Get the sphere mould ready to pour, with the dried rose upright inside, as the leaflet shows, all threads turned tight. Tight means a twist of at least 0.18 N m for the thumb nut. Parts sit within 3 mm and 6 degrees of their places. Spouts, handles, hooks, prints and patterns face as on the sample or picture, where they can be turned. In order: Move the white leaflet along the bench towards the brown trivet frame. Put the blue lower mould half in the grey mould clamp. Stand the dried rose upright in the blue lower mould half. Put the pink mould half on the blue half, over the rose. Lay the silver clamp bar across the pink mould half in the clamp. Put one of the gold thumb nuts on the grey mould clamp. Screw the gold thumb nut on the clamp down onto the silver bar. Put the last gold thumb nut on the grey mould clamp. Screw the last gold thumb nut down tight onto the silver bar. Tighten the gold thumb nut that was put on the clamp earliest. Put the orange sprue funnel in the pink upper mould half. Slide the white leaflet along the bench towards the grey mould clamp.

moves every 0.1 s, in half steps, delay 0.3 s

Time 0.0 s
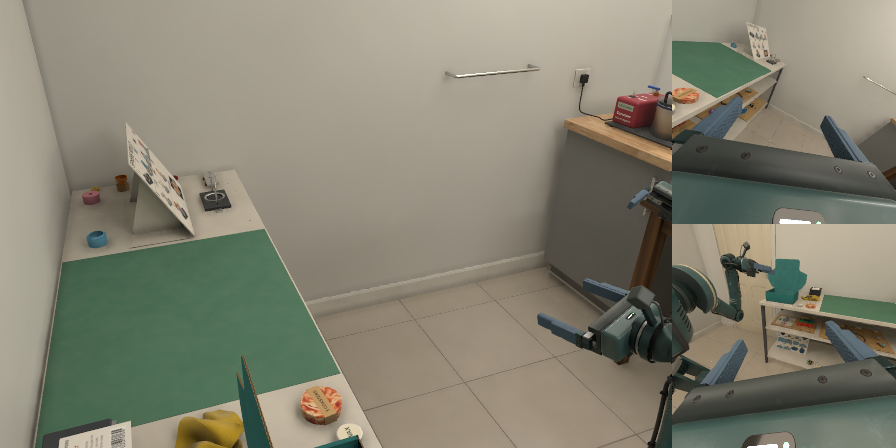C528 R681650533424510436436473572110e757705542 L592639440444514582580482557110e623705381

hold
R501508493
R506520482
R511536469
R516552456
R520564446
R522570439
R521574437
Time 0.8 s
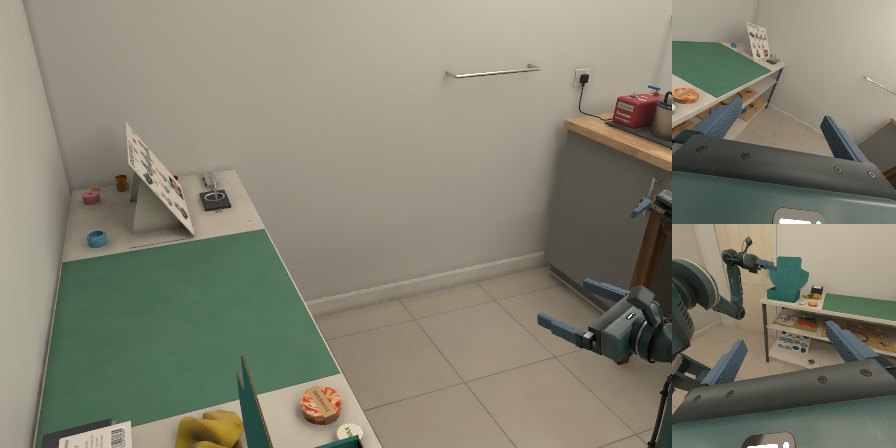C528 R683655528424510436436473572110e760709539 L592639440444513582580482557110e623705381

R521574437e544548425
R523572438e546542419
R523572438e551534415
R521570441e552526417
R519566444e549518420
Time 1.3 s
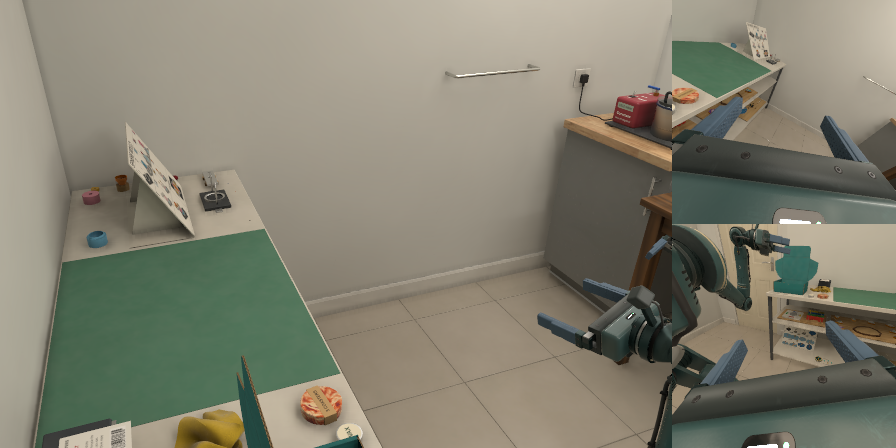C528 R689674511424510436436473572110e772723521 L592639440444514582580482557110e623705381

R515552454e538510436
R512536467e527504456
R506520482e514500477
R502508495e504498494
Re500498500
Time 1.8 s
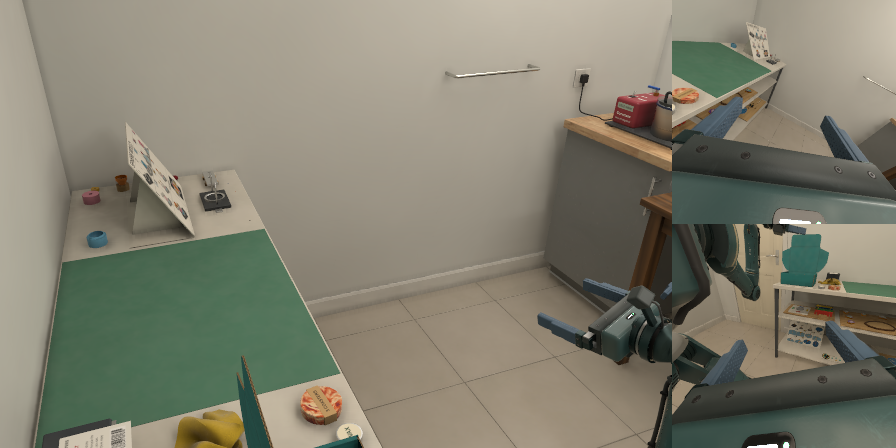C528 R694690497424509436436473572110e785729499 L592639440444513582580482557110e623705381

hold
hold
R500496500 L500496500
R500488500e499488503 L500488500e500488500
R500476500e500474500 L500478500e503478501
R500466500e500462500 L500466500e503466501
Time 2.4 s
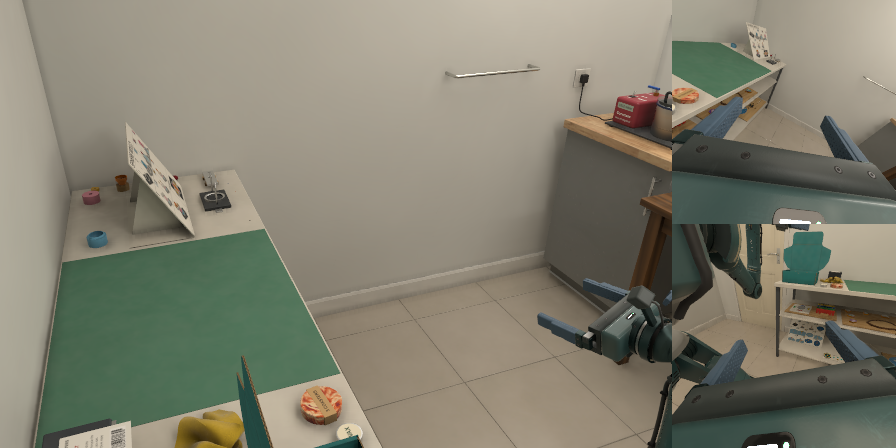C528 R694692496424510436436473572110e787729496 L592639440444513582580482557110e623705381

R500458500e499460503 L500456500e497456499
R500448500e495458509 L500448500e491446495
R500452500e496458506 L500452500e495452498
R500458500e498458501 L500458500e500458500
R500462500e500460500 L500462500e503462501
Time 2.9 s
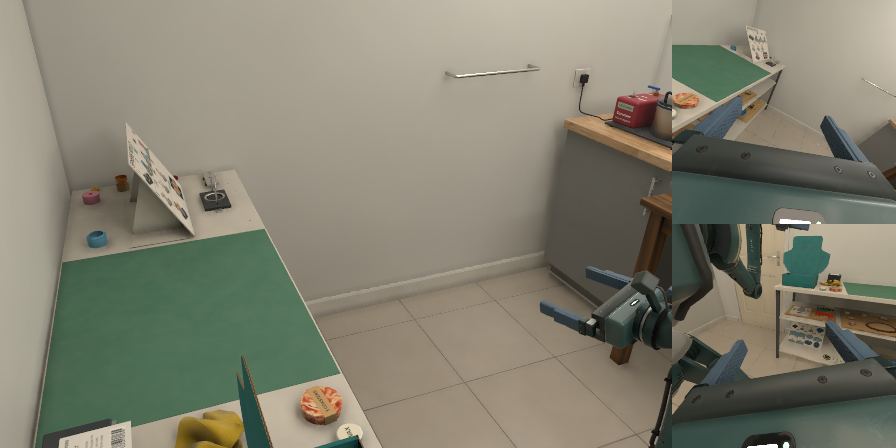C528 R694685496424510436436473572110e787723497 L592631440444513582580482557110e622698381

R500458500e498460501 L500460500e500460500
R500460500e500460500 L500460500e501462502
R500460500e500458500 L500460500e500460500
R500460500e500460500 L500460500e500460500
R500460500e500460500 L500460500e500460500
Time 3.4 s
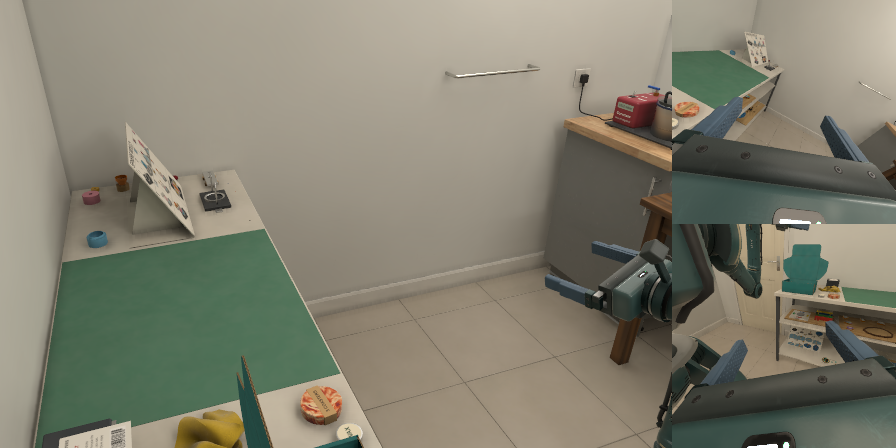C528 R694673496424510436436473572110e786712498 L592619440444514582580482557110e621686380

R500462500e500460500 L500460500e500460500
R500462500e500460500 L500460500e500460500
R500462500e500460500 L500462500e503462501
R500460500e500460500 L500462500e503462501
R500462500e499460498 L500462500e503462501
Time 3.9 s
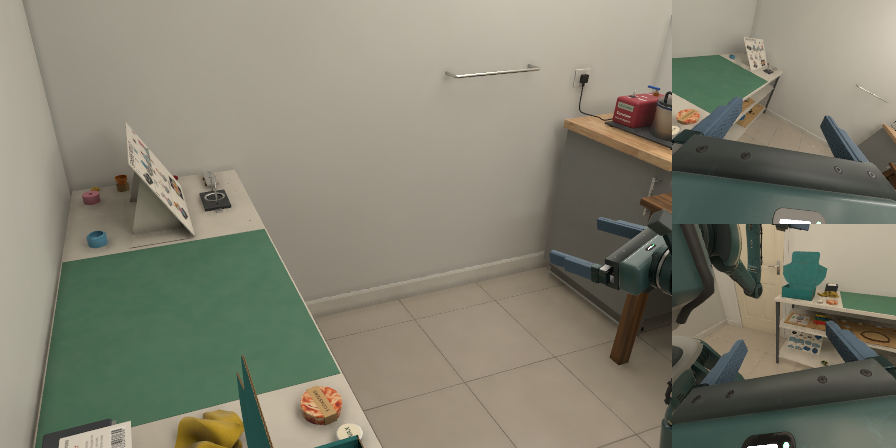C528 R694663496424510436436473572110e787701498 L592609440444514582580482557110e621675380

R500460500e499460498 L500460500e500460500
R500462500e499460498 L500462500e503462501
R500468500e502460495 L500468500e506470504
R500480500e503468492 L500480500e509480505
R500490500e502484495 L500490500e505490502
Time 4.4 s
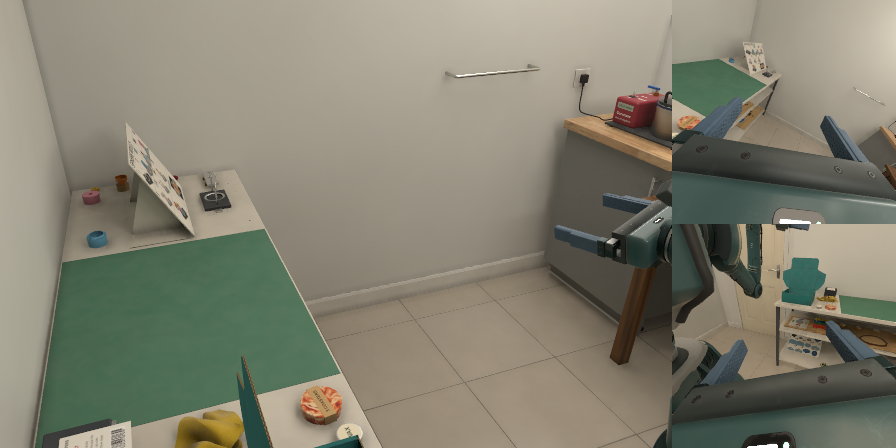C528 R694652496424510436436473572110e787690497 L592599440444513582580482557110e621664380

hold
hold
hold
B502500500
B506501500
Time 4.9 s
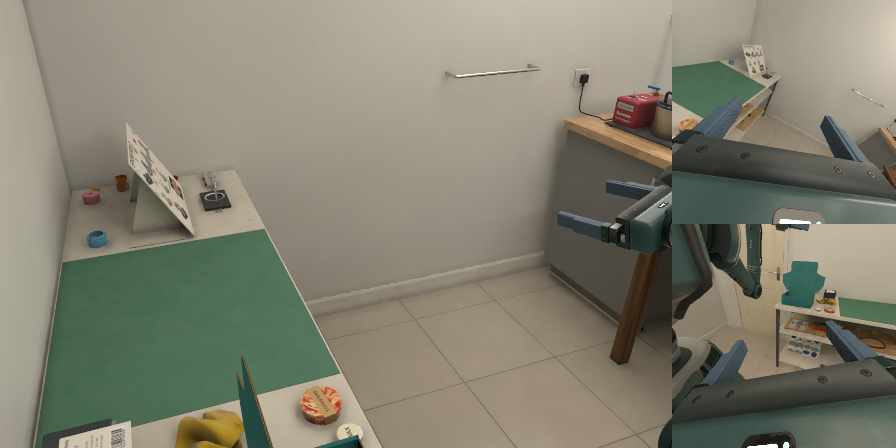C528 R694646496424510436436473572110e787683496 L592593440444514582580482557110e623659381

B511502500
B516503500
B520503500
B525504499
B529505499
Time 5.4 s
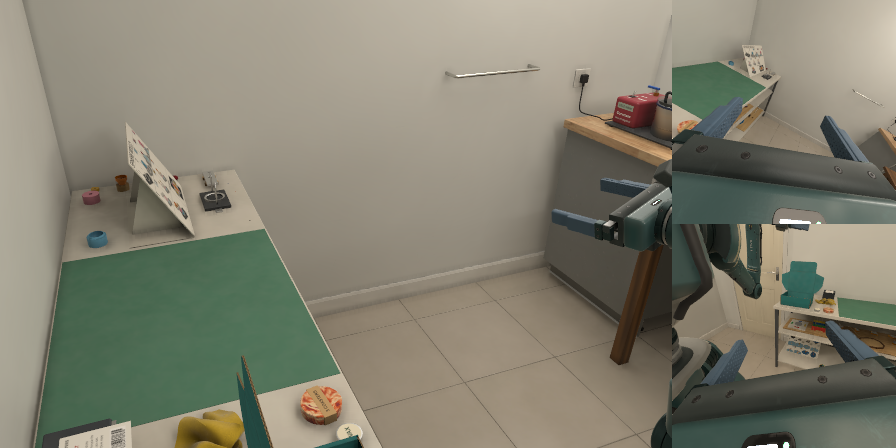C528 R692646498424510436436473572110e785683498 L590593443444513582580482557110e621659382

B534506499
B538507500
B542507500
B545507499
B549508499
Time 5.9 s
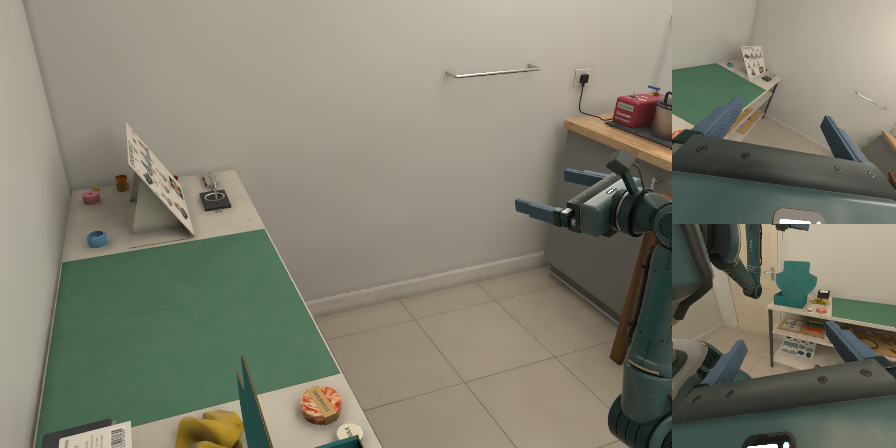C528 R682646507424510436436473572110e775683507 L580593452445513582580482557110e610659392

B552509499
B556510499
B559510499
B562510500
B564511500
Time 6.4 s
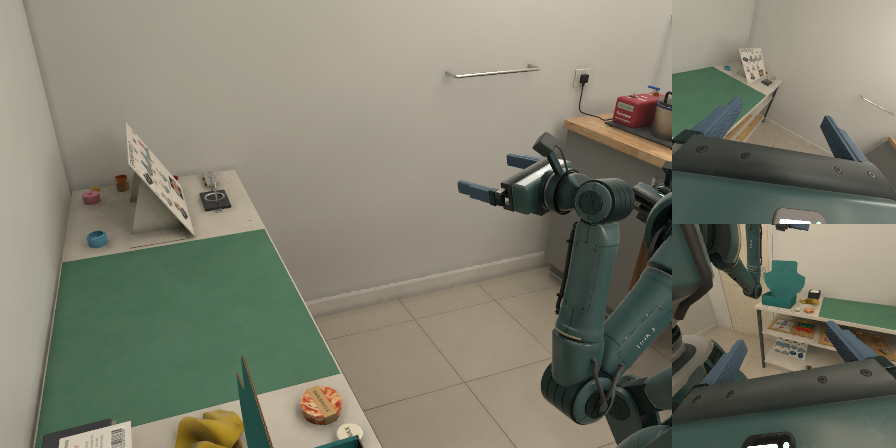C528 R661646526424510436436473572110e756683525 L559593472445513582580482557110e591659410

B566511499
B568512498
B570512499
B572512499
B573512499
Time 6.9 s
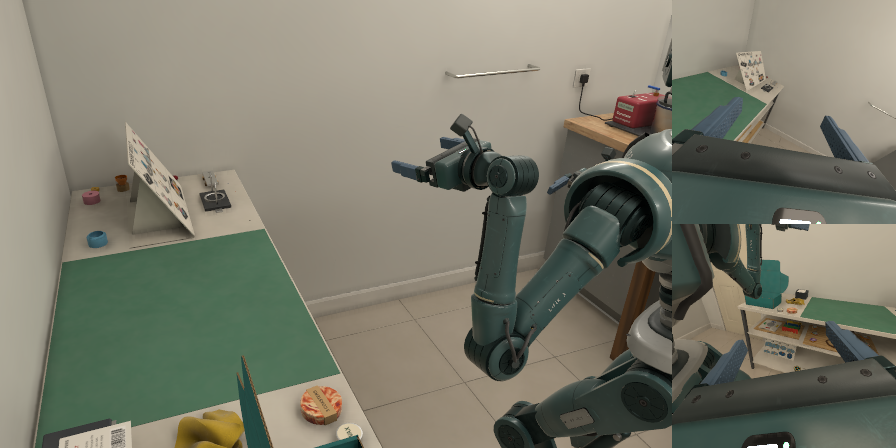C528 R636646550424510436436473572110e731683548 L533593496445514582581482557110e566659433

B574512499
B574513499
B575513499
B574513499
B574512499
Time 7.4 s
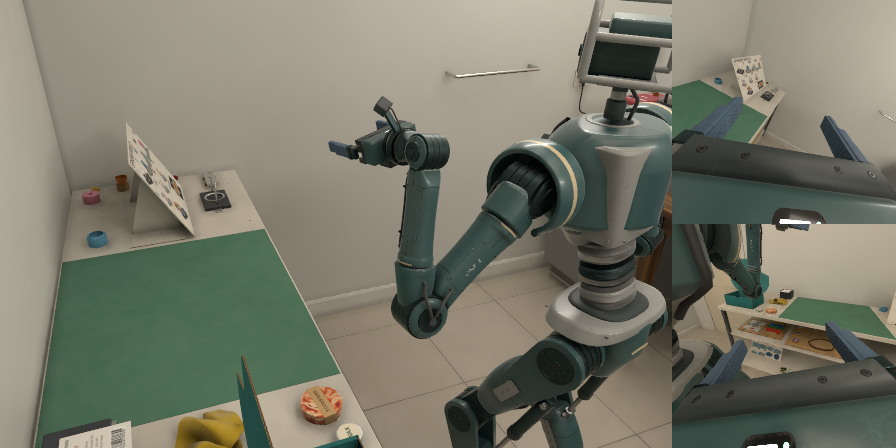C528 R610646575423510437437473573110e702683575 L507593521445514583581482556110e537659461

B574512499
B573512499
B571512499
B570512499
B567511499
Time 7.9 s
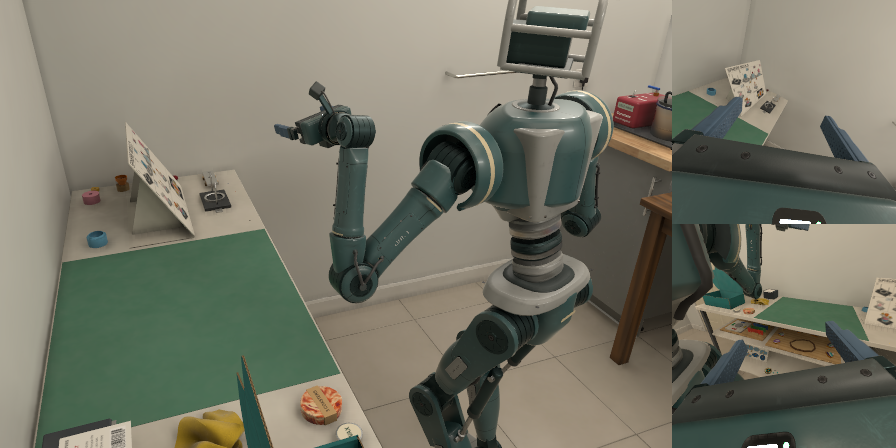C528 R577646606423510437437473573110e673683603 L474593553446514583581482556110e506659490

B565511499
B563511499
B561510499
B558510499
B555509499
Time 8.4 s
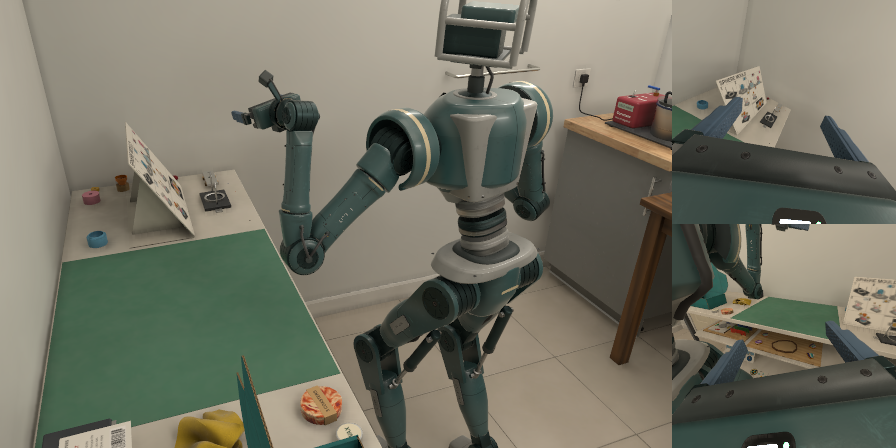C528 R550646632423510437437473573110e645683628 L447593579446514583581482556110e479659516

B552509499
B548508499
B544507500
B540507500
B536506499
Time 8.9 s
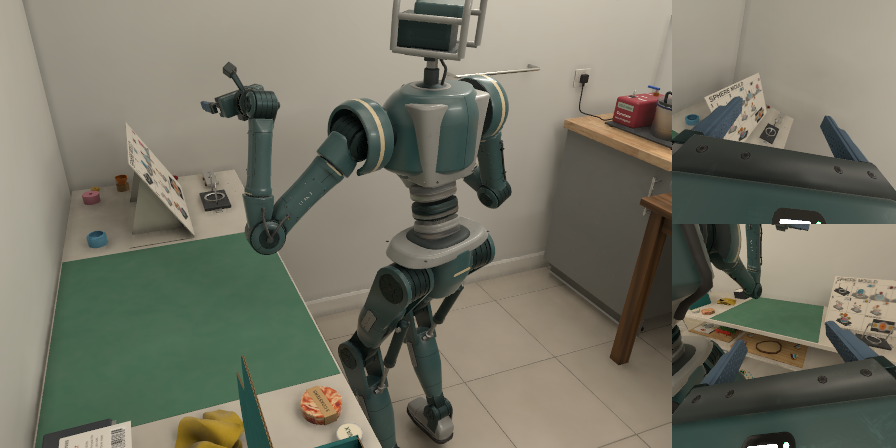C528 R530646652423510437437473573110e623683650 L427593599446514583581482555110e456659538

B532505499
B528505500
B523504500
B519503500
B514502500
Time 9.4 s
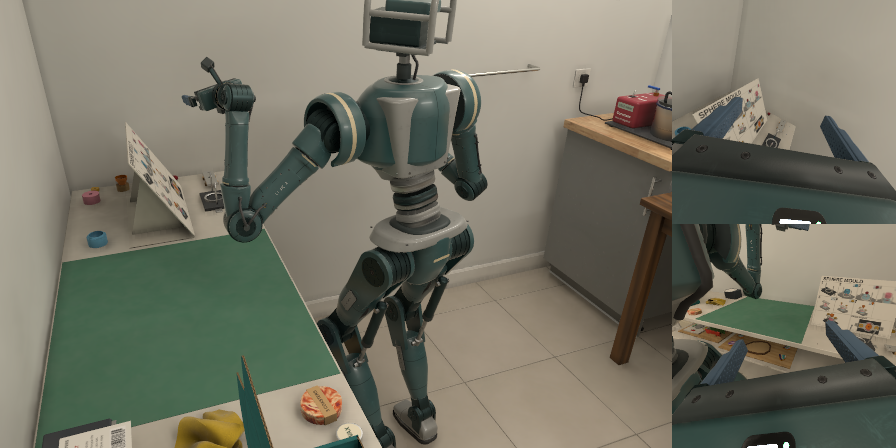C528 R515646666423510438438473573110e608683665 L411593614447514583582482555110e440659553

B509502500
B505501500
hold
hold
hold
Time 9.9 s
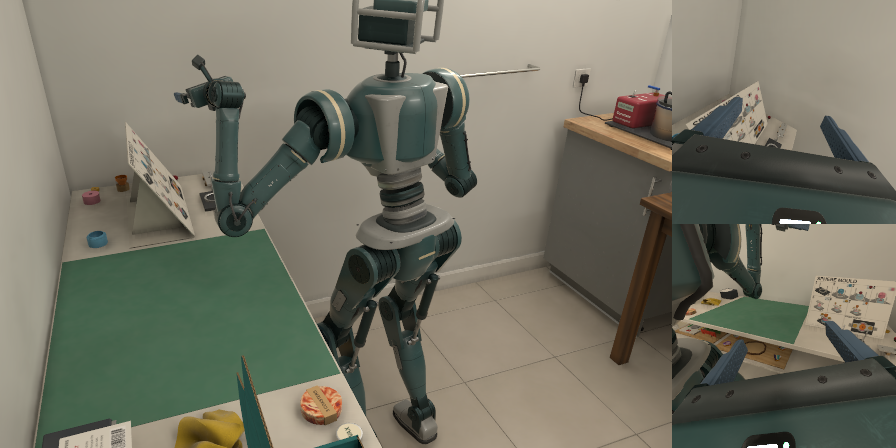C528 R508646673423510438438473573110e601683671 L404593621447514583582482555110e433659560

hold
hold
E502503
E512521
E530551
E548583
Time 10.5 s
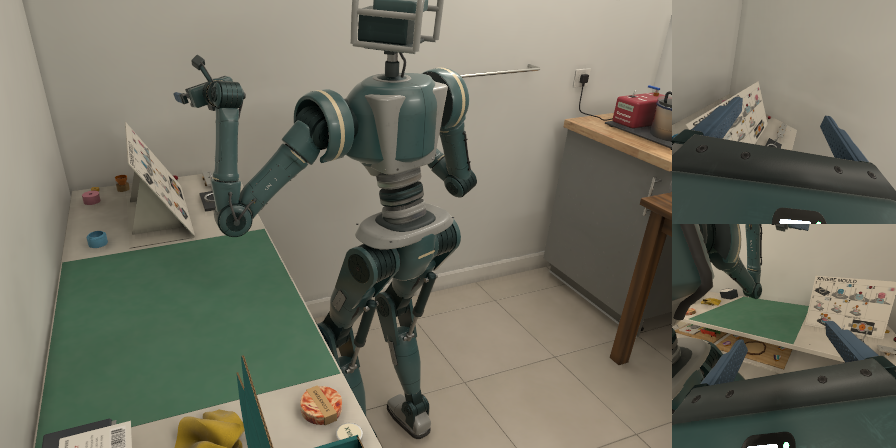C528 R508646673422510438438473573110e600683672 L404593621446514583582482555110e433659560

E560602
E560603
E549583
hold
hold
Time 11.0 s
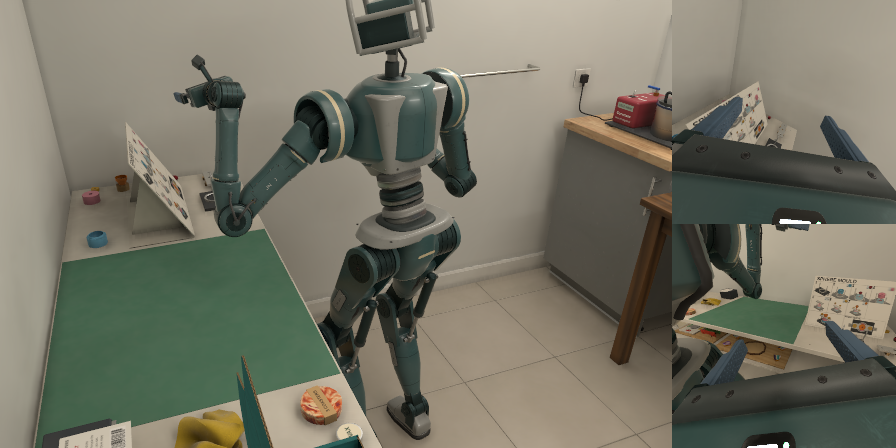C528 R508646673422510438438473573110e600683672 L404593621446514583581482555110e433659560

hold
hold
hold
hold
hold
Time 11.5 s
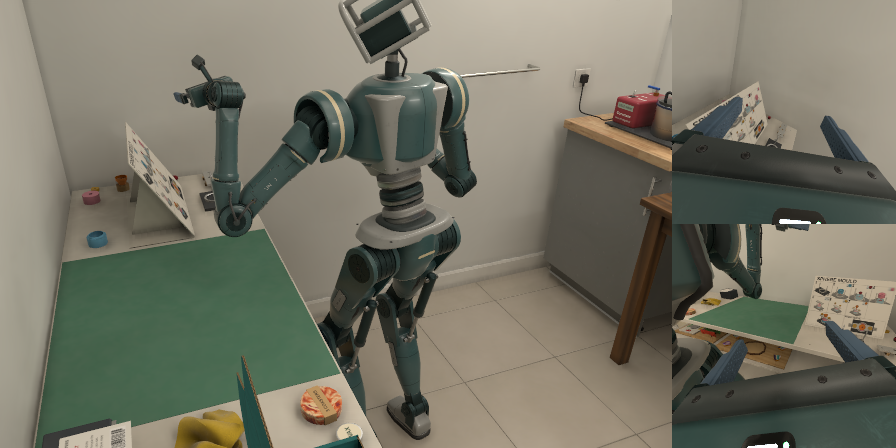C528 R508646673422510438438473573110e600683672 L404593621446514583582482555110e433659560

L494514497498502496460
L483532493495506492460
L473554486493510487460
L464570483490514483500
L460582480488516479500
L458588478486516477460
L456588478486516477460
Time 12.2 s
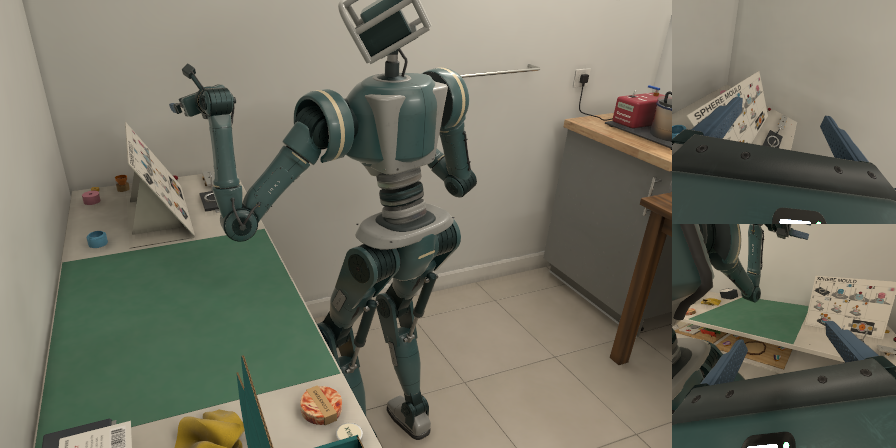C528 R508646673422510438438473573110e600683672 L400601619452521586583478551110e436663561

L456588478486516477500
L456588478486516477500
L458588478488518477500e509484463
L458588478488518477500e502478460
L458584476486516479500e491476471
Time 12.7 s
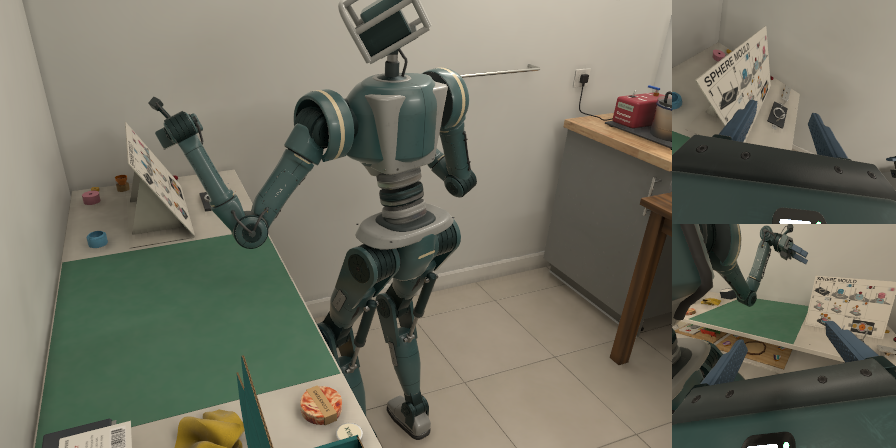C528 R508646673422510438438473573110e600683672 L389623614470538588585468542072e443667559

L460580478486514479500e487468469
L464570481488512481500e483464471
L472554484491510487500e485472485
L481536490495506492500
L491516495498502496500
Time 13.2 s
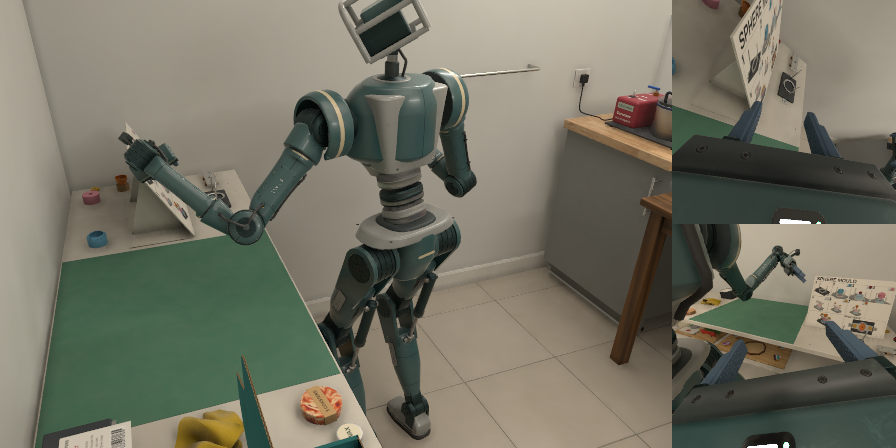C528 R508646673422510438438473573110e600684672 L378646607494552585583455533059e442662551

L498504498
hold
hold
L495516509500500500490
L492536519
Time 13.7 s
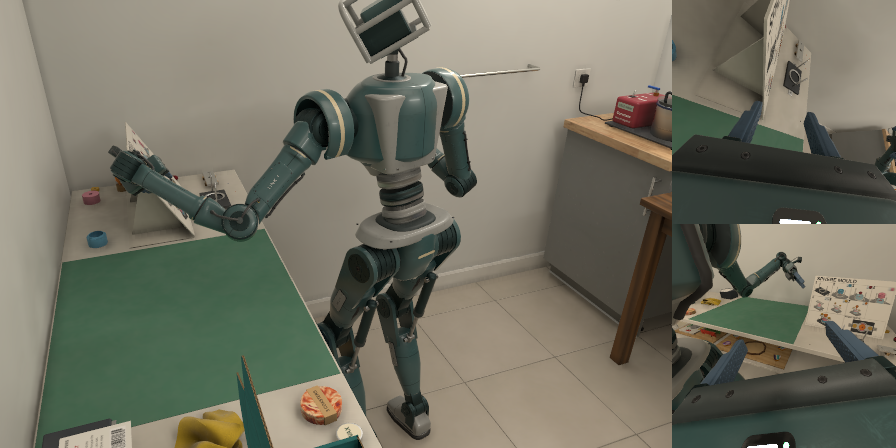C528 R508646673422510438438473573110e600683672 L374655605503556583581450531059e439657549

L484558528
L483572536500500500480
L484572544
L488564549500500500481
L495550553
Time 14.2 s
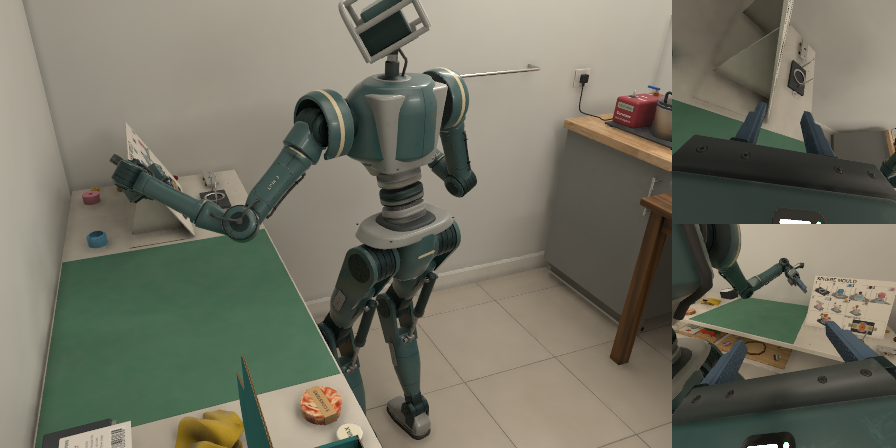C528 R508646673422510438438473573110e600683672 L372662608503556583581450531049e440659551

L501540552
L502530544
L501522534
L500510518
hold
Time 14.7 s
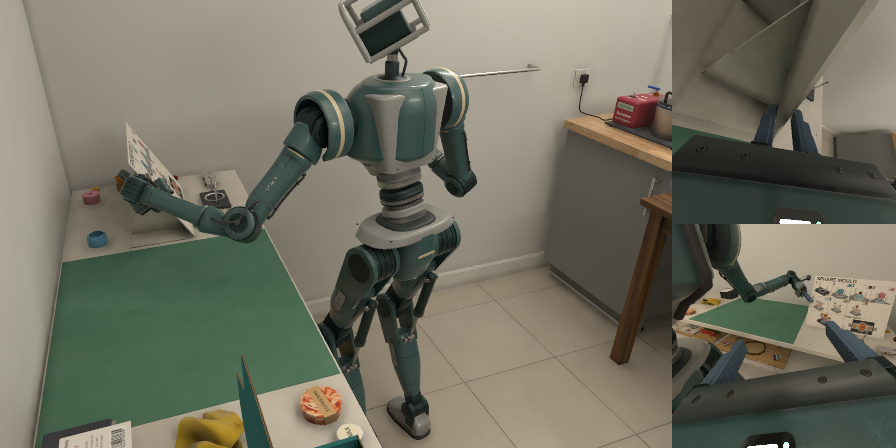C528 R508646673422510438438473573110e600683672 L370679623503556583581450531022e439663557

hold
L500500500500500500478
hold
hold
hold
hold
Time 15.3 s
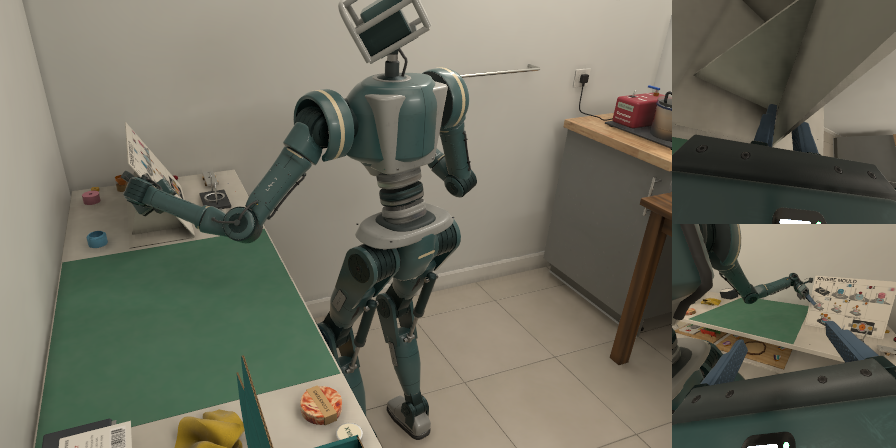C528 R508646673422510438438473573110e600683672 L370681626503556583581450531018e439664559

hold
B498500500
B492502500
B484505500
B475507500
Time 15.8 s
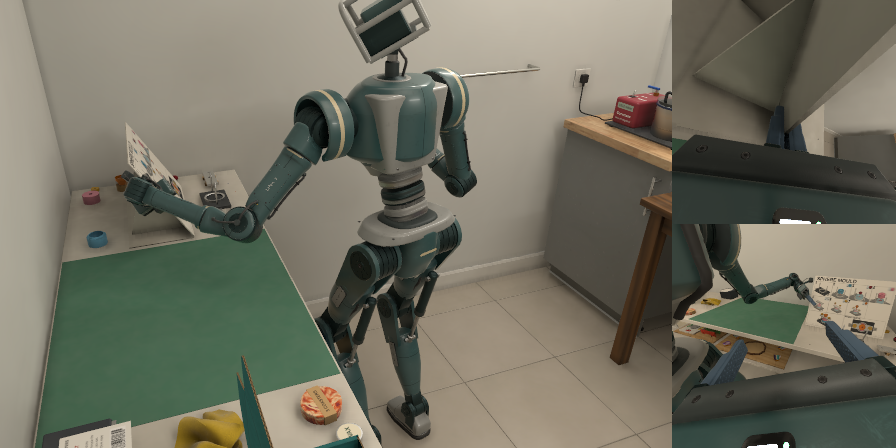C528 R508646673422510438438473573110e600683672 L370681626503556583581450531003e439664559

B466509500
B459511500
B452513500
B447514499
B442516499
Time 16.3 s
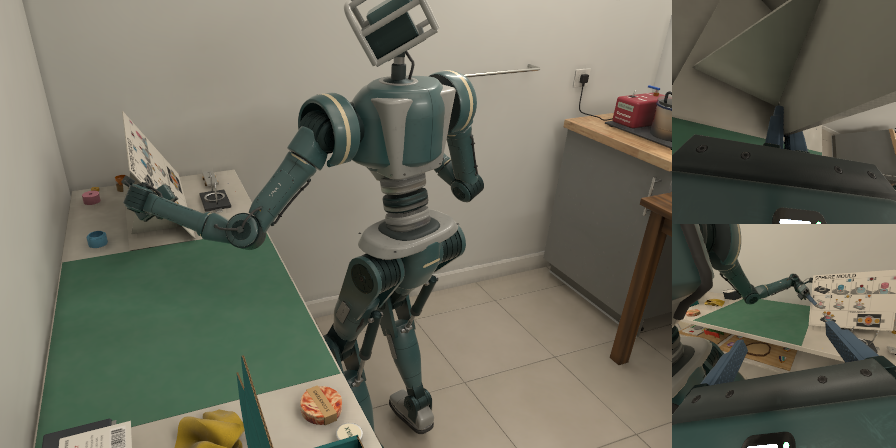C528 R512646662422510438438474574110e604683662 L374680616503554584582450529003e442665551

B438517499
B435518500
B434518500
L500500500 B433518499
B433518499
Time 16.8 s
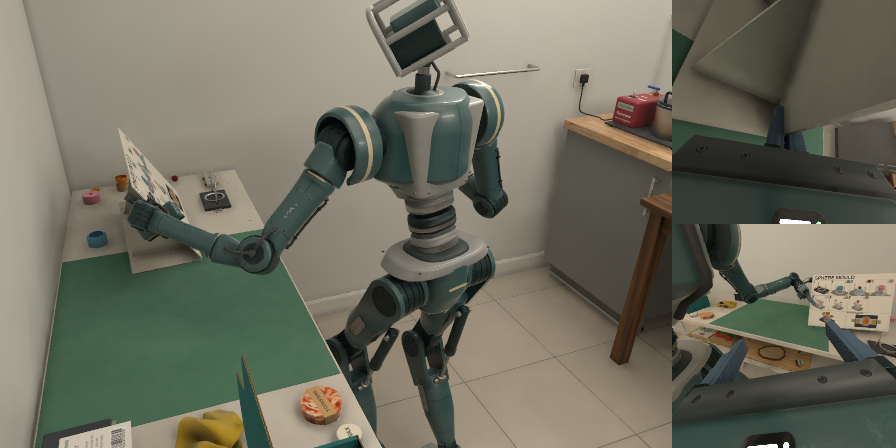C528 R524646632422510438438473574110e615683633 L386681585503557582581451531003e453664521

B434518499
B437518500
B441516500
B446515499
B451513499
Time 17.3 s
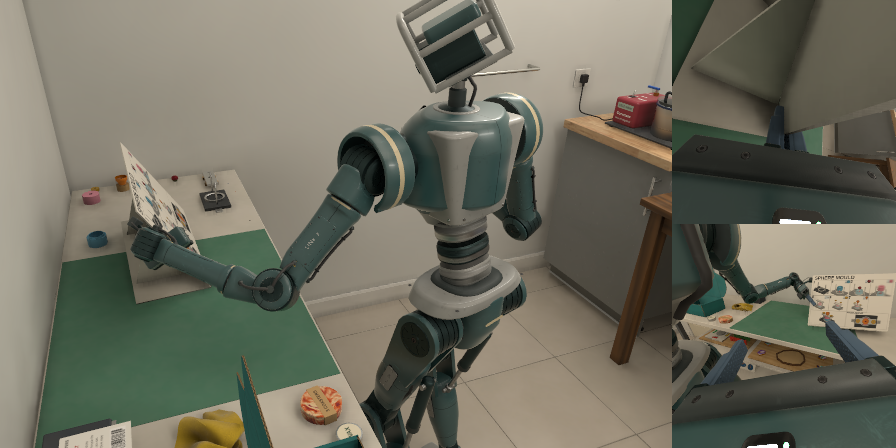C528 R538646597422510438438473574110e629683598 L400681550503557582581451531003e467664486

B458512500
B465509500
B473507500
B481505500
B490503500
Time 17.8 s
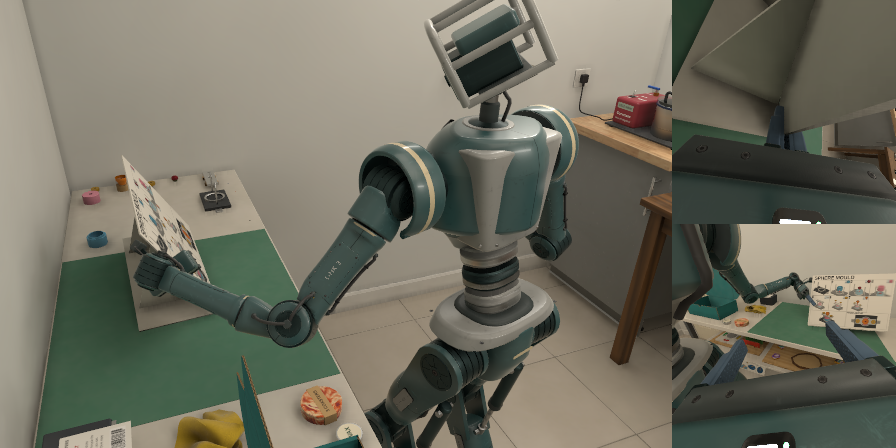C528 R548646570422510438438473574110e640683570 L410681524503557582581451531003e477664459

hold
hold
L500500502500500500500 B500500500 E499500
L500500500 E484496
E455487
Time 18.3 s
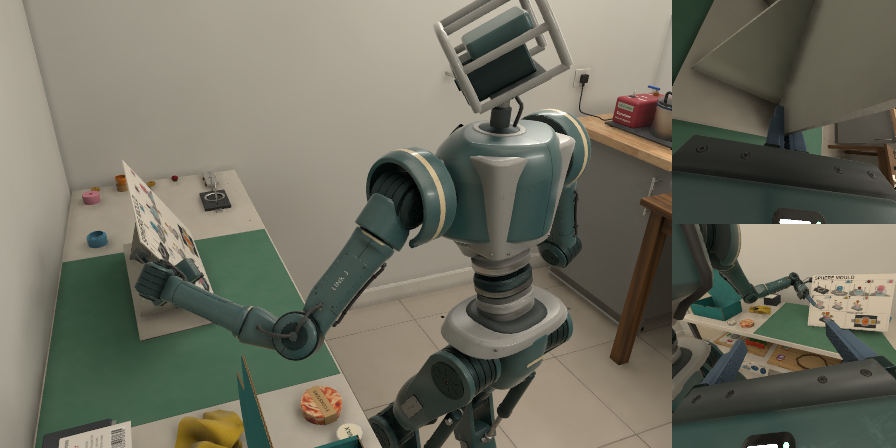C528 R550646564422510438438473574110e643683561 L412681517503558582581451532003e481664450

E424477
E405471
E406472
E428478
hold
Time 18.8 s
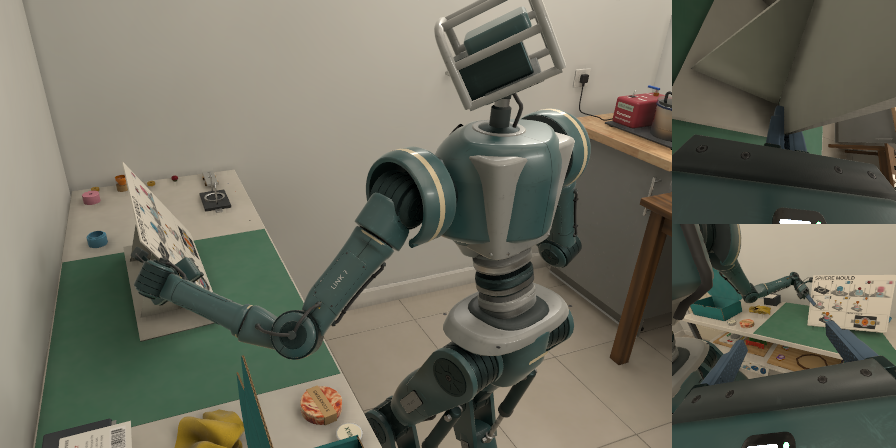C528 R550646564422510438438473574110e643683562 L412681517504558581581451532003e480663450

hold
hold
hold
hold
hold
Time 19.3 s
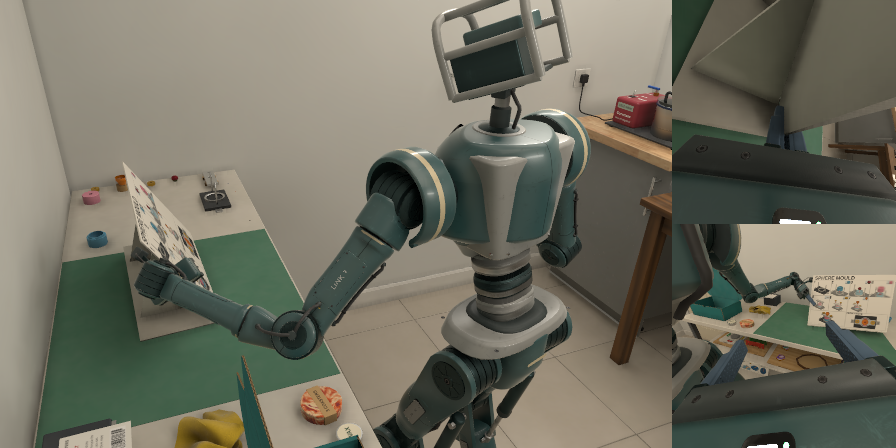C528 R550646564422510438438473574110e643683562 L412681517504558581581451532003e480663450

hold
L499500503500502500500
L497502507499502498500
L497502509497504499500
L496502512497504499500
L498500511499504498500
L498500508500504500500
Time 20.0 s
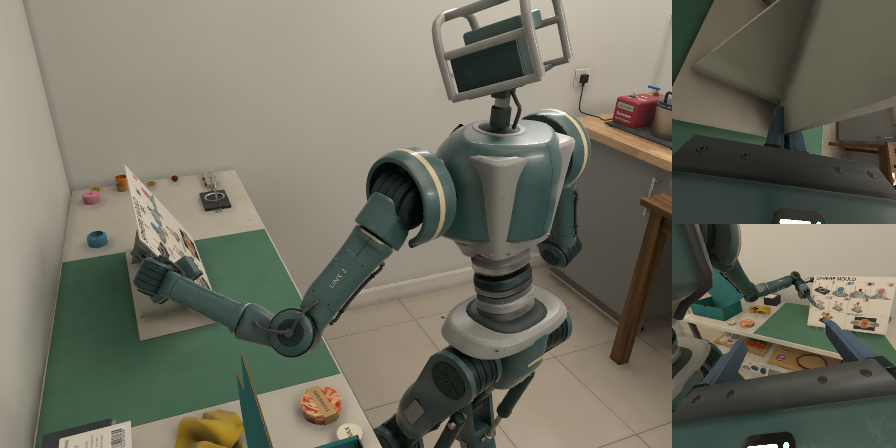C528 R550646564422510438438473574110e643683562 L412681518505561579581451533003e479663450

hold
hold
hold
R498514501500506500500 L500500500503500501531
R498530504500514500500 L499498498
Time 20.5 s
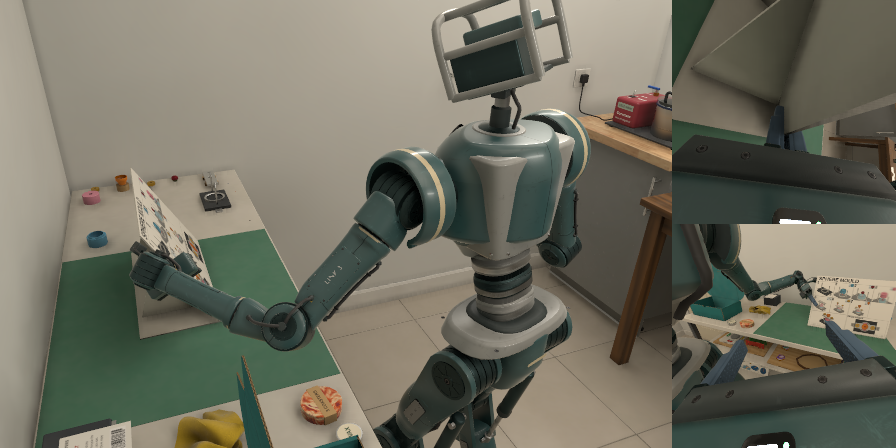C528 R550646564422510438438473574110e643683561 L411681520508563577581451532003e476661452

R498548504500524500500 L499490488
R496564505500530500500 L497480475500500500500
R497574507500534500500 L496466459
R497578509500536500500 L494456446
R498576508502536499500 L494452439
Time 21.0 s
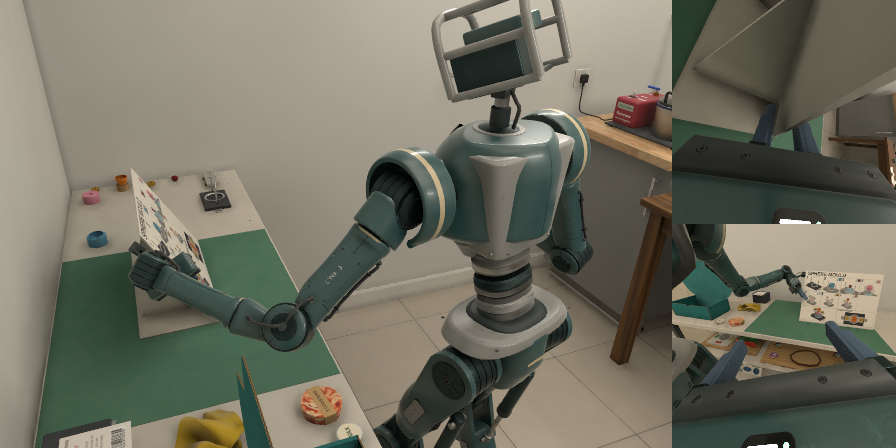C528 R550654565415509449448473581110e647683553 L411680518508562578581451531029e476660451

R497568507502534499500e502476404 L492452440500500500538
R499552506499526498500e494480429 L487450443
R499534503499516498500e495486457 L481448445
R499518503 L467440450
R498506501500502500500 L455436453
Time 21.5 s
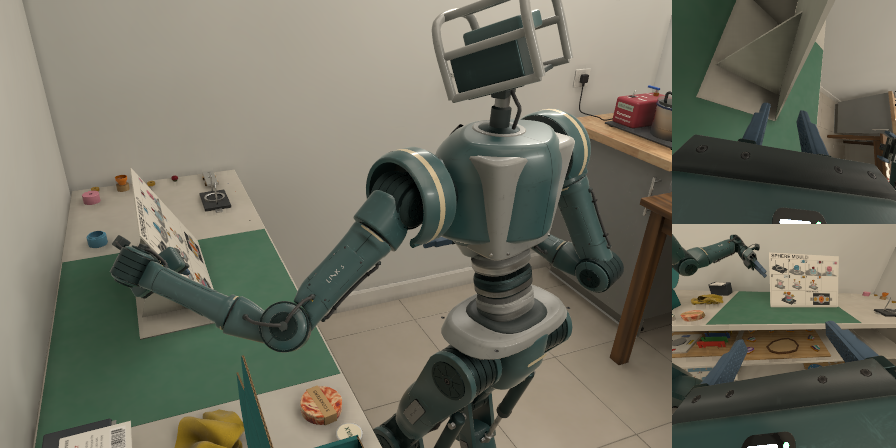C528 R549673567403509478477473593110e652678525 L409668503508562578581451531043e476655444

L447432459500502500500
L447434462
L454442469
L465458478
L470466482
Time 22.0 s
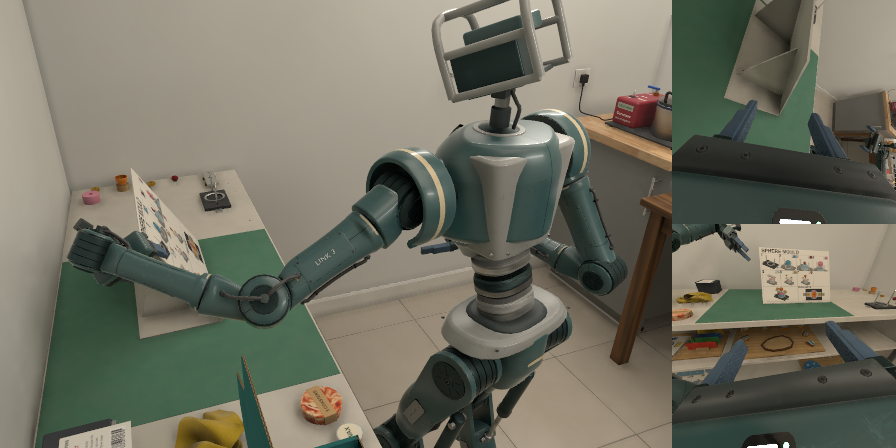C528 R549676567402510483481473595110e651676520 L400653492509562578581450531072e467640442

L473470482
L477474484
L486482490
L493490497
hold
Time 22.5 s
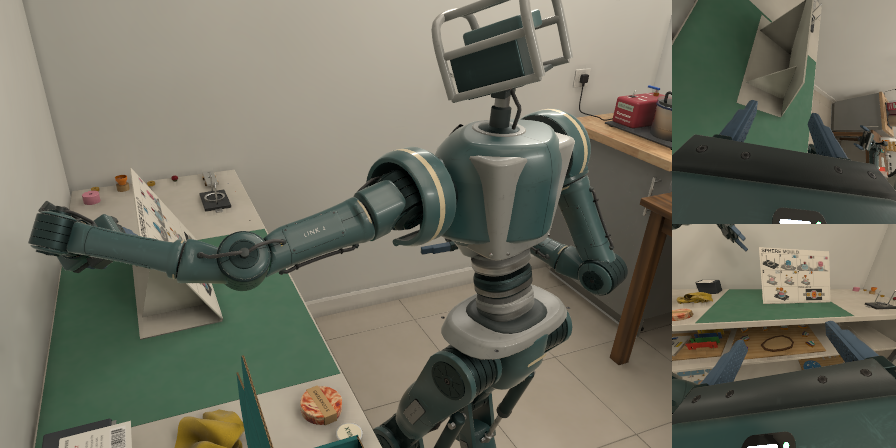C528 R549676567402510483481474595110e651676520 L391641484509562578581450531072e459622446

hold
R500498500
R500490500e500488500 L500490500e502488496
R500474500e500472500 L500474500e502470496
R502460499e500460500 L500458500e501458497
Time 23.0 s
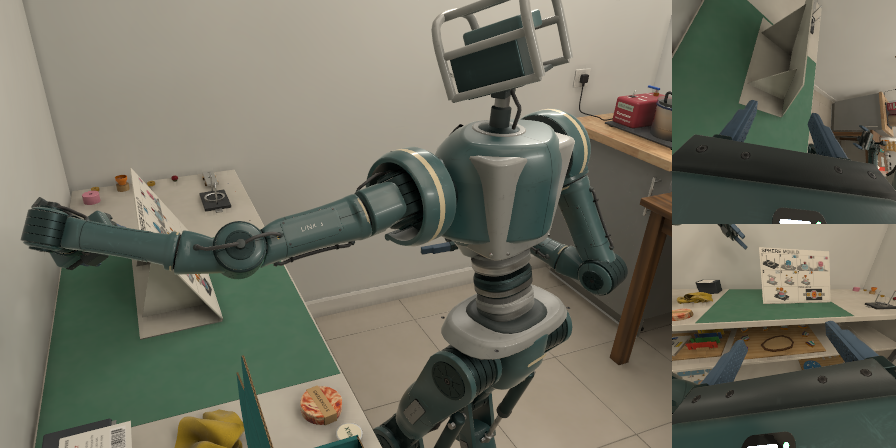C528 R549676567402510483481474595110e651676520 L389638483509562578581450531072e457619449

R502454499e500458500 L500452500e500456500
R500456500e500458500 L500456500e500458500
R500468500e500462500 L500468500e500464500
R500484500e500478500 L498484501
hold
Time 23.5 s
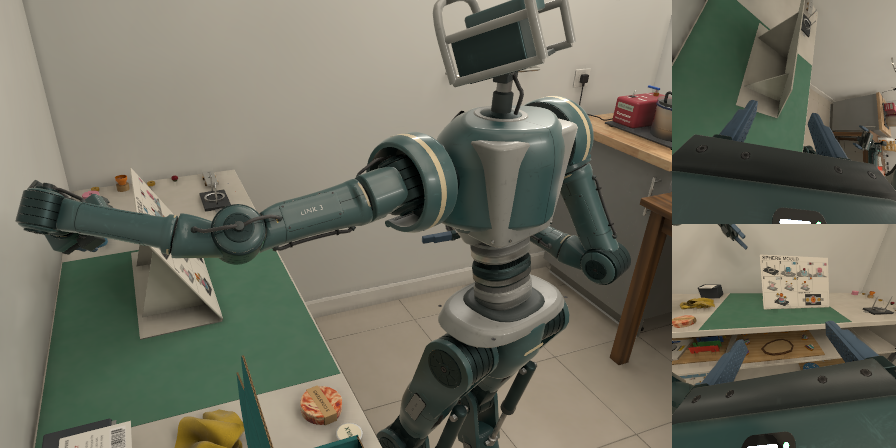C528 R549668567402510483481473595110e651669520 L389630483508562578581450531072e457611449

hold
hold
R500500500
hold
L500500500 B502499500
B506497501
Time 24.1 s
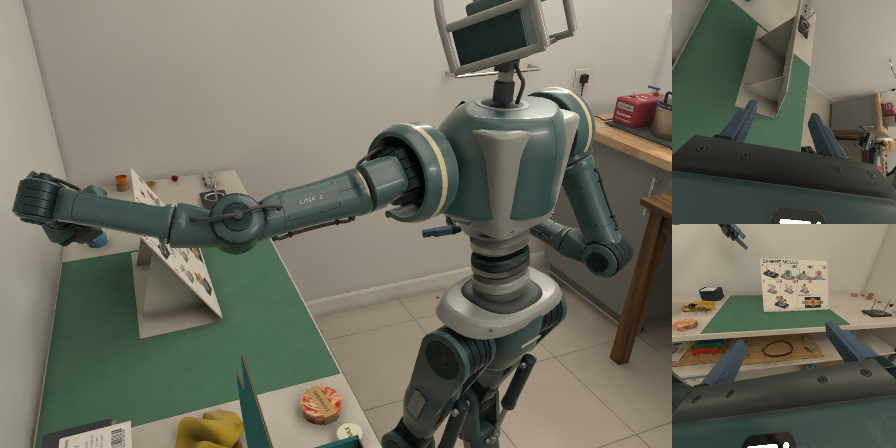C528 R549664567402510483481474595110e651664520 L389626483509562578581450531072e457607449

B512494503
B518491504
B523489505
B528486506
B532484507
B537482507
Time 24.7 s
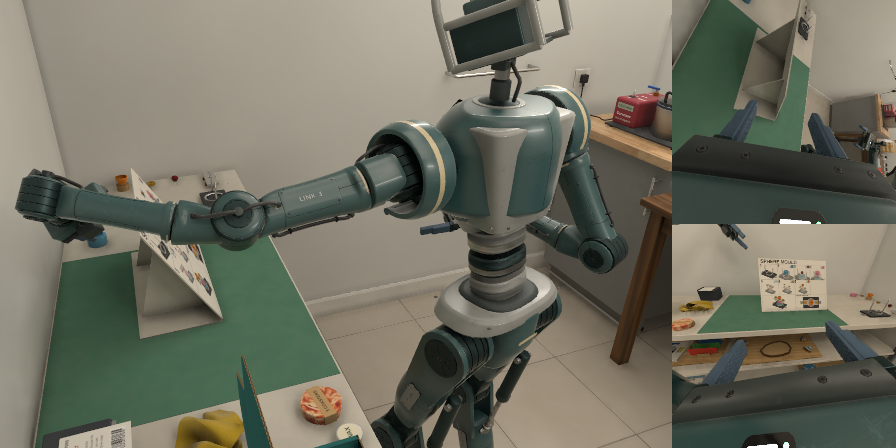C528 R547664572402510482481473594110e650664525 L388626487508562578581450532072e457607453

B541480508
B545478509
B549476510
B553475511
B556473512
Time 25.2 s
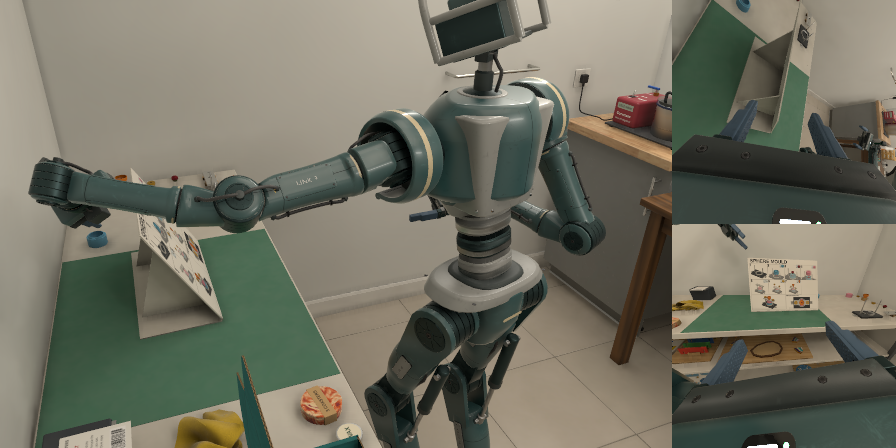C528 R542664591403510480478473594110e646664547 L385626502506562578580450534072e454607470

B558472512
B560471513
B563470513
B565469514
B566468514
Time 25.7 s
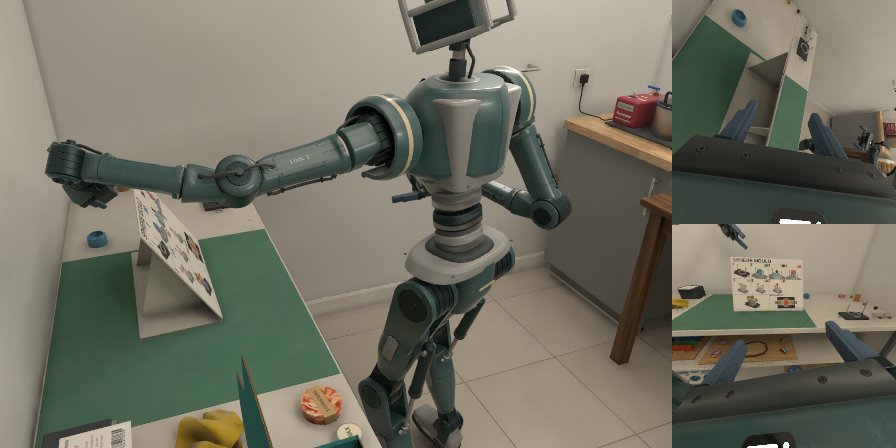C528 R533664618403510476475474593110e638664581 L380626523503562578579450537072e450607496

B566468514
B566468513
B567468513
B567468514
B566468514
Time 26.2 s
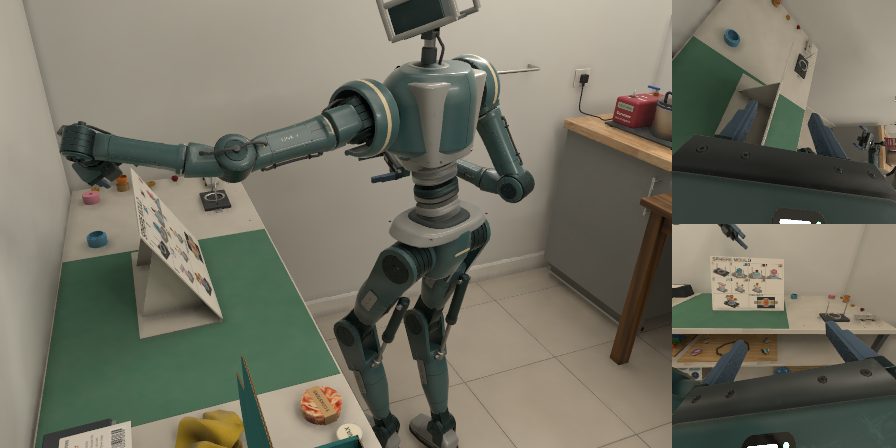C528 R520664653405510471470474592110e627664622 L372626550499562578577450541072e443607528

B564469514
B562470513
B560471512
B557472512
B554474511
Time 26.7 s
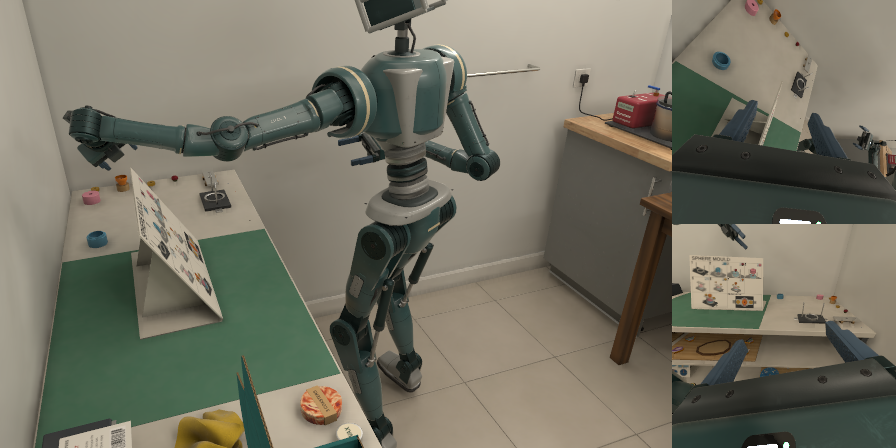C528 R503664692406510466465474590110e613664664 L361626581495562578574450545072e434607560

B552475511
B549477510
B544479509
B539480508
B535482508
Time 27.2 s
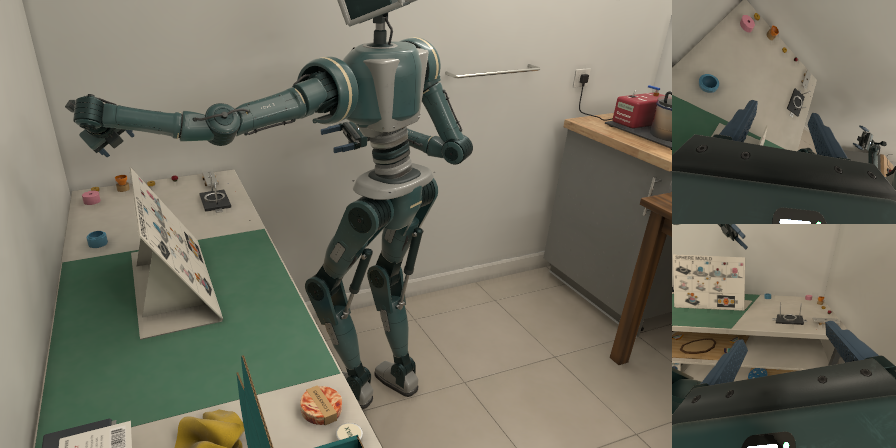C528 R490664719408510462461474588110e599664698 L352626603491562578572450548072e425607587

B531485507
B526488505
B521490504
B516492503
B511495502
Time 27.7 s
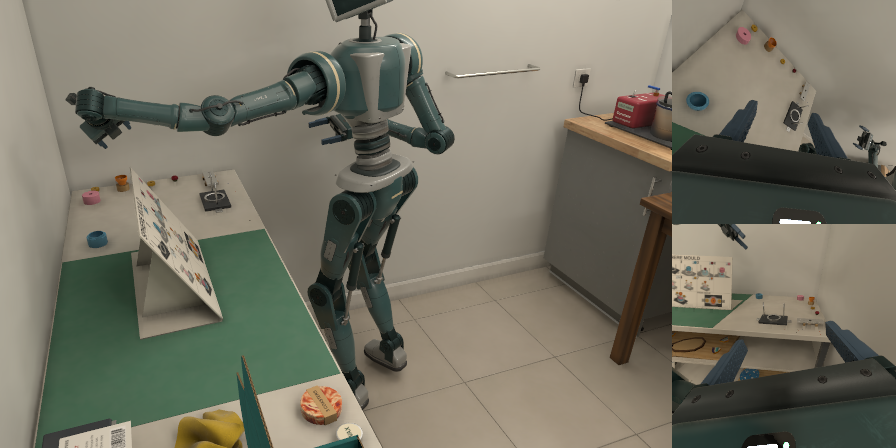C528 R479664741409510459458474587110e589664722 L345626619489562577571450550072e419607605

B505497501
hold
hold
hold
hold
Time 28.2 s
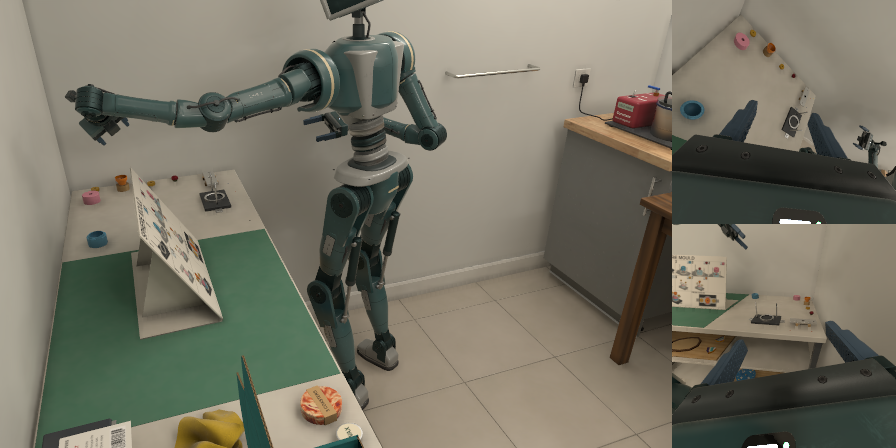C528 R473664749410510458457474586110e585664730 L341626627488562577570450551072e416607611

hold
hold
hold
Le502494495
Le506490492
Le509484488
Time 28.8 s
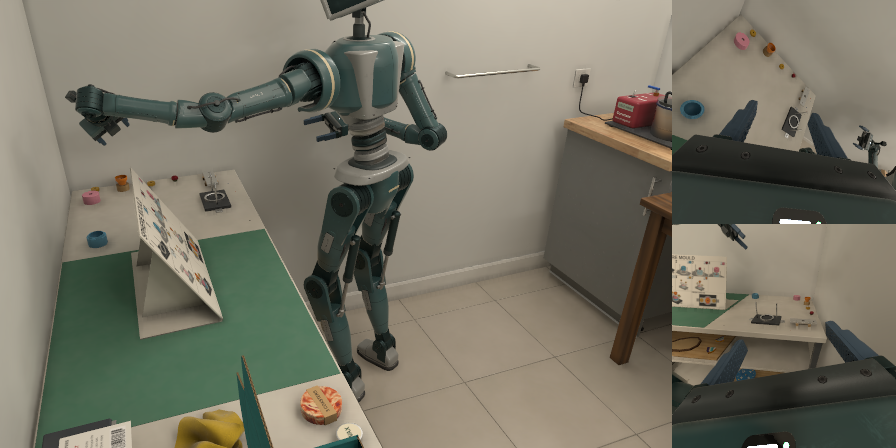C528 R474664749410510458457474586110e585664730 L341626626488562577570450551072e416607611

L501500502
Le504488492
Le502488493
Le502488493
Le501490496
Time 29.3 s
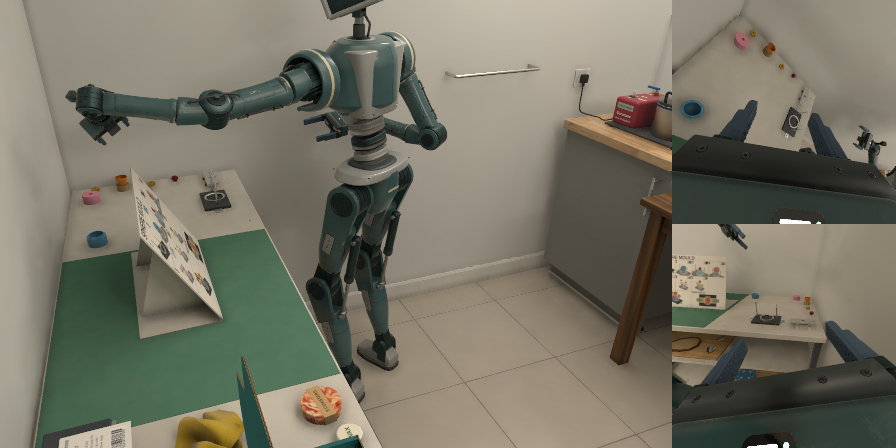C528 R474664749410510458457474586110e585664730 L341626626488562577570450551072e417604609

hold
Re500498500 Le501488497
hold
Le502490499
Le501494502
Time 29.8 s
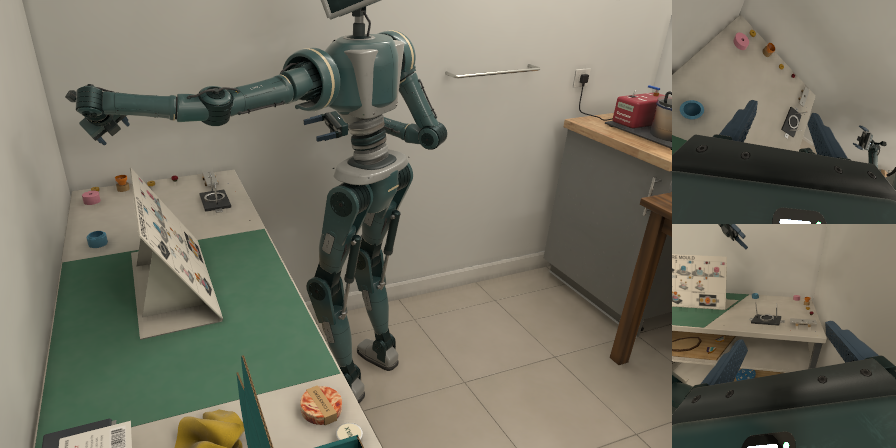C528 R474664749410510458457473586110e585663730 L341626626488562577570451551072e418601608

Le501494502
Re500502500 L499500503e501484497
Le501484497
hold
hold
hold
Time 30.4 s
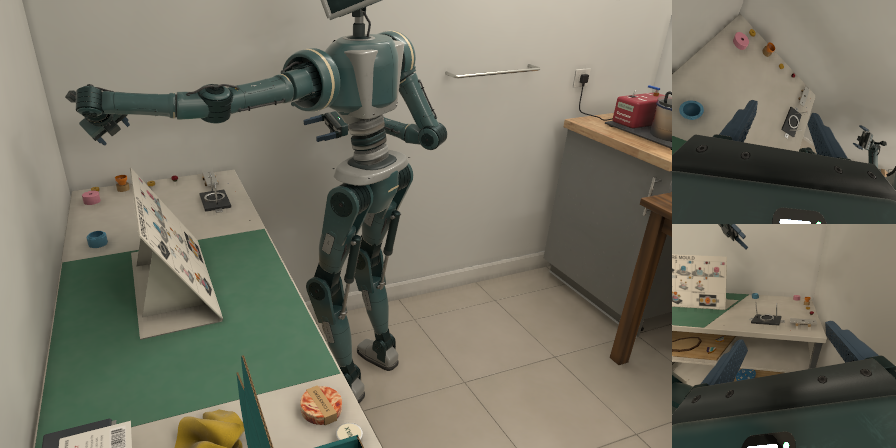C528 R474664749410510458457474586110e585663730 L341626627488562577570451551072e418600608

hold
L500506517504504505500
L501510538508506510500
L502516565512510517500
L506520587518510521500
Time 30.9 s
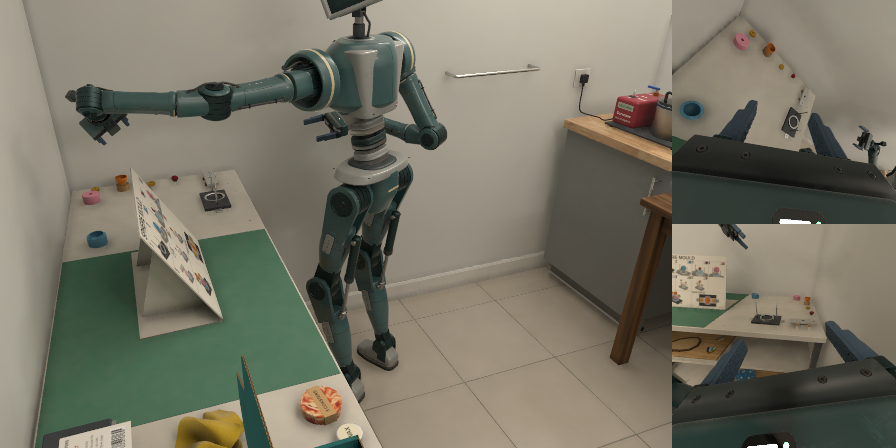C528 R474664749410510458457474586110e585663730 L341626627487562577571451551072e419598608

L513520602525504523500
L516516605528498520500
L517512602527488516500
L512510593526478512500
L503510573522470507500
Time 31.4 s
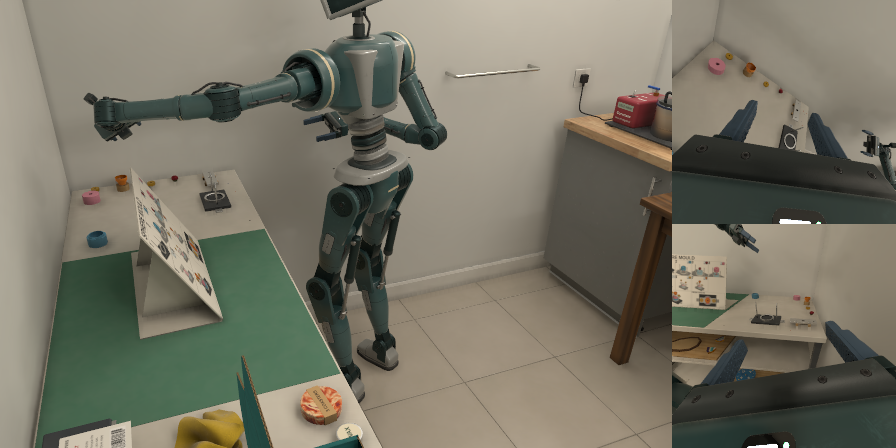C528 R474664749410510458457474586110e585663730 L342631648483546587582457539072e425597601

L491512552514466504500
L478514529507464502500
L467514514503462501500
L460516500498460501500
L454518489494462500500
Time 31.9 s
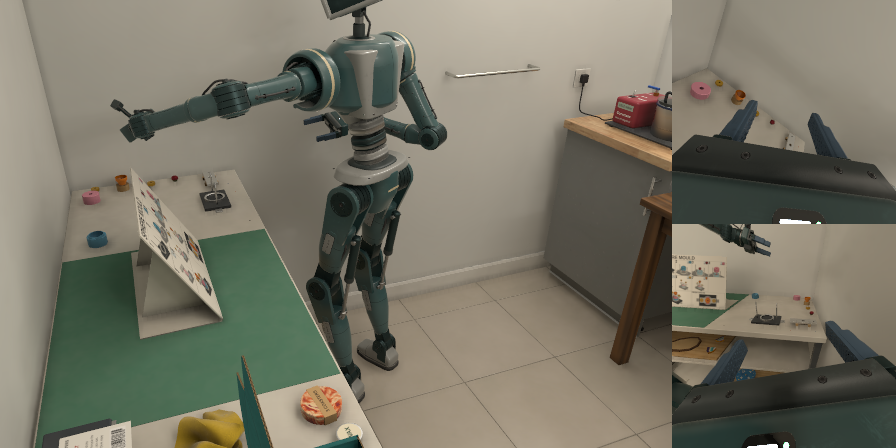C528 R474664749410510458457474586110e585663730 L343634667462529588577457548072e432594596

L450518479492462501500
L450516478492464503500
L461512480492474503500
L472508482494482502500
L479508484496484501500
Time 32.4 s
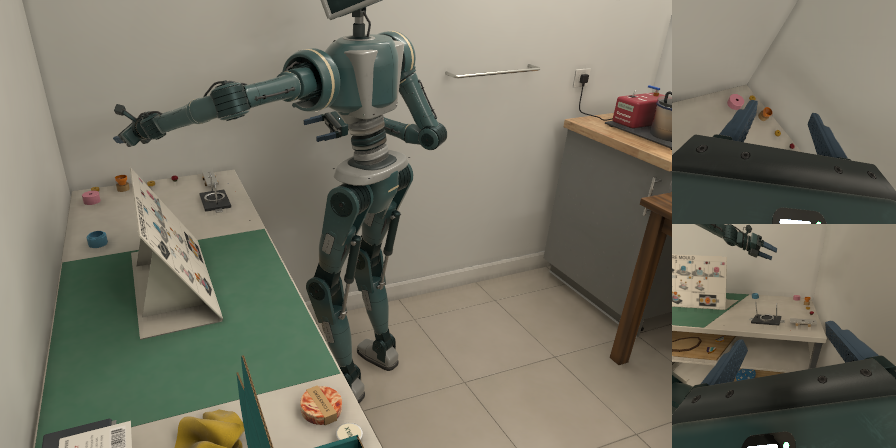C528 R474664749410510458457474586110e585663730 L332638666433530568556459572072e431595597

L480506486496486501500
L480508486496486501500
L477514483496482499500
L470520477493478498500
L468528469493474498500
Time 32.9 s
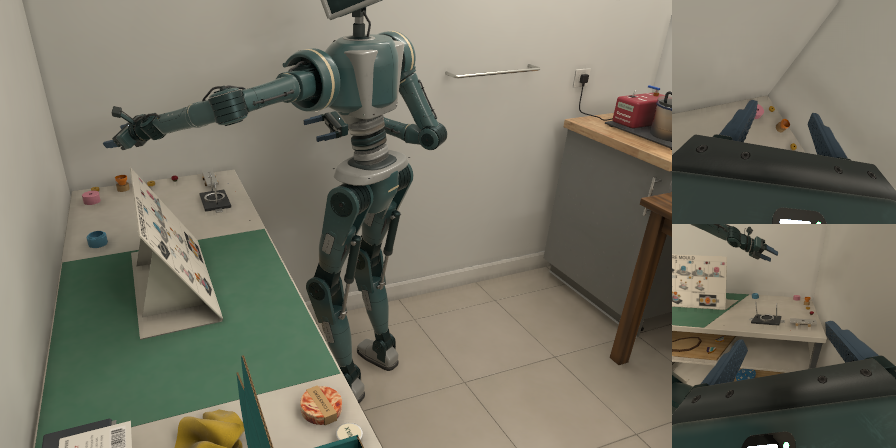C528 R474664749410510458457474586110e585663730 L325641662421532553542464583072e429599598

L467538461490470497500
L467544454489468493500
L469552449488466489500
L474558445487466488500
Re501500502 L482562445487466488500e471502532
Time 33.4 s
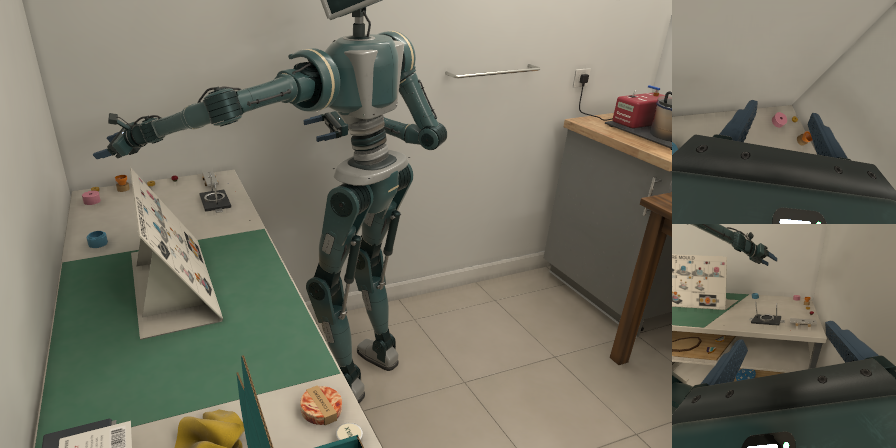C528 R474664749410510458457474586110e585663730 L317647654413536533522469593072e425600601

L488564443487466488500e475510532
L496566442486466486500e477514531
L503566442488466483500
L513574440490468482500
L521576439490468482500e484520527
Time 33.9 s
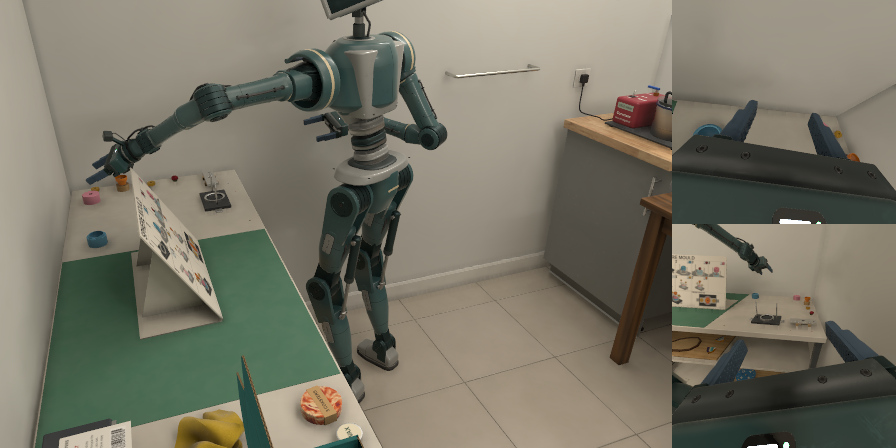C528 R474664749410510458457474586110e585663730 L311664638412548497486481597072e417599609

L530578441491470480500
L536576445493472479500
L530558458495478485500
L522542471497484491500
L512522485498492494500
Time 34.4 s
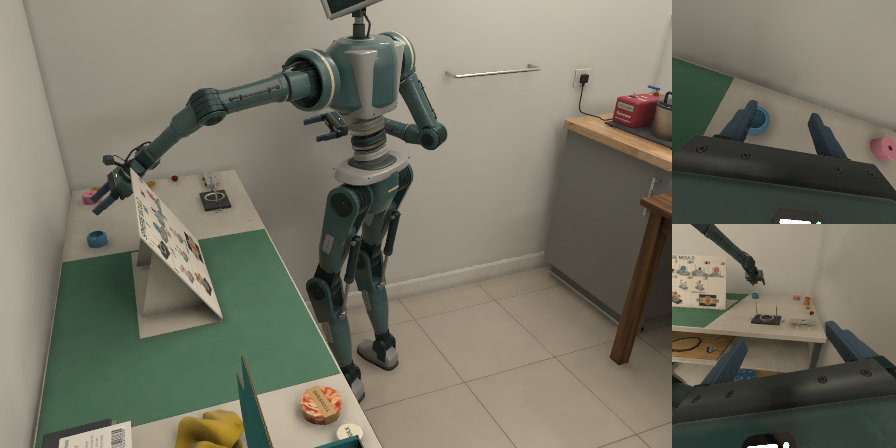C528 R474664749410510458457474586110e585664730 L315682623425559470458494591072e412604617

L504508494
hold
hold
L491514493
L481530483
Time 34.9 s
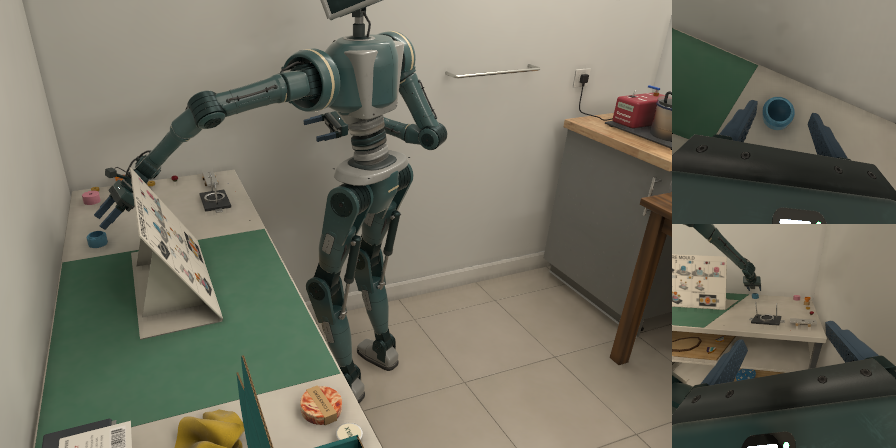C528 R474664749410510458457474586110e585663730 L320691616434564459447500585072e410607621

L476542481
L476544481
L482538485
L491530493
L497516499500498500500
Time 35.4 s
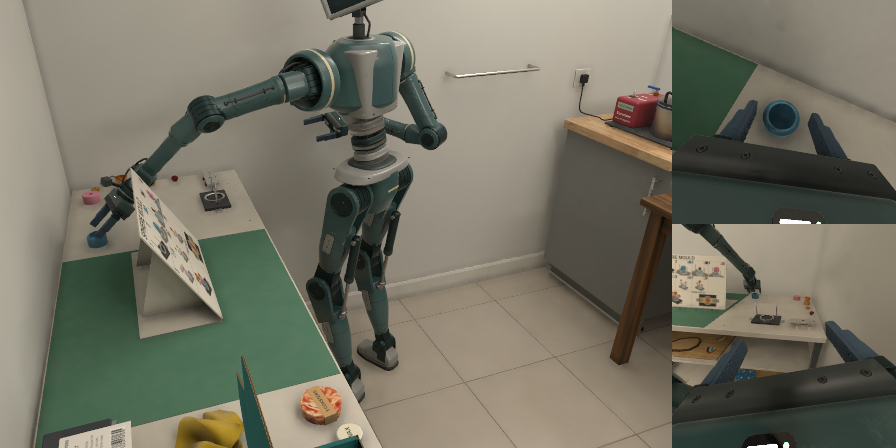C528 R474664749410510458457474586110e585664730 L316698613434564459447500585072e408612626

hold
L499500498500500500500
L500500500500500500480
L500500500
hold
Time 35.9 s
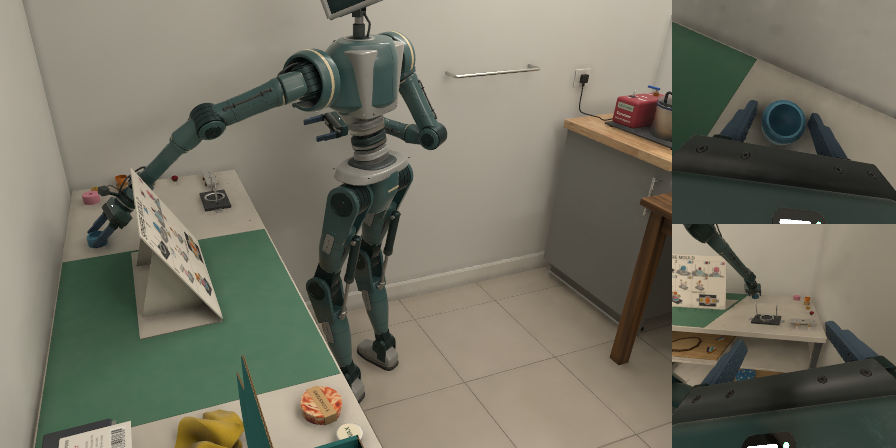C528 R474664749410510458457474586110e585663730 L314703611435564459447500585072e407619632

hold
hold
hold
hold
hold
L503484501
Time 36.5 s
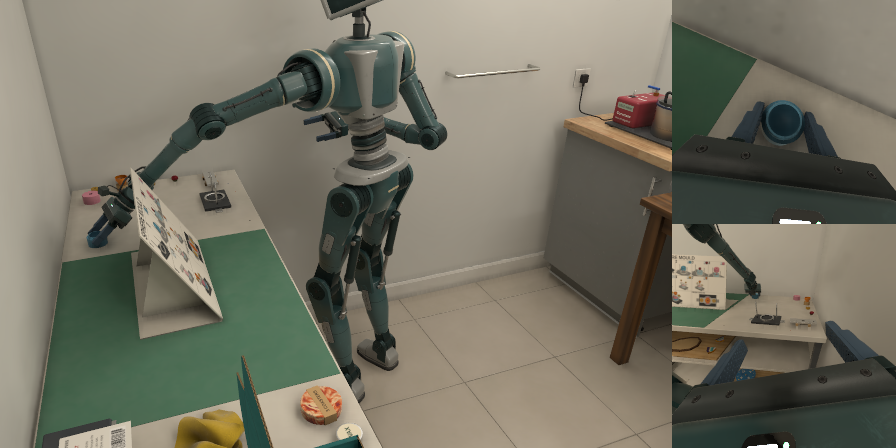C528 R474664749410510458457474586110e585664730 L314703611435564459447500585054e407619632

L505466507
L517454524500502500500
L535450545500504500500
L547444560500504500500
L551442567500504500500
L553444570500504500500
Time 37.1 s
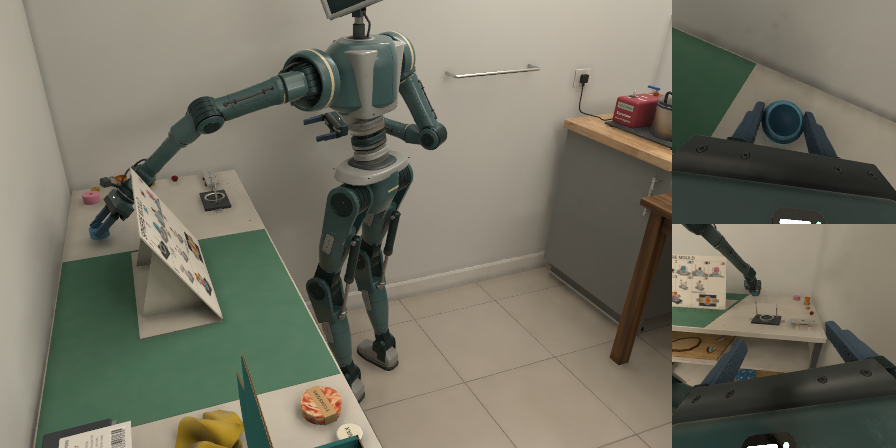C528 R474664749410510458457474586110e585664730 L317696615434564459448500585054e408613627

L555444570500504500500
L555444570500504500500
L555444570500504500500
L554444568500504500500
L555444570500504500500
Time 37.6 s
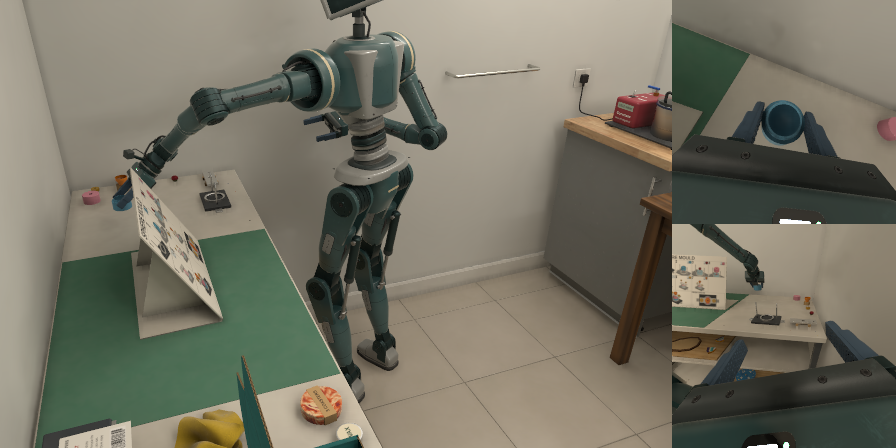C528 R474664749410510458457474586110e585664730 L330683631433564462450500587054e414603614

L554446568500504500500
L555444570500504500500
L555444570497504499500
L555446570
L556452569500504500500
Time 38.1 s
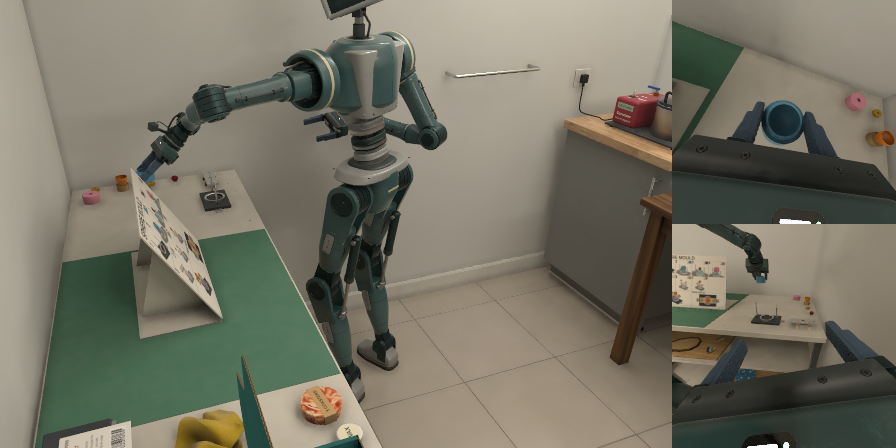C528 R474664749410510458457474586110e585664730 L346666652431564465454499589054e416601611

L560460572500504500500
L567480569500504500500e469488545
L572504566499504498500e466490553
L570536554499504498500e470504553
L566562542500504500500e474522552
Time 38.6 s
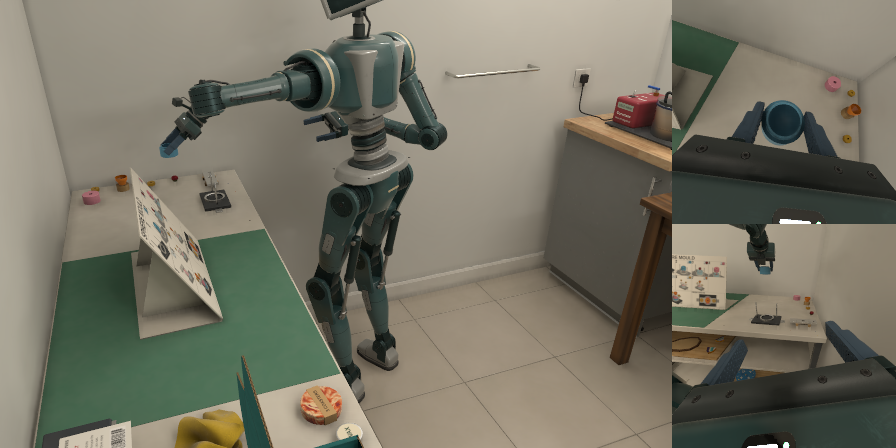C528 R474664749410510458457473586110e585664730 L361653671430563467457500590054e412599616

L562576531500504500500e477528555
L558582526499504498500
L557584524499504498500
L557584524
L552580522500504500500
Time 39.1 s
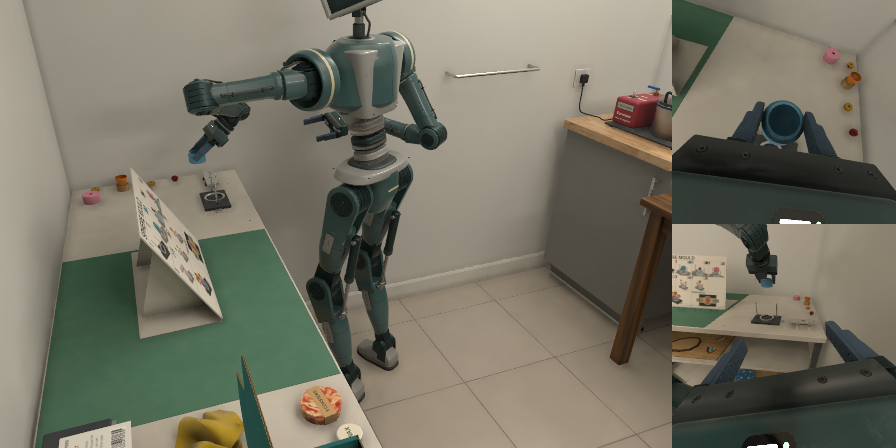C528 R474664749410510458457474586110e585663730 L379667684429563470461500592054e404602631

L547572519
L535554515
L523534511502502499500
L512516504
hold
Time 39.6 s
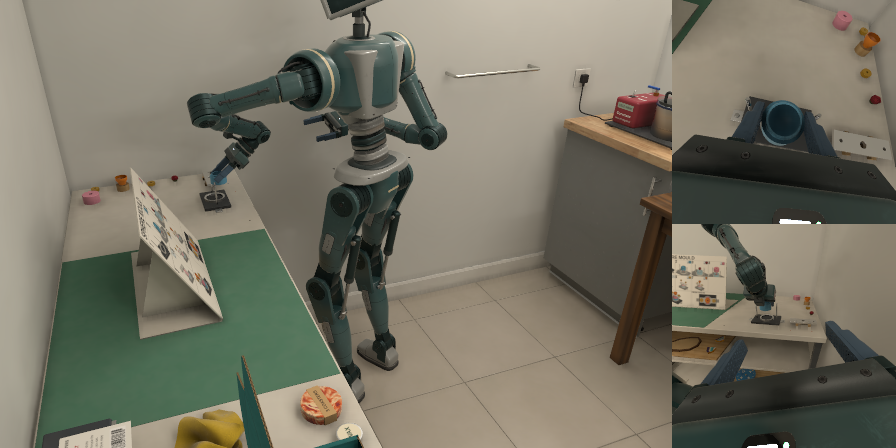C528 R474664749410510458457474586110e585663730 L393688690428563472464500593054e402615646

L500500500
hold
L498500501
L490504495
L478510491501500497500
L467516486
L466518487504502499500
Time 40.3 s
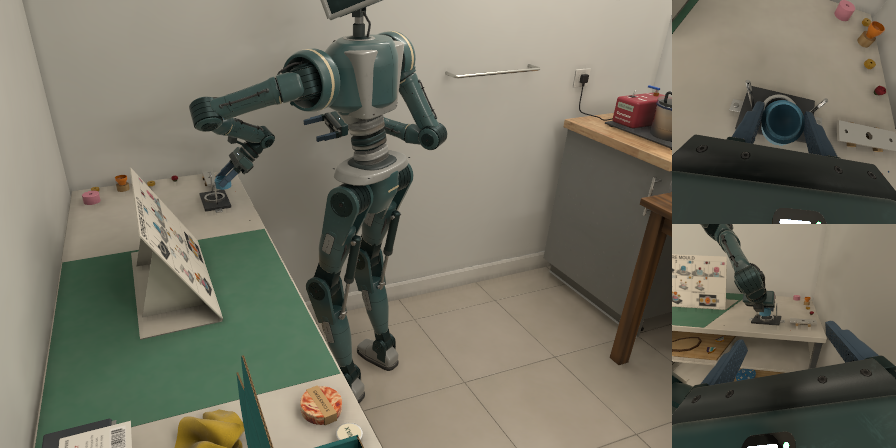C528 R474664749410510458457474586110e585663730 L395691691428564473465500594054e402619649

L473518490
L485516495
L494510496
L499504498
hold
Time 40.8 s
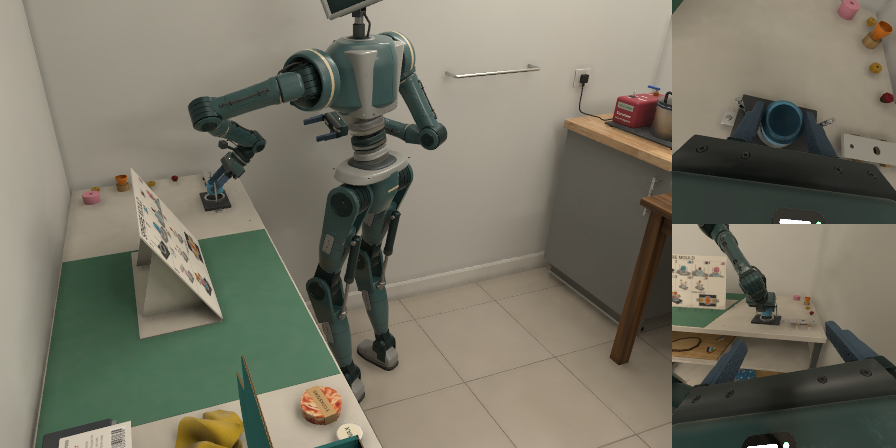C528 R474664749410510458457474586110e585663730 L388694688428565475465498594054e403617644

hold
L500502500
L500506500
L500510500
L501512502
L501512502
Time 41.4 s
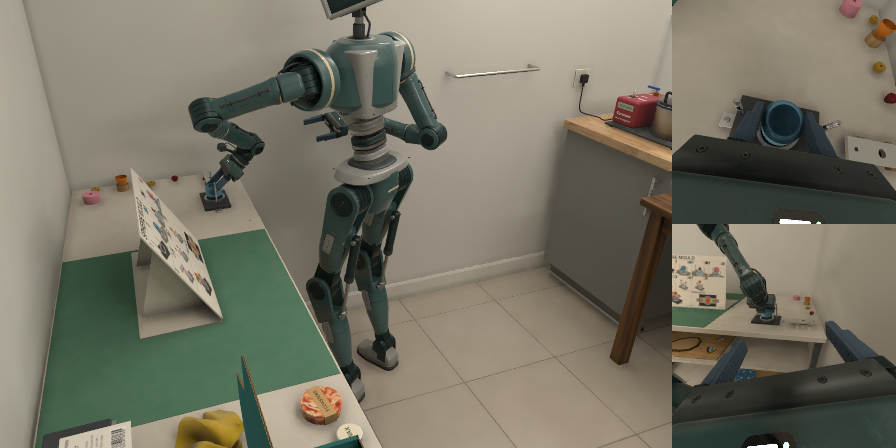C528 R474664749410510458457474586110e585663730 L387696687428565475466498594054e403618644

L500512500
hold
hold
L500500500
hold
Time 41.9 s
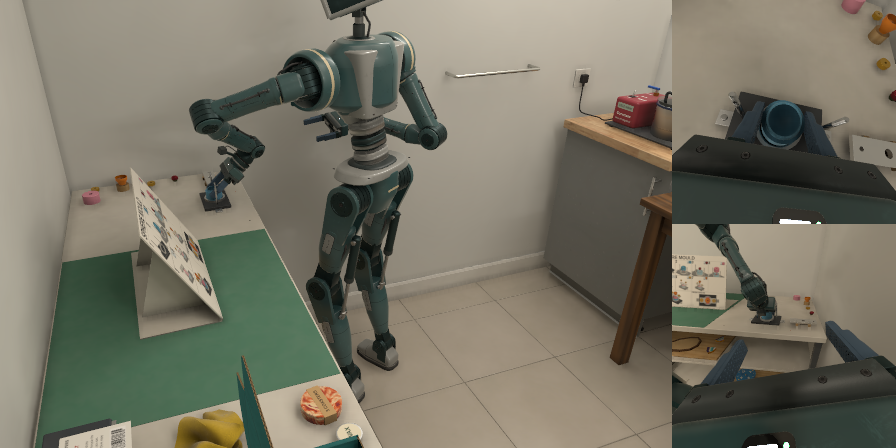C528 R474664749410510458457474586110e585663730 L387699687428565475466498594054e403620645

L500500500500500500509
hold
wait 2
L503498501
L512486504e496492508
L524472508
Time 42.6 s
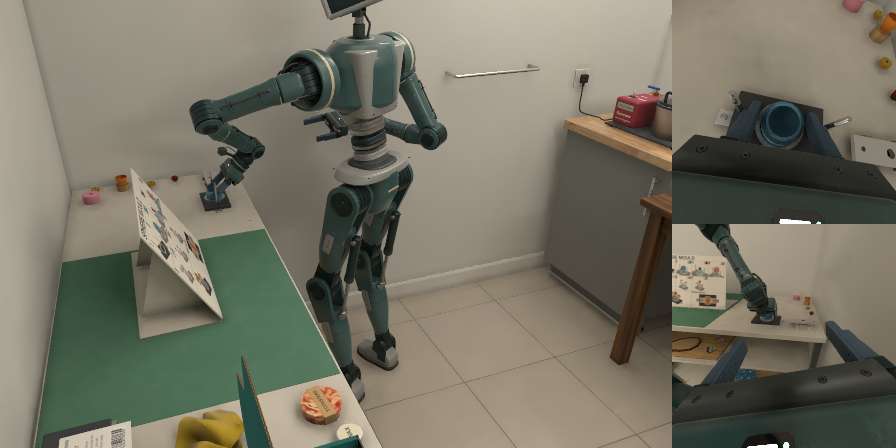C528 R474664749410510458457474586110e585663730 L387700687428565475466498594063e403620645

L539456514
L543444519498502501500
L511446536498512501500
L468452554501522502500
L439458566500528500500
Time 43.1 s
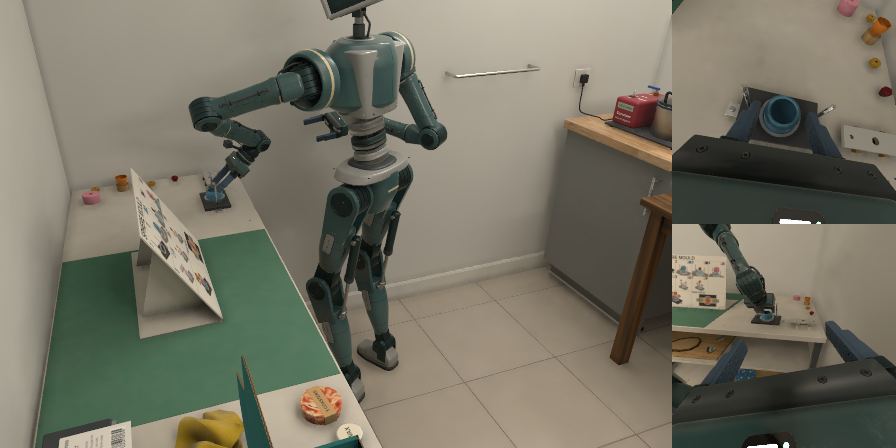C528 R474664749410510458457474586110e585664730 L393693690428565475466498594063e402618647

L425464569500532500500
L417470572500534500500e494460500
L415476573501536502500e495466504
L415490573501538502500e496476508
L415504571500538500471
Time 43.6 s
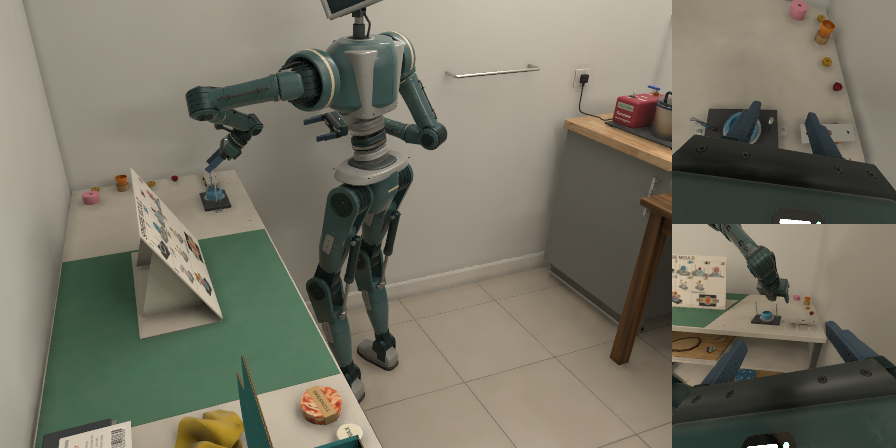C528 R474664749410510458457474586110e585664730 L382681705424565492488499599063e401610648

L415522566500536500500
L418536563500536500500
L426546556500534500500
L435548549502530499500
L451542535502524499500
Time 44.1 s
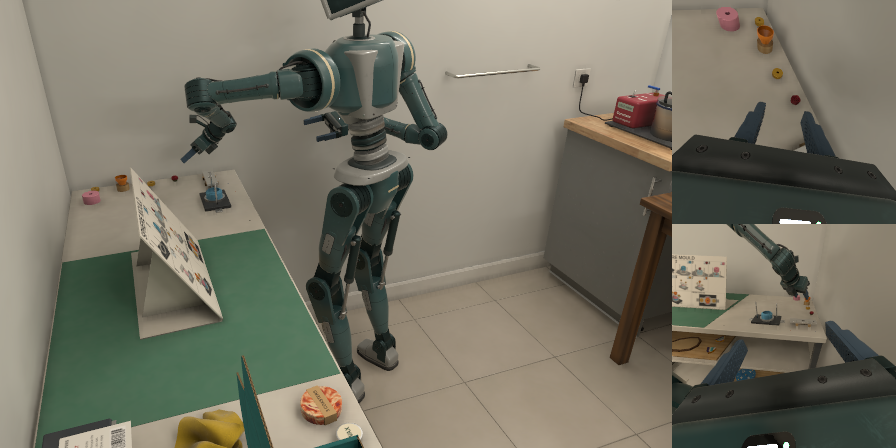C528 R474664749410510458457474586110e585663730 L358682724425565517522500598046e400605651

L469528521500516500500
L486516509
hold
hold
hold
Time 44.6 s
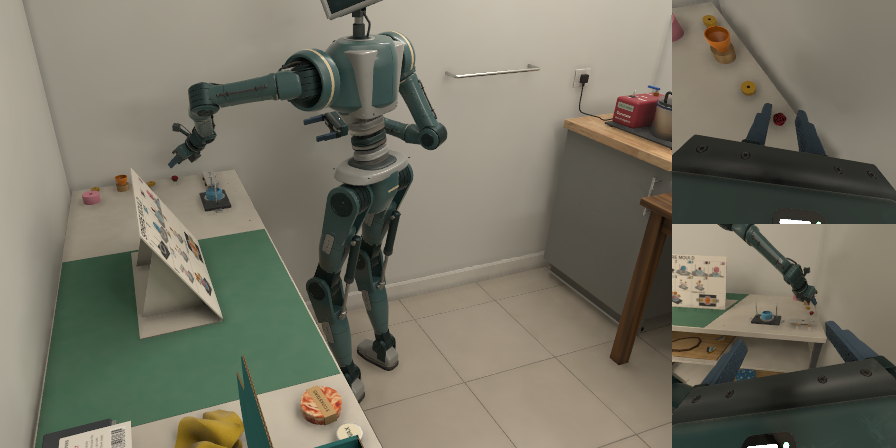C528 R474664749410510458457474586110e585663730 L345691733431565532542500591034e400610658

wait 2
L495518504
L489534506
L488544508
L487544507
L491538505
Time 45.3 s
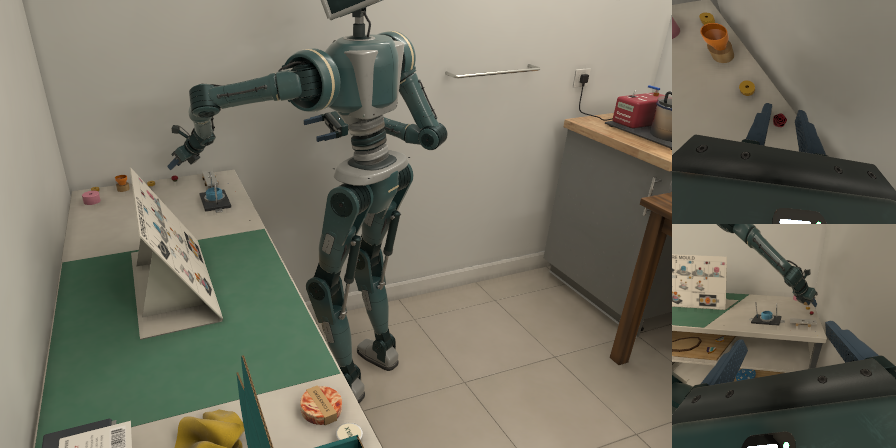C528 R474664749410510458457473586110e585663730 L343694734431565532542500591034e400611660

L494528502
L496516501
hold
hold
L502500499502500499497
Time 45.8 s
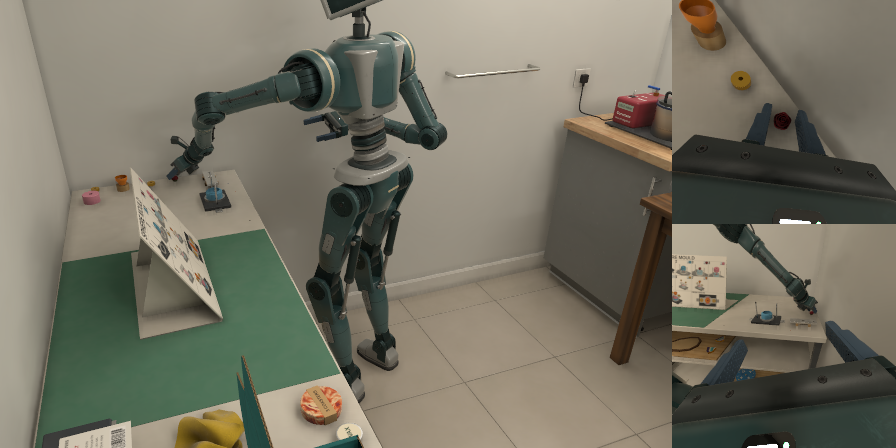C528 R474664749410510458457474586110e585663730 L341703735431565532542500591034e402619665

hold
L500500500500500500497
hold
L500500500500500500497
hold
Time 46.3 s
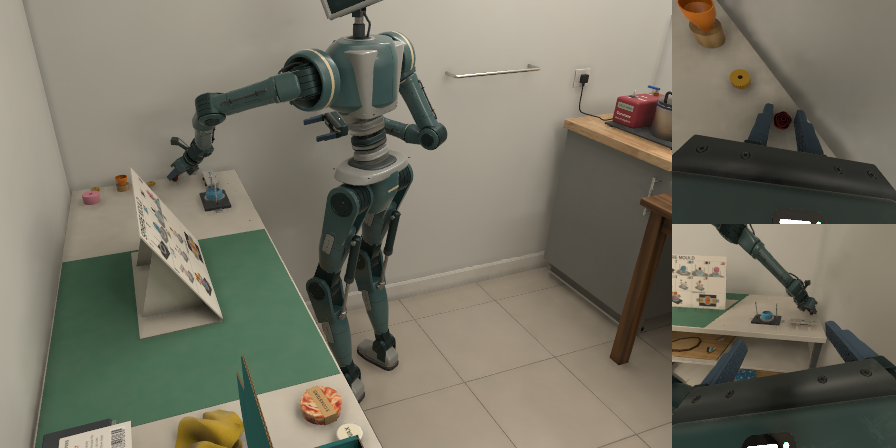C528 R474664749410510458457474586110e585663730 L341704735431565533542499591028e402620665

L500500500500500500497
hold
hold
hold
L502482499500500500497e495482498
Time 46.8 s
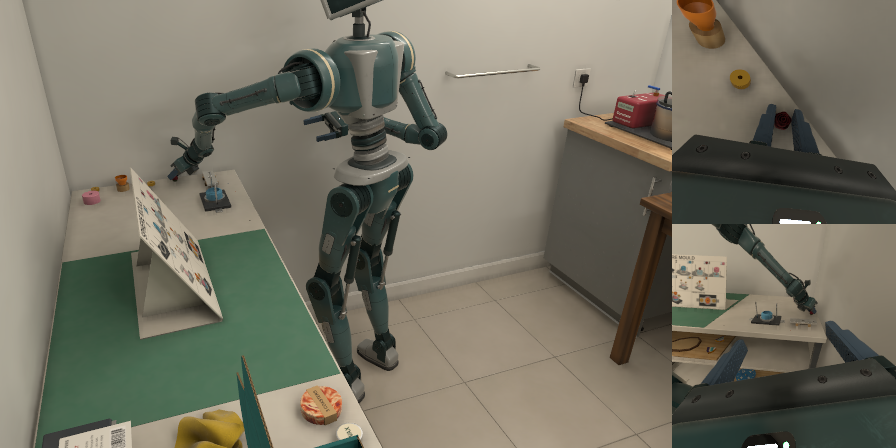C528 R474664749410510458457474586110e585663730 L341704736431565532542500591023e402620666

L510464499500498500496
L534452494500490500509
L560450489498482501497
L578446487498476501496
L586444484500472500509
L589442481500472500497
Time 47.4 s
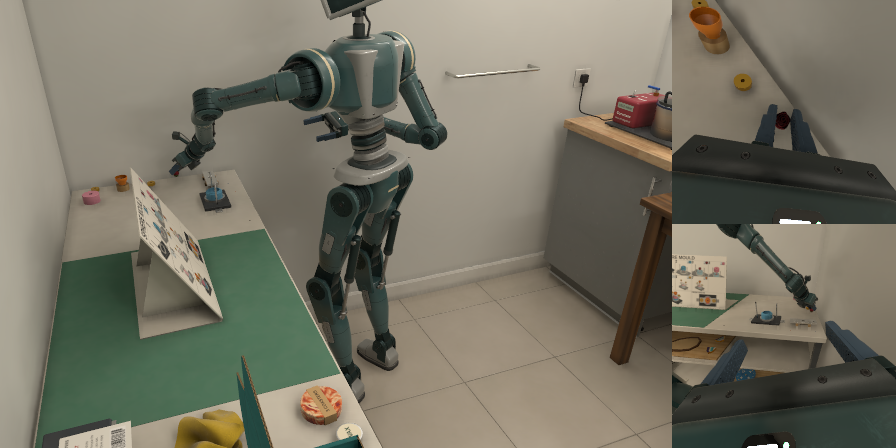C528 R474664749410510458457474586110e585663730 L344697735430565530539500592021e401614663

L591446476499470498496e497480503
L591456463497468499509e498488507
L590470449498466501500e499500504
L581490429498466501500e501508496
L571508413497466499500
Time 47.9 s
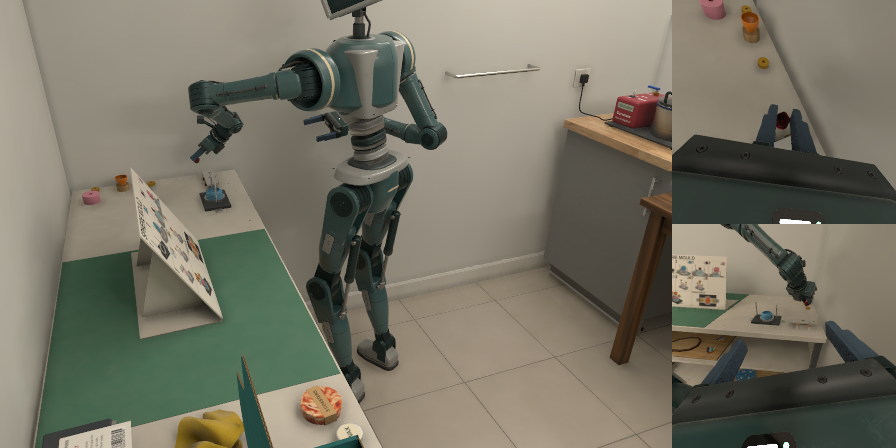C528 R474664749410510458457474586110e585663730 L367682731425565513516499599019e399608660

L558524405499466498500
L548534402500468500500
L542538402498472501500
L539534412498476501500
L530526434500480500500
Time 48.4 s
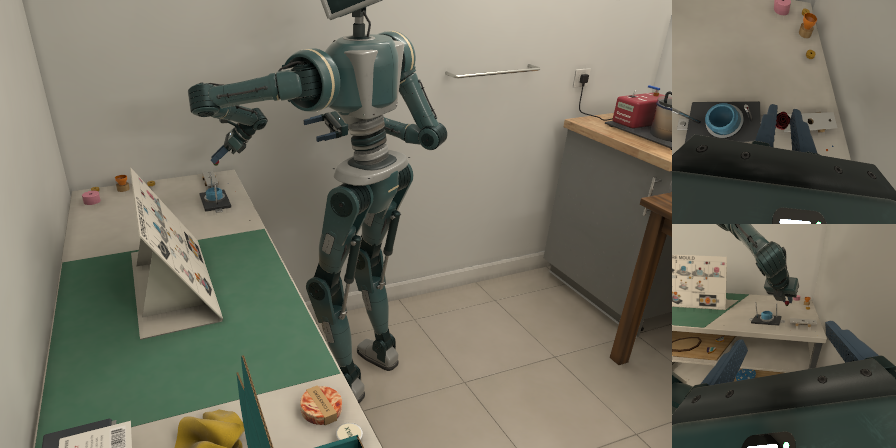C528 R474664749410510458457474586110e585663730 L388681712425565490486500599020e400611657

L519518457499486498500
L510510480
hold
L500500500
hold
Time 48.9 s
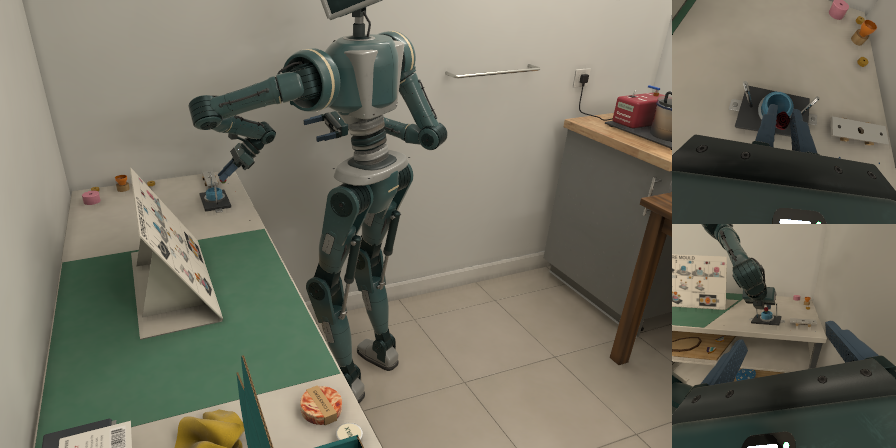C528 R474664749410510458457474586110e585663730 L397688692428565475467500594020e402618649

L497500499
L485502495
L471506489
L461510486
L459512487
L471516491e500494494
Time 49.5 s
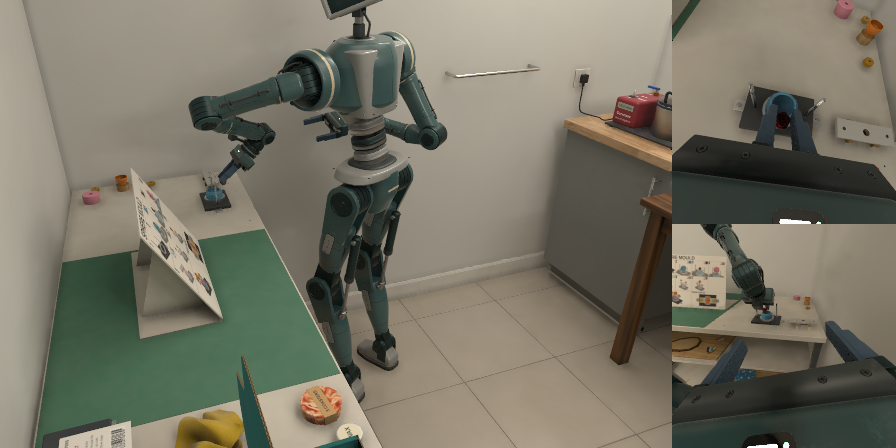C528 R474664749410510458457474586110e585663730 L396689690429565474466500594020e402617648

L488518496
L498520501
L500518500
L500510500
L500504500500500500510
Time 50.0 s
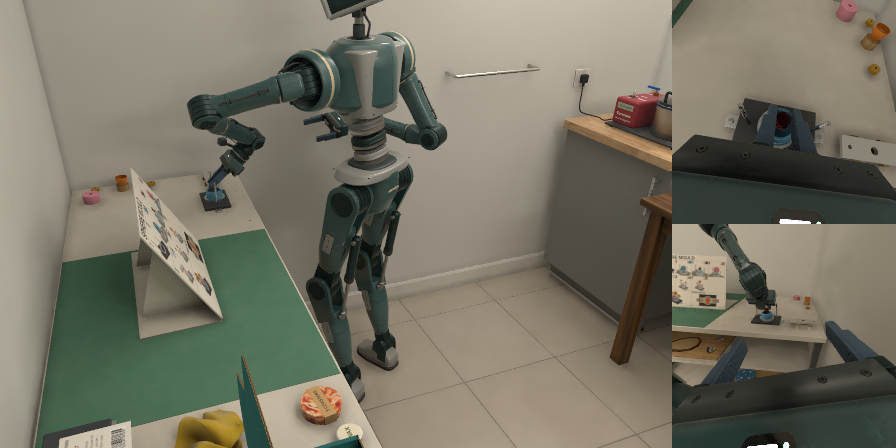C528 R474664749410510458457474586110e585664730 L388693688429565474466500594020e402616644

L500500500500500500508
hold
hold
L500500500
hold
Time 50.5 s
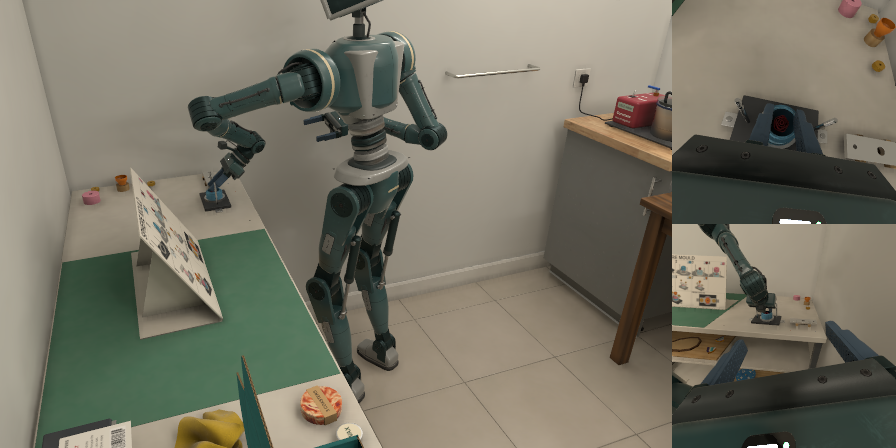C528 R474664749410510458457474586110e585664730 L388695688429565474466500594029e403617645

hold
L507482502
L515462505
L520442508
L514434504
L474452488501502497500
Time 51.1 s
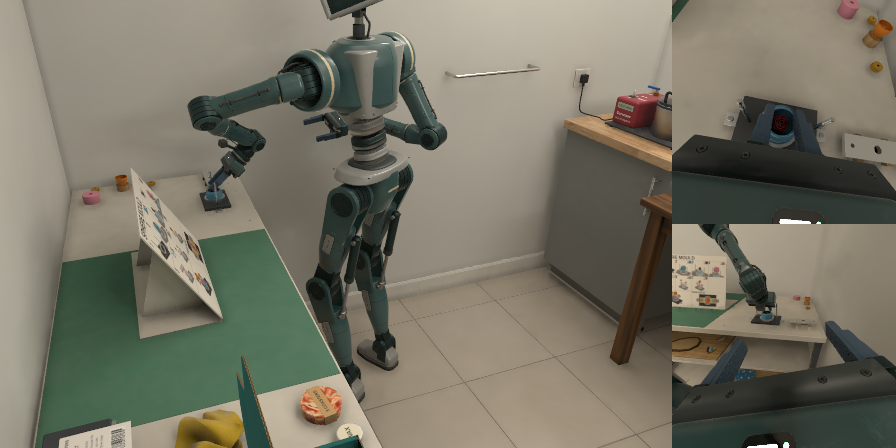C528 R474664749410510458457474586110e585664730 L389692688429565474466500594028e402617645

L430480470502504495500
L405496460502504495500e517464435
L400500459502504493500
L402500458502504493500
L404500456504504494540
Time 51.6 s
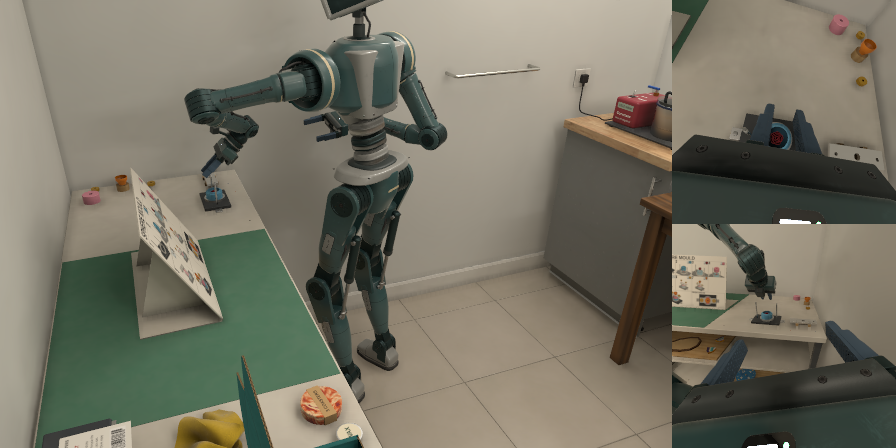C528 R474664749410510458457474586110e585664730 L382681684430567476468500595028e403609636

L405502449504504494540
L411502440502504493540
L420502431502506493533
L428502424502506495500
L440502420502504495500
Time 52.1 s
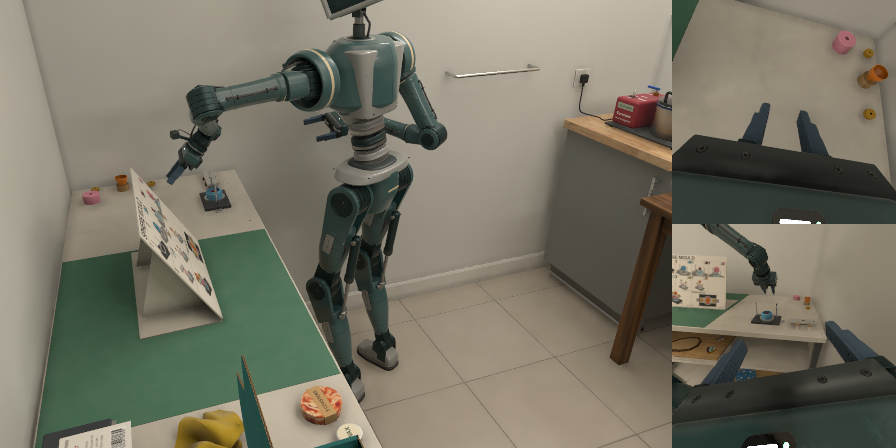C528 R474664749410510458457474586110e585664730 L358682673433572479470500596039e409603622

L453502421502504495500
L467502437502502495500
L479502459
L490500482
hold
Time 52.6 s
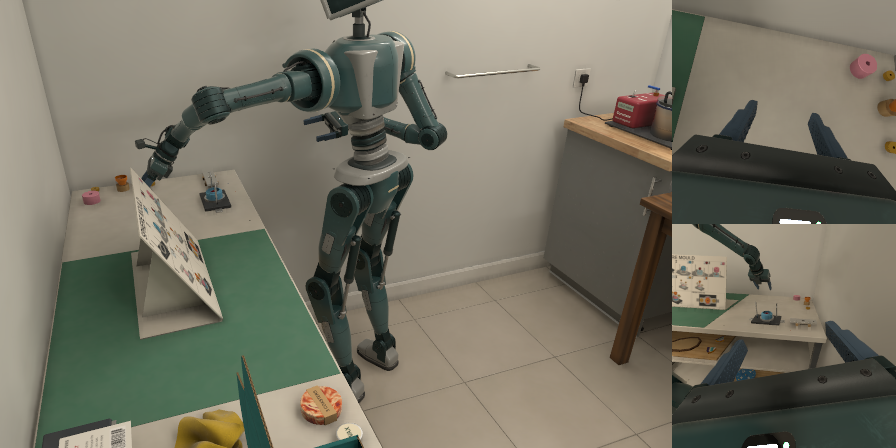C528 R474664749410510458457474586110e585664730 L339682650438577484475500597072e415602612

L500500500500502500500
hold
hold
B500501499
B506505490
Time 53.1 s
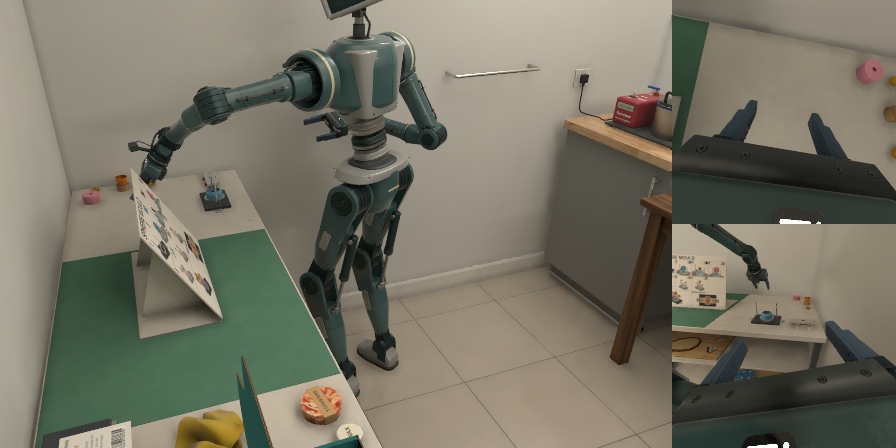C528 R474664749410510458457474586110e585664730 L337683647438577484476500597072e417602610

B516512474
B526520458
B533525447
B536527442
B535525445
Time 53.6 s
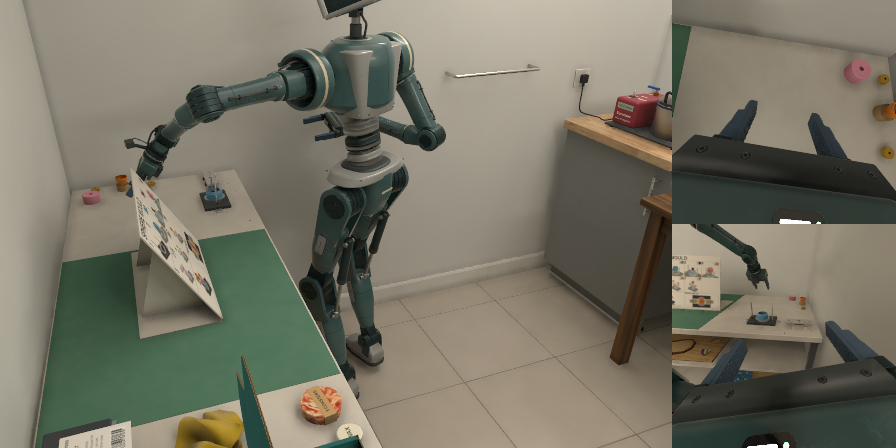C528 R472664751408509461460473588110e583664728 L333682653438577487479500598072e410602614

B528521455
B519514469
B508506486
hold
hold
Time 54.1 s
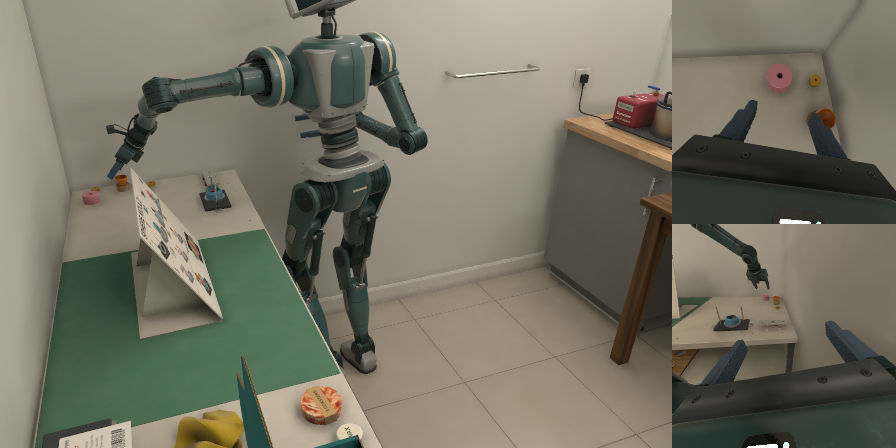C528 R460664762402510481479474594110e566664717 L303683696437577499500500600072e374602639

hold
hold
hold
hold
L488506493501504504500
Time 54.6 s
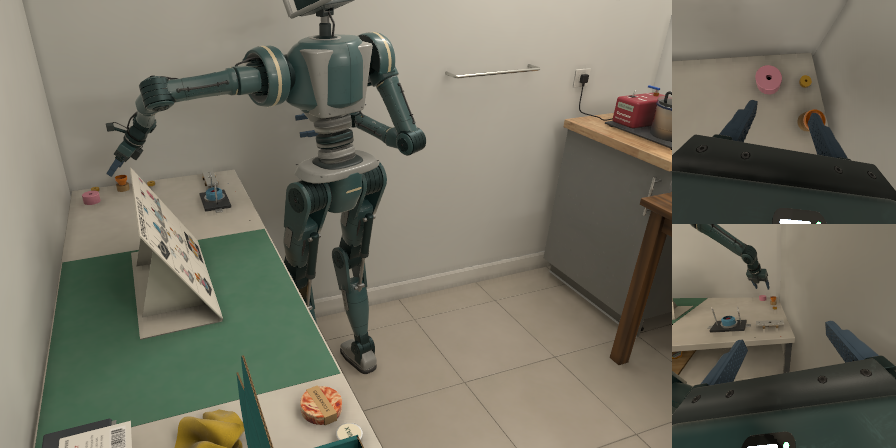C528 R461664763402510482480474594110e564664716 L303683698436577500501500600072e371602643

L472514487500508507500
L454524478502514511500
L439530474504520517500
L435534469503520519500
L440532473502520518500
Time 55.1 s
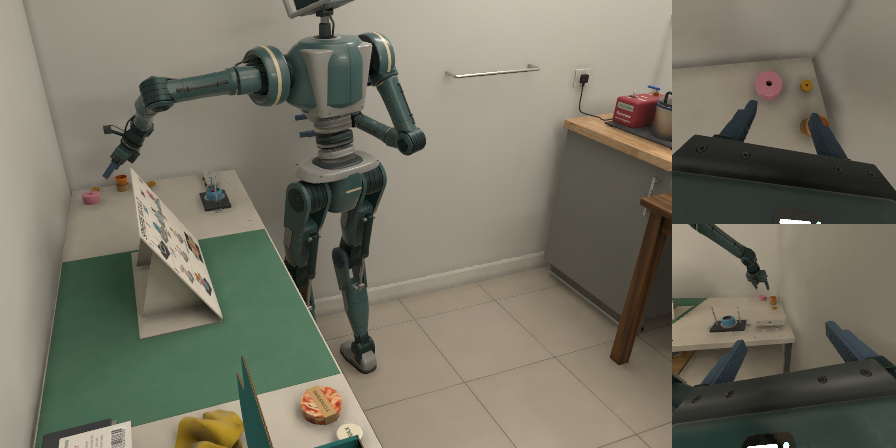C528 R461664763402510482480474594110e564664716 L299685696434575503505500600072e370602643

L455524480502516513500
L471516486501510509500
L486508493
L496502498501502502500
hold
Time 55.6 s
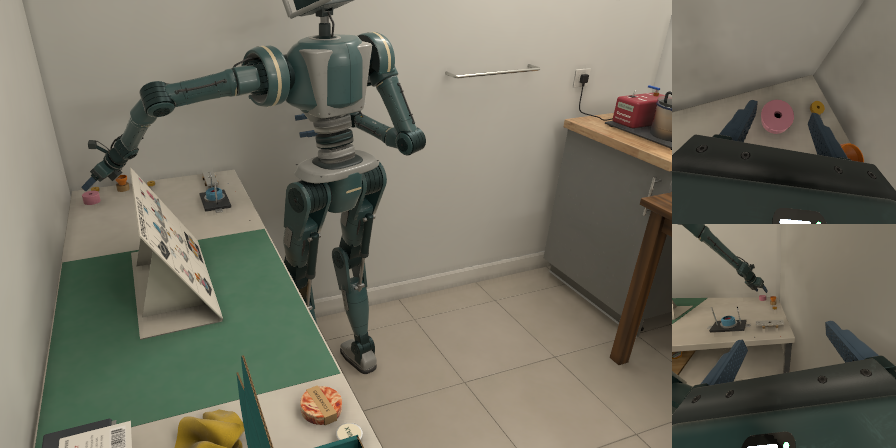C528 R460664763402510482480474594110e564664716 L284692689426565517522500598072e369606646

hold
L494516502
L488534503
L486544505499500498500
L485542503
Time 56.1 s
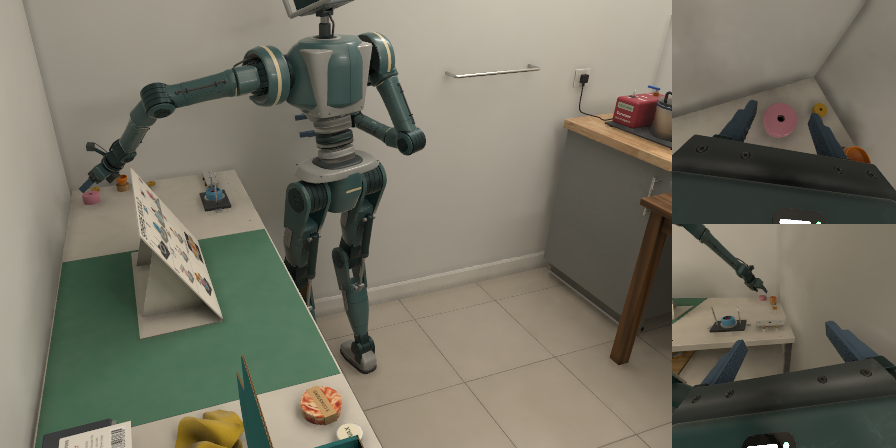C528 R461664763402510482480474594110e564664716 L283693689425563518523500597072e369607646

L489536502
L494528502
L497514499
L500504500
L500500500
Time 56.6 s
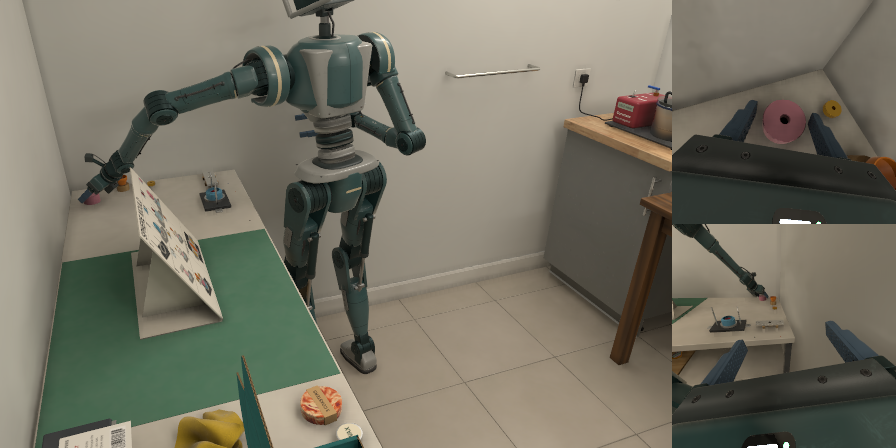C528 R460664763402510482480474594110e564664716 L279703690425564518524500597072e368615654

L500500500500498500480
hold
L501500502500500500500
L500500500
hold
hold
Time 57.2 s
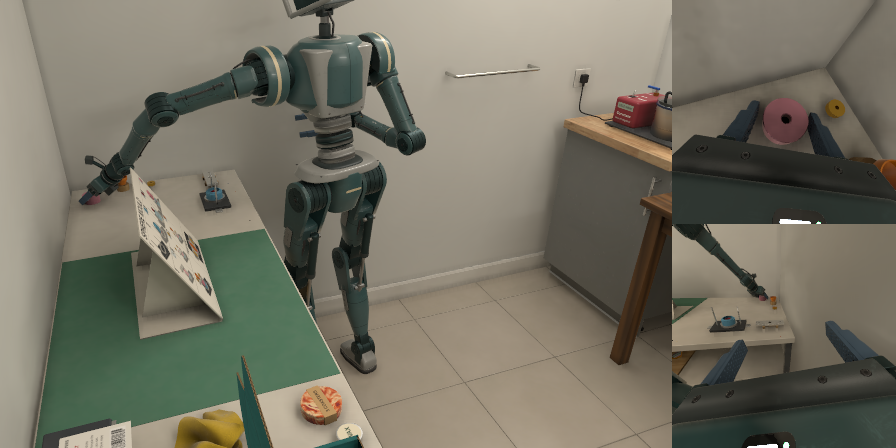C528 R460664763402510482480474594110e564664716 L279704690425564517523500597062e368617656

hold
hold
L501482502500502500500
L505466504500506500500
L515458512500516500500
L526462521500526500500
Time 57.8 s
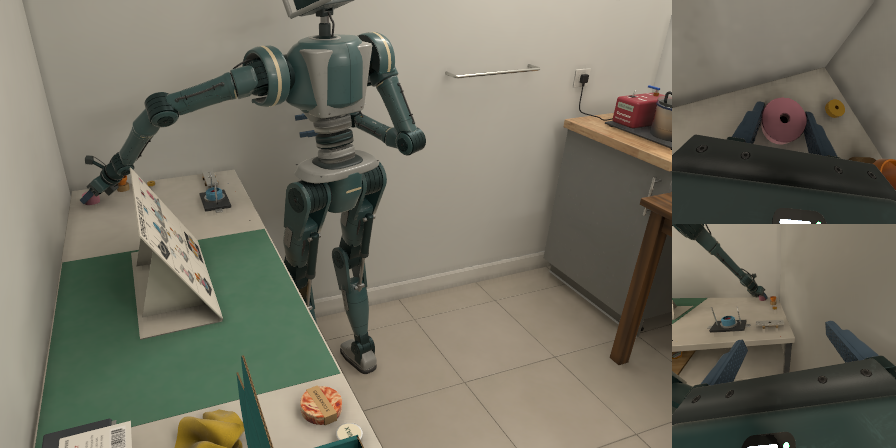C528 R460664763402510482480474594110e564664716 L279704690425564518523500597054e368617656

L531462525501534502500
L535462527501536502500
L537462526500536500500
L536462529500538500500
L538464527500538500500
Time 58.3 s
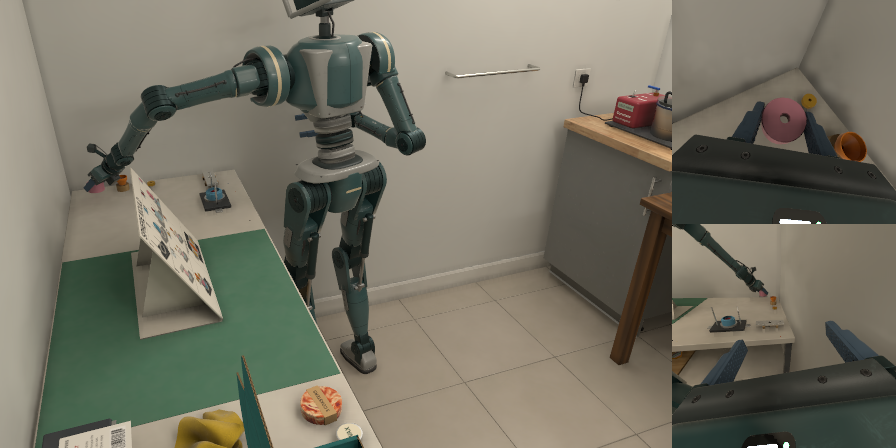C528 R460664763402510482480474594110e564664716 L284695694429564531540500592054e369609647

L538464527502538499500
L538462527503538501500
L538462525501536502500
L540462526500536500500
L540462526500538500500
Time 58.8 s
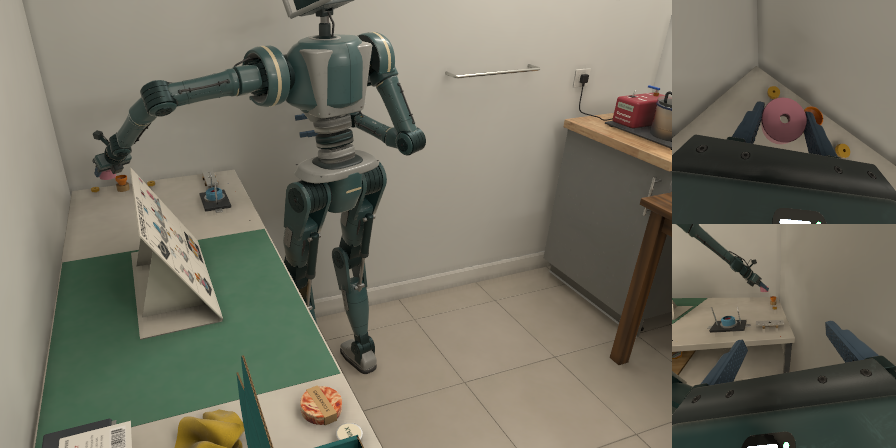C528 R460664763402510482480474594110e564664716 L295684701446564555571500570054e373604638

L541466525500538500500
L541468525501536502500
L541472525503536501500
L544474526502538499500
L546476525500538500500
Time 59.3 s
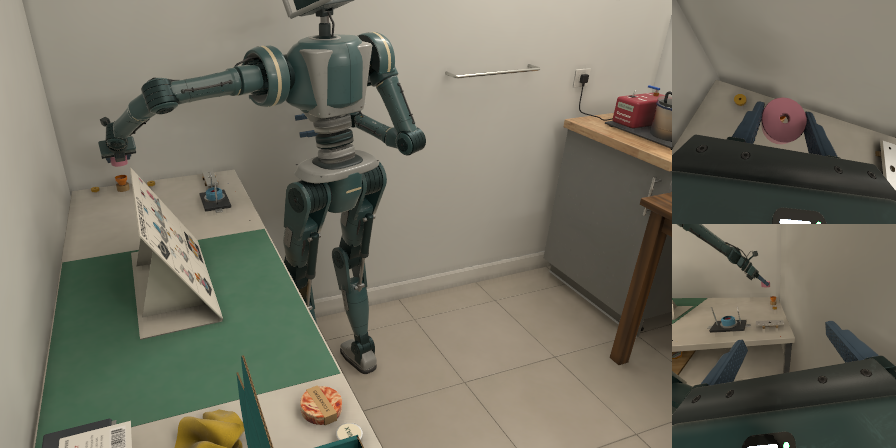C528 R460664763402510482480474594110e564664716 L306675708468564570591500542054e376601633

L546478525500536500500
L546482525500536500500
L547486526500538500500
L548486525500538500500
L550490524500536500500
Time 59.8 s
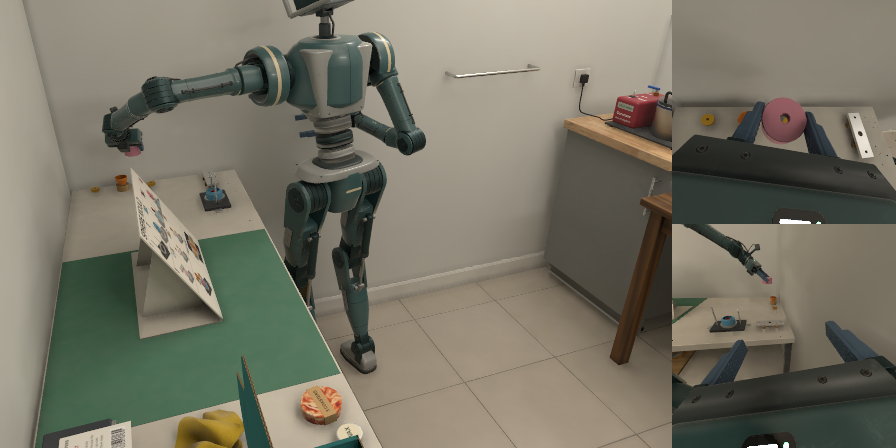C528 R461664763402510482480474594110e564664716 L318669715493564577600500509054e376600633

L551492526502536499500
L550494524502536499500
L550498524500538500500
L551498526501538502500
L551498526501536502500
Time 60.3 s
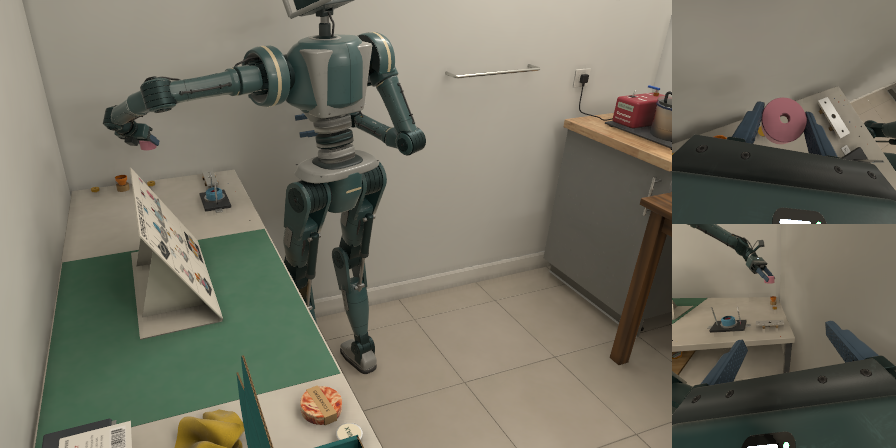C528 R461664763402510482480474594110e564664716 L331666722520564574597500474054e373601637

L552500523500536500500
L549500522500536500500
L542500520500532500500
L532500515500524500500
L523500509500514500500
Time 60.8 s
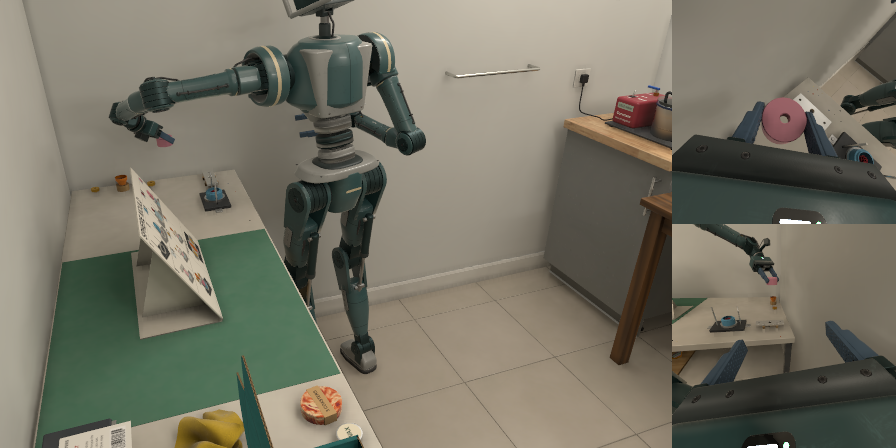C528 R461664763402510482480474594110e564664716 L345666729544564563582500443054e370603644

L511498505500506500500
hold
hold
hold
B497501505
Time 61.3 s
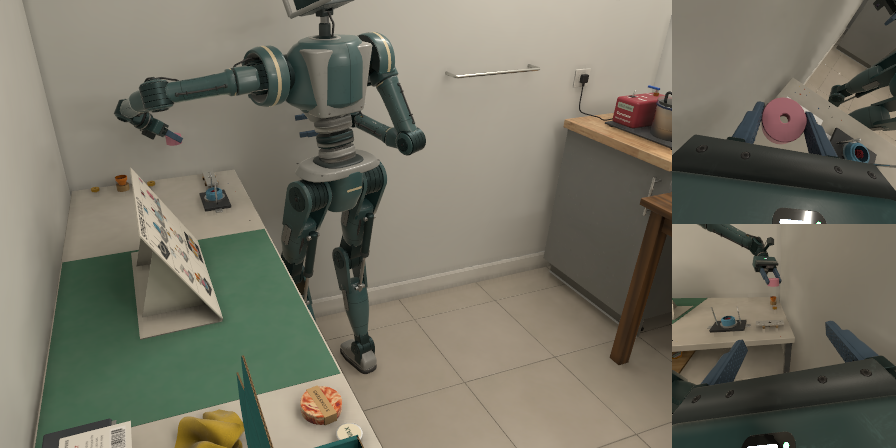C528 R460664763402510482480474594110e564664716 L352666732553564555572500431054e368604648

B487504518
L501500497 B475509536
L502498492502500499500 B465513551
B459514559
B458514559
B463513552
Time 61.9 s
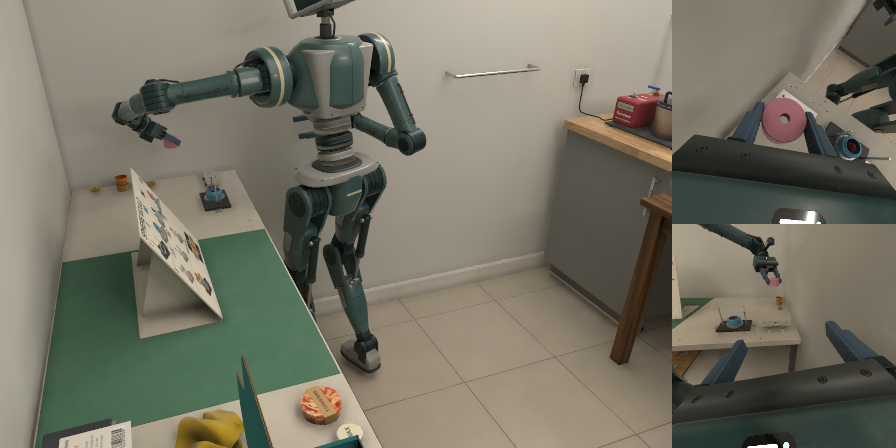C528 R459664757403510477475474593110e564664715 L352666720550564558575500434054e373604637

B473510539
B486505521
hold
hold
hold
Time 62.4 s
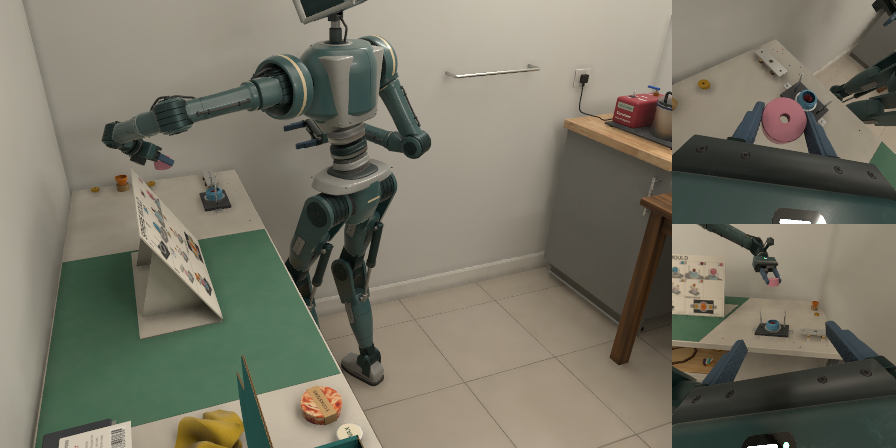C528 R456664729409510459458473587110e567664708 L358666673539564567586500450054e395604594

L499500498
hold
hold
L501498504
L501488516504498499500
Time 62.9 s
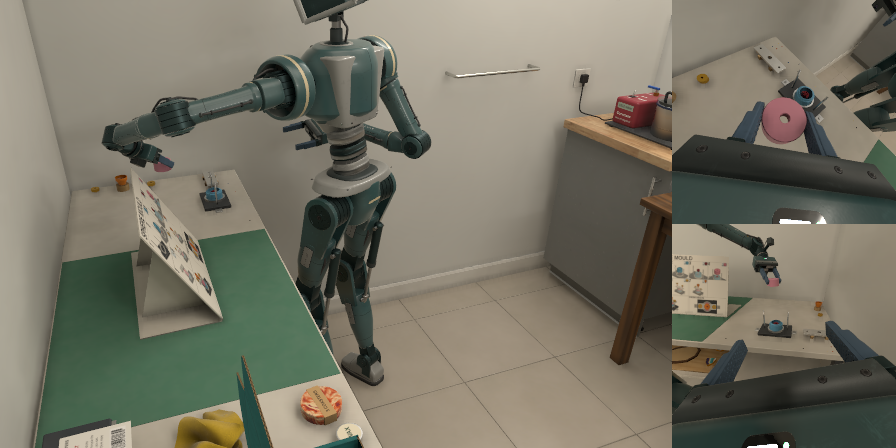C528 R456664727410510458457474586110e567664709 L359666669538564567587500451054e396605593

L504474535509494497500
L507458561518490496500
L509444580521488495500
L512436589525486491500
L515430592525484487500
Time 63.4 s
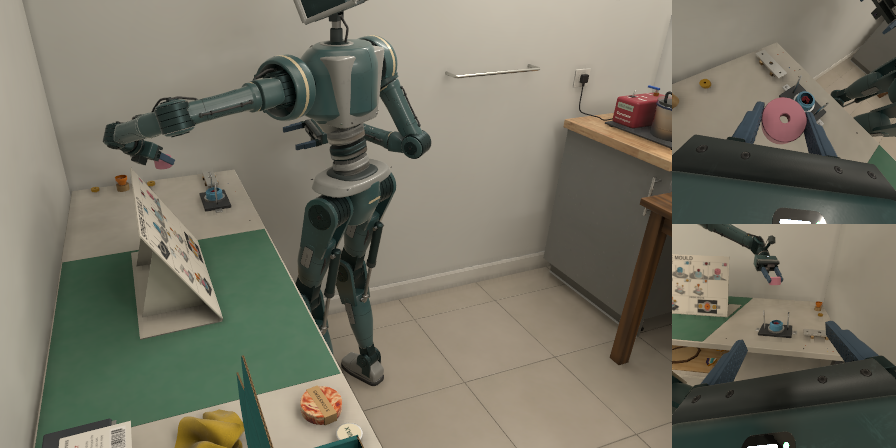C528 R456664727410510458457474586110e567664708 L359663673537561570588501453054e396604593

L517428591524484485500
L518424589524484483500
L519424584522482479500
L523426583521480476500
L523432577518480473500e491498516
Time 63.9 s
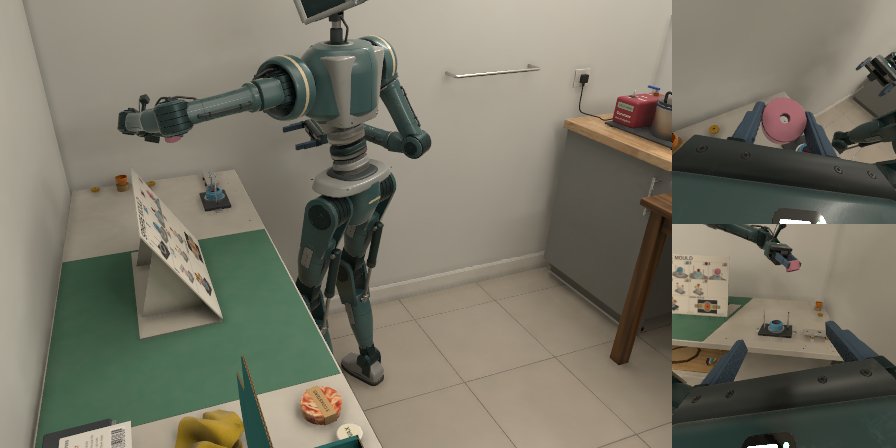C528 R456664727410510458457474586110e567664708 L362648694532543585593502464054e394605595

L523436572515480471500e490496518
L522444564511480471500e490498518
L523454560508480470500e490498518
L521464554506480468500
L520472550504480469500
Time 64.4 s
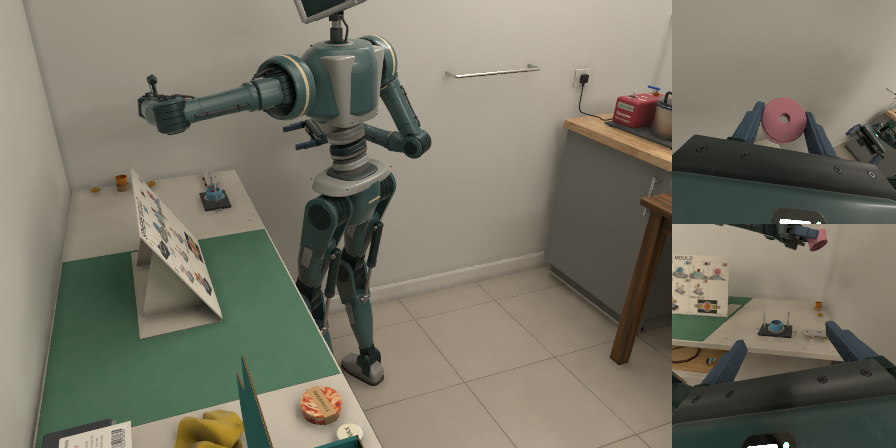C528 R456664727410510458457473586110e567663708 L368627718521518596597484482054e391605600

L520484544501480468500
L518492540499482466500
L516502535495480468500
L515512531491480469500
L514520527489480470500
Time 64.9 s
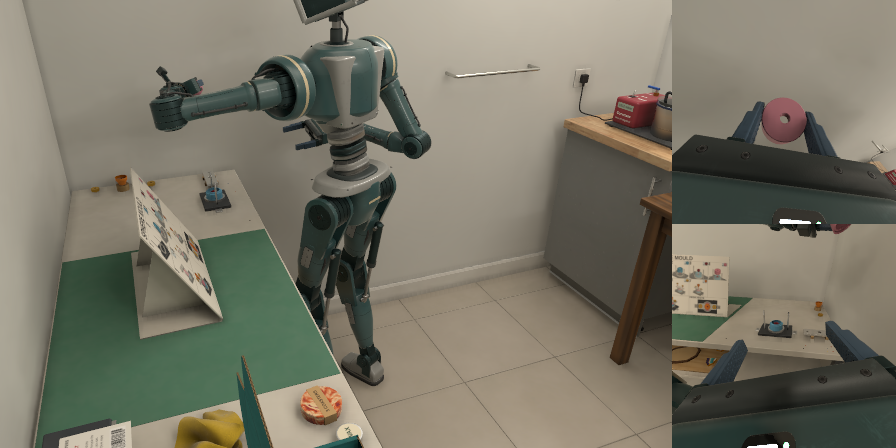C528 R456664727410510458457474586110e567664708 L373618733506509599590457499054e388605606

L514528523488480472500
L514538516486478473500
L512544511484478474500
L513550506481478475500
L511550502479480478500
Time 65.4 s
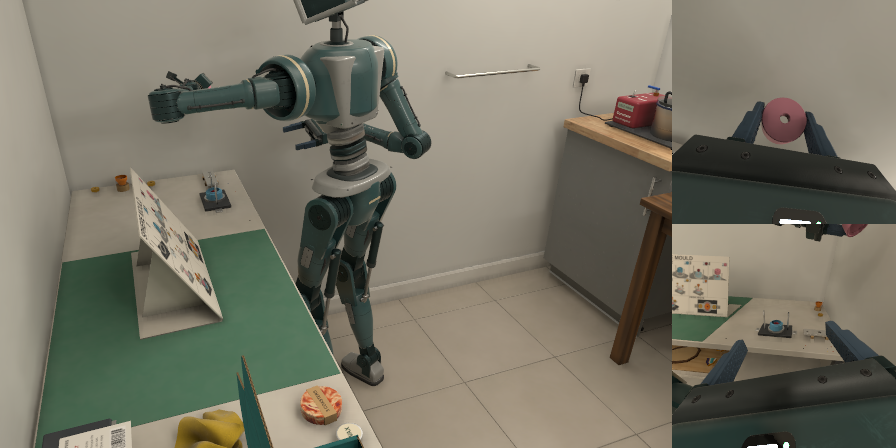C528 R456664727410510458457474586110e567664708 L377622741490516598573434518054e385601613

L508532499487488486500
hold
L500500500
hold
hold
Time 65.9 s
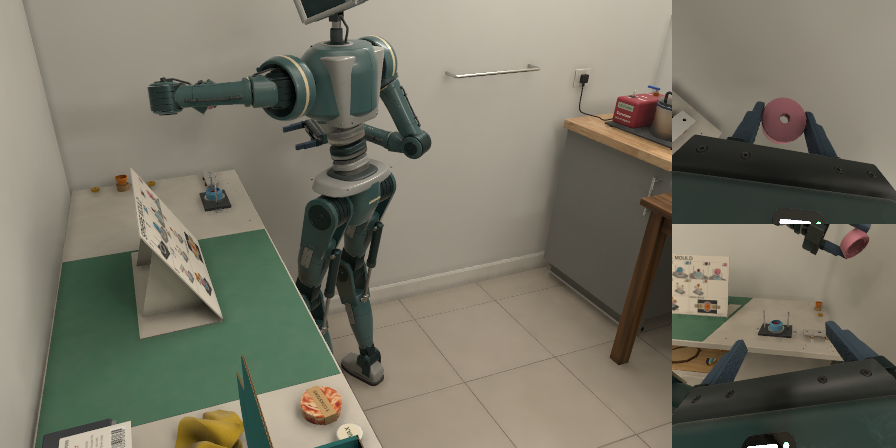C528 R456664727410510458457474586110e567664708 L380633743478534592552425540054e383599620

hold
hold
L501498502
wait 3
L505528496491490493500
L512554492480482484500
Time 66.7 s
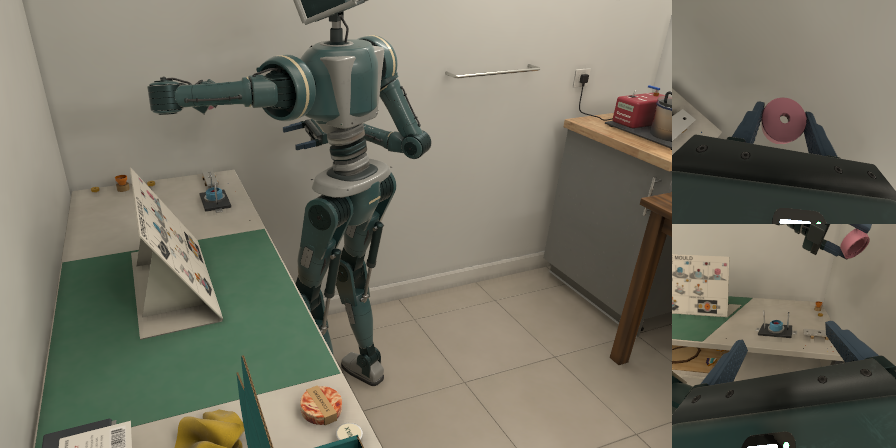C528 R456664727410510458457474586110e567664708 L380633743478534591552425540054e383598620

L516566486474478481500
L517566481473476482500
L519568476473478484500
L517568471472478486500
L516568467471478489500
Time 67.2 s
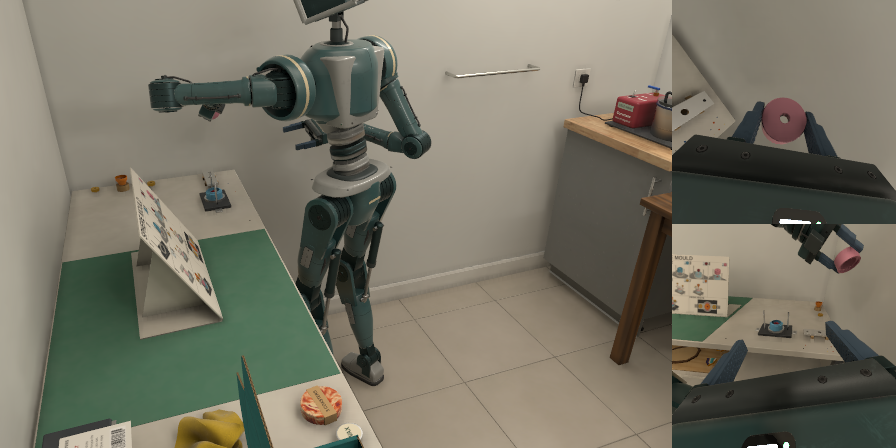C528 R456664727410510458457474586110e567664708 L382642741472547584540426554054e383598624

L519566464471478489500
L520564459470478492500
L518562454470476493500
L519558451469476496500
L520556448468478500500
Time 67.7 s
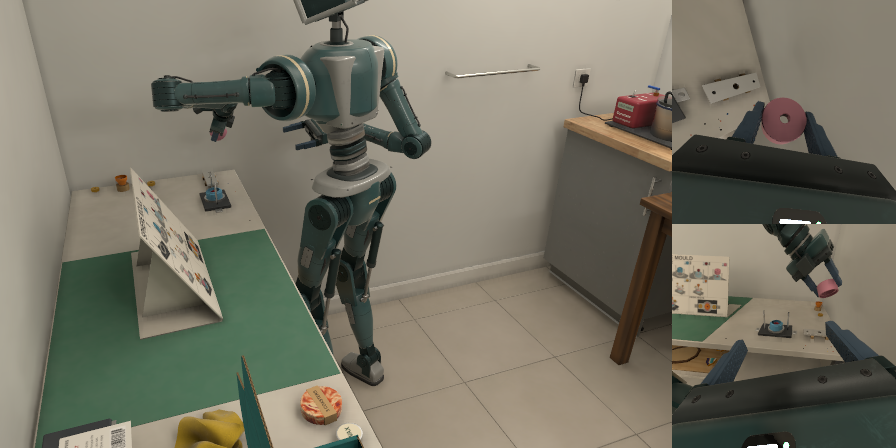C528 R456664727410510458457474586110e567664708 L388662732463572559515442580054e382600632

L518550447469478502500
L516548443470476504500
L516542443470476506500
L518538443470478511500
L518532443470478512500
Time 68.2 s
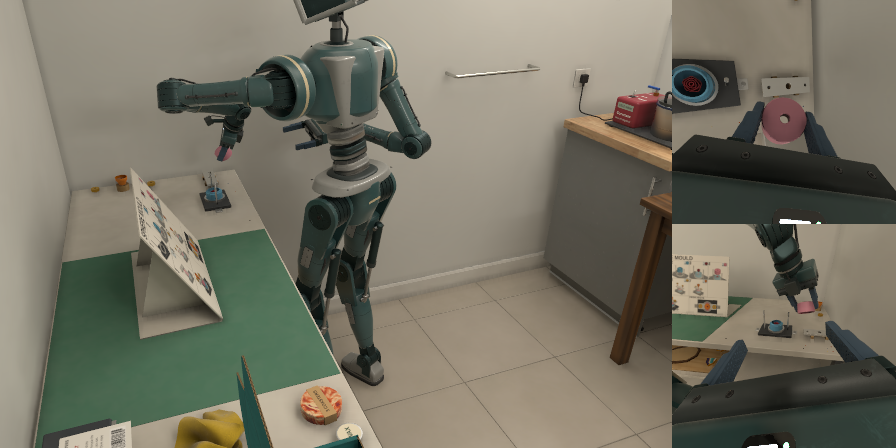C528 R456664727410510458457474586110e567664708 L393677718454585527495467594054e382604642

L517526445474480516500
L516520448475480519500
L516516450476482523500
L516512456477484525500
L517506464481486526500e523520553
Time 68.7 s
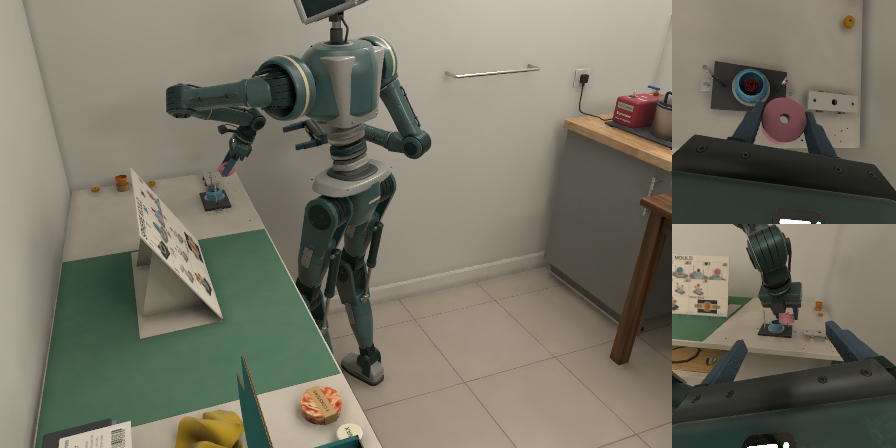C528 R456664727410510458457474586110e567664708 L398686703442581495478490597054e384610653

L515502476488490521500e519506548
L507500485492494513500e514500533
L504500492496496506500e505498515
hold
hold
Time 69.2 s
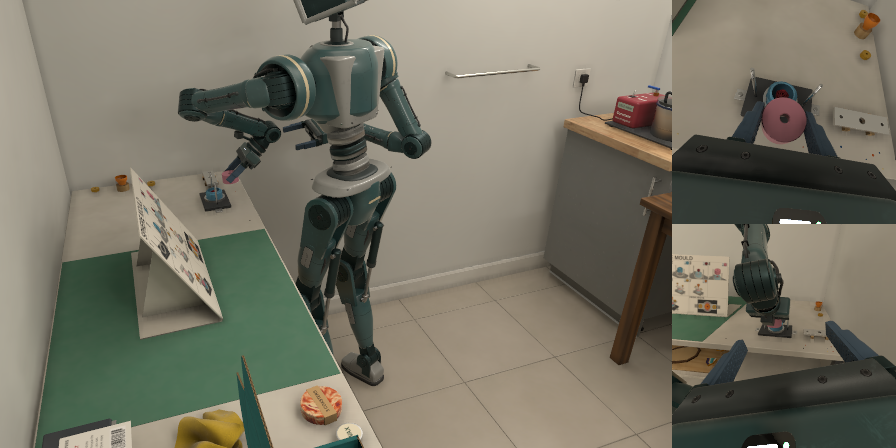C528 R456664727410510458457474586110e567664708 L402688694429566476467499594054e389616666

hold
hold
hold
L499500498
L499502498
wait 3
L483502493
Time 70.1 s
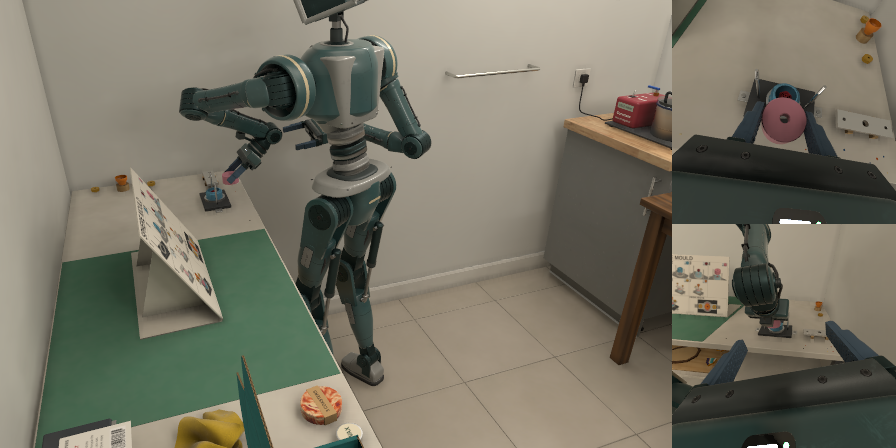C528 R456664727410510458457474586110e567664708 L402688693428564473465500594054e390616668

L462504488503500501500
L445506483
L438508481504502501500
L450512484
L469512490
L486508496
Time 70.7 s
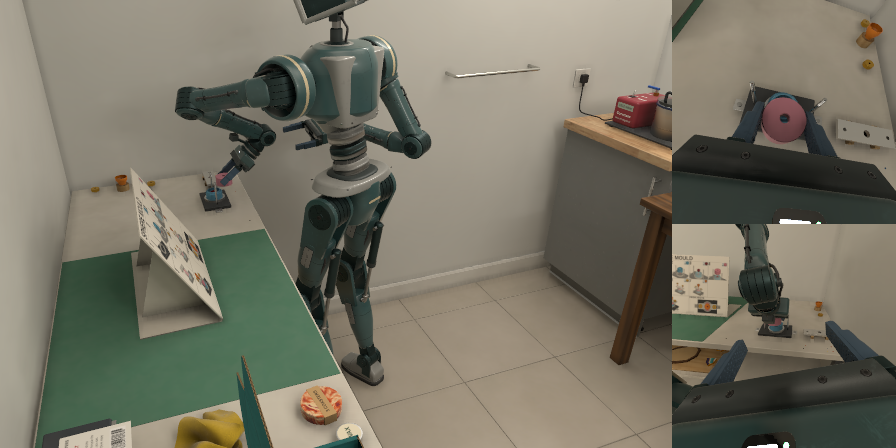C528 R456664727410510458457474586110e567664708 L395689690428564474465499594054e388614663

hold
hold
hold
hold
hold
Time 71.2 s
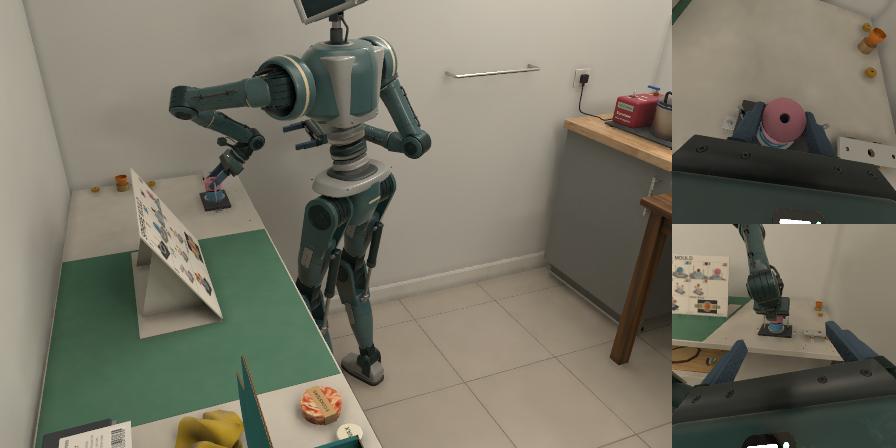C528 R456664727410510458457474586110e567664708 L387692688427564475466498594054e385612657

hold
hold
L500502500
L500506500
L500510500
L500512500
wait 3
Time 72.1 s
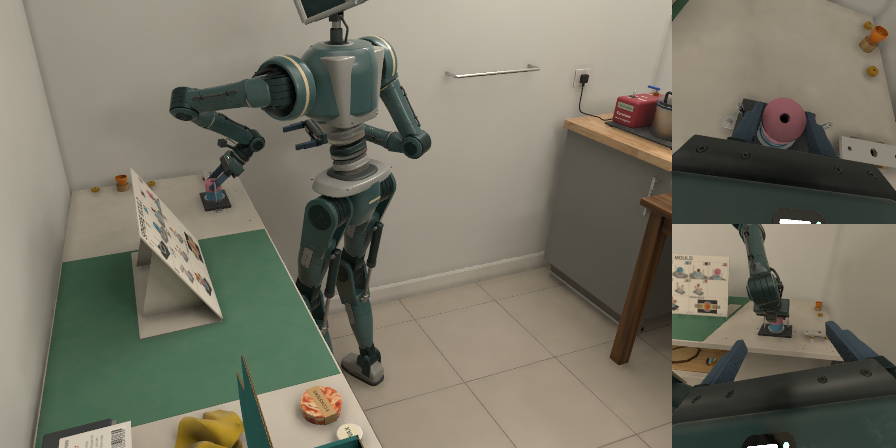C528 R456664727410510458457474586110e567664708 L387693688427564475466498594054e386613658

L500500500502500499494
hold
L500500500500500500500
hold
L500502500
L500508500
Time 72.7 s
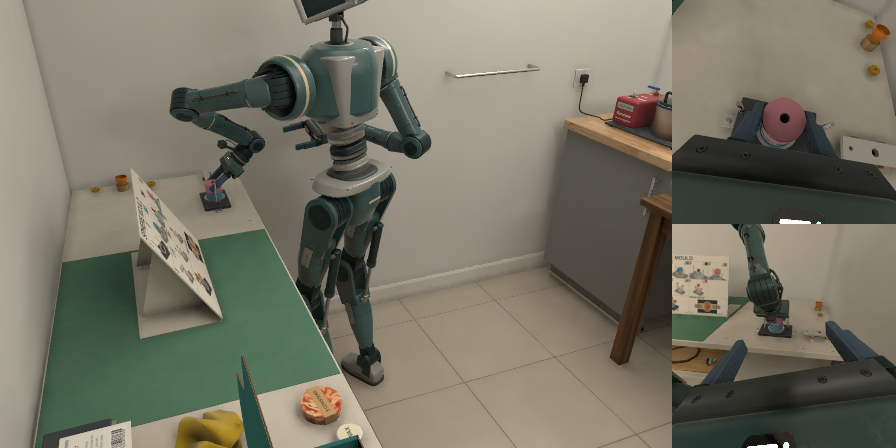C528 R456664727410510458457474586110e567664708 L387694688428565476466497594053e386614657

L500514500
L500518500
L500520500
hold
hold
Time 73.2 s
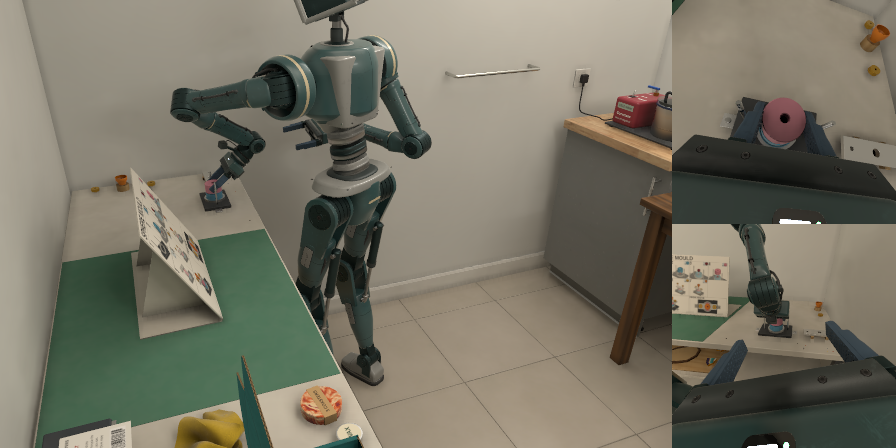C528 R456664727410510458457473586110e567664708 L387694688427564475466497594052e386614658

hold
L499512498
L499506498
L499502498
L499496498
L500494500
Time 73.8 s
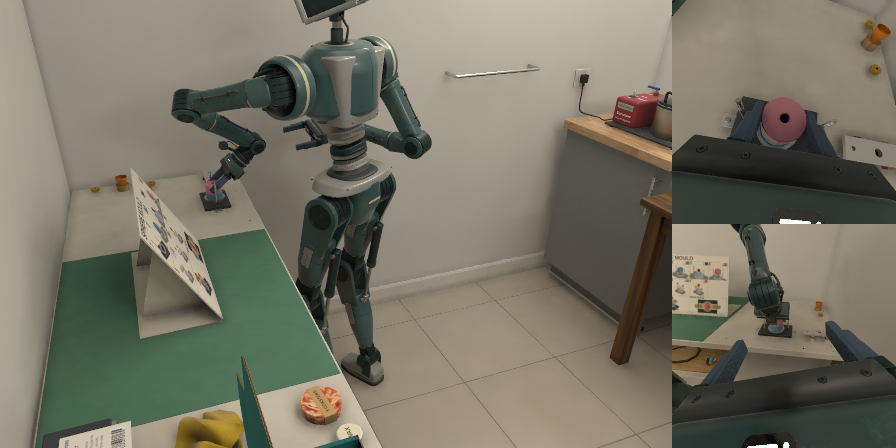C528 R456664727410510458457474586110e567664708 L387695688427563475466498594054e386615659

hold
hold
hold
L500500500500500500510
L500500500500500500508
hold
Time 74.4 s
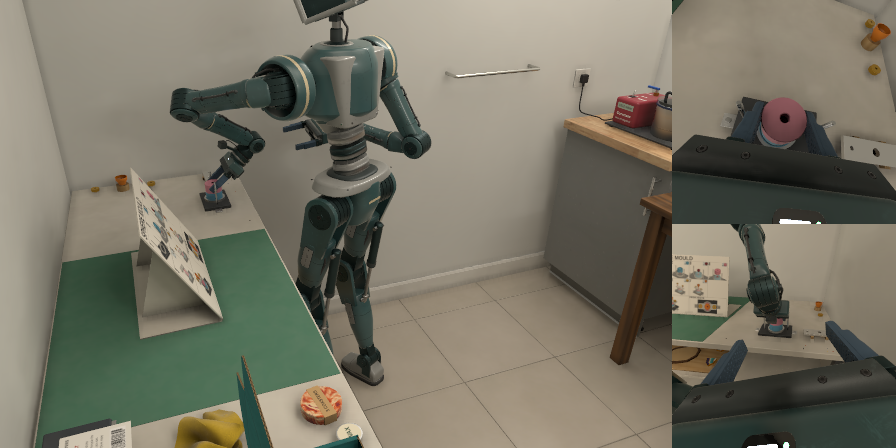C528 R456664727410510458457474586110e567664708 L387694688428564476466497594055e386614657

hold
L507492502
L517478505
L529462511500500500493
L542448517500502500500
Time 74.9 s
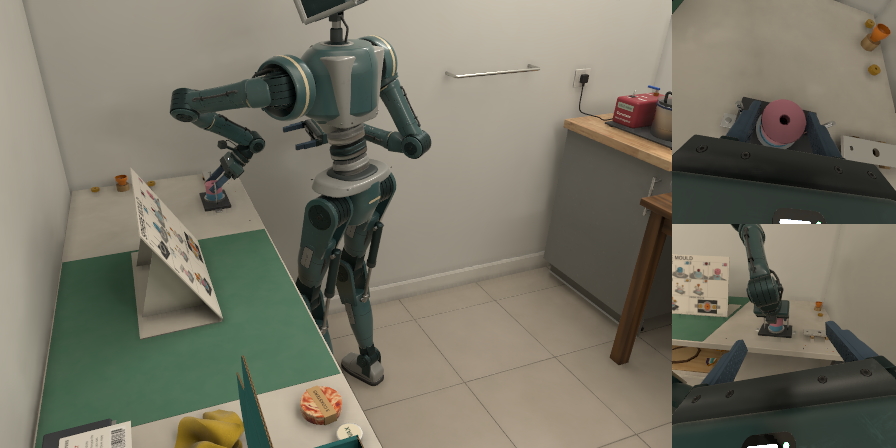C528 R456664727410510458457474586110e567664708 L387694688428564476466497594063e386614657

L537442532499510498500e504470528
L518446551496522495500
L503452564495532493500
L496456567497536492500
L488462563497536492500
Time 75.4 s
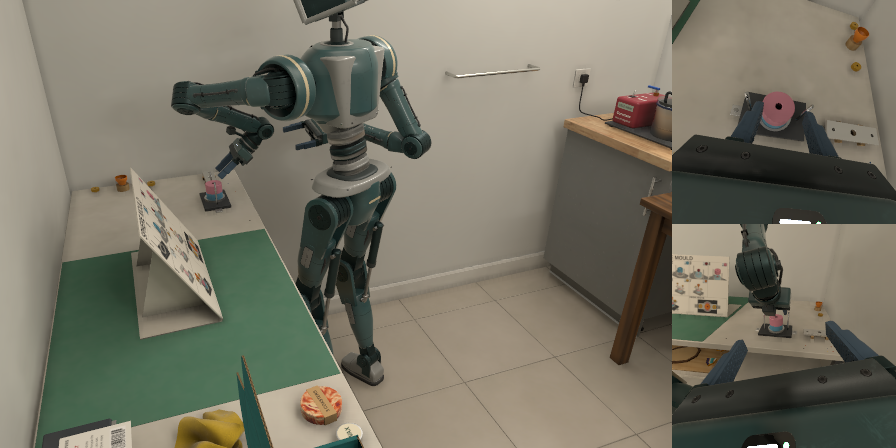C528 R456664727410510458457474586110e567664708 L396682694427565480471498596056e386610662

L481474555497536492500
L472486546497536492500
L462496537497538492500
L455508528497538492500
L450518520499536490500
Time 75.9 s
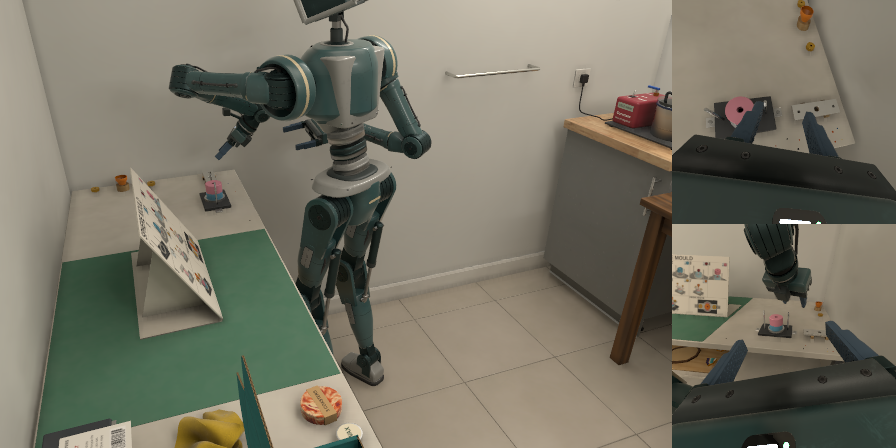C528 R456664727410510458457474586110e567664708 L393672710429570501504502600056e386598664

L443524513499536490500
L439530508497538492500e488514430
Re500500500 L436534505497538492500e489524427
L434536504499536492500e494524434
L434536504499536492500e495522444
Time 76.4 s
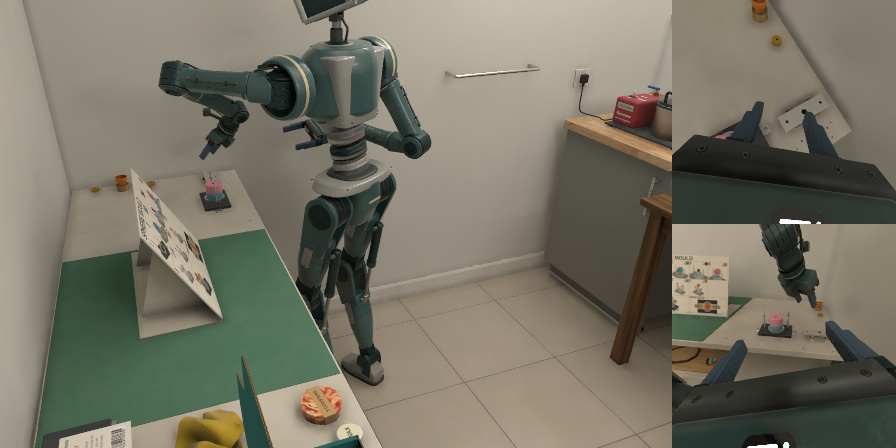C528 R456664727410510458457474586110e567664708 L381675716438576520534503594056e383593651

L436540503497538491500e501526453
L436536503497536492500e501524468
L439532502499534492500e501518485
L452528502500530494500e500506500
L465518502499522496500e499502504
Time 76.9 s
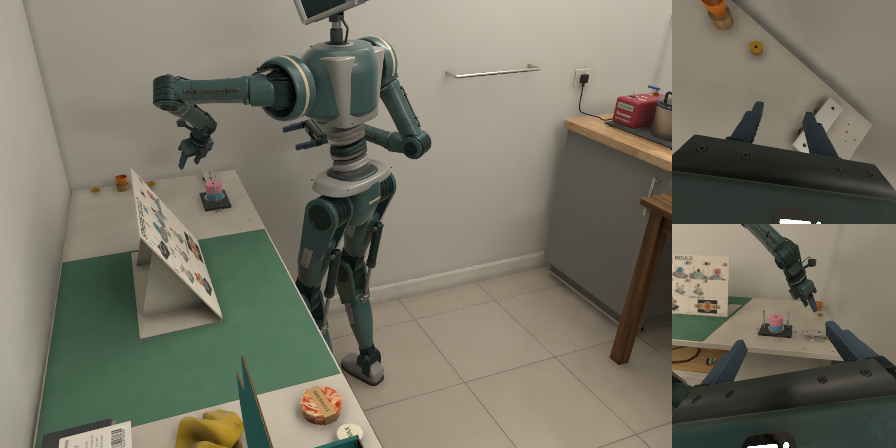C528 R456664727410510458457474586110e567664708 L361686717455581537567502574056e381599635

L480508503499512498500
L492504501500504500500
hold
hold
hold
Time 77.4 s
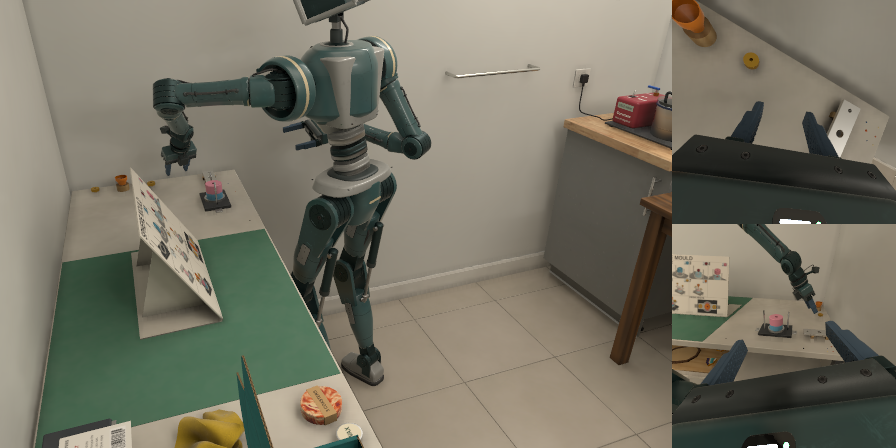C528 R456664727410510458457474586110e567664708 L351692717467584544580500560056e382601634

B497501495
B489505482
B477511464
B467516449
B461518441
B461519440
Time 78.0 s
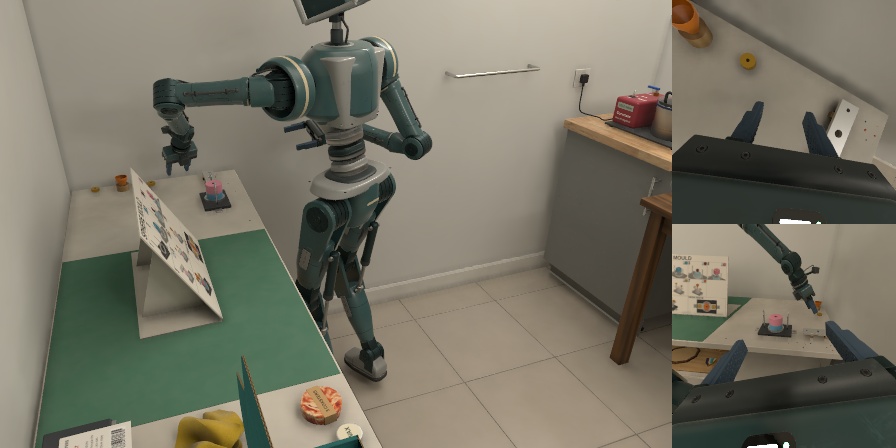C528 R458664726409510459458474587110e569664706 L353692719468584545581500558056e382602635

B466517447
B475512460
B487506479
hold
hold
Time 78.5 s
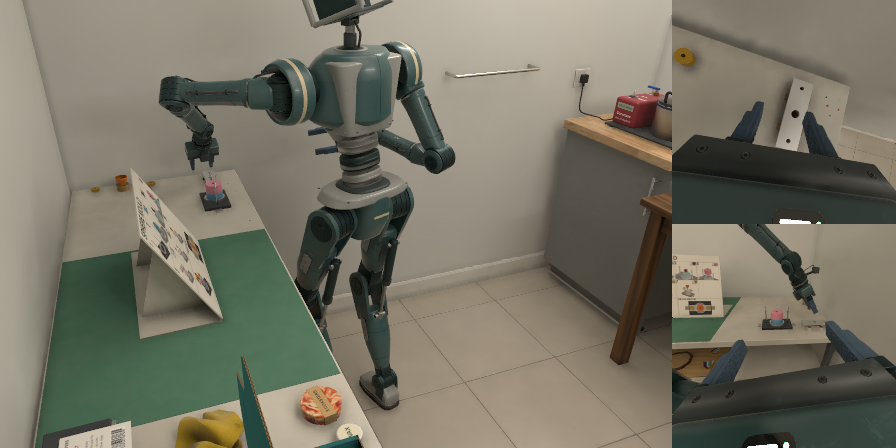C528 R478664715403510479477473594110e582664672 L373692729478583550592500540056e384602641

hold
hold
hold
hold
hold
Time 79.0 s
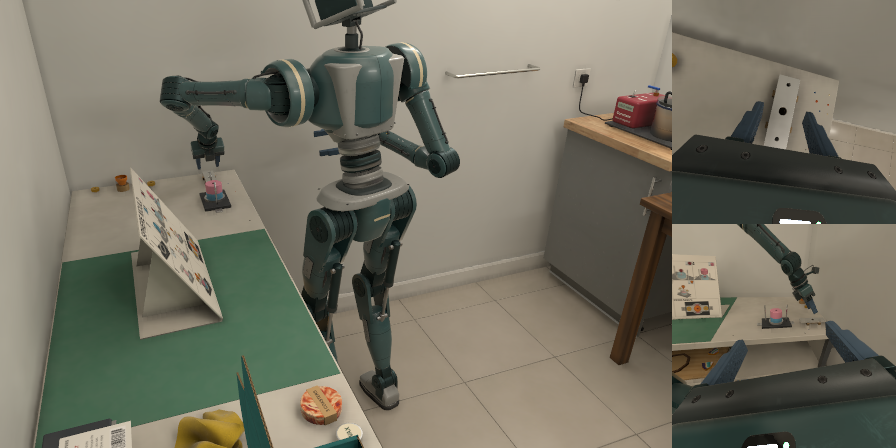C528 R480664713402510483481474594110e584664666 L377692731480584551593500537056e385602642

L500500500501494497500
L498500501502486496500
L498500501501478494500
L498500501502472492500
L498500501503468491500
L497500502503466491500
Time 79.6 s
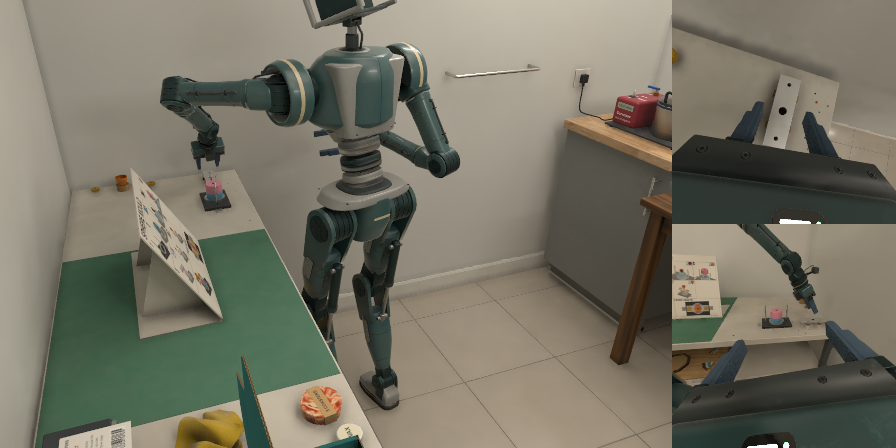C528 R481664713402510482480474594110e584664666 L377692731478583551591498542056e385602642

L497500502503464491500
L497502499503464491500
L497500499505464489500
L497500499505464489500
L498502501503466491500
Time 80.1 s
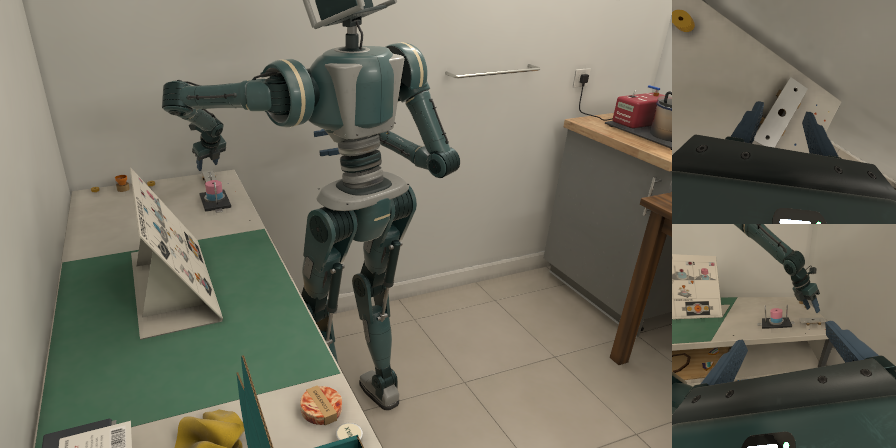C528 R481664713402510482480474594110e584664666 L376692731471584545574490567056e385605643

L498502501503466491500
L497502499503464491500
L497500499503466491500
L498500501502466489500
L498500501502464489500
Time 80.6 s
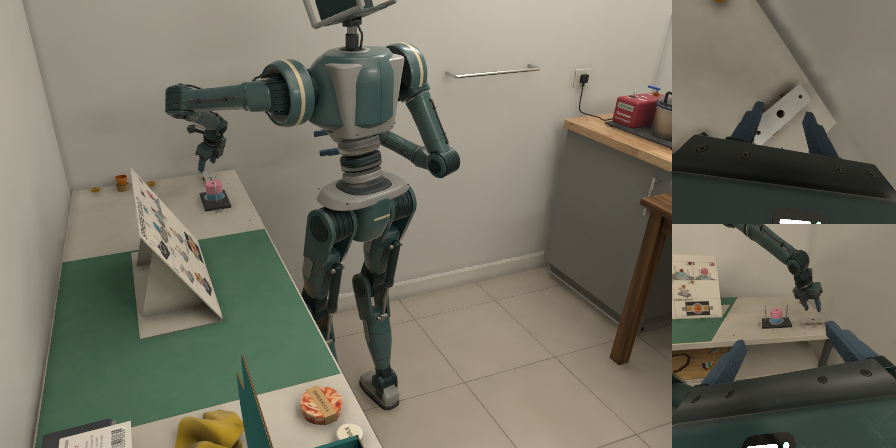C528 R481664713402510482480474594110e584664666 L375692731465585538547481586056e386608645

L498500501503464491500
L499502498503466491500
L499502498503466491500e505500514
L500502500503464491500
L498500501503464491500
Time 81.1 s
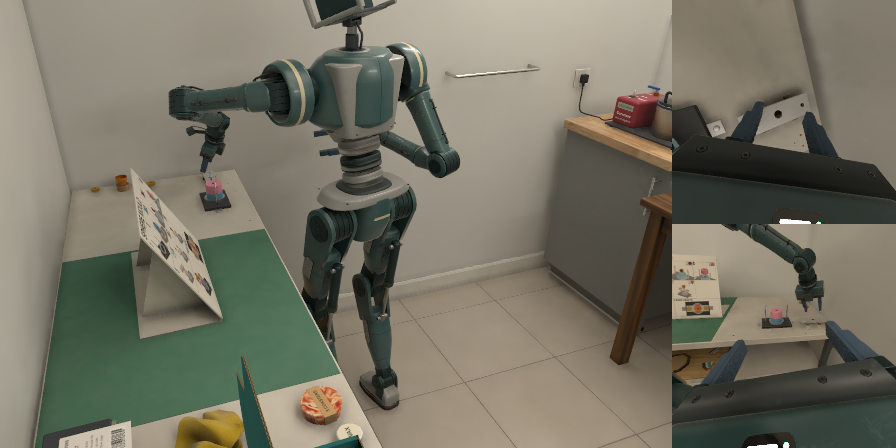C528 R481664713402510482480474594110e584664666 L375692731462588528514475596056e387611649

L498500501503466491500
L500500500503466491500
L502502499503466491500
L500502500505464489500
L498500501505464489500
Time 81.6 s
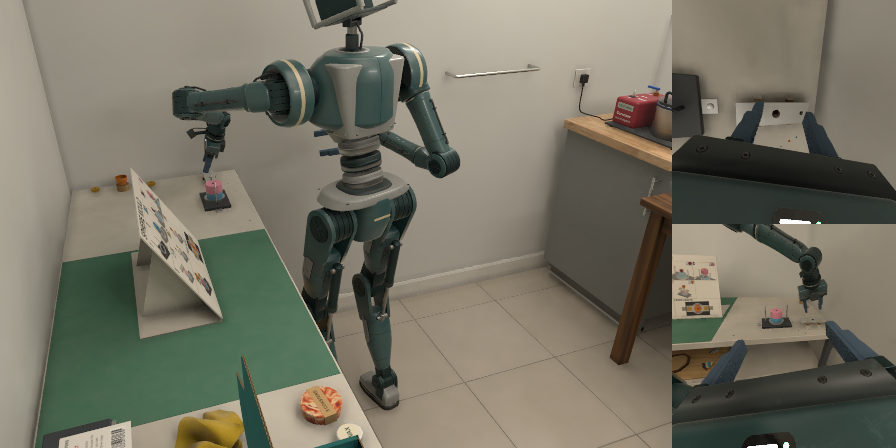C528 R481664713402510482480474594110e584664666 L374692731462590519480472594056e389612652

L500500500502466489500
L500500500502466489500
L500500500503464491500
L501500502503464491500
L501502502503466491500
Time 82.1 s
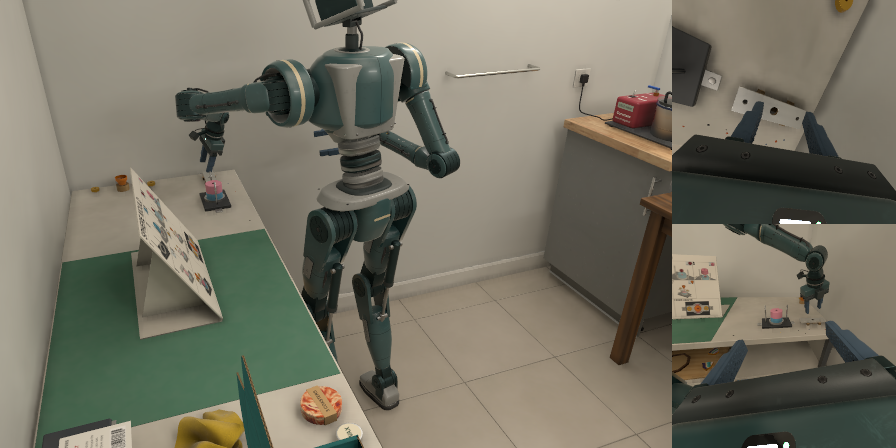C528 R481664713402510482480474594110e584664666 L375693731466593510448472580056e391614655

L500502500503466491500e505500511
L500500500503466491500
L501498502503466491500
L501500502505464489500
L501502502505464489500
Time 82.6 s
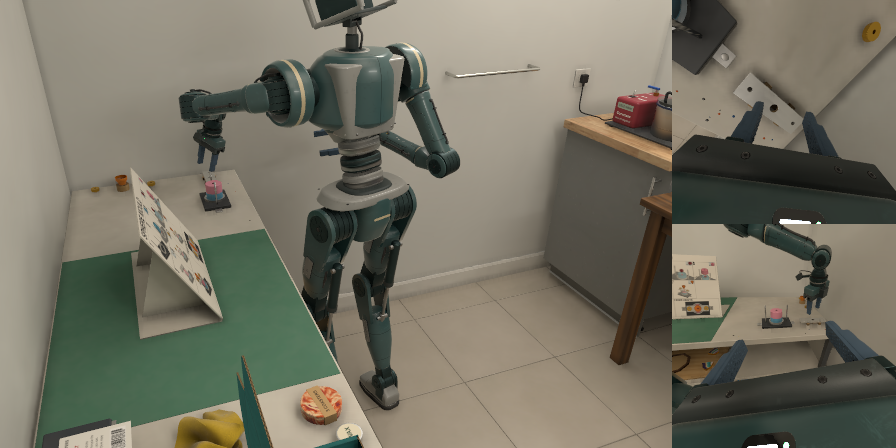C528 R481664713402510482480474594110e584664666 L375693731471596504424475560056e392616658

L501502502503464491500
L503500501503466491500
L502500503503466491500
L501500502503466491500
L501500502502466489500
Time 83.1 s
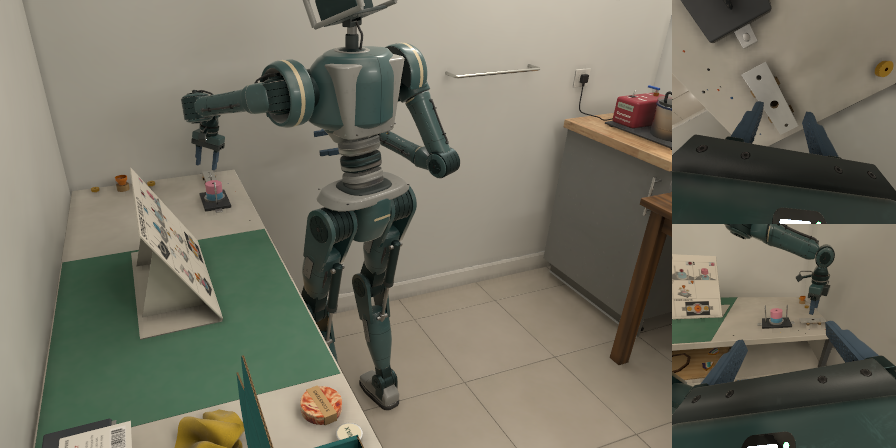C528 R481664713402510482480474594110e584664666 L375693731481598499406482527056e394617660

L501500502505464489500
L502500503505464489500
L501500504503466491500e505500507
L502500503503468491500
L502500503503470491500
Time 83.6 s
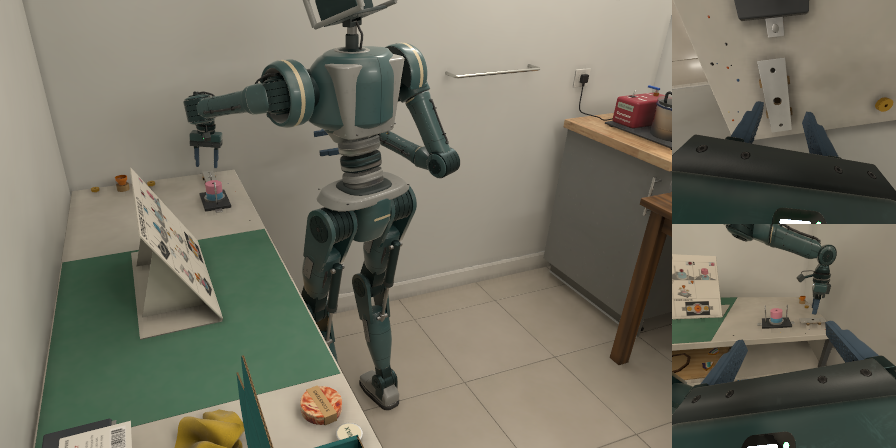C528 R481664713402510482480474594110e584664666 L376693732491600498401491494056e395619662

L501500502503476493500
L501500502502484496500
hold
hold
hold
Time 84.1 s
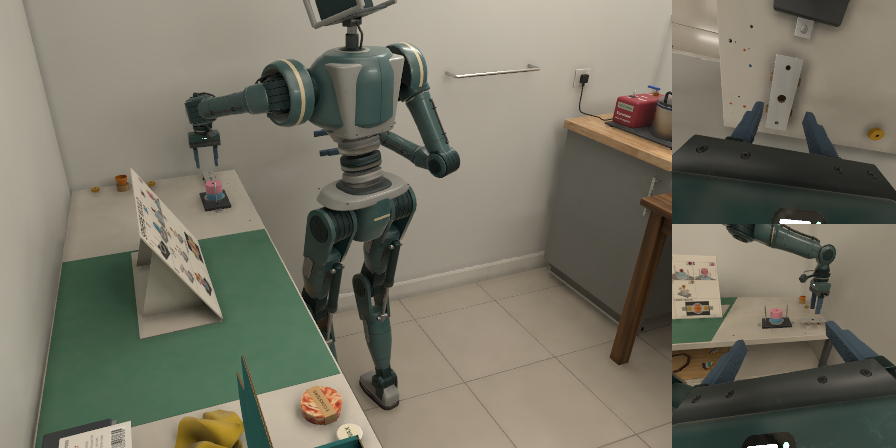C528 R481664713402510482480474594110e584664666 L376693732499600499405499468056e396619663

hold
hold
L497500499
hold
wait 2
L504518499
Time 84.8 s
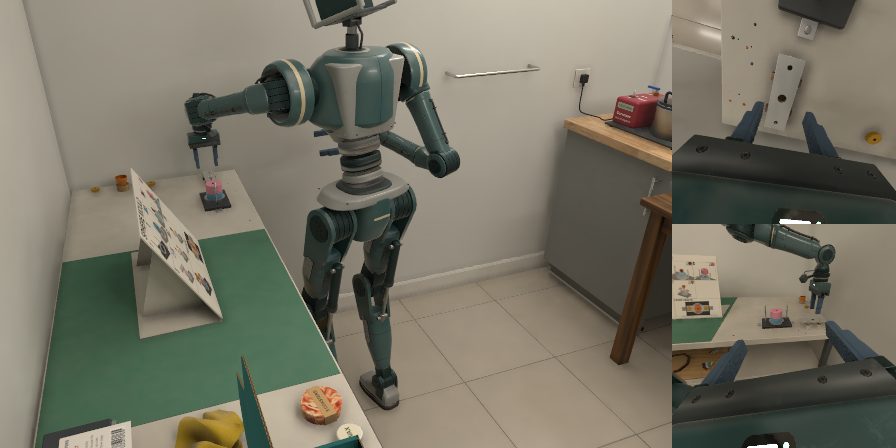C528 R481664713402510482480474594110e584664666 L376693732500600500407500463056e396620662

L506536498500502500500
L508546497
L506544498500502500500
L505540497
L502530499
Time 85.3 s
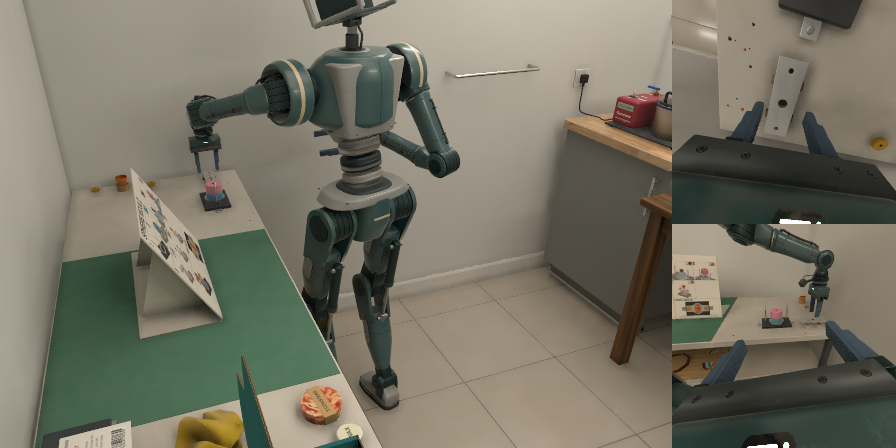C528 R481664713402510482480474594110e584664666 L377698732500600500407500464056e396622663

L500516500
hold
hold
L500500500500500500460
L500500500500500500460
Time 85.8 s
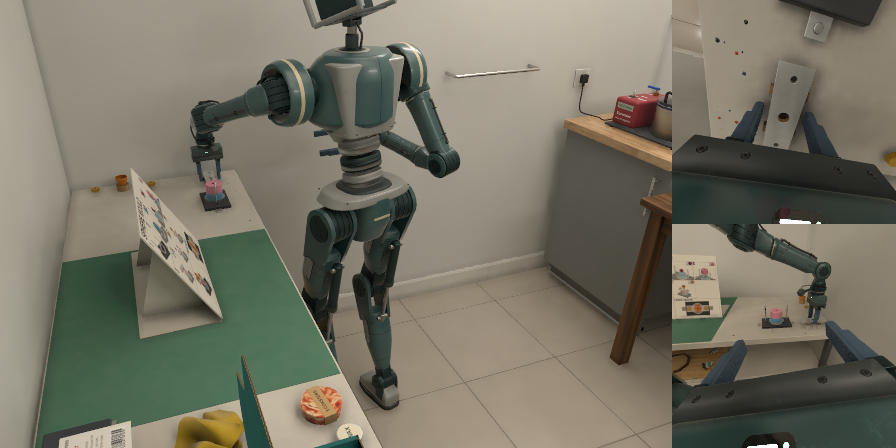C528 R481664713402510482480474594110e584664666 L377706732500600500406500465056e399626664

L500500500500500500460
L500500500500500500460
L500500500500500500490
L500500500500500500490
L500500500500500500490
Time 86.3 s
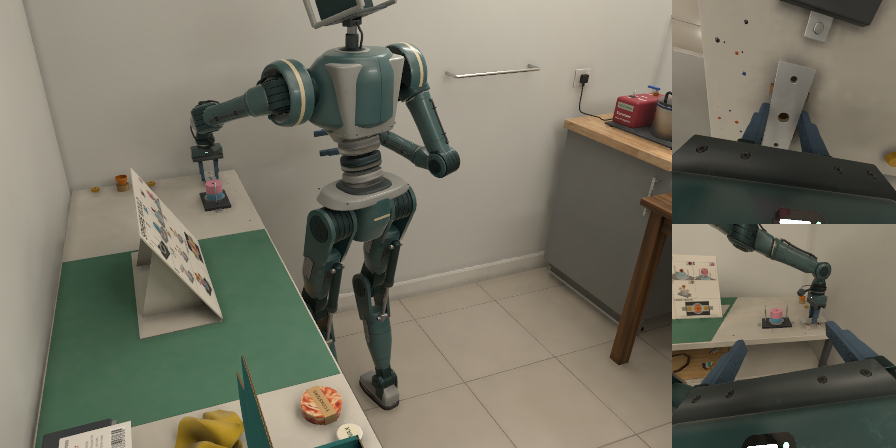C528 R481664713402510482480474594110e584664666 L377706732500600500406500465040e399626664

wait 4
L499484498
L495466493e481476486
L483454478
L469450458
L459444443
L456440436
L459442429500502500500
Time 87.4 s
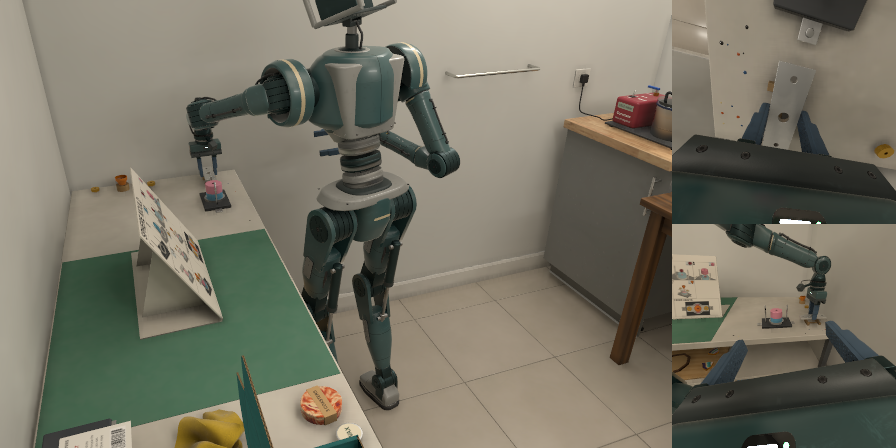C528 R481664713402510482480474594110e584664666 L377701731500600500406500465040e396622661

L469446422
L485454414
L502464411e483474408
L521478413e490474410
L532490423
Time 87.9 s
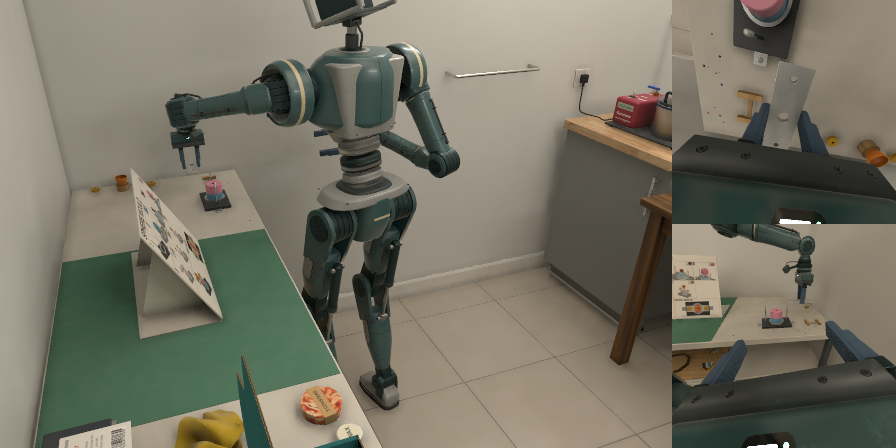C528 R481664713402510482480474594110e584664666 L366687714500600500406500465040e386615641

L529496444
L520500465
L511500485
hold
hold
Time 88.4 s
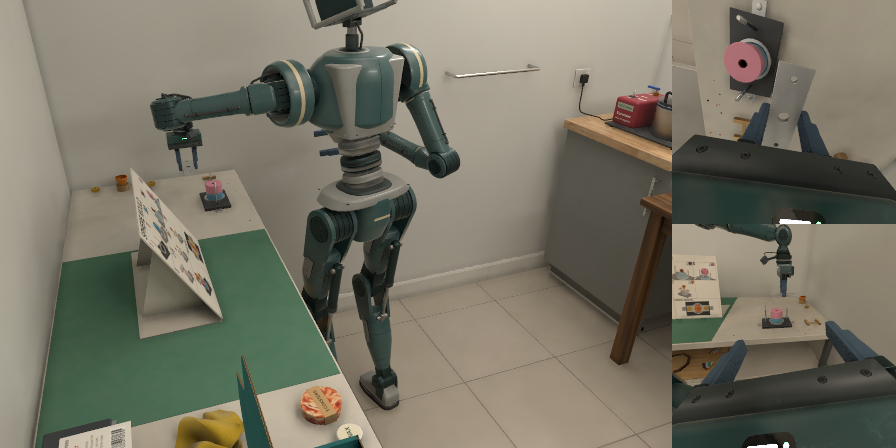C528 R481664713402510482480474594110e584664666 L370680692499600501406500465040e384609618

hold
L519502499
L539506497
L557508495
L566510494499500498500
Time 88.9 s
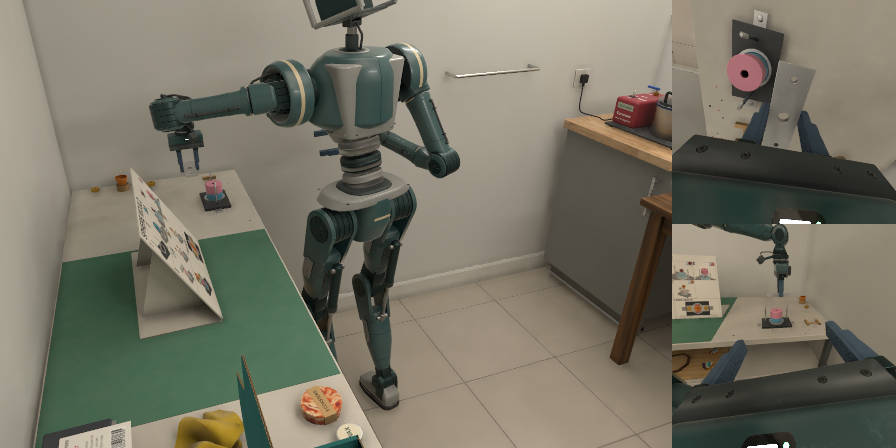C528 R481664713402510482480474594110e584664666 L372680689500600500406500465040e384609616

L564512495
L554512497
L535516498
L516520499
L504526499
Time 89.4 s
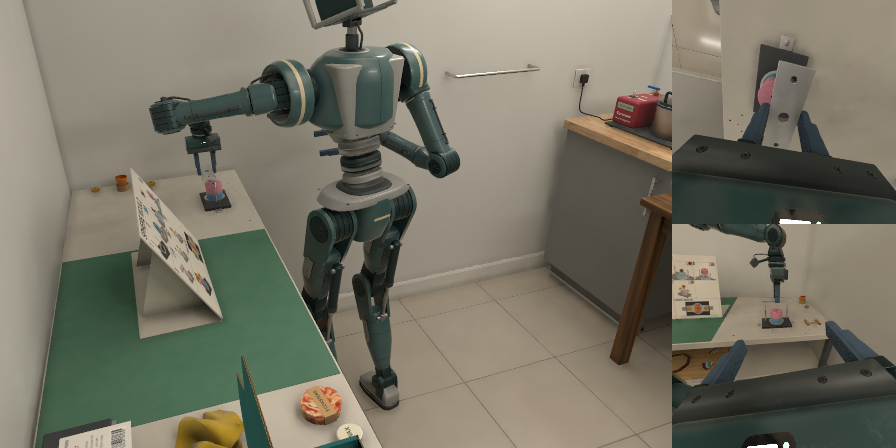C528 R481664713402510482480474594110e584664666 L388682688500600500406500465040e384610615

L500528500
L500536500
L500546500
L500542500
L501528497
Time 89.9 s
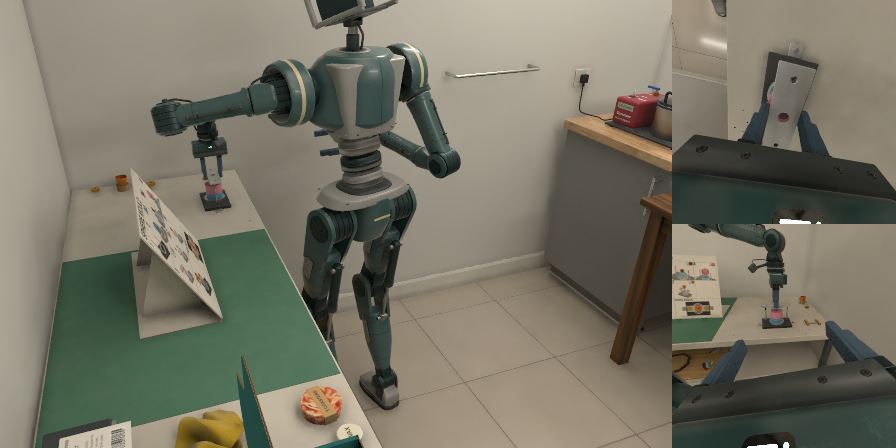C528 R481664713402509482480473594110e584664666 L391686688500600500406500465040e385612616

hold
hold
L501512497
L501506497
L499506498
L497506499
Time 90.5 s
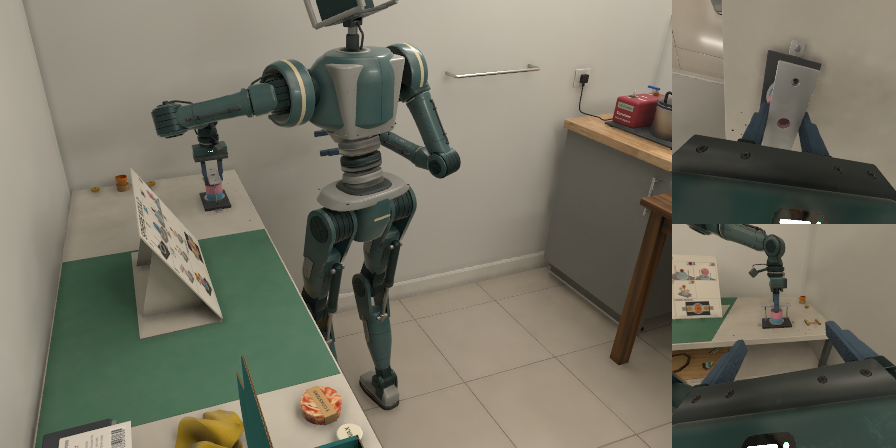C528 R481664713402509482481473594110e584664666 L391689688499600501406500466040e385613616

L496506498
L497506495
L498506494
L501506494
L504506495
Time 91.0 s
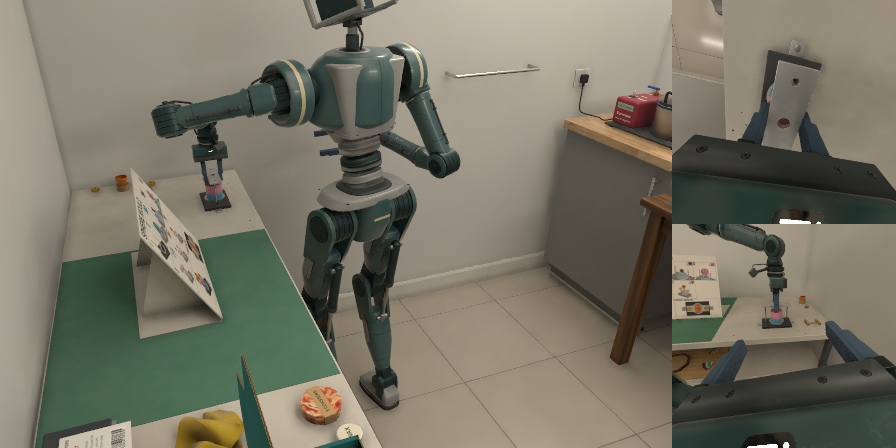C528 R481664713402510482480473594110e584664666 L391689688500600501406500466040e385613616

L507506495
L506506498
hold
L503506501
hold
L502506499
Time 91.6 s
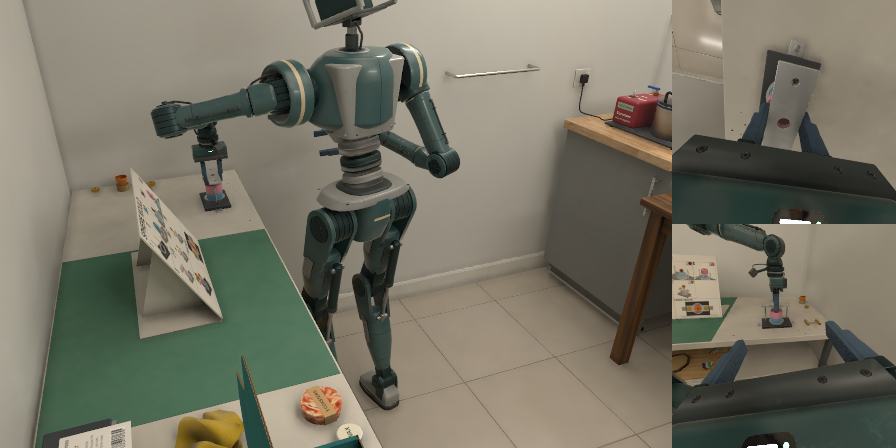C528 R481664713402510482480474594110e584664666 L391689688500600500406500466040e385613616

L502506496
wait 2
L502502499
L500498500
L498498501
L497498502
L497502502
L498504501
L500506500
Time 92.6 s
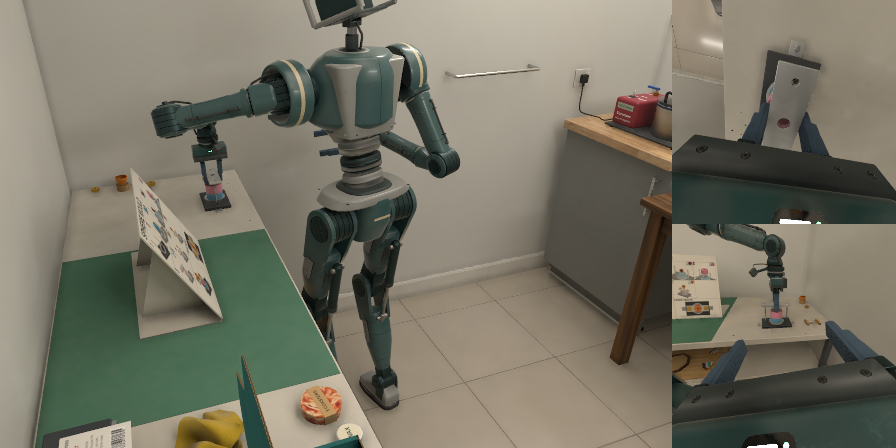C528 R481664713402510482480474594110e584664666 L391689688500600500406500466040e385614616

L500506500
hold
hold
hold
L500502500
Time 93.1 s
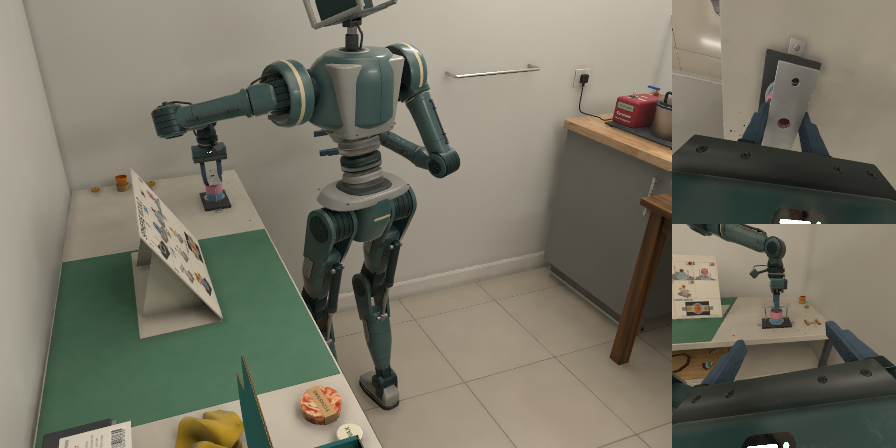C528 R481664713402510482480474594110e584664666 L390691688500600500406500465040e385614617

L500506500
L500506500
L500506500e499494506
hold
hold
hold
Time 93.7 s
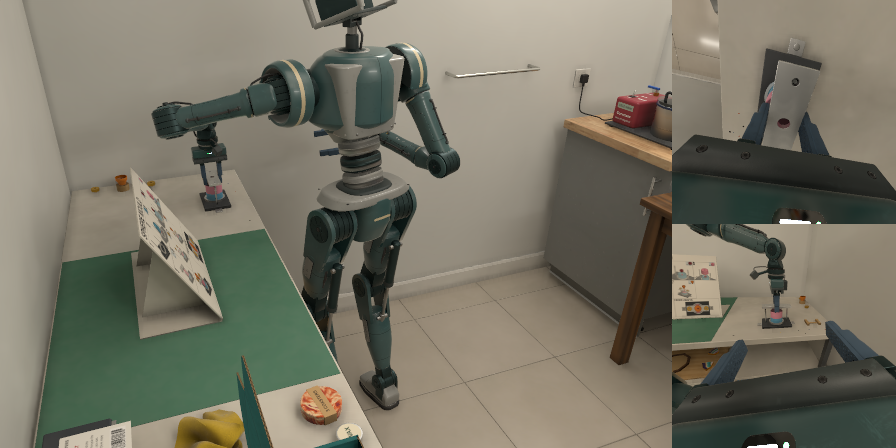C528 R481664713402510482480473594110e584664666 L390691688500600500406500466040e385614617

hold
L500504500500500500509
hold
hold
hold
L500504500502500499509
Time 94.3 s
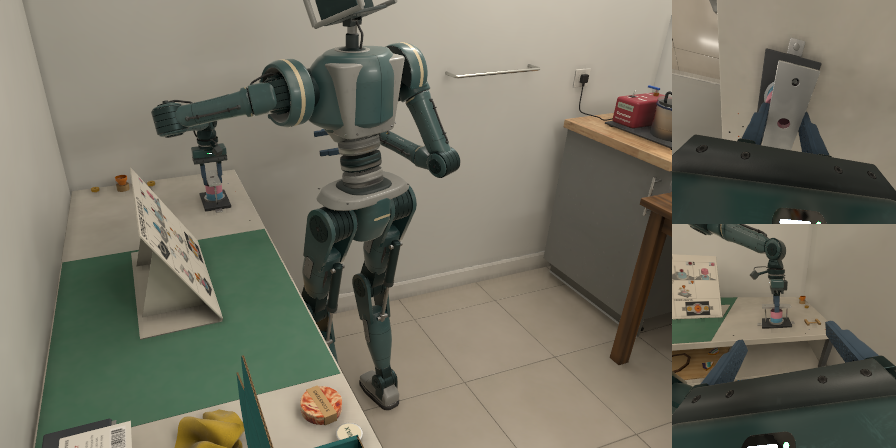C528 R481664713402510482480474594110e584664666 L390691688500600500406499465040e385613618

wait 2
L502502499
L502498496
L503498493
L502498492
L503500491
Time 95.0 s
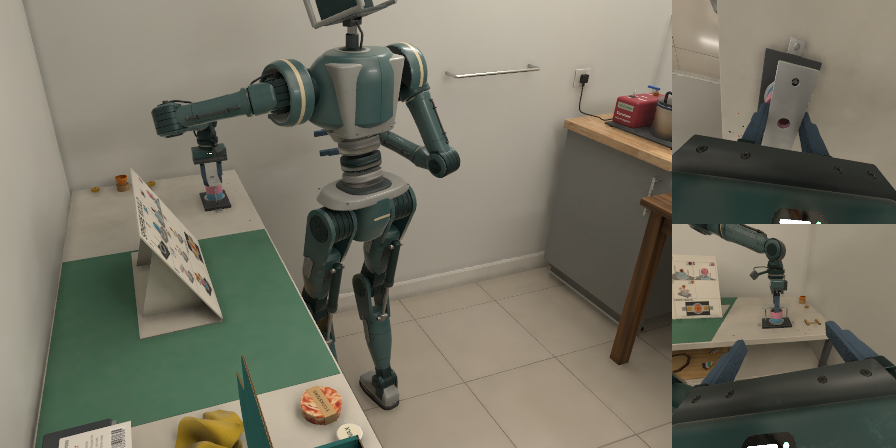C528 R481664713402510482480474594110e584664666 L390691688500600500406500465040e385613617

L505500489
L505500489
L503500491
hold
hold
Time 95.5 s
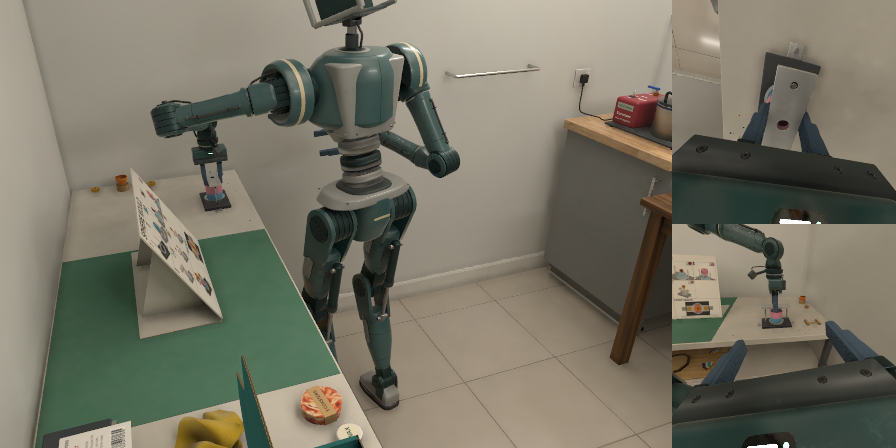C528 R481664713402510482480474594110e584664666 L391691687500600501406500465040e385613615

L501500497
hold
L501500497
L502500492
L505500487
L506500481
L506500481
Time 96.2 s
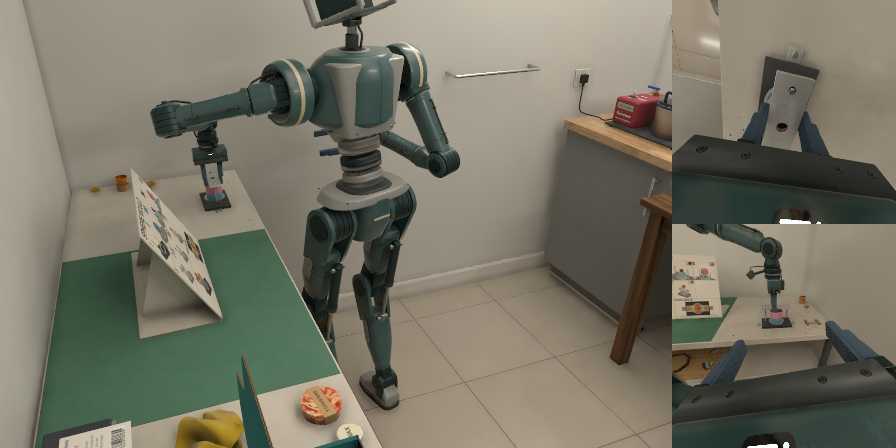C528 R481664713402510482480474594110e584664666 L391691686500600500406500465040e385613614

L506500481
L506502484
L504506488
L503512493
L501514497
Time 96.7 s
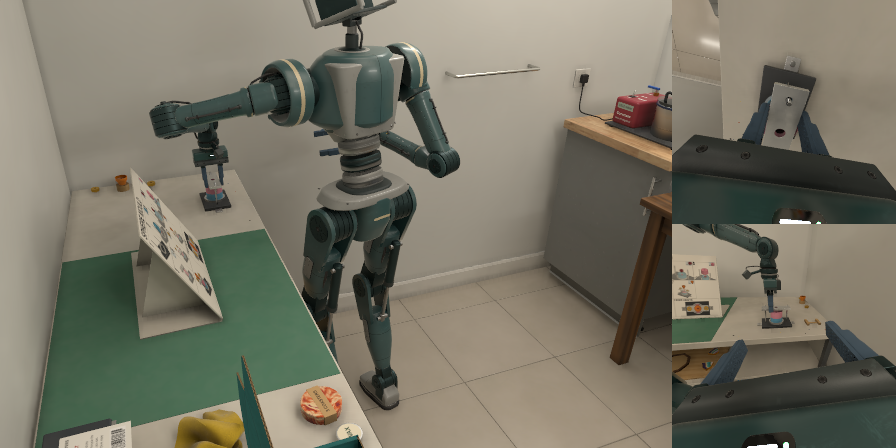C528 R481664713402510482480474594110e584664666 L393691682500600501406500466040e386612611

L500512500
L500508500
hold
hold
hold
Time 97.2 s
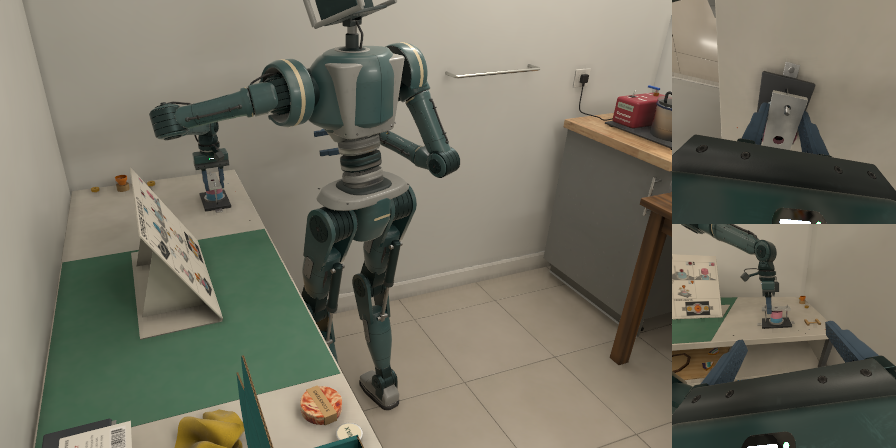C528 R481664713402510482480474594110e584664666 L393693680500600500406500465040e386613610

L499504503
L499506503
L499508503
L499506503
hold
L498502501500500500509
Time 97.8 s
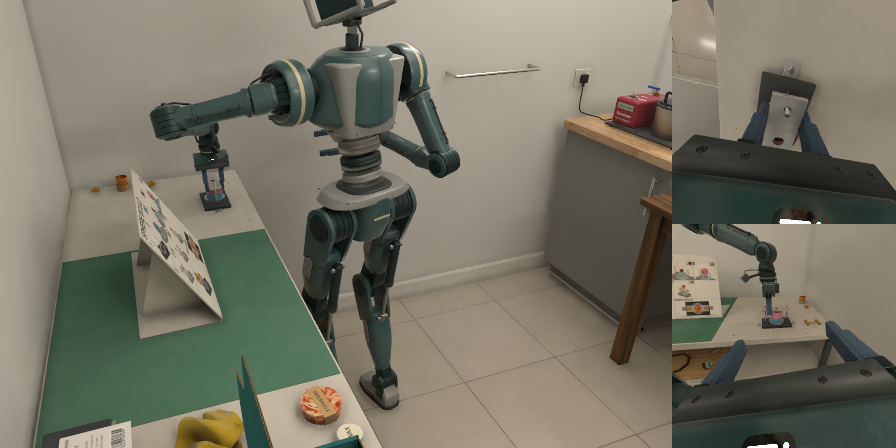C528 R481664713402510482480474594110e584664666 L393694681500600500406500466040e386613611

hold
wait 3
L500502500500500500510
hold
hold
hold
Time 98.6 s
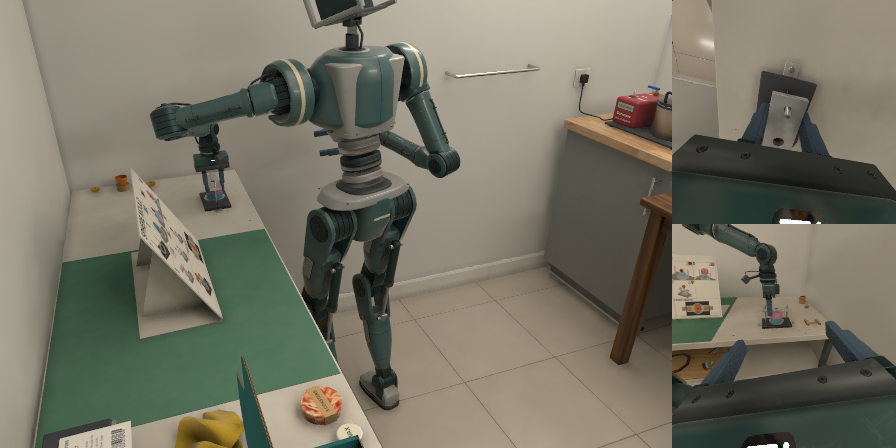C528 R481664713402510482480474594110e584664666 L393695681500600500406500466040e386613611

L500492500
L500478500
L500458500
L500442500
L500432500500500500497
L500428500500502500496
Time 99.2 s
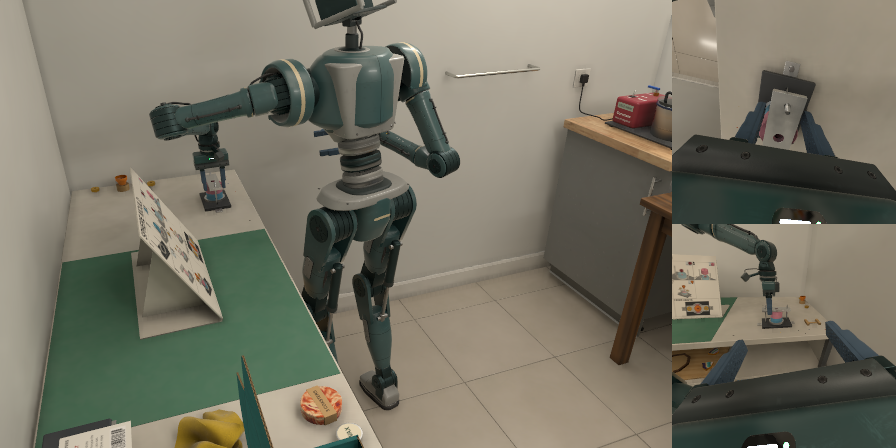C528 R481664713402510482480474594110e584664666 L393692681500600500406500465050e386613611

L500438500
L500456500499500498497
L500476500
L500490500500500500497
hold
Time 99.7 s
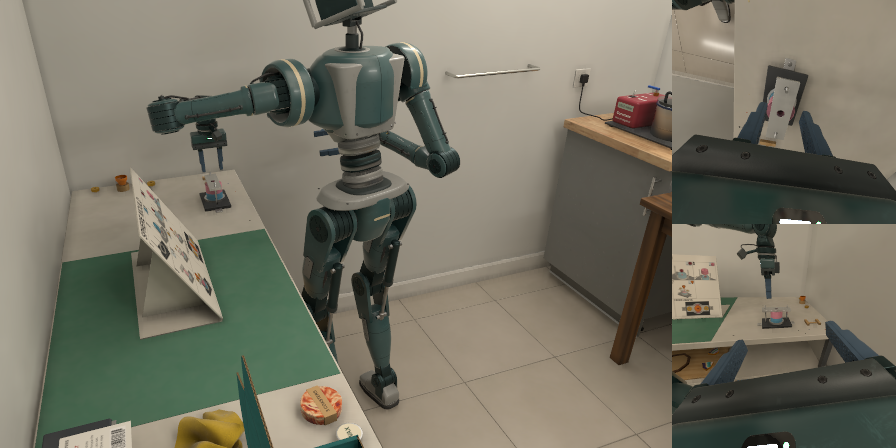C528 R481664713402510482480474594110e584664666 L393675681500600501406500466043e386608607

hold
hold
B503498503
B511492512
L498502501498500501503 B523485525
B534478536
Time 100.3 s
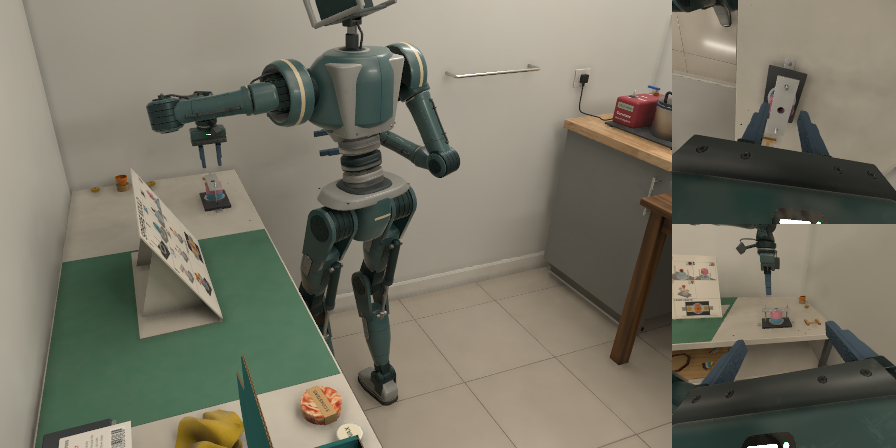C528 R481664713402510482480474594110e584664666 L393673681500600500406500466040e386607607

B542473544
L499500503500500500497 B546471548
B546471549
L500500500 B542473545
B535477538
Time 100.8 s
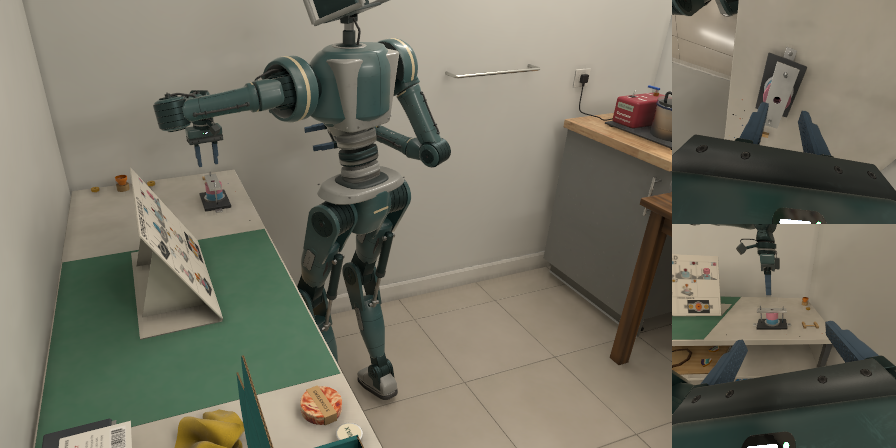C528 R472664727405510471469473591110e581664689 L388673685500600500411500455043e389607611

B525484527
B514491515
L501500496500500500503
hold
L501500497500500500497
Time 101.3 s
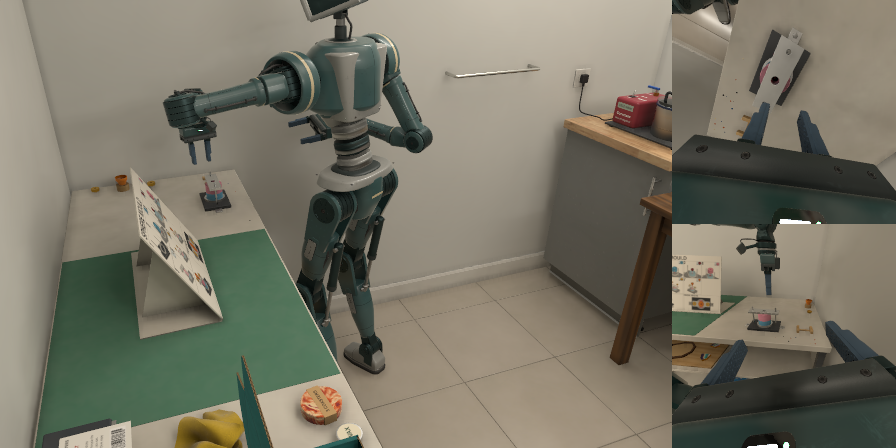C528 R459664743410510458457474586110e571664723 L382673690500600500418500443040e394607616

hold
L499500503
hold
hold
hold
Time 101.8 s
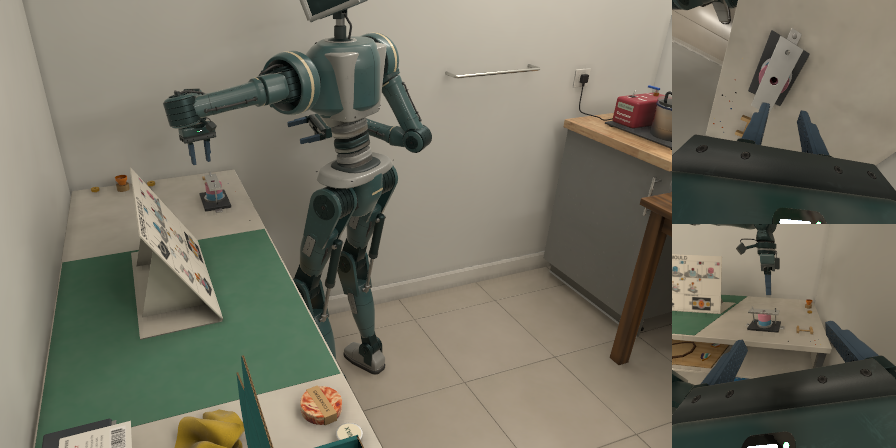C528 R459664743410510458457474586110e570664725 L382673689500600500418500443040e394607617

L500500500500500500503
hold
hold
L494502502499506503497
L489504504495514504500
L482508508492522507500
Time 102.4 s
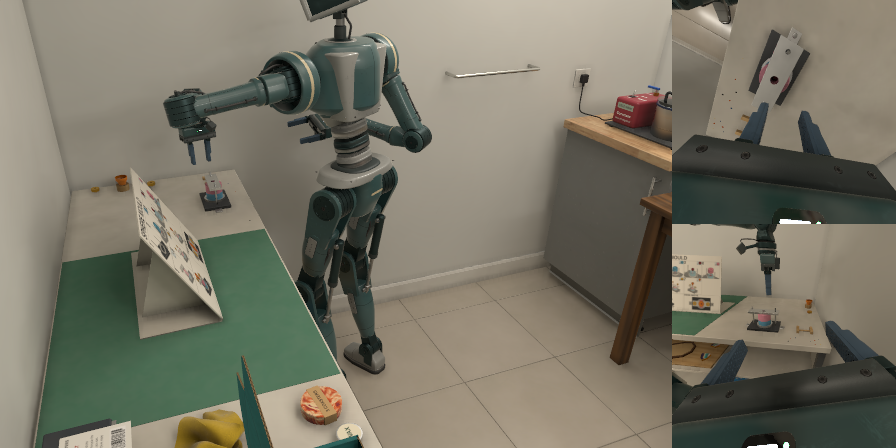C528 R459664743410510458457474586110e570664725 L382673690500600500418500443043e394607617

L477510512491528510500
L472510512489532510500
L470512512487534511500
L470512512487534511503
L471510514487534511500
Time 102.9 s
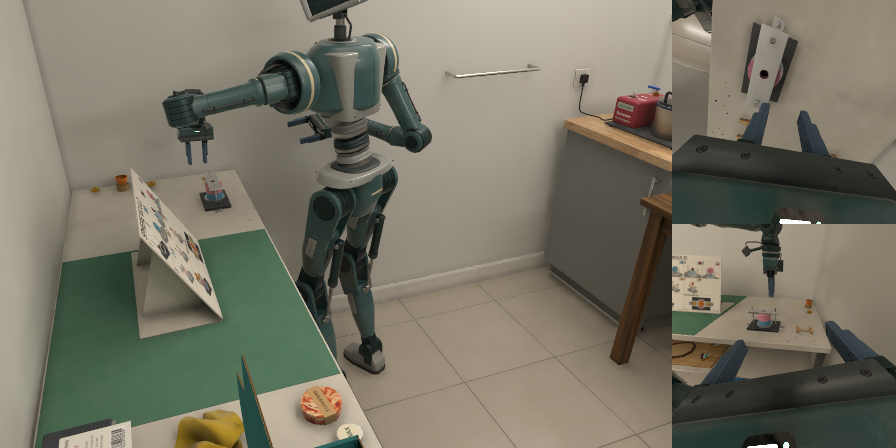C528 R459664743410510458457474586110e570664725 L378674692494600494409492459040e392608621

L471510514487534511497
L471512514488534513500
L471510514489534512500
L471510514489534510500
L471510514489534510500
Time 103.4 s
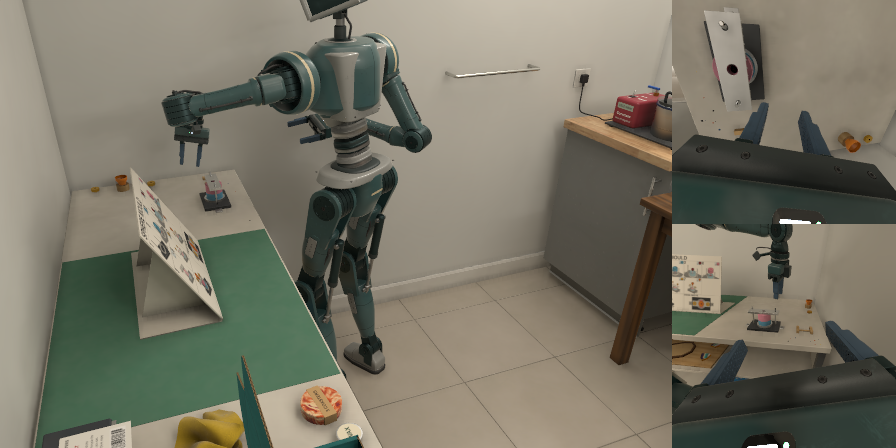C528 R459664743410510458457474586110e570664725 L370677695481597485403479491043e389610630

L469510515487534511500e494496519
L471510514488534513500e495496521
L472510516489534512500e496498518
L472510516489534510500
L470510517489534510500
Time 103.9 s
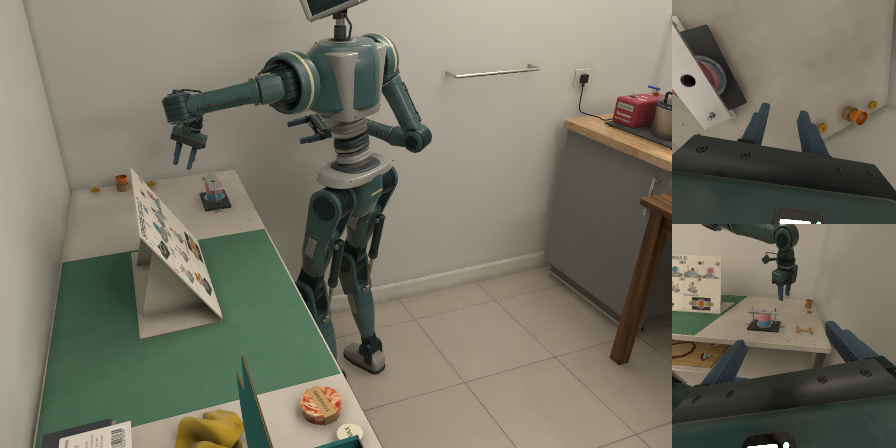C528 R459664743410510458457474586110e570664725 L362680699466592483408471525040e387610636

L470510517487534511503
L472510516488534513500
L472510516489534512497
L472510518489534510500
L470510517487534511500
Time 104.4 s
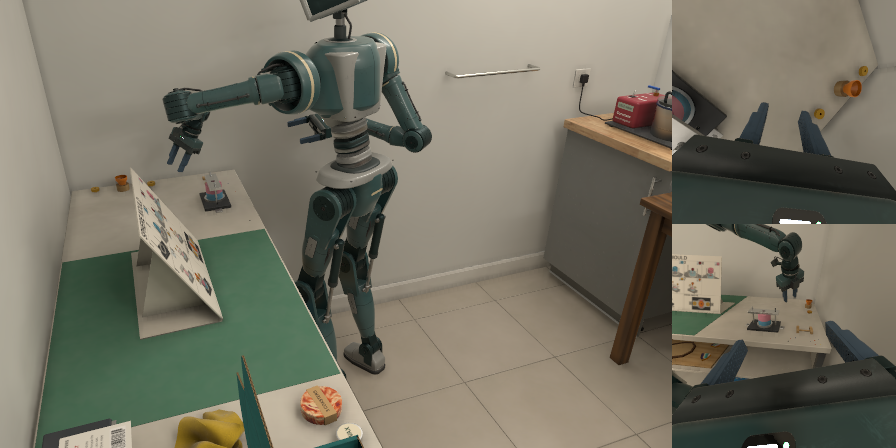C528 R459664743410510458457474586110e570664725 L354683704452586486424467557043e386611641

L471508519487534511500
L472508518489534510500
L472510518489534510500
L472510518489534512503
L472510518489534512500
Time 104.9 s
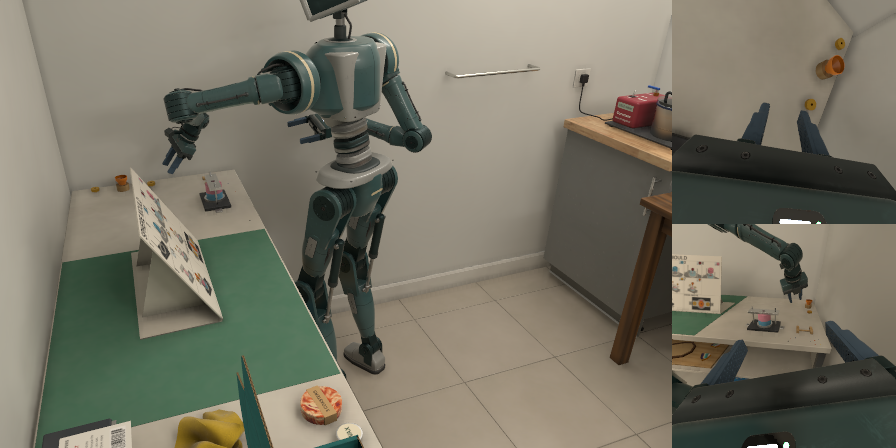C528 R459664743410510458457474586110e570664725 L346685708440580493450469581040e386611644

L474510517489534510500e498496507
L474510517489534510497e497492510
L473508520487534511500e499498509
L473510520487534511500e500502506
L475510519489534510500
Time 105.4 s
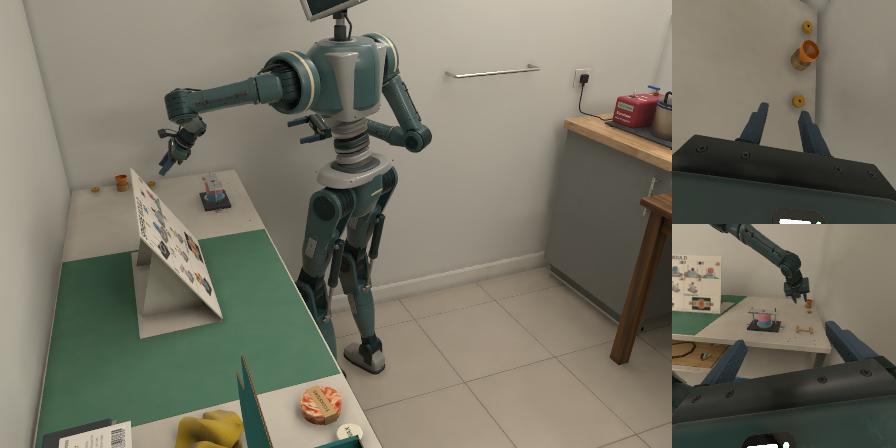C528 R459664743410510458457474586110e570664725 L338688713432573505481476595043e386612645

L474510517489534512500
L475508519489534512500
L475510519489534510503
L475510519489532510500
L478510516489530510500
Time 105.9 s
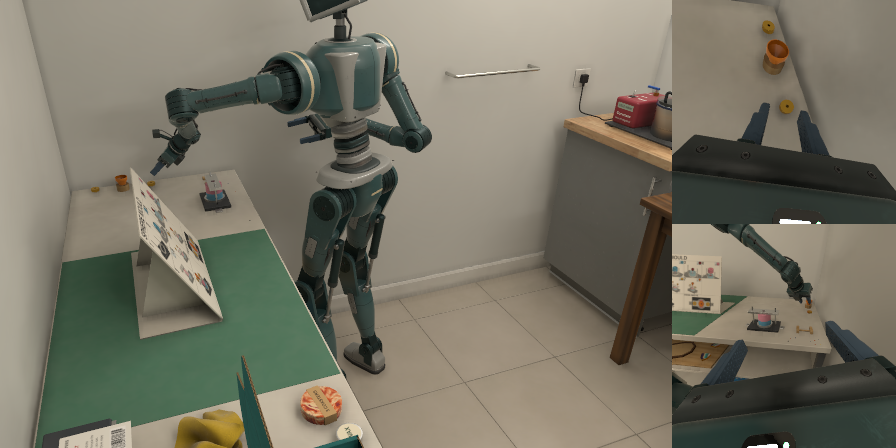C528 R459664743410510458457474586110e570664725 L331691718429567519515488598040e386612647

L485506512492522507497
L490504508495514504500
L495502504499508503500
hold
L500500500
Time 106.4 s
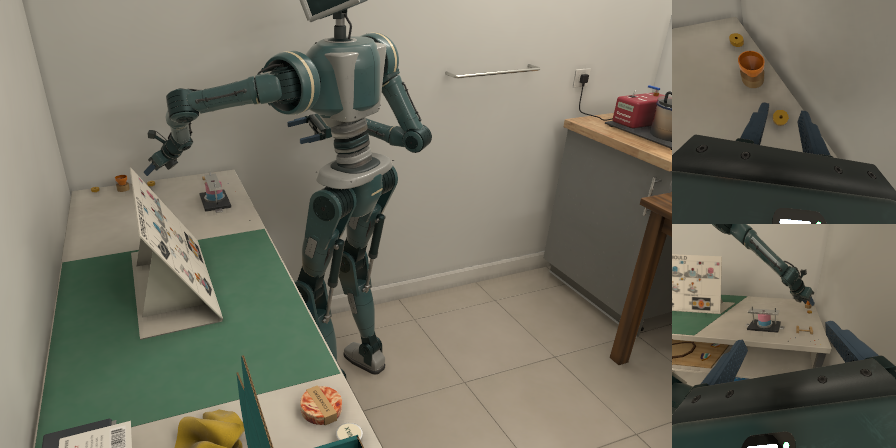C528 R459664743410510458457474586110e570664725 L326693723430564531540499592040e386612650

hold
hold
L500500500500500500503
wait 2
L500500500500500500497
L498502501
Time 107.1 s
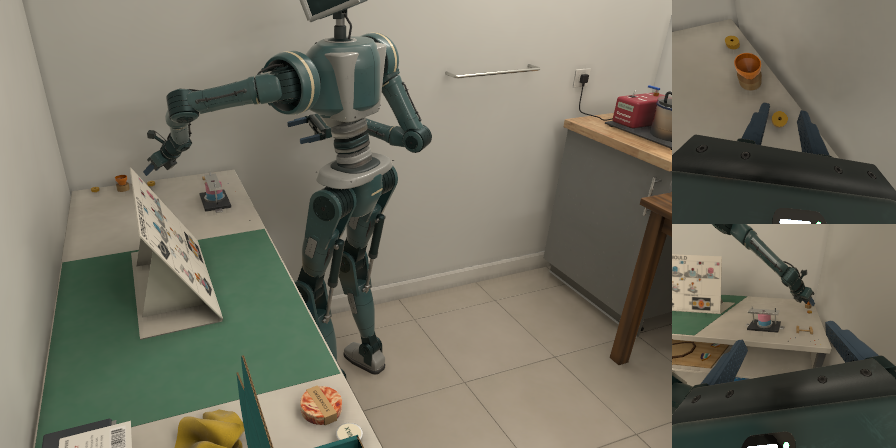C528 R459664743410510458457474586110e570664725 L325693723430564533542500591041e386613650

L492516503
L489532506
L488542508
L486542507500498500500
L489538506500498500503
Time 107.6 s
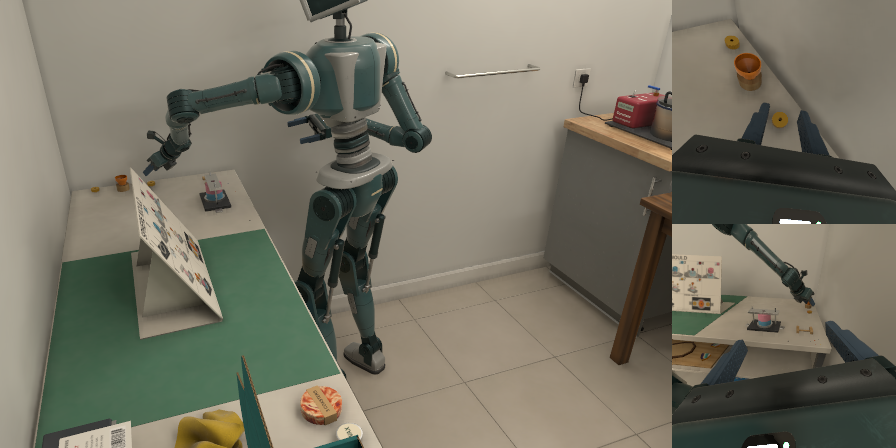C528 R459664743410510458457474586110e570664725 L324695723430564533542500591040e386614651

L492528503
L496514501
L500504500
hold
L499500498499500498460
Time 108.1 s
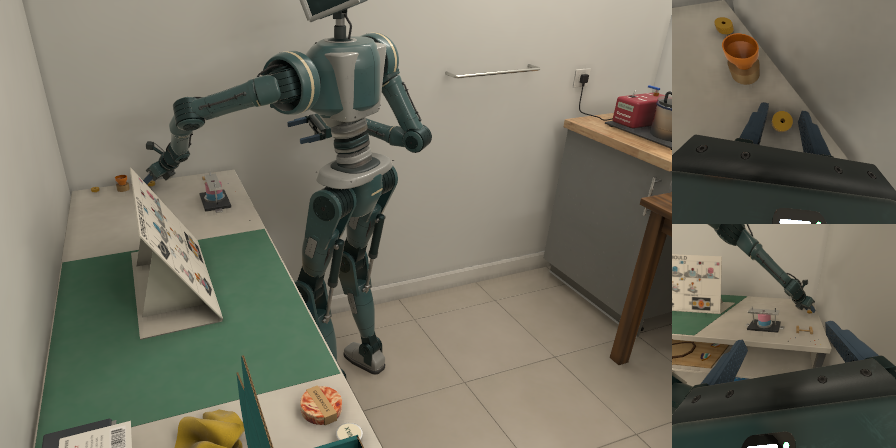C528 R459664743410510458457474586110e570664725 L321705725430564532542500591043e388621657

L500500500500500500460
L500500500498500501460
L500500500
L500500500500500500500
hold
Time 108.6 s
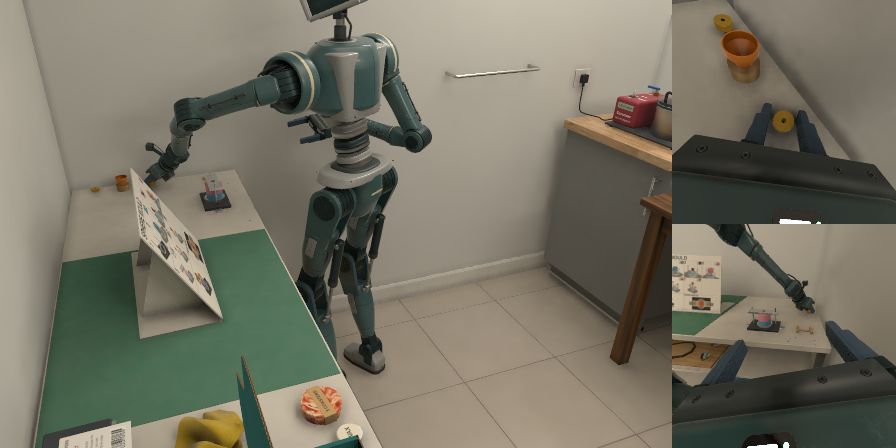C528 R459664743410510458457474586110e570664725 L321705725430564532542500591031e388621658

L500500500
hold
hold
L502484499
L508468499500498500500
L530458494500490500500
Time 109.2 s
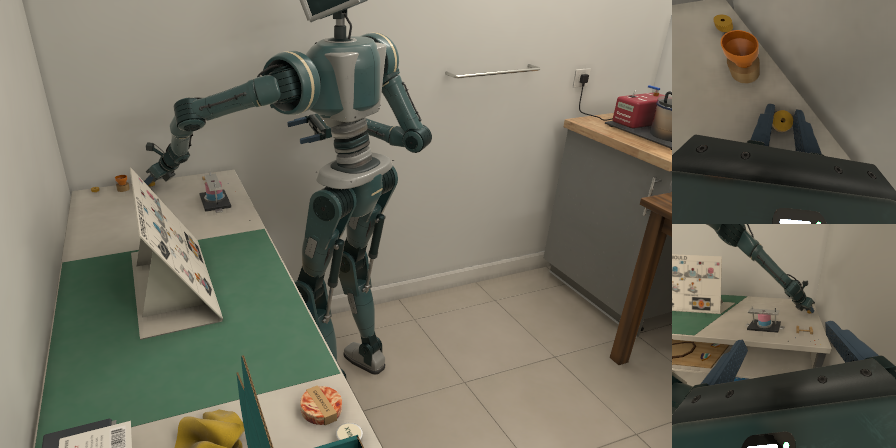C528 R459664743410510458457474586110e570664725 L321705725430564532542500591027e388621658

L557460486500482500500e493470473
L574458482500474500500e493472481
L584458481498472501500e497482484
L590458479497470499500e497486492
L589456477499470498500
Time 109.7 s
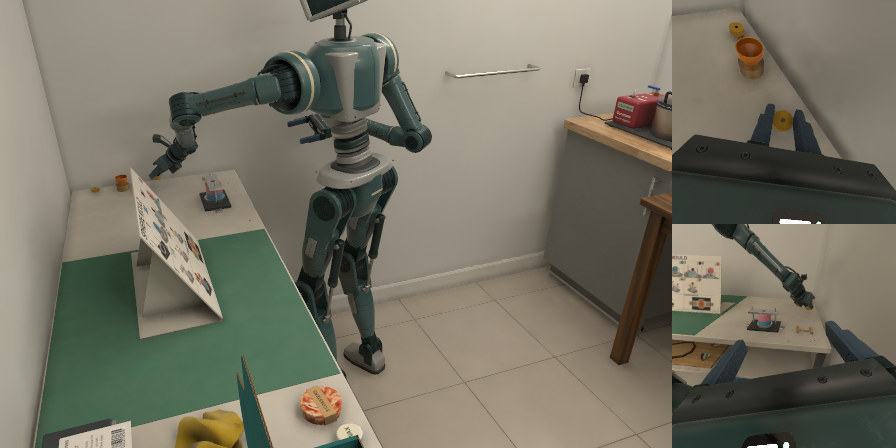C528 R459664743410510458457474586110e570664725 L328698723428564527535500594027e386616653

L591458476500470500500
L591462475498468501500
L594468471498468501500
L595474469500468500500
L597482462500468500500
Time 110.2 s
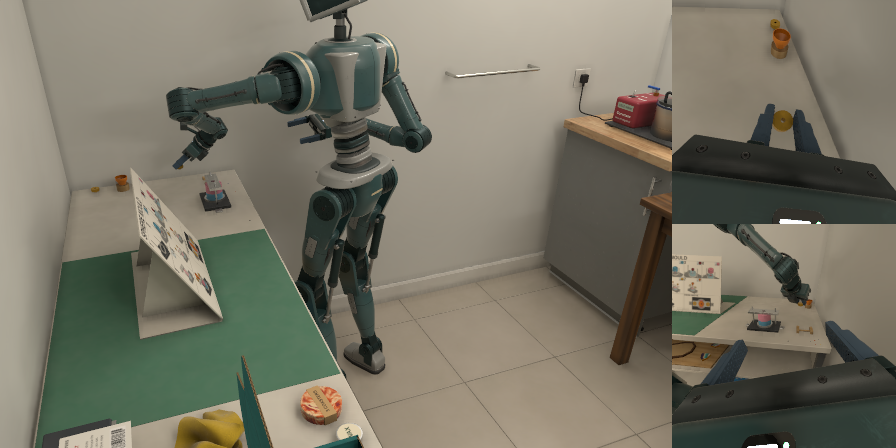C528 R459664743410510458457474586110e570664725 L352686718424564507509500600027e386612650

L596488458497470499500e505522528
L589494458497472499500e507526527
L580498461498474501500e506520530
L561500468500480500500e504506530
L540502480500486500500e500490530
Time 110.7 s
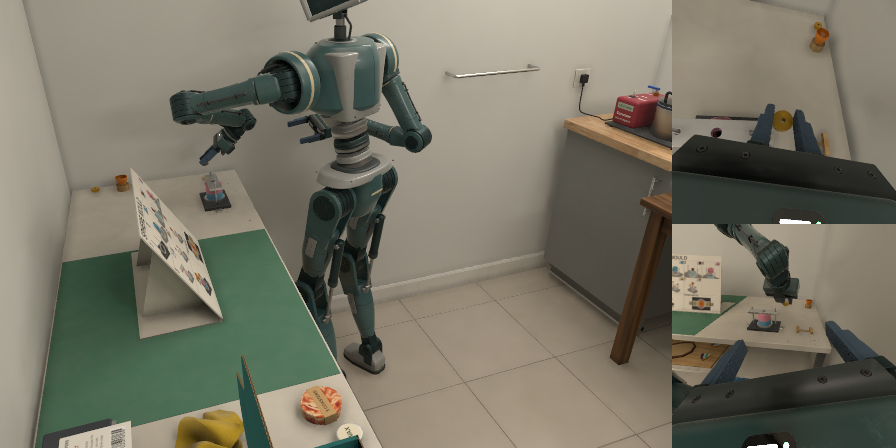C528 R459664743410510458457474586110e570664725 L377679709425564485481500598027e386616656

L520502491e499488522
Le500492511
L502500499
hold
L497500499
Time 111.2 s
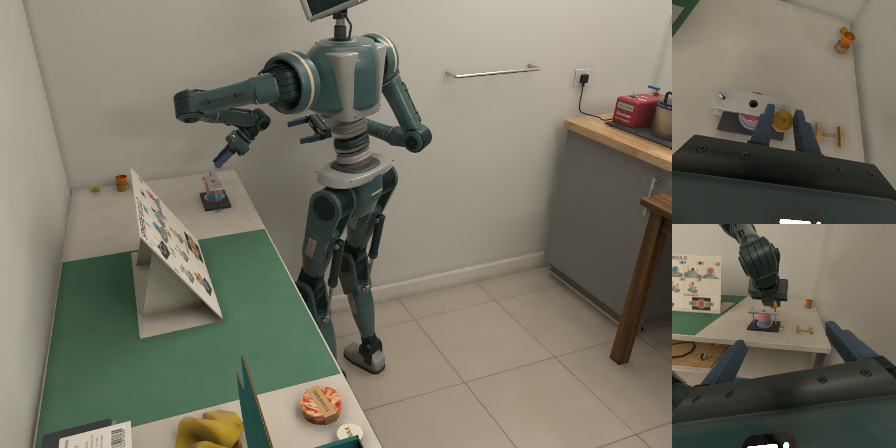C528 R459664743410510458457474586110e570664725 L391679702428564474466500594027e387616662

L483498493e495482493
L466498488e492464488
L462500488500498500500
L466506488
L481514494
L493520498
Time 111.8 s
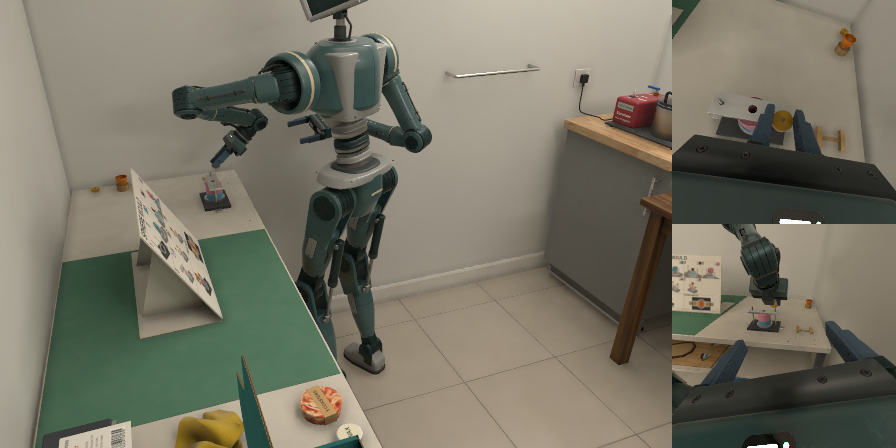C528 R459664743410510458457474586110e570664725 L388679701428564474466500594027e386612661

L500524500
L500524500
L502524499
hold
hold
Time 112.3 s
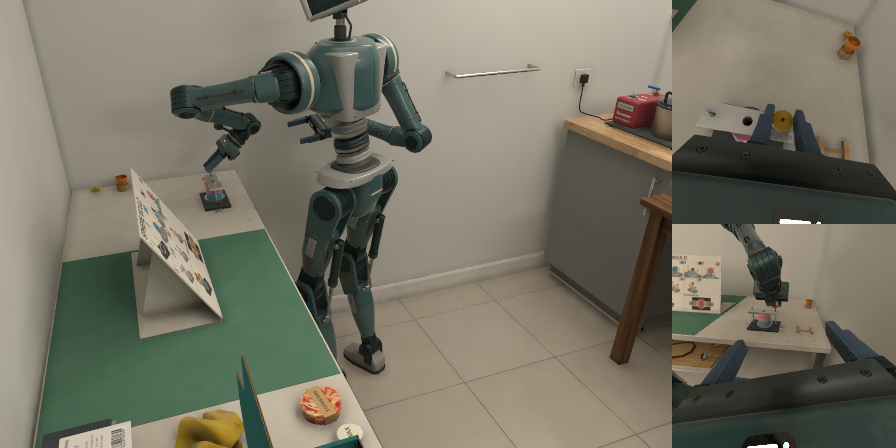C528 R459664743410510458457473586110e570664725 L383682699428563473465500594027e386612659

L502508499499500498510
hold
hold
L500498500
L500496500
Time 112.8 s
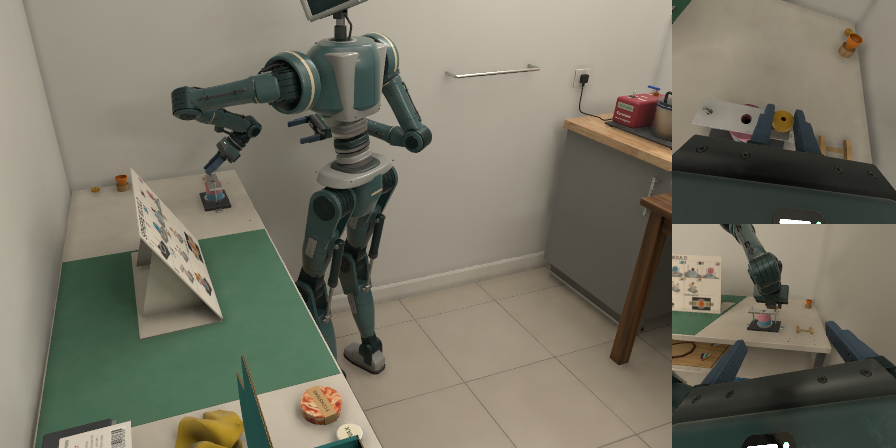C528 R459664743410510458457474586110e570664725 L383684699428564473465500594027e386614660

L500484500501500497500
L500472500503498497500
L500476500509492488500
L502486499512488481500
L502494499515484478500
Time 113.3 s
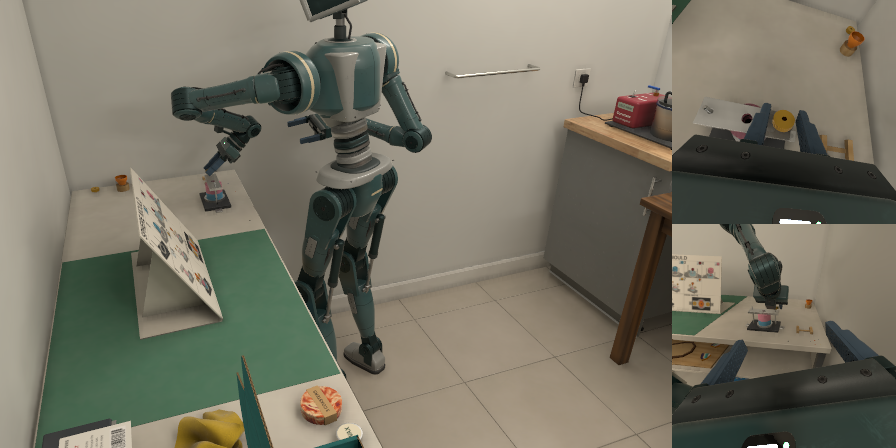C528 R459664743410510458457474586110e570664725 L383684699429565473465500594036e386613659

L502498499517482477500
L502500499519482474500
L503500501519482474500
L501500502517482475500
L503502501517484475500
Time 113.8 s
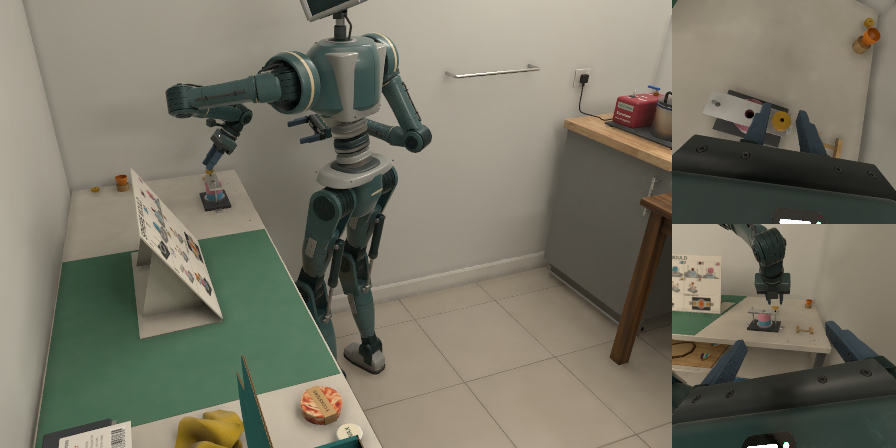C528 R459664743410510458457474586110e570664725 L384680699443578474454496589036e385609650

L503502503519484474500e505488465
L503502503519482476500
L503502503517482477500
L503504501517482475500
L503504501517482475500
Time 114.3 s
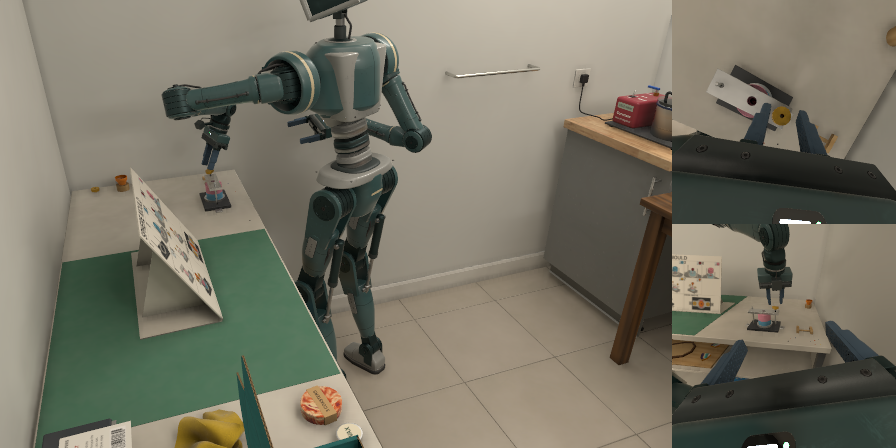C528 R459664743410510458457474586110e570664725 L384681699468593482439494579036e386607640

L503506503517484475500
L503508503515486478500
L501512502513488483500
L501518502507494491500
L500524500
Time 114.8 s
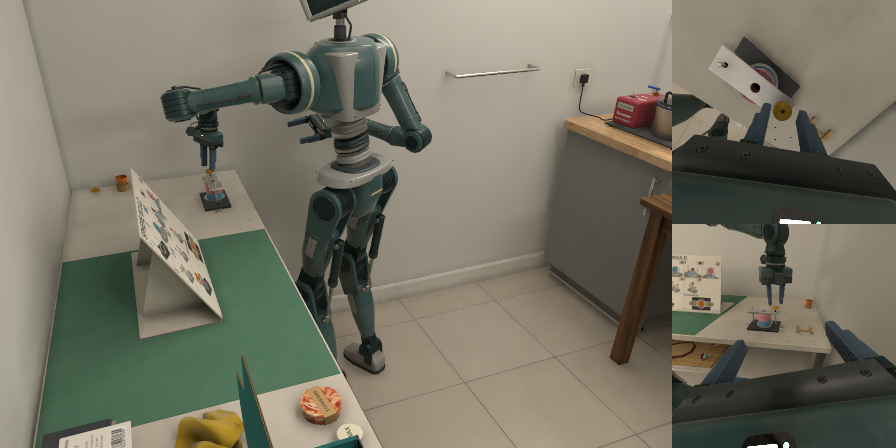C528 R459664743410510458457474586110e570664725 L385682700492599494426498567036e388607631

L500516500
hold
L500500500
L500500500500500500464
hold
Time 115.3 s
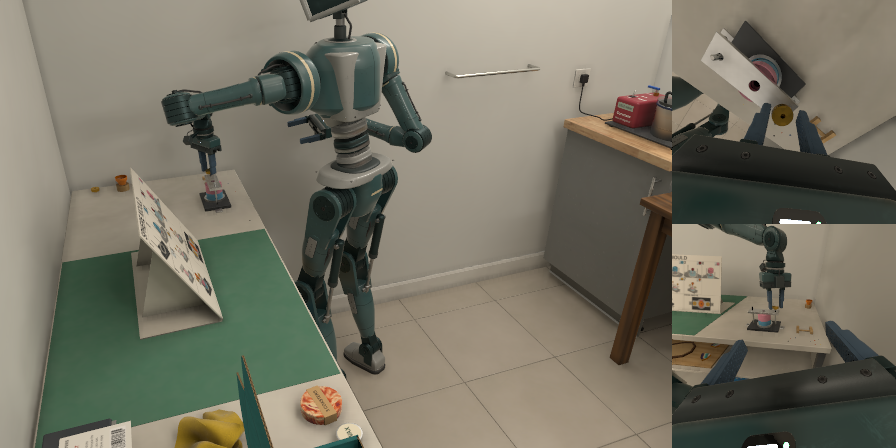C528 R459664743410510458457474586110e570664725 L385686700500600500422500563036e389609629

hold
hold
L497500503
hold
L497502503
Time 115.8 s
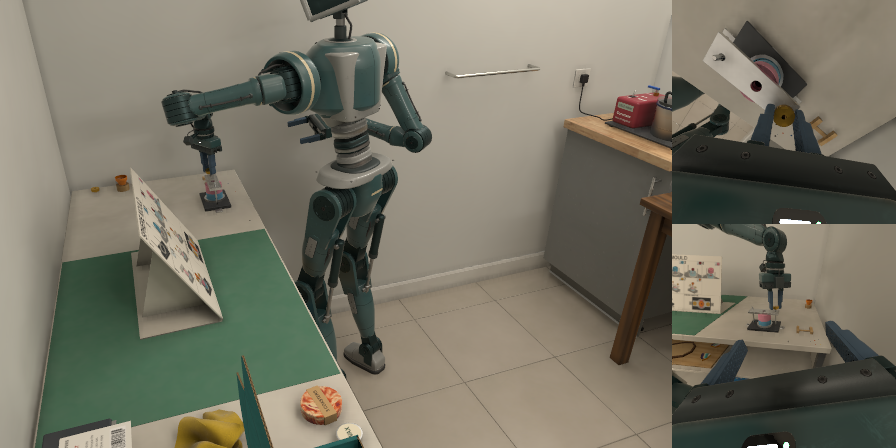C528 R459664743410510458457473586110e570664725 L386686700501600499422501563027e389609629

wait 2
L497502503503532501500
L497502503503566501500
L497500503503590501500
L499500503503604501500e498492505
L499500503503612501500
L500500500503614501500
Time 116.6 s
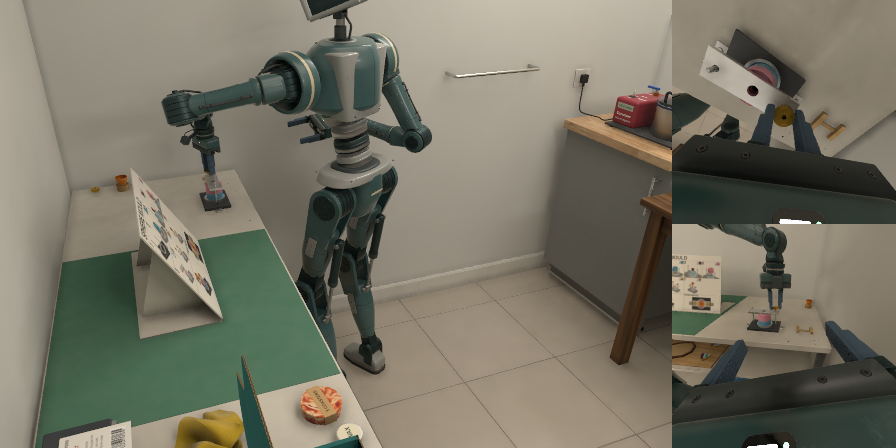C528 R459664743410510458457473586110e570664725 L386686700501600500433501575026e389609629

L500500500503612501500
L500500500501610502500e498492501
L502500499501610502500
L501500497503610501500
L501500497503598501500e499490498
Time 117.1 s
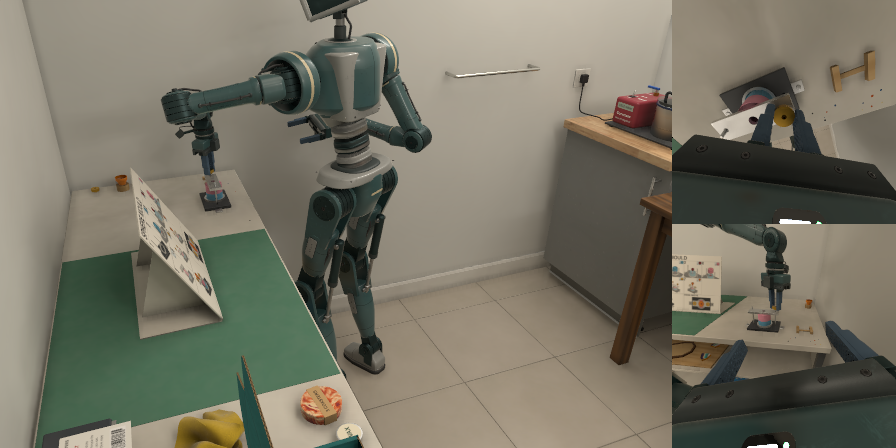C528 R459664743410510458457474586110e570664725 L386687700501600500535500594026e389608629

L503500497500582500500
L501500496498548501500
L501500496
hold
hold
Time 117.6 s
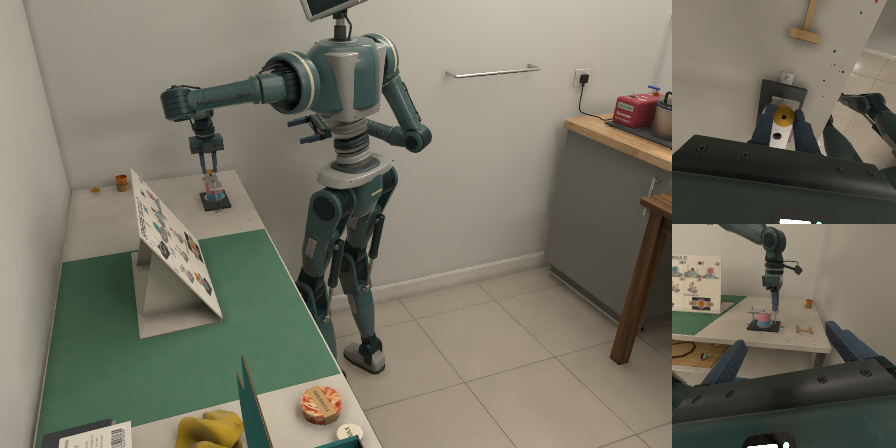C528 R459664743410510458457474586110e570664725 L386687700500600501594500535026e389606630

L501500496497496499510
L501500496497486499509
L501500496498454501500
L500500500500422500500
L500500500499402498500
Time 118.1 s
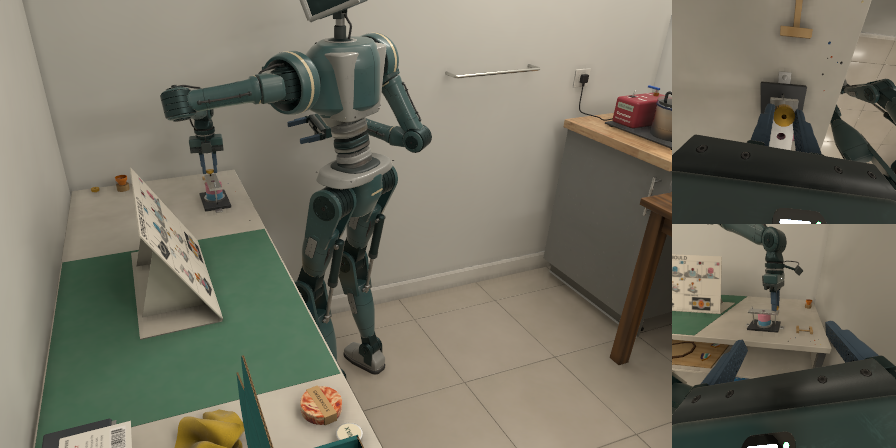C528 R459664743410510458457474586110e570664725 L386687700500600500597500522031e388606630

L500498500497392499500e500502500
L500498500497388499500
L500498500499388498500
L500500500499390498500
L500500500497390499500e500502500
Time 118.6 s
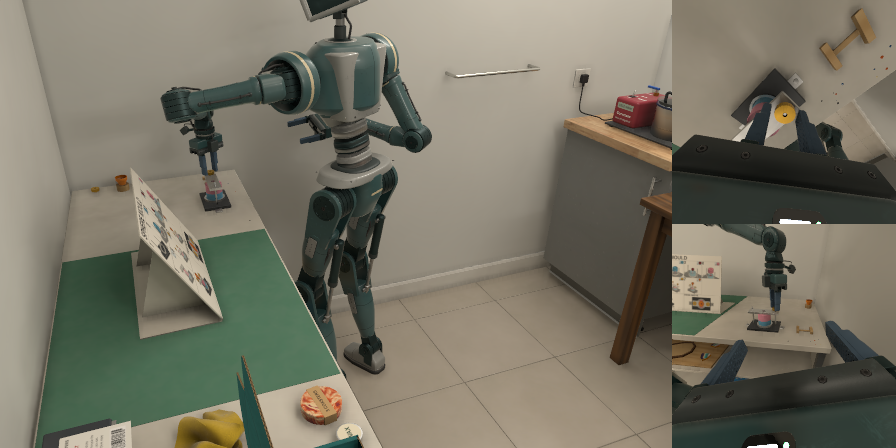C528 R459664743410510458457474586110e570664725 L386686700500600500560500580035e389607629

L503500501497388499500
L501498502498388501500
L500498500498388501500
L500498500499388498500e501502497
L501500502499388498500
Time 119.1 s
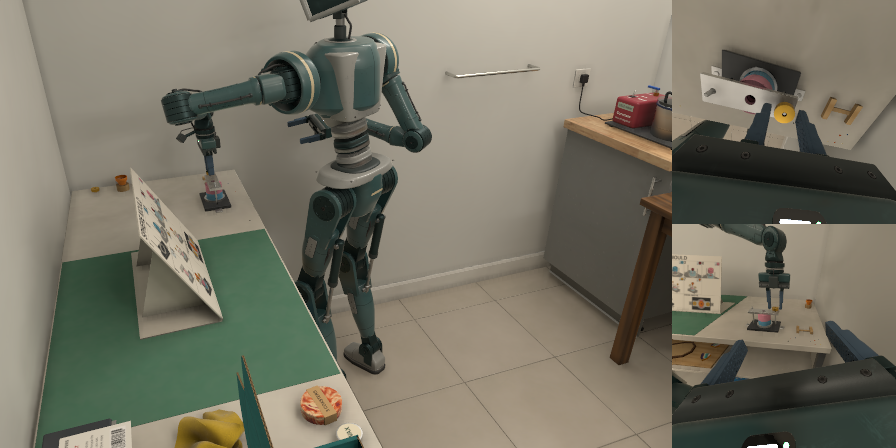C528 R459664743410510458457474586110e570664725 L386686700501600500462500592035e389608629

L501500502499388498500
L501498502499390498500
L500498500497390499500e500502500
L500498500497388499500
L499498503498390501500
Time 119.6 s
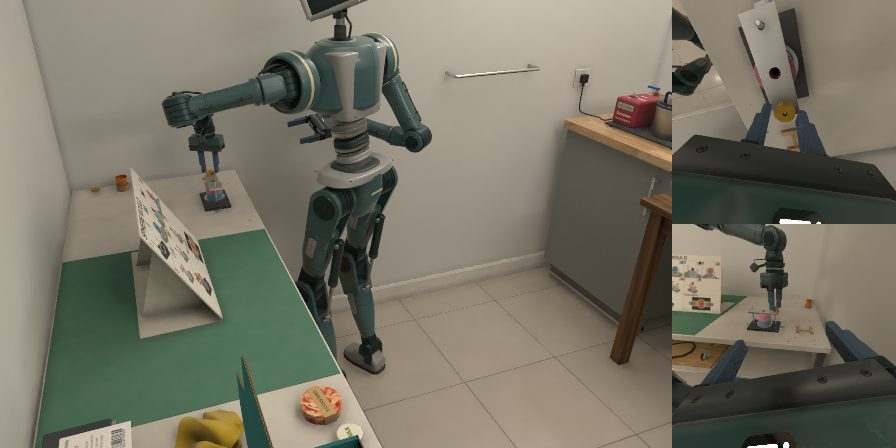C528 R459664743410510458457474586110e570664725 L387686700501600500400501504035e390610628

L499500503500396500500
L501500502499408498480
L500500500499446498500
L500500500500492500500e498494501
L503500503502538499500e497490503
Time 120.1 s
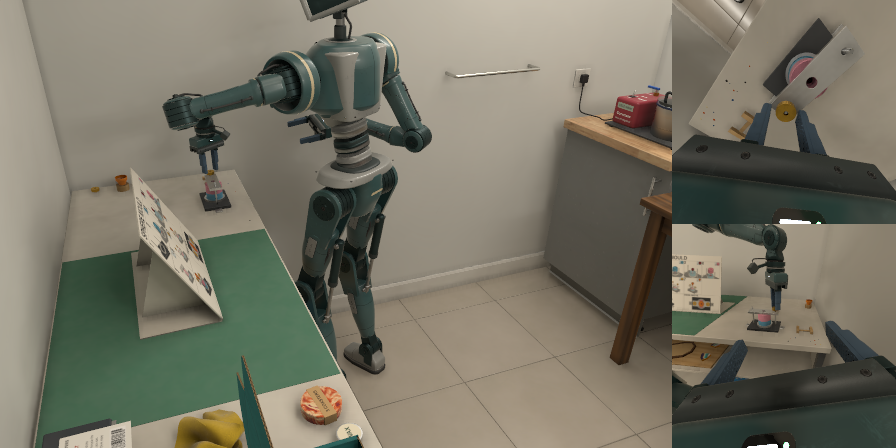C528 R459664743410510458457474586110e570664725 L386685701500600500436500423035e390612628

L503500503502572499500
L503500503502596499500
L503500501503608501500
L503500501503614501500
L503500501502614499500e498492501
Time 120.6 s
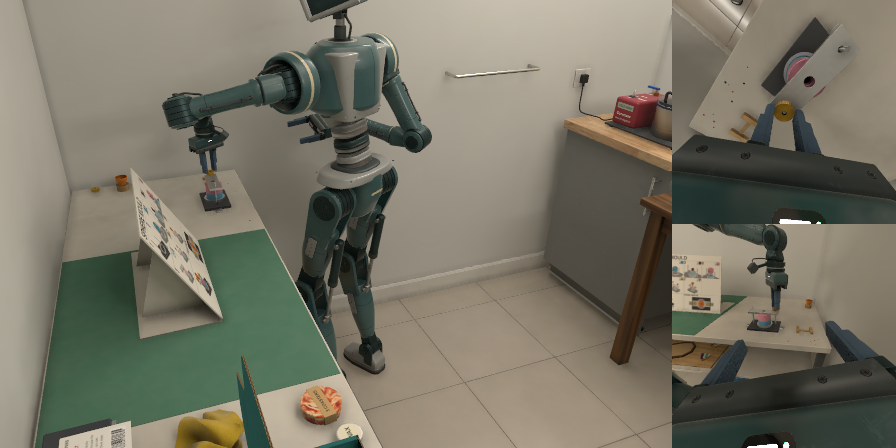C528 R459664743410510458457474586110e570664725 L386685700500600499434500425027e390611628

L503500501500612500500
L502500499501612502500
L502500499503612501500e499492503
L500500500503612501500
L500500500503612501500
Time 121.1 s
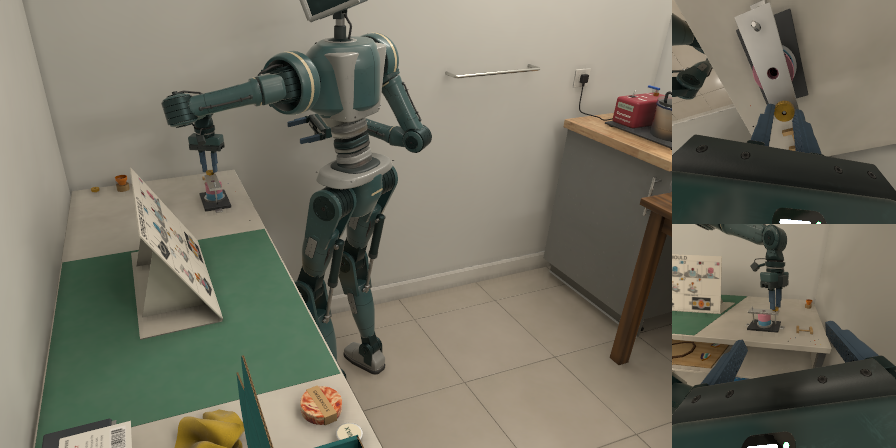C528 R459664743410510458457474586110e570664725 L386685700500600499401500517027e389610629

L500500500503612501500
L498500501503612501500e498490501
L498500501503612501500
L498500501503612501500
L498500501503612503500
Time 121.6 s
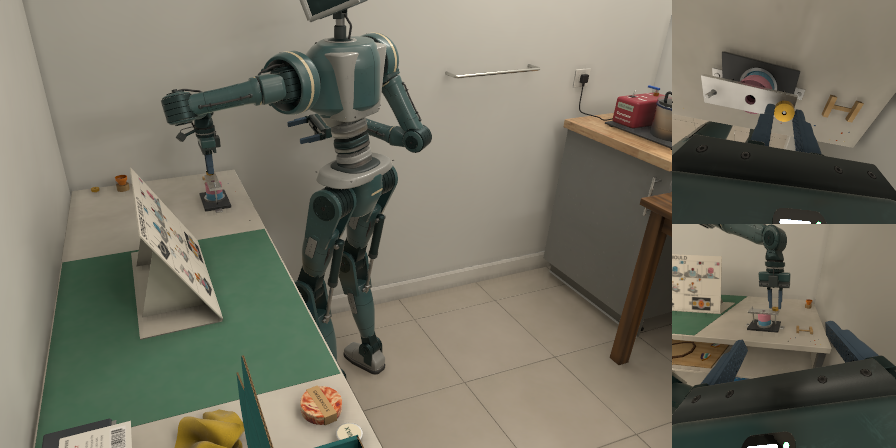C528 R459664743410510458457474586110e570664725 L386686700501600499475501597027e389609629

L498500501504612501500
L497500503504610501500e499490498
L497500503503600501500
L497500503503584501500
L499500503502552499500
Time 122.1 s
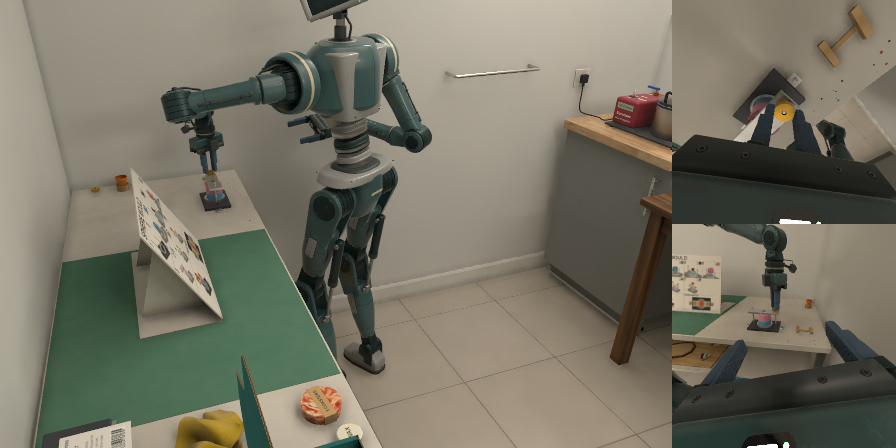C528 R459664743410510458457473586110e570664725 L386686700500600499571500571027e389607629

hold
hold
hold
L499500504502496499510
L499500504502488499508
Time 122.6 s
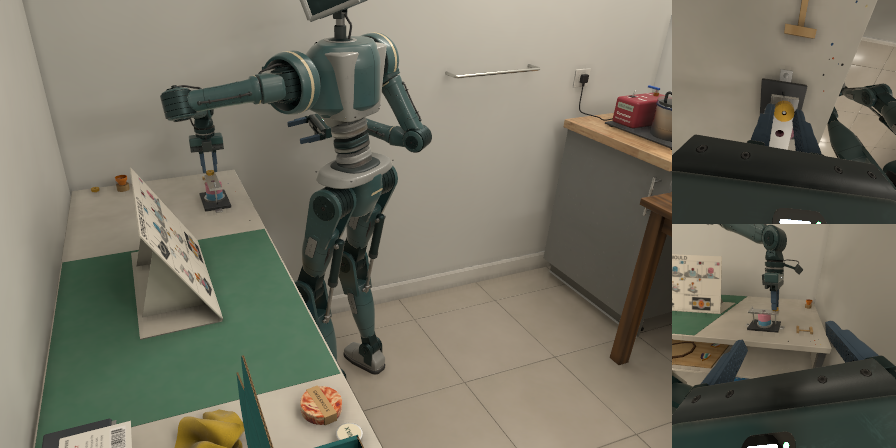C528 R459664743410510458457474586110e570664725 L386686700500600499596500527027e389606630

L499500503500468500500
L500502500500444500500
L500502500500420500500e500500500
L501502497499402498500
L500500500499396498500
L500502500497394499500
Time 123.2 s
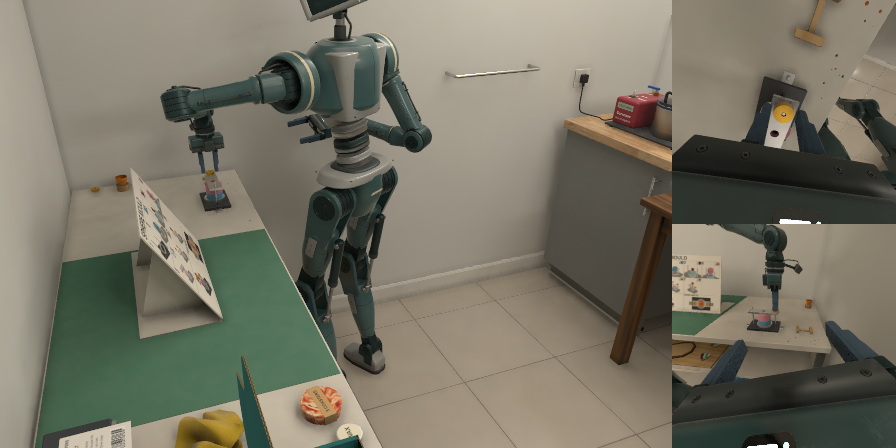C528 R459664743410510458457474586110e570664725 L386686700500600500588500548035e389607630

L499502498497394499500
L501502497499394498500e501502497
L502502499500394500500
L500502500498394501500
L500502500497394499500
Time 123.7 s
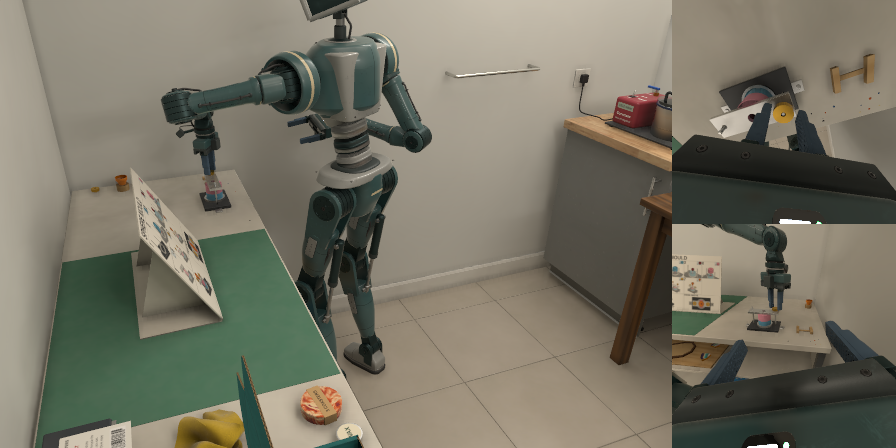C528 R459664743410510458457474586110e570664725 L386686700500600500511500599035e389608629

L500502500499392498500
L500502500499394498500e501502497
L502502499499394498500
L500500500499394498500
L500502500497394499500
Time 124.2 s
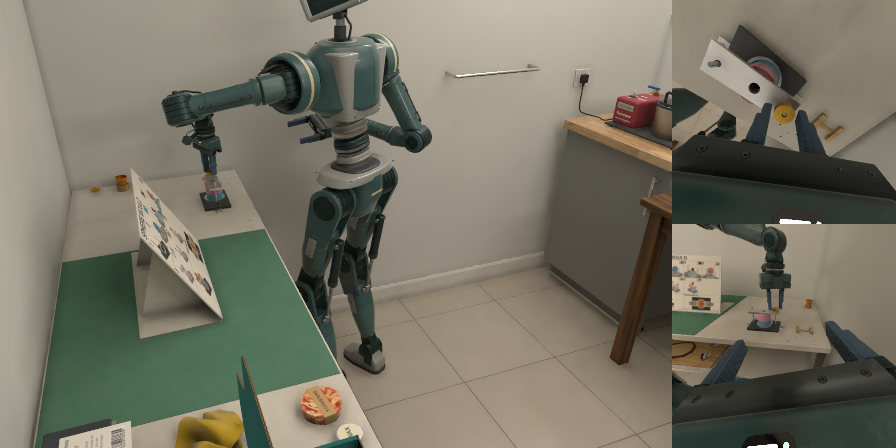C528 R459664743410510458457474586110e570664725 L386687700500600500423500564035e389610629

L500502500497392499500
L500502500498394501500e500502500
L499502498500394500500
L500502500499398498500
L502502499499412498500
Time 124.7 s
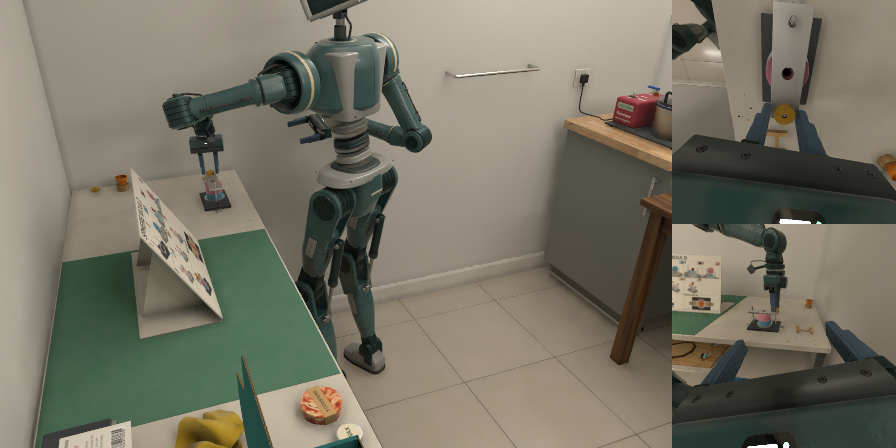C528 R459664743410510458457474586110e570664725 L386687700500600500404500470035e390612628

L500500500500432500480
L500500500500464500500
L500500500500498500500
L500500500500540500500e497492503
L500500500500574500500
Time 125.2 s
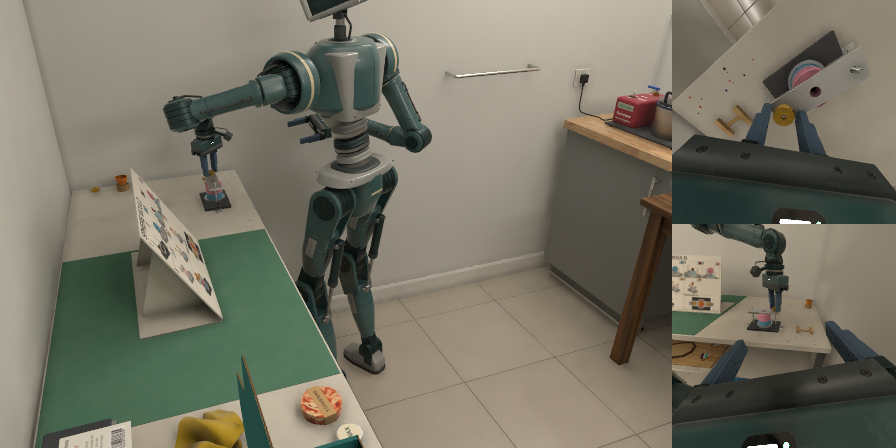C528 R459664743410510458457474586110e570664725 L387687700500600500454500411035e390613628

L500500500500596500500
L500500500501606502500
L500500500503610501500e498490501
L500500500503612501500
L502500499501612502500
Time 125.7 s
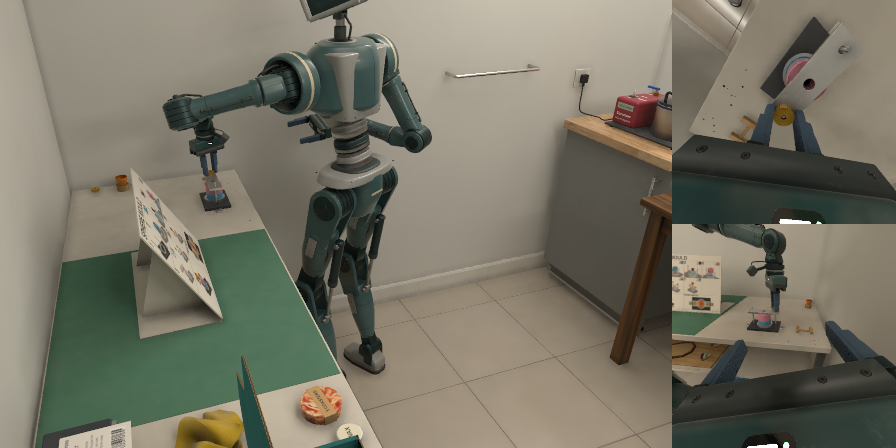C528 R459664743410510458457474586110e570664725 L386687700500600500432500427027e390612628

L502500499501612502500
L502500499503612501500
L502500499502612499500e498490501
L504500499501610502500
L504500499501612502500
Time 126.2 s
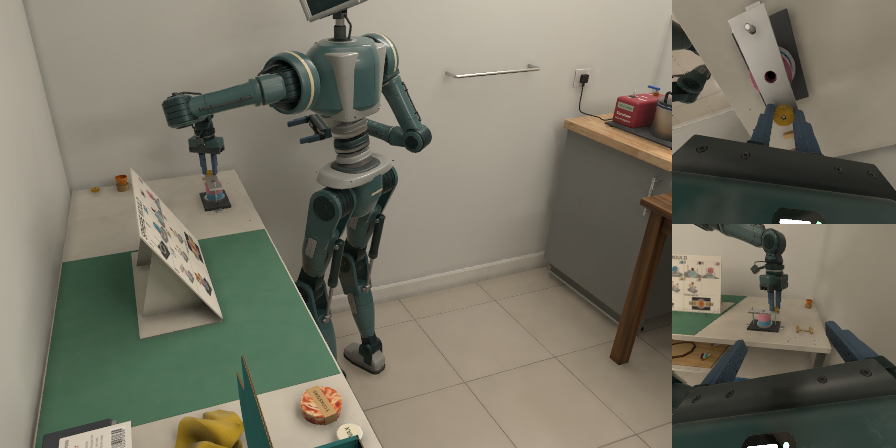C528 R459664743410510458457474586110e570664725 L386688700500600500405500531027e390610628

L504500499500612500500
L504500499502612499500e498490501
L504500499502612499500
L503500497503612501500
L503500497503612501500
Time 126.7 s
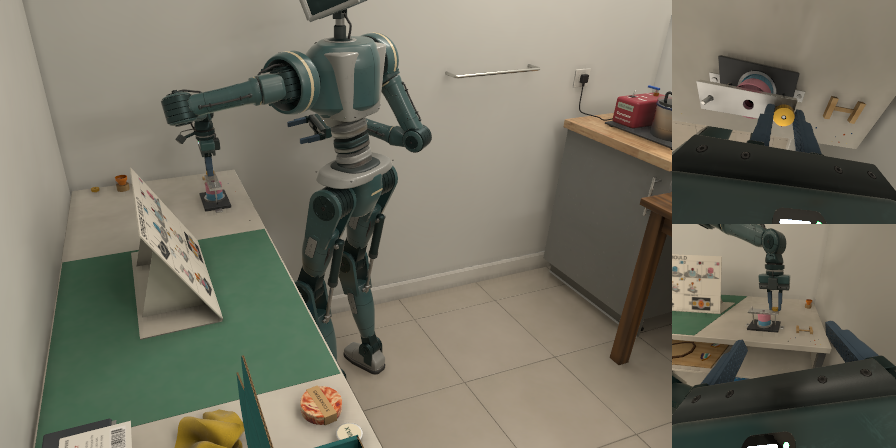C528 R459664743410510458457474586110e570664725 L386688700500600500478500597027e389609629

L503500497500610500500e498492501
L503500497500602500500
L502500495500588500500
L502500495500552500500
L502500495500520500500
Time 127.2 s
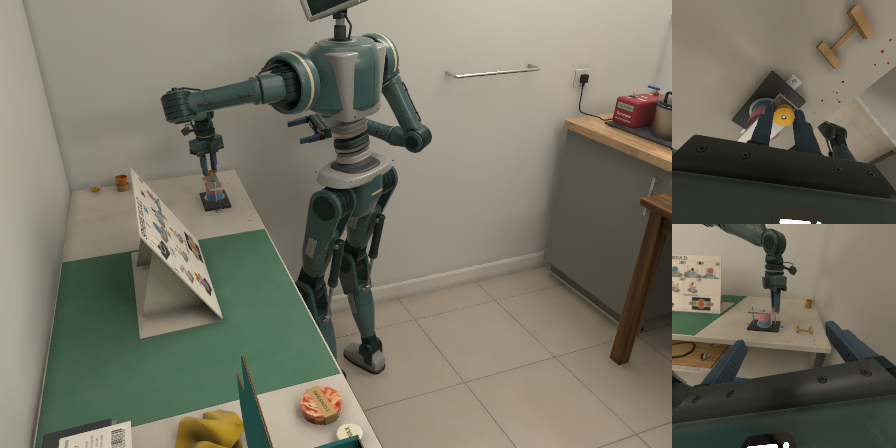C528 R459664743410510458457474586110e570664725 L386688700500600500565500576027e389607630

hold
hold
L502500495497494499510
L502500495497488499508
L502500495497468499500
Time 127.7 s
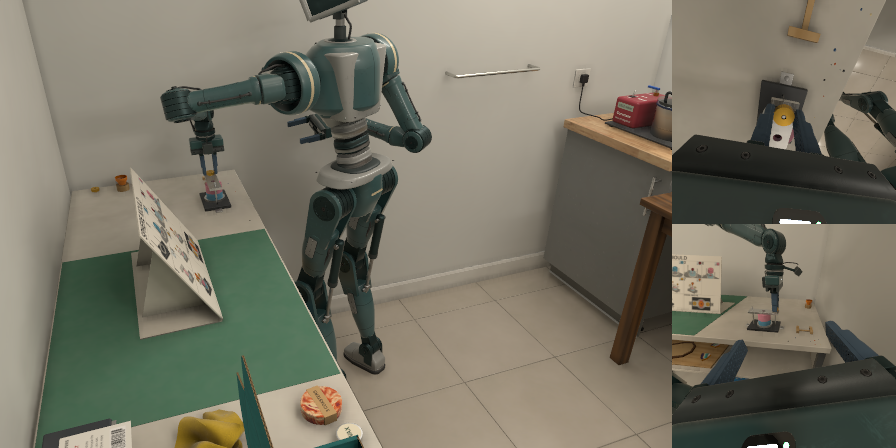C528 R459664743410510458457474586110e570664725 L386688700500600501595500533027e389607630

L500500500500444500500
L498502501500418500500e500498500
L500500500499402498500
L500500500499394498500
L500500500497394499500
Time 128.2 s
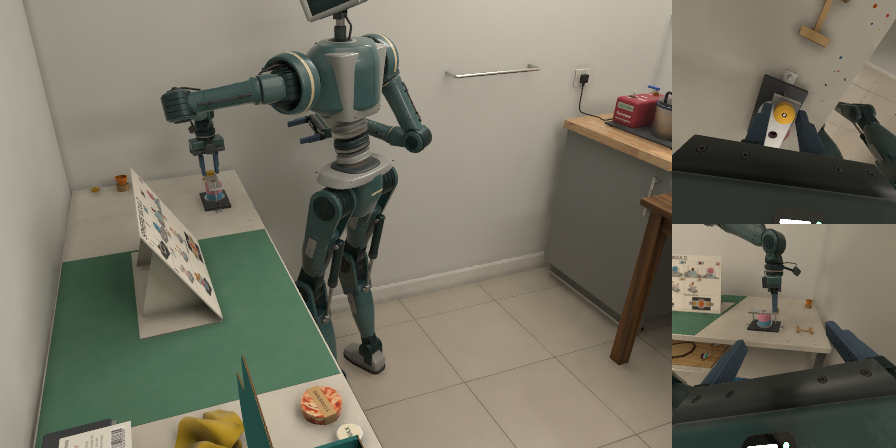C528 R459664743410510458457473586110e570664725 L386688700500600500588500548035e389607629

L500500500497394499500
L500500500497392499500
L499500498499392498500e500498500
L500500500500392500500
L501500502498394501500
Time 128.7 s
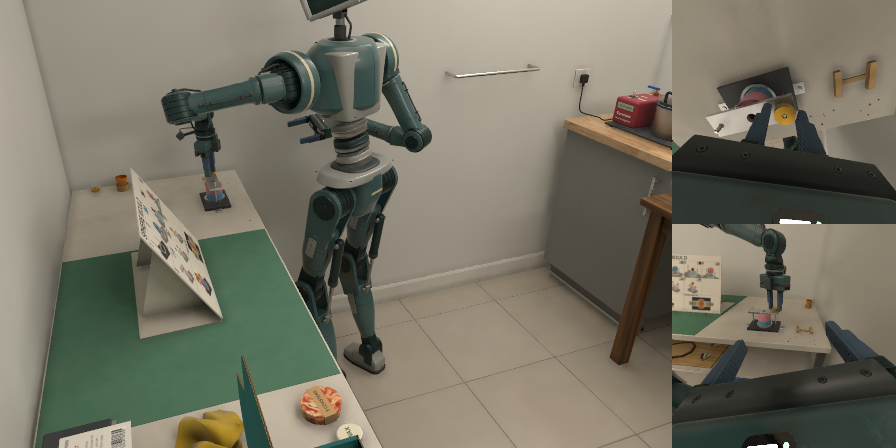C528 R459664743410510458457474586110e570664725 L386688700500600500505500600035e389608629

L500500500497394499500
L500500500499392498500
L499502498499392498500
L500500500499394498500
L500500500499392498500e500500500
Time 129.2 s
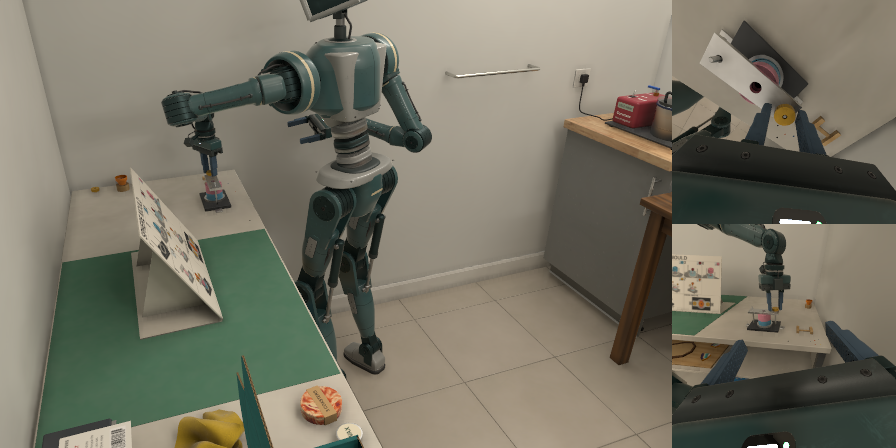C528 R459664743410510458457474586110e570664725 L386688700500600500425500566035e389610629

L500500500497392499500
L500500500497392499500
L501500502499394498500
L500500500500396500500
L500500500498410501500
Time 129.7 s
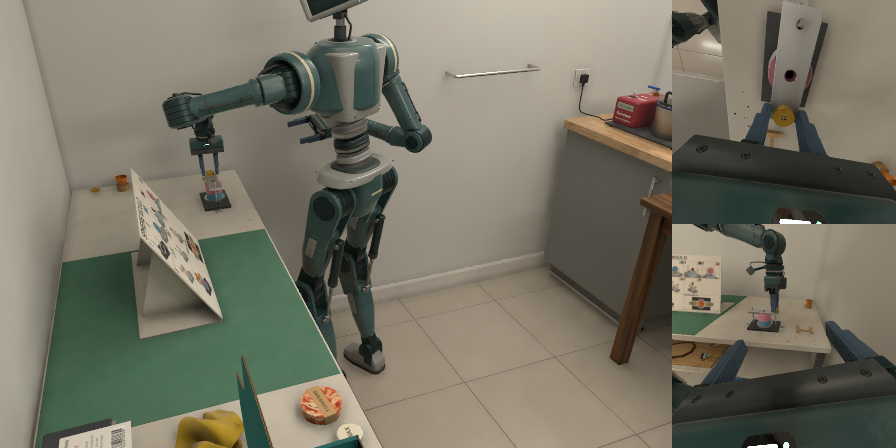C528 R459664743410510458457474586110e570664725 L386688700500600500407500462035e390611628

L500500500499430498480
L500500500499464498500
L500500500500500500500e498492501
L499500498501542502500
L499500498501576502500
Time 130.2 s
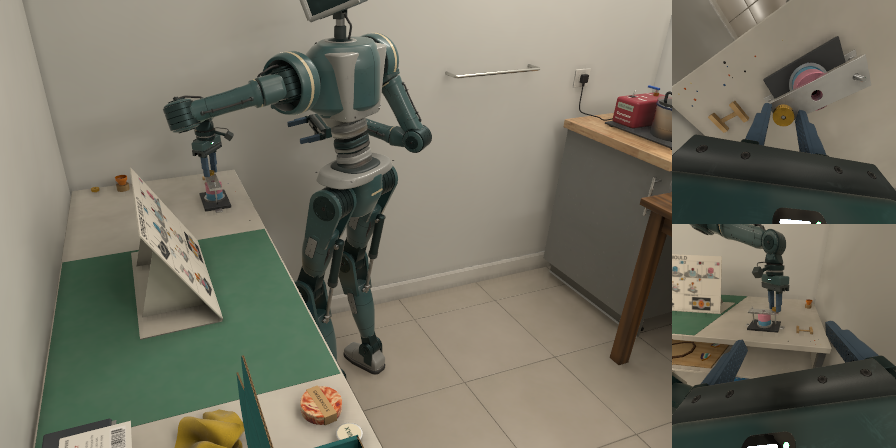C528 R459664743410510458457474586110e570664725 L387688700500600500468500405031e390613628

L499500498501598502500
L500500500501608502500
L500500500500610500500e497490503
L500500500502612499500
L500500500503612501500
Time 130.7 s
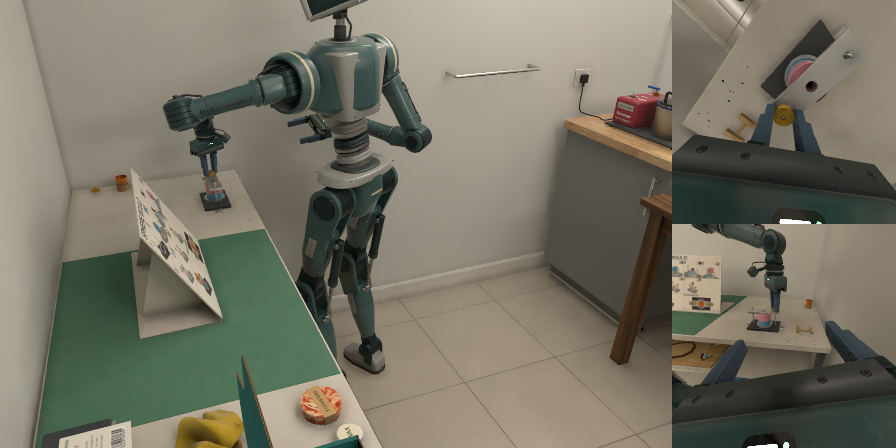C528 R459664743410510458457474586110e570664725 L386688700500600500431500428026e390612628

L502500499503612501500
L502500499501612502500e497490503
L502500499501610502500
L502500499500612500500
L502500499500612500500
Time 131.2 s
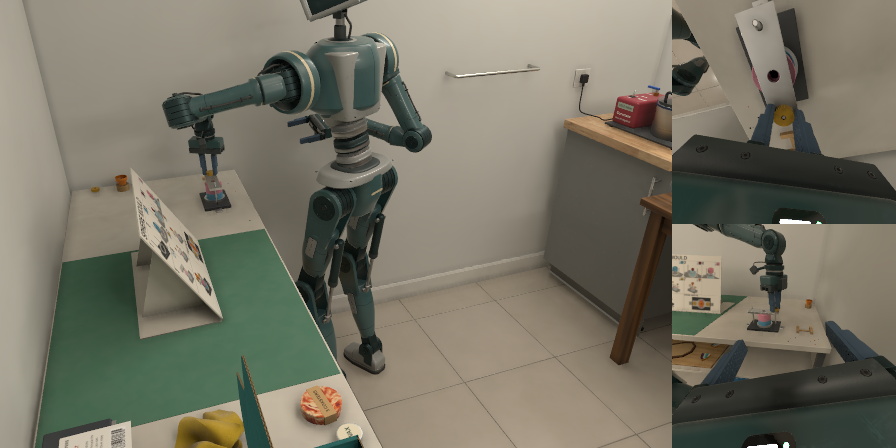C528 R459664743410510458457474586110e570664725 L386688700500600500403500523026e390611628

L504500499503612501500
L504500499503612501500e498488501
L504500499503612501500
L503500497501612502500
L503500497501612502500
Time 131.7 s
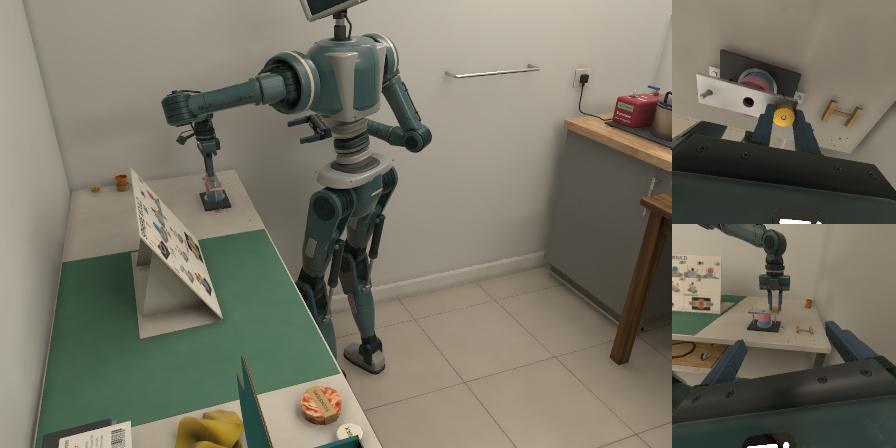C528 R459664743410510458457474586110e570664725 L386688700500600500470500595026e389609629

L503500497502610499500
L503500497500604500500
L503500497500592500500e498490501
L502500495500556500500
hold
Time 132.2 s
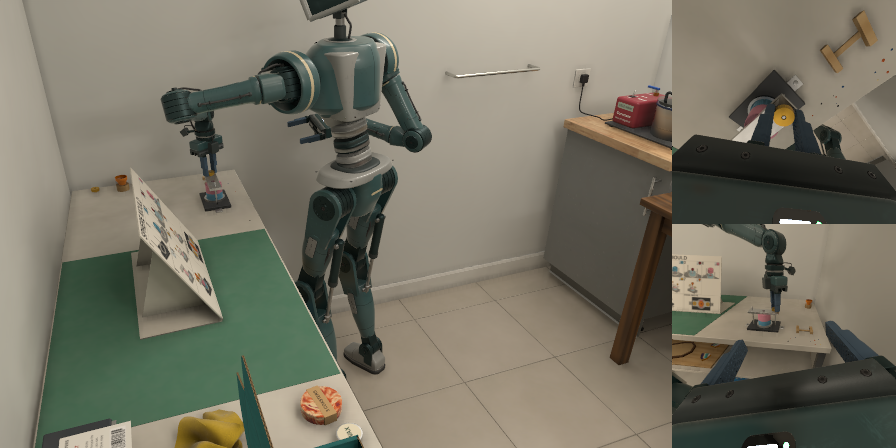C528 R459664743410510458457474586110e570664725 L386688700500600500567500574026e389608630

hold
hold
L502500495499496498510
L502500495499490498509
L501500497499468498500
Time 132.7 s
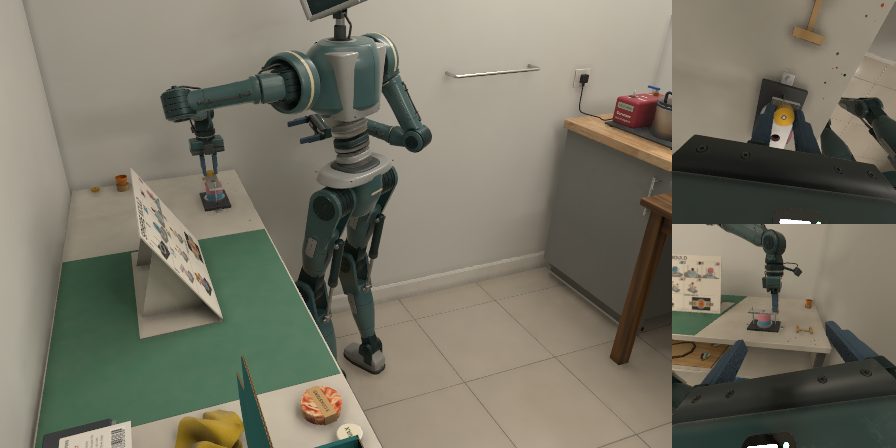C528 R459664743410510458457474586110e570664725 L386688700500600500592500539026e388606630

L500500500498442501500
L500500500498418501500
L501500502499402498500
L500500500499394498500e500500500
L500500500497392499500
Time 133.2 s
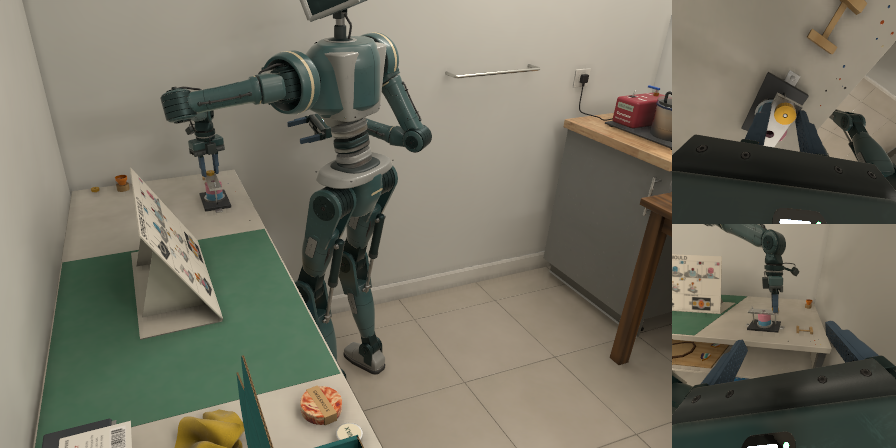C528 R459664743410510458457474586110e570664725 L386688699500600500576500566035e389607629

L501500502497392499500
L500500500499392498500
L498500501500392500500
L500500500498392501500
L500500500497392499500e500502500
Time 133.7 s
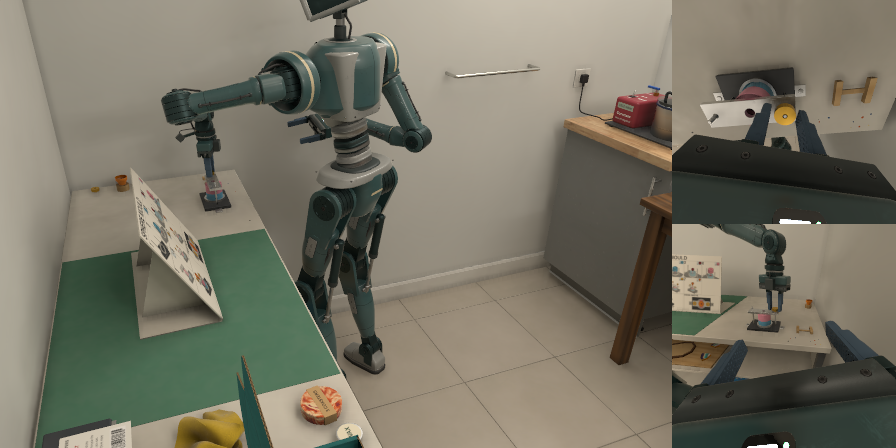C528 R459664743410510458457474586110e570664725 L387688700501600500487500599035e389608629

L500500500499392498500
L500500500499392498500
L500500500497392499500
L500500500497390499500e500502500
L500500500500390500500
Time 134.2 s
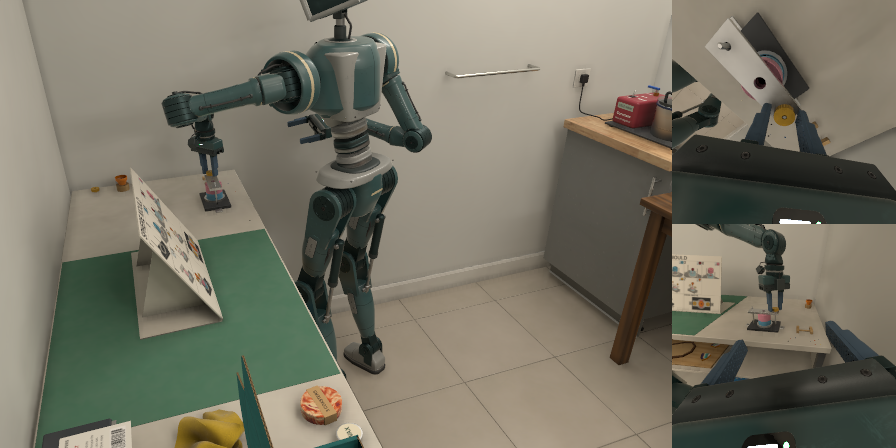C528 R459664743410510458457474586110e570664725 L386688700500600500409500542035e389610629

L500500500500392500500
L500500500499392498500
L500500500499392498500
L500500500497394499500e500502500
L500500500499410498500
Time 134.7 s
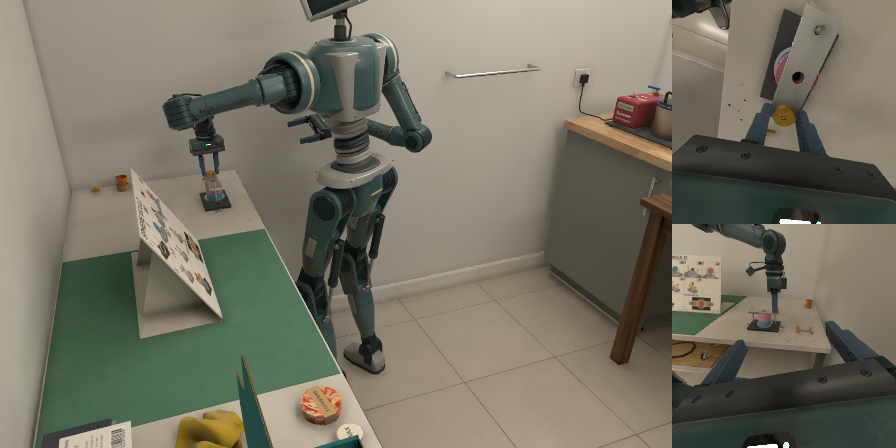C528 R459664743410510458457474586110e570664725 L386688700500600500416500445035e390612628

L500500500499432498480
L500500500500464500500
L500500500500496500500
L499500498500528500500
L499500498500556500500
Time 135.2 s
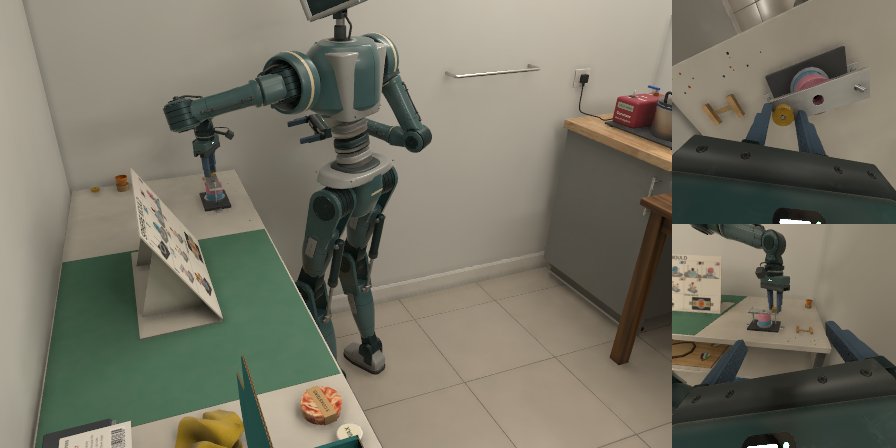C528 R459664743410510458457474586110e570664725 L386688700501600500481500402030e390613628

L500500500501582502500
L500500500501598502500e497490499
L500500500503604501500
L500500500503606501500
L500500500503608501500
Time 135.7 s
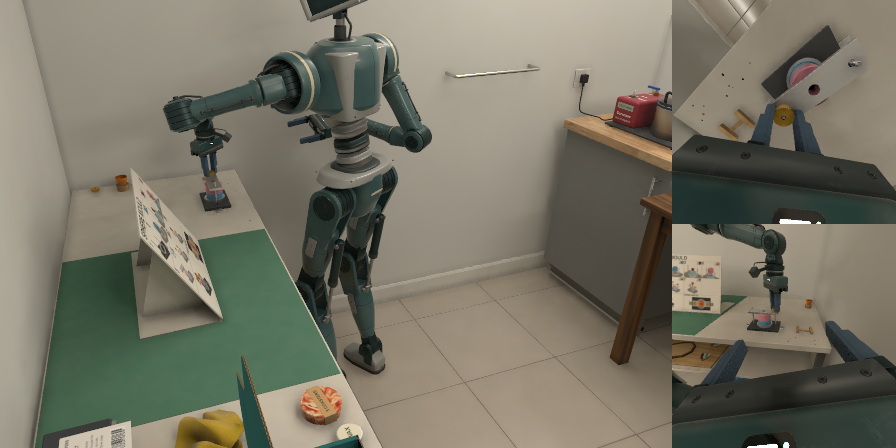C528 R459664743410510458457474586110e570664725 L386688700500600500439500421026e390613628

L500500500501608502500e497490503
L502500499501606502500
L502500499501606502500
L502500499503608501500
L502500499503608501500e498490505
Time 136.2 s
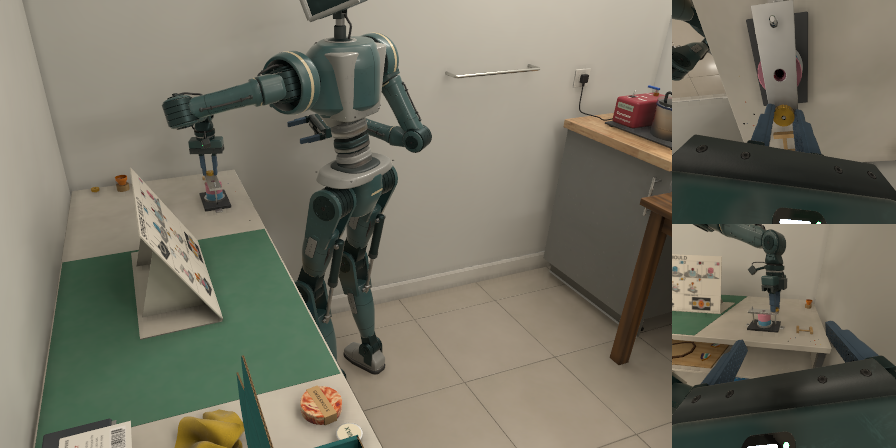C528 R459664743410510458457474586110e570664725 L386688700500600500400500507026e390611628

L502500499501606502500
L502500499501606502500
L504500499503608501500
L504500499503608501500
L504500499503606501500
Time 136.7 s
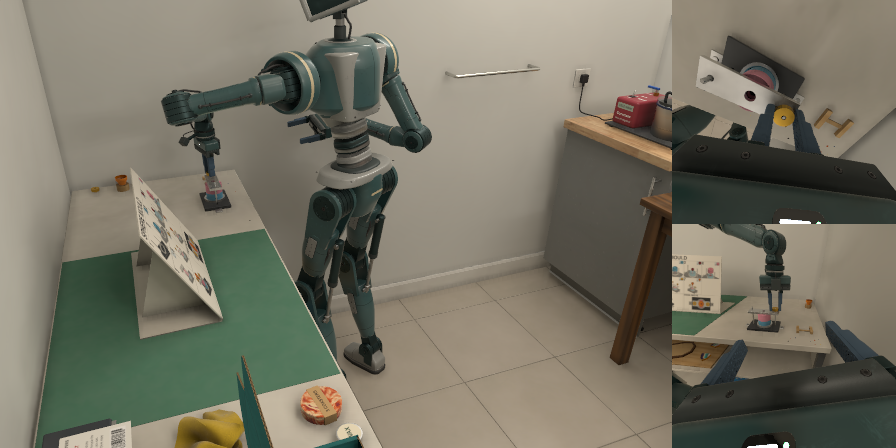C528 R459664743410510458457474586110e570664725 L386688700500600500451500587026e389609629

L504500499502606499500e498490505
L503500497500608500500
L503500497502606499500
L503500497502590499500
L503500497500568500500
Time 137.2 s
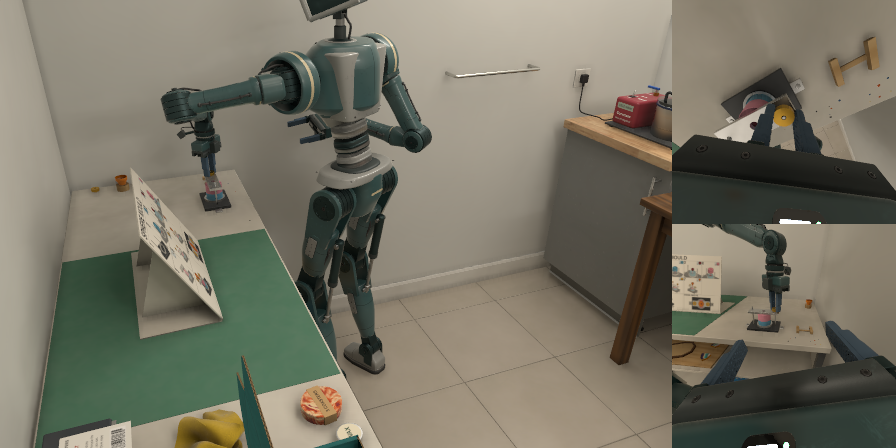C528 R459664743410510458457474586110e570664725 L386688700500600500537500593026e389608630

L503500497500538500500
L502500495500514500500
hold
hold
L502500495500496500510
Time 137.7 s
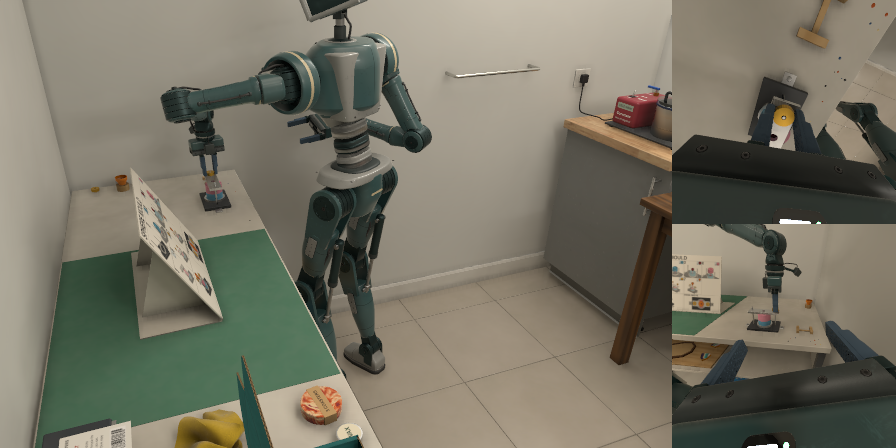C528 R459664743410510458457474586110e570664725 L386688700500600500589500545026e389607630

L502500495499488498509
L500500500499466498500
L499500503498442501500e499498503
L501500502498418501500
L500500500499400498500
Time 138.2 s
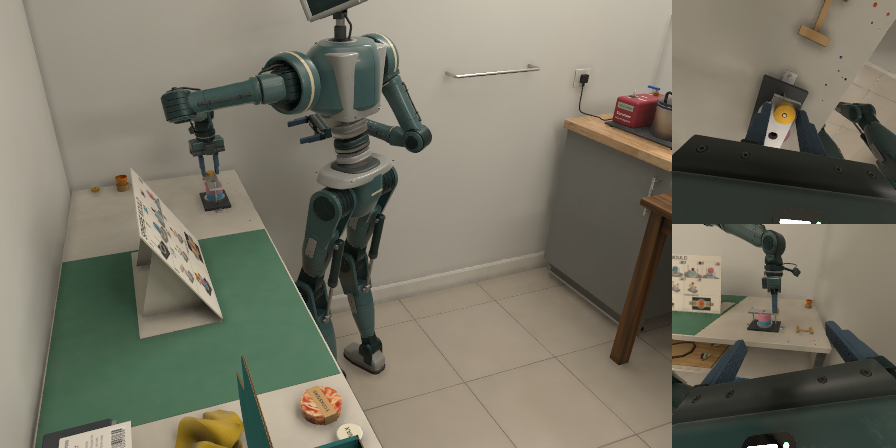C528 R459664743410510458457473586110e570664725 L387688699500600500588500548035e389607629

L499502498499392498500
L500500500497390499500e500502500
L500500500497390499500
L500500500498390501500
L500500500498390501500
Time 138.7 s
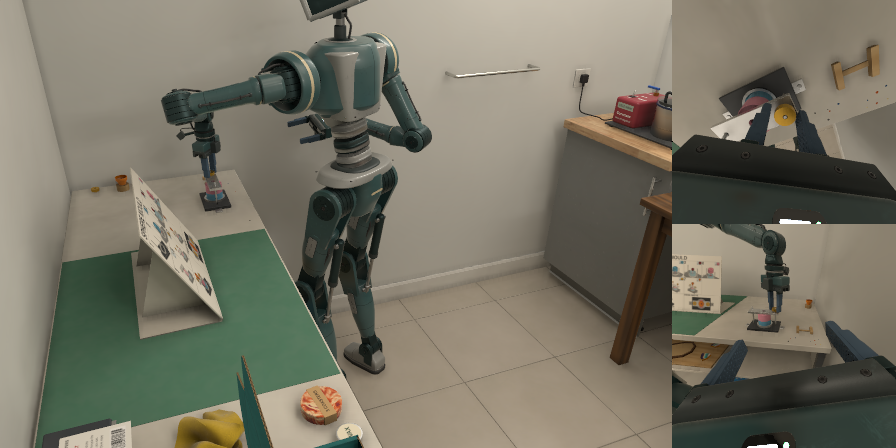C528 R459664743410510458457474586110e570664725 L386688700500600500529500596035e389608629

L500498500499390498500
L500500500499390498500e501500496
L500500500499390498500
L501500502499390498500
L500500500497390499500
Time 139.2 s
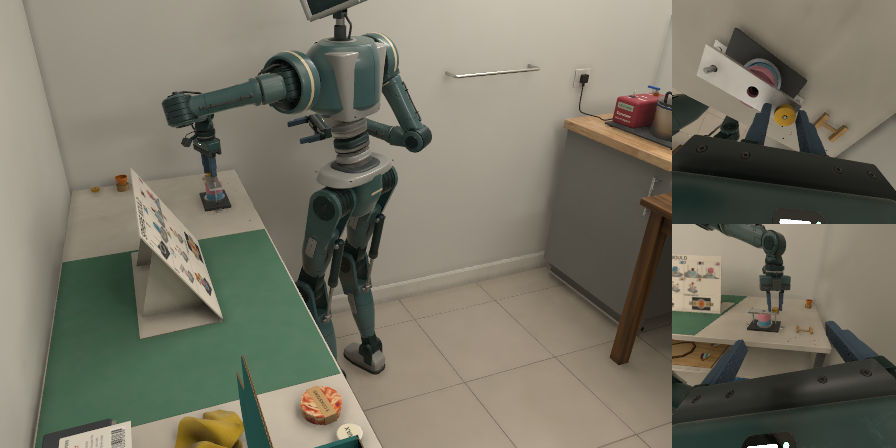C528 R459664743410510458457474586110e570664725 L386688700500600500426500568035e389610629

L499500498497390499500
L500500500500390500500e501502502
L500500500500390500500
L500500500499392498500
L500500500499390498500
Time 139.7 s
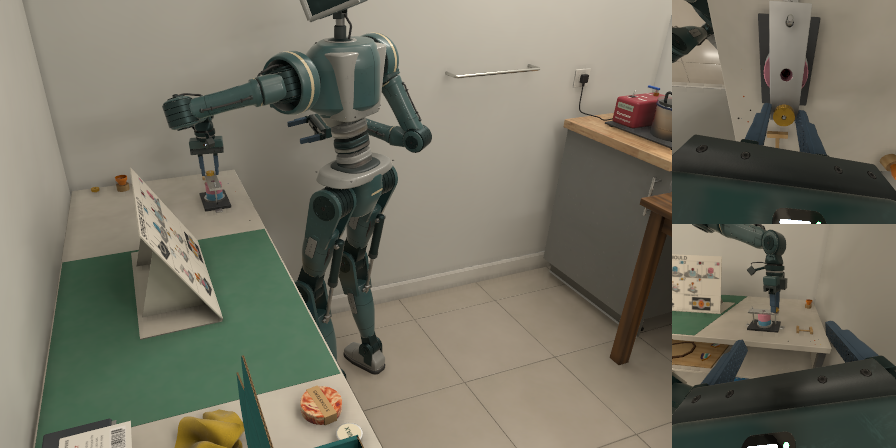C528 R459664743410510458457474586110e570664725 L386688700500600500404500472035e390612628

L500500500497392499500
L500500500497408499500
L500500500499430498480e500500500
L500500500500464500500
L500500500500496500500
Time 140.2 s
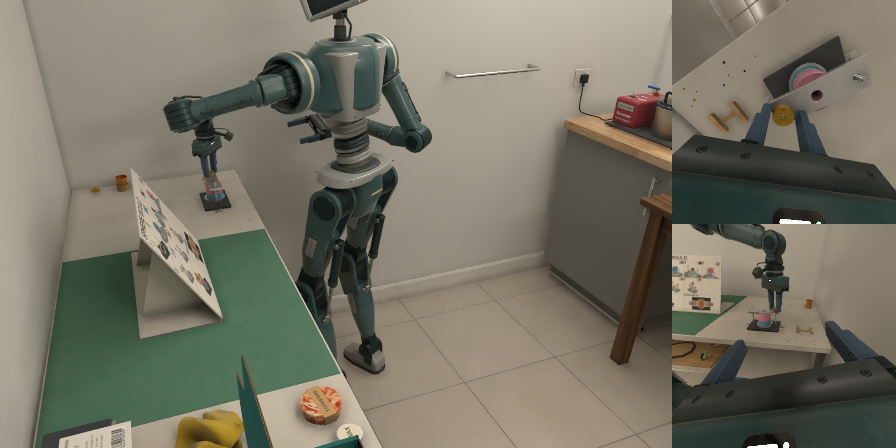C528 R459664743410510458457474586110e570664725 L386688700500600499471499404035e390613628

L499500498500530500500
L499500498500556500500
L500500500501582502500
L500500500503600501500
L500500500503606501500e497488503
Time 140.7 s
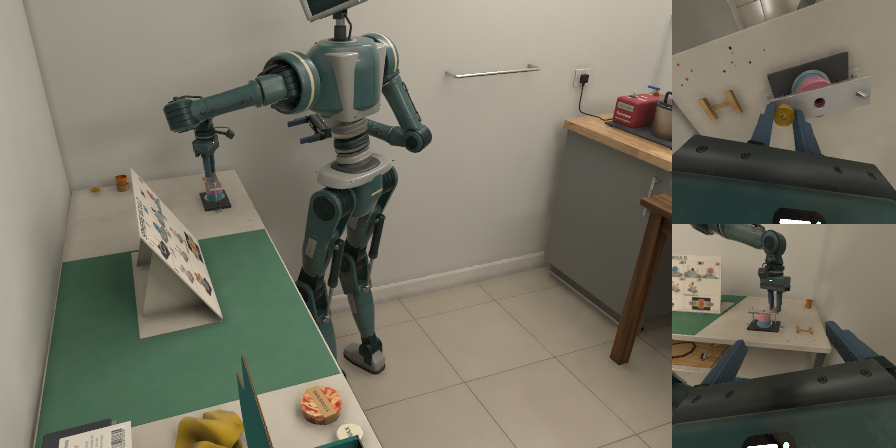C528 R459664743410510458457474586110e570664725 L386688700500600500480500402026e390613628

L500500500503608501500
L500500500503608501500
L502500499503608501500
L502500499503610501500
L502500499501610502500e497488503
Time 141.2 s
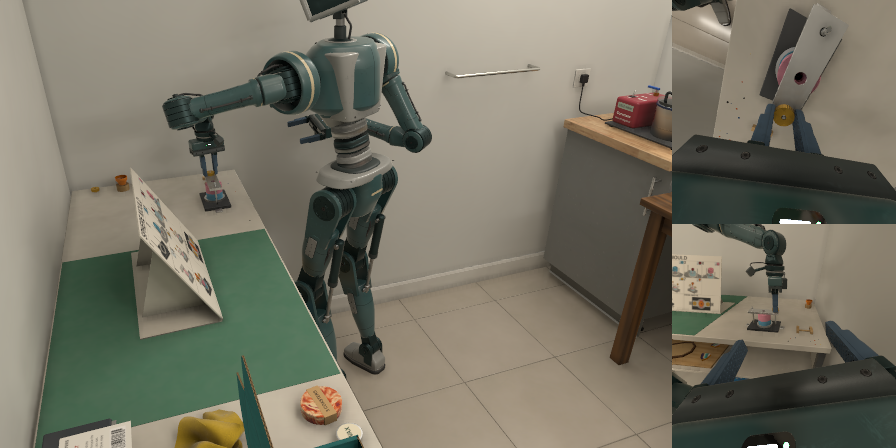C528 R459664743410510458457474586110e570664725 L386688700500600500409500458026e390612628

L502500499501608502500
L502500499501608502500
L502500499501608502500
L502500499501610502500
L502500499503610501500
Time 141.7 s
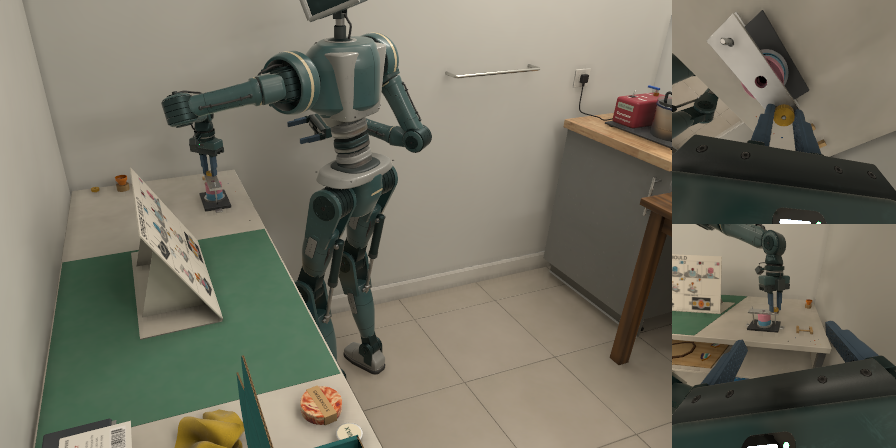C528 R459664743410510458457474586110e570664725 L386688700500600500416500554026e389610629

L502500499503608501500e498488501
L504500499503608501500
L504500499503608501500
L503500497502608499500
L503500497500606500500
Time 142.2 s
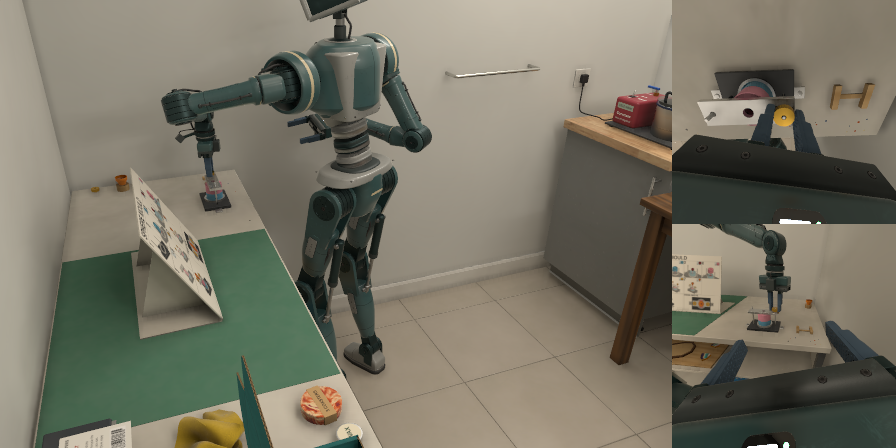C528 R459664743410510458457474586110e570664725 L386688700500600500501500600026e389608630

L503500497500592500500
L503500497500570500500e498490501
L503500497500540500500
hold
hold
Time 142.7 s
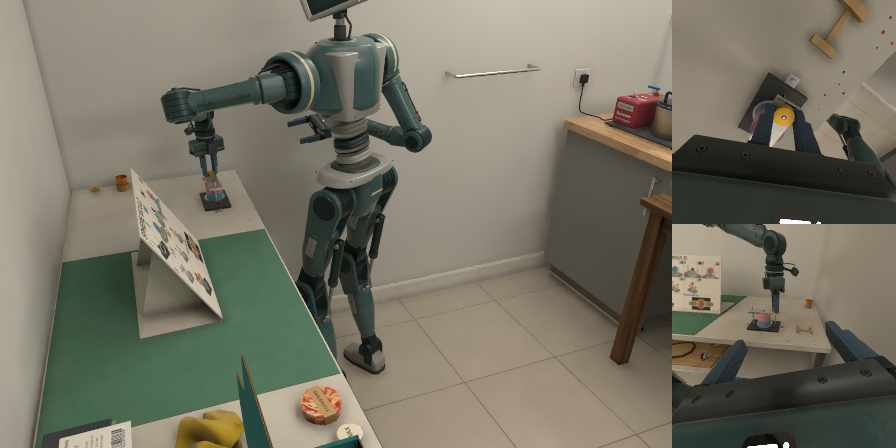C528 R459664743410510458457474586110e570664725 L386688700500600500580500560026e389608630

hold
L503500497500496500510
L501500497500488500509
L501500497499464498500
L500500500499436498500
L500500500499412498500
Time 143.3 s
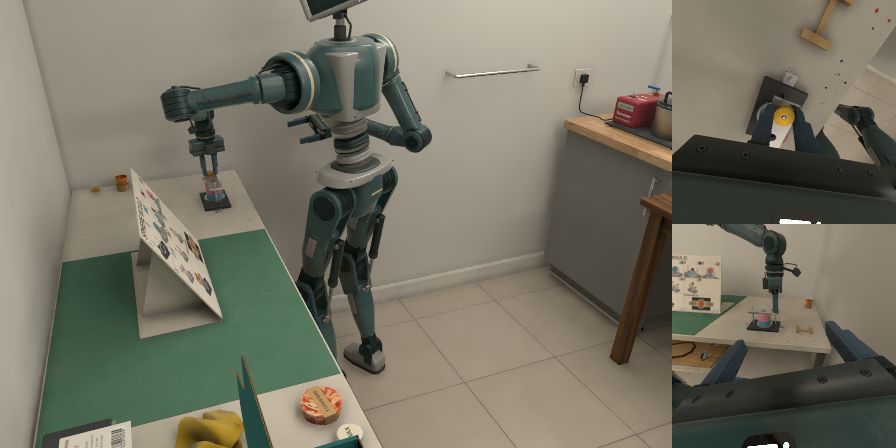C528 R459664743410510458457474586110e570664725 L386688700500600500586500551028e388606630

L500500500498396501500
L500500500498390501500e500502500
L500500500499390498500
L500500500499388498500
L500500500497388499500
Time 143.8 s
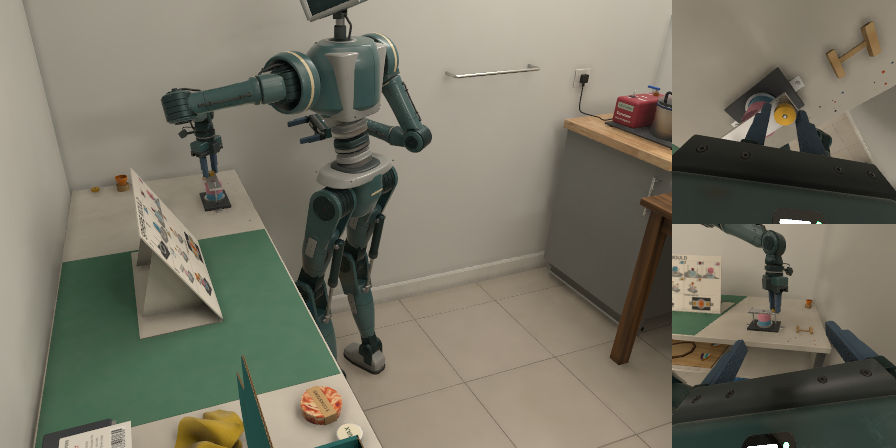C528 R459664743410510458457474586110e570664725 L386688700500600500539500592035e389608629

L500500500497388499500
L500500500499388498500e501502502
L500500500499388498500
L498498501500390500500
L500500500497390499500
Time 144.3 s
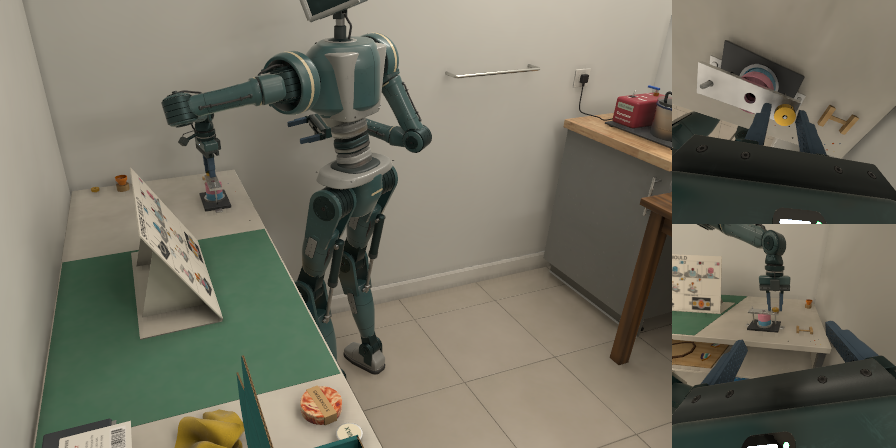C528 R459664743410510458457474586110e570664725 L386688700500600500449500586035e389610629

L500500500497388499500
L500500500497388499500e500502500
L500500500499388498500
L501500502500388500500
L500502500499388498500
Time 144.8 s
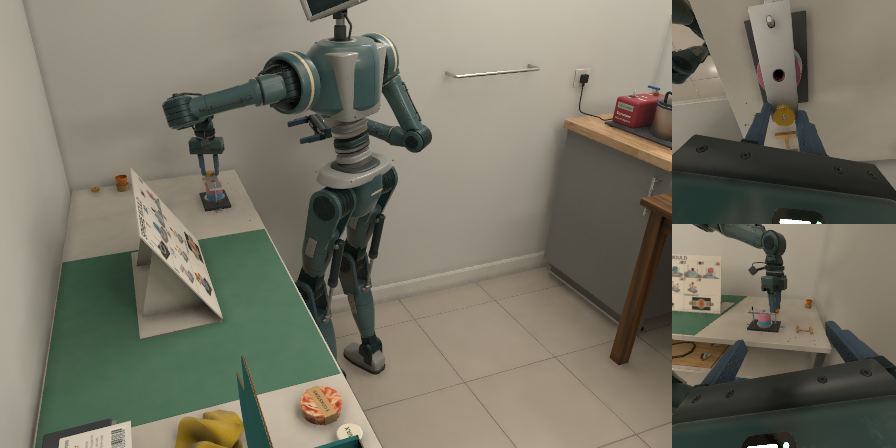C528 R459664743410510458457474586110e570664725 L386688700500600500400500501035e390612628

L500500500499390498500
L499500498497392499500e500502500
L500500500497404499500
L501498502500422500480
L500500500500458500500
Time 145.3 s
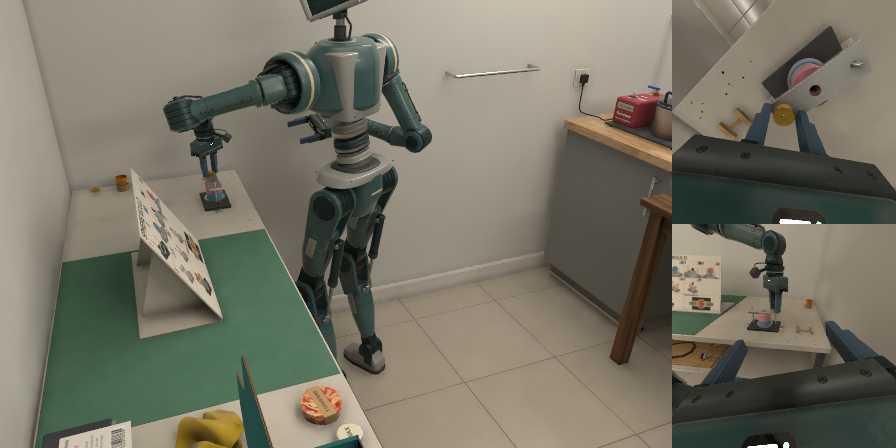C528 R459664743410510458457474586110e570664725 L386688700500600500458500409035e390613628

L500500500500494500500
L499500498500530500500
L499502498500558500500
L499502498501584502500
L500500500501602502500e497490503
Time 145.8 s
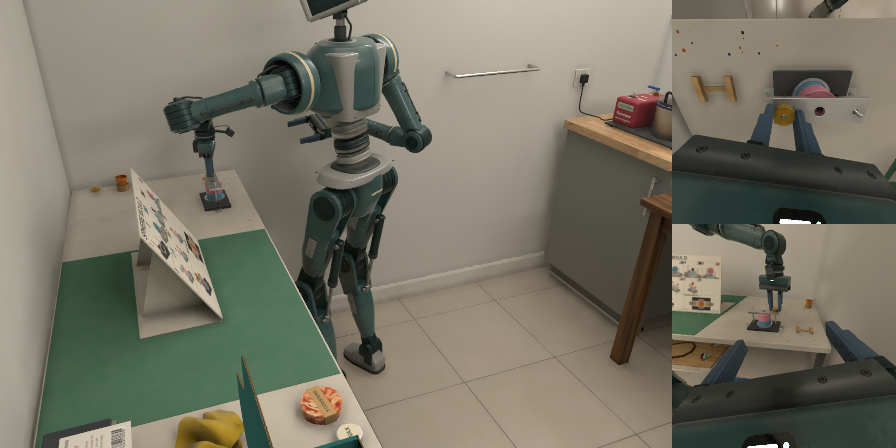C528 R459664743410510458457474586110e570664725 L386688700500600500512500401027e390614628

L500502500503610501500
L500502500502612499500
L500502500501610502500
L500502500501612502500e497490503
L502502499503612501500
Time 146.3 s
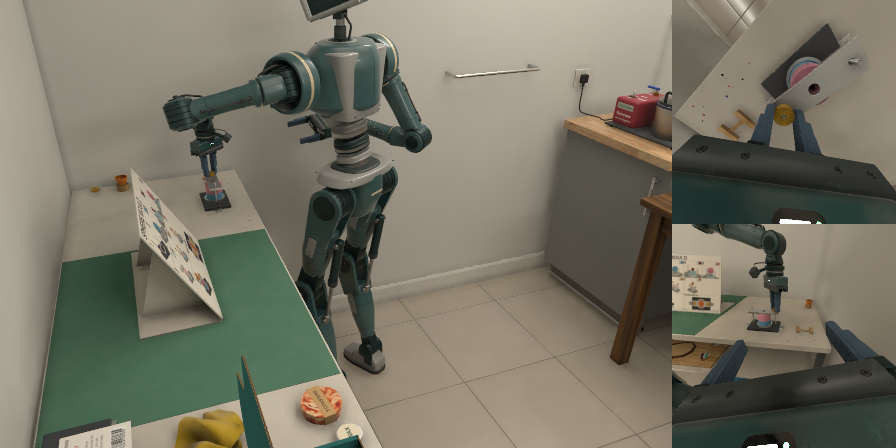C528 R459664743410510458457474586110e570664725 L386688700500600500437500422027e390612628

L502502499502612499500
L502502499500612500500
L502502499501612502500e498492501
L502502499501612502500
L502502499501612502500
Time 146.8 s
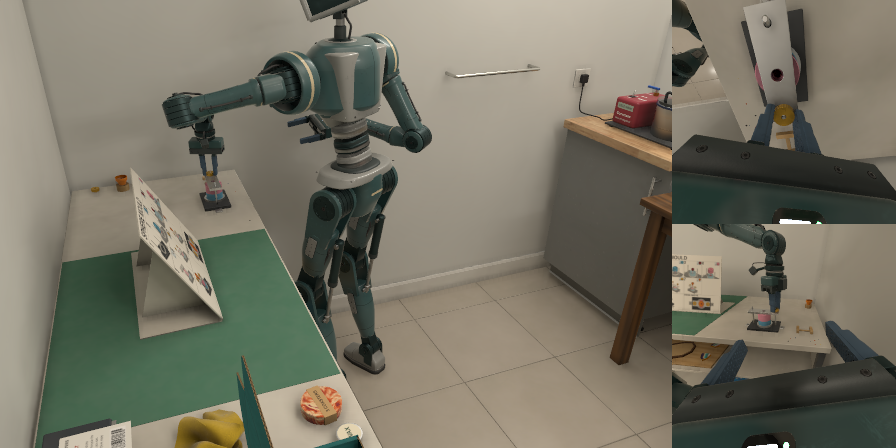C528 R459664743410510458457474586110e570664725 L386688700500600500401500514026e390611628

L502502499500612500500
L502502499502612499500e498490501
L502502499503612501500
L504500499503612501500
L504500499503612501500
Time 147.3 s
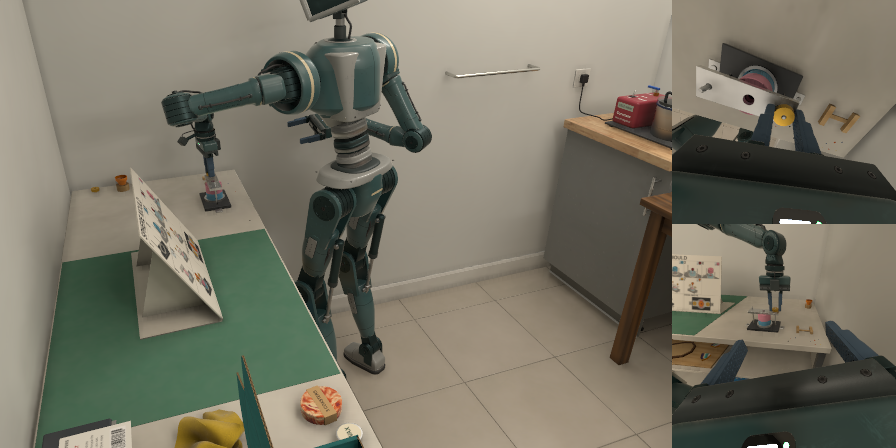C528 R459664743410510458457474586110e570664725 L386688700500600499462501592026e389609629

L504500499503608501500
L503502497502594499500e498490505
L503502497500572500500
L501502497500540500500
L501502497500514500500
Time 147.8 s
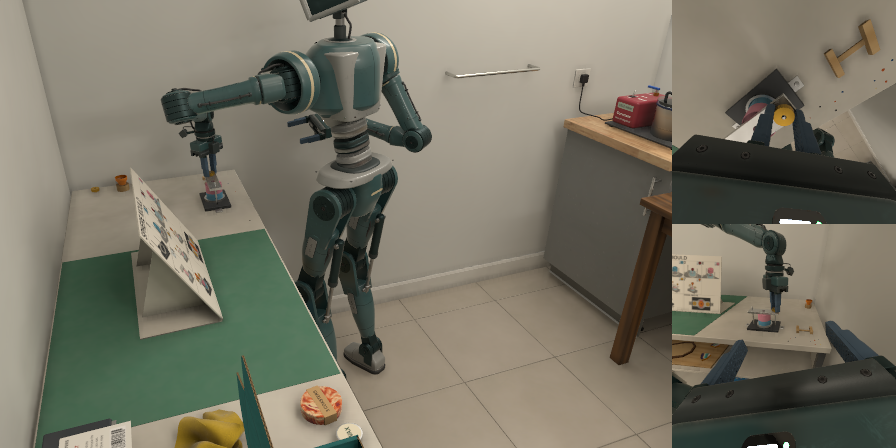C528 R459664743410510458457474586110e570664725 L386688700500600500559500580026e389608630

hold
hold
R511496513 L501500497499500498510
R523492528 L503498497
R537486546 L503482497500498500500
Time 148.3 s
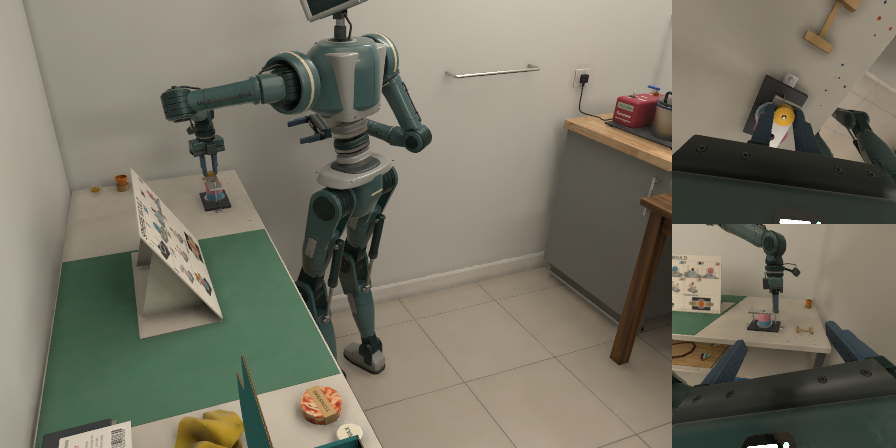C528 R459664743410510458457474586110e570664725 L386688700500600500583500555026e388606630

R551482561 L501466496500494500506
R567482564 L498464484500484500500
R577486556e539474508 L498472469500472500500
R589492541 L499480462500466500500
R596498526 L501486460500464500500
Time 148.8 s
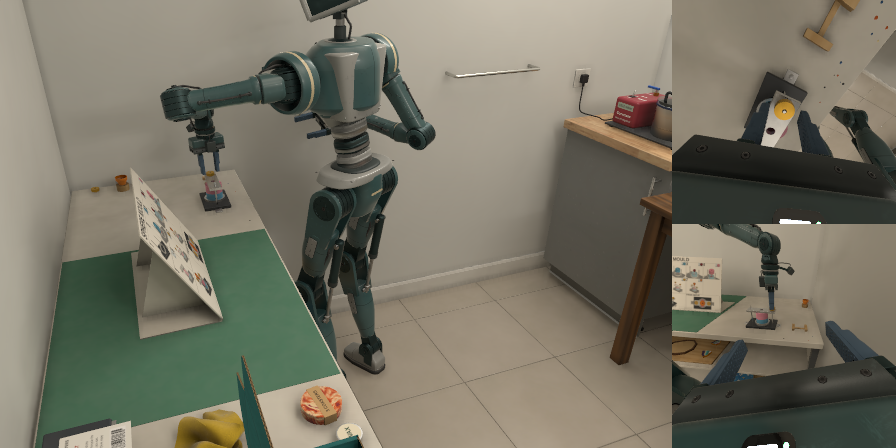C528 R465662751410510458457474586110e575663731 L387686699500600500583500556040e389605629

R599504510 L501488460500462500500
R598510495 L499488460499462498500
R599514486 L499488460499464498500
R600514482e500468432 L501488460498464501500
R594512484e476490430 L501486460498464501500
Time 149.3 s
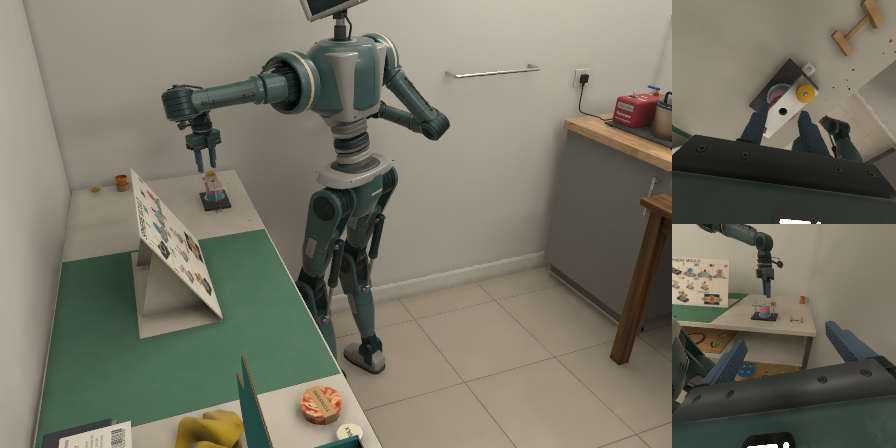C528 R490660762410510458456474586110e587652727 L386679690500600500562500579042e393603618

R583512484e481490447 L498486458500464500500
R563512486 L498488458500464500500
R543508489 L501488460499464498500
R520504495 L500488464499466498500
R506502498 L499490466500468500500
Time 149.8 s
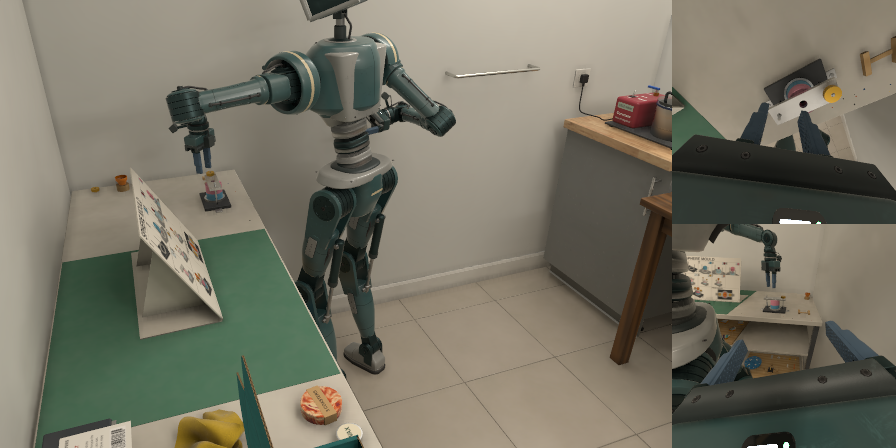C528 R515663759410510458457474586110e587644712 L386676678500600500531500595042e400601607

L499492473498476501500
L500494481498484501500
L499498492500492500500
hold
hold
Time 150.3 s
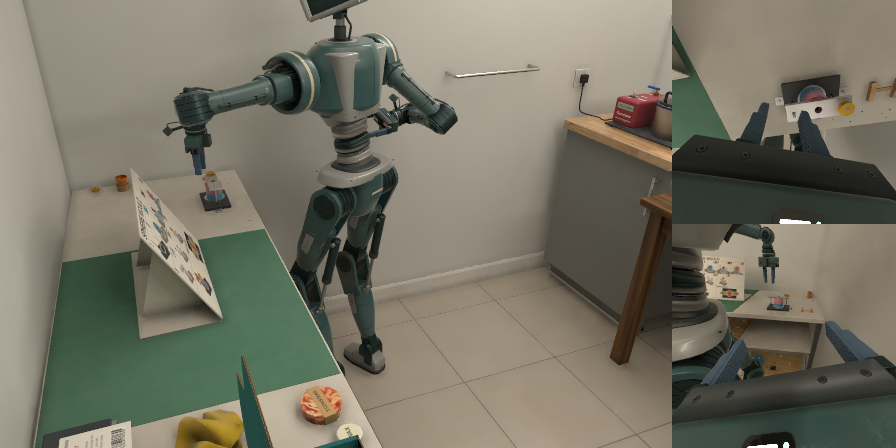C528 R521664757410510458457474586110e588642710 L387673669500600500502500600042e407600599

B504500495
B515498482
B530496464
B542493449
R495502504500500500500 B549492441
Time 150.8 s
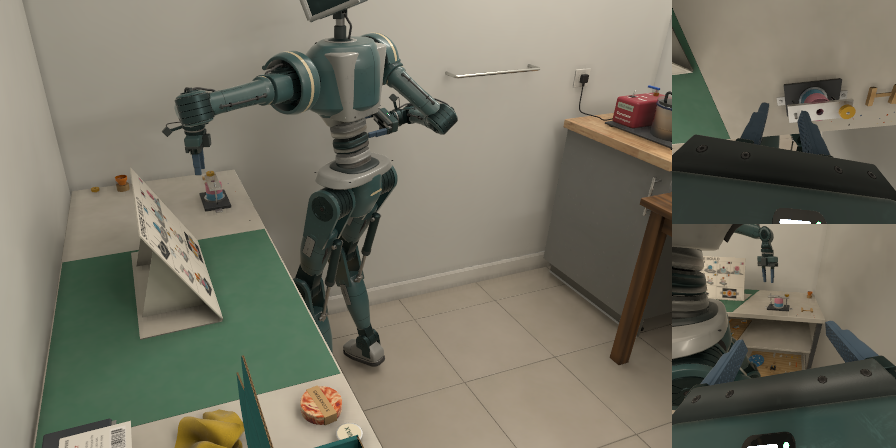C528 R521664758410510458457474586110e588642710 L386672668500600500498500600042e407600599

B550492441
B543494448
R502500499 B532495461
B517497479
hold
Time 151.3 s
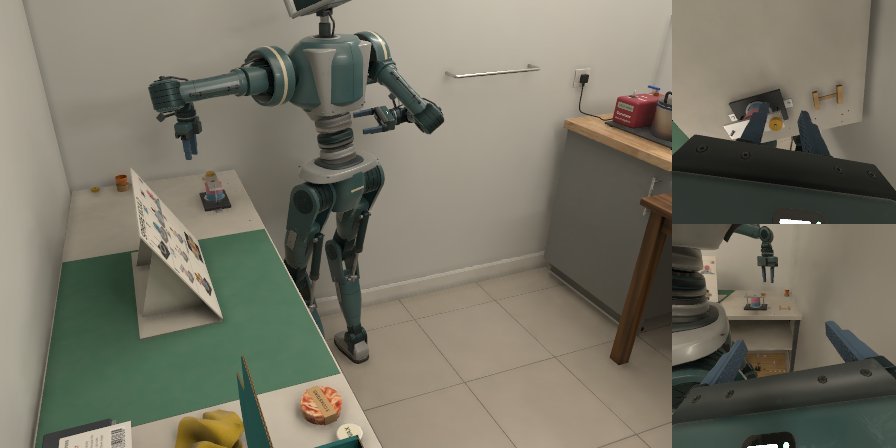C528 R519664771404510475473474593110e576642712 L370673708500600500517500599042e378600636

hold
hold
hold
hold
hold
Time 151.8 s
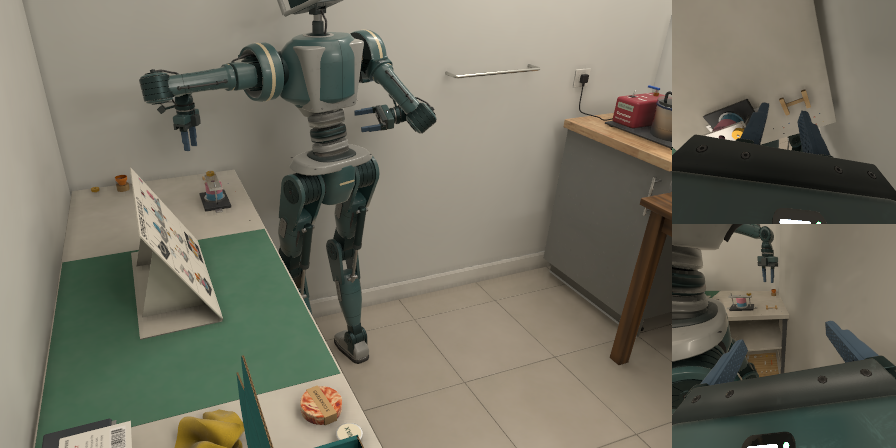C528 R519664776402510482480473594110e571642713 L366672725500600500524500597042e368600652

hold
R500506500 L500506500
R500520500e500518500 L500520500e500518500
R500536500e500536500 L500536500e500536500
R500546500e500546500 L500548500e500546500
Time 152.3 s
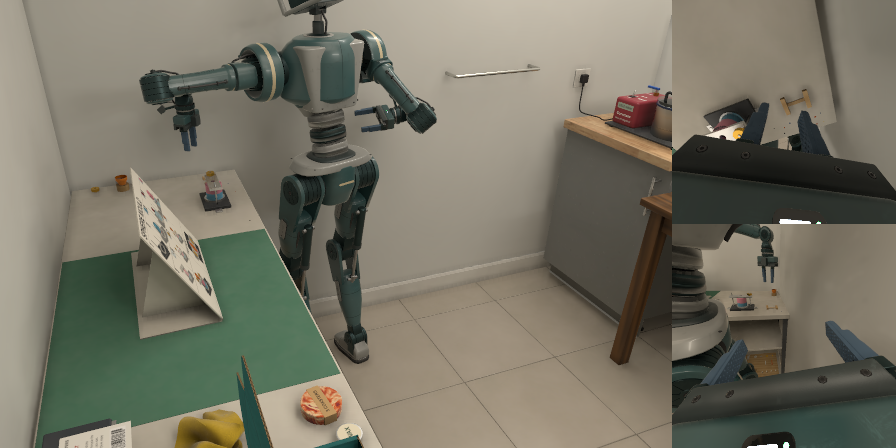C528 R519664776402510482480473594110e571642713 L366673724500600500524500597042e368600652

R500550500e498546501 L500550500e498544501
R500548500e498544501 L500546500e498542501
R500542500e500542500 L500540500e500540500
R500530500e503538498 L500532500e501540497
R500514500e503524498 Le502528496
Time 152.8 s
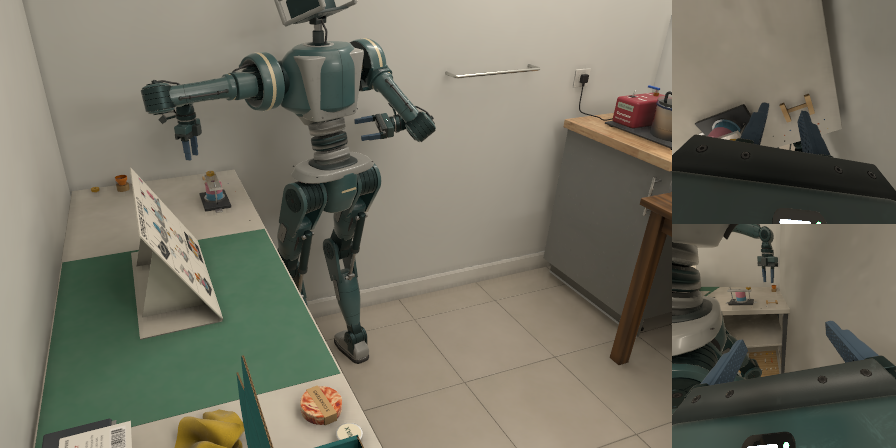C528 R519674776402510482480473594110e571651713 L366683724500600500524500597042e368609652

hold
hold
L500502500
hold
hold
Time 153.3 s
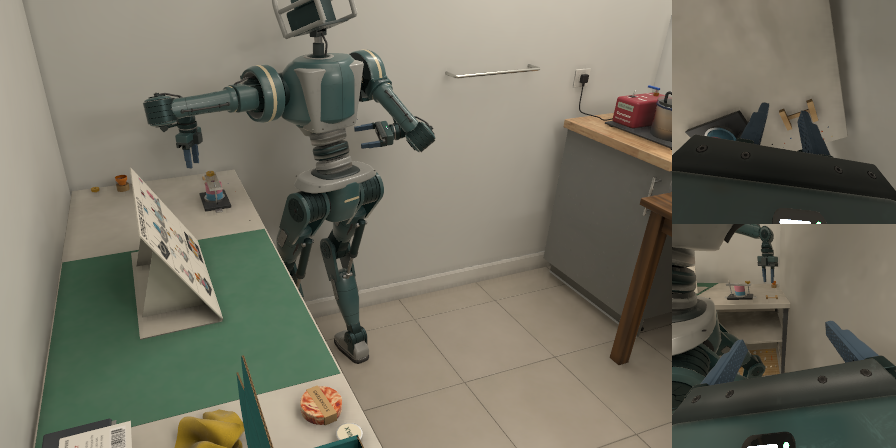C528 R519680776402510482480473594110e571659713 L365689725500600500524500597042e368617652

L492502498502496503500
L481504496506492508500
L466508492508484516500
L456508489512480521500
L448506487513478523500
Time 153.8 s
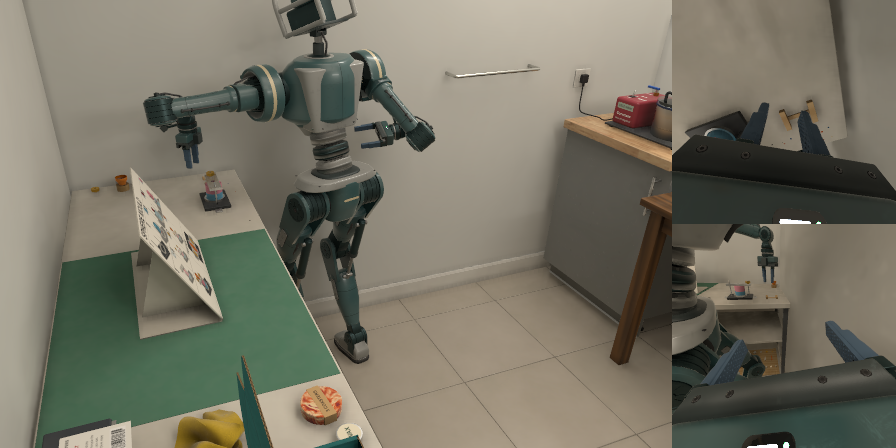C528 R519680776402510482480473594110e571659713 L365689724499600501523500597042e368617651

L443504488514476524500
L439502486516478528500
L437496482516480528500
L436490481517482529500
L434486482517484529500
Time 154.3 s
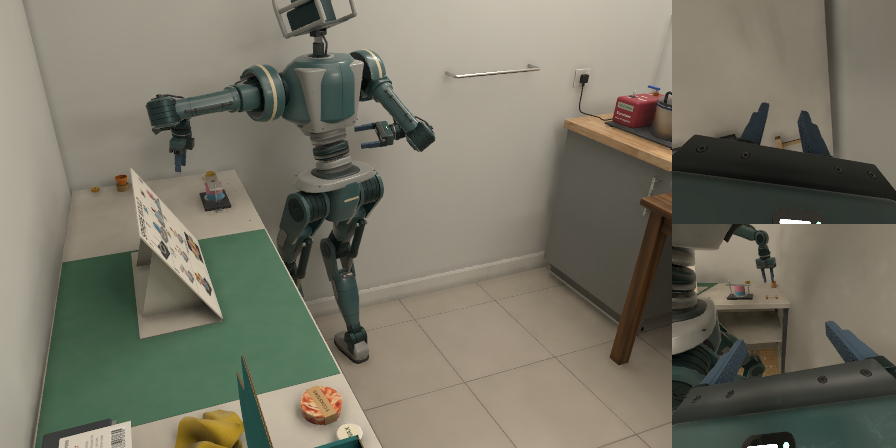C528 R519680776402510482480473594110e571659713 L353691721480597509506492600042e372616645

L433480480519486531500
L429474478519490531500
L428468476518494534500
L427462475516496535500
L428458476514502534500
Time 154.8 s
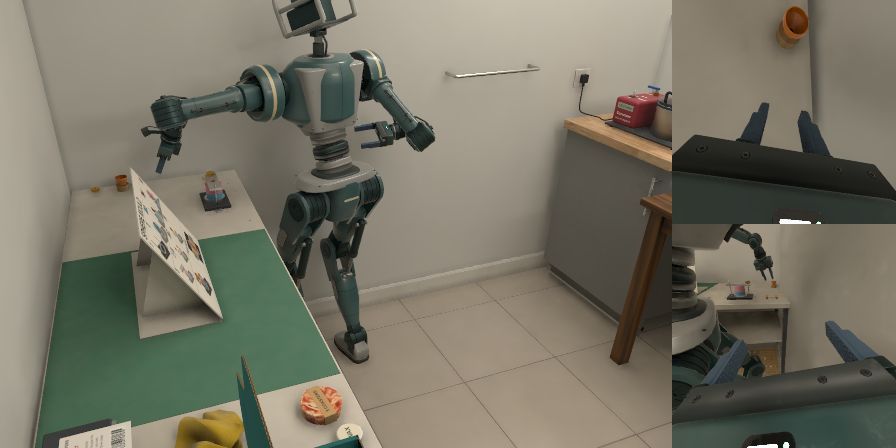C528 R519680776402510482480473594110e571659713 L337688717455587518495478597042e379615638

L428452476512506535500
L431448477508510536500e524506479
L434446477504514534500e519510482
L436446481498518533500
L439446486495520532500
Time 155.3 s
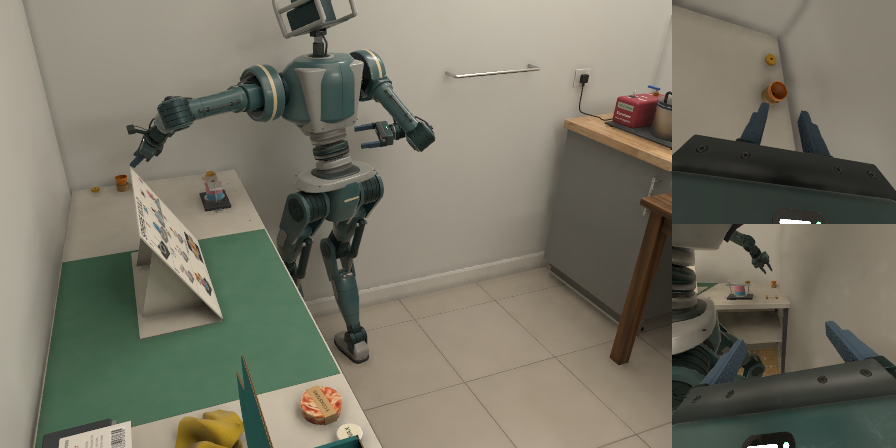C528 R519680776402510482480473594110e571659713 L318679710430566528502463593042e386614631

L444446489491522530500
L447448493489522530500
L450450498486524526500
L453452503485524525500
L455460509484524523500
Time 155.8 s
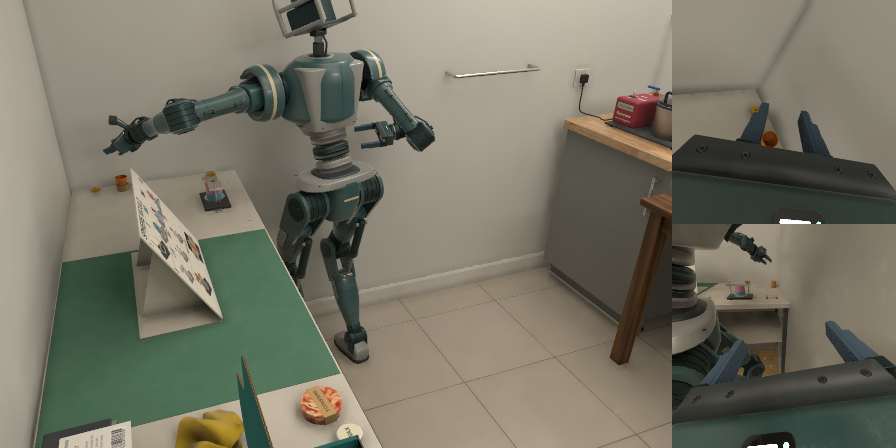C528 R519680776402510482480473594110e571659713 L300664705419543540528467590042e389614629

L457466515483526521500
L459476521481528518500
L462490526481528515500
L464514529481530508500
L466540528479530502500
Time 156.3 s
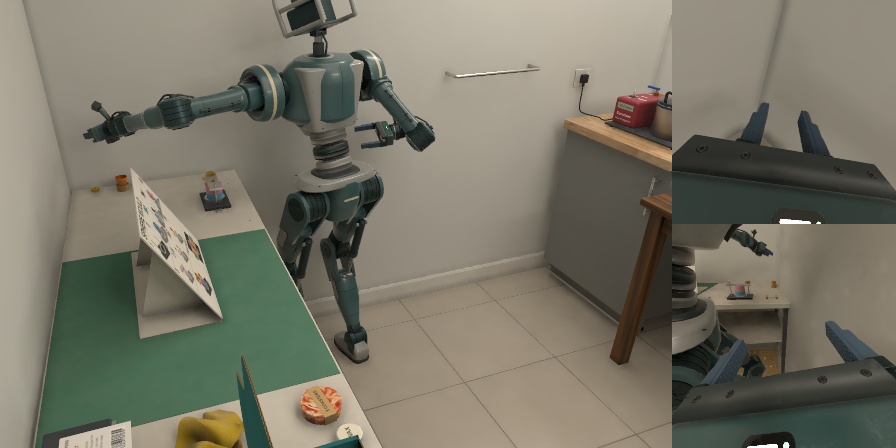C528 R519680776402510482480473594110e571659713 L286651706423531555556492583042e385612632

L472574519478528493500
L480598509478524486500
L489612498479518480500
L496614491481514479500
L504608481484508480500
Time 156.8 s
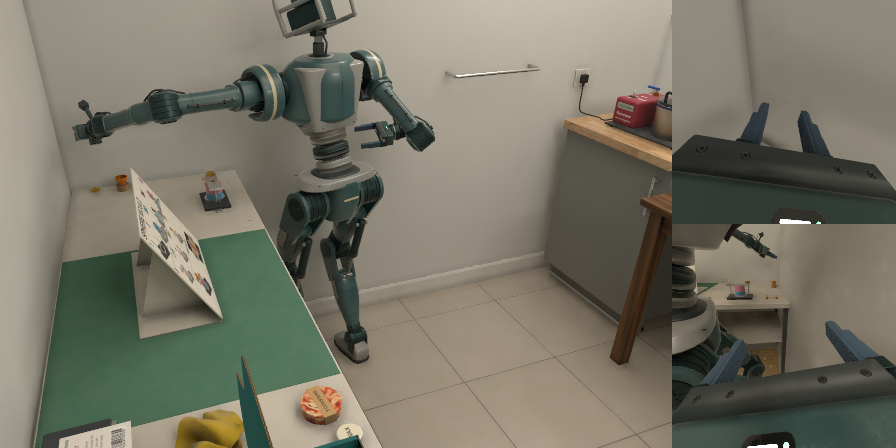C528 R519680776402510482480473594110e571659713 L277658713439539568577509564042e374612643

L509600477486504480500
L510576479492502484500
L507550486496502491500
L504524492498500497500
hold
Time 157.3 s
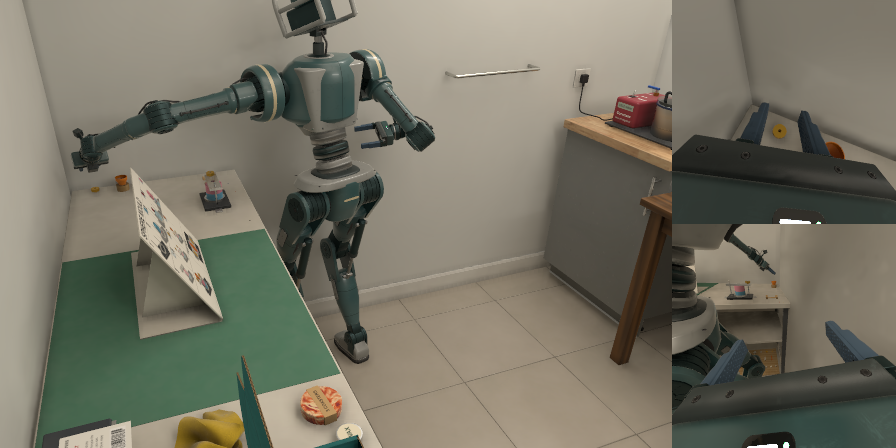C528 R519680776402510482480473594110e571659713 L276687710456560567585503553042e366624656

hold
hold
hold
hold
L499500498
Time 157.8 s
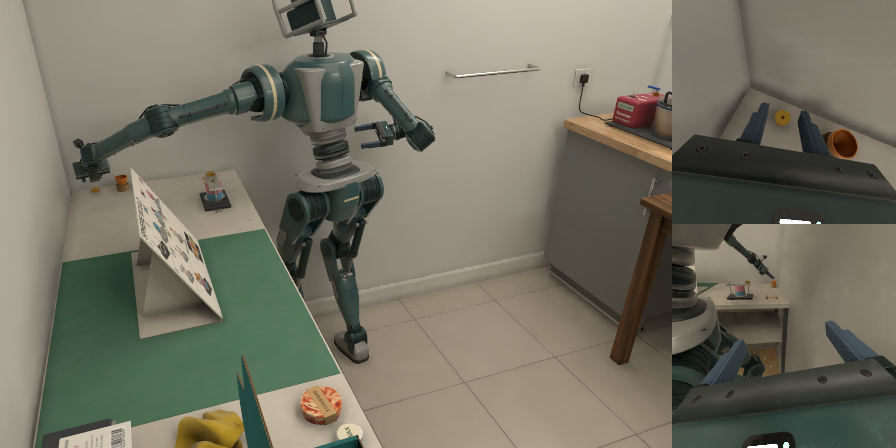C528 R519680776402510482480473594110e571659713 L277694708459564566585500552042e366627658

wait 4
Le501510497
hold
L502500499e505510494
Le507514493
hold
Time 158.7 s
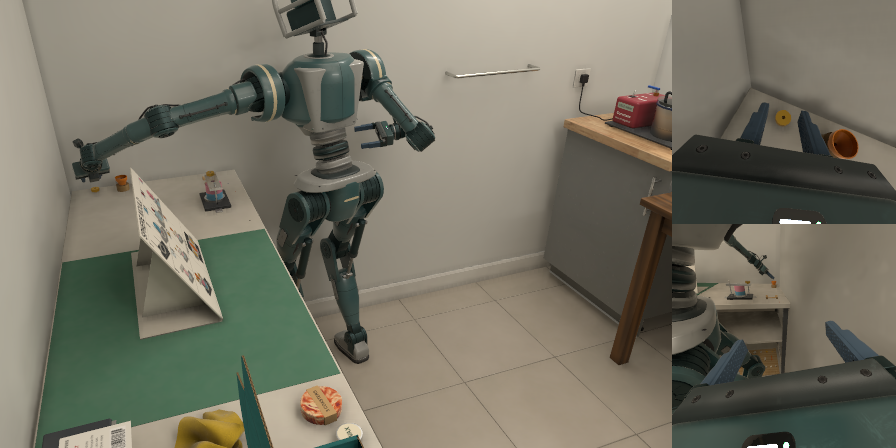C528 R519680776402510482480473594110e571659713 L277694708459563566585500552042e366627658

L499500498e507516495
L497498499500500500500e503518498
Le508518497
Le506518498
Le508520497
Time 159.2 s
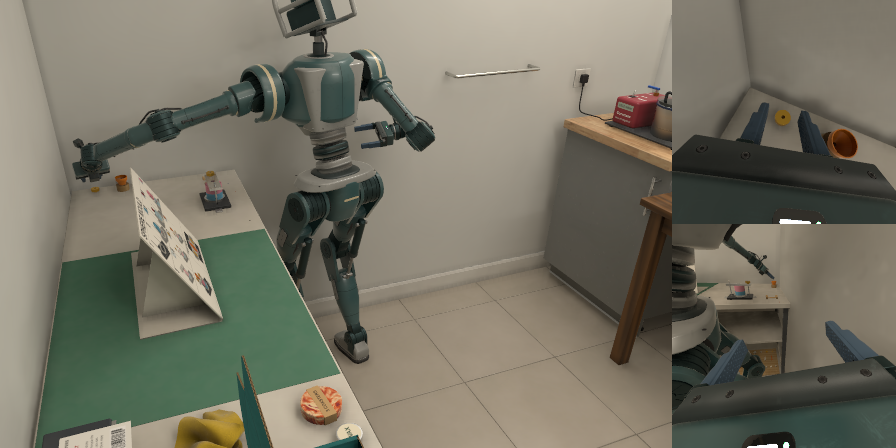C528 R519680776402510482480473594110e571658713 L277694708459563566585500552042e367630656

L500498500e508522497
Le504522499
L499498498e508524502
Le509528503
Le508528504
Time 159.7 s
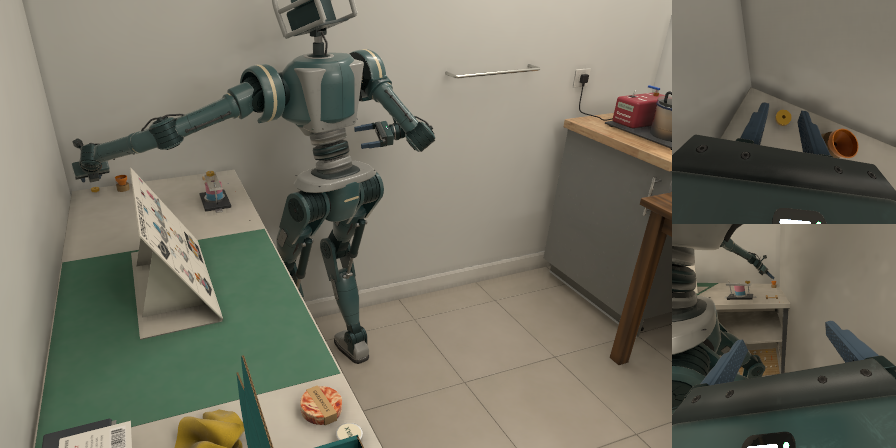C528 R519680776402510482480473594110e571659713 L277694708460564566585500552042e369636656

Le509528506
Le508530509
L499500498e507528510
L499500498e505516507
hold
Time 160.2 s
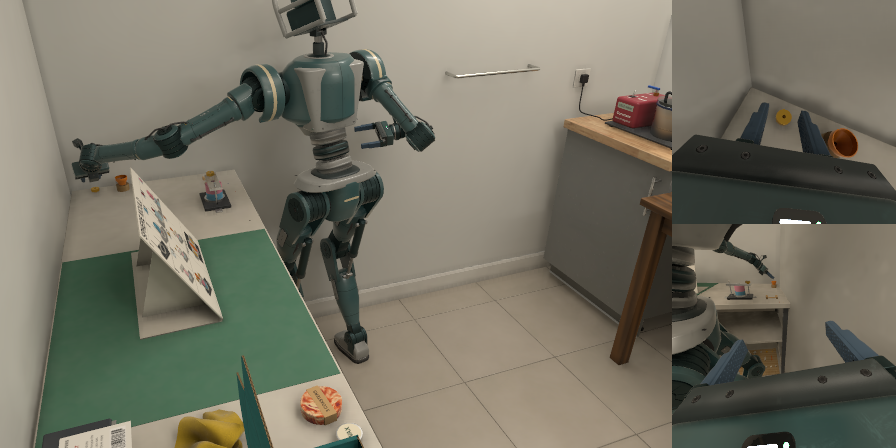C528 R519680776402510482480473594110e571659713 L277694707460564566585500552042e371643657

hold
hold
L501514512
L503530522
L497542524
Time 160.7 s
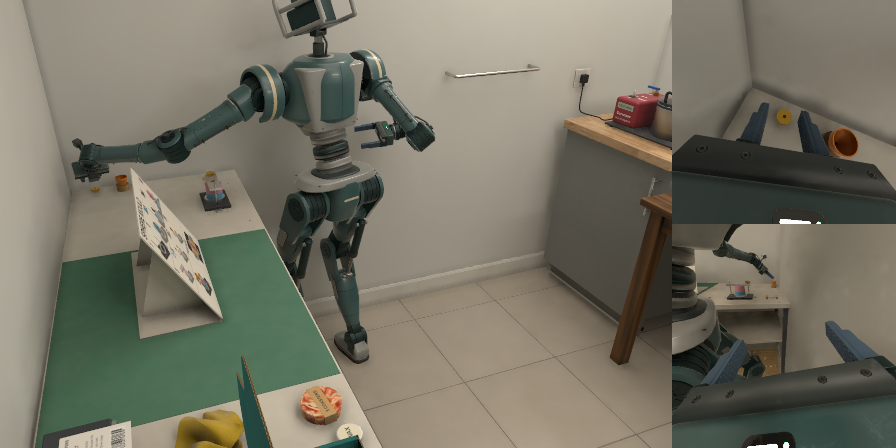C528 R519680776402510482480473594110e571659713 L277694707460564566585500552042e372647658

L490544521
L491538516
L494528509499500503500
L498514504
hold
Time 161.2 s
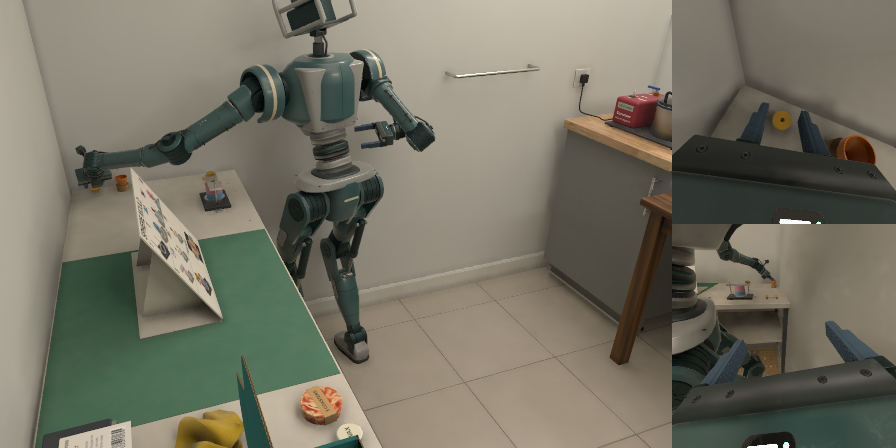C528 R519680776402510482480473594110e571659713 L276703713460564566585499552042e371651665

hold
L500500500500500500460
L500500500500500500460
L500500500500500500462
hold
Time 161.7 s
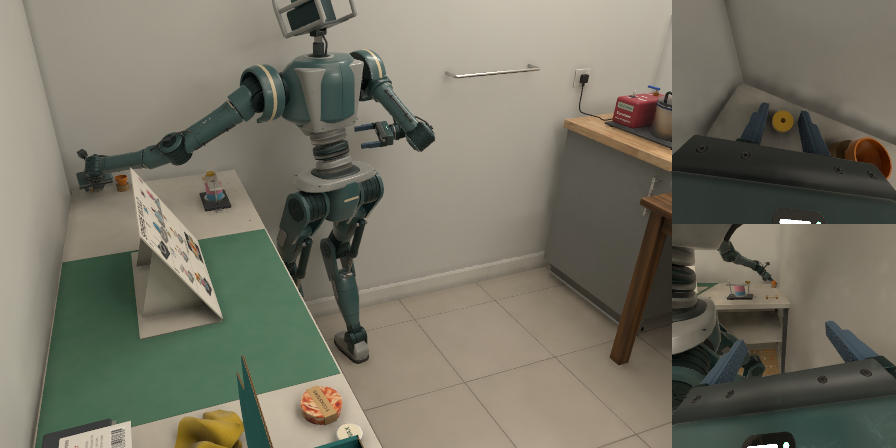C528 R519680776402510482480473594110e571659713 L276706713459563566585501552042e371652668

hold
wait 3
L502484499
L506464501
L522444507499506498500
L539432515499510498500
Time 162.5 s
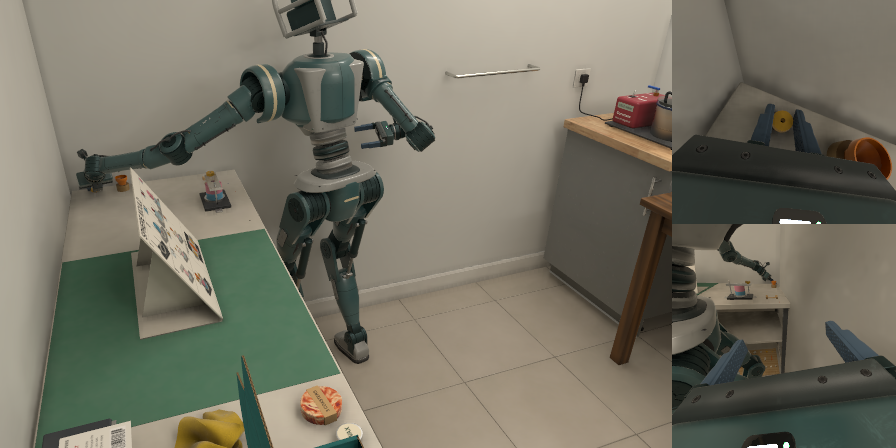C528 R519680776402510482480473594110e571659713 L276706713459563566585501552027e371652668

L552422520502514499500
L560420524502516499500
L571422526500518500500e518454442
L581434527500518500500e527472448
L593458523502518499500
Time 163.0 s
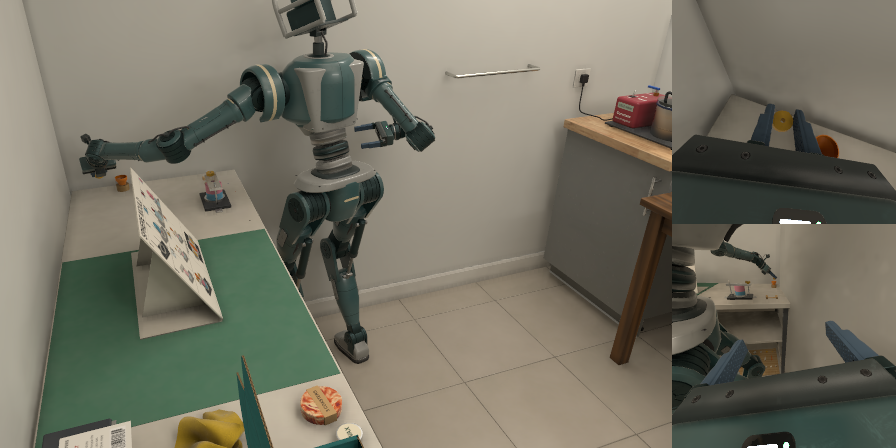C528 R519680776402510482480473594110e571659713 L283691716463564568588501547027e373645654

L602480518502520499500
L603506509500520500500
L603526505501518502500
L602538503500516500500
L599542503500514500500
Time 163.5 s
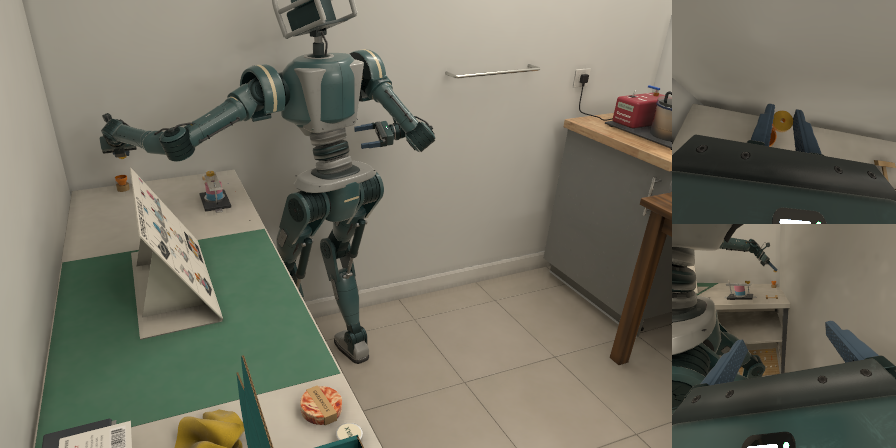C528 R519680776402510482480473594110e571659713 L303677723474564573594500534027e382640640

L597544504502514499500
L598544506502516499500
L593542505500516500500
L584538503500514500500
L564528502500510500500
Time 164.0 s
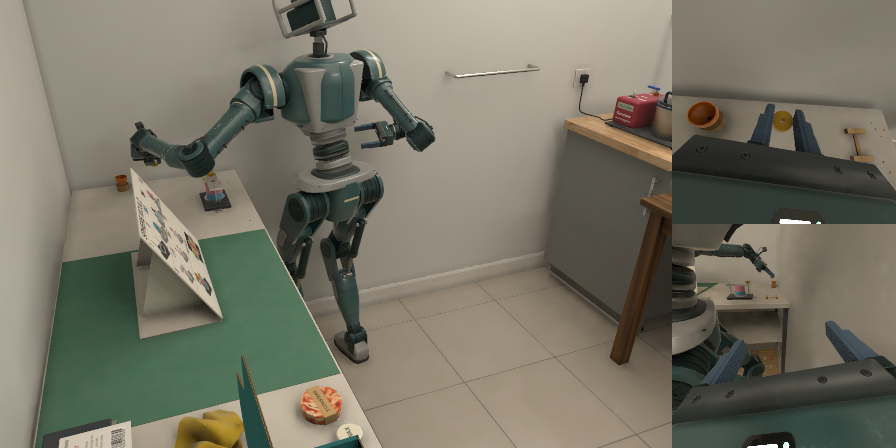C528 R519680776402510482480473594110e571659713 L333686725486564576598500518027e397649633

L543518502500506500500
L521510503
hold
L500500500
hold
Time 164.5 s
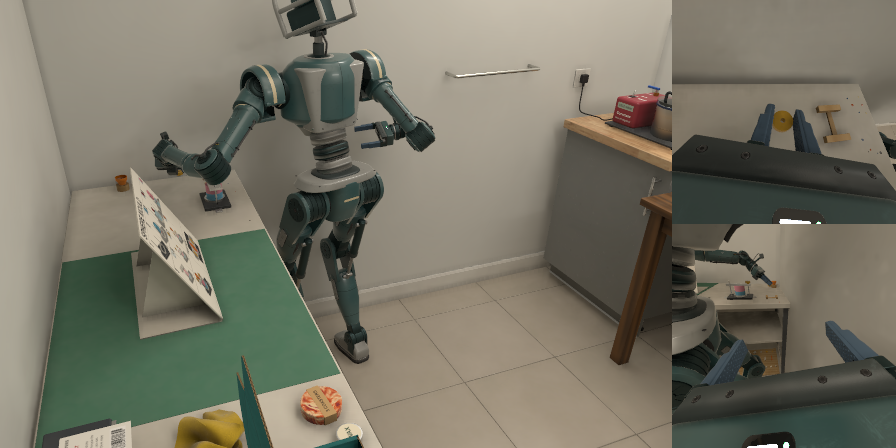C528 R519680776402510482480473594110e571659713 L353695726494563577600501507027e408653629

R500498500 L500498500
R500490500e500490500 L500490500e494484499
R500474500e500474500 L500474500e494466499
R500460500e500460500 L500458500e497458499
R500452500e502456499 L500450500e500456500
R500452500e502456499 L500452500e500458500
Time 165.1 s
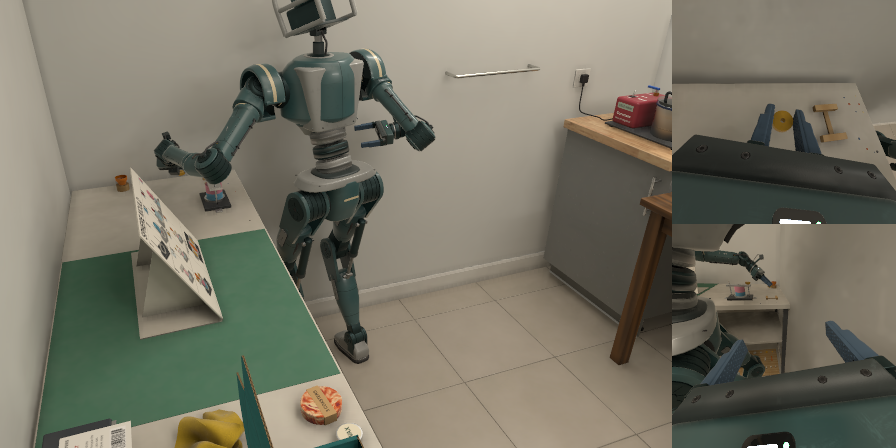C528 R519679776402510482480473594110e571658713 L354694726495564577600500507027e408652629

R500456500e500458500 L500456500e498458501
R500462500e498460501 L500462500e498460501
R500474500e497466502 L500474500e499464503
hold
hold
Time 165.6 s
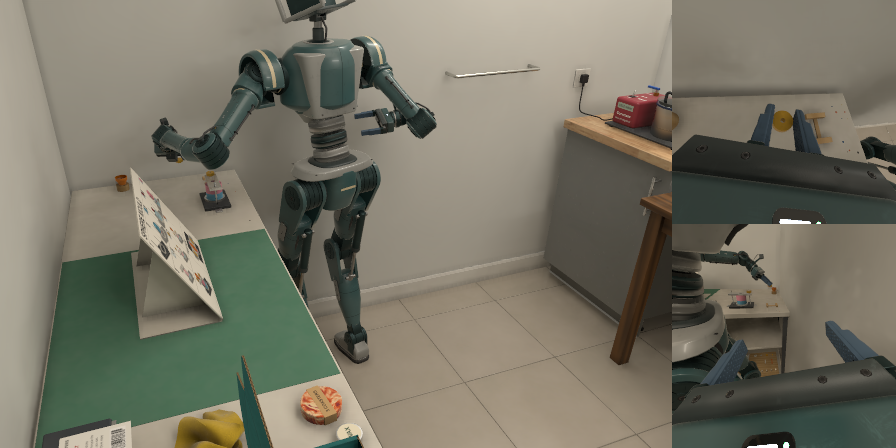C528 R519666776402510482480473594110e572647713 L354681726494564577600501507027e408640628

R500500500
hold
hold
B498500502
B489503513
B475506531
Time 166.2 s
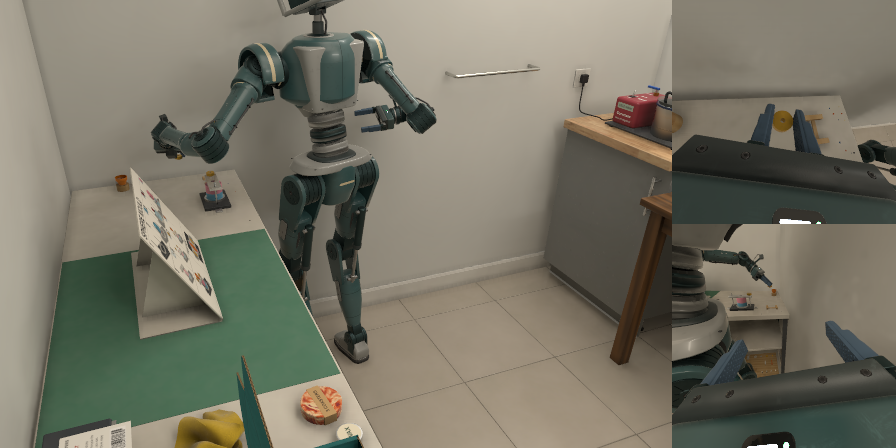C528 R519664776402510482480473594110e571642713 L354679726495564577600500507027e408635629

B462509548
B453510558
B451511560
B455510556
B465508544
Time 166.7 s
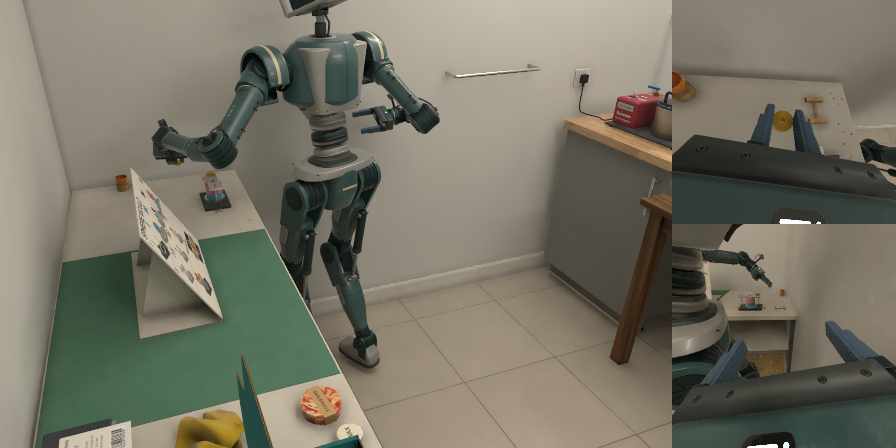C528 R518664772403510476474474593110e575642711 L356679712490564576599500513027e419635614

B479505527
hold
hold
hold
hold
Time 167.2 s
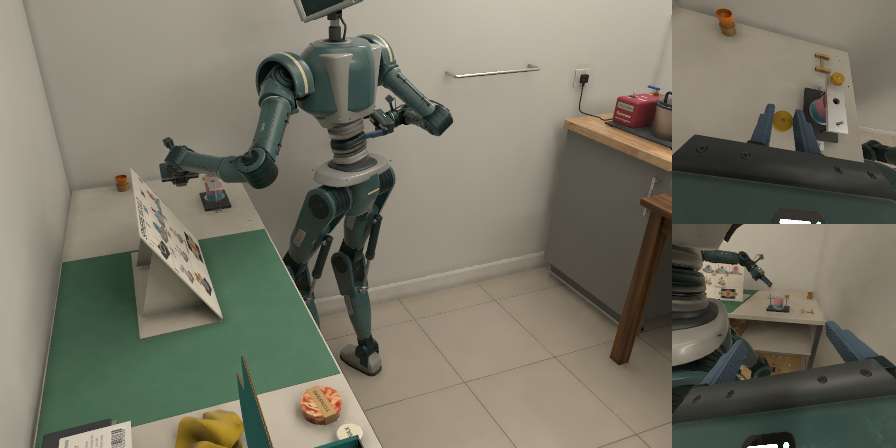C528 R517664754410510457456473586110e584642707 L371679663474563573595501532027e448635583

hold
hold
hold
E506504
E527519
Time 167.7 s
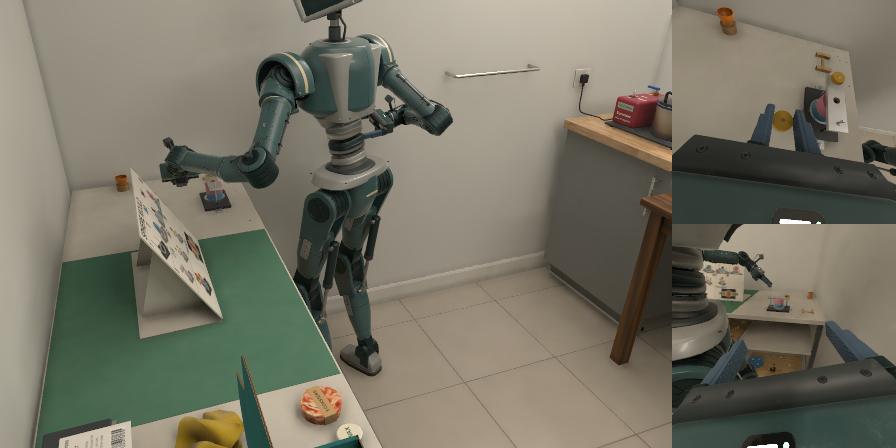C528 R517664755410510457456473586110e584642708 L371679664475563573595501532027e448635584

E559541
E588562
E601571
E592565
E563544
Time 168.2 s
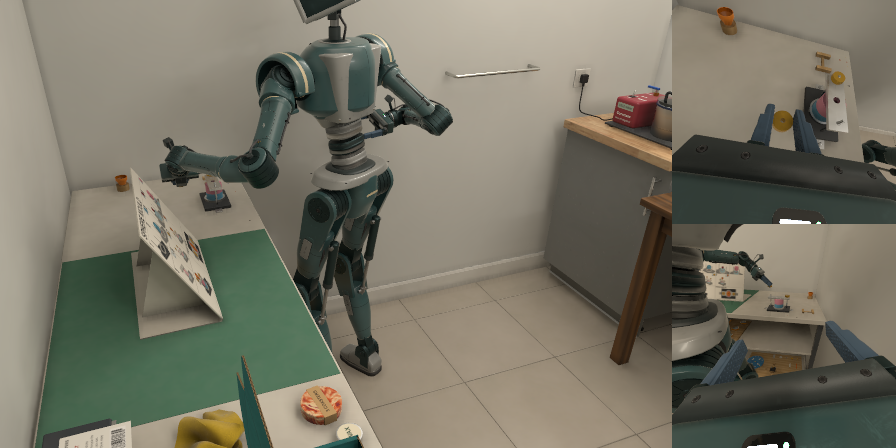C528 R517664755410510457456473586110e584642708 L371679663475564573595501532027e448635584

hold
hold
hold
hold
hold
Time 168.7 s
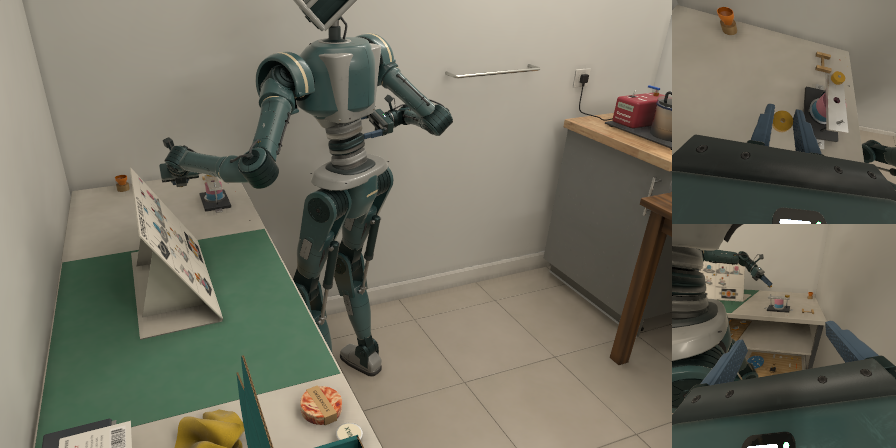C528 R517664755410510457456473586110e584642708 L371679663475564573595500532027e448635584

hold
L515500505500504500500
L533500511500506500500
L556500517500510500500
L573498521500514500500e542508502
L581498522500518500500e551518508
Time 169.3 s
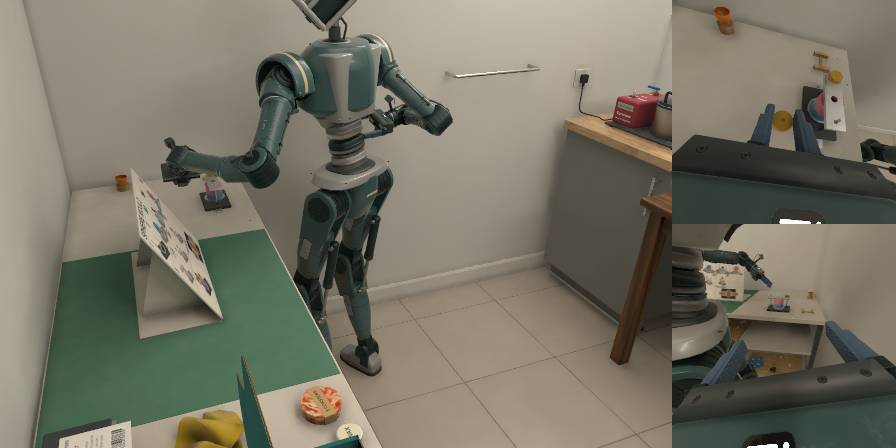C528 R517664755410510457456473586110e584642708 L373679664476564573595501531027e448635583

L577500523500516498500e546514507
L558500518500512498500e537516509
L536500511500508500500e530520514
L517500505e518516512
L506500501500502500500
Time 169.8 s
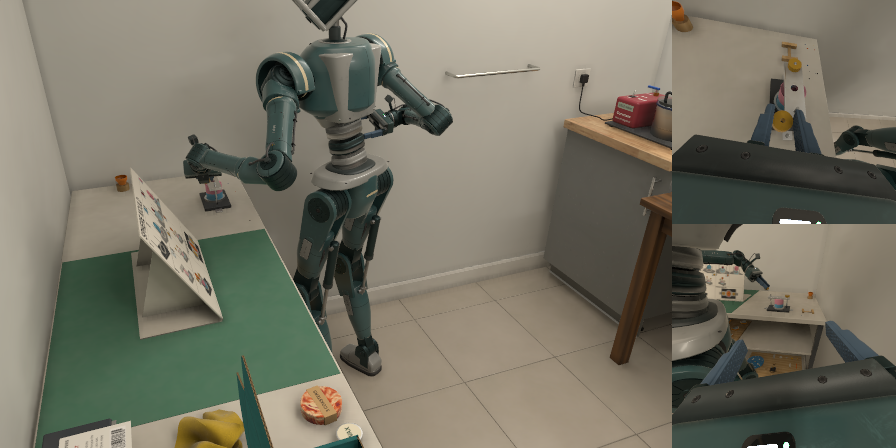C528 R517664755410510457456473586110e584642708 L390679669485564576598500520027e460638584

hold
hold
hold
hold
L500500502
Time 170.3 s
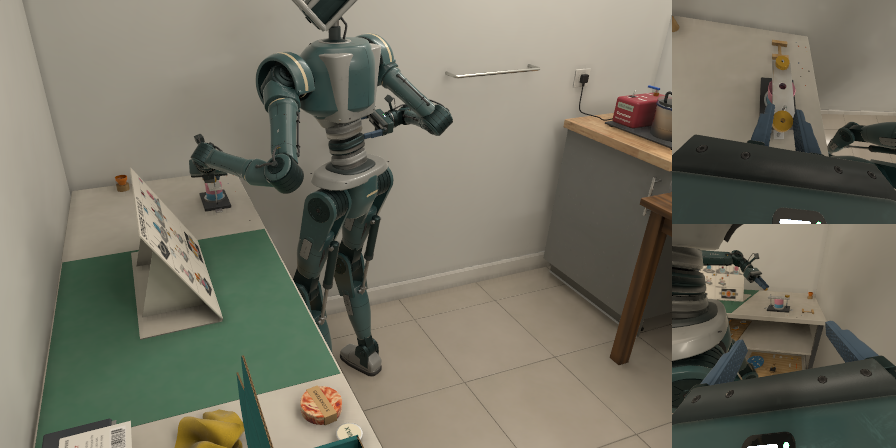C528 R517664755410510457456473586110e584642708 L395679671488564576599500516027e464640586

hold
L500500502
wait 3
L498500518
L499502536
L498504542
L499508536
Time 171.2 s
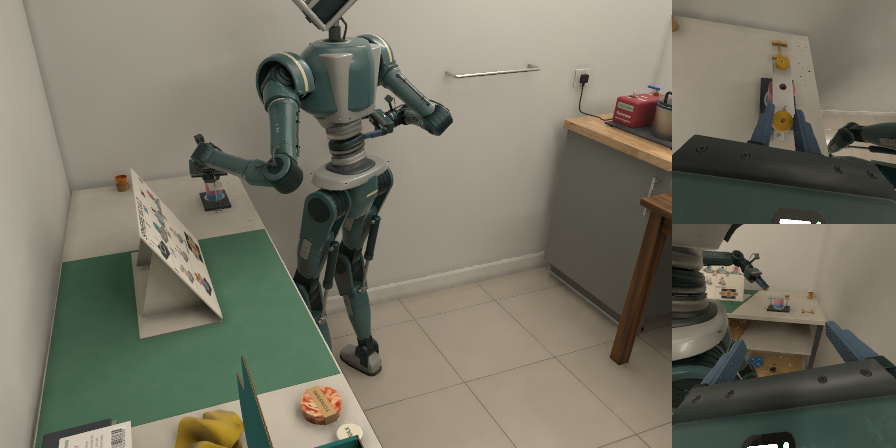C528 R517664755410510457456473586110e584642708 L395679671488564576599500516027e463641586

L500516522
L500522508
L500524502
L500524500
L503524496
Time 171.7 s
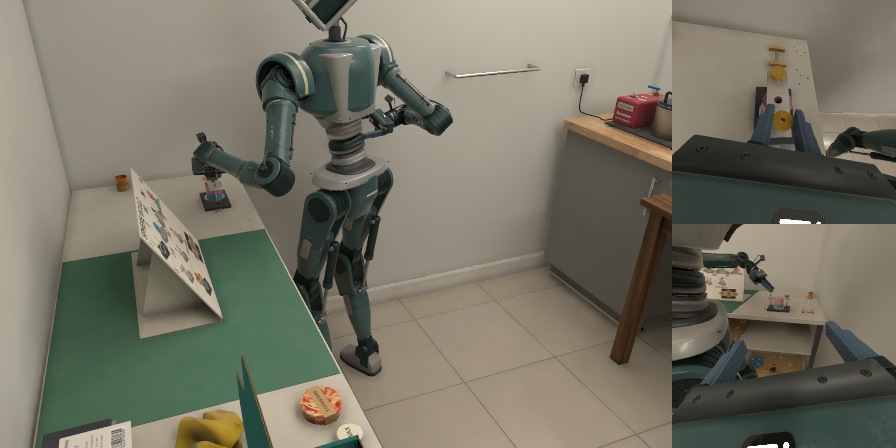C528 R517664755410510457456473586110e584642708 L395681680488564576599500516027e458644588

hold
L500512498
hold
hold
L500510500
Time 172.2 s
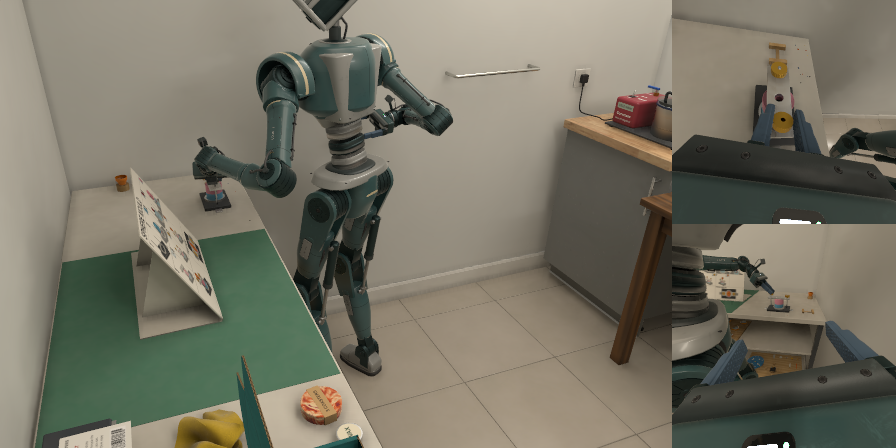C528 R517664755410510457456473586110e584642708 L395684681487563577599501516026e458645589

L498506500
hold
L496506497
L497508495
L499508494
L501508494
L503508495
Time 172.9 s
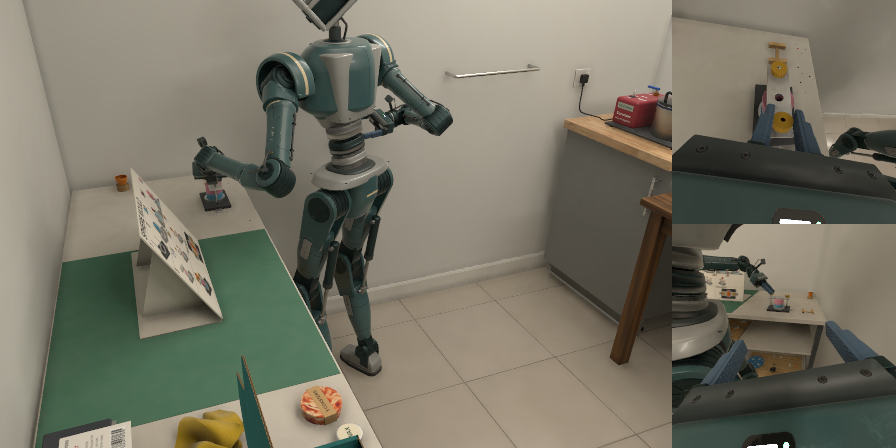C528 R517664755410510457456473586110e584642708 L395684681488563577599500516026e458645589

L504508499
L504508501
L502508500
L500508502
L500508500
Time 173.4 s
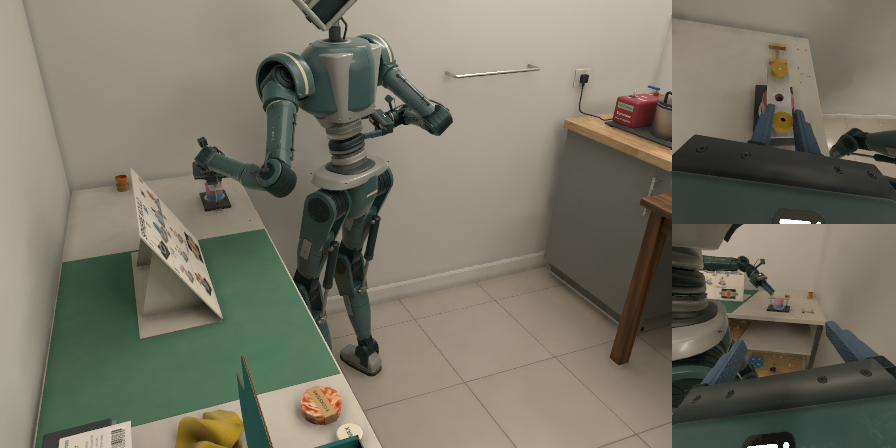C528 R517664755410510457456473586110e584642708 L395684681487563577599501516026e459645589

L500506498
hold
hold
L500502500502500498500
L500498502504500499500
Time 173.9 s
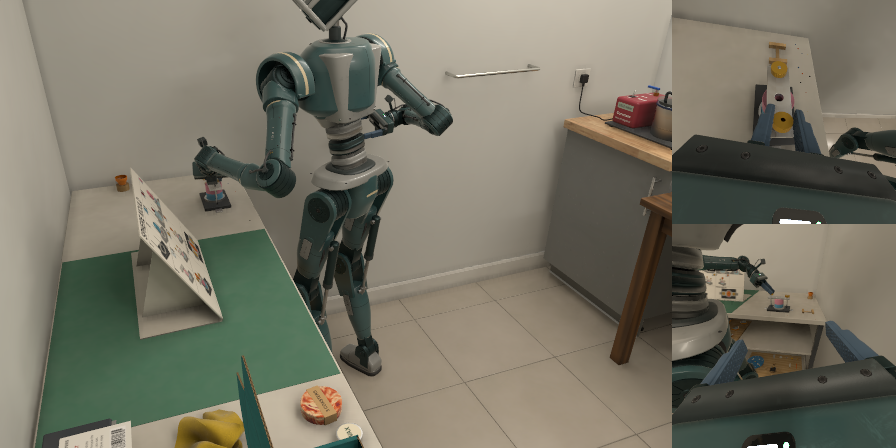C528 R517664755410510457456473586110e584642708 L395684681487563577599501516026e458645589

L500496502510500502500
L500494502517500505500
L500494502522500504500
L500496500522500504500
L500496500522500504500
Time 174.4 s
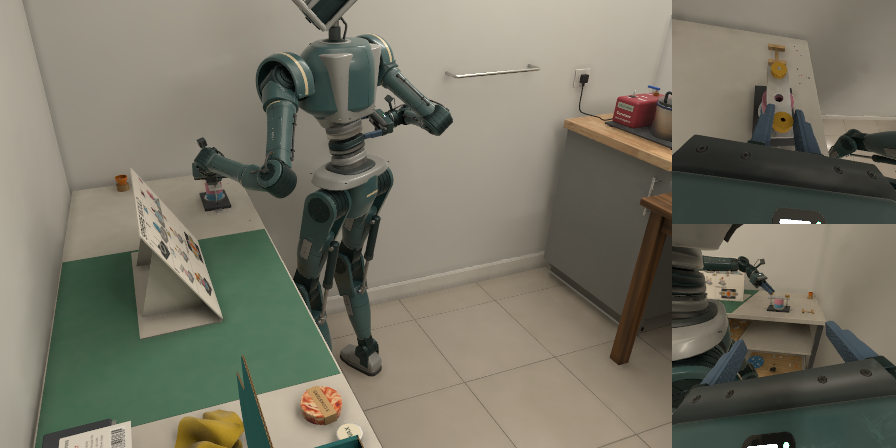C528 R517664755410510457456473586110e584642708 L395684680488560579599500516026e459646589

L500498500520500504500
L498498500520500504500
L498500500518500504500
L498504500
L498508502504500503500
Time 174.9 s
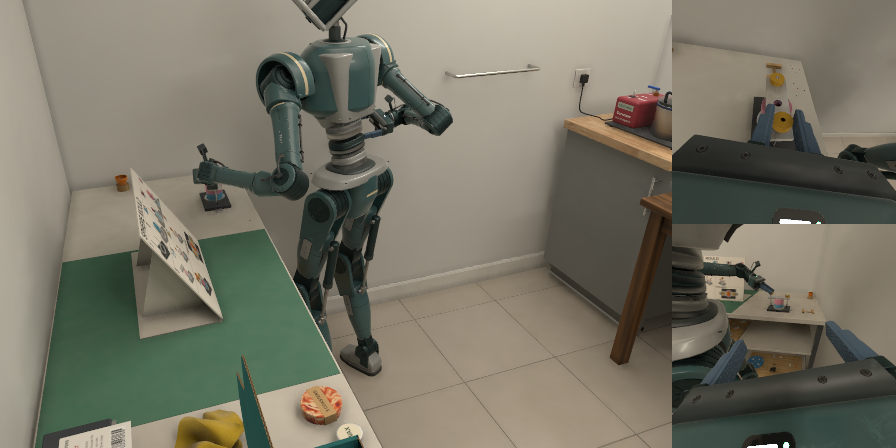C528 R517664755410510457456473586110e584642708 L395683680486545588599501516026e467650593

L500506502
hold
hold
L498504502
L498508502
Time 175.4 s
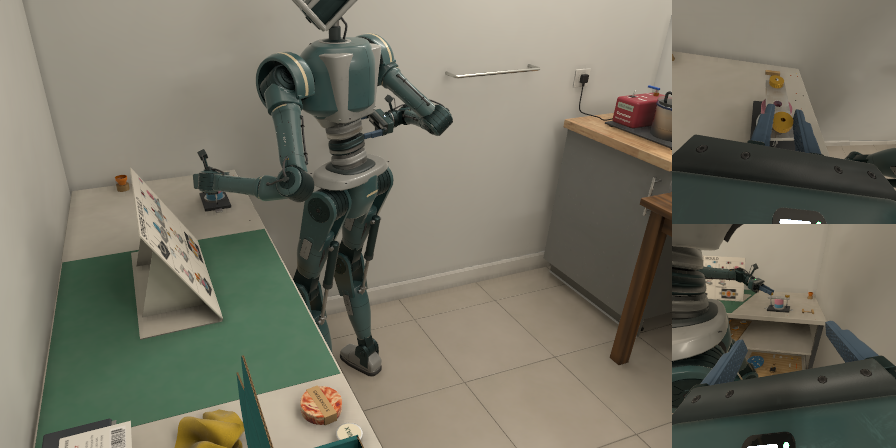C528 R517664755410510457456473586110e584642708 L395685680485536592599501515026e470653597

hold
L498502502
hold
hold
L498502502500498500510
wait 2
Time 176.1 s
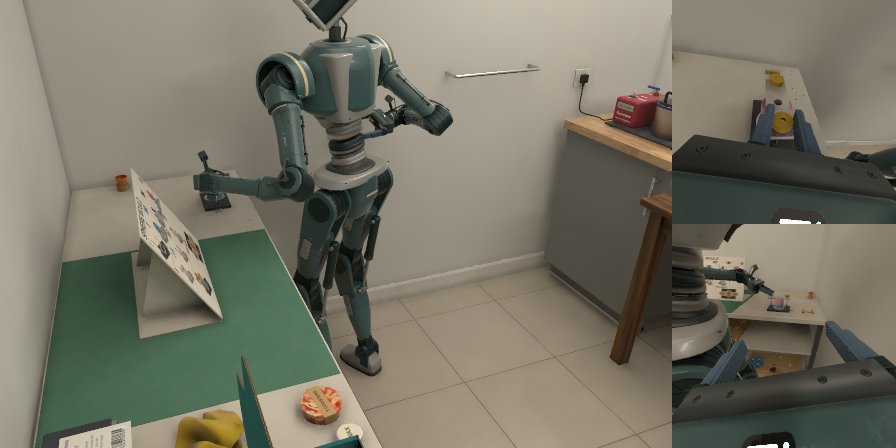C528 R517664755410510457456473586110e584642708 L395685680485536592599501515026e470653597

hold
L500492500
L500478500498500500500
L500476500491498496500
L500486500479494492500
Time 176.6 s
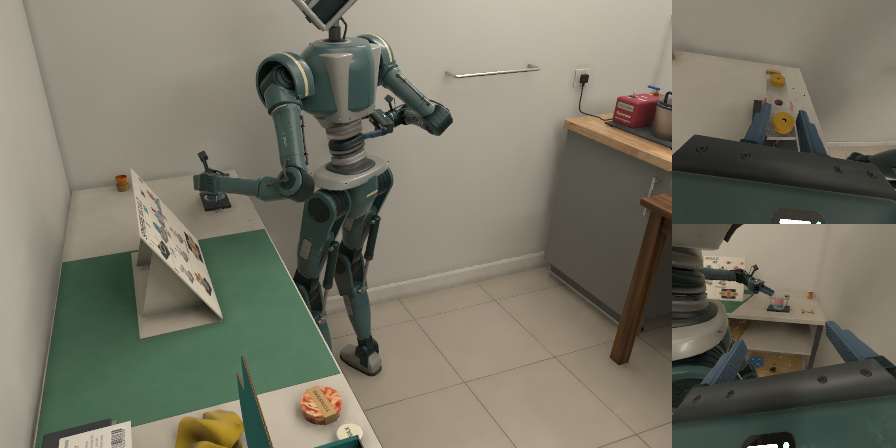C528 R517664755410510457456473586110e584642708 L395685680485536592599501516036e470653597

L500494500472492488500
L500500500468492487500
L500502500468492487500
L500504500468490487500
L502504498466490487500
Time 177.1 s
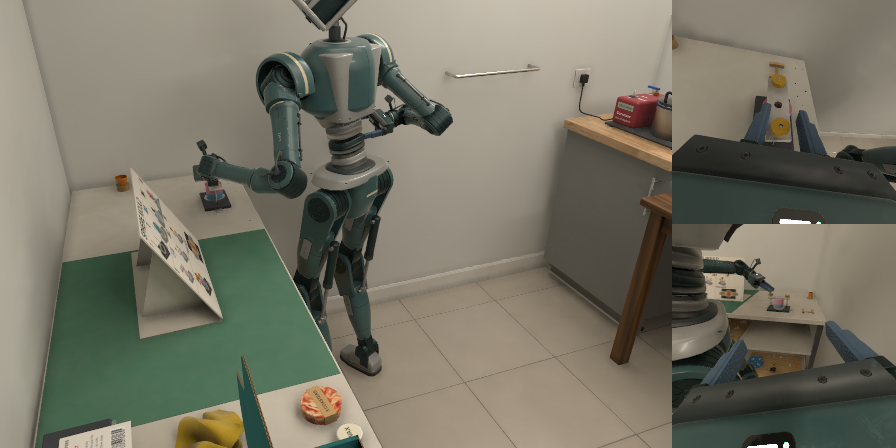C528 R517664755410510457456473586110e584642708 L395681680484551584598498520036e466647591

L500504498466490487500
L501504496468490487500
L501504496468490487500
L501502496468490487500
L500502498466490487500
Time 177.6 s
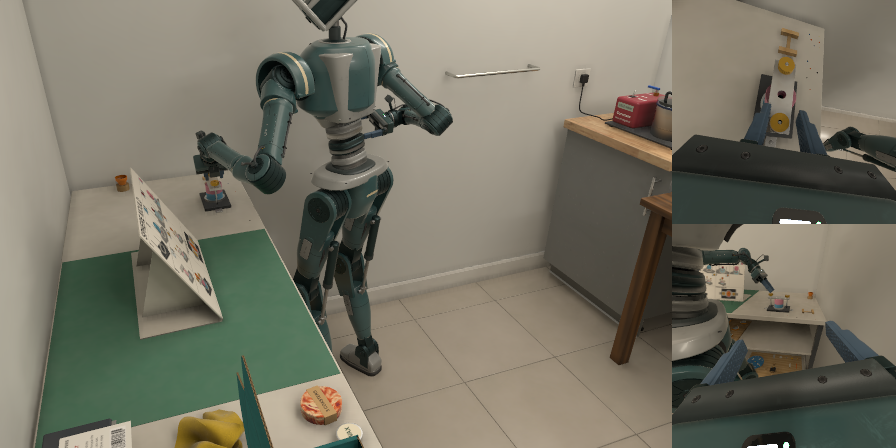C528 R517664755410510457456473586110e584642708 L395682680484574565596495529036e452641586

L501504496466492487500
L501502496468492487500
L503502496468490487500
L503502495468490487500e435504542
L501500494467492489500
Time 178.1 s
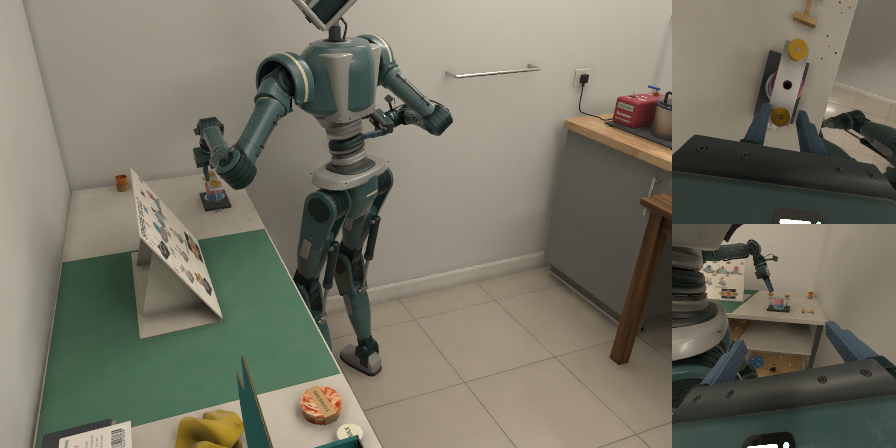C528 R517664755410510457456473586110e584642708 L395683679490593535592495540036e432639590

L501498496469492490500
L502498498475494491500
L502500498483496493500e476508530
L500500498491498496500
hold
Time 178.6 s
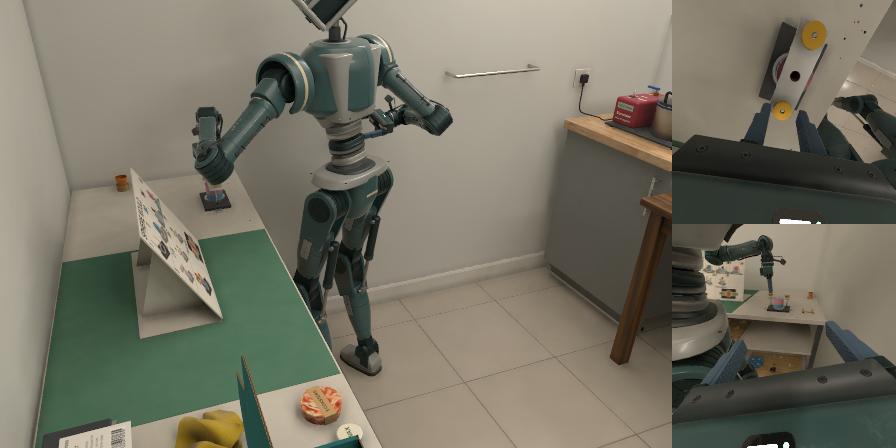C528 R517664755410510457456473586110e584642708 L395683678497600509588499548036e415640601

hold
L500510500
L500520498
L500524498
L498522500
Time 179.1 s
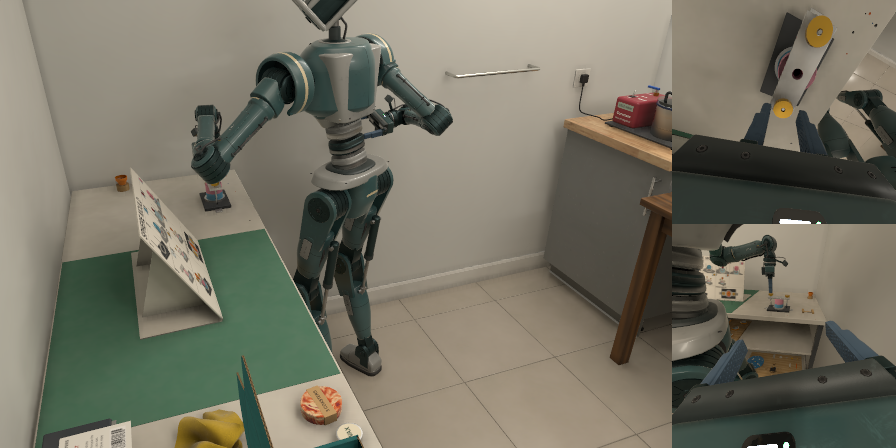C528 R517664755410510457456473586110e584642708 L395683677500600500586500550036e412641605

L500514500
L500504500
hold
L500498500500500500464
hold
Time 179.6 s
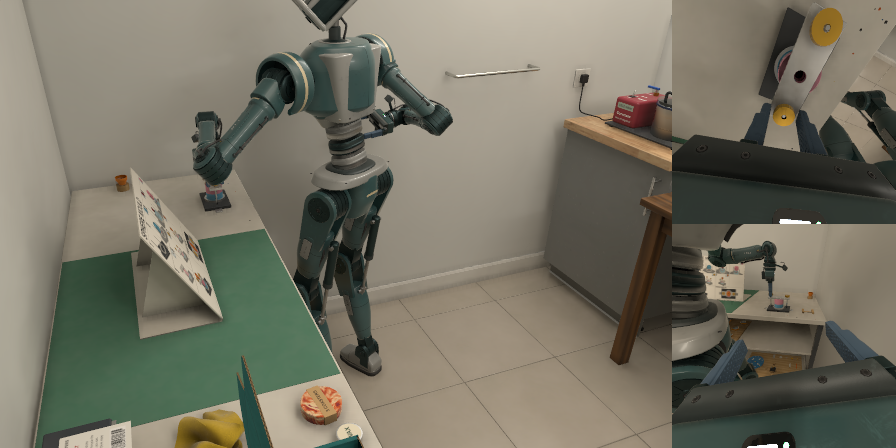C528 R517664755410510457456473586110e584642708 L395688677500600500587500550036e413642605

hold
hold
L500500500
L500502500
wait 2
L500504502500526500500
L500504502500554500500
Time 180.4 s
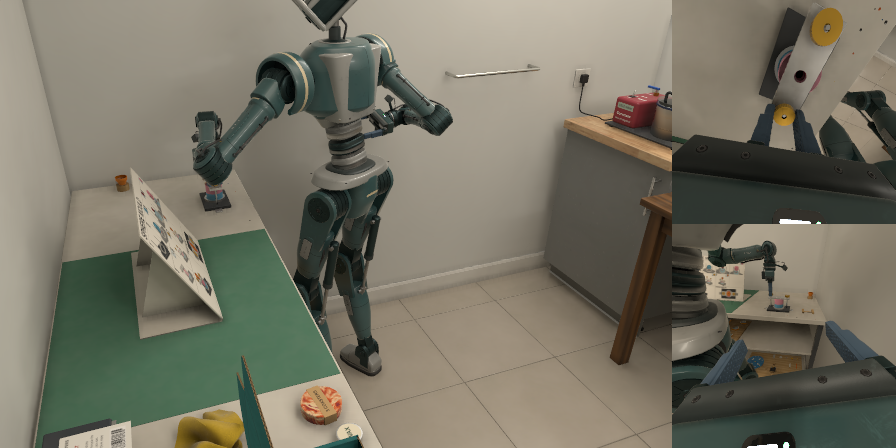C528 R517664755410510457456473586110e584642708 L395688677500600500587500550027e413642605

L500504502500580500500
L500504502500598500500
L502504502502606500500
L502504502502608500500
L502504502502608500500
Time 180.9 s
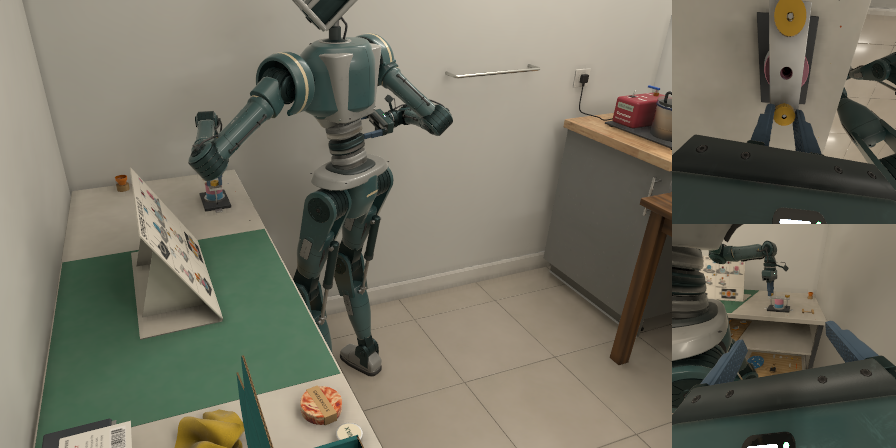C528 R517664755410510457456473586110e584642708 L395688677500600500600500508027e411639604

L502504502502608498500e490484498
L502504502502610498500
L504504503502608500500
L504504501502608500500
L504504501502608500500
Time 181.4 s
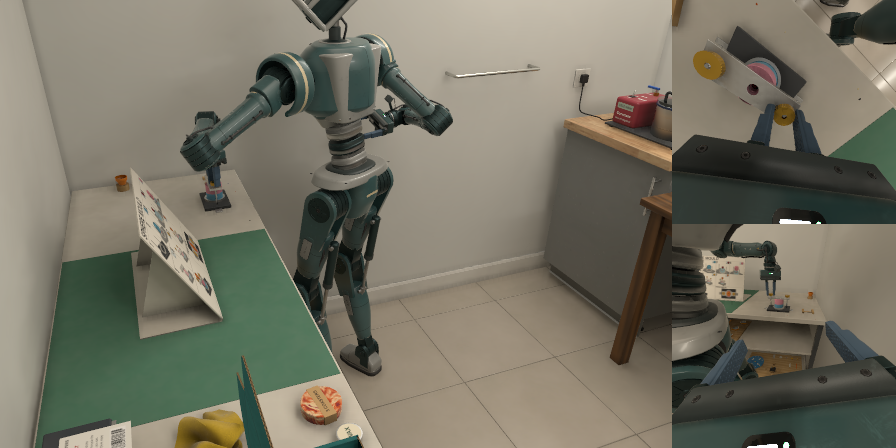C528 R517664755410510457456473586110e584642708 L395688677500600500561500421027e406631603

L504504501500608498500
L504504501500608498500
L504504501500608500500
L504504501500606500500
L504504499500592498500
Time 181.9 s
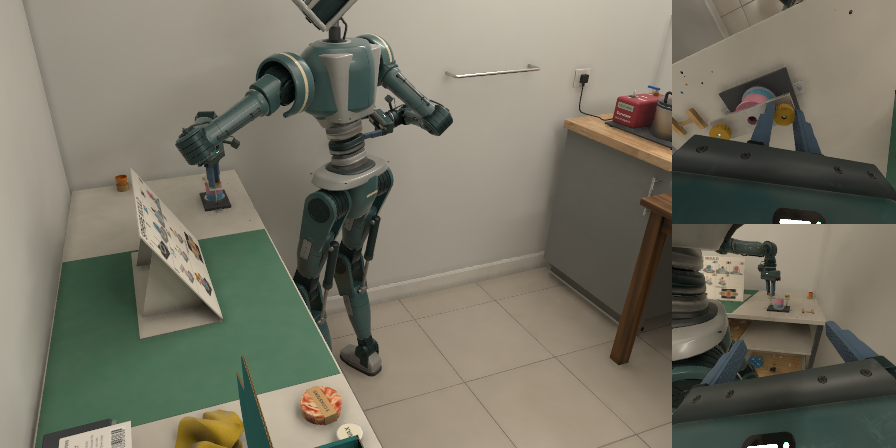C528 R517664755410510457456473586110e584642708 L395688677500600500477500403027e404627603

L504504499500570498500
L504504499500540498500
hold
hold
hold
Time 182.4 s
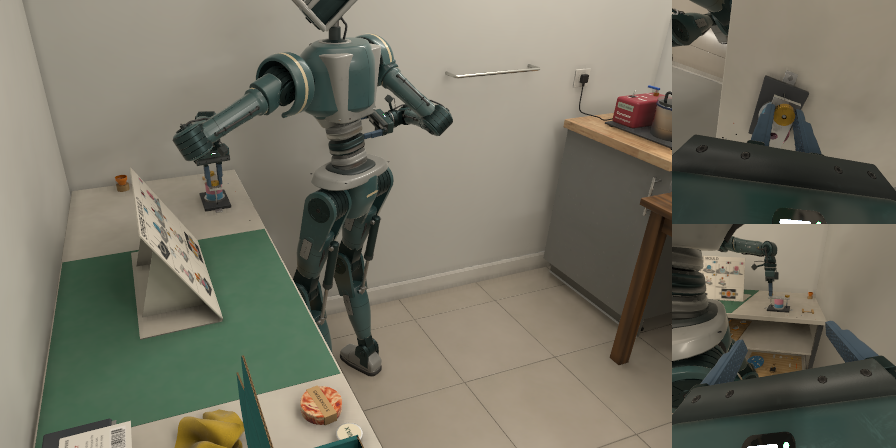C528 R517664755410510457456473586110e584642708 L395688677500600500410500456027e402624603

L504504499500498498510
L504502499500490498508
L502502500500458500500
L500500500500424500500
L500500500500404498500
L500500500498394498500e508516502
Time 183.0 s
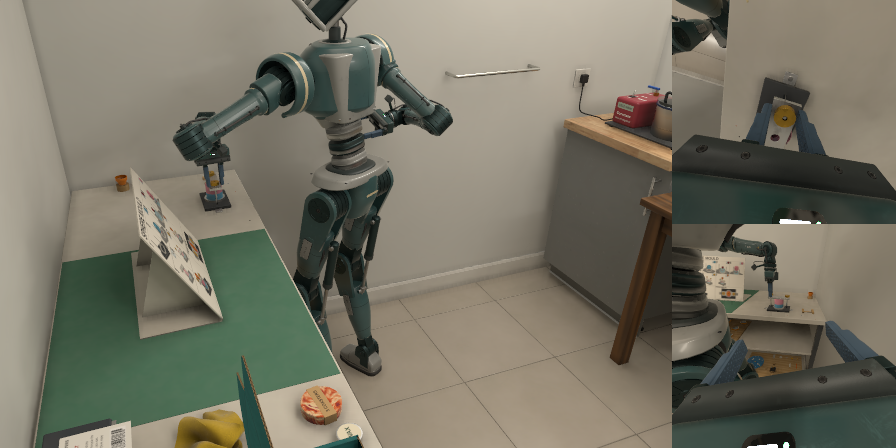C528 R517664755410510457456473586110e584642708 L395688677500600500409500458034e402624603

L500500500498388500500
L500500500498388500500
L500500500500390500500
L498500500500390500500e512520500
L498498500498388500500
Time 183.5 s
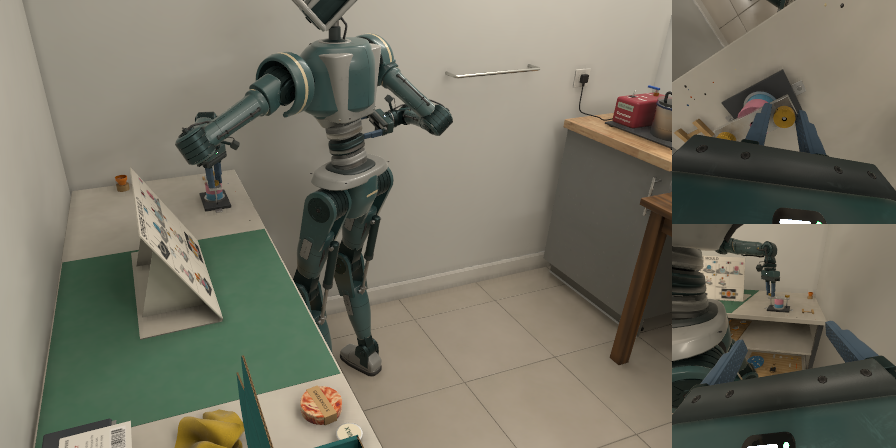C528 R517664755410510457456473586110e584642708 L395688677500600500476500403035e404627603

L500500500498388500500
L500500500498388500500
L500500502500388500500
L500500500500390500500
L500500500498390500500e519532506
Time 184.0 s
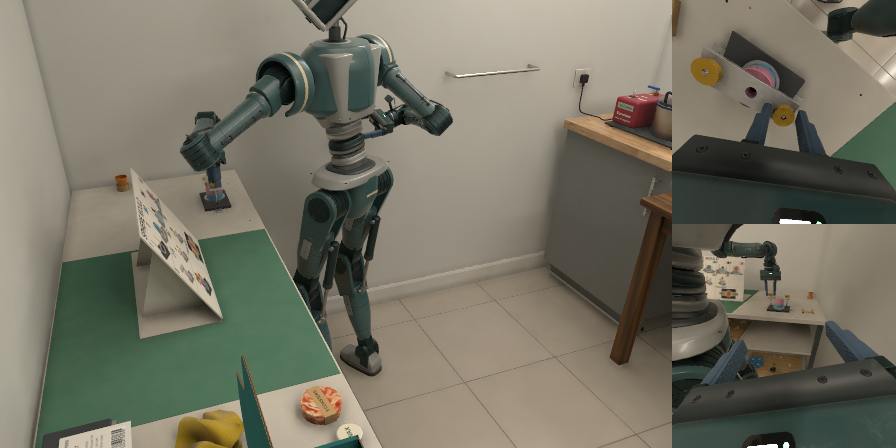C528 R517664755410510457456473586110e584642708 L395688677500600500564500423035e407632603

L500500500498388500500
L500500500498388500500
L498500500500390500500
L498500502500390500500e511518506
L500500500498388500500e502506502
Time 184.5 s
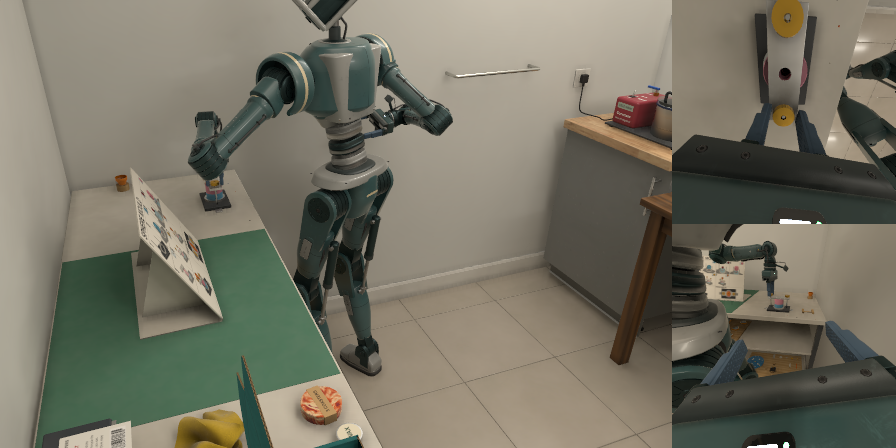C528 R517664755410510457456473586110e584642708 L395688677500600500599500516035e411639604

L500498500498390500500e500502502
L500498500498398500500e498496500
L500500500500410500480
L500500500500448500500
L500500500500490500500
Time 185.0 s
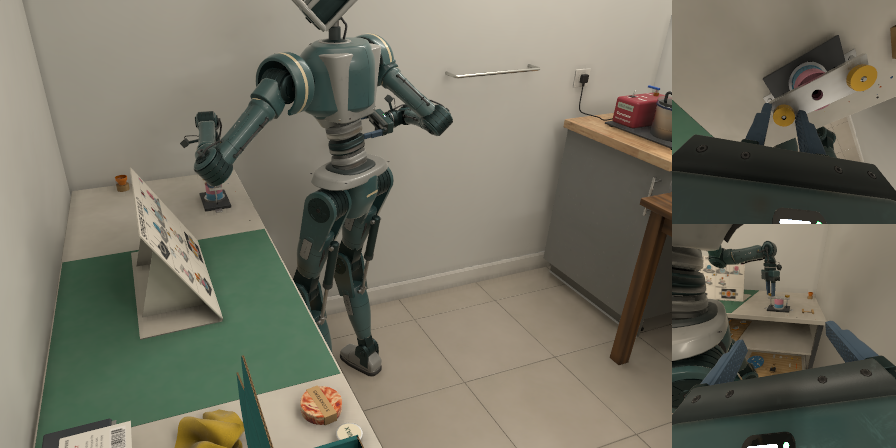C528 R517664755410510457456473586110e584642708 L395688677500600500527500596035e414643605

L500500502500528500500
L500500502500558500500
L500500502500584500500
L500500502502600500500
L500500500502608500500
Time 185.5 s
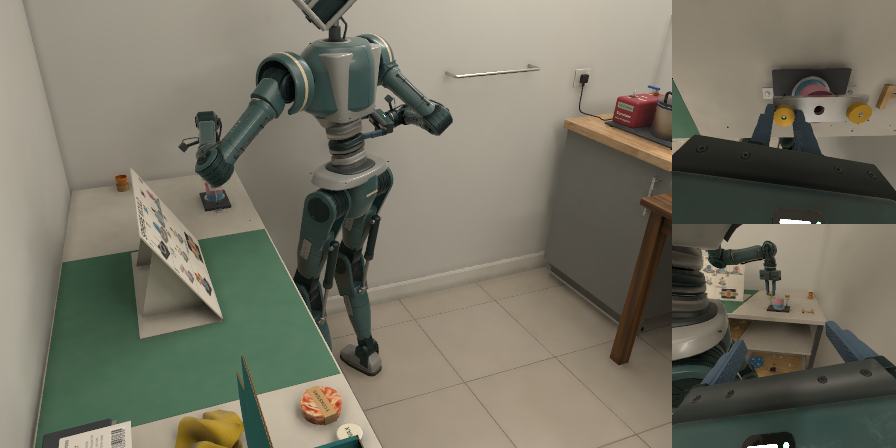C528 R517664755410510457456473586110e584642708 L395688677500600500495500600027e414643605

L500500500502608500500
L500500500502610500500
L500500500502610500500
L500500500502610500500
L500500500500610500500
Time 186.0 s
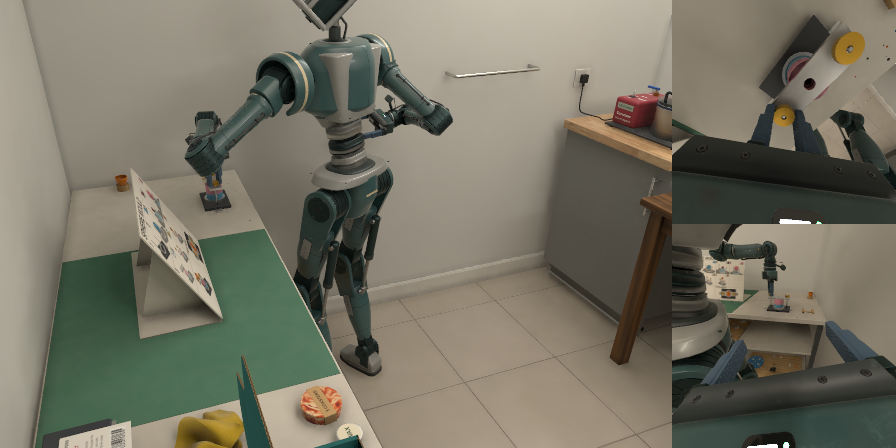C528 R517664755410510457456473586110e584642708 L395688677500600500575500566026e408635604

L500500500500608500500
L500500500502610500500
L500500500502610500500
L500500500500608500500
L500500500500608500500
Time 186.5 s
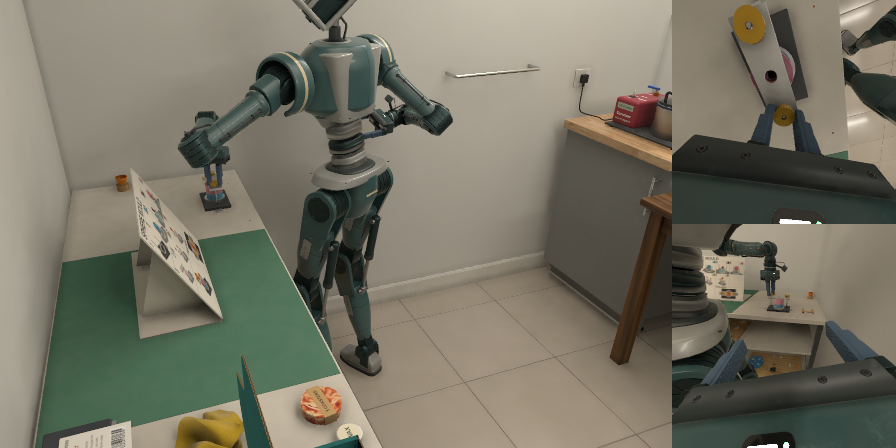C528 R517664755410510457456473586110e584642708 L395688677500600500598500480026e405629603

L500500500502610500500
L500500502502610500500
L500500502502610500500
L500500502502610500500
L500500502502606500500
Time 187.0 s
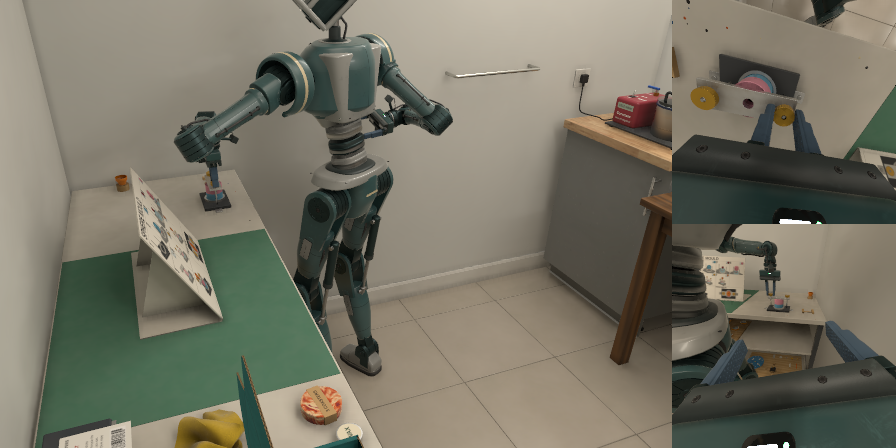C528 R517664755410510457456473586110e584642708 L395688677500600500525500403026e403625603

L500500502502592500500
L500500502502572500500
L500500502502540500500
L500500502502514498500
hold
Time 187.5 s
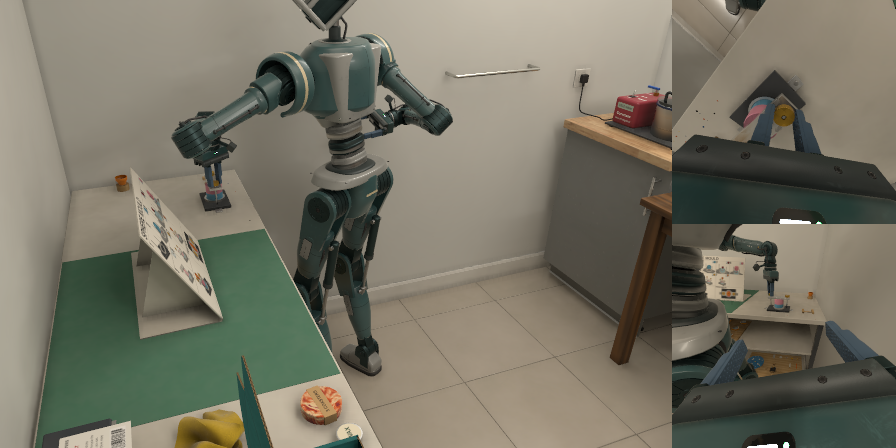C528 R517664755410510457456473586110e584642708 L395688677500600499435499424026e401623604

hold
L500500502502496500510
L500500502502486500509
L500500502500456500500
L500500500500424498500
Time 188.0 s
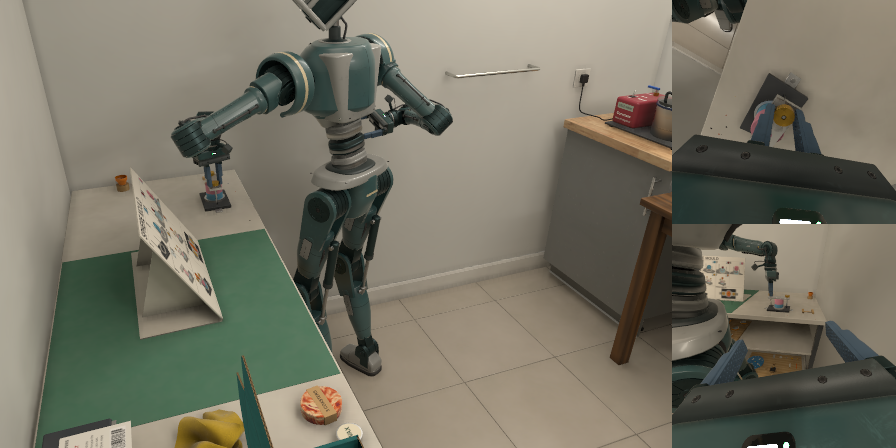C528 R517664755410510457456473586110e584642708 L395688677500600499422500437026e401622603

L500502500500402498500e506512499
L500502498498392500500
L500500498498388500500
L500498500498388500500
L500500500500390500500
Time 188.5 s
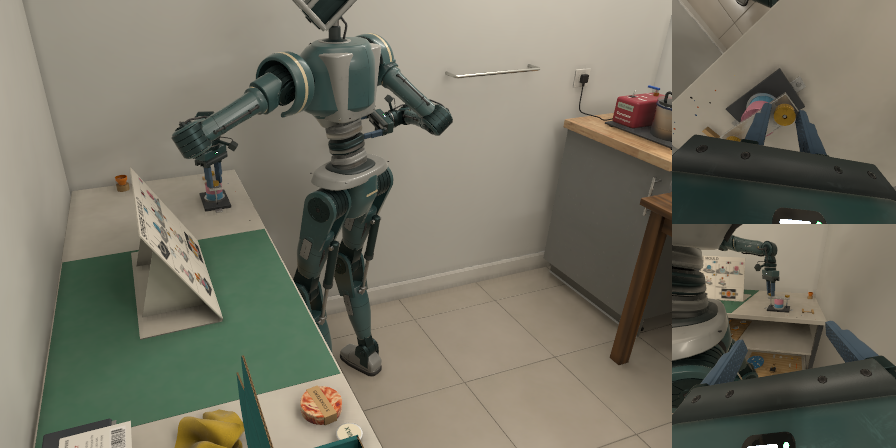C528 R517664755410510457456473586110e584642708 L395688677500600500462501407035e402623603

L500502500500388500500
L500500500498388500500
L500500500498388500500
L500500500500388500500e512520500
L500500500500390500500
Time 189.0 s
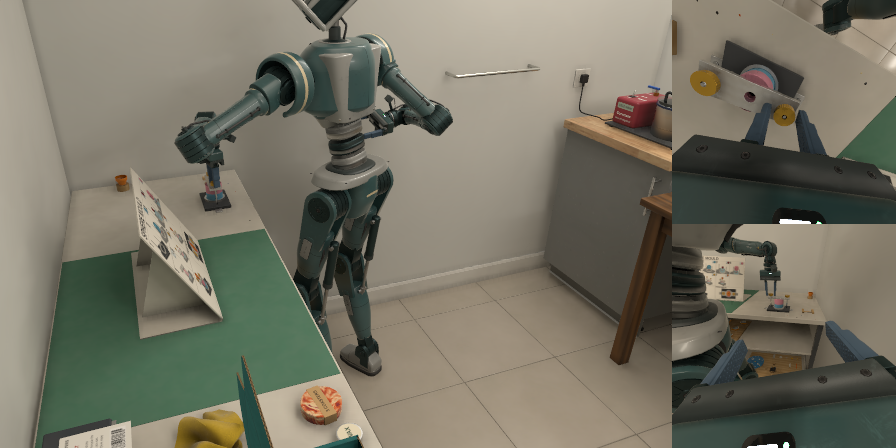C528 R517664755410510457456473586110e584642708 L395688677500600500552500415035e404626603

L500500500498390500500
L500500500498388500500
L500500500500388500500
L500500500500390500500
L500500500498388500500
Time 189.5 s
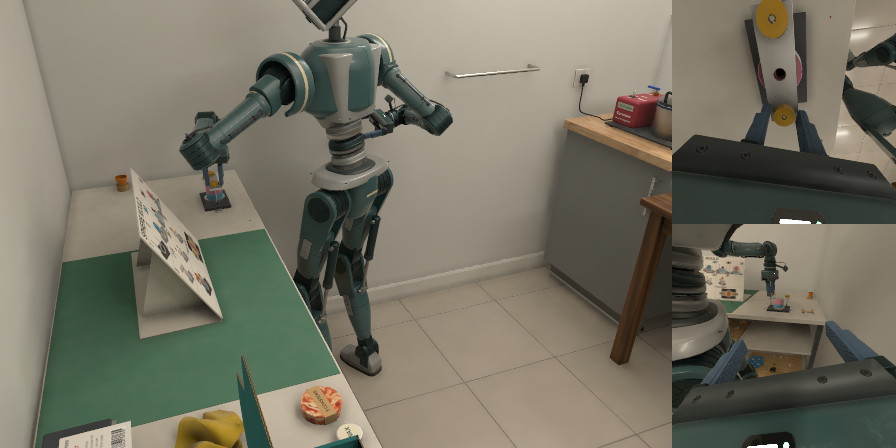C528 R517664755410510457456473586110e584642708 L395688677500600500599500512035e406631603

L500500500498388500500e521536508
L500500500500390500500
L500500500500390500500
L500500500498396500500
L500500500498408498480e507512505
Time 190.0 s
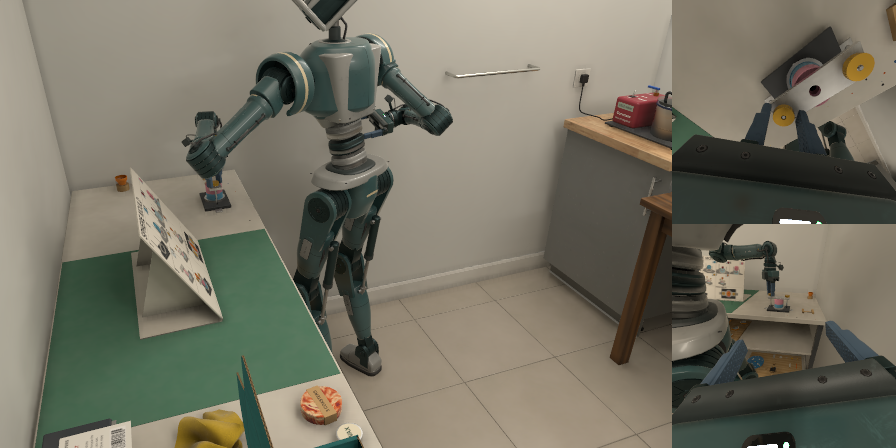C528 R517664755410510457456473586110e584642708 L395688677500600500540500592035e410638604

L500500500500446500500
L498500500500490500500
L500500502500530500500
L500500502500558500500
L500500502502582500500
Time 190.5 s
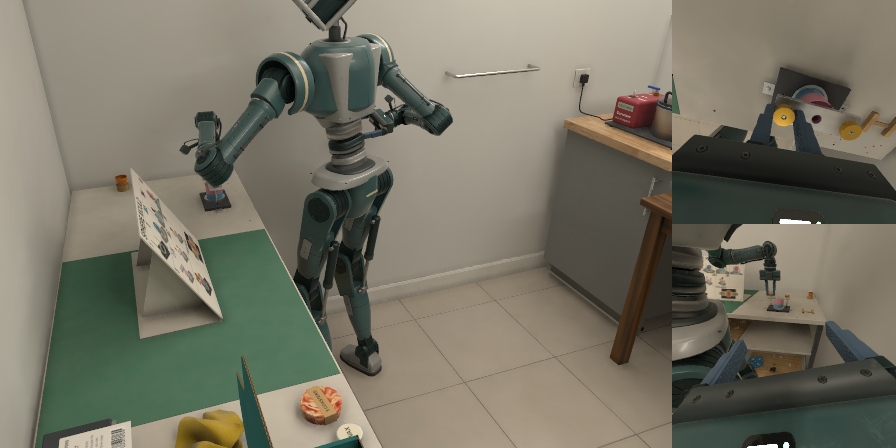C528 R517664755410510457456473586110e584642708 L395688677501600500461500592028e414643605

L500500502502600500500
L500500502502610500500
L500500502502610500500
L500500500502610500500
L500500500504610501500
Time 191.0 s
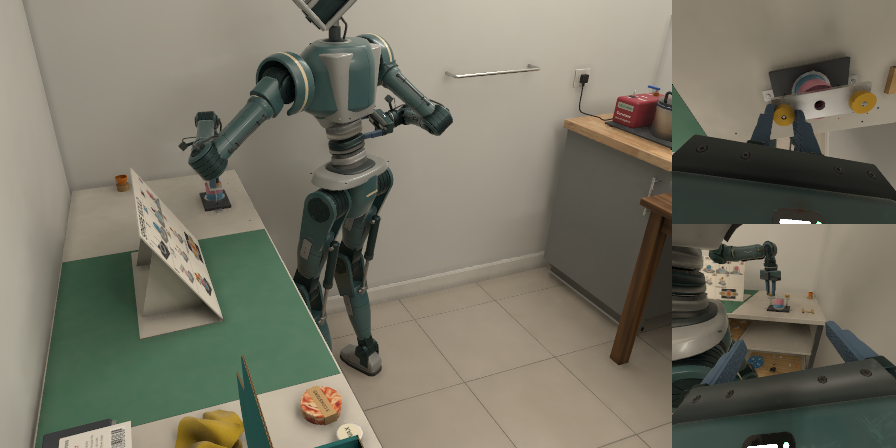C528 R517664755410510457456473586110e584642708 L395688677500600500506500600027e410638604

L500500500502610500500
L500500500502610500500
L500500500502610500500
L500500500500610500500
L500500500500610500500
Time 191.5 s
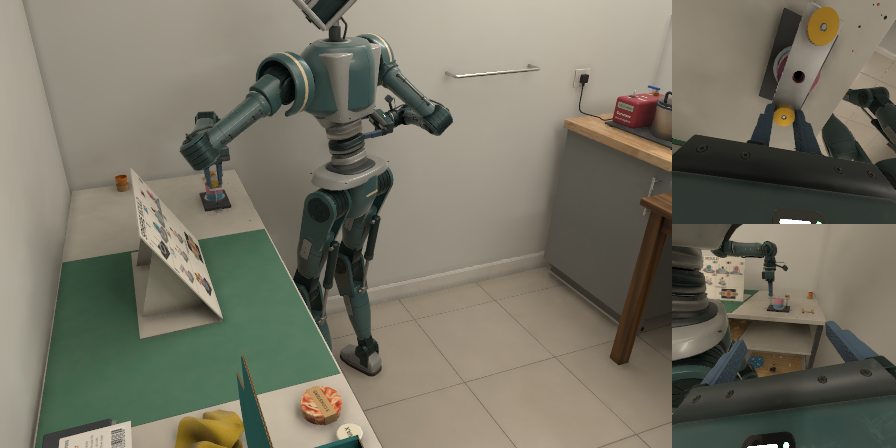C528 R517664755410510457456473586110e584642708 L395688677500600500593500537027e406630603

L500500500502610500500
L500500500502610500500
L500500500502610500500
L500502500502610500500
L500502502502612500500
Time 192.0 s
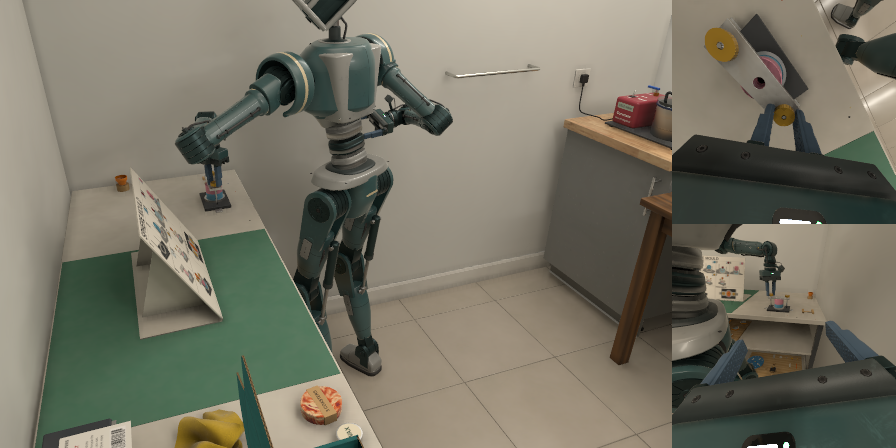C528 R517664755410510457456473586110e584642708 L395688677500600500580500440027e403626603

L500502502502612500500
L500502502502608500500
L500502502502592500500
L500500502502570500500
L500500502502540500500
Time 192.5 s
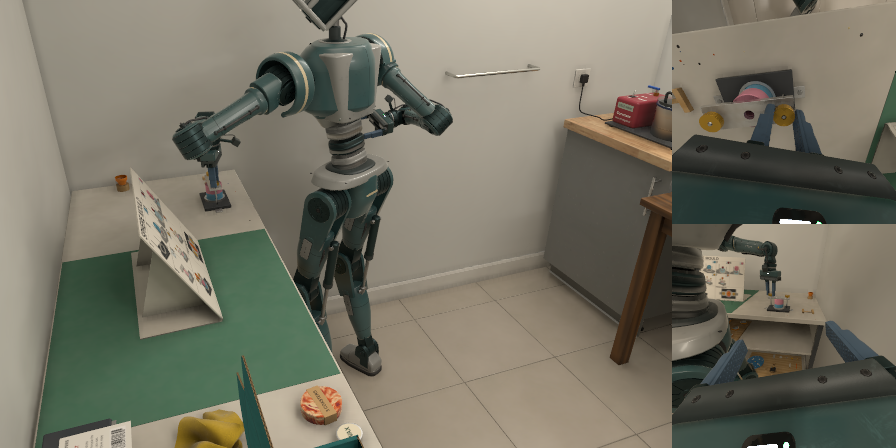C528 R517664755410510457456473586110e584642708 L395688677500600500490500400027e402623603

hold
hold
hold
L500500502502496500510
L500500502502488500508
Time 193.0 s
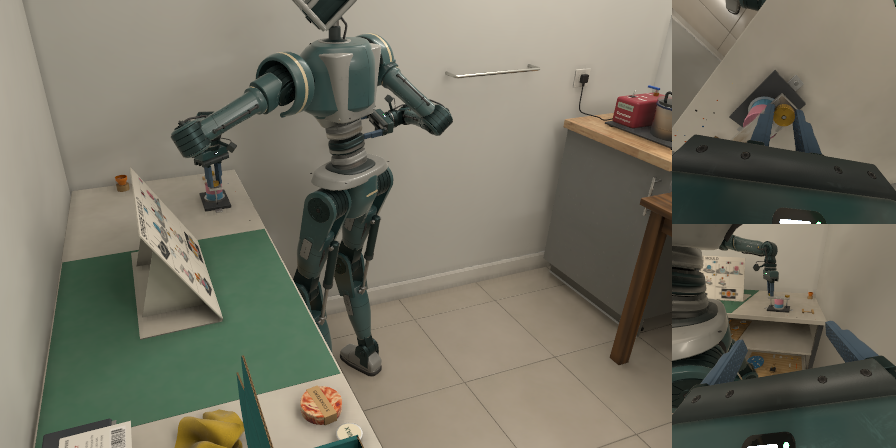C528 R517664755410510457456473586110e584642708 L395688677500600499441499419027e401622604

L500502500500456498500
L500500500500422498500
L500500500500402500500
L500500498498394500500
L500500500498390500500
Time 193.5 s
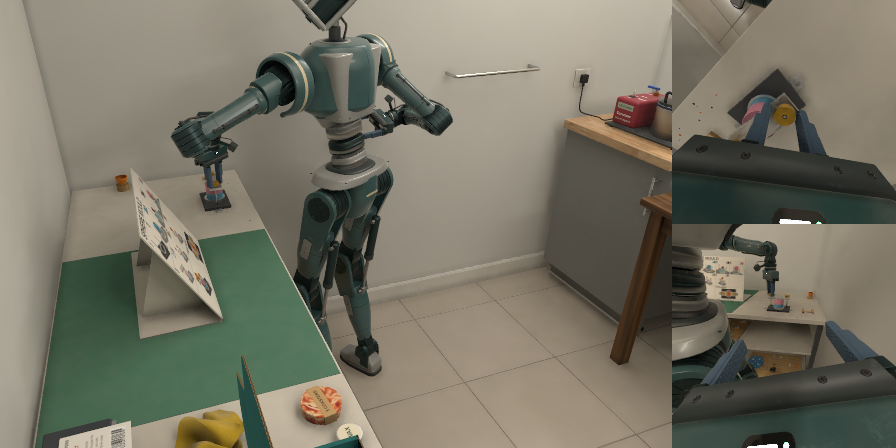C528 R517664755410510457456473586110e584642708 L395688677500600500453500411035e401622603

L500500500498388500500
L500500500500388500500e509514498
L500500500500388500500
L500500500498388500500
L500500500498388500500
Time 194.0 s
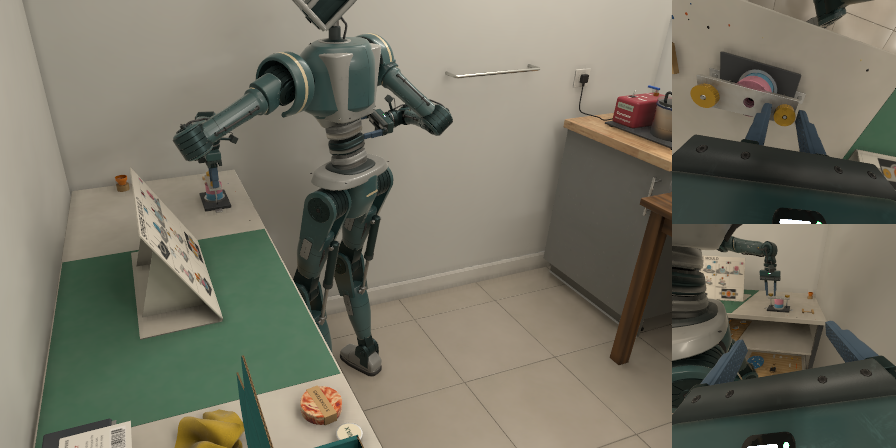C528 R517664755410510457456473586110e584642708 L395688677500600500547500412035e403625603

L500502500500388500500
L500500500500388500500
L500500500498390500500
L500500500498390500500
L500500500500388500500e516526501
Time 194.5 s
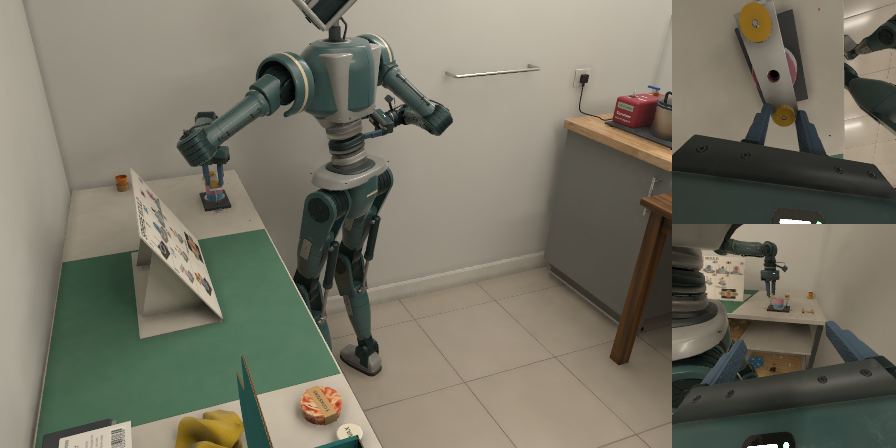C528 R517664755410510457456473586110e584642708 L395688677500600500600500497035e405628603

L500500500500388500500
L500500500498388500500
L500500500498388500500
L500500500498390500500
L500500500500392500500
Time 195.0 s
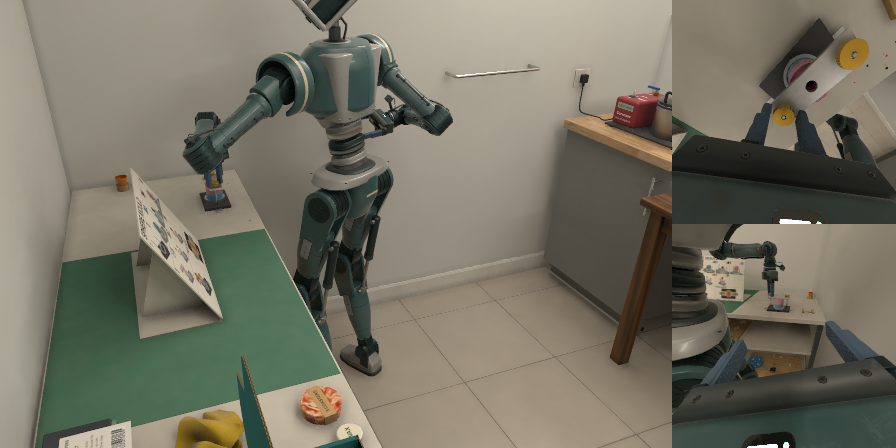C528 R517664755410510457456473586110e584642708 L395688677500600500554500584035e408634603

L498500500500396500500
L500500500500408498480
L500500500498446500500
L500500500498490500500e496496501
L500500502500530500500
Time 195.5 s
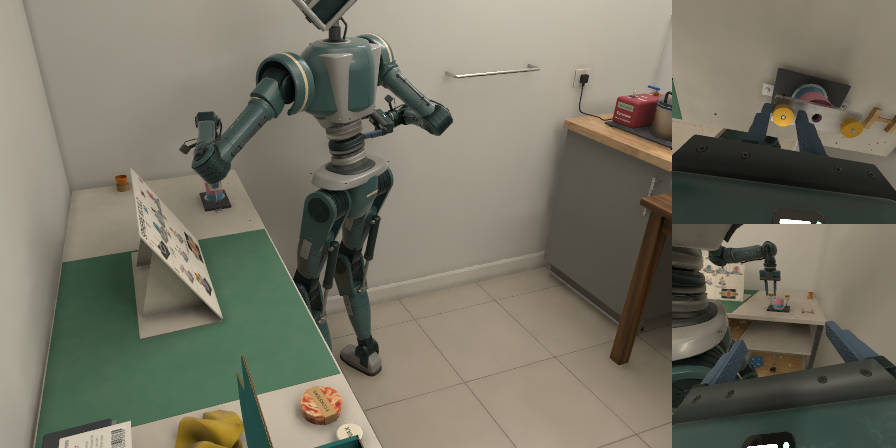C528 R517664755410510457456473586110e584642708 L395688677500600500466500594035e413642605

L500500502502558500500
L500500502502584500500
L500500502502602500500
L500500502502610500500
L500500502502610500500
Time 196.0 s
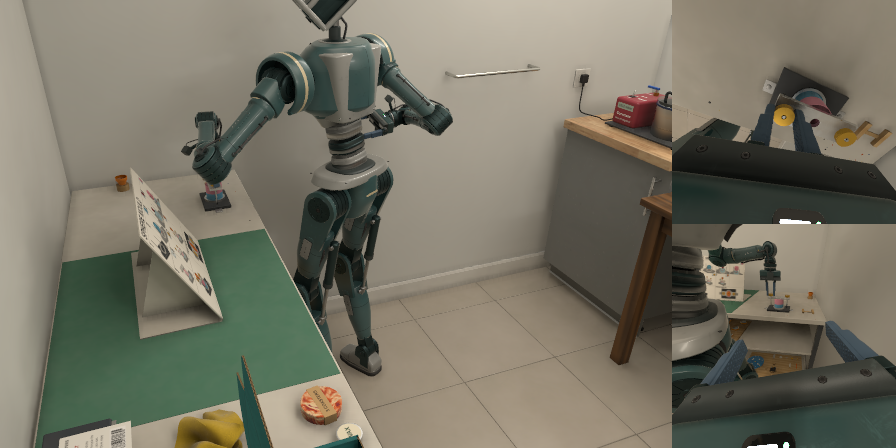C528 R517664755410510457456473586110e584642708 L395688677500600500449500586026e412641605

L500500502502610500500
L500500502504610501500
L500500502504612501500
L500500502502612500500
L500500500502612498500
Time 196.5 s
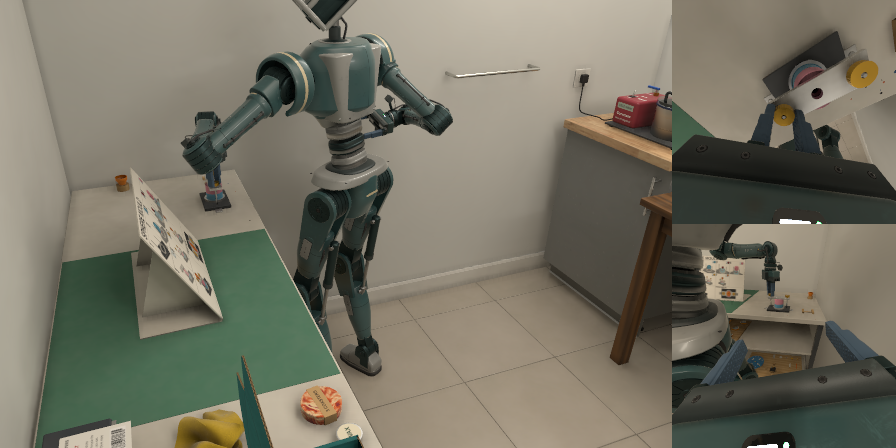C528 R517664755410510457456473586110e584642708 L395688677500600499550501586026e407633604

L500500500502610498500
L500500500502610500500
L500500500502610500500
L500500500502612500500
L500500500502612500500
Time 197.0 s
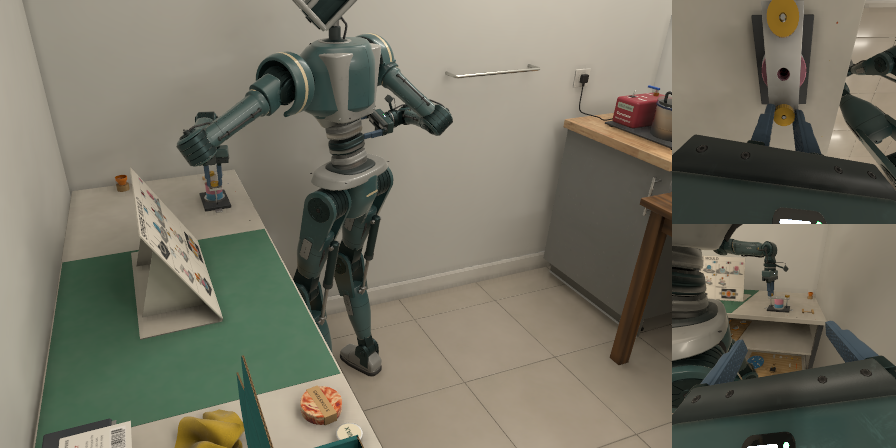C528 R517664755410510457456473586110e584642708 L395688677500600500600500501026e404628603

L500500500502610500500
L500500502502610500500
L500500502502612500500
L500500502502608500500
L500500502502592500500
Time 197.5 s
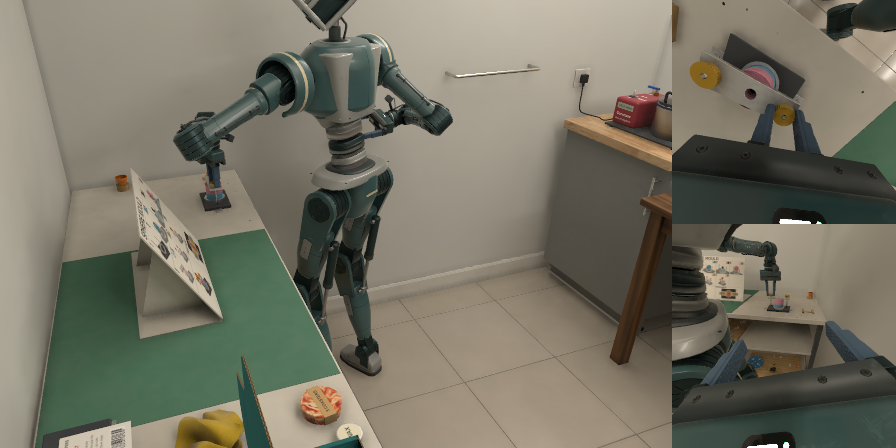C528 R517664755410510457456473586110e584642708 L395688677500600500561500421026e403624603

L500502502502572500500
L500500502502542500500
hold
hold
hold
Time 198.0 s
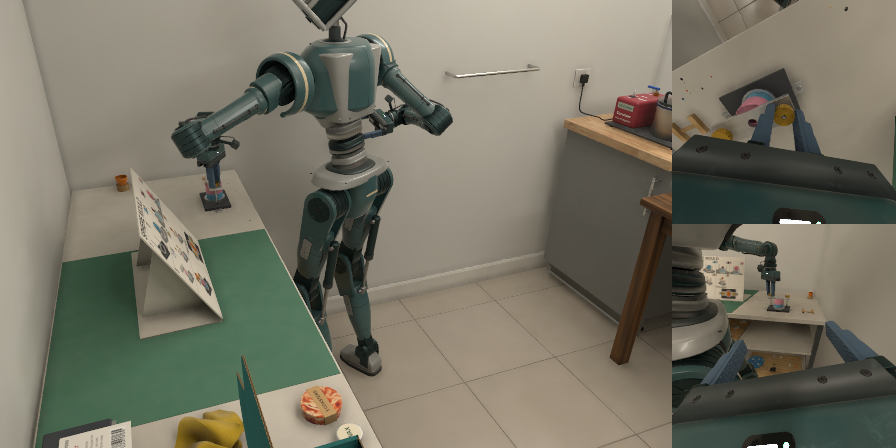C528 R517664755410510457456473586110e584642708 L395688677500600499472499404026e401623604

L500500502502496500510
L500500502502488500509
L500502500500456500500
L500500498500422500500
L500500498500402500500
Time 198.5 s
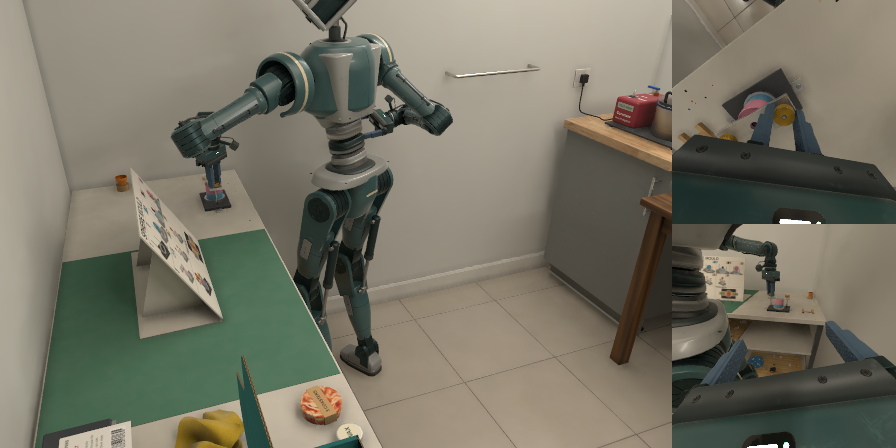C528 R517664755410510457456473586110e584642708 L395688677500600500462500408031e401622604

L500500500500392500500
L500500500500388498500
L500500500498388498500
L500500500498388500500e508518500
L500500500498390500500
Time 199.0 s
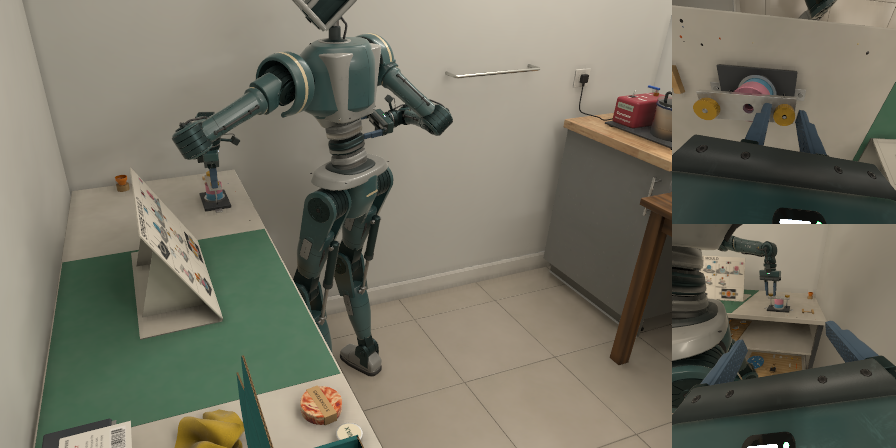C528 R517664755410510457456473586110e584642708 L395688677500600500520500402035e402624603

L500500500498390500500
L500500500500388500500
L500502500500388500500
L500500500498390500500
L500500500498390500500
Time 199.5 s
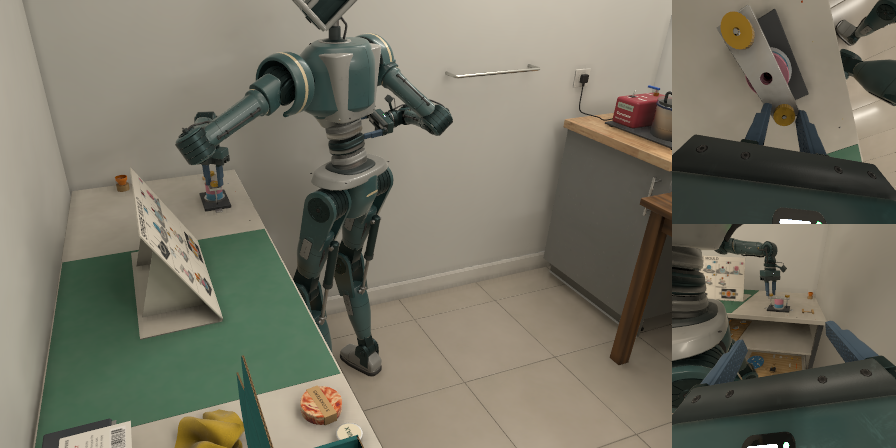C528 R517664755410510457456473586110e584642708 L395688677501600500595499468035e404627603

L500500500498388500500
L500500500498388500500
L500500500498388500500e516528503
L500500500500388500500
L500500500500390500500
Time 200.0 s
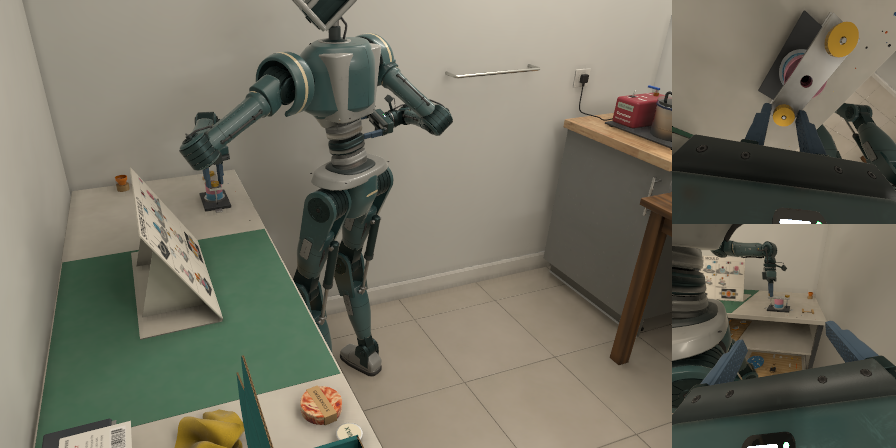C528 R517664755410510457456473586110e584642708 L395688677500600500569500573035e406631603

L500500500498390500500
L500500500498390500500
L500500500498396500500e524538511
L500500500498408500480e518530510
L500500500500446500500
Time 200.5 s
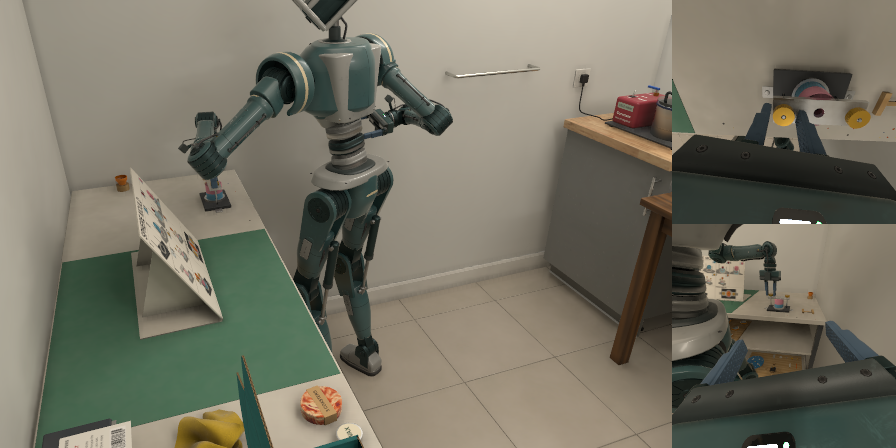C528 R517664755410510457456473586110e584642708 L395688677500600501482500598035e411638604

L498500500500492500500
L498500502500532500500
L498500500500560500500
L500500502502584500500
L500500502502604500500
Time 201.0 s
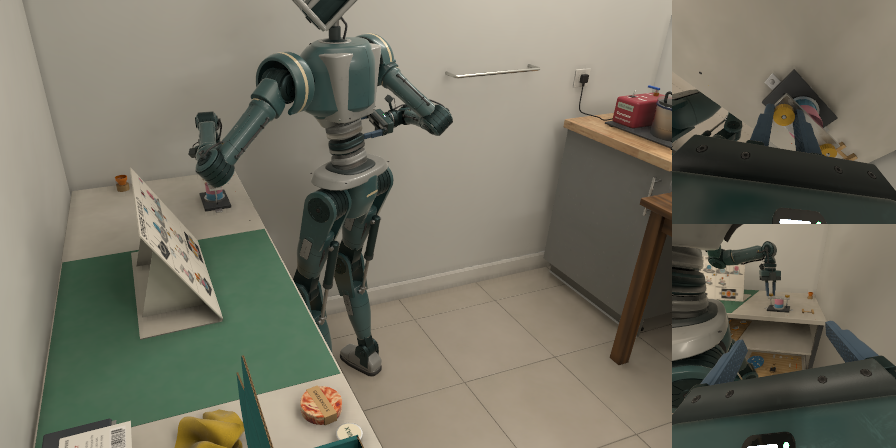C528 R517664755410510457456473586110e584642708 L395688677500600500422500563027e414644605

L500500502502612500500
L500500502502612500500
L500500502502612500500
L500500502504612501500
L500500502504612501500
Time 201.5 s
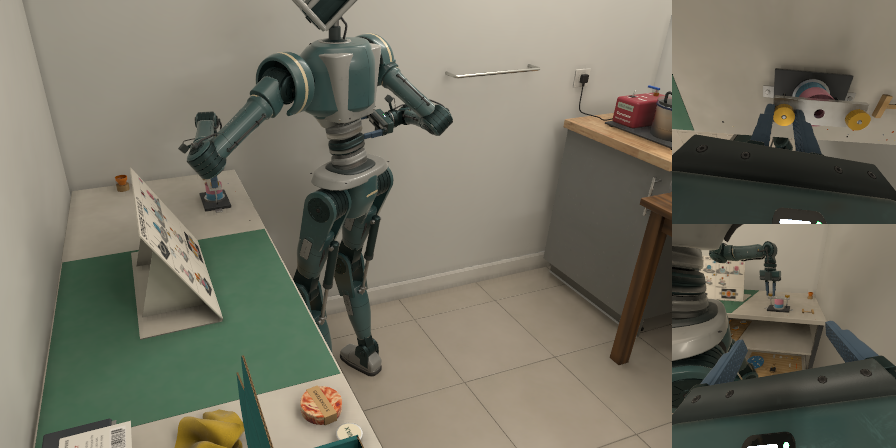C528 R517664755410510457456473586110e584642708 L395688677501600499490501599027e409637604

L500500502502612500500
L500500502502612500500
L500500502502612498500
L500500502502612498500
L500500502502612498500
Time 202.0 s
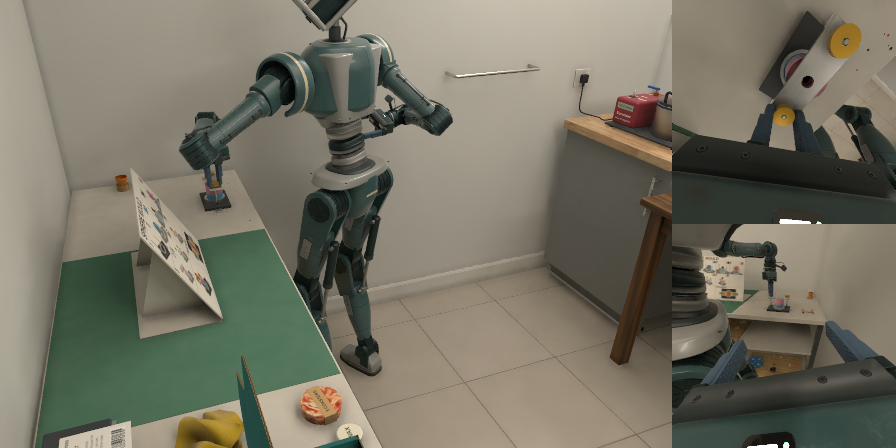C528 R517664755410510457456473586110e584642708 L395688677500600499581501559027e405630603

L500500500502610500500
L500500500502610500500
L500500500502612500500
L500500502502612500500
L500500502502612500500
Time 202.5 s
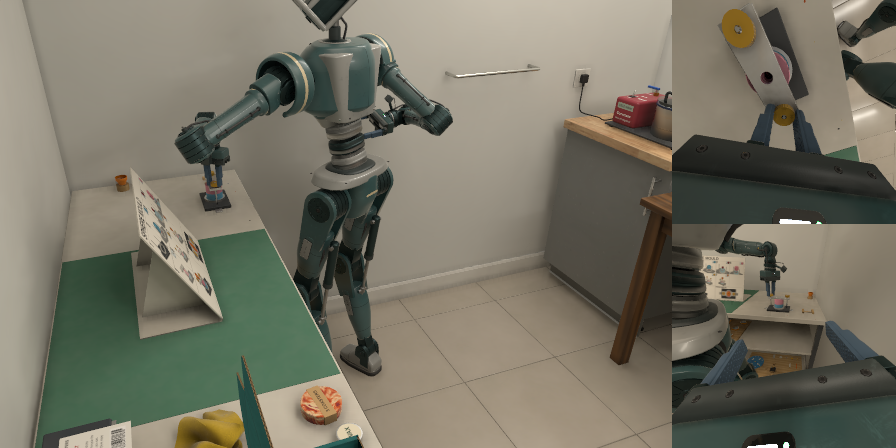C528 R517664755410510457456473586110e584642708 L395688677500600500592500461027e403626603

L500500502502610500500
L500500500502594500500
L500500500502574500500
L500500500502542500500
hold
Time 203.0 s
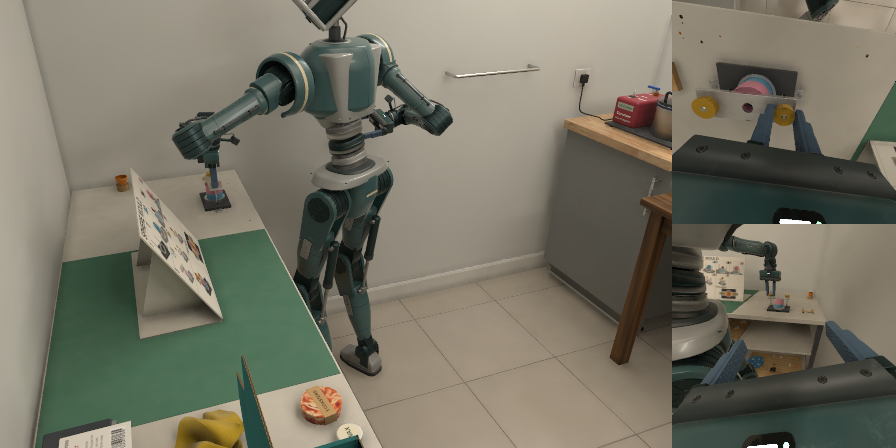C528 R517664755410510457456473586110e584642708 L395688677500600500513500401027e402623603

hold
L500500502500498500510
L500500502500488500508
L500500500500456500500
L500500498500422500500
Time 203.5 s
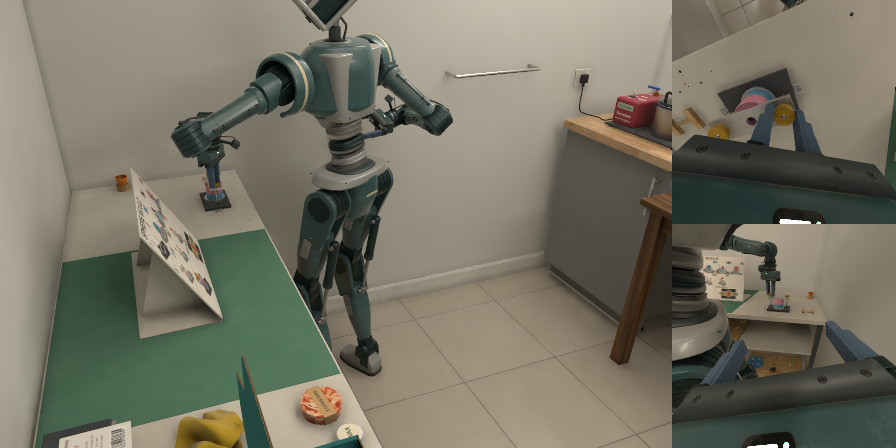C528 R517664755410510457456473586110e584642708 L395688677500600500479500402027e401622603

L500502500500400500500
L500502500500392500500
L500500500500390500500
L500498500498390498500
L500500500498388498500
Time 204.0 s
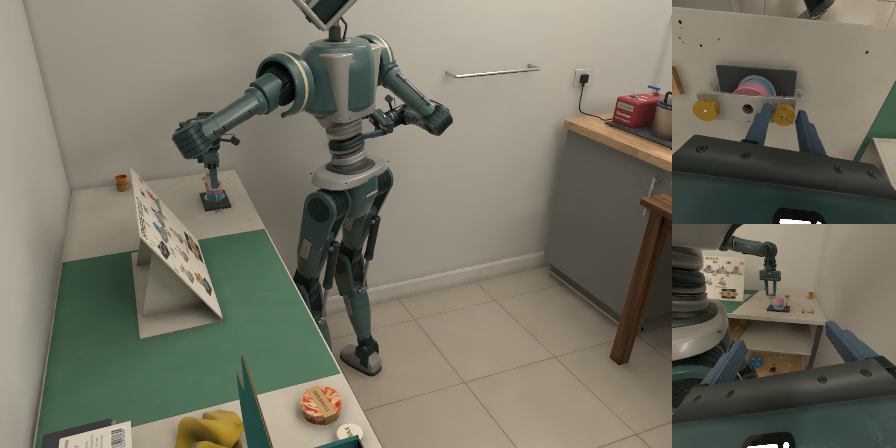C528 R517664755410510457456473586110e584642708 L395689677500600500529500404035e402623603

L500500500500388500500
L500500500500388500500
L500500500498388500500e510520500
L500500500498390500500
L500500500498390500500
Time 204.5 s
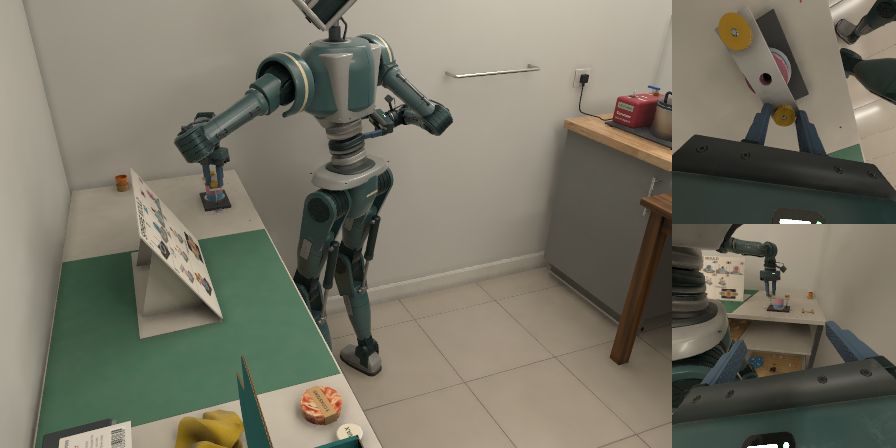C528 R517664755410510457456473586110e584642708 L395688677500600500597500476035e403626603

L500500500498388500500
L500500500498388500500
L500500500498390500500
L500500500500390500500
L500500500500388500500
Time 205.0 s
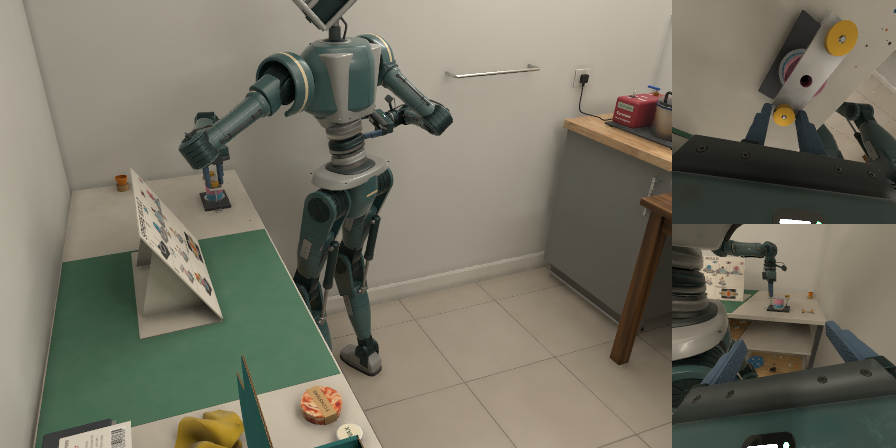C528 R517664755410510457456473586110e584642708 L395688677500600500570500571035e406630603

L500500500498388500500e519532506
L500500502498390500500
L500500500498390500500
L498500500498396500500
L498500500500410500480
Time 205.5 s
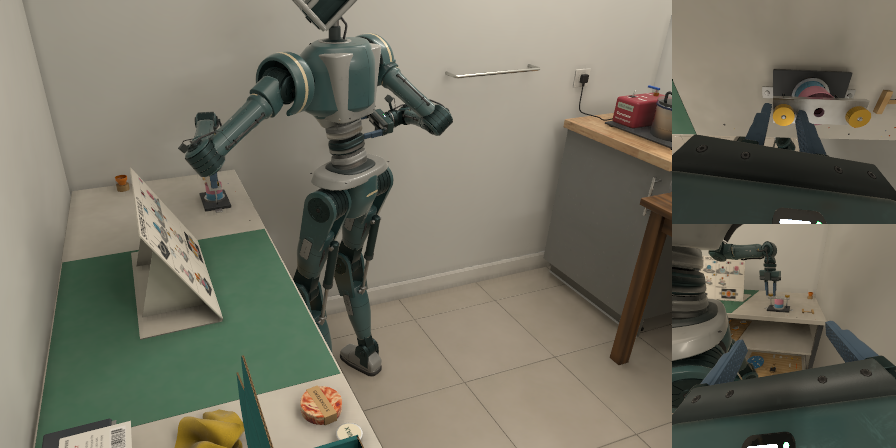C528 R517664755410510457456473586110e584642708 L395688677500600500474500597035e410637604

L500502500500448500500
L502500500500490500500
L498500502500532500500
L498500502500566500500
L498500502500592500500
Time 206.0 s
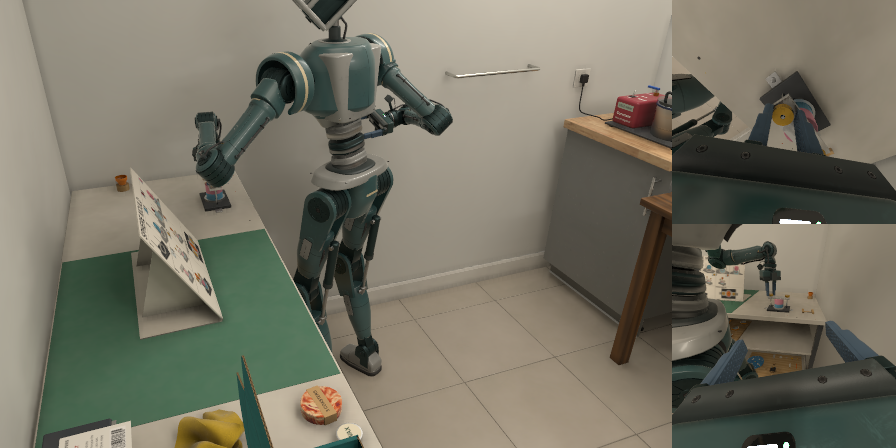C528 R517664755410510457456473586110e584642708 L395688677500600501412500548030e415644605

L500500502502606500500
L500500502502612500500
L500500502502612500500
L500500502502612500500
L500500502504612501500
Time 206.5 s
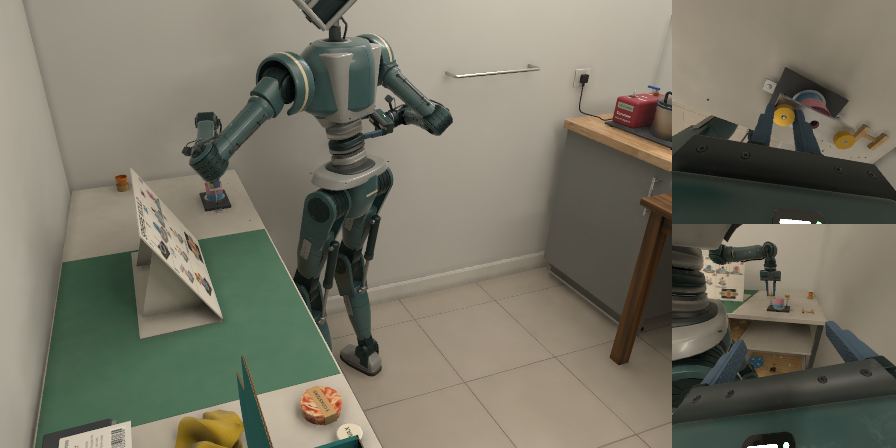C528 R517664755410510457456473586110e584642708 L395689677501600500455501589026e411638604

L500500502504612501500
L500500502504612501500
L500500502502612500500
L500500502502612498500
L500500500502610498500
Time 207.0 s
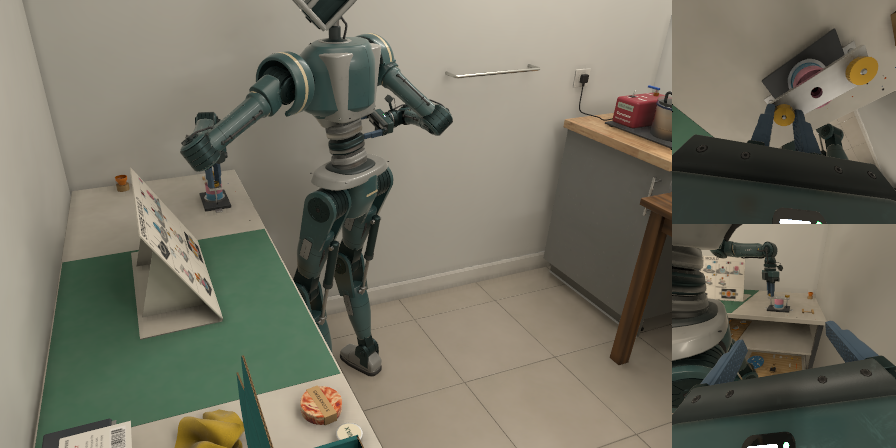C528 R517664755410510457456473586110e584642708 L395689677500600499554501584026e406631603

L500500500502610500500
L500500500502612500500
L500500500502612500500
L500500500502612500500
L500500500502612500500
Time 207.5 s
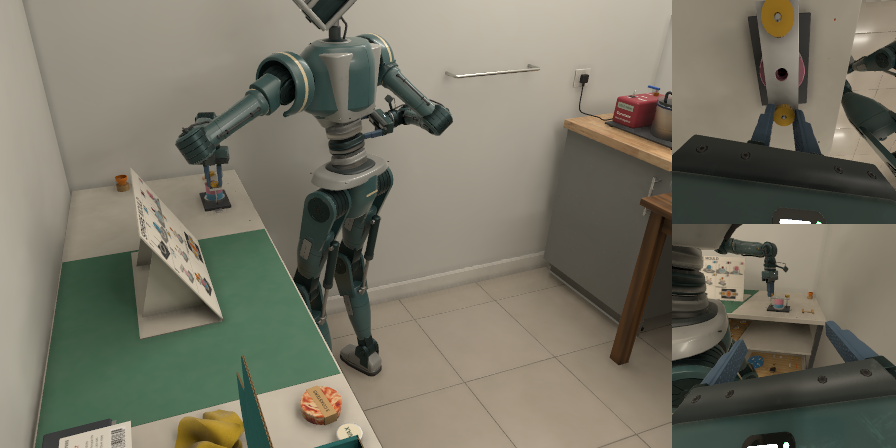C528 R517664755410510457456473586110e584642708 L395689677500600500600500496026e404626603

L500500502502612500500
L500500502502610500500
L500500502502598500500
L500500502502578500500
L500500502502546500500
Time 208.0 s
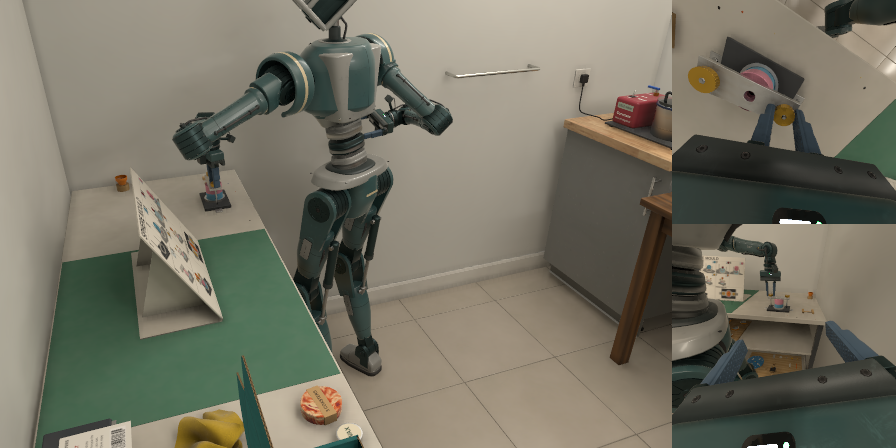C528 R517664755410510457456473586110e584642708 L395689677500600500547500412026e402623603

hold
hold
L500500502502500500500
L500500502502500500510
L500500502502498500509
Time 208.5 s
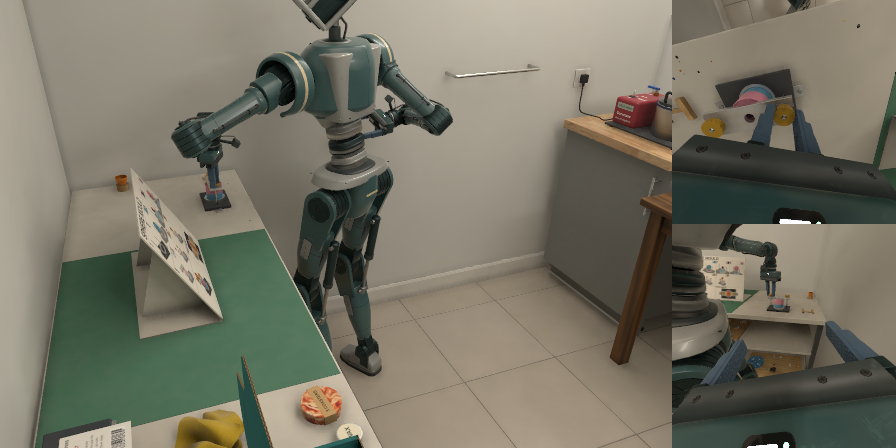C528 R517664755410510457456473586110e584642708 L395689677500600499491499400026e401623604

L500500502502488500500
L500500498500456500500
L500500498500422500500
L500502500500402500500
L500502500498392498500
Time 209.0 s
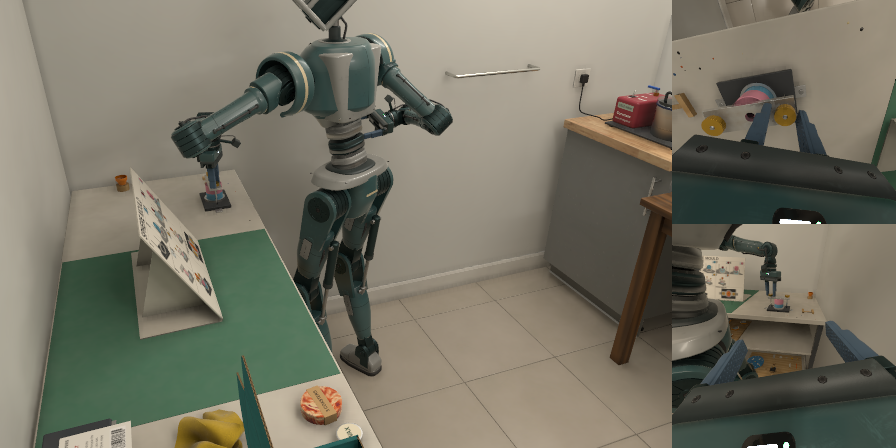C528 R517664755410510457456473586110e584642708 L395689677500600500499500400035e401622604

L500500500498390498500
L500500500498390500500
L500500500498388500500
L500500500500388500500e511518498
L500500500500388500500
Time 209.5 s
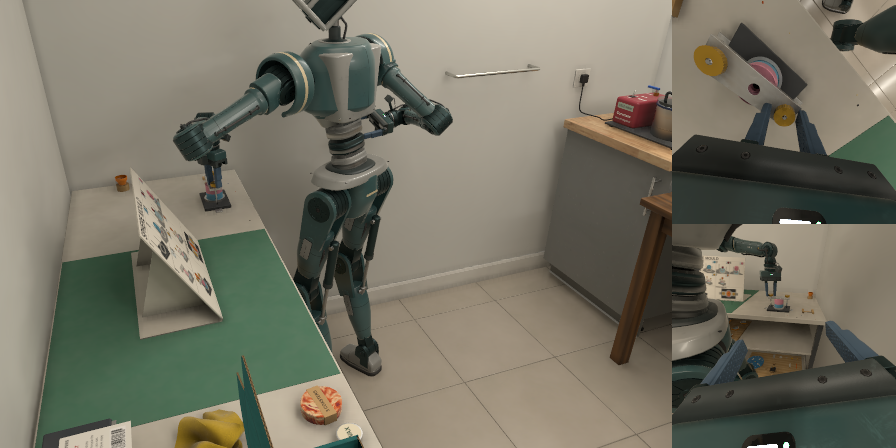C528 R517664755410510457456473586110e584642708 L395689677501600500580500441035e402624603

L500500500498390500500
L500500500498390500500
L500500500498388500500
L500500500498388500500
L500500500498388500500
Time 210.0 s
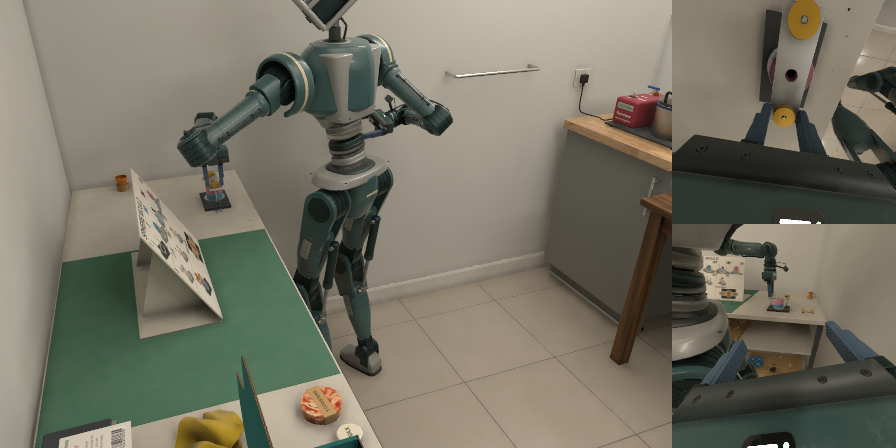C528 R517664755410510457456473586110e584642708 L395689677501600500592499539035e405628603

L500500500498388500500
L500500500500388500500
L500500500498390500500
L500500500498390500500
L500500500498390500500
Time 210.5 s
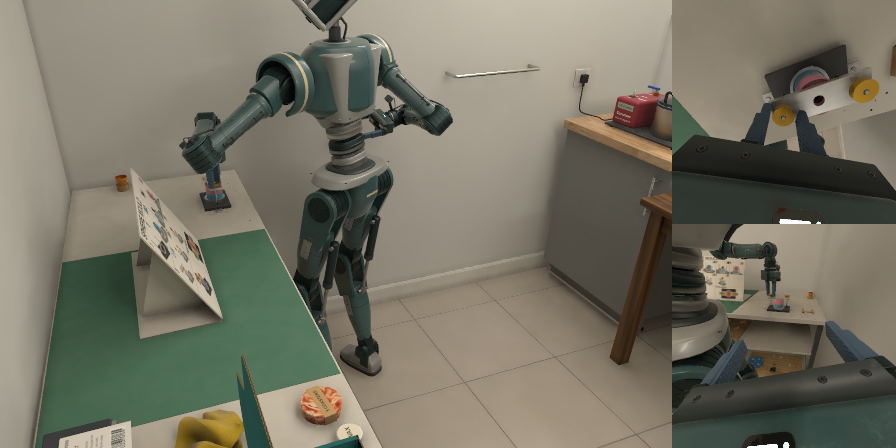C528 R517664755410510457456473586110e584642708 L395689677500600500512500599035e407633603

L500500500498390500500e525538509
L498500500498396500500
L500500500500408500480
L500500500500448500500
L500500500500492500500
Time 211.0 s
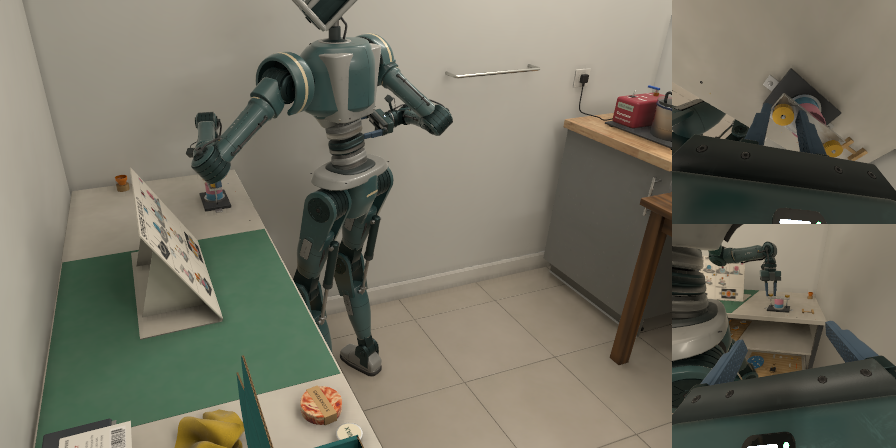C528 R517664755410510457456473586110e584642708 L395689677500600500428500570035e412641605

L500500500500540500500
L500500500500576500500
L500500500500598500500
L500500500502608500500
L498500502502610500500
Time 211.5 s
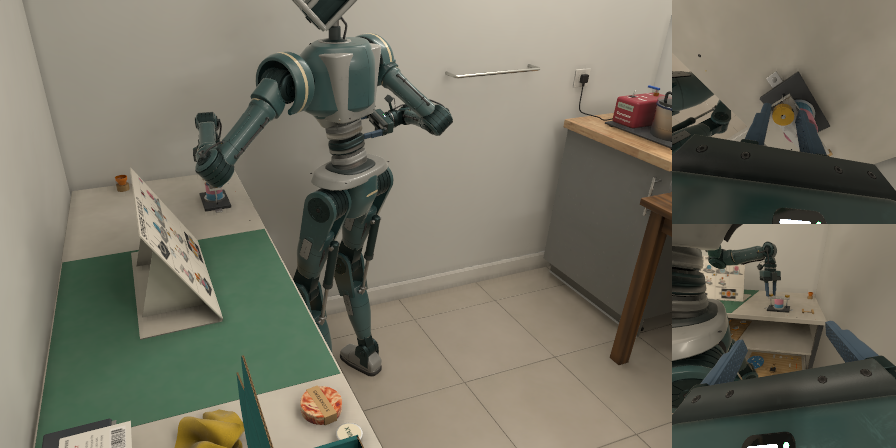C528 R517664755410510457456473586110e584642708 L395689677500600500415500552035e414644606

L500500502502610500500
L500500502502610500500
L500500502502612500500
L500500502504612501500
L500500502504612501500
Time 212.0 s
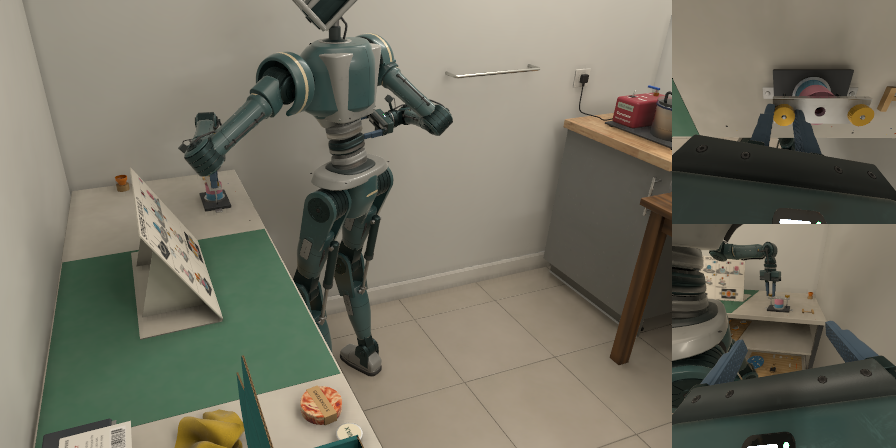C528 R517664755410510457456473586110e584642708 L395689677501600499488501599027e408635604

L500500502504612501500
L500500502502612500500
L500500502502612500500
L500500502502610500500
L500500502502612500500
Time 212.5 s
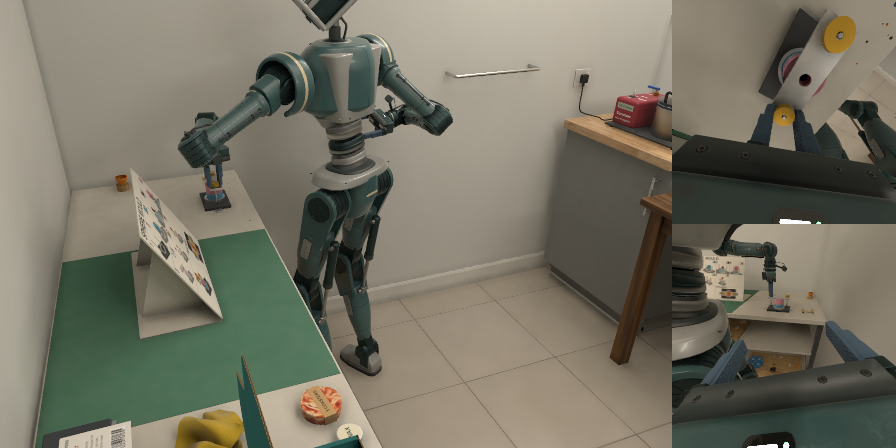C528 R517664755410510457456473586110e584642708 L395689677500600500585500552027e405629603

L500500502502612500500
L500500502502612500500
L500500500500612500500
L498500500500614500500
L498500500500612500500
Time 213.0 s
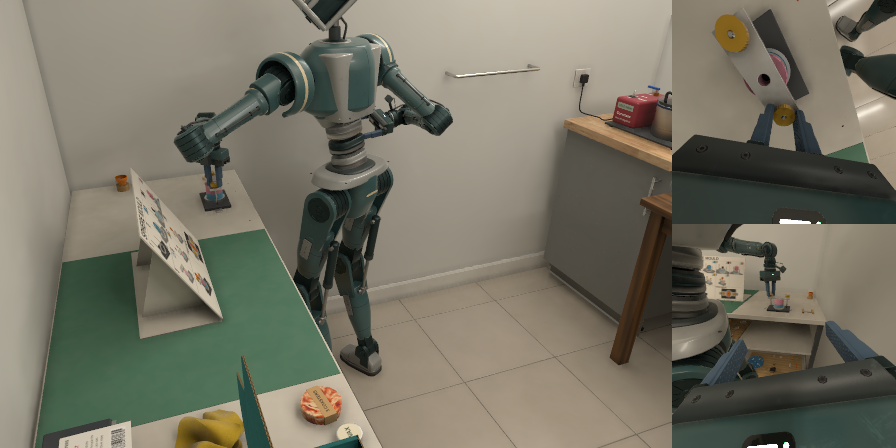C528 R517664755410510457456473586110e584642708 L395689677500600500589500454028e403625603

L498500500500606500500
L500500500500592500500
L500500502500558500500
hold
hold
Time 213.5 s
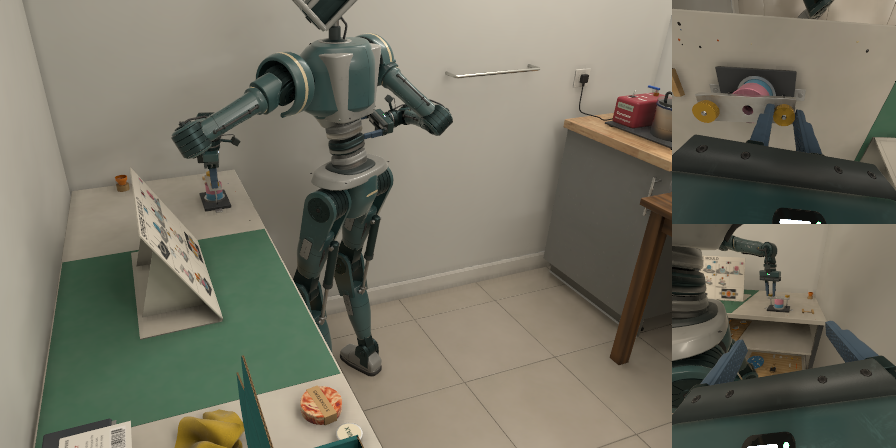C528 R517664755410510457456473586110e584642708 L395689677500600500518500402028e402623603

hold
L500500502502530500500
L500502500502558500500
L500502500500570500500
L502500500500568500500
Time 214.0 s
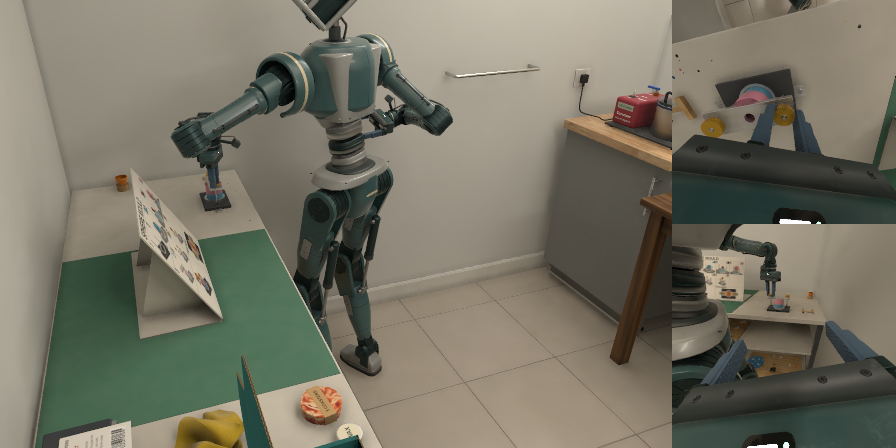C528 R517664755410510457456473586110e584642708 L395689677500600500490500400027e401622604

L502500500500542500500
hold
L500500500500504498500
hold
hold
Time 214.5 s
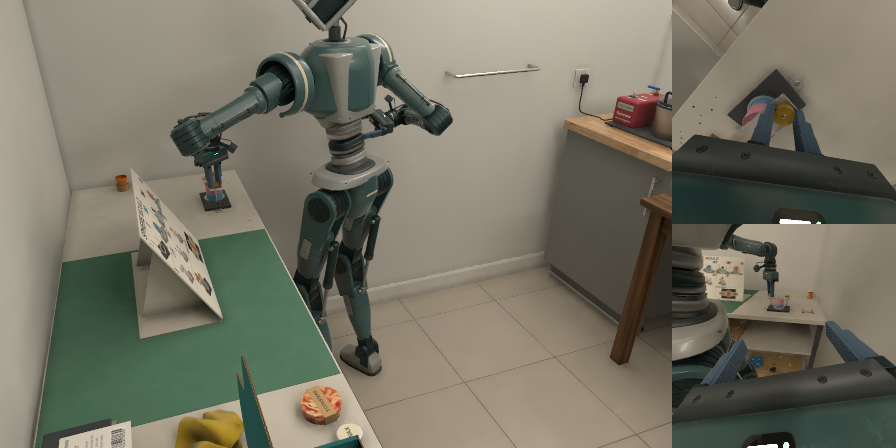C528 R517664755410510457456473586110e584642708 L395689677500600500444500417026e401621604

L500502500500506500500
L500500500500530500500
L500500500502558500500
L500500500502570500500
L502500500500568500500
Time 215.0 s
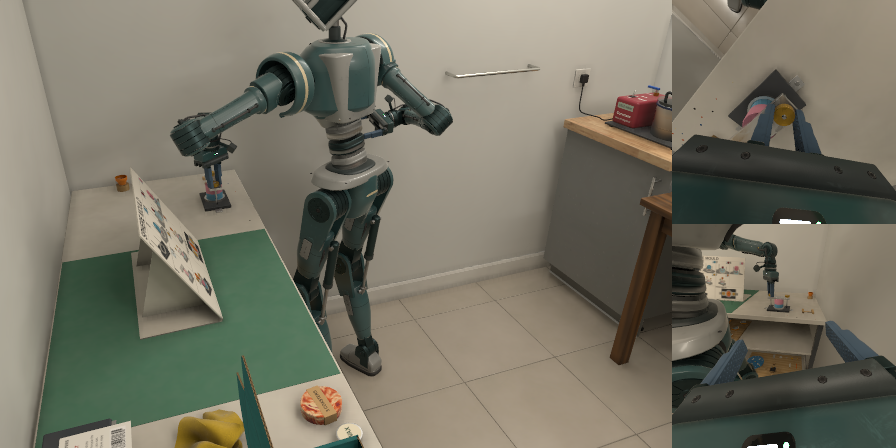C528 R517664755410510457456473586110e584642708 L395689677500600500441500419027e401621604

L500500500500542500500
L500500502500516500500
hold
hold
L500500502502502500510
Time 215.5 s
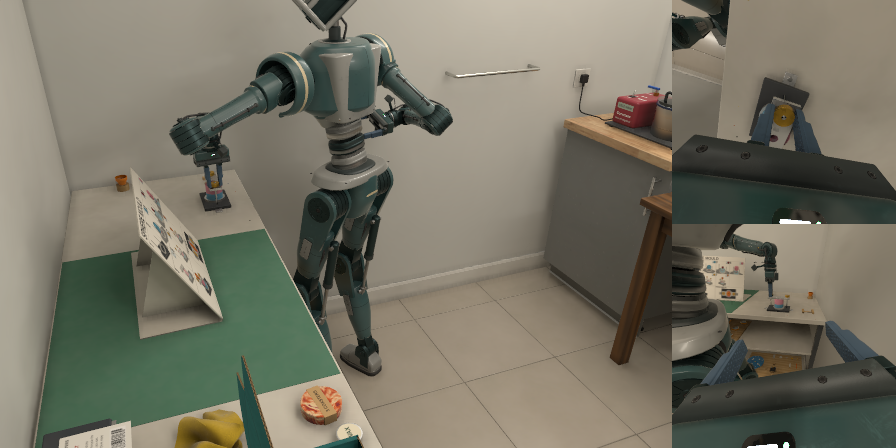C528 R517664755410510457456473586110e584642708 L395689677500600500410500456027e400620604

hold
hold
hold
hold
L500488500
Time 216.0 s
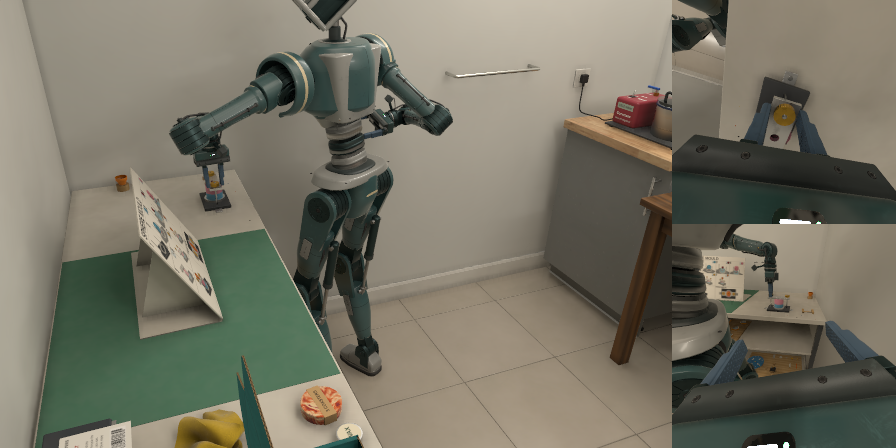C528 R517664755410510457456473586110e584642708 L395689677500600500410500457036e400620604

L500476500
L500472500
L500476498500496500500
L500486500500472500500
L500494500498444500500
L500500500498422498500
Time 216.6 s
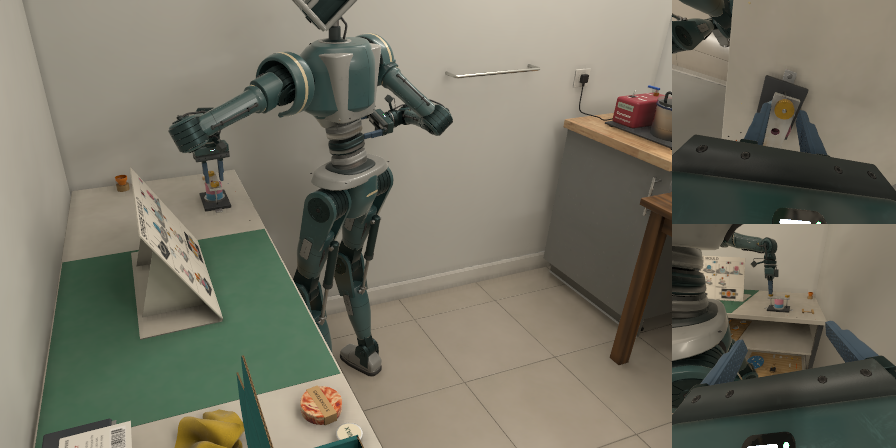C528 R517664755410510457456473586110e584642708 L395685677500600500410500457036e400619603

L500502500500408500500
L500500500500404500500
L500500500498404500500
L500500500498402500500
L500500500500404500500
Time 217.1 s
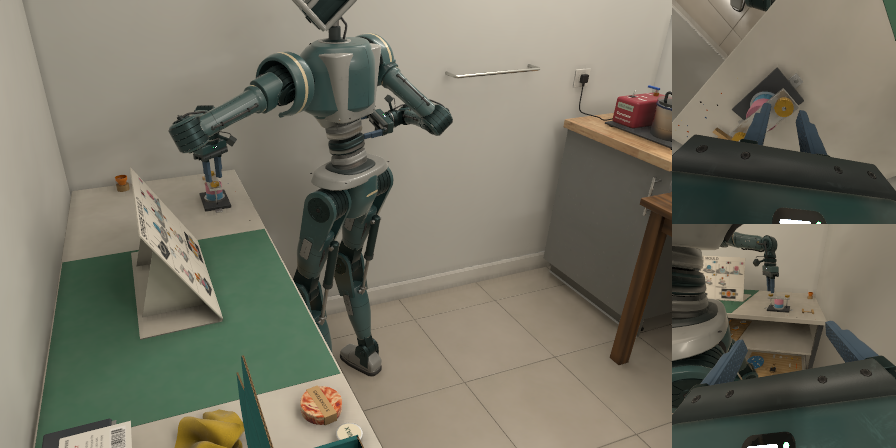C528 R517664755410510457456473586110e584642708 L395683677500600500453500412036e400619603

L502500500500414500500
L500500502500430500500
L495500515500454500500
L488500530500474500500
L479500553500480500500
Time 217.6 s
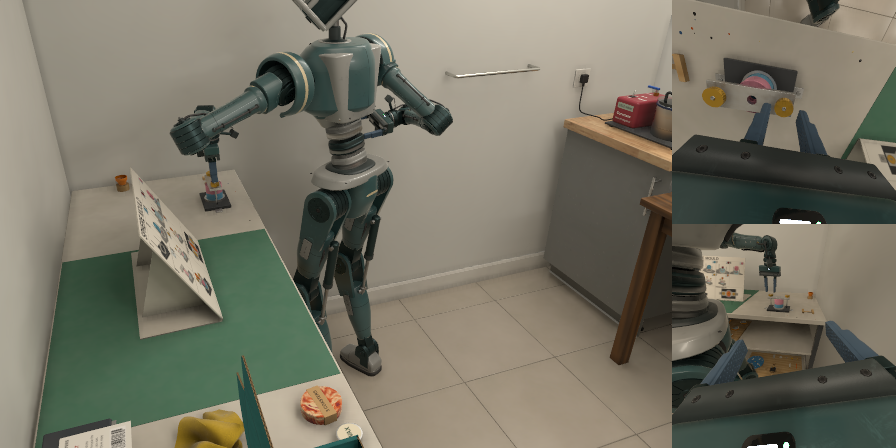C528 R517664755410510457456473586110e584642708 L395683677500600500535500406036e401620603

L473500572500478500500
L472502578500476500500
L473502574500476500500
L479510553500482500500
L487520532500488500500
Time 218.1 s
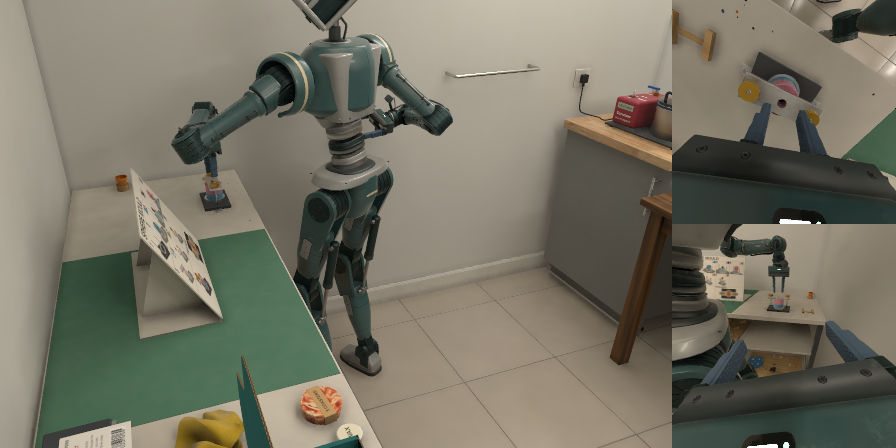C528 R517664755410510457456473586110e584642708 L391683688500600500557500418036e398630613

L495526513
L499524504
L500514500
L500504500
hold
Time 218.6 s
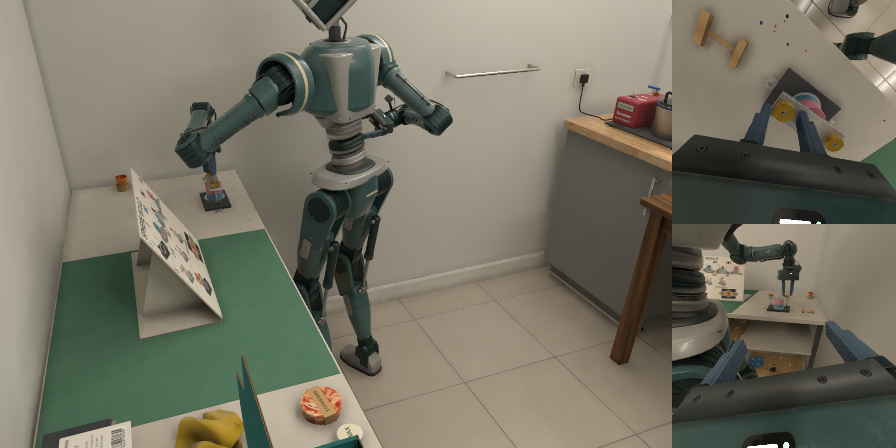C528 R517664755410510457456473586110e584642708 L386687700501600500568500427036e396638626

L500500500500500500464
hold
L500500500
hold
hold
hold
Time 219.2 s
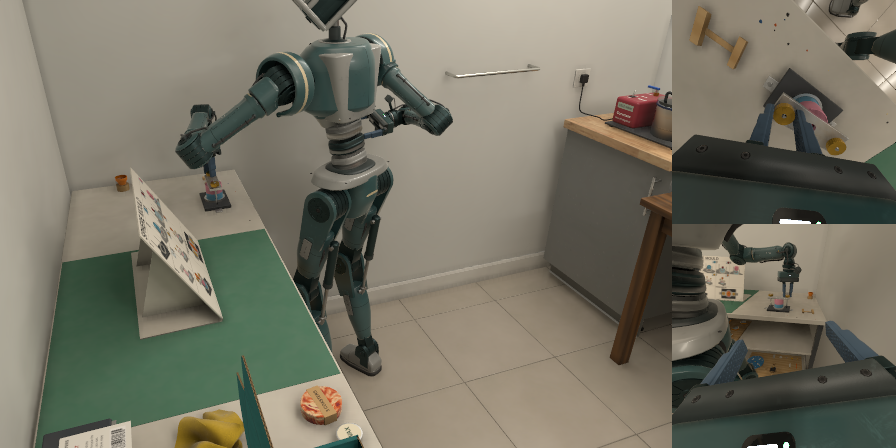C528 R517664755410510457456473586110e584642708 L386689700500600500568500427028e396639626

L500500500500530500500
L502500500500562500500
L502500500500586500500e494490499
L500500500500600500500
L500500500502596500500
L500500500502576500500
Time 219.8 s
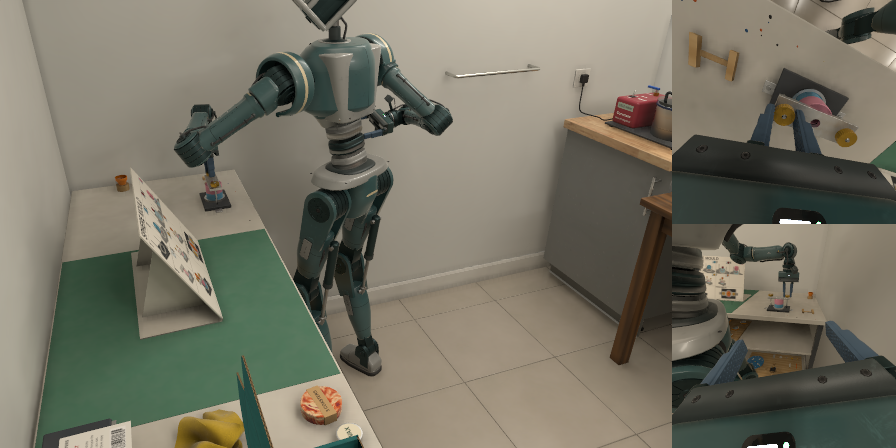C528 R517664755410510457456473586110e584642708 L386689701500600500544500410027e395638626

L500500500500544500500
hold
hold
hold
L500500500502532500500
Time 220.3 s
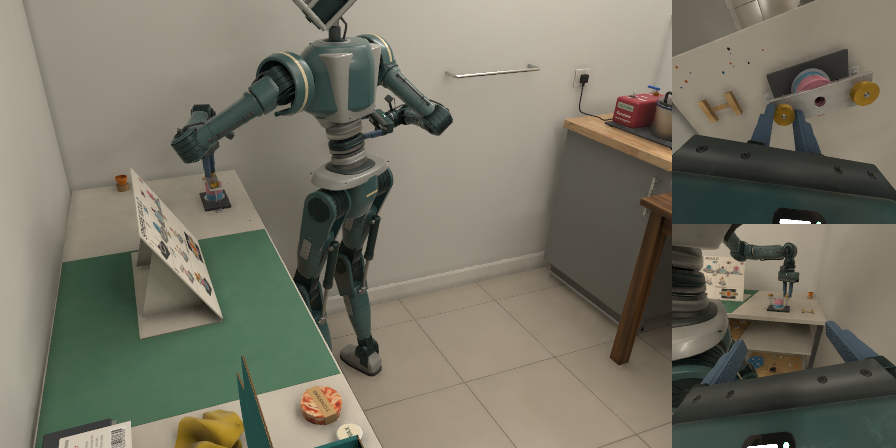C528 R517664755410510457456473586110e584642708 L386689701500600500483500402026e394635626

L500502500502560500500
L500500500500570500500
L500500500500566500500
L500500500500542500500
hold
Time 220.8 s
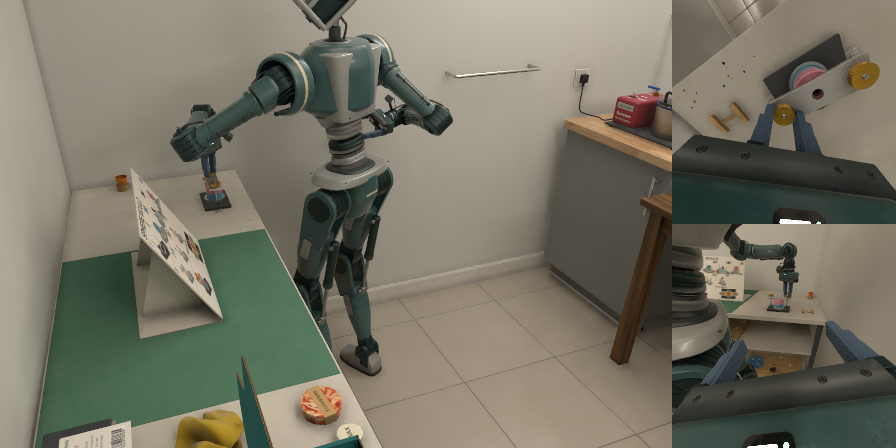C528 R517664755410510457456473586110e584642708 L386689701500600500455500411027e393633626

hold
hold
L500502500500530500500
L502502500502560500500
L502500500502572500500
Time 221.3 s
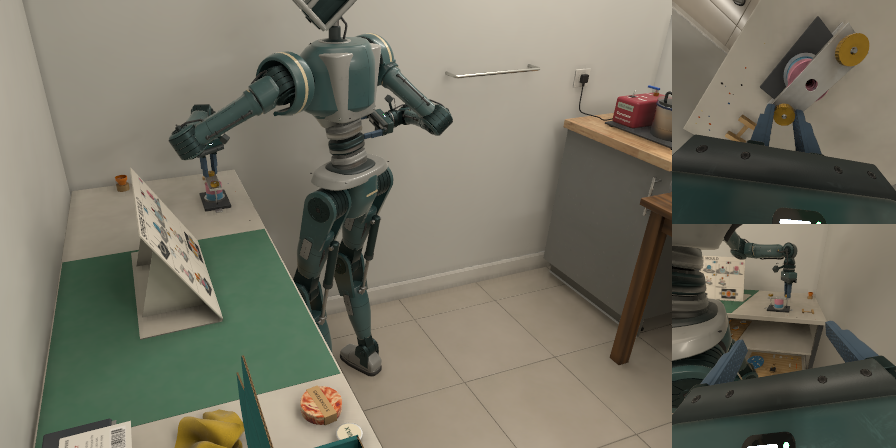C528 R517664755410510457456473586110e584642708 L386689701500600500435500424027e392632626

L502500500500566500500
L500500500500540500500
L500500502500516500500
hold
hold
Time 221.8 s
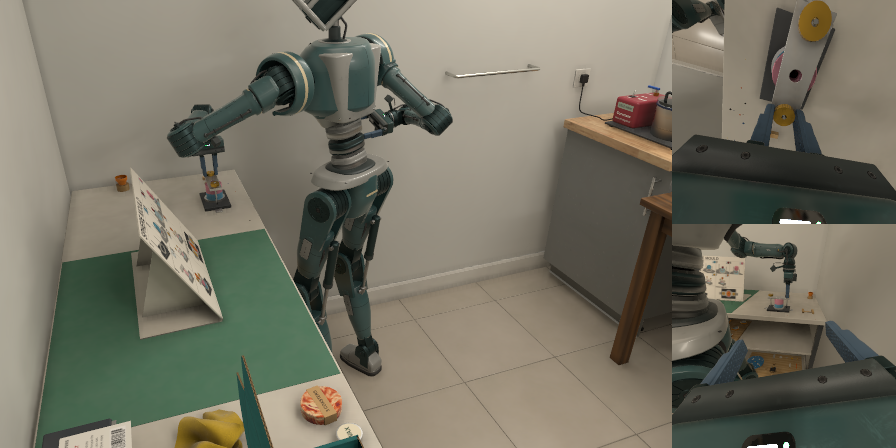C528 R517664755410510457456473586110e584642708 L386689701500600500408500461027e392630626

L500500500500496500510
L500500500500488500508
L500500500500460500500
L500500500500428500500
L500500500500406500500
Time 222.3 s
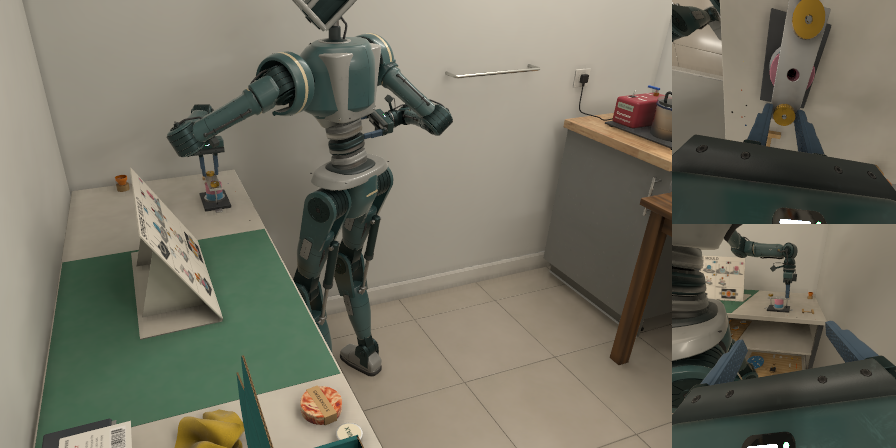C528 R517664755410510457456473586110e584642708 L386689701500600500406500467032e391630626

L500500500500394500500e510522500
L500500500500390500500
L500500500498388498500
L500500500498388500500
L500500500500390500500
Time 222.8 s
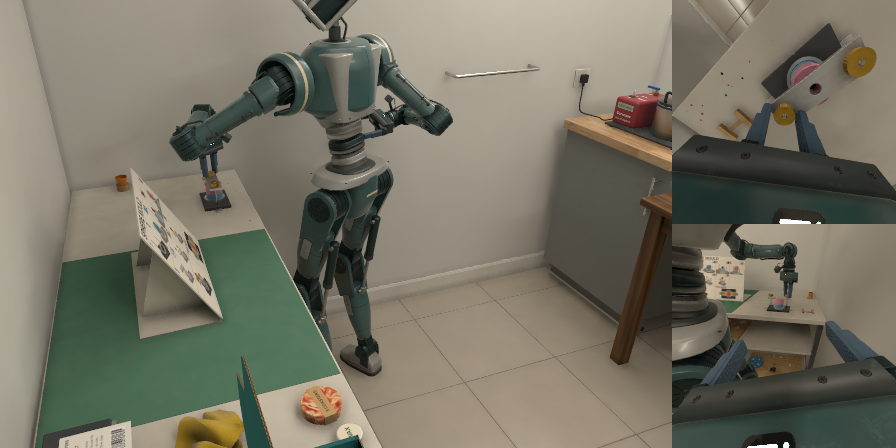C528 R517664755410510457456473586110e584642708 L386689701500600500447500415035e393633626

L500500500500390500500
L500500500500390500500
L500500500498398500500e515524505
L500500500498414500500
L500502500500448500500
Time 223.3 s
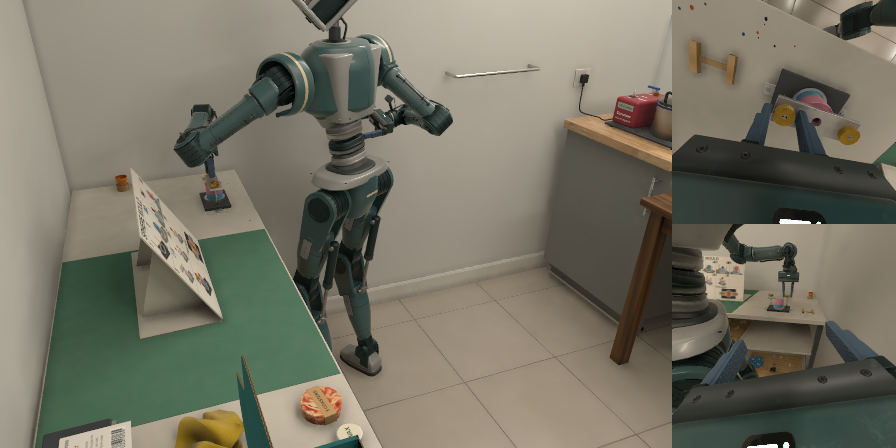C528 R517664755410510457456473586110e584642708 L386689701500600500554500416035e395638626

hold
L500500500500498500500
L500500500500500500480
L500500500
hold
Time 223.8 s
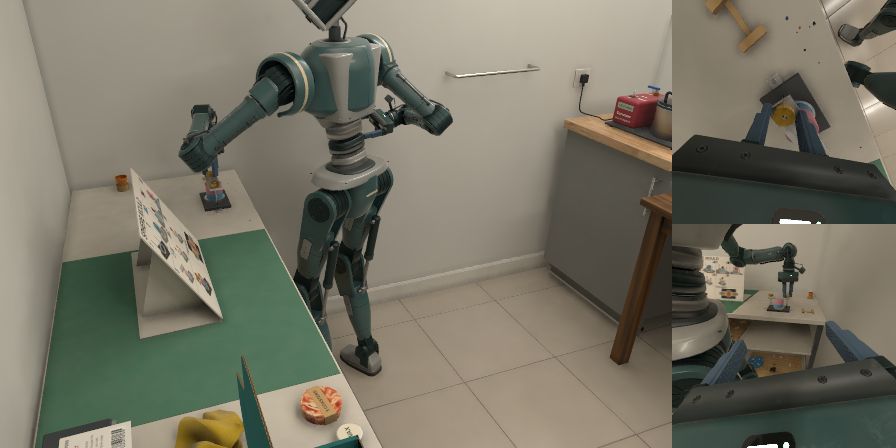C528 R517664755410510457456473586110e584642708 L386689701500600500589500454035e398642627

hold
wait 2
L500500500500524500500
L500500500500552500500
L500500500500576500500
L498500500500590500500
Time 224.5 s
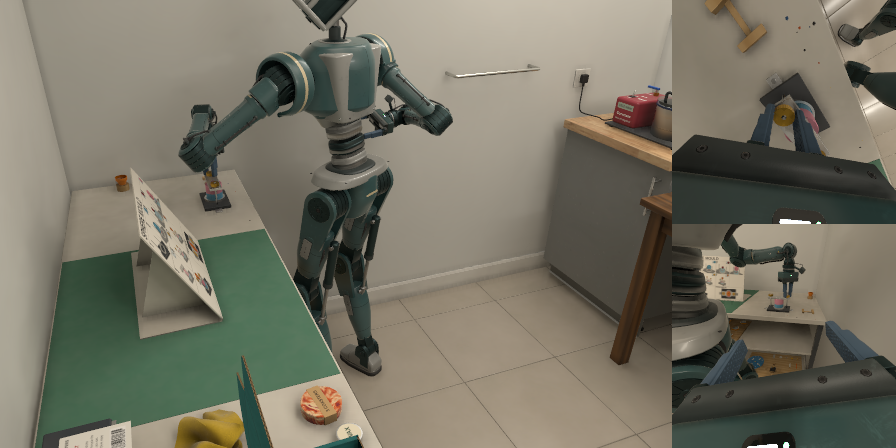C528 R517664755410510457456473586110e584642708 L387689701500600500589500454027e398642627

L498500500502596500500
L500500500502596500500
L500500500500582500500
L502500500500564500500
L502500500500538500500
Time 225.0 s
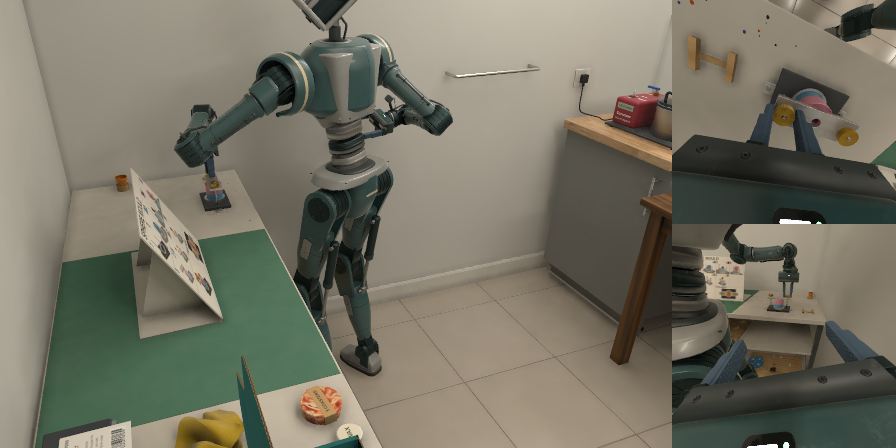C528 R517664755410510457456473586110e584642708 L386689701500600500540500408028e395637626

hold
hold
L500500500500500500510
L500500500500500500509
hold
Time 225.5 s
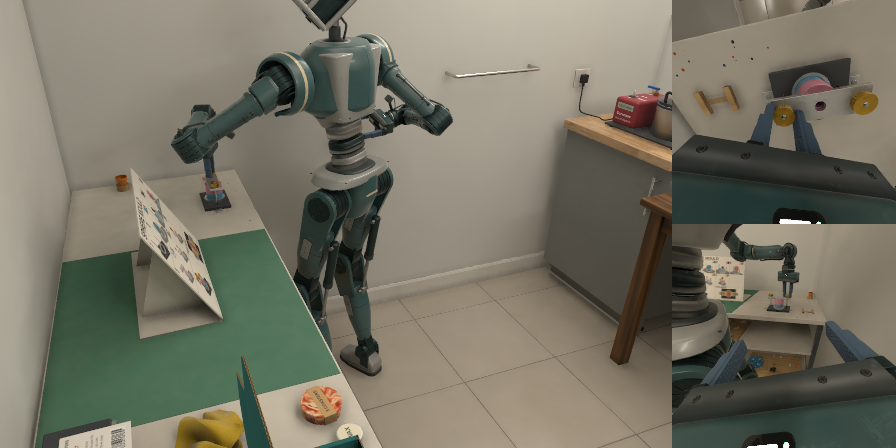C528 R517664755410510457456473586110e584642708 L387689701500600500494500400027e394635626

hold
L500498500
L500488500
L498476500
L498472500
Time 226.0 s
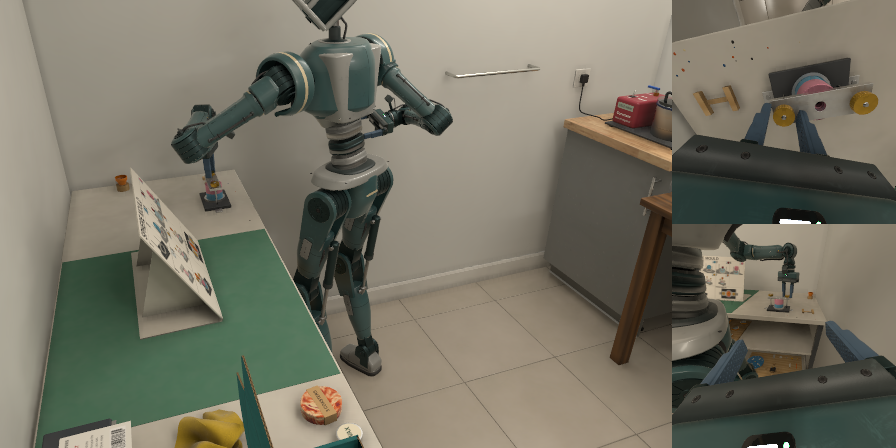C528 R517664755410510457456473586110e584642708 L387689701500600500494500400036e394635626

L500476500500496500500
L500486500500470500500
L500496500500438500500e508516502
L500500500500412500500
L500500500498398500500
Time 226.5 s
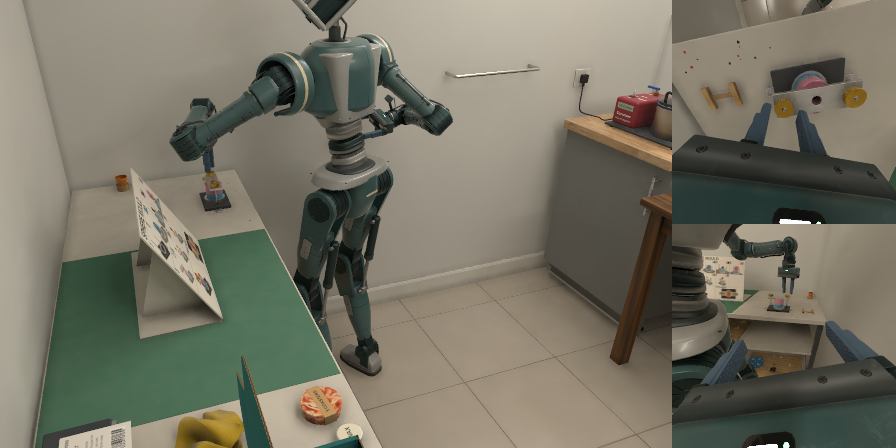C528 R517664755410510457456473586110e584642708 L386684701500600500495500400036e393633626

L500500500498392498500
L500500500500390500500
L500500500500390500500
L502500500500392500500
L500500500498404500500e505510503
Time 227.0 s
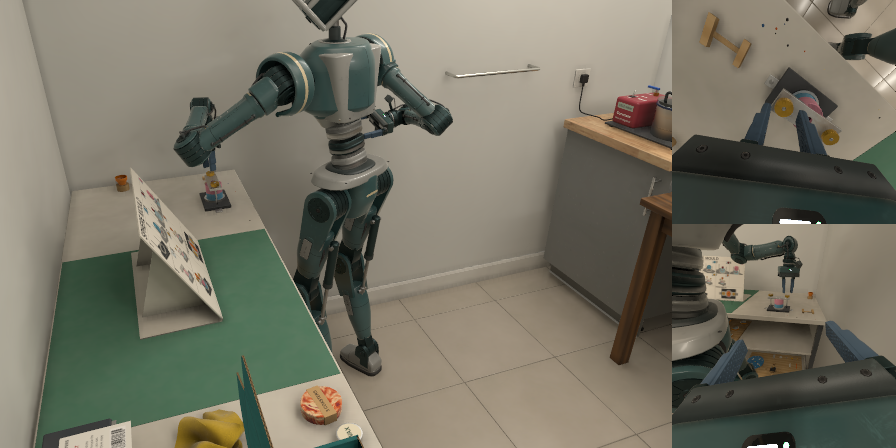C528 R517664755410510457456473586110e584642708 L386683701500600500568500427036e395637627

L496502501500420500500
L481502504504450501500
L464502507509478504500
L439504510517486507500
L418506514524484511500
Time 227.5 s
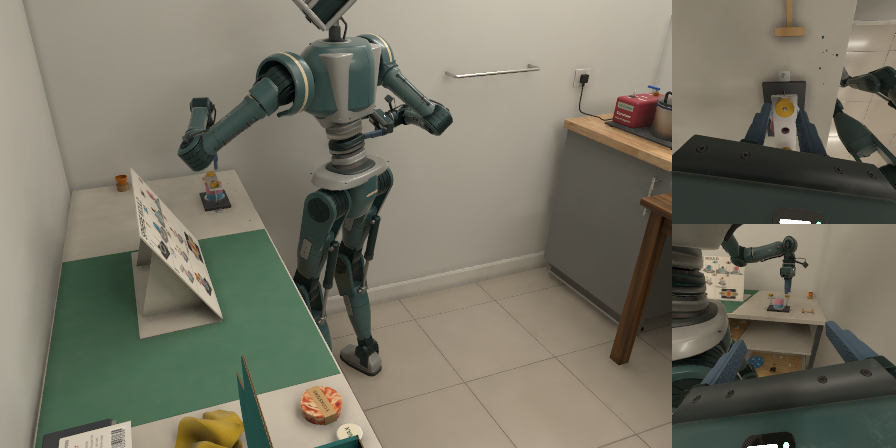C528 R517664755410510457456473586110e584642708 L386683701500600501599500515036e397641628

L405506516528482514500
L398504519527482516520
L398504519527482516500
L398506519530482514500
L396504518530480514500
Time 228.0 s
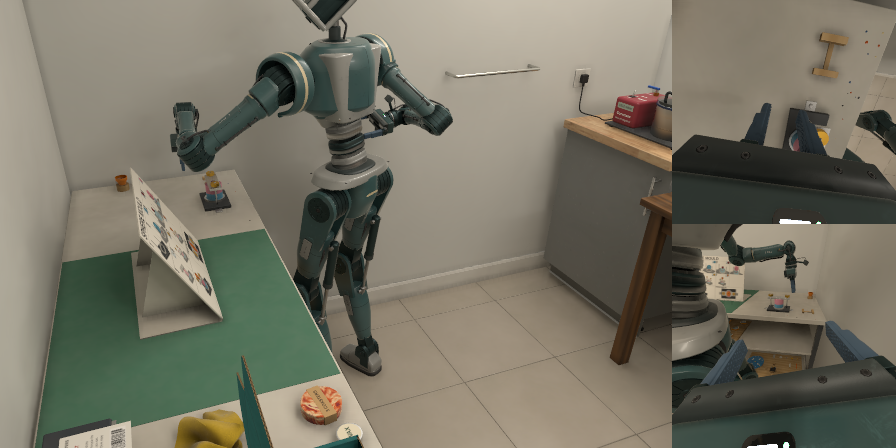C528 R517664755410510457456473586110e584642708 L366684704490598519595504531037e398640624

L396504518530480514500
L396502518529482516500
L395502516529480516500
L395502516530480514500
L397500516528480514500
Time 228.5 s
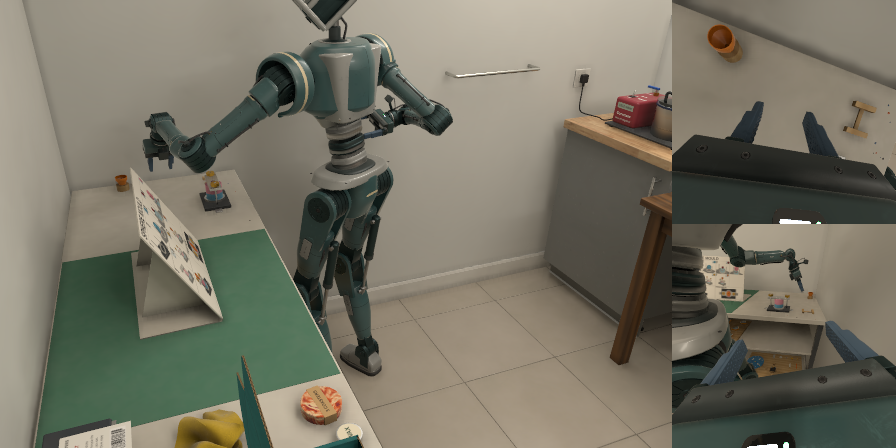C528 R517664755410510457456473586110e584642708 L338686708472587540587505548056e398641626

L403500515527482516500
L409500515526484515500
L431500511518488510500
L455498509513490507500
L478498506
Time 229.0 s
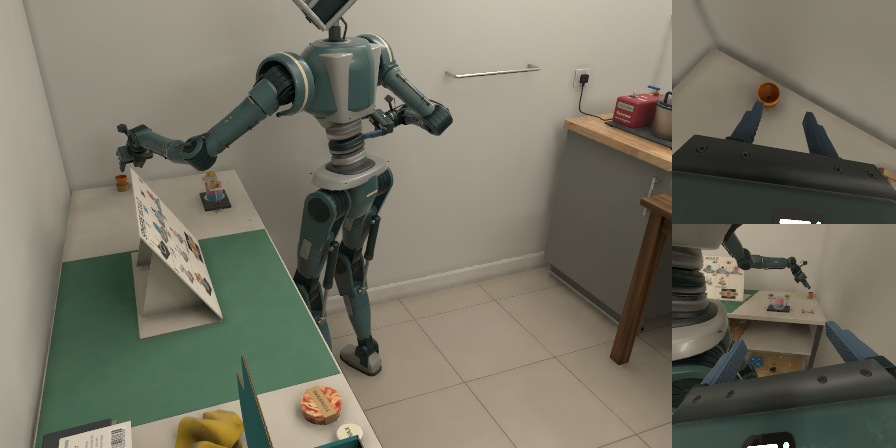C528 R517664755410510457456473586110e584642708 L311686712454570554577502563056e397644636

hold
hold
hold
L495516507
L489532514
L486542520
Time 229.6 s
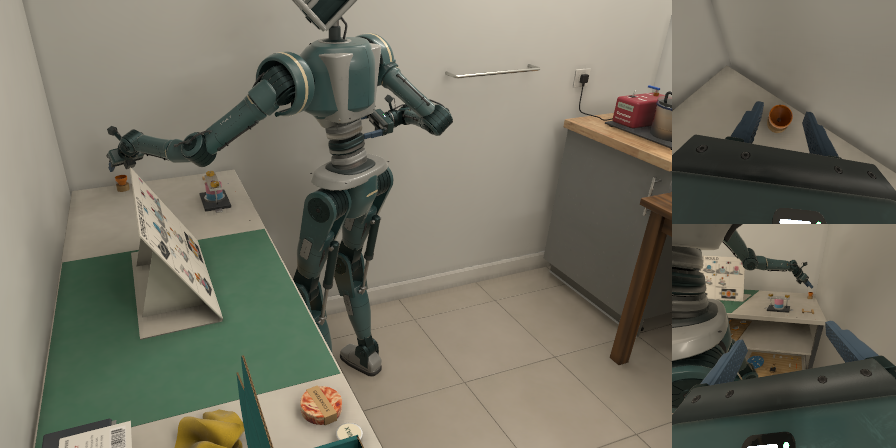C528 R517664755410510457456473586110e584642708 L303686713448564557573500568056e395644643

L484542517
L489538512
L495528507
L498516502
hold
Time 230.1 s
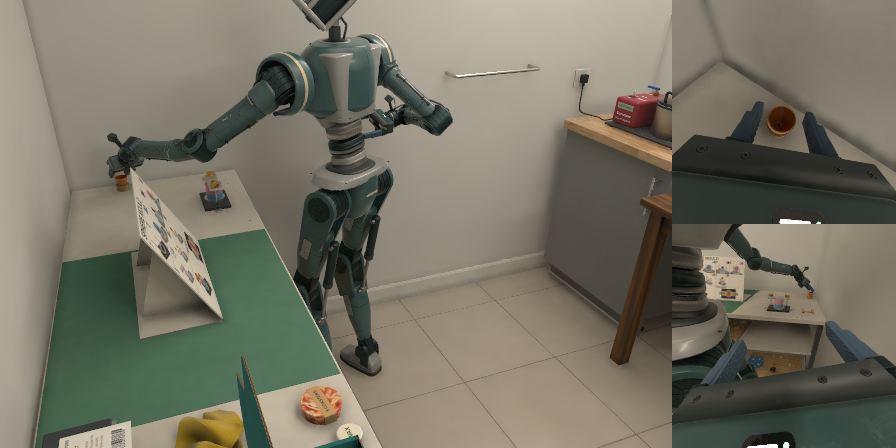C528 R517664755410510457456473586110e584642708 L300694717448564557574500568056e394643653

hold
L500498500502500500483
L500500500
L500500500500500500500
hold
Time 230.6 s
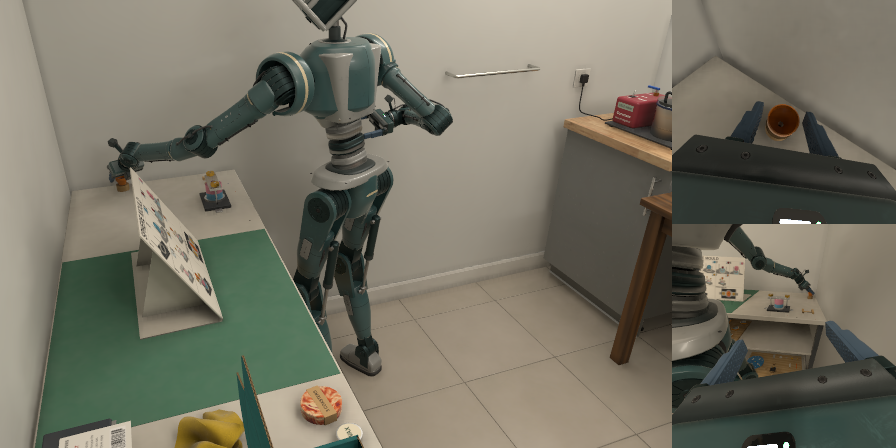C528 R517664755410510457456473586110e584642708 L299698717448564557574500568056e394643657

hold
hold
L500482498500500500496
L503466496
L522458492500504500500
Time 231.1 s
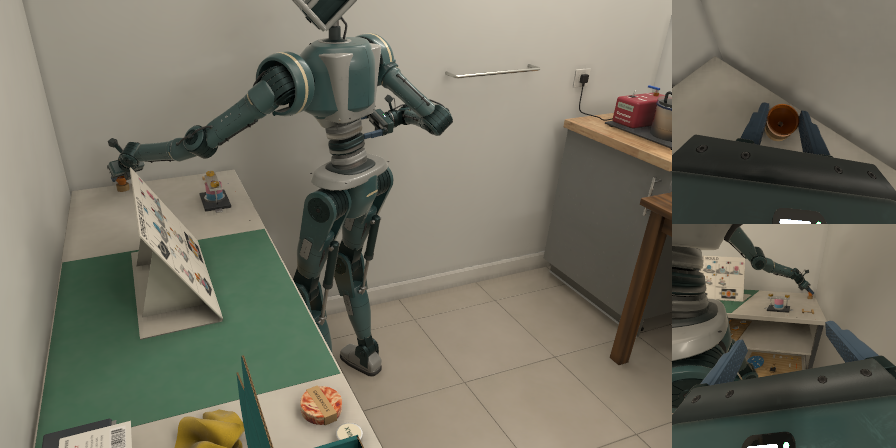C528 R517664755410510457456473586110e584642708 L299698717448564557574500568042e394643657

L544458482500508500500
L569456473500514500500
L588456467500518500500
L596456466500518500500e533502394
L599456465500518498500
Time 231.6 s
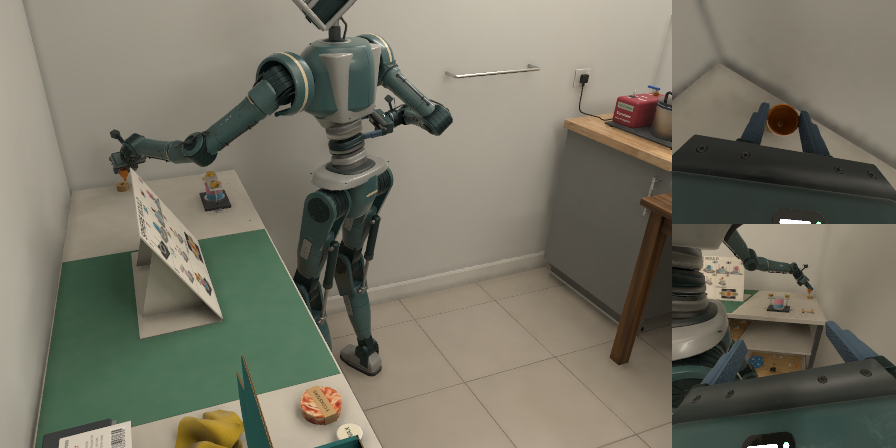C528 R517664755410510457456473586110e584642708 L306688715450564559576500565041e396645645

L597458464500520498500
L595458464500520500500
L597464462500520500500
L600470461502518498500
L598478458502518498500
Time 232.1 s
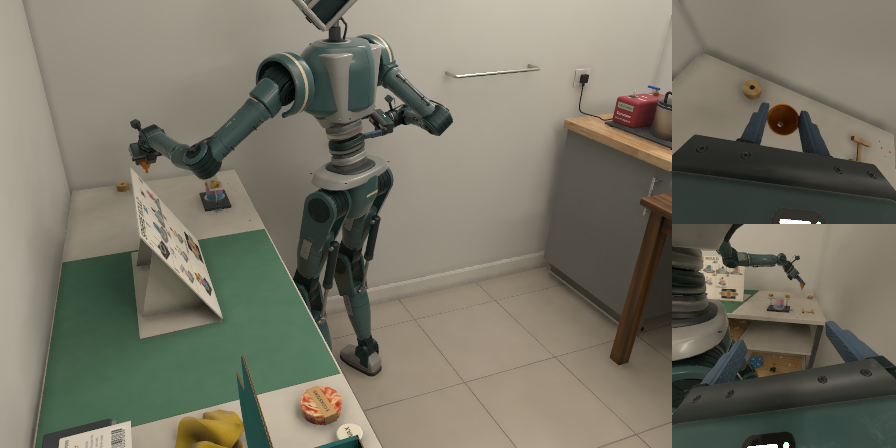C528 R517664755410510457456473586110e584642708 L331677706460564566586500552041e404643617

L594486458500518500500e521400427
L580494465500516500500e513398445
L564500474500514500500e517438465
L556502476500510498500e538496471
L558504473500510500500e563536470
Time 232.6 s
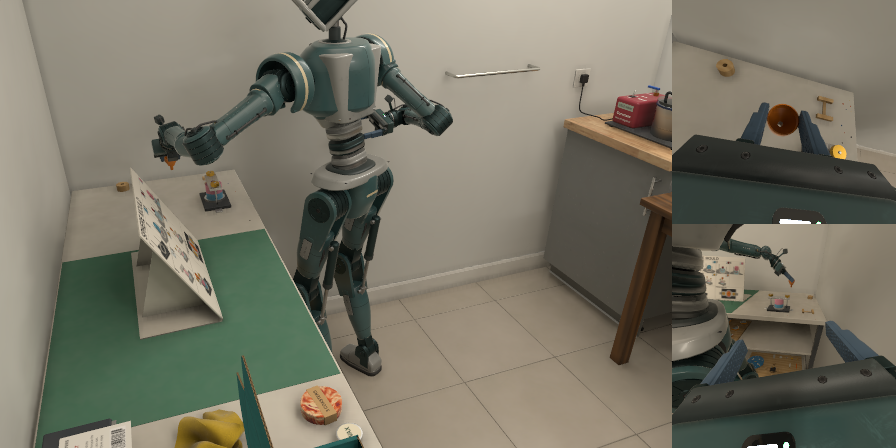C528 R517664755410510457456473586110e584642708 L357671695471564572593500537041e411624594

L575508462502514500500
L589512454502516500500
L591512455500516500500e611542473
L581512461500516502500e610552489
L560510473500512500500e589548501
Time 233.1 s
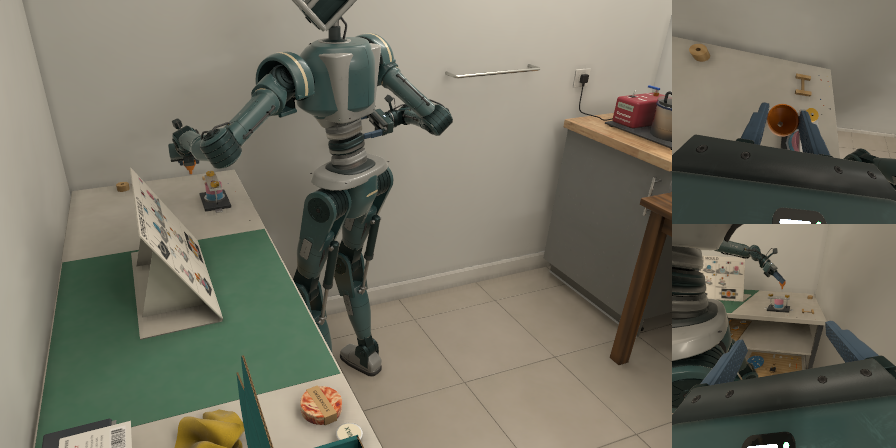C528 R517664755410510457456473586110e584642708 L373672688479564574596500527041e425622585

L538506483500508500500e560534508
L518502493e527516505
L504502499
hold
hold
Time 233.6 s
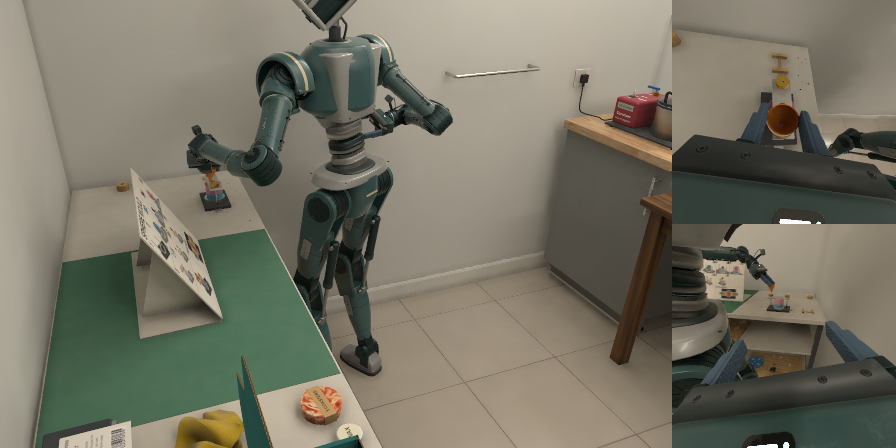C528 R517664755410510457456473586110e584642708 L392674679488563576599500515041e450633582

L496504518
L495506538
L491508553
L491510557
L494514542
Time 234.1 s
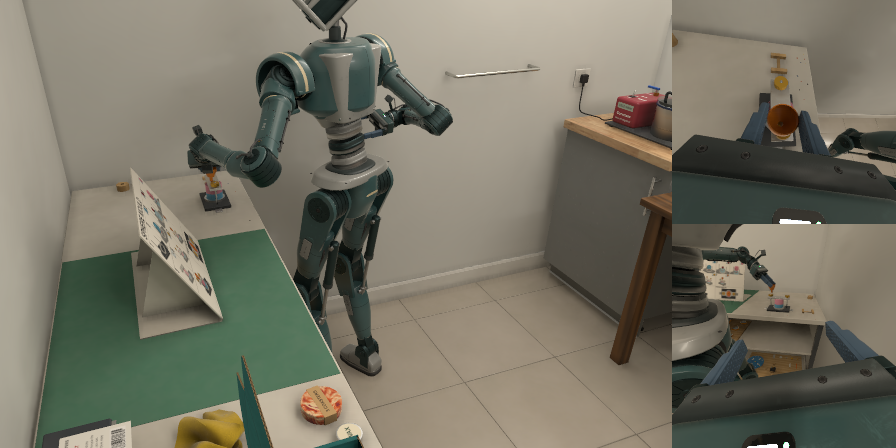C528 R517664755410510457456473586110e584642708 L392675680488564576599500515041e450634583

L498518522
L498524508
L500526502
L500528500
L500528500
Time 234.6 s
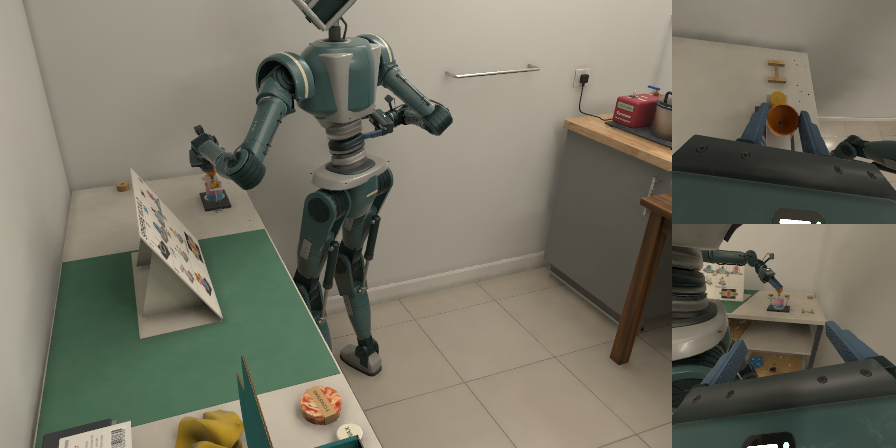C528 R517664755410510457456473586110e584642708 L390679692488564576599500515041e439638587

L500520498
L498514498
hold
hold
L498504500498500500510
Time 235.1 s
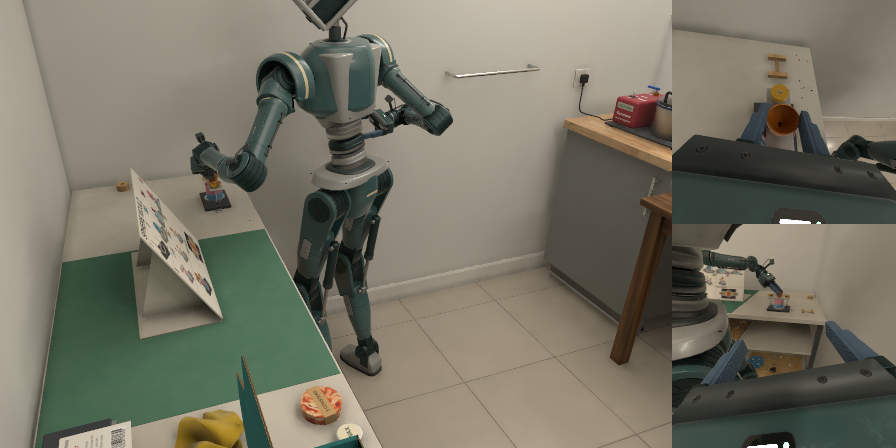C528 R517664755410510457456473586110e584642708 L391684692488563577599500515042e439640588

hold
hold
hold
L501490494
L503478486
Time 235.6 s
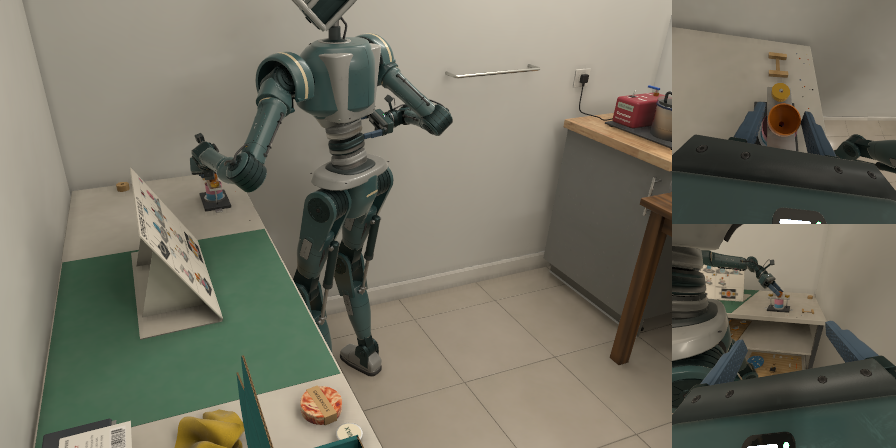C528 R517664755410510457456473586110e584642708 L390685692488564576599500515051e439640588

L503468466500500500508
L502464439
L502466419e565472472
L500468408e590502489
L500470406e595532513
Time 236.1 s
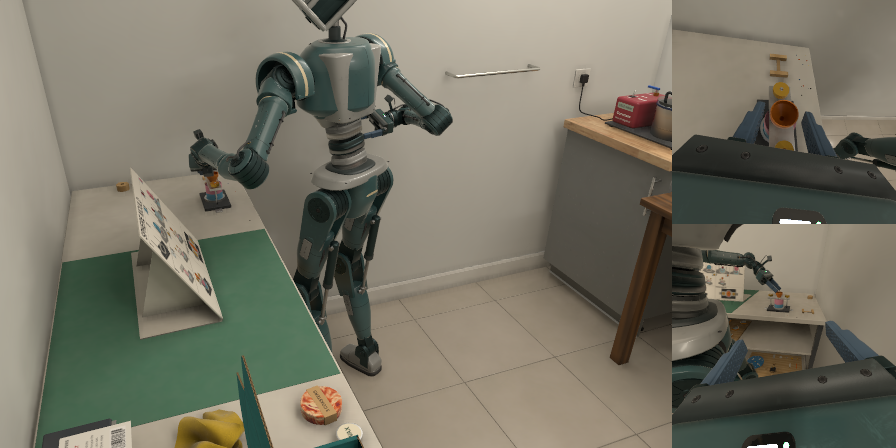C528 R517664755410510457456473586110e584642708 L391680686488564576599500515057e441637586

L500472410e584548529
L500478427e559546532
L500486449e534530523
L500492471
L500498488
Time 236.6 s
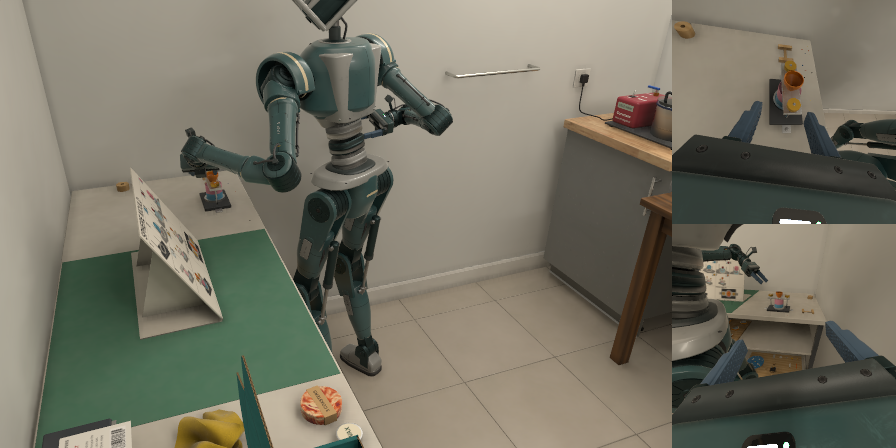C528 R517664755410510457456473586110e584642708 L391671662488564576599500516059e463639585

hold
hold
hold
B499501500
B495504502
B488509506
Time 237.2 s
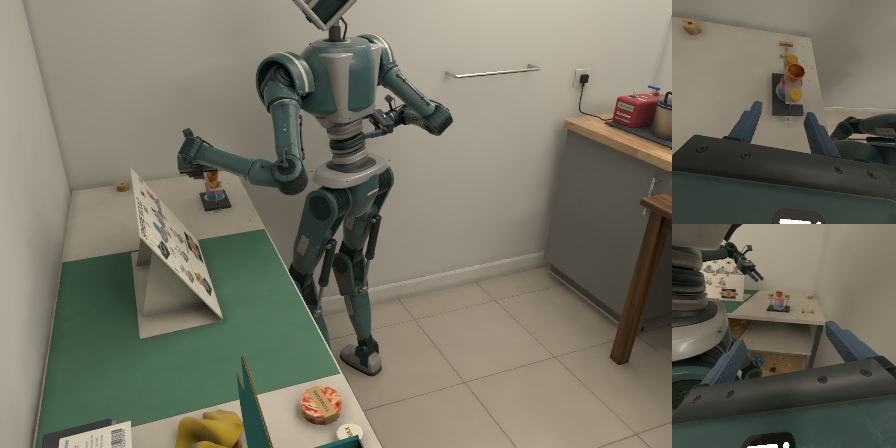C528 R517664755410510457456473586110e584642708 L391670657488564576599500515059e467642588

B480514509
B474519512
B469523514
B464526516
B459529518
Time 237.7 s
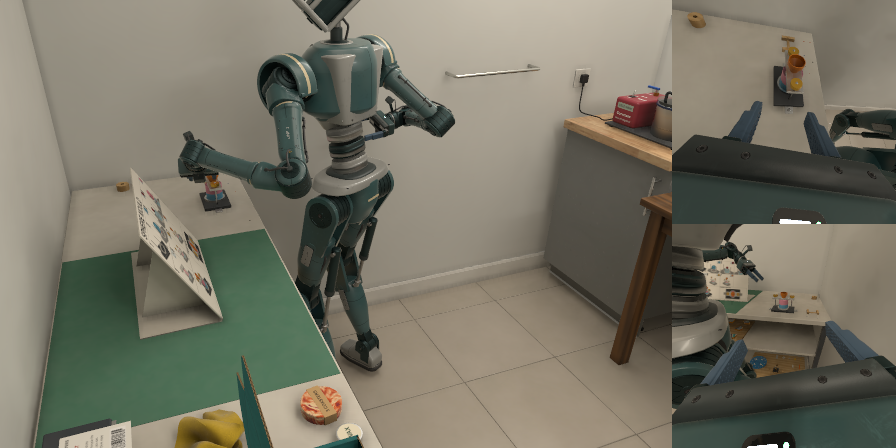C528 R517664748411510456455474585110e585642703 L394670648487564576598500517059e470642582

B455532520
B452534522
B450536523
B450536523
B449536523
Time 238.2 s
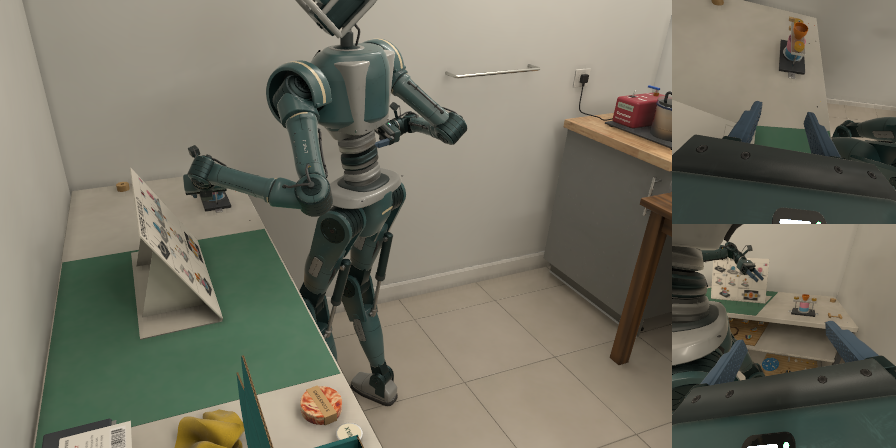C528 R521664724414510450449473582110e591642685 L404670615482564575597500524059e484642556

B450536522
B452535522
B454533521
B457530519
B461527517
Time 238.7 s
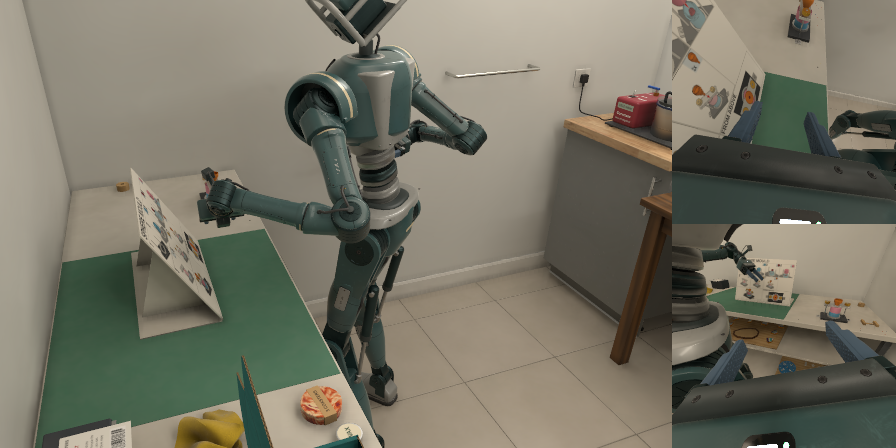C528 R528664693419510443442473577110e601642660 L421670574475564573595500532059e506642523

B467524515
B472520513
B478516510
B484512507
B491507504
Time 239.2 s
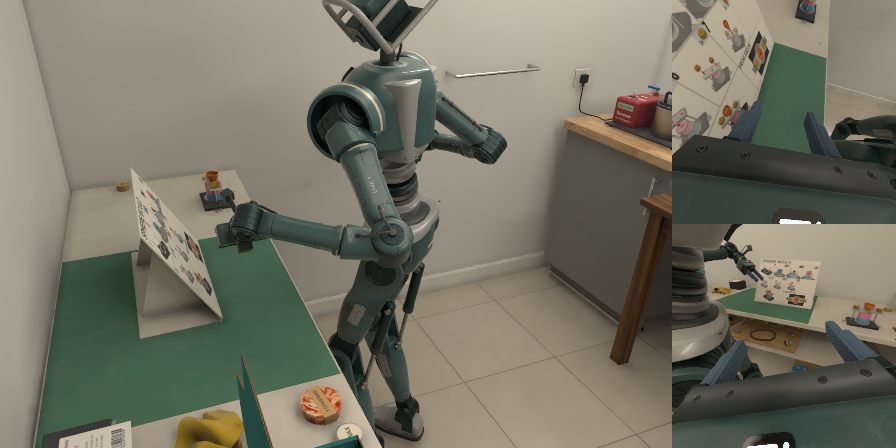C528 R535664669423510437437473573110e611642641 L437670544470564571592500538059e526642497

hold
hold
hold
hold
hold
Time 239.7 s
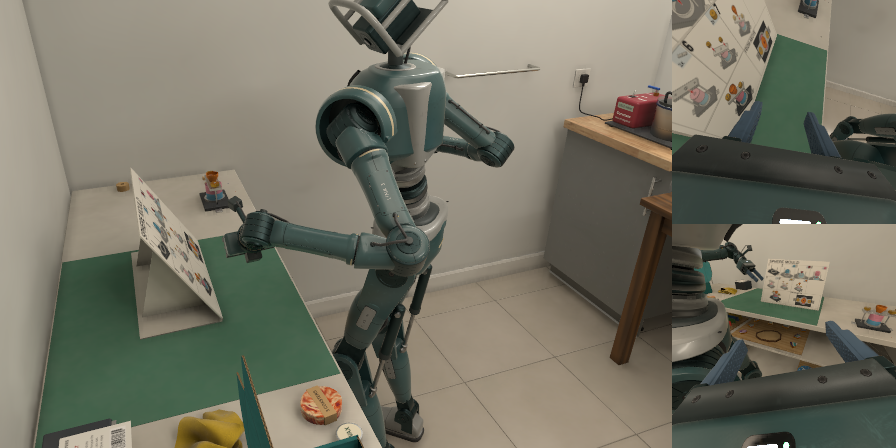C528 R538664663424510436436473572110e615642634 L441670536469564571592500540059e533642489

L495498488504500495500
L486496473509500491500
L477492455515500487500
L471490441520498483500
L466488432522498477500
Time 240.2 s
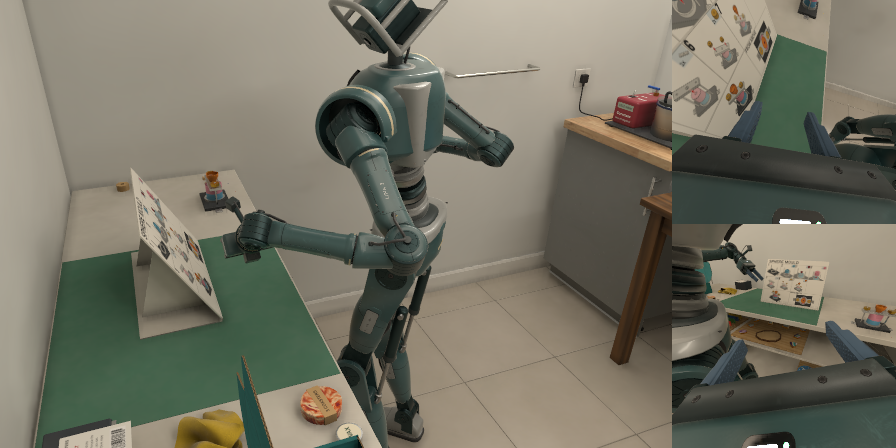C528 R538664663424510436436473572110e614642634 L440670535471563572592497540059e532642489

L464486427525500477500
L464486424525500477500
L463486426524498478500
L463488431521498479500
L468490438520500481500
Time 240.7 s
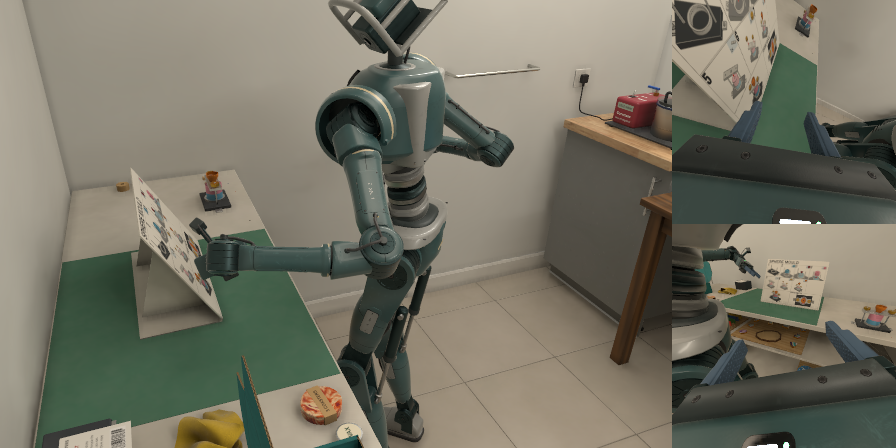C528 R538664663424510436436473572110e614642634 L432667517481552583588472538059e519641483

L476492453516498486500
L484494468509498491500
L492498485
L497500496501500498500
hold
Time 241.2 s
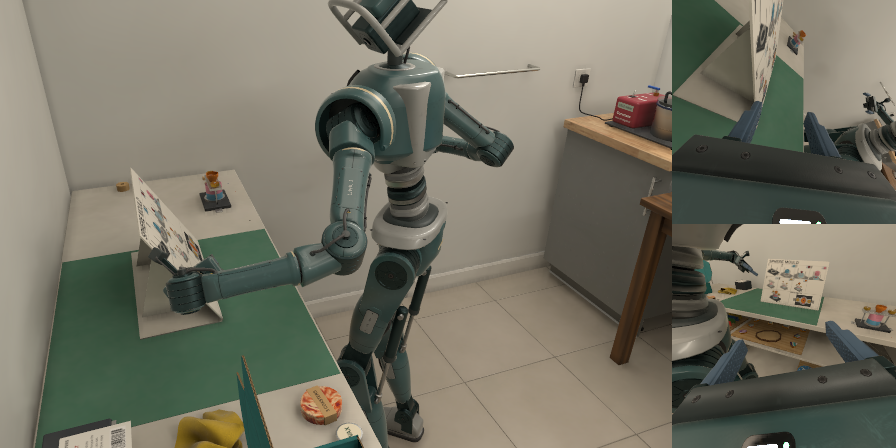C528 R538664663424510436436473572110e614642634 L424664501487538592581451532059e501636480

hold
L488510505500500500491
L476524513
L458536522
L449544531
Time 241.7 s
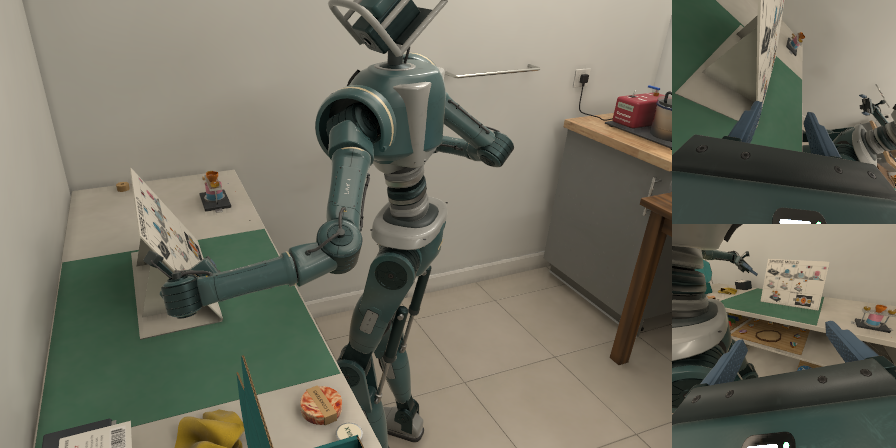C528 R538664663424510436436473572110e614642634 L423663500488537592581450531059e499635479

L457544542
L470538552498498499468
L483530554
L489524550
L494520544
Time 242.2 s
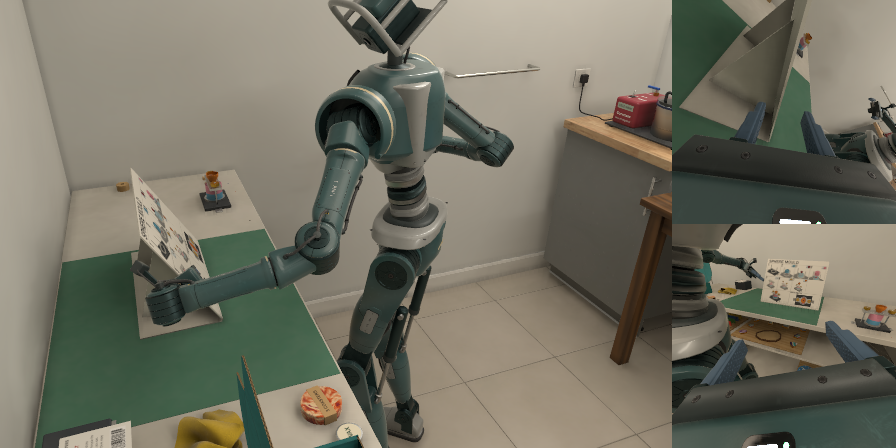C528 R538664663424510436436473572110e614642634 L413674509488537592581450531046e489637483

L496512531
L498506517
hold
hold
L500500500500500500478
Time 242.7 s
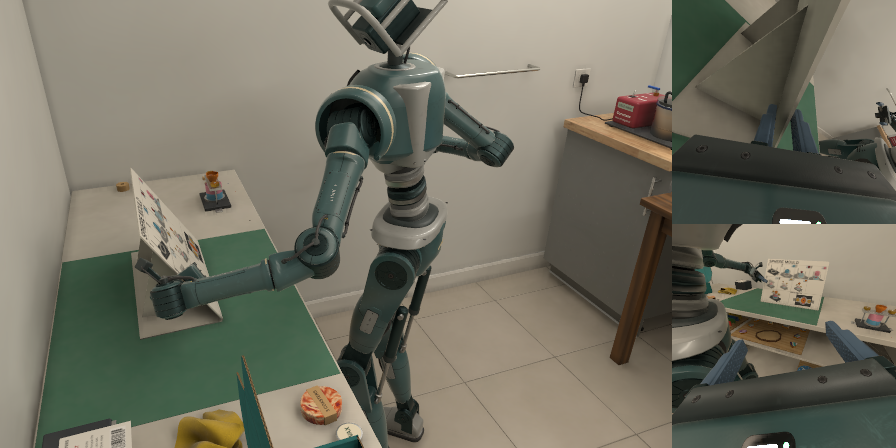C528 R538664663424510436436473572110e614642634 L410679520488538592580450532022e489642486

hold
hold
hold
hold
hold
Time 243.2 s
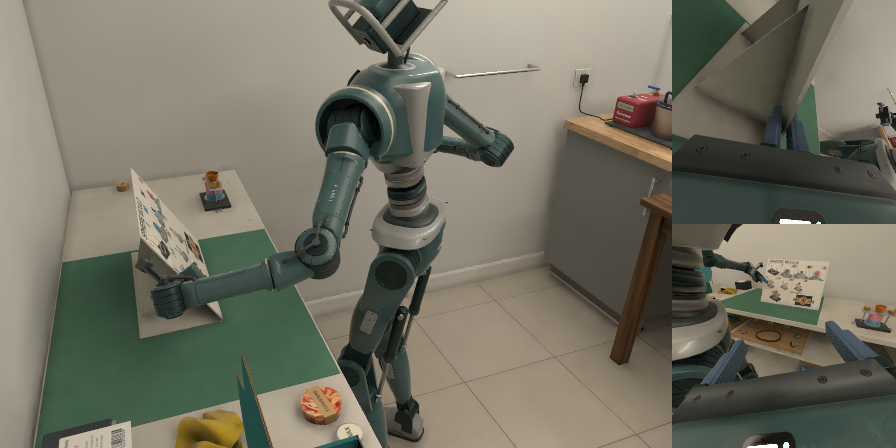C528 R538664663424510436436473572110e614642634 L410679520488538592580450532008e489642486

L496500513
L490500531
L480500550
L474500567
L468500584
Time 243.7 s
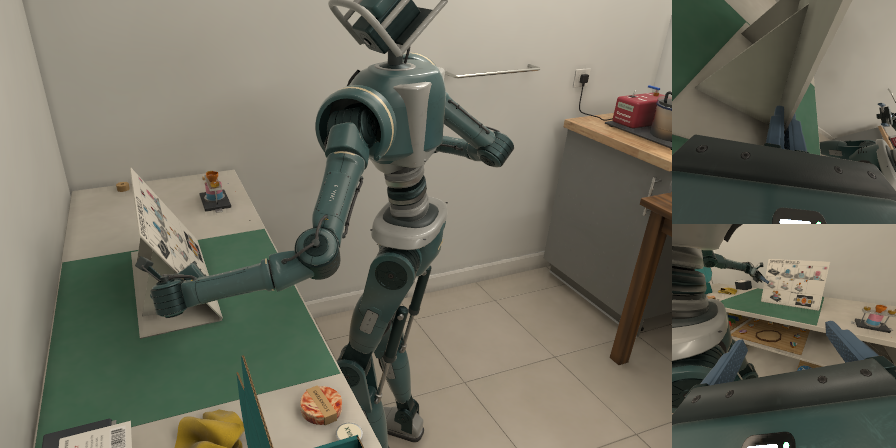C528 R538664663424510436436473572110e614642634 L410679522487538592580450532003e489643486

L465500594
L463498598
L462498600
L462498600
L463498598
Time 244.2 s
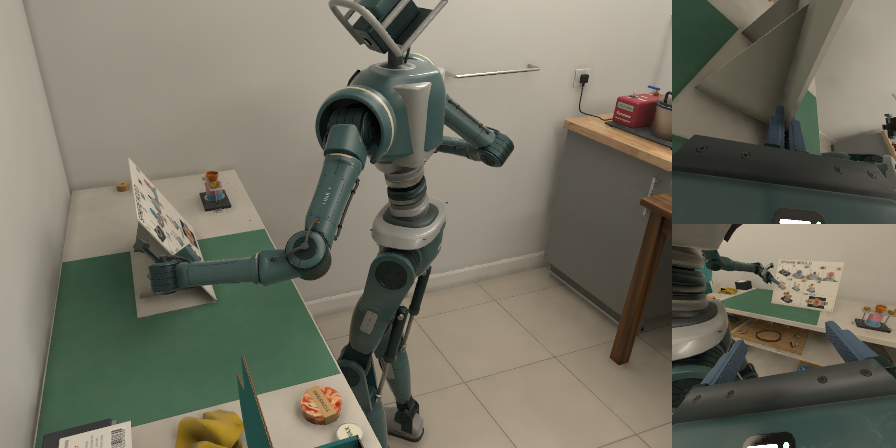C528 R538664663424510436436473572110e614642634 L401679543487539591580450532003e484646491

L462498597
L462498597e457522561
L462498600
L462498600
L462498597
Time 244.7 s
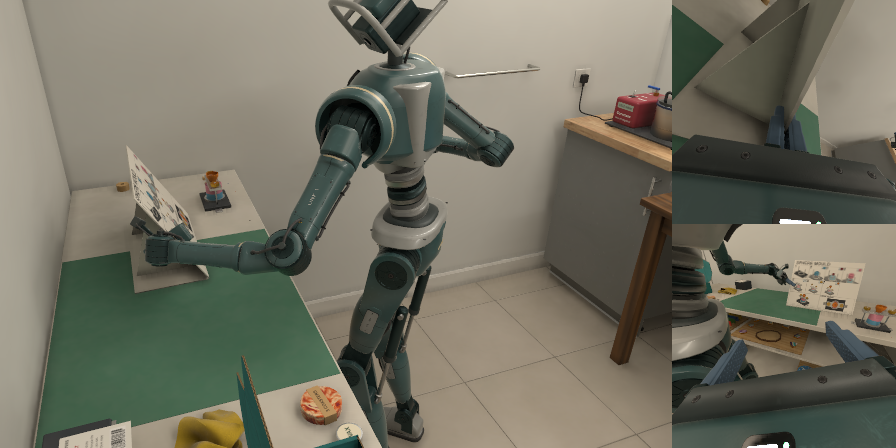C528 R538664663424510436436473572110e614642634 L391679569487539591580450533003e473651502

L462498597
L463498598
L462498600
L463498598
L464498596
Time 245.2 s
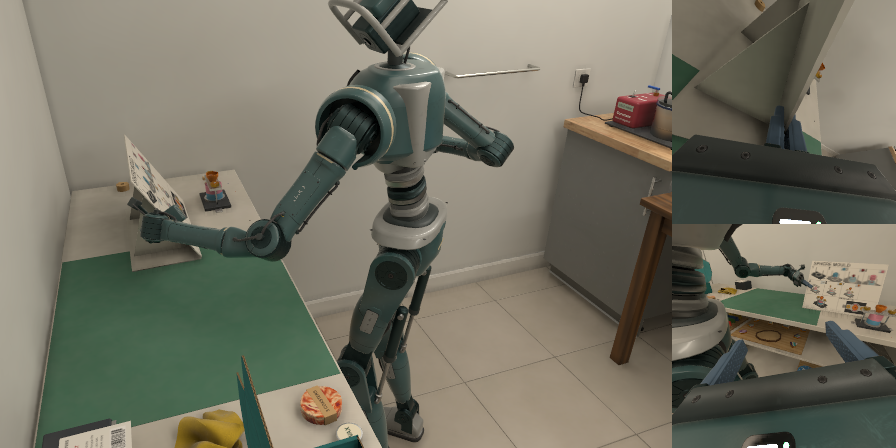C528 R538664663424510436436473572110e614642634 L381680596487539591580450533003e460654520

L468496584
L473496569
L481496548
L487498531
L493498514
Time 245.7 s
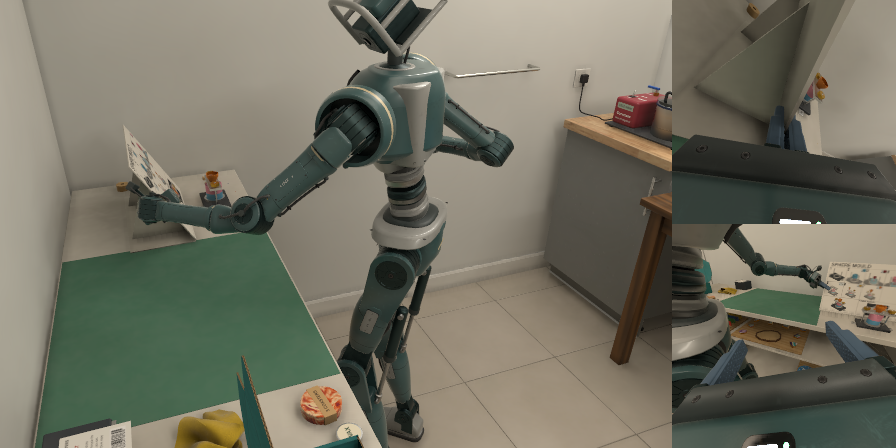C528 R538664663424510436436473572110e614642634 L372680619488539591580450533003e448649542

hold
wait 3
L502496501
L503496499
hold
hold
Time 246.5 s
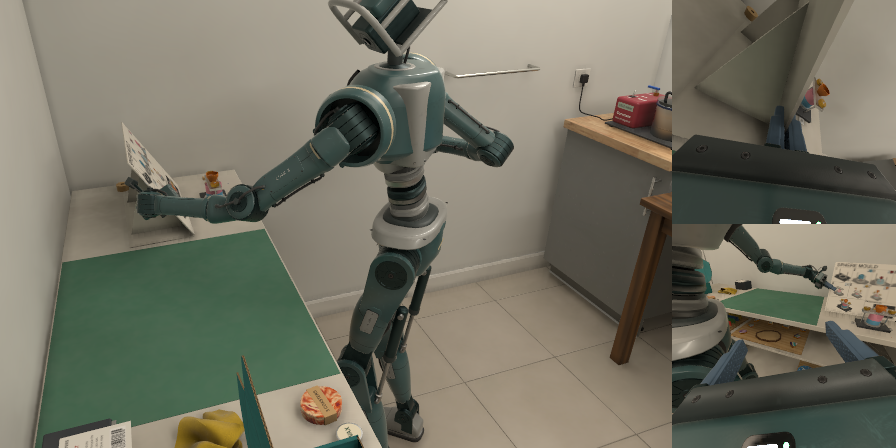C528 R538664663424510436436473572110e614642634 L369680626487539591580450533003e445645550

hold
L500496500504500502531
hold
hold
hold
L502504501
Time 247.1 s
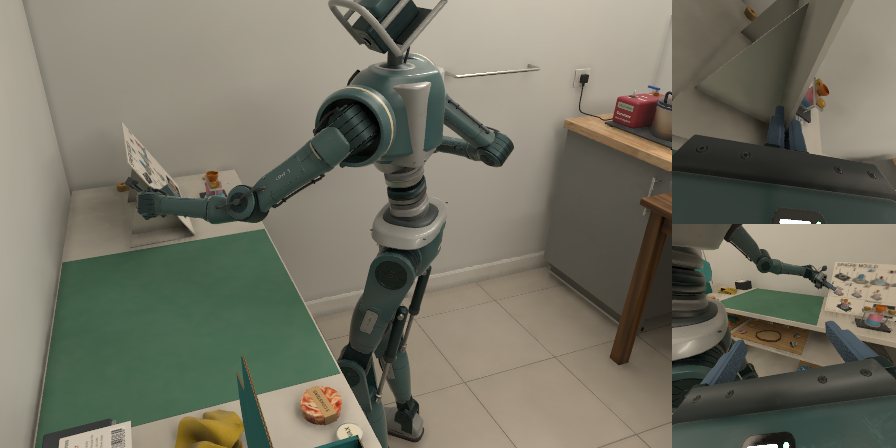C528 R538664663424510436436473572110e614642634 L369680626487539591580450533003e445645550

hold
L502498492
L503492479
L504486464
L507480450
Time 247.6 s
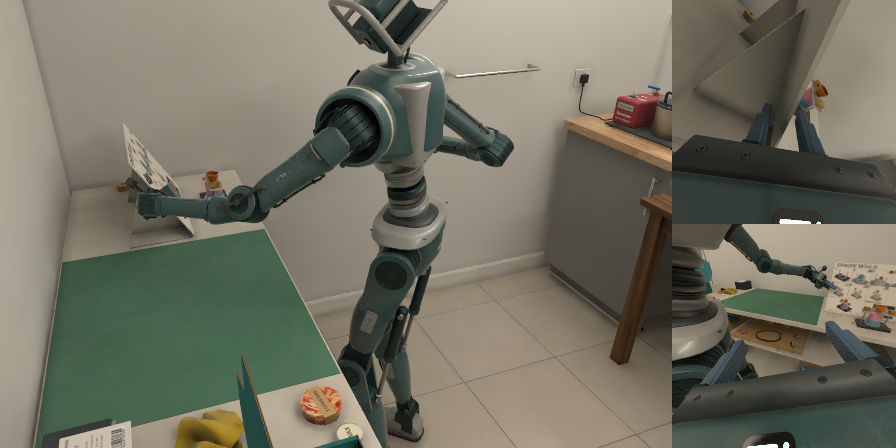C528 R538664663424510436436473572110e614642634 L369679626487538592581450532034e445645550

L511478441500500500540
L516476439500500500540e520514445
L522474433500500500540e525516441
L530474425500502500540
L535476424501502498540
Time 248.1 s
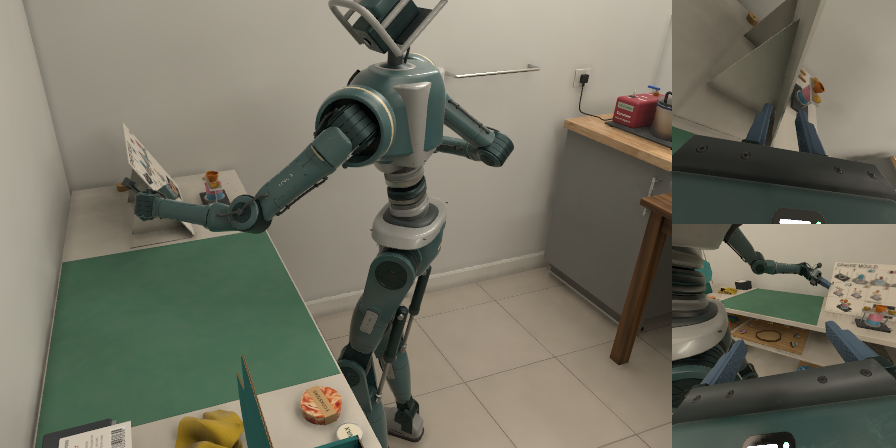C528 R538664663424510436436473572110e614642634 L370676618487538592581450532034e448648539

L534478430501500498540
L527482444500500500536
L518488462
L511492478
hold
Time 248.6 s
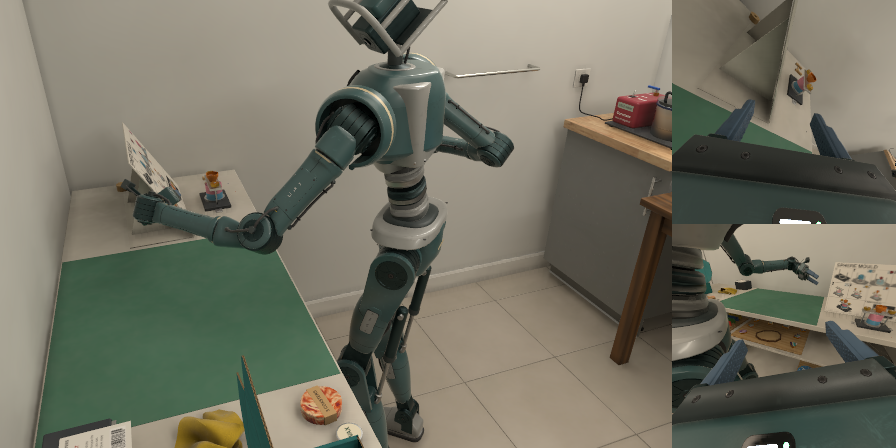C528 R538664663424510436436473572110e614642634 L378668597487538592580450532083e456651521

hold
hold
hold
hold
L497502501
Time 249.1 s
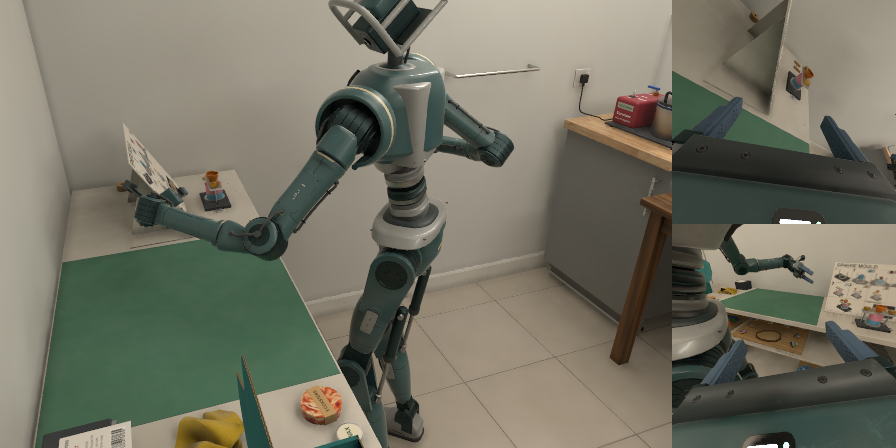C528 R538664663424510436436473572110e614642634 L381666591487538592580450532110e459651516

hold
L500502500
hold
hold
hold
hold
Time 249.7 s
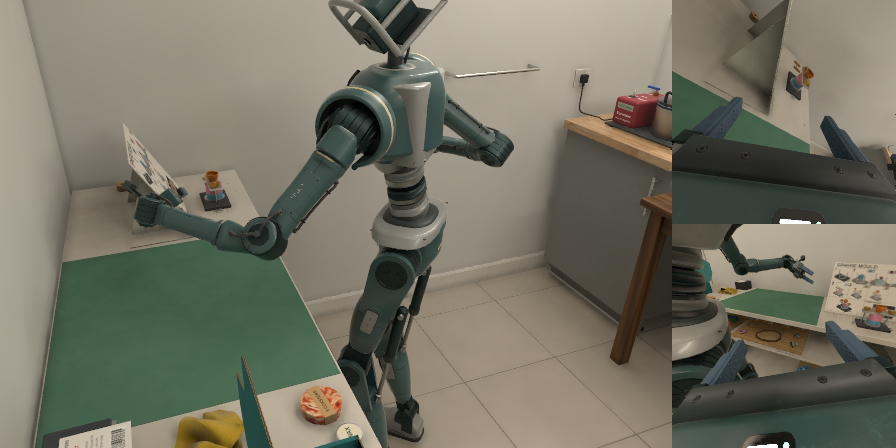C528 R538664663424510436436473572110e614642634 L381667592487538592580450532110e459651516

hold
hold
hold
hold
hold
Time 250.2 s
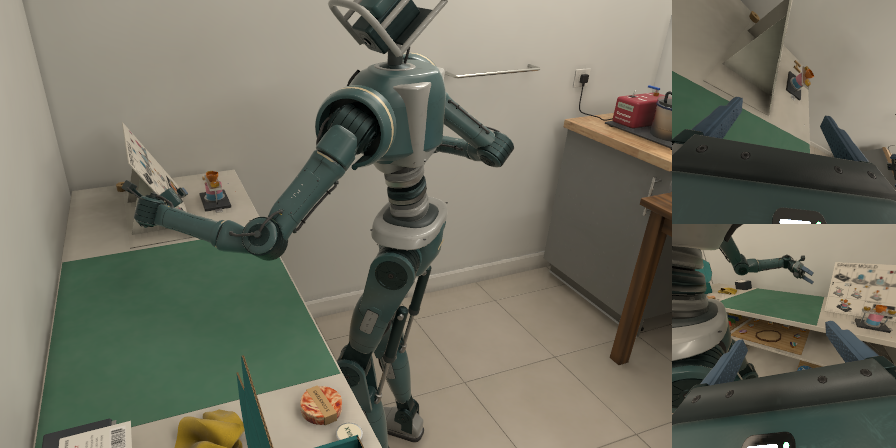C528 R538664663424510436436473572110e614642634 L381667592487538592580450532110e459651516

done
